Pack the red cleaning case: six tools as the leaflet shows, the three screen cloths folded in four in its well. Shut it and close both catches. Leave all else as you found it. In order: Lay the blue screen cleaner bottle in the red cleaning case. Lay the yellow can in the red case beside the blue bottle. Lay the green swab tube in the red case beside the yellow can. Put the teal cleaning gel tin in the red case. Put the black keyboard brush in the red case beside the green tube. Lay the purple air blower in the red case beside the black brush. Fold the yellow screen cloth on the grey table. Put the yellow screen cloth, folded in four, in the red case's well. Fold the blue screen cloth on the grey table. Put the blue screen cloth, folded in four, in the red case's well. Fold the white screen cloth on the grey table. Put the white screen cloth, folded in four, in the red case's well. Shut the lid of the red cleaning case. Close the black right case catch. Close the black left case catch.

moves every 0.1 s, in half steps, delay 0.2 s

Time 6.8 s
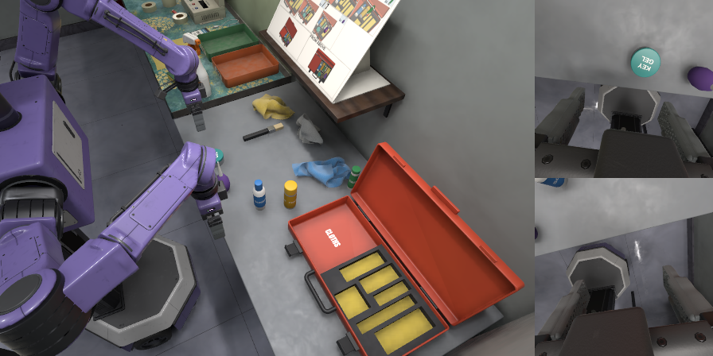C553 R461674350500600500538500408094e423607276 L437678448500600500538500407094e369574448

hold
R503502501502498499500 L495498503
R507504503503492498497 L487498510
R513510506507486493500 L473496521
R518514510512478488500 L460494534
R522518512515472486500 L451492542
R525520513517468485496 L446492545
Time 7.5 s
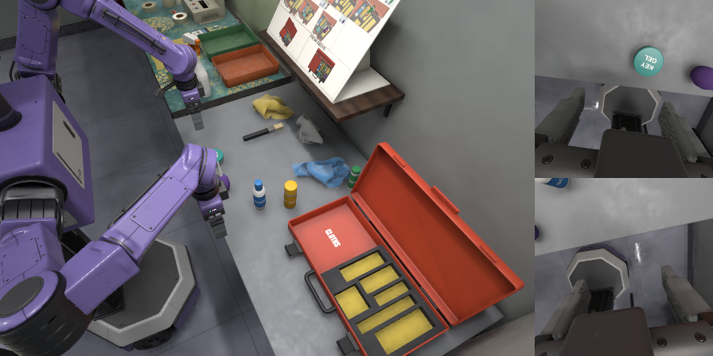C553 R463675350502600502542501409091e424608275 L434678449500600500538500408094e367573449

R526522512517466485500 L444492546
R527522514516466483500 L442492547
R527520514516468483500 L442492547
R526520515517468485496 L444492546
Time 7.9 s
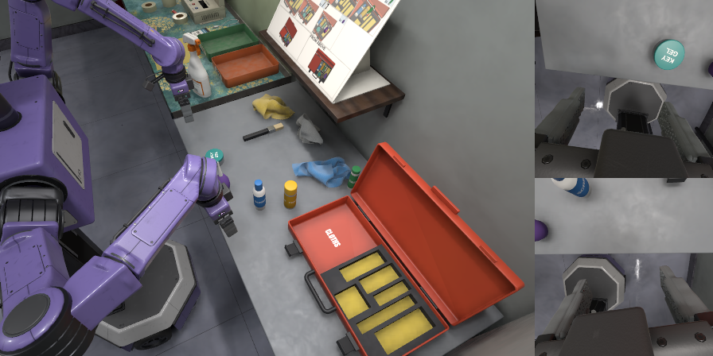C553 R467679353509599513559505420087e423615272 L425677458500600500538500407094e359570453

R525518513517470485500 L447494544
R521518511515472486500 L453494538
R520516509513476487500 L456494535499500503500e440514577
R518514510512476488500 L457494533e414552654
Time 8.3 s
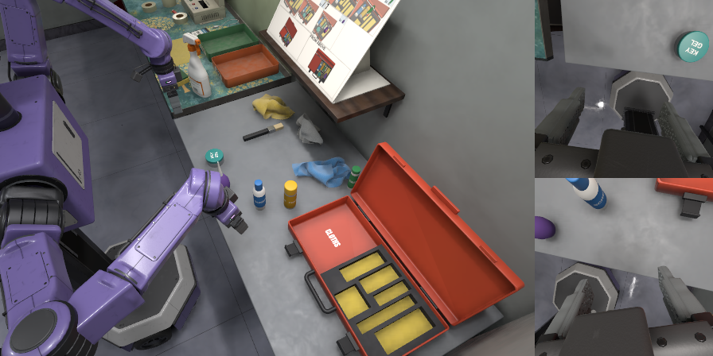C553 R472683355514596526575506435083e422621269 L414675466500600500538500408094e349568457

R519514512512476488500 L457496536e395598699
R518512517513474487496 L456496543e396636689
R520516513515472486500 L455494544502500499500e401670663
R522518512518472487500 L454492543e410690628
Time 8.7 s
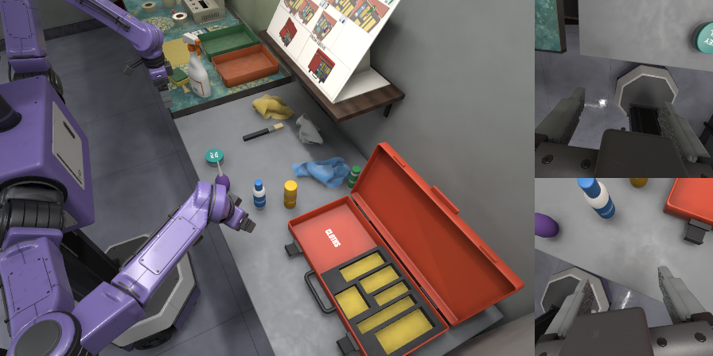C553 R476686357517592536585505448083e421625268 L406674472499600499538499407094e335575480

R521522515520472487500 L453492541e426690590
R519524523523474488495 L457494541503498501500e447666554
R517524532527478490500 L468496532e467616527
R516526537532482492500 L482498520e486566511
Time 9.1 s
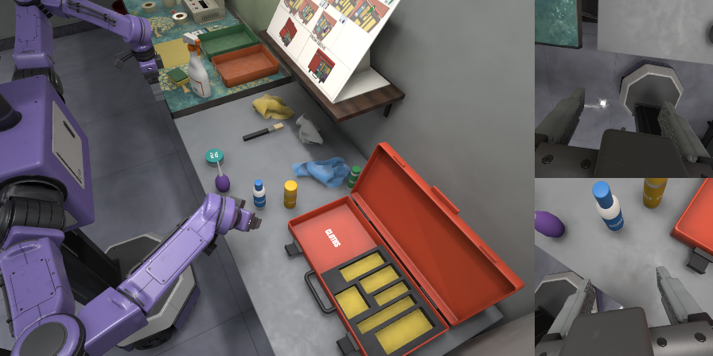C553 R480690361516585551594502467074e421628267 L396672481500600499537499407094e315616507

R516526537536484494500 L492498510e495524503
R516528537536484494495
R514526538536486494500
R514526541538486493497
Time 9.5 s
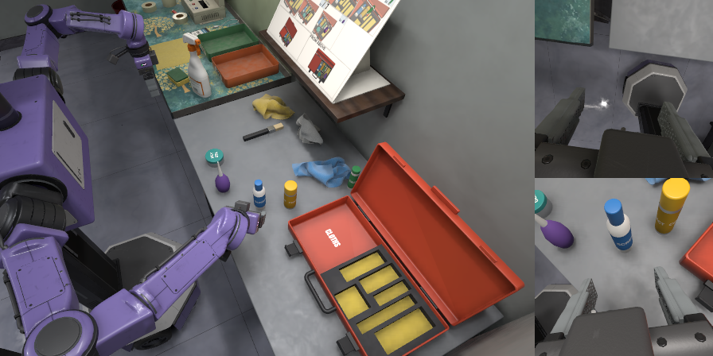C553 R482694367513574566598502478074e423629269 L393672485500600500538499407094e313625509

R513526539538486493500
R514524538536484494500
R512522535535486495500
R509518530530488495500
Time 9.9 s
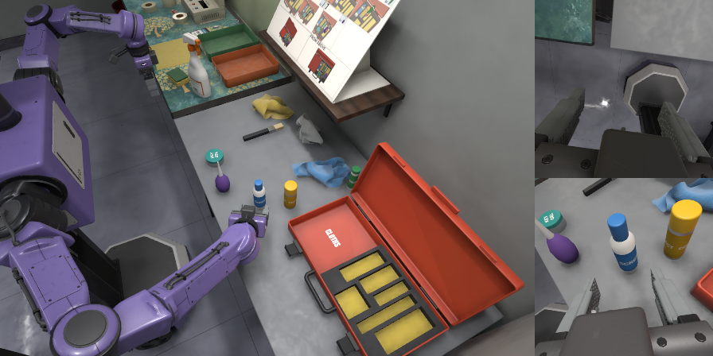C553 R485699374508556582599502488066e428634272 L393672485500600500538500408094e313625509

R505512520521494496500
R503504512512496497500
hold
hold
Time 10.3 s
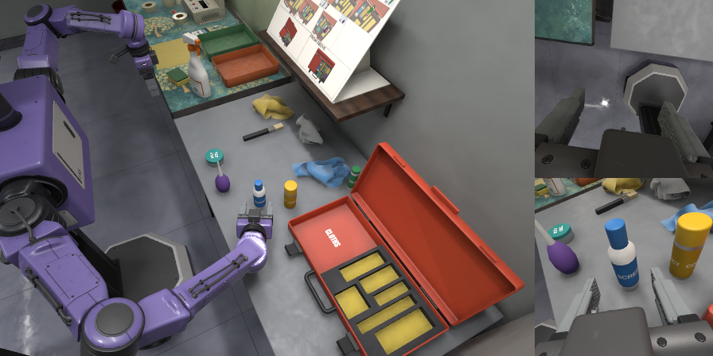C553 R487703379503540592600500497066e433642277 L393672485500600500538500408094e313625509

hold
R499502510500500500496
R500502519500500500491
R502504537
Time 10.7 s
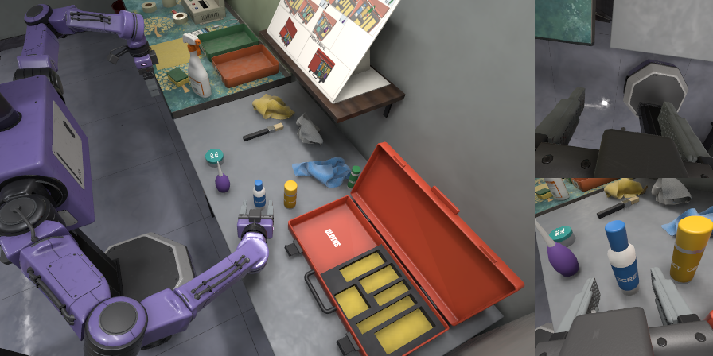C553 R487703380503538593600500497066e433642278 L393672485500600500538500408094e313625509

R503506547500500500496
R504508552
R504506545
R503502531
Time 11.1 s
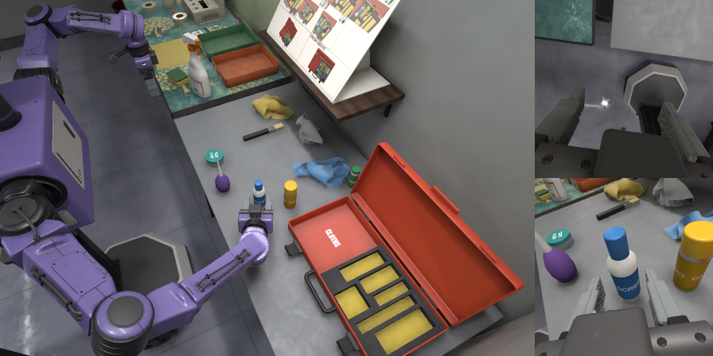C553 R488704387502538593600500498053e437644283 L393672485500600500538500408094e313625509

R501500516 L499500498
hold
R501500502
R500500500500500500476
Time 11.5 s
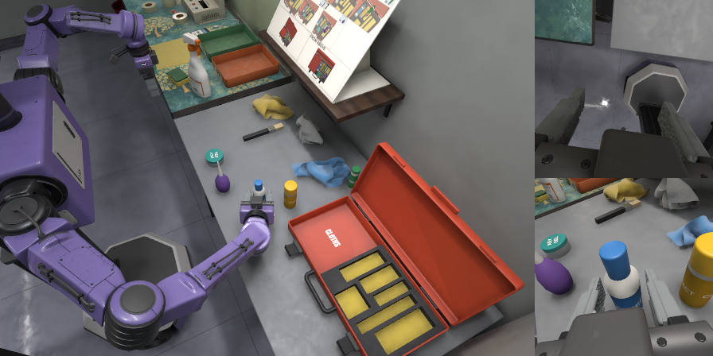C553 R488704392502538593600500497053e439644285 L393672485500600500538500408094e313625509

hold
hold
R500500500
hold
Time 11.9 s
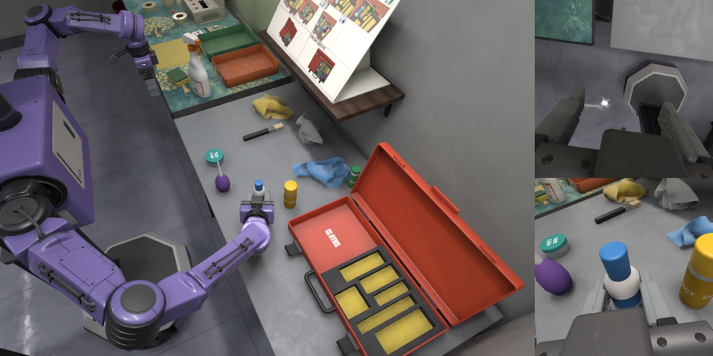C553 R488704392503538593600500497036e439644285 L393672485500600500538500408094e313625509

hold
R500500500500500500490
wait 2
R501490497498502501500
R501478494496502500500
R502456487493502500500
R501444483488504500500
R501438476485506502500
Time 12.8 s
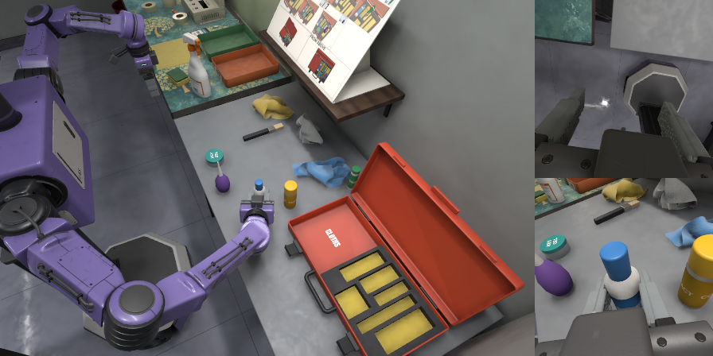C553 R489702392503539592600500496037e438641284 L393672485500600500538500408094e313625509

R500444469480508503500
R500460458475512506500
R498476447472516508500
R496486441469518510500
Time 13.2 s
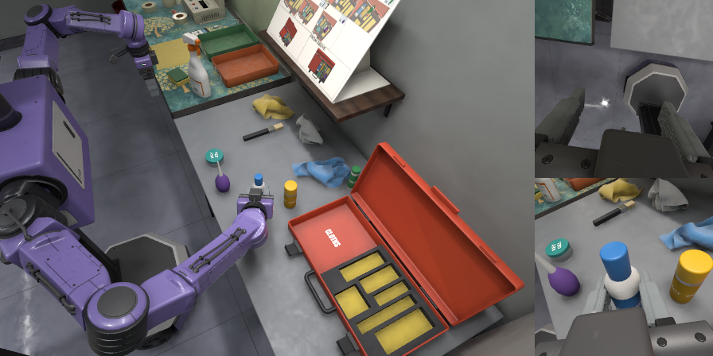C553 R489693388506547588600500493037e436633281 L393672485500600500538500408094e313625509

R496492437468520508500
R496492437466520509500e471438487
R495494435466522509500e474440495
R497494434466522509500
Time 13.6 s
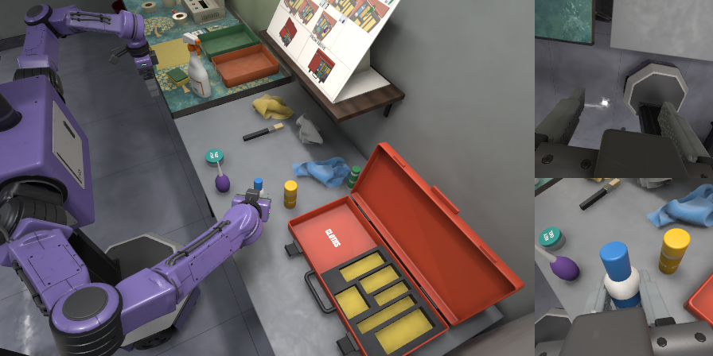C553 R488689377513563577598503481037e431622277 L393672484500600500538500408094e313625509

R497494434466522509500
R496492432466520509500
R496492432464522510500
R495494435467522511500
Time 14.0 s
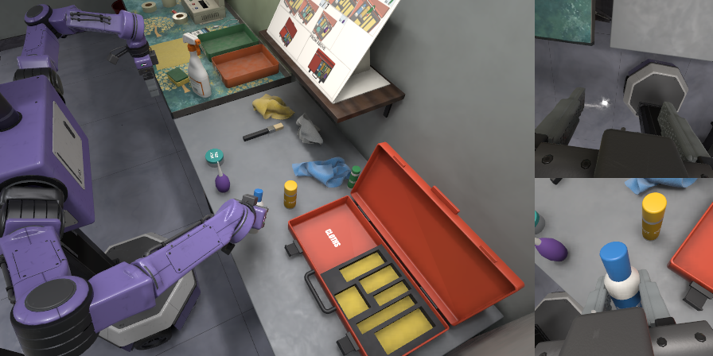C553 R487688365518578560594503467037e425611276 L393672484500600500538500408094e313625509

R496496441471524513500
R497498450474526516500e493452535
R500500458478530518500
R500502462481532519500
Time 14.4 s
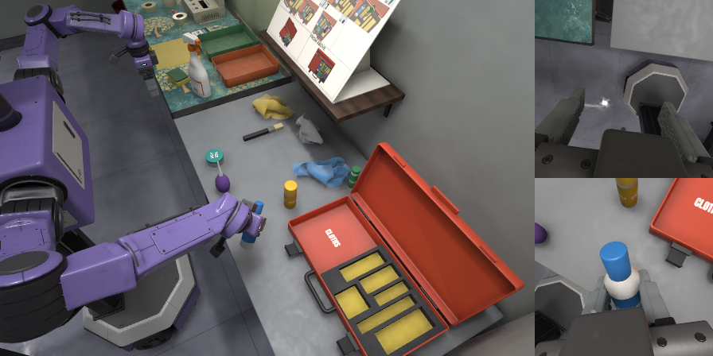C553 R486687354519589540589502454037e422598281 L393672485500600500538500408094e313625509

R500504465483532518500
R500502465483532518500
R499502468484530519500
R499502468484530519500
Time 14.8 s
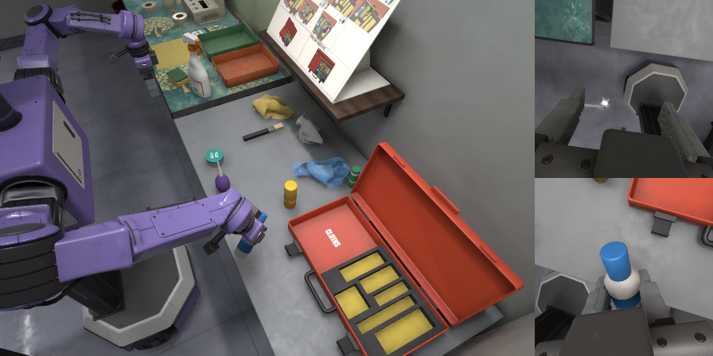C553 R486687346515596525577505437037e422591288 L393672485500600500538500408094e313625509

R499502468484532519500
R498502466484532519500
R496502467484532519500
R496502467484530519500
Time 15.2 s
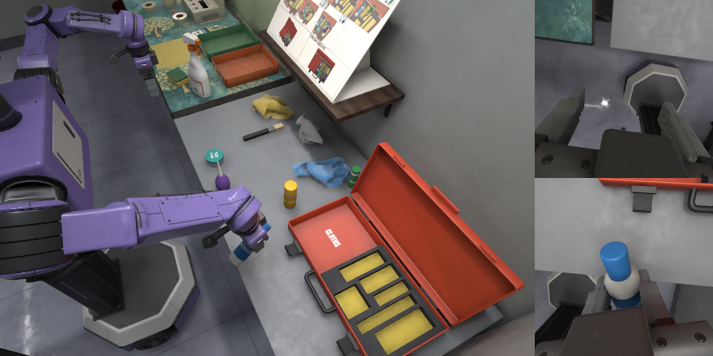C553 R486688339505599511560506420037e424587297 L393672484500600500538500408094e313625509

R499500468483530518500
R498500471484530517500e516502526
R498500473486528516500
R496500479491520512500
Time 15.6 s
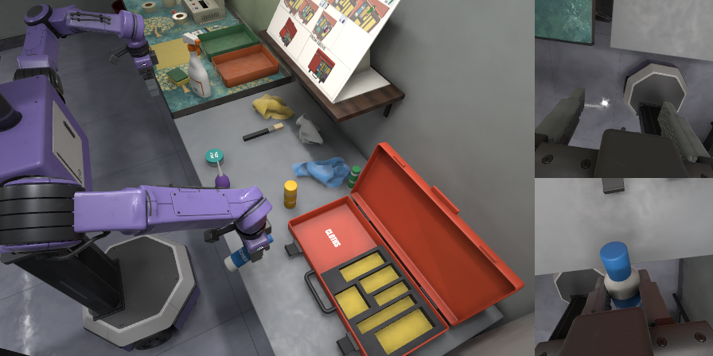C553 R486688334496600502544504410037e426586302 L393672485500600500538500408094e313625509

R499500487494512509500
R499500494
R499500498498502501500
hold
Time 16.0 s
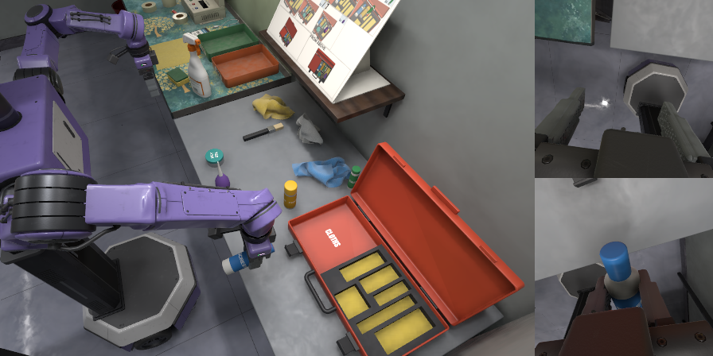C553 R485688330487599497531501405037e428587305 L393672484500600500538500408094e313625509

hold
B500500499
B500500491
B500500477
R501500497 L502500499 B500500459
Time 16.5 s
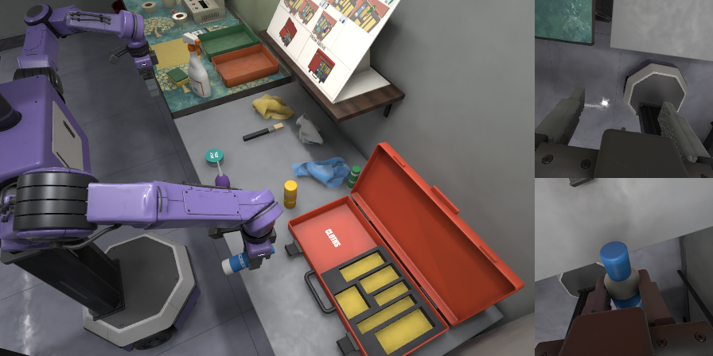C553 R485688329487599496530500405037e428587305 L393672484500600500538500408094e313625509

R500500496 B500500445
R499500494 L502498496 B500500435
B500500431
B500500430
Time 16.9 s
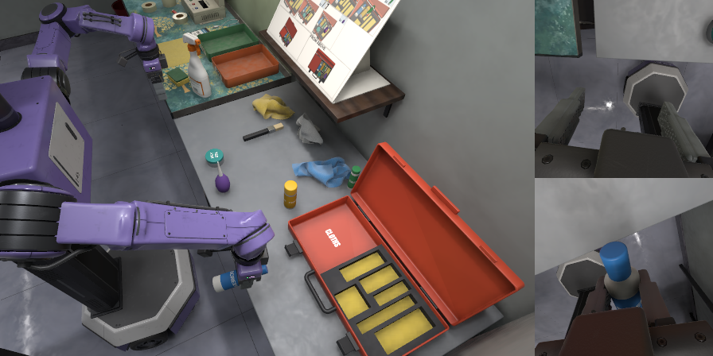C553 R479688314486599497520500402037e420587296 L404672478500600500528500404094e327624511

L500500500 B500500434
B500500443
B500500456
R501498502 L499500503 B500500471
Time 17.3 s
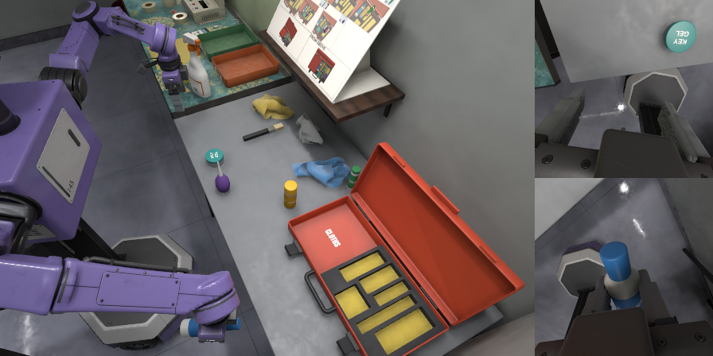C553 R464688287486599500500500400037e402587281 L424672463500600500508500400094e355624510

L498500504 B501500487
R503498505 L496500505 B507500498
B518500502
B531500501
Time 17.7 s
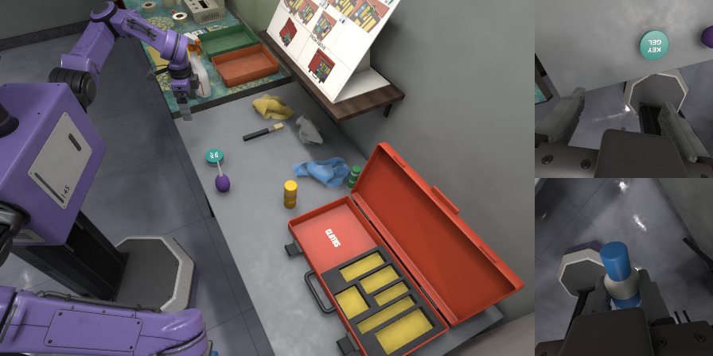C553 R455688275486599502490500400037e393587276 L432672454500600500499500400094e368624508

L509504499 B543500501
R506504499 B553500501
B560500500
B564500500
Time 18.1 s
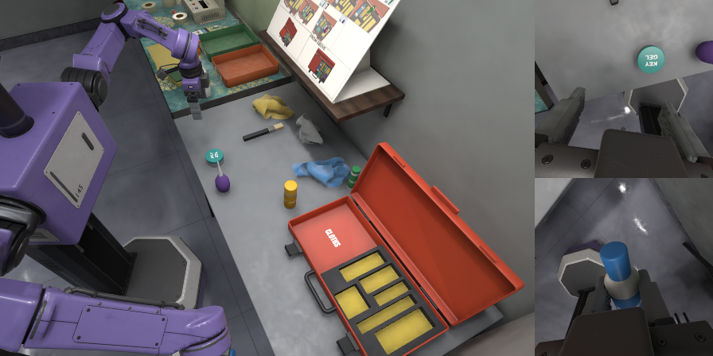C553 R467688276487599501490500400037e406587276 L442672455500600500499500400094e379625508

B565500500
B562500500
B557500500
B549500500
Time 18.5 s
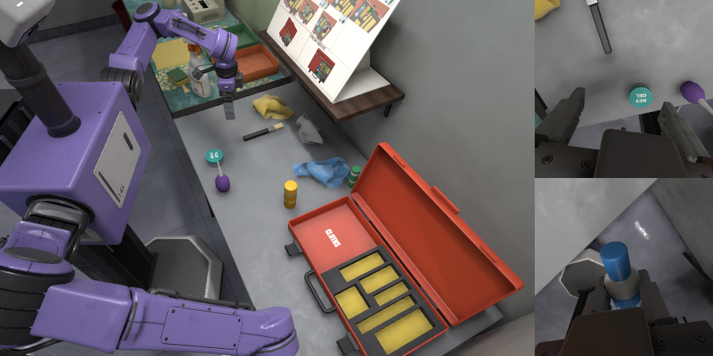C553 R497688276486599501490500400037e438587276 L473672455500600500499500400094e411625508

B539500500
B527500500
B513500501
B503500505
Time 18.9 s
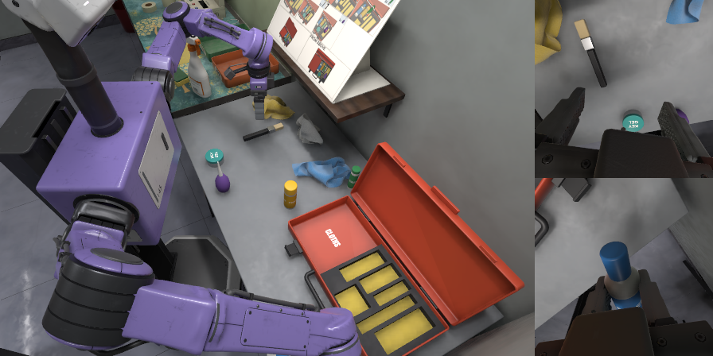C553 R516689275486599501490500400037e453587276 L491672454499600500499500400094e426625508

B499500516
B500500531
R502500503 B500500545
L503502505 B500500557
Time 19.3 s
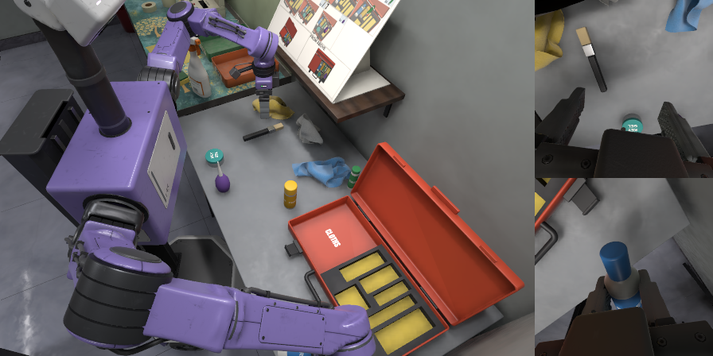C553 R520688277486599501492500400037e458587276 L492672456500600500501500400094e427625508

R502498503 B500500566
R499496503 B500500572
L496500500 B500500575
B500500576
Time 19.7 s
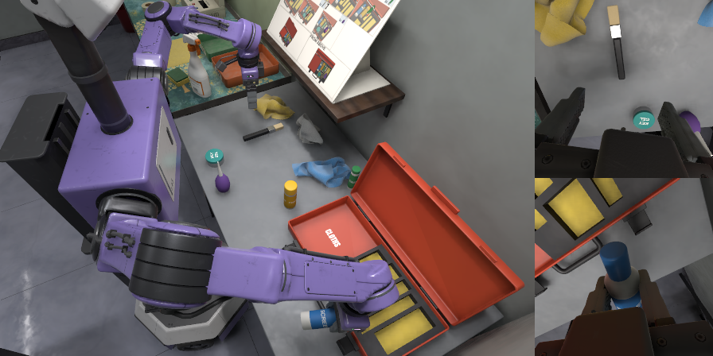C553 R535689298486599499508500400037e473587287 L479672469500600500517500401094e406625511

B500500572
B500500566
B500500557
B500500546
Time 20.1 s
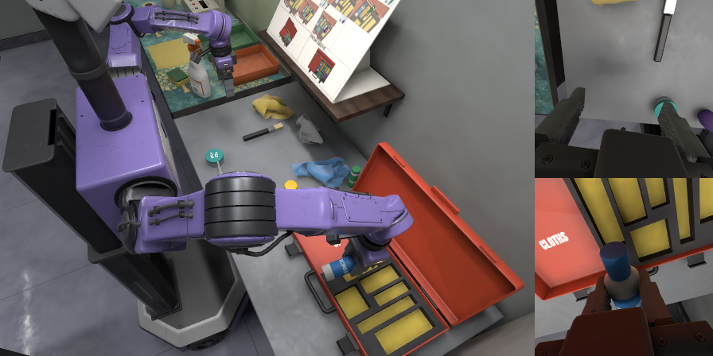C553 R549688332487599495532500405037e494587309 L453672485500600500540500408094e370626507

B500500532
R500500496 L502498499 B500500517
L503498498
hold
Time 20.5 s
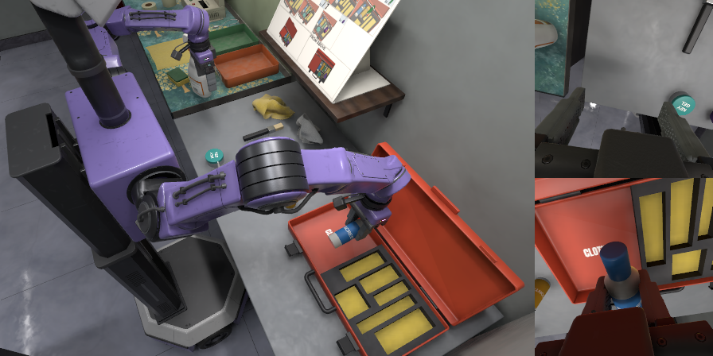C553 R553688350487599494543500410037e500587318 L440672491500600500550500414094e357626503

hold
hold
hold
R506508491499500503500
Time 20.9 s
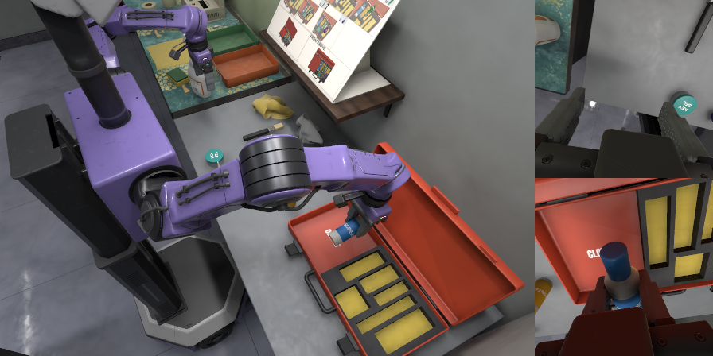C553 R553688351487599494544500410037e500587319 L439672491500600500551500414094e357625503

R514520477498500504500
R526538458496500509500
R535552446493500511500
R538560439494502513500
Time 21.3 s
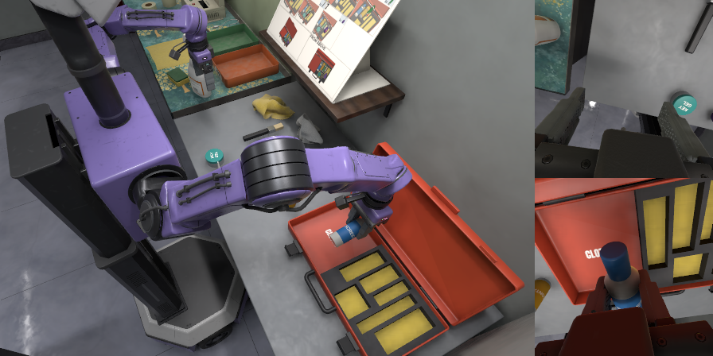C553 R554690349486599494544500410037e502588319 L439672491500600500551500414094e357625503

R535558443493502511500
R525552461495500508500
R514544477
R505538492
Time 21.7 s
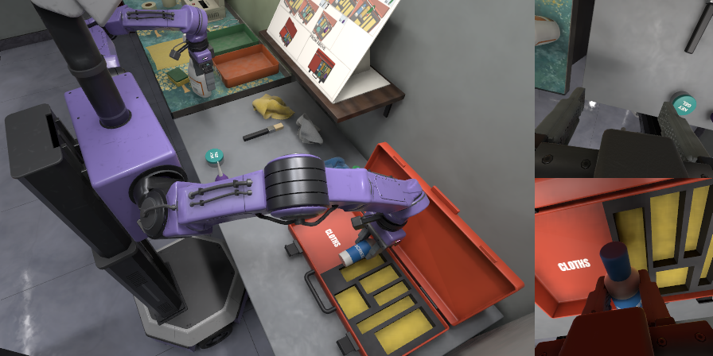C553 R561700339478597490543501410037e509598319 L439672491500600500551500414094e357625503

R501534497
R500534500
R500532500
R500524500
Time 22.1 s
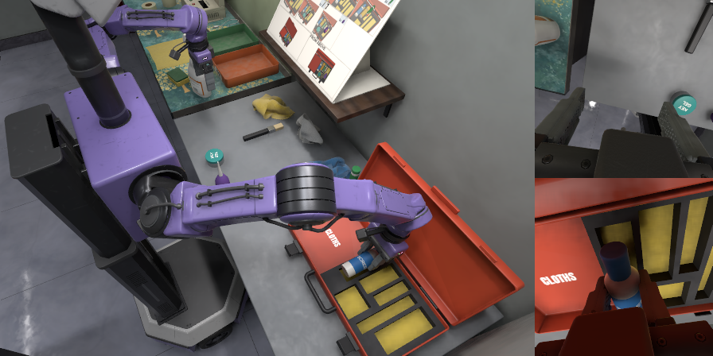C553 R563709336477597489543500410037e513605320 L439672491500600500551500414094e357625503

R498514501
R499506503
hold
hold
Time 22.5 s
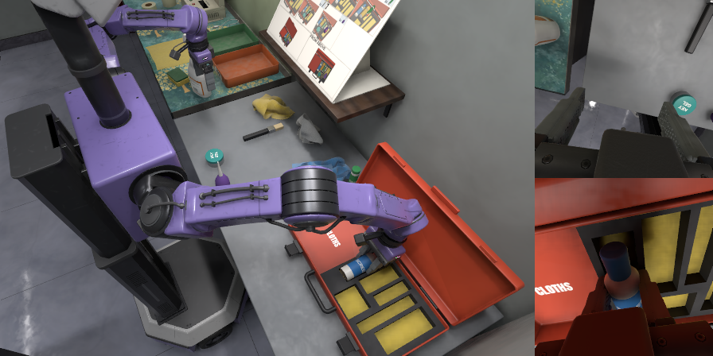C553 R563713336477597489543500410037e514607321 L439672491500600500551500414094e357625503

hold
R500502500498500501510
R500502500500500500506
hold
hold
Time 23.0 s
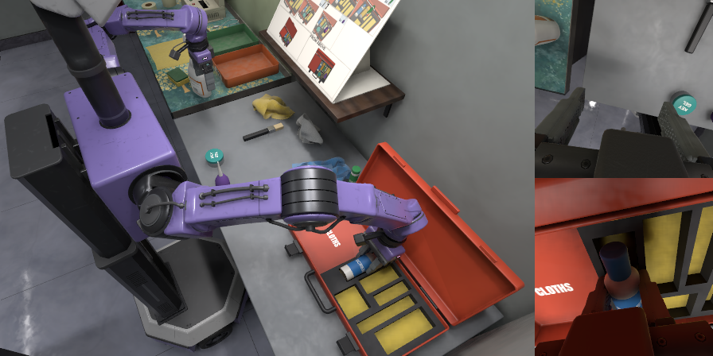C553 R563713336477597489543500410037e514607321 L439672491500600500551500414094e357625503

hold
hold
hold
hold
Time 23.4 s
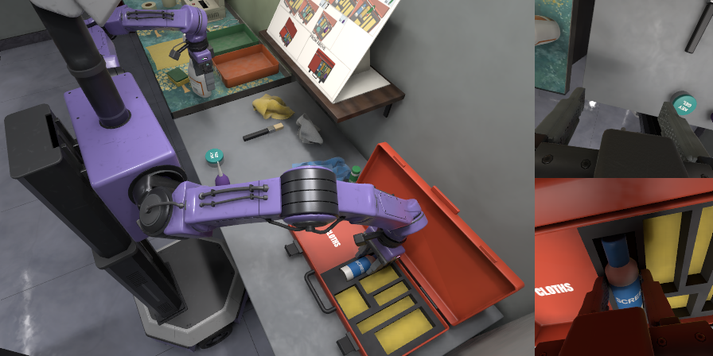C553 R563713336477597489543500410042e514607321 L439672491500600500551500414094e357625503

R500498500
R500492500
R499478498e493488488
R497462499501500497500
R492446498504496491507
R486434497508492483500
R480428498512490478505
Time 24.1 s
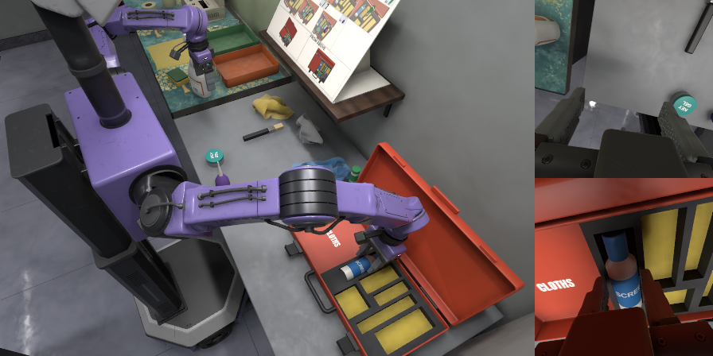C553 R563710336477597489543500410043e513605319 L439672491500600500551500414094e357625503

R477430498513490475500
R480444498511492479500
R487464498508494486500
R496484500
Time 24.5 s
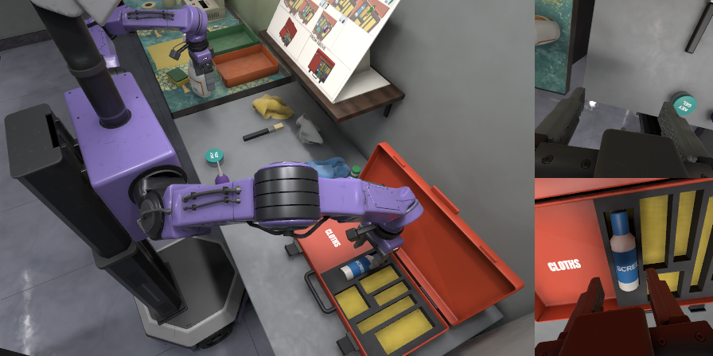C553 R559697336491599495548500412055e503592311 L439672491500600500551500414094e357625503

R500496500
hold
hold
hold
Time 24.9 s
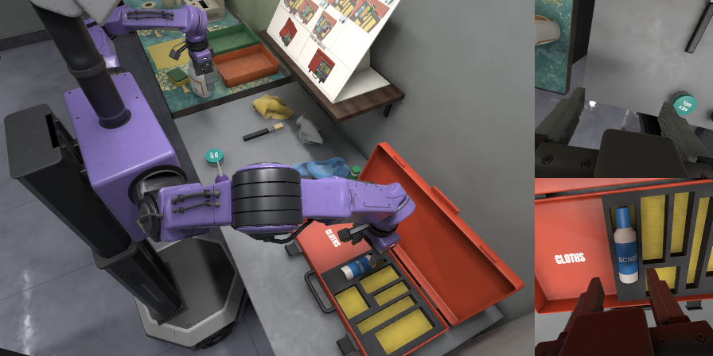C553 R558692335497600498550500414055e498588308 L439672491500600500551500414094e357625503

R500500500 L500498500
L500494500
Re506496494 L500488500e500488500
Re510492496 L500480500e500480500
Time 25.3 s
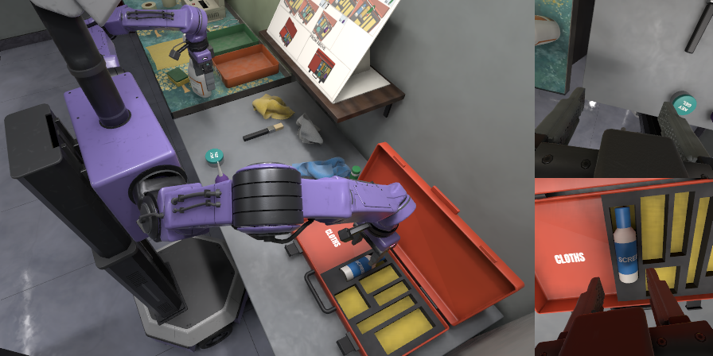C553 R558692335497600498550500414055e498588308 L439672491500600500551500414094e357625503

Re513484499 L500472500e500472500
Re517482504 L500468500e500468500
R500502500e518478506 L500462500e500462500
Re518476506 L500458500e500458500
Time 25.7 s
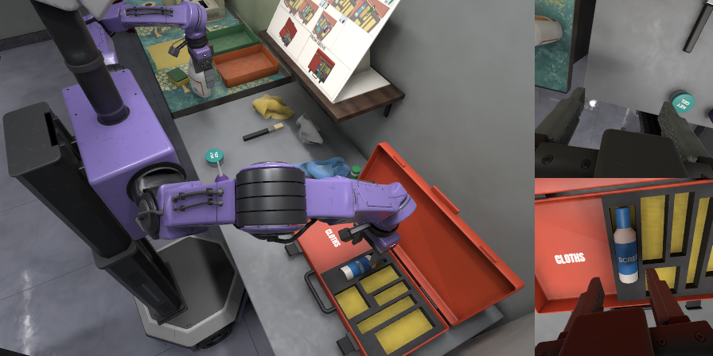C553 R558692335497600498550500414055e499587307 L439668491500600500551500414094e357621503

Re520476506 L500454500e500454500
Re520474506 L500452500e500452500
Re521474508 L500452500e500450500
Re521476508 L500452500e500450500
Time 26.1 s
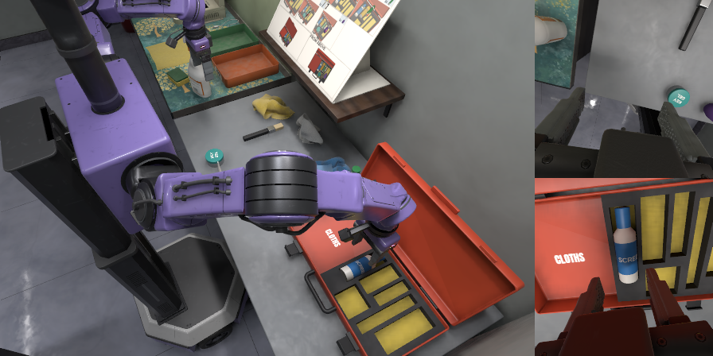C553 R558693335497600498550500414055e503583308 L439661491500600500551500414094e357614503

Re519478507 L500452500e500452500
Re517478508 L500454500e500454500
R500498500e516480507 L500458500e500458500
Re513482506 L500464500e500462500
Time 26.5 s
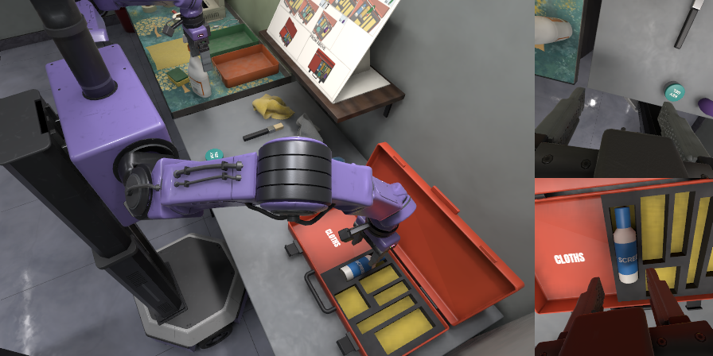C553 R558693335497600498550500414055e507578310 L439652491500600500551500414094e357604503

Re510486505 L499470498e500468500
Re508488505 L499474498e500474500
L500480500e500480500
R500498500 L498488501e502486499
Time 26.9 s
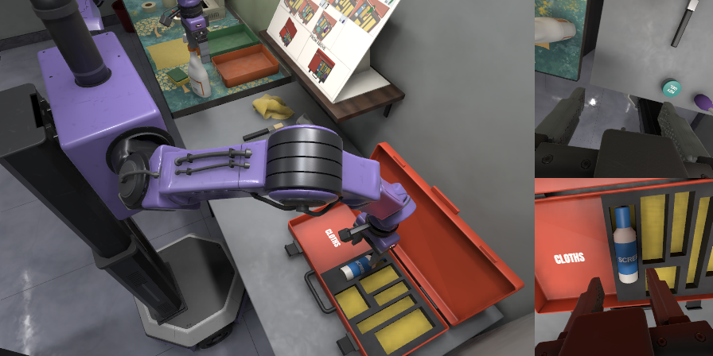C553 R558693335497600498550500414055e510575311 L439645491500600500551500414094e357597503

Le500498500
hold
L500500500
hold
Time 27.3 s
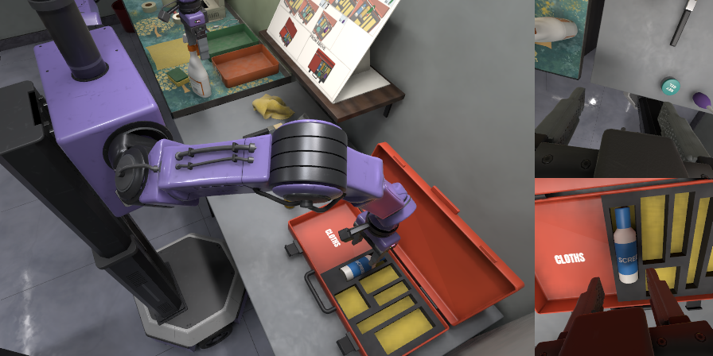C553 R558692336497600498550500414055e511574312 L439642491500600500551500414094e356595503

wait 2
R493498507503496498500
R487498517509492495503
R475496532514486489500
R466494544518482484500
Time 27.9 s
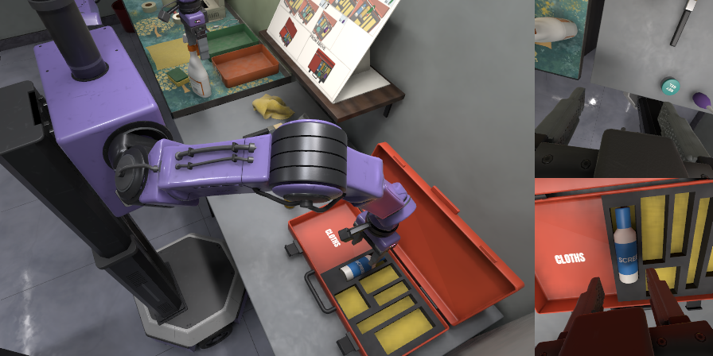C553 R558692336497600498551500414055e511574312 L439642491500600500551500414094e357595503

R459490556522478482500
R456490558523476481500
R457490560525476480500
R456490558525474480500
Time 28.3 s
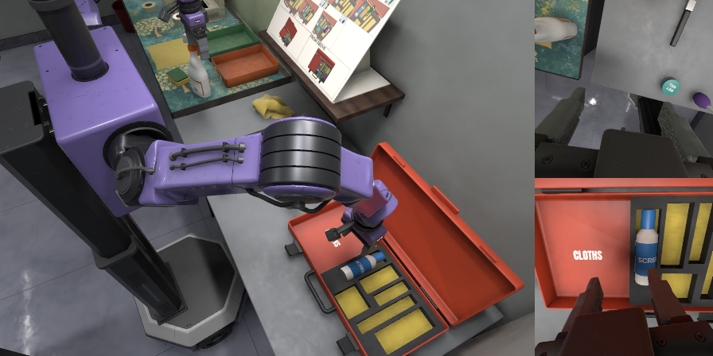C553 R552692343506599509560504420058e508570309 L439642491500600500551500414094e357595503

R454490559525474480500
R454490559526476481500
R455490561526476481500
R454490559523476481500
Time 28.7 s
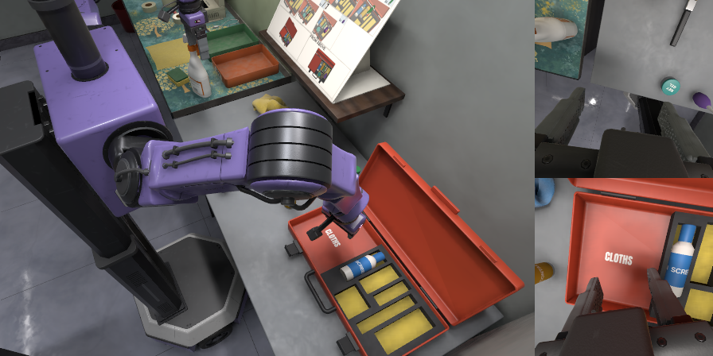C553 R544690354516595526573507432058e505566308 L439642491500600500551500414094e357595503

R453490557523474481500
R454488559525474480503
R452488560526476481500
R451488558525476480500
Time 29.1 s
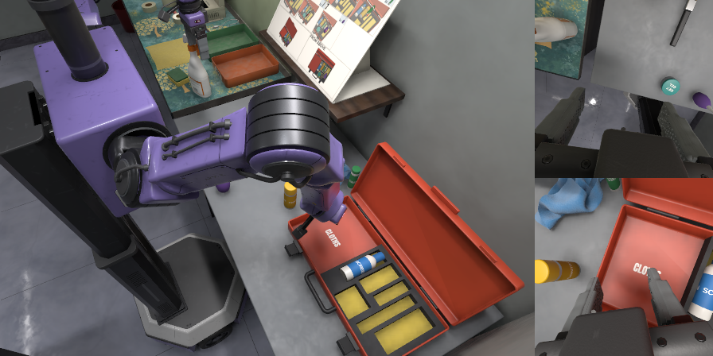C553 R534687367522586546585506448060e505562316 L439642491500600500551500414094e357595503

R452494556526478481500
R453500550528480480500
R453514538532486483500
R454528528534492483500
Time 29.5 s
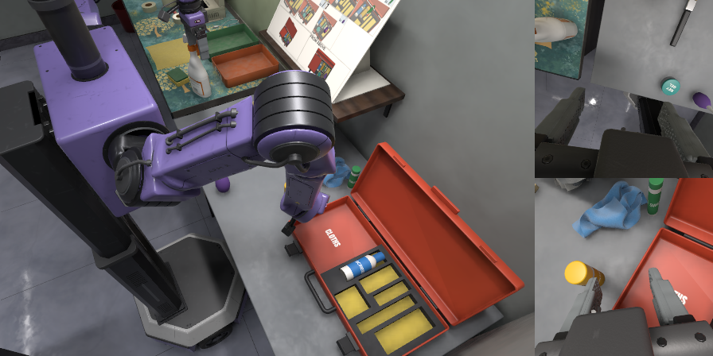C553 R527686376524576561592502460061e506564320 L439642491500600500551500414094e357595503

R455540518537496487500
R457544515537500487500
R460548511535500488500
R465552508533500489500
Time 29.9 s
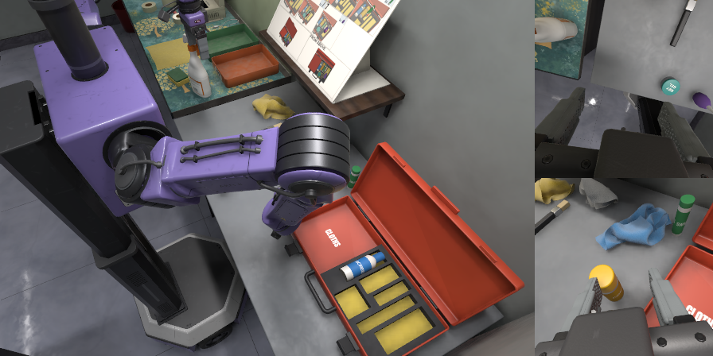C553 R518690383527559576594500467061e514579315 L439642491500600500551500414094e357595503

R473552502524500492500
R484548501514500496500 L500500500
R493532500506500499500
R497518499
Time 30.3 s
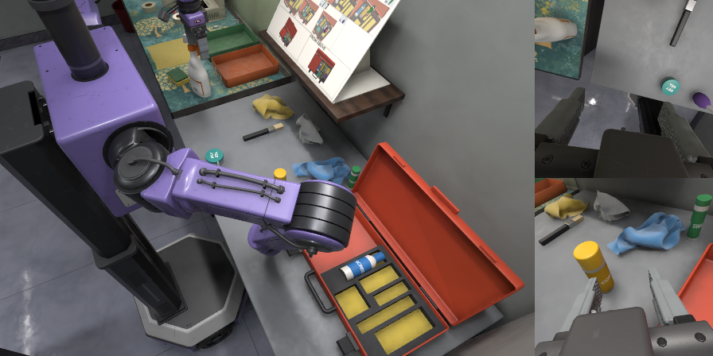C553 R511699385531540586594500467061e517602308 L439642491500600500551500414094e357595503

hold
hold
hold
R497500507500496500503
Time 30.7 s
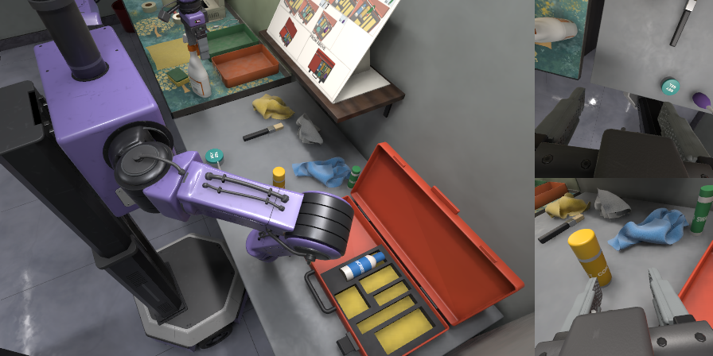C553 R510703385531537588594500467061e517608308 L439642491500600500551500414094e357595503

R490502514500488500510
R479502527500478500500
R474502537500470500506
R472502546500468500500
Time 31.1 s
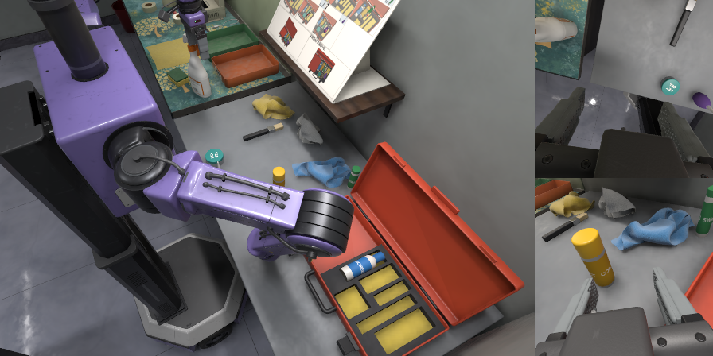C553 R509704386527537589596500471071e518607309 L439642491500600500551500414094e357595503

R474504549500470500500
R481506549500478500500
R490506548500488500494
R496504547
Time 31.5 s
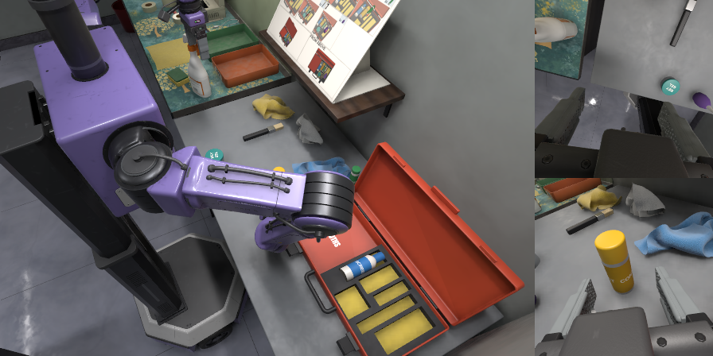C553 R504704395509537592600500490077e520606318 L439642491500600500551500414094e357595503

R501504544498498501492
R502502537
R502502529
hold
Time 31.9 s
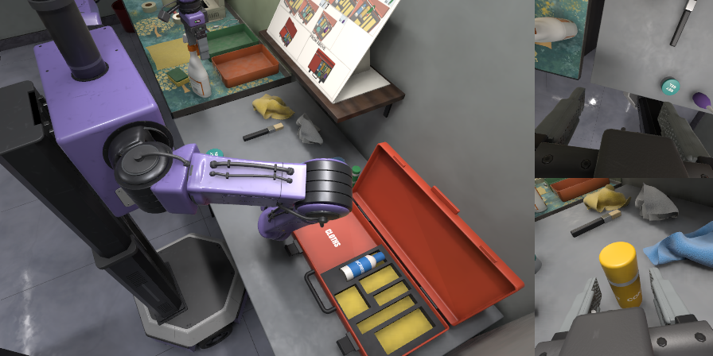C553 R504705404506537593600500494063e521608325 L439642491500600500551500414094e357595503

R501500506
hold
hold
hold
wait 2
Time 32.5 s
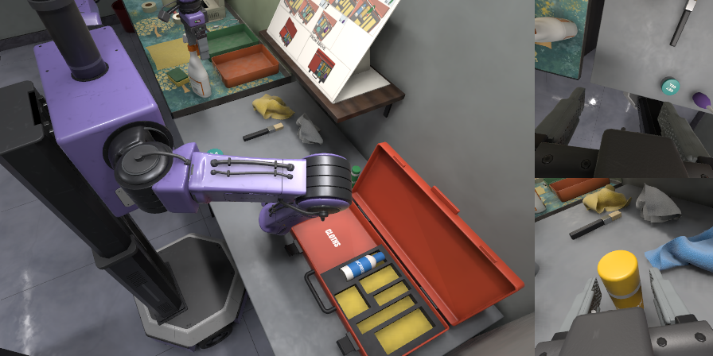C553 R504705407505538593600500494063e521608328 L439642491500600500551500414094e357595503

R500500500502500499469
hold
hold
hold
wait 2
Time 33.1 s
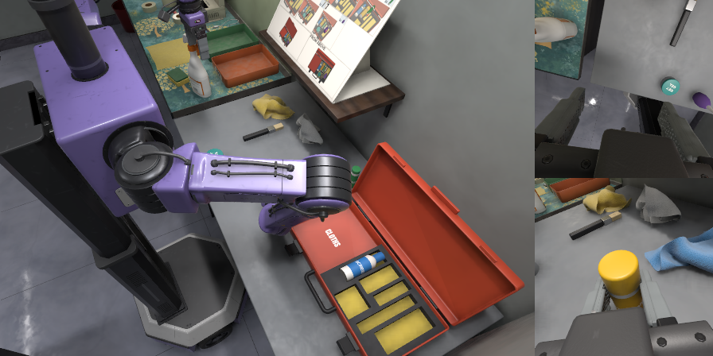C553 R504705407506537593600500494039e521608328 L439642491500600500551500414094e357595503

R500500500500500500490
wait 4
R500490500498500501500
R502478499496500500500
R503456498493500500500
R505442497490500499500
R507432496488500500500
R509432492488502503500
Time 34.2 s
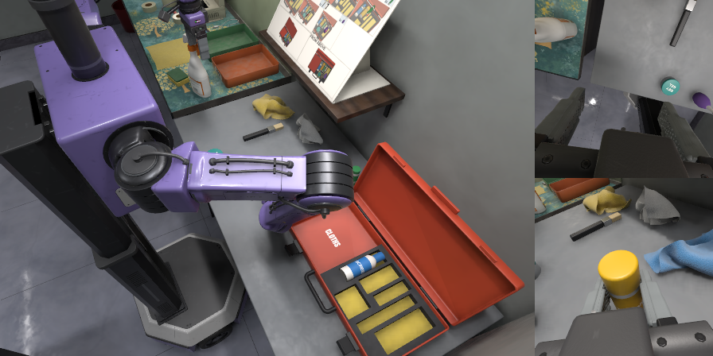C553 R504702406506539592600500494039e521604327 L439642491500600500551500414094e357595503

R517444485486506504500e481422481
R526458477484512505500e480430482
R534474467481518507500e479438485
R540484459479522508500e477440493
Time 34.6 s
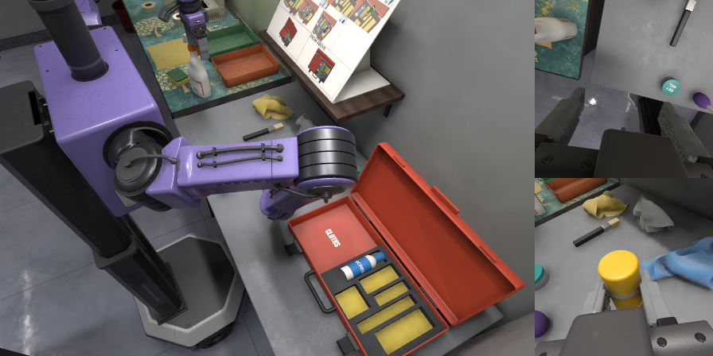C553 R506690405507547588600501492039e518588325 L439642491500600500551500414094e357595503

R542490453479524511500
R543492452476524510500
R543492452476524510500
R545492451477524509500
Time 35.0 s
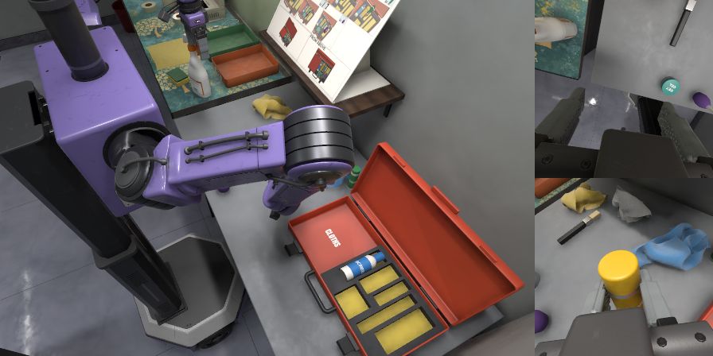C553 R513686398514558580598504479039e514576322 L439642491500600500551500414094e357595503

R545492451477526509500
R543492452477526509500
R543492452476524510500
R542492450477524512500
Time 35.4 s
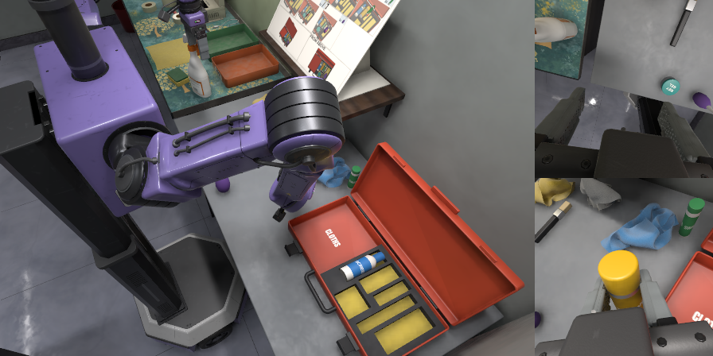C553 R521684389522570568593507464039e509566323 L439642491500600500551500414094e357595503

R542492450476524510500
R542492450477526509500
R542490450477524509500
R542490450477524509500
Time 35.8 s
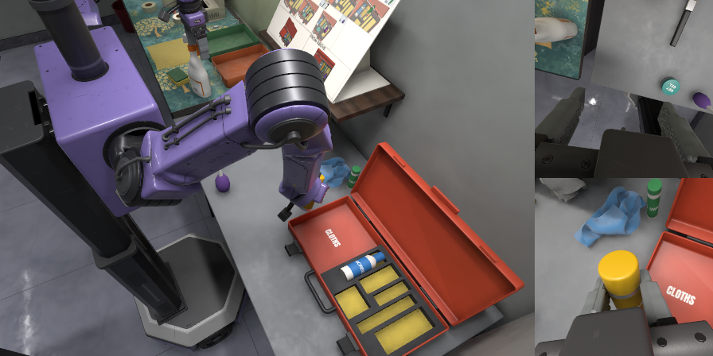C553 R529683379526581553585507448039e504559325 L439642491500600500551500414094e357595503

R542490450476524510500
R541494449477524512500
R544500445479522515500
R546510441480520517500
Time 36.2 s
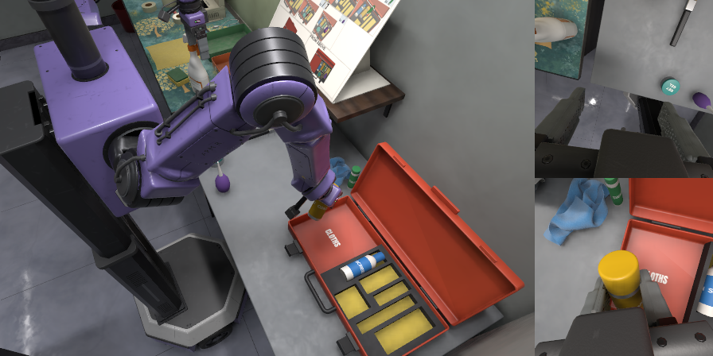C553 R536681370527589536576503435039e500554327 L439642491500600500551500414094e357595503

R548518437480518522500
R549524435481516523500
R549526435482516525500
R548526433481516526500
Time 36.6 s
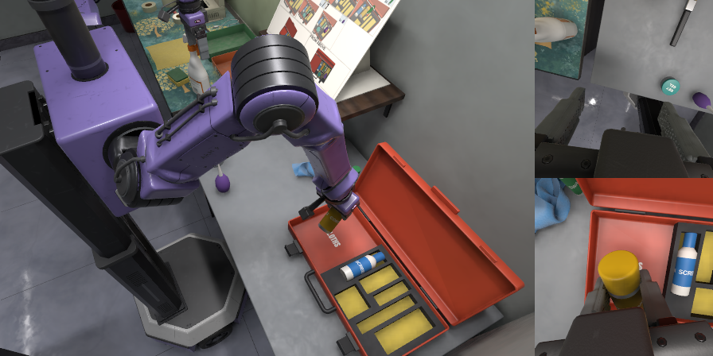C553 R545683359521596520566502425039e501556324 L439642491500600500551500414094e357595503

R546524434481516526500
R547522436482514525500
R547522436481514523500
R547524436481516523500
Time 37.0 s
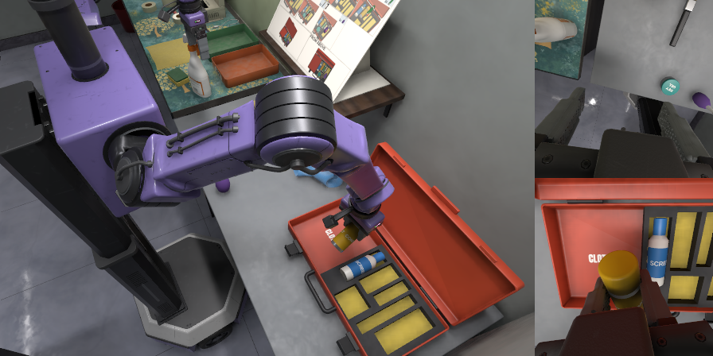C553 R554687347505600508558503418039e507565318 L439642491500600500551500414094e357595503

R547524436481516523500
R546524441483514522500
R542530450485510518500
R537538465490508514500
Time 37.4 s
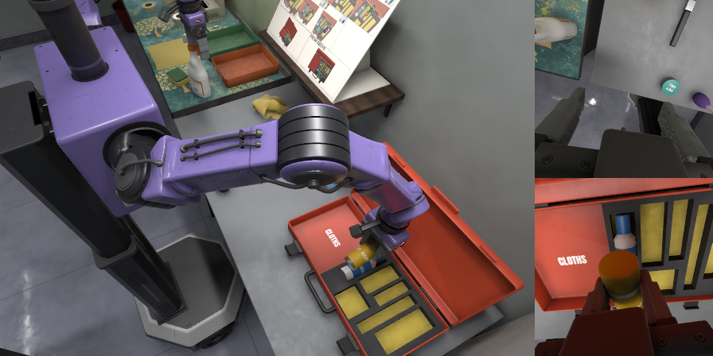C553 R563692335489599496549502413039e514576319 L439642491500600500551500414094e357595503

R532546480494506509500
R526550493
R522552498
R519548500
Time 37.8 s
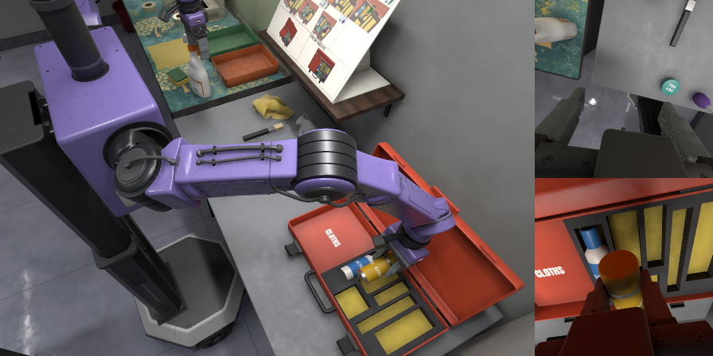C553 R570699327478597490543501410039e519591323 L439642491500600500551500414094e357595503

R513540502
R508532502
R504526502
R501522502
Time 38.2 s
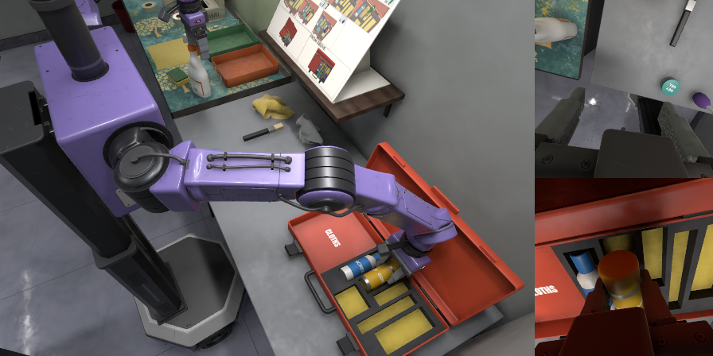C553 R574708327478597490543501410039e521602326 L439642491500600500551500414094e357595503

R500518500
R500514500
hold
hold
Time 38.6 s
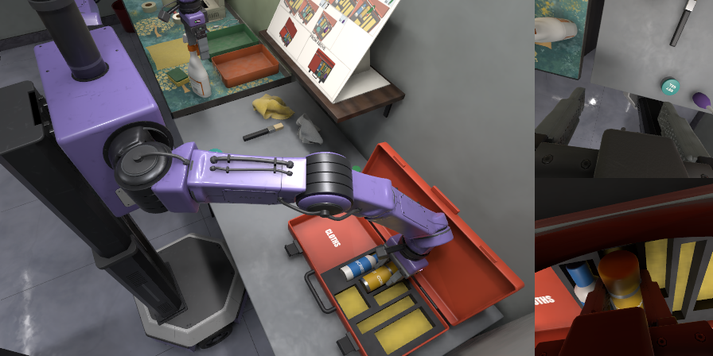C553 R574712327478597490543500410039e521607327 L439642491500600500551500414094e357595503

hold
R500500500500500500510
R500500500500500500505
hold
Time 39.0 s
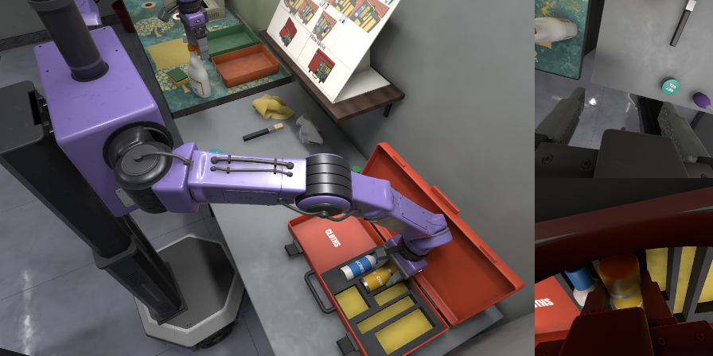C553 R574713327478597490543500410039e521607327 L439642491500600500551500414094e357595503

hold
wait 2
R499498498
R497490499
R497478499
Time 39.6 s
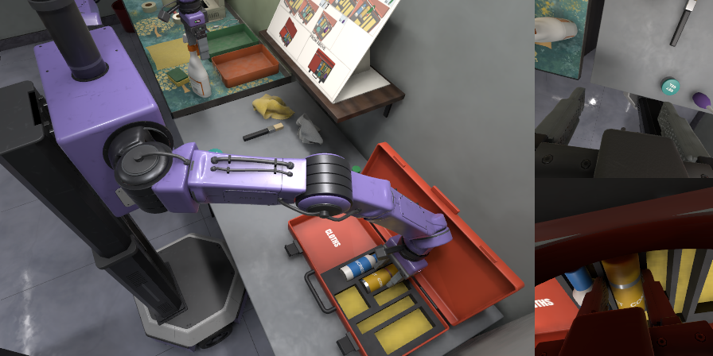C553 R574713327478597490543500410044e521607327 L439642491500600500551500414094e357595503

R496464500501500497500
R489450497503500493503
R480436498508500486500
R470426497511500479500e469382446
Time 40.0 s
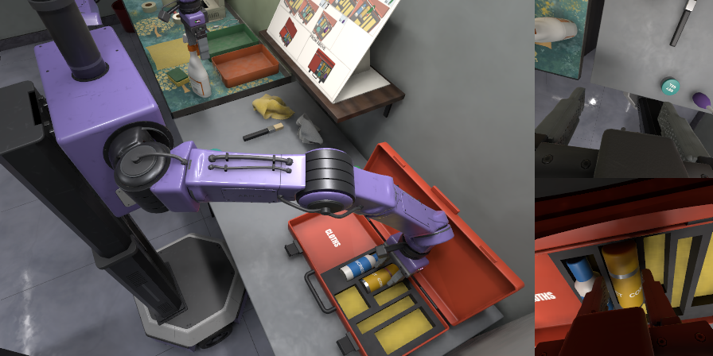C553 R574709327479597490543500410044e521603326 L439642491500600500551500414094e357595503

R461424498514500473500e456378440
R462436500513500475500e454400448
R472456501508500483500e466434467
R485476502505500492500
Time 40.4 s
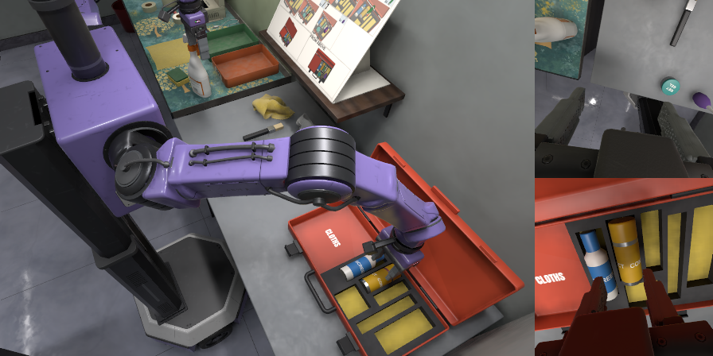C553 R568696327494600497543500410047e516583318 L439642491500600500551500414094e357595503

hold
hold
hold
R499500498
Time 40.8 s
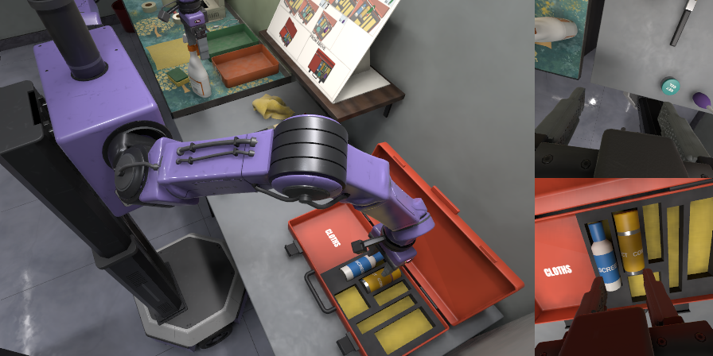C553 R565691327500600500543501410047e511574313 L439642491500600500551500414094e357595503

hold
Re501496513
Re503490536
Re504486556
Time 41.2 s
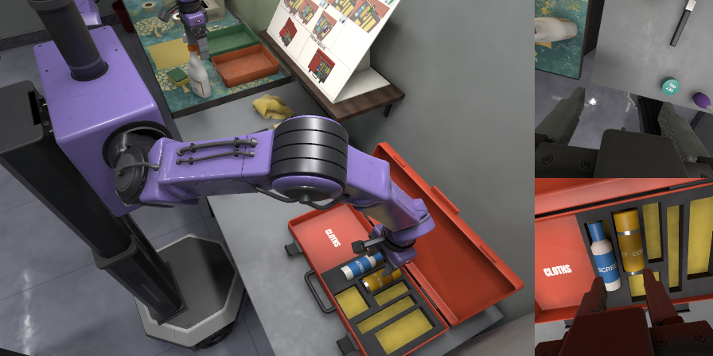C553 R565691327500600501543501410047e511574313 L439642491500600500551500414094e357595503

Re504486563
R500498500e504490563
Re503494562
Re501498563
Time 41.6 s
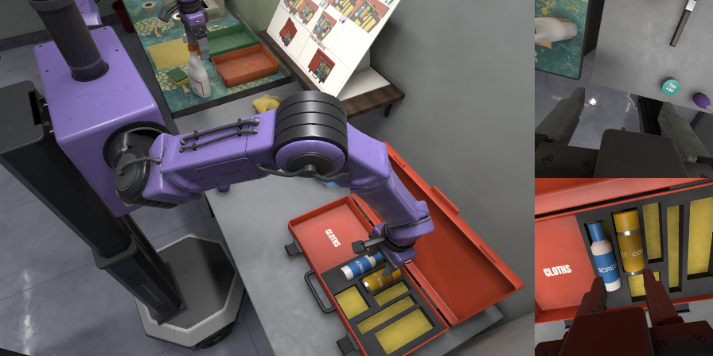C553 R565691327499600500543501410047e512572321 L439642491500600500551500414094e357595503

Re501502563
R499498506501500497500e497500556
R492496517501502494500
R480492536504504491500
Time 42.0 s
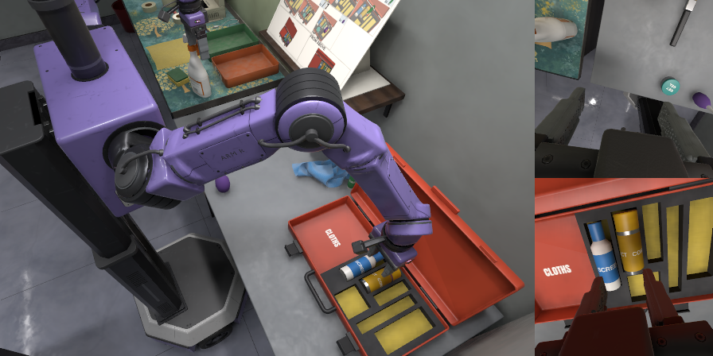C553 R565691327500600500543501410047e512571333 L439642491500600500551500414094e357595503

R466486559507506484500
R457482578508508479500
R450478590509510476500
R447478594510510475500
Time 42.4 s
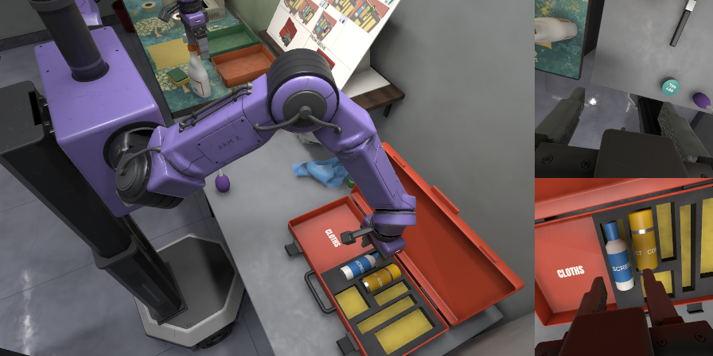C553 R561689335507600503541500409047e510568338 L439642491500600500551500414094e357595503

R447478594510510475500
R447478594510510475500
R447478594510510475500
R451480592512510474500
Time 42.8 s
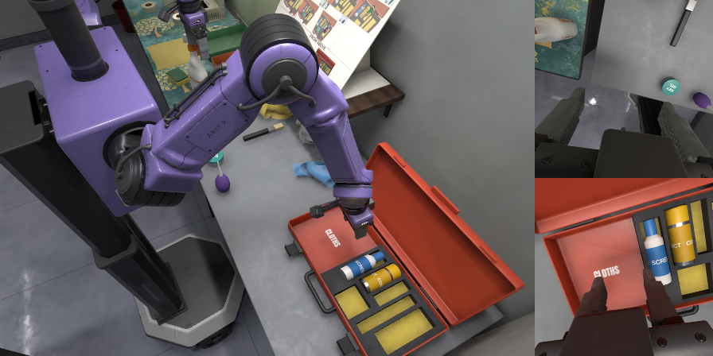C553 R550685354526596508534499406047e500556343 L439642491500600500551500414094e357595503

R461486585511508472500
R475496577510506470500
R487504567509506469500e518522515
R497510560509504469500e525532522
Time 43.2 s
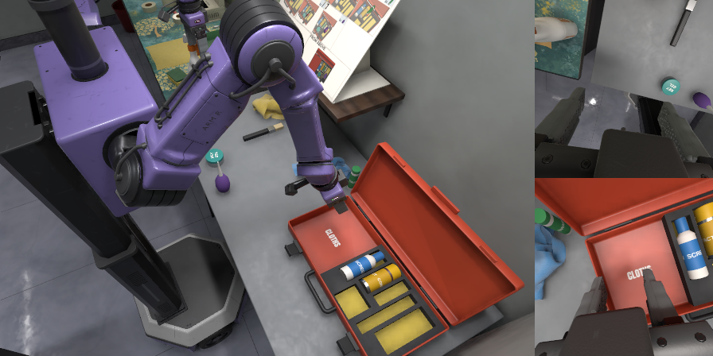C553 R543682369541590512528500404047e497554346 L439642491500600500551500414094e357595503

R502512557510504466500e524538535
R504512556510504466500e516544553
R502512557510506466500e509546565
R501510558510504466500
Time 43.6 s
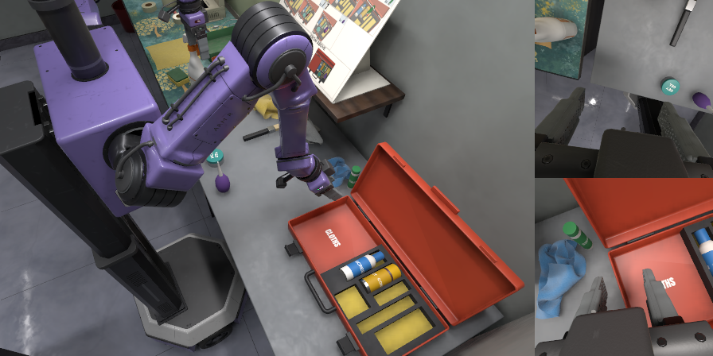C553 R543684380560579515525499403047e500558351 L439642491500600500551500414094e357595503

R500510557510504466500
R500510557510504466500
R501510556508504467500
R499512555508504467500e487564567
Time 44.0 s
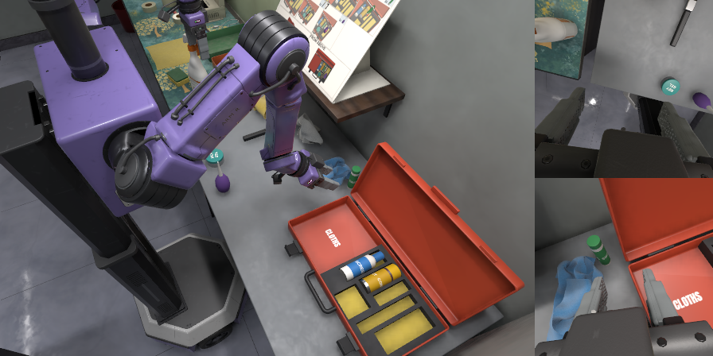C553 R543686391576563517522499402047e500567364 L439642491500600500551500414094e357595503

R503514550507504470500e497568549
R507520542507504472500e509570530
R519530531505502481500e517570516
R527540521503502486500e523566502
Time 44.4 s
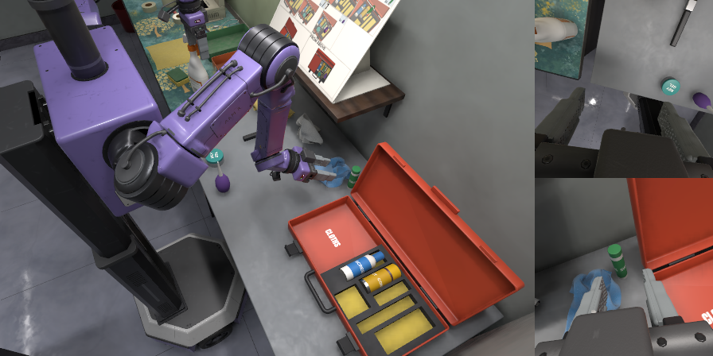C553 R543688401587546517519500402047e498579377 L439642491500600500551500414094e357595503

R533544512504500491500e518566503
R534546510502500492500e510560505
R534544510501498494500e508558505
R529540508500498496500
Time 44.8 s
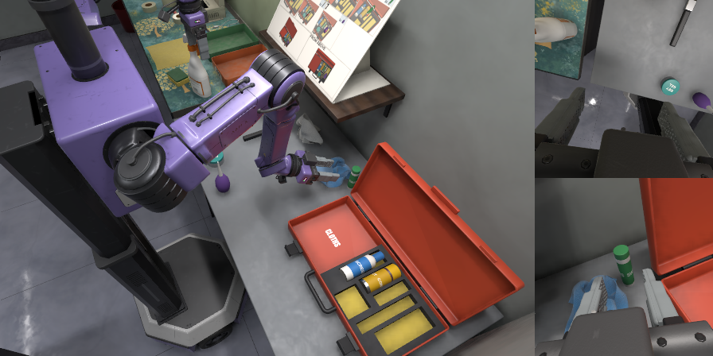C553 R548696405591537517518501402047e501592379 L439642491500600500551500414094e357595503

R522528505
R511516503501500497500
hold
hold
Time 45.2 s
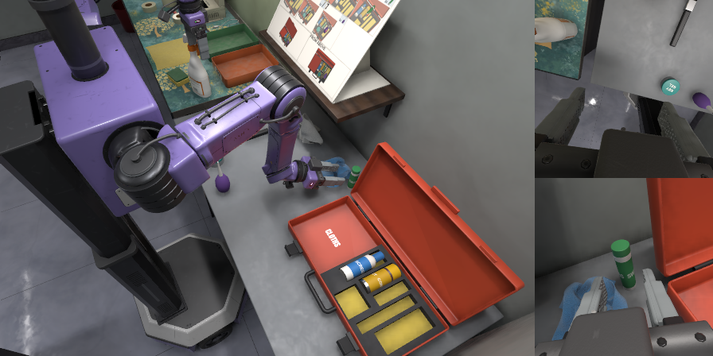C553 R553702406592535517518500402047e503601379 L439642491500600500551500414094e357595503

hold
R507500500
R515502502
R525504503
R534506505500500500497
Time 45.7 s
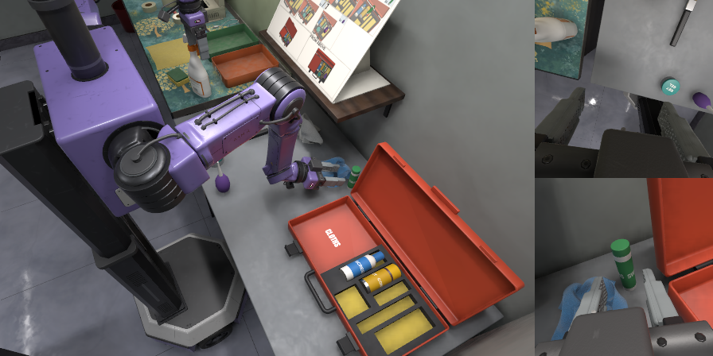C553 R554703407593534517518500402047e503602379 L439642491500600500551500414094e357595503

R542506507500500500497
R545506508
R541506505
R535504504
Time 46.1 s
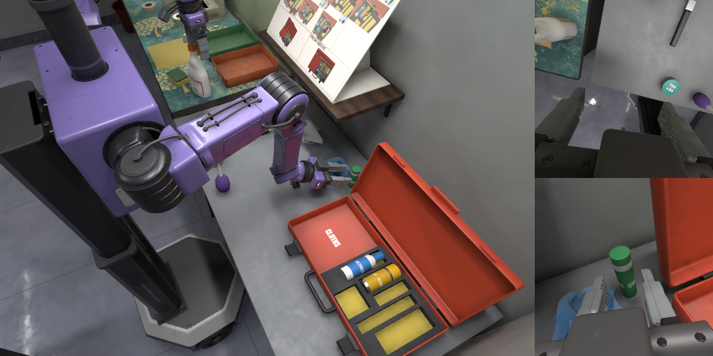C553 R560704407593534517518500402044e504604378 L439642491500600500551500414094e357595503

R524502504
R514502503
hold
hold
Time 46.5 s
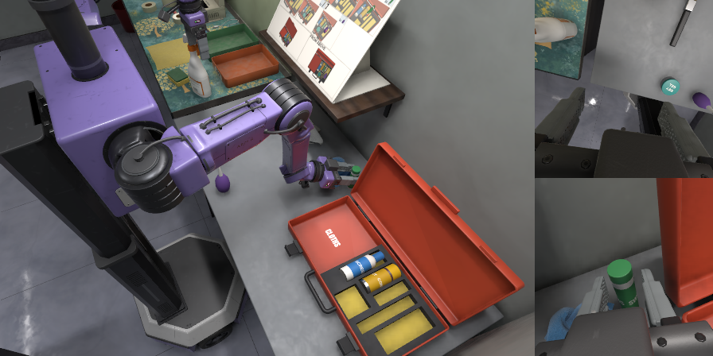C553 R567705408593534517518500402044e506606376 L439642491500600500551500414094e357595503

hold
R500498500500500500475
hold
hold
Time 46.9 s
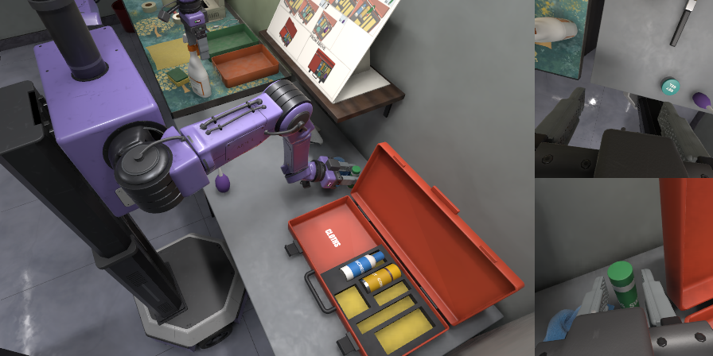C553 R567705409593534517518500402041e506606375 L439642491500600500551500414094e357595503

hold
hold
hold
R499500498500500500490
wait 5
R497494499
R493486500
R485472498
R478460495501500502500
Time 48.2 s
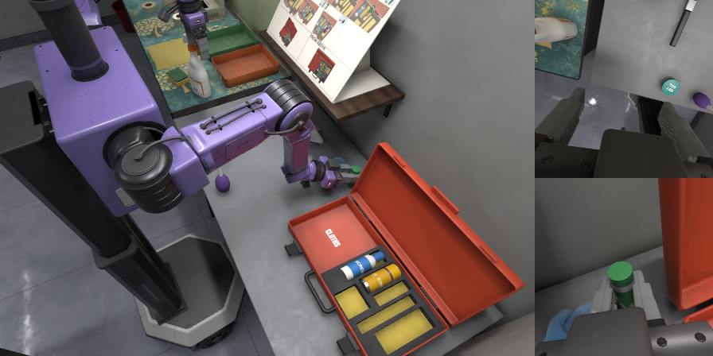C553 R567704409593534517518500402024e506606375 L439642491500600500551500414094e357595503

R466454490500500504500
R456452485500500507500
R447454479496500509500
R440456476497500511500
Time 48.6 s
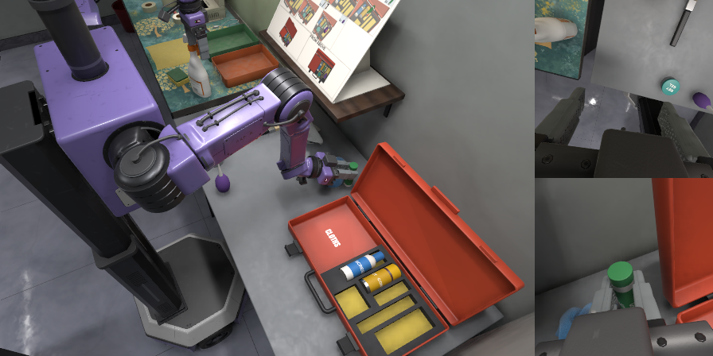C553 R563698408592535517518501402024e505598376 L439642491500600500551500414094e357595503

R438458472497502514500
R440458471497500514500
R455466465494500518500
R471476457495498522500
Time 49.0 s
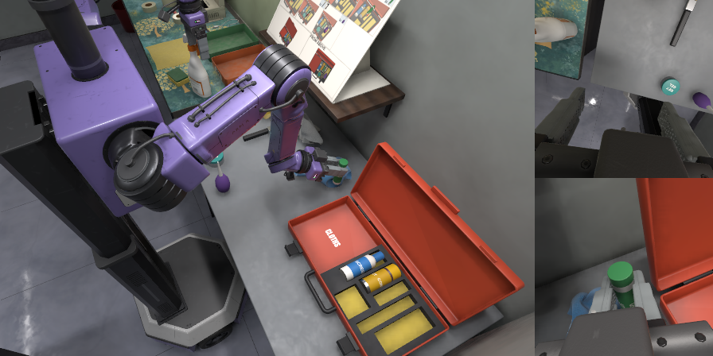C553 R552690404589542517518500402024e503585374 L439642491500600500551500414094e357595503

R492486449493496528500
R505494440493494530500
R512498436491494531500e523458401
R514498435492494533500e516460401
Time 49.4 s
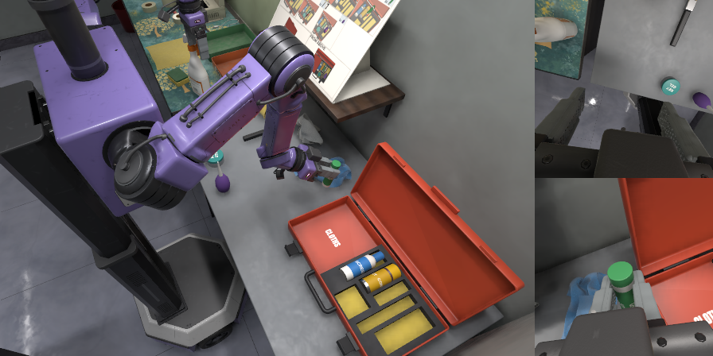C553 R546684396583554516520500402024e504574365 L439642491500600500551500414094e357595503

R512498436492494533500e508462406
R511498434490494534500
R509498435489492532500
R512496436490492534500
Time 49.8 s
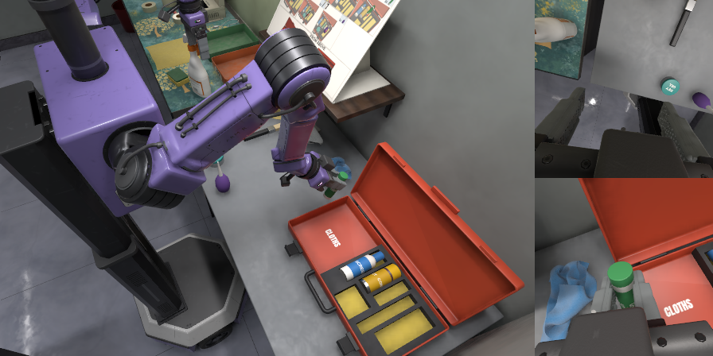C553 R548684383567573516525499403024e507564344 L439642491500600500551500414094e357595503

R512496436492494533500
R511496434492494533500
R511498434489494532500
R516500431489494532500
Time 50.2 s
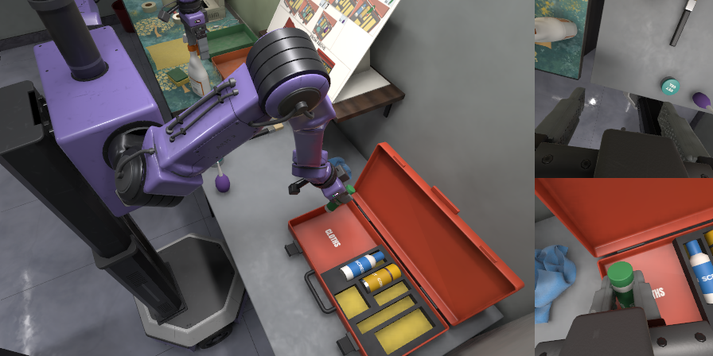C553 R550684372551585515529499404024e504560337 L439642491500600500551500414094e357595503

R526506428488494531500
R535514420488494531500
R544522412488492531500
R547526405488492531500
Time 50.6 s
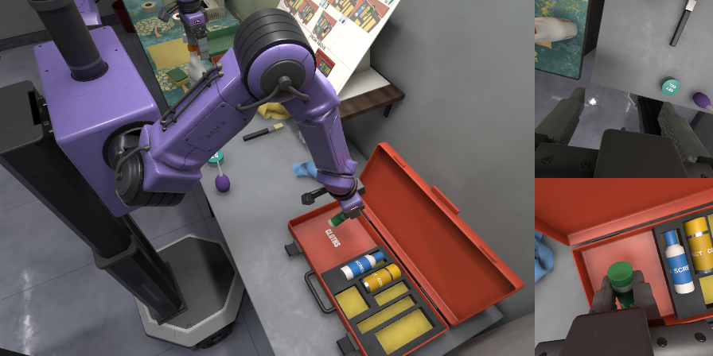C553 R553684359532594511533500406024e501556343 L439642491500600500551500414094e357595503

R551528403487492529500
R551528403487494529500
R550526406487494529500
R548526407486494527500e547586481
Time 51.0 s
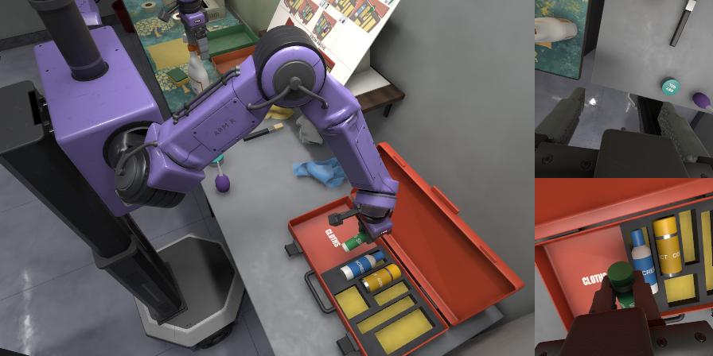C553 R562688342513599506538500407024e507565347 L439642491500600500551500414094e357595503

R548528414487492525500e544592475
R545532425490494522500e539596469
R541538449493496516500
R537546472495498508500
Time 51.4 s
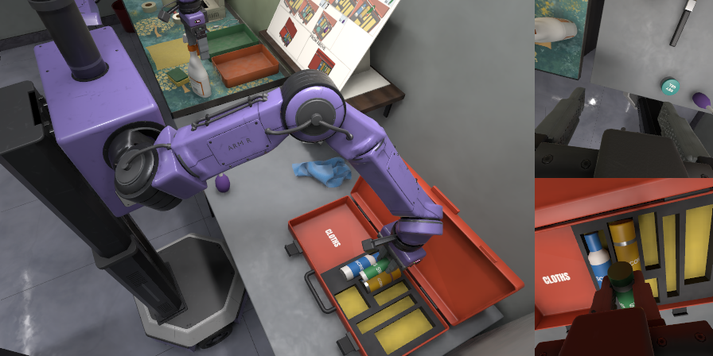C553 R572694323492600497542500409024e517585342 L439642491500600500551500414094e357595503

R532550492
R529550501
R522546505
R517542504
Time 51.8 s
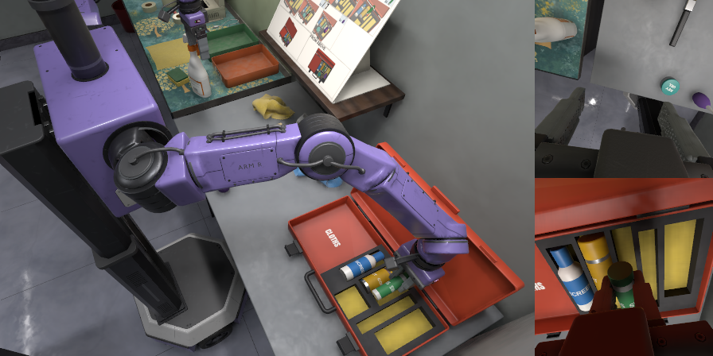C553 R578701318486599494543500410024e520597338 L439642491500600500551500414094e357595503

R511534503
R506528501
R502524503
R501520502
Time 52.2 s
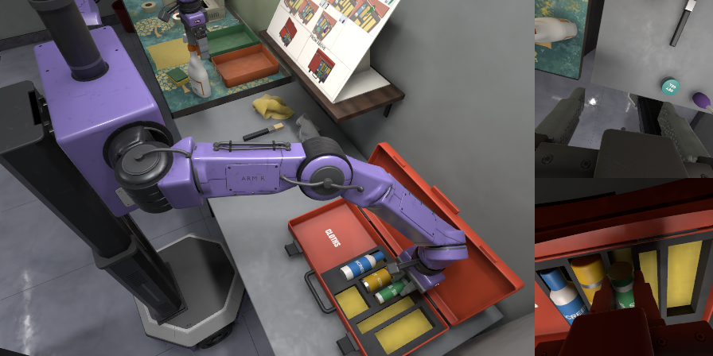C553 R582709318487599494543500410024e521608336 L439642491500600500551500414094e357595503

R501514502
hold
R500502500
R500502500
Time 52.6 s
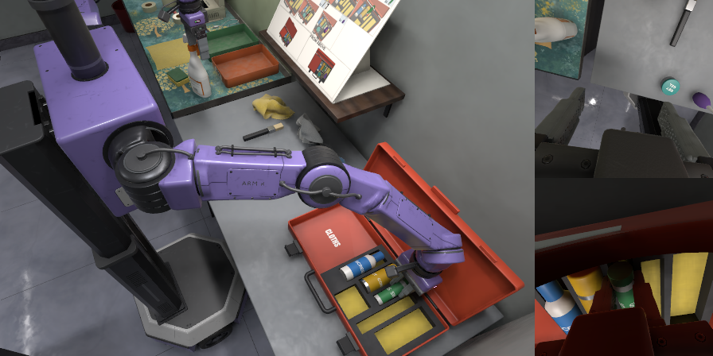C553 R582713319487599494543500410024e521612335 L439642491500600500551500414094e357595503

hold
hold
R500502500500500500510
R500502500500500500506
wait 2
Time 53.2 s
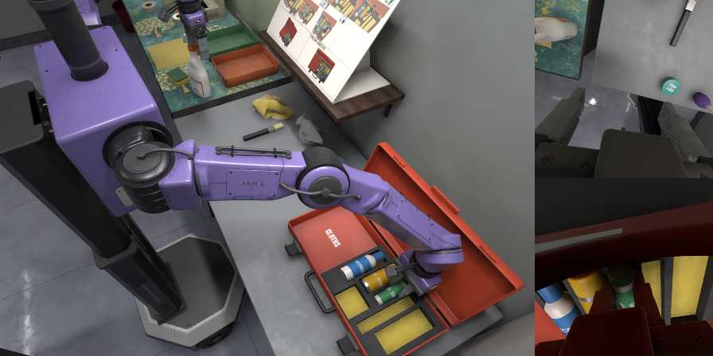C553 R582714319487599494543500410030e521612335 L439642491500600500551500414094e357595503

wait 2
R500500500
R500494500
R499486498
R496470498
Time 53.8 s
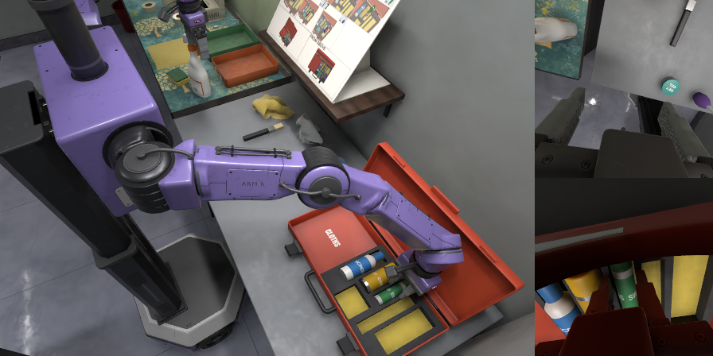C553 R582714319487599494543500410030e521612335 L439642491500600500551500414094e357595503

R490456499502500499512
R478440499504498495500
R466430498505498490516
R453422496508496486500
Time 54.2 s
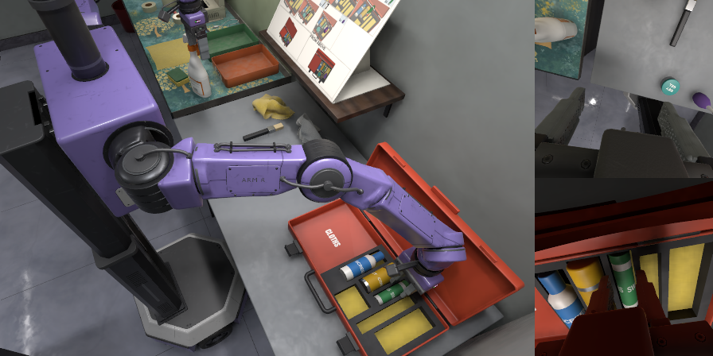C553 R581709318488599494543500410039e521606336 L439642491500600500551500414094e357595503

R449422497507496484505e468376508
R456438497506496487500
R470458497505498492500
hold
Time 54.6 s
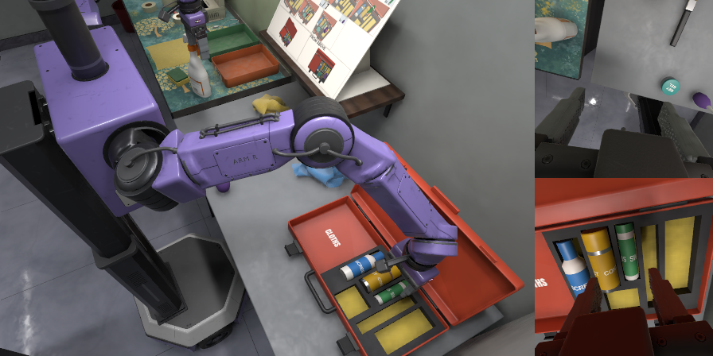C553 R574696318496600498545500411060e517584338 L439642491500600500551500414094e357595503

R496494498
hold
hold
hold
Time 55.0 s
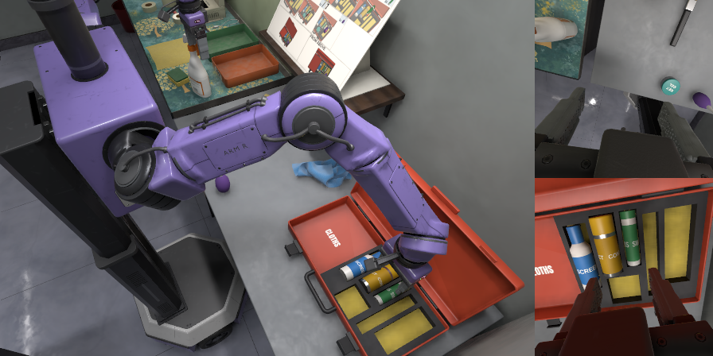C553 R570690318500600501546501411060e514576337 L439642491500600500551500414094e357595503

hold
hold
R491500512
R481498526500500500503
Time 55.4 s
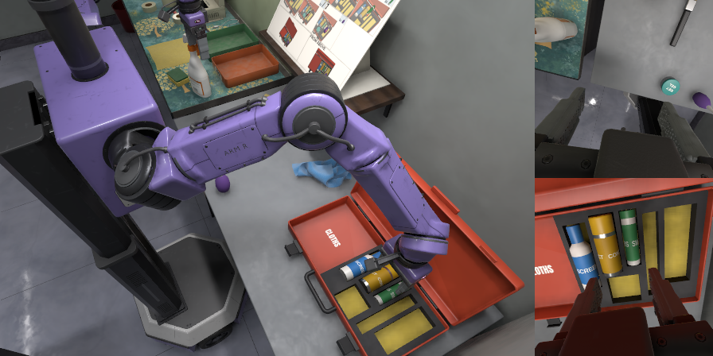C553 R570690318500600500546501411060e514576337 L439642491500600500551500414094e357595503

R462494549500498500500
R446490569500496500504
R436490582
R431490587500496500503
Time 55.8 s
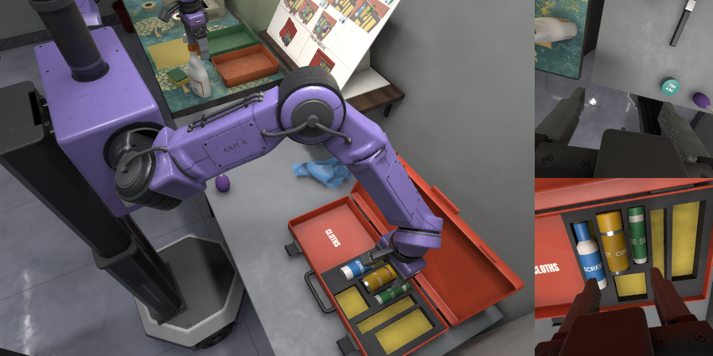C553 R567690322500600501546501411063e513573340 L439642490500600500551500414094e357595503

R431490587e460464557
R431490587500496500500e457468560
R431492587
R431492587501496502505
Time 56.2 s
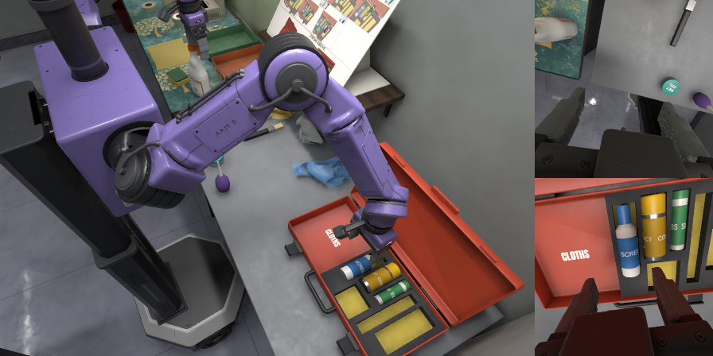C553 R555688338500600500548500412069e506565349 L439642491500600500551500414094e357595503

R431490587
R433490586501496502500
R433490586
R431492587500496500505
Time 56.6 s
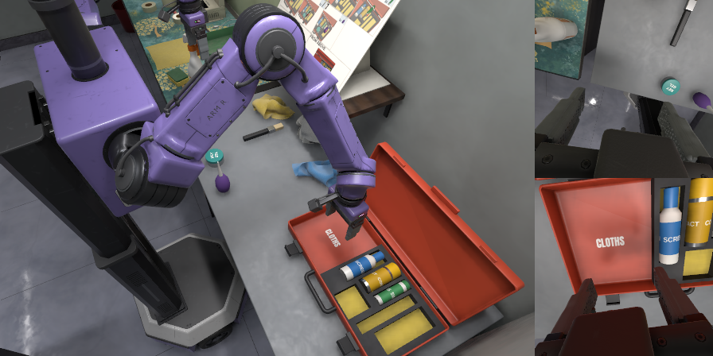C553 R542686354500600500550500414074e497560359 L439642491500600500551500414094e357595503

R431490587
R430492588501496502500
R431494587501496502500e458486524
R436496582e472488508
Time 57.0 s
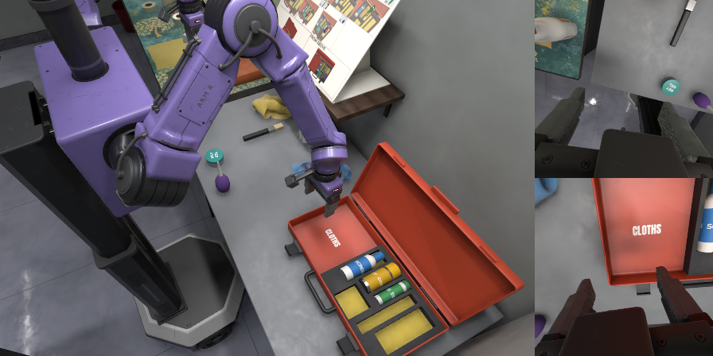C553 R528684372501600500552499415079e484556371 L439642491500600500551500414094e357595503

R459498556e497488488
R481500526501498502503e516492473
Re532494464
Re532494461
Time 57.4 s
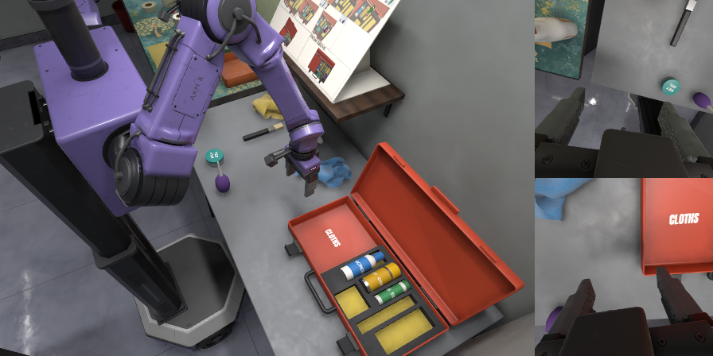C553 R518684385500600500554499416079e480555372 L439642491500600500551500414094e357595503

Re532496461
R498500504e528498466
R477502528e509500492
R454504559500498500503e484504524
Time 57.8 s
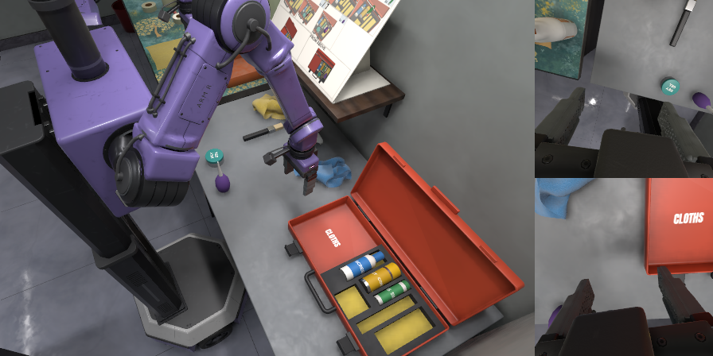C553 R517684386500600500554500416082e486554365 L439642491500600500551500414094e357595503

R437506581500496500500
R435506585500496500500
R452504560e480508529
Re511504498
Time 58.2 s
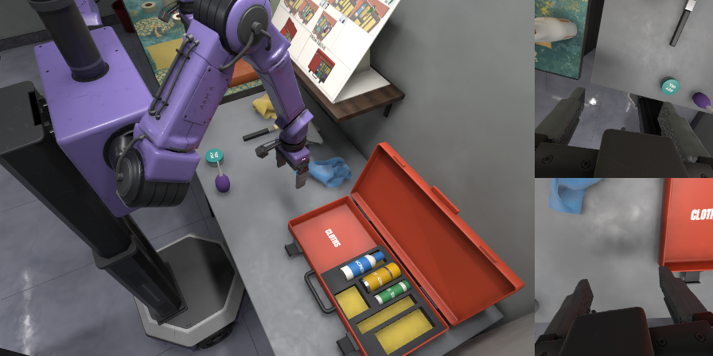C553 R511684394500600500555500417085e485554367 L439642490500600500551500414094e357595503

Re534502475
Re539504469
R502502499e538506467
R496500505e536508471
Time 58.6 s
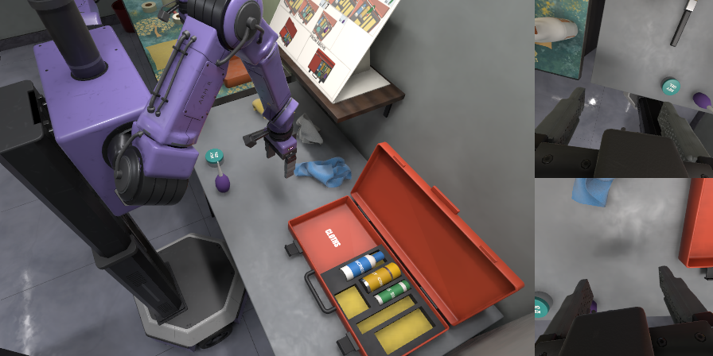C553 R504685402500600500556500417085e484555370 L439642491500600500551500414094e357595503

R477502531500498500500e517512497
R454504559500496500503e493516528
R437508581e475518551
R433508589500496500500e465520557
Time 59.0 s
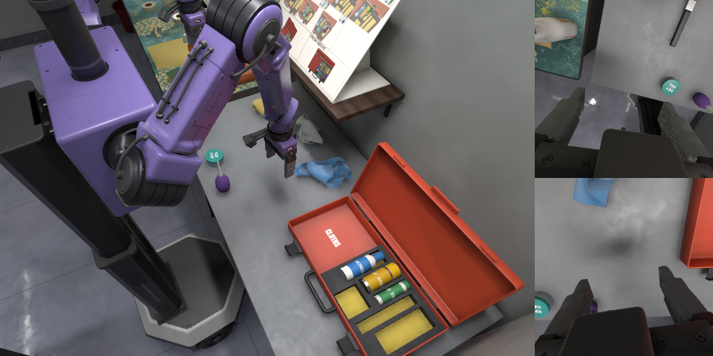C553 R504685404500600500556501417085e490557365 L439642491500600500551500414094e357595503

R430508588500496500500e463522558
R434508583500496500500e471526548
R453504557e504526521
R477502528e540526492
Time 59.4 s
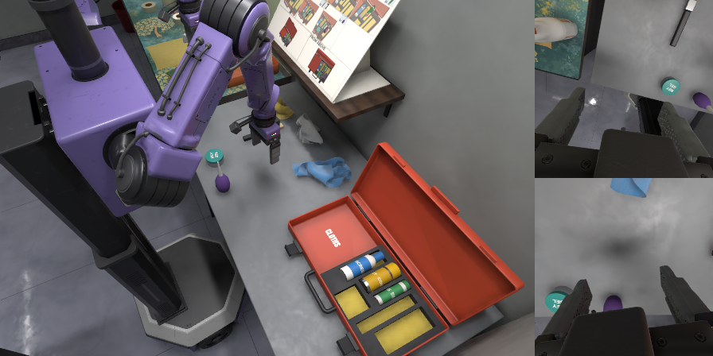C553 R492687419500600500558500419088e484561375 L439642491500600500551500414094e357595503

Re565526469
Re573534462
Re575542458
Re574552457
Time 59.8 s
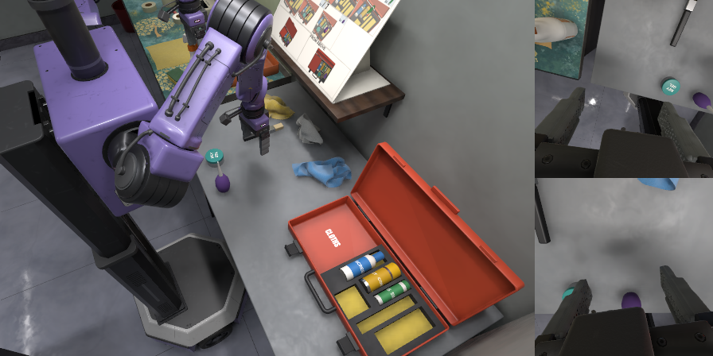C553 R485687427500600499559500419088e489566376 L439642491500600500551500414094e357595503

Re573564455
Re569572452
Re564580451
Re556588454
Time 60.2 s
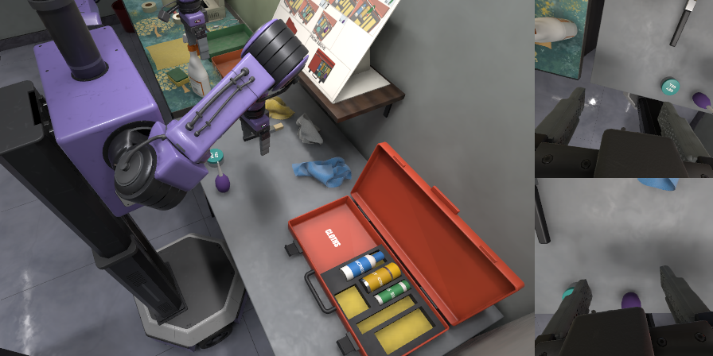C553 R485687427500600500559500419088e503575368 L439642491500600500551500414094e357595503

Re549596453
R498502501500498500503e539600457
R481504519e512568497
R456508546502498499500e486536542
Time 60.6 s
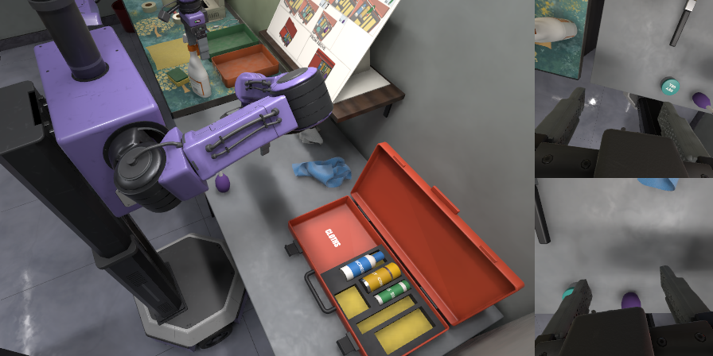C553 R486687427500600500559500419088e514591359 L439642491500600500551500414094e357595503

R428514559502498499500e466518575
R409522551
R402528535500498500500
R398532521e455518568
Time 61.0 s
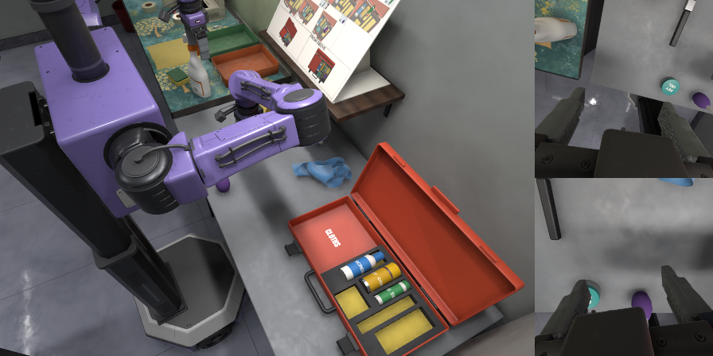C553 R479688433500600500560500420091e513601364 L439642490500600500551500414094e357595503

R398532514e455522561
R400534513e455530556
R415536510e461538543
R430540505e468538532
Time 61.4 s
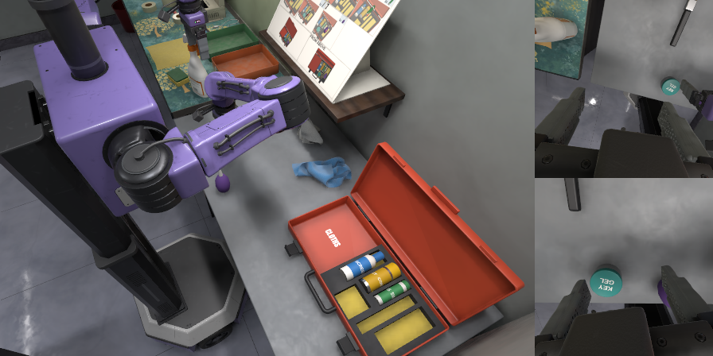C553 R460694439500600500561500421091e505604377 L439642491500600500551500414094e357595503

R455534500
R475526494
R490514495
hold
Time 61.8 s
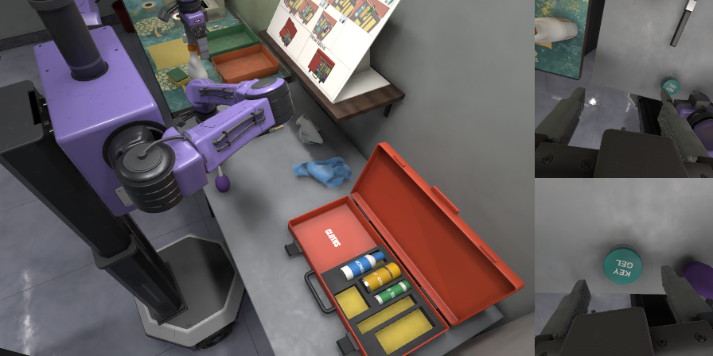C553 R447701440500600500561500421091e498610384 L439642491500600500551500414094e357595503

hold
hold
R502506499
R502514499500500500497
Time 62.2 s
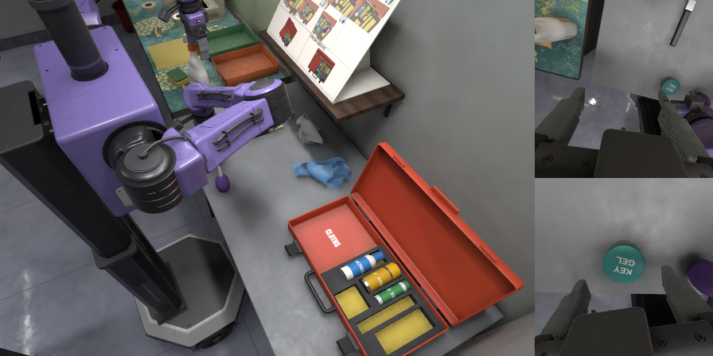C553 R445703440500600500561500421091e497611385 L439642491500600500551500414094e357595503

R503530501
R503540501
R503548501e492532503
R501546502e493536500
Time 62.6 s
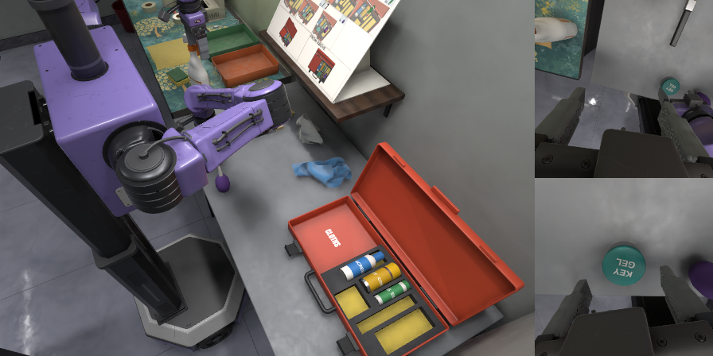C553 R446705440500600500561500421088e497612385 L439642491500600500551500414094e357595503

R502540499
R502530499
R500518500
hold
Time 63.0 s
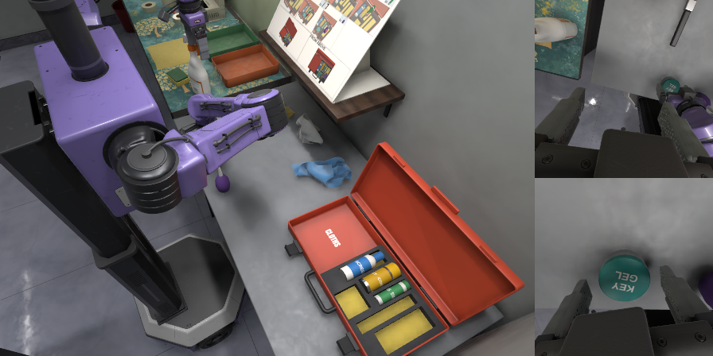C553 R446715440500600500561500421088e495619385 L439642491500600500551500414094e357595503

hold
hold
R500500500500500500469
hold
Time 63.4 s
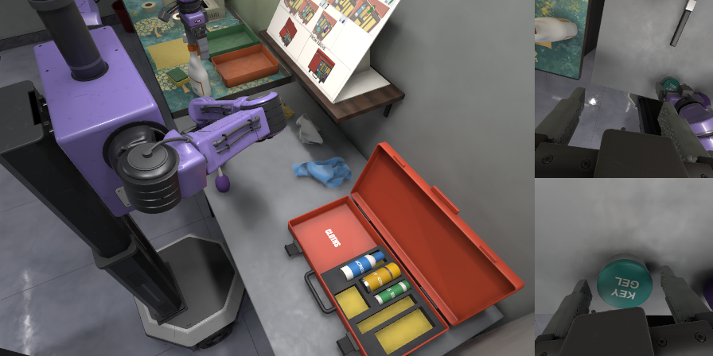C553 R446716440500600500561500421088e495620385 L439642491500600500551500414094e357595503

hold
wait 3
R501500497500500500490
hold
hold
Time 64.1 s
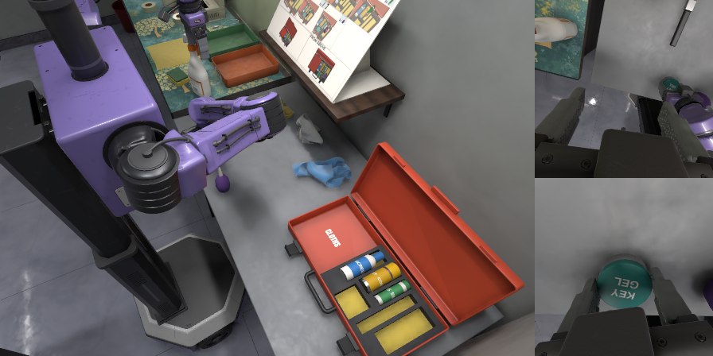C553 R446716440500600500561500421064e495620386 L439642491500600500551500414094e357595503

R500500500
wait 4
R501490502
R504478502
R507456503
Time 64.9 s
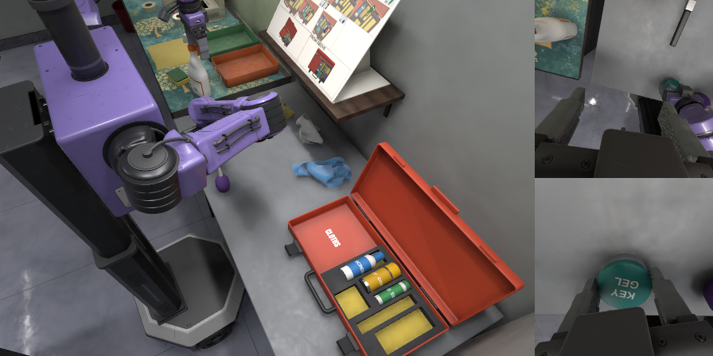C553 R446716440500600500561500421064e495620386 L439642491500600500551500414094e357595503

R511440503e516468492
R520432502
R534436498
R558444495
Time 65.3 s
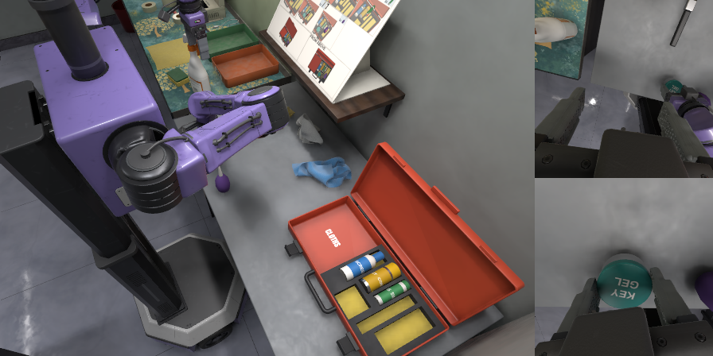C553 R447709440500600500561500421064e496615385 L439642491500600500551500414094e357595503

R579454491e544470454
R594460489e548480444
R601464485
R599466481
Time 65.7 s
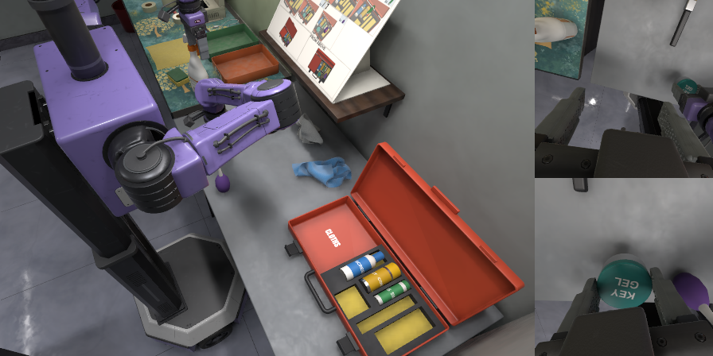C553 R457699440500600500561500421064e503608379 L439642491500600500551500414094e357595503

R595470474e540480435
R586478456500502500500e539484429
R576486437500504500500e537486423
R568494420e535484412
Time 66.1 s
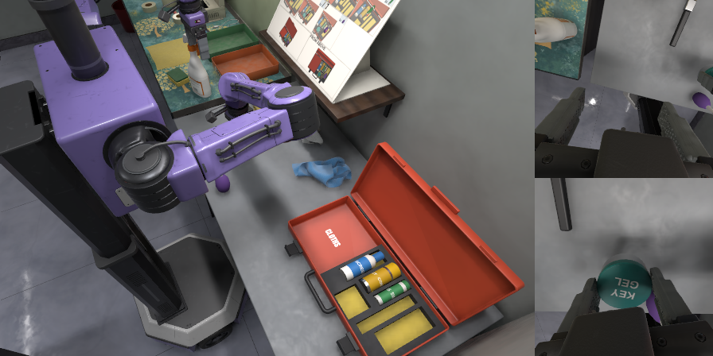C553 R475692436500600500561501421064e511604368 L439642491500600500551500414094e357595503

R562498410499506498500e530488408
R559502405e526492402
R558500403497506499500e520494399
R558500403498506501500e514494393
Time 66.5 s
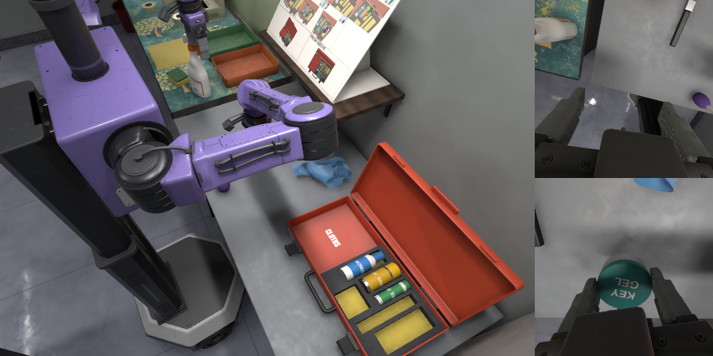C553 R490691421500600501559501419064e519601347 L439642491500600500551500414094e357595503

R558502403498506501500e505498391
R558502403e498498393
R558502403497504499500e490502393
R559498405499506498500
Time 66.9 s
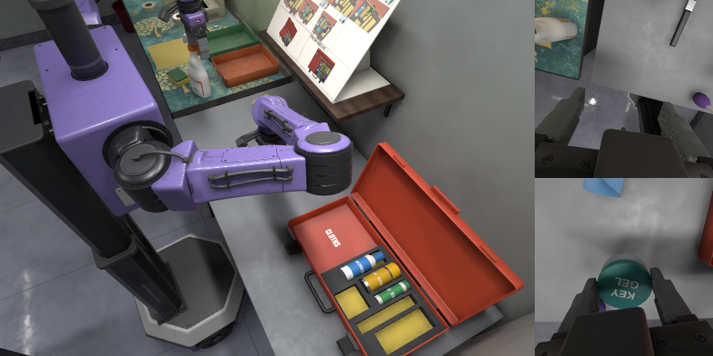C553 R499690405500600501556501417064e521600331 L439642491500600500551500414094e357595503

R559500405500506500500
R559500405500506500500
R558502403498506501500e461512399
R559502402497506499500
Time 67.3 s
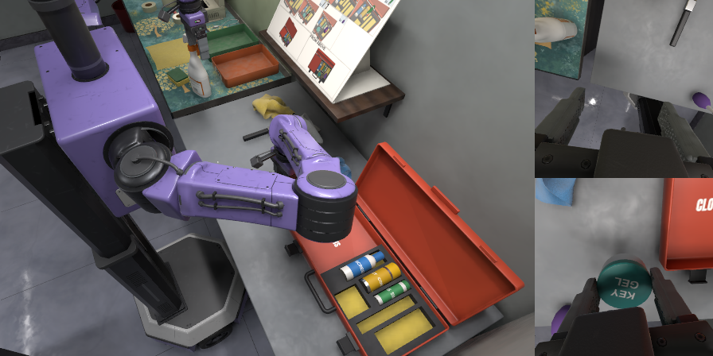C553 R510690387500600501554501416064e518601311 L439642491500600500551500414094e357595503

R557504402
R556504400499504498500
R552506402499504498500
R551508400497506499500
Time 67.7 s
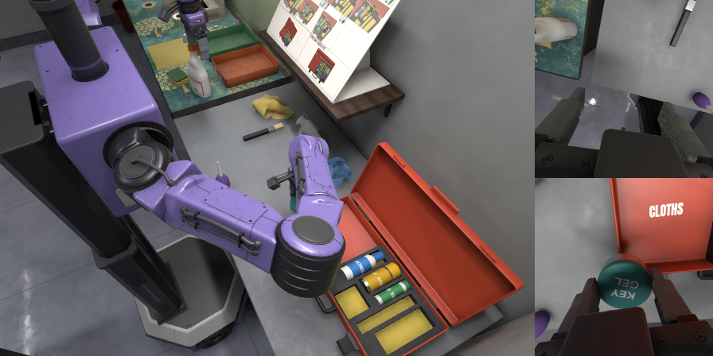C553 R521691369500600501551501414064e510603292 L439642491500600500551500414094e357595503

R551508400
R551508400498504501500
R552506402500504500500
R551508400500506500500
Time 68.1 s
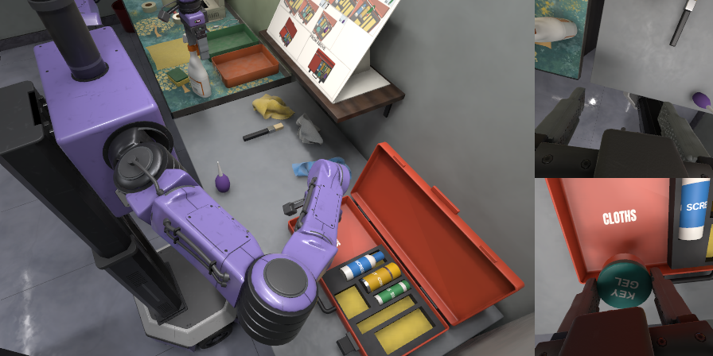C553 R531692351500600500548500412064e499606279 L439642491500600500551500414094e357595503

R551508400
R551508400499504498500
R551508403499504498500
R543514414497504499500
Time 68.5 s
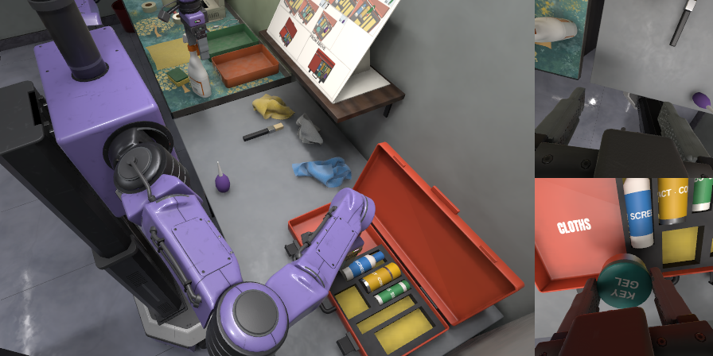C553 R540694332499600501546501411064e490609271 L439642491500600500551500414094e357595503

R535522431498504501500
R523534453
R513544471
R507544484
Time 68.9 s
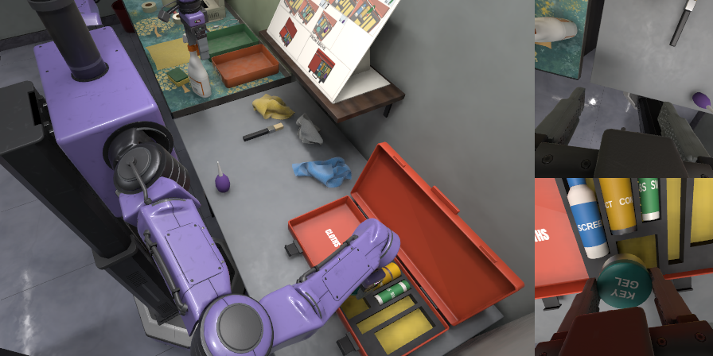C553 R548696316499600501544501410064e486611269 L439642491500600500551500414094e357595503

R505540490
R503526493
hold
R500502500
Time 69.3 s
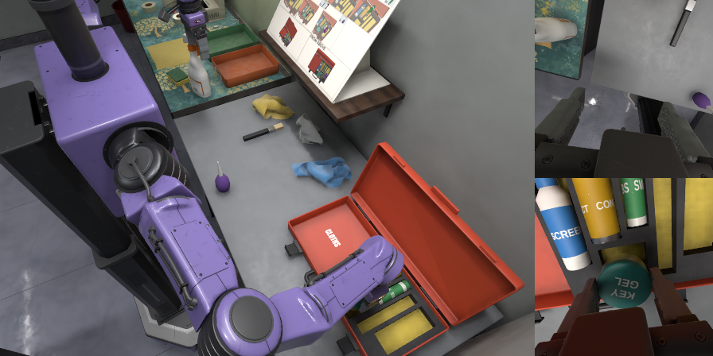C553 R551704312499600500543501410064e489610271 L439642491500600500551500414094e357595503

hold
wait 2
R500504500
R500508500
R500516500
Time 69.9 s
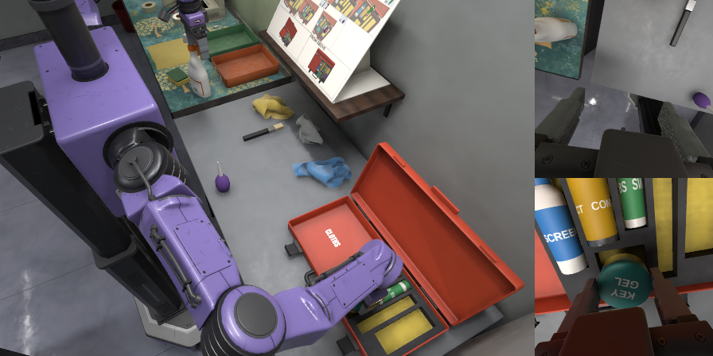C553 R551706311499600500543500410064e489610271 L439642491500600500551500414094e357595503

R500522500
R500528500
R500526500
R500520500
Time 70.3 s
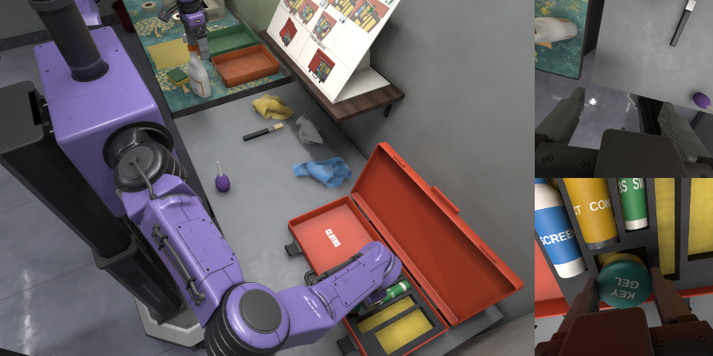C553 R551709311499600500543501410064e491610272 L439642491500600500551500414094e357595503

R500514500
hold
hold
R500502500500500500500
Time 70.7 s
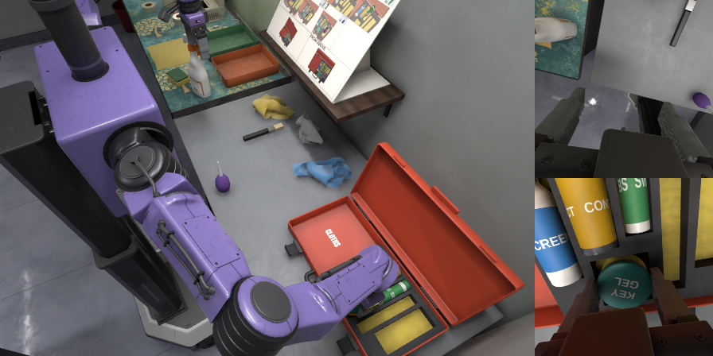C553 R551713311499600500543500410064e494609274 L439642491500600500551500414094e357595503

hold
hold
R500504500500500500510
R500504500500500500508
hold
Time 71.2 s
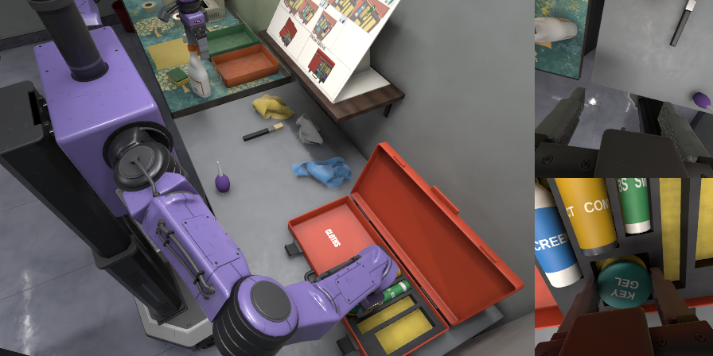C553 R551713311500600500543500410064e494609274 L439642491500600500551500414094e357595503

hold
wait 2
R500498500
R500492500
R500482500500500500497
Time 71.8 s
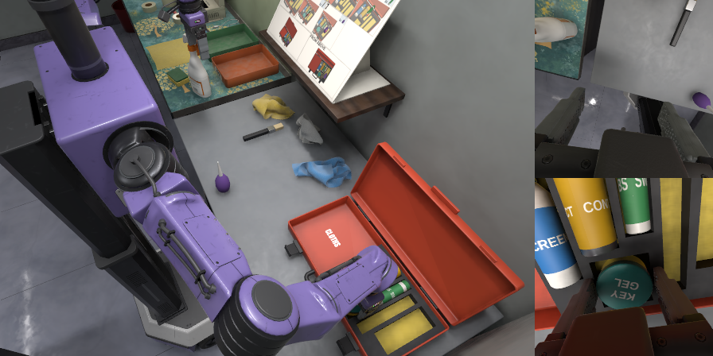C553 R551714311500600500543500410072e494609275 L439642491500600500551500414094e357595503

R499464503
R498446504
R495426510500500500494
R492418514500500500491
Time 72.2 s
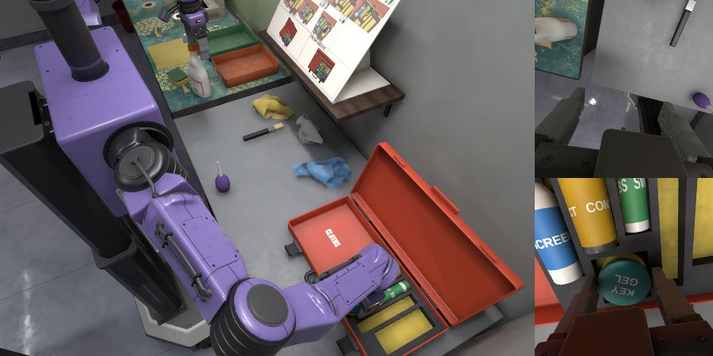C553 R551711311500600500543500410069e492610273 L439642491500600500551500414094e357595503

R493426516
R494444513
R496468509
hold
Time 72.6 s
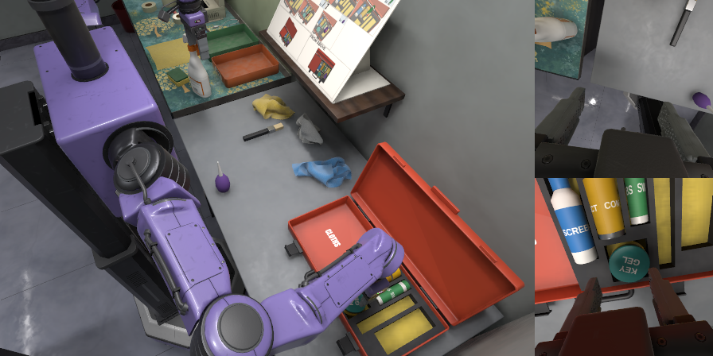C553 R550697313501600500543500410060e485611269 L439642491500600500551500414094e357595503

hold
hold
R500498500 L500502500
Re500502500 L500508500e500508500
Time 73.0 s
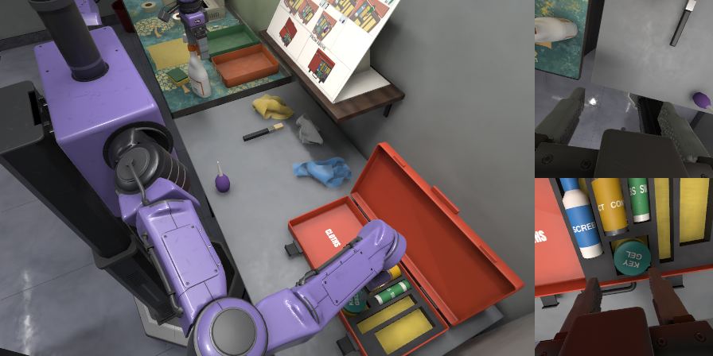C553 R549693315500600500543500410060e484611268 L439642491500600500551500414094e357595503

Re496512498 L500518500e500516500
Re492526495 L500526500e500526500
R500498500e490536495 L500532500e500534500
Re490542495 L500538500e500540500
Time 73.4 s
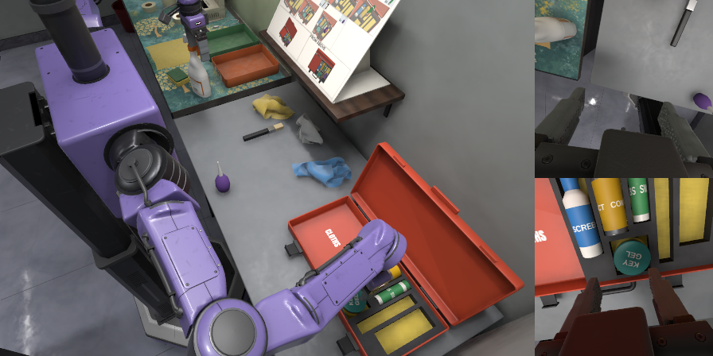C553 R549693315500600500543500410060e484612268 L439644491500600500551500414094e357596503

Re492544495 L500542500e500544500
Re492546495 L500544500e500544500
R500500500e493544497 L500542500e500542500
Re496540498 L500538500e500538500
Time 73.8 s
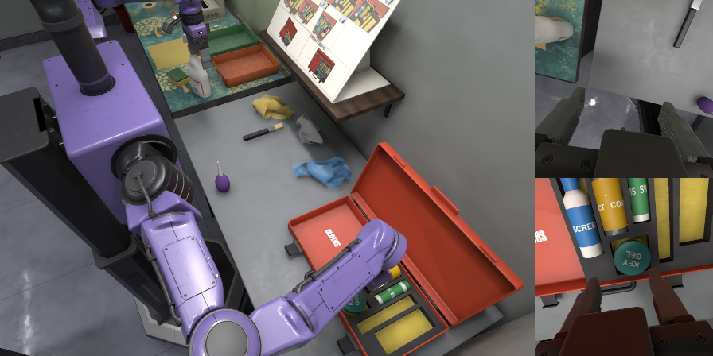C553 R549692315500600500543500410060e482622267 L439653491500600500551500414094e357605503

R500502500e497532499 L500530500e500532500
Re499524498 L500522500e500524500
L500514500
hold
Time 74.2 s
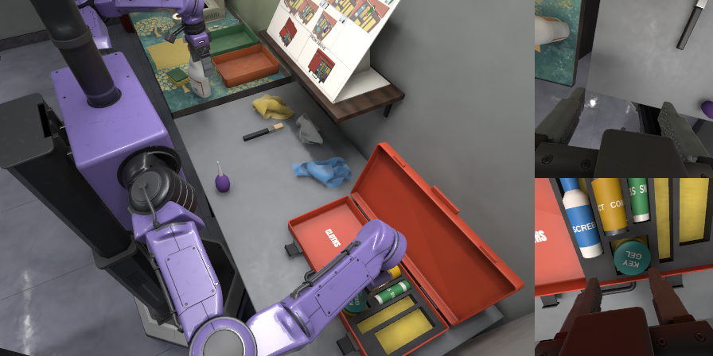C553 R549692314500600500543500410060e481627266 L439658491500600500551500414094e357611503

hold
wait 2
R495500515
R488500531502500499497
R477498559502500496500
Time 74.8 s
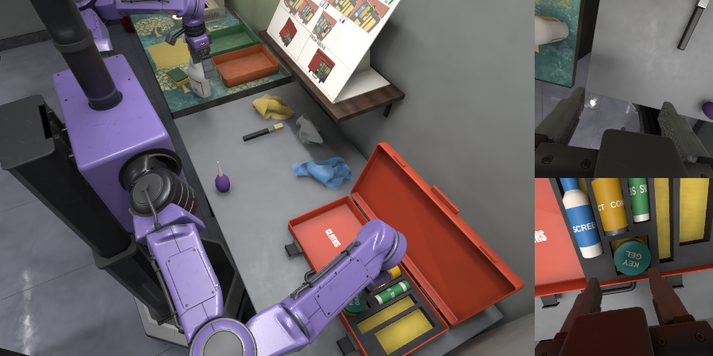C553 R549692315500600500543500410060e481628266 L439660491500600500551500414094e357612503

R468498581502500496500 L498500501
R462498599502500496500
R461498604502500496500
R461498604504500495500
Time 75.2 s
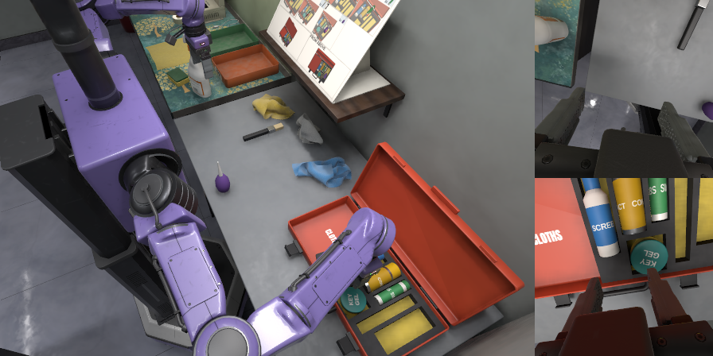C553 R546692324502600501543500410057e483628267 L439659491500600500551500414094e357612503

R461498604504500495497
R461496604503500493500
R459496605504498495495
R459496605504498495500
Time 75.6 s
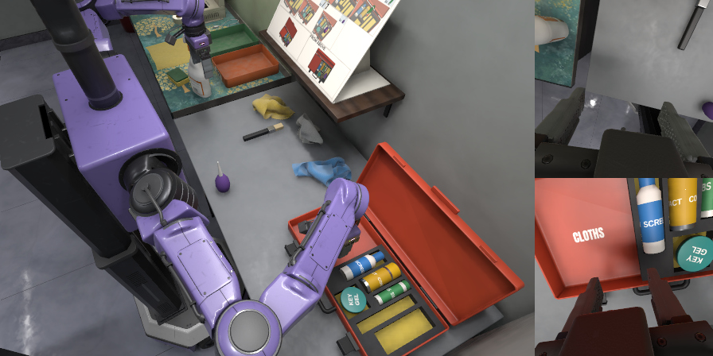C553 R539692343505600502543500410057e491625272 L439659491500600500551500414094e357613503

R459498605504500495500
R461498604504500495500
R461498604504500495500e557476577
R459498605504498495500e554480584
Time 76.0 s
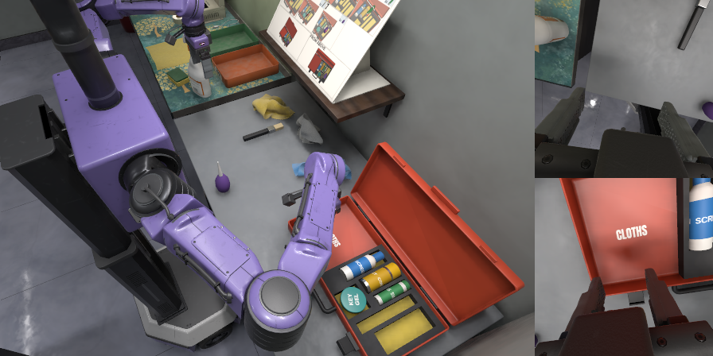C553 R531691363508600504543500410052e502620282 L439659491500600500551500414094e357612503

R456500605504500495497e551484593
R455504603504500495500
R454508601
R454510601
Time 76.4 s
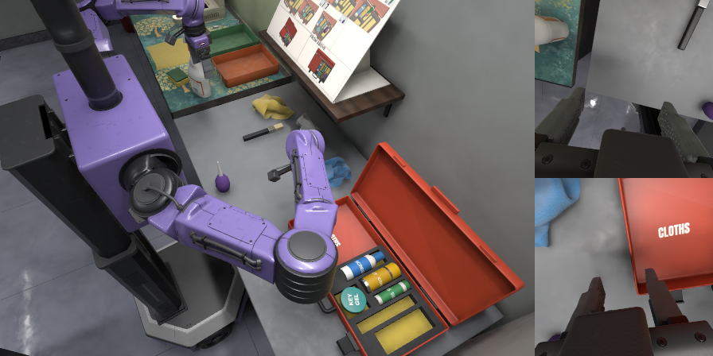C553 R524691382512599505544500410049e513615298 L439659491500600500551500414094e357612503

R452510600503500498500e523492610
R452512600e516500610
R450512602502500496497e508502612
R452512600e500506615
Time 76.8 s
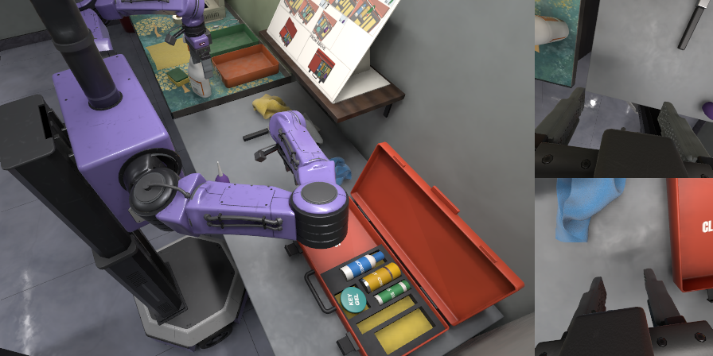C553 R515693401513599506543500410049e519612319 L439660491500600500551500414094e357612503

R450512602e493506610
R452512600503498498500e485506606
R452512600e479510602
R452510600503500498500e472514599
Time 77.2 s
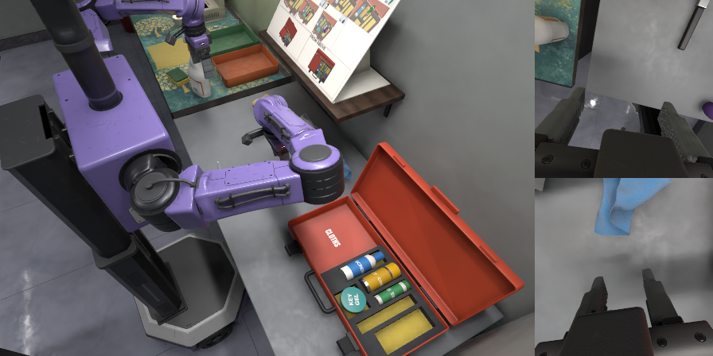C553 R505696420515599506543499410046e520613340 L439659491500600500551500414094e357612503

R452510600503500498500e463518603
R452512600e457518597
R452512600503500498497e450522594
R452510600503500498497e446526587
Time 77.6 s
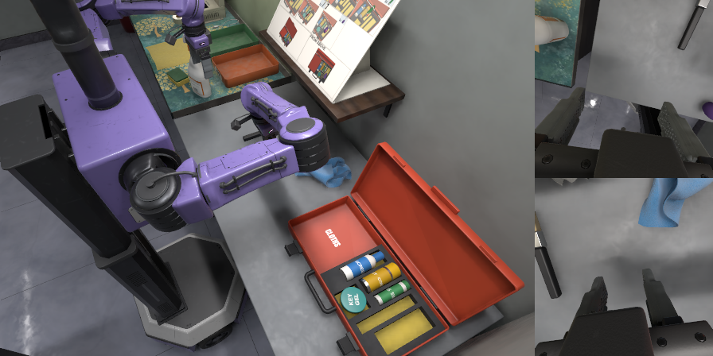C553 R496698438516598507544499410046e515615360 L439660491500600500551500414094e357612503

R453512599502500496500e438530586
R461518590e439534573
R473528578
R488536561
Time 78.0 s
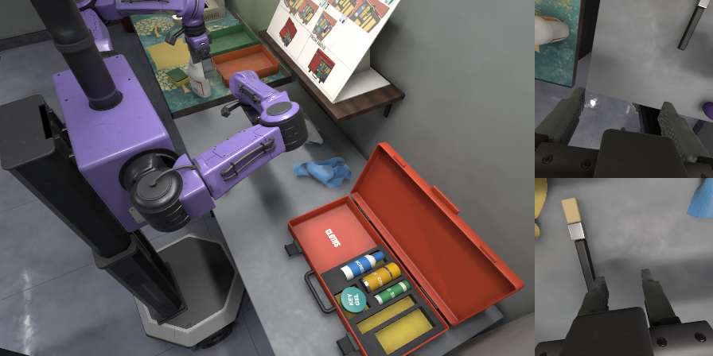C553 R487700457518598508543499410043e504620377 L439659491500600500551500414094e357612503

R499542548
R506538532
R506528522
R506516513
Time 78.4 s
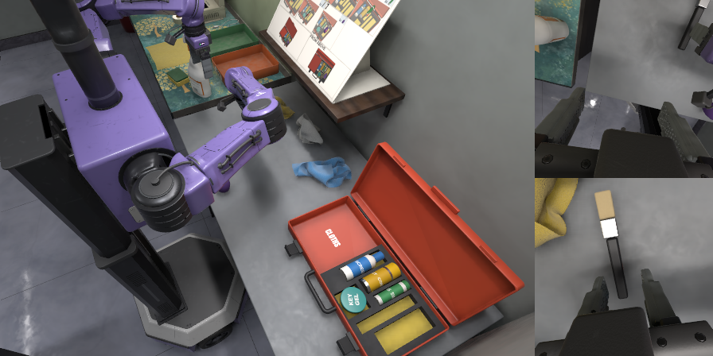C553 R483707469518598508543499410043e494627388 L439660491500600500551500414094e357612503

hold
hold
hold
R502506499502500499500
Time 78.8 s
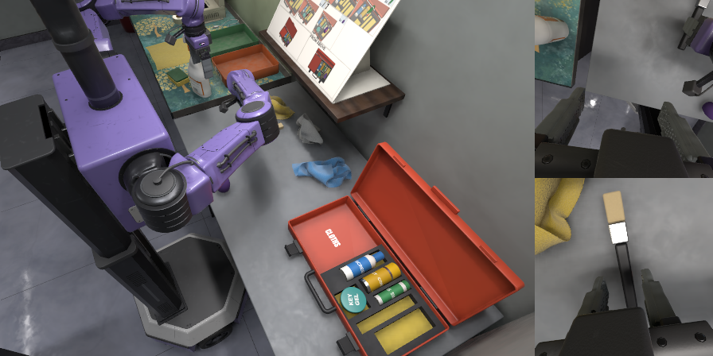C553 R484711472518598508543499410043e491630390 L439660491500600500551500414094e357613503

R504514500502500499496
R507526500
R508534502500502500496e493530500
R508538502e492530498
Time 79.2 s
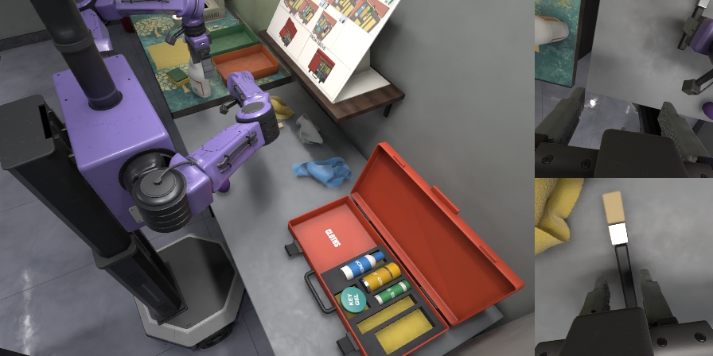C553 R484712472519598509544500410039e491630390 L439660491500600500551500414094e357613503

R507534500
R504524500
R503514501
hold
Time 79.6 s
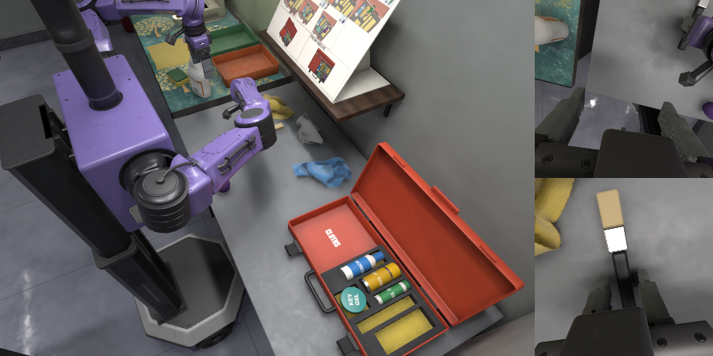C553 R486719472519598509543500410036e489635390 L439660491500600500551500414094e357613503

hold
hold
R499500498500500500473
hold
hold
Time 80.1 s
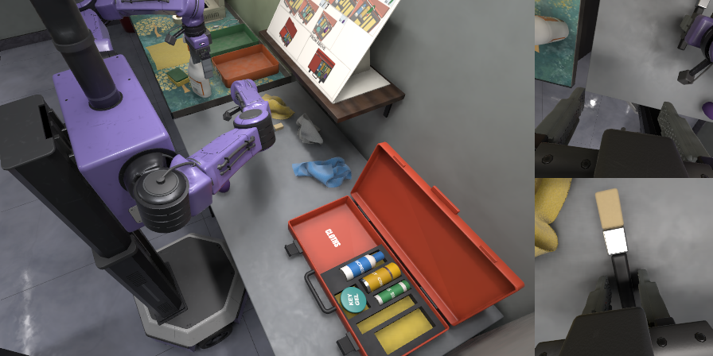C553 R486720473519598509543500410036e488636390 L439660491500600500551500414094e357613503

hold
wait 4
R501490497
R500478496
R500458493
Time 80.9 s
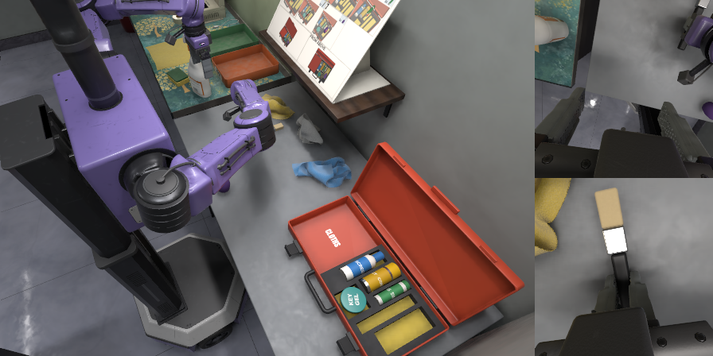C553 R486720473519598509543500410017e489636390 L439660491500600500551500414094e357613503

R500442488
R505436481e532456480
R512438469e540460470
R523448450e553462456
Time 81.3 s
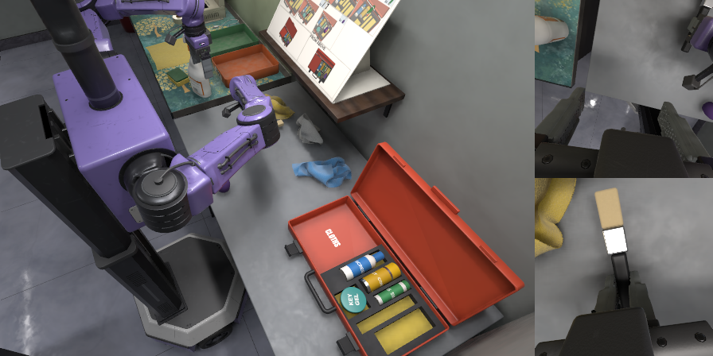C553 R486714471519598509543500410017e492631389 L439660491500600500551500414094e357613503

R537458430e562458441 Le500500500
R548466414e567460426
R551470407e563460419
R552472405e559466409
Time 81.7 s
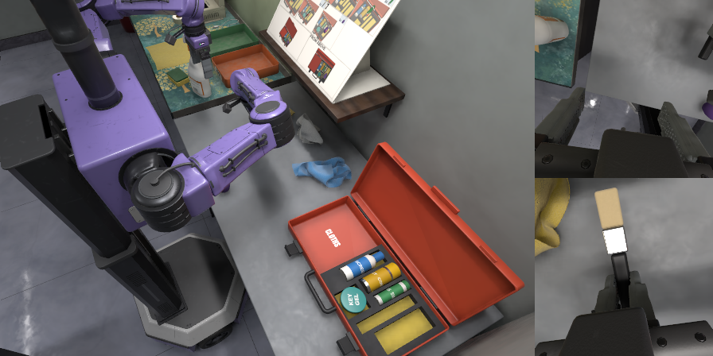C553 R489703463519598510543500410017e501623381 L439660491500600500551500414094e357613503

R553474404e550468410
R553474404e544474407
R553474404e537476404
R553474404e531478401
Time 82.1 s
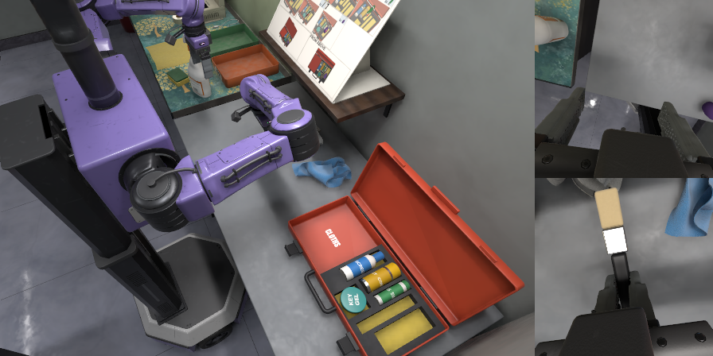C553 R499698446519598510543501410017e512617365 L439660491500600500551500414094e357613503

R553474404e524480398
R553478404e518486395
R551486400e511492392
R550494398e505500391
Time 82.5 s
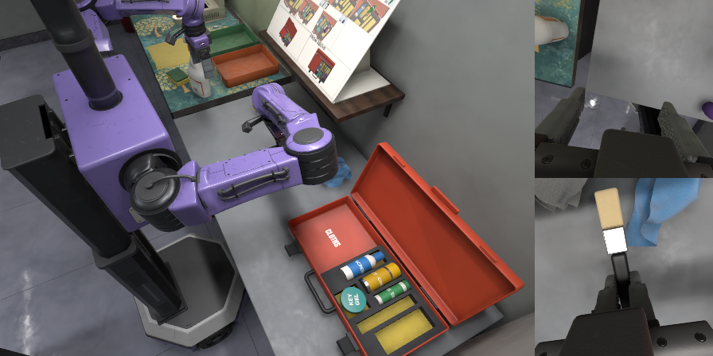C553 R510692426519598510543501410017e519612341 L439660491500600500551500414094e357613503

R547498398e498506391
R547500398e491510390
R546504396e483512388
R548504395e474514394
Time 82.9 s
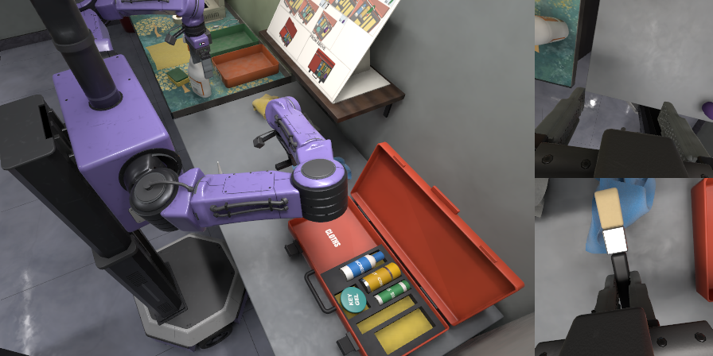C553 R518691410519598510543501410017e520612326 L439659491500600500551500414094e357613503

R548504395e467520393
R546502396
R547502398
R549504397
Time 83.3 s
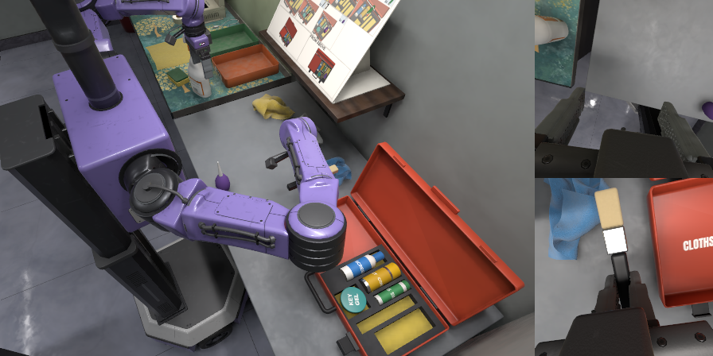C553 R526691391519598510543501410017e515615305 L439660491500600500551500414094e357613503

R546504396
R546502396
R546502396
R547502398
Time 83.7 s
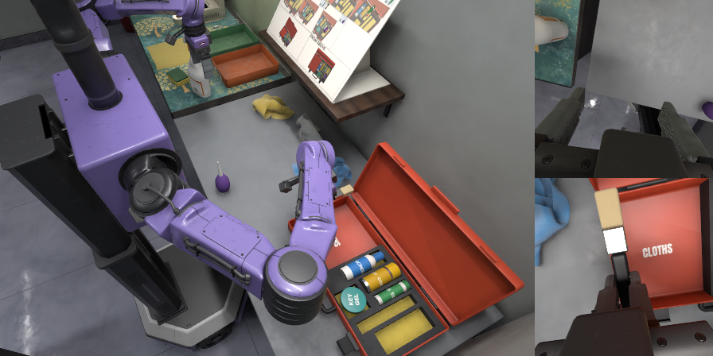C553 R535691372519598510543501410017e506618287 L439660491500600500551500414094e357613503

R547502398
R547502398
R547502398
R546502399
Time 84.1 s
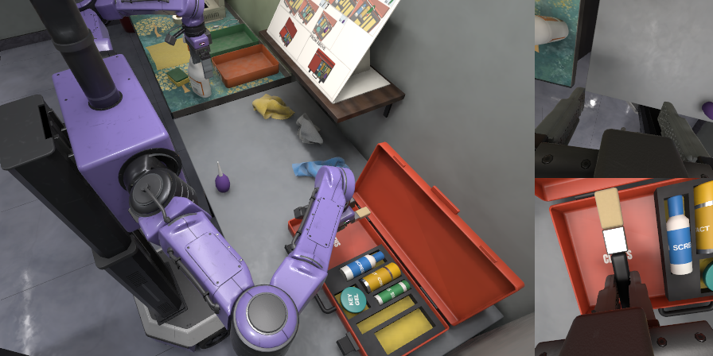C553 R545692350519598509543500410017e491624273 L439660491500600500551500414094e357613503

R546502399
R546502399
R547502398
R546502399
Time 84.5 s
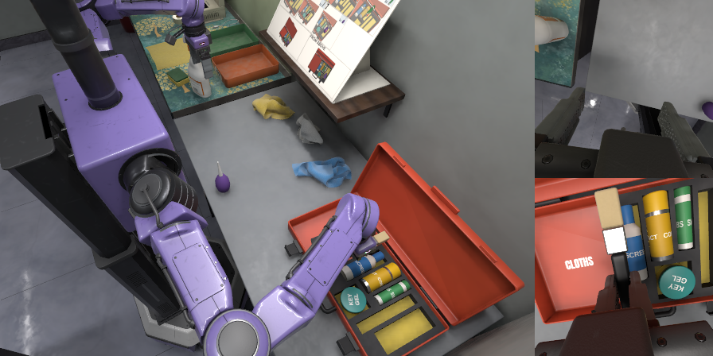C553 R552692334519598509543500410017e485627268 L439659491500600500551500414094e357613503

R543506403
R540514412
R534526425
R525538442
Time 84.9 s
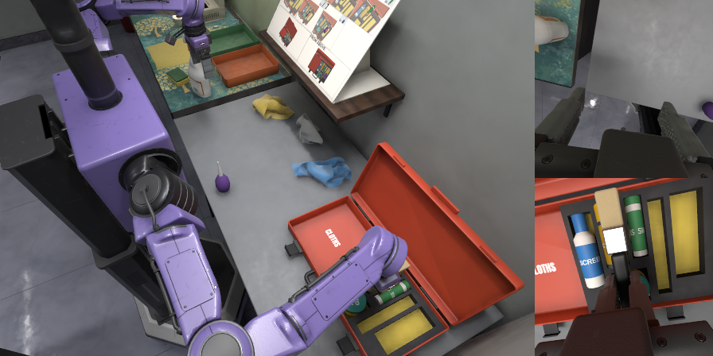C553 R561693315519598509543500410017e480630266 L439659491500600500551500414094e357613503

R517548459
R510552475
R504550488
R501544494
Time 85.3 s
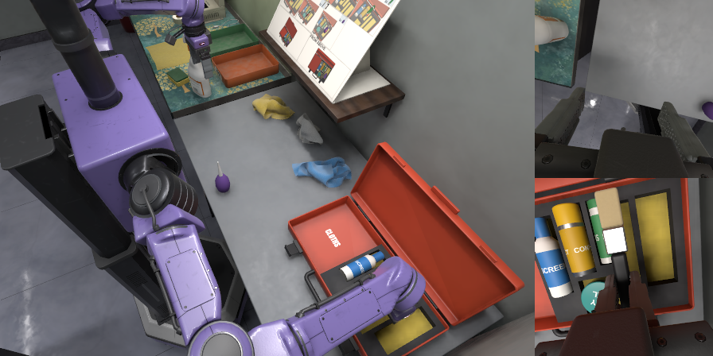C553 R566699303519598509543500410017e480630266 L439659491500600500551500414094e357613503

R499536498500500500500
R500522500
R501510502
hold
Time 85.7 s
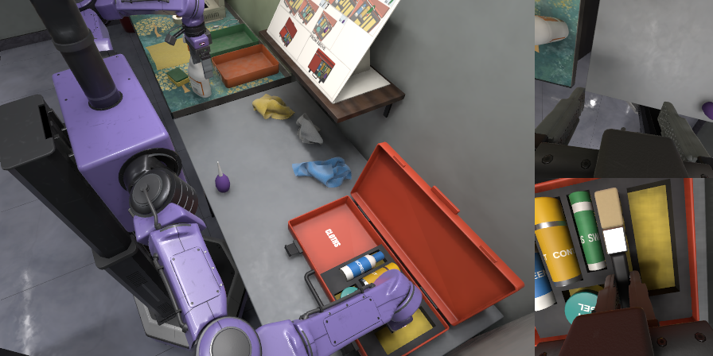C553 R567708301519598509543500410017e482629267 L439659491500600500551500414094e357613503

hold
hold
R499502498
R499506498
R497514499
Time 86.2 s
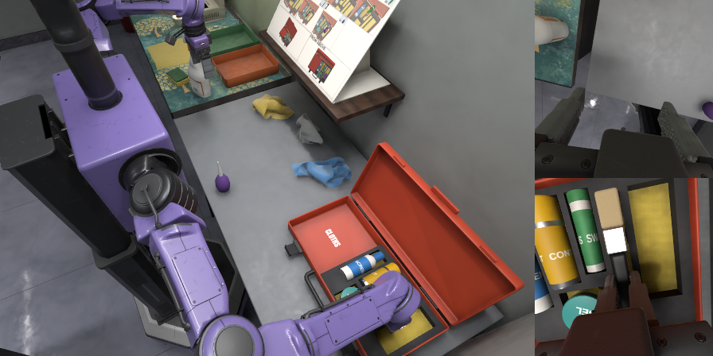C553 R567709301519598509543500410017e483629267 L439660491500600500551500414094e357613503

R498518501
R500520500
R500516500
R500512500
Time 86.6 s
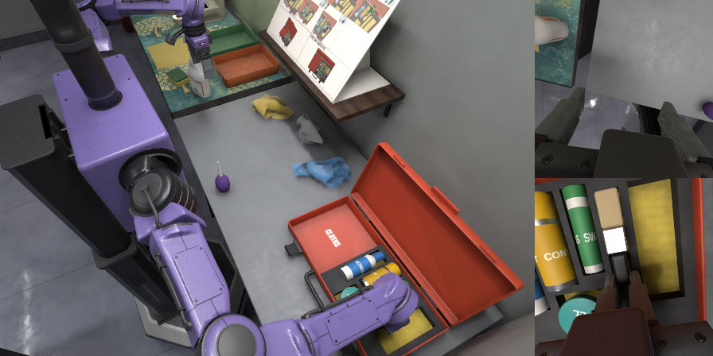C553 R567712301519598509543500410017e483629268 L439659491500600500551500414094e357613503

R500512500
hold
hold
hold
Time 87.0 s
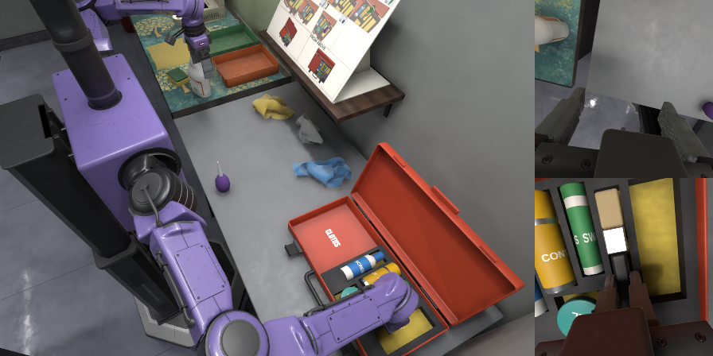C553 R567713301517598508543500410017e484628268 L439660491500600500551500414094e357613503

R500508500502500496510
R500506500501500497507
hold
R501504497502500499500
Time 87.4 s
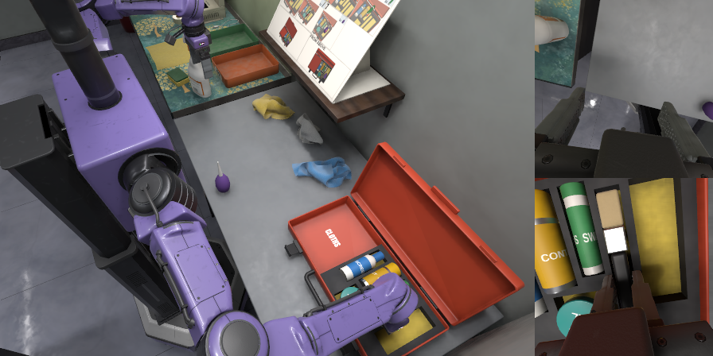C553 R567713301518598508543500410026e484629268 L439660491500600500551500414094e357613503

hold
hold
hold
R502498499
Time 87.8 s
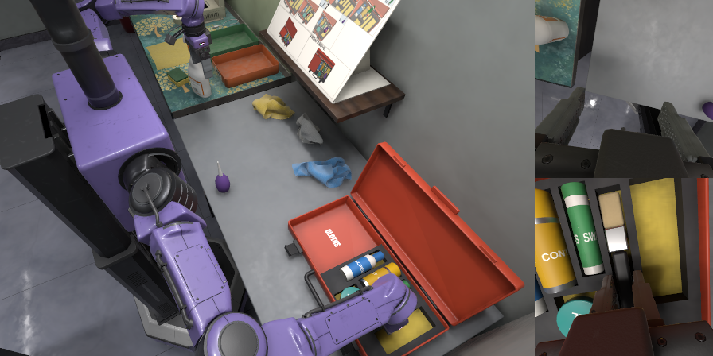C553 R567713301518598509543500410023e484629268 L439660491500600500551500414094e357613503

R502488499500500500508
R500466500498500501500
R493446504499498503525
R486426508496492505500
R481416512495488508513
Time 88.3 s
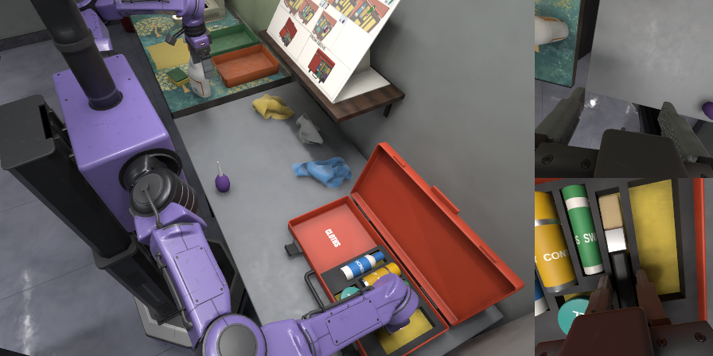C553 R567711301518598509543500410031e483629267 L439659491500600500551500414094e357613503

R481424512495488508500
R484444508496492509500
R490468504
R497486502499498503500
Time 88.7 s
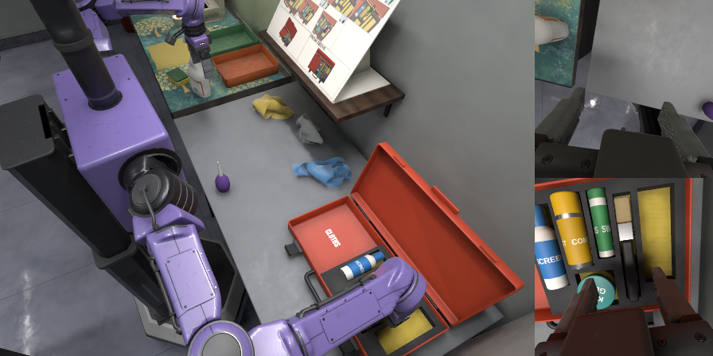C553 R564697303515599508548500413069e480630266 L439659491500600500551500414094e357612503

hold
hold
R496512493498502504490
R492528486495504508466
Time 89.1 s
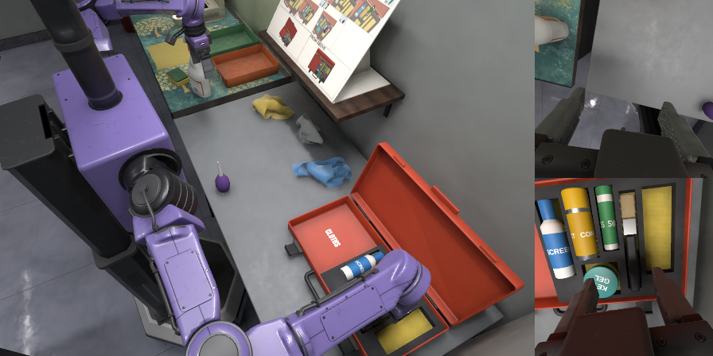C553 R563693303512599507550500414069e479630266 L439660491500600500551500414094e357612503

R483552476492510514500
R478568469492512517493
R480570472492510517500
R488562481495506510500
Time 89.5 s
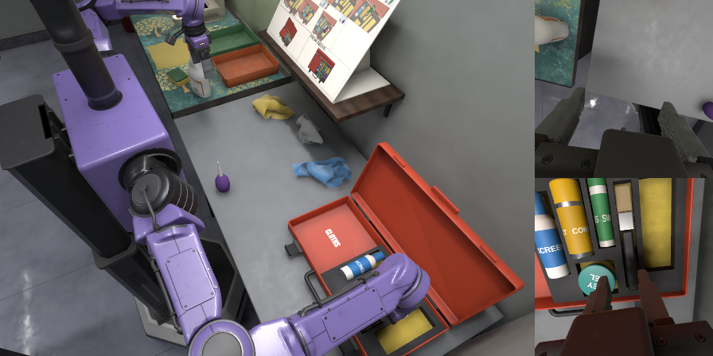C553 R560699300506600503547500412028e481629267 L439659491500600500551500414094e357613503

R494550490
R497542495498502501500
R499530498
R500520500
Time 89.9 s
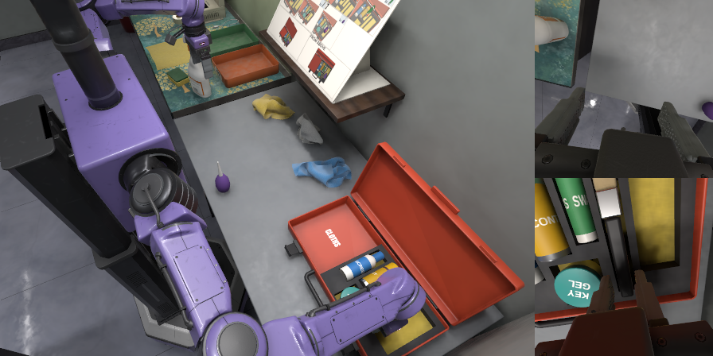C553 R558710297500600500543500410028e484628268 L439659491500600500551500414094e357613503

R500510500
hold
hold
hold
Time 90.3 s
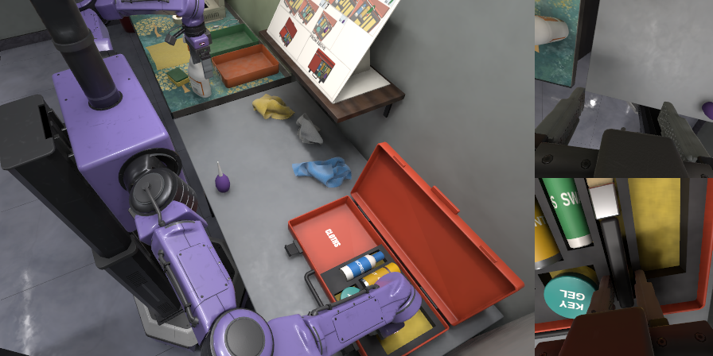C553 R558714297500600500543500410028e486628269 L439659491500600500551500414094e357613503

R501502502500500500483
hold
hold
R500502500
hold
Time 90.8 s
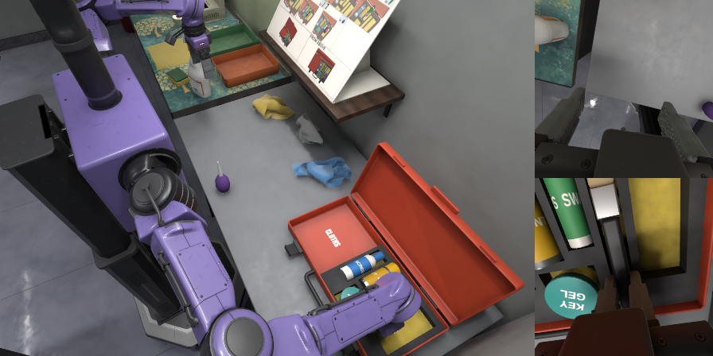C553 R558714297500600500543500410017e486628269 L439659491500600500551500414094e357613503

hold
R500502500500500500490
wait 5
R503502501
hold
R504502502
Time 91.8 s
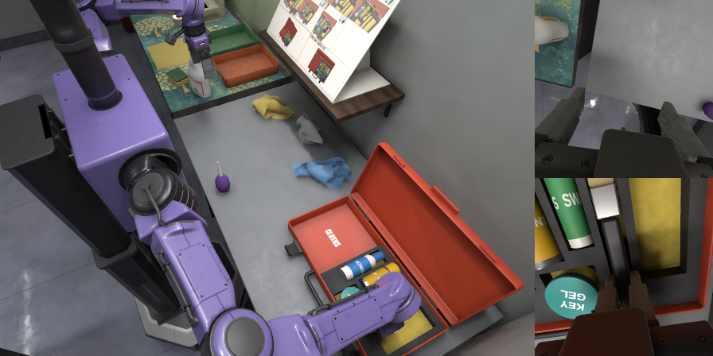C553 R558714297500600500543500410017e486628269 L439660491500600500551500414094e357613503

R503504501
hold
hold
hold
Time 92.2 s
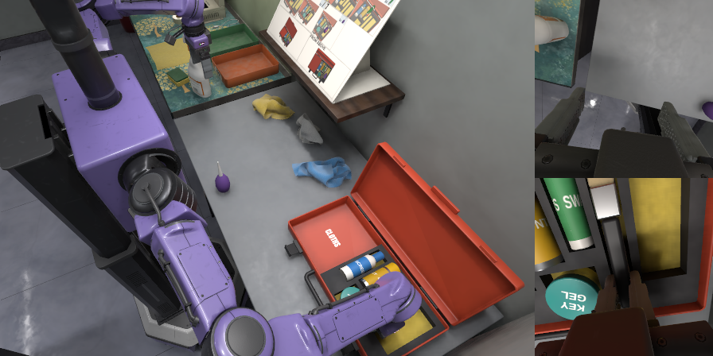C553 R559714297500600500543500410017e486628269 L439659491500600500551500414094e357613503

hold
R503504501500500500510
R503504501500500500508
hold
hold
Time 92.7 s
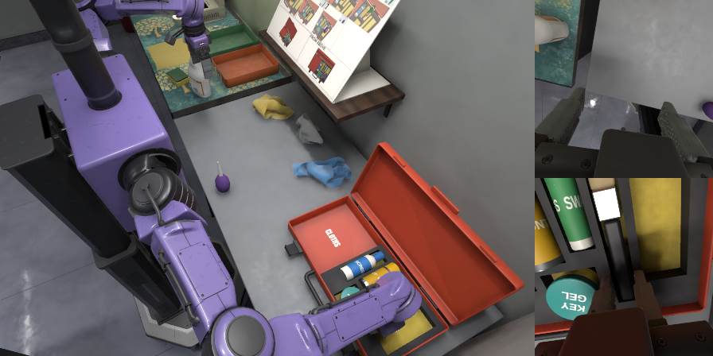C553 R559714297500600500543500410027e486628269 L439659491500600500551500414094e357613503

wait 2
R502500499
R502494499
R500478500500500500506
R497456502502498499500
R488436507502494496524
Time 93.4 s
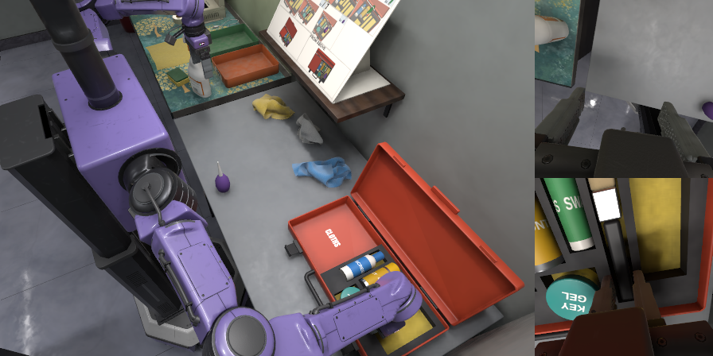C553 R559714297500600500543500410025e486628269 L439660491500600500551500414094e357613503

R480422513503488493500
R477422516503484493515
R479432515503484493500
R486452511504488495500
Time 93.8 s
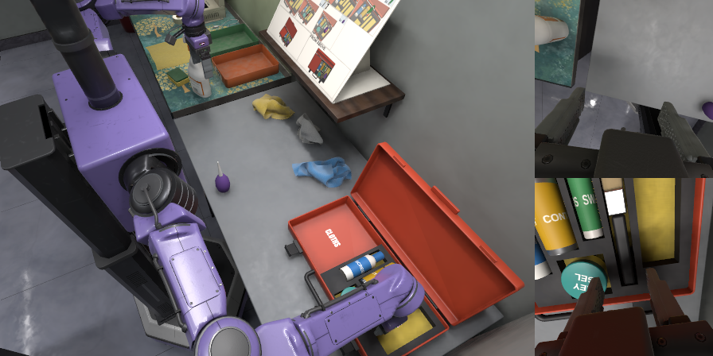C553 R557703299502600501546500411055e481629266 L439659491500600500551500414094e357612503

R491476505
R497492502
hold
hold
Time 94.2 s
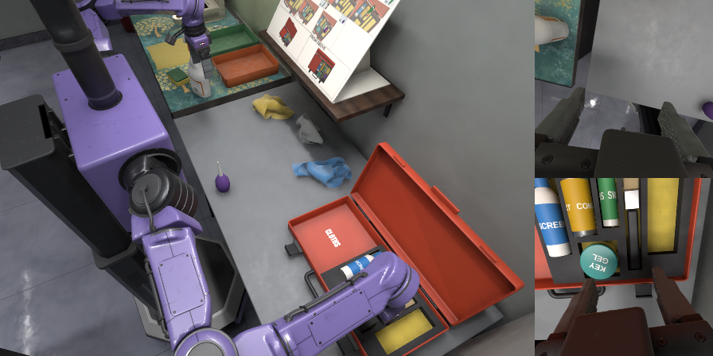C553 R554693301506600504553500415070e475631264 L439660491500600500551500414094e357612503

hold
R495498510500494500500
R490498522502488499500
R481494542503480498500
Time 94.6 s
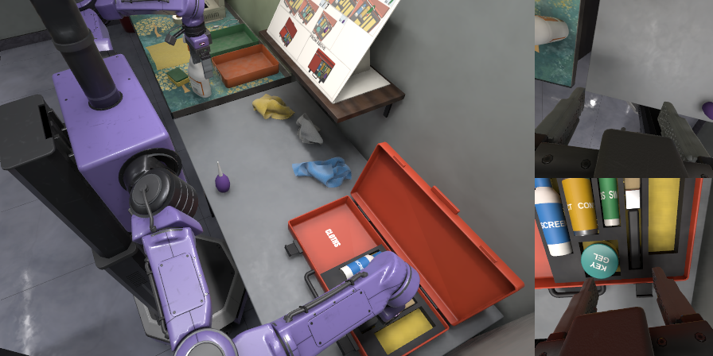C553 R554693301506600504553500415070e475631264 L439659491500600500551500414094e357612503

R474494556503472498500
R469490568505466497500
R467490572505464497500
R466490575508464497500
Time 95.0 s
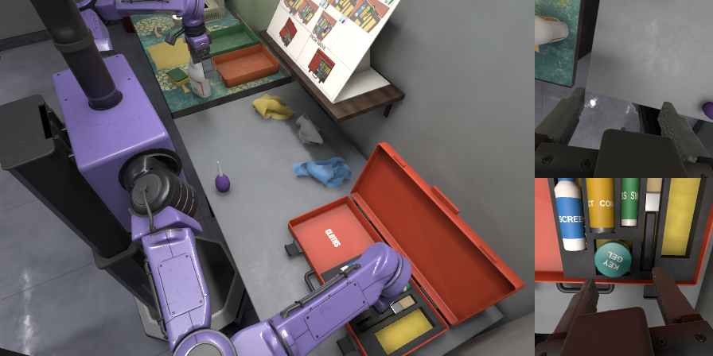C553 R551692307506600506563501422070e474632264 L439659491500600500551500414094e357612503

R466492575506464499503
R466492575506464499500
R466490575506464499500
R466490575508464497500
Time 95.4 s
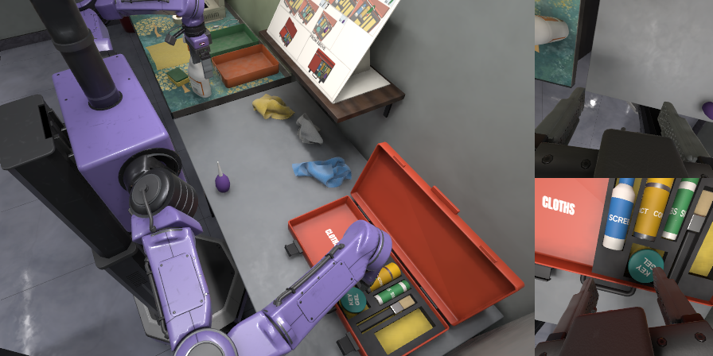C553 R545691321506599511579502439073e475631264 L439659491500600500551500414094e357612503

R468490574507464496500
R467490572507464496500
R465490573508464497500
R465490573506462499500
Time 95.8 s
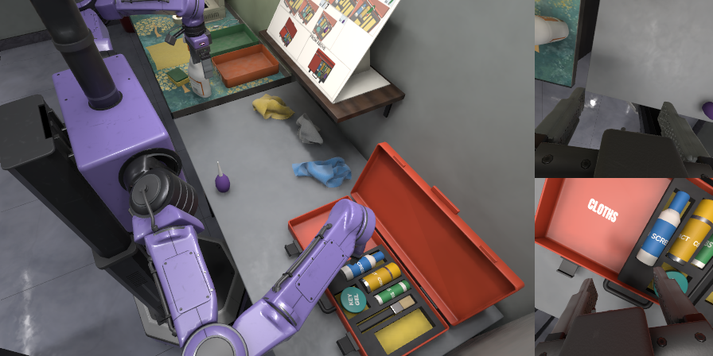C553 R539689335505599516591502459073e479630265 L439660491500600500551500414094e357612503

R465490573506462499500
R465490573506464499500
R464492571508464497500
R458498566512466500500
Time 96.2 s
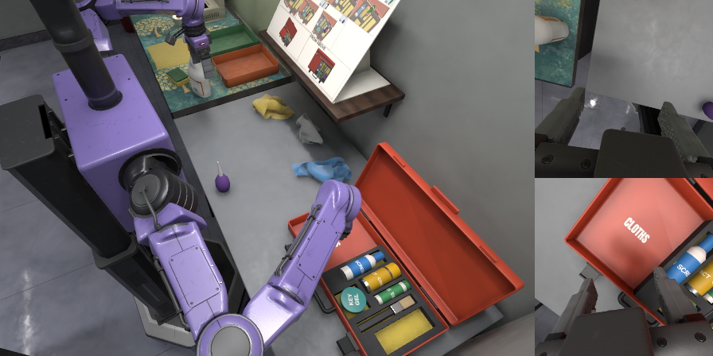C553 R533687349502598520598502482073e485628268 L439659491500600500551500414094e357612503

R453504557514466503503
R446508550516468507500
R444512546517470508500
R440516544519470512500
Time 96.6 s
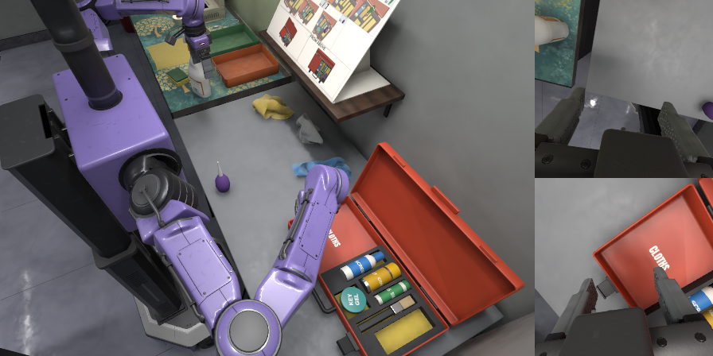C553 R525687362497596526600502505076e490625272 L439660491500600500551500414094e357612503

R441516541521470511500
R441516541521470511500
R441516541521470511500
R441516541518470510500
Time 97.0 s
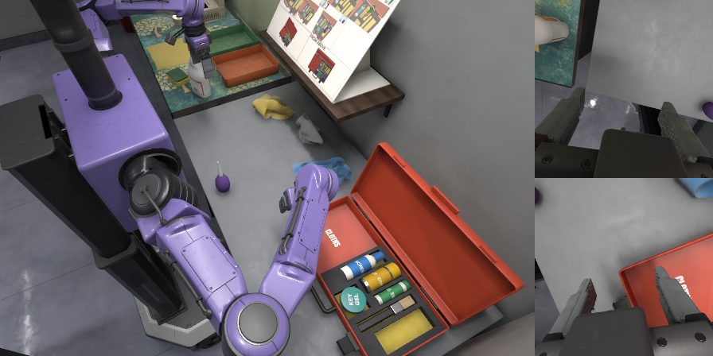C553 R514689370485592535597506525076e493624273 L439660491500600500551500414094e357612503

R441514541518470510500
R440514540518470510500e529498524
R440514540519470512500e530500526
R440514540519470512500e533502531
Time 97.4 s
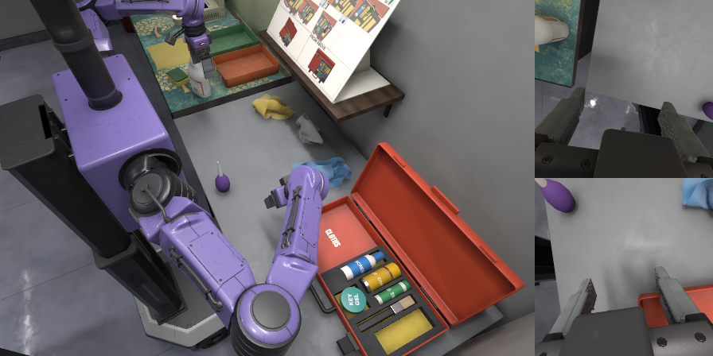C553 R503692378472586542589508545076e497623277 L439659491500600500551500414094e357613503

R441514541521470511500e536502536
R440514540521470511500e537504541
R441514538521470511500e537506548
R441514538518470510500e535514549 Le500500500
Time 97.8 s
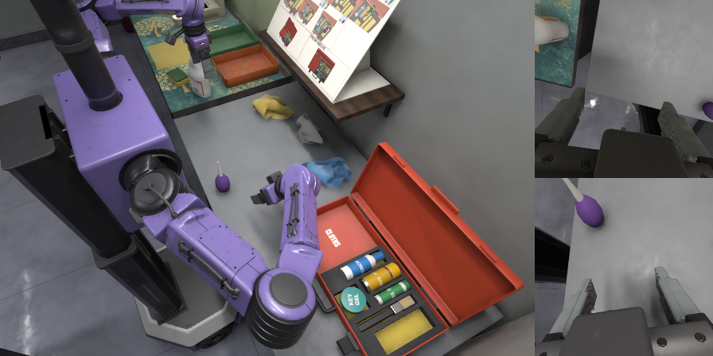C553 R492695385457579545578507562076e503623283 L439659491500600500551500414094e357613503

R441516538518470510503
R442518536519472512500
R446522534519478512500
R452530529516486514500
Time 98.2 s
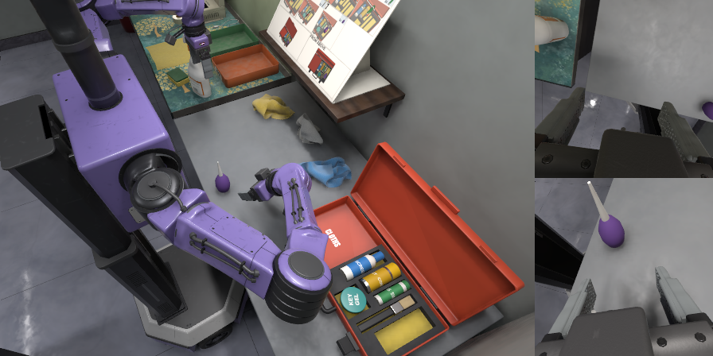C553 R480698393443570543564504577079e510625292 L439659491500600500551500414094e357613503

R457538526514492515500
R464542522512498516500
R469540519509500515500
R479530515507502512500
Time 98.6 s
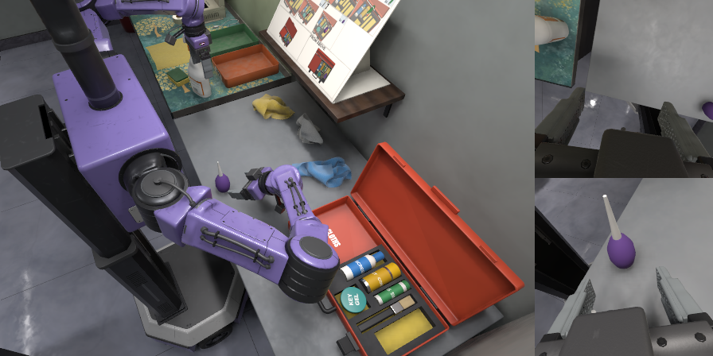C553 R471703399432560543554500584079e514631301 L439660491500600500551500414094e357613503

R486520508
R493510504
R498504501501500502500
hold
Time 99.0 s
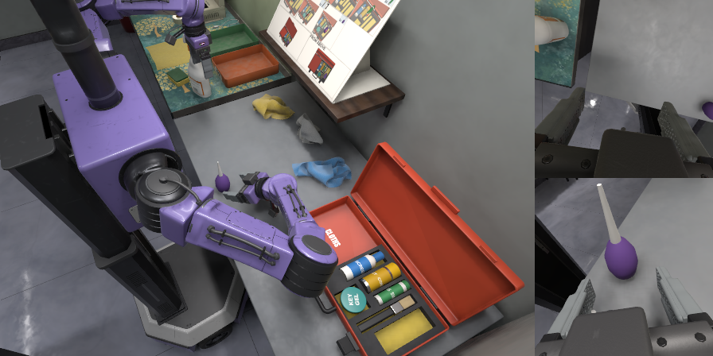C553 R466709402428552546554500584079e514638305 L439660491500600500551500414094e357613503

R500500500500500500500
hold
hold
R495502503
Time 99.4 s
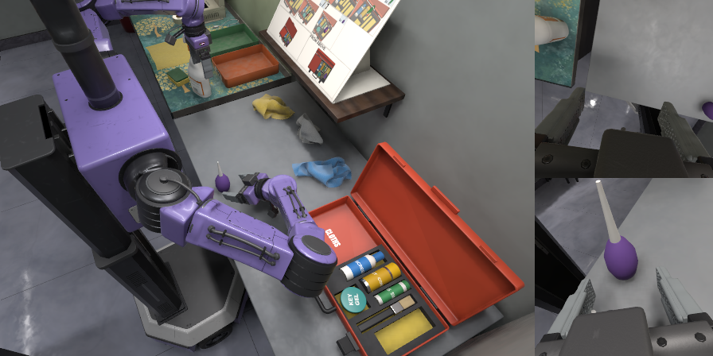C553 R466710402428551546554500584079e514638305 L439660491500600500551500414094e357613503

R490506506500500500497
R480512513
R471518518500500500497
R464520522
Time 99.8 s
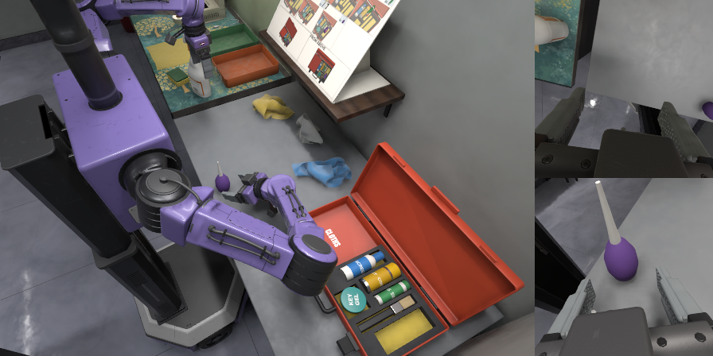C553 R465710403428551546554500584076e515639306 L439659491500600500551500414094e357613503

R463520523500500500496
R468514520
R473508517
R481504512
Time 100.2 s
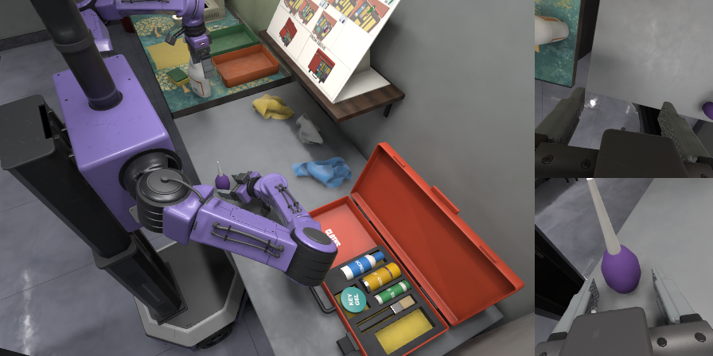C553 R459714406428551546554500584069e516642311 L439660491500600500551500414094e357613503

R488502507
hold
hold
hold
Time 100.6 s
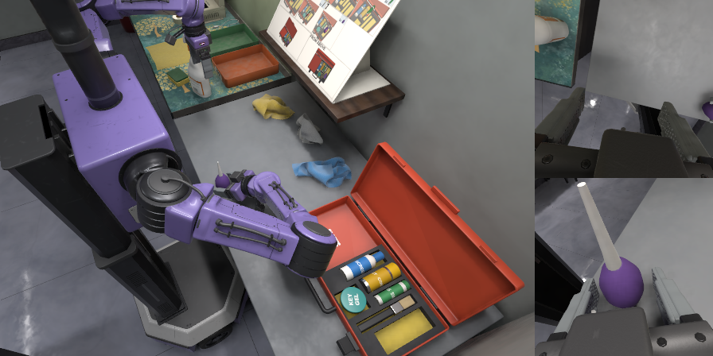C553 R455715409428551546554500584069e516643315 L439660491500600500551500414094e357613503

R500500500500500500474
hold
hold
hold
hold
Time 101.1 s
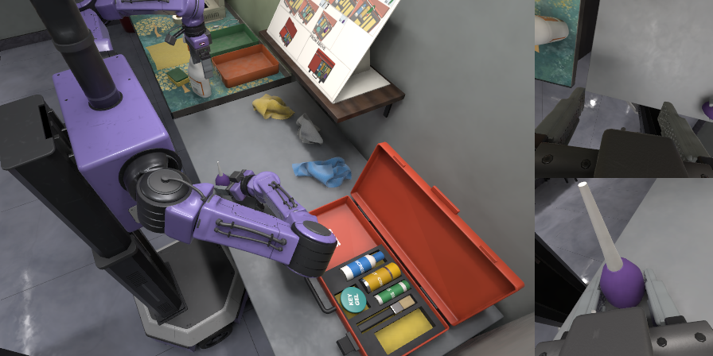C553 R455715409428551546554500584048e516643315 L439660491500600500551500414094e357613503

hold
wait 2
R502490499500500500492
R505478497
R510456496
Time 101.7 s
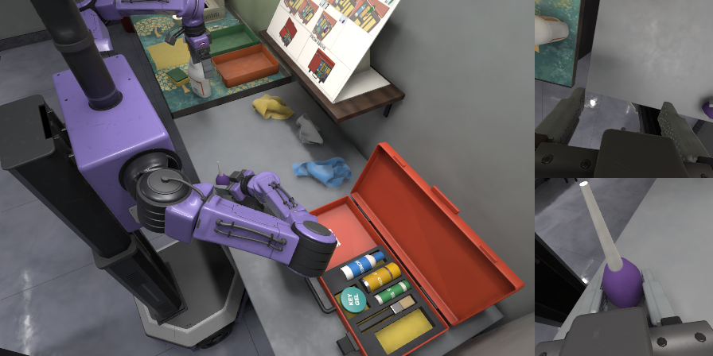C553 R455715409428551546554500584044e516643315 L439660491500600500551500414094e357613503

R513442494
R516432492e500462469
R521434489499502498500e497462464
R532444483493508497506
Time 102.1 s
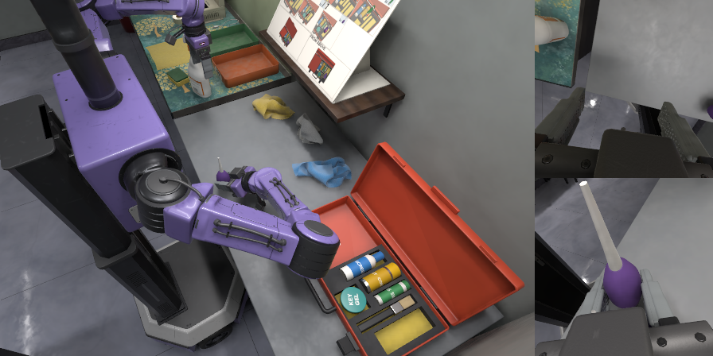C553 R457708408428551546554500584041e517638313 L439660491500600500551500414094e357613503

R542460476489514493500
R554474469482520490500
R562484464480524487500
R566488462478526488500
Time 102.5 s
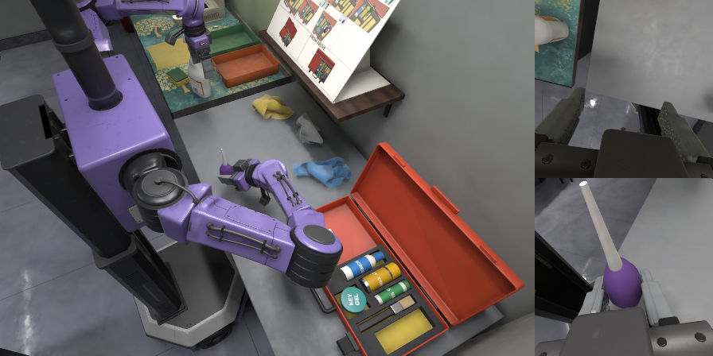C553 R462698405431555548558502581041e516630305 L439660491500600500551500414094e357613503

R567490461477526486500
R567490461477528486500
R566490459477528486500e467482450
R566490459477526486500
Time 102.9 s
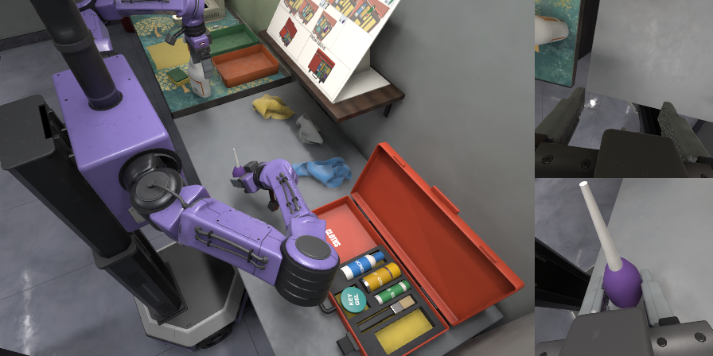C553 R474695398444566550571507570042e512622296 L439660491500600500551500414094e357613503

R567490456477526486500
R570490457477526486500
R568490458477528486500
R568490458477528486500
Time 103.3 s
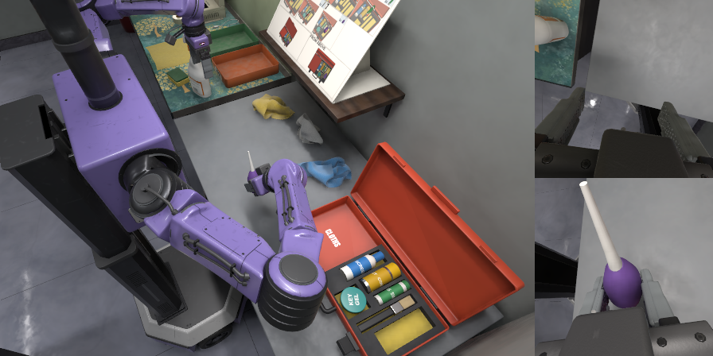C553 R486693391460578548583509556042e505619286 L439659491500600500551500414094e357613503

R567490456476528484500
R569488455476526484500
R569488455477526486500
R569488455475528487500
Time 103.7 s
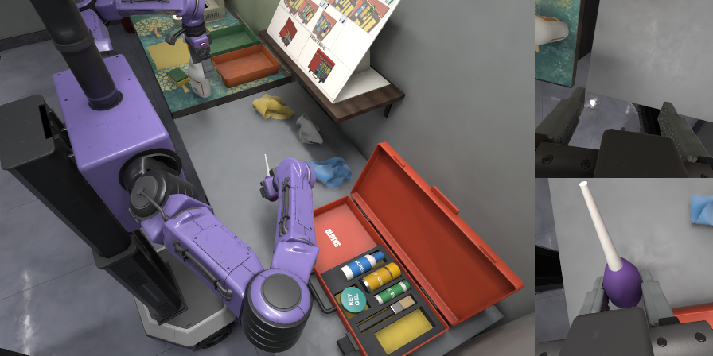C553 R499690383475587543592507539042e500619280 L439660491500600500551500414094e357613503

R568488453475528487500
R565490448477528489500
R560494444477528493500
R553500437477528500500
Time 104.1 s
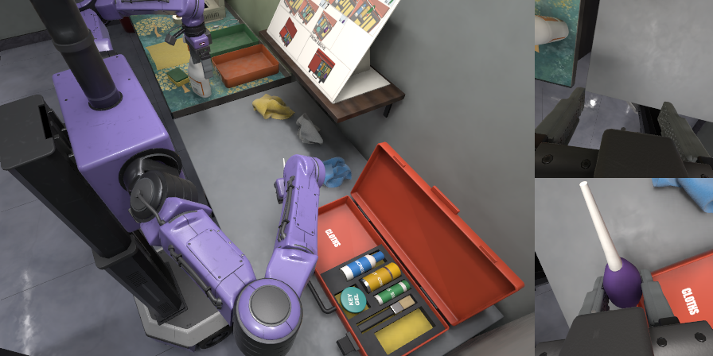C553 R511688374489594532598504521042e497620277 L439660491500600500551500414094e357613503

R548504433478530506500
R546506429479530508500
R545506428480530510500
R544506426479530511500
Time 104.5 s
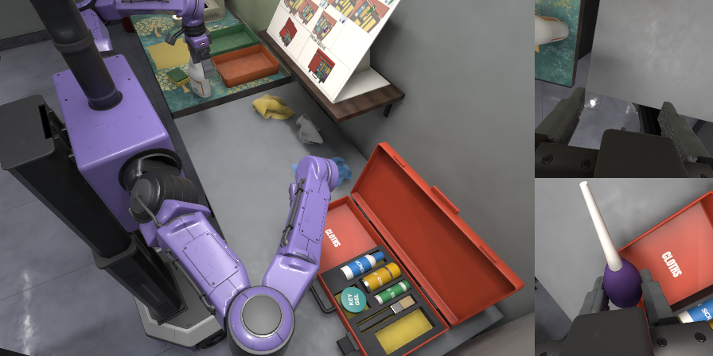C553 R521687363495598520600504503042e494622275 L439660491500600500551500414094e357613503

R541506425479530511500
R541506425479530511500
R542506427479530511500
R542506427479530511500
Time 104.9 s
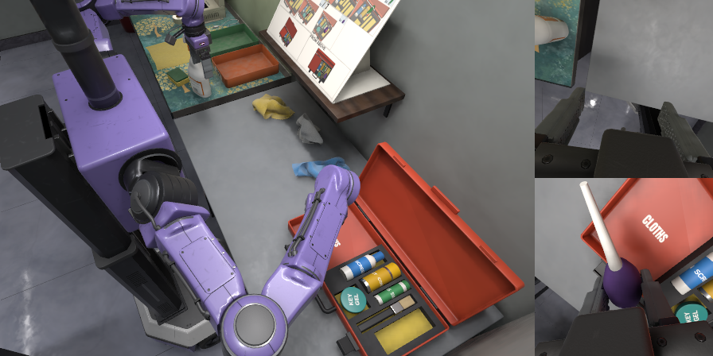C553 R529688350492599510598510482042e492624273 L439659491500600500551500414094e357613503

R542506427479530511500
R540506428479530511500
R540504428479530511500
R540504428480530510500
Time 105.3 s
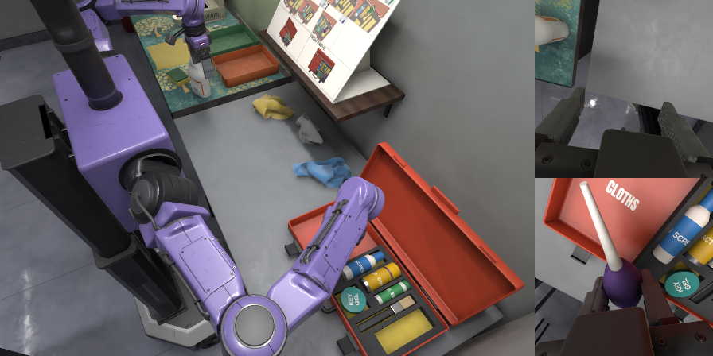C553 R537689337485599499592513462042e492624273 L439660491500600500551500414094e357613503

R541502430480530510500
R540504431480530510500
R540502431479530508500
R539504429479530508500
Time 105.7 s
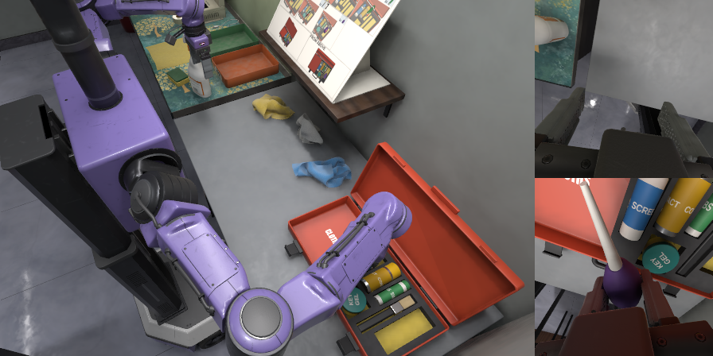C553 R544690323477597491581514443042e494622275 L439660491500600500551500414094e357613503

R540502431480530510500e525486525
R540502431480530510500
R541502433480530510500
R540502431480530510500
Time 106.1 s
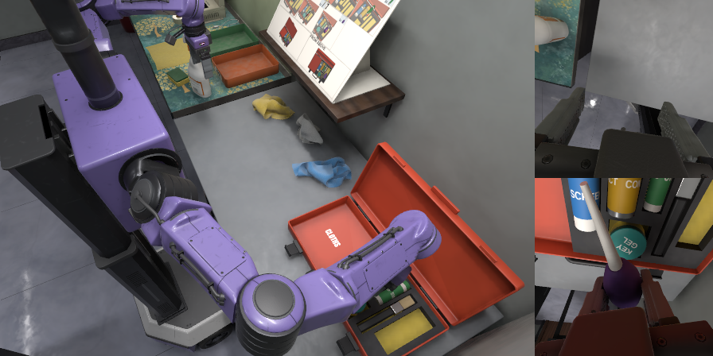C553 R552691310468593484568510427042e499618279 L439660491500600500551500414094e357613503

R539504434480528510500
R539510441482524509500
R539520453485518507500
R538534467492512503500
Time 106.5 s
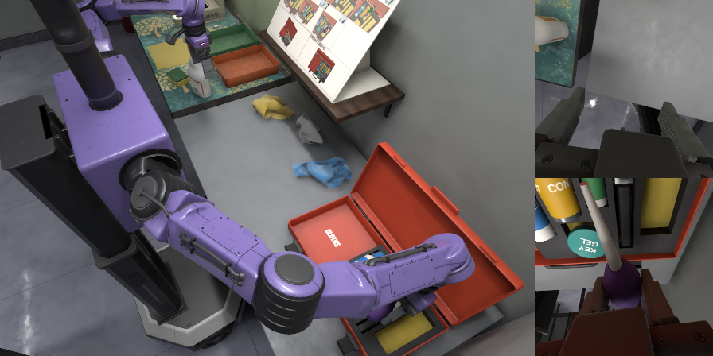C553 R559691297458588480551505414042e506615287 L439659491500600500551500414094e357613503

R538544479
R535550488
R528550492
R518548496
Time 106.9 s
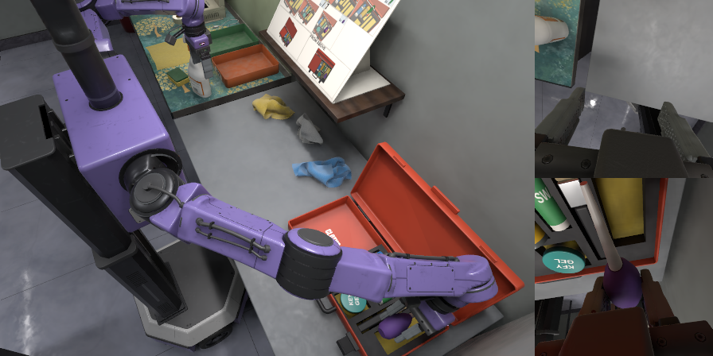C553 R567698290453586479542501409042e515623303 L439659491500600500551500414094e357613503

R508544497
R503534501
R500522500
R500512500
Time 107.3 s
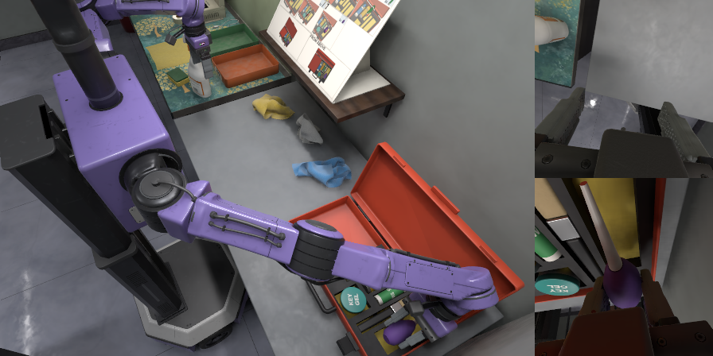C553 R570706289453586479543501410042e517630309 L439660491500600500551500414094e357613503

hold
hold
hold
R500502500
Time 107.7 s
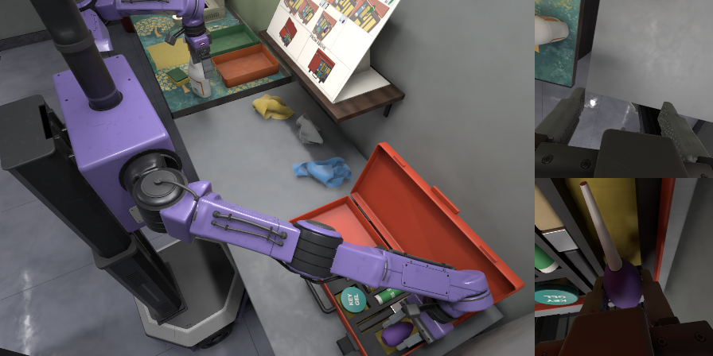C553 R570709289453586478543501410042e517633311 L439660491500600500551500414094e357613503

R500506500
R500514500
R500518500
R500516500
R500512500
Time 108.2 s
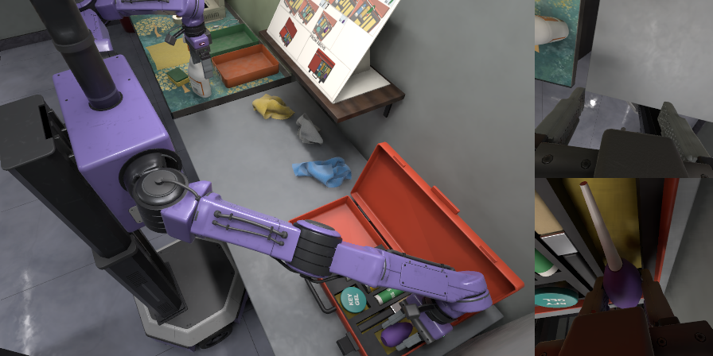C553 R570711289453586478543501410042e517635312 L439659491500600500551500414094e357613503

hold
R500502500
hold
R500502500500500500500
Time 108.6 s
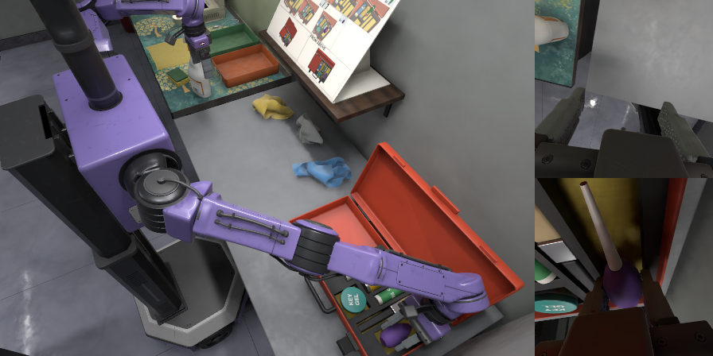C553 R570712289454586478543500410042e517638314 L439659491500600500551500414094e357613503

hold
hold
R500502500500500500510
R500502500500500500505
hold
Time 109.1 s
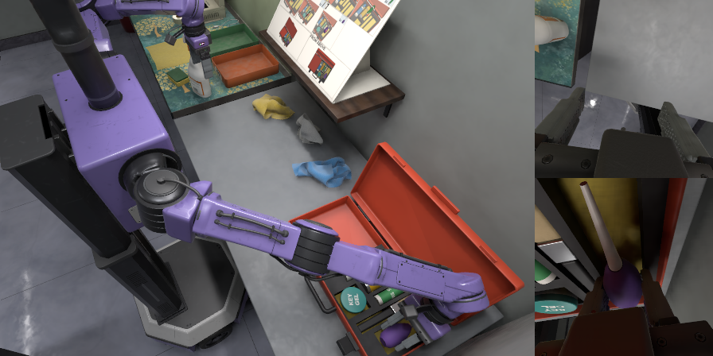C553 R570712289454586478543500410042e517638314 L439660491500600500551500414094e357613503

hold
R500502500500500500509
hold
hold
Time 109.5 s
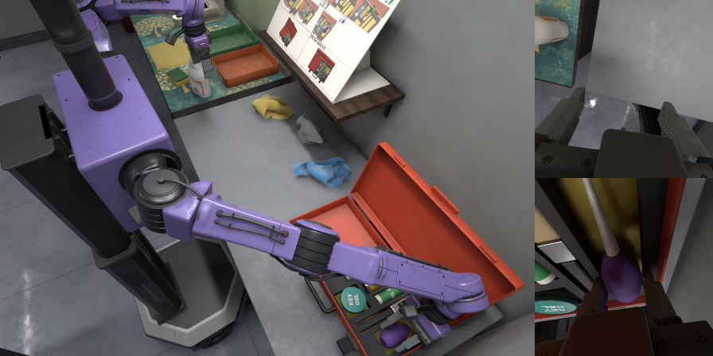C553 R570712289454586478543500410045e517638314 L439660491500600500551500414094e357613503

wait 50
R501496502
R501488502
R503472501
R504454502502500499510
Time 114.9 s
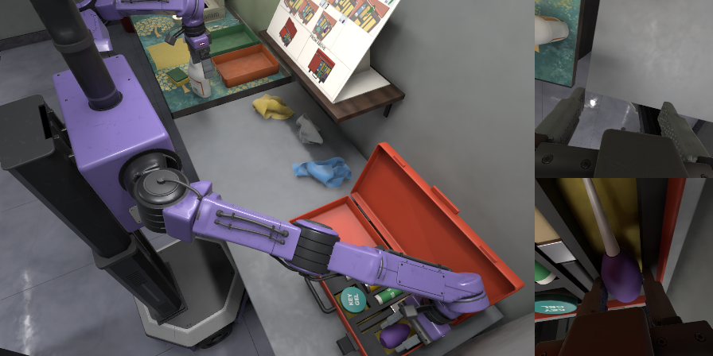C553 R570712289454586478543500410045e517638314 L439660491500600500551500414094e357613503

R499438503503500493500
R491442505507500489500e478420422
R485450507511498479500
R484454508514498473504
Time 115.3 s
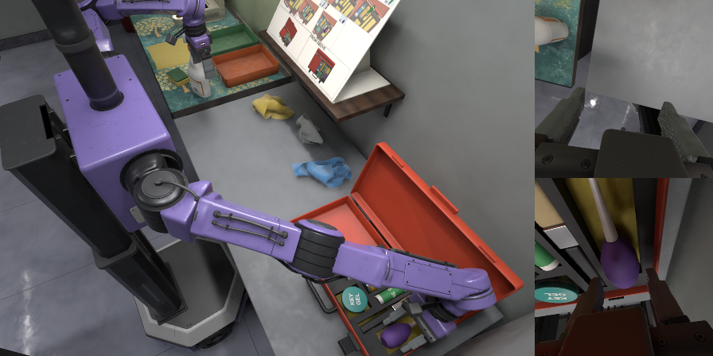C553 R571706289455586478543500410054e517629309 L439659491500600500551500414094e357613503

R478456514518496468500
R476456517519496467500
R479458520517496471500
R484466517513498475500
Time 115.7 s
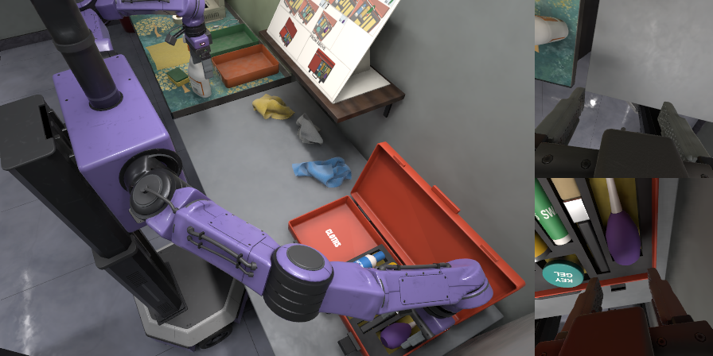C553 R568697290470594484544499410058e506617287 L439660490500600500551500414094e357613503

R492480510508500486500
R497492502
R500496500502500499500
hold
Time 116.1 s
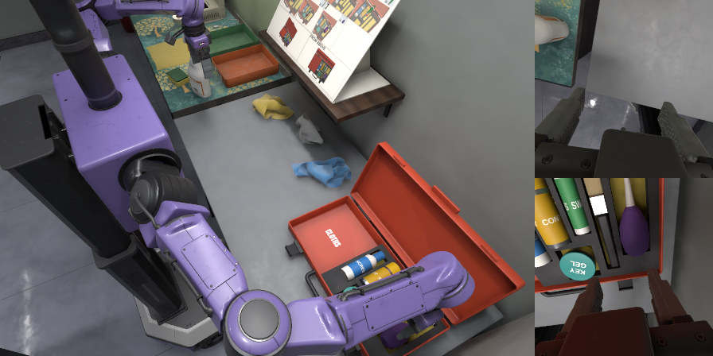C553 R565690294487599493546500411058e493623273 L439659491500600500551500414094e357613503

hold
hold
hold
R495500510502494499500 L507510507501502497497
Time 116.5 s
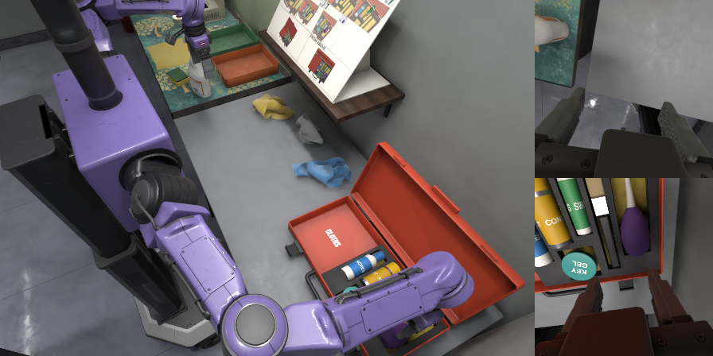C553 R565690294488599494546500411058e492624273 L439660491500600500551500414094e357613503

R488498526503488498500 L516524518502506496490e505510504
R478492549506480494500 L530546533504512491500e509520506
R473490566507472493497 L541564547504516488492e514518508
R467488579511466491500 L548576555505518485500e514512508
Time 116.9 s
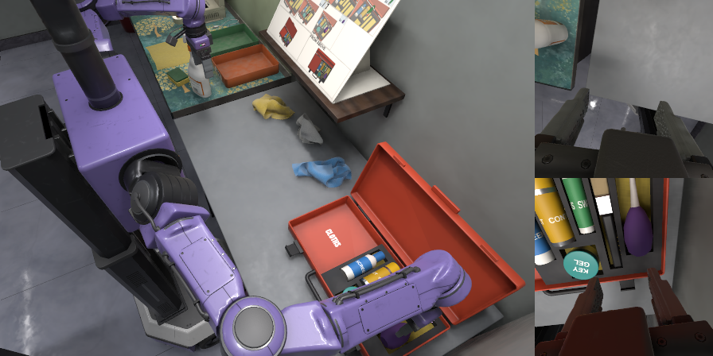C553 R564690295489599494549501413058e491625272 L440661492501600500550500413084e357613503

R464488583511464491500 L551580560507520484492
R464488583513464490500 L553580559508520483500
R463488584513464490497 L553580559507520481493
R463488584514464492500 L555580558507520481500
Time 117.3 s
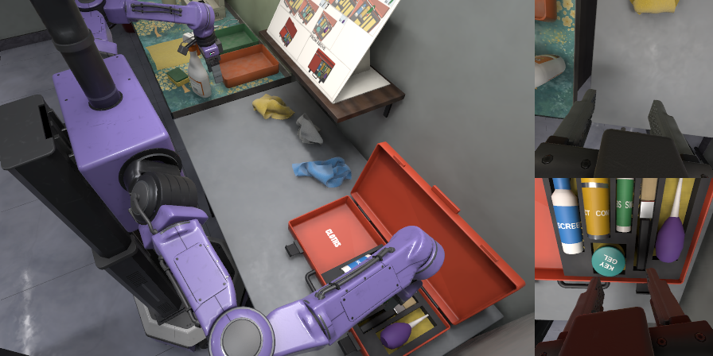C553 R558688309495600498565502424055e487629270 L449674501509600502540499408068e360615505

R464488586512462493500 L556580560507520481495
R464488586511462491500 L554572556507518484500
R464490586513464490500 L553564552506516487500
R464492586516466492500 L552548546505514492500
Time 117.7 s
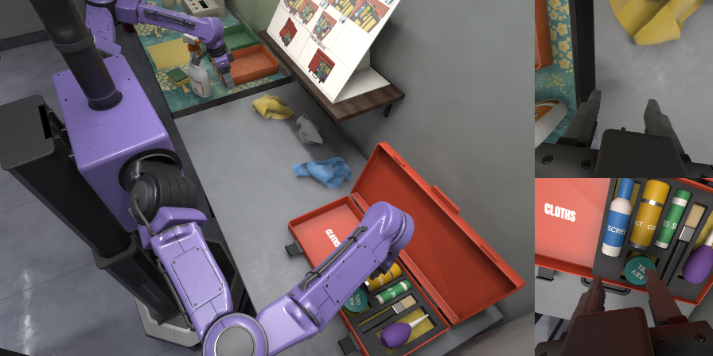C553 R552685325501600505581502442052e486631269 L459689512519598504528499404056e368612507

R463494584521468496497 L551538541502510496500
R464496583525470499500 L552532538501508497500e569502505
R465500585529474501500 L553530536500506500497e563514503
R465502585532476502500 L551530537500508500500e564516501
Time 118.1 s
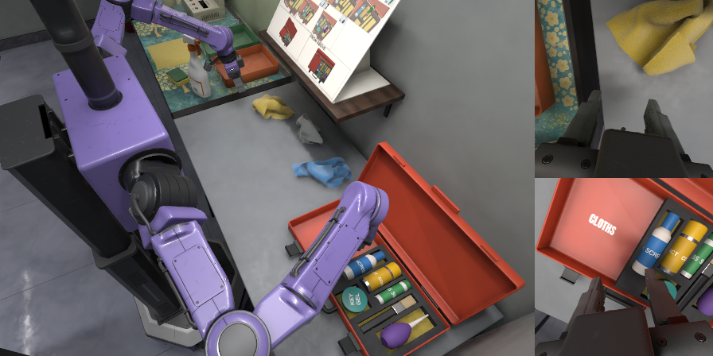C553 R545684341504599515592502462051e487630270 L468700521524597505519500402056e380610508

R465500585534476502500 L551528537500508500500e564516498
R464500583534474502500 L551528537502508499500e563520496
R464500583533474503500 L550528535502506499500
R464502583533474503500 L545526531502506499500
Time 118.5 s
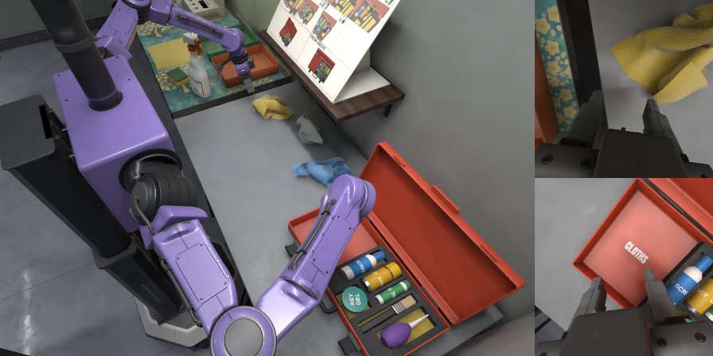C553 R538684357500594534597508479049e488628271 L478706527524597503514500401053e393613509

R464500583533476503500 L537520526
R463500581533476503500 L524512516500504500500
R463498581533476501500 L512504509
R464498579533476501500
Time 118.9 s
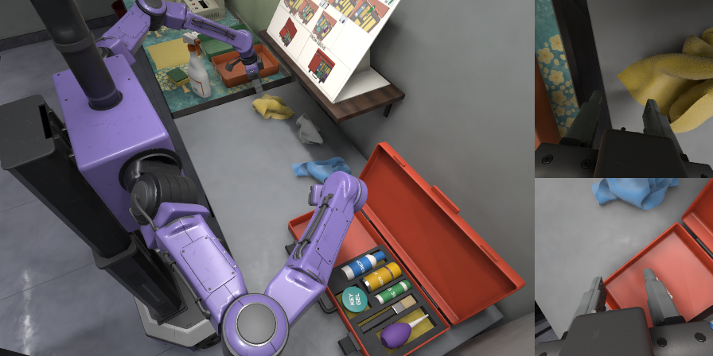C553 R531684372491585551599512497049e493623274 L486711533524597502510500400053e403617507

R465498580534476502500
R465498580533476503500
R465498580533476503500
R462498580532476502500
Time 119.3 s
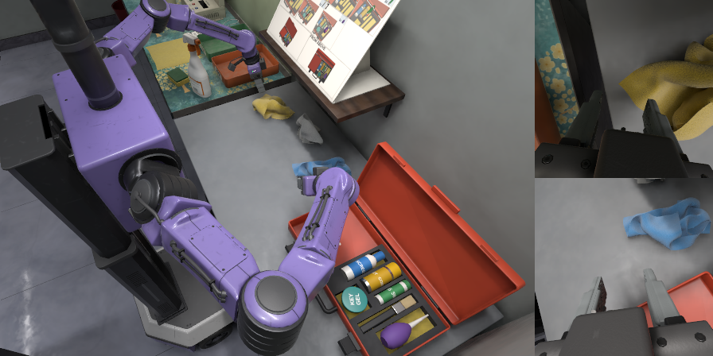C553 R524683387481573565598512516049e500616280 L488711534524597502509500400053e405619507

R464498579534476502500
R462498580534476502500
R466498578533476503500
R469496571529478501500
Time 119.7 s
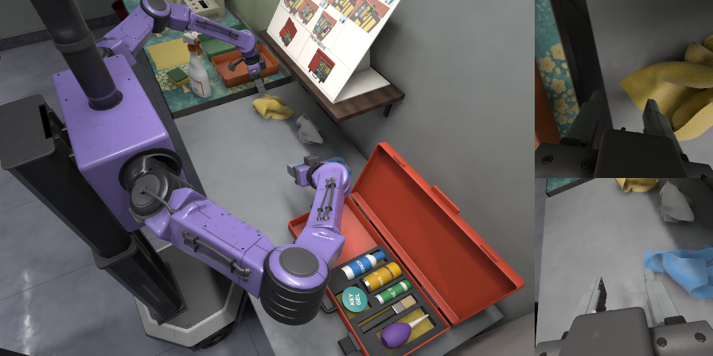C553 R517683402468559574594508534049e508616290 L488711534524597502509500400053e405618507

R473496559524482501500
R482498539517488501500
R491500520510494501500
hold
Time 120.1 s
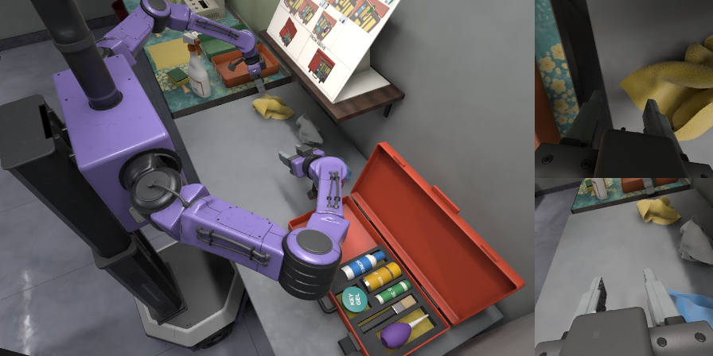C553 R511683416456544578588502548049e514622300 L488711534524597502509500400053e405618507

hold
R500500500
hold
hold
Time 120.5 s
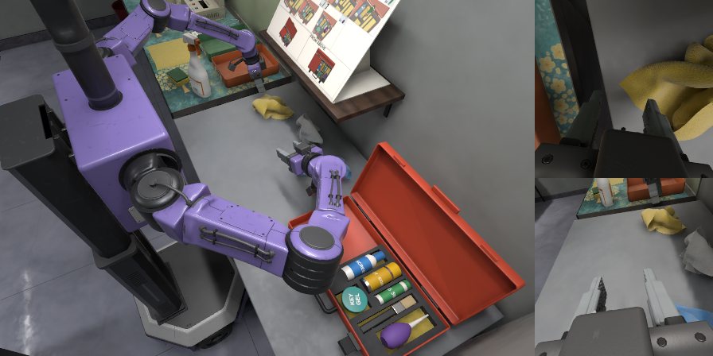C553 R510683418454541579586500551049e515624302 L488711534524597502509500400053e405618507

L503506501500500504500
L506512501500500512497
L513524502498502523500
L515532502497502530500
L517534501497502530500
L514532500499502524500
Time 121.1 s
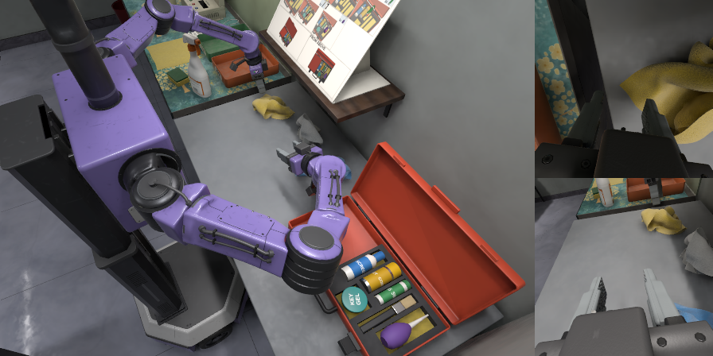C553 R510682418454541579586500551049e515624302 L489713535517598502509500400050e411620505

L509526499500500514500
L502522499500500507500
L500516500
L500512500
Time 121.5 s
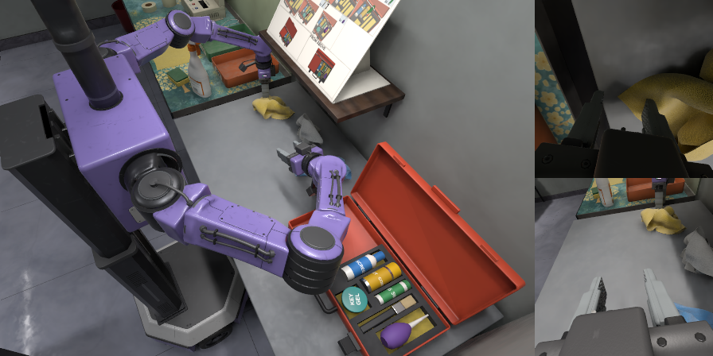C553 R510683418454541579586500551049e515624302 L491719535501600500507499400050e424628498

hold
hold
hold
hold
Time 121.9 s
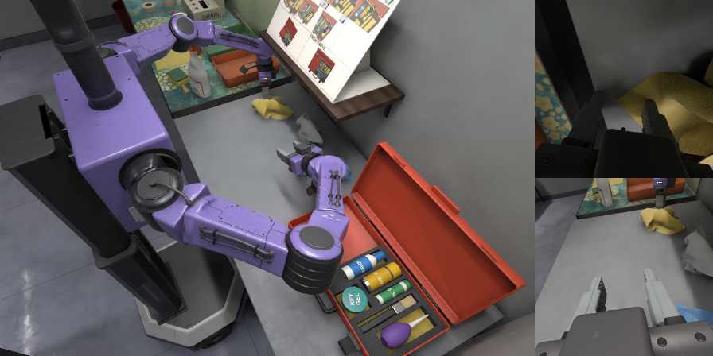C553 R510683418454541579586500551049e515624302 L491722535500600500508500400050e426630497

hold
L500502500
L500504500500500500493
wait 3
L501504502503500501493
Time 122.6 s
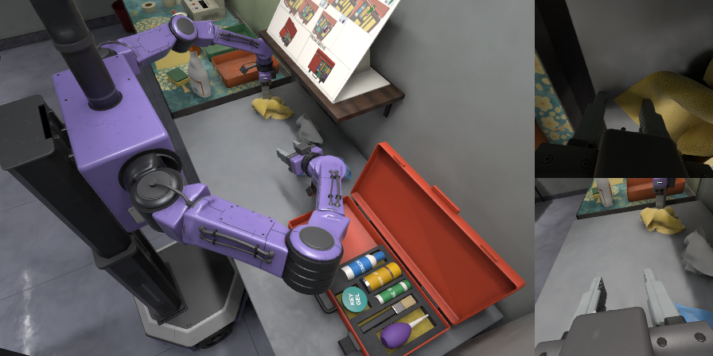C553 R510683418454541579586500551049e515624302 L491722534500600499508499400043e426631497

hold
hold
L498504501500500500500
L498504501500500500490
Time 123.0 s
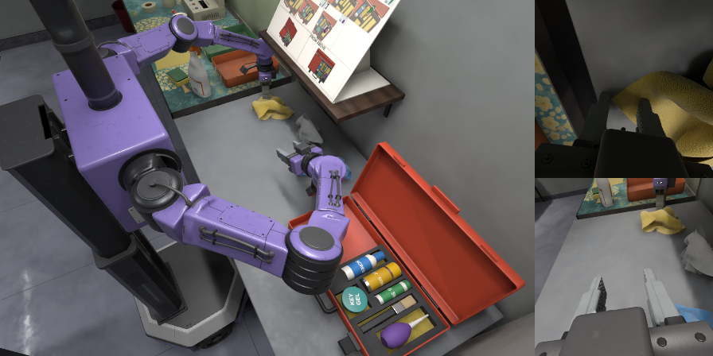C553 R510683418454541579586500551049e515624302 L491722534500600500508500400036e426630497

L499504503500500500490
L501504502500500500503
hold
hold
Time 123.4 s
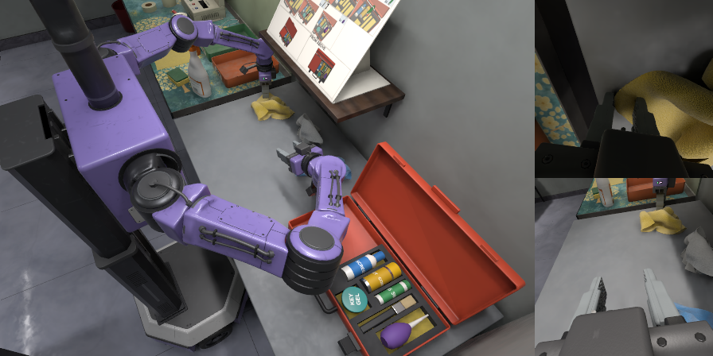C553 R510683418454541579586500551049e515624302 L491722535500600500508500400026e426630497

hold
L500504500500500500490
L500504500500500500490
L500504500500500500490
L500504500502500499503
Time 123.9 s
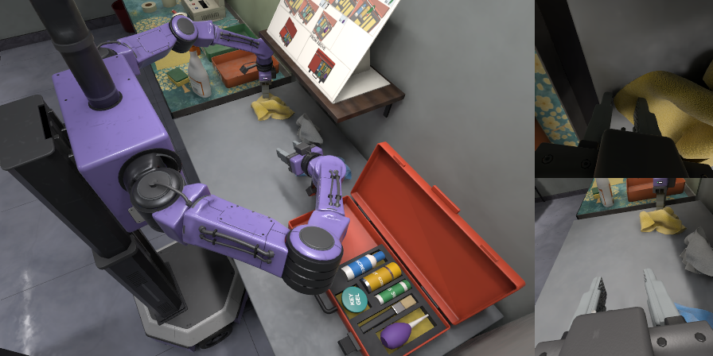C553 R510683418454541579586500551049e515624302 L491722535500600500508500400029e426631497

L500504500502500499494
hold
hold
hold
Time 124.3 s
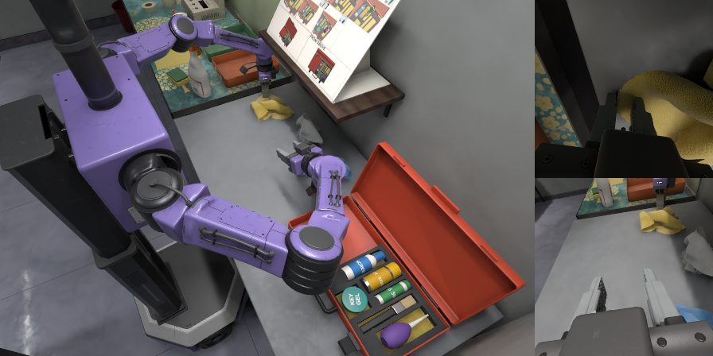C553 R510683418454541579586500551049e515624302 L491722534500600500508500400014e426630497

L498504501500500500494
hold
L498504501500500500504
hold
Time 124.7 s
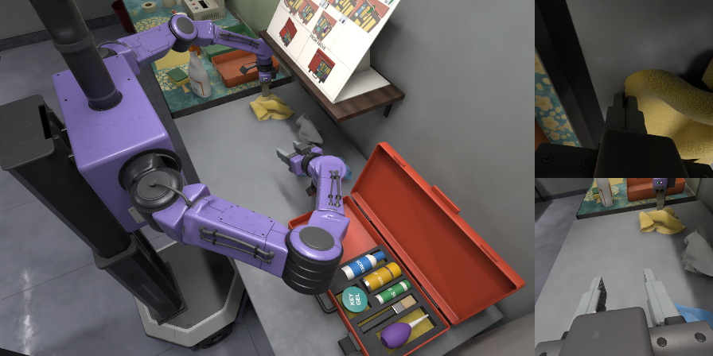C553 R510683418454541579586500551049e515624302 L491722534500600500508500400005e426630497

L500504500500500500495
L500504500
hold
hold
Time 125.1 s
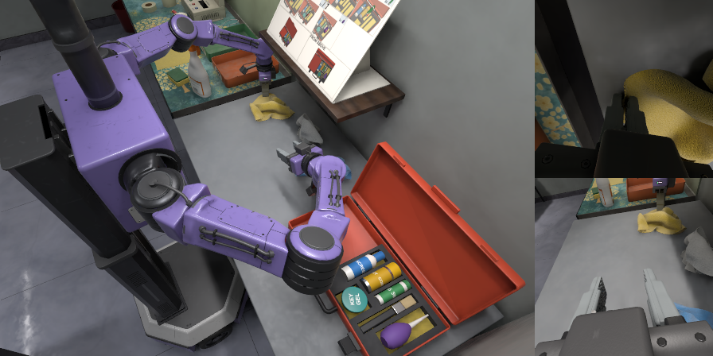C553 R510683418454541579586500551049e515624302 L491722535500600500508500400002e425630497

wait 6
L496498498501502497500
L494490494501502490500
L487478487502504480500
L479466478501506471500
L472456466499508472500e401448542
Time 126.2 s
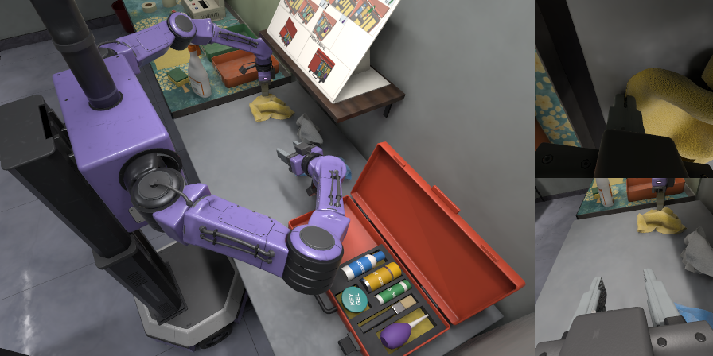C553 R510683418454541579586500551049e515624302 L491721534504600501507500400002e420626501

L468454456498512478500e402460532
L465452447498514485500
L459454441499516491500
L455454438500518496500
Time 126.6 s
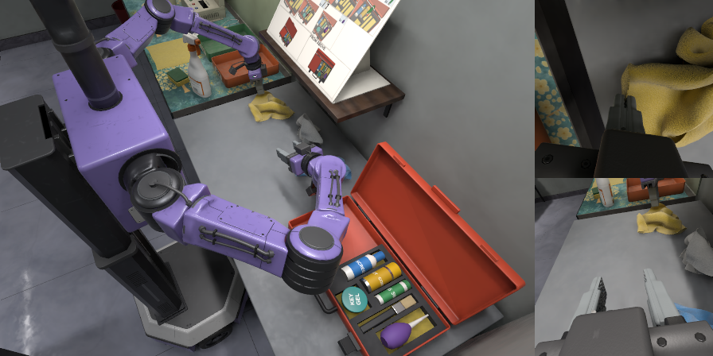C553 R510683418454541579586500551049e515624302 L486714529519598501502500400002e406618506

L452456438499518498500
L455454438499518498500
L459452438499520498500
L469446439500522500500
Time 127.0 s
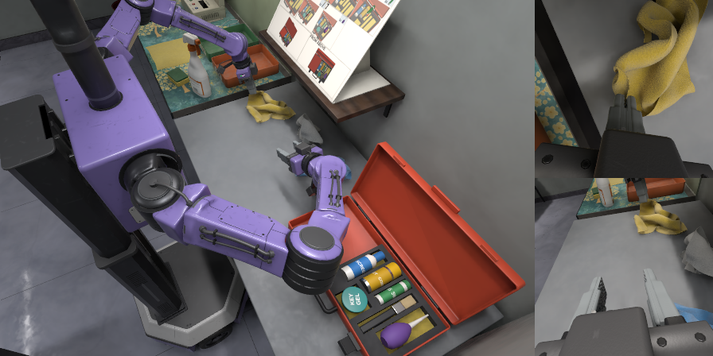C553 R510683418454541579586500551049e515624302 L478705518524597498492500400002e392612509

L478440438499524503500e458492497
L487434437499526503500
L492430437500528504500
L494428438500528504500
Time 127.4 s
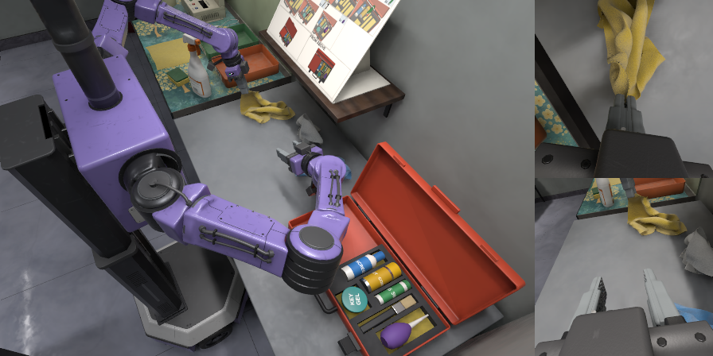C553 R510683418454541579586500551049e515624302 L472695506525597495479501402002e381610508

L494428438500528504500
L494428438500528504500
L496426437502528503500
L496426437500528504500
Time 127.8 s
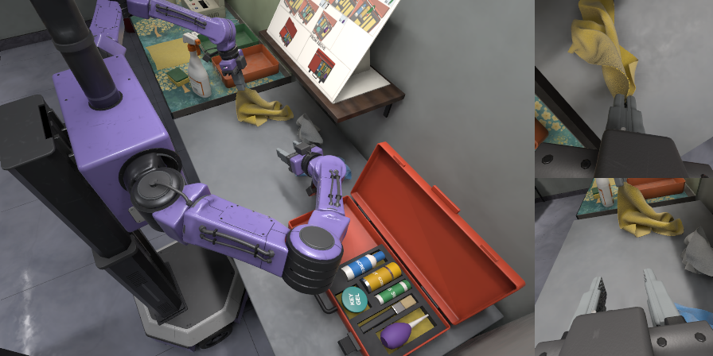C553 R510683418454541579586500551049e515624302 L471682494523597491462501407002e378606507

L496428437500528504500e509472492
L496428437500528504500e514472492
L498428440502528503500
L503428444502526503500
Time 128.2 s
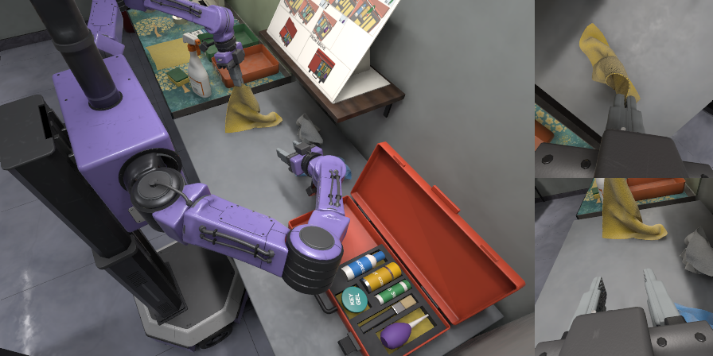C553 R510683418454541579586500551049e515624302 L470669482519597488446501416002e379601506

L508430448502526503500
L513430449499524503500
L516432450499524503500
L517432452501524502500
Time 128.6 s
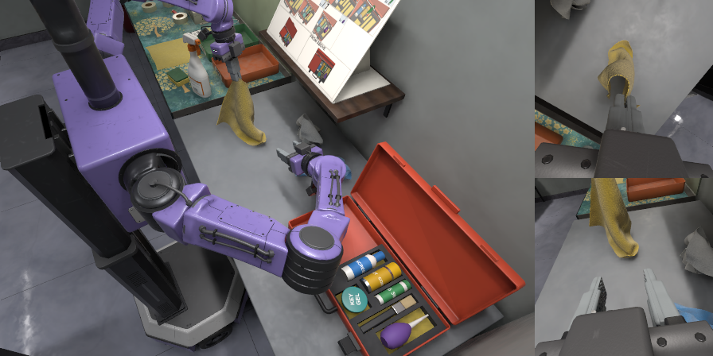C553 R510683418454541579586500551049e515624302 L471654470515598487431501427002e383592503

L516432453501524502500
L514432451501524502500e531468478
L514432451501522502500e531470478
L516434453501522502500
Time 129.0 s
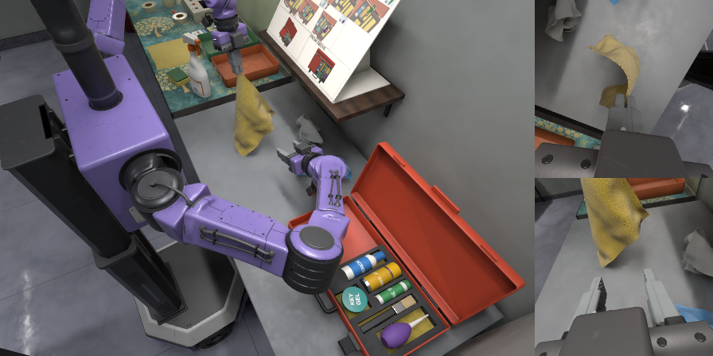C553 R510683418454541579586500551049e515624302 L473643462512598486422500437002e388586499

L516438457500522500500
L511452465500518500500
L509466476500512500500
L504482488500506500500
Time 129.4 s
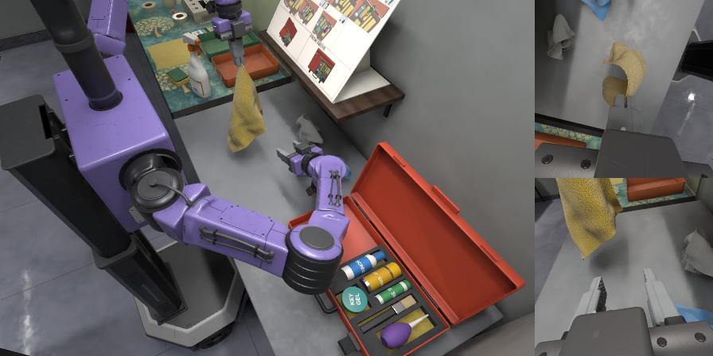C553 R510683418454541579586500551049e515624302 L476629452509598485413500451002e395579494

hold
hold
hold
hold
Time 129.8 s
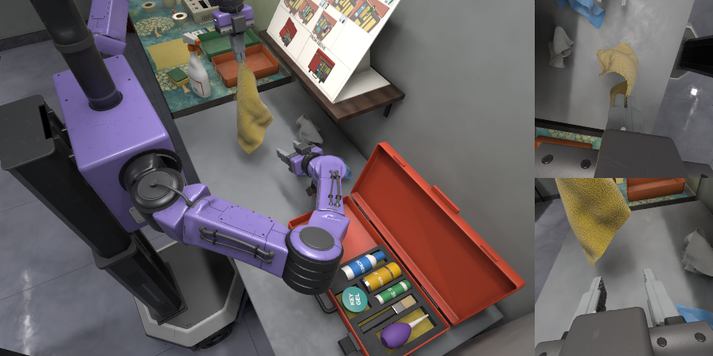C553 R510683418454541579586500551049e515624302 L477626450508598485411500454002e396578492

hold
hold
hold
hold
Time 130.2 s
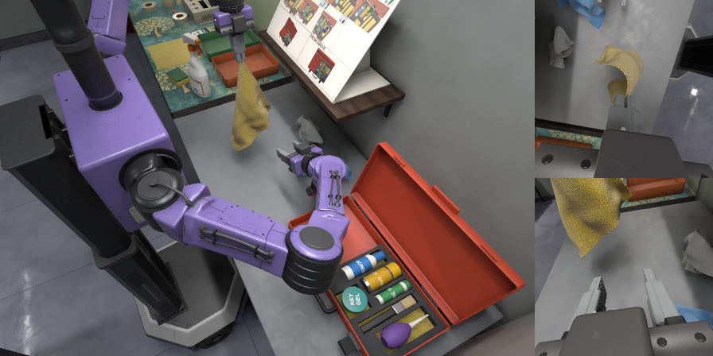C553 R510683418454541579586500551049e515624302 L477626450508598484411500454002e396578493

hold
hold
hold
hold
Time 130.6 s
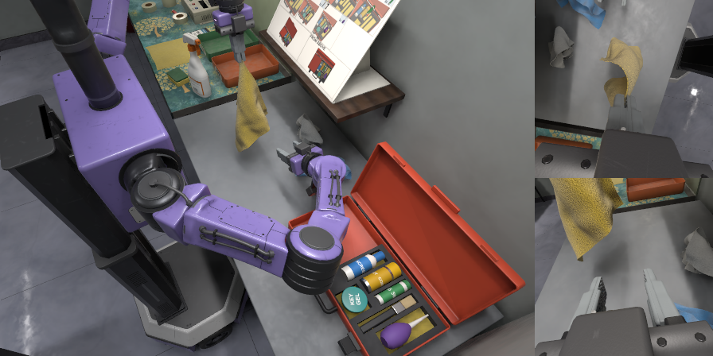C553 R510683418454541579586500551049e515624302 L477626450508598484411500454002e396578493

hold
hold
hold
hold
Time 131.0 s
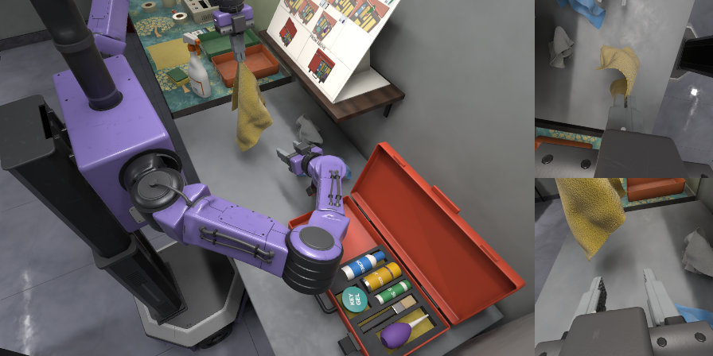C553 R510683418454541579586500551049e515624302 L477626450508598484411500454002e396578493

hold
hold
hold
hold
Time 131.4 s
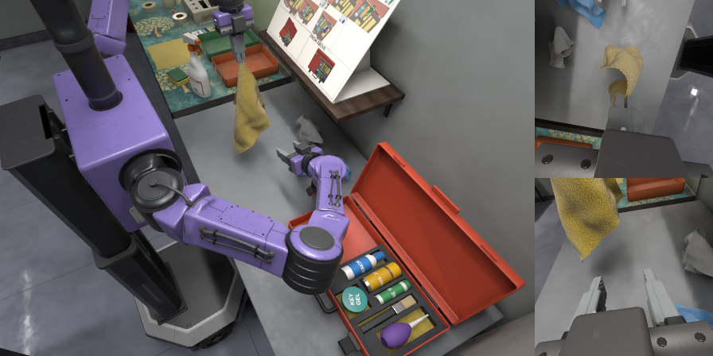C553 R510683418454541579586500551049e515624302 L477626450508598484411500454002e396578493

hold
hold
hold
hold
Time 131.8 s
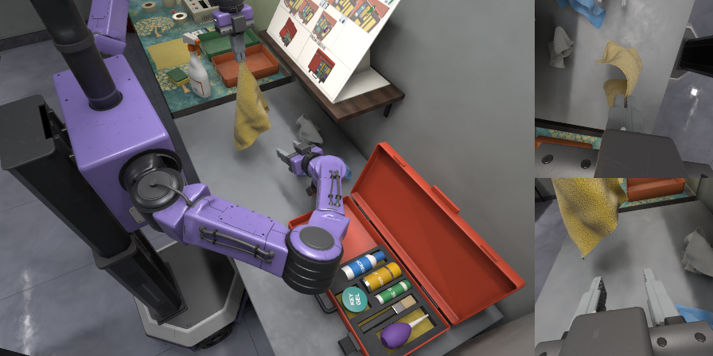C553 R510683418454541579586500551049e515624302 L477626450508598484411500454002e396578493

hold
hold
hold
hold
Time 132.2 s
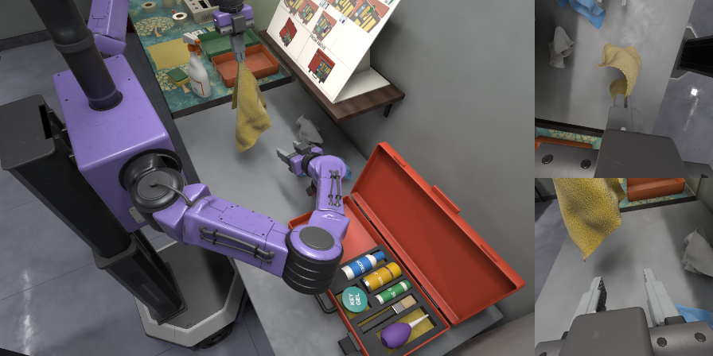C553 R510683418454541579586500551049e515624302 L477626450508598484411500454002e396578493

hold
hold
hold
hold
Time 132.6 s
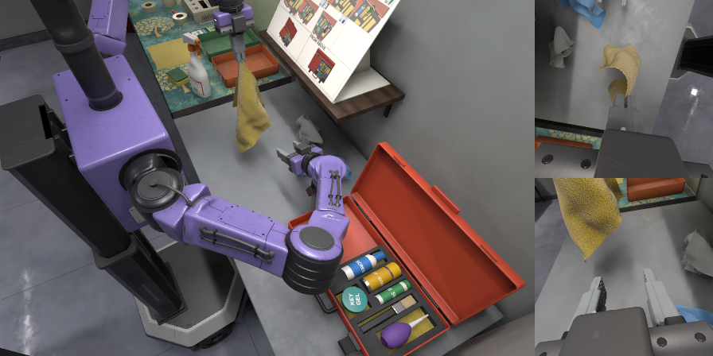C553 R510683418454541579586500551049e515624302 L477626450508598484411500454002e396578493

hold
hold
hold
hold
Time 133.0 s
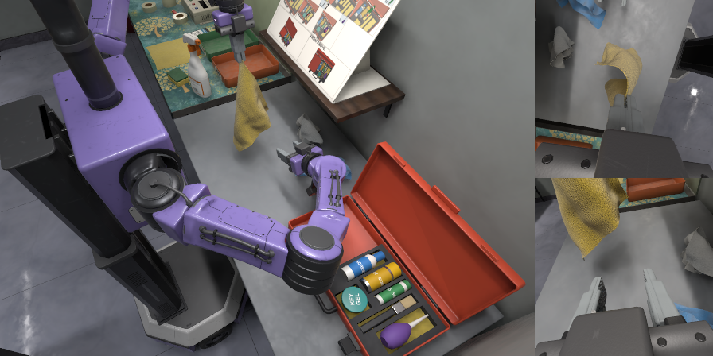C553 R510683418454541579586500551049e515624302 L477626450508598484411500454002e396578493

hold
hold
hold
hold
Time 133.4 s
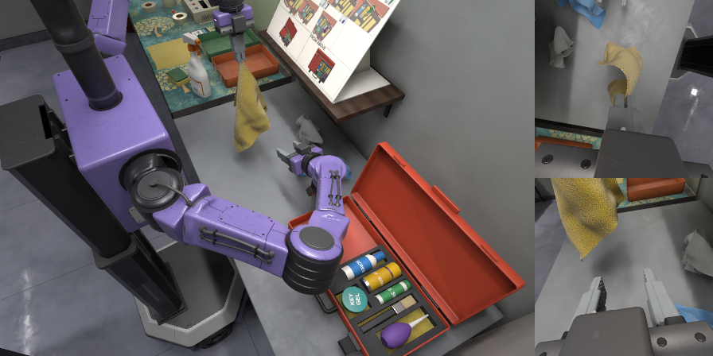C553 R510683418454541579586500551049e515624302 L477626450508598484411500454002e396578493

hold
hold
hold
hold
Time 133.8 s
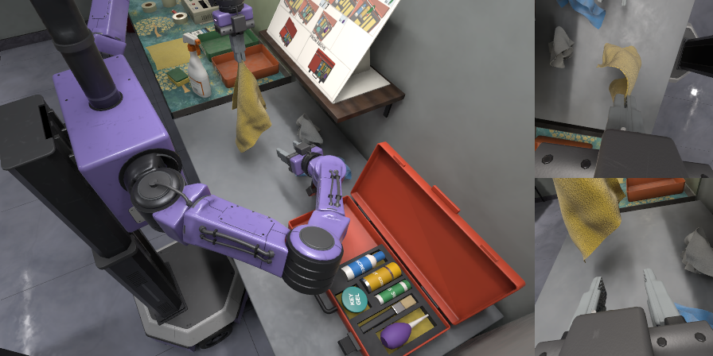C553 R510683418454541579586500551049e515624302 L477626450508598484411500454002e396578493

hold
hold
hold
hold
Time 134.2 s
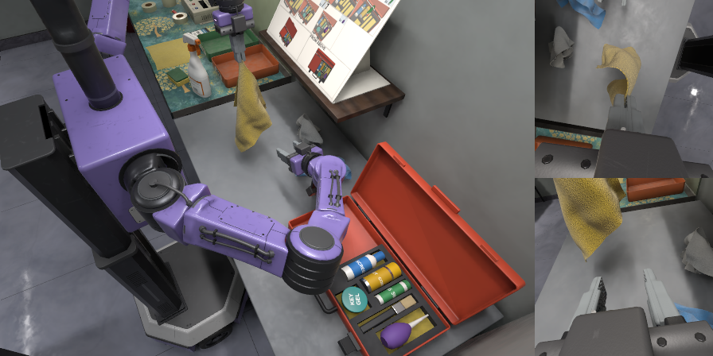C553 R510683418454541579586500551049e515624302 L477626450508598484411500454002e396578493

hold
hold
hold
hold
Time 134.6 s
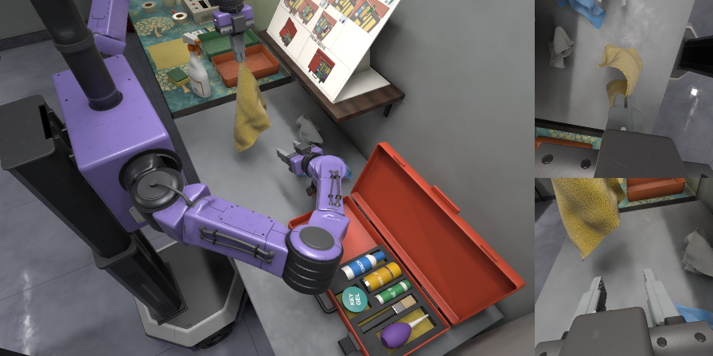C553 R510683418454541579586500551049e515624302 L477626450508598484411500454002e396578493

hold
hold
hold
hold
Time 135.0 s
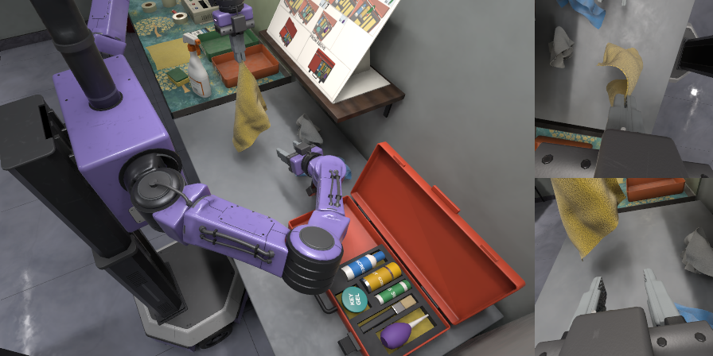C553 R510683418454541579586500551049e515624302 L477626450508598484411500454002e396578493

hold
hold
hold
hold
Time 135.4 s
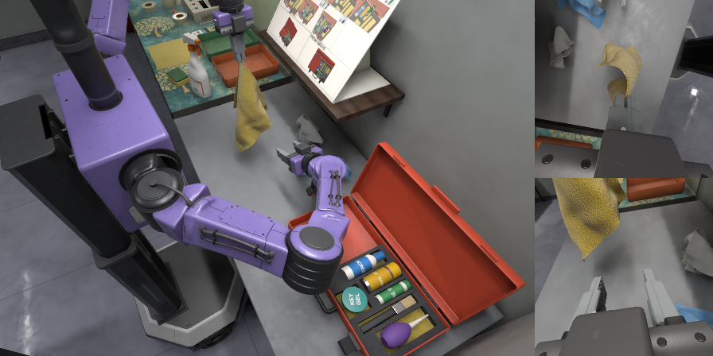C553 R510683418454541579586500551049e515624302 L477626450508598484411500454002e396578493

hold
hold
hold
hold
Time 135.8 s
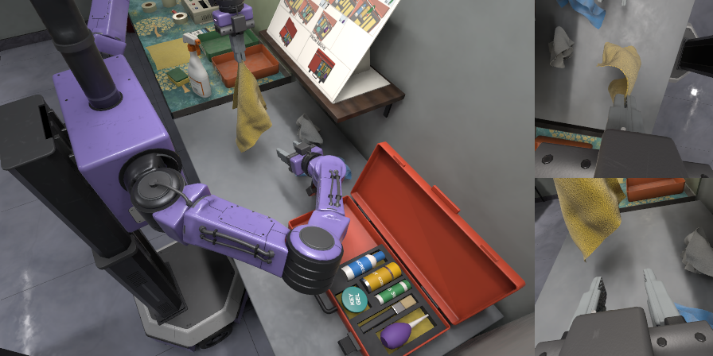C553 R510683418454541579586500551049e515624302 L477626450508598484411500454002e396578493

hold
hold
hold
hold
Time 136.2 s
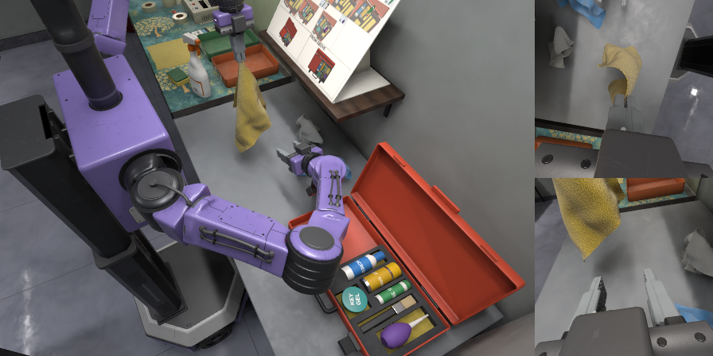C553 R510683418454541579586500551049e515624302 L477626450508598484411500454002e396578493

hold
hold
hold
hold
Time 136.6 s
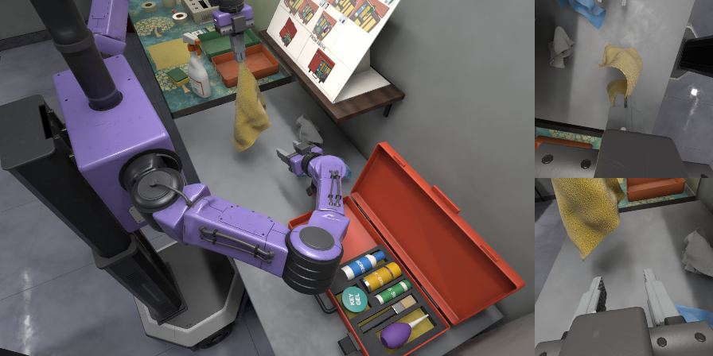C553 R510683418454541579586500551049e515624302 L477626450508598484411500454002e396578493

R498500501 L500500500500502500500
R498500501501500502500 L498500501500504500500
R497500502 L498500501500508500500
R497498502501498502500 L498498501500512500500
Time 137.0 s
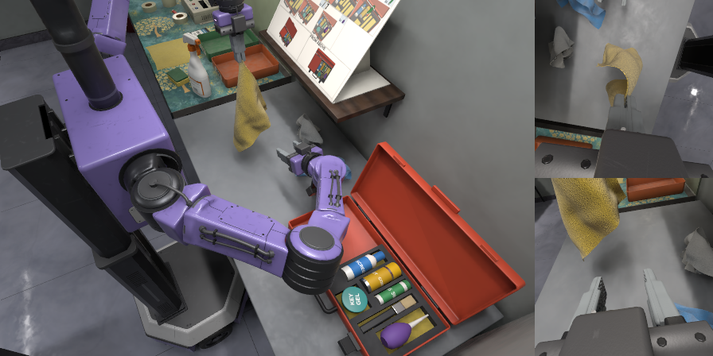C553 R510683418454541579586500551049e515624302 L477626450508598484411500454002e396578493

R493496504500498504500 L500498500500518500500
R492496503500498504500 L500500500500522500500
R490496504500498504500 L500500500500528500500
R491496505500496504500 L499500503500532500500
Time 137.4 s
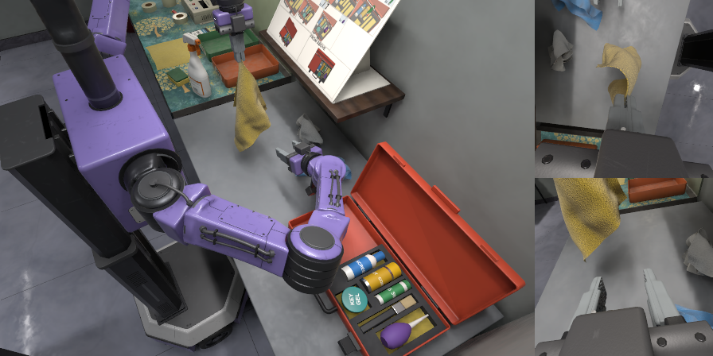C553 R509682419453540579586501551049e515624302 L477626450507598484408500461002e397578493

R491496505501496506500 L499500503500534500500
R491496505501496506500 L498502504500536500500
R491496505503498505500 L499500503500538500500e514514508
R489496505503498505500 L498498501500538500500
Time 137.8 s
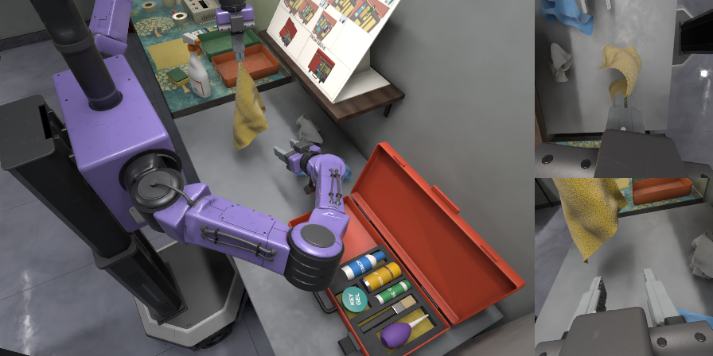C553 R507682419450538578585504553049e516625304 L477626451504598483402500479002e399580494

R489496505501496506500 L498500501500536500500
R489496505 L498500501500536500500
R491496505500496504500 L499500503500538500500
R490496504501498506503 L499500503500538500500
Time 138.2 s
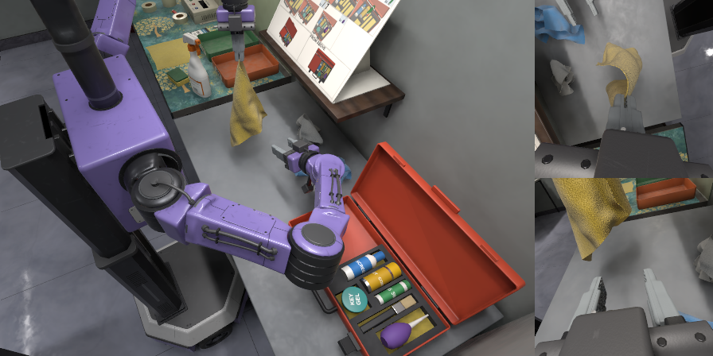C553 R506681420447535577584506555049e516626304 L477626451499598483400500503002e401582495

R490496504501496506500 L498500504500538500500
R490496504501496506500 L498500504500538500500
R490496506 L499500503500538500500
R490496506501498506500 L499500503500536500500e515512502
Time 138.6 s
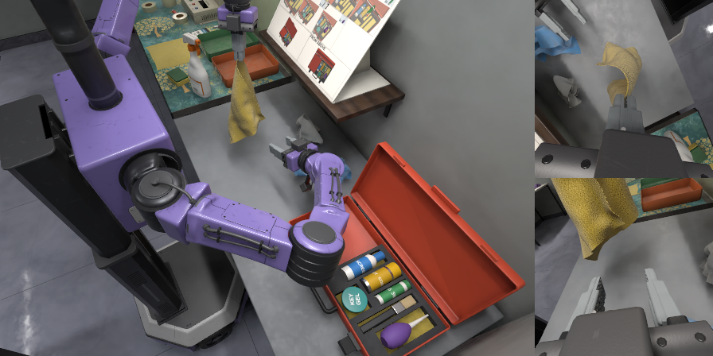C553 R504680421444532576582509556052e516626306 L477626452495598483404500527002e403583495

R490494506501498506500 L499500503500536500500
R490496504501496506500 L498500504500538500500
R490496504502496503500 L499500506500538500500
R490496504503496505500 L500500504500538500500
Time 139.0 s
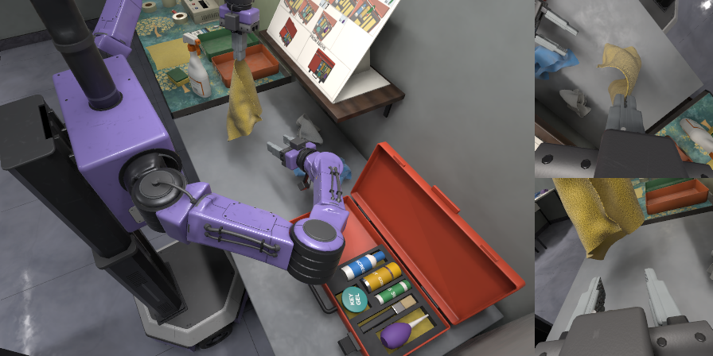C553 R502680422442530576581511558052e517627307 L476626452491598485413500550002e406585495

R491494505501498506500 L499500503500536500500
R491496505501498506500 L499500503500538500500
R489496505500496504500 L499500503500538500500
R489496505500496504500 L498500504500538500500
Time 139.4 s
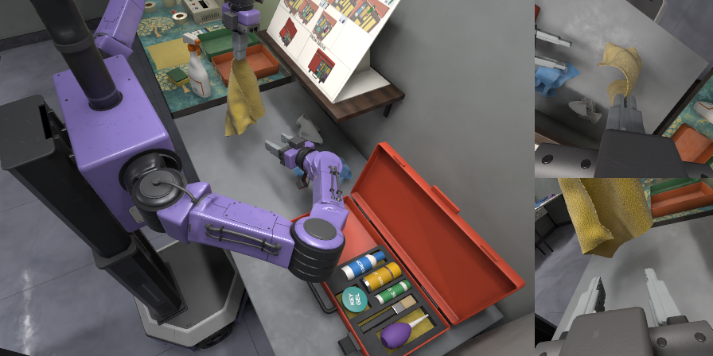C553 R500679423439527575579513560052e517628308 L476626453488598487428500569002e408586495

R491494505501496506500 L499500506500536500500e513512502
R491496505 L499500506502536499500
R490496504501496506500 L500500504500538500500
R490496504 L499498503500538500500
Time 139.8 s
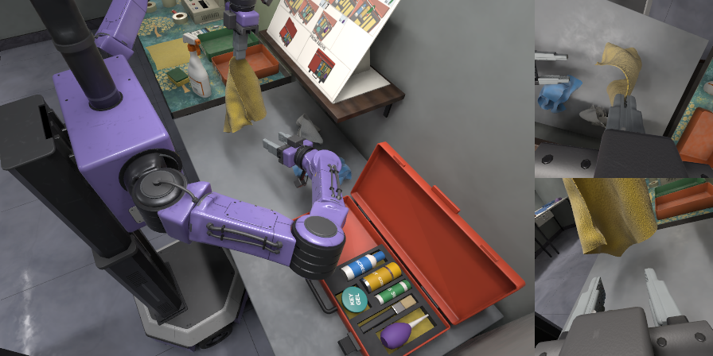C553 R498678424436524573577515562052e518629310 L476626454485598490447500585002e410588495

R490496504501496506500 L499500503500536500500
R489496505 L499500503500532500500
R490496506501496506500 L500500504500530500500
R490494506501498506500 L499500503500526500500
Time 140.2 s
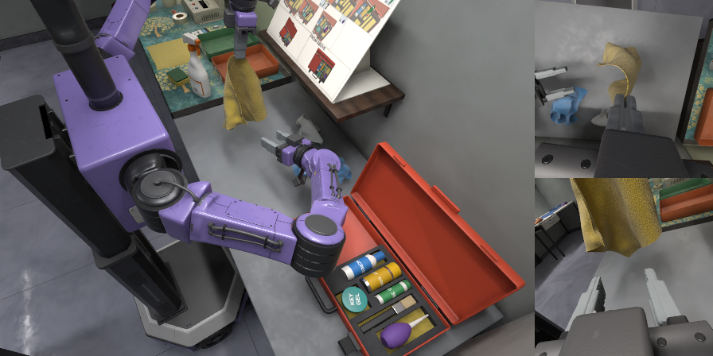C553 R497677425434522572575517564052e518629311 L476626455484598494469500595002e412589495

R491496505501498506500 L499500503500520500500
R490496504503498505500 L501500502500514500500
R490496504503496505500 L501500502500510500500
R490496504501496506500 L500500500500508500500
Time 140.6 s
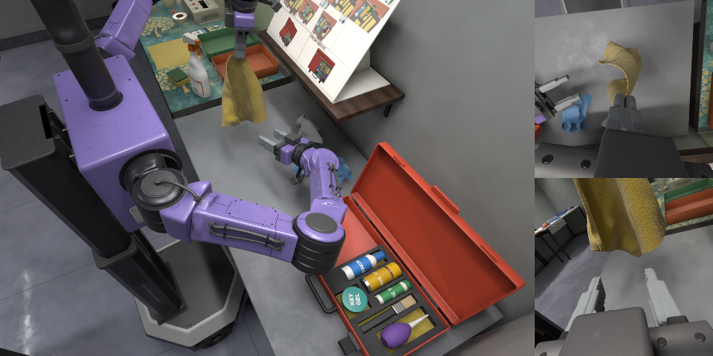C553 R495676426432518571573520565052e518630312 L476626455483598497486500599002e413590495

R491496505500496504500
R491496505500496504503
R490496504501496506500
R490496504
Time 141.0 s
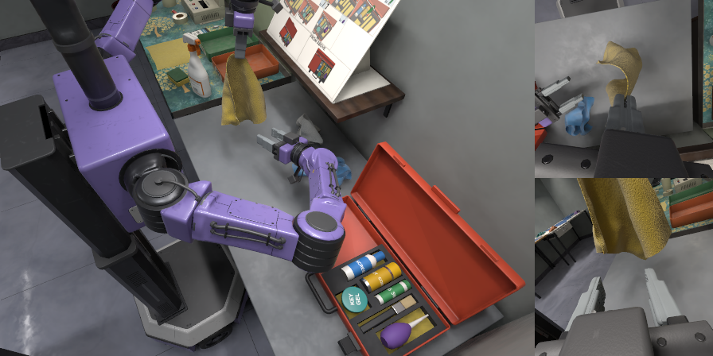C553 R493676427430515570571521567052e518631314 L476626455483598498491500600002e414590495

R490496504501498506500
R490494506501498506500
R490496506501496506500
R490496506
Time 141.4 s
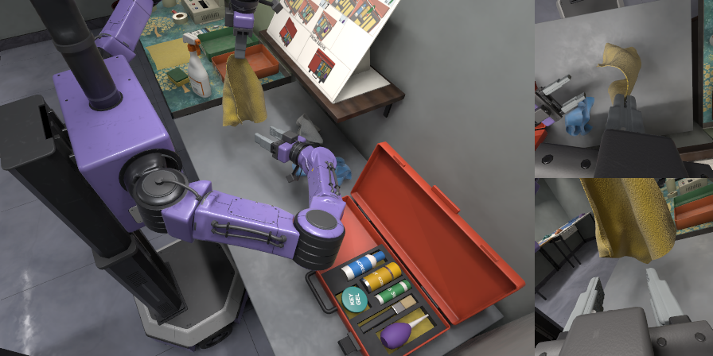C553 R492675427428512568569523569055e519632315 L476626455483598498491500600002e414590495

R490496504500496504500
R492494503501498506500
R490496504501496506500
R490496504503496505500
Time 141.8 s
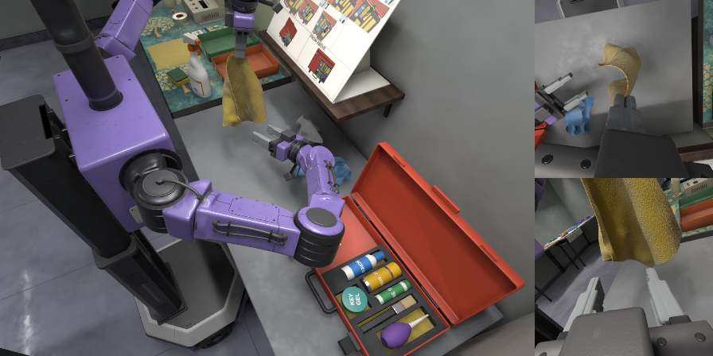C553 R490674429426510567567525570055e519633317 L476626455483598498491500600002e414590495

R491496505501496506500
R491496505
R490496504500498504500
R490496504501498506500
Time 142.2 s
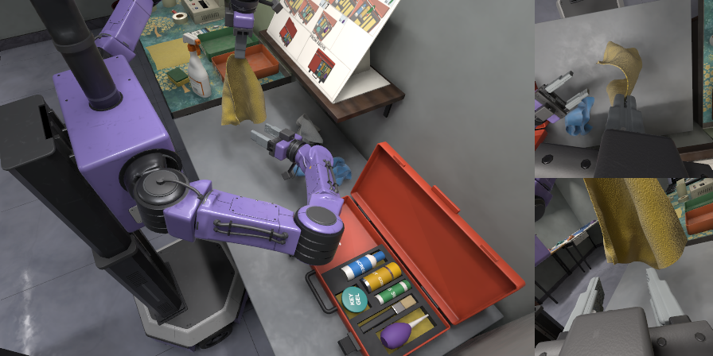C553 R488673429424506565564527572055e519634318 L476626455483598498491500600002e414590495

R490496504501496506500
R491494505501496506500
R491494505
R491496505502498503500
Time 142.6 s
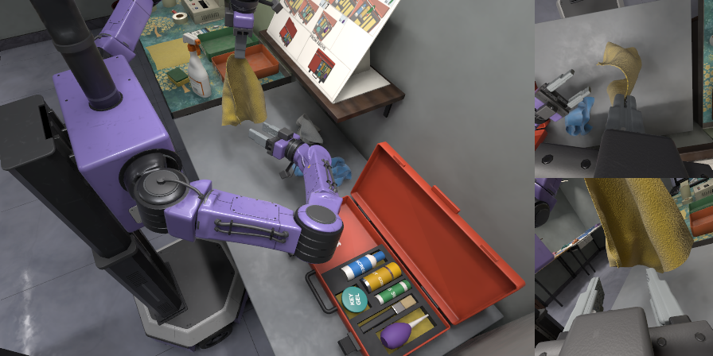C553 R486673430423503564562529573055e519635320 L476626455483598498491500600002e414590495

R492496503502498503500
R494498501500498504500
R497498502
R497500502501498502500
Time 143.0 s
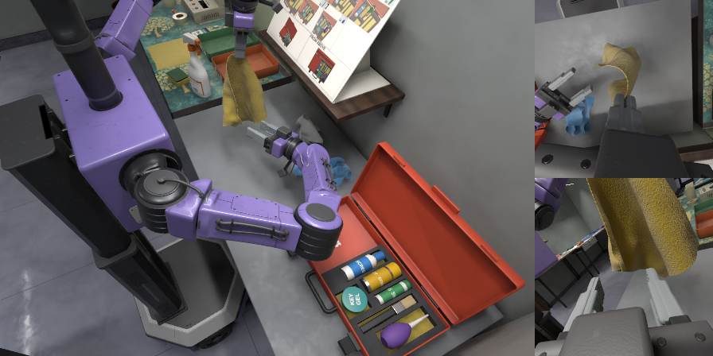C553 R485672431422500562560529575055e519636321 L476626455483598498491500600002e414590495

hold
hold
hold
hold
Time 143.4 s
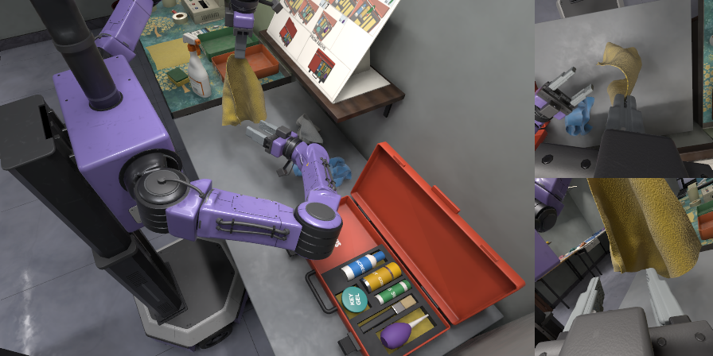C553 R484672431421499562558530575055e519637322 L476626455483598498491500600002e414590495

hold
R495500503
R488500507500500500495
R476500515
R467500518500500500495
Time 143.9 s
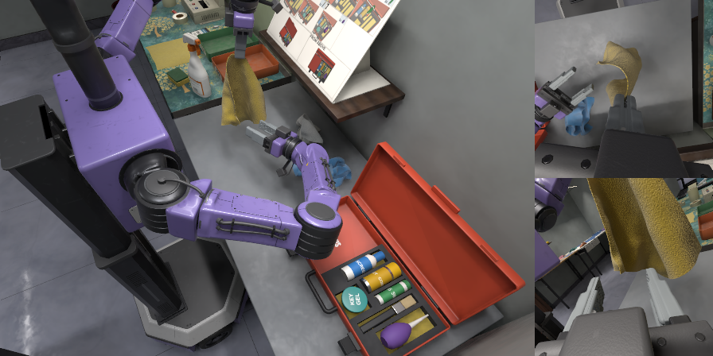C553 R484672432421499562558530575055e519637322 L476626455483598498491500600002e414590495

R463500523
R461500524500500500495
R461500524
R460500522500500500497
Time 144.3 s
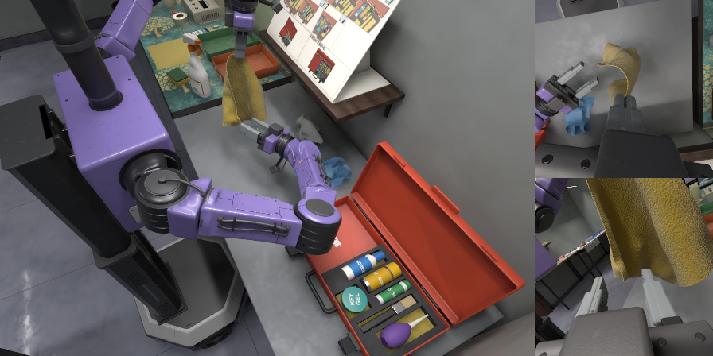C553 R478672435421499561558530576040e519638325 L476626455483598498491500600002e414590495

R463500523
R468500520
R476500515
R486500508
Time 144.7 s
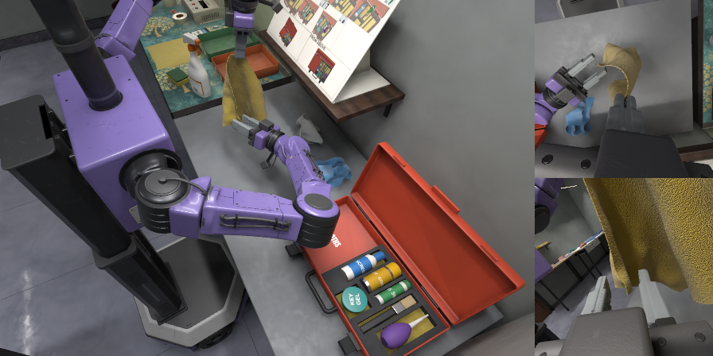C553 R471672440421498561558530576037e519639329 L476626455483598498491500600002e414590495

hold
R497500499
hold
hold
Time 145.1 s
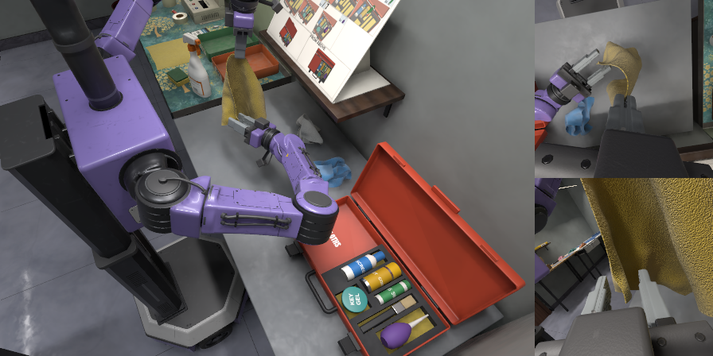C553 R468672441421499561558530576037e519640331 L476626455483598498491500600002e414590495

hold
hold
hold
hold
hold
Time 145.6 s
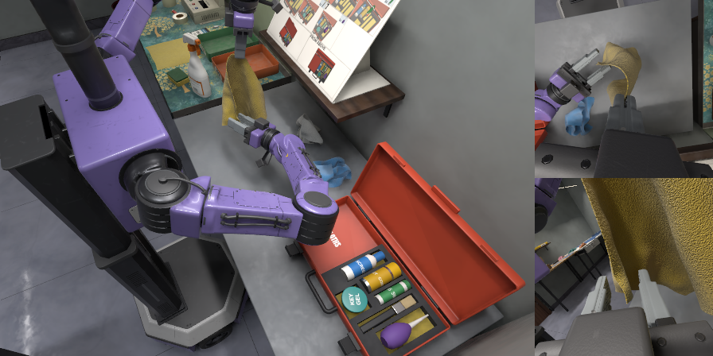C553 R468672441421499561558530576037e519640331 L476626455483598498491500600002e414590495

hold
R500500500500500500481
hold
hold
hold
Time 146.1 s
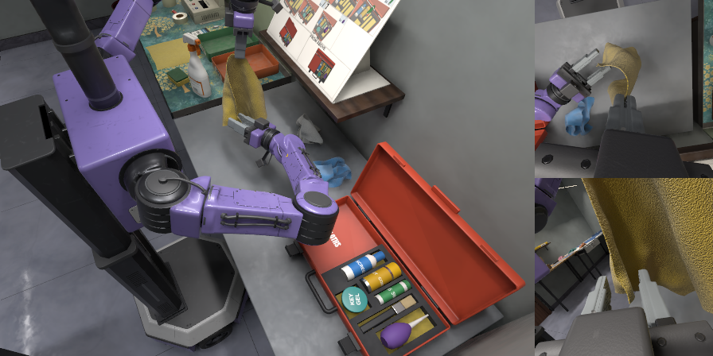C553 R468672441421499561558530576025e519640331 L476626455483598498491500600002e414590495

R498500501500500500482
hold
hold
hold
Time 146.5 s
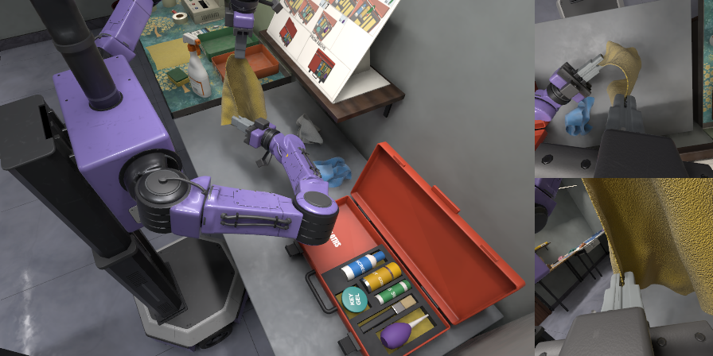C553 R468672441421499561558530576002e519640331 L476626455483598498491500600002e414590495

hold
hold
hold
hold
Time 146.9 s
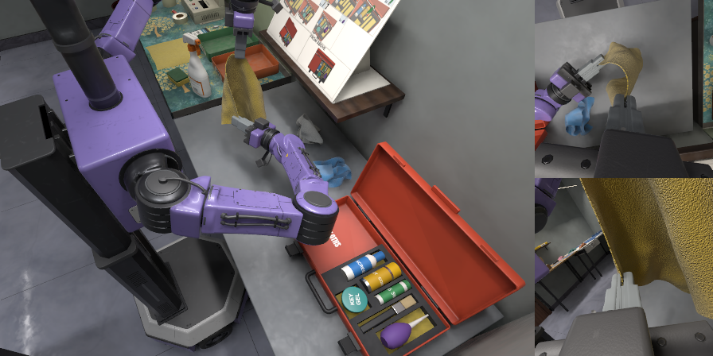C553 R468672441421499561558530576002e519640331 L476626455483598498491500600002e414590495

hold
hold
hold
hold
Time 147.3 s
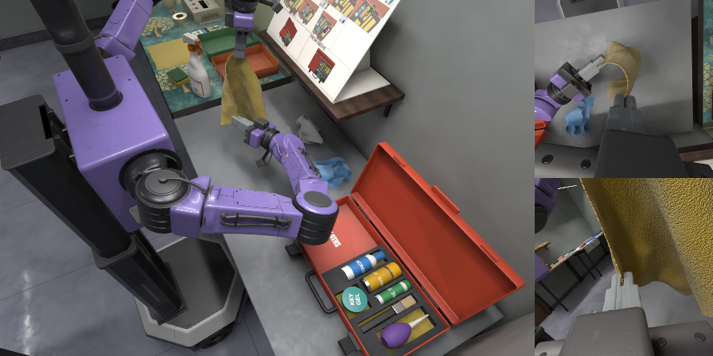C553 R468672441421499561558530576002e519640331 L476626455483598498491500600002e414590495

hold
R501498497497500499500 L500500500501498502500
R502498496496500498500 L497502499501494502500
R505496492495500496500 L496506498499488503500
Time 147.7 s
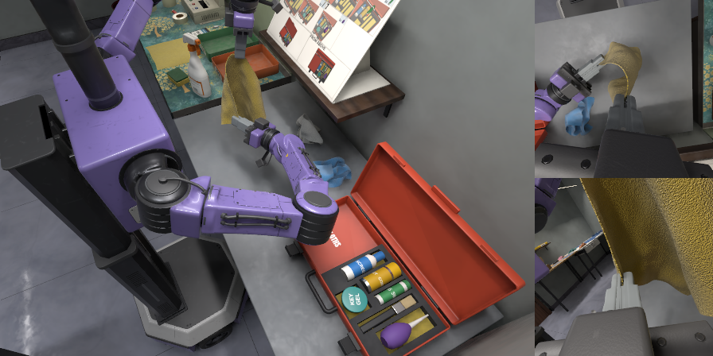C553 R468672441421499561558530576002e519640331 L476626455483598498491500600002e414590495

R505496490493500493500 L493510497498482504500
R508492486489500490500 L492512495497478507500e499506506
R510492482486500490500 L490514495496472509500
R511490479485498488500 L490516492496470509500
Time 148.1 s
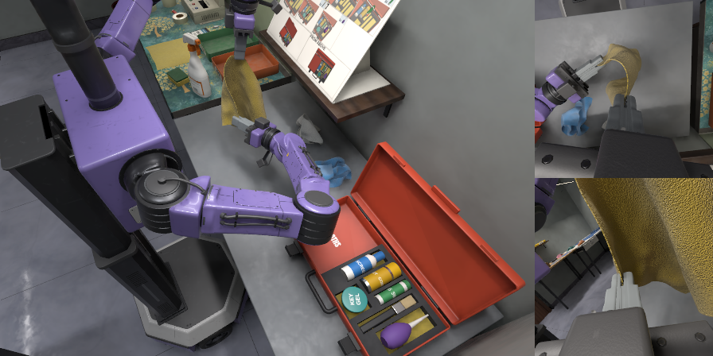C553 R469671440421502562559531575002e520637330 L476627455481598497484500599002e413590495

R511492479484498486500 L491518494496468509500
R511490479484498486500 L491516494496468509500
R511490479483498487500 L490516495496468509500
R511490479484498489500 L489516493496466509500
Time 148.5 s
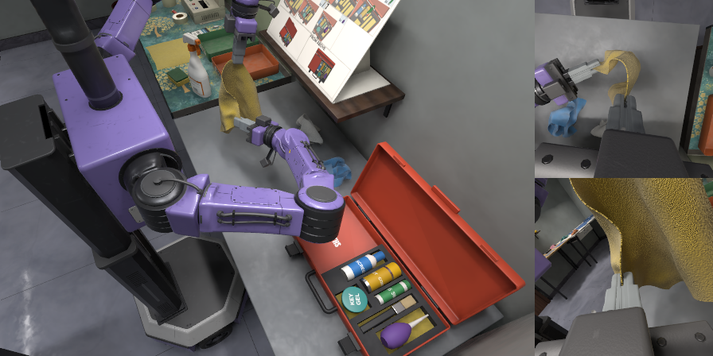C553 R471670437422514561561533572002e521629327 L474630454477597490466501594002e413591496

R512492478484498486500 L490516492496466509500
R510492478484498486500 L491516494496468509500
R510490478484498486500 L491516494496468509500
R511490479484498489500 L491518494496468509500
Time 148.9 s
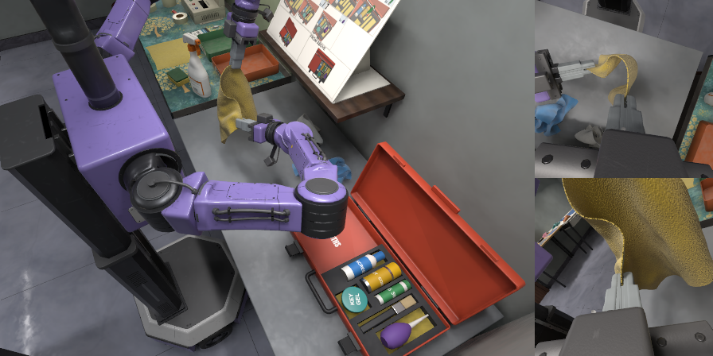C553 R473668433423526558563535569002e521620324 L472633453474595483446500584002e411591497

R511490479484496489500 L491516494496466509500e489512509
R512492478484496486500 L491516494496468509500
R511492477484498486500 L493516493496468509500
R510490478484498486500 L493518493496468509500
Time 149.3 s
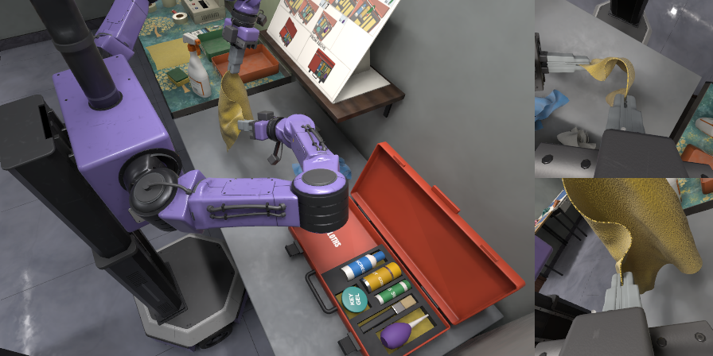C553 R475666428425538553565537566002e519611323 L471636451473593475430498571002e409592498

R510490478484498489500 L493516493496466509500
R512490478483498487500 L491516494496466509500
R512492478484498486500 L491516494496468509500
R512492478484498486500 L491516494496468509500
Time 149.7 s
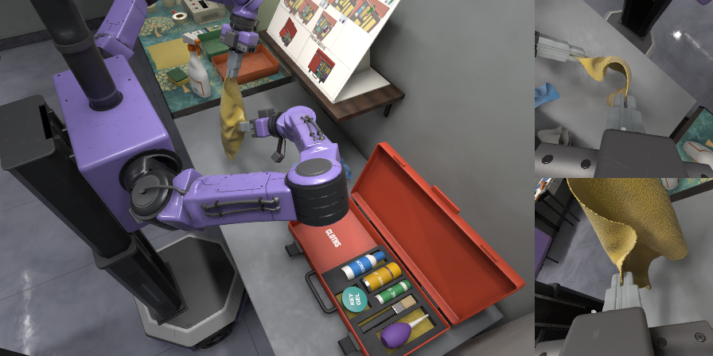C553 R477665424428549548568537563002e517603322 L469639450473591467416495555002e407593500

R511490477485498488500 L493516493496468509500
R511490477484498489500 L493516493496468509500
R513490475483498487500 L494516494496468509500
R512490478483498487500 L494516494496466509500
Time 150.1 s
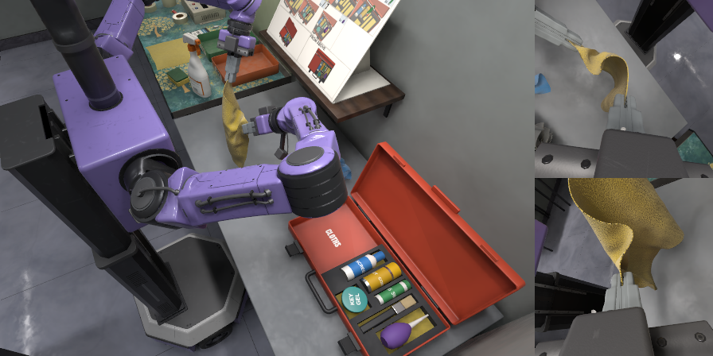C553 R479663420432560542570538560002e514595321 L468642449475588460407490536002e403595501

R512490478484498486500 L494516494497466507500e479514511
R511490477484498486500e485472498 L493516493498468508500e479516511
R513490475484500486500 L494516494496468509500
R513492475484500486500 L496518493496468509500
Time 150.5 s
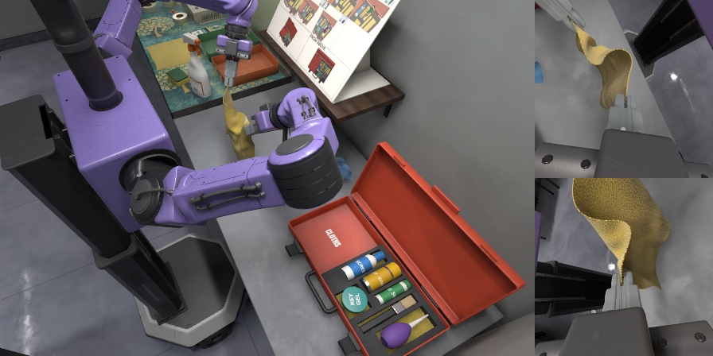C553 R482661416436569534573538557002e511588321 L467646448479586453402485516002e399596503

R515492474484498486500 L496518493496466509500
R514490477484498489500 L494516494496468509500
R514488477484498489500 L495516496496468509500
R511488477483498487500 L494516494496468509500
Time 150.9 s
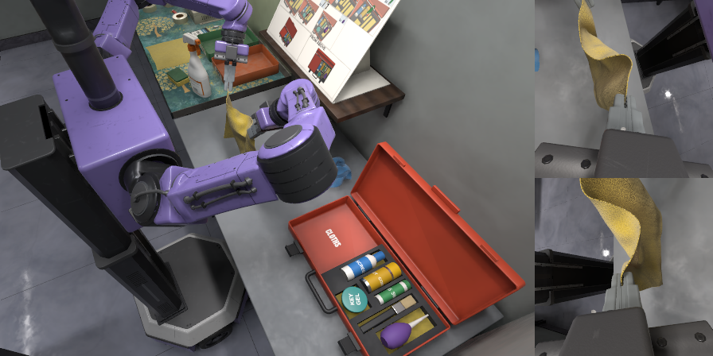C553 R484660411443578527576537554002e508583320 L466649446485584447402480496002e395599505

R513490475484498486500 L494516494496466509500
R513490475484498486500 L494516494495466508500
R513490475485498488500 L495516496495468508500
R512490478485498488500 L495516496498470508500
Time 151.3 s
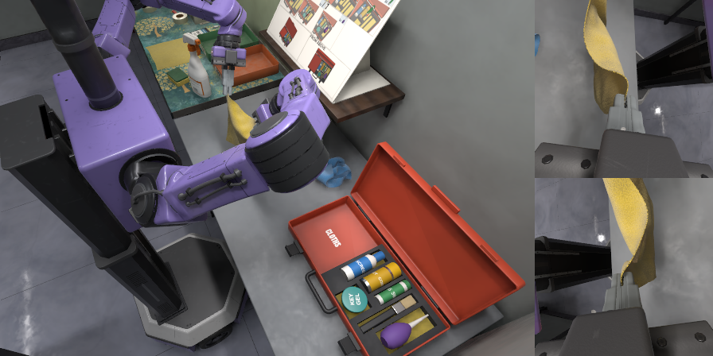C553 R487658407449584518578536551002e504578321 L465652445491582443407473476002e391600506

R512492481486500490500 L496514498498474508500
R509494485489500490500 L498510497499478506500
R506496487491500494500 L499508498498484504500
L499504498
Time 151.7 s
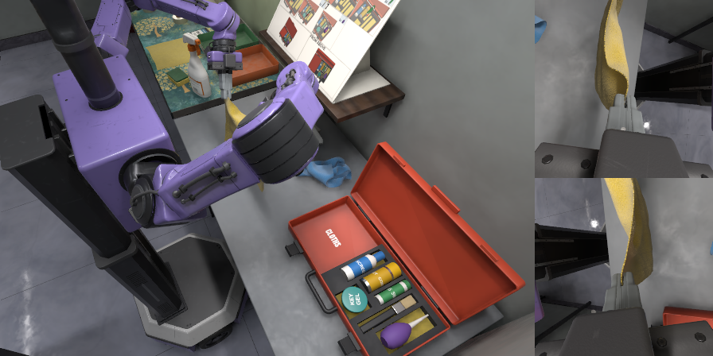C553 R489656402456589509580535549002e500574321 L464655445499580440415468459002e386602506

R501498497 L500502500499496503500
hold
L500500500
hold
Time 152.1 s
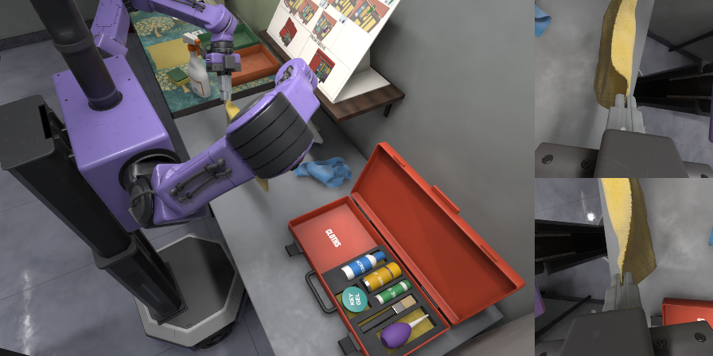C553 R490655401458591506581534547002e499572322 L464656444502580439419466453002e385602507

hold
hold
hold
hold
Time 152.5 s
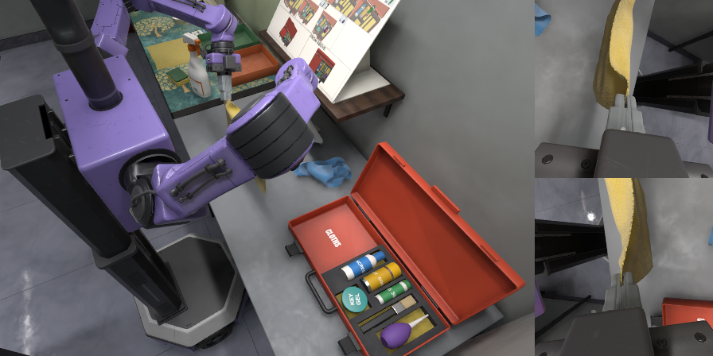C553 R490655401458591506581534547002e499572322 L464656444501580440419466453002e385602507

hold
hold
hold
hold
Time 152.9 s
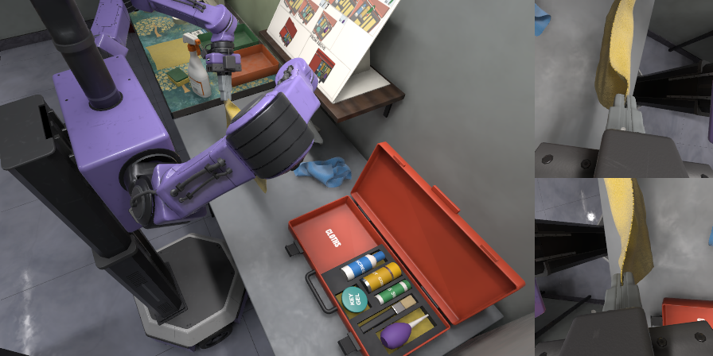C553 R490655401458591506581534547002e499572322 L464656444501580440419466453002e385602507

hold
B499500500
B491500500
B476500500
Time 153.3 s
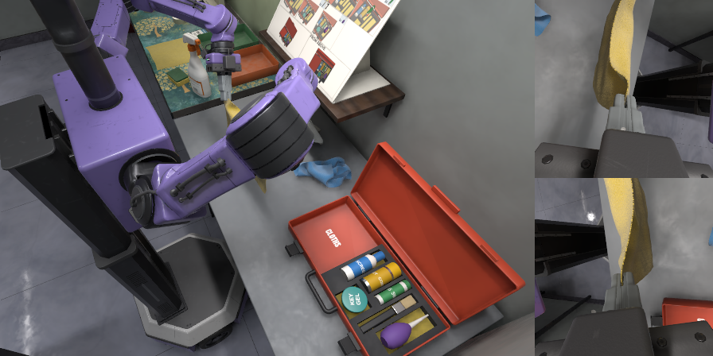C553 R490655401458591506581534547002e499572322 L464656444501580440419466453002e385602507

B461500500
B451500501
B449500500
B455500500
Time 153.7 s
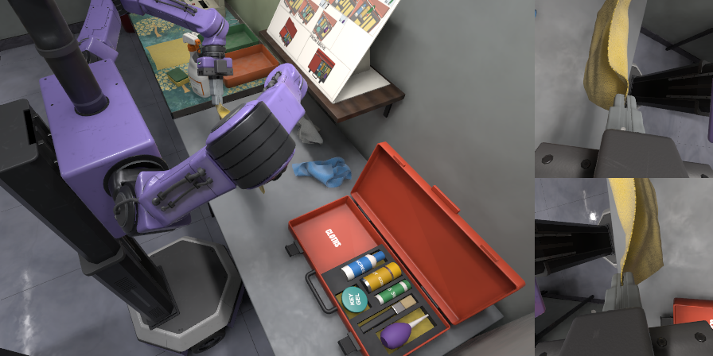C553 R481656395458590506581535547002e491572317 L455656439501579439419465453002e377602502

B469500500
B485500500
hold
hold
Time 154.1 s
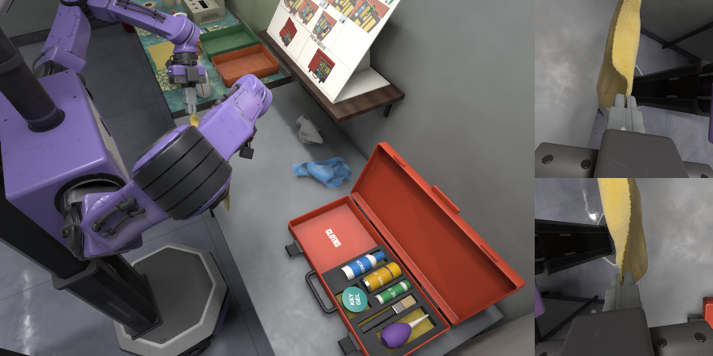C553 R465655386459591506581534547002e475572308 L438656429502580440419466453002e361602493

hold
hold
hold
hold
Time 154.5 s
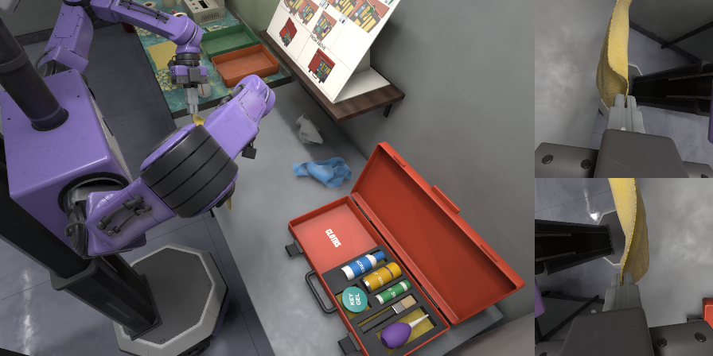C553 R466655386458591506581535547002e475572307 L440656430501580439419465453002e361602492

hold
hold
hold
hold
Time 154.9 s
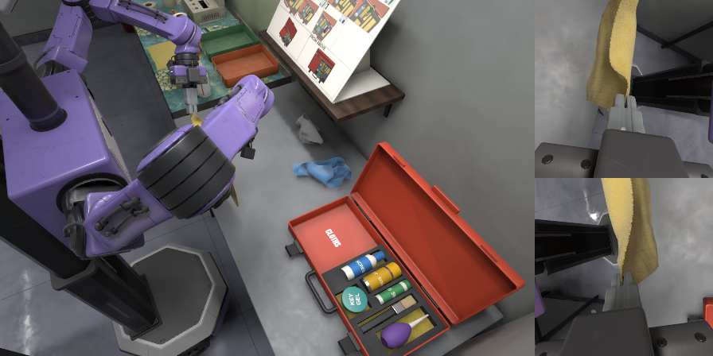C553 R466655386458591506581534547002e474572307 L440656430501580440419466453002e361602492

hold
hold
hold
hold
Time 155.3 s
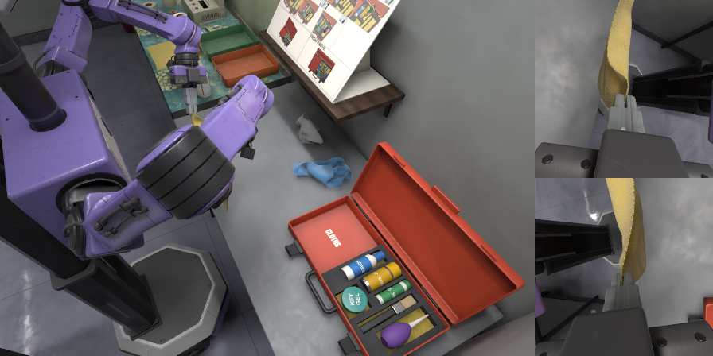C553 R466655386458591506581534547002e474572307 L439656430501580440419466453002e361602492

hold
hold
hold
hold
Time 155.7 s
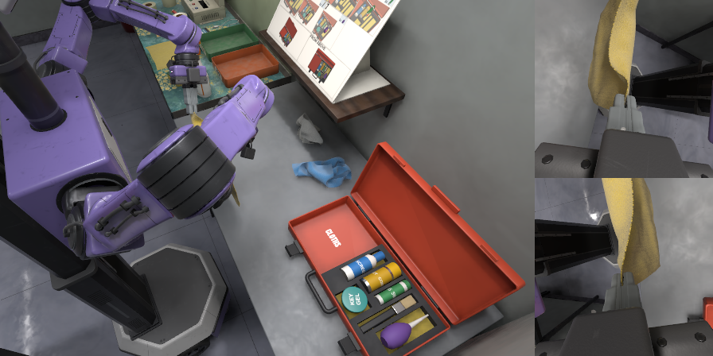C553 R466655386458591506581534547002e474572307 L440656430501580440419466453002e361602492

hold
hold
hold
hold
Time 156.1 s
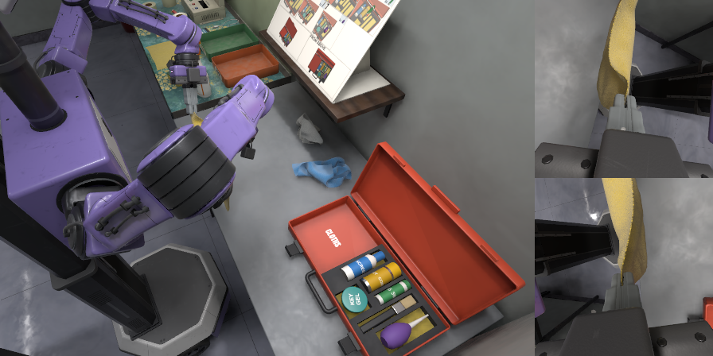C553 R466655386458591506581534547002e474572307 L440656430501580440419466453002e361602492

hold
hold
hold
hold
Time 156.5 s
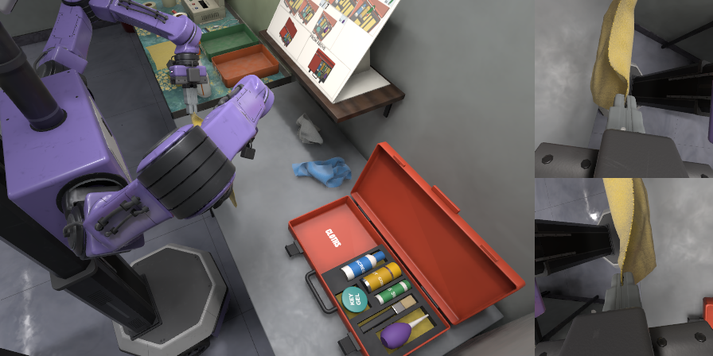C553 R466655386458591506581534547002e474572307 L440656430501580440419466453002e361602492

hold
hold
hold
hold
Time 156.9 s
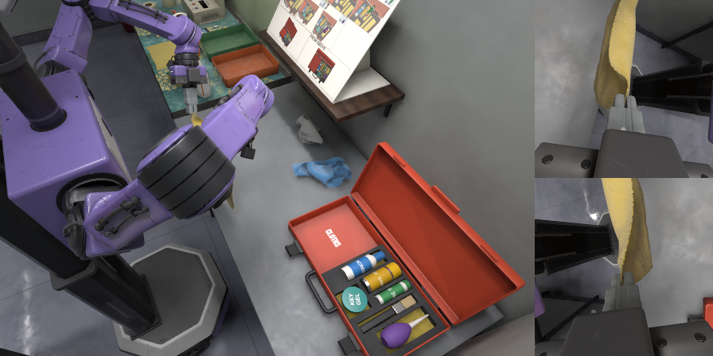C553 R466655386458591506581534547002e474572307 L440656430501580440419466453002e361602492

hold
hold
hold
hold
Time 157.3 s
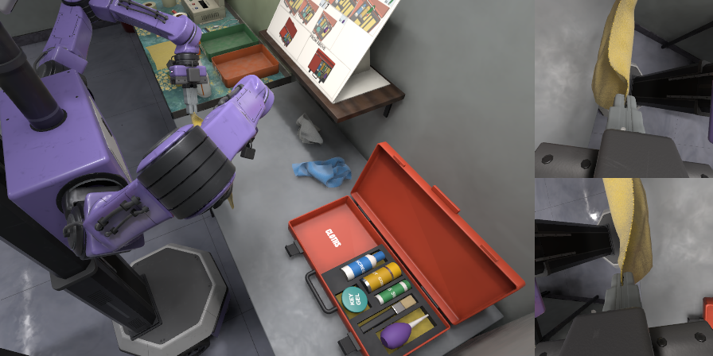C553 R466655386458591506581534547002e474572307 L440656430501580440419466453002e361602492

hold
hold
hold
hold
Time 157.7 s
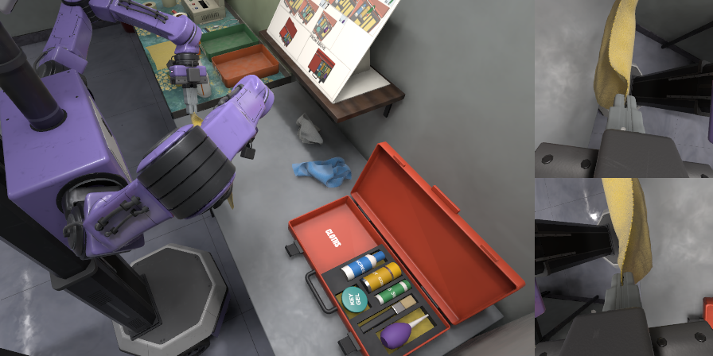C553 R466655386458591506581534547002e474572307 L440656430501580440419466453002e361602492

hold
hold
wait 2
R503502501 L503502501
R507506503 L507506503498500501500
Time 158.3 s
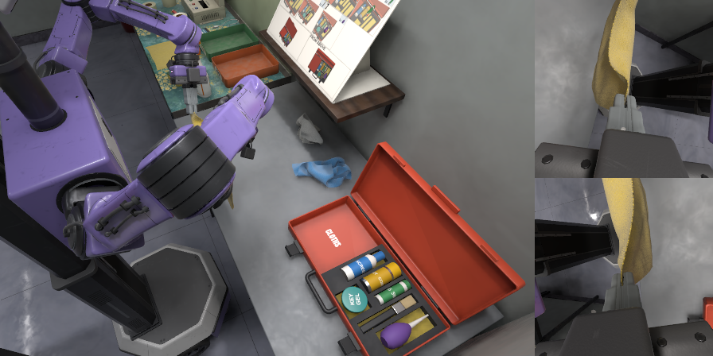C553 R466655386458591506581534547002e474572307 L440656430501580440419466453002e361602492

R514512508498500501500 L514512508497498502500
R521518511498500504500 L520516513497498502500
R528524515496500505500 L528522518494498501500
R532528518496500505500 L533528519494498501500
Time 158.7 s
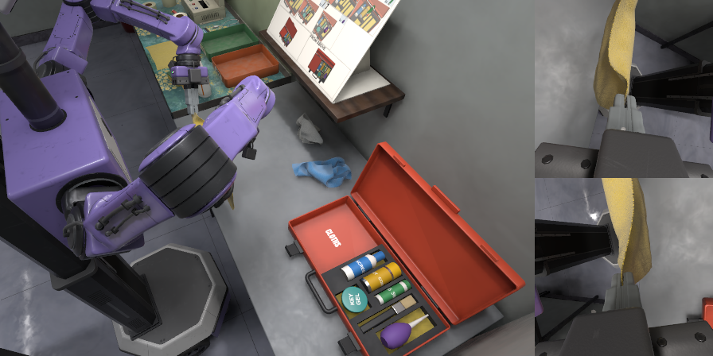C553 R467656387458591506581535547002e475573308 L441657430501579439419465453002e362603492

R536532520498500504500 L537532522494496501500
R539536521499500503500 L538536524494496501500
R541538521 L538538524
R542540523 L541542524499498498500
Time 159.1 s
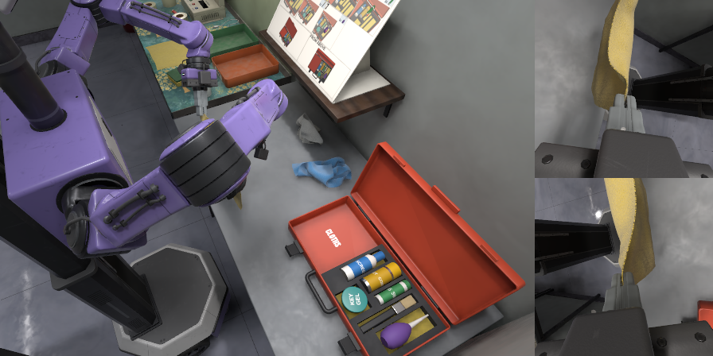C553 R472661390455589503580539547002e479576314 L446662434501577436420462454002e367604493

R542544523502500496500 L542544526502498496500
R544548525503500493500 L545546527503500493500
R542548526505500492500 L544546525505500492500
R542548526504500491500 L544548525505500492500
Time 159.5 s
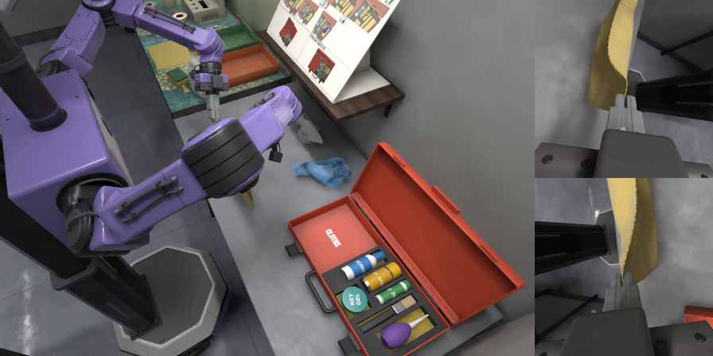C553 R481670395455589504579538547002e484583322 L455671439502576435420462453002e376607492

R545548527505502490500 L545548527506498491500
R545546527505502490500 L546546528505498490500e528526497
R546544525509502488500 L546544528509498488500e524526497
R546542525509500485500 L546544528509500485500
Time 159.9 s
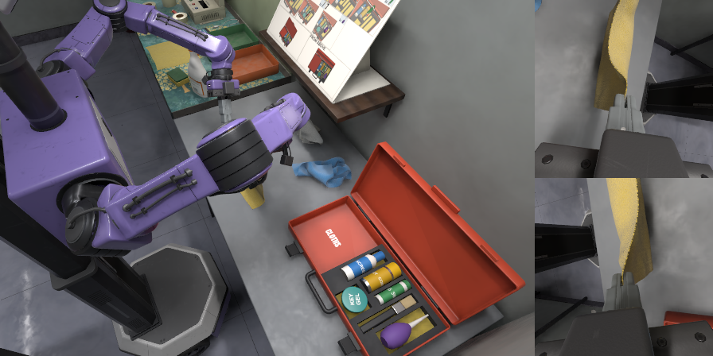C553 R488678399459591505581534548002e486587327 L462679443505577436419466453002e381610491

R547542527510500482500 L546540528511500484500
R547540527512500481500 L547540527512498481500
R548538529512500478500 L548538529512498478500
R547536527512500478500 L548536529512498478500
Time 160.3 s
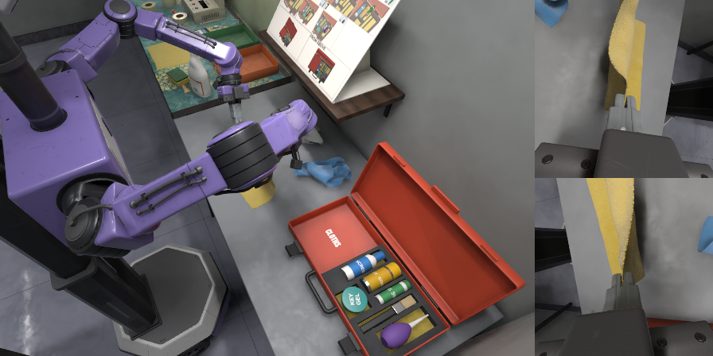C553 R497686404466594510583525549002e488592331 L471687449511579440416475451002e386615490

R547532527512502478500 L547532527512500478500
R545530527512502478500 L546530525512500478500
R545526527514500477500 L545524527514500477500
R542522526514500477500 L543520528514498477500
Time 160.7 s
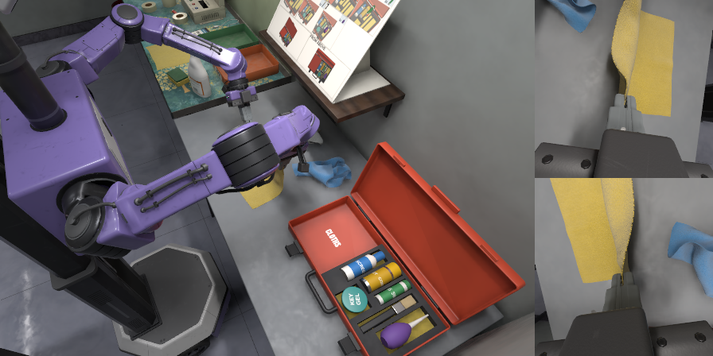C553 R506693409478596517586510550002e489596335 L480694454522581446414490450002e390618489

R541516524515500474500 L541516524514498477500
R537512522513500475500 L539514521514498477500
R532510518512500478500 L533510519512500478500
R527508514511500484500 L527508516510500482500
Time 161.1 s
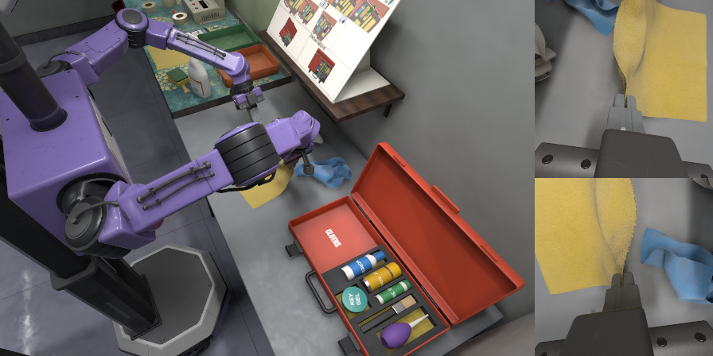C553 R514698414492596525586494550002e489598337 L488699459533582453414506450002e392621488

R518506510507500489500 L519506512507500489500
R511504507505500492500 L511504507
L507500503502500496500
hold
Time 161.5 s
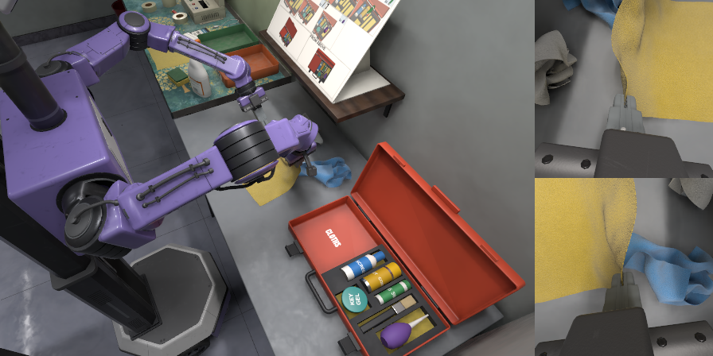C553 R519700417503595532585481550002e489598338 L493701462542581458415519451002e393623488

hold
hold
L496500498499500498500
R498498497502498499500 L495498496498500497500
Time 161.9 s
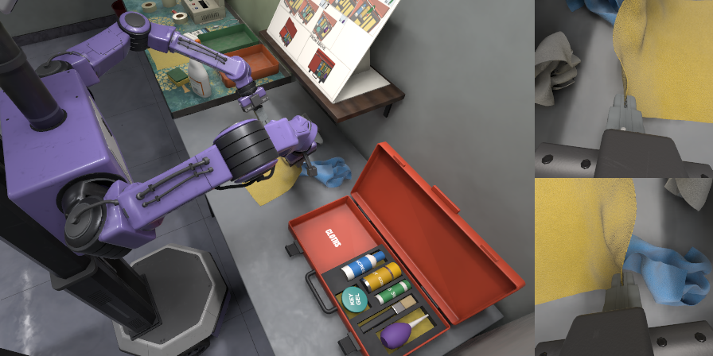C553 R520700417504594533584479550002e488598339 L494701462544580459416521451002e393623488

R494496494504498500500 L490496492497498495500
R490492492506496499500 L487492487493498493500
R485492488509494499500 L481490481491498489500
R484490486511492498500 L477488479490500487500
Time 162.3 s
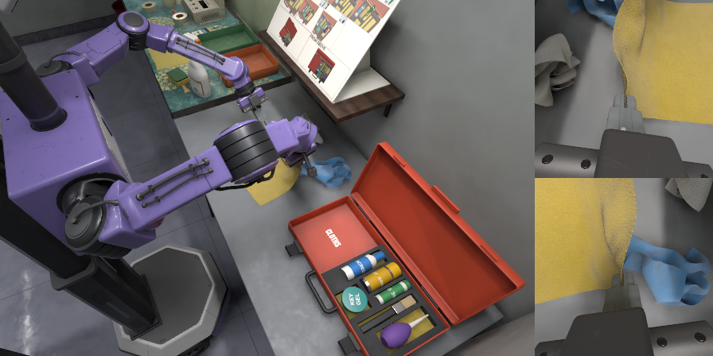C553 R519700417504594534584478550002e489598338 L493700461546579458416522450002e392623489

R481492484511492498500e506494475 L474490476491500485500e454518517
R478494483511494495500e504490465 L473492475492500484500
R474498481513494494500e499484468 L470496474495500480500
R469502479514496492500e494476478 L470500474496502479500
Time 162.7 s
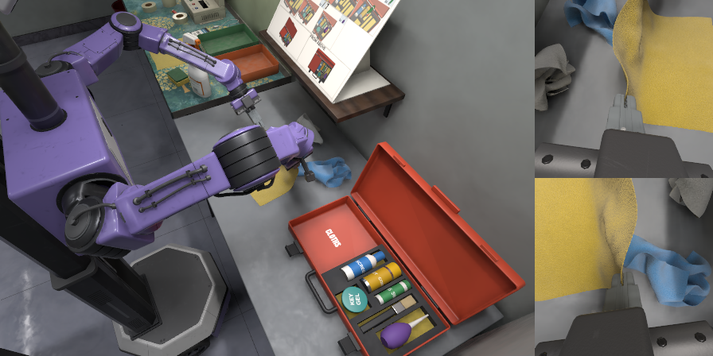C553 R516698414504592540581474552002e489595332 L489698457552572454419526448002e385624491

R467508478515496486500 L464508473501502478500
R464514475514498484500 L463512474502504477500
R461516475516498483500 L462514472505502478500
R461516475514498484500 L463514474505502478500
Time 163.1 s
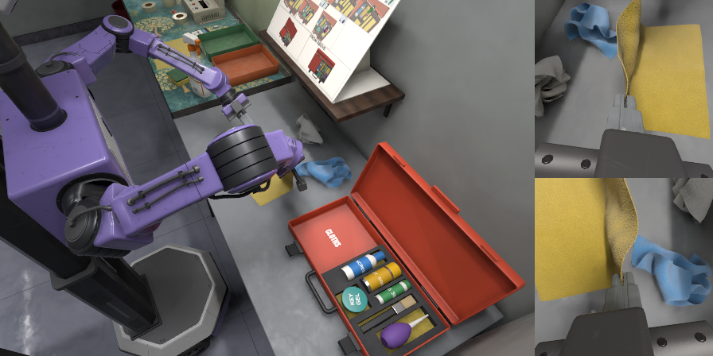C553 R510699410509586549577462551002e487589330 L482699452562563453423538449002e374629494

R464518475512498485500 L463518474506502480500
R467522478509500485500 L465522477507502481500
R470526478510500486500 L470526478508502483500
R471526480510500486500 L470528478508502486500
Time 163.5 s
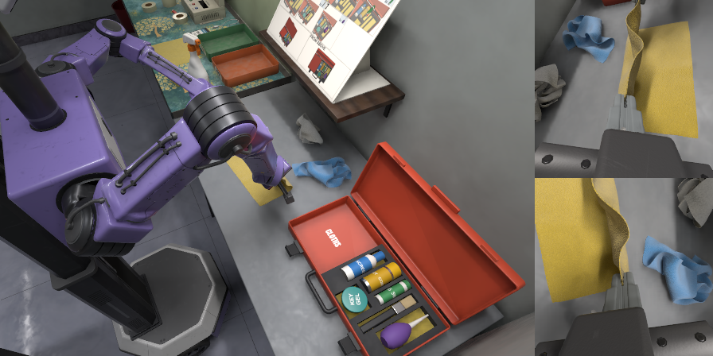C553 R503702406516581556573452549002e480583339 L476702447568557454427548451002e368631495

R474528481509500488500 L471528480507500489500
R474528481507502489500 L474526481506500491500
R475528482505502490500 L475526482505500492500
R479526485505500492500 L477526486504500495500
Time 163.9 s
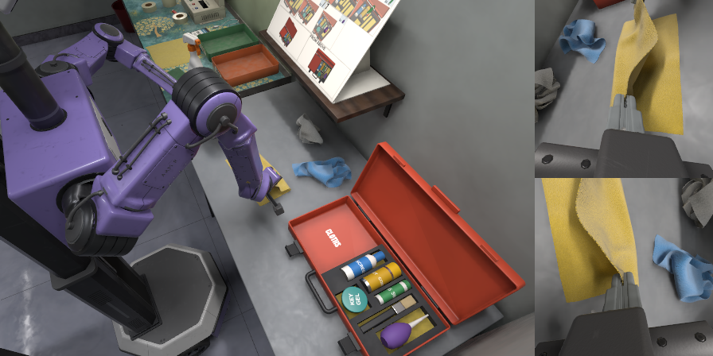C553 R498707402522577560569444546002e473583352 L470707444573553456432557454002e364634495

R481524488 L480526487504500495500
R484522489 L484522489
R484522489502500499500 L486522490
R488520491 L488520491
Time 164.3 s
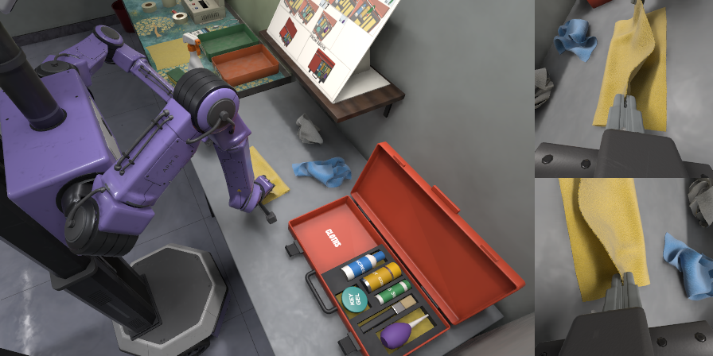C553 R494712399526574562566440544002e471588359 L466712441575551458434561456002e363637494

R489516493e508516505 L490516495501500497500
R492510495501500497500e513512494 L492512495
R495506496e516508488
Re514504484 L499502498
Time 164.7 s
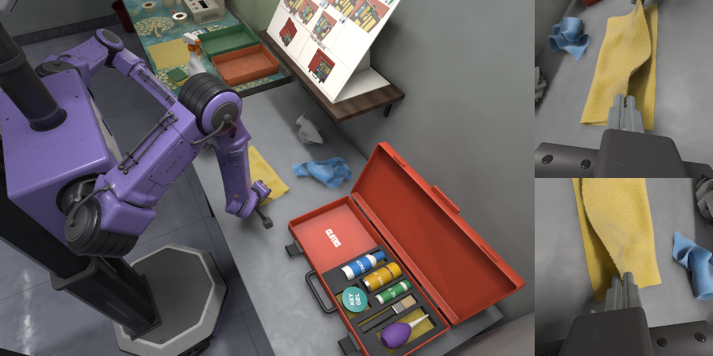C553 R492715398526573563566439544002e472591361 L464715439575551458434561456002e362639494

hold
hold
hold
hold
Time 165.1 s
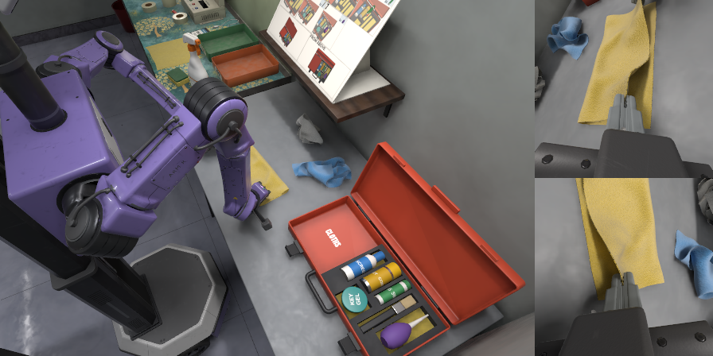C553 R491716397527573563565438544002e474592358 L464716439575550458434562456002e361640494

R500500500500500500513 L500500500500500500513
hold
hold
hold
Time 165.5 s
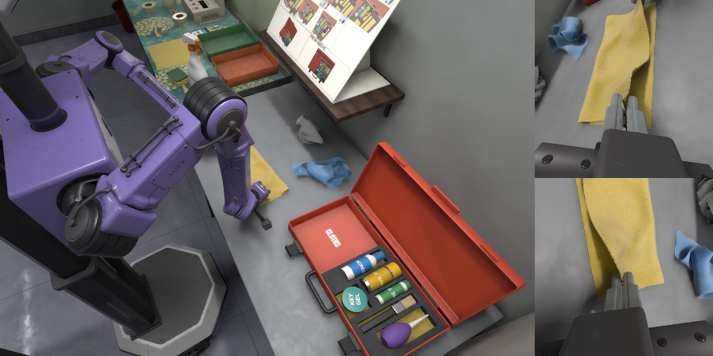C553 R491716397527573563565438544014e474592358 L464716439575550458434562456015e361640494

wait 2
R499498498 L497498499
R498494497 L494494501
R497488492500500500503 L490490506500500500503
R494480487 L485484509
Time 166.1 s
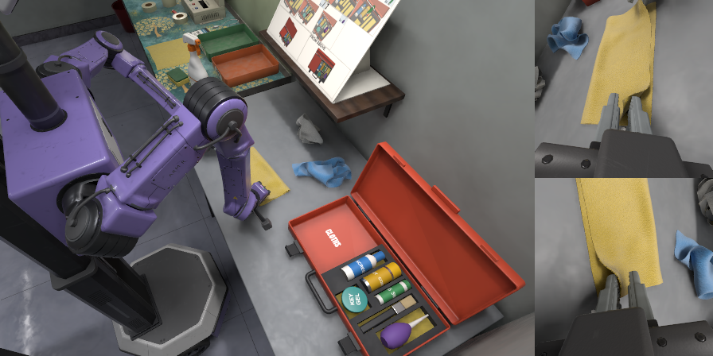C553 R491716397527573563565438544015e474592358 L463716439575550458434562456015e361640494

R491474482 L479480511
R492470479 L474478511
R492472479499504503500 L474478516499498503503
R497476483499508506500 L474478519498496508500
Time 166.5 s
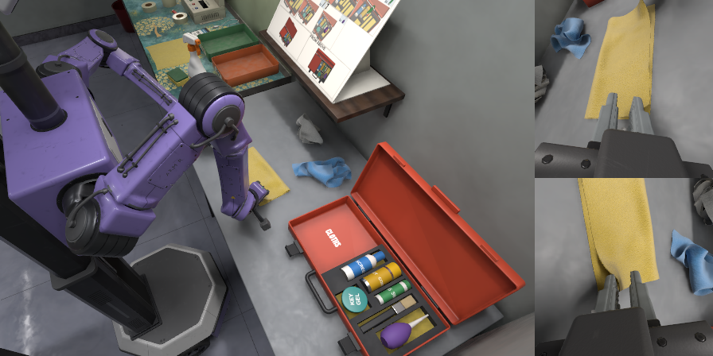C553 R490712395527573563565439544018e473589357 L460713441575551458434562456018e356639494

R502482487496514509506 L479476520497492514504
R505490492494518513500 L480480524496488521500
R509492495492522514504 L479482531496486524505
R511494495492526517500 L476482541496484528500
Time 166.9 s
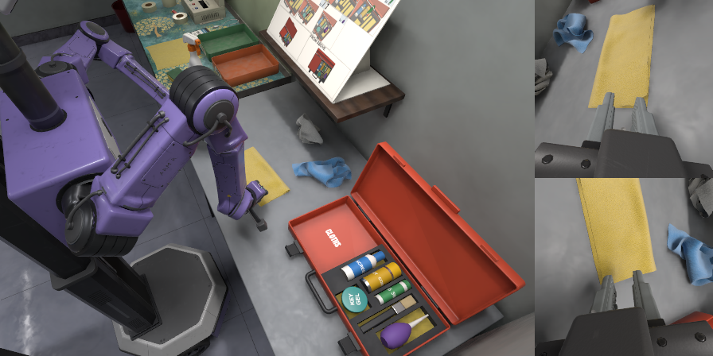C553 R490708392527575560570442541024e472583354 L456709444574554460433557453025e352632494

R511492495491530520503 L473482540496482531504
R511492498491532520500 L471478544496480535500
R512492497489532521504 L472478546494480536505
R513492494489532521500 L472476546494480536500
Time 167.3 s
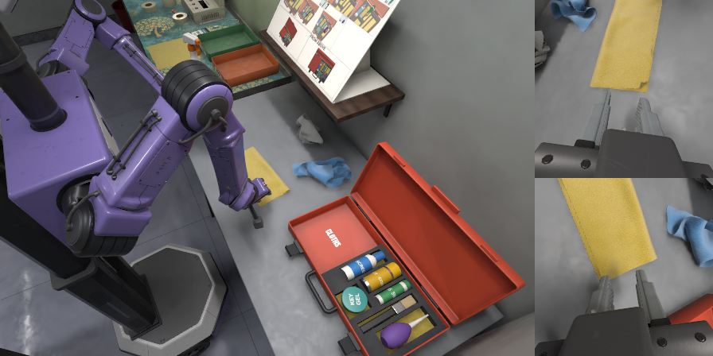C553 R492706391528581551583453530031e470579352 L451705451567565465429543444034e358614495

R511492495489532521504 L471478544496480535504
R510492496489532521500 L468476543496480535500e519418467
R510492496489532521503 L468476543494480536504e518426465
R511492495489532521500 L470474542493480535500e517434466
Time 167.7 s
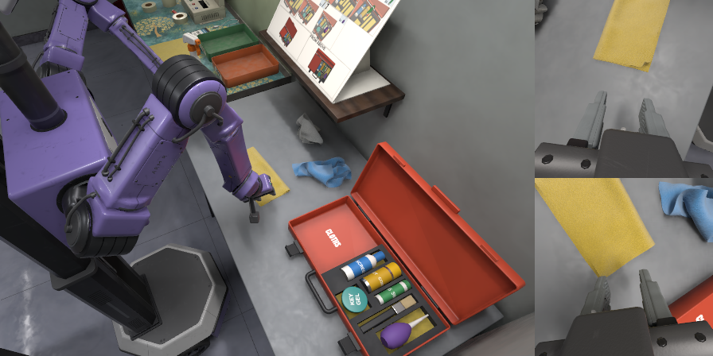C553 R494705390526588540593466514039e468576350 L446701459555578470429525434043e361597490

R511492495489532521504 L470476542495480534503e515442467
R511490498492532521500 L474478537496482531500e514454470
R510490496492532521503 L478482530497486525500
R510490496489532521500 L487488520499490517500
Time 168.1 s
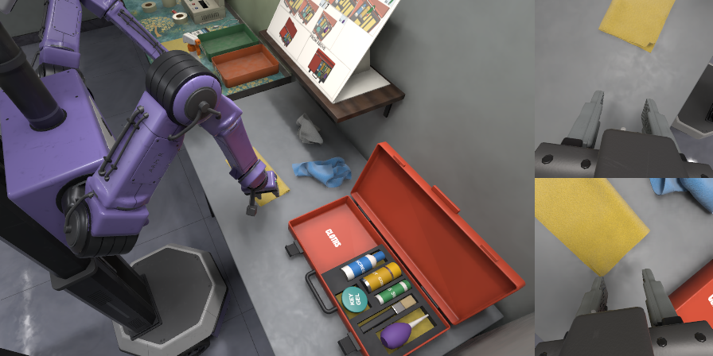C553 R496704389521594528598479496046e466574350 L440696467541587473435507424050e363585484

R510492496489532521504 L492494510
R509492499489530521500
R508492497491530520500 L498500501498500501500
R508492497492524517500 L500500500
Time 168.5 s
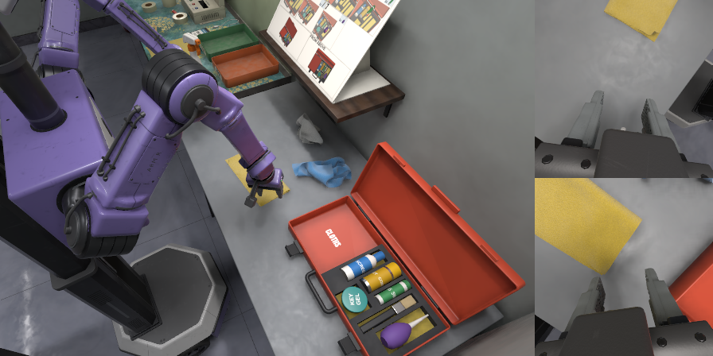C553 R497702389513597519597492476053e465574350 L437694470534591475439501421050e365580481

R505494497493518511500
R502498499497510507500
hold
hold
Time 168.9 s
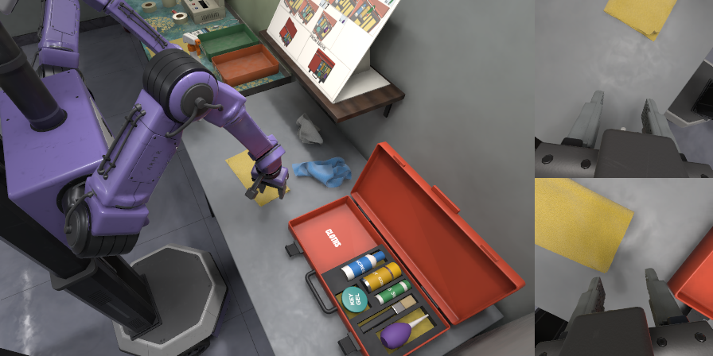C553 R499701389506599513593500463053e464574351 L437694470534591474439500421050e364580481

hold
R501504502498504501500
R501508506498512501500
R503516512498522504500
R502522518497530507497
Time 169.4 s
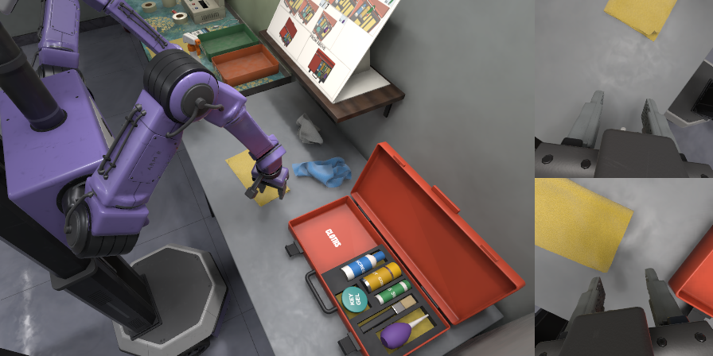C553 R499701389505599513592500461053e465575352 L437694470534591474439500421050e364580481

R504528521495534508500
R505530523495536508500
R505530523495538508500
R503530524496538509497
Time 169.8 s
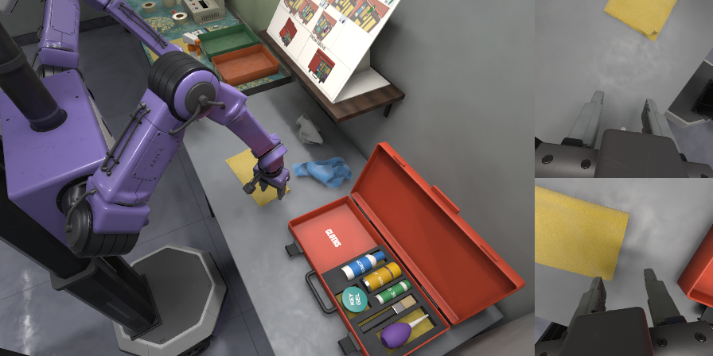C553 R499705392503599510584503446050e464579357 L437694470534591474439500421050e364580481

R503530524495538508500e507536526
R502530522495536508500e513536518
R503532520497530507500e518534510
R503534512499524506500e520534506
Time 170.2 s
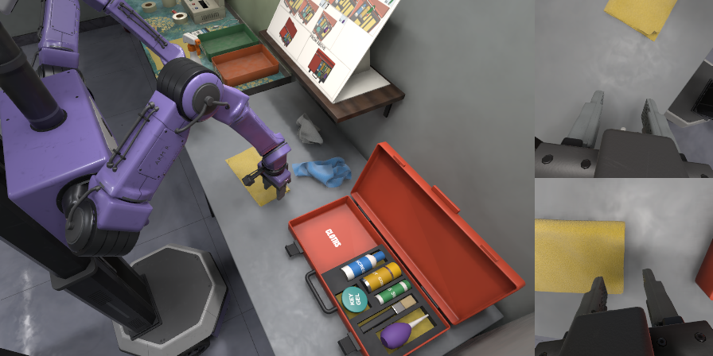C553 R500710396500600506568505427047e464585363 L437694470534591474439500421050e364580481

R503536508499514503500e518532506
R501536502
R500530500
R500522500
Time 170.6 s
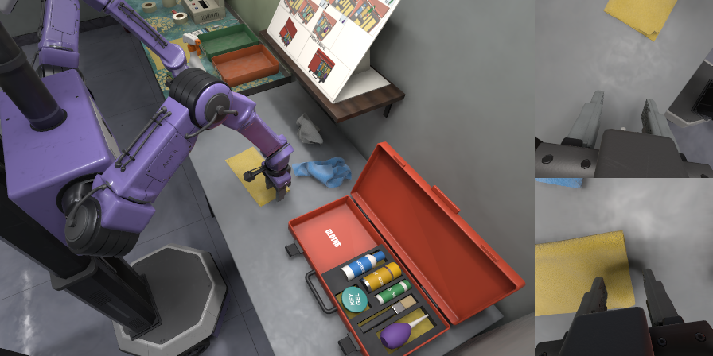C553 R501717399497600504555505416047e468592365 L437694470534591474439500421050e364580481

R500514500
R500510500
hold
hold
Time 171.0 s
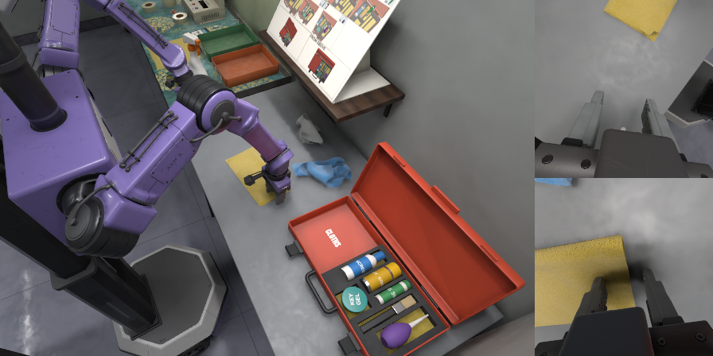C553 R500722399497600504554505416047e469596366 L437694470534591474439500421050e364580481

hold
R500504500500500500493
hold
hold
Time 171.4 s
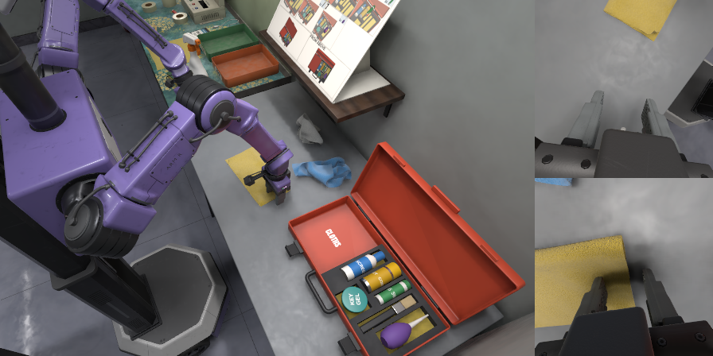C553 R500722399497600504554505416047e469596366 L437694470534590474439500421050e364580481

hold
R500504500501500502493
hold
hold
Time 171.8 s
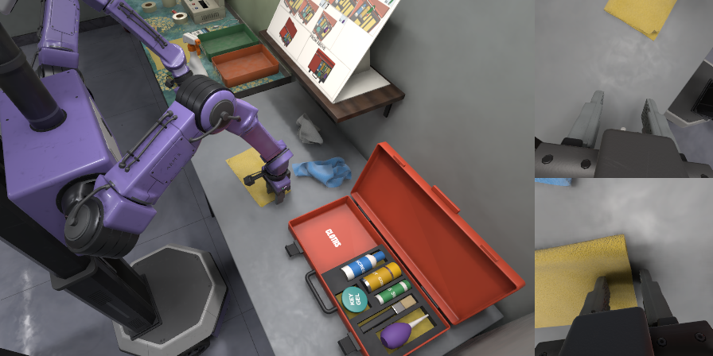C553 R501722399498600504554505416040e469596367 L437694470534591474439500421050e364580481

hold
R500504500500500500493
hold
hold
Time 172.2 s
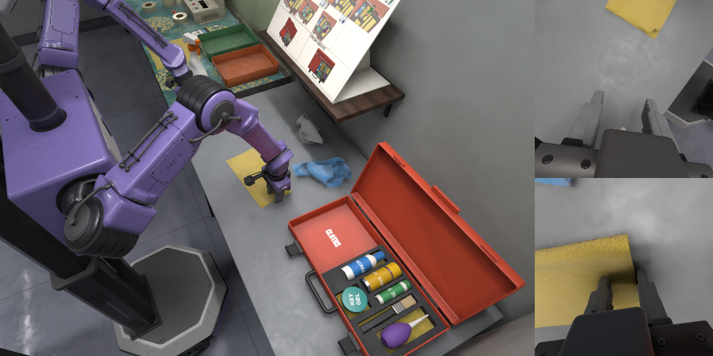C553 R501722399497600504554505416033e469596366 L437694470534590474439500421050e364580481

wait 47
R500504500500500500490
R500504500500500500490
hold
hold
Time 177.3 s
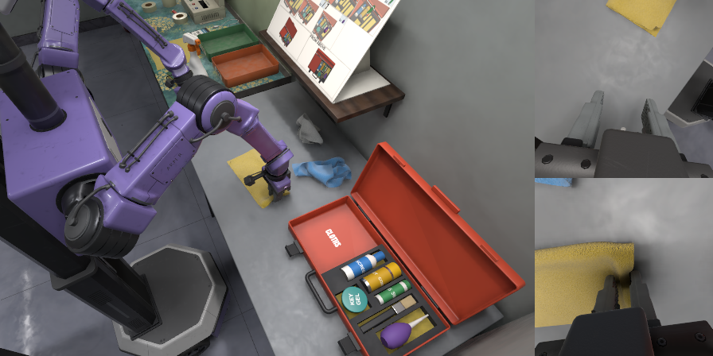C553 R500722399497600505554505416016e469596366 L437694470534590474439500421050e364580481

R499504498500500500493
hold
hold
hold
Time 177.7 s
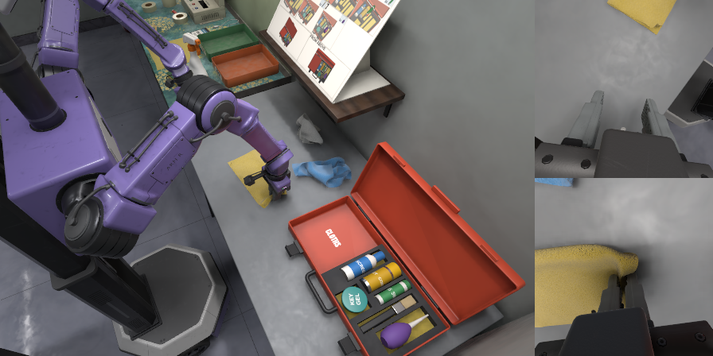C553 R500722399497600505554506416010e469596366 L437694470534590474439500421050e364580481

R499504498498500501495
R499504498498500501495
hold
hold
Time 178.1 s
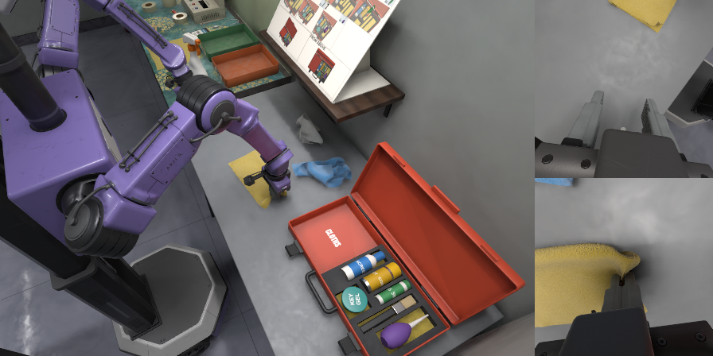C553 R500722399497600505554505416004e469596366 L437694470534590474439500421050e364580481

hold
R502504499500500500490
hold
hold
hold
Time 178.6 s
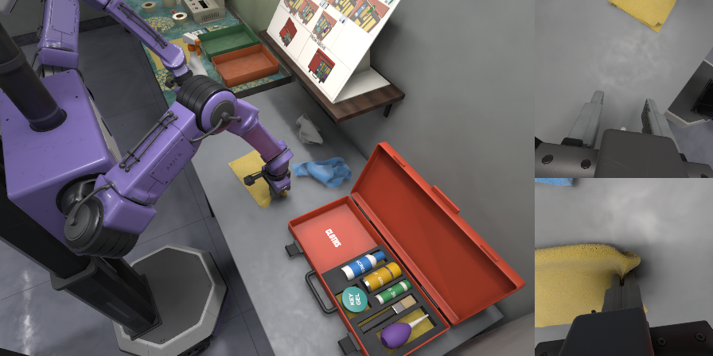C553 R500722399497600505554506416003e469596366 L437694470534590474439500421050e364580481

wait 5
R500500500
R498496501497498499500e499496498
R496484505497496499500e498488497
R494472509496496498500e492480495
R492460510498494497500e487470494
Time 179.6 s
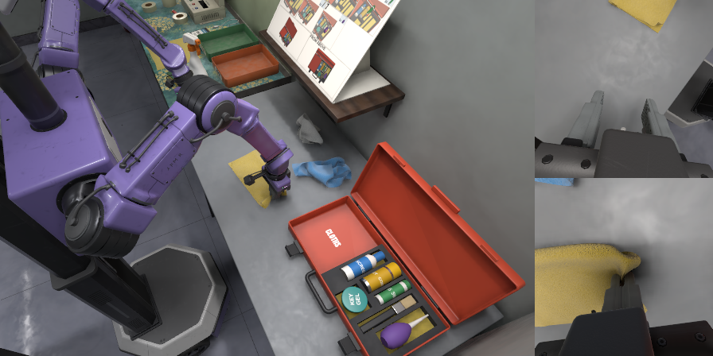C553 R500721399497600504555505416003e469596366 L437694470534591474439500421050e364580481

R488454512496492498500e484468493
R491448515496490498500e486466490
R489444516496490498500e487466487
R487440517498488497500
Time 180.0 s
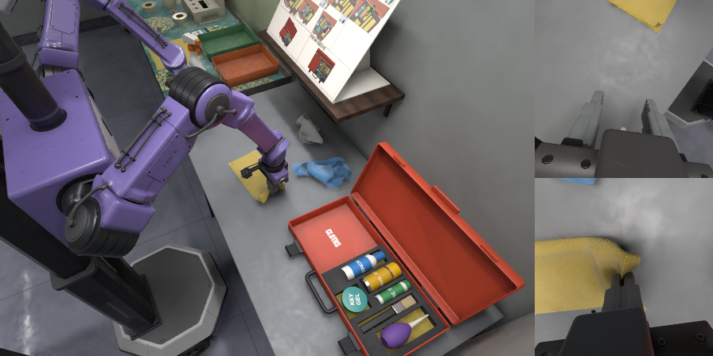C553 R499714401499600502558502419003e467591365 L437694470534591474439500421050e364580481

R485434518499484498500
R485430518501480497500
R484428519502478499500
R484428519502478499500
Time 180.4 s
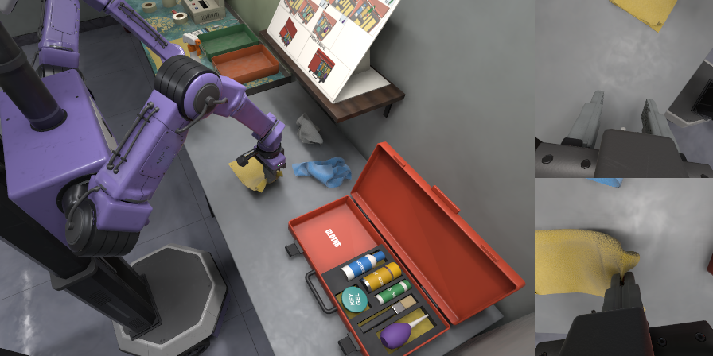C553 R496702405501600501565500424003e464583362 L437694470534591474439500421050e364580481

R485426521502476499500
R485426521502476499500
R485424518502476499500
R488426512503476498500
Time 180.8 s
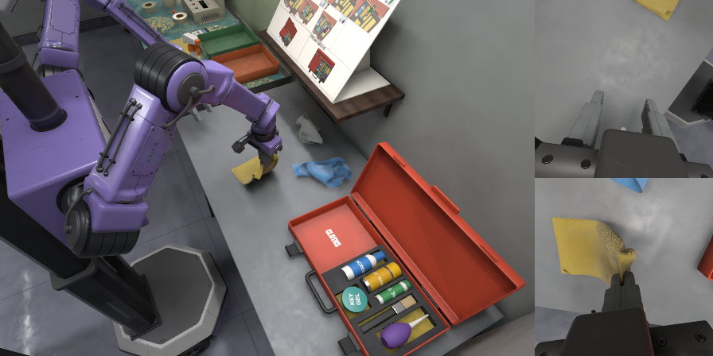C553 R493688409502600503576500435003e459575358 L437694470534591474439500421050e364580481

R493428504503474498500
R503430493503474498500
R511430484502472499500
R516432473502472499500
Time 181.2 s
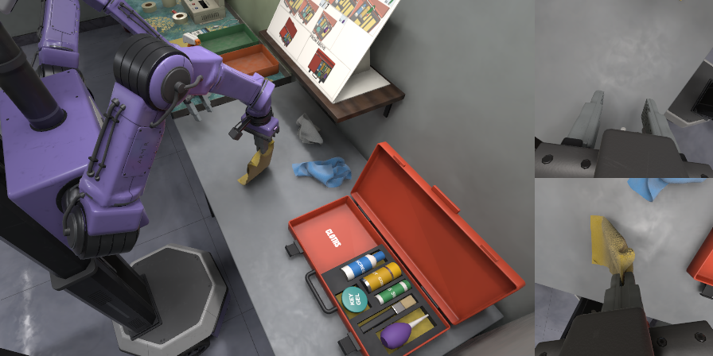C553 R492674411503600505585500447003e456569352 L437694470534590474439500421050e364580481

R521434469502470499500
R525438464502470499500
R525442461502470499500
R528454457502470499500
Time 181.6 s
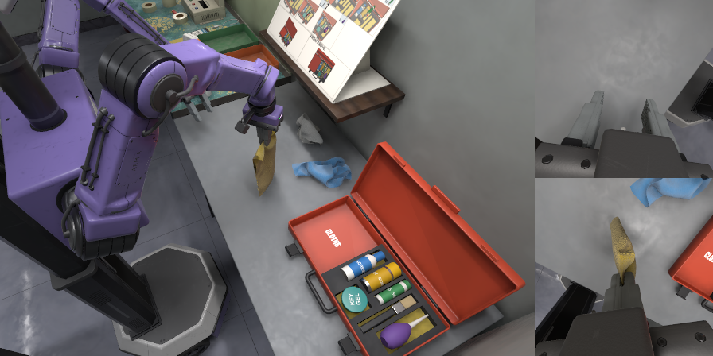C553 R495662406503600507593500464003e456563342 L437694470534590474439500421050e364580481

R530464453502470499500
R536478447503472501500
R538488444501472502500
R540498440501472502500
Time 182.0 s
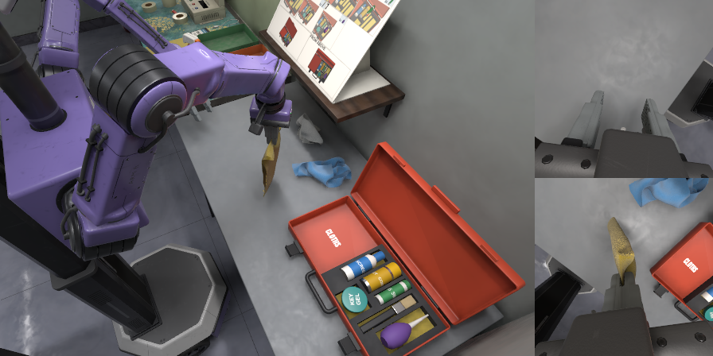C553 R500653398502600509599500483003e458561331 L437694470534590474439500421050e364580481

R540500440500470500500
R540502440502472499500
R539500438502472499500
R539500438503472501500
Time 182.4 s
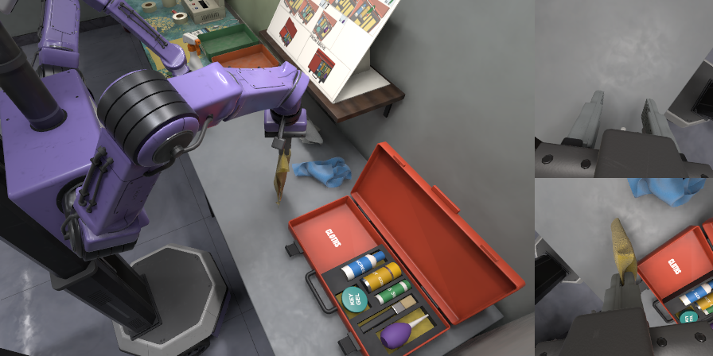C553 R507652387499599510600501501003e463562320 L437694470534590474439500421050e364580481

R541500437503470501500
R542500439503470501500
R542502439502472499500
R540502440500474500500
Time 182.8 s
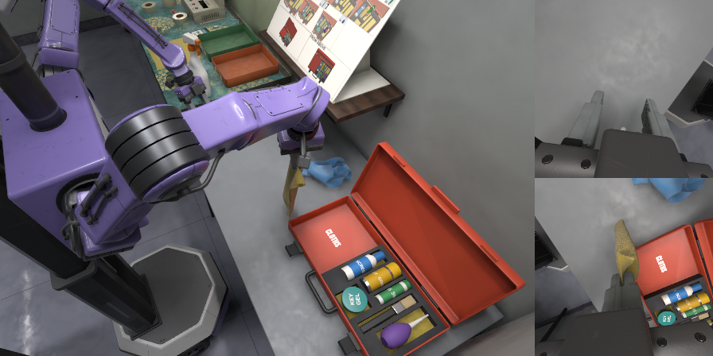C553 R515652375497599512598501520003e468566309 L437694470534590474439500421050e364580481

R537504442500474500500
R533508447500478500500e517528459
R529514452502482499500
R522520460500488500500
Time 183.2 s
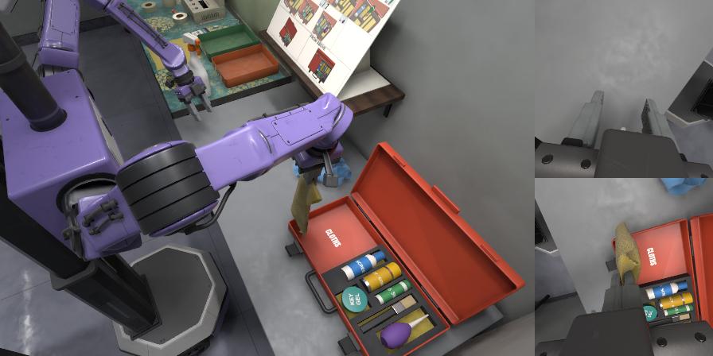C553 R523653363494599512592501538003e472572298 L437694470534590474439500421050e364580481

R517524466500492500500
R514526473
R511528477
R507526481
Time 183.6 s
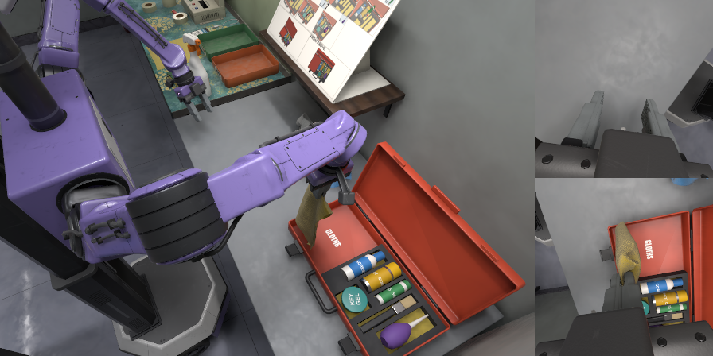C553 R527657356494599512590500544003e473575294 L437694470534591474439500421050e364580481

R505520485
R503512489
R502508492
R501504497
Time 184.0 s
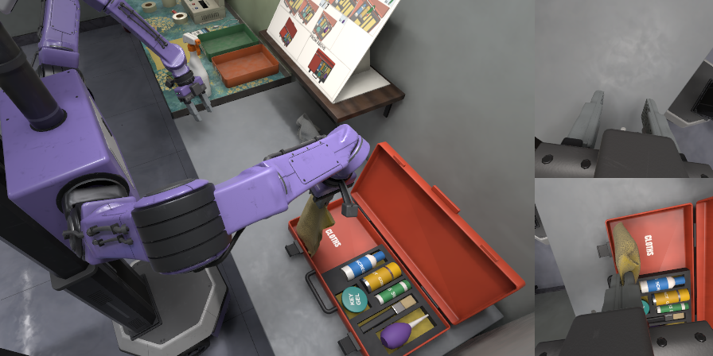C553 R528661353494599513590500544003e474577292 L437694470534591474439500421050e364580481

hold
hold
hold
hold
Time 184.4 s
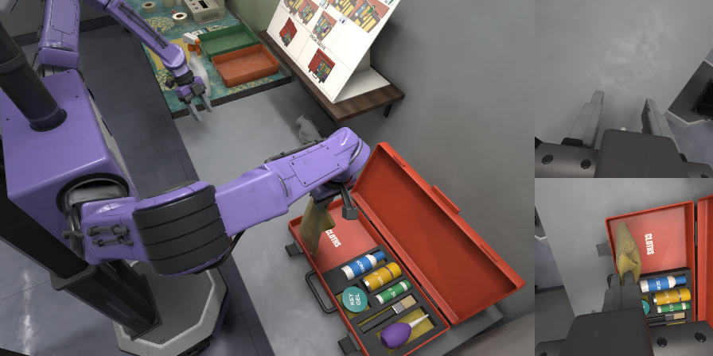C553 R528662352494599512590500544003e475578292 L437694470534591474439500421050e365580481

hold
hold
hold
hold
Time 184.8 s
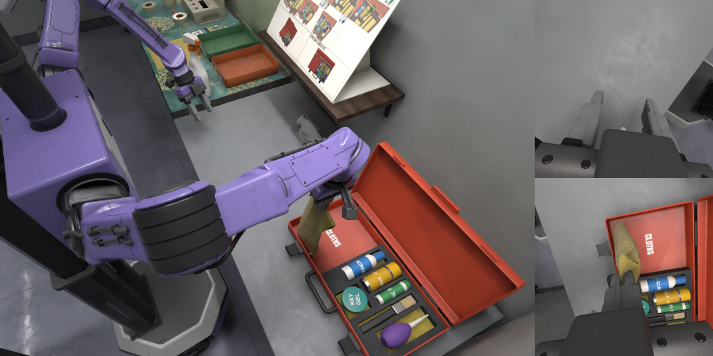C553 R528662352494599512590500544003e475578292 L437694470534591474439500421050e365580481

hold
hold
hold
hold
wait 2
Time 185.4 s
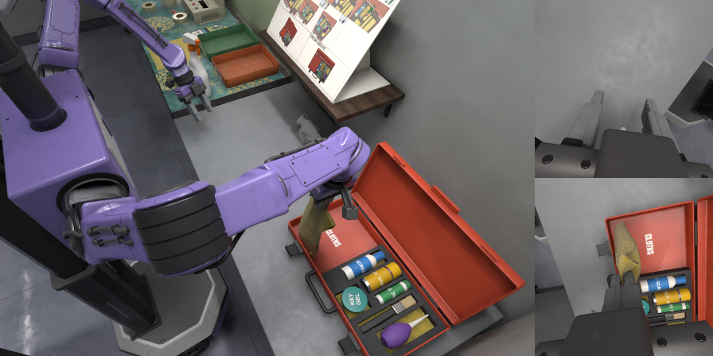C553 R528662352494599512590500544003e475578292 L437694470534591474439500421050e365580481

R503502501498498501500
R506504501494498501500
R511506503488498503500
R515508505483500503500
R519514507482500504500
R522518510480498505500
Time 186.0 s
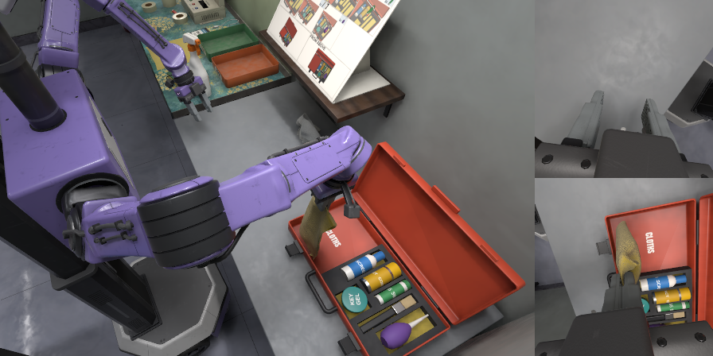C553 R529663352493599509590503544003e476577295 L437694470534591474439500421050e365580481

R526520512483498506500
R529522513486498508500
R530524514492500510500
R530526514495500510500
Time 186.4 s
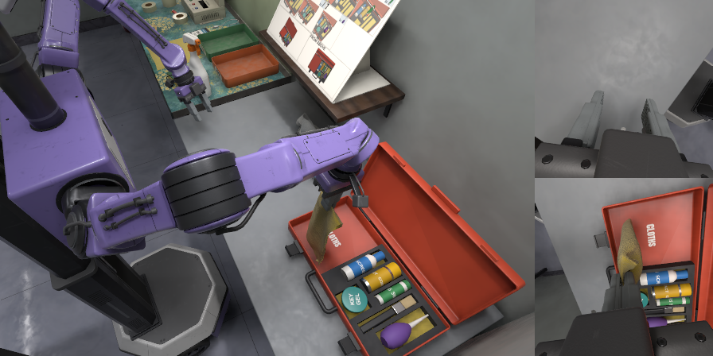C553 R533666354489599496589511544003e480579306 L437694470534591474439500421050e365580481

R531526516495500510500
R533526515495500508500
R534528517496500505500
R534530517
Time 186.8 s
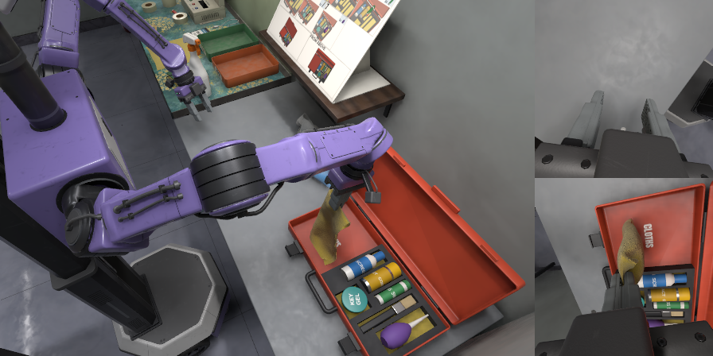C553 R539670357482598492588520543003e486585315 L437694470534591474439500421050e365580481

R537532517
R537532517502500496500
R538534519504500495500
R537534517503500493500
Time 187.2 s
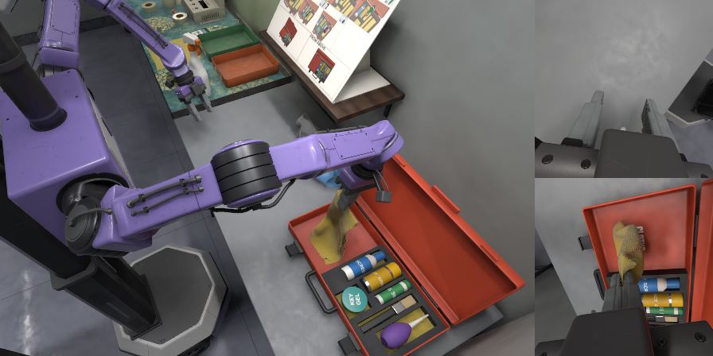C553 R546676360480597490588523543003e490594323 L437694470534591474439500421050e365580481

R537534517503500493500
R537534517504500491500
R537534517506500487500
R535536518507500484500
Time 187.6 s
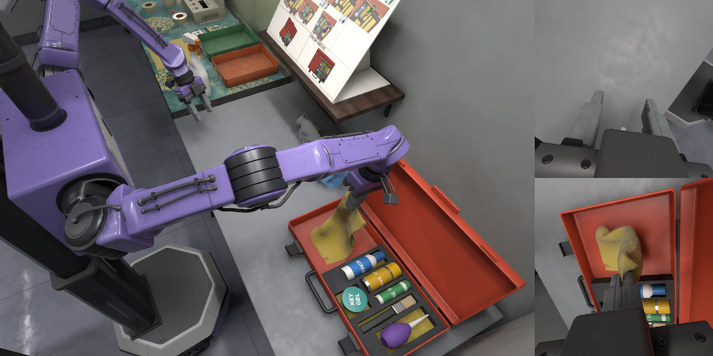C553 R552682363483598491588519543003e493603329 L437694470534591474439500421050e365580481

R534536517509500480500
R533536515511500479500
R532534513511500479500
R529532513509500480500
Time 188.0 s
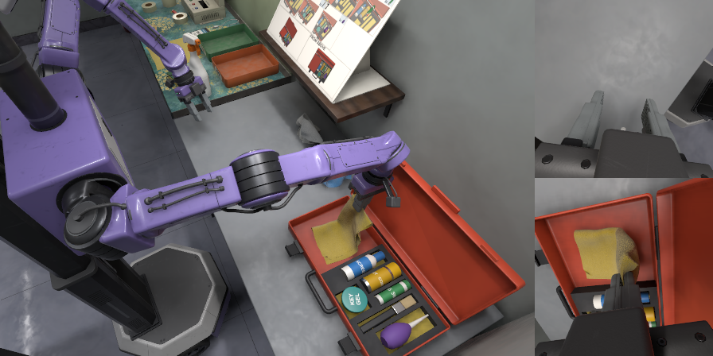C553 R559689367491599495589510543003e494608331 L437694470534591474439500421050e365580481

R525526510508500483500
R520518509506498487500
R510510505
R504506502502500496500
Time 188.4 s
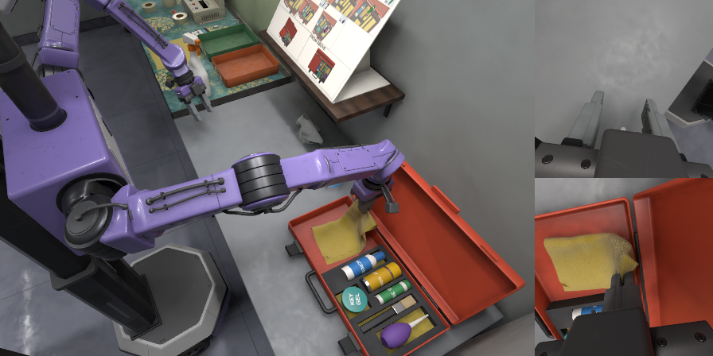C553 R564695369503600501590497544003e494610331 L437694470534591474439500421050e364580481

hold
hold
hold
hold
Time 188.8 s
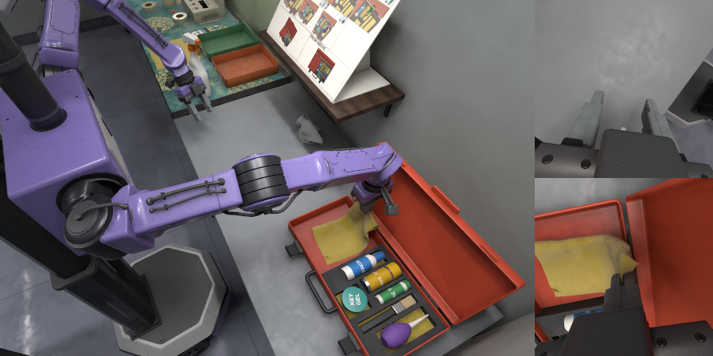C553 R566697370506600503590493544003e494610331 L437694470534591474439500421050e365580481

R499498498501500497500
R498498497503502493500
R495500491506504487500
R493500488509506480500
R491500485510508475500
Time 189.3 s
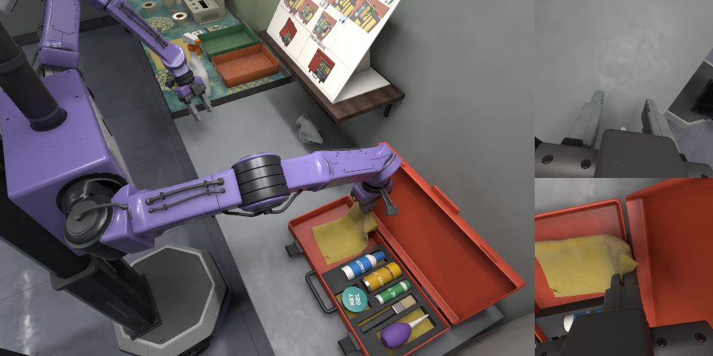C553 R566697370508600504590491544003e494609330 L437694470534591474439500421050e365580481

R488498481513508471500
R488498481512508469500
R487500482513508468500
R487500482512508469500
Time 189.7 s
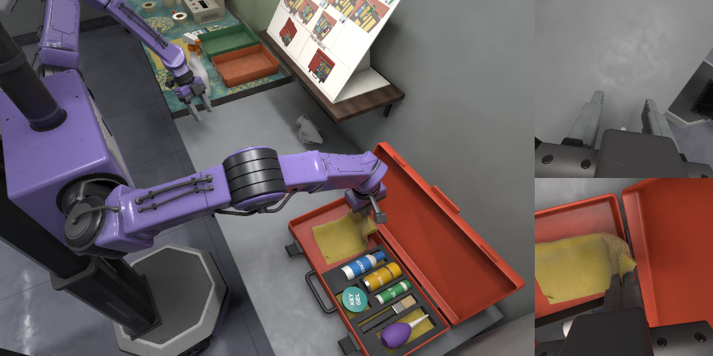C553 R564697367523597509589476538003e492598325 L437694470534591474439500421050e365580481

R485502483512508469500
R483504487512506469500
R482508490513502468500
R481508493513500468500
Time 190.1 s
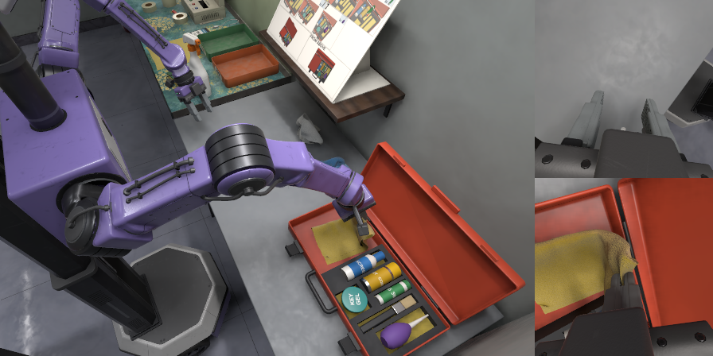C553 R562697364542590515584455531003e487588327 L437694470534591474439500421050e365580481

R481508493512500469500e450518628
R480508494511502468500e449534623
R480508494512500467500e460544600
R480508494512500467500e475544567
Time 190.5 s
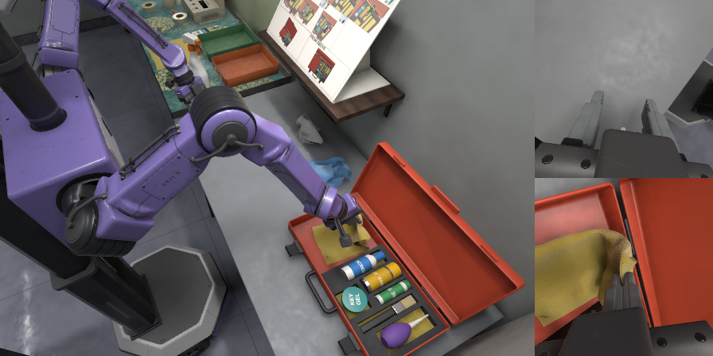C553 R558699362559578521574438526003e479586347 L437694470534591474439500421050e365580481

R479510492512500469500e490542541
R478516490510500470500e501540525
R475520490509500473500e510540513
R476522491508500479500e513538506
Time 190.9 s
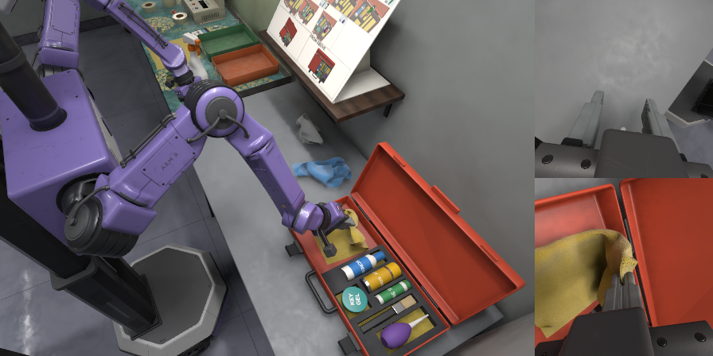C553 R553701360574561527558421520003e473595362 L437694470534591474439500421050e365580481

R479520492506502482500e513532502
R485514495504500488500e514522496
R491510496502500492500e514512492
R496504498502500496500
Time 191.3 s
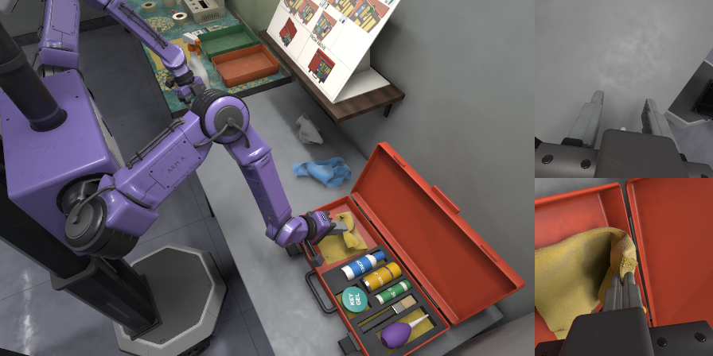C553 R550704359581550529547414517003e475600363 L437694470534591474439500421050e364580481

hold
hold
hold
hold
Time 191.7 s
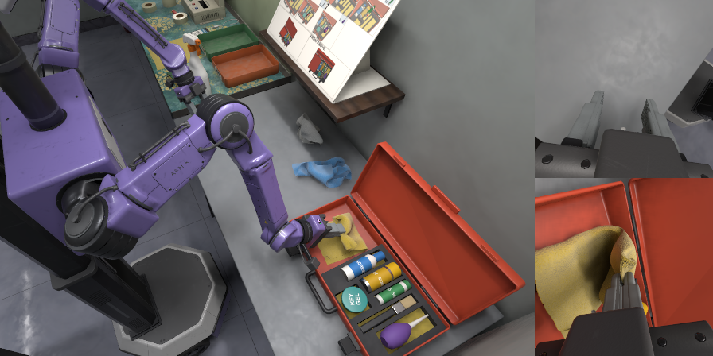C553 R548705358583547529544412516003e477602361 L437694470534591474439500421050e365580481

R497502499499500503500
Re508490486
R493506497498500508500
R491508496496500512500
R486512497495500515500
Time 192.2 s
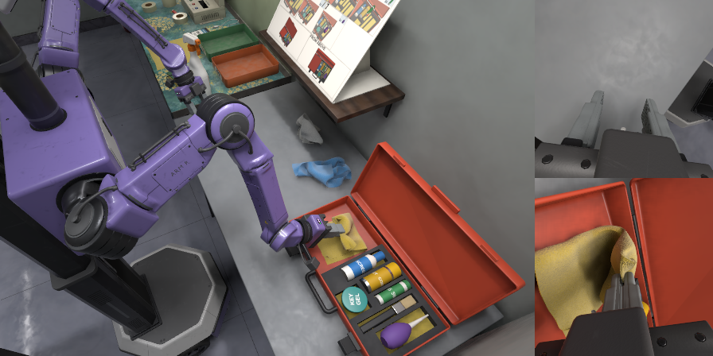C553 R548706358582549529546413516003e478600360 L437694470534591474439500421050e365580481

R486512497493500516500
R485514495494500518500
R487514494494500518500
R487516494494500518500
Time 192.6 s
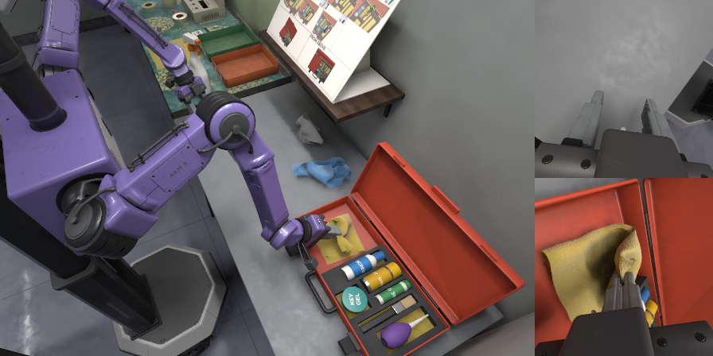C553 R546708357578557527554418519003e478598358 L437694470534591474439500421050e365580481

R487516494494500518500
R488518496494500518500
R488518496493500516500
R489518497493500516500
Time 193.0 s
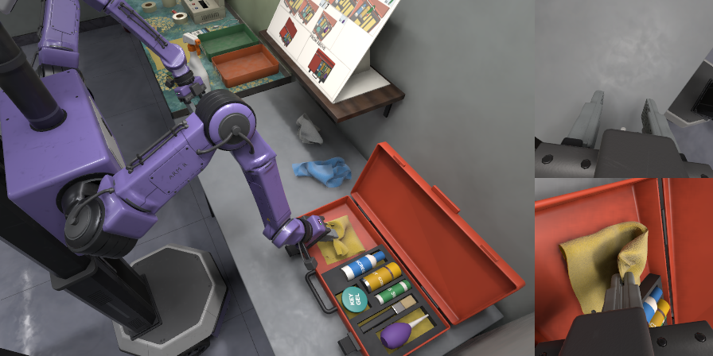C553 R543711356571566525562425522003e479596356 L437694470534591474439500421050e365580481

R491518496495500515500
R493516497497500514500
R493514497497500511500
R494508499497500507500
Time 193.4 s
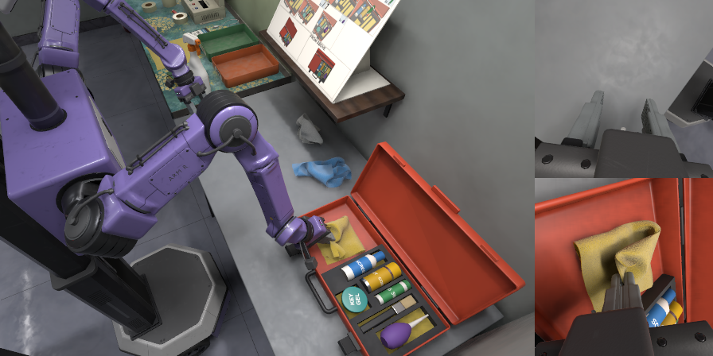C553 R541714356563574522570433524003e480594353 L437694470534591474439500421050e365580481

R497504499498500504500
hold
hold
hold
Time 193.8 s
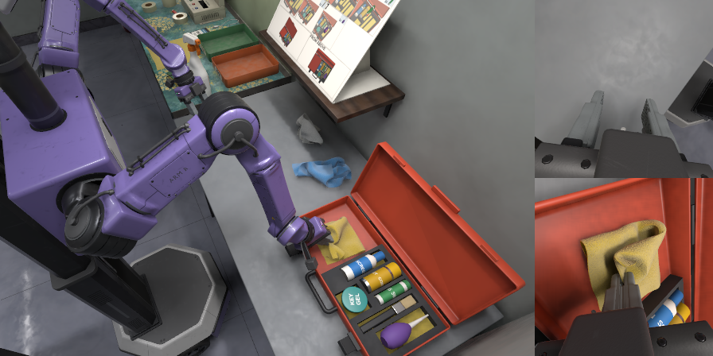C553 R541716356561577521572436525003e480594352 L437694470534591474439500421050e365580481

R499500498500500500514
hold
hold
hold
hold
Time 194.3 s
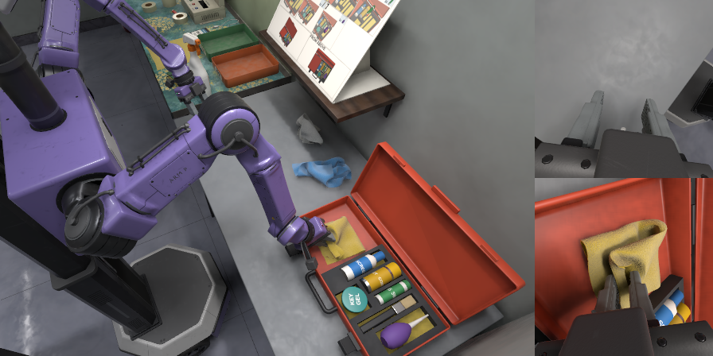C553 R540716355561577521572436526017e480594352 L437694470534591474439500421050e365580481

hold
R500498500
R497494499
R492488498
R488482496
R484478493500500500503
R482476494
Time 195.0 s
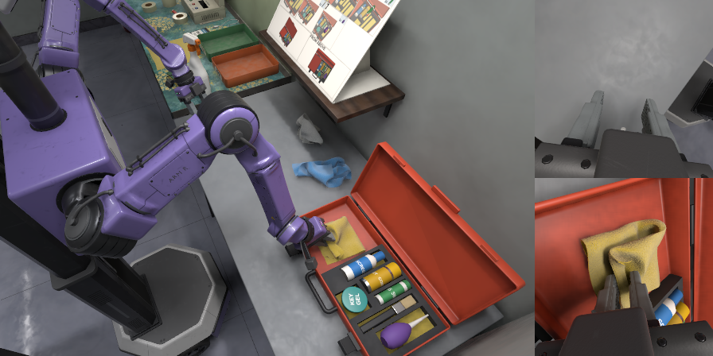C553 R540715355561577521572436526017e480593352 L437694470534591474439500421050e365580481

R482474494499500503504
R486472497500498504500
R496470500500496512506
R507470503499492522500
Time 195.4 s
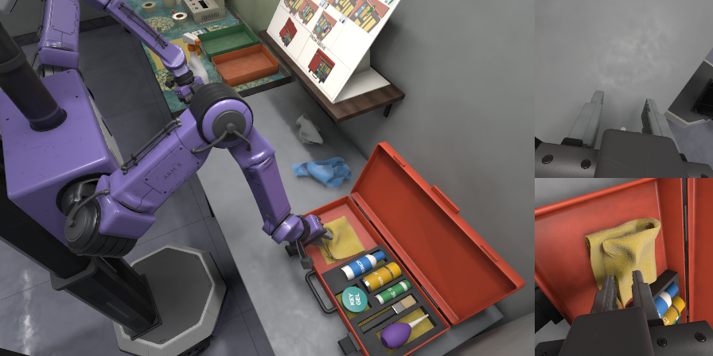C553 R537710354560577521573436526022e477589352 L437694470534591474439500421050e365580481

R516468507497488530507
R520466506496486535500
R523462507497486537507
R523460507497486537500
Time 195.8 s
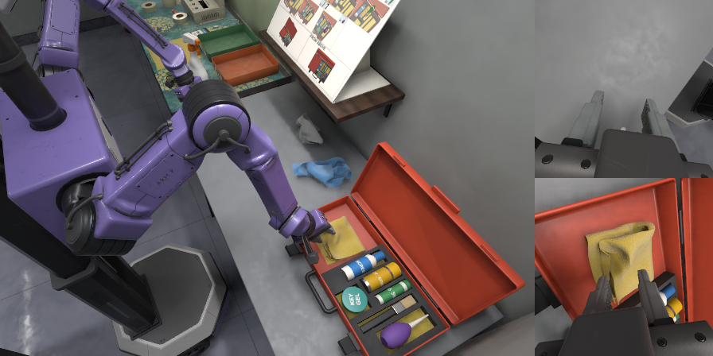C553 R537705355550584523578445529035e479581339 L437694470534590474439500421050e364580481

R523460507497488537506
R522462505496488535500
R518468506497490530500
R511478503499492522500
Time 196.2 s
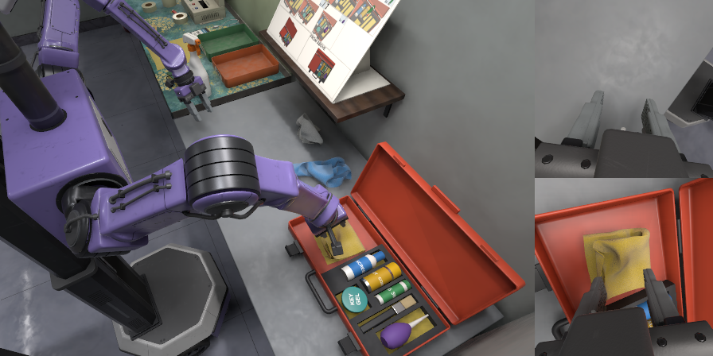C553 R541698356527593524586465538048e484582310 L437694470534591474439500421050e364580481

R504486502500494512500
hold
hold
hold
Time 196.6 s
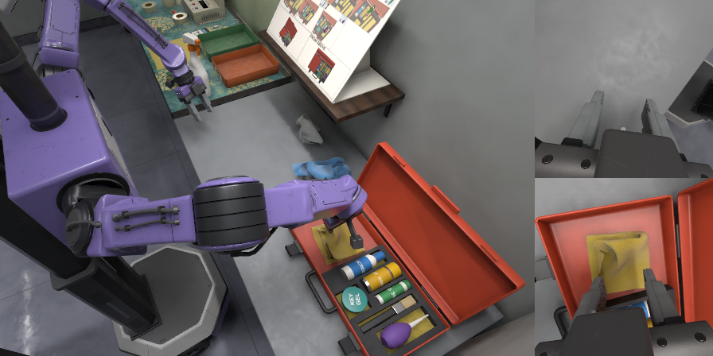C553 R544693357511596524588479543048e486588302 L437694470534591474439500421050e364580481

R503516508493502504495
R505534516486502508483
R509554525476502515500
R510566531471500518490
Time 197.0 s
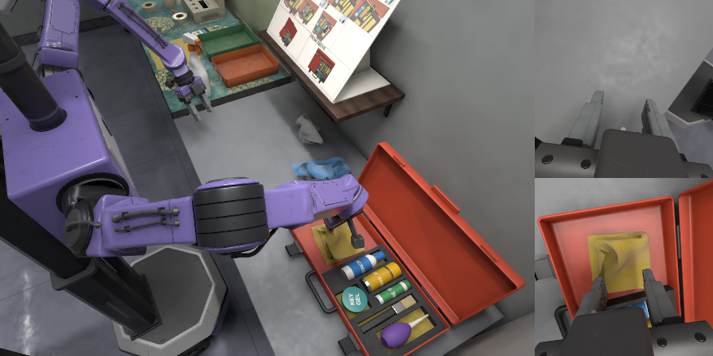C553 R544693357510597524588480543043e486589303 L437694470534591474439500421050e365580481

R509570534468502517500
R507568534472502515500
R502558522482500509500
R500550512491500505500
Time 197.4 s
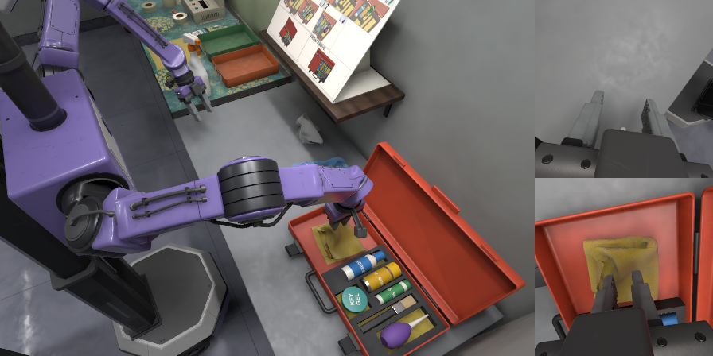C553 R546705362500600506590497544021e492598320 L437694470534591474439500421050e365580481

R501540502
R500536500
R500528500499500498497
R500522500
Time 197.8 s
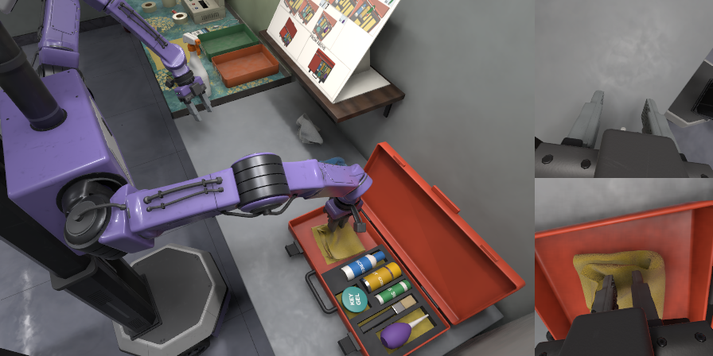C553 R546715366494600498590506544021e494609329 L437694470534591474439500421050e365580481

R500514500
R499510498500500500507
R499504498
R496502498500500500508
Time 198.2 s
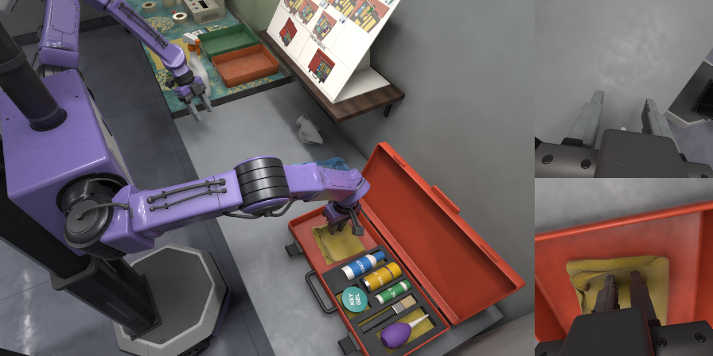C553 R546719366495600497590506544018e494612330 L437694470534591474439500421050e365580481

R493500497
R493500497500500500506
R493500497
R493500497500500500506
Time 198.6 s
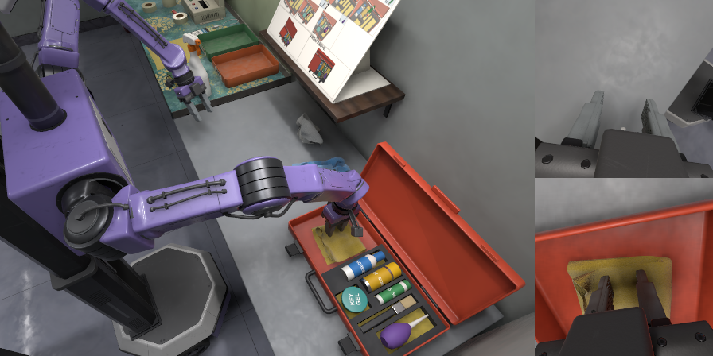C553 R545720365495600497590506544031e494611330 L437694470534591474439500421050e365580481

R492500495
R492500495500500500506
R492500495
R492500495500500500506
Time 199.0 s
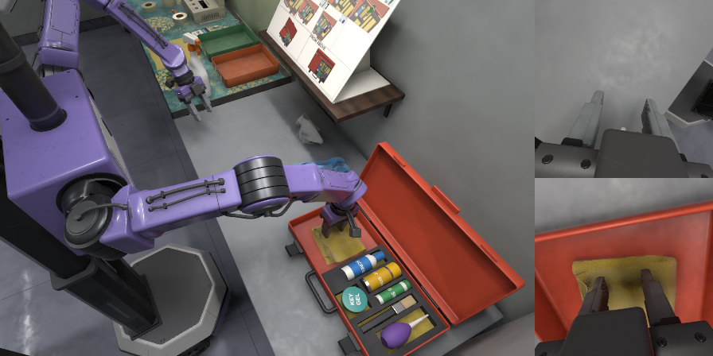C553 R544719365495600497590505544043e494610330 L437694470534591474439500421050e365580481

R492500495
R493500497500500500505
R493500497
R493500497500500500504
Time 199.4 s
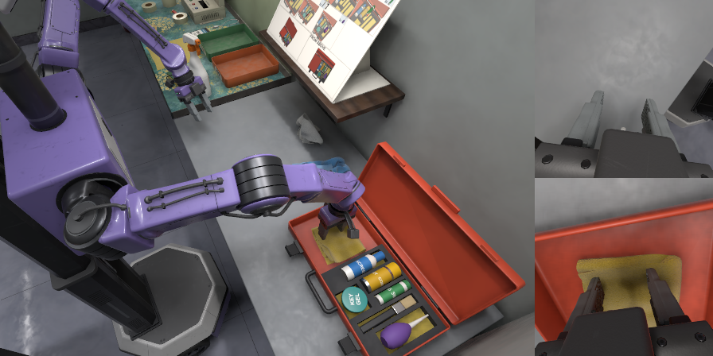C553 R543719364495600498590505544055e494609329 L437694470534591474439500421050e365580481

R493500497
hold
R496500498
hold
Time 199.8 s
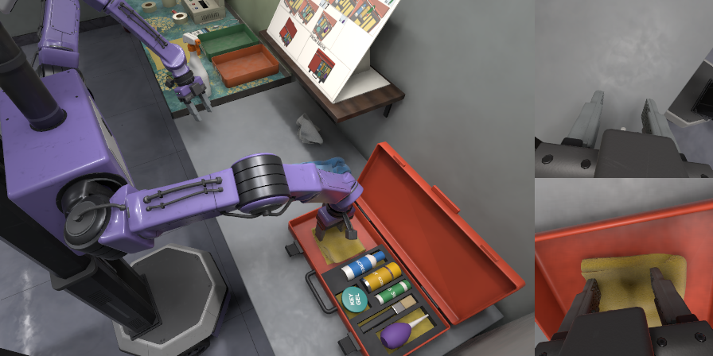C553 R541719363496600498590505544064e494607329 L437694470534591474439500421050e365580481

hold
R500500500
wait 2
R500492500
R500484500
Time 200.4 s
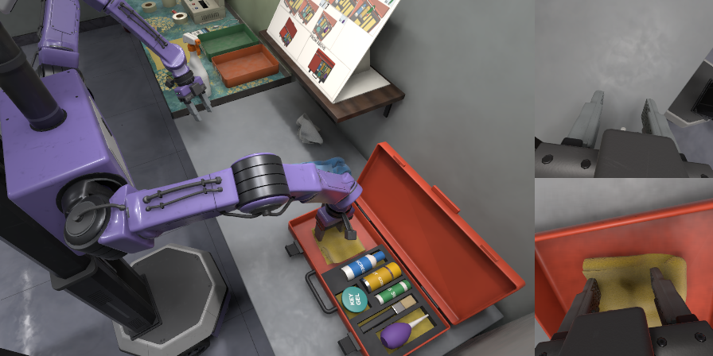C553 R541719363495600498590505544064e494607328 L437694470534591474439500421050e365580481

R500472500
R501464497502500499493
R507450493506500494500
R512436485512500488497
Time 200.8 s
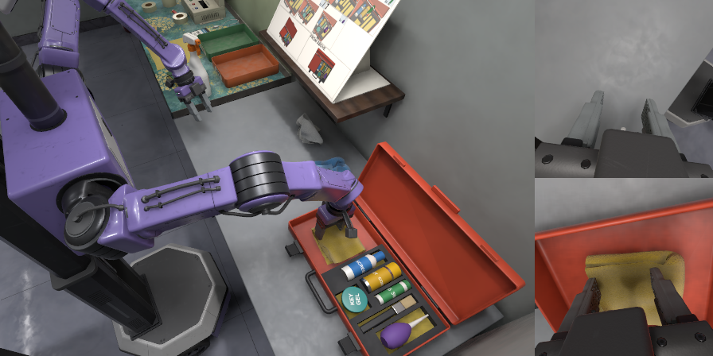C553 R541716363495600498590505544064e493605328 L437694470534591474439500421050e365580481

R518424480516500483500
R520418478519500481496
R520424478517500482500
R516438483515498486500
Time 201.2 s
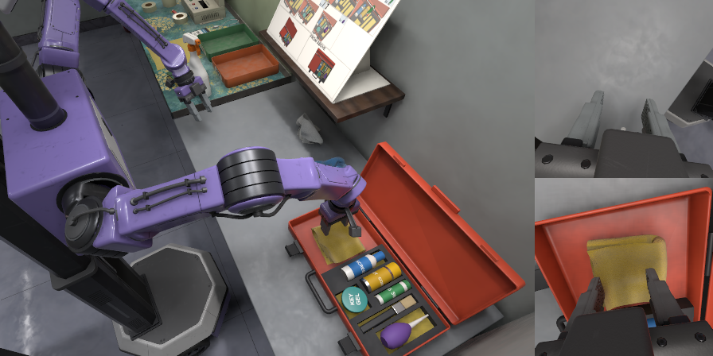C553 R544702360505600507590492544050e490593318 L437694470534591474439500421050e365580481

R510462489508500490500
R505484497
hold
hold
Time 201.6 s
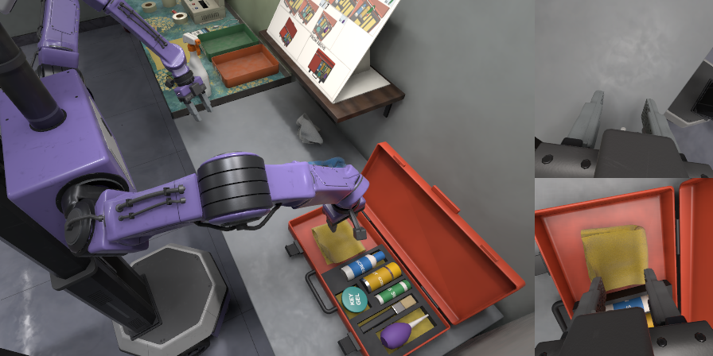C553 R546693358513598514589483543050e487587311 L437694470534591474439500421050e364580481

hold
hold
B504500500
B515500500
B527500500
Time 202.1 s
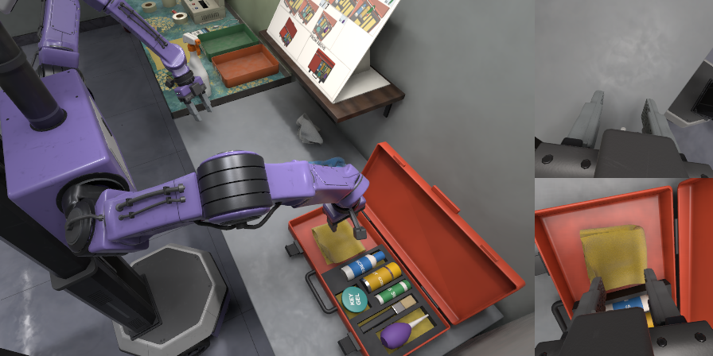C553 R546693358513598514589483543050e487587312 L437694470534591474439500421050e365580481

B531500500
B522500500
hold
L491492494502500499500
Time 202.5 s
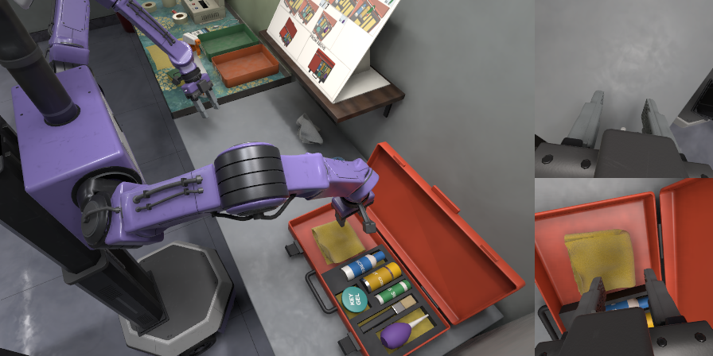C553 R554693363513598514589483543050e494587316 L445694475534591474439500421050e372580486

hold
R495494496
L505504504
hold
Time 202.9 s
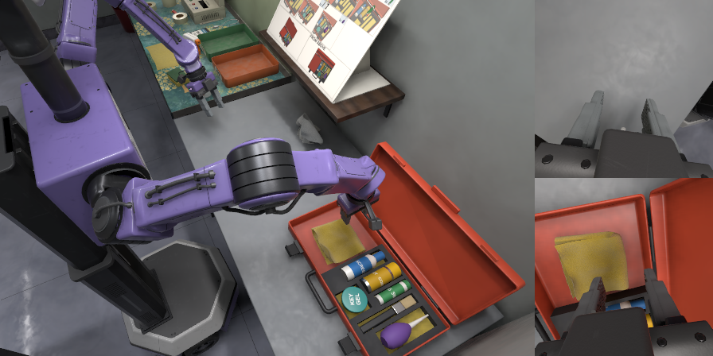C553 R555693363513598514589482543050e496587317 L446693475534591474439500421050e375580487

hold
hold
hold
hold
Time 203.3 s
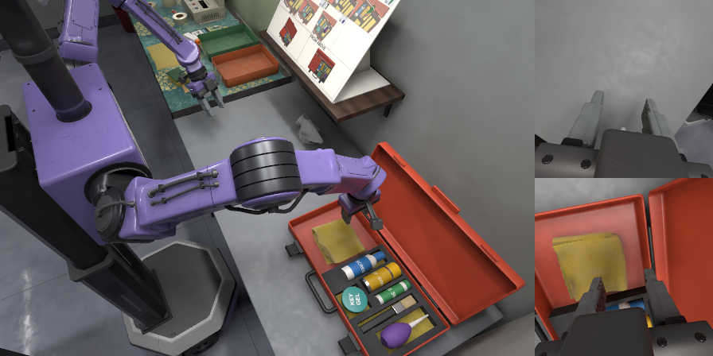C553 R557694364512598513589483543050e496587317 L447694476533591474439500421050e374580487

hold
R493496500503500505500 L509502495503504501500
R482488497506500510500 L516502488504510502500
R467480497512500519500 L530506477508520502500
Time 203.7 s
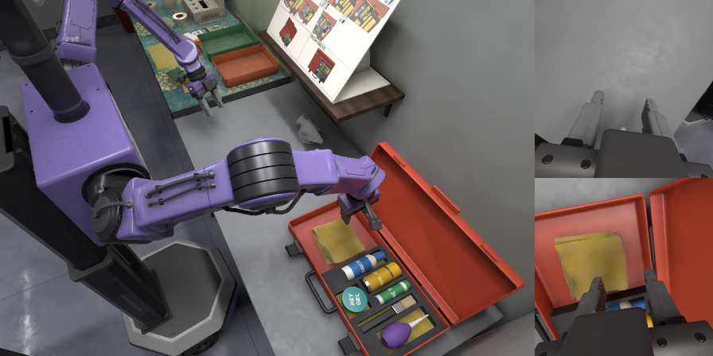C553 R556694364513598513589483543050e496587317 L447694476533591474439500421050e374580487

R457476496514500527500 L541510468509530504500
R447472498519502531500 L551512461512534504500
R442470501521502530500 L556512461515536505497
R436474511526502526500 L555512459515536505497
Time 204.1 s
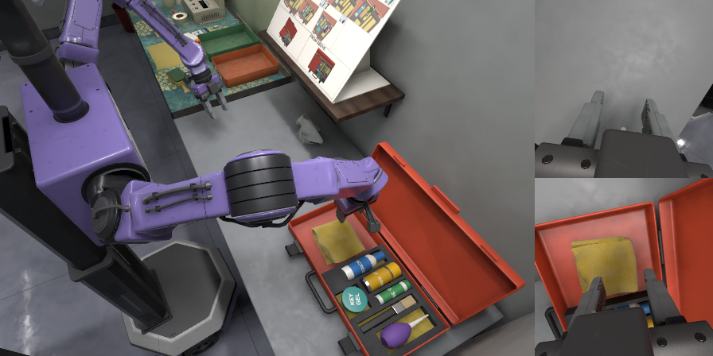C553 R551690363503598519590489542050e496587311 L452695472529592475431502428050e382580486

R431478521530504522500 L555512459515538505500
R426484532535506518500 L555512459515538505500
R424486537536508516500 L556512461514536503500
R424488540537508515500 L556512461514536503500
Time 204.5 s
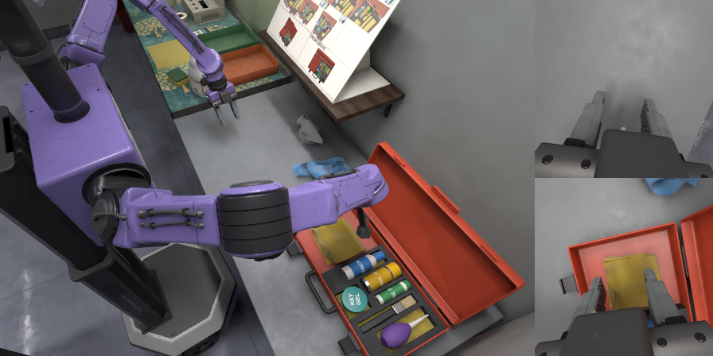C553 R540686365487593534592498540050e493589299 L462698465520595478415505447047e398580481

R425488539539508514500 L556512461514536503500
R423488538539508514500 L556512461515536505500
R424488537539508514500 L556512461515536505500
R424488537536508513500 L556512461515536505500
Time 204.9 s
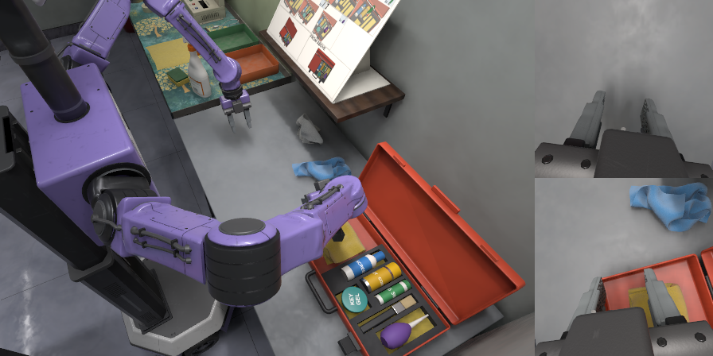C553 R526683372482581556594498534050e490594287 L473700458512598483405506469047e411583474

R426486536536508513500 L557512463514538503497
R426486536538508512500 L555512464512538504500
R426486536539508514500 L555510464512536504500
R431488533536508513500 L557512463514534503500
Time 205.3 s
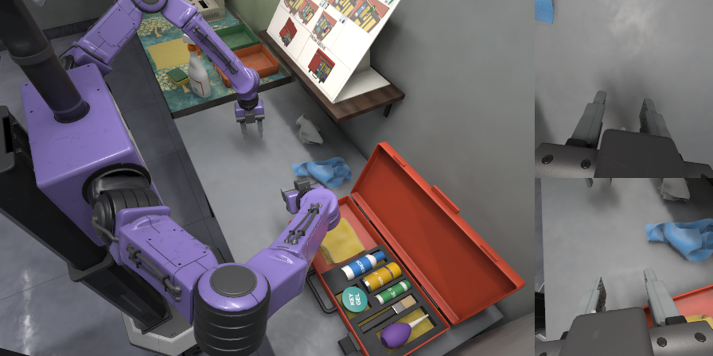C553 R512681379479564574596498528050e486604275 L483702450505599490400504493044e422588466

R440488528531508512500 L559514466513534502500
R456490520521506508500 L559520470510532501500
R475492513514504503500 L561526477504528500500
R490496506 L562532478501524497500
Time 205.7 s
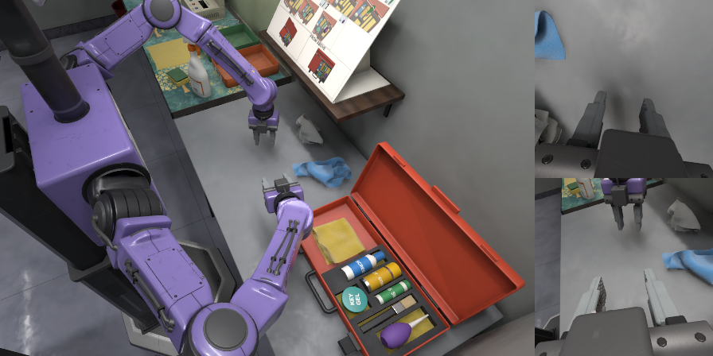C553 R499679385480543588597499523050e481619267 L494705443501600497401501517044e431595458

R497500502503500501500 L561534481500522496500
L558532483500522496500
L553528486500520496500
L539520490500514496500
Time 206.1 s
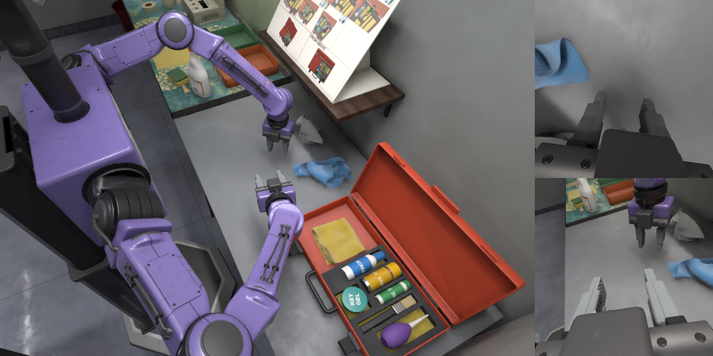C553 R496678387481538591598500521050e479622266 L505710439501600499406501534044e437607453

L522512494
L509504499
hold
hold
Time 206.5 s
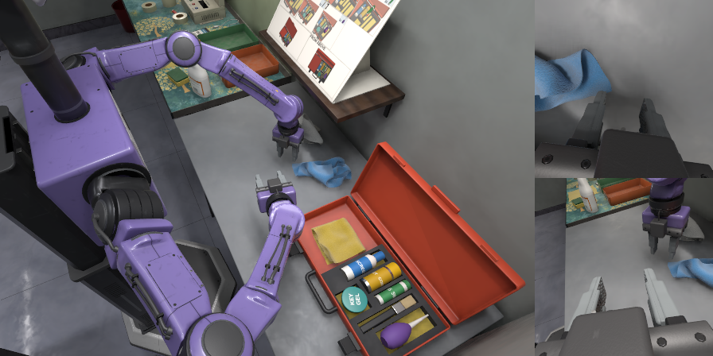C553 R496678387480537591598500521050e479622266 L513714437502600499410503543044e440616449

L506506499500502500500
L511512495500504500500
L518522491500506500500
L521526492
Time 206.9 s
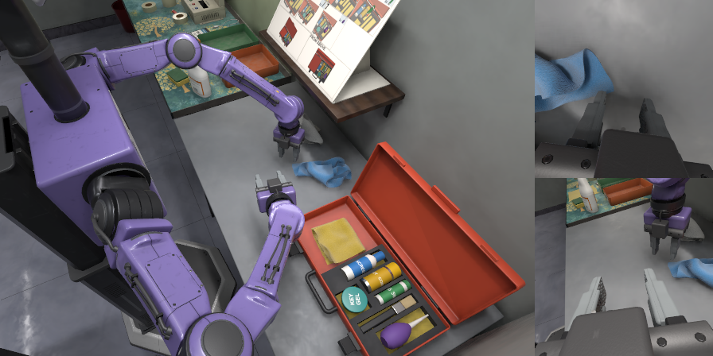C553 R496678387480537591598500521050e479622266 L514715436503600499410503543044e440617449

L519526493499504498500
L513524494
L506520499
L502516499
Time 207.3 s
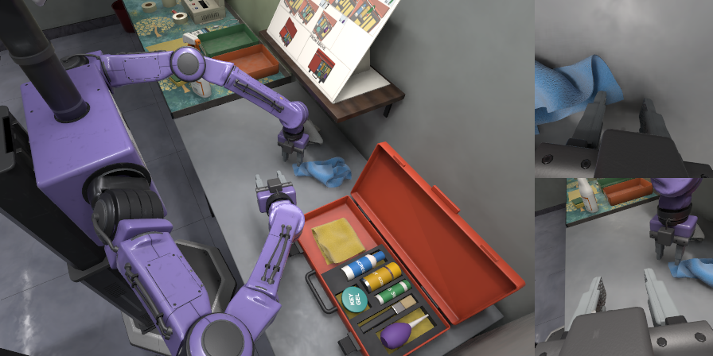C553 R496678387480538591598500521050e479622266 L517720435503600498411503546044e442625445

L501510502
hold
hold
hold
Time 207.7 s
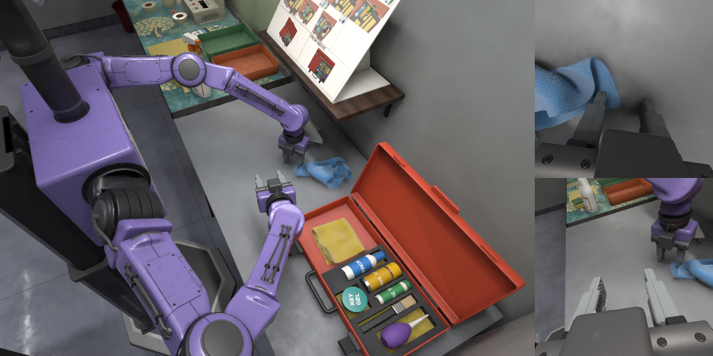C553 R496678387480537591598500521050e479622266 L518722435503600498411504546044e442629444

L500504500500500500493
hold
hold
hold
L500504500500500500493
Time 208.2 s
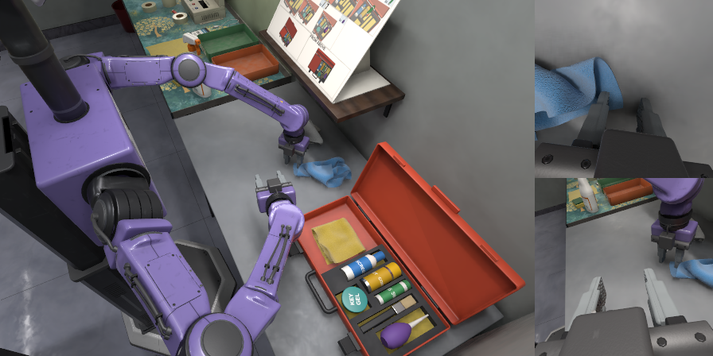C553 R496678387480537591598500521050e479622266 L518722435503600498411504546037e442629443

hold
hold
L500504500500500500493
hold
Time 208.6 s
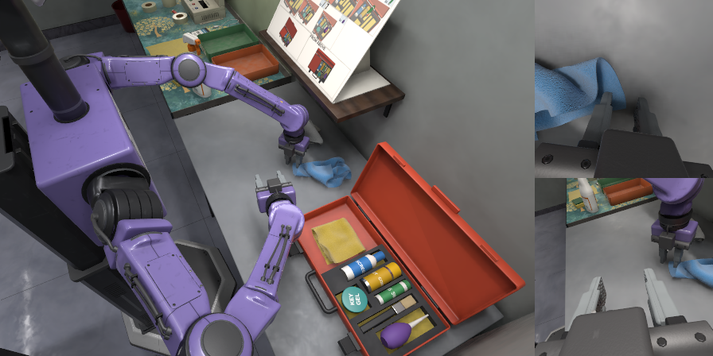C553 R496678387480537591598500521050e479622266 L518722435503600498411504546030e442629444

hold
L498504501
L498504501499500503493
hold
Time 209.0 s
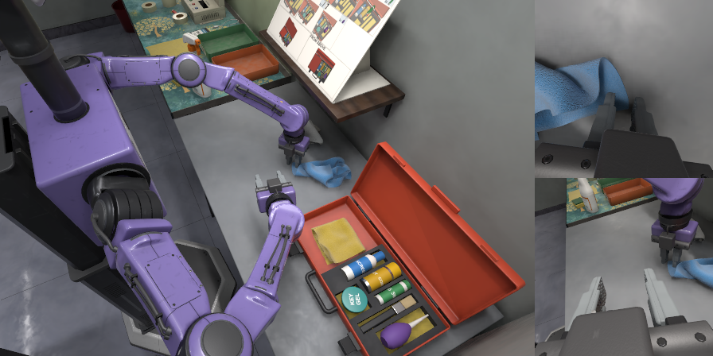C553 R496678387480537591598500521050e479622266 L518722435504600498412504547023e442629444

hold
hold
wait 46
L498504501500500500492
hold
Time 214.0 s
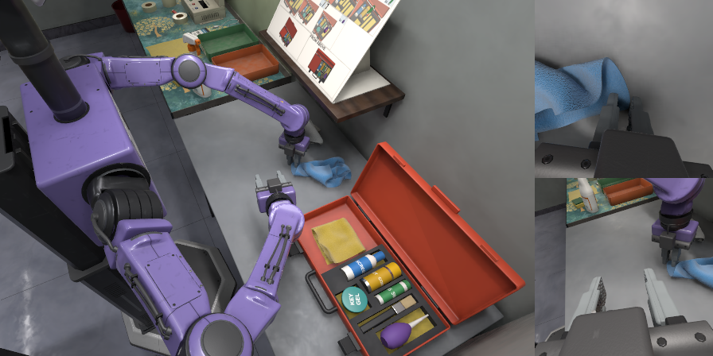C553 R496678387480537591598500521050e479622266 L518722435503600498412503547016e442629443

hold
L498504501501500502503
L498504501501500502497
L498504501500500500495
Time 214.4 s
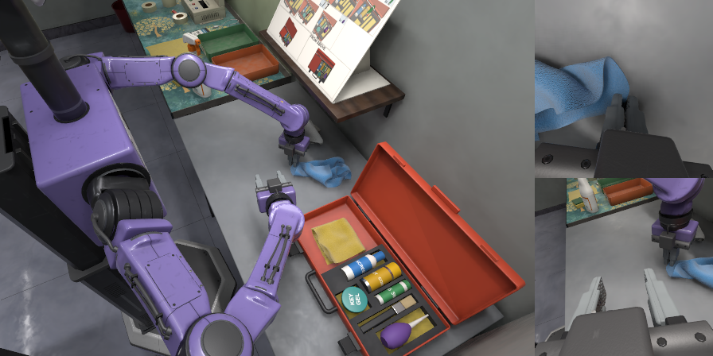C553 R496678387480537591598500521050e479622266 L518722435503600498412504547009e442629443

L498504501500500500505
hold
hold
L500504500500498500495
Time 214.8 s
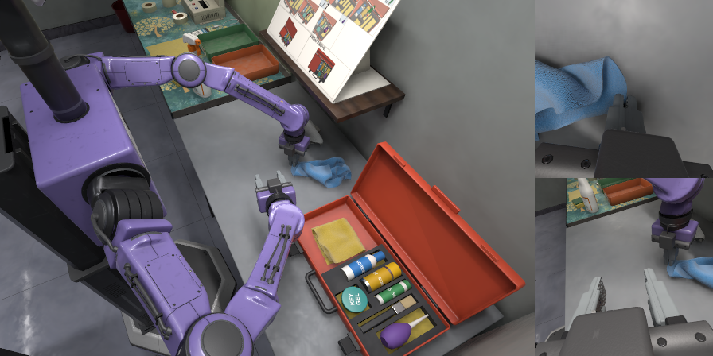C553 R496678387480537591598500521050e479622266 L518722435503600498412504547003e442629443

hold
hold
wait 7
L496500500
L491496501
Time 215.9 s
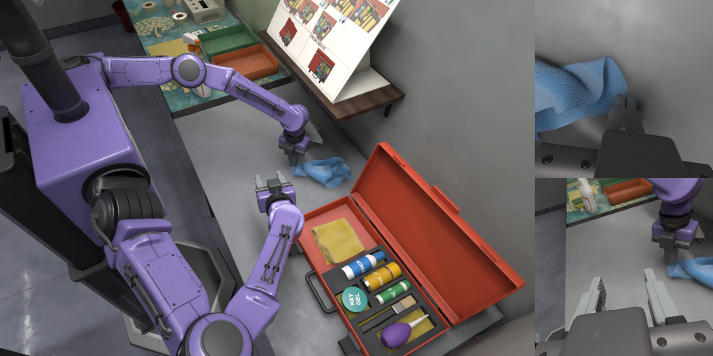C553 R496678387480537591598500521050e479622266 L518722435503600498411504546001e442629443

L487488501
L483476503
L476466503
L469460503
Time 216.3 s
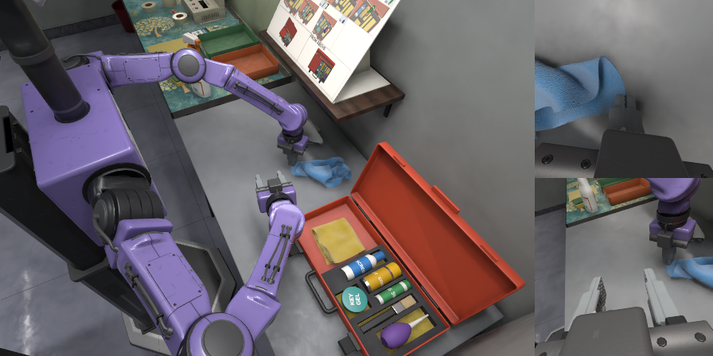C553 R496678387480537591598500521050e479622266 L516721435503600498411504546001e442626445

L462454503499500503500
L455448504500502504500
L453442503
L450440503502500503500
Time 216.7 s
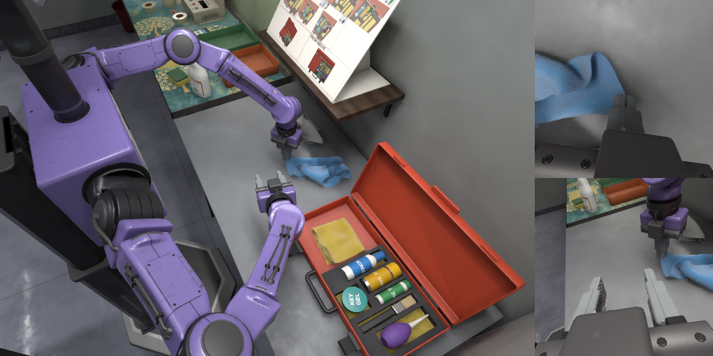C553 R496678387480537591598500521050e479622266 L511713435503600499411503546001e440614449

L449438501
L449438501500500504500
L453432503500500504500
L458426505
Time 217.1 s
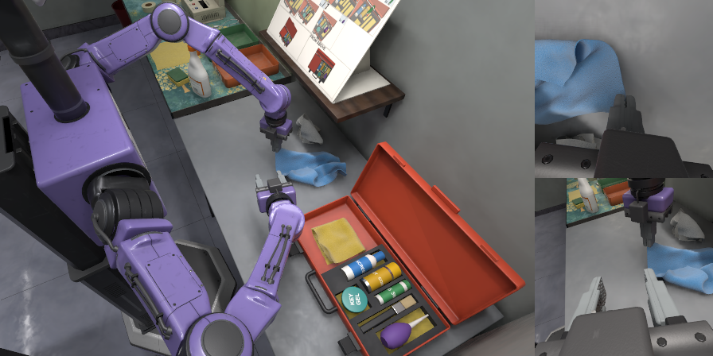C553 R496678387480537591598500521050e479622266 L501702436502600500411502546001e435600453

L465416508
L469410507
L474404507
L475402509e451452516
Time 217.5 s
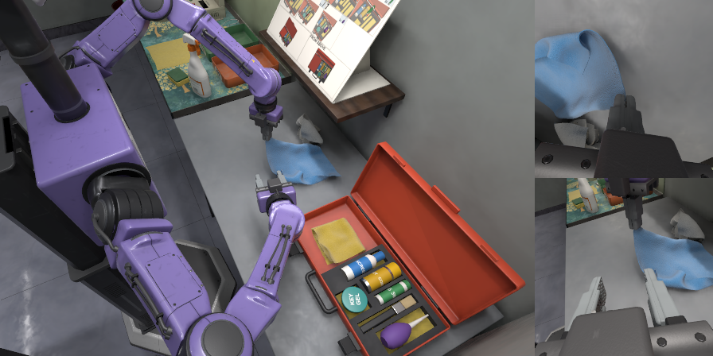C553 R496678387480537591598500521050e479622266 L494688437501600500411501546001e428587455

L475402509
L475402509
L476402508
L476400508
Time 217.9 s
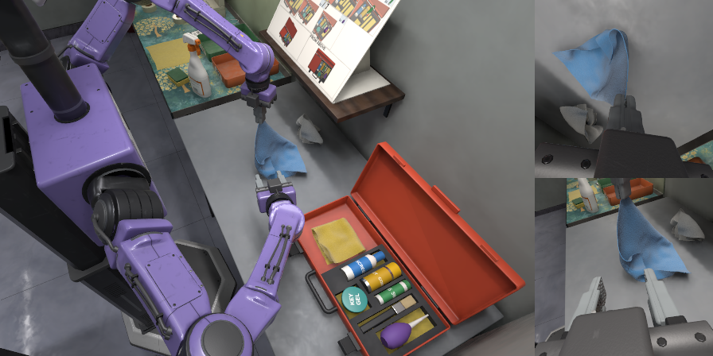C553 R496678387480537591598500521050e479622266 L489670438501600500411501546001e418577458

L476400508
L476400508
L476402508
L475402509
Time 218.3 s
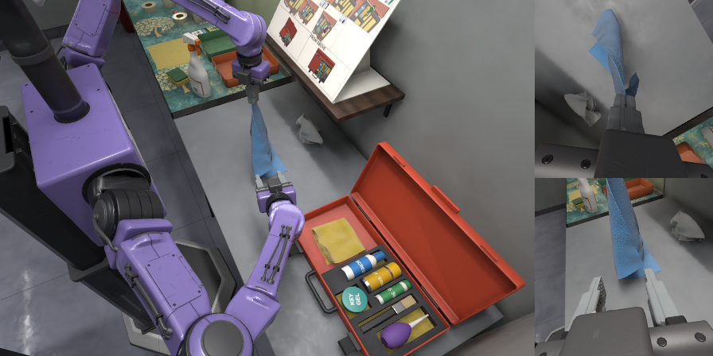C553 R496678387480537591598500521050e479622266 L485651440501600500411501546001e408569459

L476408508
L480418505
L486440504
L492464503
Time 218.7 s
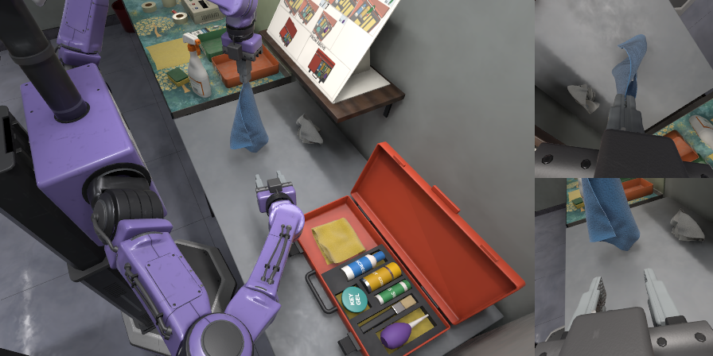C553 R496678387480537591598500521050e479622266 L480634441501600500411501546001e400564459

L497484502
hold
hold
hold
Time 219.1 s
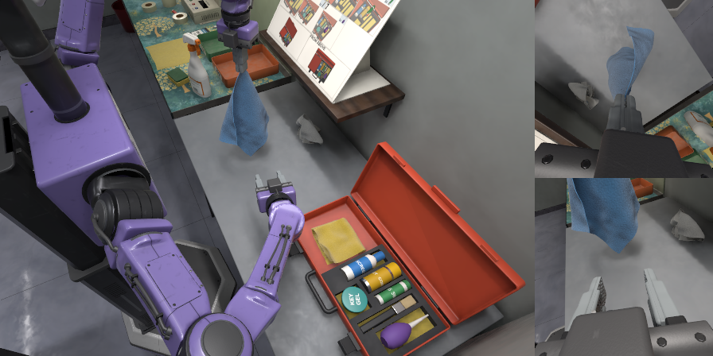C553 R496678387480537591598500521050e479622266 L479627441500600500411500546001e397562458

hold
hold
hold
hold
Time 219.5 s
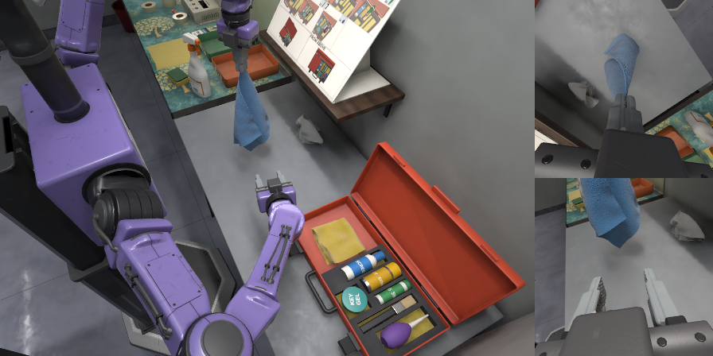C553 R496678387480537591598500521050e479622266 L479627441500600500411500546001e397562458

hold
hold
hold
hold
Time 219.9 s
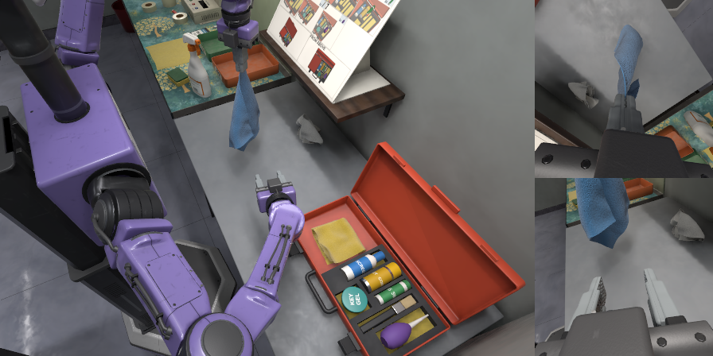C553 R496678387480537591598500521050e479622266 L479627441500600500411500546001e397562458

hold
hold
hold
hold
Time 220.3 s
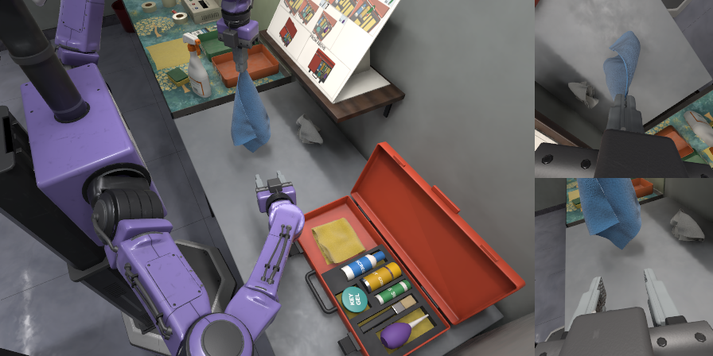C553 R496678387480537591598500521050e479622266 L479627441500600500411500546001e397562458

hold
hold
hold
hold
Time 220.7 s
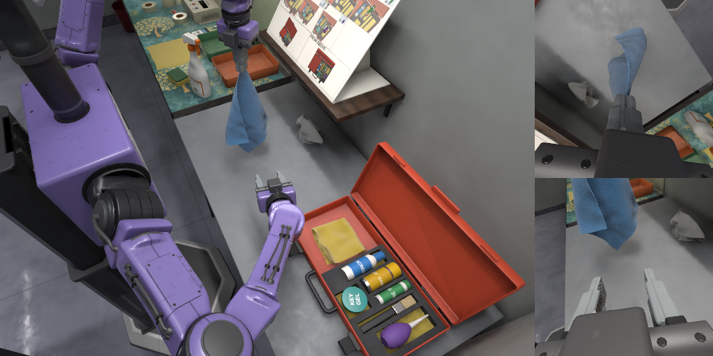C553 R496678387480537591598500521050e479622266 L479627441500600500411500546001e397562458

hold
hold
hold
hold
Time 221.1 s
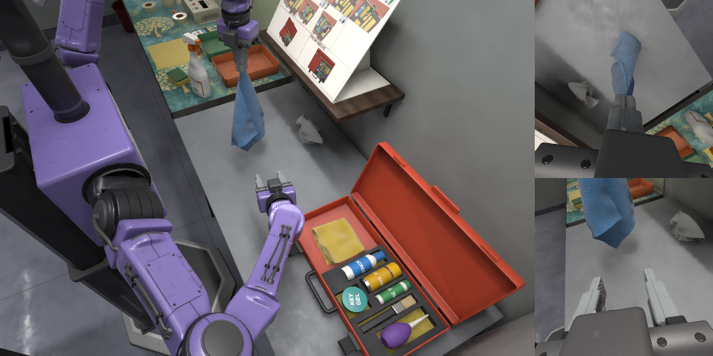C553 R496678387480537591598500521050e479622266 L479627441500600500411500546001e397562458

hold
hold
hold
hold
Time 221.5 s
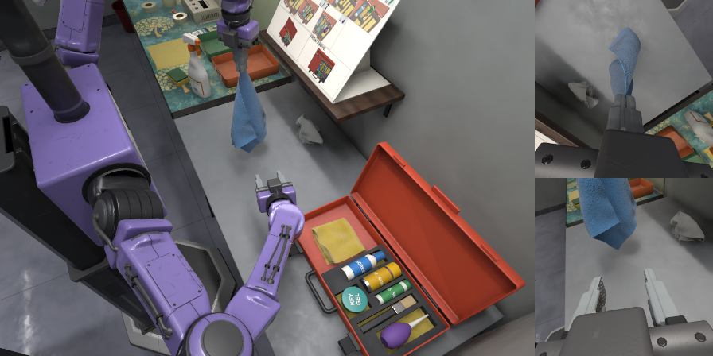C553 R496678387480537591598500521050e479622266 L479627441500600500411500546001e397562458

hold
hold
hold
hold
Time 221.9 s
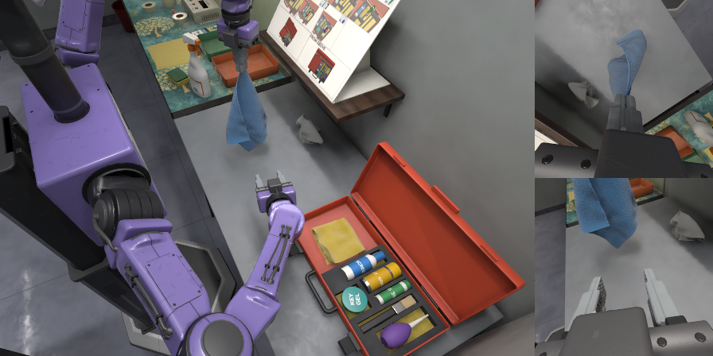C553 R496678387480537591598500521050e479622266 L479627441500600500411500546001e397562458

hold
hold
hold
hold
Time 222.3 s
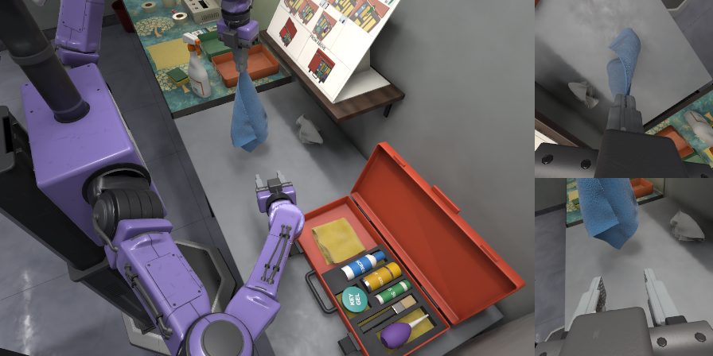C553 R496678387480537591598500521050e479622266 L479627441500600500411500546001e397562458

hold
hold
hold
hold
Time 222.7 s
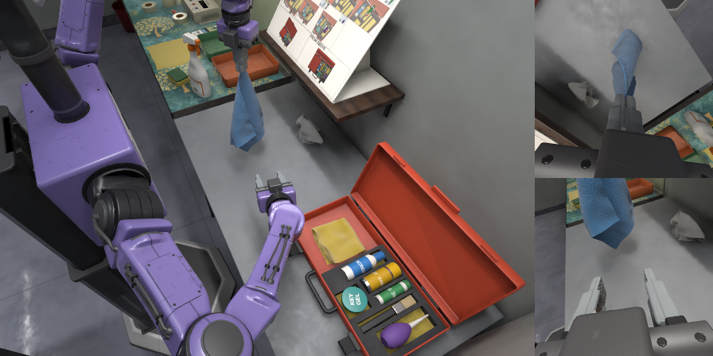C553 R496678387480537591598500521050e479622266 L479627441500600500411500546001e397562458

hold
hold
hold
hold
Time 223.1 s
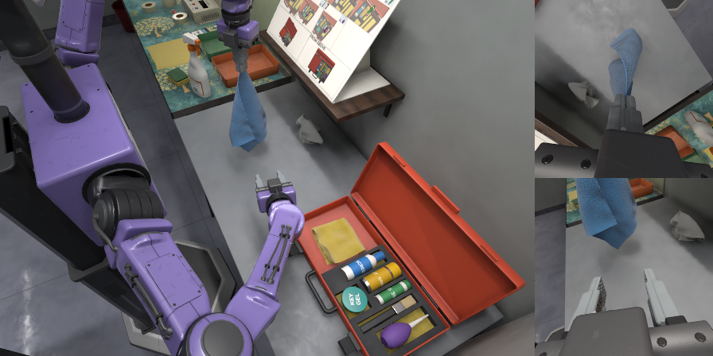C553 R496678387480537591598500521050e479622266 L479627441500600500411500546001e397562458

hold
hold
hold
hold
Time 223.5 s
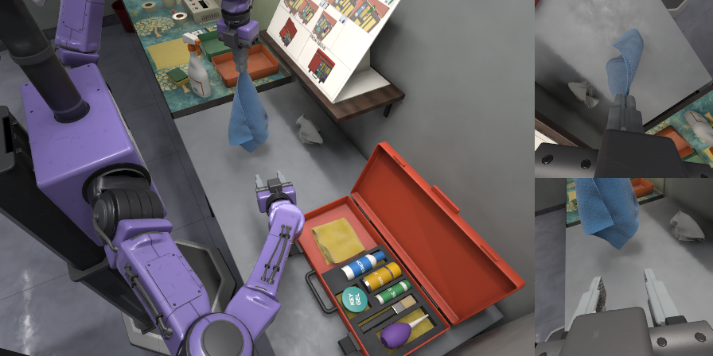C553 R496678387480537591598500521050e479622266 L479627441500600500411500546001e397562458

hold
hold
hold
hold
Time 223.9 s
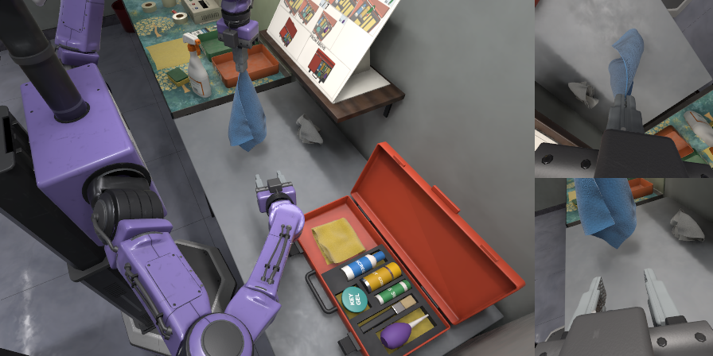C553 R496678387480537591598500521050e479622266 L479627441500600500411500546001e397562458

hold
hold
hold
hold
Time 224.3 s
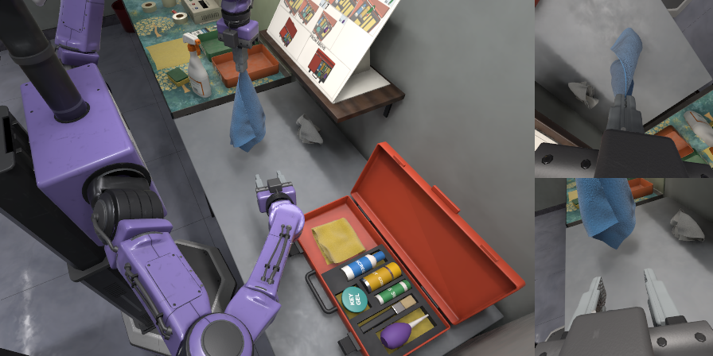C553 R496678387480537591598500521050e479622266 L479627441500600500411500546001e397562458

hold
hold
hold
hold
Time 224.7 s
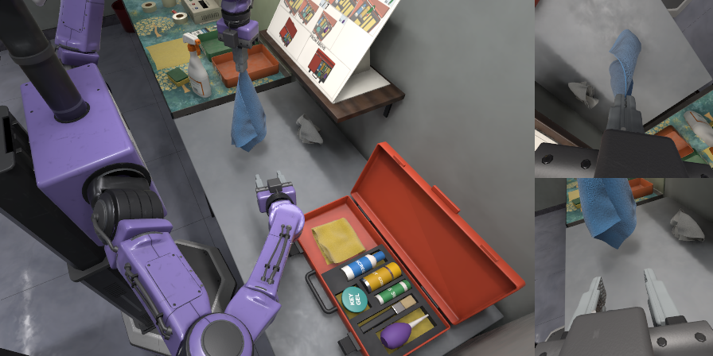C553 R496678387480537591598500521050e479622266 L479627441500600500411500546001e397562458

hold
hold
hold
hold
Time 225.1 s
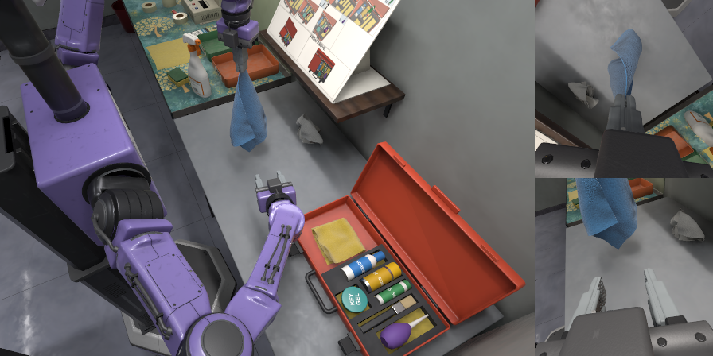C553 R496678387480537591598500521050e479622266 L479627441500600500411500546001e397562458

hold
hold
hold
hold
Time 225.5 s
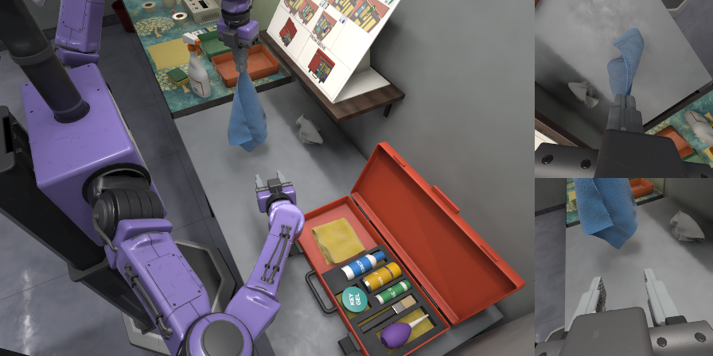C553 R496678387480537591598500521050e479622266 L479627441500600500411500546001e397562458

hold
hold
hold
hold
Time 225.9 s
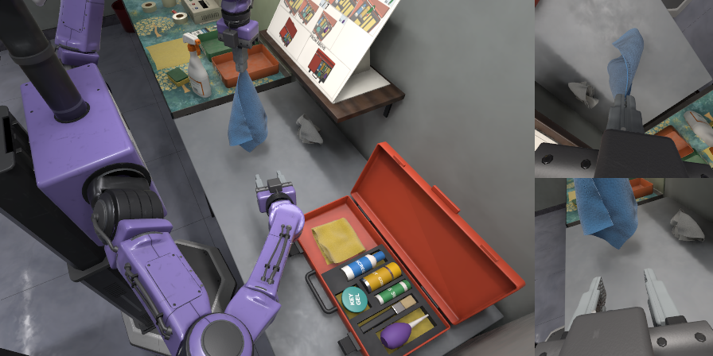C553 R496678387480537591598500521050e479622266 L479627441500600500411500546001e397562458

hold
hold
hold
hold
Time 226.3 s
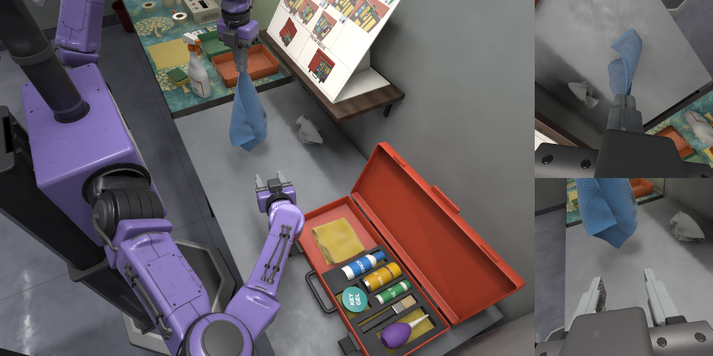C553 R496678387480537591598500521050e479622266 L479627441500600500411500546001e397562458

hold
hold
hold
hold
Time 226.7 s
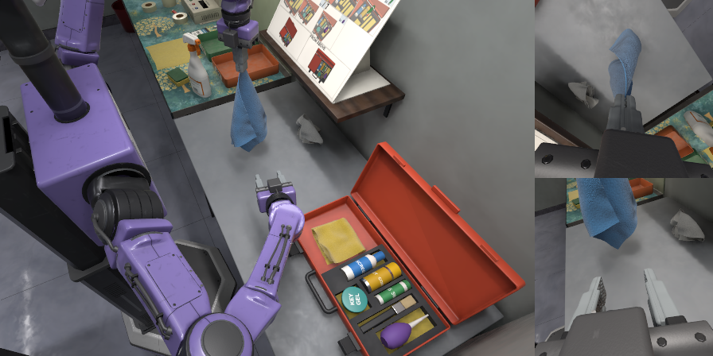C553 R496678387480537591598500521050e479622266 L479627441500600500411500546001e397562458

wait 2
R497500502 L500500500500502500500
R496500505501498502500 L500500500500504500500
R495500510 L500500500500508500500
R493500516503496501500 L500500500500512500500
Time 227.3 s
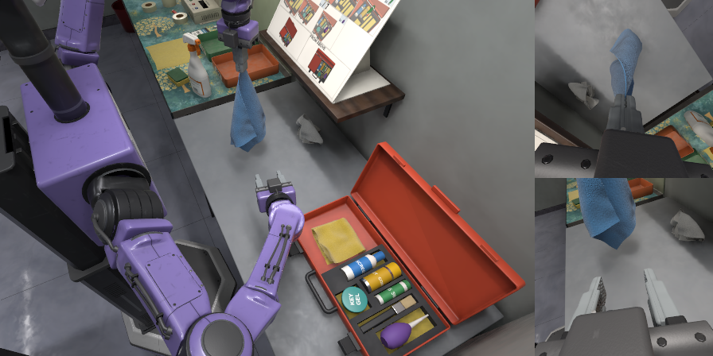C553 R495678387480537591598500521050e479622266 L479627441500600500412500547001e397562458

R489500521506494501500 L498500501500516500500
R485502526507494503497 L498500501500518500500
R484502531507492503500 L500500500500524500500
R483500534507492503500 L500500500500528500500
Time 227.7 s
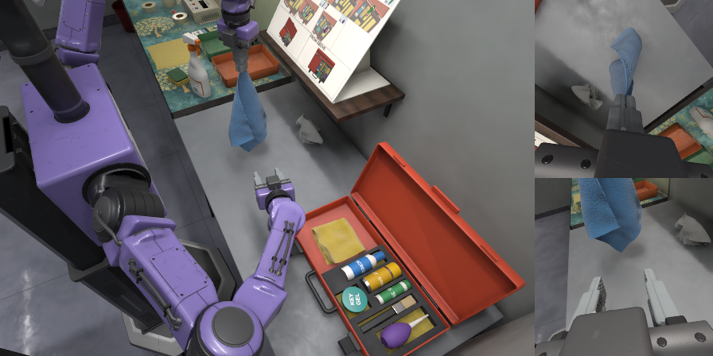C553 R494678390477535591597500524050e483620269 L479627441500600500416500554001e397563459

R483500534507492503500 L500500500500532500500
R481500533507492503500 L500500500500534500500
R481500533508492502500 L500500500500536500500
R482500532508492502500 L500500500500536500500
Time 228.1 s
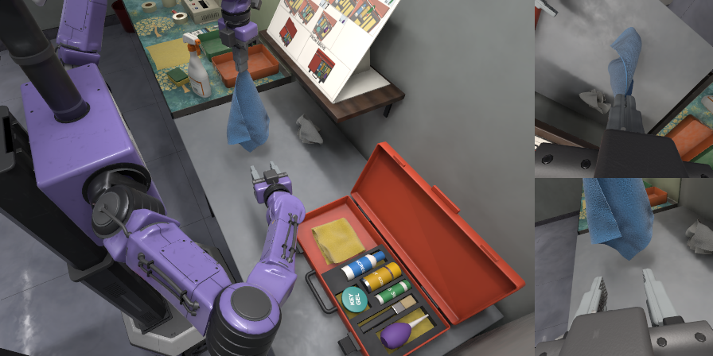C553 R491678396472531591596501529047e489619275 L479627441500600500427500568001e397564461

R482502532508492502500 L500500500500536500500
R483502534507492503500 L500500500500536500500
R483502534508492505500 L500500500500538500500
R482500532508492505497 L498500501500538500500
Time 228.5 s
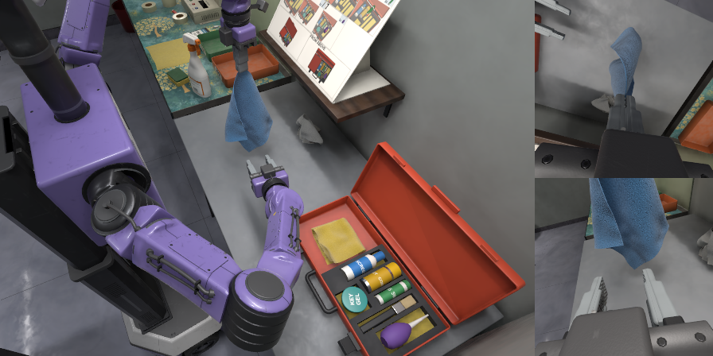C553 R487678402466526590594501535047e493620281 L479627441500600500445500583001e398566464

R482500532507492503497 L500498500500538500500
R482500532508492502500 L500500500500536500500
R482502532508492502500 L500500500500536500500
R482502532507492503500 L500500500500536500500
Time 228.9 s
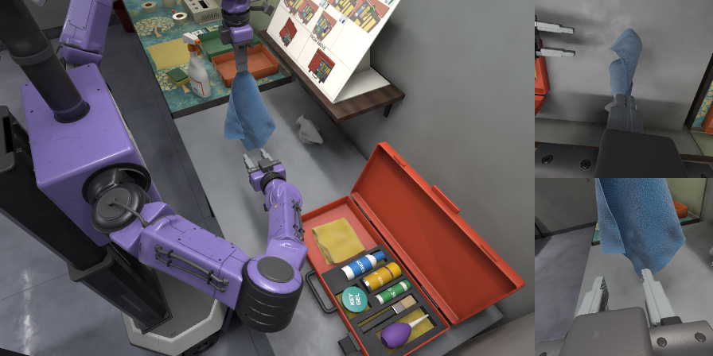C553 R484678409461521589592502540044e498622288 L479627441500600500467500594001e399568467

R483500534507492503500 L500500500500538500500
R483500534507492503500 L498498501500538500500
R482500532507492503500 L498500501500538500500
R482500532507492503500 L499500498500536500500
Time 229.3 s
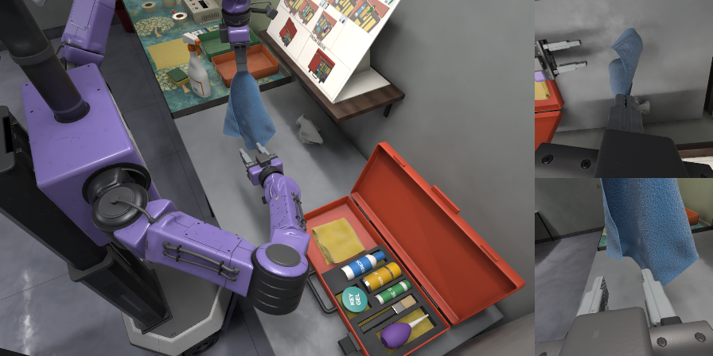C553 R481679415455516588589501545044e501625295 L479627441500600500490500600001e399570469

R484500531508492502500 L500500500500532500500
R486502530508492502500 L500500500500530500500
R485502526507492503500 L500500500500526500500e506514513
R488500522504494502497 L500500500500522500500
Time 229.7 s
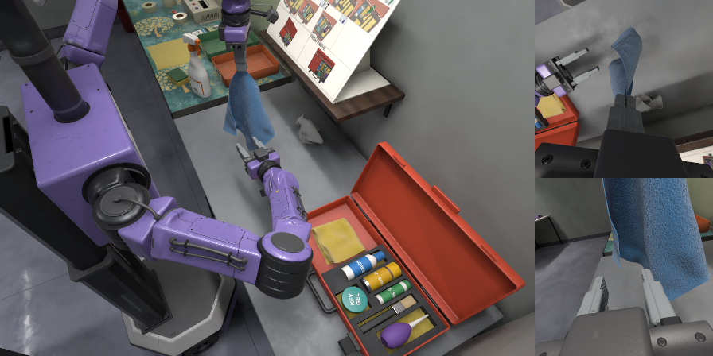C553 R478679421450511586587500550044e503628301 L479627441500600500513500599001e400572471

R491500515504496502500 L500500500500518500500
R493500511 L500500500500514500500
L499500498500510500500
R499500503
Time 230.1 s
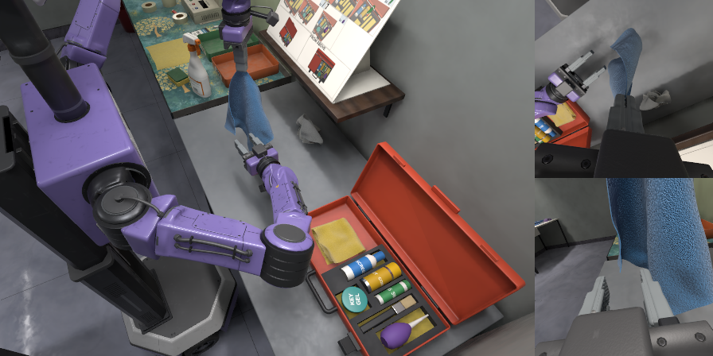C553 R476679425447508584585500553041e504631307 L479627442500600500527500596001e401575473

hold
hold
hold
hold
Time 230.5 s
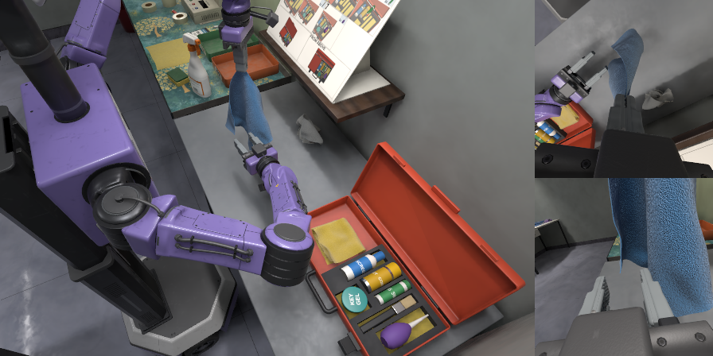C553 R475679426447507584585500553041e504631308 L479627441500600500530500595001e401575474

R494500506
R488502515
R480502529
R474504537
R470504542
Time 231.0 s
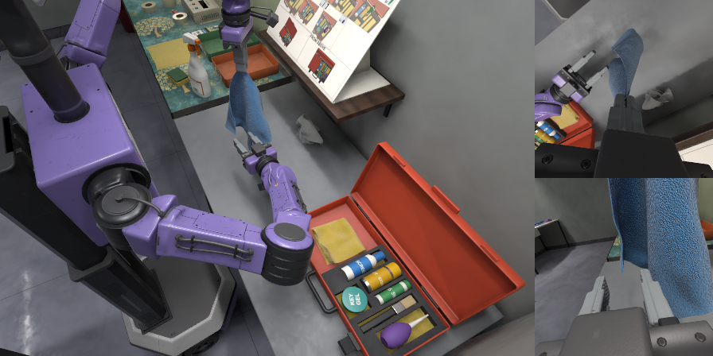C553 R475679427447507584585500553041e504632308 L479627441500600500530500595001e401575474

R470504542
R471504541500500500500
R474504537e501510539
R480504529
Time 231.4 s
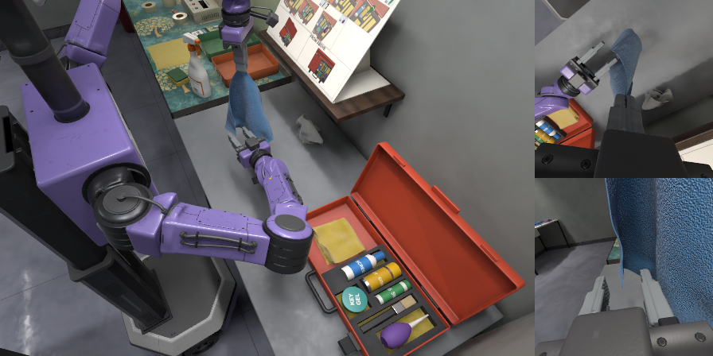C553 R469680434447507584584500554041e505635315 L479627441500600500530500595001e401575474

R487502517
R494500509
hold
hold
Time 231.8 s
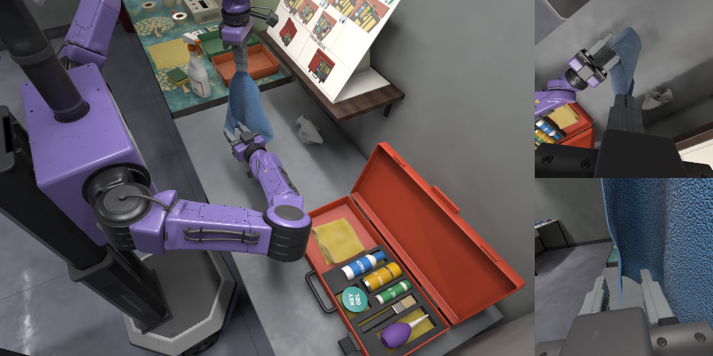C553 R465681440446507584584500554041e505637321 L479627442500600500530500595001e401575474

R500500500500500500487
hold
hold
hold
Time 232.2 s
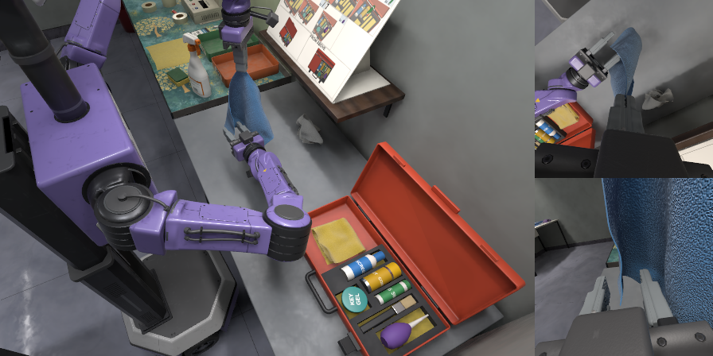C553 R465681440447507584584500553028e505637321 L479627441500600500530500595001e401575474

R500500500500500500486
hold
R500498500500500500486
hold
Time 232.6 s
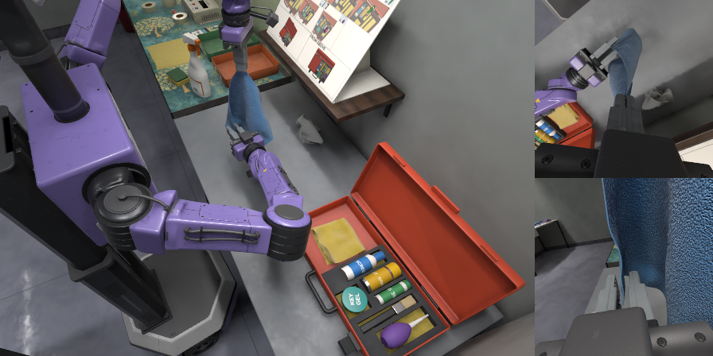C553 R465681440447507584584500554014e505637321 L479627441500600500530500595001e401575474

hold
hold
hold
hold
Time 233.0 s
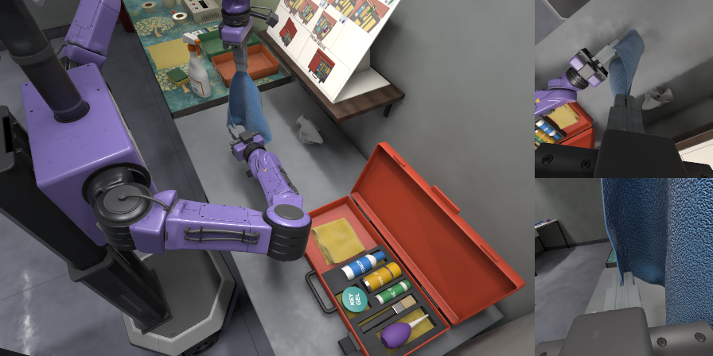C553 R465681440447507584584500554002e505637321 L479627441500600500530500595001e401575474

hold
hold
hold
hold
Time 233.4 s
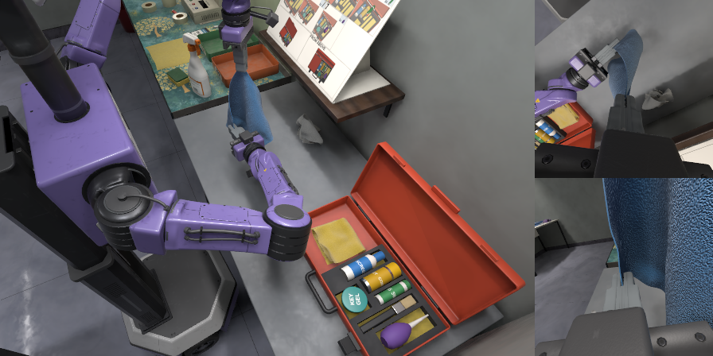C553 R465680440447507584584500554002e505637321 L479627441500600500530500595001e401575474

hold
hold
hold
hold
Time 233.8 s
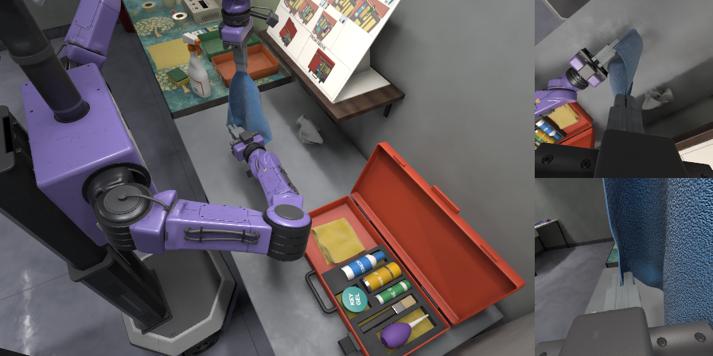C553 R465680440447507584584500554002e505637321 L479627441500600500530500595001e401575474

hold
R501500497 L498500501498498501500
R501498494497500499500 L497500502499494503500
R501496490493500497500 L493504504499488503500
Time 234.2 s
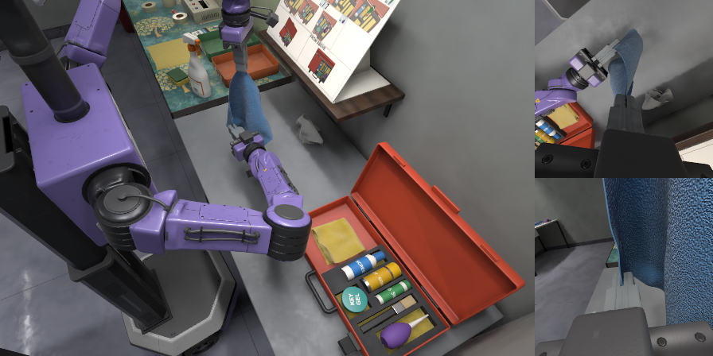C553 R465680440447507584584500554002e505637321 L479627441500600500530500595001e401575474

R502492487491498496500 L490506504500482504500
R502490480488498496500 L487508506499474506500
R502488477485498495500 L485508507497468507500
R503488475484498493500 L484510508498464508500
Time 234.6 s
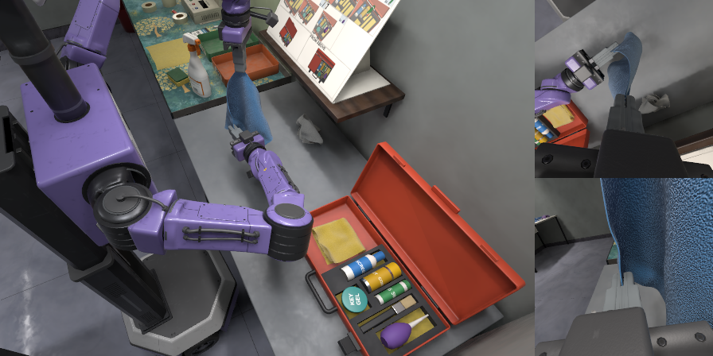C553 R466680438446512584584501554002e506634320 L477628442498600499521501598001e401574473

R506488475484498493500 L482510509498464508500
R506486475482496494500 L482510509498464508500
R503486475482498494500 L482510509498462508500
R503486475482498494500 L484510508496462509500
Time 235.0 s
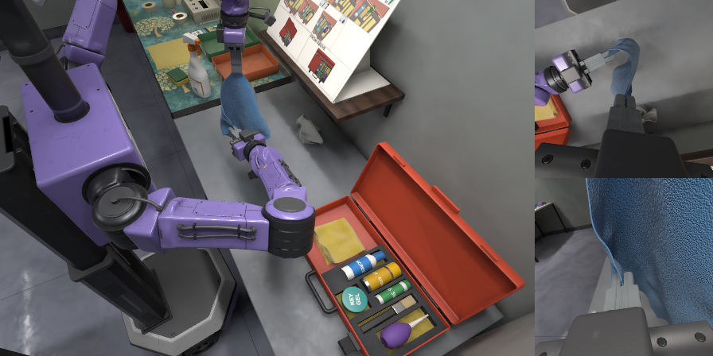C553 R467677434446522582584503554002e506625317 L474630444493600497498503600001e399573473

R503486475482498494500 L484510508496462509500
R505486474482496494500 L484510508498464508500
R505488474482496494500 L481510507498464508500
R505488474483498492500 L481510507498462508500
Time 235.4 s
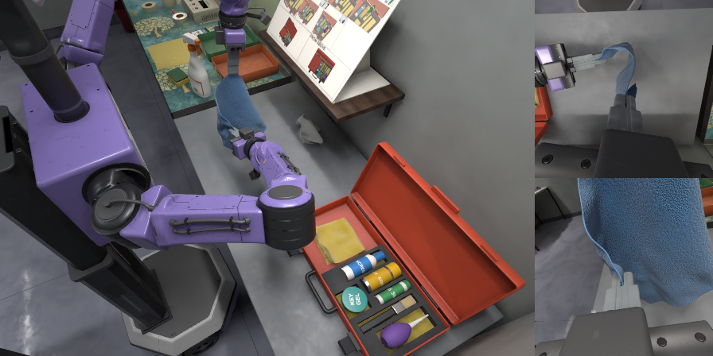C553 R467675429446533578583507555002e505613316 L471632445489599493474504596001e397572472

R503486475483498492500 L484510508498462508500
R503486475482498494500 L484510508498464508500
R505486474482498494500 L484510508498464508500
R505488474482496494500 L484510508498462508500
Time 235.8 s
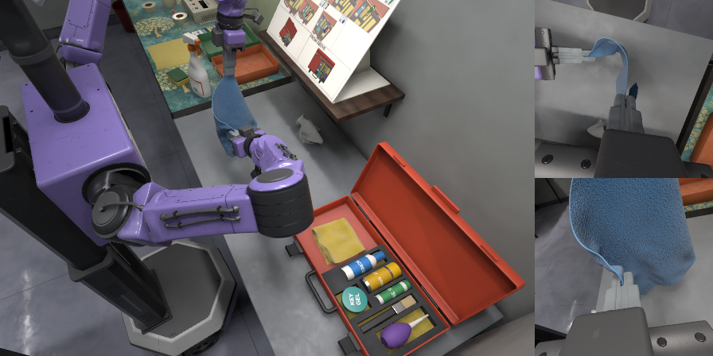C553 R468672424447543573583509555002e503602315 L468634447486598488451503587001e395570472

R505488474482498494500 L484512508498462508500
R504486472482498494500 L483512506495462508500
R504486472482498494500 L482512504494464509500
R503484475482496494500 L481512500492464510500
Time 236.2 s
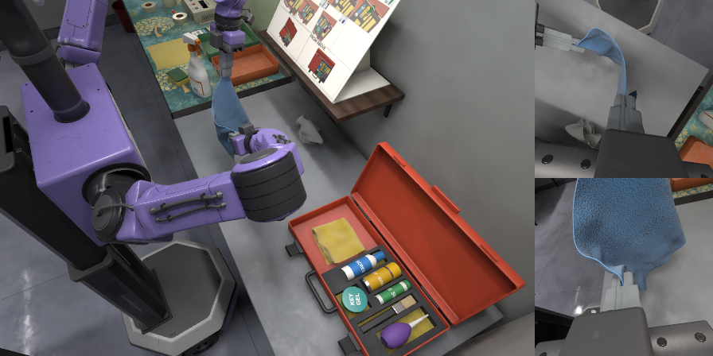C553 R469670419448553567583512555002e498591316 L465636448484597483431501573001e392569472

R500486477482496494500 L480512498492464510500
R498484478484498493500 L479512492487462510500
R498484478483498492500 L475514490485462509500e475510520
R496482479481498493500 L475514487484462508500
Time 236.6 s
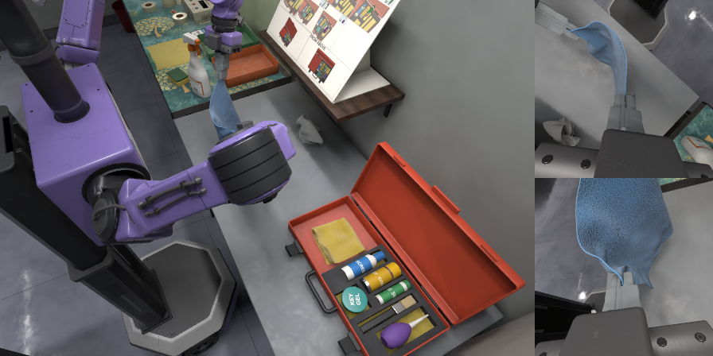C553 R470667414449562560582515555002e492581317 L461639448484595474416500554001e390569473

R496484479482498494500 L475514490485464509500
R496484479482498494500 L477514489485464509500
R498484478482498494500 L478514488483462511500
R498482478482498494500 L477514486483462511500
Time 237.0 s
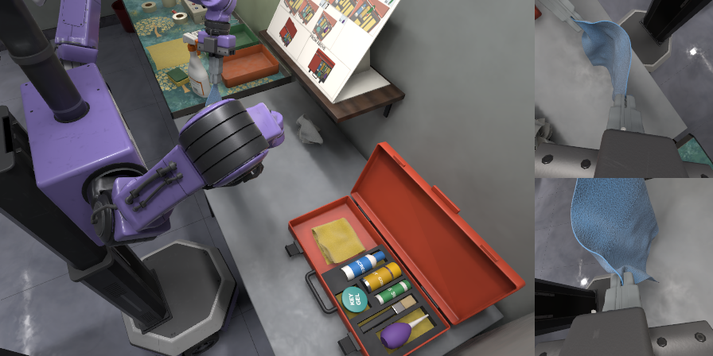C553 R469664410452570552583517554002e485572318 L457641446486591461405499532001e384571477

R496482479482498494500 L477514489482462509500
R496484479482498494500e455466514 L477514489484464508500
R498484478482498494500 L477514489485464509500
R498484478482498494500 L477514489483464511500
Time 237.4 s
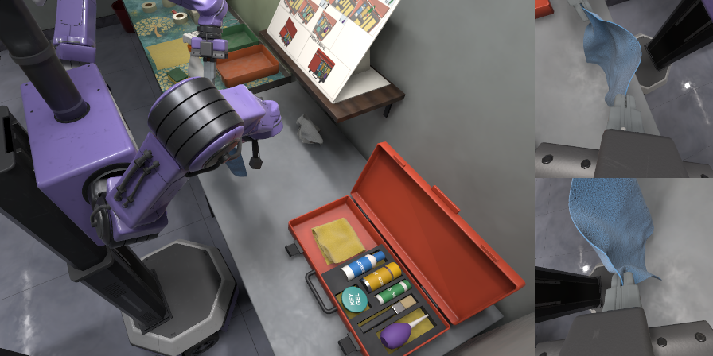C553 R469661406454577543583520553002e477565320 L453644444492585448400496508001e378572480

R498482478482496494500 L479514489483462511500
R497482476482496494500 L479514489483462511500
R498482478482498494500 L479514489485462509500
R498484478482498494500 L479514489484464508500
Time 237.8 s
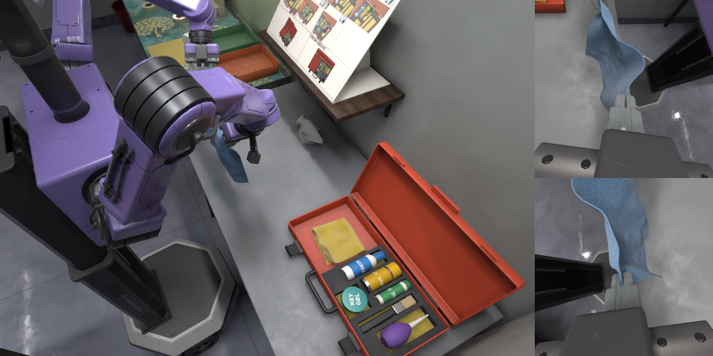C553 R469658401456583534583522552002e469560322 L449647441500579439402489485001e371575483

R498484478484498493500 L479514489484464508500
R498484478484498493500 L480512491485466509500
R497484480485498495500 L481512493486470508500
R498488485489498497500 L487508494490476506500
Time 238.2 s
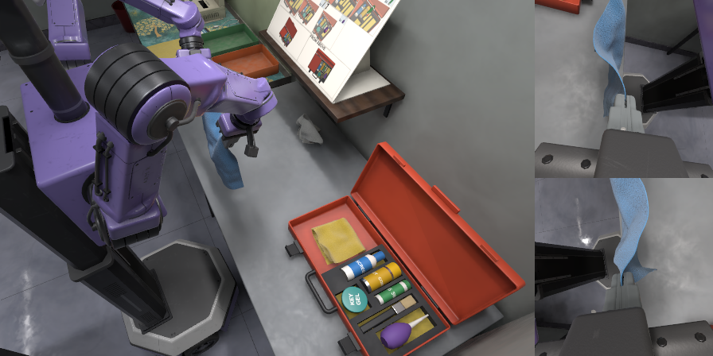C553 R468654397460588524583524550002e462556323 L445650440512572432409481464001e362578485

R498492489492498498500e493498497 L491506496493482504500e471520506
R500496493e505502492 L496504498e479518508
Re511504491 L497502499498496501500e489516509
hold
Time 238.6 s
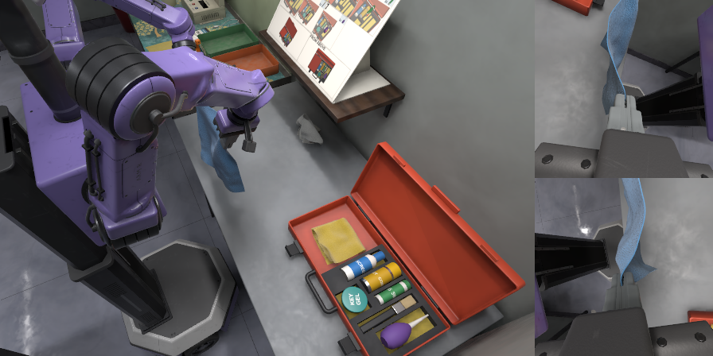C553 R468652394462591518583526549002e458555323 L442651439519569430416475452001e355581485

L500500500
hold
hold
hold
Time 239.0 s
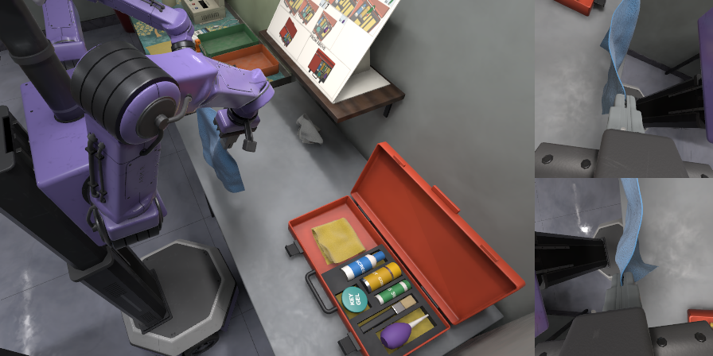C553 R468652394462591517583526549002e459555322 L442651439520568430416474452001e354583486

hold
hold
hold
hold
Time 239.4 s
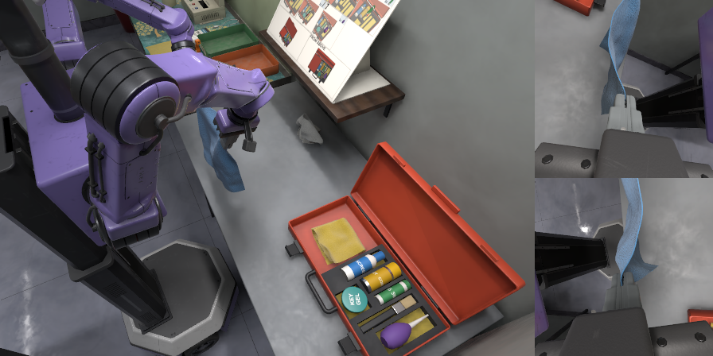C553 R468652394462591517583526549002e459555322 L442651439520568430416474452001e354583486

hold
hold
R500502500498500501500 L500502500498498501500
R502506499498500504500 L501506502497498502500
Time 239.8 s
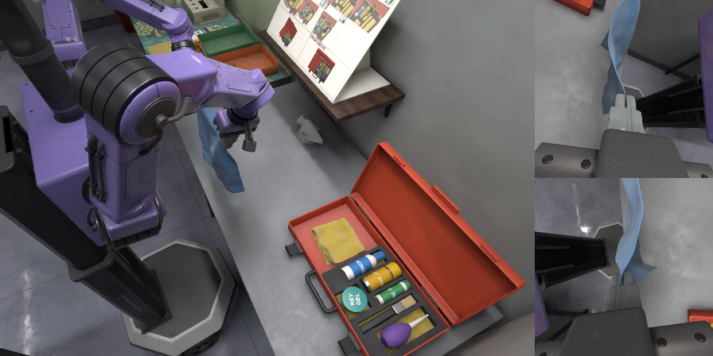C553 R468652394462591517583526549002e459555322 L442651439520568430416474452001e354583486

R504512500497502507500 L502512503495498503500
R507518500498502508500 L506518506493498507500
R511526503496502509500 L509526506491498508500
R515530505496500512500 L511532510491498508500
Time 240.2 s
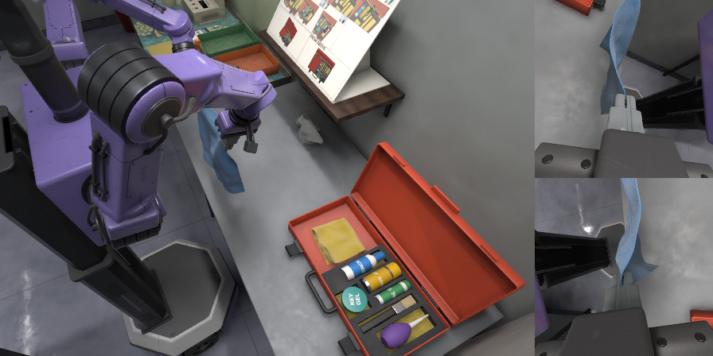C553 R468654394459590516583529548002e460556323 L442653439519567428417472451001e354583487

R519534507495500510500 L515534512490498506500
R522536510496500509500 L519536516491498505500
R526540512 L525538518495500503500
R531540516 L530540519
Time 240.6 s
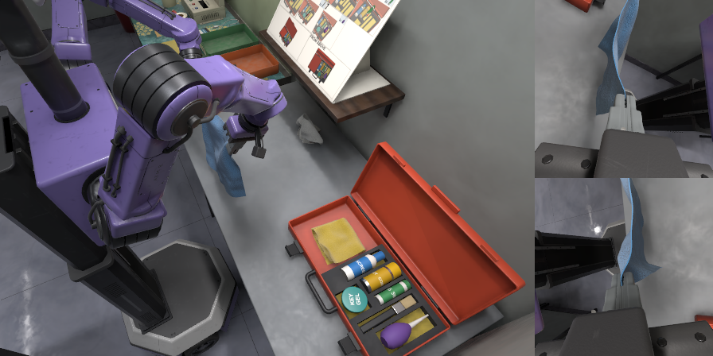C553 R471659395453587514581535547002e467559327 L445658441517563424419465453001e360586490

R535542518501500497500 L533542519502500499500
R539542521502500496500 L537542522502498496500
R540544522505502492500 L538544524505498492500
R538544524506502491500 L541544524506498491500
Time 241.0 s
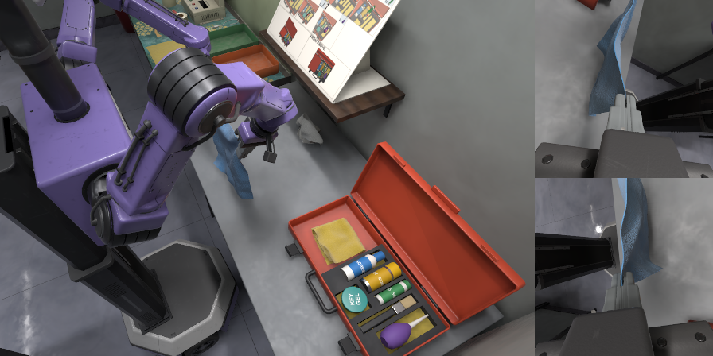C553 R477667398452587513580537547002e474564333 L450666444516562423419463453001e368589493

R541544524505500490500 L540544522506500491500
R541542524507500489500 L541542524505500490500
R542542523506500487500 L541542524507500489500
R542542523508500486500 L542542526509498485500
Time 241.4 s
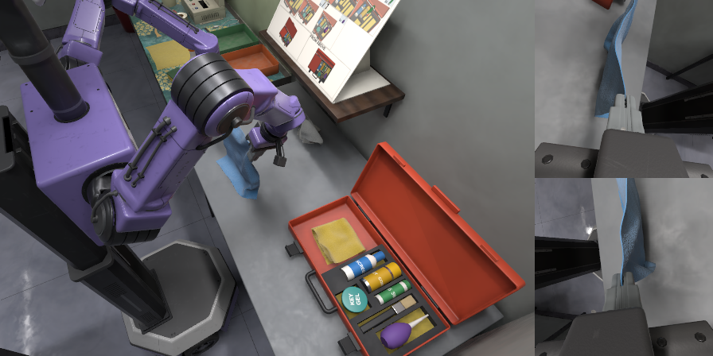C553 R484675403457589516582531548002e479569338 L458674449519564425418469452001e376593494

R544540525508500483500 L542540526511498484500
R545538527512502481500 L543538528512498481500
R545536527513502480500 L545536527512500481500
R547536527514500477500e507516519 L545536527512500478500
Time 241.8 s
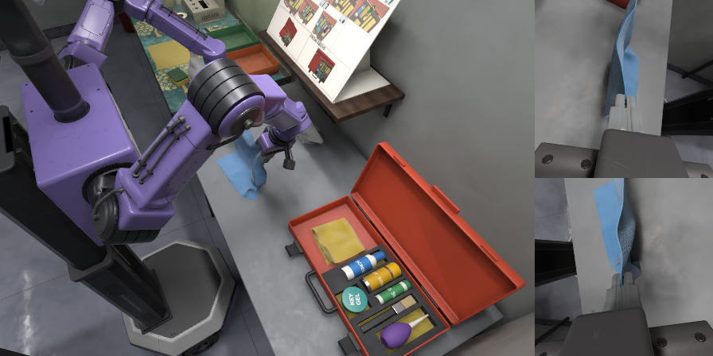C553 R493683407465591521584521550002e483574343 L466682454525566429416479451001e382598495

R547534527514500477500 L545534527512500478500
R546532528514500477500 L546532528514498477500
R545528527514500477500 L545528527514498477500
R544524525513500475500 L545526527516498476500
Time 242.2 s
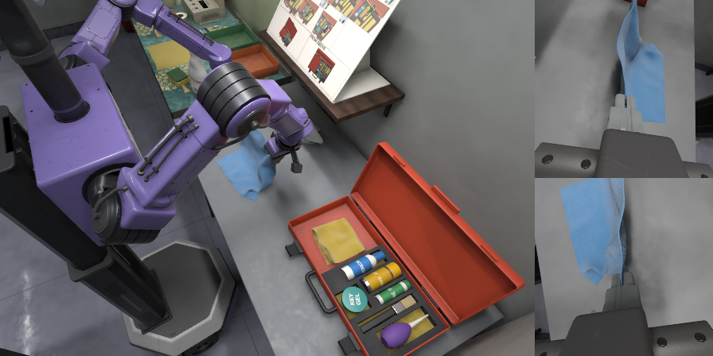C553 R501690413477593529586505551002e485577346 L474689459534567434413494450001e387603496

R544520525515502474500 L544522525515498474500
R544518525515502474500 L541518524515498474500
R540516522513500475500 L536516525514498477500
R536512520512500478500 L534512521513500480500
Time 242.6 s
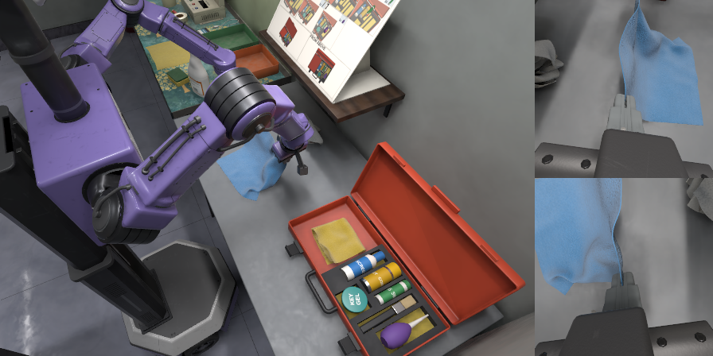C553 R510695417492593537586488550002e487581348 L483694463545567440414512450001e389608497

R527510516511500484500 L527510516508500483500
R519506512509500488500 L521506511506500487500
R511504507 L511504507505498492500
hold
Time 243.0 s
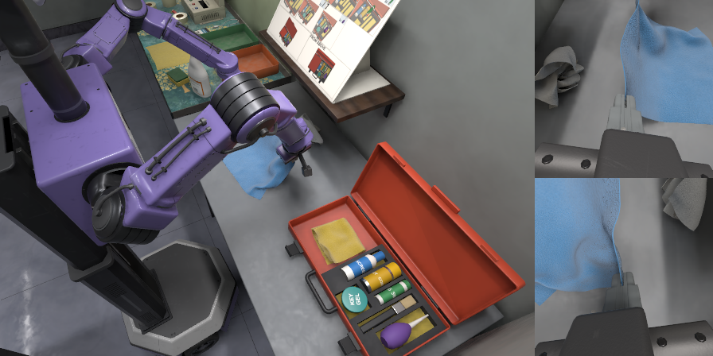C553 R516697421503590544583474549002e489584349 L489696467552565444417526451001e390613498

hold
L500500500
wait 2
R499496498 L496496498498500501500
R494492494497500502500 L492492495498500504500
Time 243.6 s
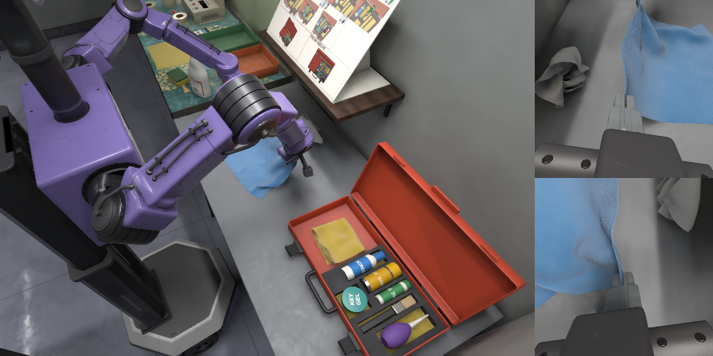C553 R517698422505589545583471549002e489585349 L490697468554564446418529451001e390614498

R486488490493502507500 L486484492496500509500
R477482486487502510500 L479478489493500516500
R472474482483502515500 L472470485491500520500
R466470479478500518500 L466466479489500523500
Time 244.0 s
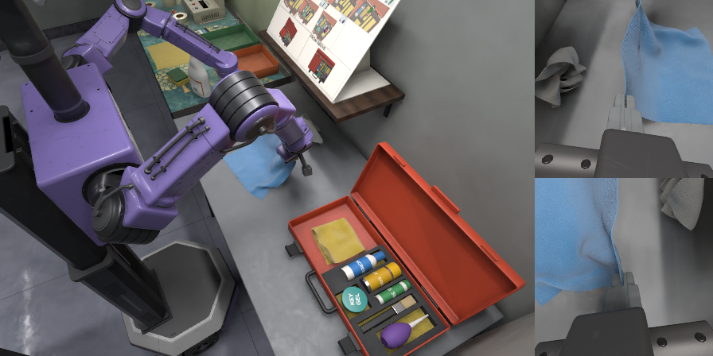C553 R515696420503591542584475549002e488583349 L488695467552565445417525451001e390612498

R464466475478500521500 L463462478488500526500
R461466475478500521500 L460460478489500528500
R460464473479500523500 L460460478488500526500
R458464474479500523500 L459462476487500525500
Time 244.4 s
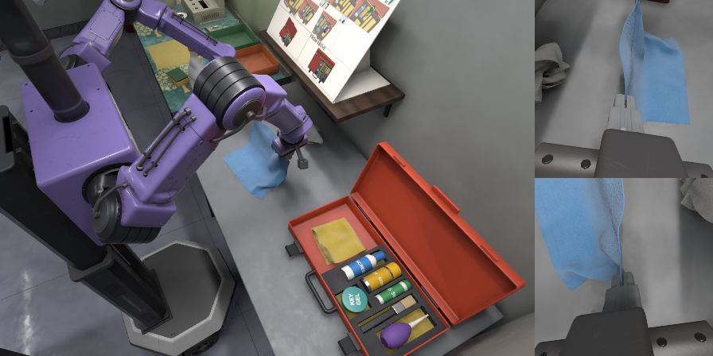C553 R509691416492595530586491550002e483578351 L482689463542568440414508449001e389605497

R458464474479498520500 L458462474486502523500
R455464473481498519500e478482502 L458462474486502523500
R455464473481498519500 L459464476488502522500
R458466474483500518500 L460464478489500521500
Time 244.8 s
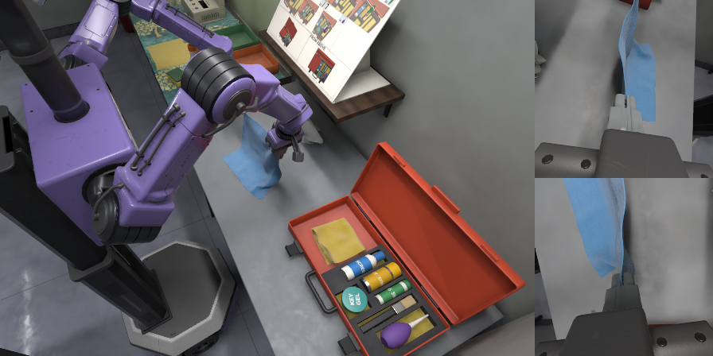C553 R502684412480596517586509551002e479574351 L474681459531569435414491449001e386598495

R465470477484500517500 L466468479490500518500
R472476482488500515500 L473474484491500515500
R481482488492498510500 L481484488492502510500
R489488493494498506500 L489490493
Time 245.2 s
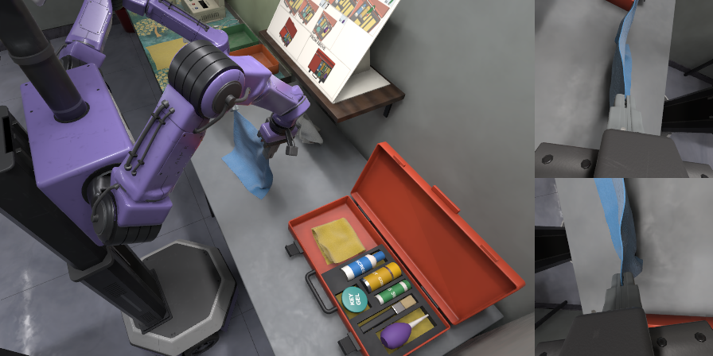C553 R494678407470595508584523549002e476571350 L467675455523568430416477450001e383594494

L493496497498500504500
R496498498 L497498499499500503500
hold
hold
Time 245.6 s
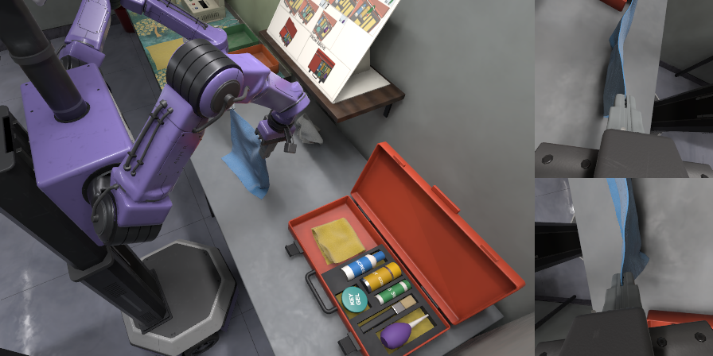C553 R492676406467594504583527549002e475570350 L465673454520567428417472451001e382593494

hold
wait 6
R504500502 L503500501501500497500
R508500505502502499500 L507498503502500496500
R515500509504502495500 L514498508503500493500
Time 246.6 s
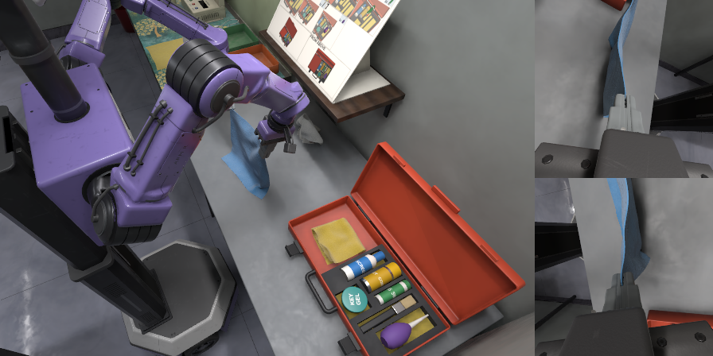C553 R492676406467594504583527549002e475570350 L465673454520567428417472451001e382593493

R523498511505500490500 L522498512504500491500
R531498516508500486500 L529498517506500487500
R536498520508500483500 L534498521508500483500
R540500522510500482500 L536498525510498482500
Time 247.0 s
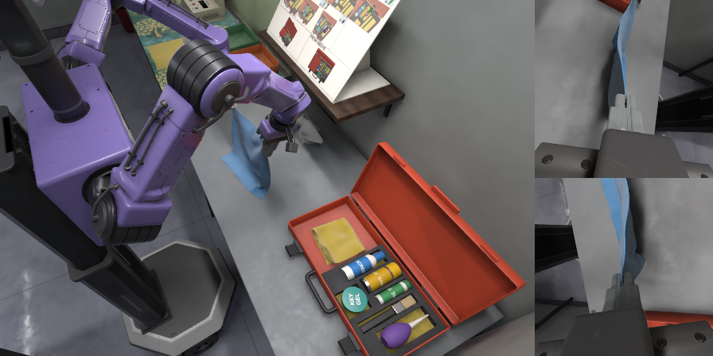C553 R495676407471595507584523549002e475570350 L468673455523567430416477451001e383594494

R541502521512500481500 L536502525509498480500
R540506522513500480500 L538506524511500479500
R537512522513500480500 L537512522511500479500
R537518522513500480500 L534518521512500481500
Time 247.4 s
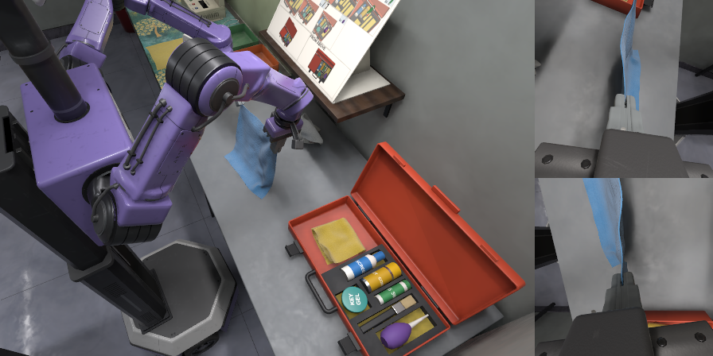C553 R502676411480597512586511550002e474570351 L474673459530568433414488450001e384595494

R536522520513500480500 L533522519512498481500
R535524518515500482500 L530526519512498481500
R532524518513500483500 L530526519512498481500
R531524516513500483500 L528526518510500482500
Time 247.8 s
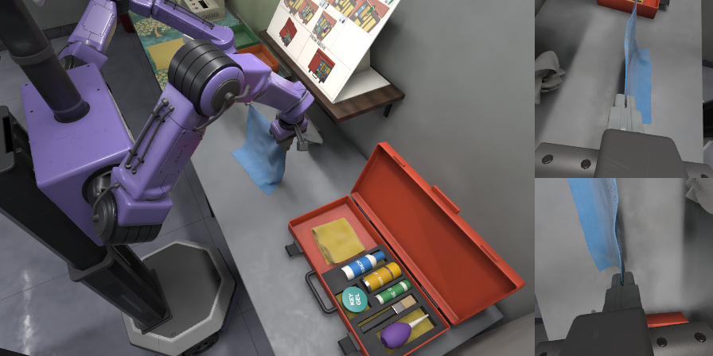C553 R509679415492598520586496551002e475571352 L480676463538568438414503450001e386598495

R529524517511500484500 L527526516510500482500
R527526516509500485500 L526526515509500485500
R524526516509500485500 L523526514509498485500
R523526514510500486500 L522526512508500486500
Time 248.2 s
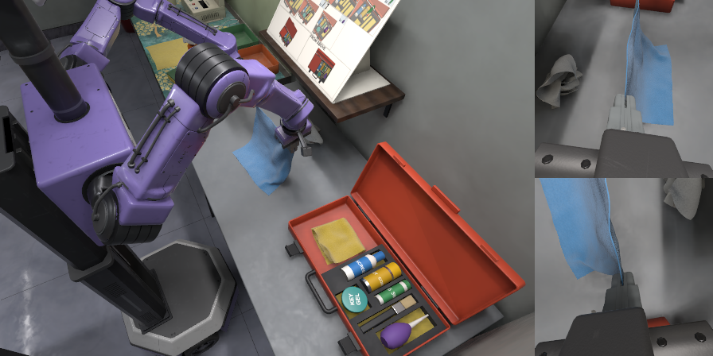C553 R515684418502596528585483550002e477574353 L486681466546567442415516450001e387602496

R522524512509500488500 L522526512508500486500
R521522511507500489500 L521522511507500489500
R518520510507500489500 L518520510505498490500
R515516509506500491500 L514516510505498492500
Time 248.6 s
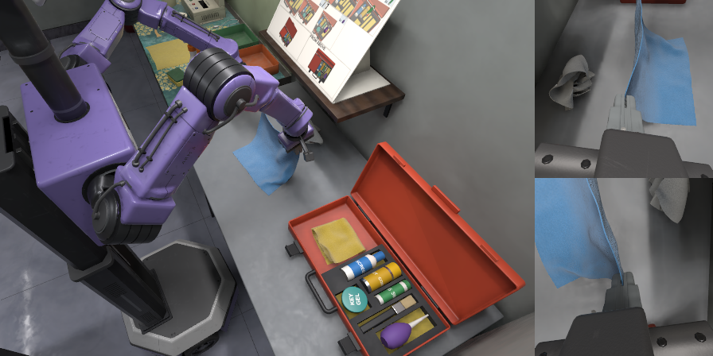C553 R519689421510594533583473549002e479577355 L490686469553566446417527452001e389607497

R511512507506500494500 L509512506503500493500
L507506503502500496500
R503502501
hold
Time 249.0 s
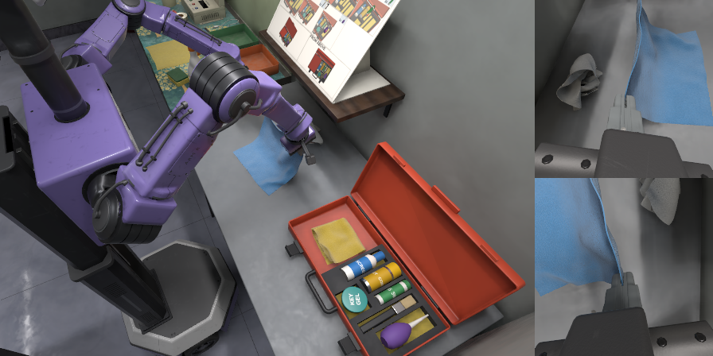C553 R522692423515592537581467548002e481580357 L493689471556564448418533452001e390610497

L500500500502500499500
hold
hold
hold
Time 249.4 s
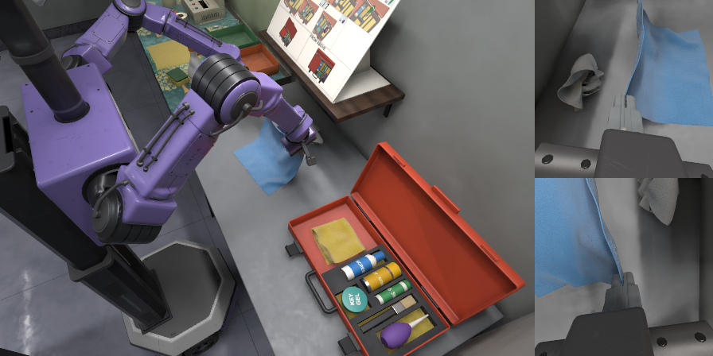C553 R522692423516591537581466548002e481580357 L494690471557564449419534452001e391611497

R499502498501498497500 L496500498
R496504498 L491502494499498498500
R493506493503496498500 L485508488500496496500
R489510490505494497500 L478512480499494494500
R483516484507492496500 L471516476500494493500
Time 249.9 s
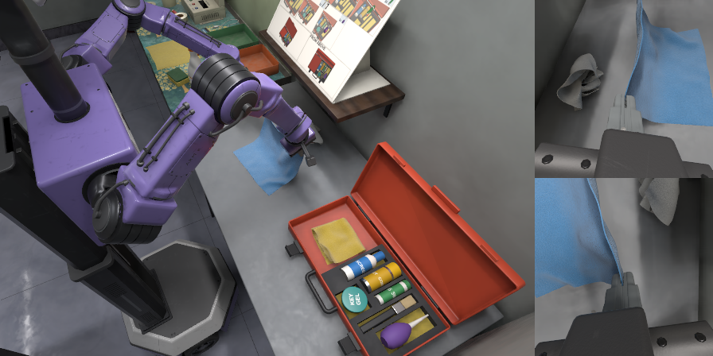C553 R522693423516591538580465548002e481580356 L492690470558564449420535452001e389611498

R478520483507490493500 L466520472503494489500
R471522480509492492500 L463524474504496488500
R469524479511494491500 L463526474506498487500
R467526478513496490500 L463528474509500488500
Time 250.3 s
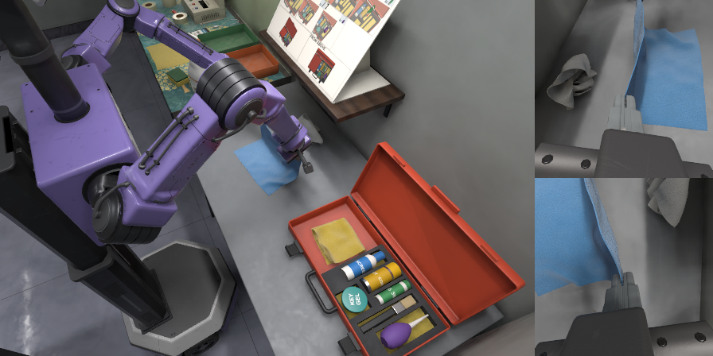C553 R519696420517589543577461551002e483580353 L487693466563561452423539449001e384613499

R467528478512498488500 L463530474509500488500
R467528478512498488500e515512491 L464530475509500488500
R467528478512498488500 L465530477507500489500
R469528479511498491500 L466532476507500489500
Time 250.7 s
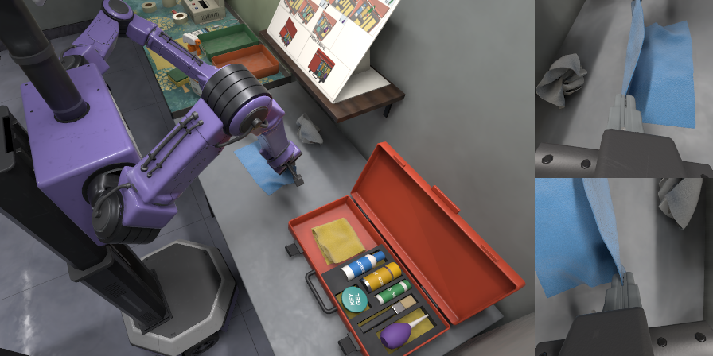C553 R513701416522584549573452549002e486581351 L480699461568558455427548451001e377618501

R469528479511498491500 L468532475507500489500
R472528482509498492500 L469532477507500489500
R472530482509498492500 L470530481505500490500
R475530482507498493500 L471532483505500492500
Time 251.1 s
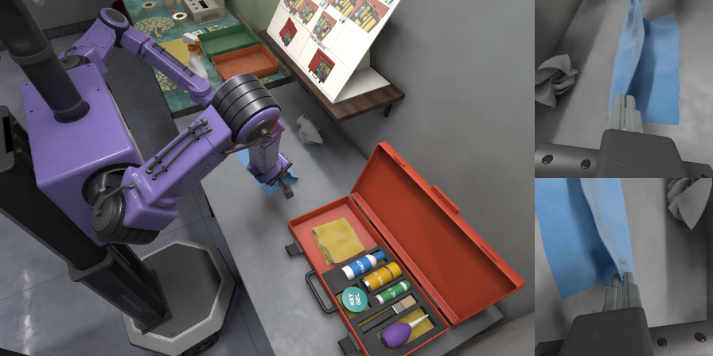C553 R507706412526579555569444547002e489585349 L474705457572555458431555454001e370626501

R475528482507498496500 L473532484503500493500
R476528484 L476530484
R480526487503500498500 L477528486501500497500
R481524488 L481522488502500499500
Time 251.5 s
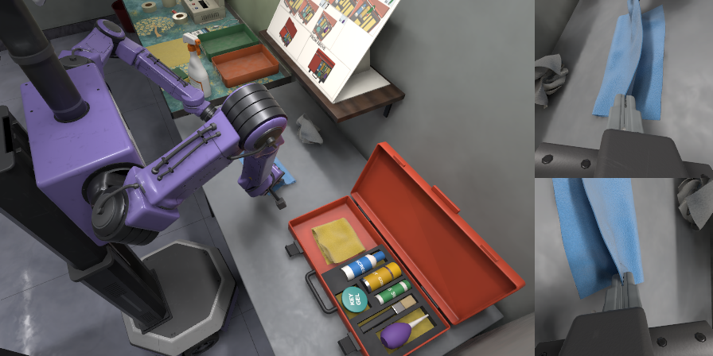C553 R502711409528575559566440545002e492590350 L469711453575552459434560455001e363634500

R485518491502500499500 L484520489502500499500
R491512494 L490512492
R495508496 L494510494
hold
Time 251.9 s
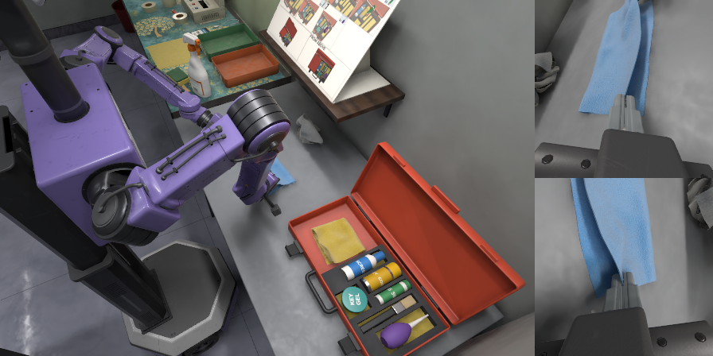C553 R499715407529574560566439544002e493594352 L466715451575552460434561456001e360639499

hold
hold
hold
R499500498502498499515 L499500498500500500516
hold
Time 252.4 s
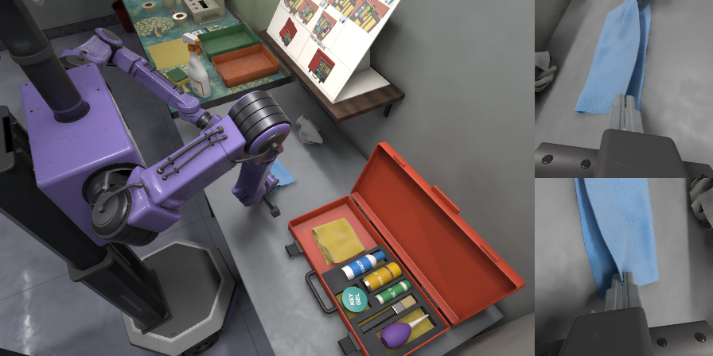C553 R499716407529574560566439544002e494595352 L465716451575552460434561456001e359640498

R499500498500500500500
hold
hold
hold
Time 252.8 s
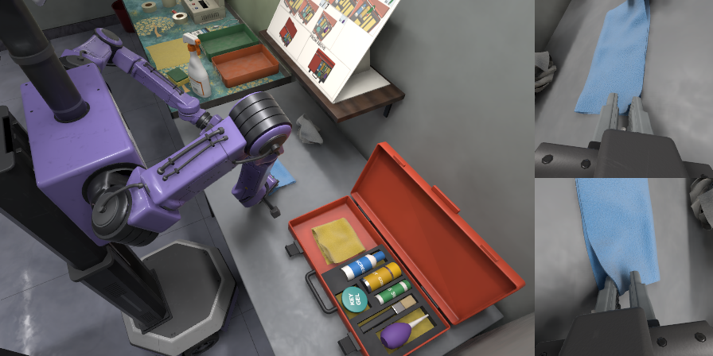C553 R498716407529574561565438544017e494595352 L465716451575552460434561456017e359640498

R500498500 L498498501
R500494496 L495494503
R497488492500500500503 L490490506500500500503
R494480487 L485484509
R492474484 L479480511
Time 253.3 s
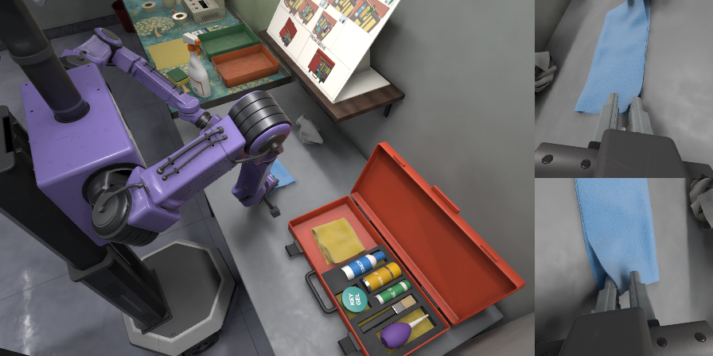C553 R498716407529574561565439544017e494595352 L465716451575552460434561456017e359640498

R490472480 L476478510
R491470482498500501506 L476476515499500503504
R492464486496500505500 L478476521498498508500
R495468491496500505500 L484480524498496508500
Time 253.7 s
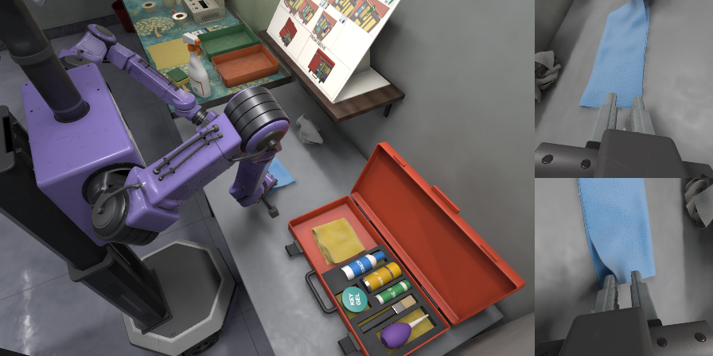C553 R497712404529574561565439544020e493590349 L461712453575552460434561456020e354636498

R497482495 L491490515499498506500
L496498505
R500500500
hold
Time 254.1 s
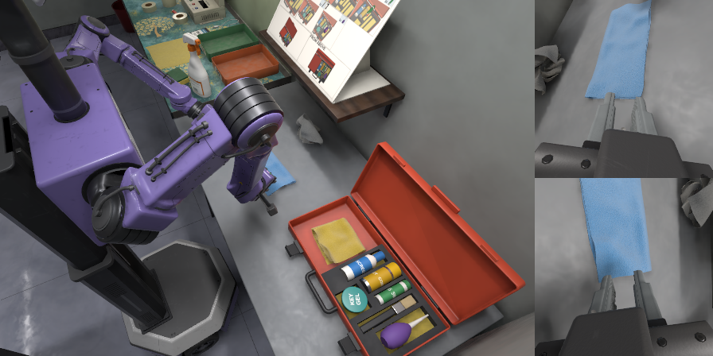C553 R496706402527576559567441545026e490584346 L458709456574555461433558454024e352630498

hold
R499492503494500506509 L496494509498498508506
R500484504488502512500 L494486520495496515500
R501480509486502516510 L492480533494494520507
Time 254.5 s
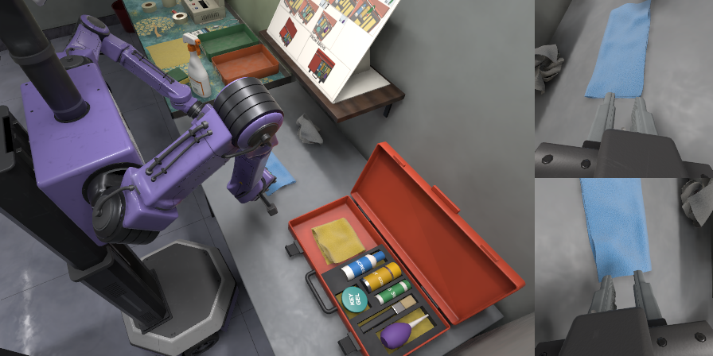C553 R496706402527576559567441545026e490584346 L458709456574555460432558454024e352629498

R500486512482502520500 L487480541492494526500
R499494517478502525503 L486478549491492531507
R499498522476502529500 L486474553492490536500
R499500524474502530504 L484474554490490537505
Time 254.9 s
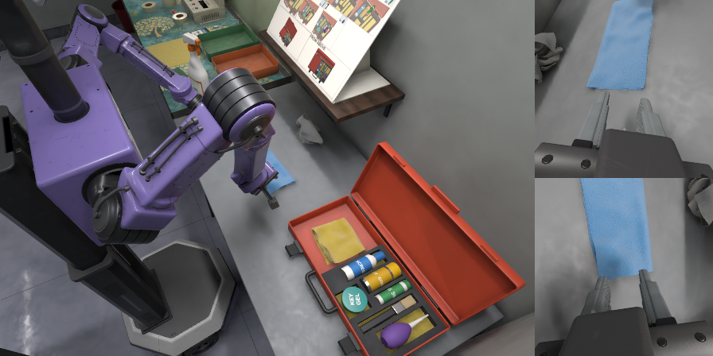C553 R496703403520583552572451549038e486579346 L456706461568562460428548450037e355620499

R500500523474502530500 L485472552492490536500
R498500523476502529500 L486476546491492531500
R498500523479508527500 L489480532493494523500
R498498523483516522500 L493488519497498514500
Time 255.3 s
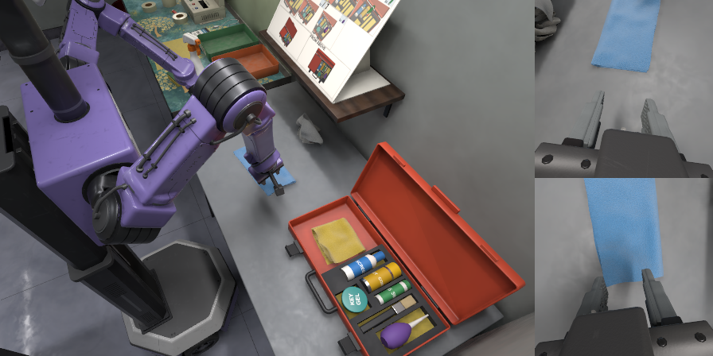C553 R496703407504593538580474554045e483578350 L453701471556573460423528443049e359606498

R496500521488526515500 L496494509500500507500
R496500521491534508503 L499498503
R495500519493538504500
R496498521492538503500
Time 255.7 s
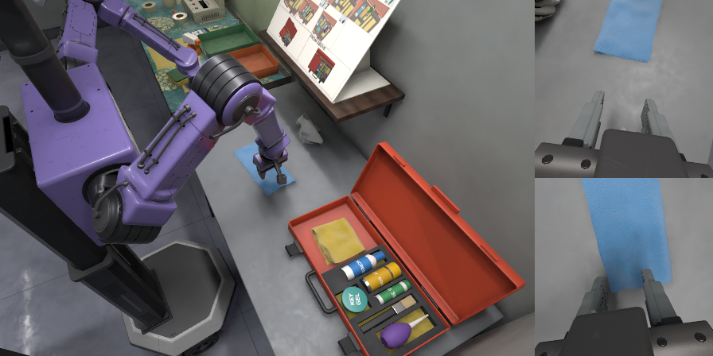C553 R495703412493596527587493548045e481579356 L452698476548578459422518440049e362600497

R495500519492538503500e455498544
R497500518493538504500
R498500513497526502500e481502519
R501498506498512501500e507502496
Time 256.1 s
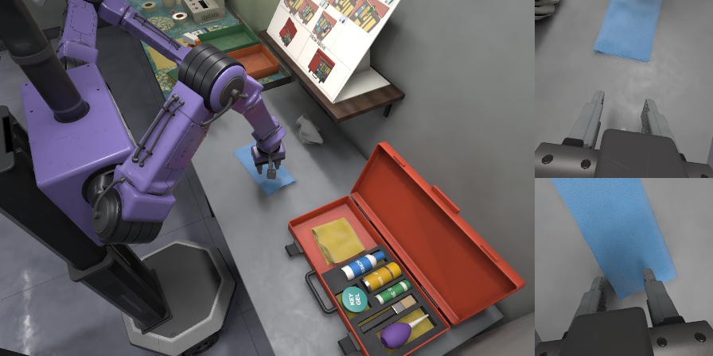C553 R495703415497597523597497525048e474579364 L452698476548578459422517440049e362600497

Re524504483
R502500499e530504477
Re530506477
R498500501500502500500e529506478
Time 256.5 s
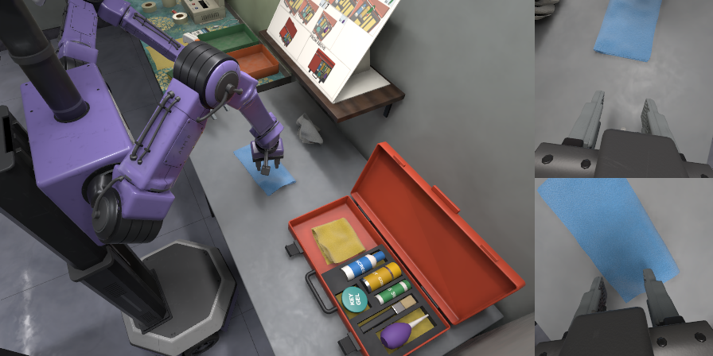C553 R495703417498598521599499514048e474580364 L452698476548578459422517440049e362600497

R497500507498512501500e514506492 Le494506501
R498500513497526502503
R496500517493534504500
R495498519493538504500
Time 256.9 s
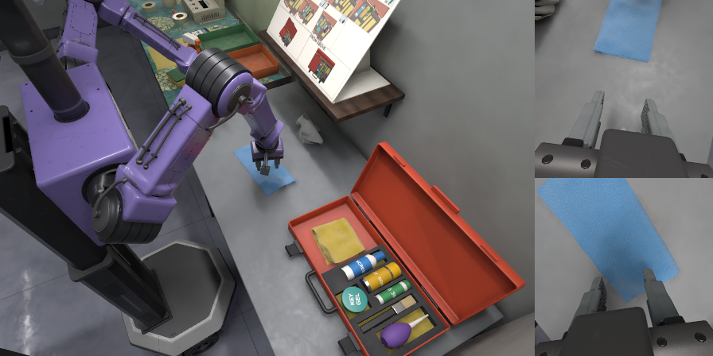C553 R494703417499598521599499511048e478580361 L452698476548578459422517440049e362600497

R494498520493540504500
R495500519492540503500
R495500519492538503500e473508528
R495500519493538504500e482510520
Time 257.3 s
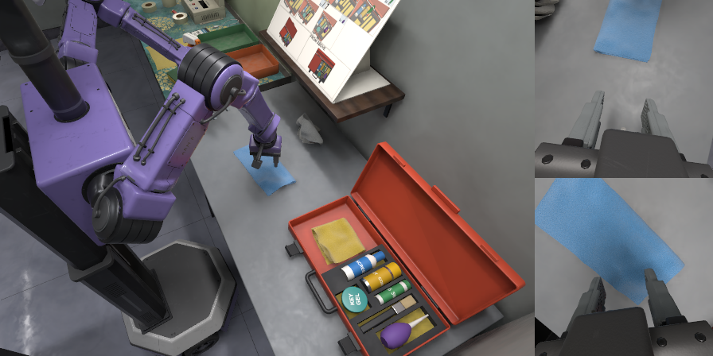C553 R494703421501599517599501488051e473581367 L452698476548578459422517440049e362601497

R497498514495528503500e505508504
Re521506489
Re537508477
R500502500e541510472
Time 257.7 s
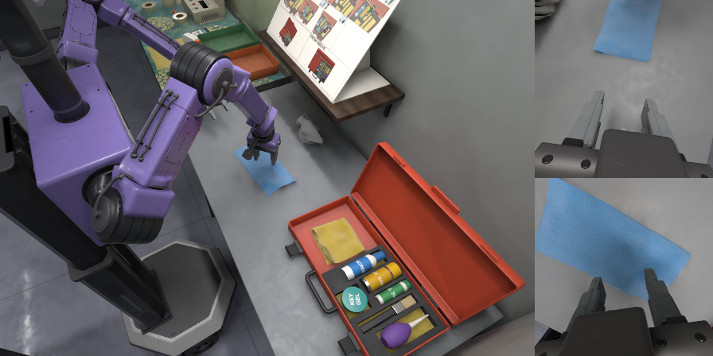C553 R493703424502599512593502465051e469583371 L452698476548578459422517440049e361601497

Re545512470
R500500500500500500503e543514471
R499500506498512501500e531516481
R496500512497526502500
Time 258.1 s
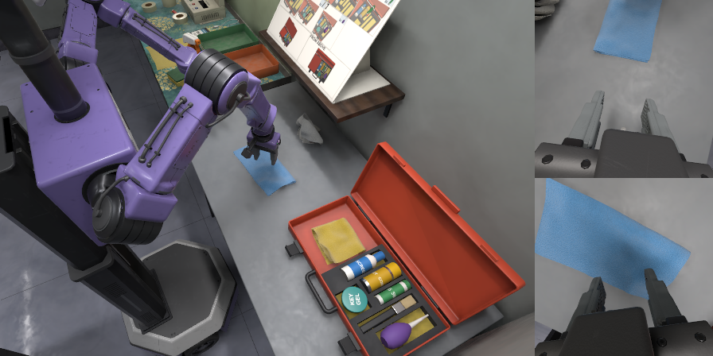C553 R493703424502599512593502463051e476584366 L452698476548578459422517440049e361601497

R495498519495536503500
R495498519493538504500
R495500519493538504500
R493500519493538504500
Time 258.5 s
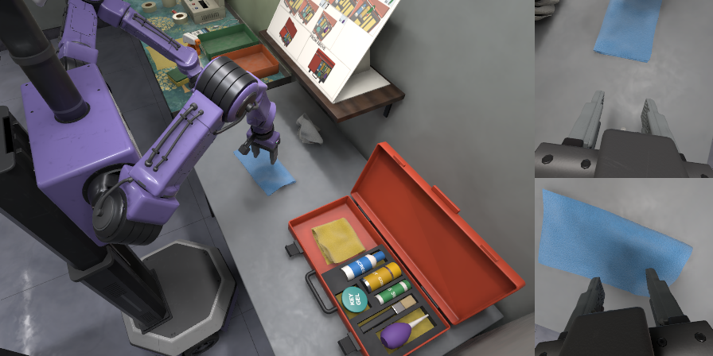C553 R492703426503600509587502451054e479586366 L452698476548578459422517440049e361601497

R494500520493540504500
R494498520493540504503e491516520
R494500518493536504500e501518513
R495500515495530503500e509518506
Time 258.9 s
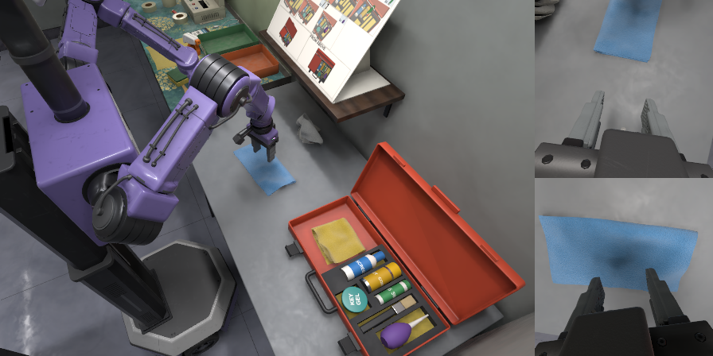C553 R491703430501600504572502431054e475588371 L452698476548578459422517440049e361601497

R497500511497520502500e507514503
R500500507498512501500e503508501
hold
hold
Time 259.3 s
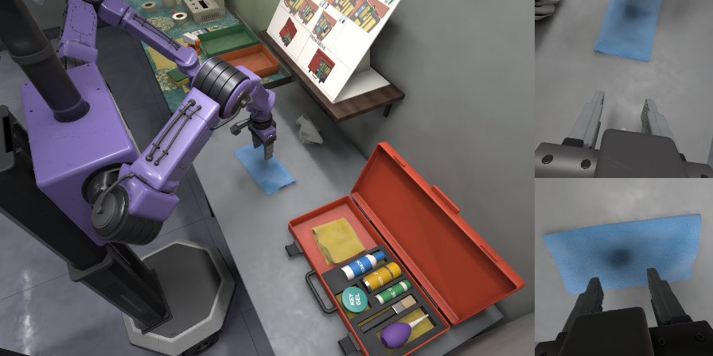C553 R491703433500600500556500417057e476592372 L452698476548578459422517440049e362601497

hold
R501512497499500498497e509510499
R501528497500502500500e516522499
R499546498e516534507
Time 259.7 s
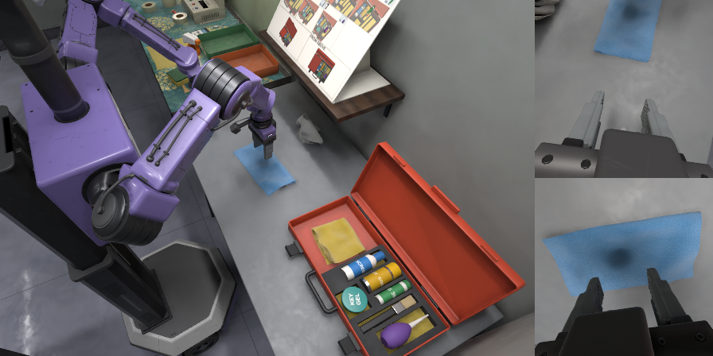C553 R491703433500600500555500416057e476592373 L452698476548578459422517440049e361601497

R500558500500504500500e510542513
R499562498e512546512
R499558498e514546508
R499546498502502499497e512536504
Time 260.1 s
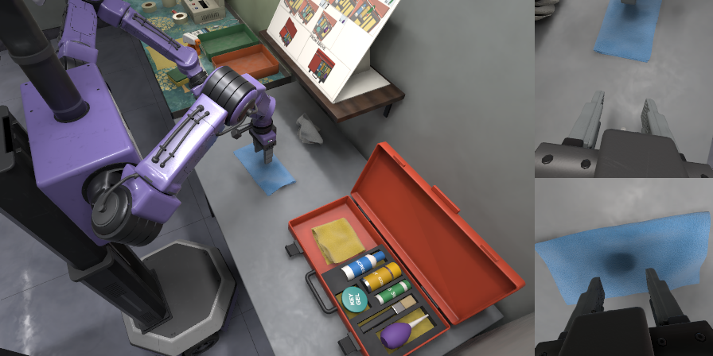C553 R491710433499600500554500416054e479598374 L452698476548578459422517440049e362601497

R500532500502502499497
R502522499
R500514500
hold
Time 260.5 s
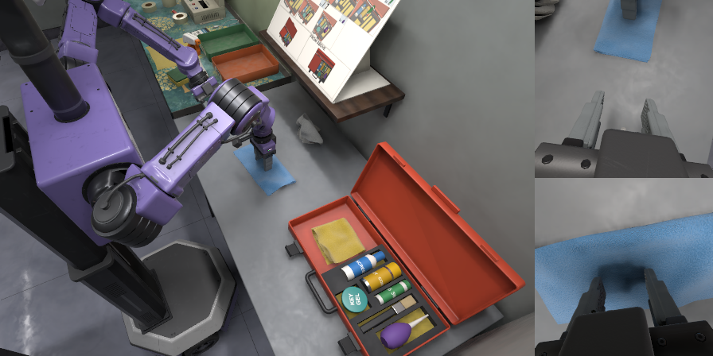C553 R491720433500600500552500415051e481605375 L452698476548578459422517440049e362601497

hold
R500500500
R500500500500500500490
R500500500500500500490
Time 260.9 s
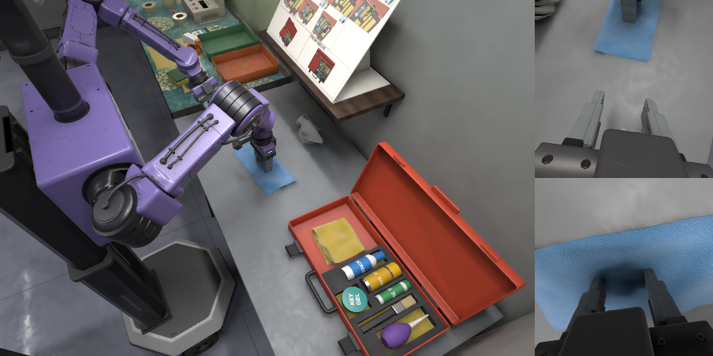C553 R491721433500600500552500415051e481606375 L452698476548578459422517440049e362601497

hold
R500500500500500500504
R499500498500500500495
R500500500500500500490
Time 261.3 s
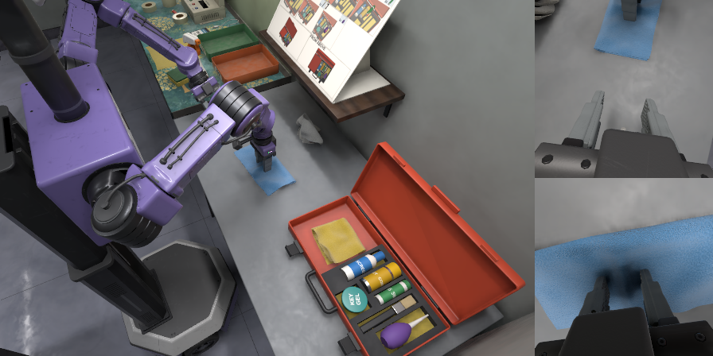C553 R491721433500600500552500415045e481606375 L452698476548578459422517440049e362601497

hold
R500500500500500500503
hold
R500500500500500500492
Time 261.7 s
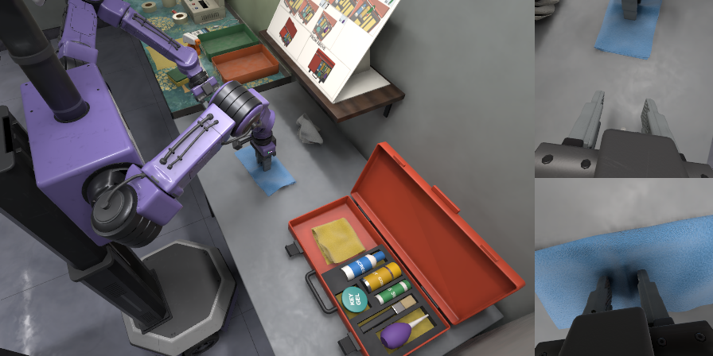C553 R491721433500600500552500415035e481606375 L452698476548578459422517440049e362601497

R500500500500500500490
hold
R500500500500500500503
R500500500500500500494
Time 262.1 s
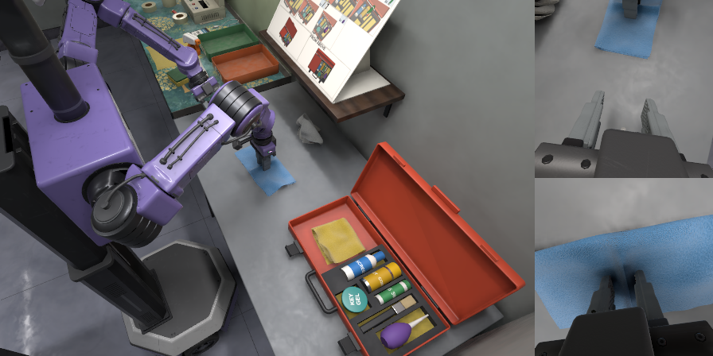C553 R491721433500600500552500415028e480606375 L452698476548578459422517440049e362601497

R500500500500500500490
hold
R499500498500500500503
R499500498500500500495
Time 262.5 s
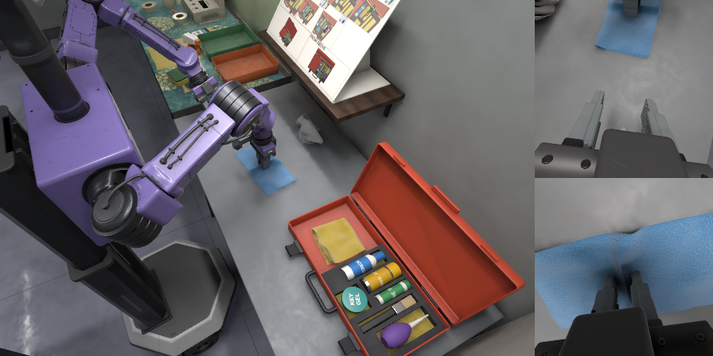C553 R491721433500600500552500415021e480606375 L452698476548578459422517440049e362601497

hold
hold
hold
R502500499500500500492
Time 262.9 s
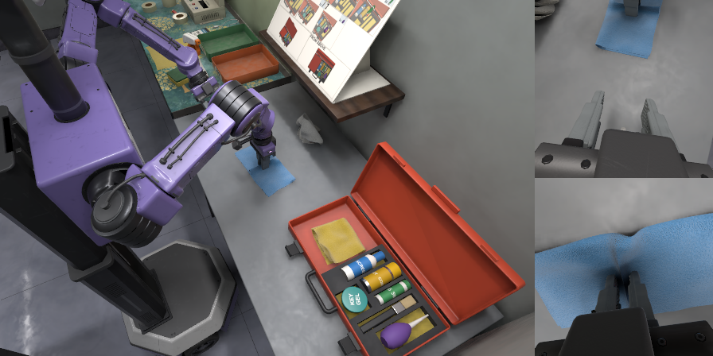C553 R490721433500600500552500415016e480606375 L452698476548578459422517440049e362601497

R502500499500500500492
R500500500500500500504
hold
R500500500500500500495
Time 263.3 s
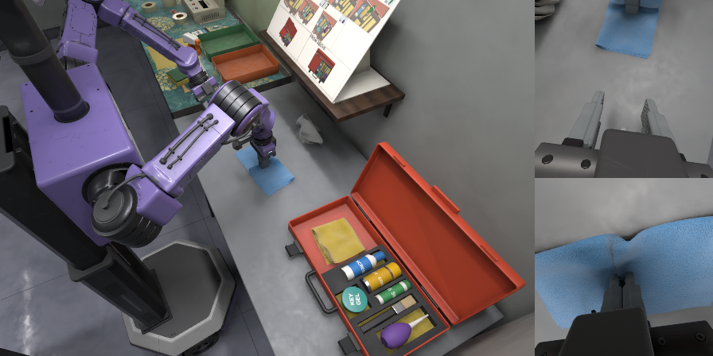C553 R491721433500600500552500415009e481606375 L452698476548578459422517440049e362601497

R500500500500500500495
hold
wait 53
R500500500500500500514
R500502500
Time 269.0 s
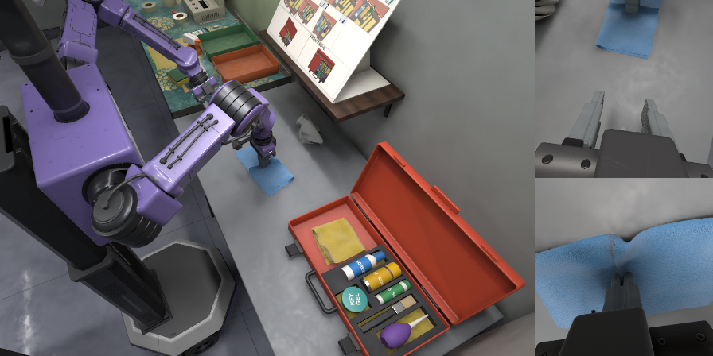C553 R490721433500600500552500415002e480606375 L452698476548578459422517440049e362601497

hold
hold
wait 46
R500502500500500500512
hold
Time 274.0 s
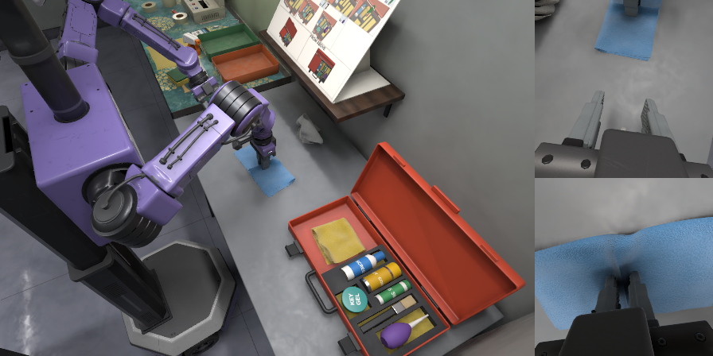C553 R490721433500600500552500415016e480606375 L452698476548578459422517440049e362601497

hold
hold
R500502500500500500512
hold
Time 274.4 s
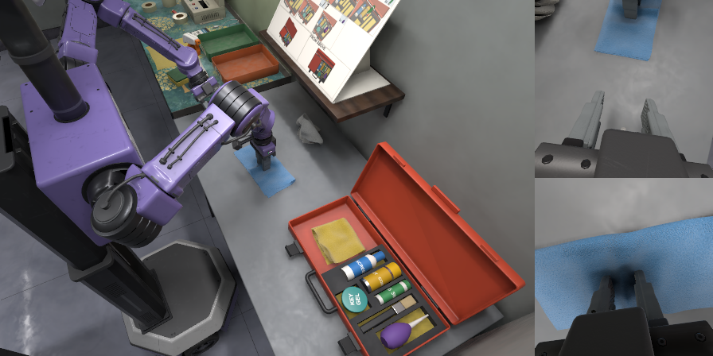C553 R490721433500600500552500415028e480606375 L452698476548578459422517440049e362601497

hold
hold
R500502500500500500512
hold
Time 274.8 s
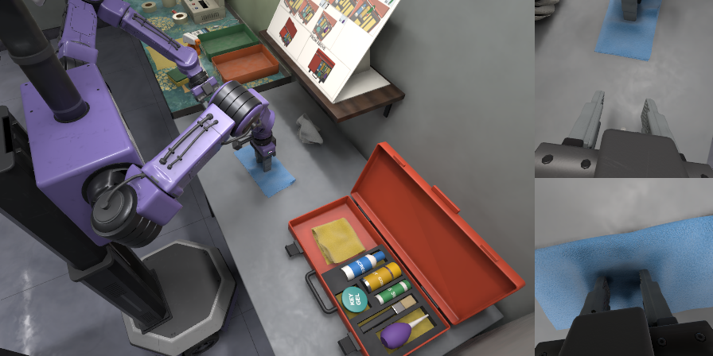C553 R491721433500600500552500415039e480606375 L452698476548578459422517440049e362601497

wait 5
R500504500
R500506500
hold
hold
hold
R500506500500500500490
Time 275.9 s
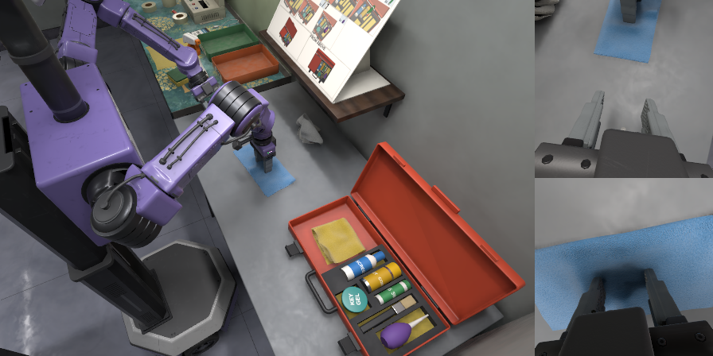C553 R491722433500600500552500415051e480606375 L452698476548578459422517440049e362601497

R500506500500500500490
hold
R500506500500500500504
R500506500500500500495
R500506500500500500490
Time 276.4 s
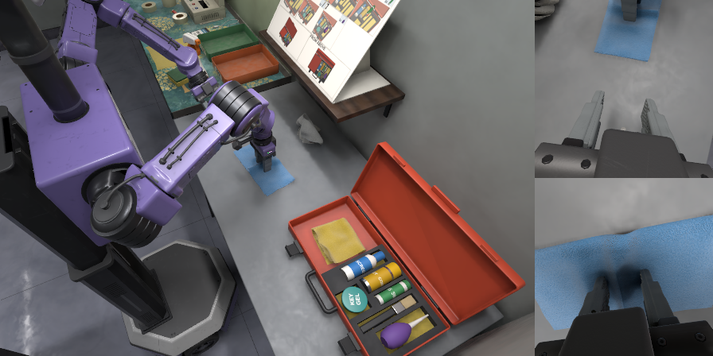C553 R490722433500600500552500415041e480606375 L452698476548578459422517440049e362601497

hold
hold
R501506497498500501493
hold
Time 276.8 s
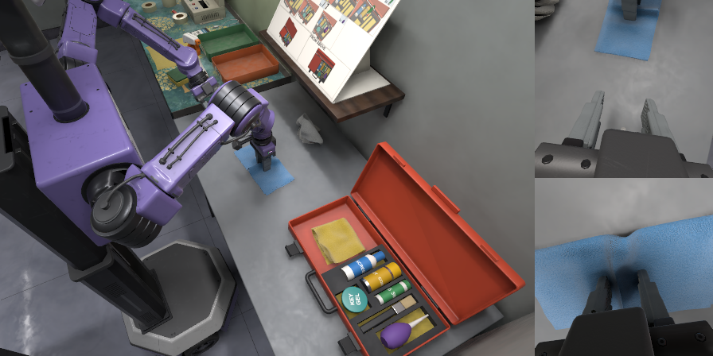C553 R490722433500600500552500415035e480606376 L452698476548578459422517440049e362601497

hold
hold
R500506500500500500493
hold
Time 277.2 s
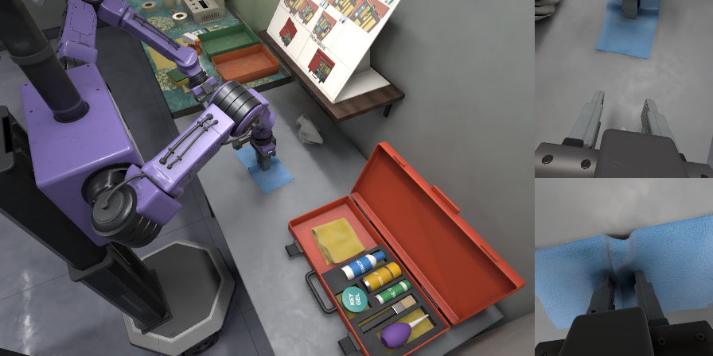C553 R491722433500600500552500415029e480607376 L452698476548578459422517440049e361601497

hold
hold
R499506498500500500493
hold
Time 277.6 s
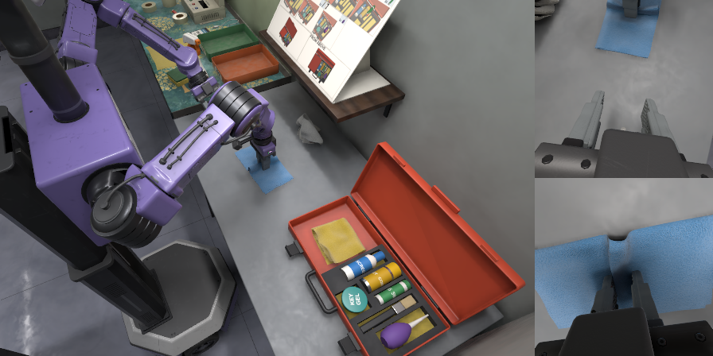C553 R491722433500600500552500415022e480607376 L452698476548578459422517440049e362601497

hold
hold
R500506500500500500492
R500506500500500500492
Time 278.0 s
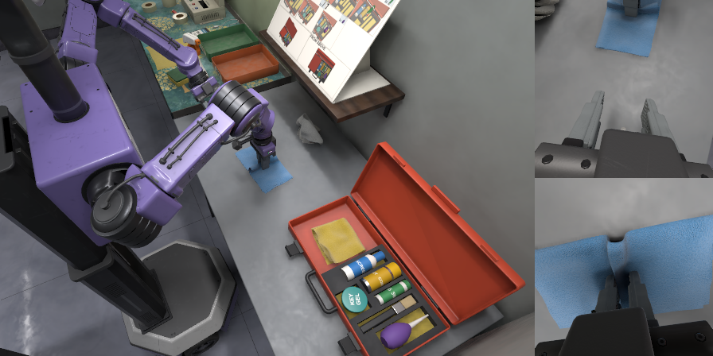C553 R491722433500600500552500415016e480606376 L452698476548578459422517440049e362601497

hold
hold
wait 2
R501500502500500500503
hold
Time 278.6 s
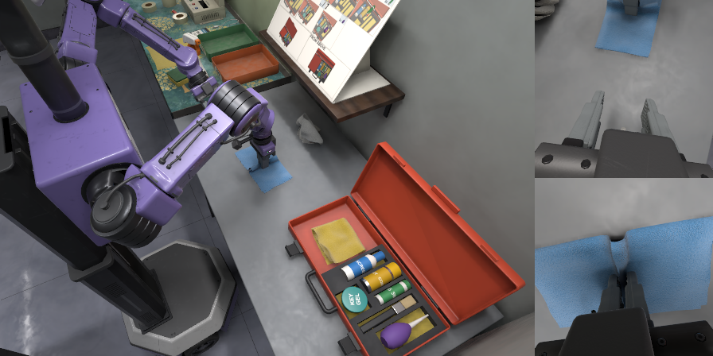C553 R490721433501600500552500415010e480606376 L452698476548578459422517440049e362601497

R503502501500500500497
hold
hold
hold
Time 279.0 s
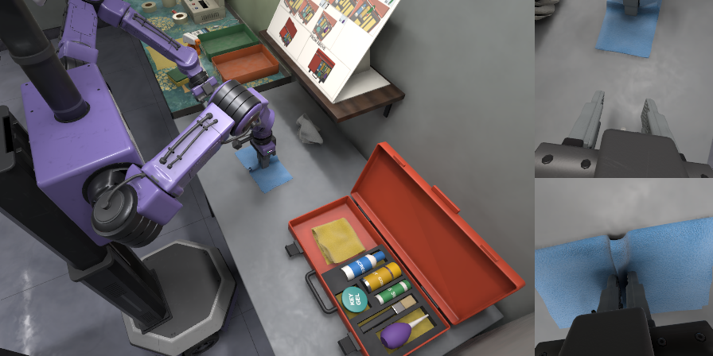C553 R491721433501600500552499415010e480606376 L452698476548578459422517440049e361601497

R500502500
hold
R499504498
R496506498501500502495
R496506498501500502495
hold
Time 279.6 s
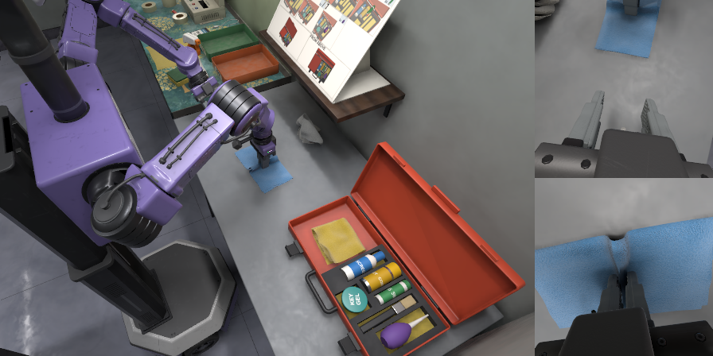C553 R491721433501600500552500415010e480606376 L452698476548578459422517440049e362601497

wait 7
R499504498
R499500498
R500494500
R500488500
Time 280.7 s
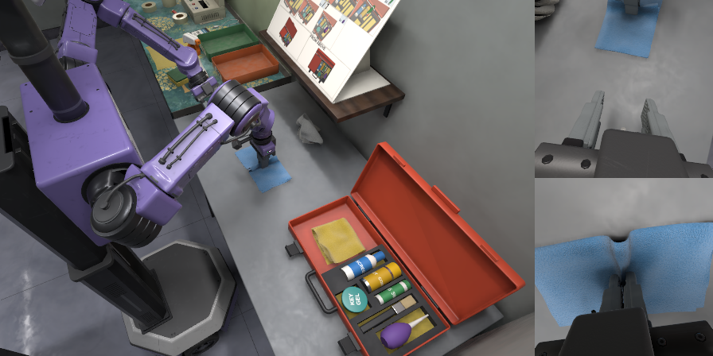C553 R490721433500600500552500415007e480606375 L452698476548578459422517440049e362601497

R500482500
R500478500500500500490
R500468500
R500458500
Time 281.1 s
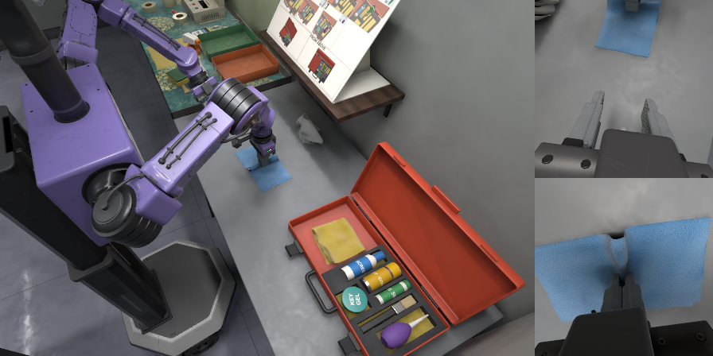C553 R490719433500600500552500415004e480604375 L452698476548578459422517440049e361601497

R500448500
R499444498
R500442500
R502442499
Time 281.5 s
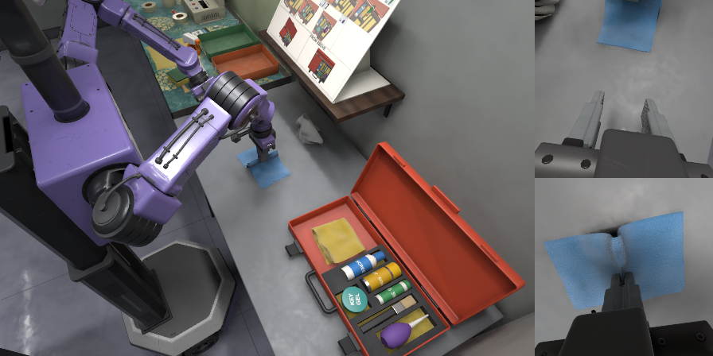C553 R490712433500600500552500415004e480599373 L452698476548578459422517440049e361601497

R502442499
R501442497500498500500e502468477
R503444493500492500500
R504444488498486501500
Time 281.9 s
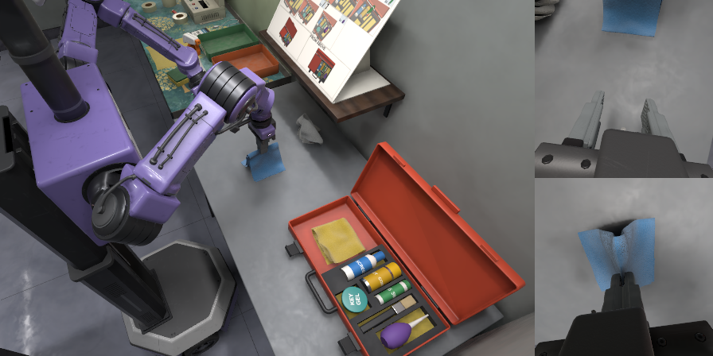C553 R490701433500600500552500415004e479591370 L452698476548578459422517440049e361601497

R507446481498480501500
R508448479500478500500
R510456478500476500500
R509460480500478500500
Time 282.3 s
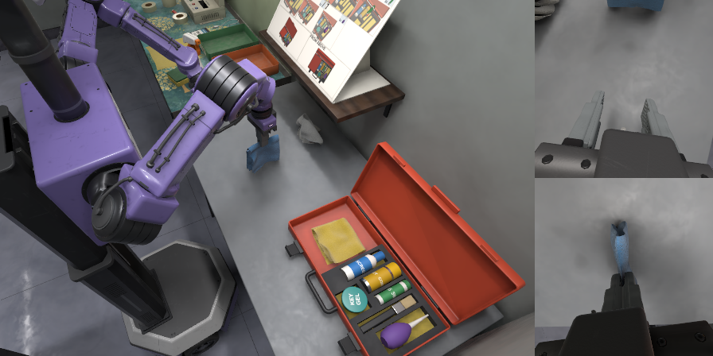C553 R491690431500600500559500419004e480585364 L452698476548578459422517440049e362601497

R506474487498486501500
R502486492498492501500
hold
R500498500
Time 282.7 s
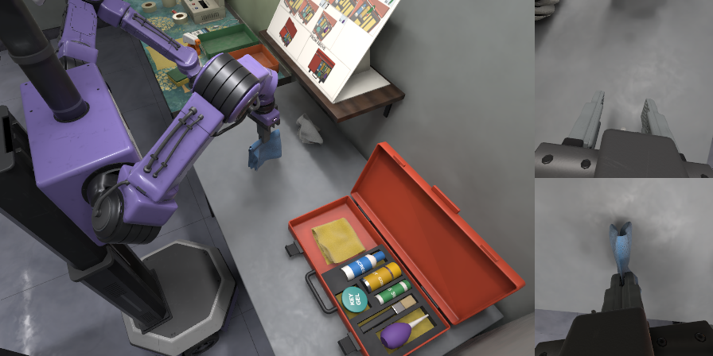C553 R493682428500600501569501428004e481581358 L452698476548578459422517440049e362601497

hold
hold
hold
hold
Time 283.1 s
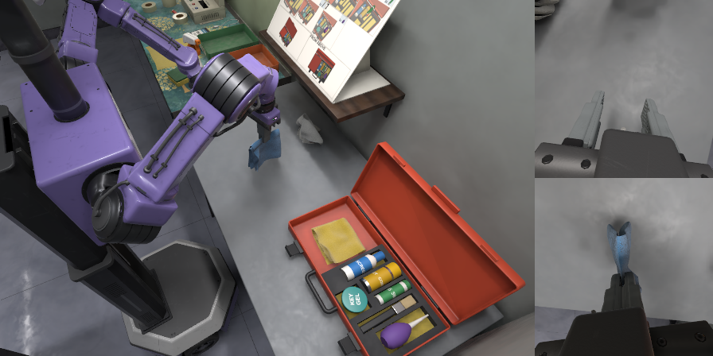C553 R493682427500600500570500429004e481581358 L452698476548578459422517440049e362601497

hold
hold
hold
hold
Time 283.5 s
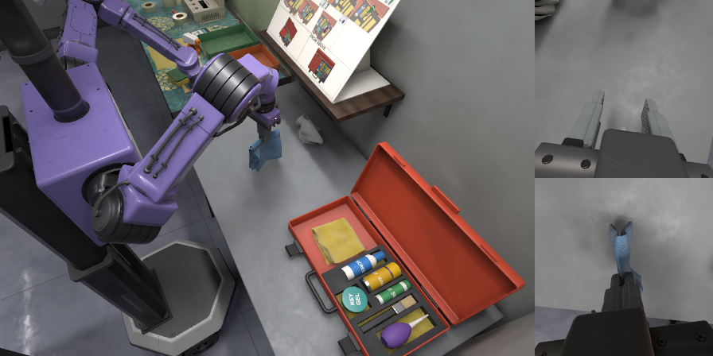C553 R493682427500600500570500429004e481581358 L452698476548578459422517440049e362601497

hold
hold
hold
hold
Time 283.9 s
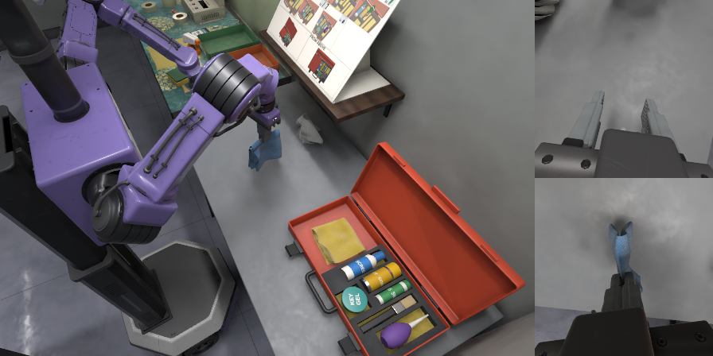C553 R493682427500600500570500429004e481581358 L452698476548578459422517440049e362601497

hold
hold
R503500493500504500500
R507500489500508500500
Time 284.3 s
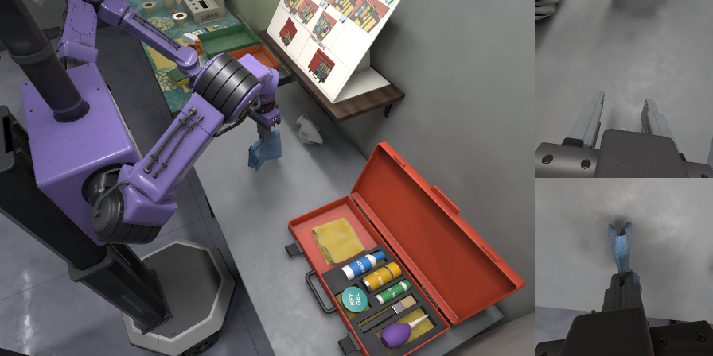C553 R493682427500600500570500429004e481581358 L452698476548578459422517440049e362601497

R513498480500516500500
R520496471500522500500
R527494460500532500500
R532496452499538498500e503482467
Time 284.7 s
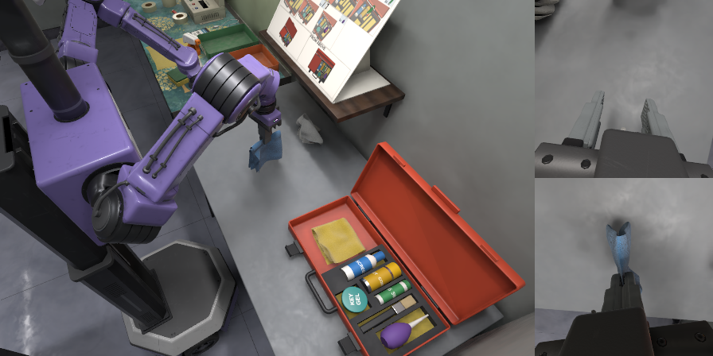C553 R494682426500600500566500425004e481580357 L452698476548578459422517440049e362601497

R536494447499540498500e502482466
R536496445500542500500
R536494447500542500500
R535494446498544501500
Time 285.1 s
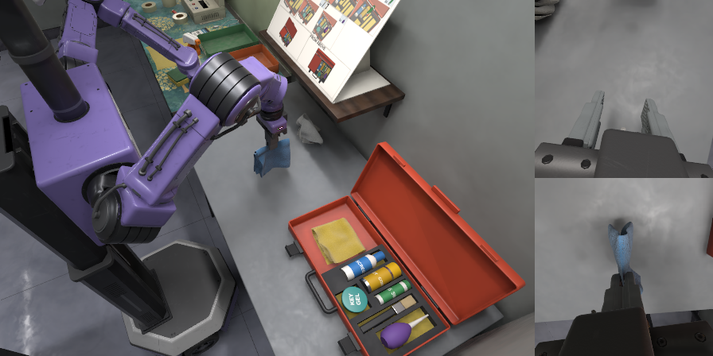C553 R500681416500600500545500411004e481576350 L452698476548578459422517440049e361601497

R536494447498542501500
R536496447500542500500
R536494447500542500500
R536494445500544500500
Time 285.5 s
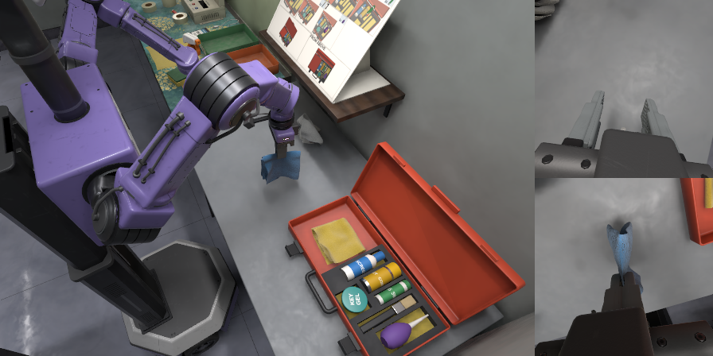C553 R506680407500600500522500402004e481573346 L452698476548578459422517440049e361601497

R537494446500544500500
R536496447497542499500e499490475
R536496447497542499500
R537494446500542500500
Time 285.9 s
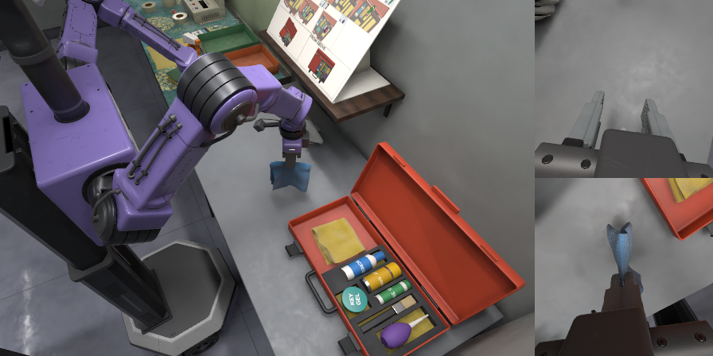C553 R513679397500600501494501400004e480571341 L452698476548578459422517440049e361601497

R540494447500542500500
R542496450502542499500
R547498454501540497500
R555500459501540497500
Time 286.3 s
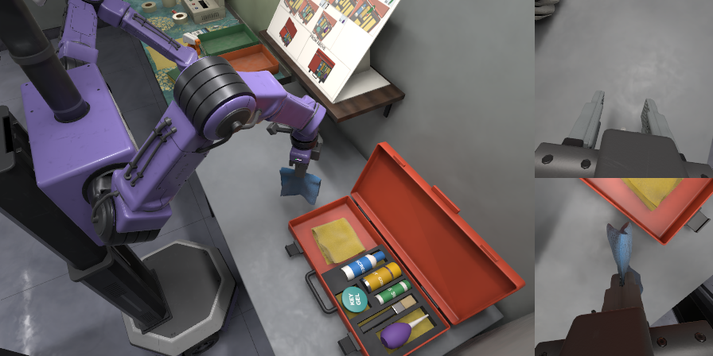C553 R521678386500600500464500407004e480569336 L452698476548578459422517440049e361601497

R560500460502540496500
R563502461502538496500
R564502463504538495500
R564502463502538496500e520516487
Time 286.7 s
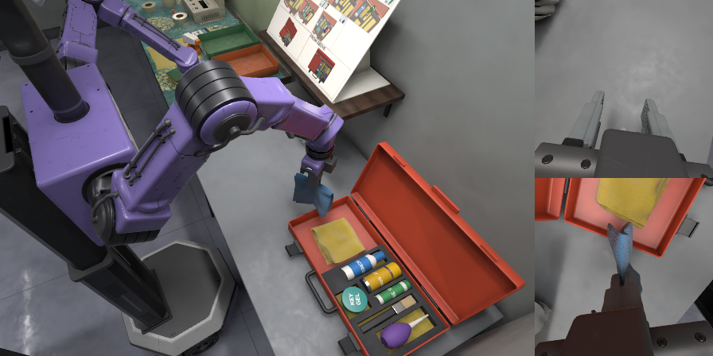C553 R529678379501600501444502417004e481570335 L452698476548578459422517440049e361601497

R564502463504538495500e520516487
R565502465504538495500
R563504466504536495500
R559504470504534495500
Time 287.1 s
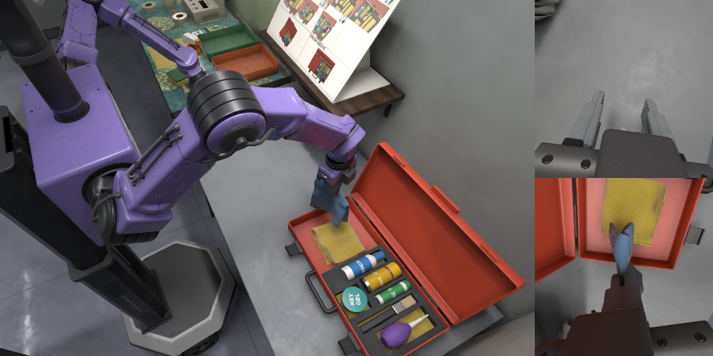C553 R541678372504600503426505433003e485572333 L452698476548578459422517440049e361601497

R554508476504526495500
R546510488503520493500
R540516496503512493500
R534520505505508492500
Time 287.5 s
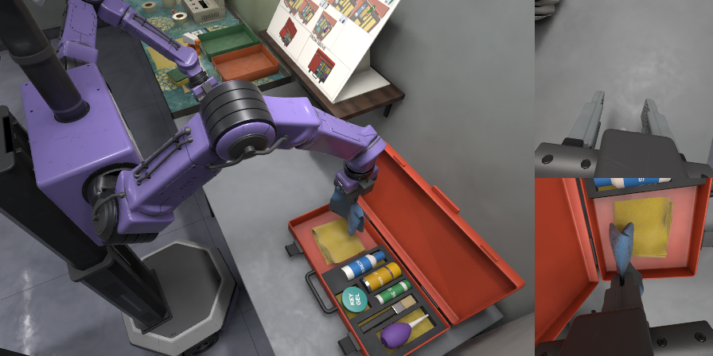C553 R554680366508600504413509452003e489577333 L452698476548578459422517440049e361601497

R527520509505504492500
R522520512504502491500
R518514510
R513512506501500494500
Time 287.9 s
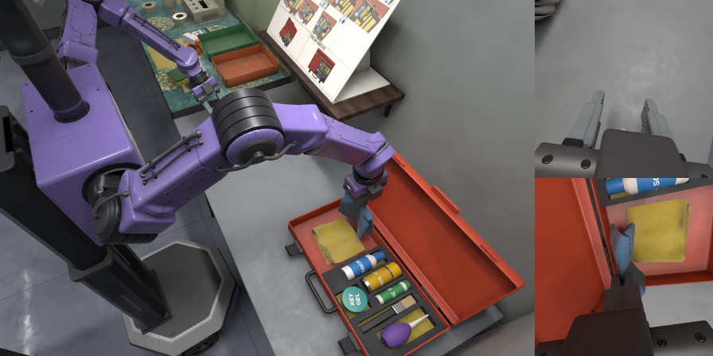C553 R559683367512599506411513457003e491580334 L452698476548578459422517440049e362601497

R509506504
hold
R500500500502500499500
hold
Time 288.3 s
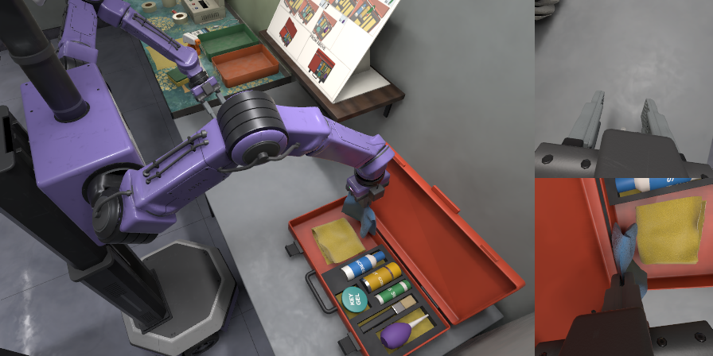C553 R562685368515599507411517457003e492582335 L452698476548578459422517440049e362601497

hold
hold
hold
hold
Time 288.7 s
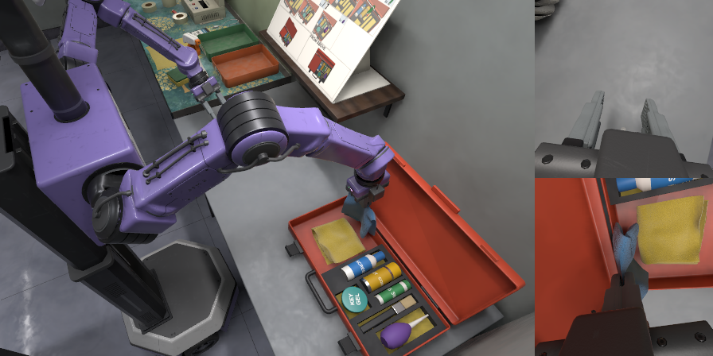C553 R562685368516598508411518457003e492582335 L452698476548578459422517440049e362601497

hold
hold
R500500500
hold
hold
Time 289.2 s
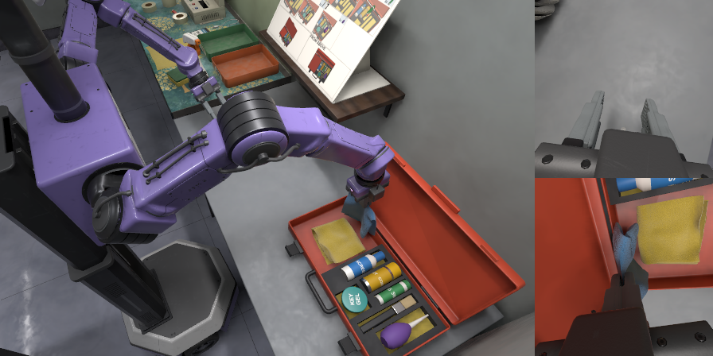C553 R562685368516598508411518457003e492582335 L452698476548578459422517440049e362601497

R503502501502500499500
R504508502502500496500
R508514505503500493500
R510520505504500491500
R507520503507500489500
R496520498506500487500
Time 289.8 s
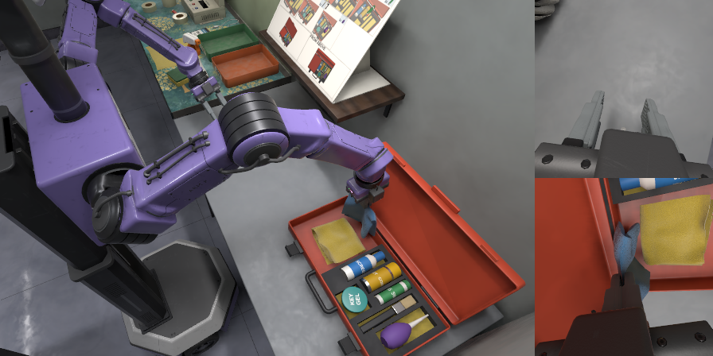C553 R564688369519598509412521457003e493583335 L452698476548578459422517440049e362601497

R483518492508500486500
R477518489508502486500
R472520485507500484500
R466522483508500483500
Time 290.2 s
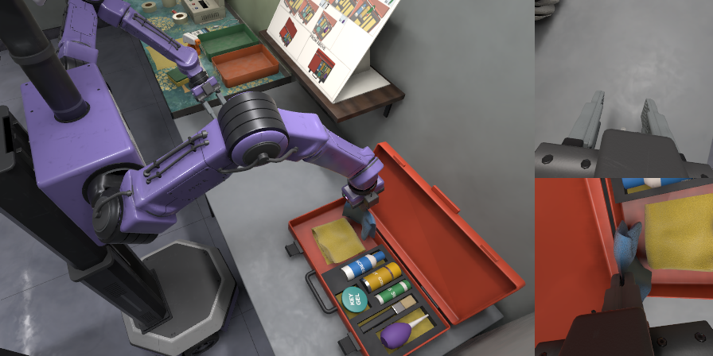C553 R562691369526596513414529458003e492582335 L452698476548578459422517440049e362601497

R463526483510500482500
R462526481510500482500
R460528480509500480500
R460530480509500480500
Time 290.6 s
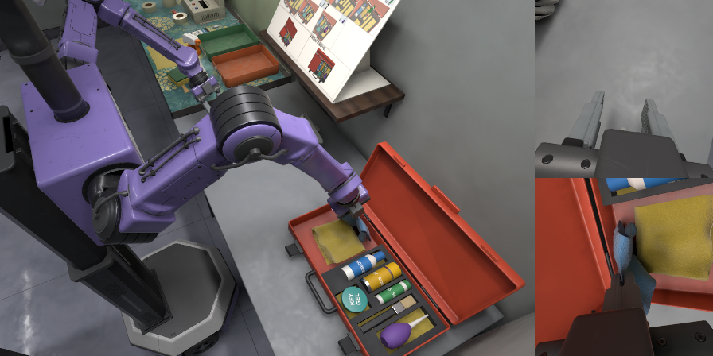C553 R556695365537591518418541460003e490579334 L452698476548578459422517440049e362601497

R463532483509500480500
R465534482508500483500e506512517
R465534482508500483500e508518521
R464534484508500483500e512522519
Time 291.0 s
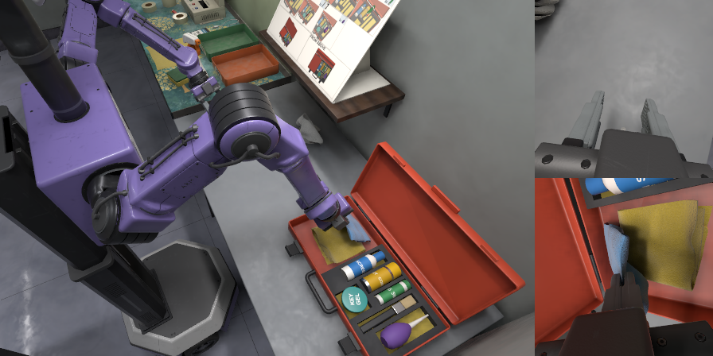C553 R549701362548585523424553463003e490578335 L452698476548578459422517440049e362601497

R467532485508500486500e514524515
R469528484505502490500e515524512
R470528486505500492500
R472526485503500493500
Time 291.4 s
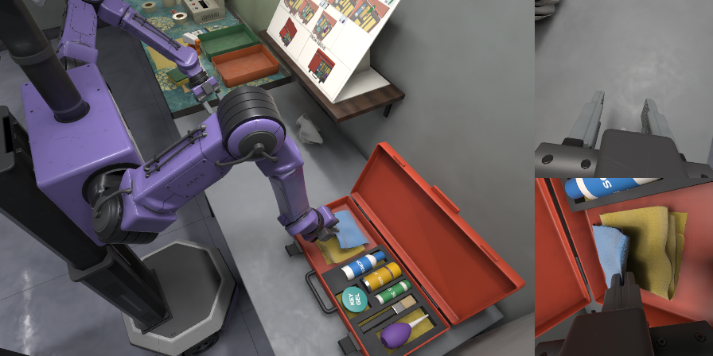C553 R543707359555579527429562465003e491582338 L452698476548578459422517440049e361601497

R473524486503500493500
R475522487503500493500
R481516493
hold
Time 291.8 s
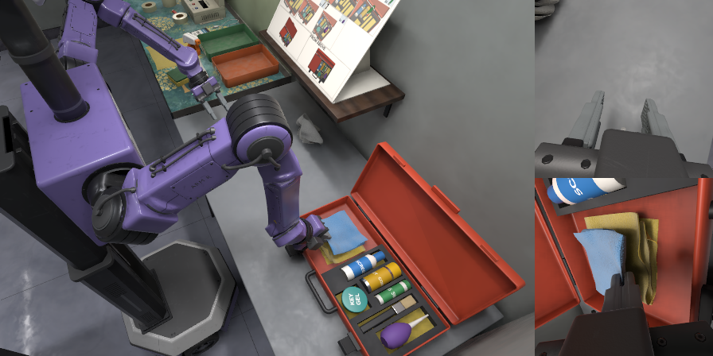C553 R537712356559576529432565467003e494587339 L452698476548578459422517440049e362601497

R497502499
hold
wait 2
R500500500502500499514
hold
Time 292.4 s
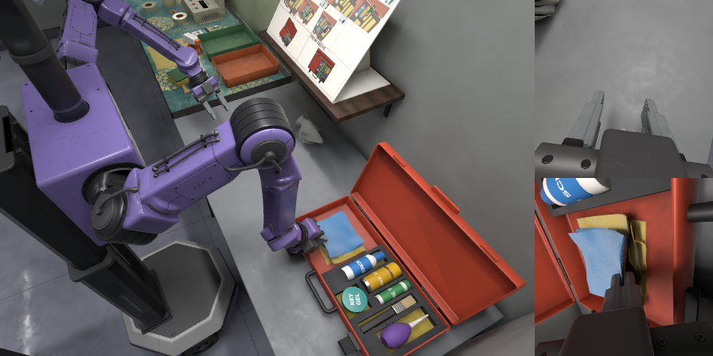C553 R536714355560575529433567467003e495589340 L452698476548578459422517440049e362601497

hold
hold
hold
hold
hold
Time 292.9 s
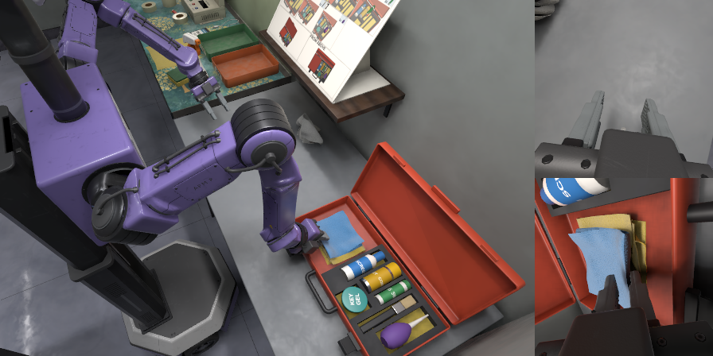C553 R536714355560574530433567468017e496589339 L452698476548578459422517440049e362601497

R496496498
R493490497500500500503
R489482493
R486474492
R482472490
R483470492498500501504
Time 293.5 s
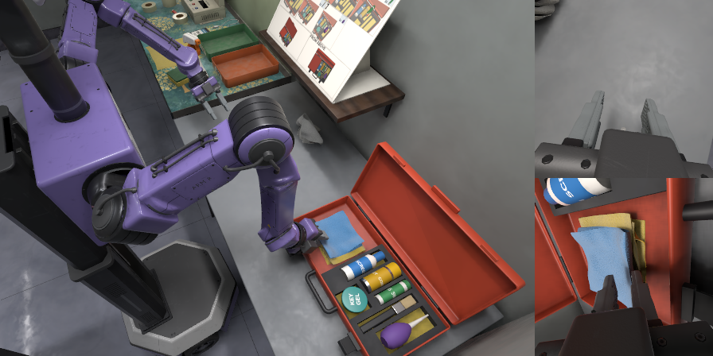C553 R534711355560574530433567468020e495588339 L452698476548578459422517440049e362601497

R484470493495498503500
R487466498488496507508
R490462504481492512500
R495456508474490516508
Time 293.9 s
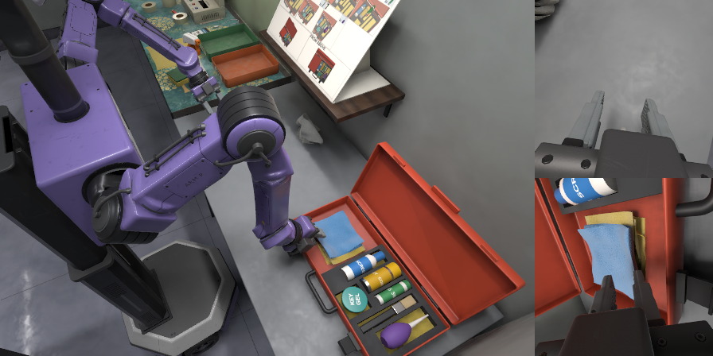C553 R531706353559576529433566466032e491582337 L452698476548578459422517440049e362601497

R498454508472488520500
R501458509472490520503
R500468507479492515500
R500478504485494509500
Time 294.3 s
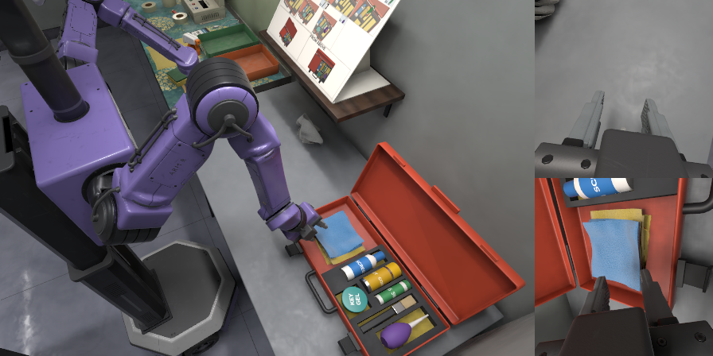C553 R530698354549585520429552452043e482572340 L452698476548578459422517440049e362601497

hold
hold
hold
R498498501498496501500
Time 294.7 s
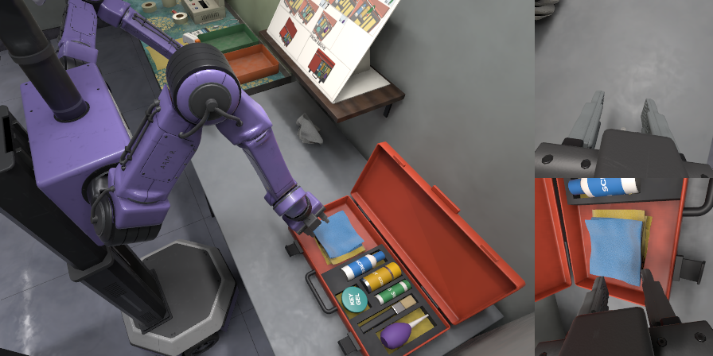C553 R530694355544589514428543445043e476567342 L452698476548578459422517440049e362601497

R497498502495488503500
R494496506491478505500
R492494510490468506503
R490492511489462509500
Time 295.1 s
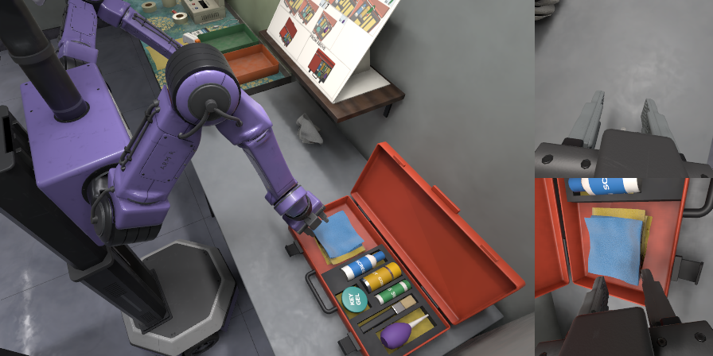C553 R530694356542590514430541441043e475567342 L452698476548578459422517440049e362601497

R490492511487460510500
R490492511486460508500
R490492511486460508500
R488492512486460508500
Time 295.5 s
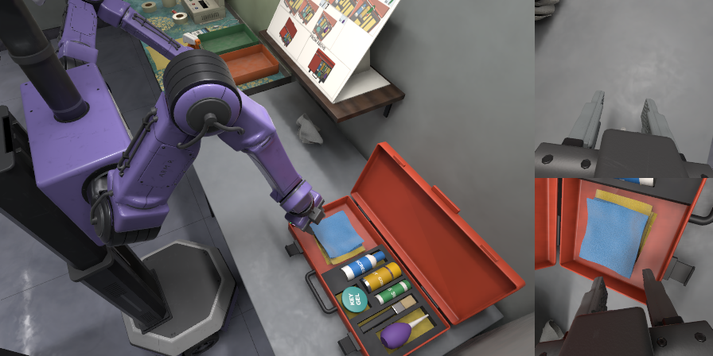C553 R528693357533593516445533423046e476566335 L452698476548578459422517440049e362601497

R488492512486460508500
R489494509486460508500
R490492511487460510500e515510456
R490492511487460510500e518512456
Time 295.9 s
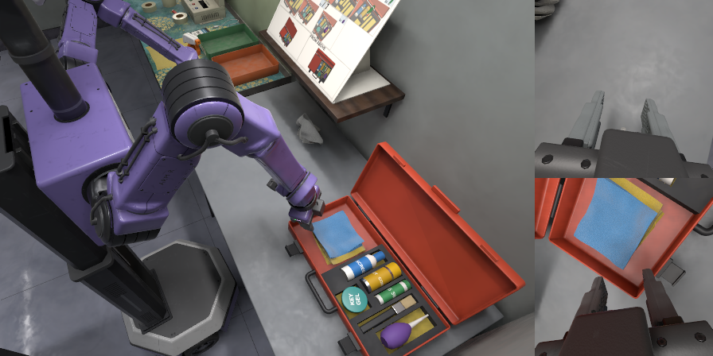C553 R526691360524596515465523409046e477565329 L452698476548578459422517440049e362601497

R489492509486460508503e515512463
R491492508486460508500e514512473
R489494509486460508500e514514477
R489492509486460508500
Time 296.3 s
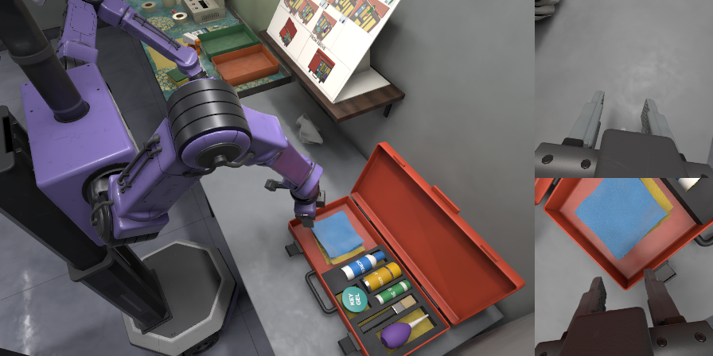C553 R524690361515598512490513401049e480567322 L452698476548578459422517440049e362601497

R489492509486458508500
R491492508486460508500 L506500501502502499500
R489492509490460506500 L513498502504504495500
R490494511495460503500 L526498500508506490500
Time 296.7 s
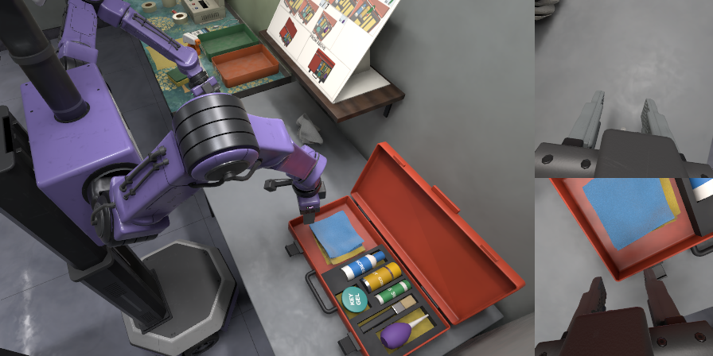C553 R522688363508600506516505401049e482569318 L452698476548578459422517441049e361601497

R490494514500458500500 L539496502512508485497
R490494514504458495500 L549496503515512482500
R490494514507458493500 L554494504517514478500
R489494516509458492500e502508466 L556494503517514478500
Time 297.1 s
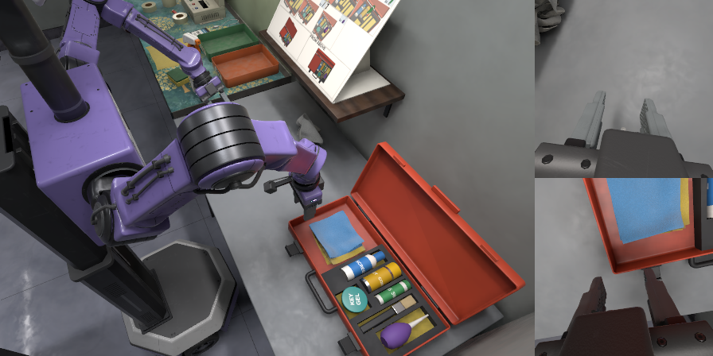C553 R520687365505600504541502409049e484571316 L457698476551577461420526445046e364602498

R486496516509458495500 L557494505519514477496
R488496515509458495500 L558494502519514477500
R490496514507458493500 L559492504519514477500
R489494516509458492500 L557492505519514477500
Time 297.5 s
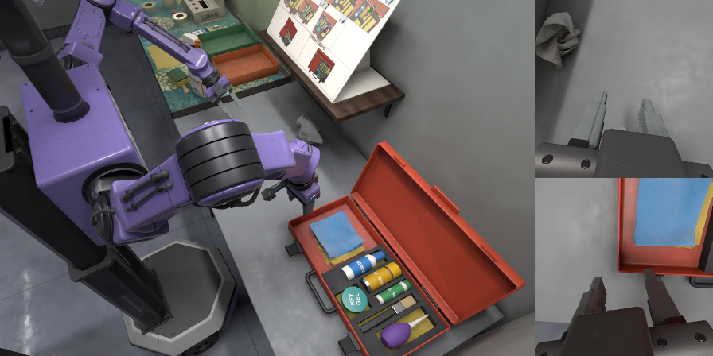C553 R518686368507599511565504424049e484572310 L468697477558573464420543457042e368605499

R489494516509458492500 L557492505519514477496
R486494516509458495500 L557494505519514477500
R488496515509458495500 L558492502517514478500
R488496515509458495500e510530459 L559492504517514478500
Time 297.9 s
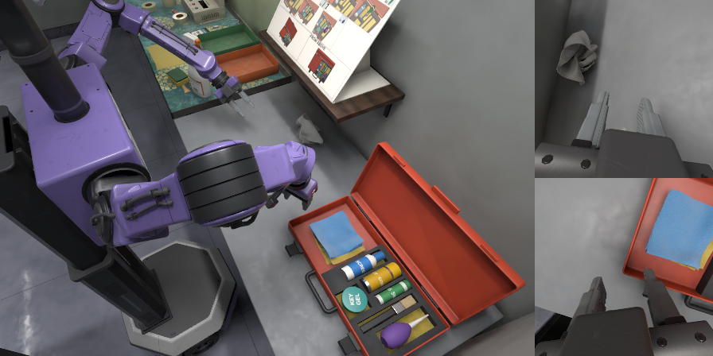C553 R516685371508598519583504445049e485575305 L479696477565568467424558470038e373610500

R488496515509458492500e508530460 L558492502519514477497
R485494514509458492500 L556494503519514477500
R485494514510460494500 L556492503519514477500
R483494515516466495500 L556492503519514477500
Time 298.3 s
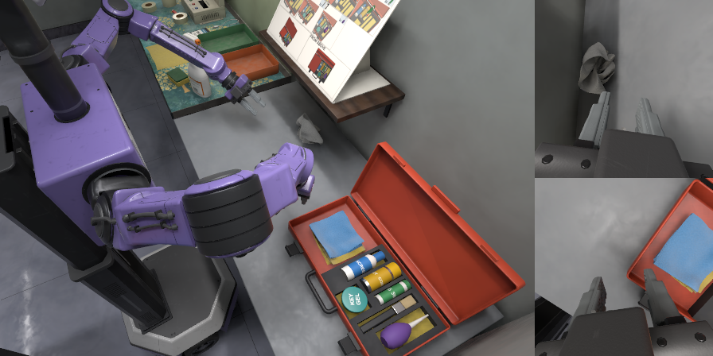C553 R514684374506596526595502470049e486580298 L489694478571562468431571485035e378616500

R483494518524470497500 L556492503519514477496
R478494518532478499500 L558492502519514477500
R476494517538482500500 L558492502519514477500
R474492519540486501500 L557494500517514478500
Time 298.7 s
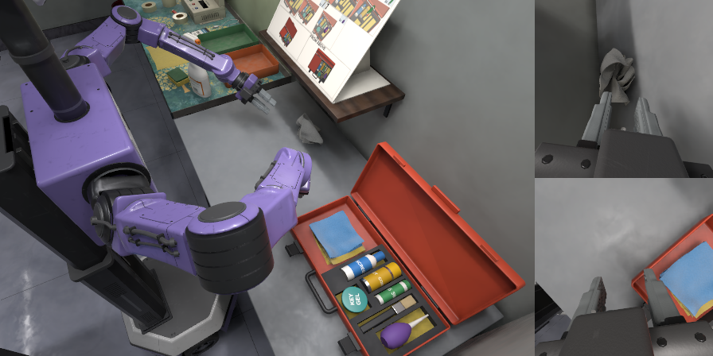C553 R510683377501591541600502493049e487589286 L501693478577554467443582502031e384626500

R472492520542486503500 L554496500515512479497
R472492520540486504500 L548500498513510483500
R472492520541486505500 L543504497510508486500
R473492517543486504500 L537510491
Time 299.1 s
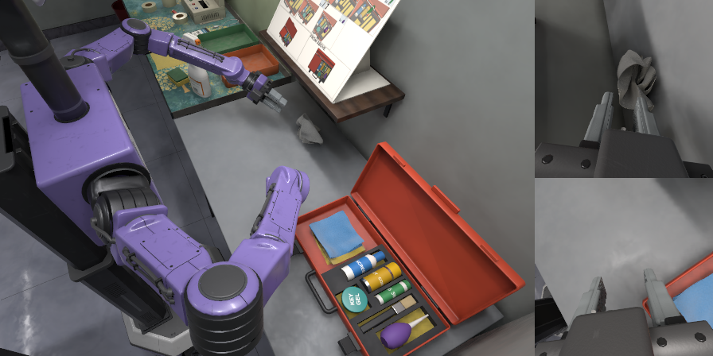C553 R505681380496580560600503502049e485601276 L510692478581548466453588513028e388633499

R473490517542486503500 L533514489
R472490515542486503500 L529516487
R472488515542486503500 L528518488
R475490513539488502500 L527516490
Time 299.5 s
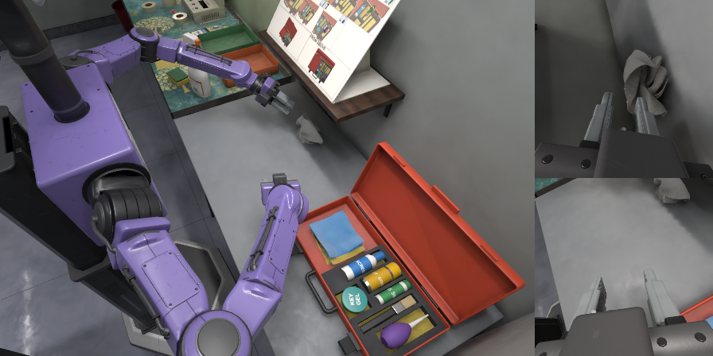C553 R500680384488561578599503512049e479620266 L517694477582546465458589518028e393638496

R479490511533490501500 L523514491500500500497
R485494507524492501500 L516512492
L511508495502500499497
R497498502 L506504499
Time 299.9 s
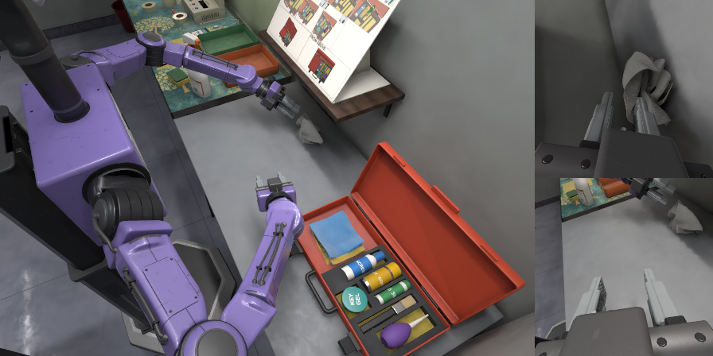C553 R496678386481541589598501520049e477625264 L522697475582546465458589518025e399641493

R498498501502500499500
hold
hold
hold
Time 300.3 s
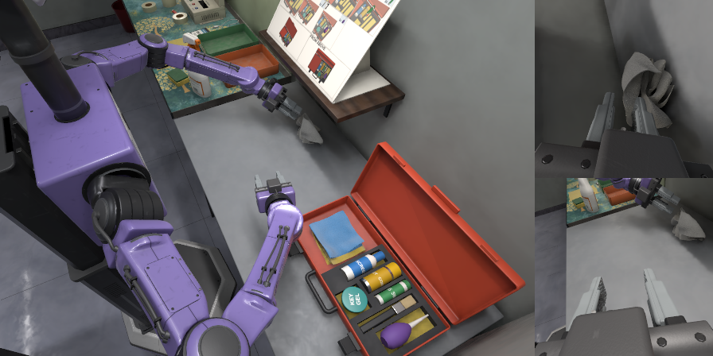C553 R495678386480537591598500521049e478625265 L523698474582546465458589518025e400642492

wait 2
L506502499
L515506493
L524512490
L529516487
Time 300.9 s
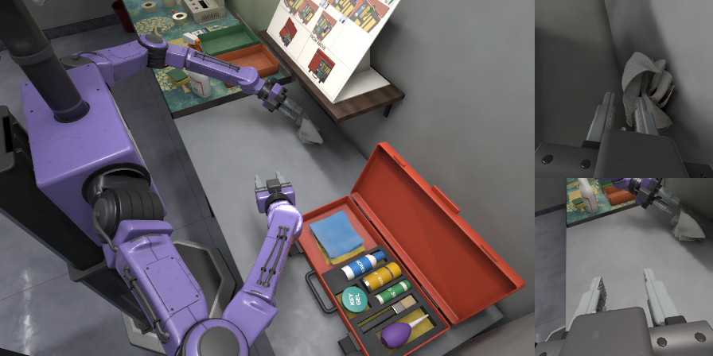C553 R495678386480537591598500521049e477625264 L524698474582546466458589518025e400642492

L534518486
L534518486
L526514489
L516510492
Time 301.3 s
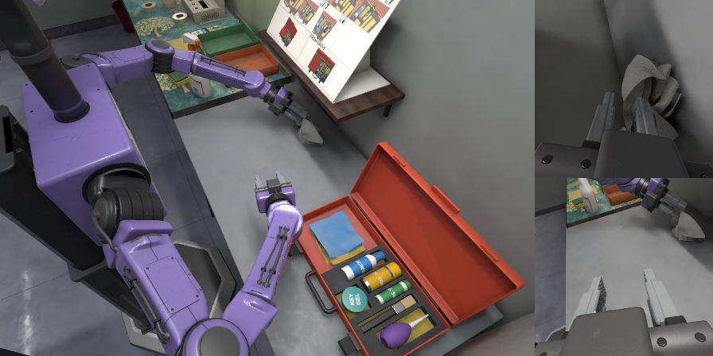C553 R495678386480537591598500521049e477625264 L530702471582546465458589518025e407646487

L510504496
hold
hold
L500500500500500500487
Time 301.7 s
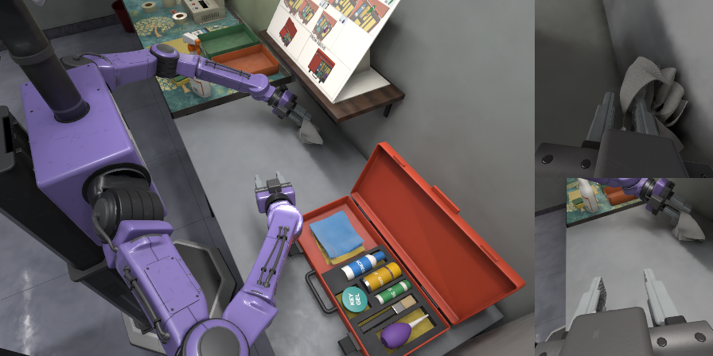C553 R495678386480537591598500521049e477625264 L533703470582546465458589518025e410647485

hold
hold
hold
L500498500500500500488
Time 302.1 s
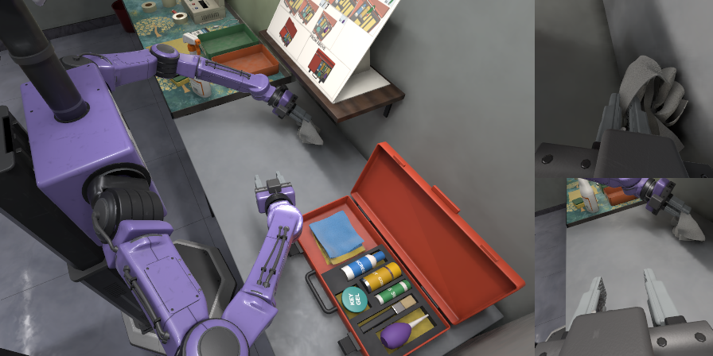C553 R495678386480537591598500521049e477625264 L533703470582546465458589518012e410647485

hold
hold
hold
hold
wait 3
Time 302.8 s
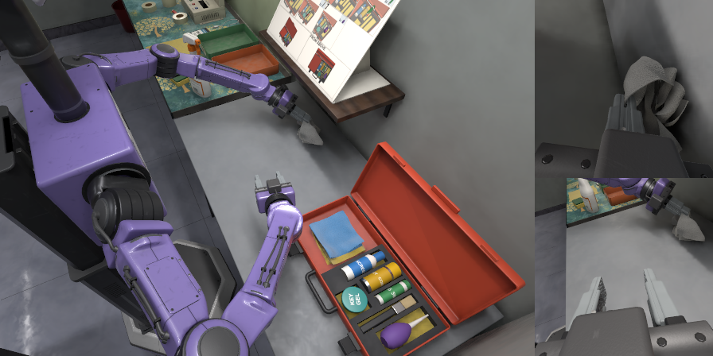C553 R495678386480537591598500521049e477625264 L533703470582546465458589518002e410647485

L496498500
L489494502
L480488503
L474482504
L466476502
L460472504
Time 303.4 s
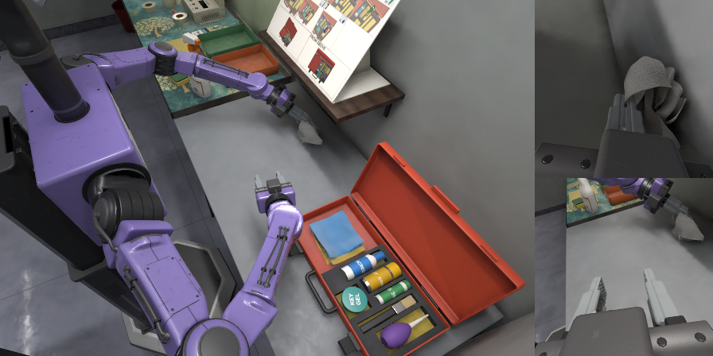C553 R495678386480537591598500521049e477625264 L531701471582546466458589518002e408646487

L457470503499500503500
L456470497501500506500
L455470488505500511500
L451470478507502519500
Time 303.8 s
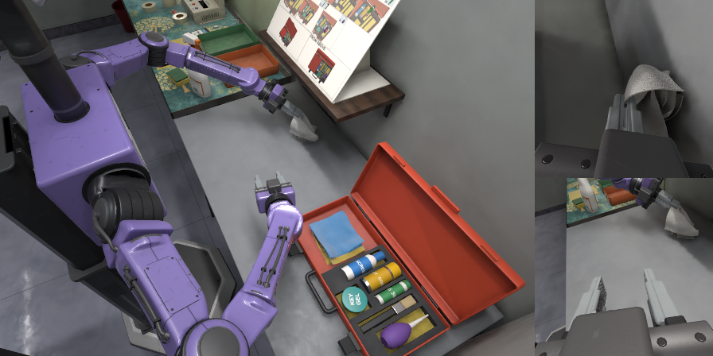C553 R495678386480537591598500521049e477625264 L523696471582546466457589518002e401640492

L449472470510502527500
L446474465513502532500
L444474462516500537500
L442472463517500539500
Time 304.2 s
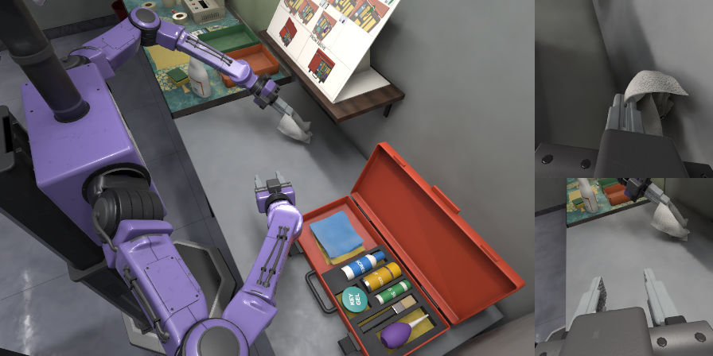C553 R495678386480537591598500521049e477625264 L514691467576557468447582522002e399623496

L441472466518500541500
L441472466517500539500
L444466466516500537500
L449460468515500535500
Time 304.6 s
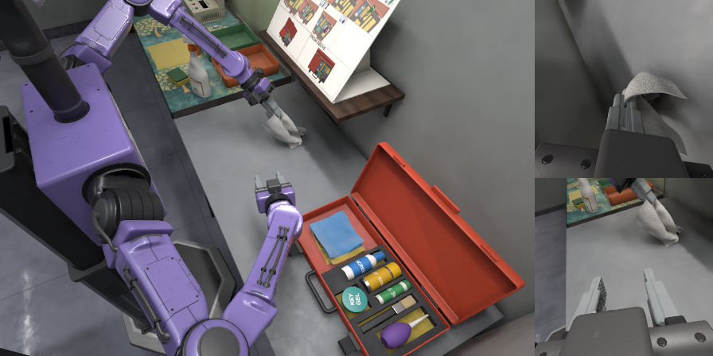C553 R495678386480537591598500521049e477625264 L502685459558578476428563531002e405590483

L456452471514500534500
L463444474513500529500
L469436477511500526500
L472430477509500523500
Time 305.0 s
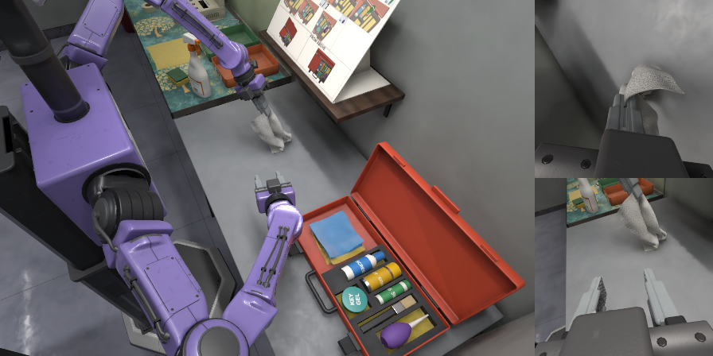C553 R495678386480537591598500521049e477625264 L494678454543589482418546534002e406578474

L473428479509500523500
L475428478509500523500
L476426480509502523500
L476426480508502521500
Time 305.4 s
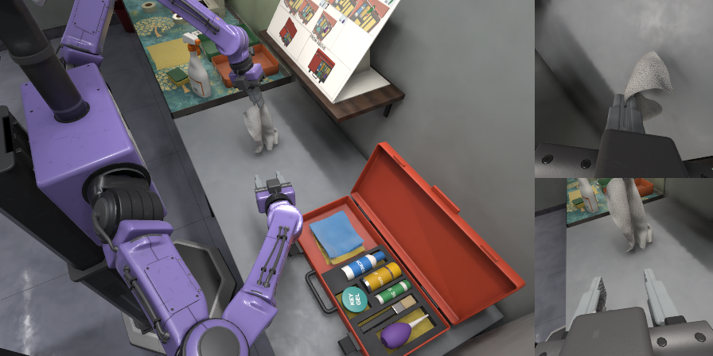C553 R495678386480537591598500521049e477625264 L489665450530595488412532536002e402569465

L476426480506500522500
L475426478508500524500
L476426480509500523500
L476426480508502521500
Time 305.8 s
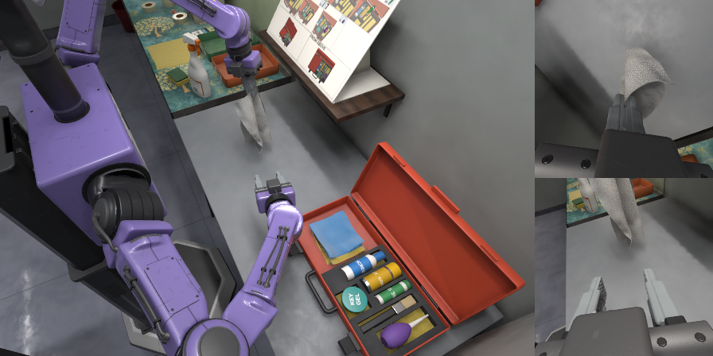C553 R495678386480537591598500521049e477625264 L484652447517598493409518538002e399563459

L478436480507502519500
L482444483506500517500
L488462488506500513500
L491476494
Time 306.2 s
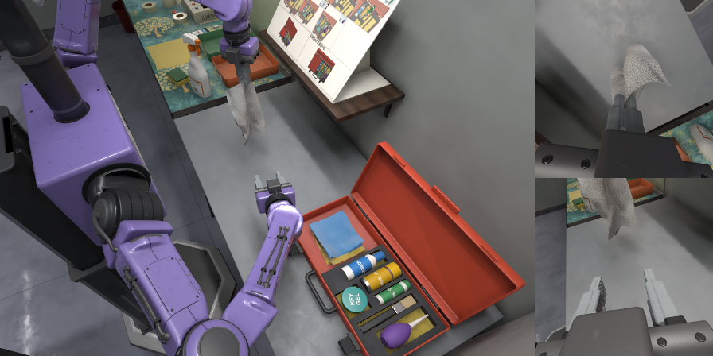C553 R495678386480537591598500521049e477625264 L479639443505600498408505539002e397560453

L496488498
hold
L500498500501500502500
hold
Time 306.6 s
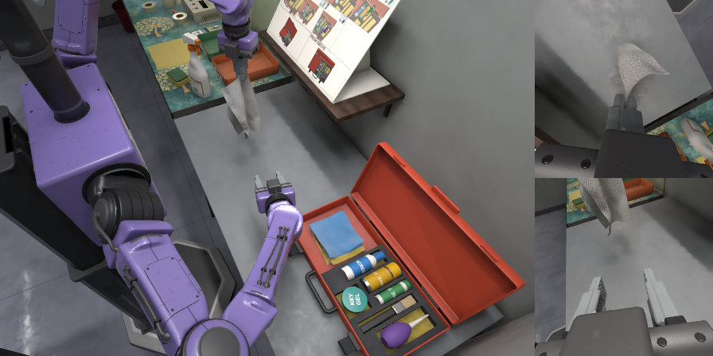C553 R495678386480537591598500521049e477625264 L478635442500600500408500539002e397559450

hold
hold
hold
hold
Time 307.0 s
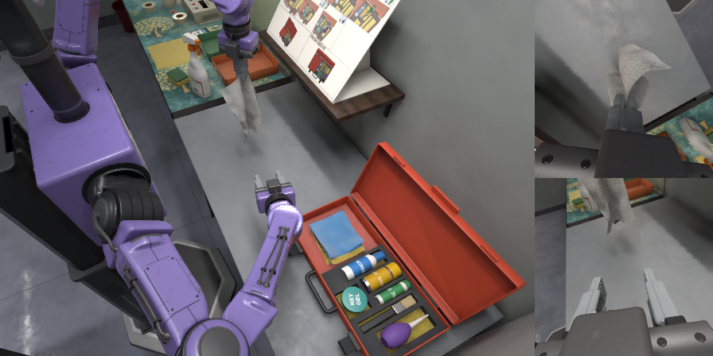C553 R495678386480537591598500521049e477625264 L478635442500600500408500539002e397559449

hold
hold
hold
hold
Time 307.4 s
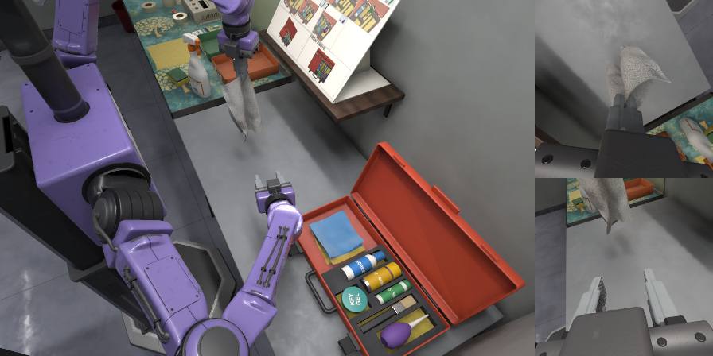C553 R495678386480537591598500521049e477625264 L478635442500600500408500539002e397559449

hold
hold
hold
hold
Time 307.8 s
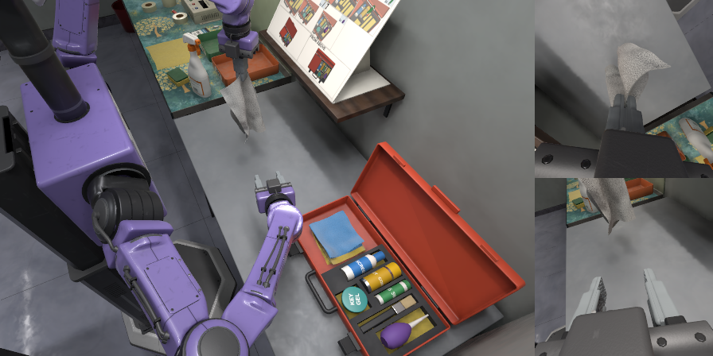C553 R495678386480537591598500521049e477625264 L478635442500600500408500539002e397559449

hold
hold
hold
hold
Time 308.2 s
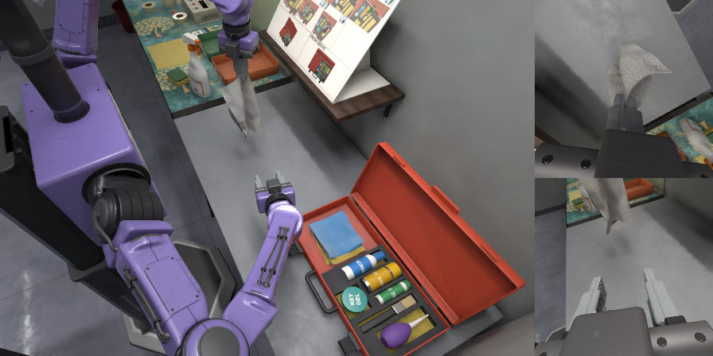C553 R495678386480537591598500521049e477625264 L478635442500600500408500539002e397559449

hold
hold
hold
hold
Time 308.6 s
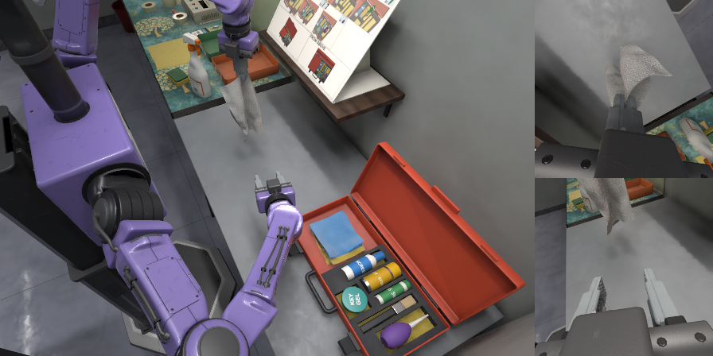C553 R495678386480537591598500521049e477625264 L478635442500600500408500539002e397559449

hold
hold
hold
hold
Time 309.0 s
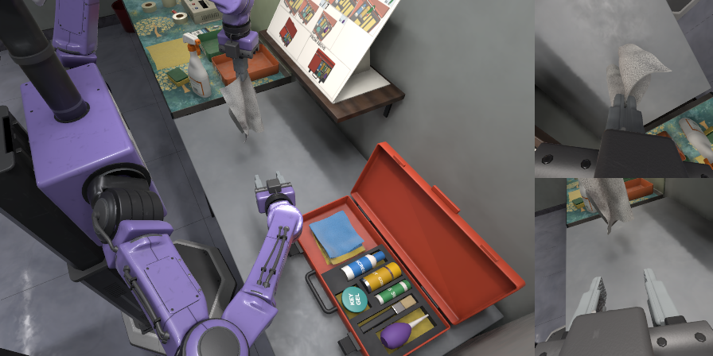C553 R495678386480537591598500521049e477625264 L478635442500600500408500539002e397559449

hold
hold
hold
hold
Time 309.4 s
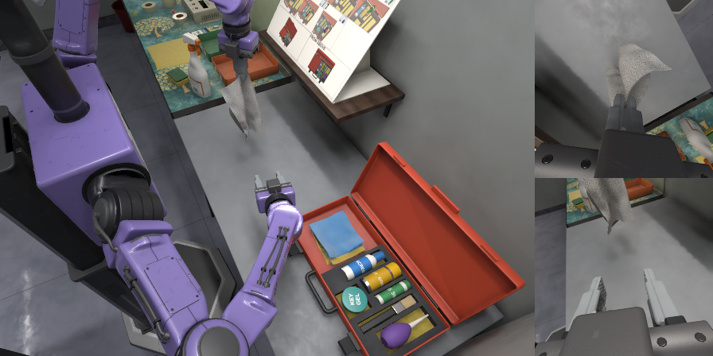C553 R495678386480537591598500521049e477625264 L478635442500600500408500539002e397559449

hold
hold
hold
hold
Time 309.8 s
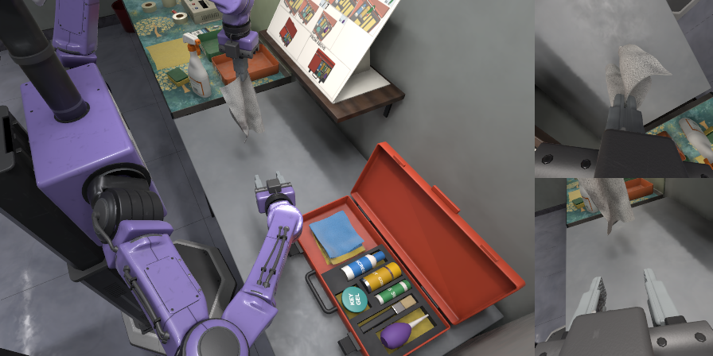C553 R495678386480537591598500521049e477625264 L478635442500600500408500539002e397559449

hold
hold
hold
hold
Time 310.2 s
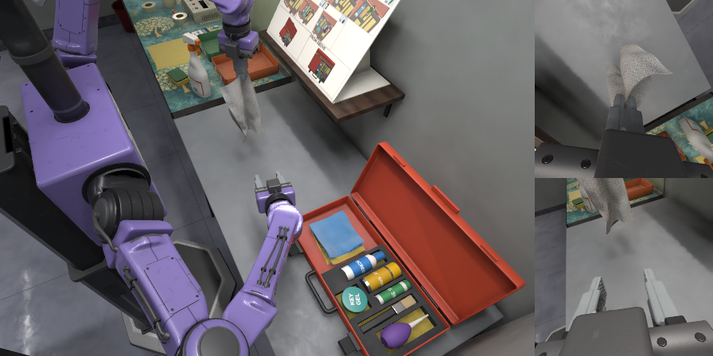C553 R495678386480537591598500521049e477625264 L478635442500600500408500539002e397559449

hold
hold
hold
hold
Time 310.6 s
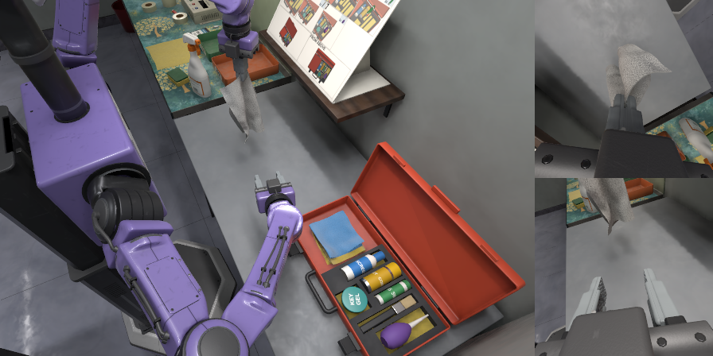C553 R495678386480537591598500521049e477625264 L478635442500600500408500539002e397559449

R499498503 L500500500500498500500
R499496506 L500500500500496500500
R498492508 L498500501500492500500
R497488511498500501500 L498500501500486500500
R497482514 L497500502500480500500
R497478518 L497498502500476500500
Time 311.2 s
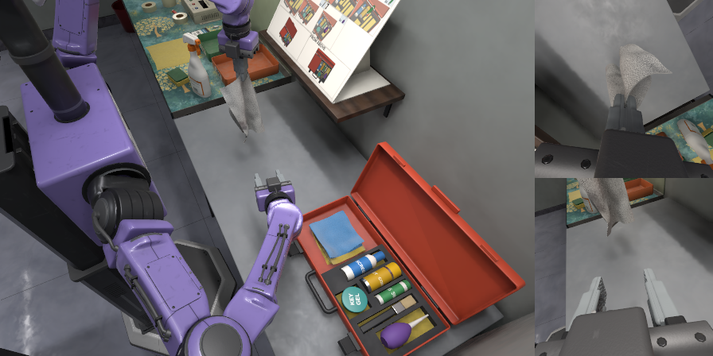C553 R495677387480537591598500521049e478624265 L478635442500600500406500535002e397559449

R496474521499502498500 L497498502500472500500
R496474524497502499500 L498500501500468500500
R496472524497502499500 L497500502500462500500
R496474524497502499500 L497498502500460500500
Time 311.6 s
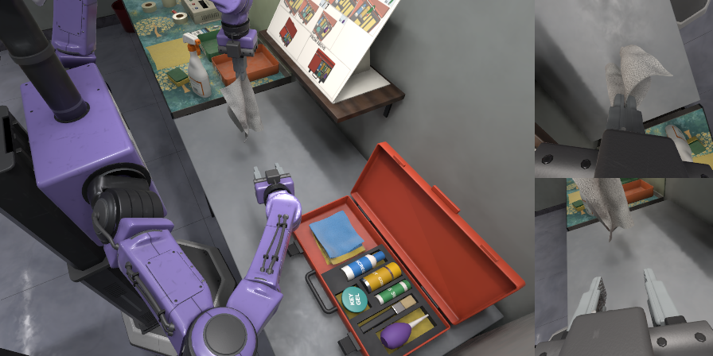C553 R494673391481539590598500521049e481620267 L478635443500600500402500520002e396558447

R494472525 L497498502500460500500
R494472525 L496500500500460500500
R496472524497502499500 L496500500500458500500
R496474524 L497498502500458500500
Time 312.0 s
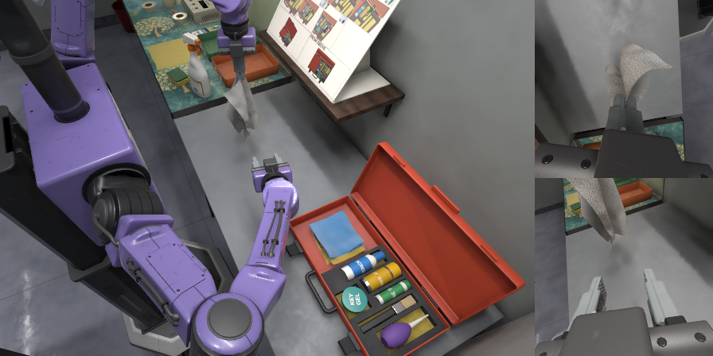C553 R494668395482540590598500520049e484615270 L477635443500600500400500495002e396557443

R496472524497502499500 L497498502500460500500
R495472526498502501497 L497498502500460500500
R496472524 L497500502500460500500
R496474524497502499500 L497500502500460500500
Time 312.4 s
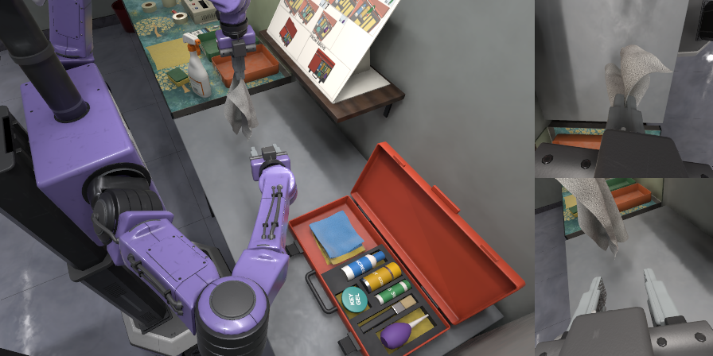C553 R493663400483542589598500519048e486609274 L476634443500600500405500468002e396556439

R496474524 L497500502500460500500
R494472525 L497498502500458500500
R494472525 L497498502500458500500
R496472524497502499500 L497498502500458500500
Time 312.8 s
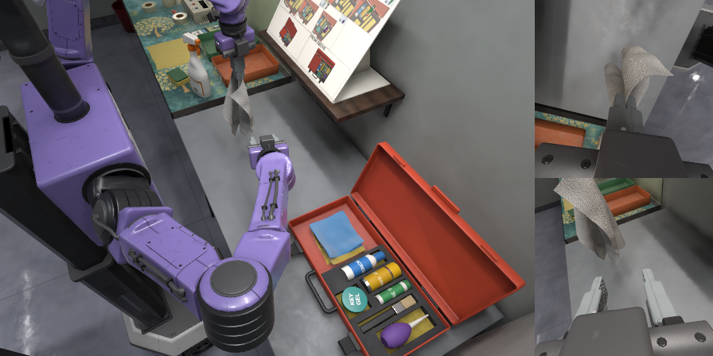C553 R492658405484543589598500518046e488603278 L476634444500600500417500445002e396555435

R496472524 L497498502500460500500
R496472524497502499500 L495500503500460500500e497498495
R496472524 L495500503500460500500
R497472525499502498500 L497498502500460500500e496500505
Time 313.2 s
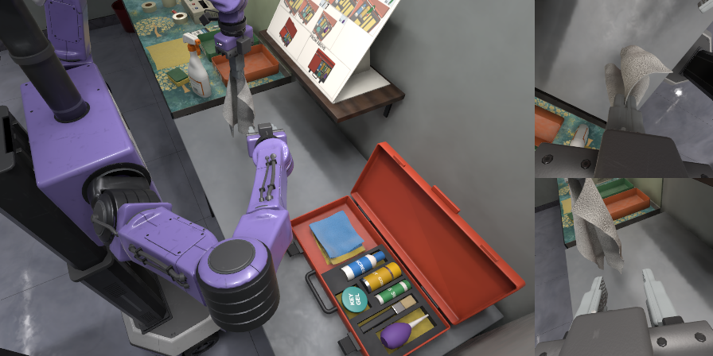C553 R491653409485544588599501517046e489597283 L475634444500600500434500425002e396555431

R497474525497502499500 L497498502500460500500e497500507
R496472524 L497498502500460500500
R496472524 L497500502500458500500
R494472525497502499500 L497500502500458500500e499498494
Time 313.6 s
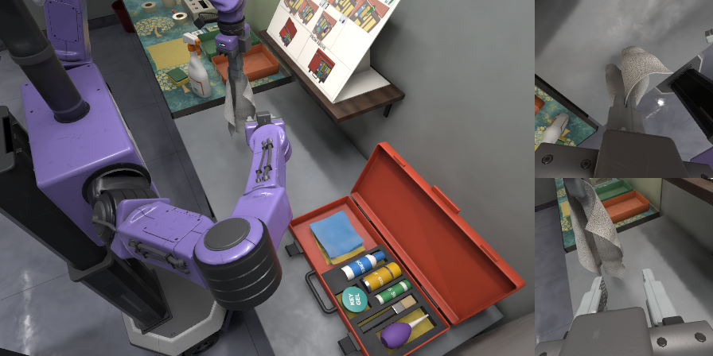C553 R491647414486546588599500516046e489592288 L475634444500600500456500410002e395555432

R496472524 L496500500500460500500e496498505
R496472524 L497498502500460500500
R497474525 L495498503500460500500e497500502
R494474525497502499500 L497498502500460500500e496500505
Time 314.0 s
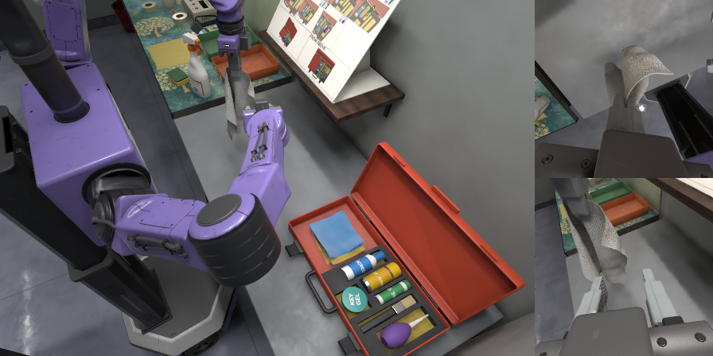C553 R490642418487547587599500515046e488586292 L474634445500600501481501402002e395555431

R496474524 L497500502500460500500
R496472524497502499497 L497500502500460500500
R496472524 L497498502500464500500e498498497
R496474521 L498498501500468500500e495498508
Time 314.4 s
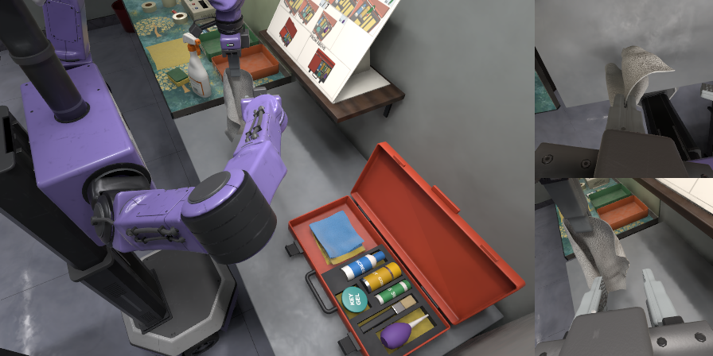C553 R489637423488548587599500514045e487581297 L473634445500600500508501400002e394555431

R497480518497502499500 L498500501499474498500
R496484517 L498500501500478500500
R497486511 L498498501500482500500
R499490506 L497498499500488500500
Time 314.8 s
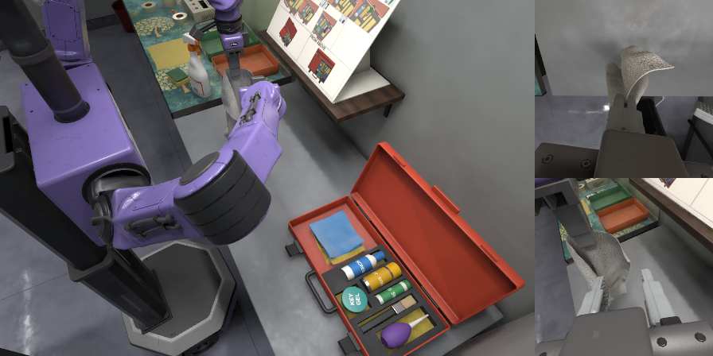C553 R489633427489550586599500513043e485576301 L473634445500600500527500404002e394554431

L500500500500492500500
hold
L500500500
hold
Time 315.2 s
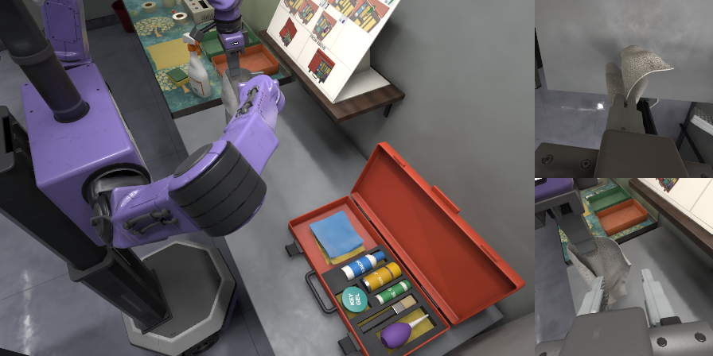C553 R488631428489550586599500513043e484574303 L473634445500600500534500406002e394554430

R498500501
hold
hold
hold
hold
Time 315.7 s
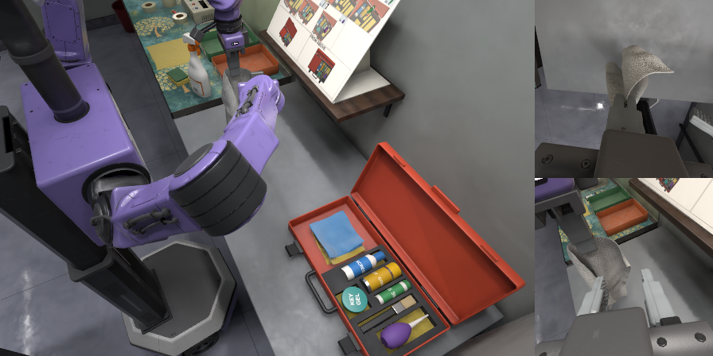C553 R488631428489550586599500513043e484574303 L473634445500600500535500406002e394554430

hold
hold
hold
hold
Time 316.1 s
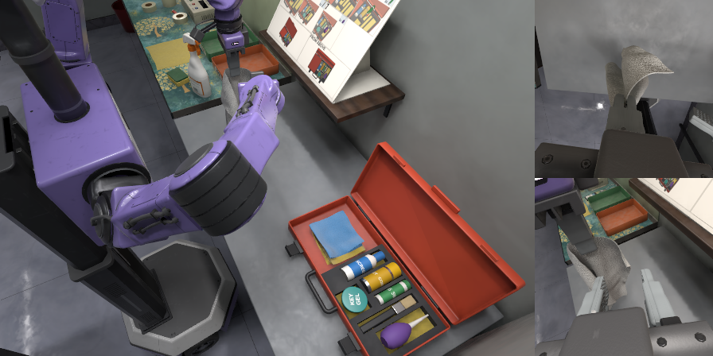C553 R488632428489550586599500513043e484574303 L473634445500600500534500406002e394554430

R500504507
R499510517
R497516530
R498520539500500500497
R496524543
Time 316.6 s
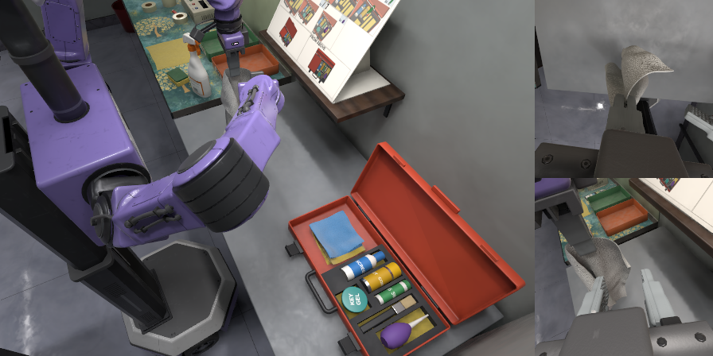C553 R488633430489550586599500513043e485575304 L473634445500600500534500406002e394554430

R497526544
R494526544
R496524540
R496516528
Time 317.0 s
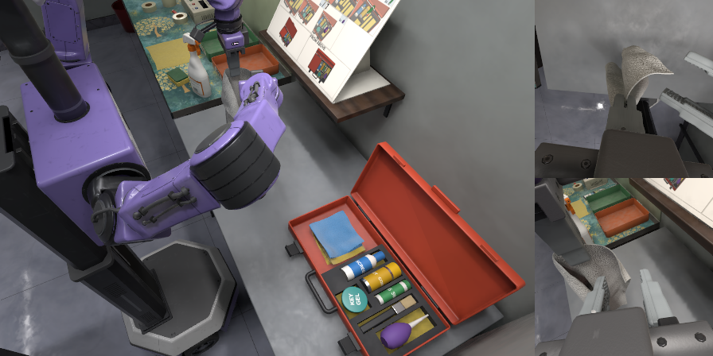C553 R488637438489550586599500513040e488576313 L473634445500600500534500406002e394554430

R499510517
R498504508
hold
hold
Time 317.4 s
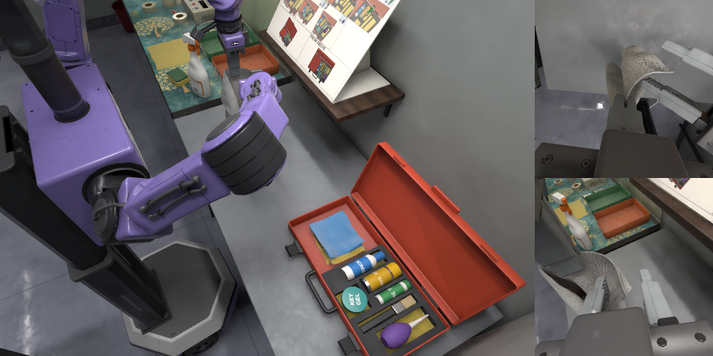C553 R487640443489550586599500513040e490578319 L473634446500600500534500406002e394554430

R502498499500500500485
hold
R500500500
hold
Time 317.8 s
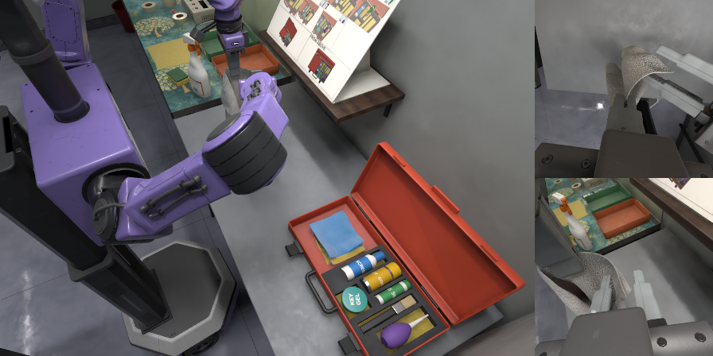C553 R487640443489550586599500513025e490578320 L473634445500600500534500406002e394554430

R500500500500500500486
R500500500
R500500500500500500488
hold
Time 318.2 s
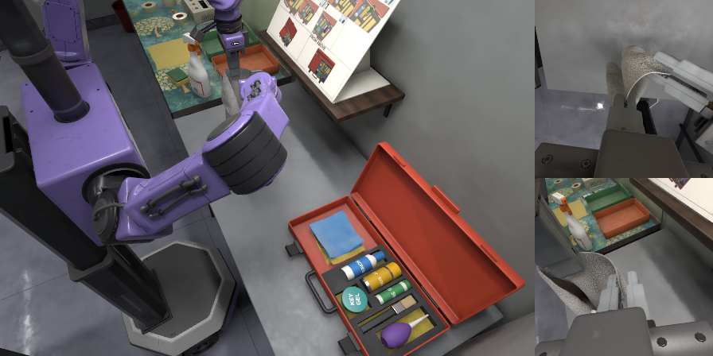C553 R487640443489550586599500513011e490578320 L473634445500600500534500406002e394554430

hold
hold
hold
hold
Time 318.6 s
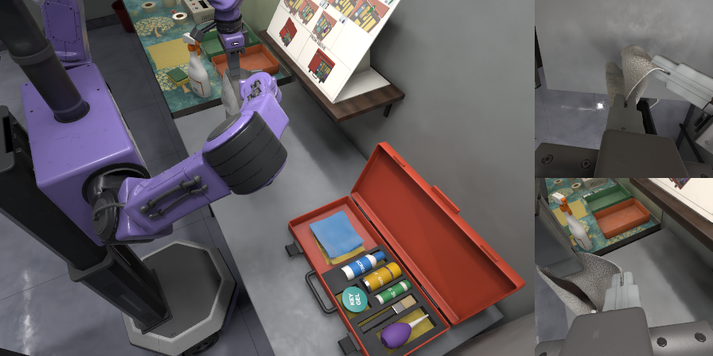C553 R487640443489550586599500513002e490578320 L473634445500600500534500406002e394554430

hold
hold
hold
hold
L500500500500500500528
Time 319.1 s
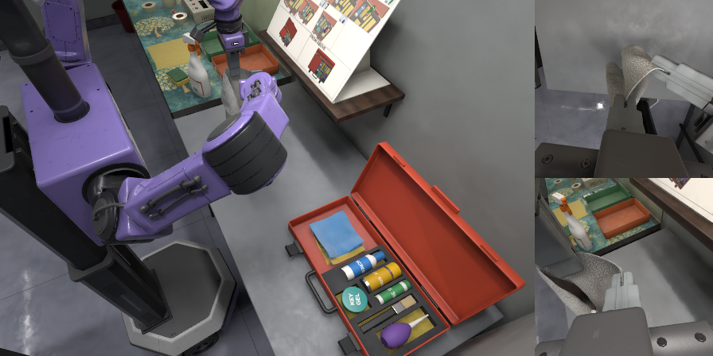C553 R487640443489550586599500513002e490578320 L473634445500600500534500406002e394554430

hold
hold
hold
L500500500500500500504
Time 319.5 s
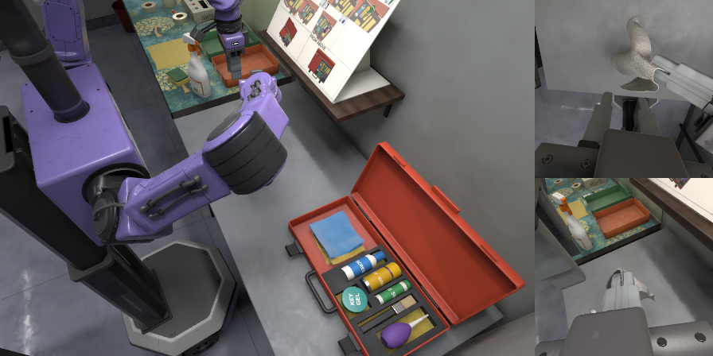C553 R487640443489550586599500513002e490578320 L473634445500600500534500406030e394554430

L500496500
L498490501
L496486505499502498500
L494486509501506497508
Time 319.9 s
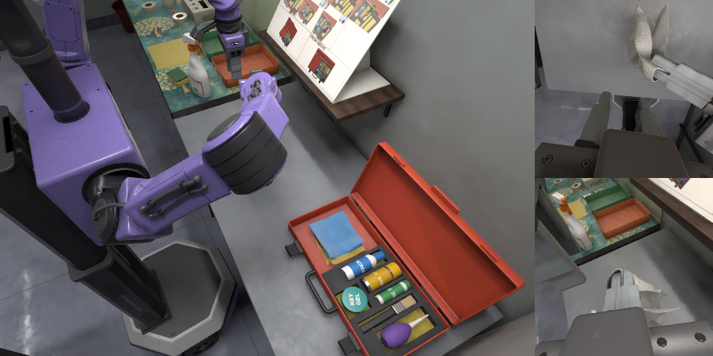C553 R487640443489550586599500513002e490578320 L473633445500600500534500406034e394554430

R499498498 L488486519501512497500e478496533
R500496496497500499500 L483484529501520494500e467496558
R501496490494500499500 L482490535500526493500e460498572
R501494483489500497500 L482500532501530490503e459500567
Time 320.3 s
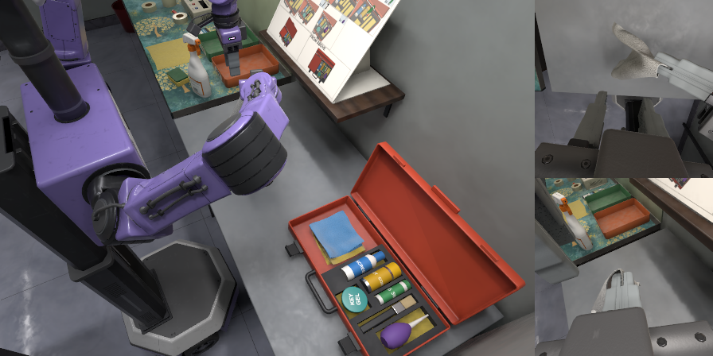C553 R487640443489550586599500513002e490578320 L471630448502600501528500404042e390553435

R501490476485500498500 L487516525499532487500e462504561
R503488467480500498500 L492526517499534484500e465506554
R504486460477500498500 L495534515498536482500
R506484456472500496500 L495536515498536482500
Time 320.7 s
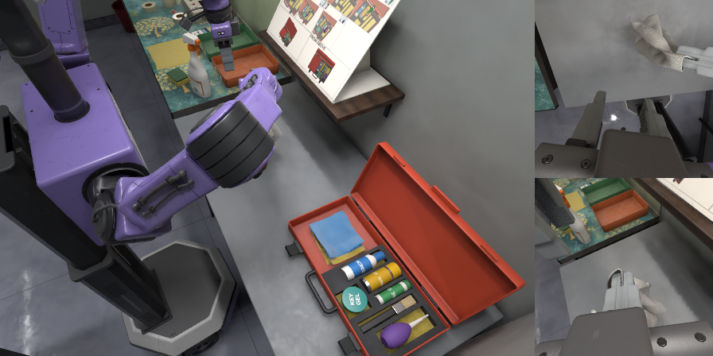C553 R488639439490558581599500513002e484571319 L468632454510599499508498400045e383554447

R505484455469500496500 L493536516498536482500
R503486456466500495500 L493534516498536482503
R502486454465500496500 L492534514498536482500
R501488452462500495500 L494534513498536482500
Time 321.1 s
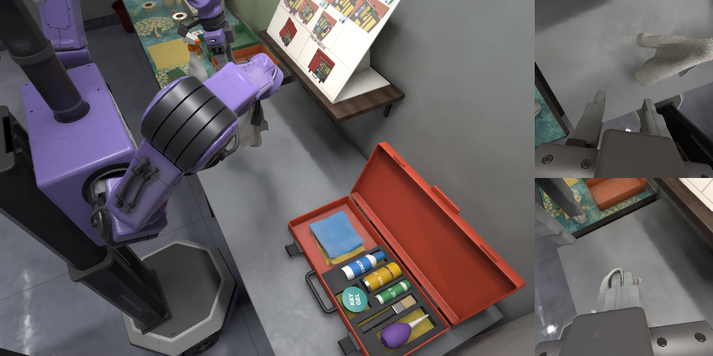C553 R488636431491570571599500513002e475564318 L468638456519598495486497401046e379556454

R503488451462500495500e433468525 L496536512498534482500
R502488450459500495500e437472527 L496538509496532482500
R500488451459500495500e452480525 L498540504492528479500
R500486451458500493500e469488519 L501542497485524476500
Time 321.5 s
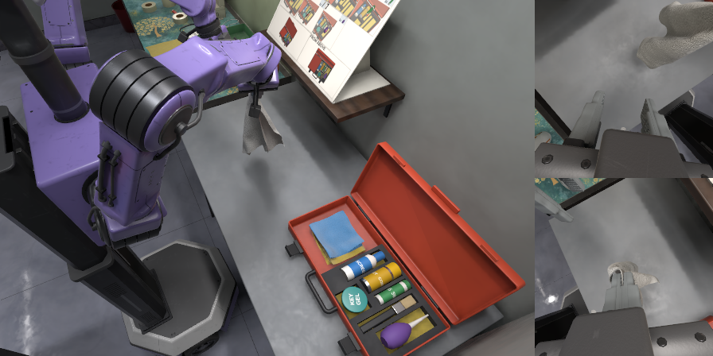C553 R489634422493584553599500513002e463557321 L467645459528595488464499407048e374560465

R500486451459500495500e483494515 L504546491481522474500
R502486450457500496500e492498514 L506548487479520473500
R502486450459500495500e497500514 L505548485479520473500
R503486451459498495500e501502513 L504548483476520473500
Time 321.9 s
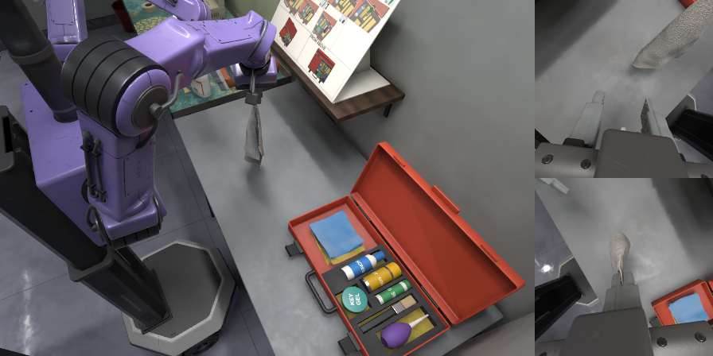C553 R489631413496595530599500512002e456554324 L467653458540588474449497414048e369569477

R501486457465498496500e507504512 L505546485478520471500
R500488462469500496500e514506508 L503544486478518471500
R501492471475500497500e515506505 L503544486479518473500
R501494478482500497500e515504505 L502544485477518474500
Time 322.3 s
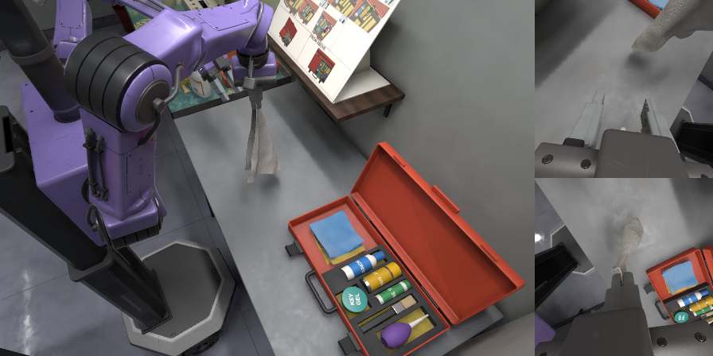C553 R489628404499600506599500513002e456554326 L468662455549575456437495422048e365586490

R500496486488500500500e513504502 L503546486477518474500
Re513504499 L502546487476518473500
L501544490479518473500
L501538490480516475500
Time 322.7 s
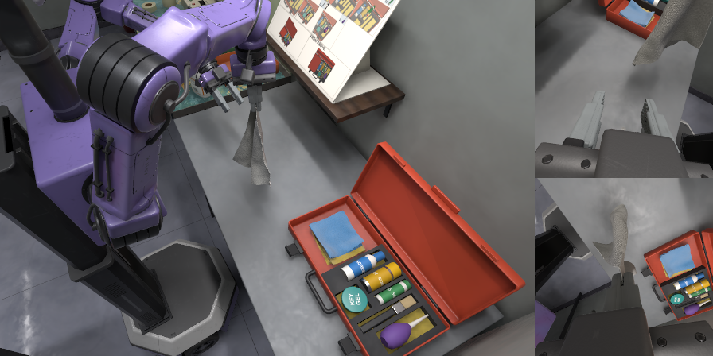C553 R489627400501600495599500512002e459555326 L468671452554559440428496431048e362605498

L499528491486512481500
L500518493490508487500
L501508497496504493500
hold
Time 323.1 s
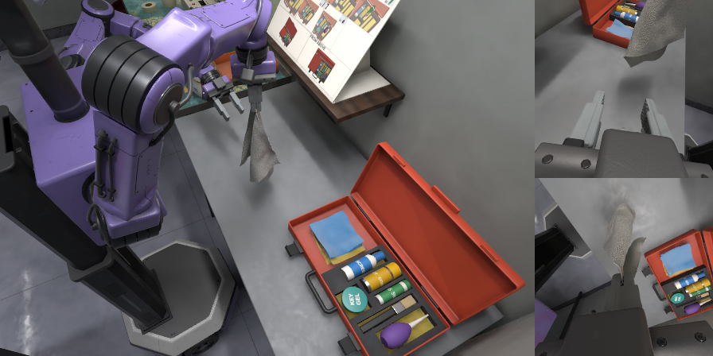C553 R489627401500600495599500512002e460555326 L469677451555543429421499438048e363617500

hold
hold
hold
hold
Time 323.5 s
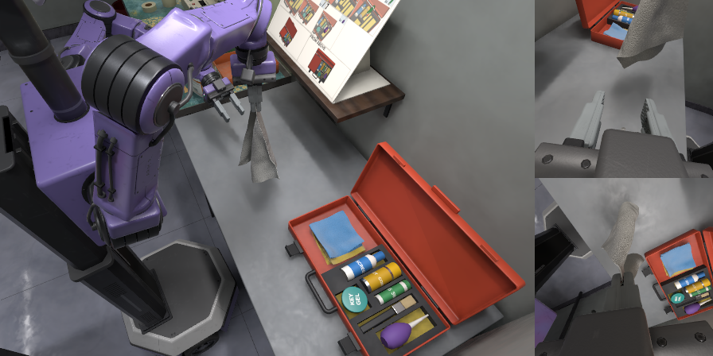C553 R489627400500600495599500512002e460555326 L469678450555541427420500439048e363619501

hold
hold
hold
hold
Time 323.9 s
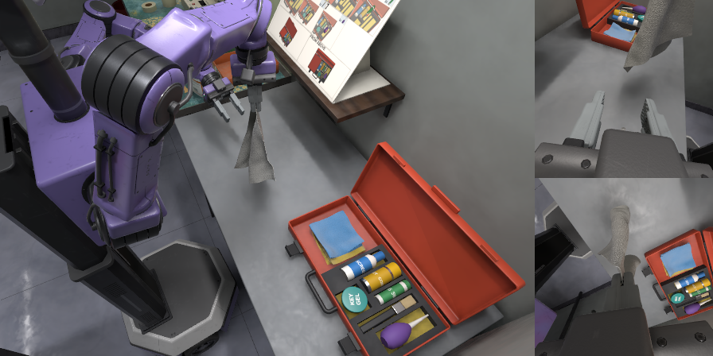C553 R489627400500600495599500512002e460555326 L469678450555541428420500439048e363619501

hold
hold
hold
hold
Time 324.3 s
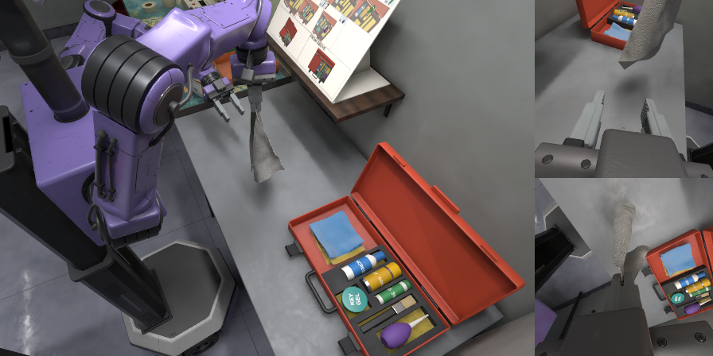C553 R489627400500600495599500512002e460555326 L469678450555541428420500439048e363619501

hold
hold
hold
hold
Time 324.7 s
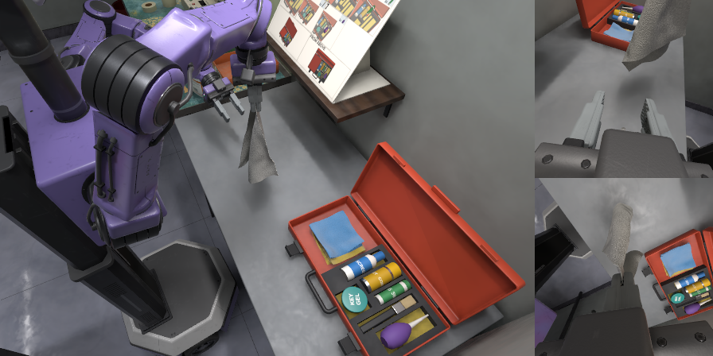C553 R489627400500600495599500512002e460555326 L469678450555541428420500439048e363619501

hold
hold
hold
hold
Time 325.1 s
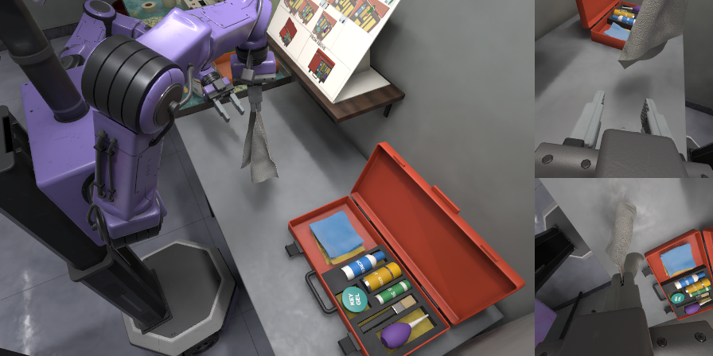C553 R489627400500600495599500512002e460555326 L469678450555541428420500439048e363619501

hold
hold
hold
hold
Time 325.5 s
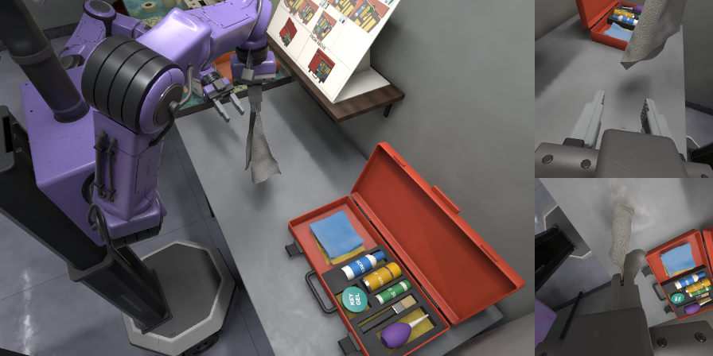C553 R489627400500600495599500512002e460555326 L469678450555541428420500439048e363619501

hold
hold
hold
hold
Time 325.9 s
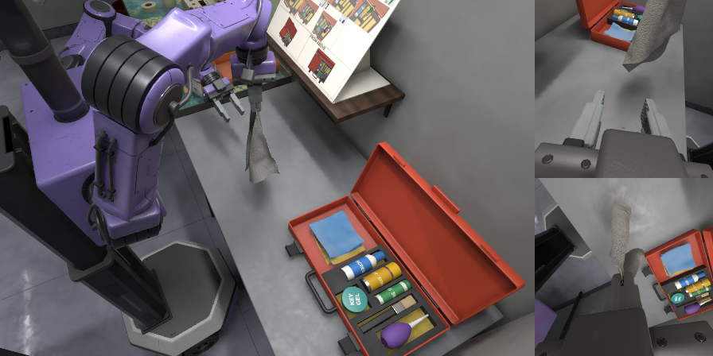C553 R489627400500600495599500512002e460555326 L469678450555541428420500439048e363619501

hold
hold
hold
hold
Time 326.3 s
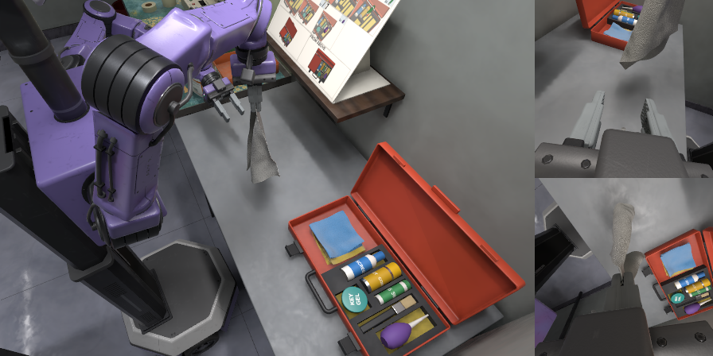C553 R489627400500600495599500512002e460555326 L469678450555541428420500439048e363619501

hold
hold
hold
hold
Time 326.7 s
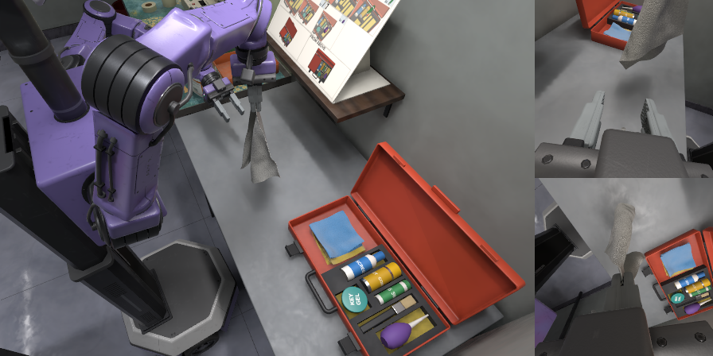C553 R489627400500600495599500512002e460555326 L469678450555541428420500439048e363619501

hold
hold
hold
hold
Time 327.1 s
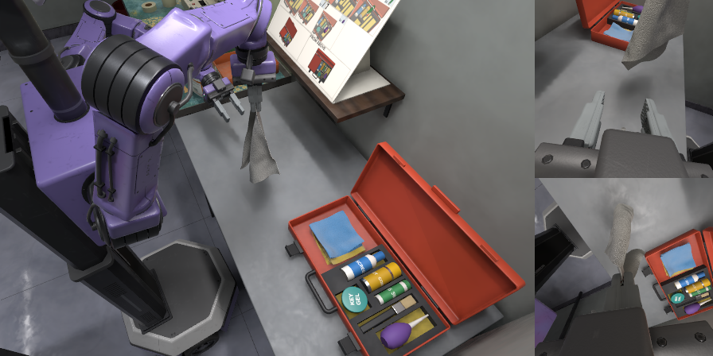C553 R489627400500600495599500512002e460555326 L469678450555541428420500439048e363619501

hold
hold
hold
hold
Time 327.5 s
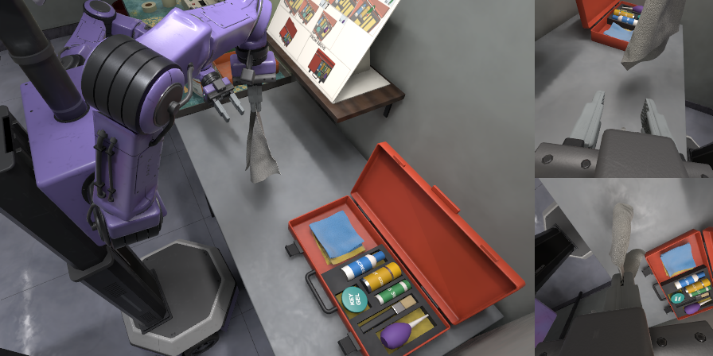C553 R489627400500600495599500512002e460555326 L469678450555541428420500439048e363619501

hold
hold
hold
hold
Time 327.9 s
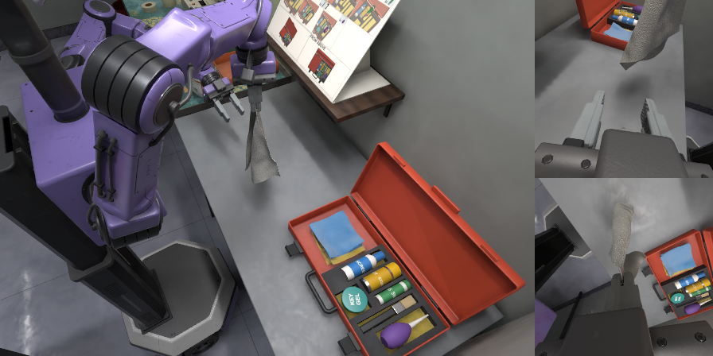C553 R489627400500600495599500512002e460555326 L469678450555541428420500439048e363619501

hold
hold
hold
hold
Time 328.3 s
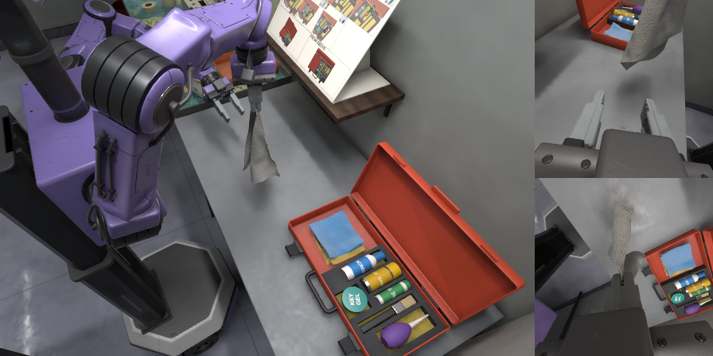C553 R489627400500600495599500512002e460555326 L469678450555541428420500439048e363619501

hold
hold
hold
hold
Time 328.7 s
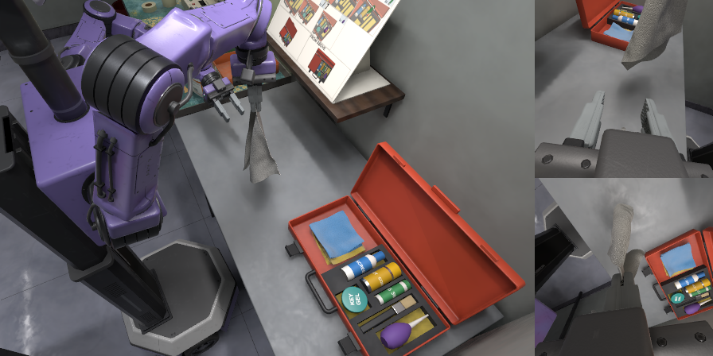C553 R489627400500600495599500512002e460555326 L469678450555541428420500439048e363619501

hold
hold
hold
hold
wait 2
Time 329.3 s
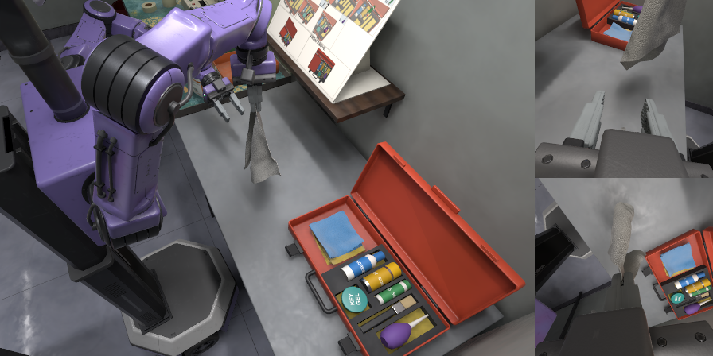C553 R489627400500600495599500512002e460555326 L469678450555541428420500439048e363619501

hold
hold
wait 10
Re508504497
R500500500500504500500e513506494
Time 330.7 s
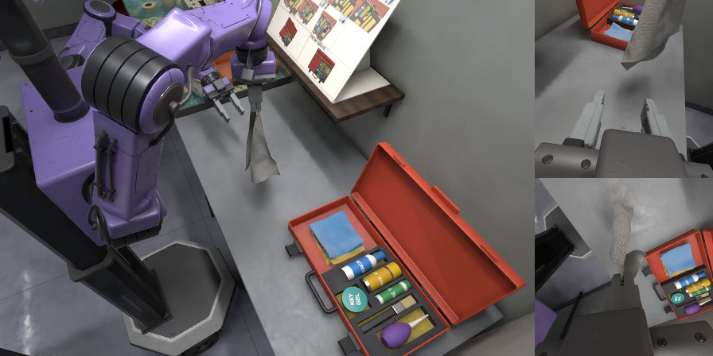C553 R489627400500600495599500512002e460555326 L469678450555541428420500439048e363619501

R500500500500508500500e513506494
R500500500500512500500e511504495
R500500500500516500500e513506494
R500500500500520500500e517508494
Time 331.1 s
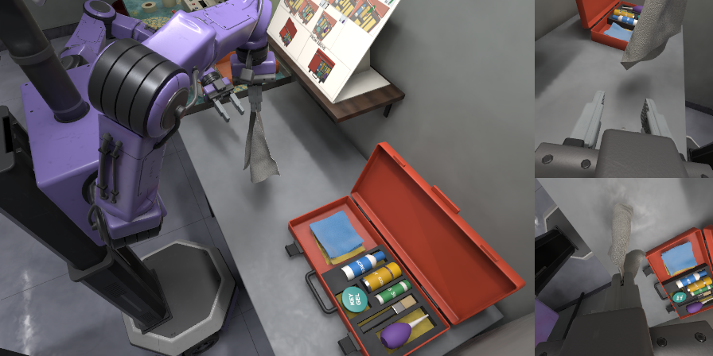C553 R489627400500600495600500509002e462556326 L469678450555541428420500439048e363619501

R500500500500526500500e519508493
R499500498500530500500e517508494
R499500498500534500500e516506495
R499500498500538500500e514506496
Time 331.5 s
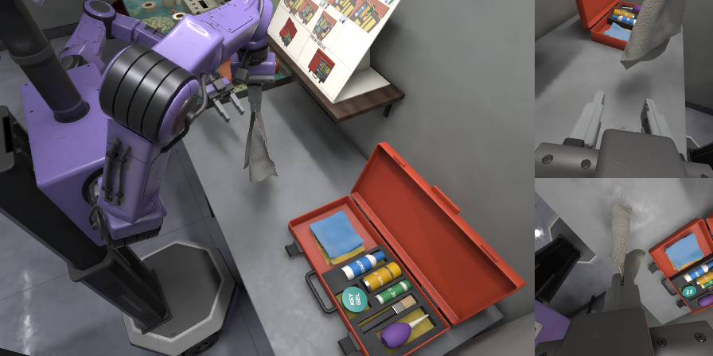C553 R489627401499600495600500493002e465558324 L469678450555541428420500439048e363619501

R498498501500540500500e514506496
R498500501500540500500e512508497
R500500500500540500500e511508495
R500500500500542500500e510506496
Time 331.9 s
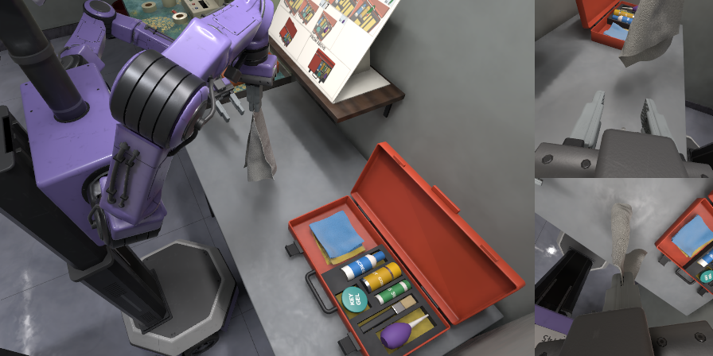C553 R489627401498600495596500471002e467559323 L469678450555541428420500439048e363619501

R500498500500542500500
R500500500500540500500
R500500500500540500500e496498500 L501500497
R498500501500540500500e505502497 L501498494499500498500
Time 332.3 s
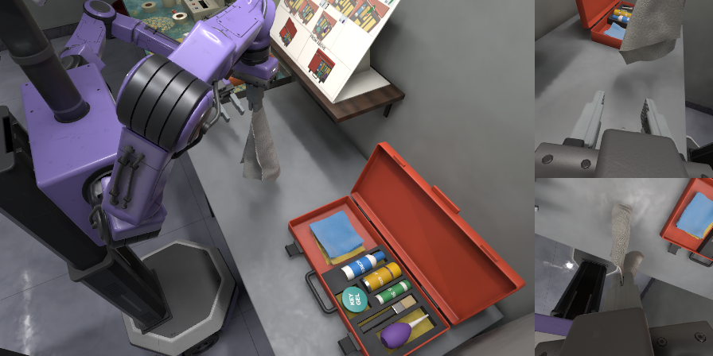C553 R489627401497600496583500444002e468559323 L469678450555541428420500439048e363619501

R500500500500540500500 L504498491496500498500
R501500497500540500500e502500496 L506498487496498498497
R499500498500542500500e506504494 L507498481496498498500
R498498501500542500500e510506494 L509494476495496496500
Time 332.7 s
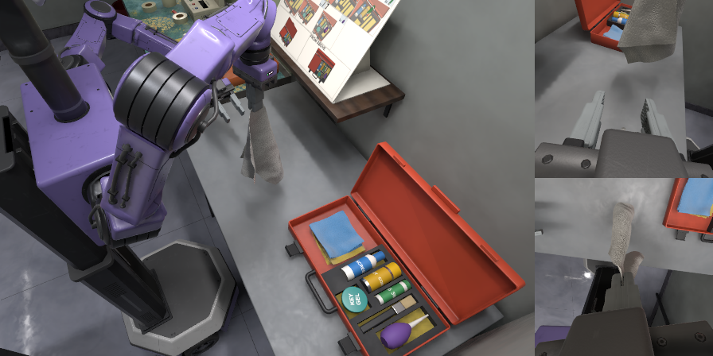C553 R489627401496600497568500427002e468559323 L469678449556540427420500439048e364619501

R500500500500540500500 L509494473494496494500
R500500500500540500500e501500497 L510494470494496494497
R500500500500540500500 L511494472494496494500
R498500501500540500500e501500497 L512494469492496495500
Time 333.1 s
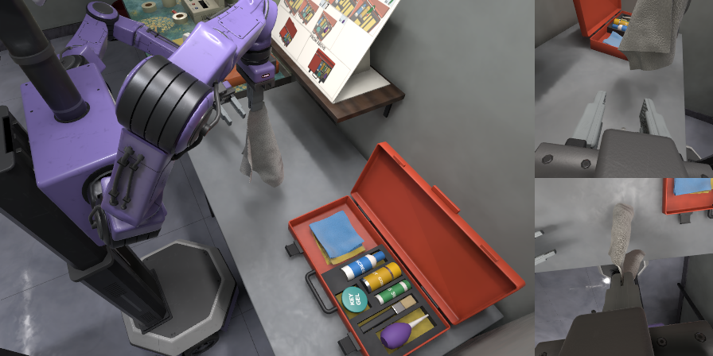C553 R489627401495600498547500412002e469560322 L471677445558536427422500438042e365620501

R500500500500540500500e504502495 L512494469494496494500
R500500500500542500500e509504492 L512494469494496494497
R500500500500542500500 L513494471493496493500
R500498500501540502500e500500496 L513494471491496494500
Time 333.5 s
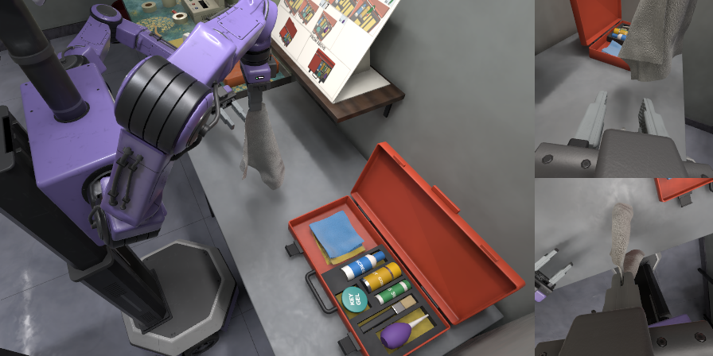C553 R489627401495600499522500402002e469559322 L473676439561531427423500436039e367622501

R498498501500540500500e506504494 L510496470491496494500
R500498500500540500500e511506491 L510494470494496494497
R500500500500540500500 L510494470494496494500
R500500500500540500500e498500497 L513494471494496494500
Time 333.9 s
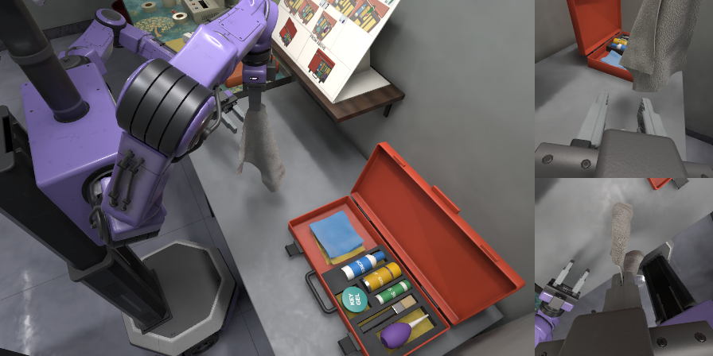C553 R489627401495600500495500400002e469560321 L475675434564525427425500434036e368626501

R500500500500538500500 L510494470492496495500
R498500501500534500500e502502496 L511494472494496494497
R501500502500528500500 L509494473494496494500
R500500500500524500500e505502497 L510496478494496494500
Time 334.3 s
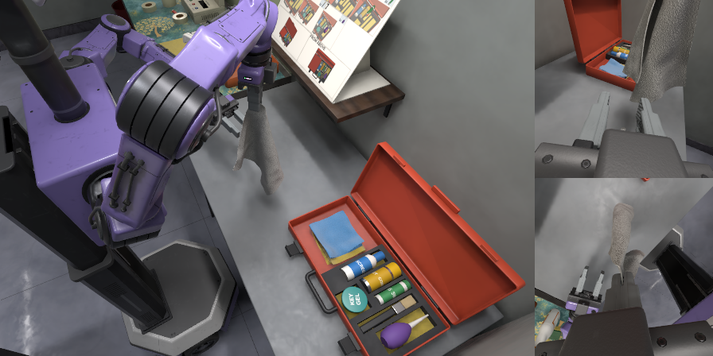C553 R489627401495600502468500405002e469560320 L478674427567519428427500432033e371631501

R502500499500520500500 L507496481
R500500500500516500500 L505498485496498498500
R500500500500512500500 L503498489
R500500500500508500500
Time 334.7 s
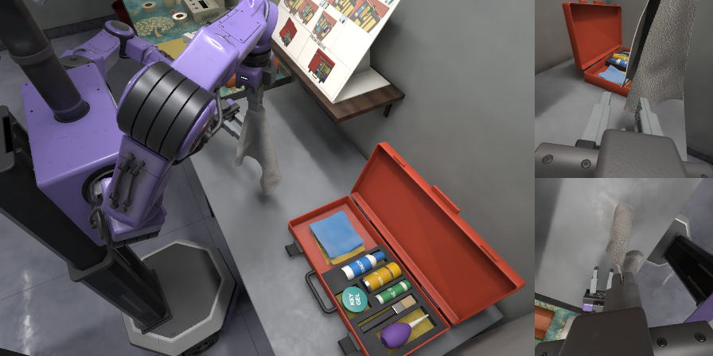C553 R489627401495600502456500410002e469560320 L479673424569516429428500431033e372635500

L501500497499500498500
hold
L500500500
hold
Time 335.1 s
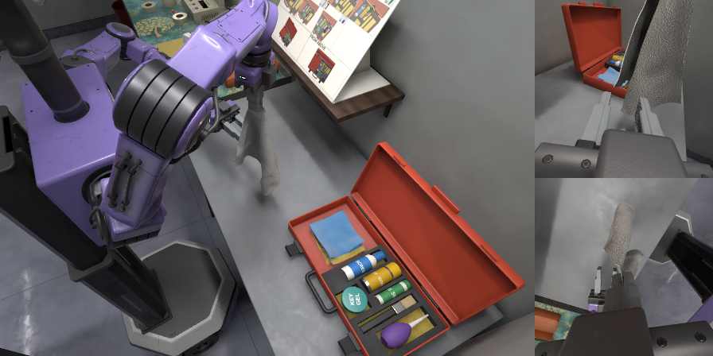C553 R489627401495600502452500412002e469559320 L479673423569514429428500430033e372636500

hold
hold
hold
hold
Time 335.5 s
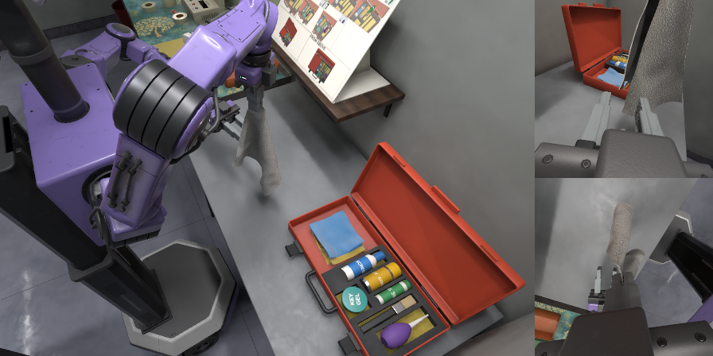C553 R489627401495600502452500412002e469559320 L479673423569514429428500430033e372637500

hold
hold
hold
hold
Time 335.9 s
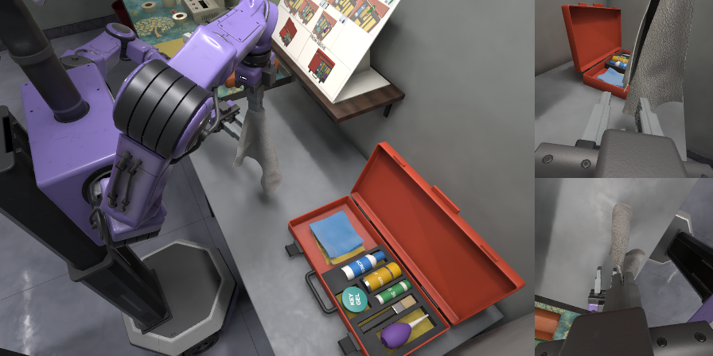C553 R489627401495600502452500412002e469559320 L479673423569514429428500430033e372637500

hold
hold
hold
hold
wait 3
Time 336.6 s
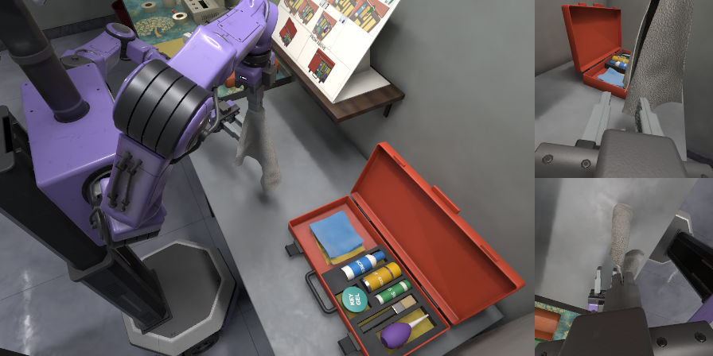C553 R489627401495600502452500412002e469559320 L479673423569514429428500430033e372637500

hold
hold
hold
hold
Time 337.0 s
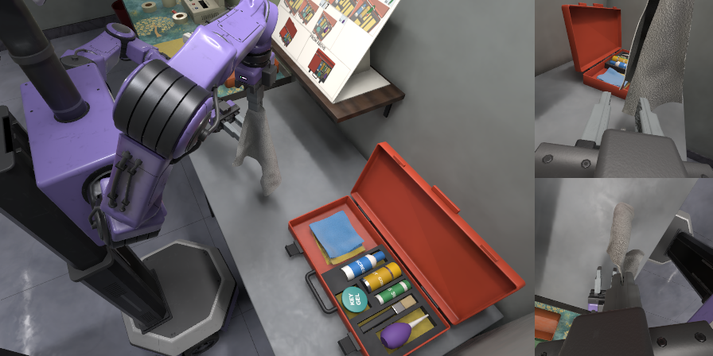C553 R489627401495600502452500412002e469559320 L479673423569514429428500430033e372637500

hold
hold
hold
hold
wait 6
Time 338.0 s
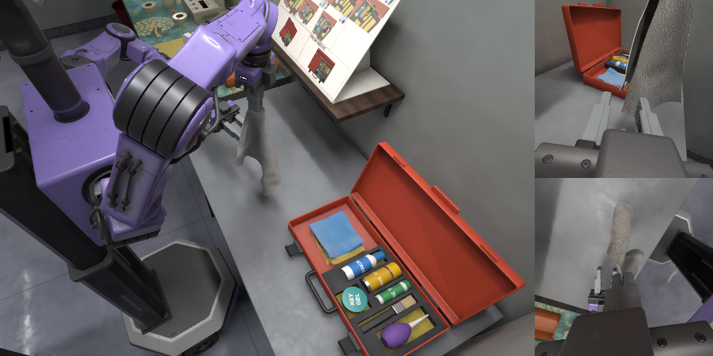C553 R489627401495600502452500412002e469559320 L479673423569514429428500430033e372637500

hold
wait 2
L509500492500500500497
L518502487500500500493
L525502480
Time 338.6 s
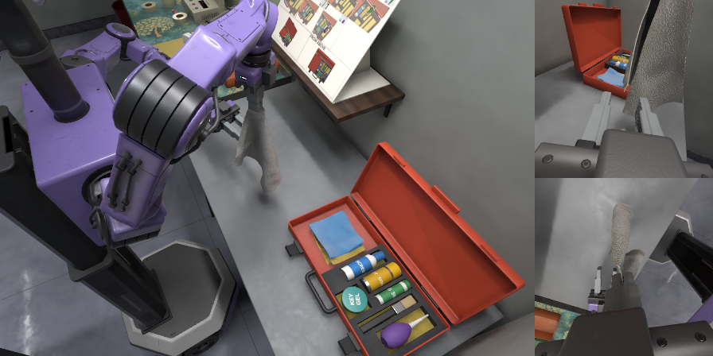C553 R489627401495600502452500412002e469559320 L479673423569514429428500430033e372637500

L527504476
L529504475
L526504477
L522502479
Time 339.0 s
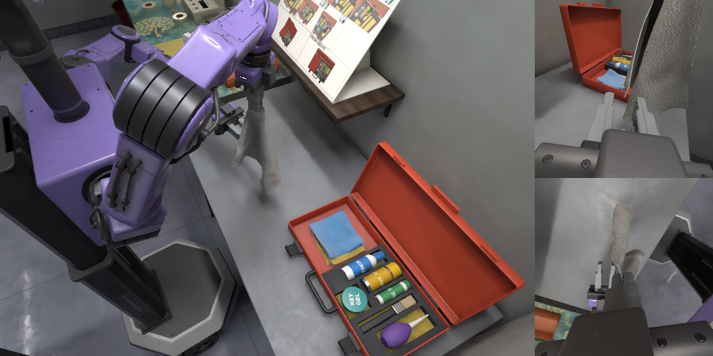C553 R489627401495600502452500412002e469559320 L483673420569514429428500431026e377639499

L520504483500500500497
L520502487500500500497
L521502489
L523502491
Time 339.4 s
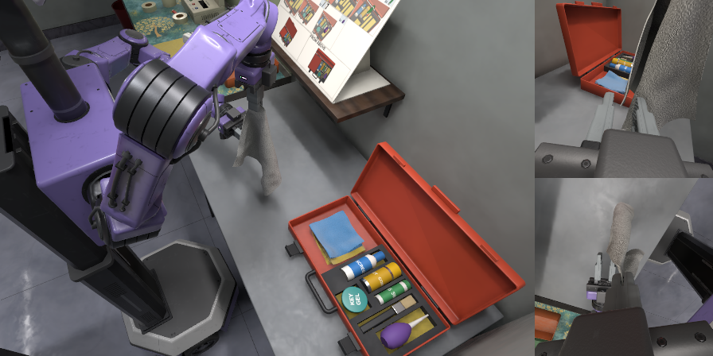C553 R489627401495600502452500412002e469559320 L488674416569514429428500430023e383641498

L521504489
L520504487
L516504488
L511502491
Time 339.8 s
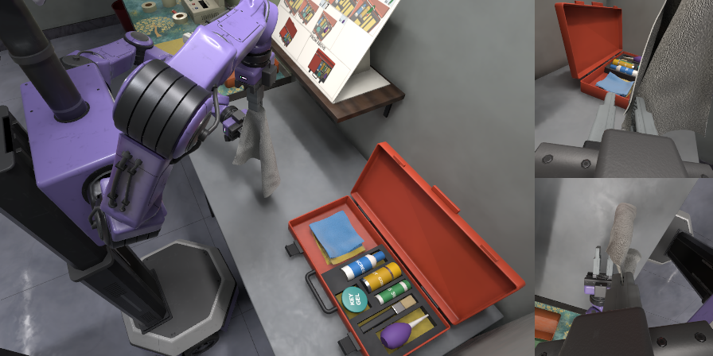C553 R489627401495600502452500412002e469559320 L492675414569514429428500431023e387643497

hold
hold
hold
L500500500502500499489
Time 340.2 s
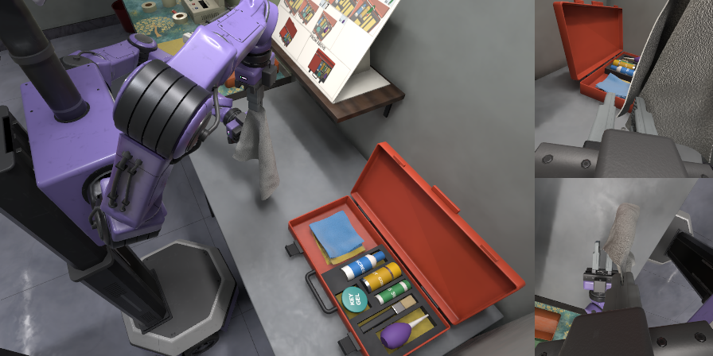C553 R489627401495600502452500412002e469559320 L495675412569514429428500431023e390644496

hold
hold
hold
L500498500500500500494
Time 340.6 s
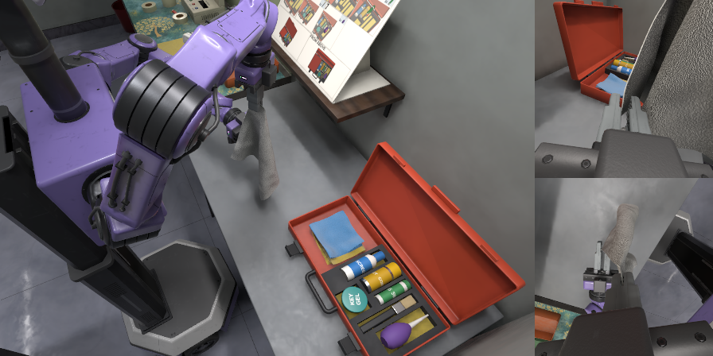C553 R489627401495600502452500412002e469559320 L495675412569514429428500431012e390644496

L500498500500500500494
L499500498500500500495
hold
hold
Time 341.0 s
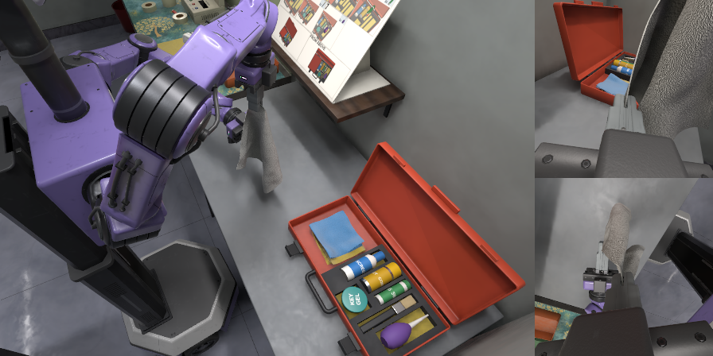C553 R489627401495600502452500412002e469559320 L495675412569514429428500431002e390644496

hold
hold
hold
hold
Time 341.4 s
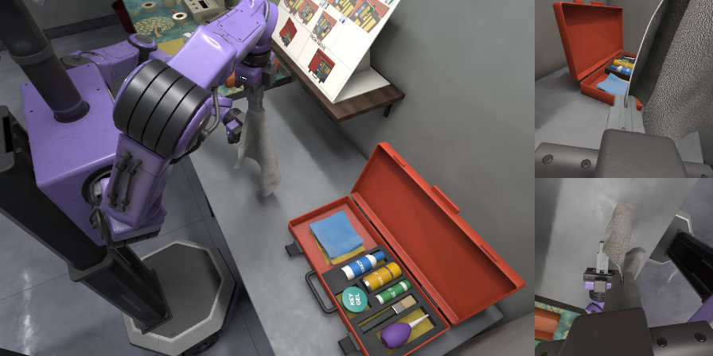C553 R489627401495600502452500412002e469559320 L494675412569514429428500431002e390644496

hold
hold
hold
hold
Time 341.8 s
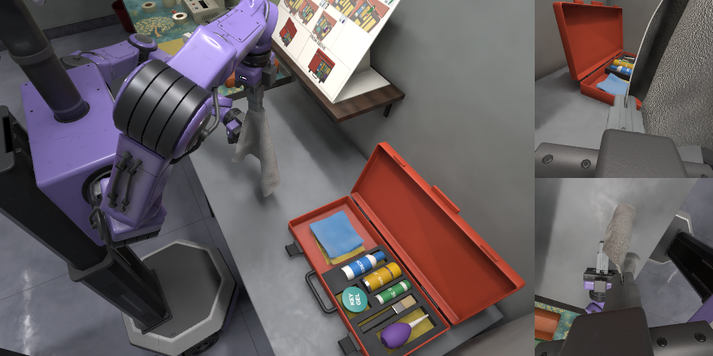C553 R489627401495600502452500412002e469559320 L494675412569514429428500431002e390644496

hold
hold
hold
hold
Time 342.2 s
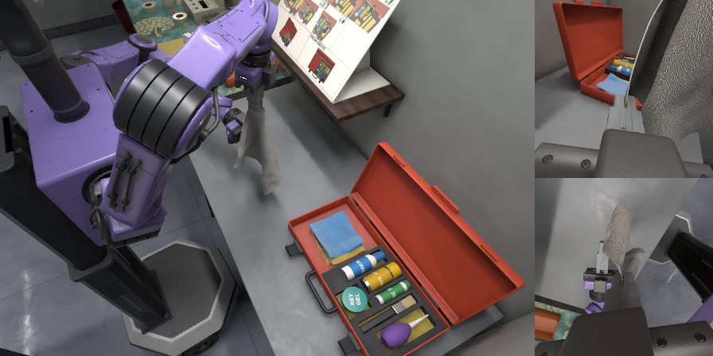C553 R489627401495600502452500412002e469559320 L494675412569514429428500431002e390644496

hold
hold
hold
hold
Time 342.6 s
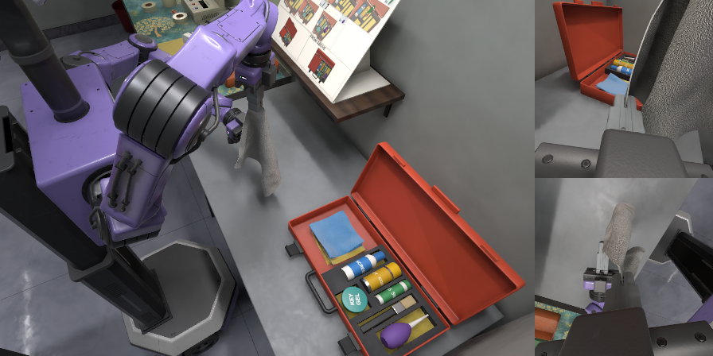C553 R489627401495600502452500412002e469559320 L494675412569514429428500431002e390644496

hold
hold
hold
hold
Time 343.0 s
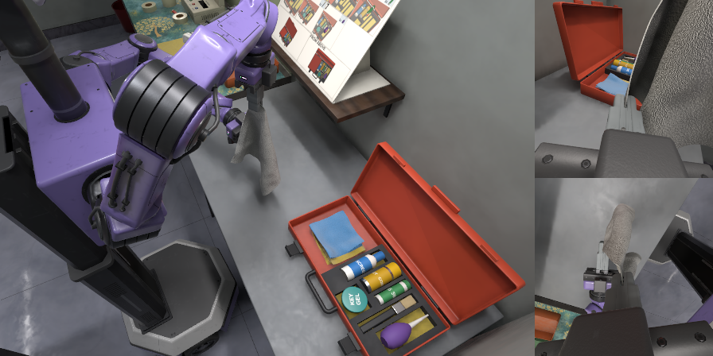C553 R489627401495600502452500412002e469559320 L494675412569514429428500431002e390644496

hold
hold
hold
hold
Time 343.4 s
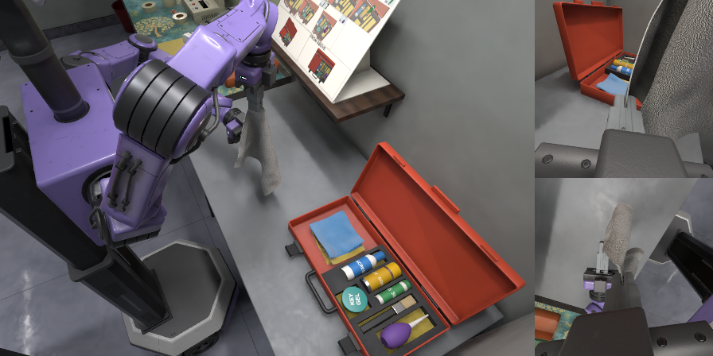C553 R489627401495600502452500412002e469559320 L495675412569514429428500431002e390644496

hold
hold
hold
hold
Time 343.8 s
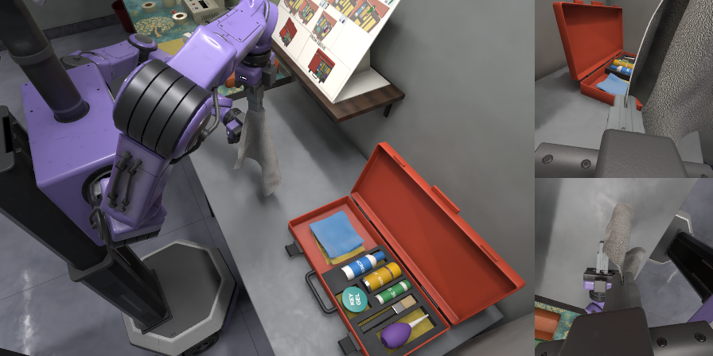C553 R489627401495600502452500412002e469559320 L494675412569514429428500431002e390644496

hold
hold
hold
hold
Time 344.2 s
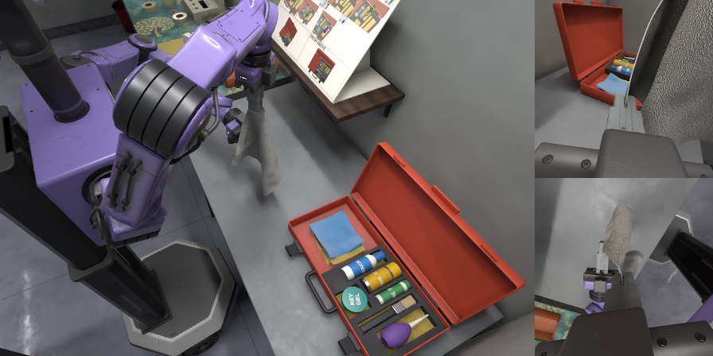C553 R489627401495600502452500412002e469559320 L495675412569514429428500431002e390644496

hold
hold
hold
hold
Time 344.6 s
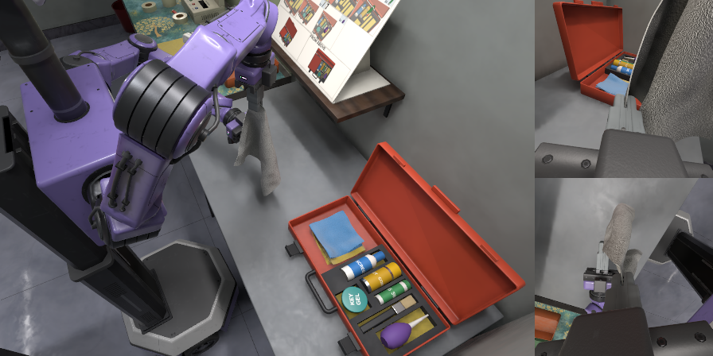C553 R489627401495600502452500412002e469559320 L495675412569514429428500431002e390644496

hold
hold
hold
hold
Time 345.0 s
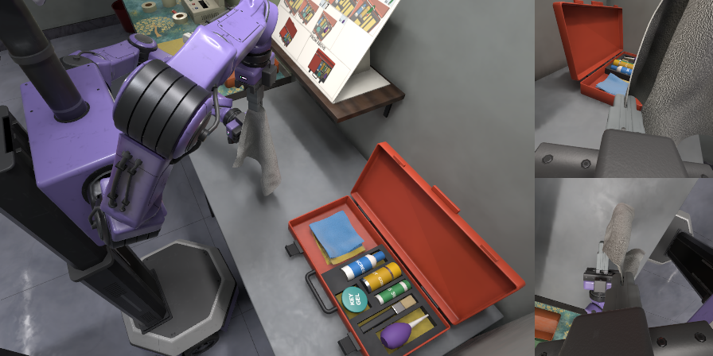C553 R489627401495600502452500412002e469559320 L494675412569514429428500431002e390644496

R497500499502498499500 L498498504501500502500
R497502499501494497500 L496498505
R497504499501488497500 L491498508503502505500
R497506499500480496500 L487496510504502507500
R496508498501472494500e515510491 L483494515508504509500
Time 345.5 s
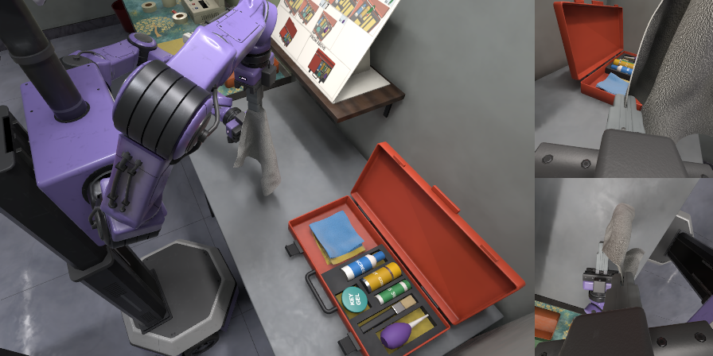C553 R489627401496600503454501411002e469559320 L494675412569515429428500430002e389643496

R495510496501466494500 L479494515509506511500
R494512494501464494500 L478492518509506511500
R493514497501462494500 L477492519509506511500
R493514497500462493500 L477492519510506513500
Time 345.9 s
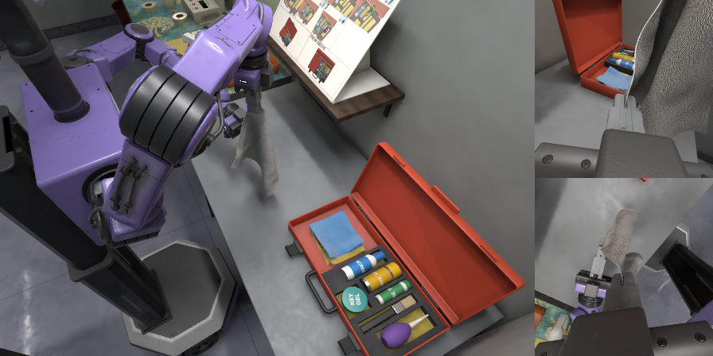C553 R488629401499600503469502405002e471561318 L491674415566521428427499432002e389635498

R492512498502460492500 L478494521510506513500
R493512497502462492500e518512487 L477494519510506513500
R493512497503462493500 L477494519510506513500
R493512497501462494500 L477492519510506513500
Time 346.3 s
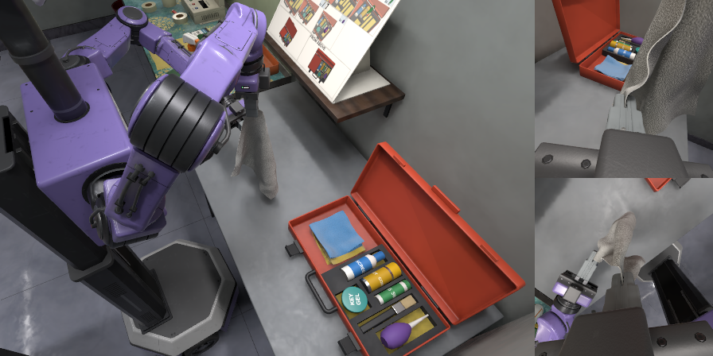C553 R487632400502600503493503400002e473562317 L487673419562530428425498434002e388622499

R493512497500460493500 L478492521510506513500
R492512498500460493500 L475492520510506513500
R492514498500462493500 L475494520510506513500
R492512498501462494500e519518488 L477494519510506513500
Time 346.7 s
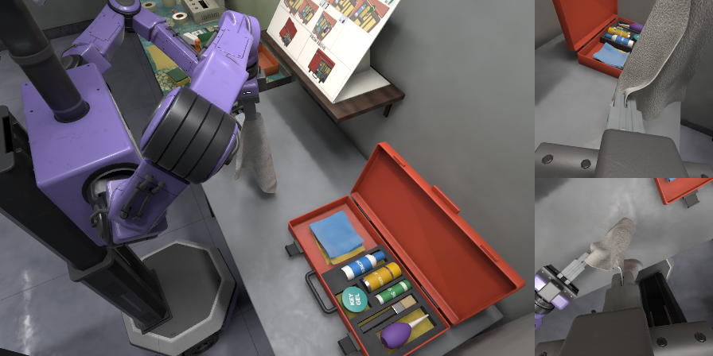C553 R486634400505600505518504402002e476565314 L483672423557539428423496437002e386610498

R493512497502462492500e520518487 L477494519510506513500e497440480
R494512499502462492500 L477492519510506513500
R493514497502462492500 L477492519510506513500
R492514498501460494500 L475492520510506513500
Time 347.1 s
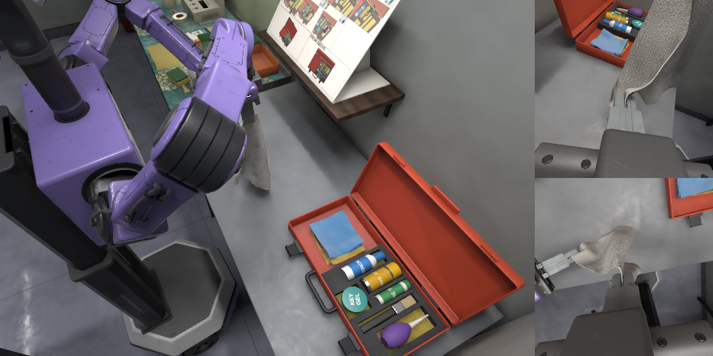C553 R484636399509599508542503410002e479567312 L478670427551548429421494439002e385600496

R492512498501460494500 L475494520510506513500
R492512498504462495500 L474492519510506513500
R490514499506464499500 L474492516510508513500
R487514501509464499500e526532477 L472490512510506513500
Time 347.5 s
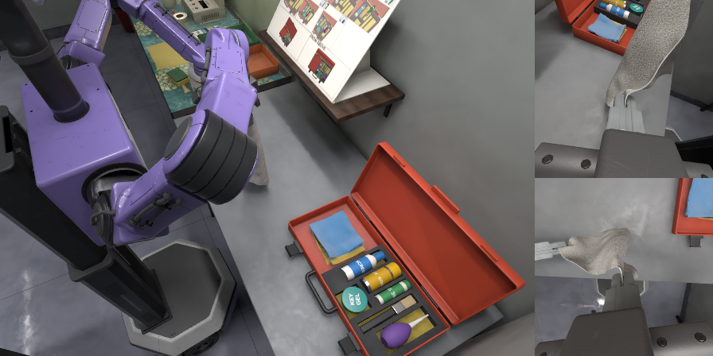C553 R483639399511599511564502423002e482570310 L473669431545556431420492441002e383590492

R487514501511464503500 L470490512510506513500
R484514501512464504500 L469488510510506513500
R482516502513466506500 L469486510510506513500
R482516502516466507500 L469486510510506513500
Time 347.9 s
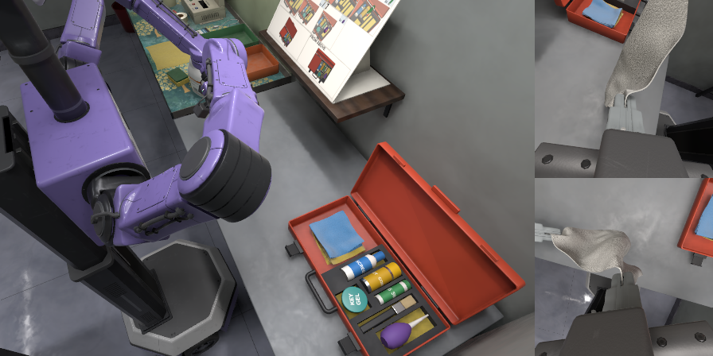C553 R481641399508598518580505441002e486575306 L468667434538564433419489443002e381583488

R482514502516466507500 L468488508509506511500
R482514502514464508500 L468488508507506512500
R482514502514464508500 L468488508508506514500
R482514502514466508500 L469488510510506513500
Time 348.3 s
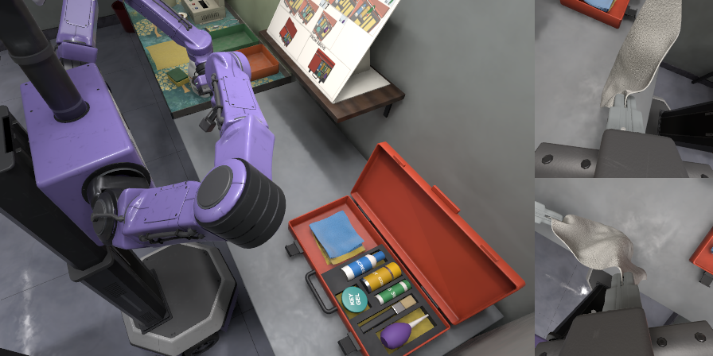C553 R478644399499596528591513461002e490582301 L462665436531571436418487445002e378576483

R483514499516466507500e516546481 L468488508510508513500
R482514497514466508500e516546481 L468486508510508513500
R481514500514466508500e516544483 L468486508510506513500
R481514500514466508500 L469486510510506513500
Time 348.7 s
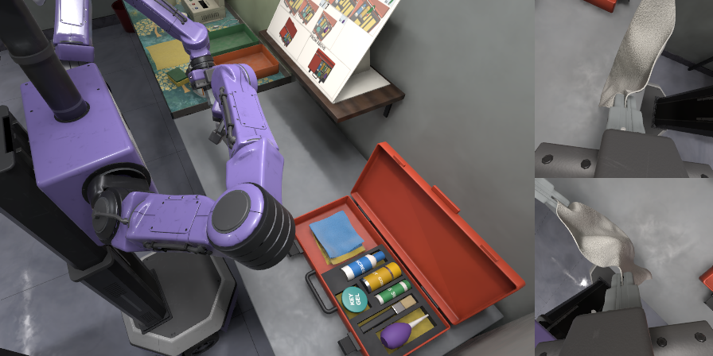C553 R474647400488593535597519484002e493590297 L456662437523576440417484447002e376571478

R481514500515464505500 L467488511508506514500
R481514500515464505500 L469486510508506514500
R481514500516466507500 L469486510510506513500
R482514497514466508500 L469486510510506513500
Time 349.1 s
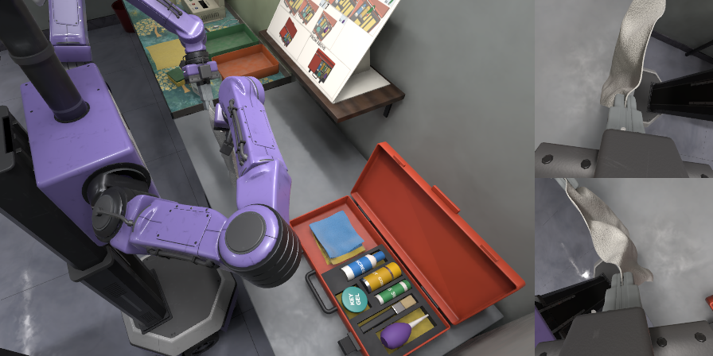C553 R471650399475588540597524508002e496598295 L450660439515582444416480449002e373566473

R482514497514466508500 L468488508509506511500
R483512496513468506500 L469488507507504512500e484492486
R485512498512472504500 L472488508506504510500e480502503
R487508498509478504500 L479490508505504509500e480512517
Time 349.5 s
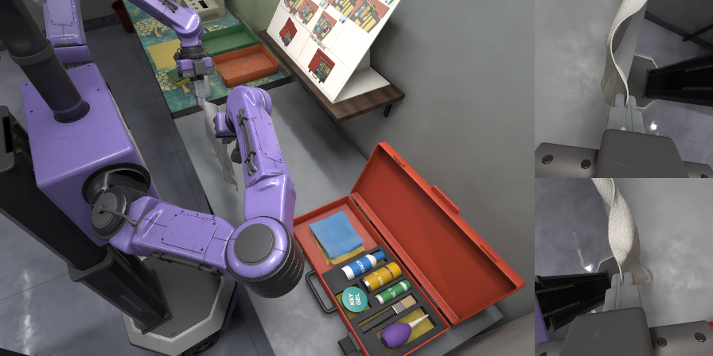C553 R467652399462583541591526531002e497603293 L444657441507586449416477450002e371563469

R491506501507482503500 L485494507506504506500e483516522
R496504500504490502500 L490498504e489512516
hold
hold
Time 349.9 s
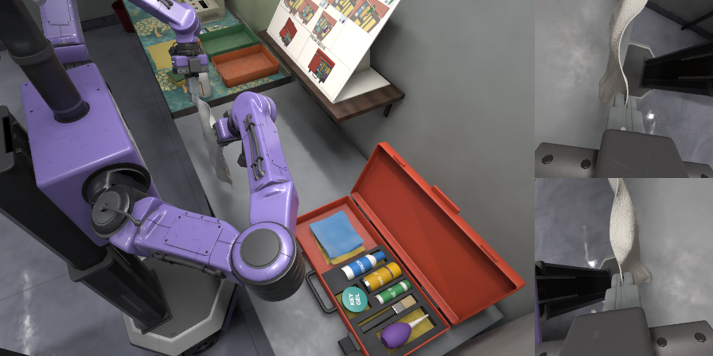C553 R465654399454580539585526547002e498607294 L440655442501588453416475451002e367564470

R499500498500498500500
hold
hold
hold
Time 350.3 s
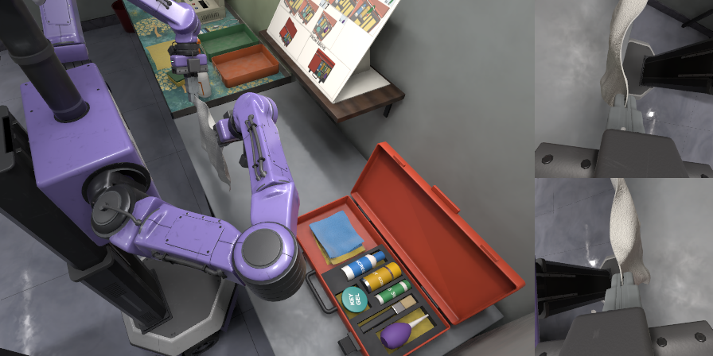C553 R465654399453579539584526549002e498607294 L439655443500588453417475451002e366565471

hold
hold
hold
hold
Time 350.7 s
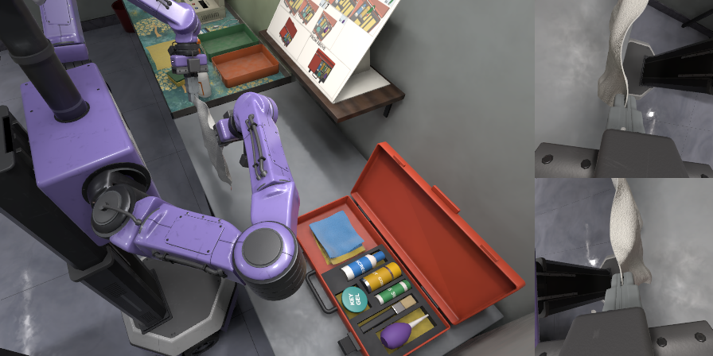C553 R465654399453579539583526549002e499607294 L439655443500588453416475451002e366564471

hold
hold
hold
hold
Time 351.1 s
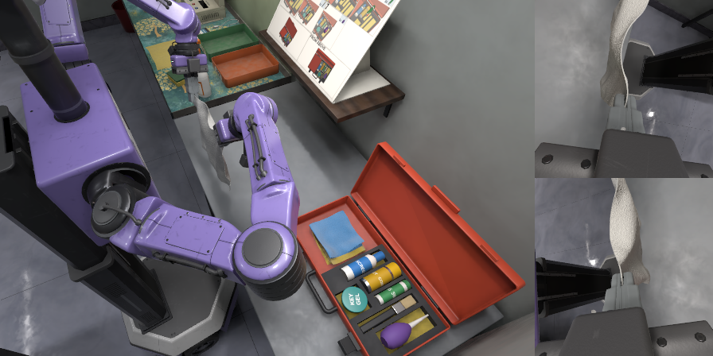C553 R465654399453579539583526549002e499607294 L439655443500588453416475451002e366564471

hold
hold
hold
hold
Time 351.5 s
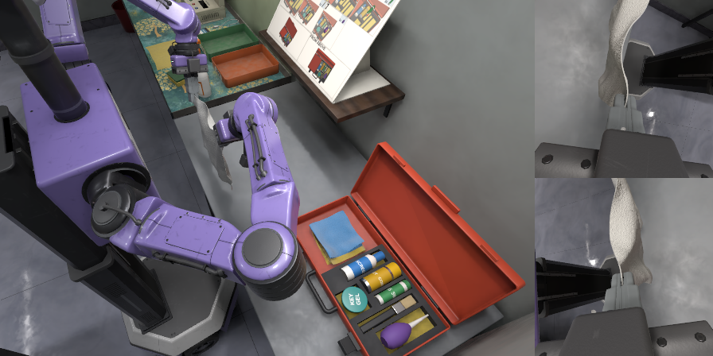C553 R465654399453579539583526549002e499607294 L439655443500588453416475451002e366564471

hold
hold
hold
hold
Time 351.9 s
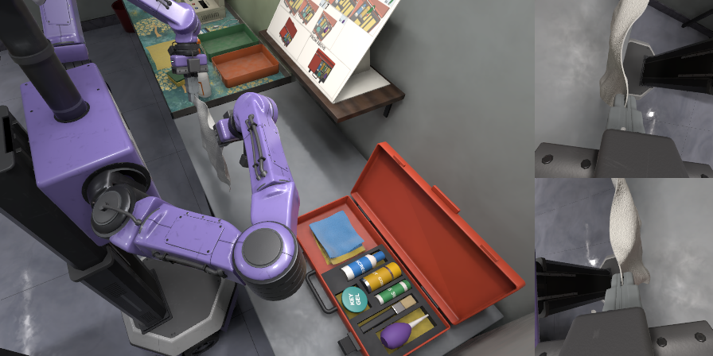C553 R465654399453579539583526549002e499607294 L439655443500588453416475451002e366564471

hold
hold
hold
R500502500 L500502500499500503500
R500506500499500503500 L501504502498500504500
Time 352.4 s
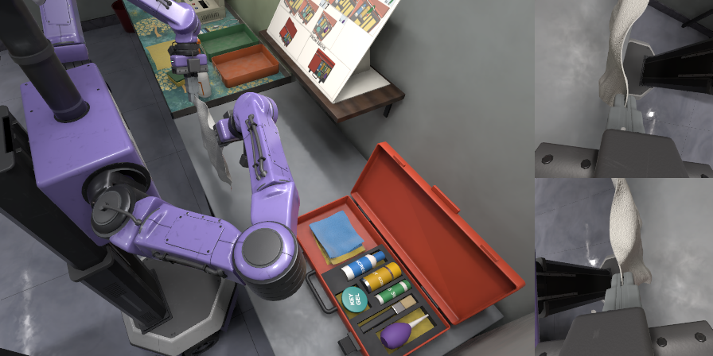C553 R465654399453579539583526549002e499607294 L439655443500588453416475451002e366564471

R503512501497500507500 L502510503496500505500
R506518501495500508500 L502516503494500506500
R508524502494500509500 L506524506494500509500
R512528504494500509500 L510528508492500510500
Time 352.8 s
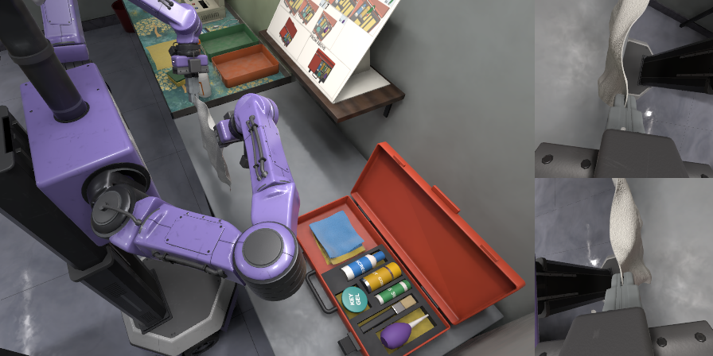C553 R465656399451578538583528549002e499608295 L439656443498588452417472452002e369565472

R516532507495500510500 L515532509494500509500
R522532510e509520515 L519534512494498506500
R527534514e509520515 L525534518
R532534518501500497500e510520520 L530534522501500497500
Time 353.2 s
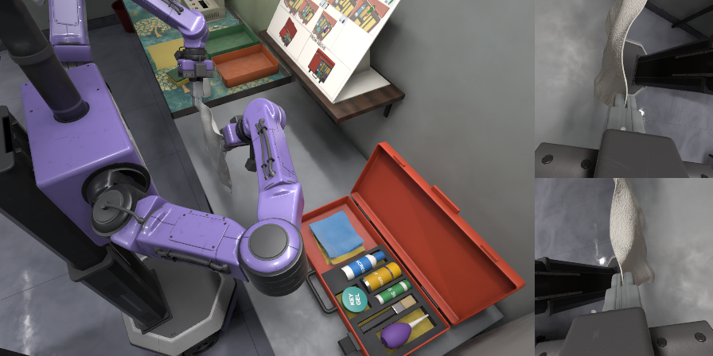C553 R467660399447577535581534548002e500609297 L441661444494585448419466453002e375567475

R536536520503500493500e508512516 L535534523505500492500
R540536522505500490500e507510515 L540536522507500489500
R541536524509500488500e506508513 L541536524509500488500
R544534525509500485500e506510513 L544536525508500486500
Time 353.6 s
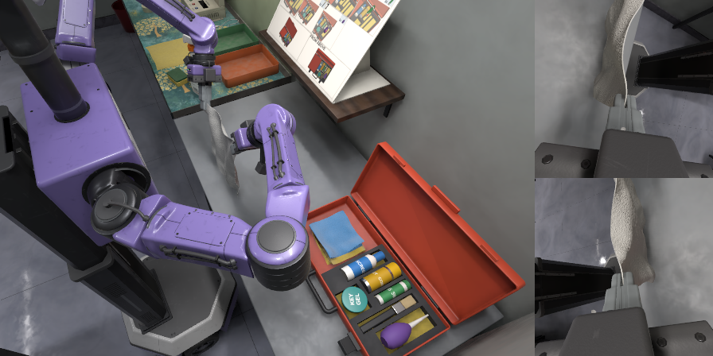C553 R473667403447577535581534548002e502613300 L446667448494585448419466453002e382571478

R545534527509500485500e506510513 L545534527509500485500
R545534527509502485500e506516513 L545534527508500483500
R544534525508500483500 L545534527510500482500
R545532527510500482500 L545534527510500482500
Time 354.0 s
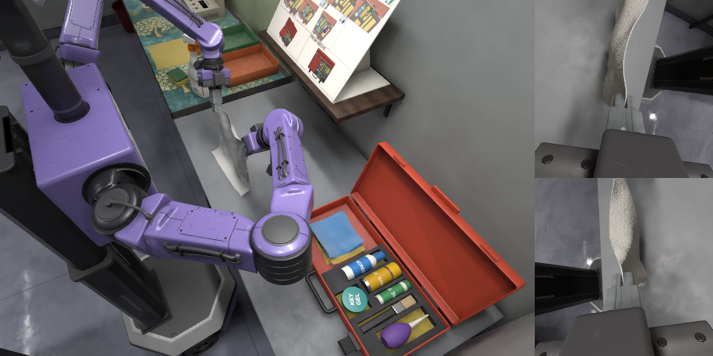C553 R481674407453579539583524549002e503615303 L454674452501588452416475452002e387574480

R545532527512500481500 L546532528512498481500
R545534527513502480500 L546532528513498480500
R547532527512502478500 L547532527512500478500
R547532527512500478500 L547532527514500477500
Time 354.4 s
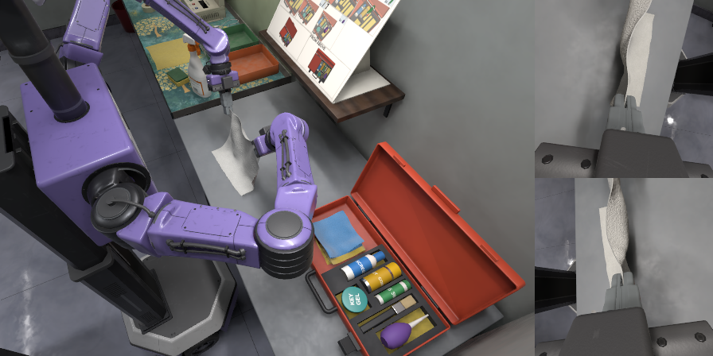C553 R489680412462581544585512551002e504617306 L463681457511590458414487450002e392578481

R547530527512500478500 L547530527512500478500
R546530525512500478500e503518508 L546528528512500478500
R546526525512502478500e503518512 L546526528512500478500
R545524527512502481500e504520514 L546524528512498478500
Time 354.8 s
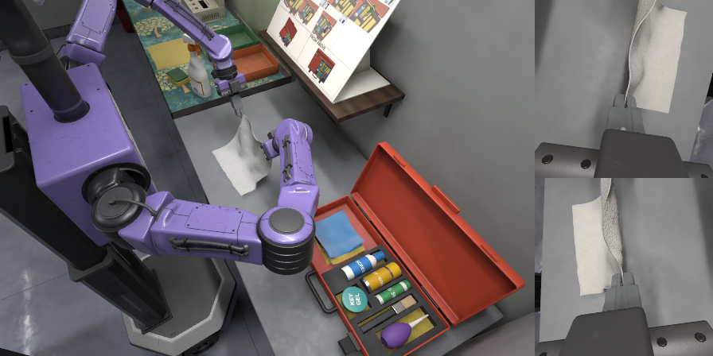C553 R498686417473582551586497551002e505620309 L472687463523591465413503450002e396582483

R545522527512500481500 L545522527512498481500
R544522525510500482500 L545520527510500482500
R541518524510500482500 L541518524509500485500
R537516522509502485500 L537516522509500485500
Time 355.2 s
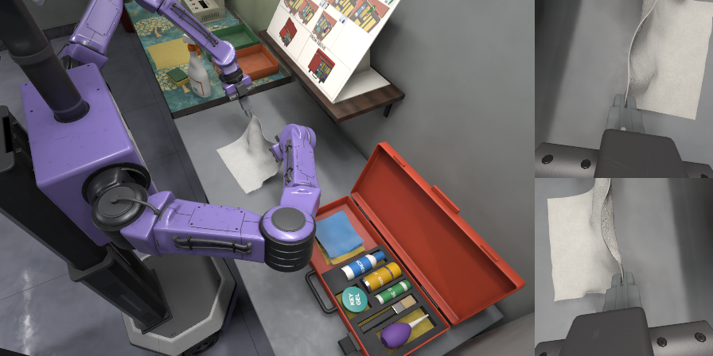C553 R506691422483581557585483550002e505623311 L480692468535589472415518450002e399586484

R529512517507502489500 L529512517509500488500
R521510511505500492500 L521508511505500490500
R511504507503500493500 L511504507
R507502503502500496500 L505502504
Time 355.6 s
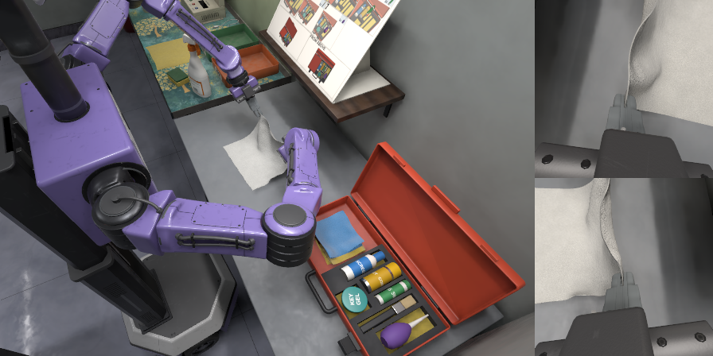C553 R514694427491578562583471548002e506625314 L488695472543587477417529452002e403590485

hold
hold
hold
L500500500502500499500
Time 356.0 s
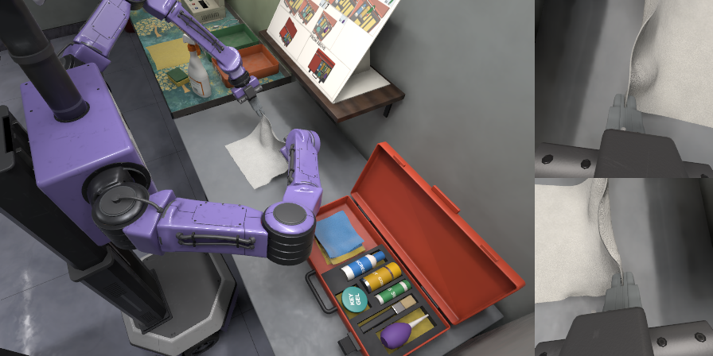C553 R515695427493578562582469548002e506626315 L489696473545586477418530452002e403591486

hold
R497500499
R494500499 L496500498
R492500498501500497500 L492500498501500497500
R486502497501500494500 L485500498501500494500
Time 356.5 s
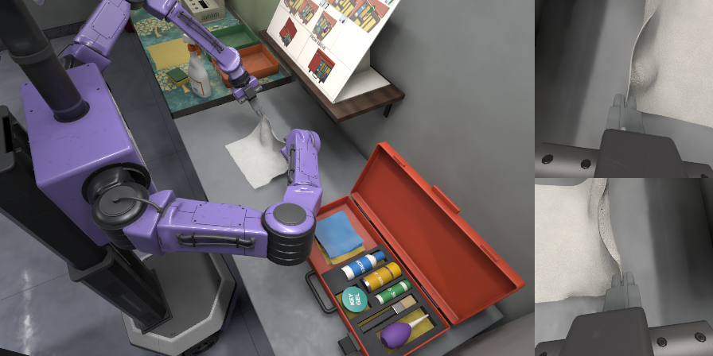C553 R515695427493578562582469548002e506626315 L489696473545586478418531452002e403591485

R481504495502500492500 L478502499503500493500
R474504492504502491500 L472506496505500492500
R470506490504502491500e498498485 L468508494506500491500e488494500
R468510487505500490500 L468510489505500490500
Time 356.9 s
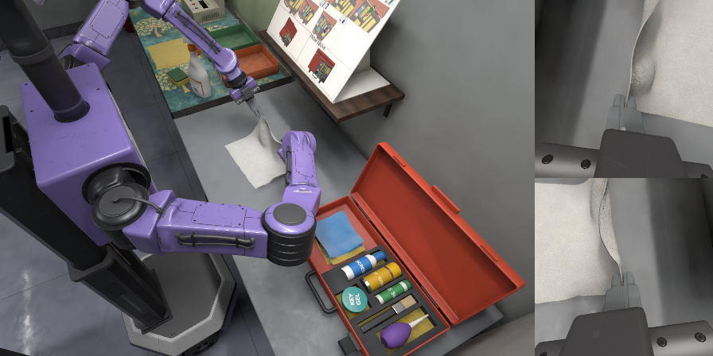C553 R513695427495578563581467548002e506624314 L487696472547585479418533453002e401590486

R467514485505500490500 L466512486505500490500
R468516482505500490500 L466514483505500490500
R465518482505500490500 L465518482505500490500
R467520481507500489500 L468520482507500489500
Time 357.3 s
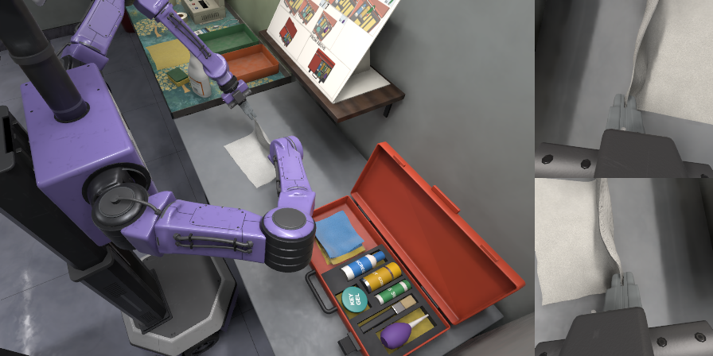C553 R507697425500576565579460546002e505624311 L481698471553583482421540454002e397588487

R467520481507500489500 L468520482507500489500
R470522481505500490500 L468522482506500491500
R470524481506500491500 L470524481506500491500
R471526483506500491500 L470528481506500491500
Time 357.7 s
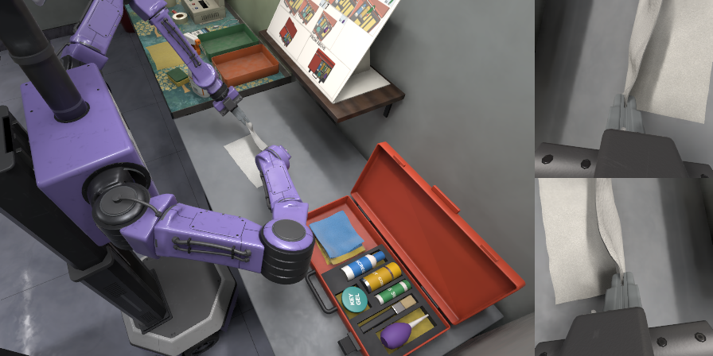C553 R501701421506573568576453545002e504628306 L475701468558580485424547456002e396588487

R470528481506500491500 L470528481505500490500
R469528484505500490500 L468530482504500491500
R471530483505500492500 L472528485505500492500
R472530485505500492500 L472530485503500493500
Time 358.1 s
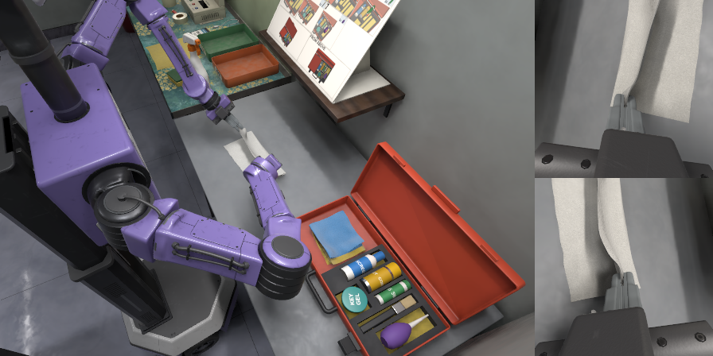C553 R495705418509570571573447543002e502635302 L469706464563577488427553458002e398590487

R476528484 L474528485504500495500
R477528486502500496500 L477528486502500496500
R479524489 L478524488
R482522490501500497500 L482522490
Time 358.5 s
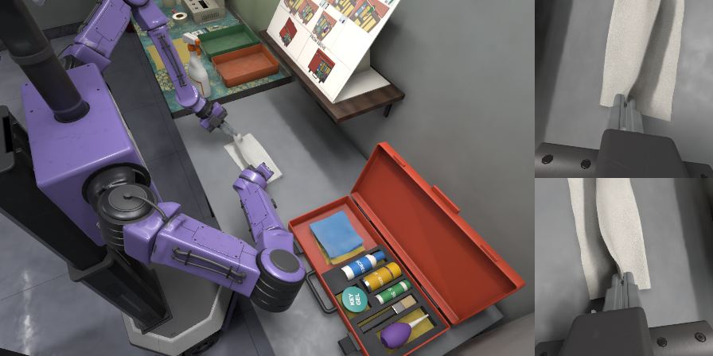C553 R490711415513568572571443541002e500642299 L464712461566574490429557459002e400594488

R486516492 L486516492
R491512494 L492512495502500499500
R496506498 L495506496
hold
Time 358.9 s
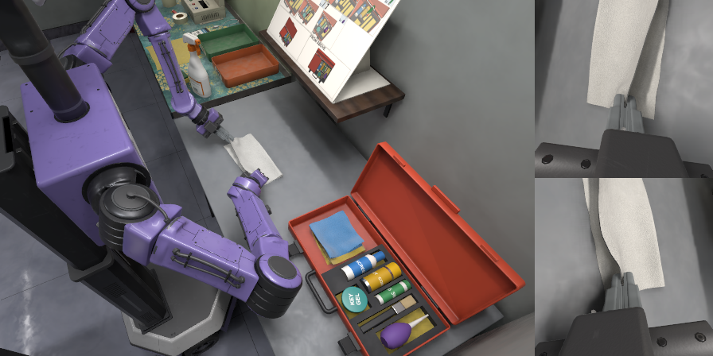C553 R486715413514567573570441541002e498645298 L460716459567574490430558459002e402598489

hold
hold
R499500498500500500515 L500500500500500500515
hold
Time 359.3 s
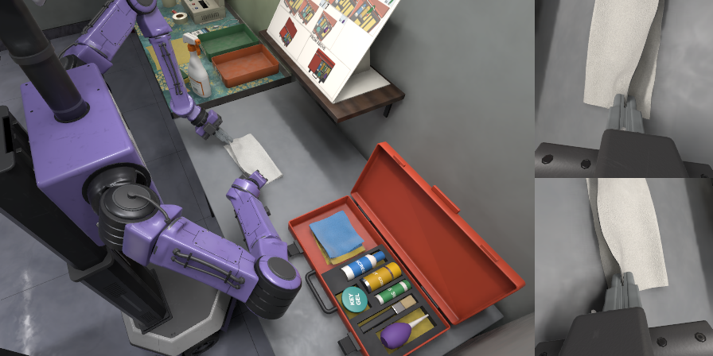C553 R486716412514567573570441541002e498646298 L460717459567574491430559460002e403598489

hold
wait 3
R500498500 L498498501
R500494496 L496494500
R499488491500500500503 L491488501500500500503
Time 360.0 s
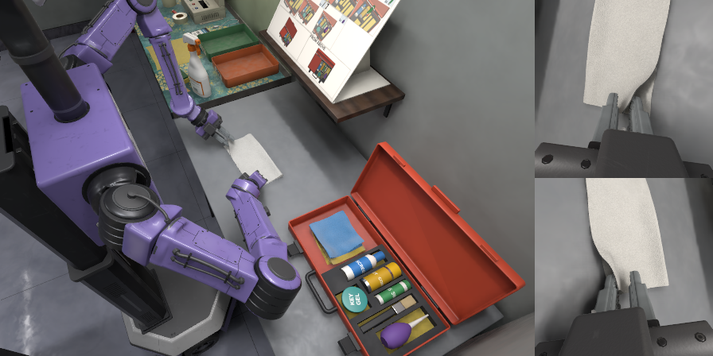C553 R486716412514567573570441541017e498646298 L460717459567574491430559460017e403598489

R497482483 L487480501e474486507
R495476480 L483474503e466482507
R495474477 L479472504e467476504
R496470479498502501507 L479472504498500501503e468474501
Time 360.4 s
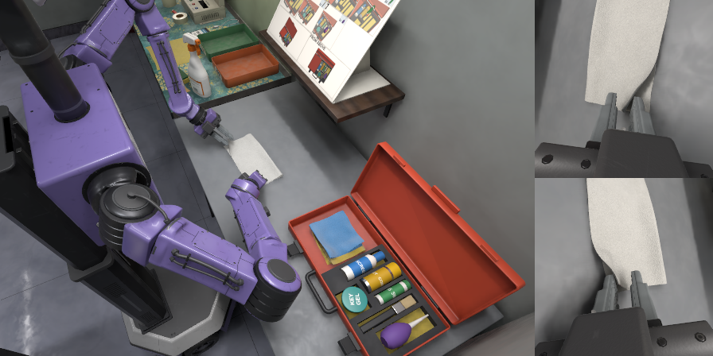C553 R486714411514567573570441541020e498645296 L458715459567574491430559460020e401597489

R498466482495502503500 L479472508495498503500e459472502
R499468487493502507500 L485476509493498504500e460478504
R499480494 L491486508e475486501
Le491496501
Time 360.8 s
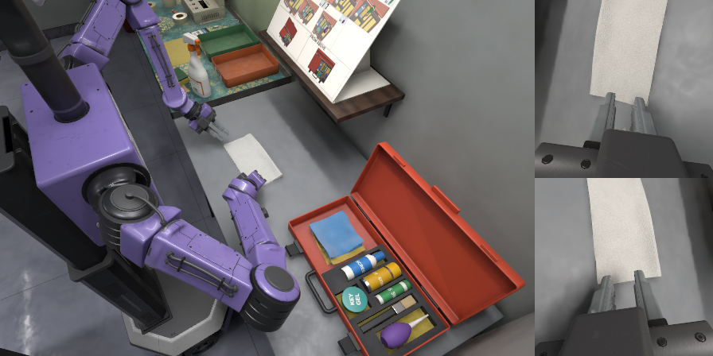C553 R485709407514568572571442541027e497641292 L454709460567574490430558459023e394592490

hold
L500500500
hold
R499494503495504503508 L496496505497498502507
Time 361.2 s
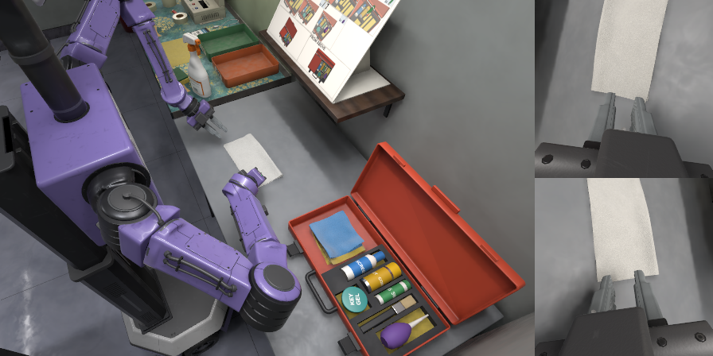C553 R485706406512570570572445542027e497638291 L453708461566575489429556457023e390590490

R501482506487508510500 L490486518488496507500
R503478512479514515505 L485476528481494514513
R500482519477518519500 L482470535476494517500
R500492523475520520503 L482470535474492519520
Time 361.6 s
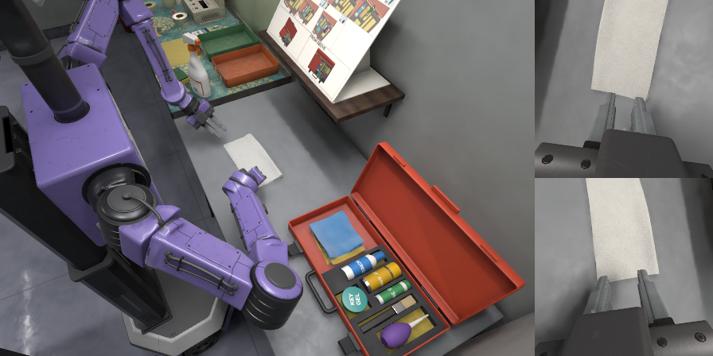C553 R485705406512573568575448542035e498637293 L452707462564576488429553455023e387590491

R501496525475522520500e521490565 L482470535474492519500
R501498525473522521503 L483470534476494517508
R500498523473524521500 L484472531477494516500
R501498525475524520500 L486476527481494514500
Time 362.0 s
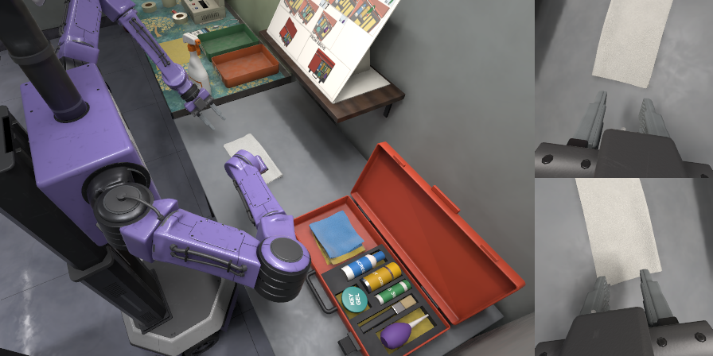C553 R485703410510583554585465539040e503633303 L449701468557580478426537444043e370590493

R500498526477524519500 L491482520486496511500
R499498524480526517504 L495490510491498505500
R498498523483530515500 L498496504
R499498524488534512500
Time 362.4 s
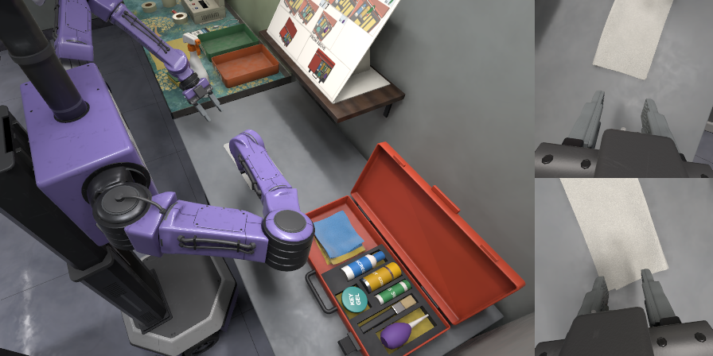C553 R485703415504593537595485527047e506630319 L446696474550581469425522437049e359593493

R496498524489536509500e499496548
R494498525491538508500
R494498525493538507500
R496500524493538507503
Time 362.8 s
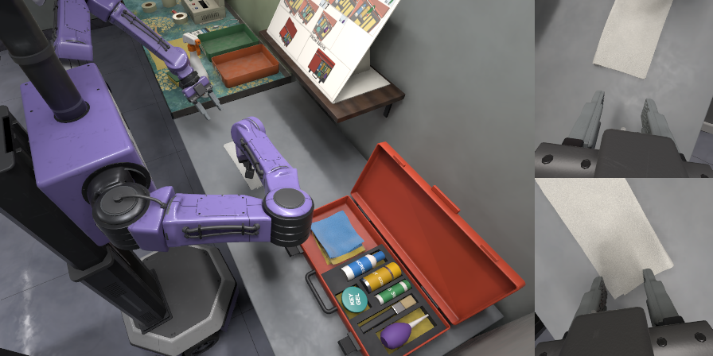C553 R485702419504596529599493510047e506628326 L446696474550581469425521437049e358593493

R496500524493538507500
R496500524491538505500
R496498524491538505500e491494546
R496498524493538507500e490496544
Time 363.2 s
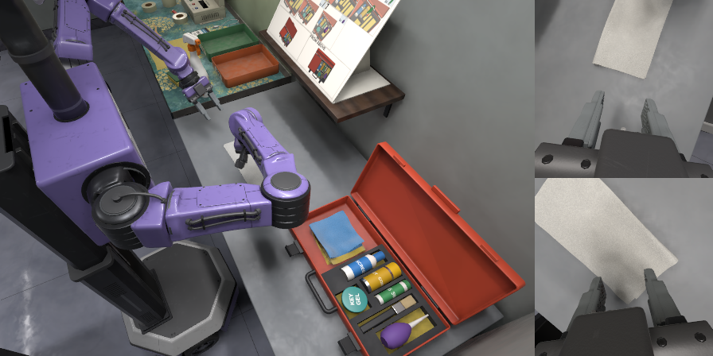C553 R484702424506597523599498485050e505626334 L446696474550581469425521437049e359593494

R495498522493538507500e489496542
R495498522493538507503e489492540
R495498522493538507500e487492541
R494500525493540507500e484496543
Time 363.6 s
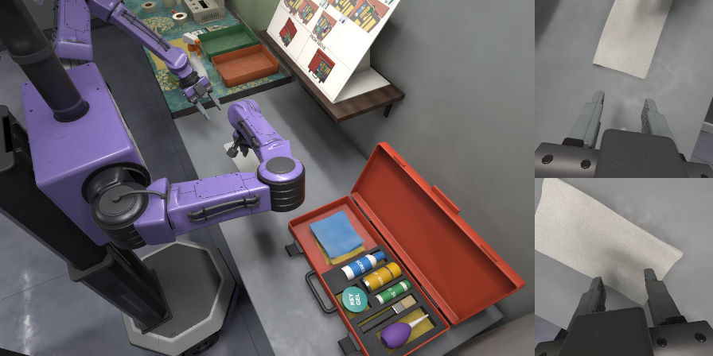C553 R483702428506599516592500461050e503625342 L446696474550581469425521437049e358593494

R494498525493540507500e485494540
R494500525493538507500e485494540
R493500523493538507500e484496536 L500500500
R493498523493538507500e484498538
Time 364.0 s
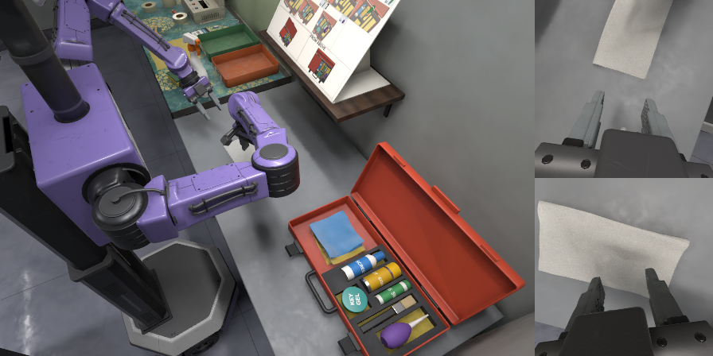C553 R482702433505599509579502439053e501624350 L446696474550581469425521437049e358593493

R493498523493538507503e483500537
R495498522494532506500
R496498517495526503500
R497500511497518502500
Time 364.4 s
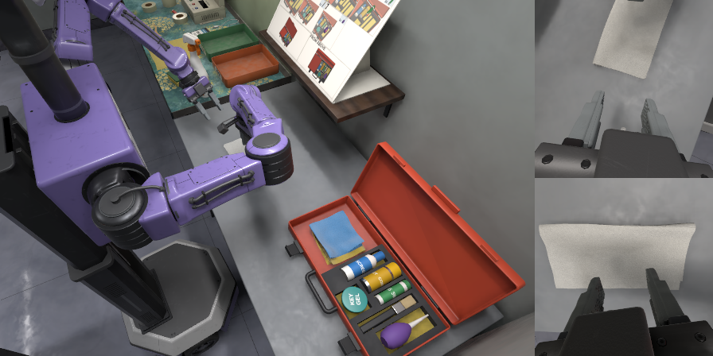C553 R481702437502600503561501421056e498623357 L446696474550581469425521437049e358593493

hold
hold
hold
R499512498
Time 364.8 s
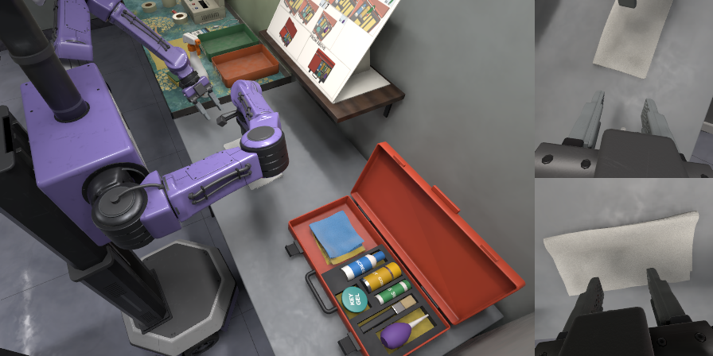C553 R480702440500600500550500413056e495623361 L446696474550581469425521437049e358593493

R500528500
R498548501
R498558501500500500497e495538503
R497564499500502500500
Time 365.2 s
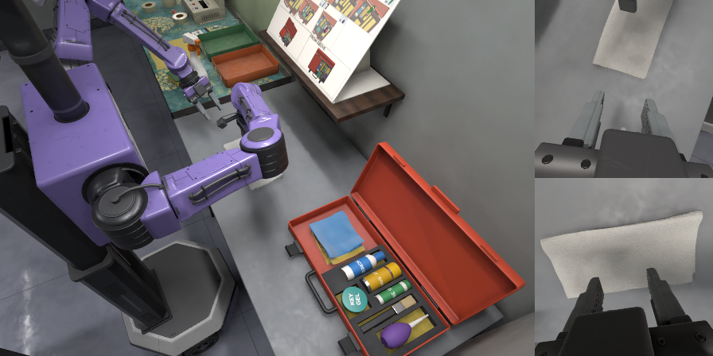C553 R480705440500600500550500413056e495624361 L446696474550581469425521437049e358593493

R499562498
R500550500
R500538500
R498526501
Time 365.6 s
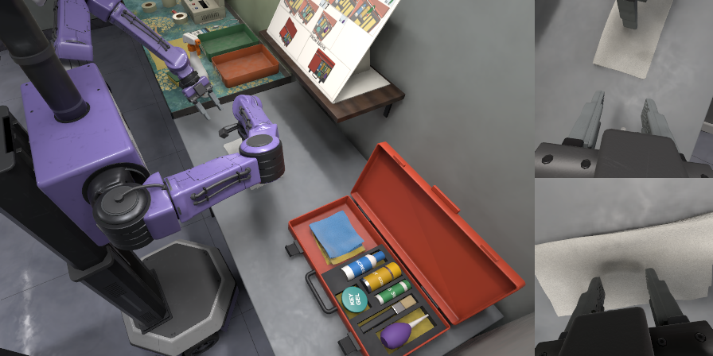C553 R480717440500600500549500413053e494631363 L446696474550581469425521437049e358593493

R500520500
R500512500
hold
hold
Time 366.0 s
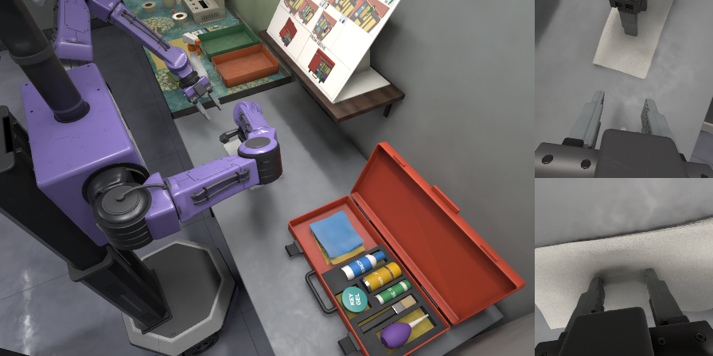C553 R480721440500600500549500413053e493634364 L446696474550581469425521437049e358593493

hold
R500504500500500500490
R500504500500500500490
hold
R502504499500500500503
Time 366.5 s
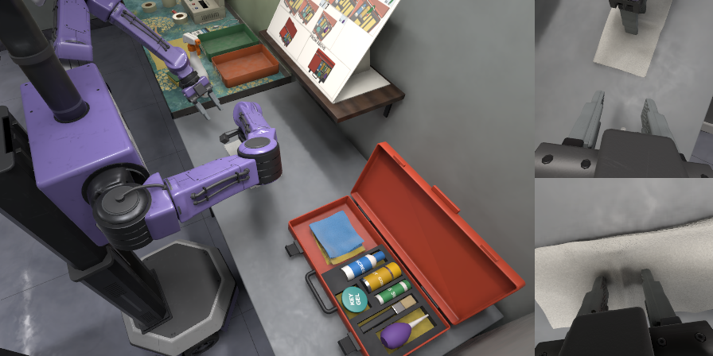C553 R480721440500600500549500413043e492634364 L446696474550581469425521437049e358593493

R502504499500500500495
hold
hold
hold
R501504497500500500490
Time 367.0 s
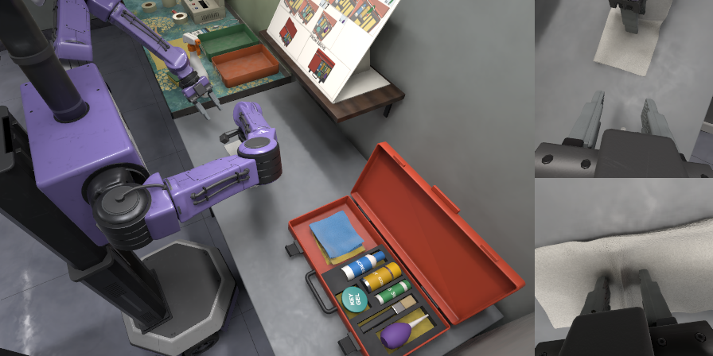C553 R480721440500600500549500413039e492634364 L446696474550581469425521437049e358593493

R501504497500500500490
R500504500500500500504
R500504500
R500504500500500500493
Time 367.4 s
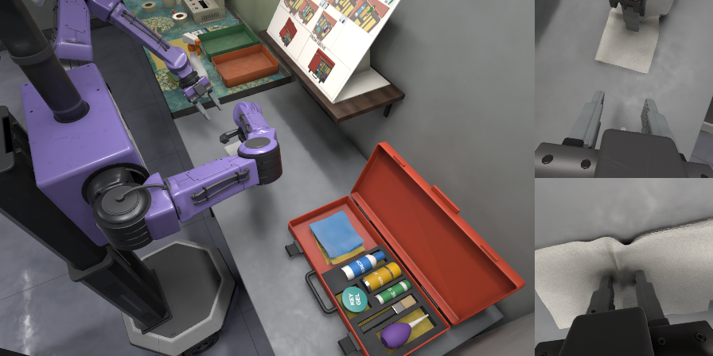C553 R480721440500600500549500413029e493634364 L446696474550581469425521437049e358593493

R501504497500500500490
hold
R502504499500500500503
hold
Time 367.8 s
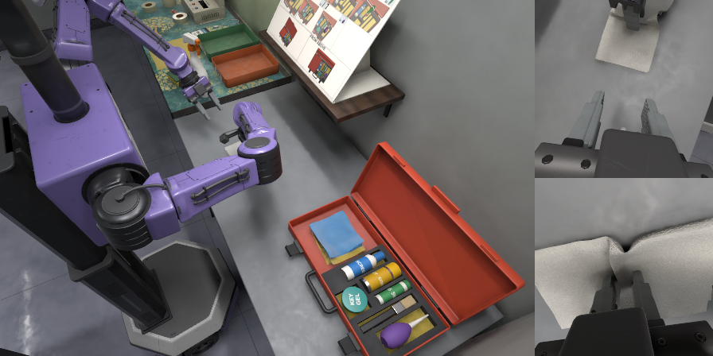C553 R480721440500600500549500413023e493634364 L446696474550581469425521437049e358593493

R502504499498500501490
R502504499498500501490
hold
hold
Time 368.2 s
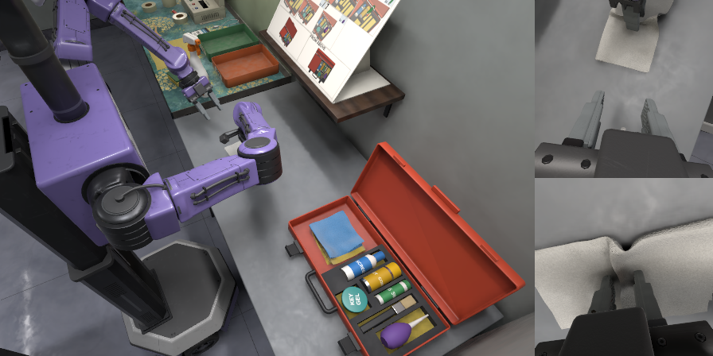C553 R480721440500600500549500413018e493634364 L446696474550581469425521437049e358593493

R500504500500500500493
Re501508494
hold
hold
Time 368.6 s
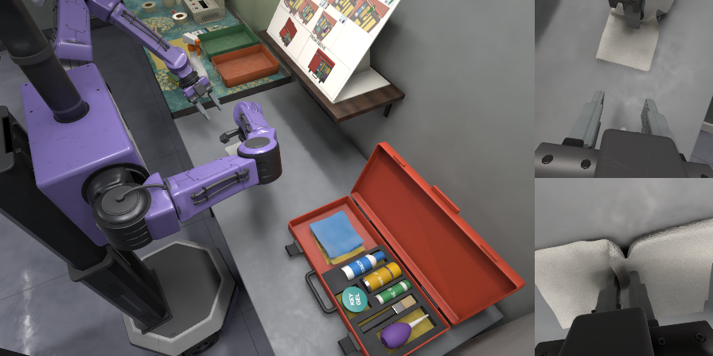C553 R480721440500600500549500413011e492634364 L446696474550581469425521437049e358593493

hold
R499504498500500500495
R499504498500500500495
hold
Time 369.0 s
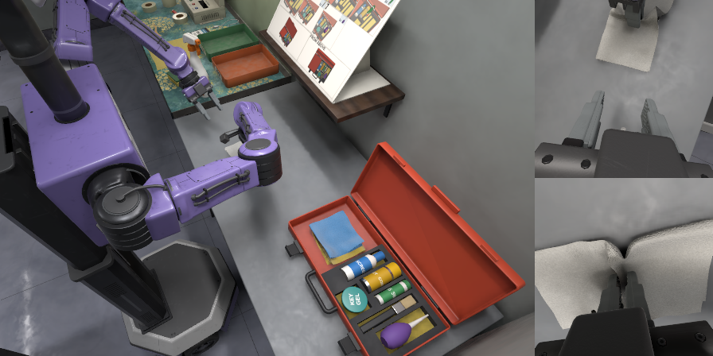C553 R480721440500600500549500413010e493634364 L446696474550581469425521437049e358593493

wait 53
R500502500
R500498500
R499490498
R499484498
R502478499
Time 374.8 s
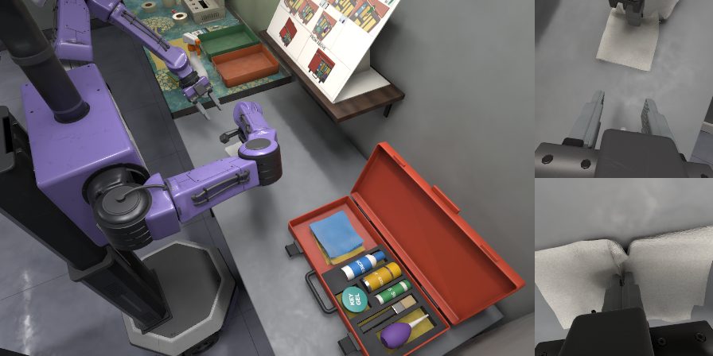C553 R480721440500600500549500413003e493634364 L446696474550581469425521437049e358593493

R500474500
R500466500
R500456500e506476494
R500448500e509476488
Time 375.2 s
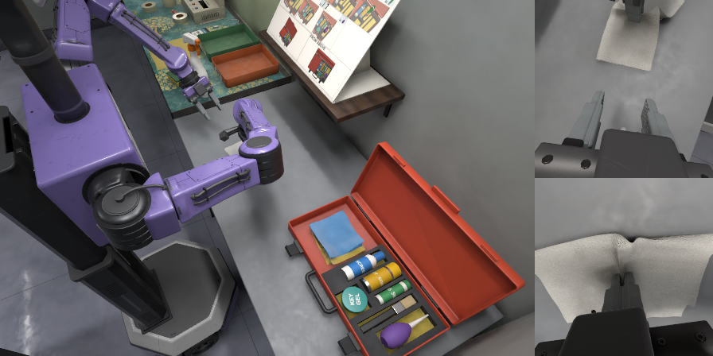C553 R480718440500600500549500413003e493632363 L446696474550581469425521437049e358593493

R500444500
R500444500
R500442500
R499442498
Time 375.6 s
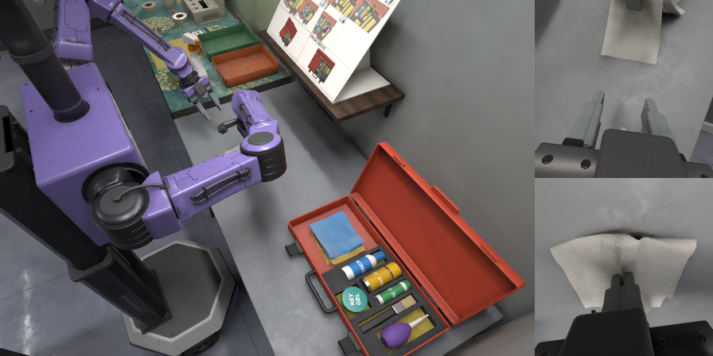C553 R480708440500600500549500413003e495625361 L446696474550581469425521437049e358593493

R502442496e505470490
R505444492500502500500e508476486
R510448486
R515450482500504500500
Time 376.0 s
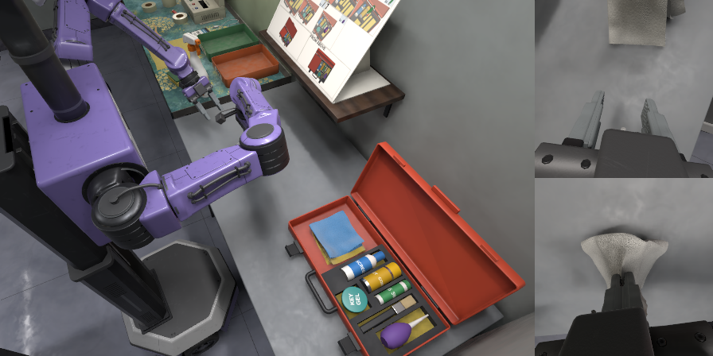C553 R480698440500600500549500413003e496620360 L446696474550581469425521437049e358593493

R519454477498506501500
R517458478498506501500
R515464479500506500500
R510476486500504500500
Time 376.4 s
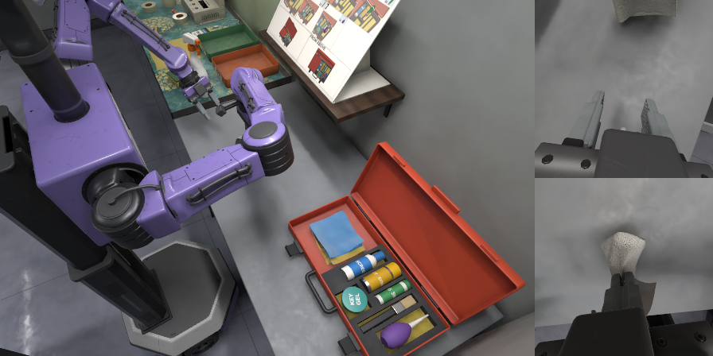C553 R482688437500600501547500412003e498615356 L446696474550581469425521437049e358593493

R506488491
R502496496
hold
hold
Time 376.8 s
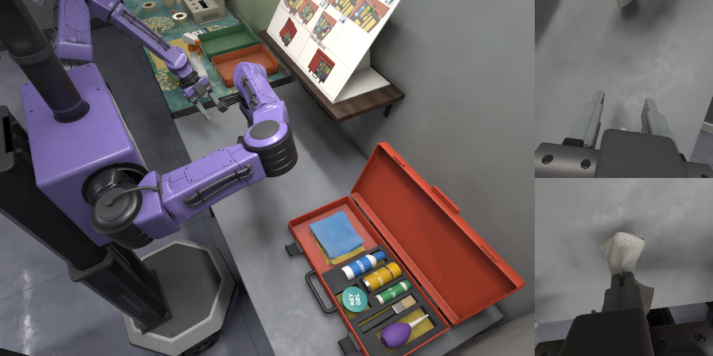C553 R484683434500600500544500410003e499611352 L446696474550581469425521437049e358593493

hold
hold
hold
hold
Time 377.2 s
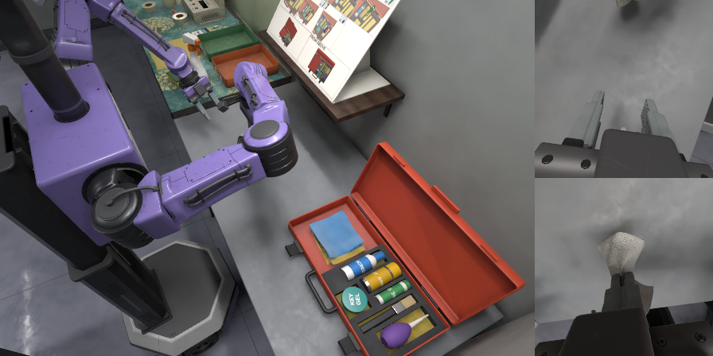C553 R485683434500600500544500410003e499611352 L446696474550581469425521437049e358593493

hold
hold
hold
hold
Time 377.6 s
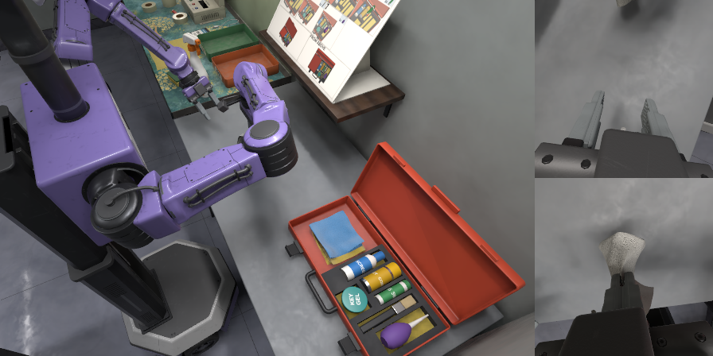C553 R485683434500600500544500410003e499611352 L446696474550581469425521437049e358593493

hold
hold
hold
hold
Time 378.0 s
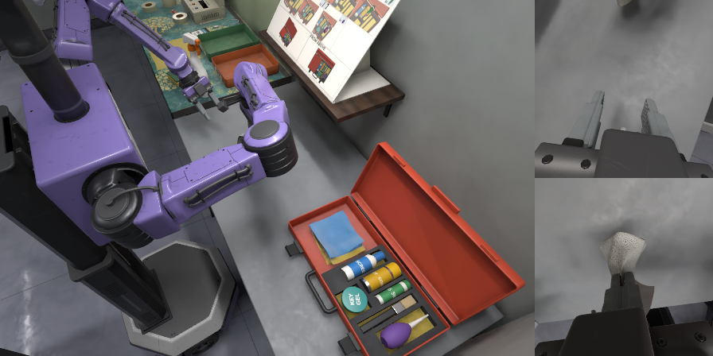C553 R485683434500600500544500410003e499611352 L446696474550581469425521437049e358593493

hold
hold
hold
hold
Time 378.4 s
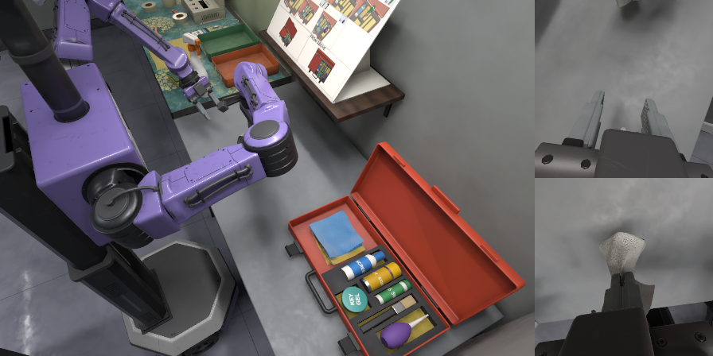C553 R485683434500600500544500410003e499611352 L446696474550581469425521437049e358593493

hold
hold
hold
hold
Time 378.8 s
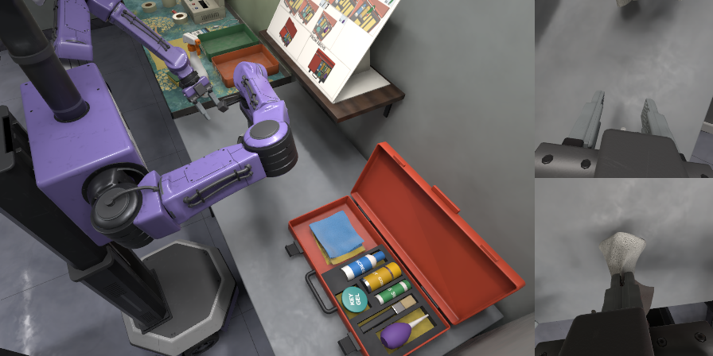C553 R485683434500600500544500410003e499611352 L446696474550581469425521437049e358593493

hold
R502500496500498500500
R507498489500494500500e506504487
R514496477502486499500e514510473
R521494469502480499500
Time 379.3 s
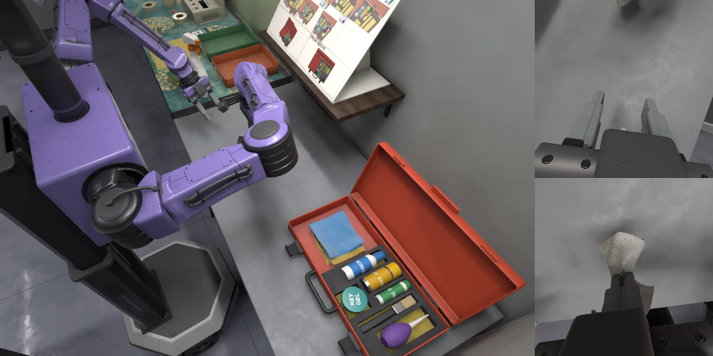C553 R485683433500600500545500411003e499611352 L446696474550581469425521437049e358593493

R528494457502474496500
R534492448502468496500
R537490442503464498500e520504429
R539488438503462498500e519514425
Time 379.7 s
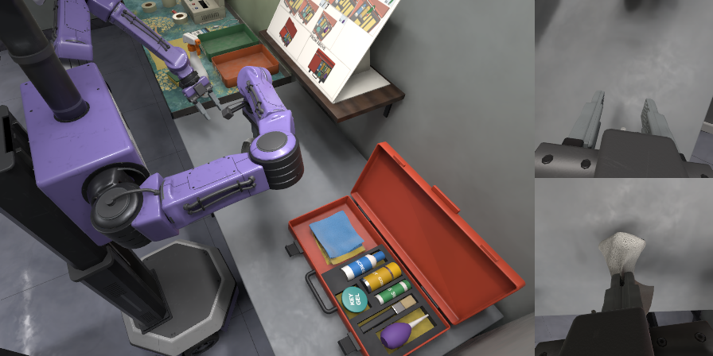C553 R489682427501600502557501418003e502612346 L446696474550581469425521437049e358593493

R539490438503462498500
R539490438502462496500
R539492438502462496500
R539490438502462496500e503514425
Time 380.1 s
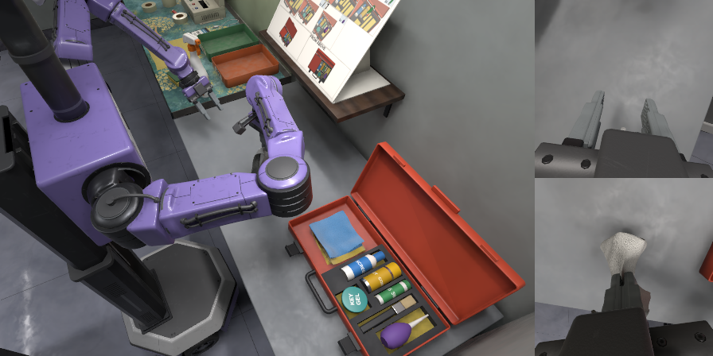C553 R496680416502600505575502434003e505614332 L446696474550581469425521437049e358593493

R539490438503462498500e500518427
R539492438502462496500e496518429
R540492440502462496500
R540494443501464494500
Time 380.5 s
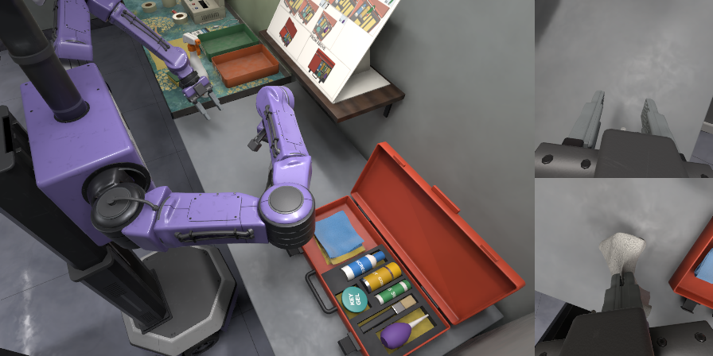C553 R504678404503600508589501455003e506616318 L446696474550581469425521437049e358593493

R541496444502466492500
R543498448504468488500
R548502452506470482500e483518438
R550504455506472480500e481522443
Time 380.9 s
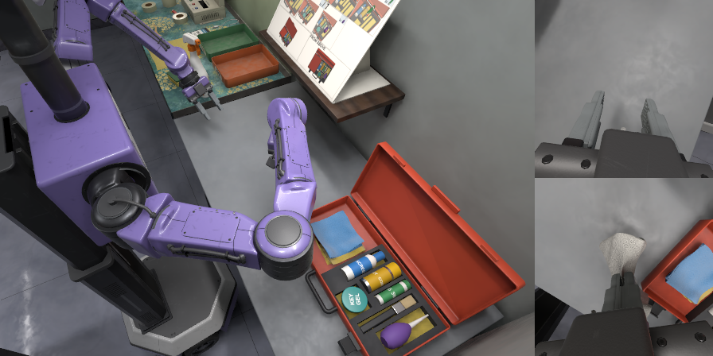C553 R511677393505599511597498477003e504618305 L446696474550581469425521437049e358593493

R549506458507474477500
R550506460507474477500
R550506460507474477500
R550508460507474477500
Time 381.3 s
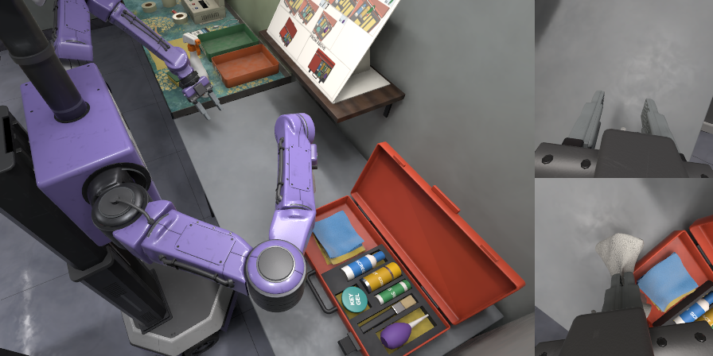C553 R520678385515597517599485495003e500622294 L446696474550581469425521437049e358593493

R549508458509474476500
R549506458509474476500
R547506459509474476500
R549504461507474477500
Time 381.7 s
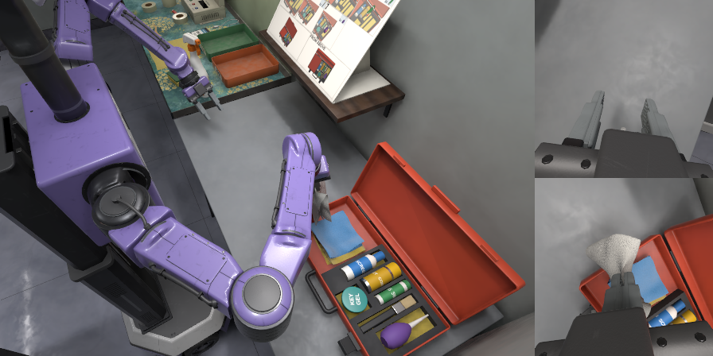C553 R530680377526593525595471510003e495624284 L446696474550581469425521437049e358593493

R549506461507474477500
R549506461509476476500
R547506462510476478500
R543504464508478479500
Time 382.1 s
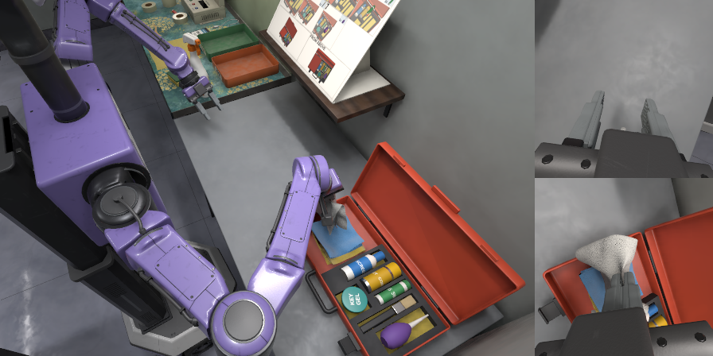C553 R539681370534587535587456524003e488625275 L446696474550581469425521437049e358593493

R536504471506480482500
R527502476505484485500
R518502484504490491500
R511500491503494493500
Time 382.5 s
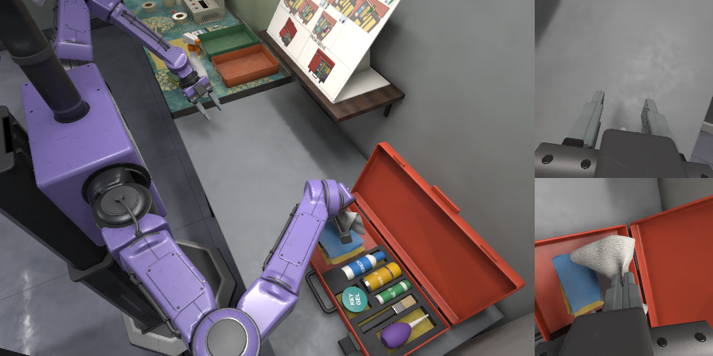C553 R546682364540581544576444533003e483625269 L446696474550581469425521437049e358593493

R505500497
hold
hold
R500500500
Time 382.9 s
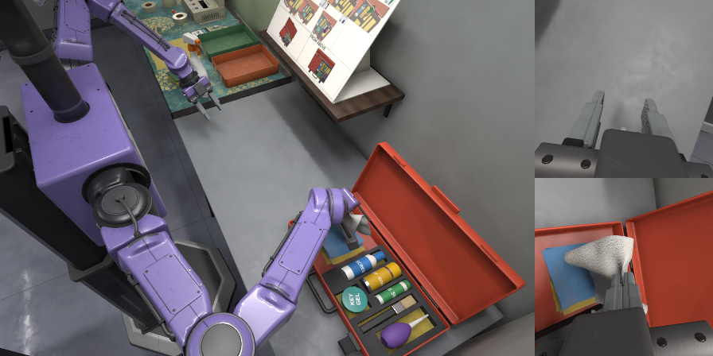C553 R549682362541578547573441535003e481625267 L446696474550581469425521437049e358593493

hold
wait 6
R504500502502500496500
R509502504505500490500
R514504508508500483500
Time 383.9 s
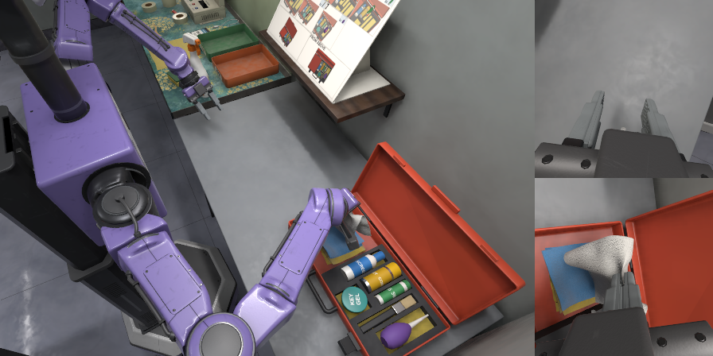C553 R549682362541578547573441535003e481625267 L446696474550581469425521437049e358593493

R517504508510500478500
R520504509511500477500
R521502511513500475500
R520504509513500475500
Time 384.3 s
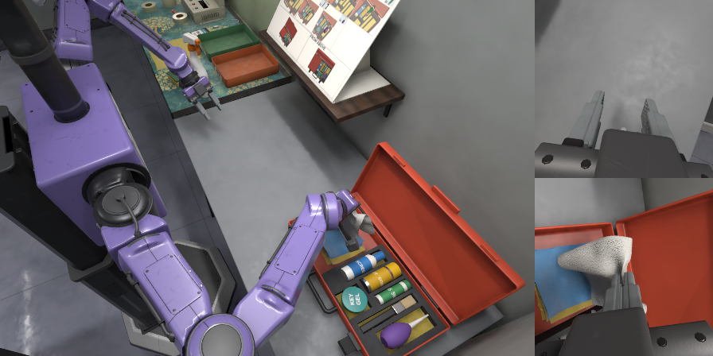C553 R552683364551569551564430531003e480626266 L446696474550581469425521437049e358593493

R518504510513500475500
R514502508509500480500
R510502505506500487500
hold
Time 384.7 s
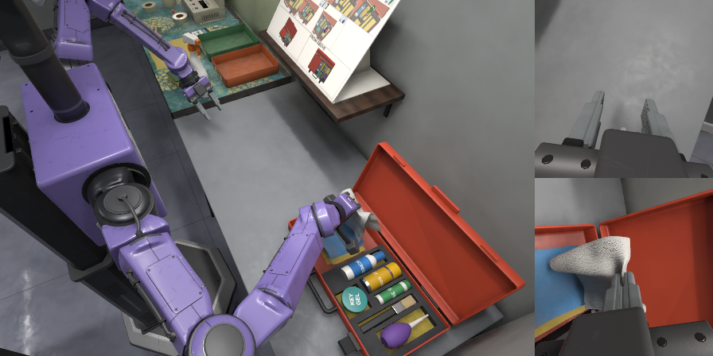C553 R555683365559558556554420526003e480626266 L446696474550581469425521437049e358593493

R503500501502500496500
hold
hold
hold
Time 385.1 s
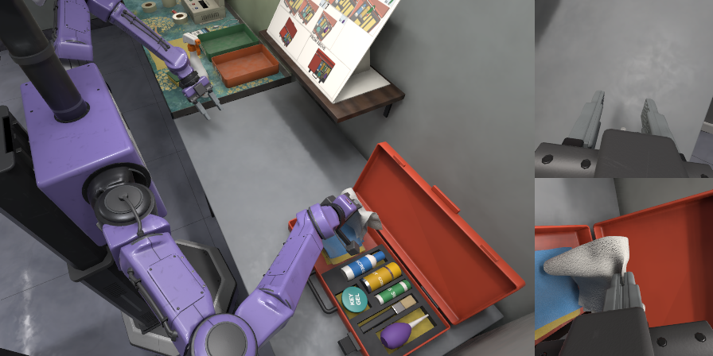C553 R556683366562554557550417524003e480627267 L446696474550581469425521437049e358593493

hold
hold
hold
hold
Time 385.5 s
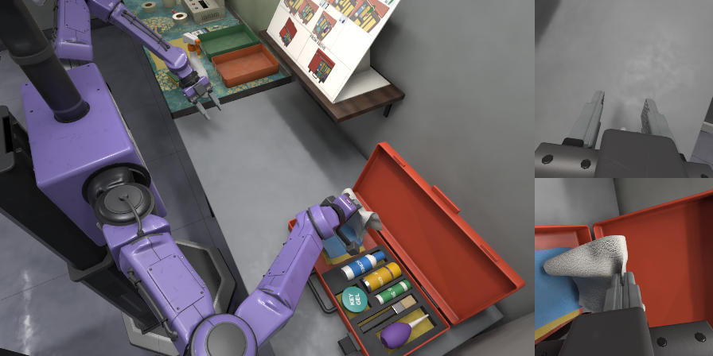C553 R556683366562554557550417524003e480627267 L446696474550581469425521437049e358593493

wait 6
R507500503498500501500
R514500508498500504500
R525500513496500505500
R534500517497500507500
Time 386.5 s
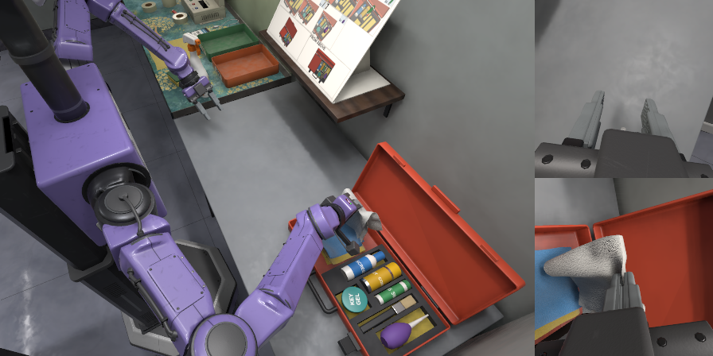C553 R557683366562554557550417524003e480627267 L446696474550581469425521437049e358593493

R538502519497500507500
R537504517497500507500e527506528
R526510512e517512520
R515516505e510512513
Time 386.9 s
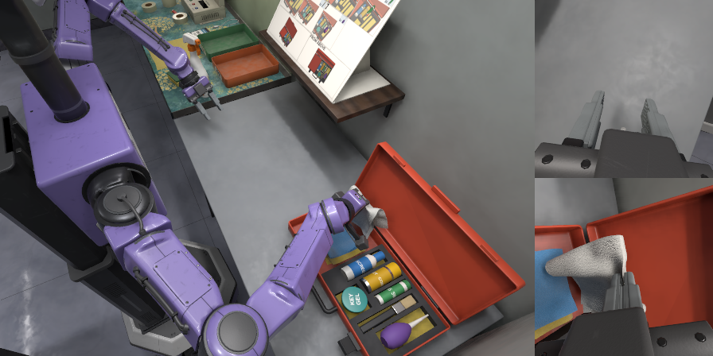C553 R562684369559558556554420526003e485627271 L446696474550581469425521437049e358593493

R503520501
R496520498500500500500
R487514494
R479510489
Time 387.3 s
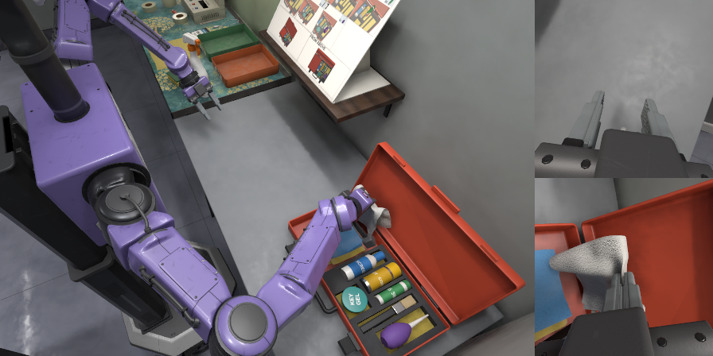C553 R566686370558559555555421527003e488629274 L446696474550581469425521437049e358593493

R470506486499500503500
R468504482
R466502483
R467502485
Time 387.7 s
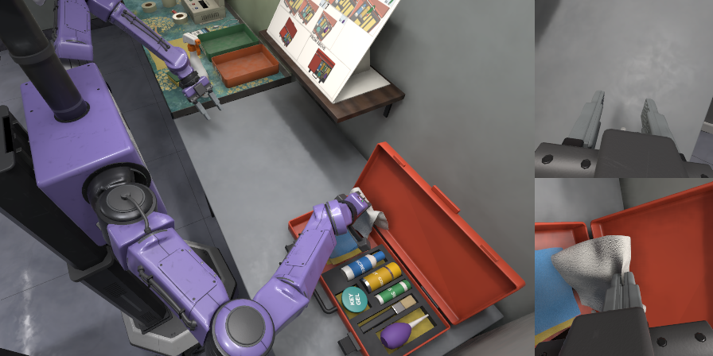C553 R562689369558560555555421527003e486629272 L446696474550581469425521437049e358593493

R467504485498500501500
R467506485499500503500
R467508485498500504500
R467510485498500504500
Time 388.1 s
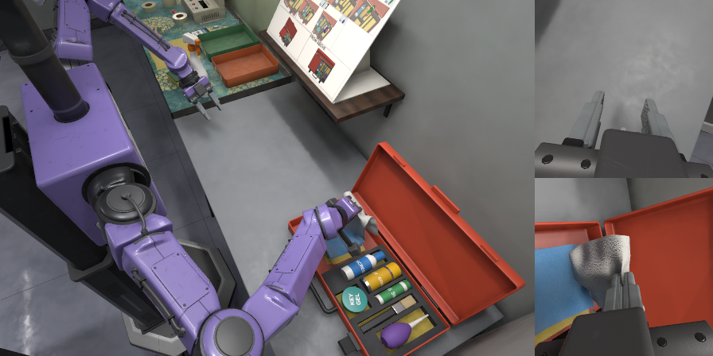C553 R555689365557561555556422527003e481628268 L446696474550581469425521437049e358593493

R469512484498500504500
R469514484
R469514484498500504500
R470514486498500504500
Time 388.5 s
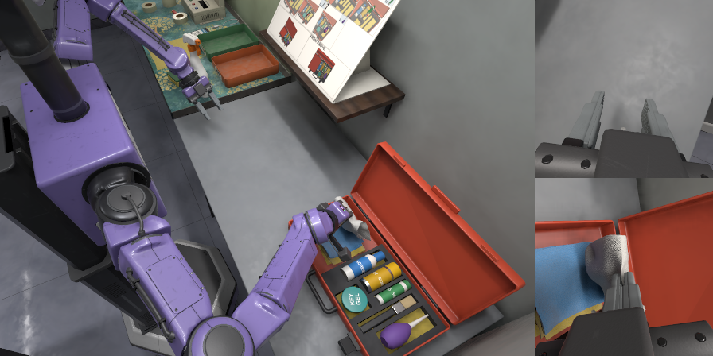C553 R549691362556563554558424528003e478627265 L446696474550581469425521437049e358593493

R477510489
R484508493499500503500
R491504496
hold
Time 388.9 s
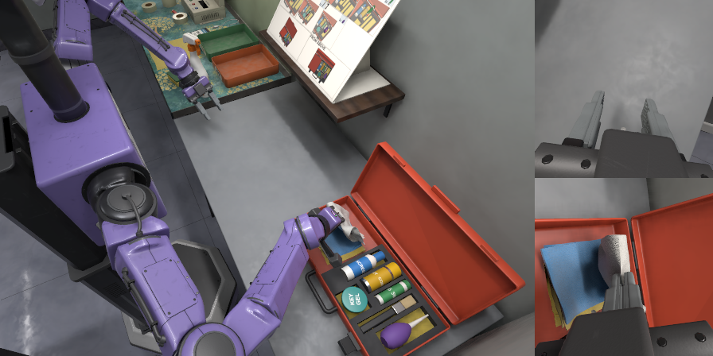C553 R545693360555564553560425529003e476626263 L446696474550581469425521437049e358593493

hold
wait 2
R496504498
R491510496
R484518493499500503500
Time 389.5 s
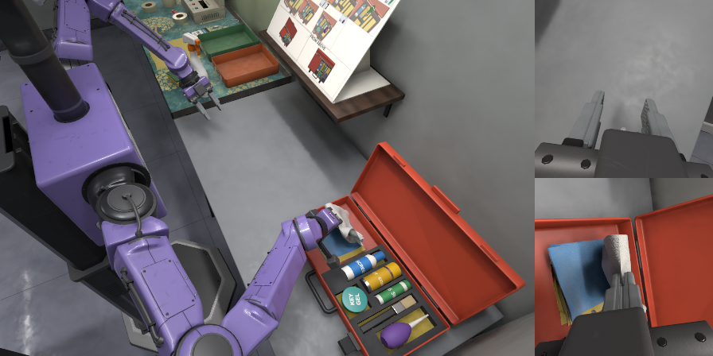C553 R544694359554565553560426529003e475626263 L446696474550581469425521437049e358593493

R480522491
R479526489498500504500
R477528489
R477528489498500504500
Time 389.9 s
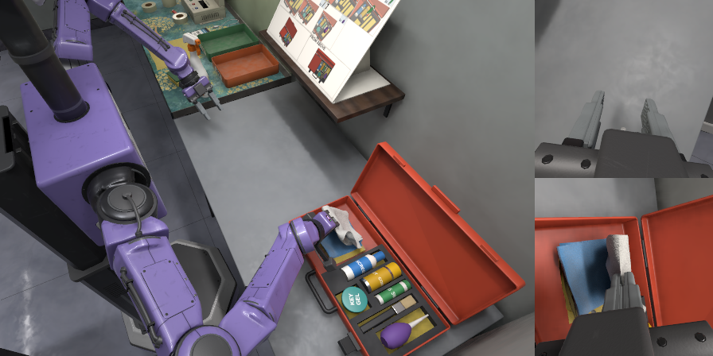C553 R541697358554566553561426529003e474626262 L446696474550581469425521437049e358593493

R478528490
R483528492499500503500
R486530492499500503500
R490528495498500504500
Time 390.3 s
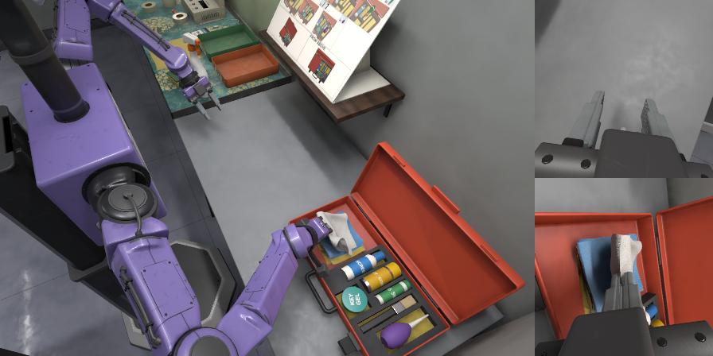C553 R537702356553567552562428530003e474626262 L446696474550581469425521437049e358593493

R490530495
R490530495498500504500
R490528495
R493520497
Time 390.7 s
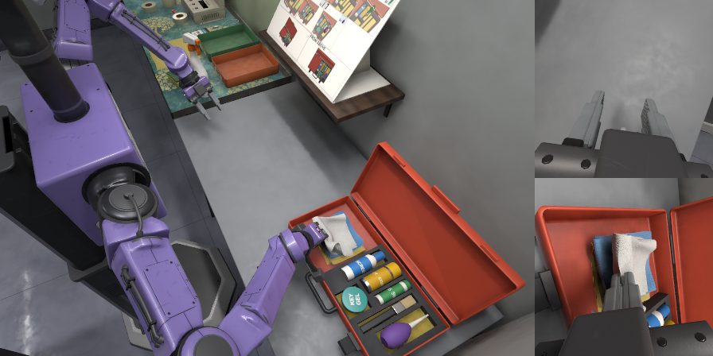C553 R535707355551569552564429531003e474627262 L446696474550581469425521437049e358593493

R496512498
hold
hold
hold
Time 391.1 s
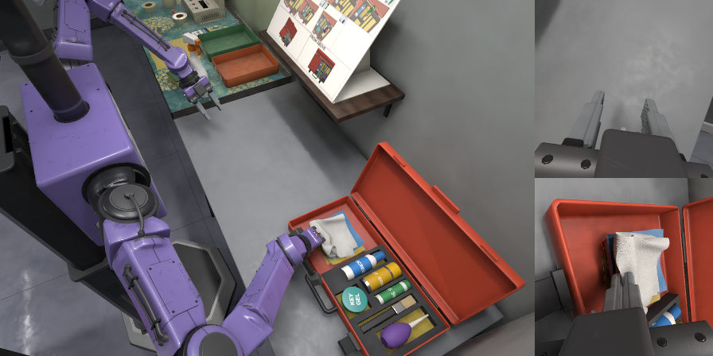C553 R533711354550570551564430531003e475628263 L446696474550581469425521437049e358593493

R500500500500500500514
hold
hold
hold
hold
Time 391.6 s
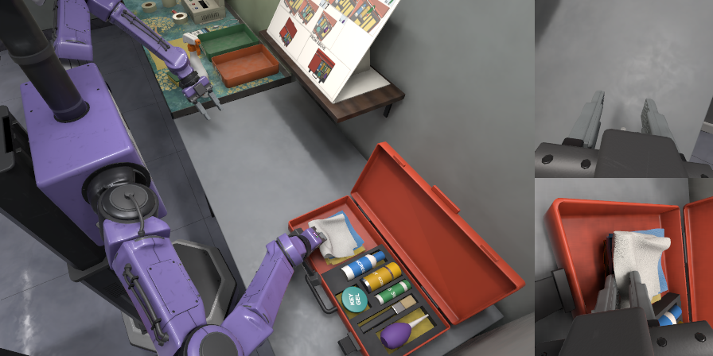C553 R533712354550570551565430531017e475628263 L446696474550581469425521437049e358593493

hold
R497498499
R496494498
R493486493
R490480487
R486474485501500502503
R483472484
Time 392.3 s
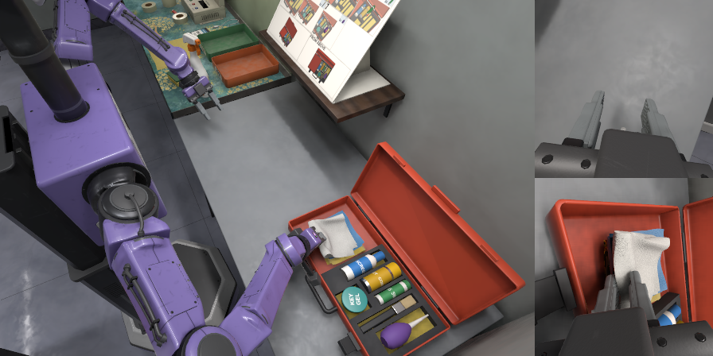C553 R532710354550570551564430531017e473627261 L446696474550581469425521437049e358593493

R487470482500500500503
R494466478497502499500
R505460474495504496504
R516454469494506494500
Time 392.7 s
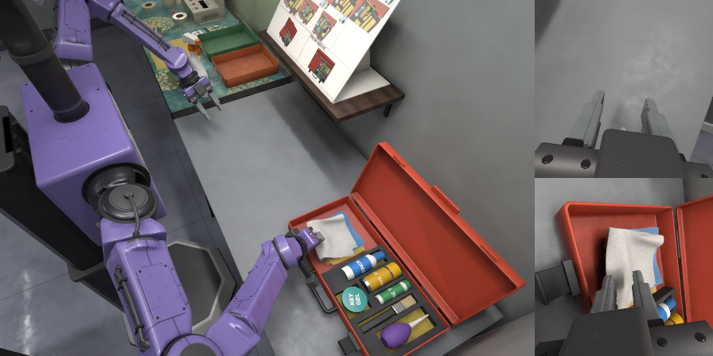C553 R530706351550570551565431531023e469625259 L446696474550581469425521437049e358593493

R524450466492508495504
R527448464492510495500
R527450467492510495503
R523458472494508494500e483484496
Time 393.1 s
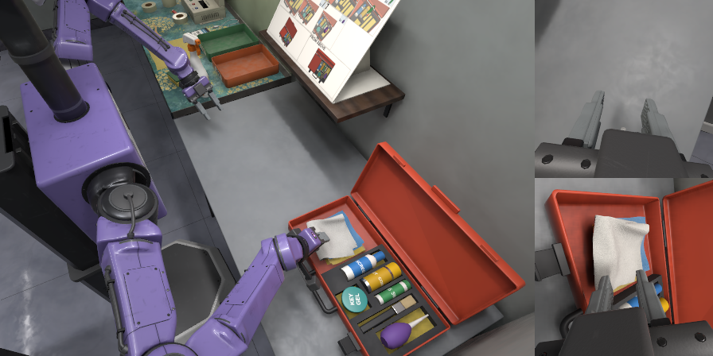C553 R532697345554570547564430531031e463622256 L446696474550581469425521437049e358593493

R516470481495506496500
R507486489
hold
R502498499
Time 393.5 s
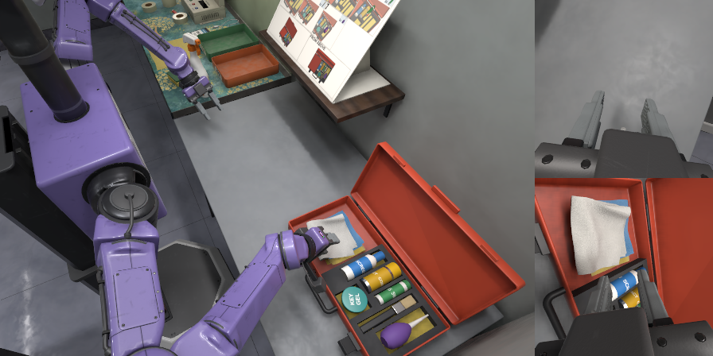C553 R536689340558570541564429531034e459619254 L446696474550581469425521437049e358593493

hold
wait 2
R506494501498500501500
R514484503498500504500
R529468505496502505500
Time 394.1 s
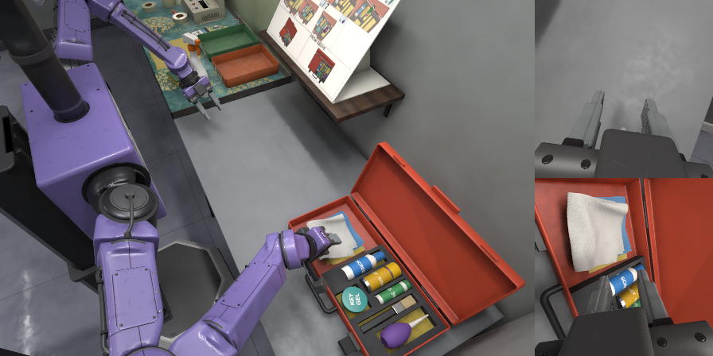C553 R537689339559570540564429531034e459618254 L446696474550581469425521437049e358593493

R544454506494502509503
R556438508492502510500
R565428509491502512500
R568420512490502514500
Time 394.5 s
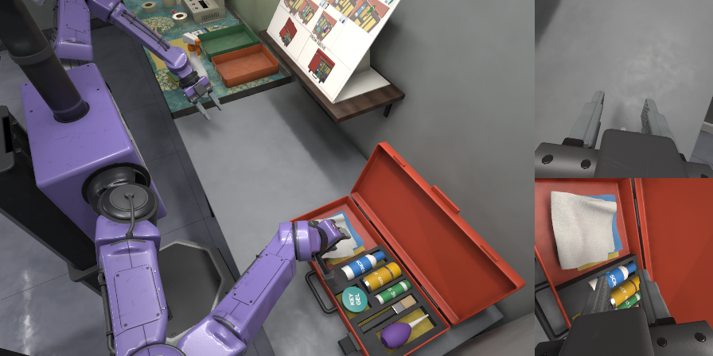C553 R543682340556574537567433532037e462619255 L446696474550581469425521437049e358593493

R571420512490502514504
R570420511490502514500
R570424511490504514500
R567430513490504514500
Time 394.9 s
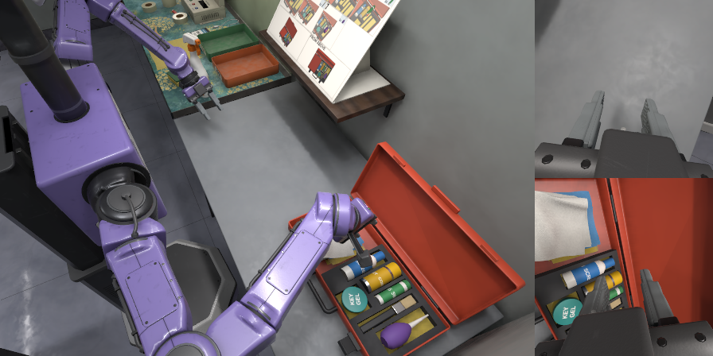C553 R556668342550581532573441536041e471622260 L446696474550581469425521437049e358593493

R565442514488502512500
R563458515490502511500
R562474516492502510500
R560484517492502510500e550504570
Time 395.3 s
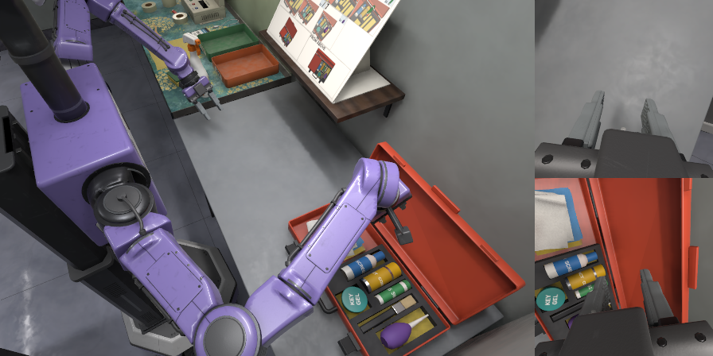C553 R568655344543587526578450538041e485624271 L446696474550581469425521437049e358593493

R557490516492502510500e549506571
R557494516492502510500
R557496516491502508500
R558494518493502507500
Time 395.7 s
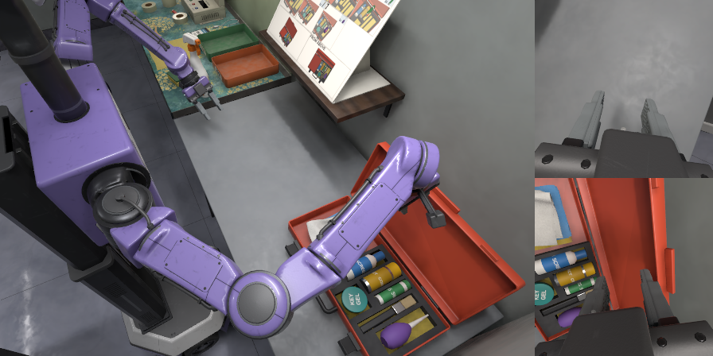C553 R579652348536591521582458540041e495624284 L446696474550581469425521437049e358593493

R555494517493502507500
R549496514493502507500
R541496513494502506500
R529498508495502503500
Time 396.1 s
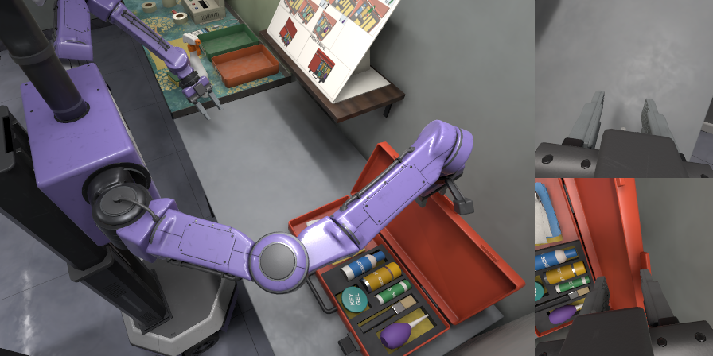C553 R590651351530594517584465541041e502622299 L446696474550581469425521437049e358593493

R518498503497502502500
R509500499
hold
hold
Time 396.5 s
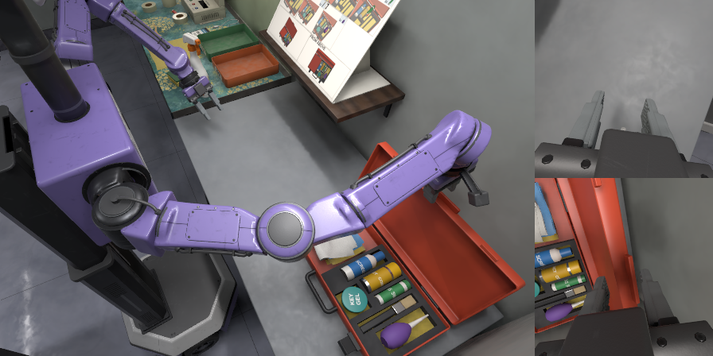C553 R594650353527595514586470542041e505619311 L446696474550581469425521437049e358593493

R502500499
hold
hold
R504518502
R509536504
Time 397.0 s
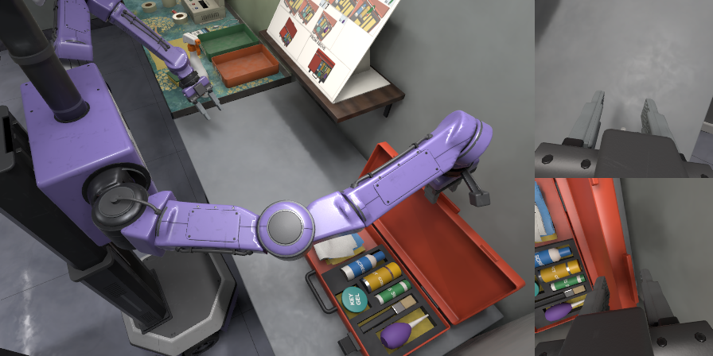C553 R595651353528595514586469541041e505619312 L446696474550581469425521437049e358593493

R512546504
R509540504
R505528504
R500518500
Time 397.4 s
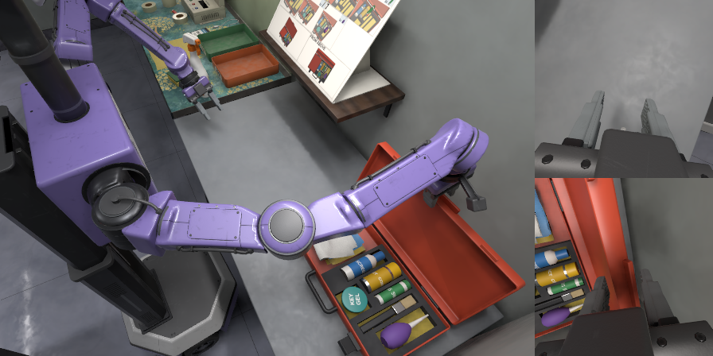C553 R597657353527595514586469541041e506620313 L446696474550581469425521437049e358593493

R493506497
R486498492e498512478 Le500500500
R479494489499500503500
R475492487498500504500
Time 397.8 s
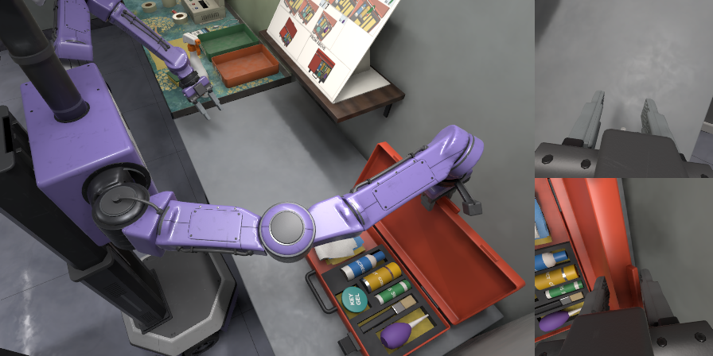C553 R596660353528595514586469541041e506622312 L446696474550581469425521437049e358593493

R469490484496500505500
R462488481497500507500
R456486478
R452486476499500506500
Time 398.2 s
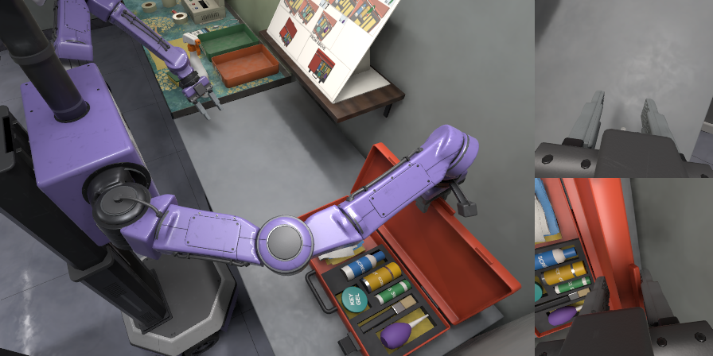C553 R591658351526596512586472542041e505623307 L446696474550581469425521437049e358593493

R449486475497500507500
R449488475497500507500
R453492477499500506500
R457498480500500504491e484506458
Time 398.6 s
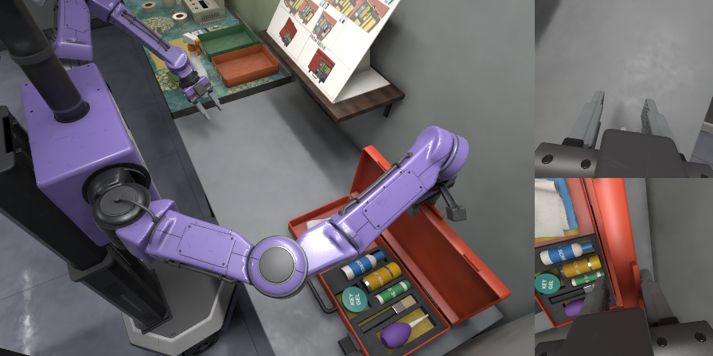C553 R582656346523597511587475542041e502623297 L446696474550581469425521437049e358593493

R457502480500498500500
R457506480502498496492
R459508479505500492500
R459510479507500489500
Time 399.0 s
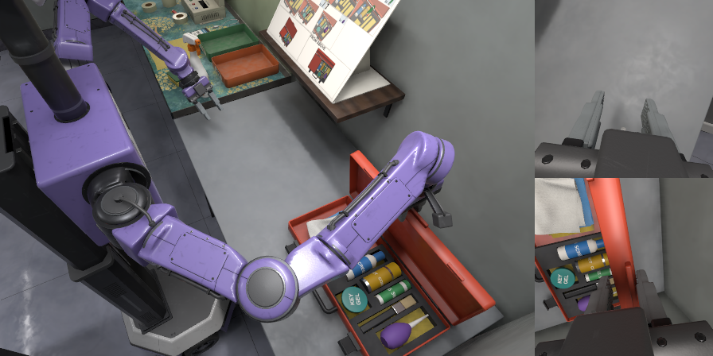C553 R574655342522597510587476543025e498623289 L446696474550581469425521437049e358593493

R460512480507500489500
R463514483507500489500
R471512487505500492500
R480510491503500493500
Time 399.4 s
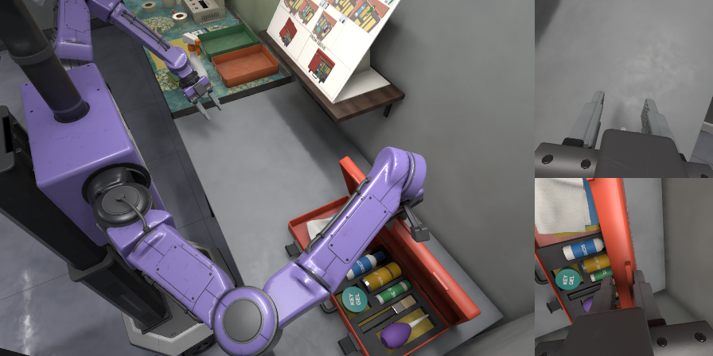C553 R566657339529595514585468541025e491624277 L446696474550581469425521437049e358593493

R490506495
hold
R500502500
hold
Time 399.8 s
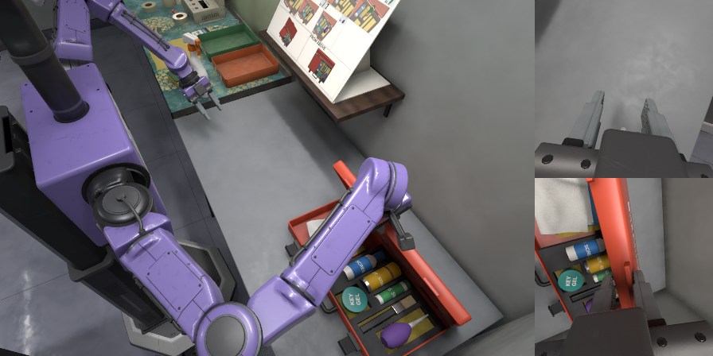C553 R563659337533593516584463541025e485623271 L446696474550581469425521437049e358593493

hold
R493504497504500495497
R486508492505500490493
R475514487508500483500
R468520482511500477497
R461526479514500473500
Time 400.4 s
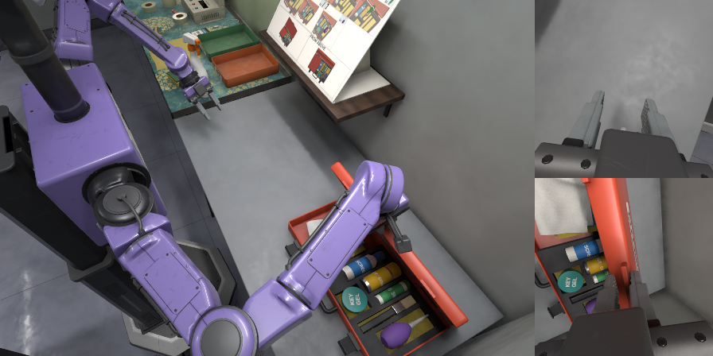C553 R562659336536592518583460540018e483623269 L446696474550581469425521437049e358593493

R458532477513500471500
R456536478514500473500
R456538478514500473500e416478463
R460538480513500475500e422476468
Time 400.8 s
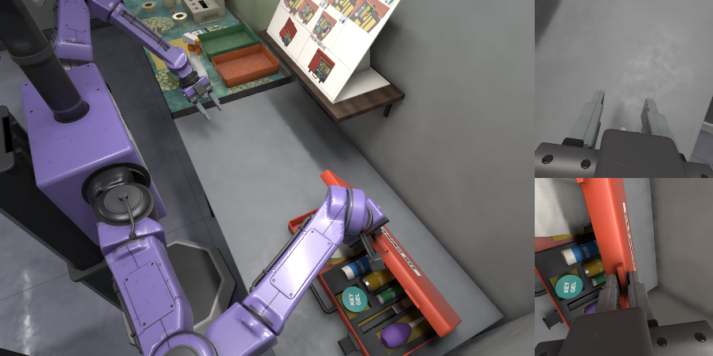C553 R555664333550583524575444536015e469621259 L446696474550581469425521437049e358593493

R463536483510500478500
R468532487510500482500
R474528488508498486500
R480522491
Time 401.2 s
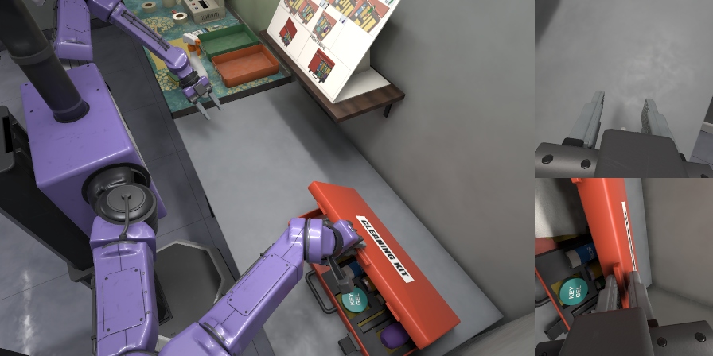C553 R547671329563571530564430531015e455617253 L446696474550581469425521437049e358593493

R487516494502500496500
hold
R497502499
hold
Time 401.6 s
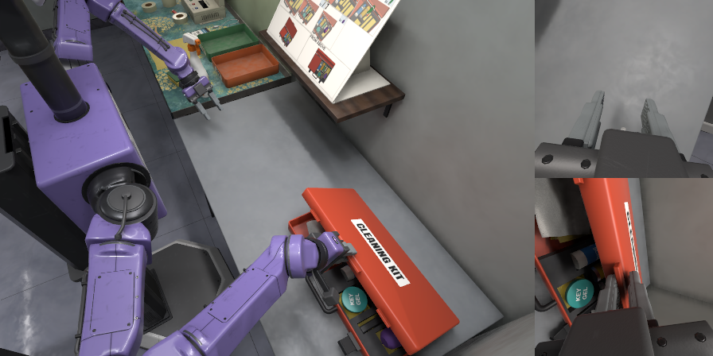C553 R543675327567566533559425529015e449617252 L446696474550581469425521437049e358593493

hold
R497506499500500500505
R493512497500500500511
R487522494
R484530493
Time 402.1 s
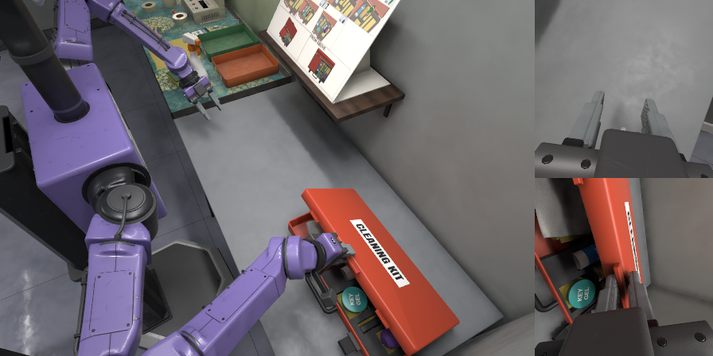C553 R543676327568566533559425528015e449617252 L446696474550581469425521437049e358593493

R480542491
R479548489
R479552489
R479556489498500501500
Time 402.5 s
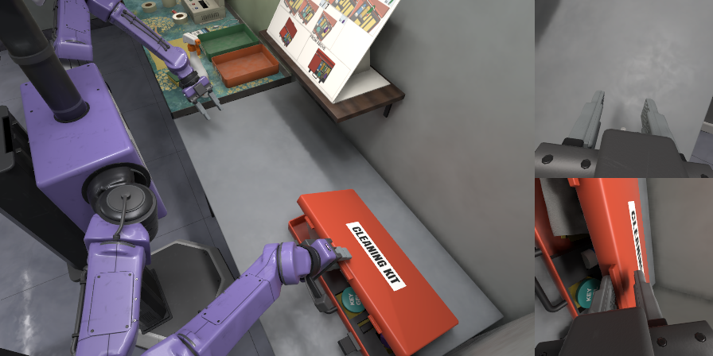C553 R540681326568566533559425528026e447617251 L446696474550581469425521437049e358593493

R482556490
R484554493499500503500
R488550496499500503500
R491546496
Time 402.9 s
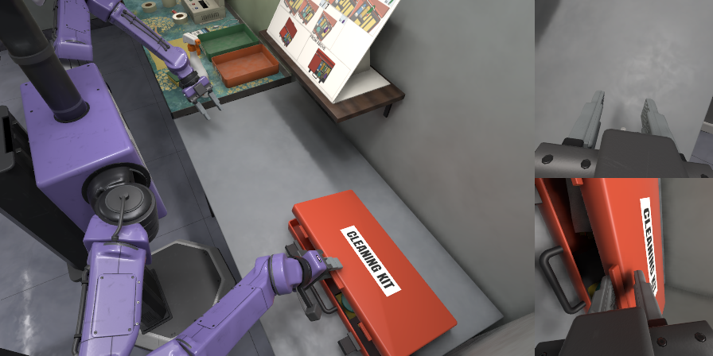C553 R536691324567566533560425529026e446620251 L446696474550581469425521437049e358593493

R493540497498500504500
R496536498
R497530499
R497524499
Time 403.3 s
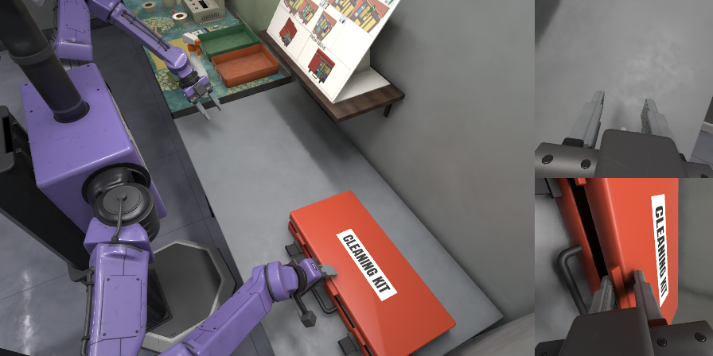C553 R534700323566567532561426529026e448623251 L446696474550581469425521437049e358593493

R500518500
R500516500
R500512500e497512499
R500510500e494514499
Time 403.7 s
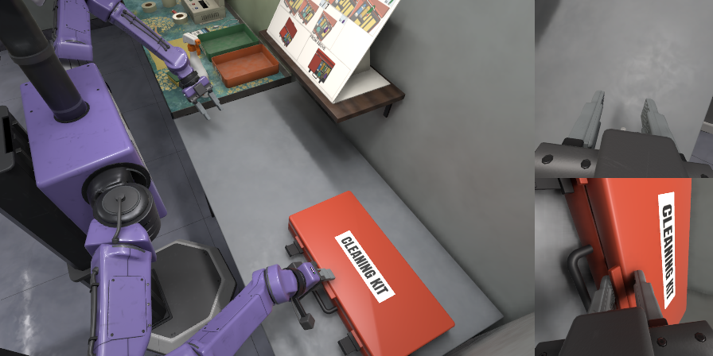C553 R534705323566568532561427530027e450625252 L446696474550581469425521437049e358593493

Re497510499
hold
hold
R497506499499500503507
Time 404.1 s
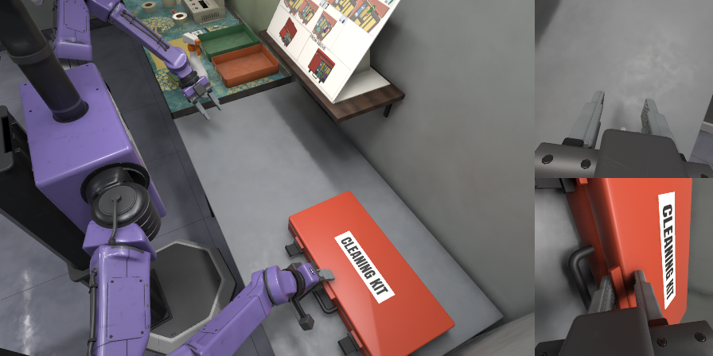C553 R534706323567567532560426529027e449627251 L446696474550581469425521437049e358593493

R496500498499500503509e492502498
R493496497e486502497
R491488496498500501503e481500495
R484484493e472496493
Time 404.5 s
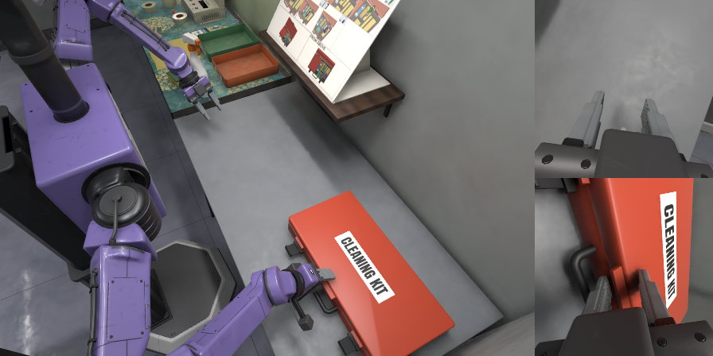C553 R534706323566568532561426529036e448627251 L446696474550581469425521437049e358593493

R481478488500500500509
R481478481
R487478471501500502517
R495478458499502503500
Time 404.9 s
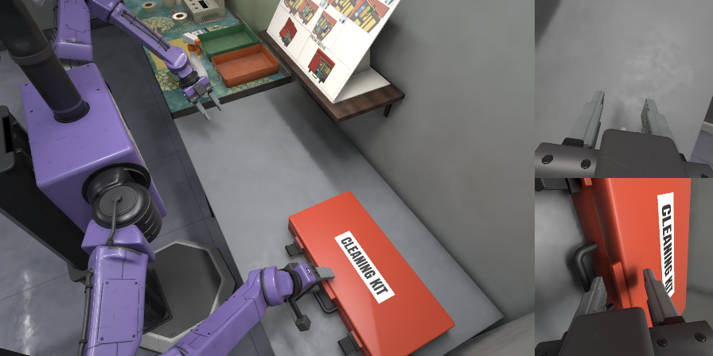C553 R531703322566568532561427530048e443627250 L446696474550581469425521437049e358593493

R502480447499504503513
R506482445498504501500
R507486451498504501500
R505490466
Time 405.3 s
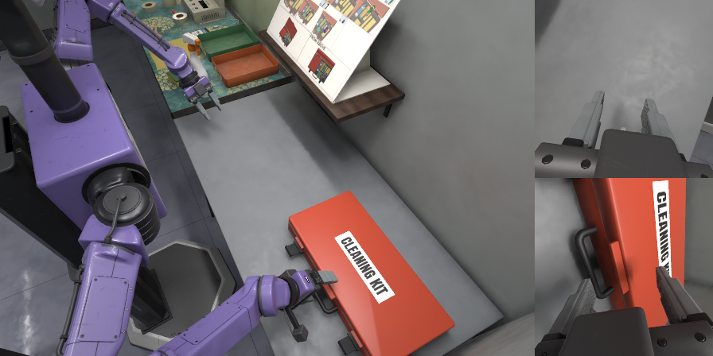C553 R530699313566569531563428529078e436619250 L446696474550581469425521437049e358593493

R503496482
hold
R501500497
hold
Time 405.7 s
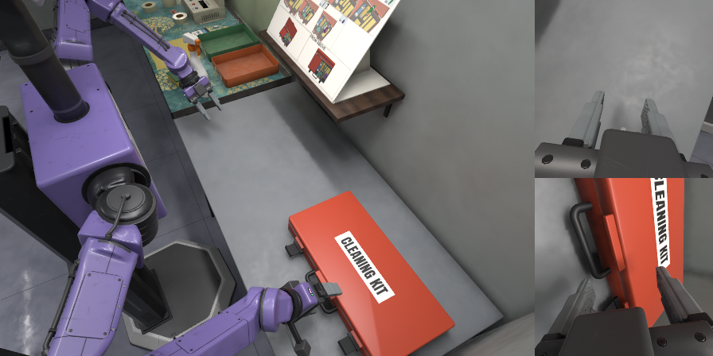C553 R530697307566569529563428528078e435616250 L446696474550581469425521437049e358593493

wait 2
R501500502
R502500503 B500500499
L502500499 B500500498
R502500503 L503500498 B500500496
R500500504 L505500497500502500500 B500500494
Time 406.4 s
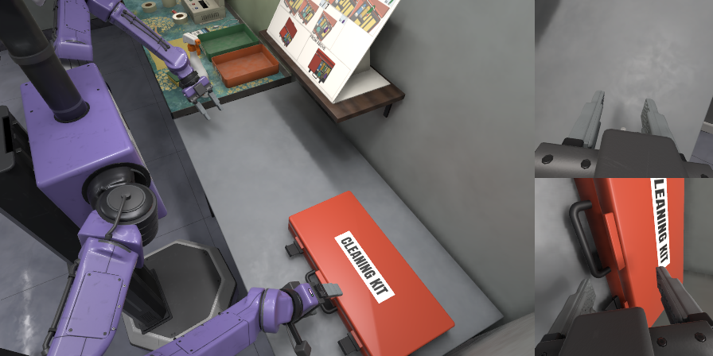C553 R531697307566569529563428528078e435616250 L446696474550581469425521437049e358593493

R501500506500498500500 L505500497 B500500493
R504500510 L505500497 B500500492
R506500513500498500500 L505500497 B500500492
R508498516500496500500 B500500490
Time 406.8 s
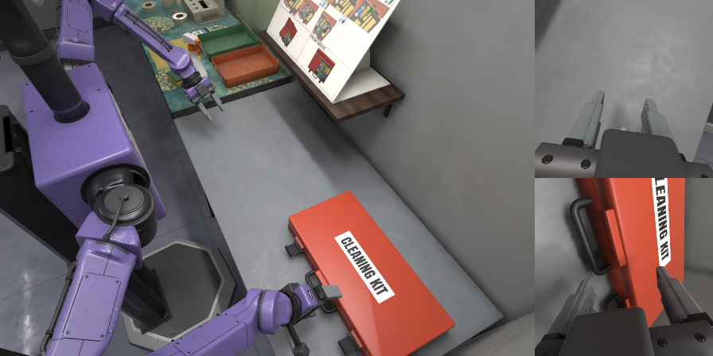C553 R530697306566569529564428528078e434617249 L448696473549581468424521439049e361593494

R507498519 L503500498500502500500 B500500489
R508500521500496500500 L505500497 B500500488
R510500524500496500500 L505500497 B500500487
R511500526500494500500 L505500497 B500500485
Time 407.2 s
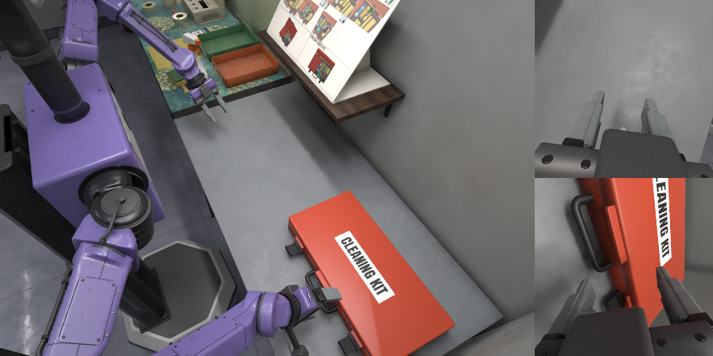C553 R530697305566570528564428527078e433617248 L452696470548581466422521441049e366593495

R512500528500494500500 L505500497500502500500 B500500484
R512500530500494500500 B500500484
R514500534500494500500 L504498500 B500500483
R516500537500492500500 B500500482
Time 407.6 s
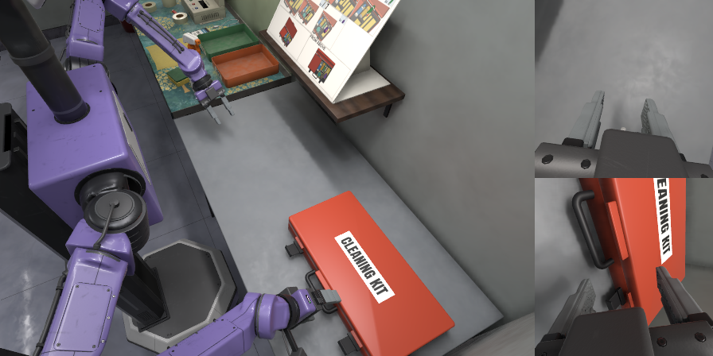C553 R529697303566570527564428527078e432619246 L457696467546581464419521445049e372593496

R516500537500492500500 L503500498 B500500481
R517500539500492500500 L502500496 B500500480
R516498542502492499500 L504500495500502500500 B500500479
R517498543502492499500 B500500478
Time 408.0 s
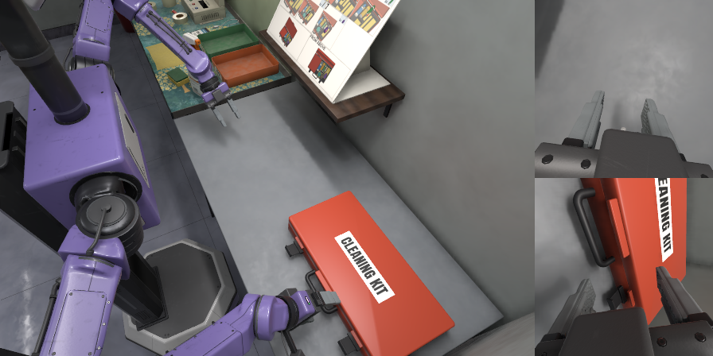C553 R529697303567570527564428526078e432620244 L463696463544581461416521450049e379593496

R518500545500490500500 B500500478
R521500548500490500500 L502500499 B500500478
R522500550500490500500 L503500498 B500500477
R522500550500490500500 B500500476
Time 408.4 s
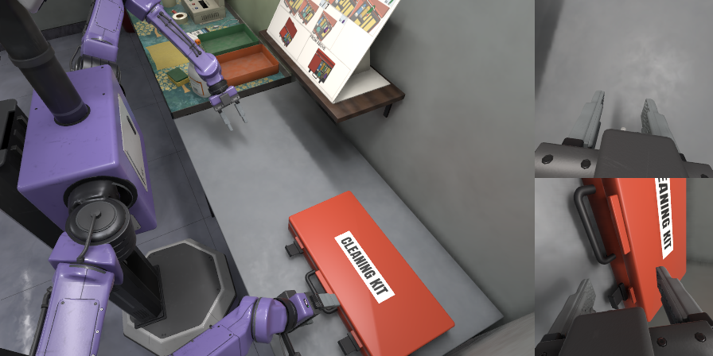C553 R528697301567569527564428525078e431622242 L470696457541581458413521456049e389594497

R522500550500490500500 L502500496500502500500 B500500475
R523500552500490500500 B500500475
R524498554500490500500 B500500475
R523498556500488500500 L500500500 B500500475
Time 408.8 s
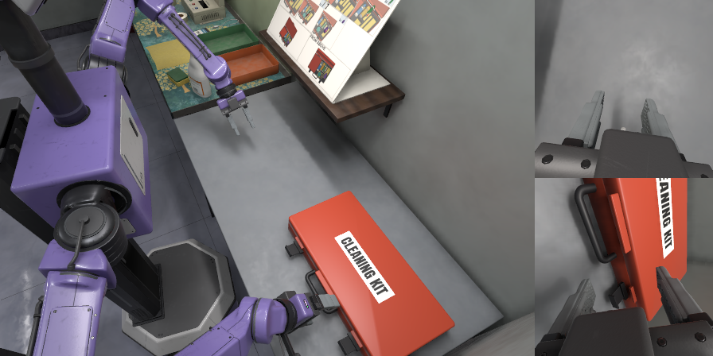C553 R528697301567569526565428525078e431624240 L476696451538581455410521463049e398594496

R523498556500488500500 B500500475
R525500555500488500500 L502500499 B500500474
R525500555500488500500 B500500474
R525500555500488500500 B500500474
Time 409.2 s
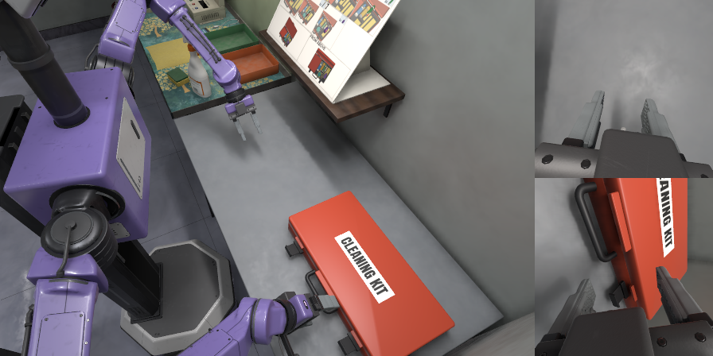C553 R528697300567570526565428525078e431626238 L482696444534581452407521470049e408594495

R524500558500488500500 B500500475
R524498558500488500500 B500500475
R524498558500490500500 B500500475
R526498557502490499500 B500500475
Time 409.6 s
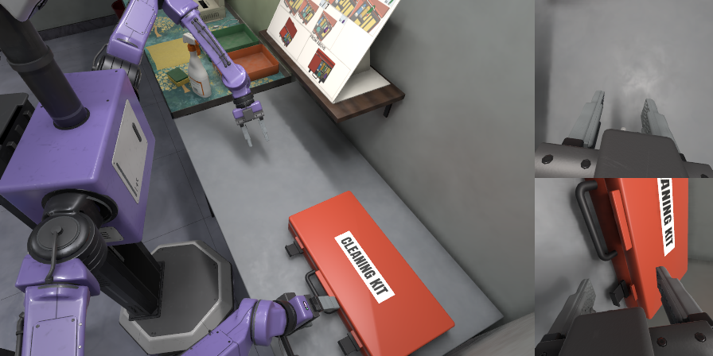C553 R528697300567570526565428525078e430627237 L488696436530581450405521477049e418594493

R525500555502488499500 B500500475
R523500556500488500500e544512518 B500500475
R522500555500488500500 B500500476
R522500555500490500500 L498500501 B500500476
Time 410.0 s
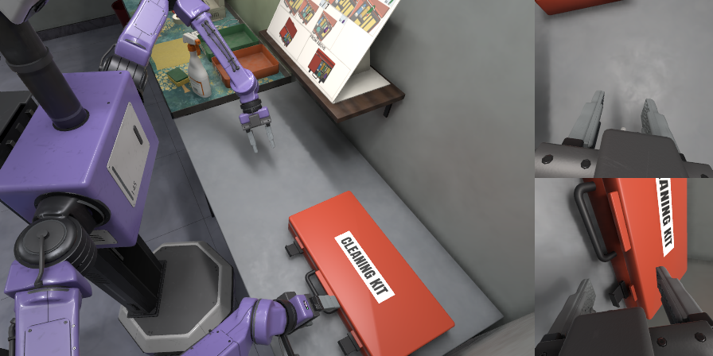C553 R528697300567569526565428525078e430628237 L493696428526581448404521484049e427594490

R524498554500490500500 L498500504 B500500477
R524498554500490500500 B500500477
R524500554500488500500 B500500478
R523500552500488500500 L499500503501498502500 B500500479
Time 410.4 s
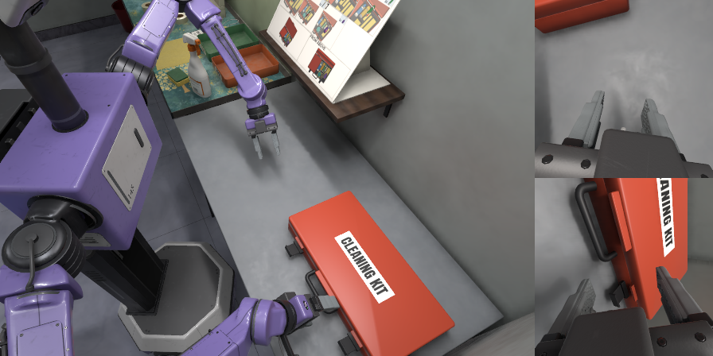C553 R528697301567570526565428525078e429630237 L498696420522581446403521492049e438594487

R522500550500490500500 L498500504 B500500480
R519500547500490500500 B500500481
R518500545500492500500 L498498504 B500500481
R518498545500492500500 B500500482
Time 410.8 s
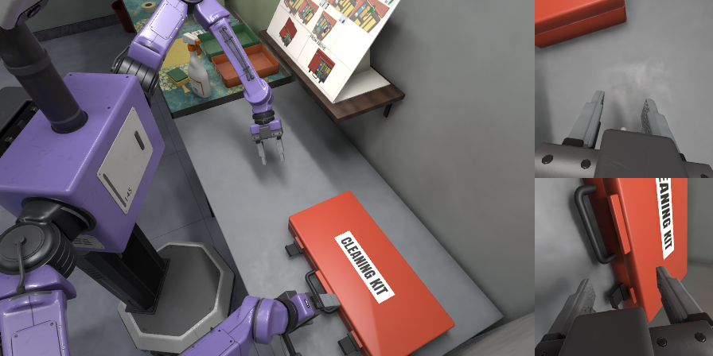C553 R528697301566570527565428526078e430630238 L500696414519581445402521497049e443593484

R517498543499492498500e529510517 L499500503 B500500483
R518500541499492498500 L499500503500498500500 B500500484
R514500538500492500500 L498500504 B500500485
R515498535502492499500 L498498504 B500500486
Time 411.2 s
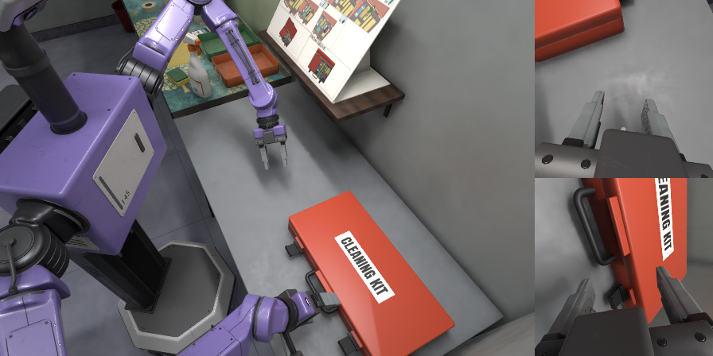C553 R529697302567570527565428526078e429631239 L502696409516581444402521502049e449593481

R514498534502492499500 L497500507 B500500487
R516500533500494500500 B500500488
R513500529500494500500 L499500506499498498500 B500500490
R511500529500494500500 L499500506 B500500491
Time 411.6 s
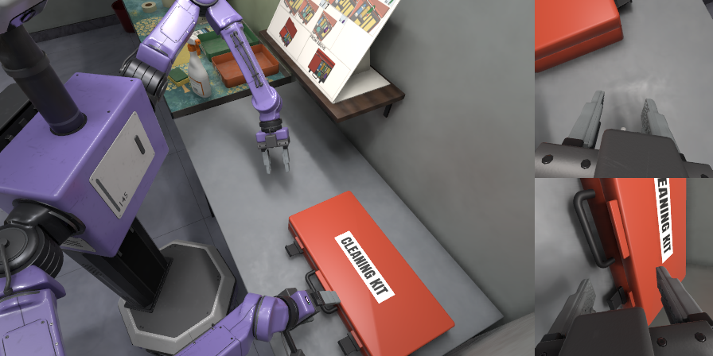C553 R529697303567569528564428526078e429632240 L504696405514581444402521505049e453593479

R509500525 L499500506500498500500 B500500492
R508498521500496500500 L498500504 B500500493
R507500519500496500500 L498500504 B500500495
R508500516500496500500 L499500506 B500500496
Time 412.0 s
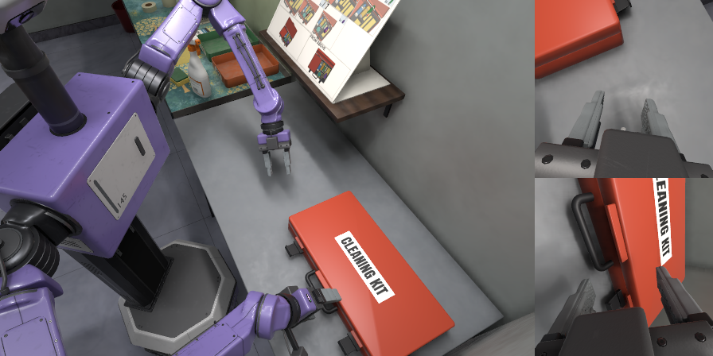C553 R530697305566569528564428527078e430632242 L505696402513581443402521507049e455593477

R506500513 L499500506500498500500 B500500497
R504498510500498500500 L499500506
R503500508 L496500505
R501500506500498500500 L496500505
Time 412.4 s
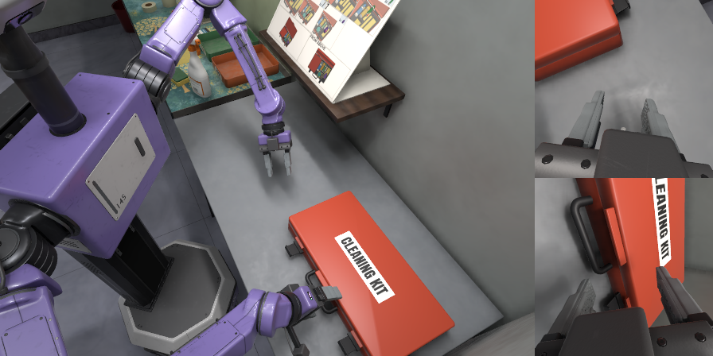C553 R530697306566569529564428527078e430632243 L505696402513581443402521507049e456593477

R501500506 L498500504
L499500503500498500500
hold
hold
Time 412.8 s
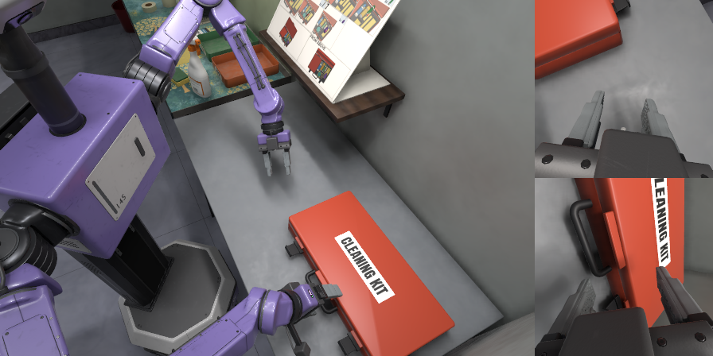C553 R531697307566570529564428528078e431632243 L504696403513581443402521507049e455593477

R503500493500500500503 L508498486501496502503
R506502487500500500505 L517496471501492502507
R512504474500502500500 L532494445503486505500
R517506463500502500503 L545492425503480508504
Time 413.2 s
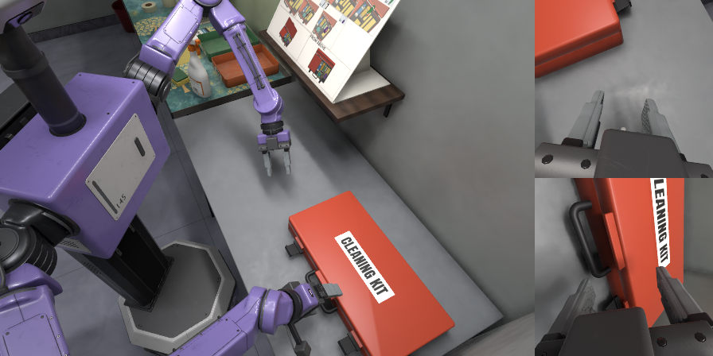C553 R531697307566569529564428528081e431631243 L505696402514581444402521506052e455592477

R521506459500502500500 L552490409503476508500
R523506458500502500500 L553488404503474508503
R521506459500502500500 L553488404503474508500
R520506457500502500505 L554488405503474508504
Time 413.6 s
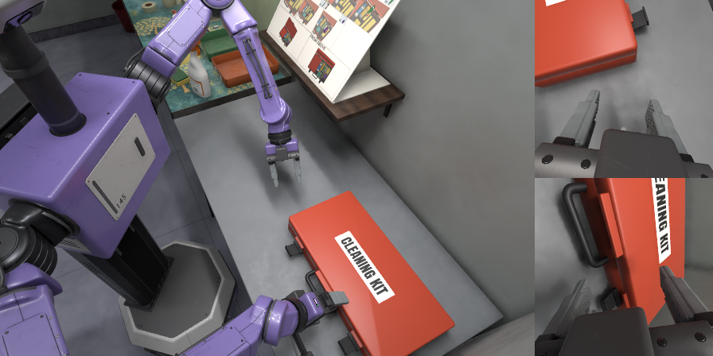C553 R534698301566569529564428527086e431631243 L512695390517583447401516495060e467587463

R520506460500504500500 L560492414501474506500
R521508461 L565496422500474507500
R519510470 L571500433499476506500
R517514478 L576504441499478506505
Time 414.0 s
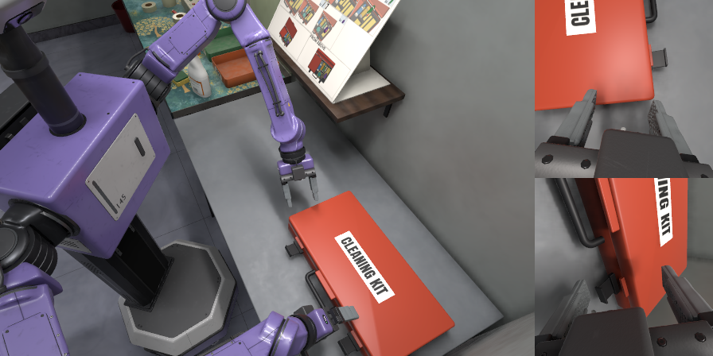C553 R538700293566570528564428526091e432630243 L522693373521585452403511479067e476583441

R515516486 L580504446498478504500
R514518489 L582506450498478504503
R514516492 L581506448498478504500
R510514494e503514505 L582506450499478506500
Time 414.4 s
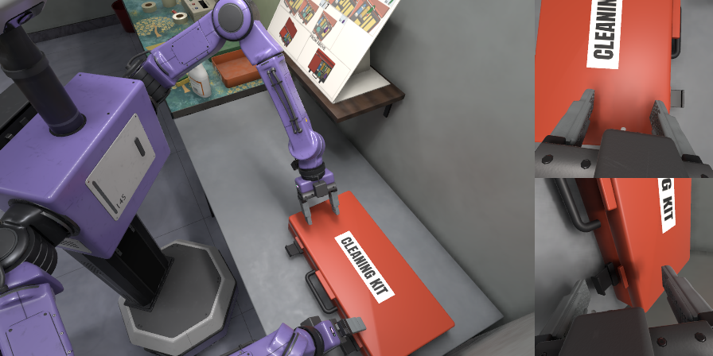C553 R541702289566570527565428526091e433630244 L536694361524586455407507465072e481586426

R507510496 L582506450499478506500
L582506450498478504505
R502500499 L578506452498480504500
L571508456499480503500
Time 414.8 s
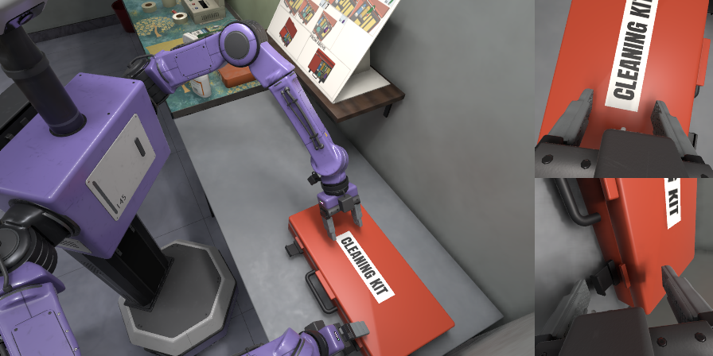C553 R543705287566570527565428526091e434633246 L550695351526587457412503452075e485595414

L554512466498484501500
L535518476499490498500
L520520490499494498500
L511520495
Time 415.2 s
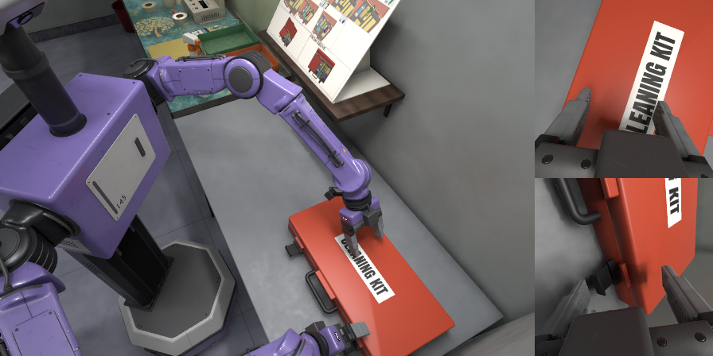C553 R543705287566570527565428526091e434633246 L563697342529587460419500442080e486607403

L506518499
L503514501500498500500
L501512502
L501510502
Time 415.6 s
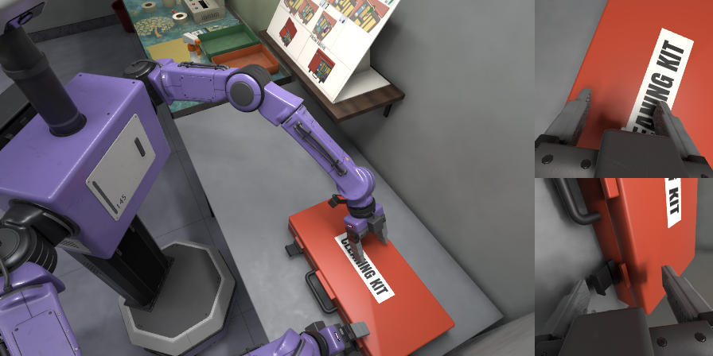C553 R543705287567570527565428526091e434633246 L566702340530587460420500440080e487613400

hold
hold
hold
hold
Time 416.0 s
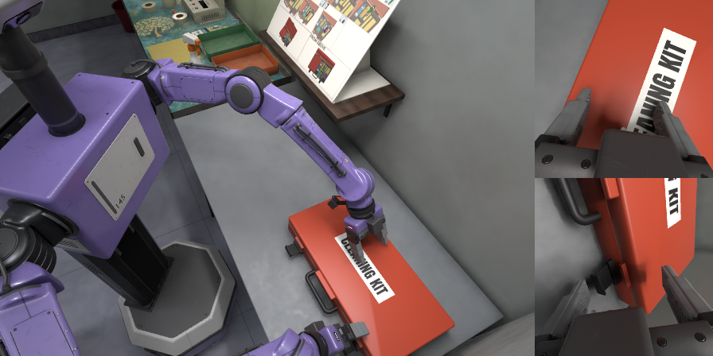C553 R543705287567569527564428526091e434633246 L566702340531586460421500439080e487613400

hold
R504502500
hold
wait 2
R507512503
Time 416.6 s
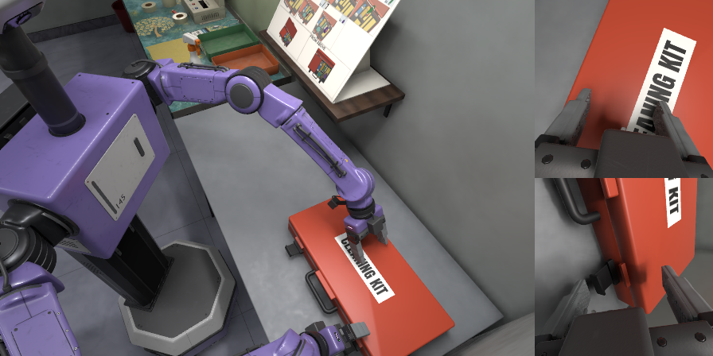C553 R543705287567569527564428526091e435633246 L566702340530586460421500439080e487613400

R510520505
R516526507
R519522507
R517516508
R514512508
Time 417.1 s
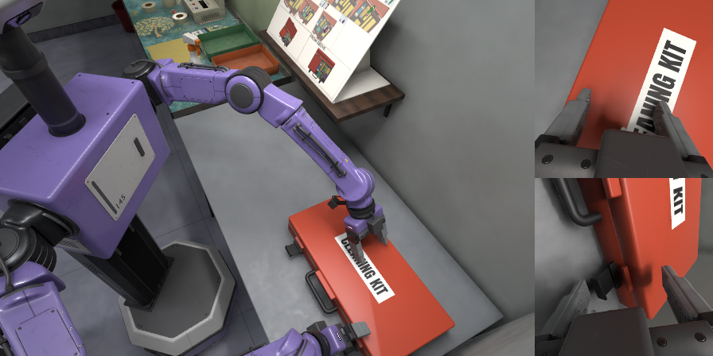C553 R545708288567570527564428526091e436634248 L566702340530586460421500439080e487613400

R511506503
R509500504
R507494500
R506488501
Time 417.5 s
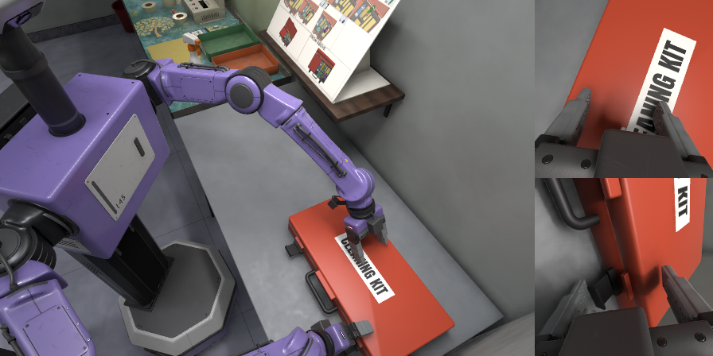C553 R547710289567570527564428526091e439636250 L566702340530586460421500439080e487613400

R506484501
R508484502
R509484504
R512484504
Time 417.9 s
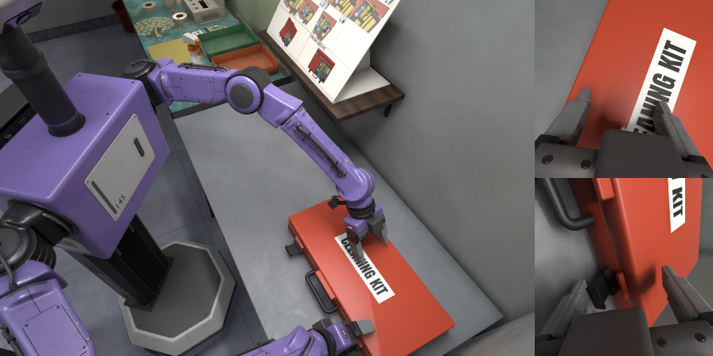C553 R548708289566570527565428526091e439635250 L566702340531586460421500439080e487613400

R512486504
R513488506
R515490505
R516490507
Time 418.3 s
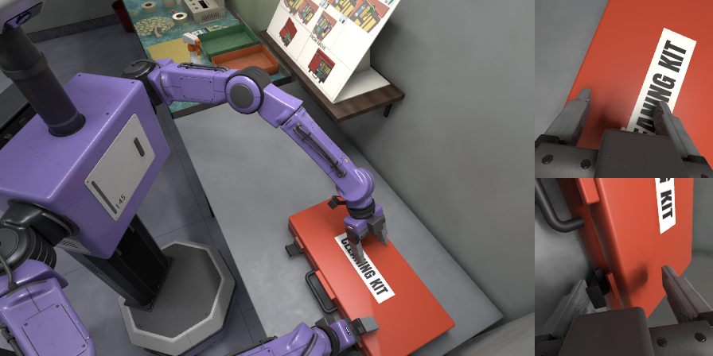C553 R549705290567570527565428526091e440633250 L566702340531586460421500439080e487613400

R514494508
R513494506
R512496504
R511498503
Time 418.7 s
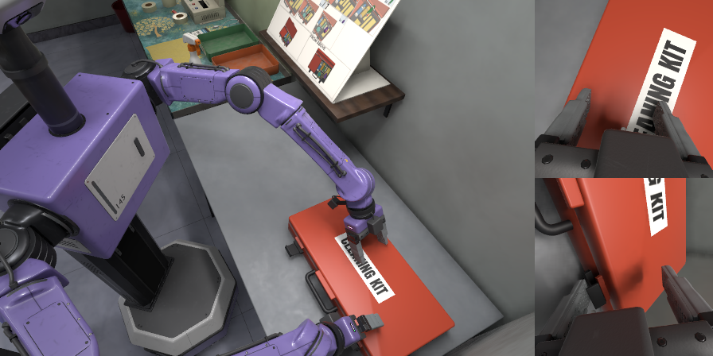C553 R551703291567570527564428526091e441633252 L566702340530586460421500439080e487613400

R508500505
R508500505
R509500504
R509500504
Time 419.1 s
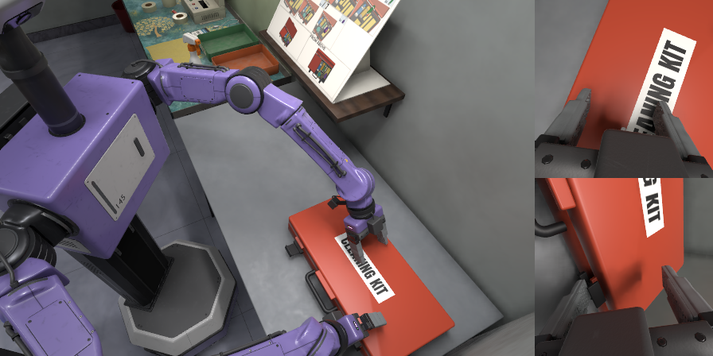C553 R553702292566570527565428526092e442633253 L566702340531586460421500439080e487613400

R509500504
hold
hold
R503500501
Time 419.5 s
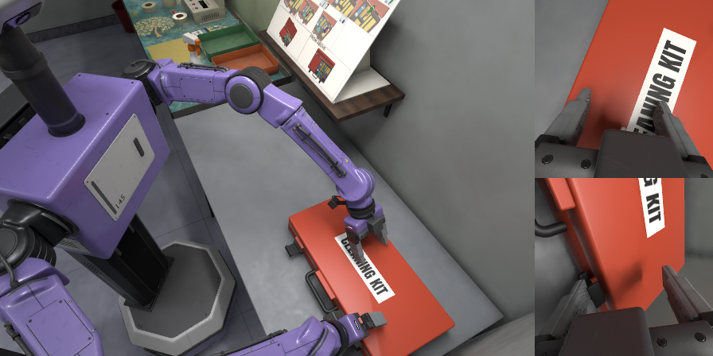C553 R553702292566571527565429527092e443633253 L566702340531586460421500439080e487613400

R496498498e485504488
R487498494
R481500493
R485502495
hold
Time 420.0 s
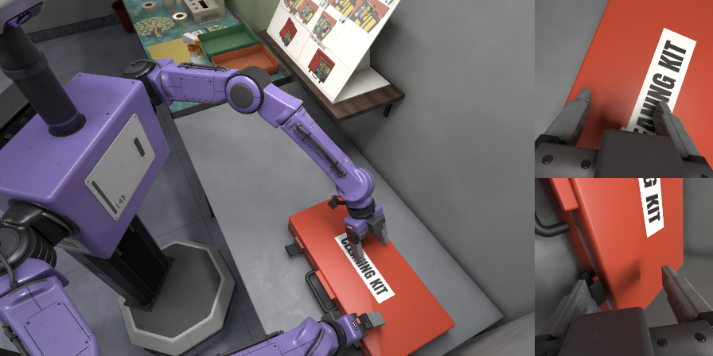C553 R551701291566570527565428526091e441633252 L566702340531586460421500439080e487613400

hold
hold
R493500504
R485498509
R471496518500498500500
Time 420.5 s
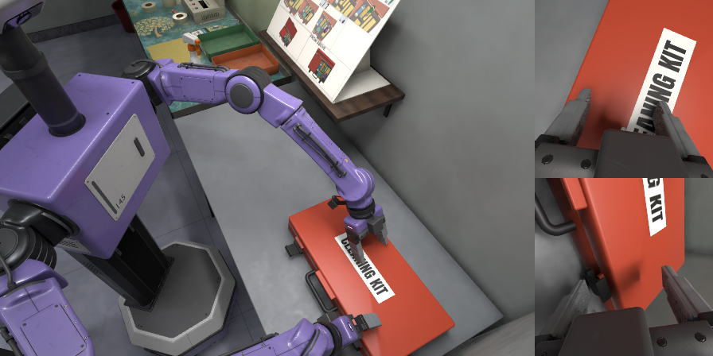C553 R550702291567569527564428526091e440633250 L566702340531586460421500439080e487613400

R460496527
R454498543500496500500
R450500557
R450504575e489514493
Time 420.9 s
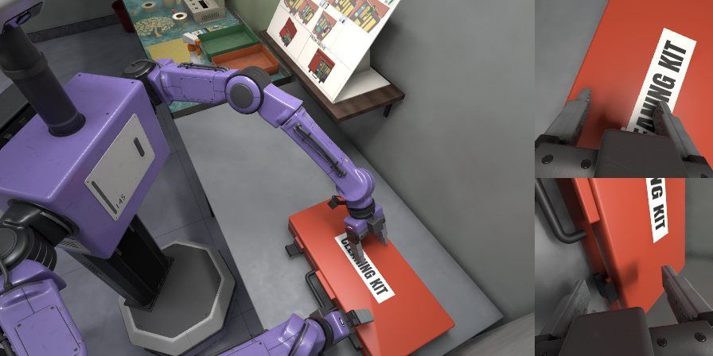C553 R545701294567569528564428526091e437630248 L566702340531586460421500439080e487613400

R450504587500496500500e494522499
R452504593e500526504
R452504593500496500500e505524509
R450504594e511524514
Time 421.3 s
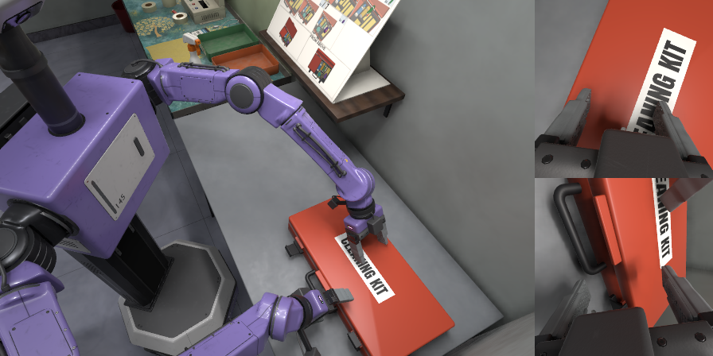C553 R535700307566569529563428528091e435632246 L566702340530586460421500439080e487613400

R453504595501498502500e516524518
R454504592501498502500e518526522
R454506589500496500500
R460508576
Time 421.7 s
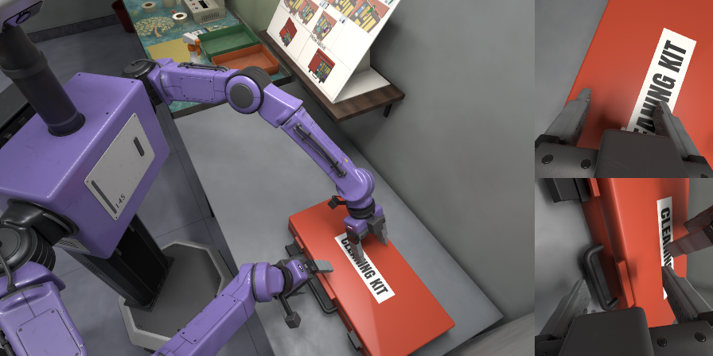C553 R524701326566569530563428529091e438638249 L566702340531586460421500439080e487613400

R469512564500498500500
R478514551
R480516543
R483516537500498500500
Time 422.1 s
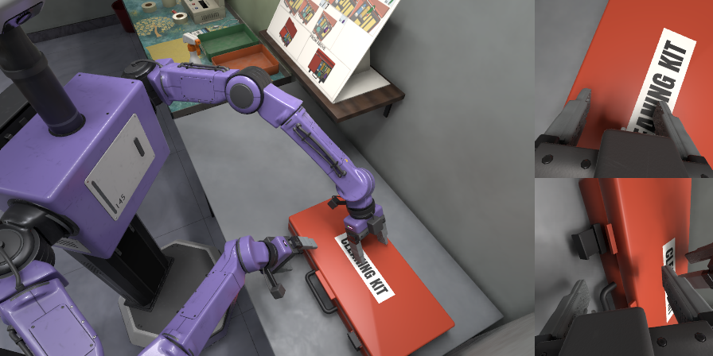C553 R517702340565569531562428530091e441642254 L566702340531586460421500439080e487613400

R483516534
R490510522
hold
hold
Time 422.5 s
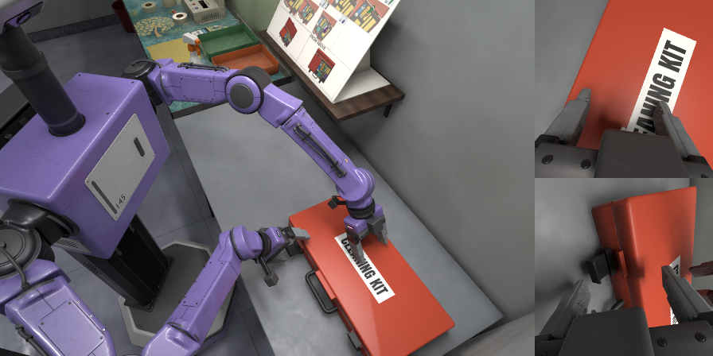C553 R514705346565569531562428530091e443644257 L566702340531586460421500439080e487613400

hold
R508510502
R515518505
R519522507e507512515
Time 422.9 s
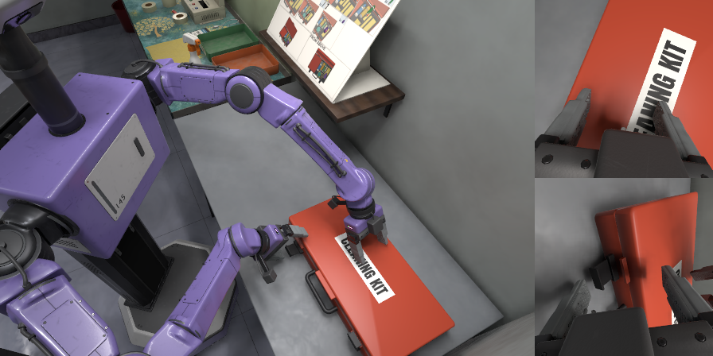C553 R513705348565569532562428530091e443644257 L566702340531586460421500439080e487613400

R520520509e505516516
R517516508
R513512506
R509506504
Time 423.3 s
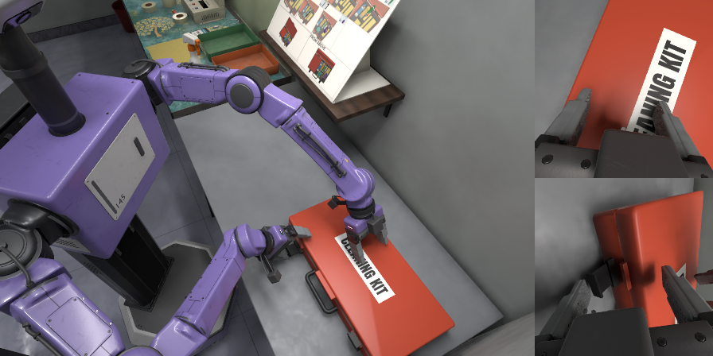C553 R516709349565569532562428530091e444646260 L566702340530586460421500439080e487613400

R508502502
R506494501
R506490501
R507484503
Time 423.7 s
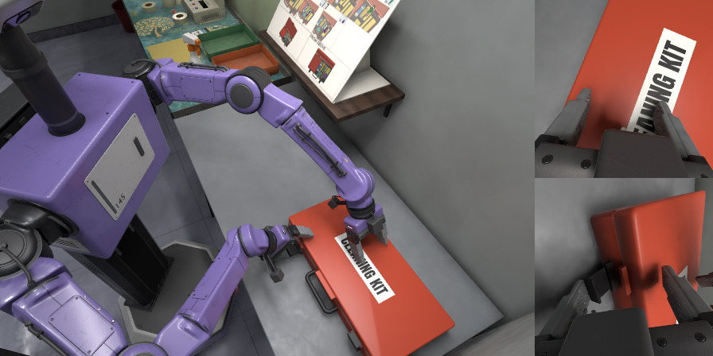C553 R518710350565569531562428530092e445647261 L566702340531586460421500439080e487613400

R508484502
R511482503
R512484504
R513486506
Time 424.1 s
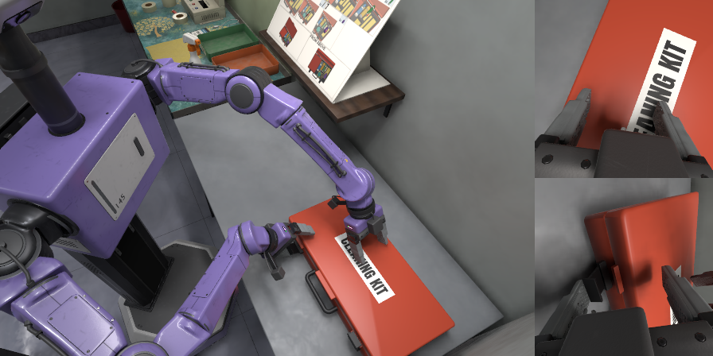C553 R518707350565569531562428530091e446646261 L566702340531586460421500439080e487613400

R513488506
R513488506
R516490507
R516494507
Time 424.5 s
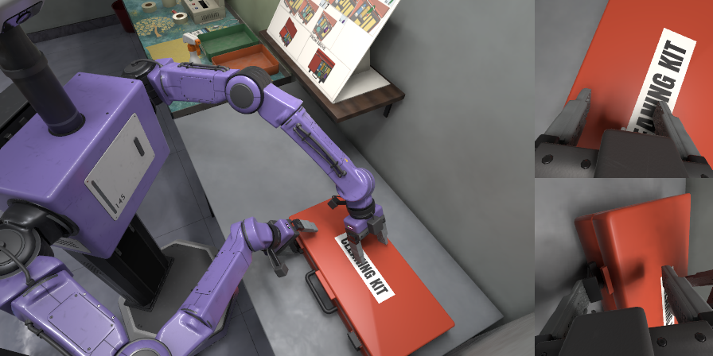C553 R520704351565569531562428530091e447644262 L566702340531586460421500439080e487613400

R513496506
R512496504
R509496504
R508498502
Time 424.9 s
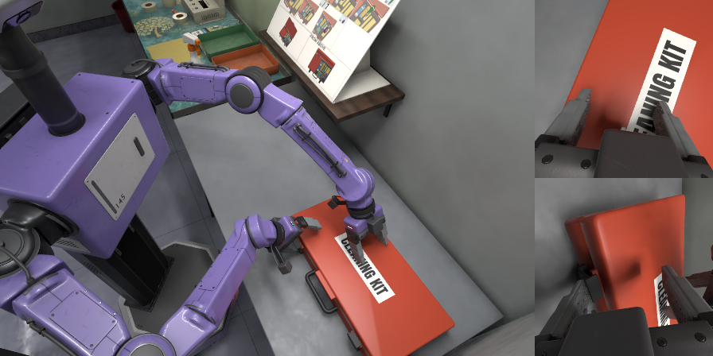C553 R523702352565569532562428530091e448643264 L566702340531586460421500439080e487613400

R508500502
R509502504500500500500
hold
R509502504
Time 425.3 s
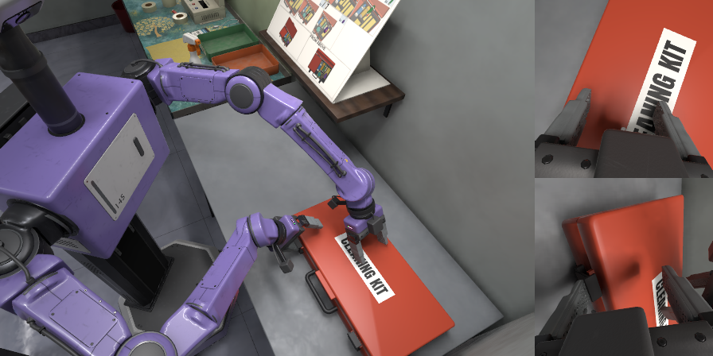C553 R523702353564570531563428531092e449642264 L566702340531586460421500439080e487613400

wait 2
R507500503
R503500501
R499500498 L501508502
R491500494 L501504502
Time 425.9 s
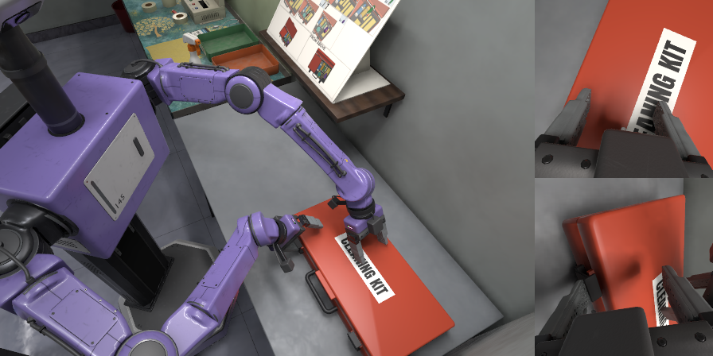C553 R523702353564571531563429531092e449641265 L566702340531586460421500439080e487613400

R483496487 L501498502
R475494482e481504474 L499490503
R469488479 L498480504
R464482473 L493470507
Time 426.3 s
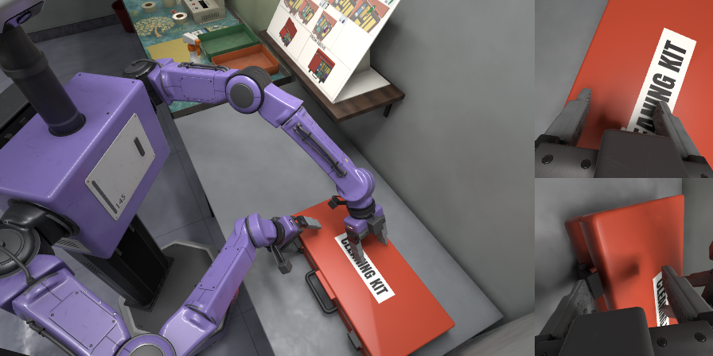C553 R522702352565570531563428531091e448642263 L566702340530587460421500439080e487613400

R465474463 L486462511
R471472452499500503500 L477460519
R475470445499500506500 L463464532502502499500
R480468437497500507500e460470454 L448470546503506501500
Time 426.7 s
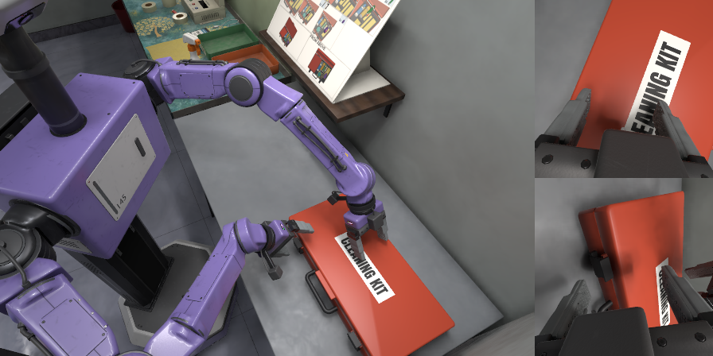C553 R515698345565569531562428530091e442639254 L564696342530587460421500439080e486605403

R481466434497500507500 L438476555501506502500
R481466434497500507500 L431478559501508502500
R484470444497500507500 L428480559501508502500
R488476454 L427480561502508503500
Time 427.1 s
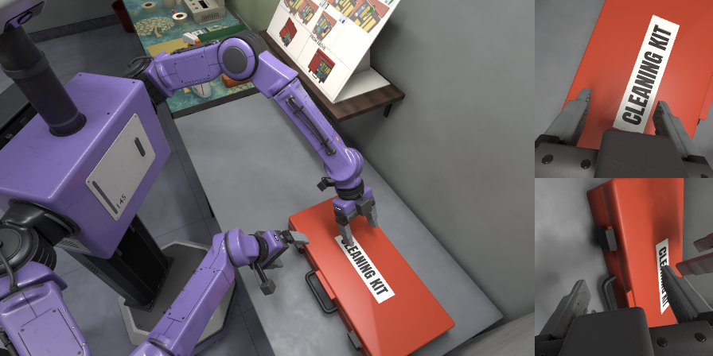C553 R511693335562572530565431531091e436635248 L556691349530587460419501441080e484594409

R494486471 L427480561502506503500
R498494485498500501500 L427480561502508503500
L429480560502508503500
R500500500 L432482561502508503500
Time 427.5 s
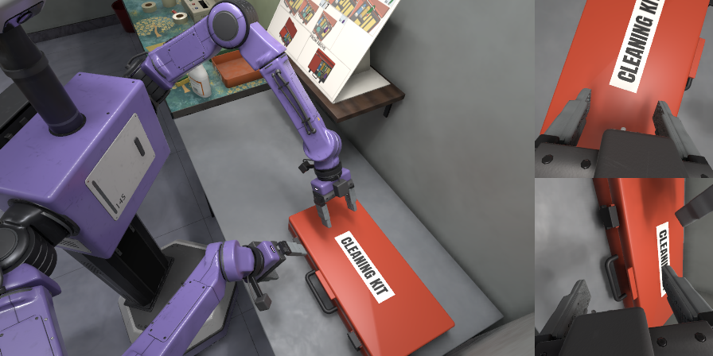C553 R509688326561574530567433532091e430629242 L543687360527587460417500445080e479582420

L440484551
L454488540503504501500
L474492523
hold
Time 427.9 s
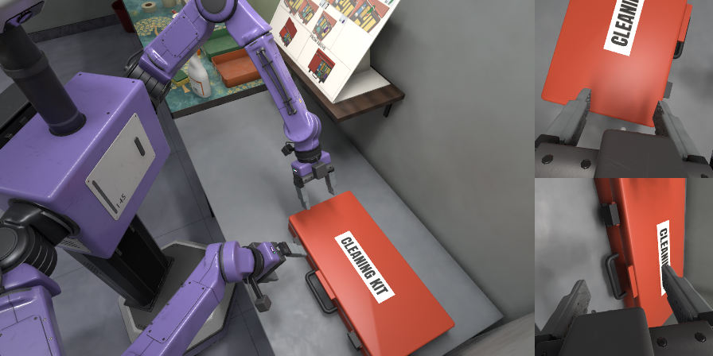C553 R509688326560574529567433533091e430629242 L530683371525588459414500448080e472575430

L497502502
hold
hold
hold
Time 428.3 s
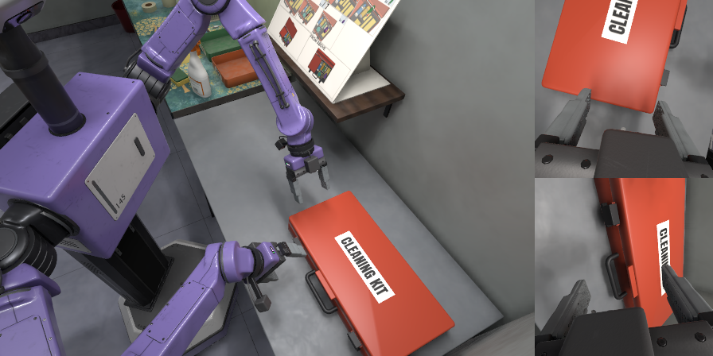C553 R509688326560574529567433533091e430629242 L527682374524588460414500449080e469572433

hold
hold
R500498500
R497498499
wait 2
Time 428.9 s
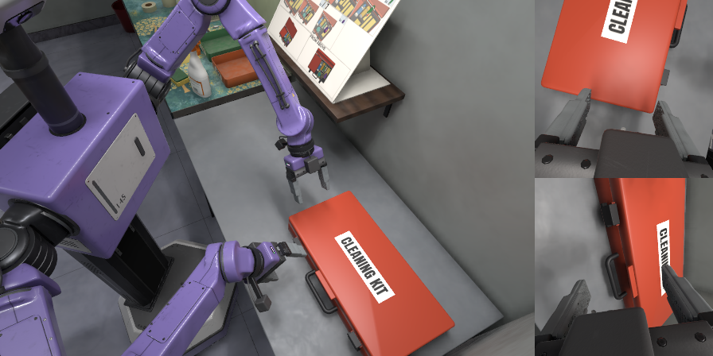C553 R509687326560574529567433533091e430629242 L527683374524588460414500449080e469572432

R500500500
hold
hold
hold
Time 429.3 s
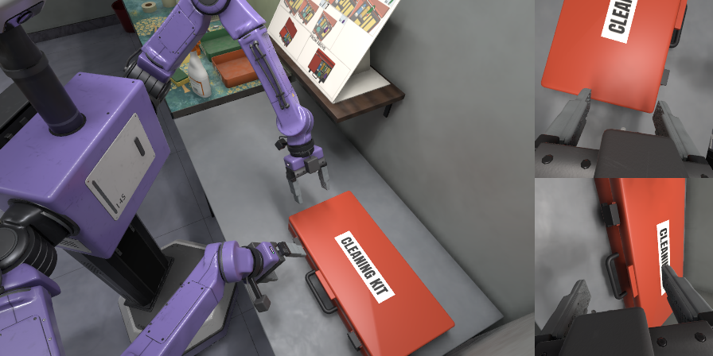C553 R508687326560574529567433533091e429629242 L527683374524588460414500449080e469572432

hold
hold
hold
hold
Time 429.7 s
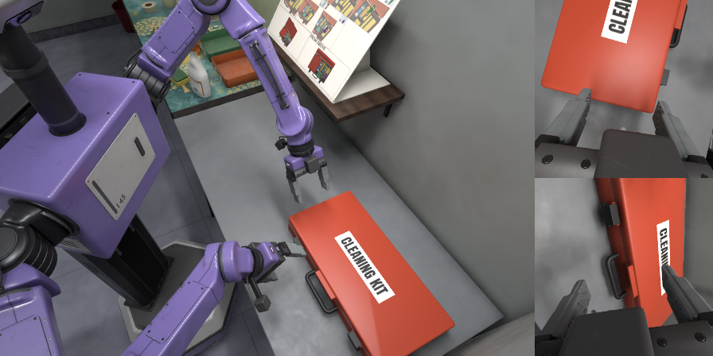C553 R508687326560574529567433533091e429629242 L527683374524588460414500449080e469572432

done
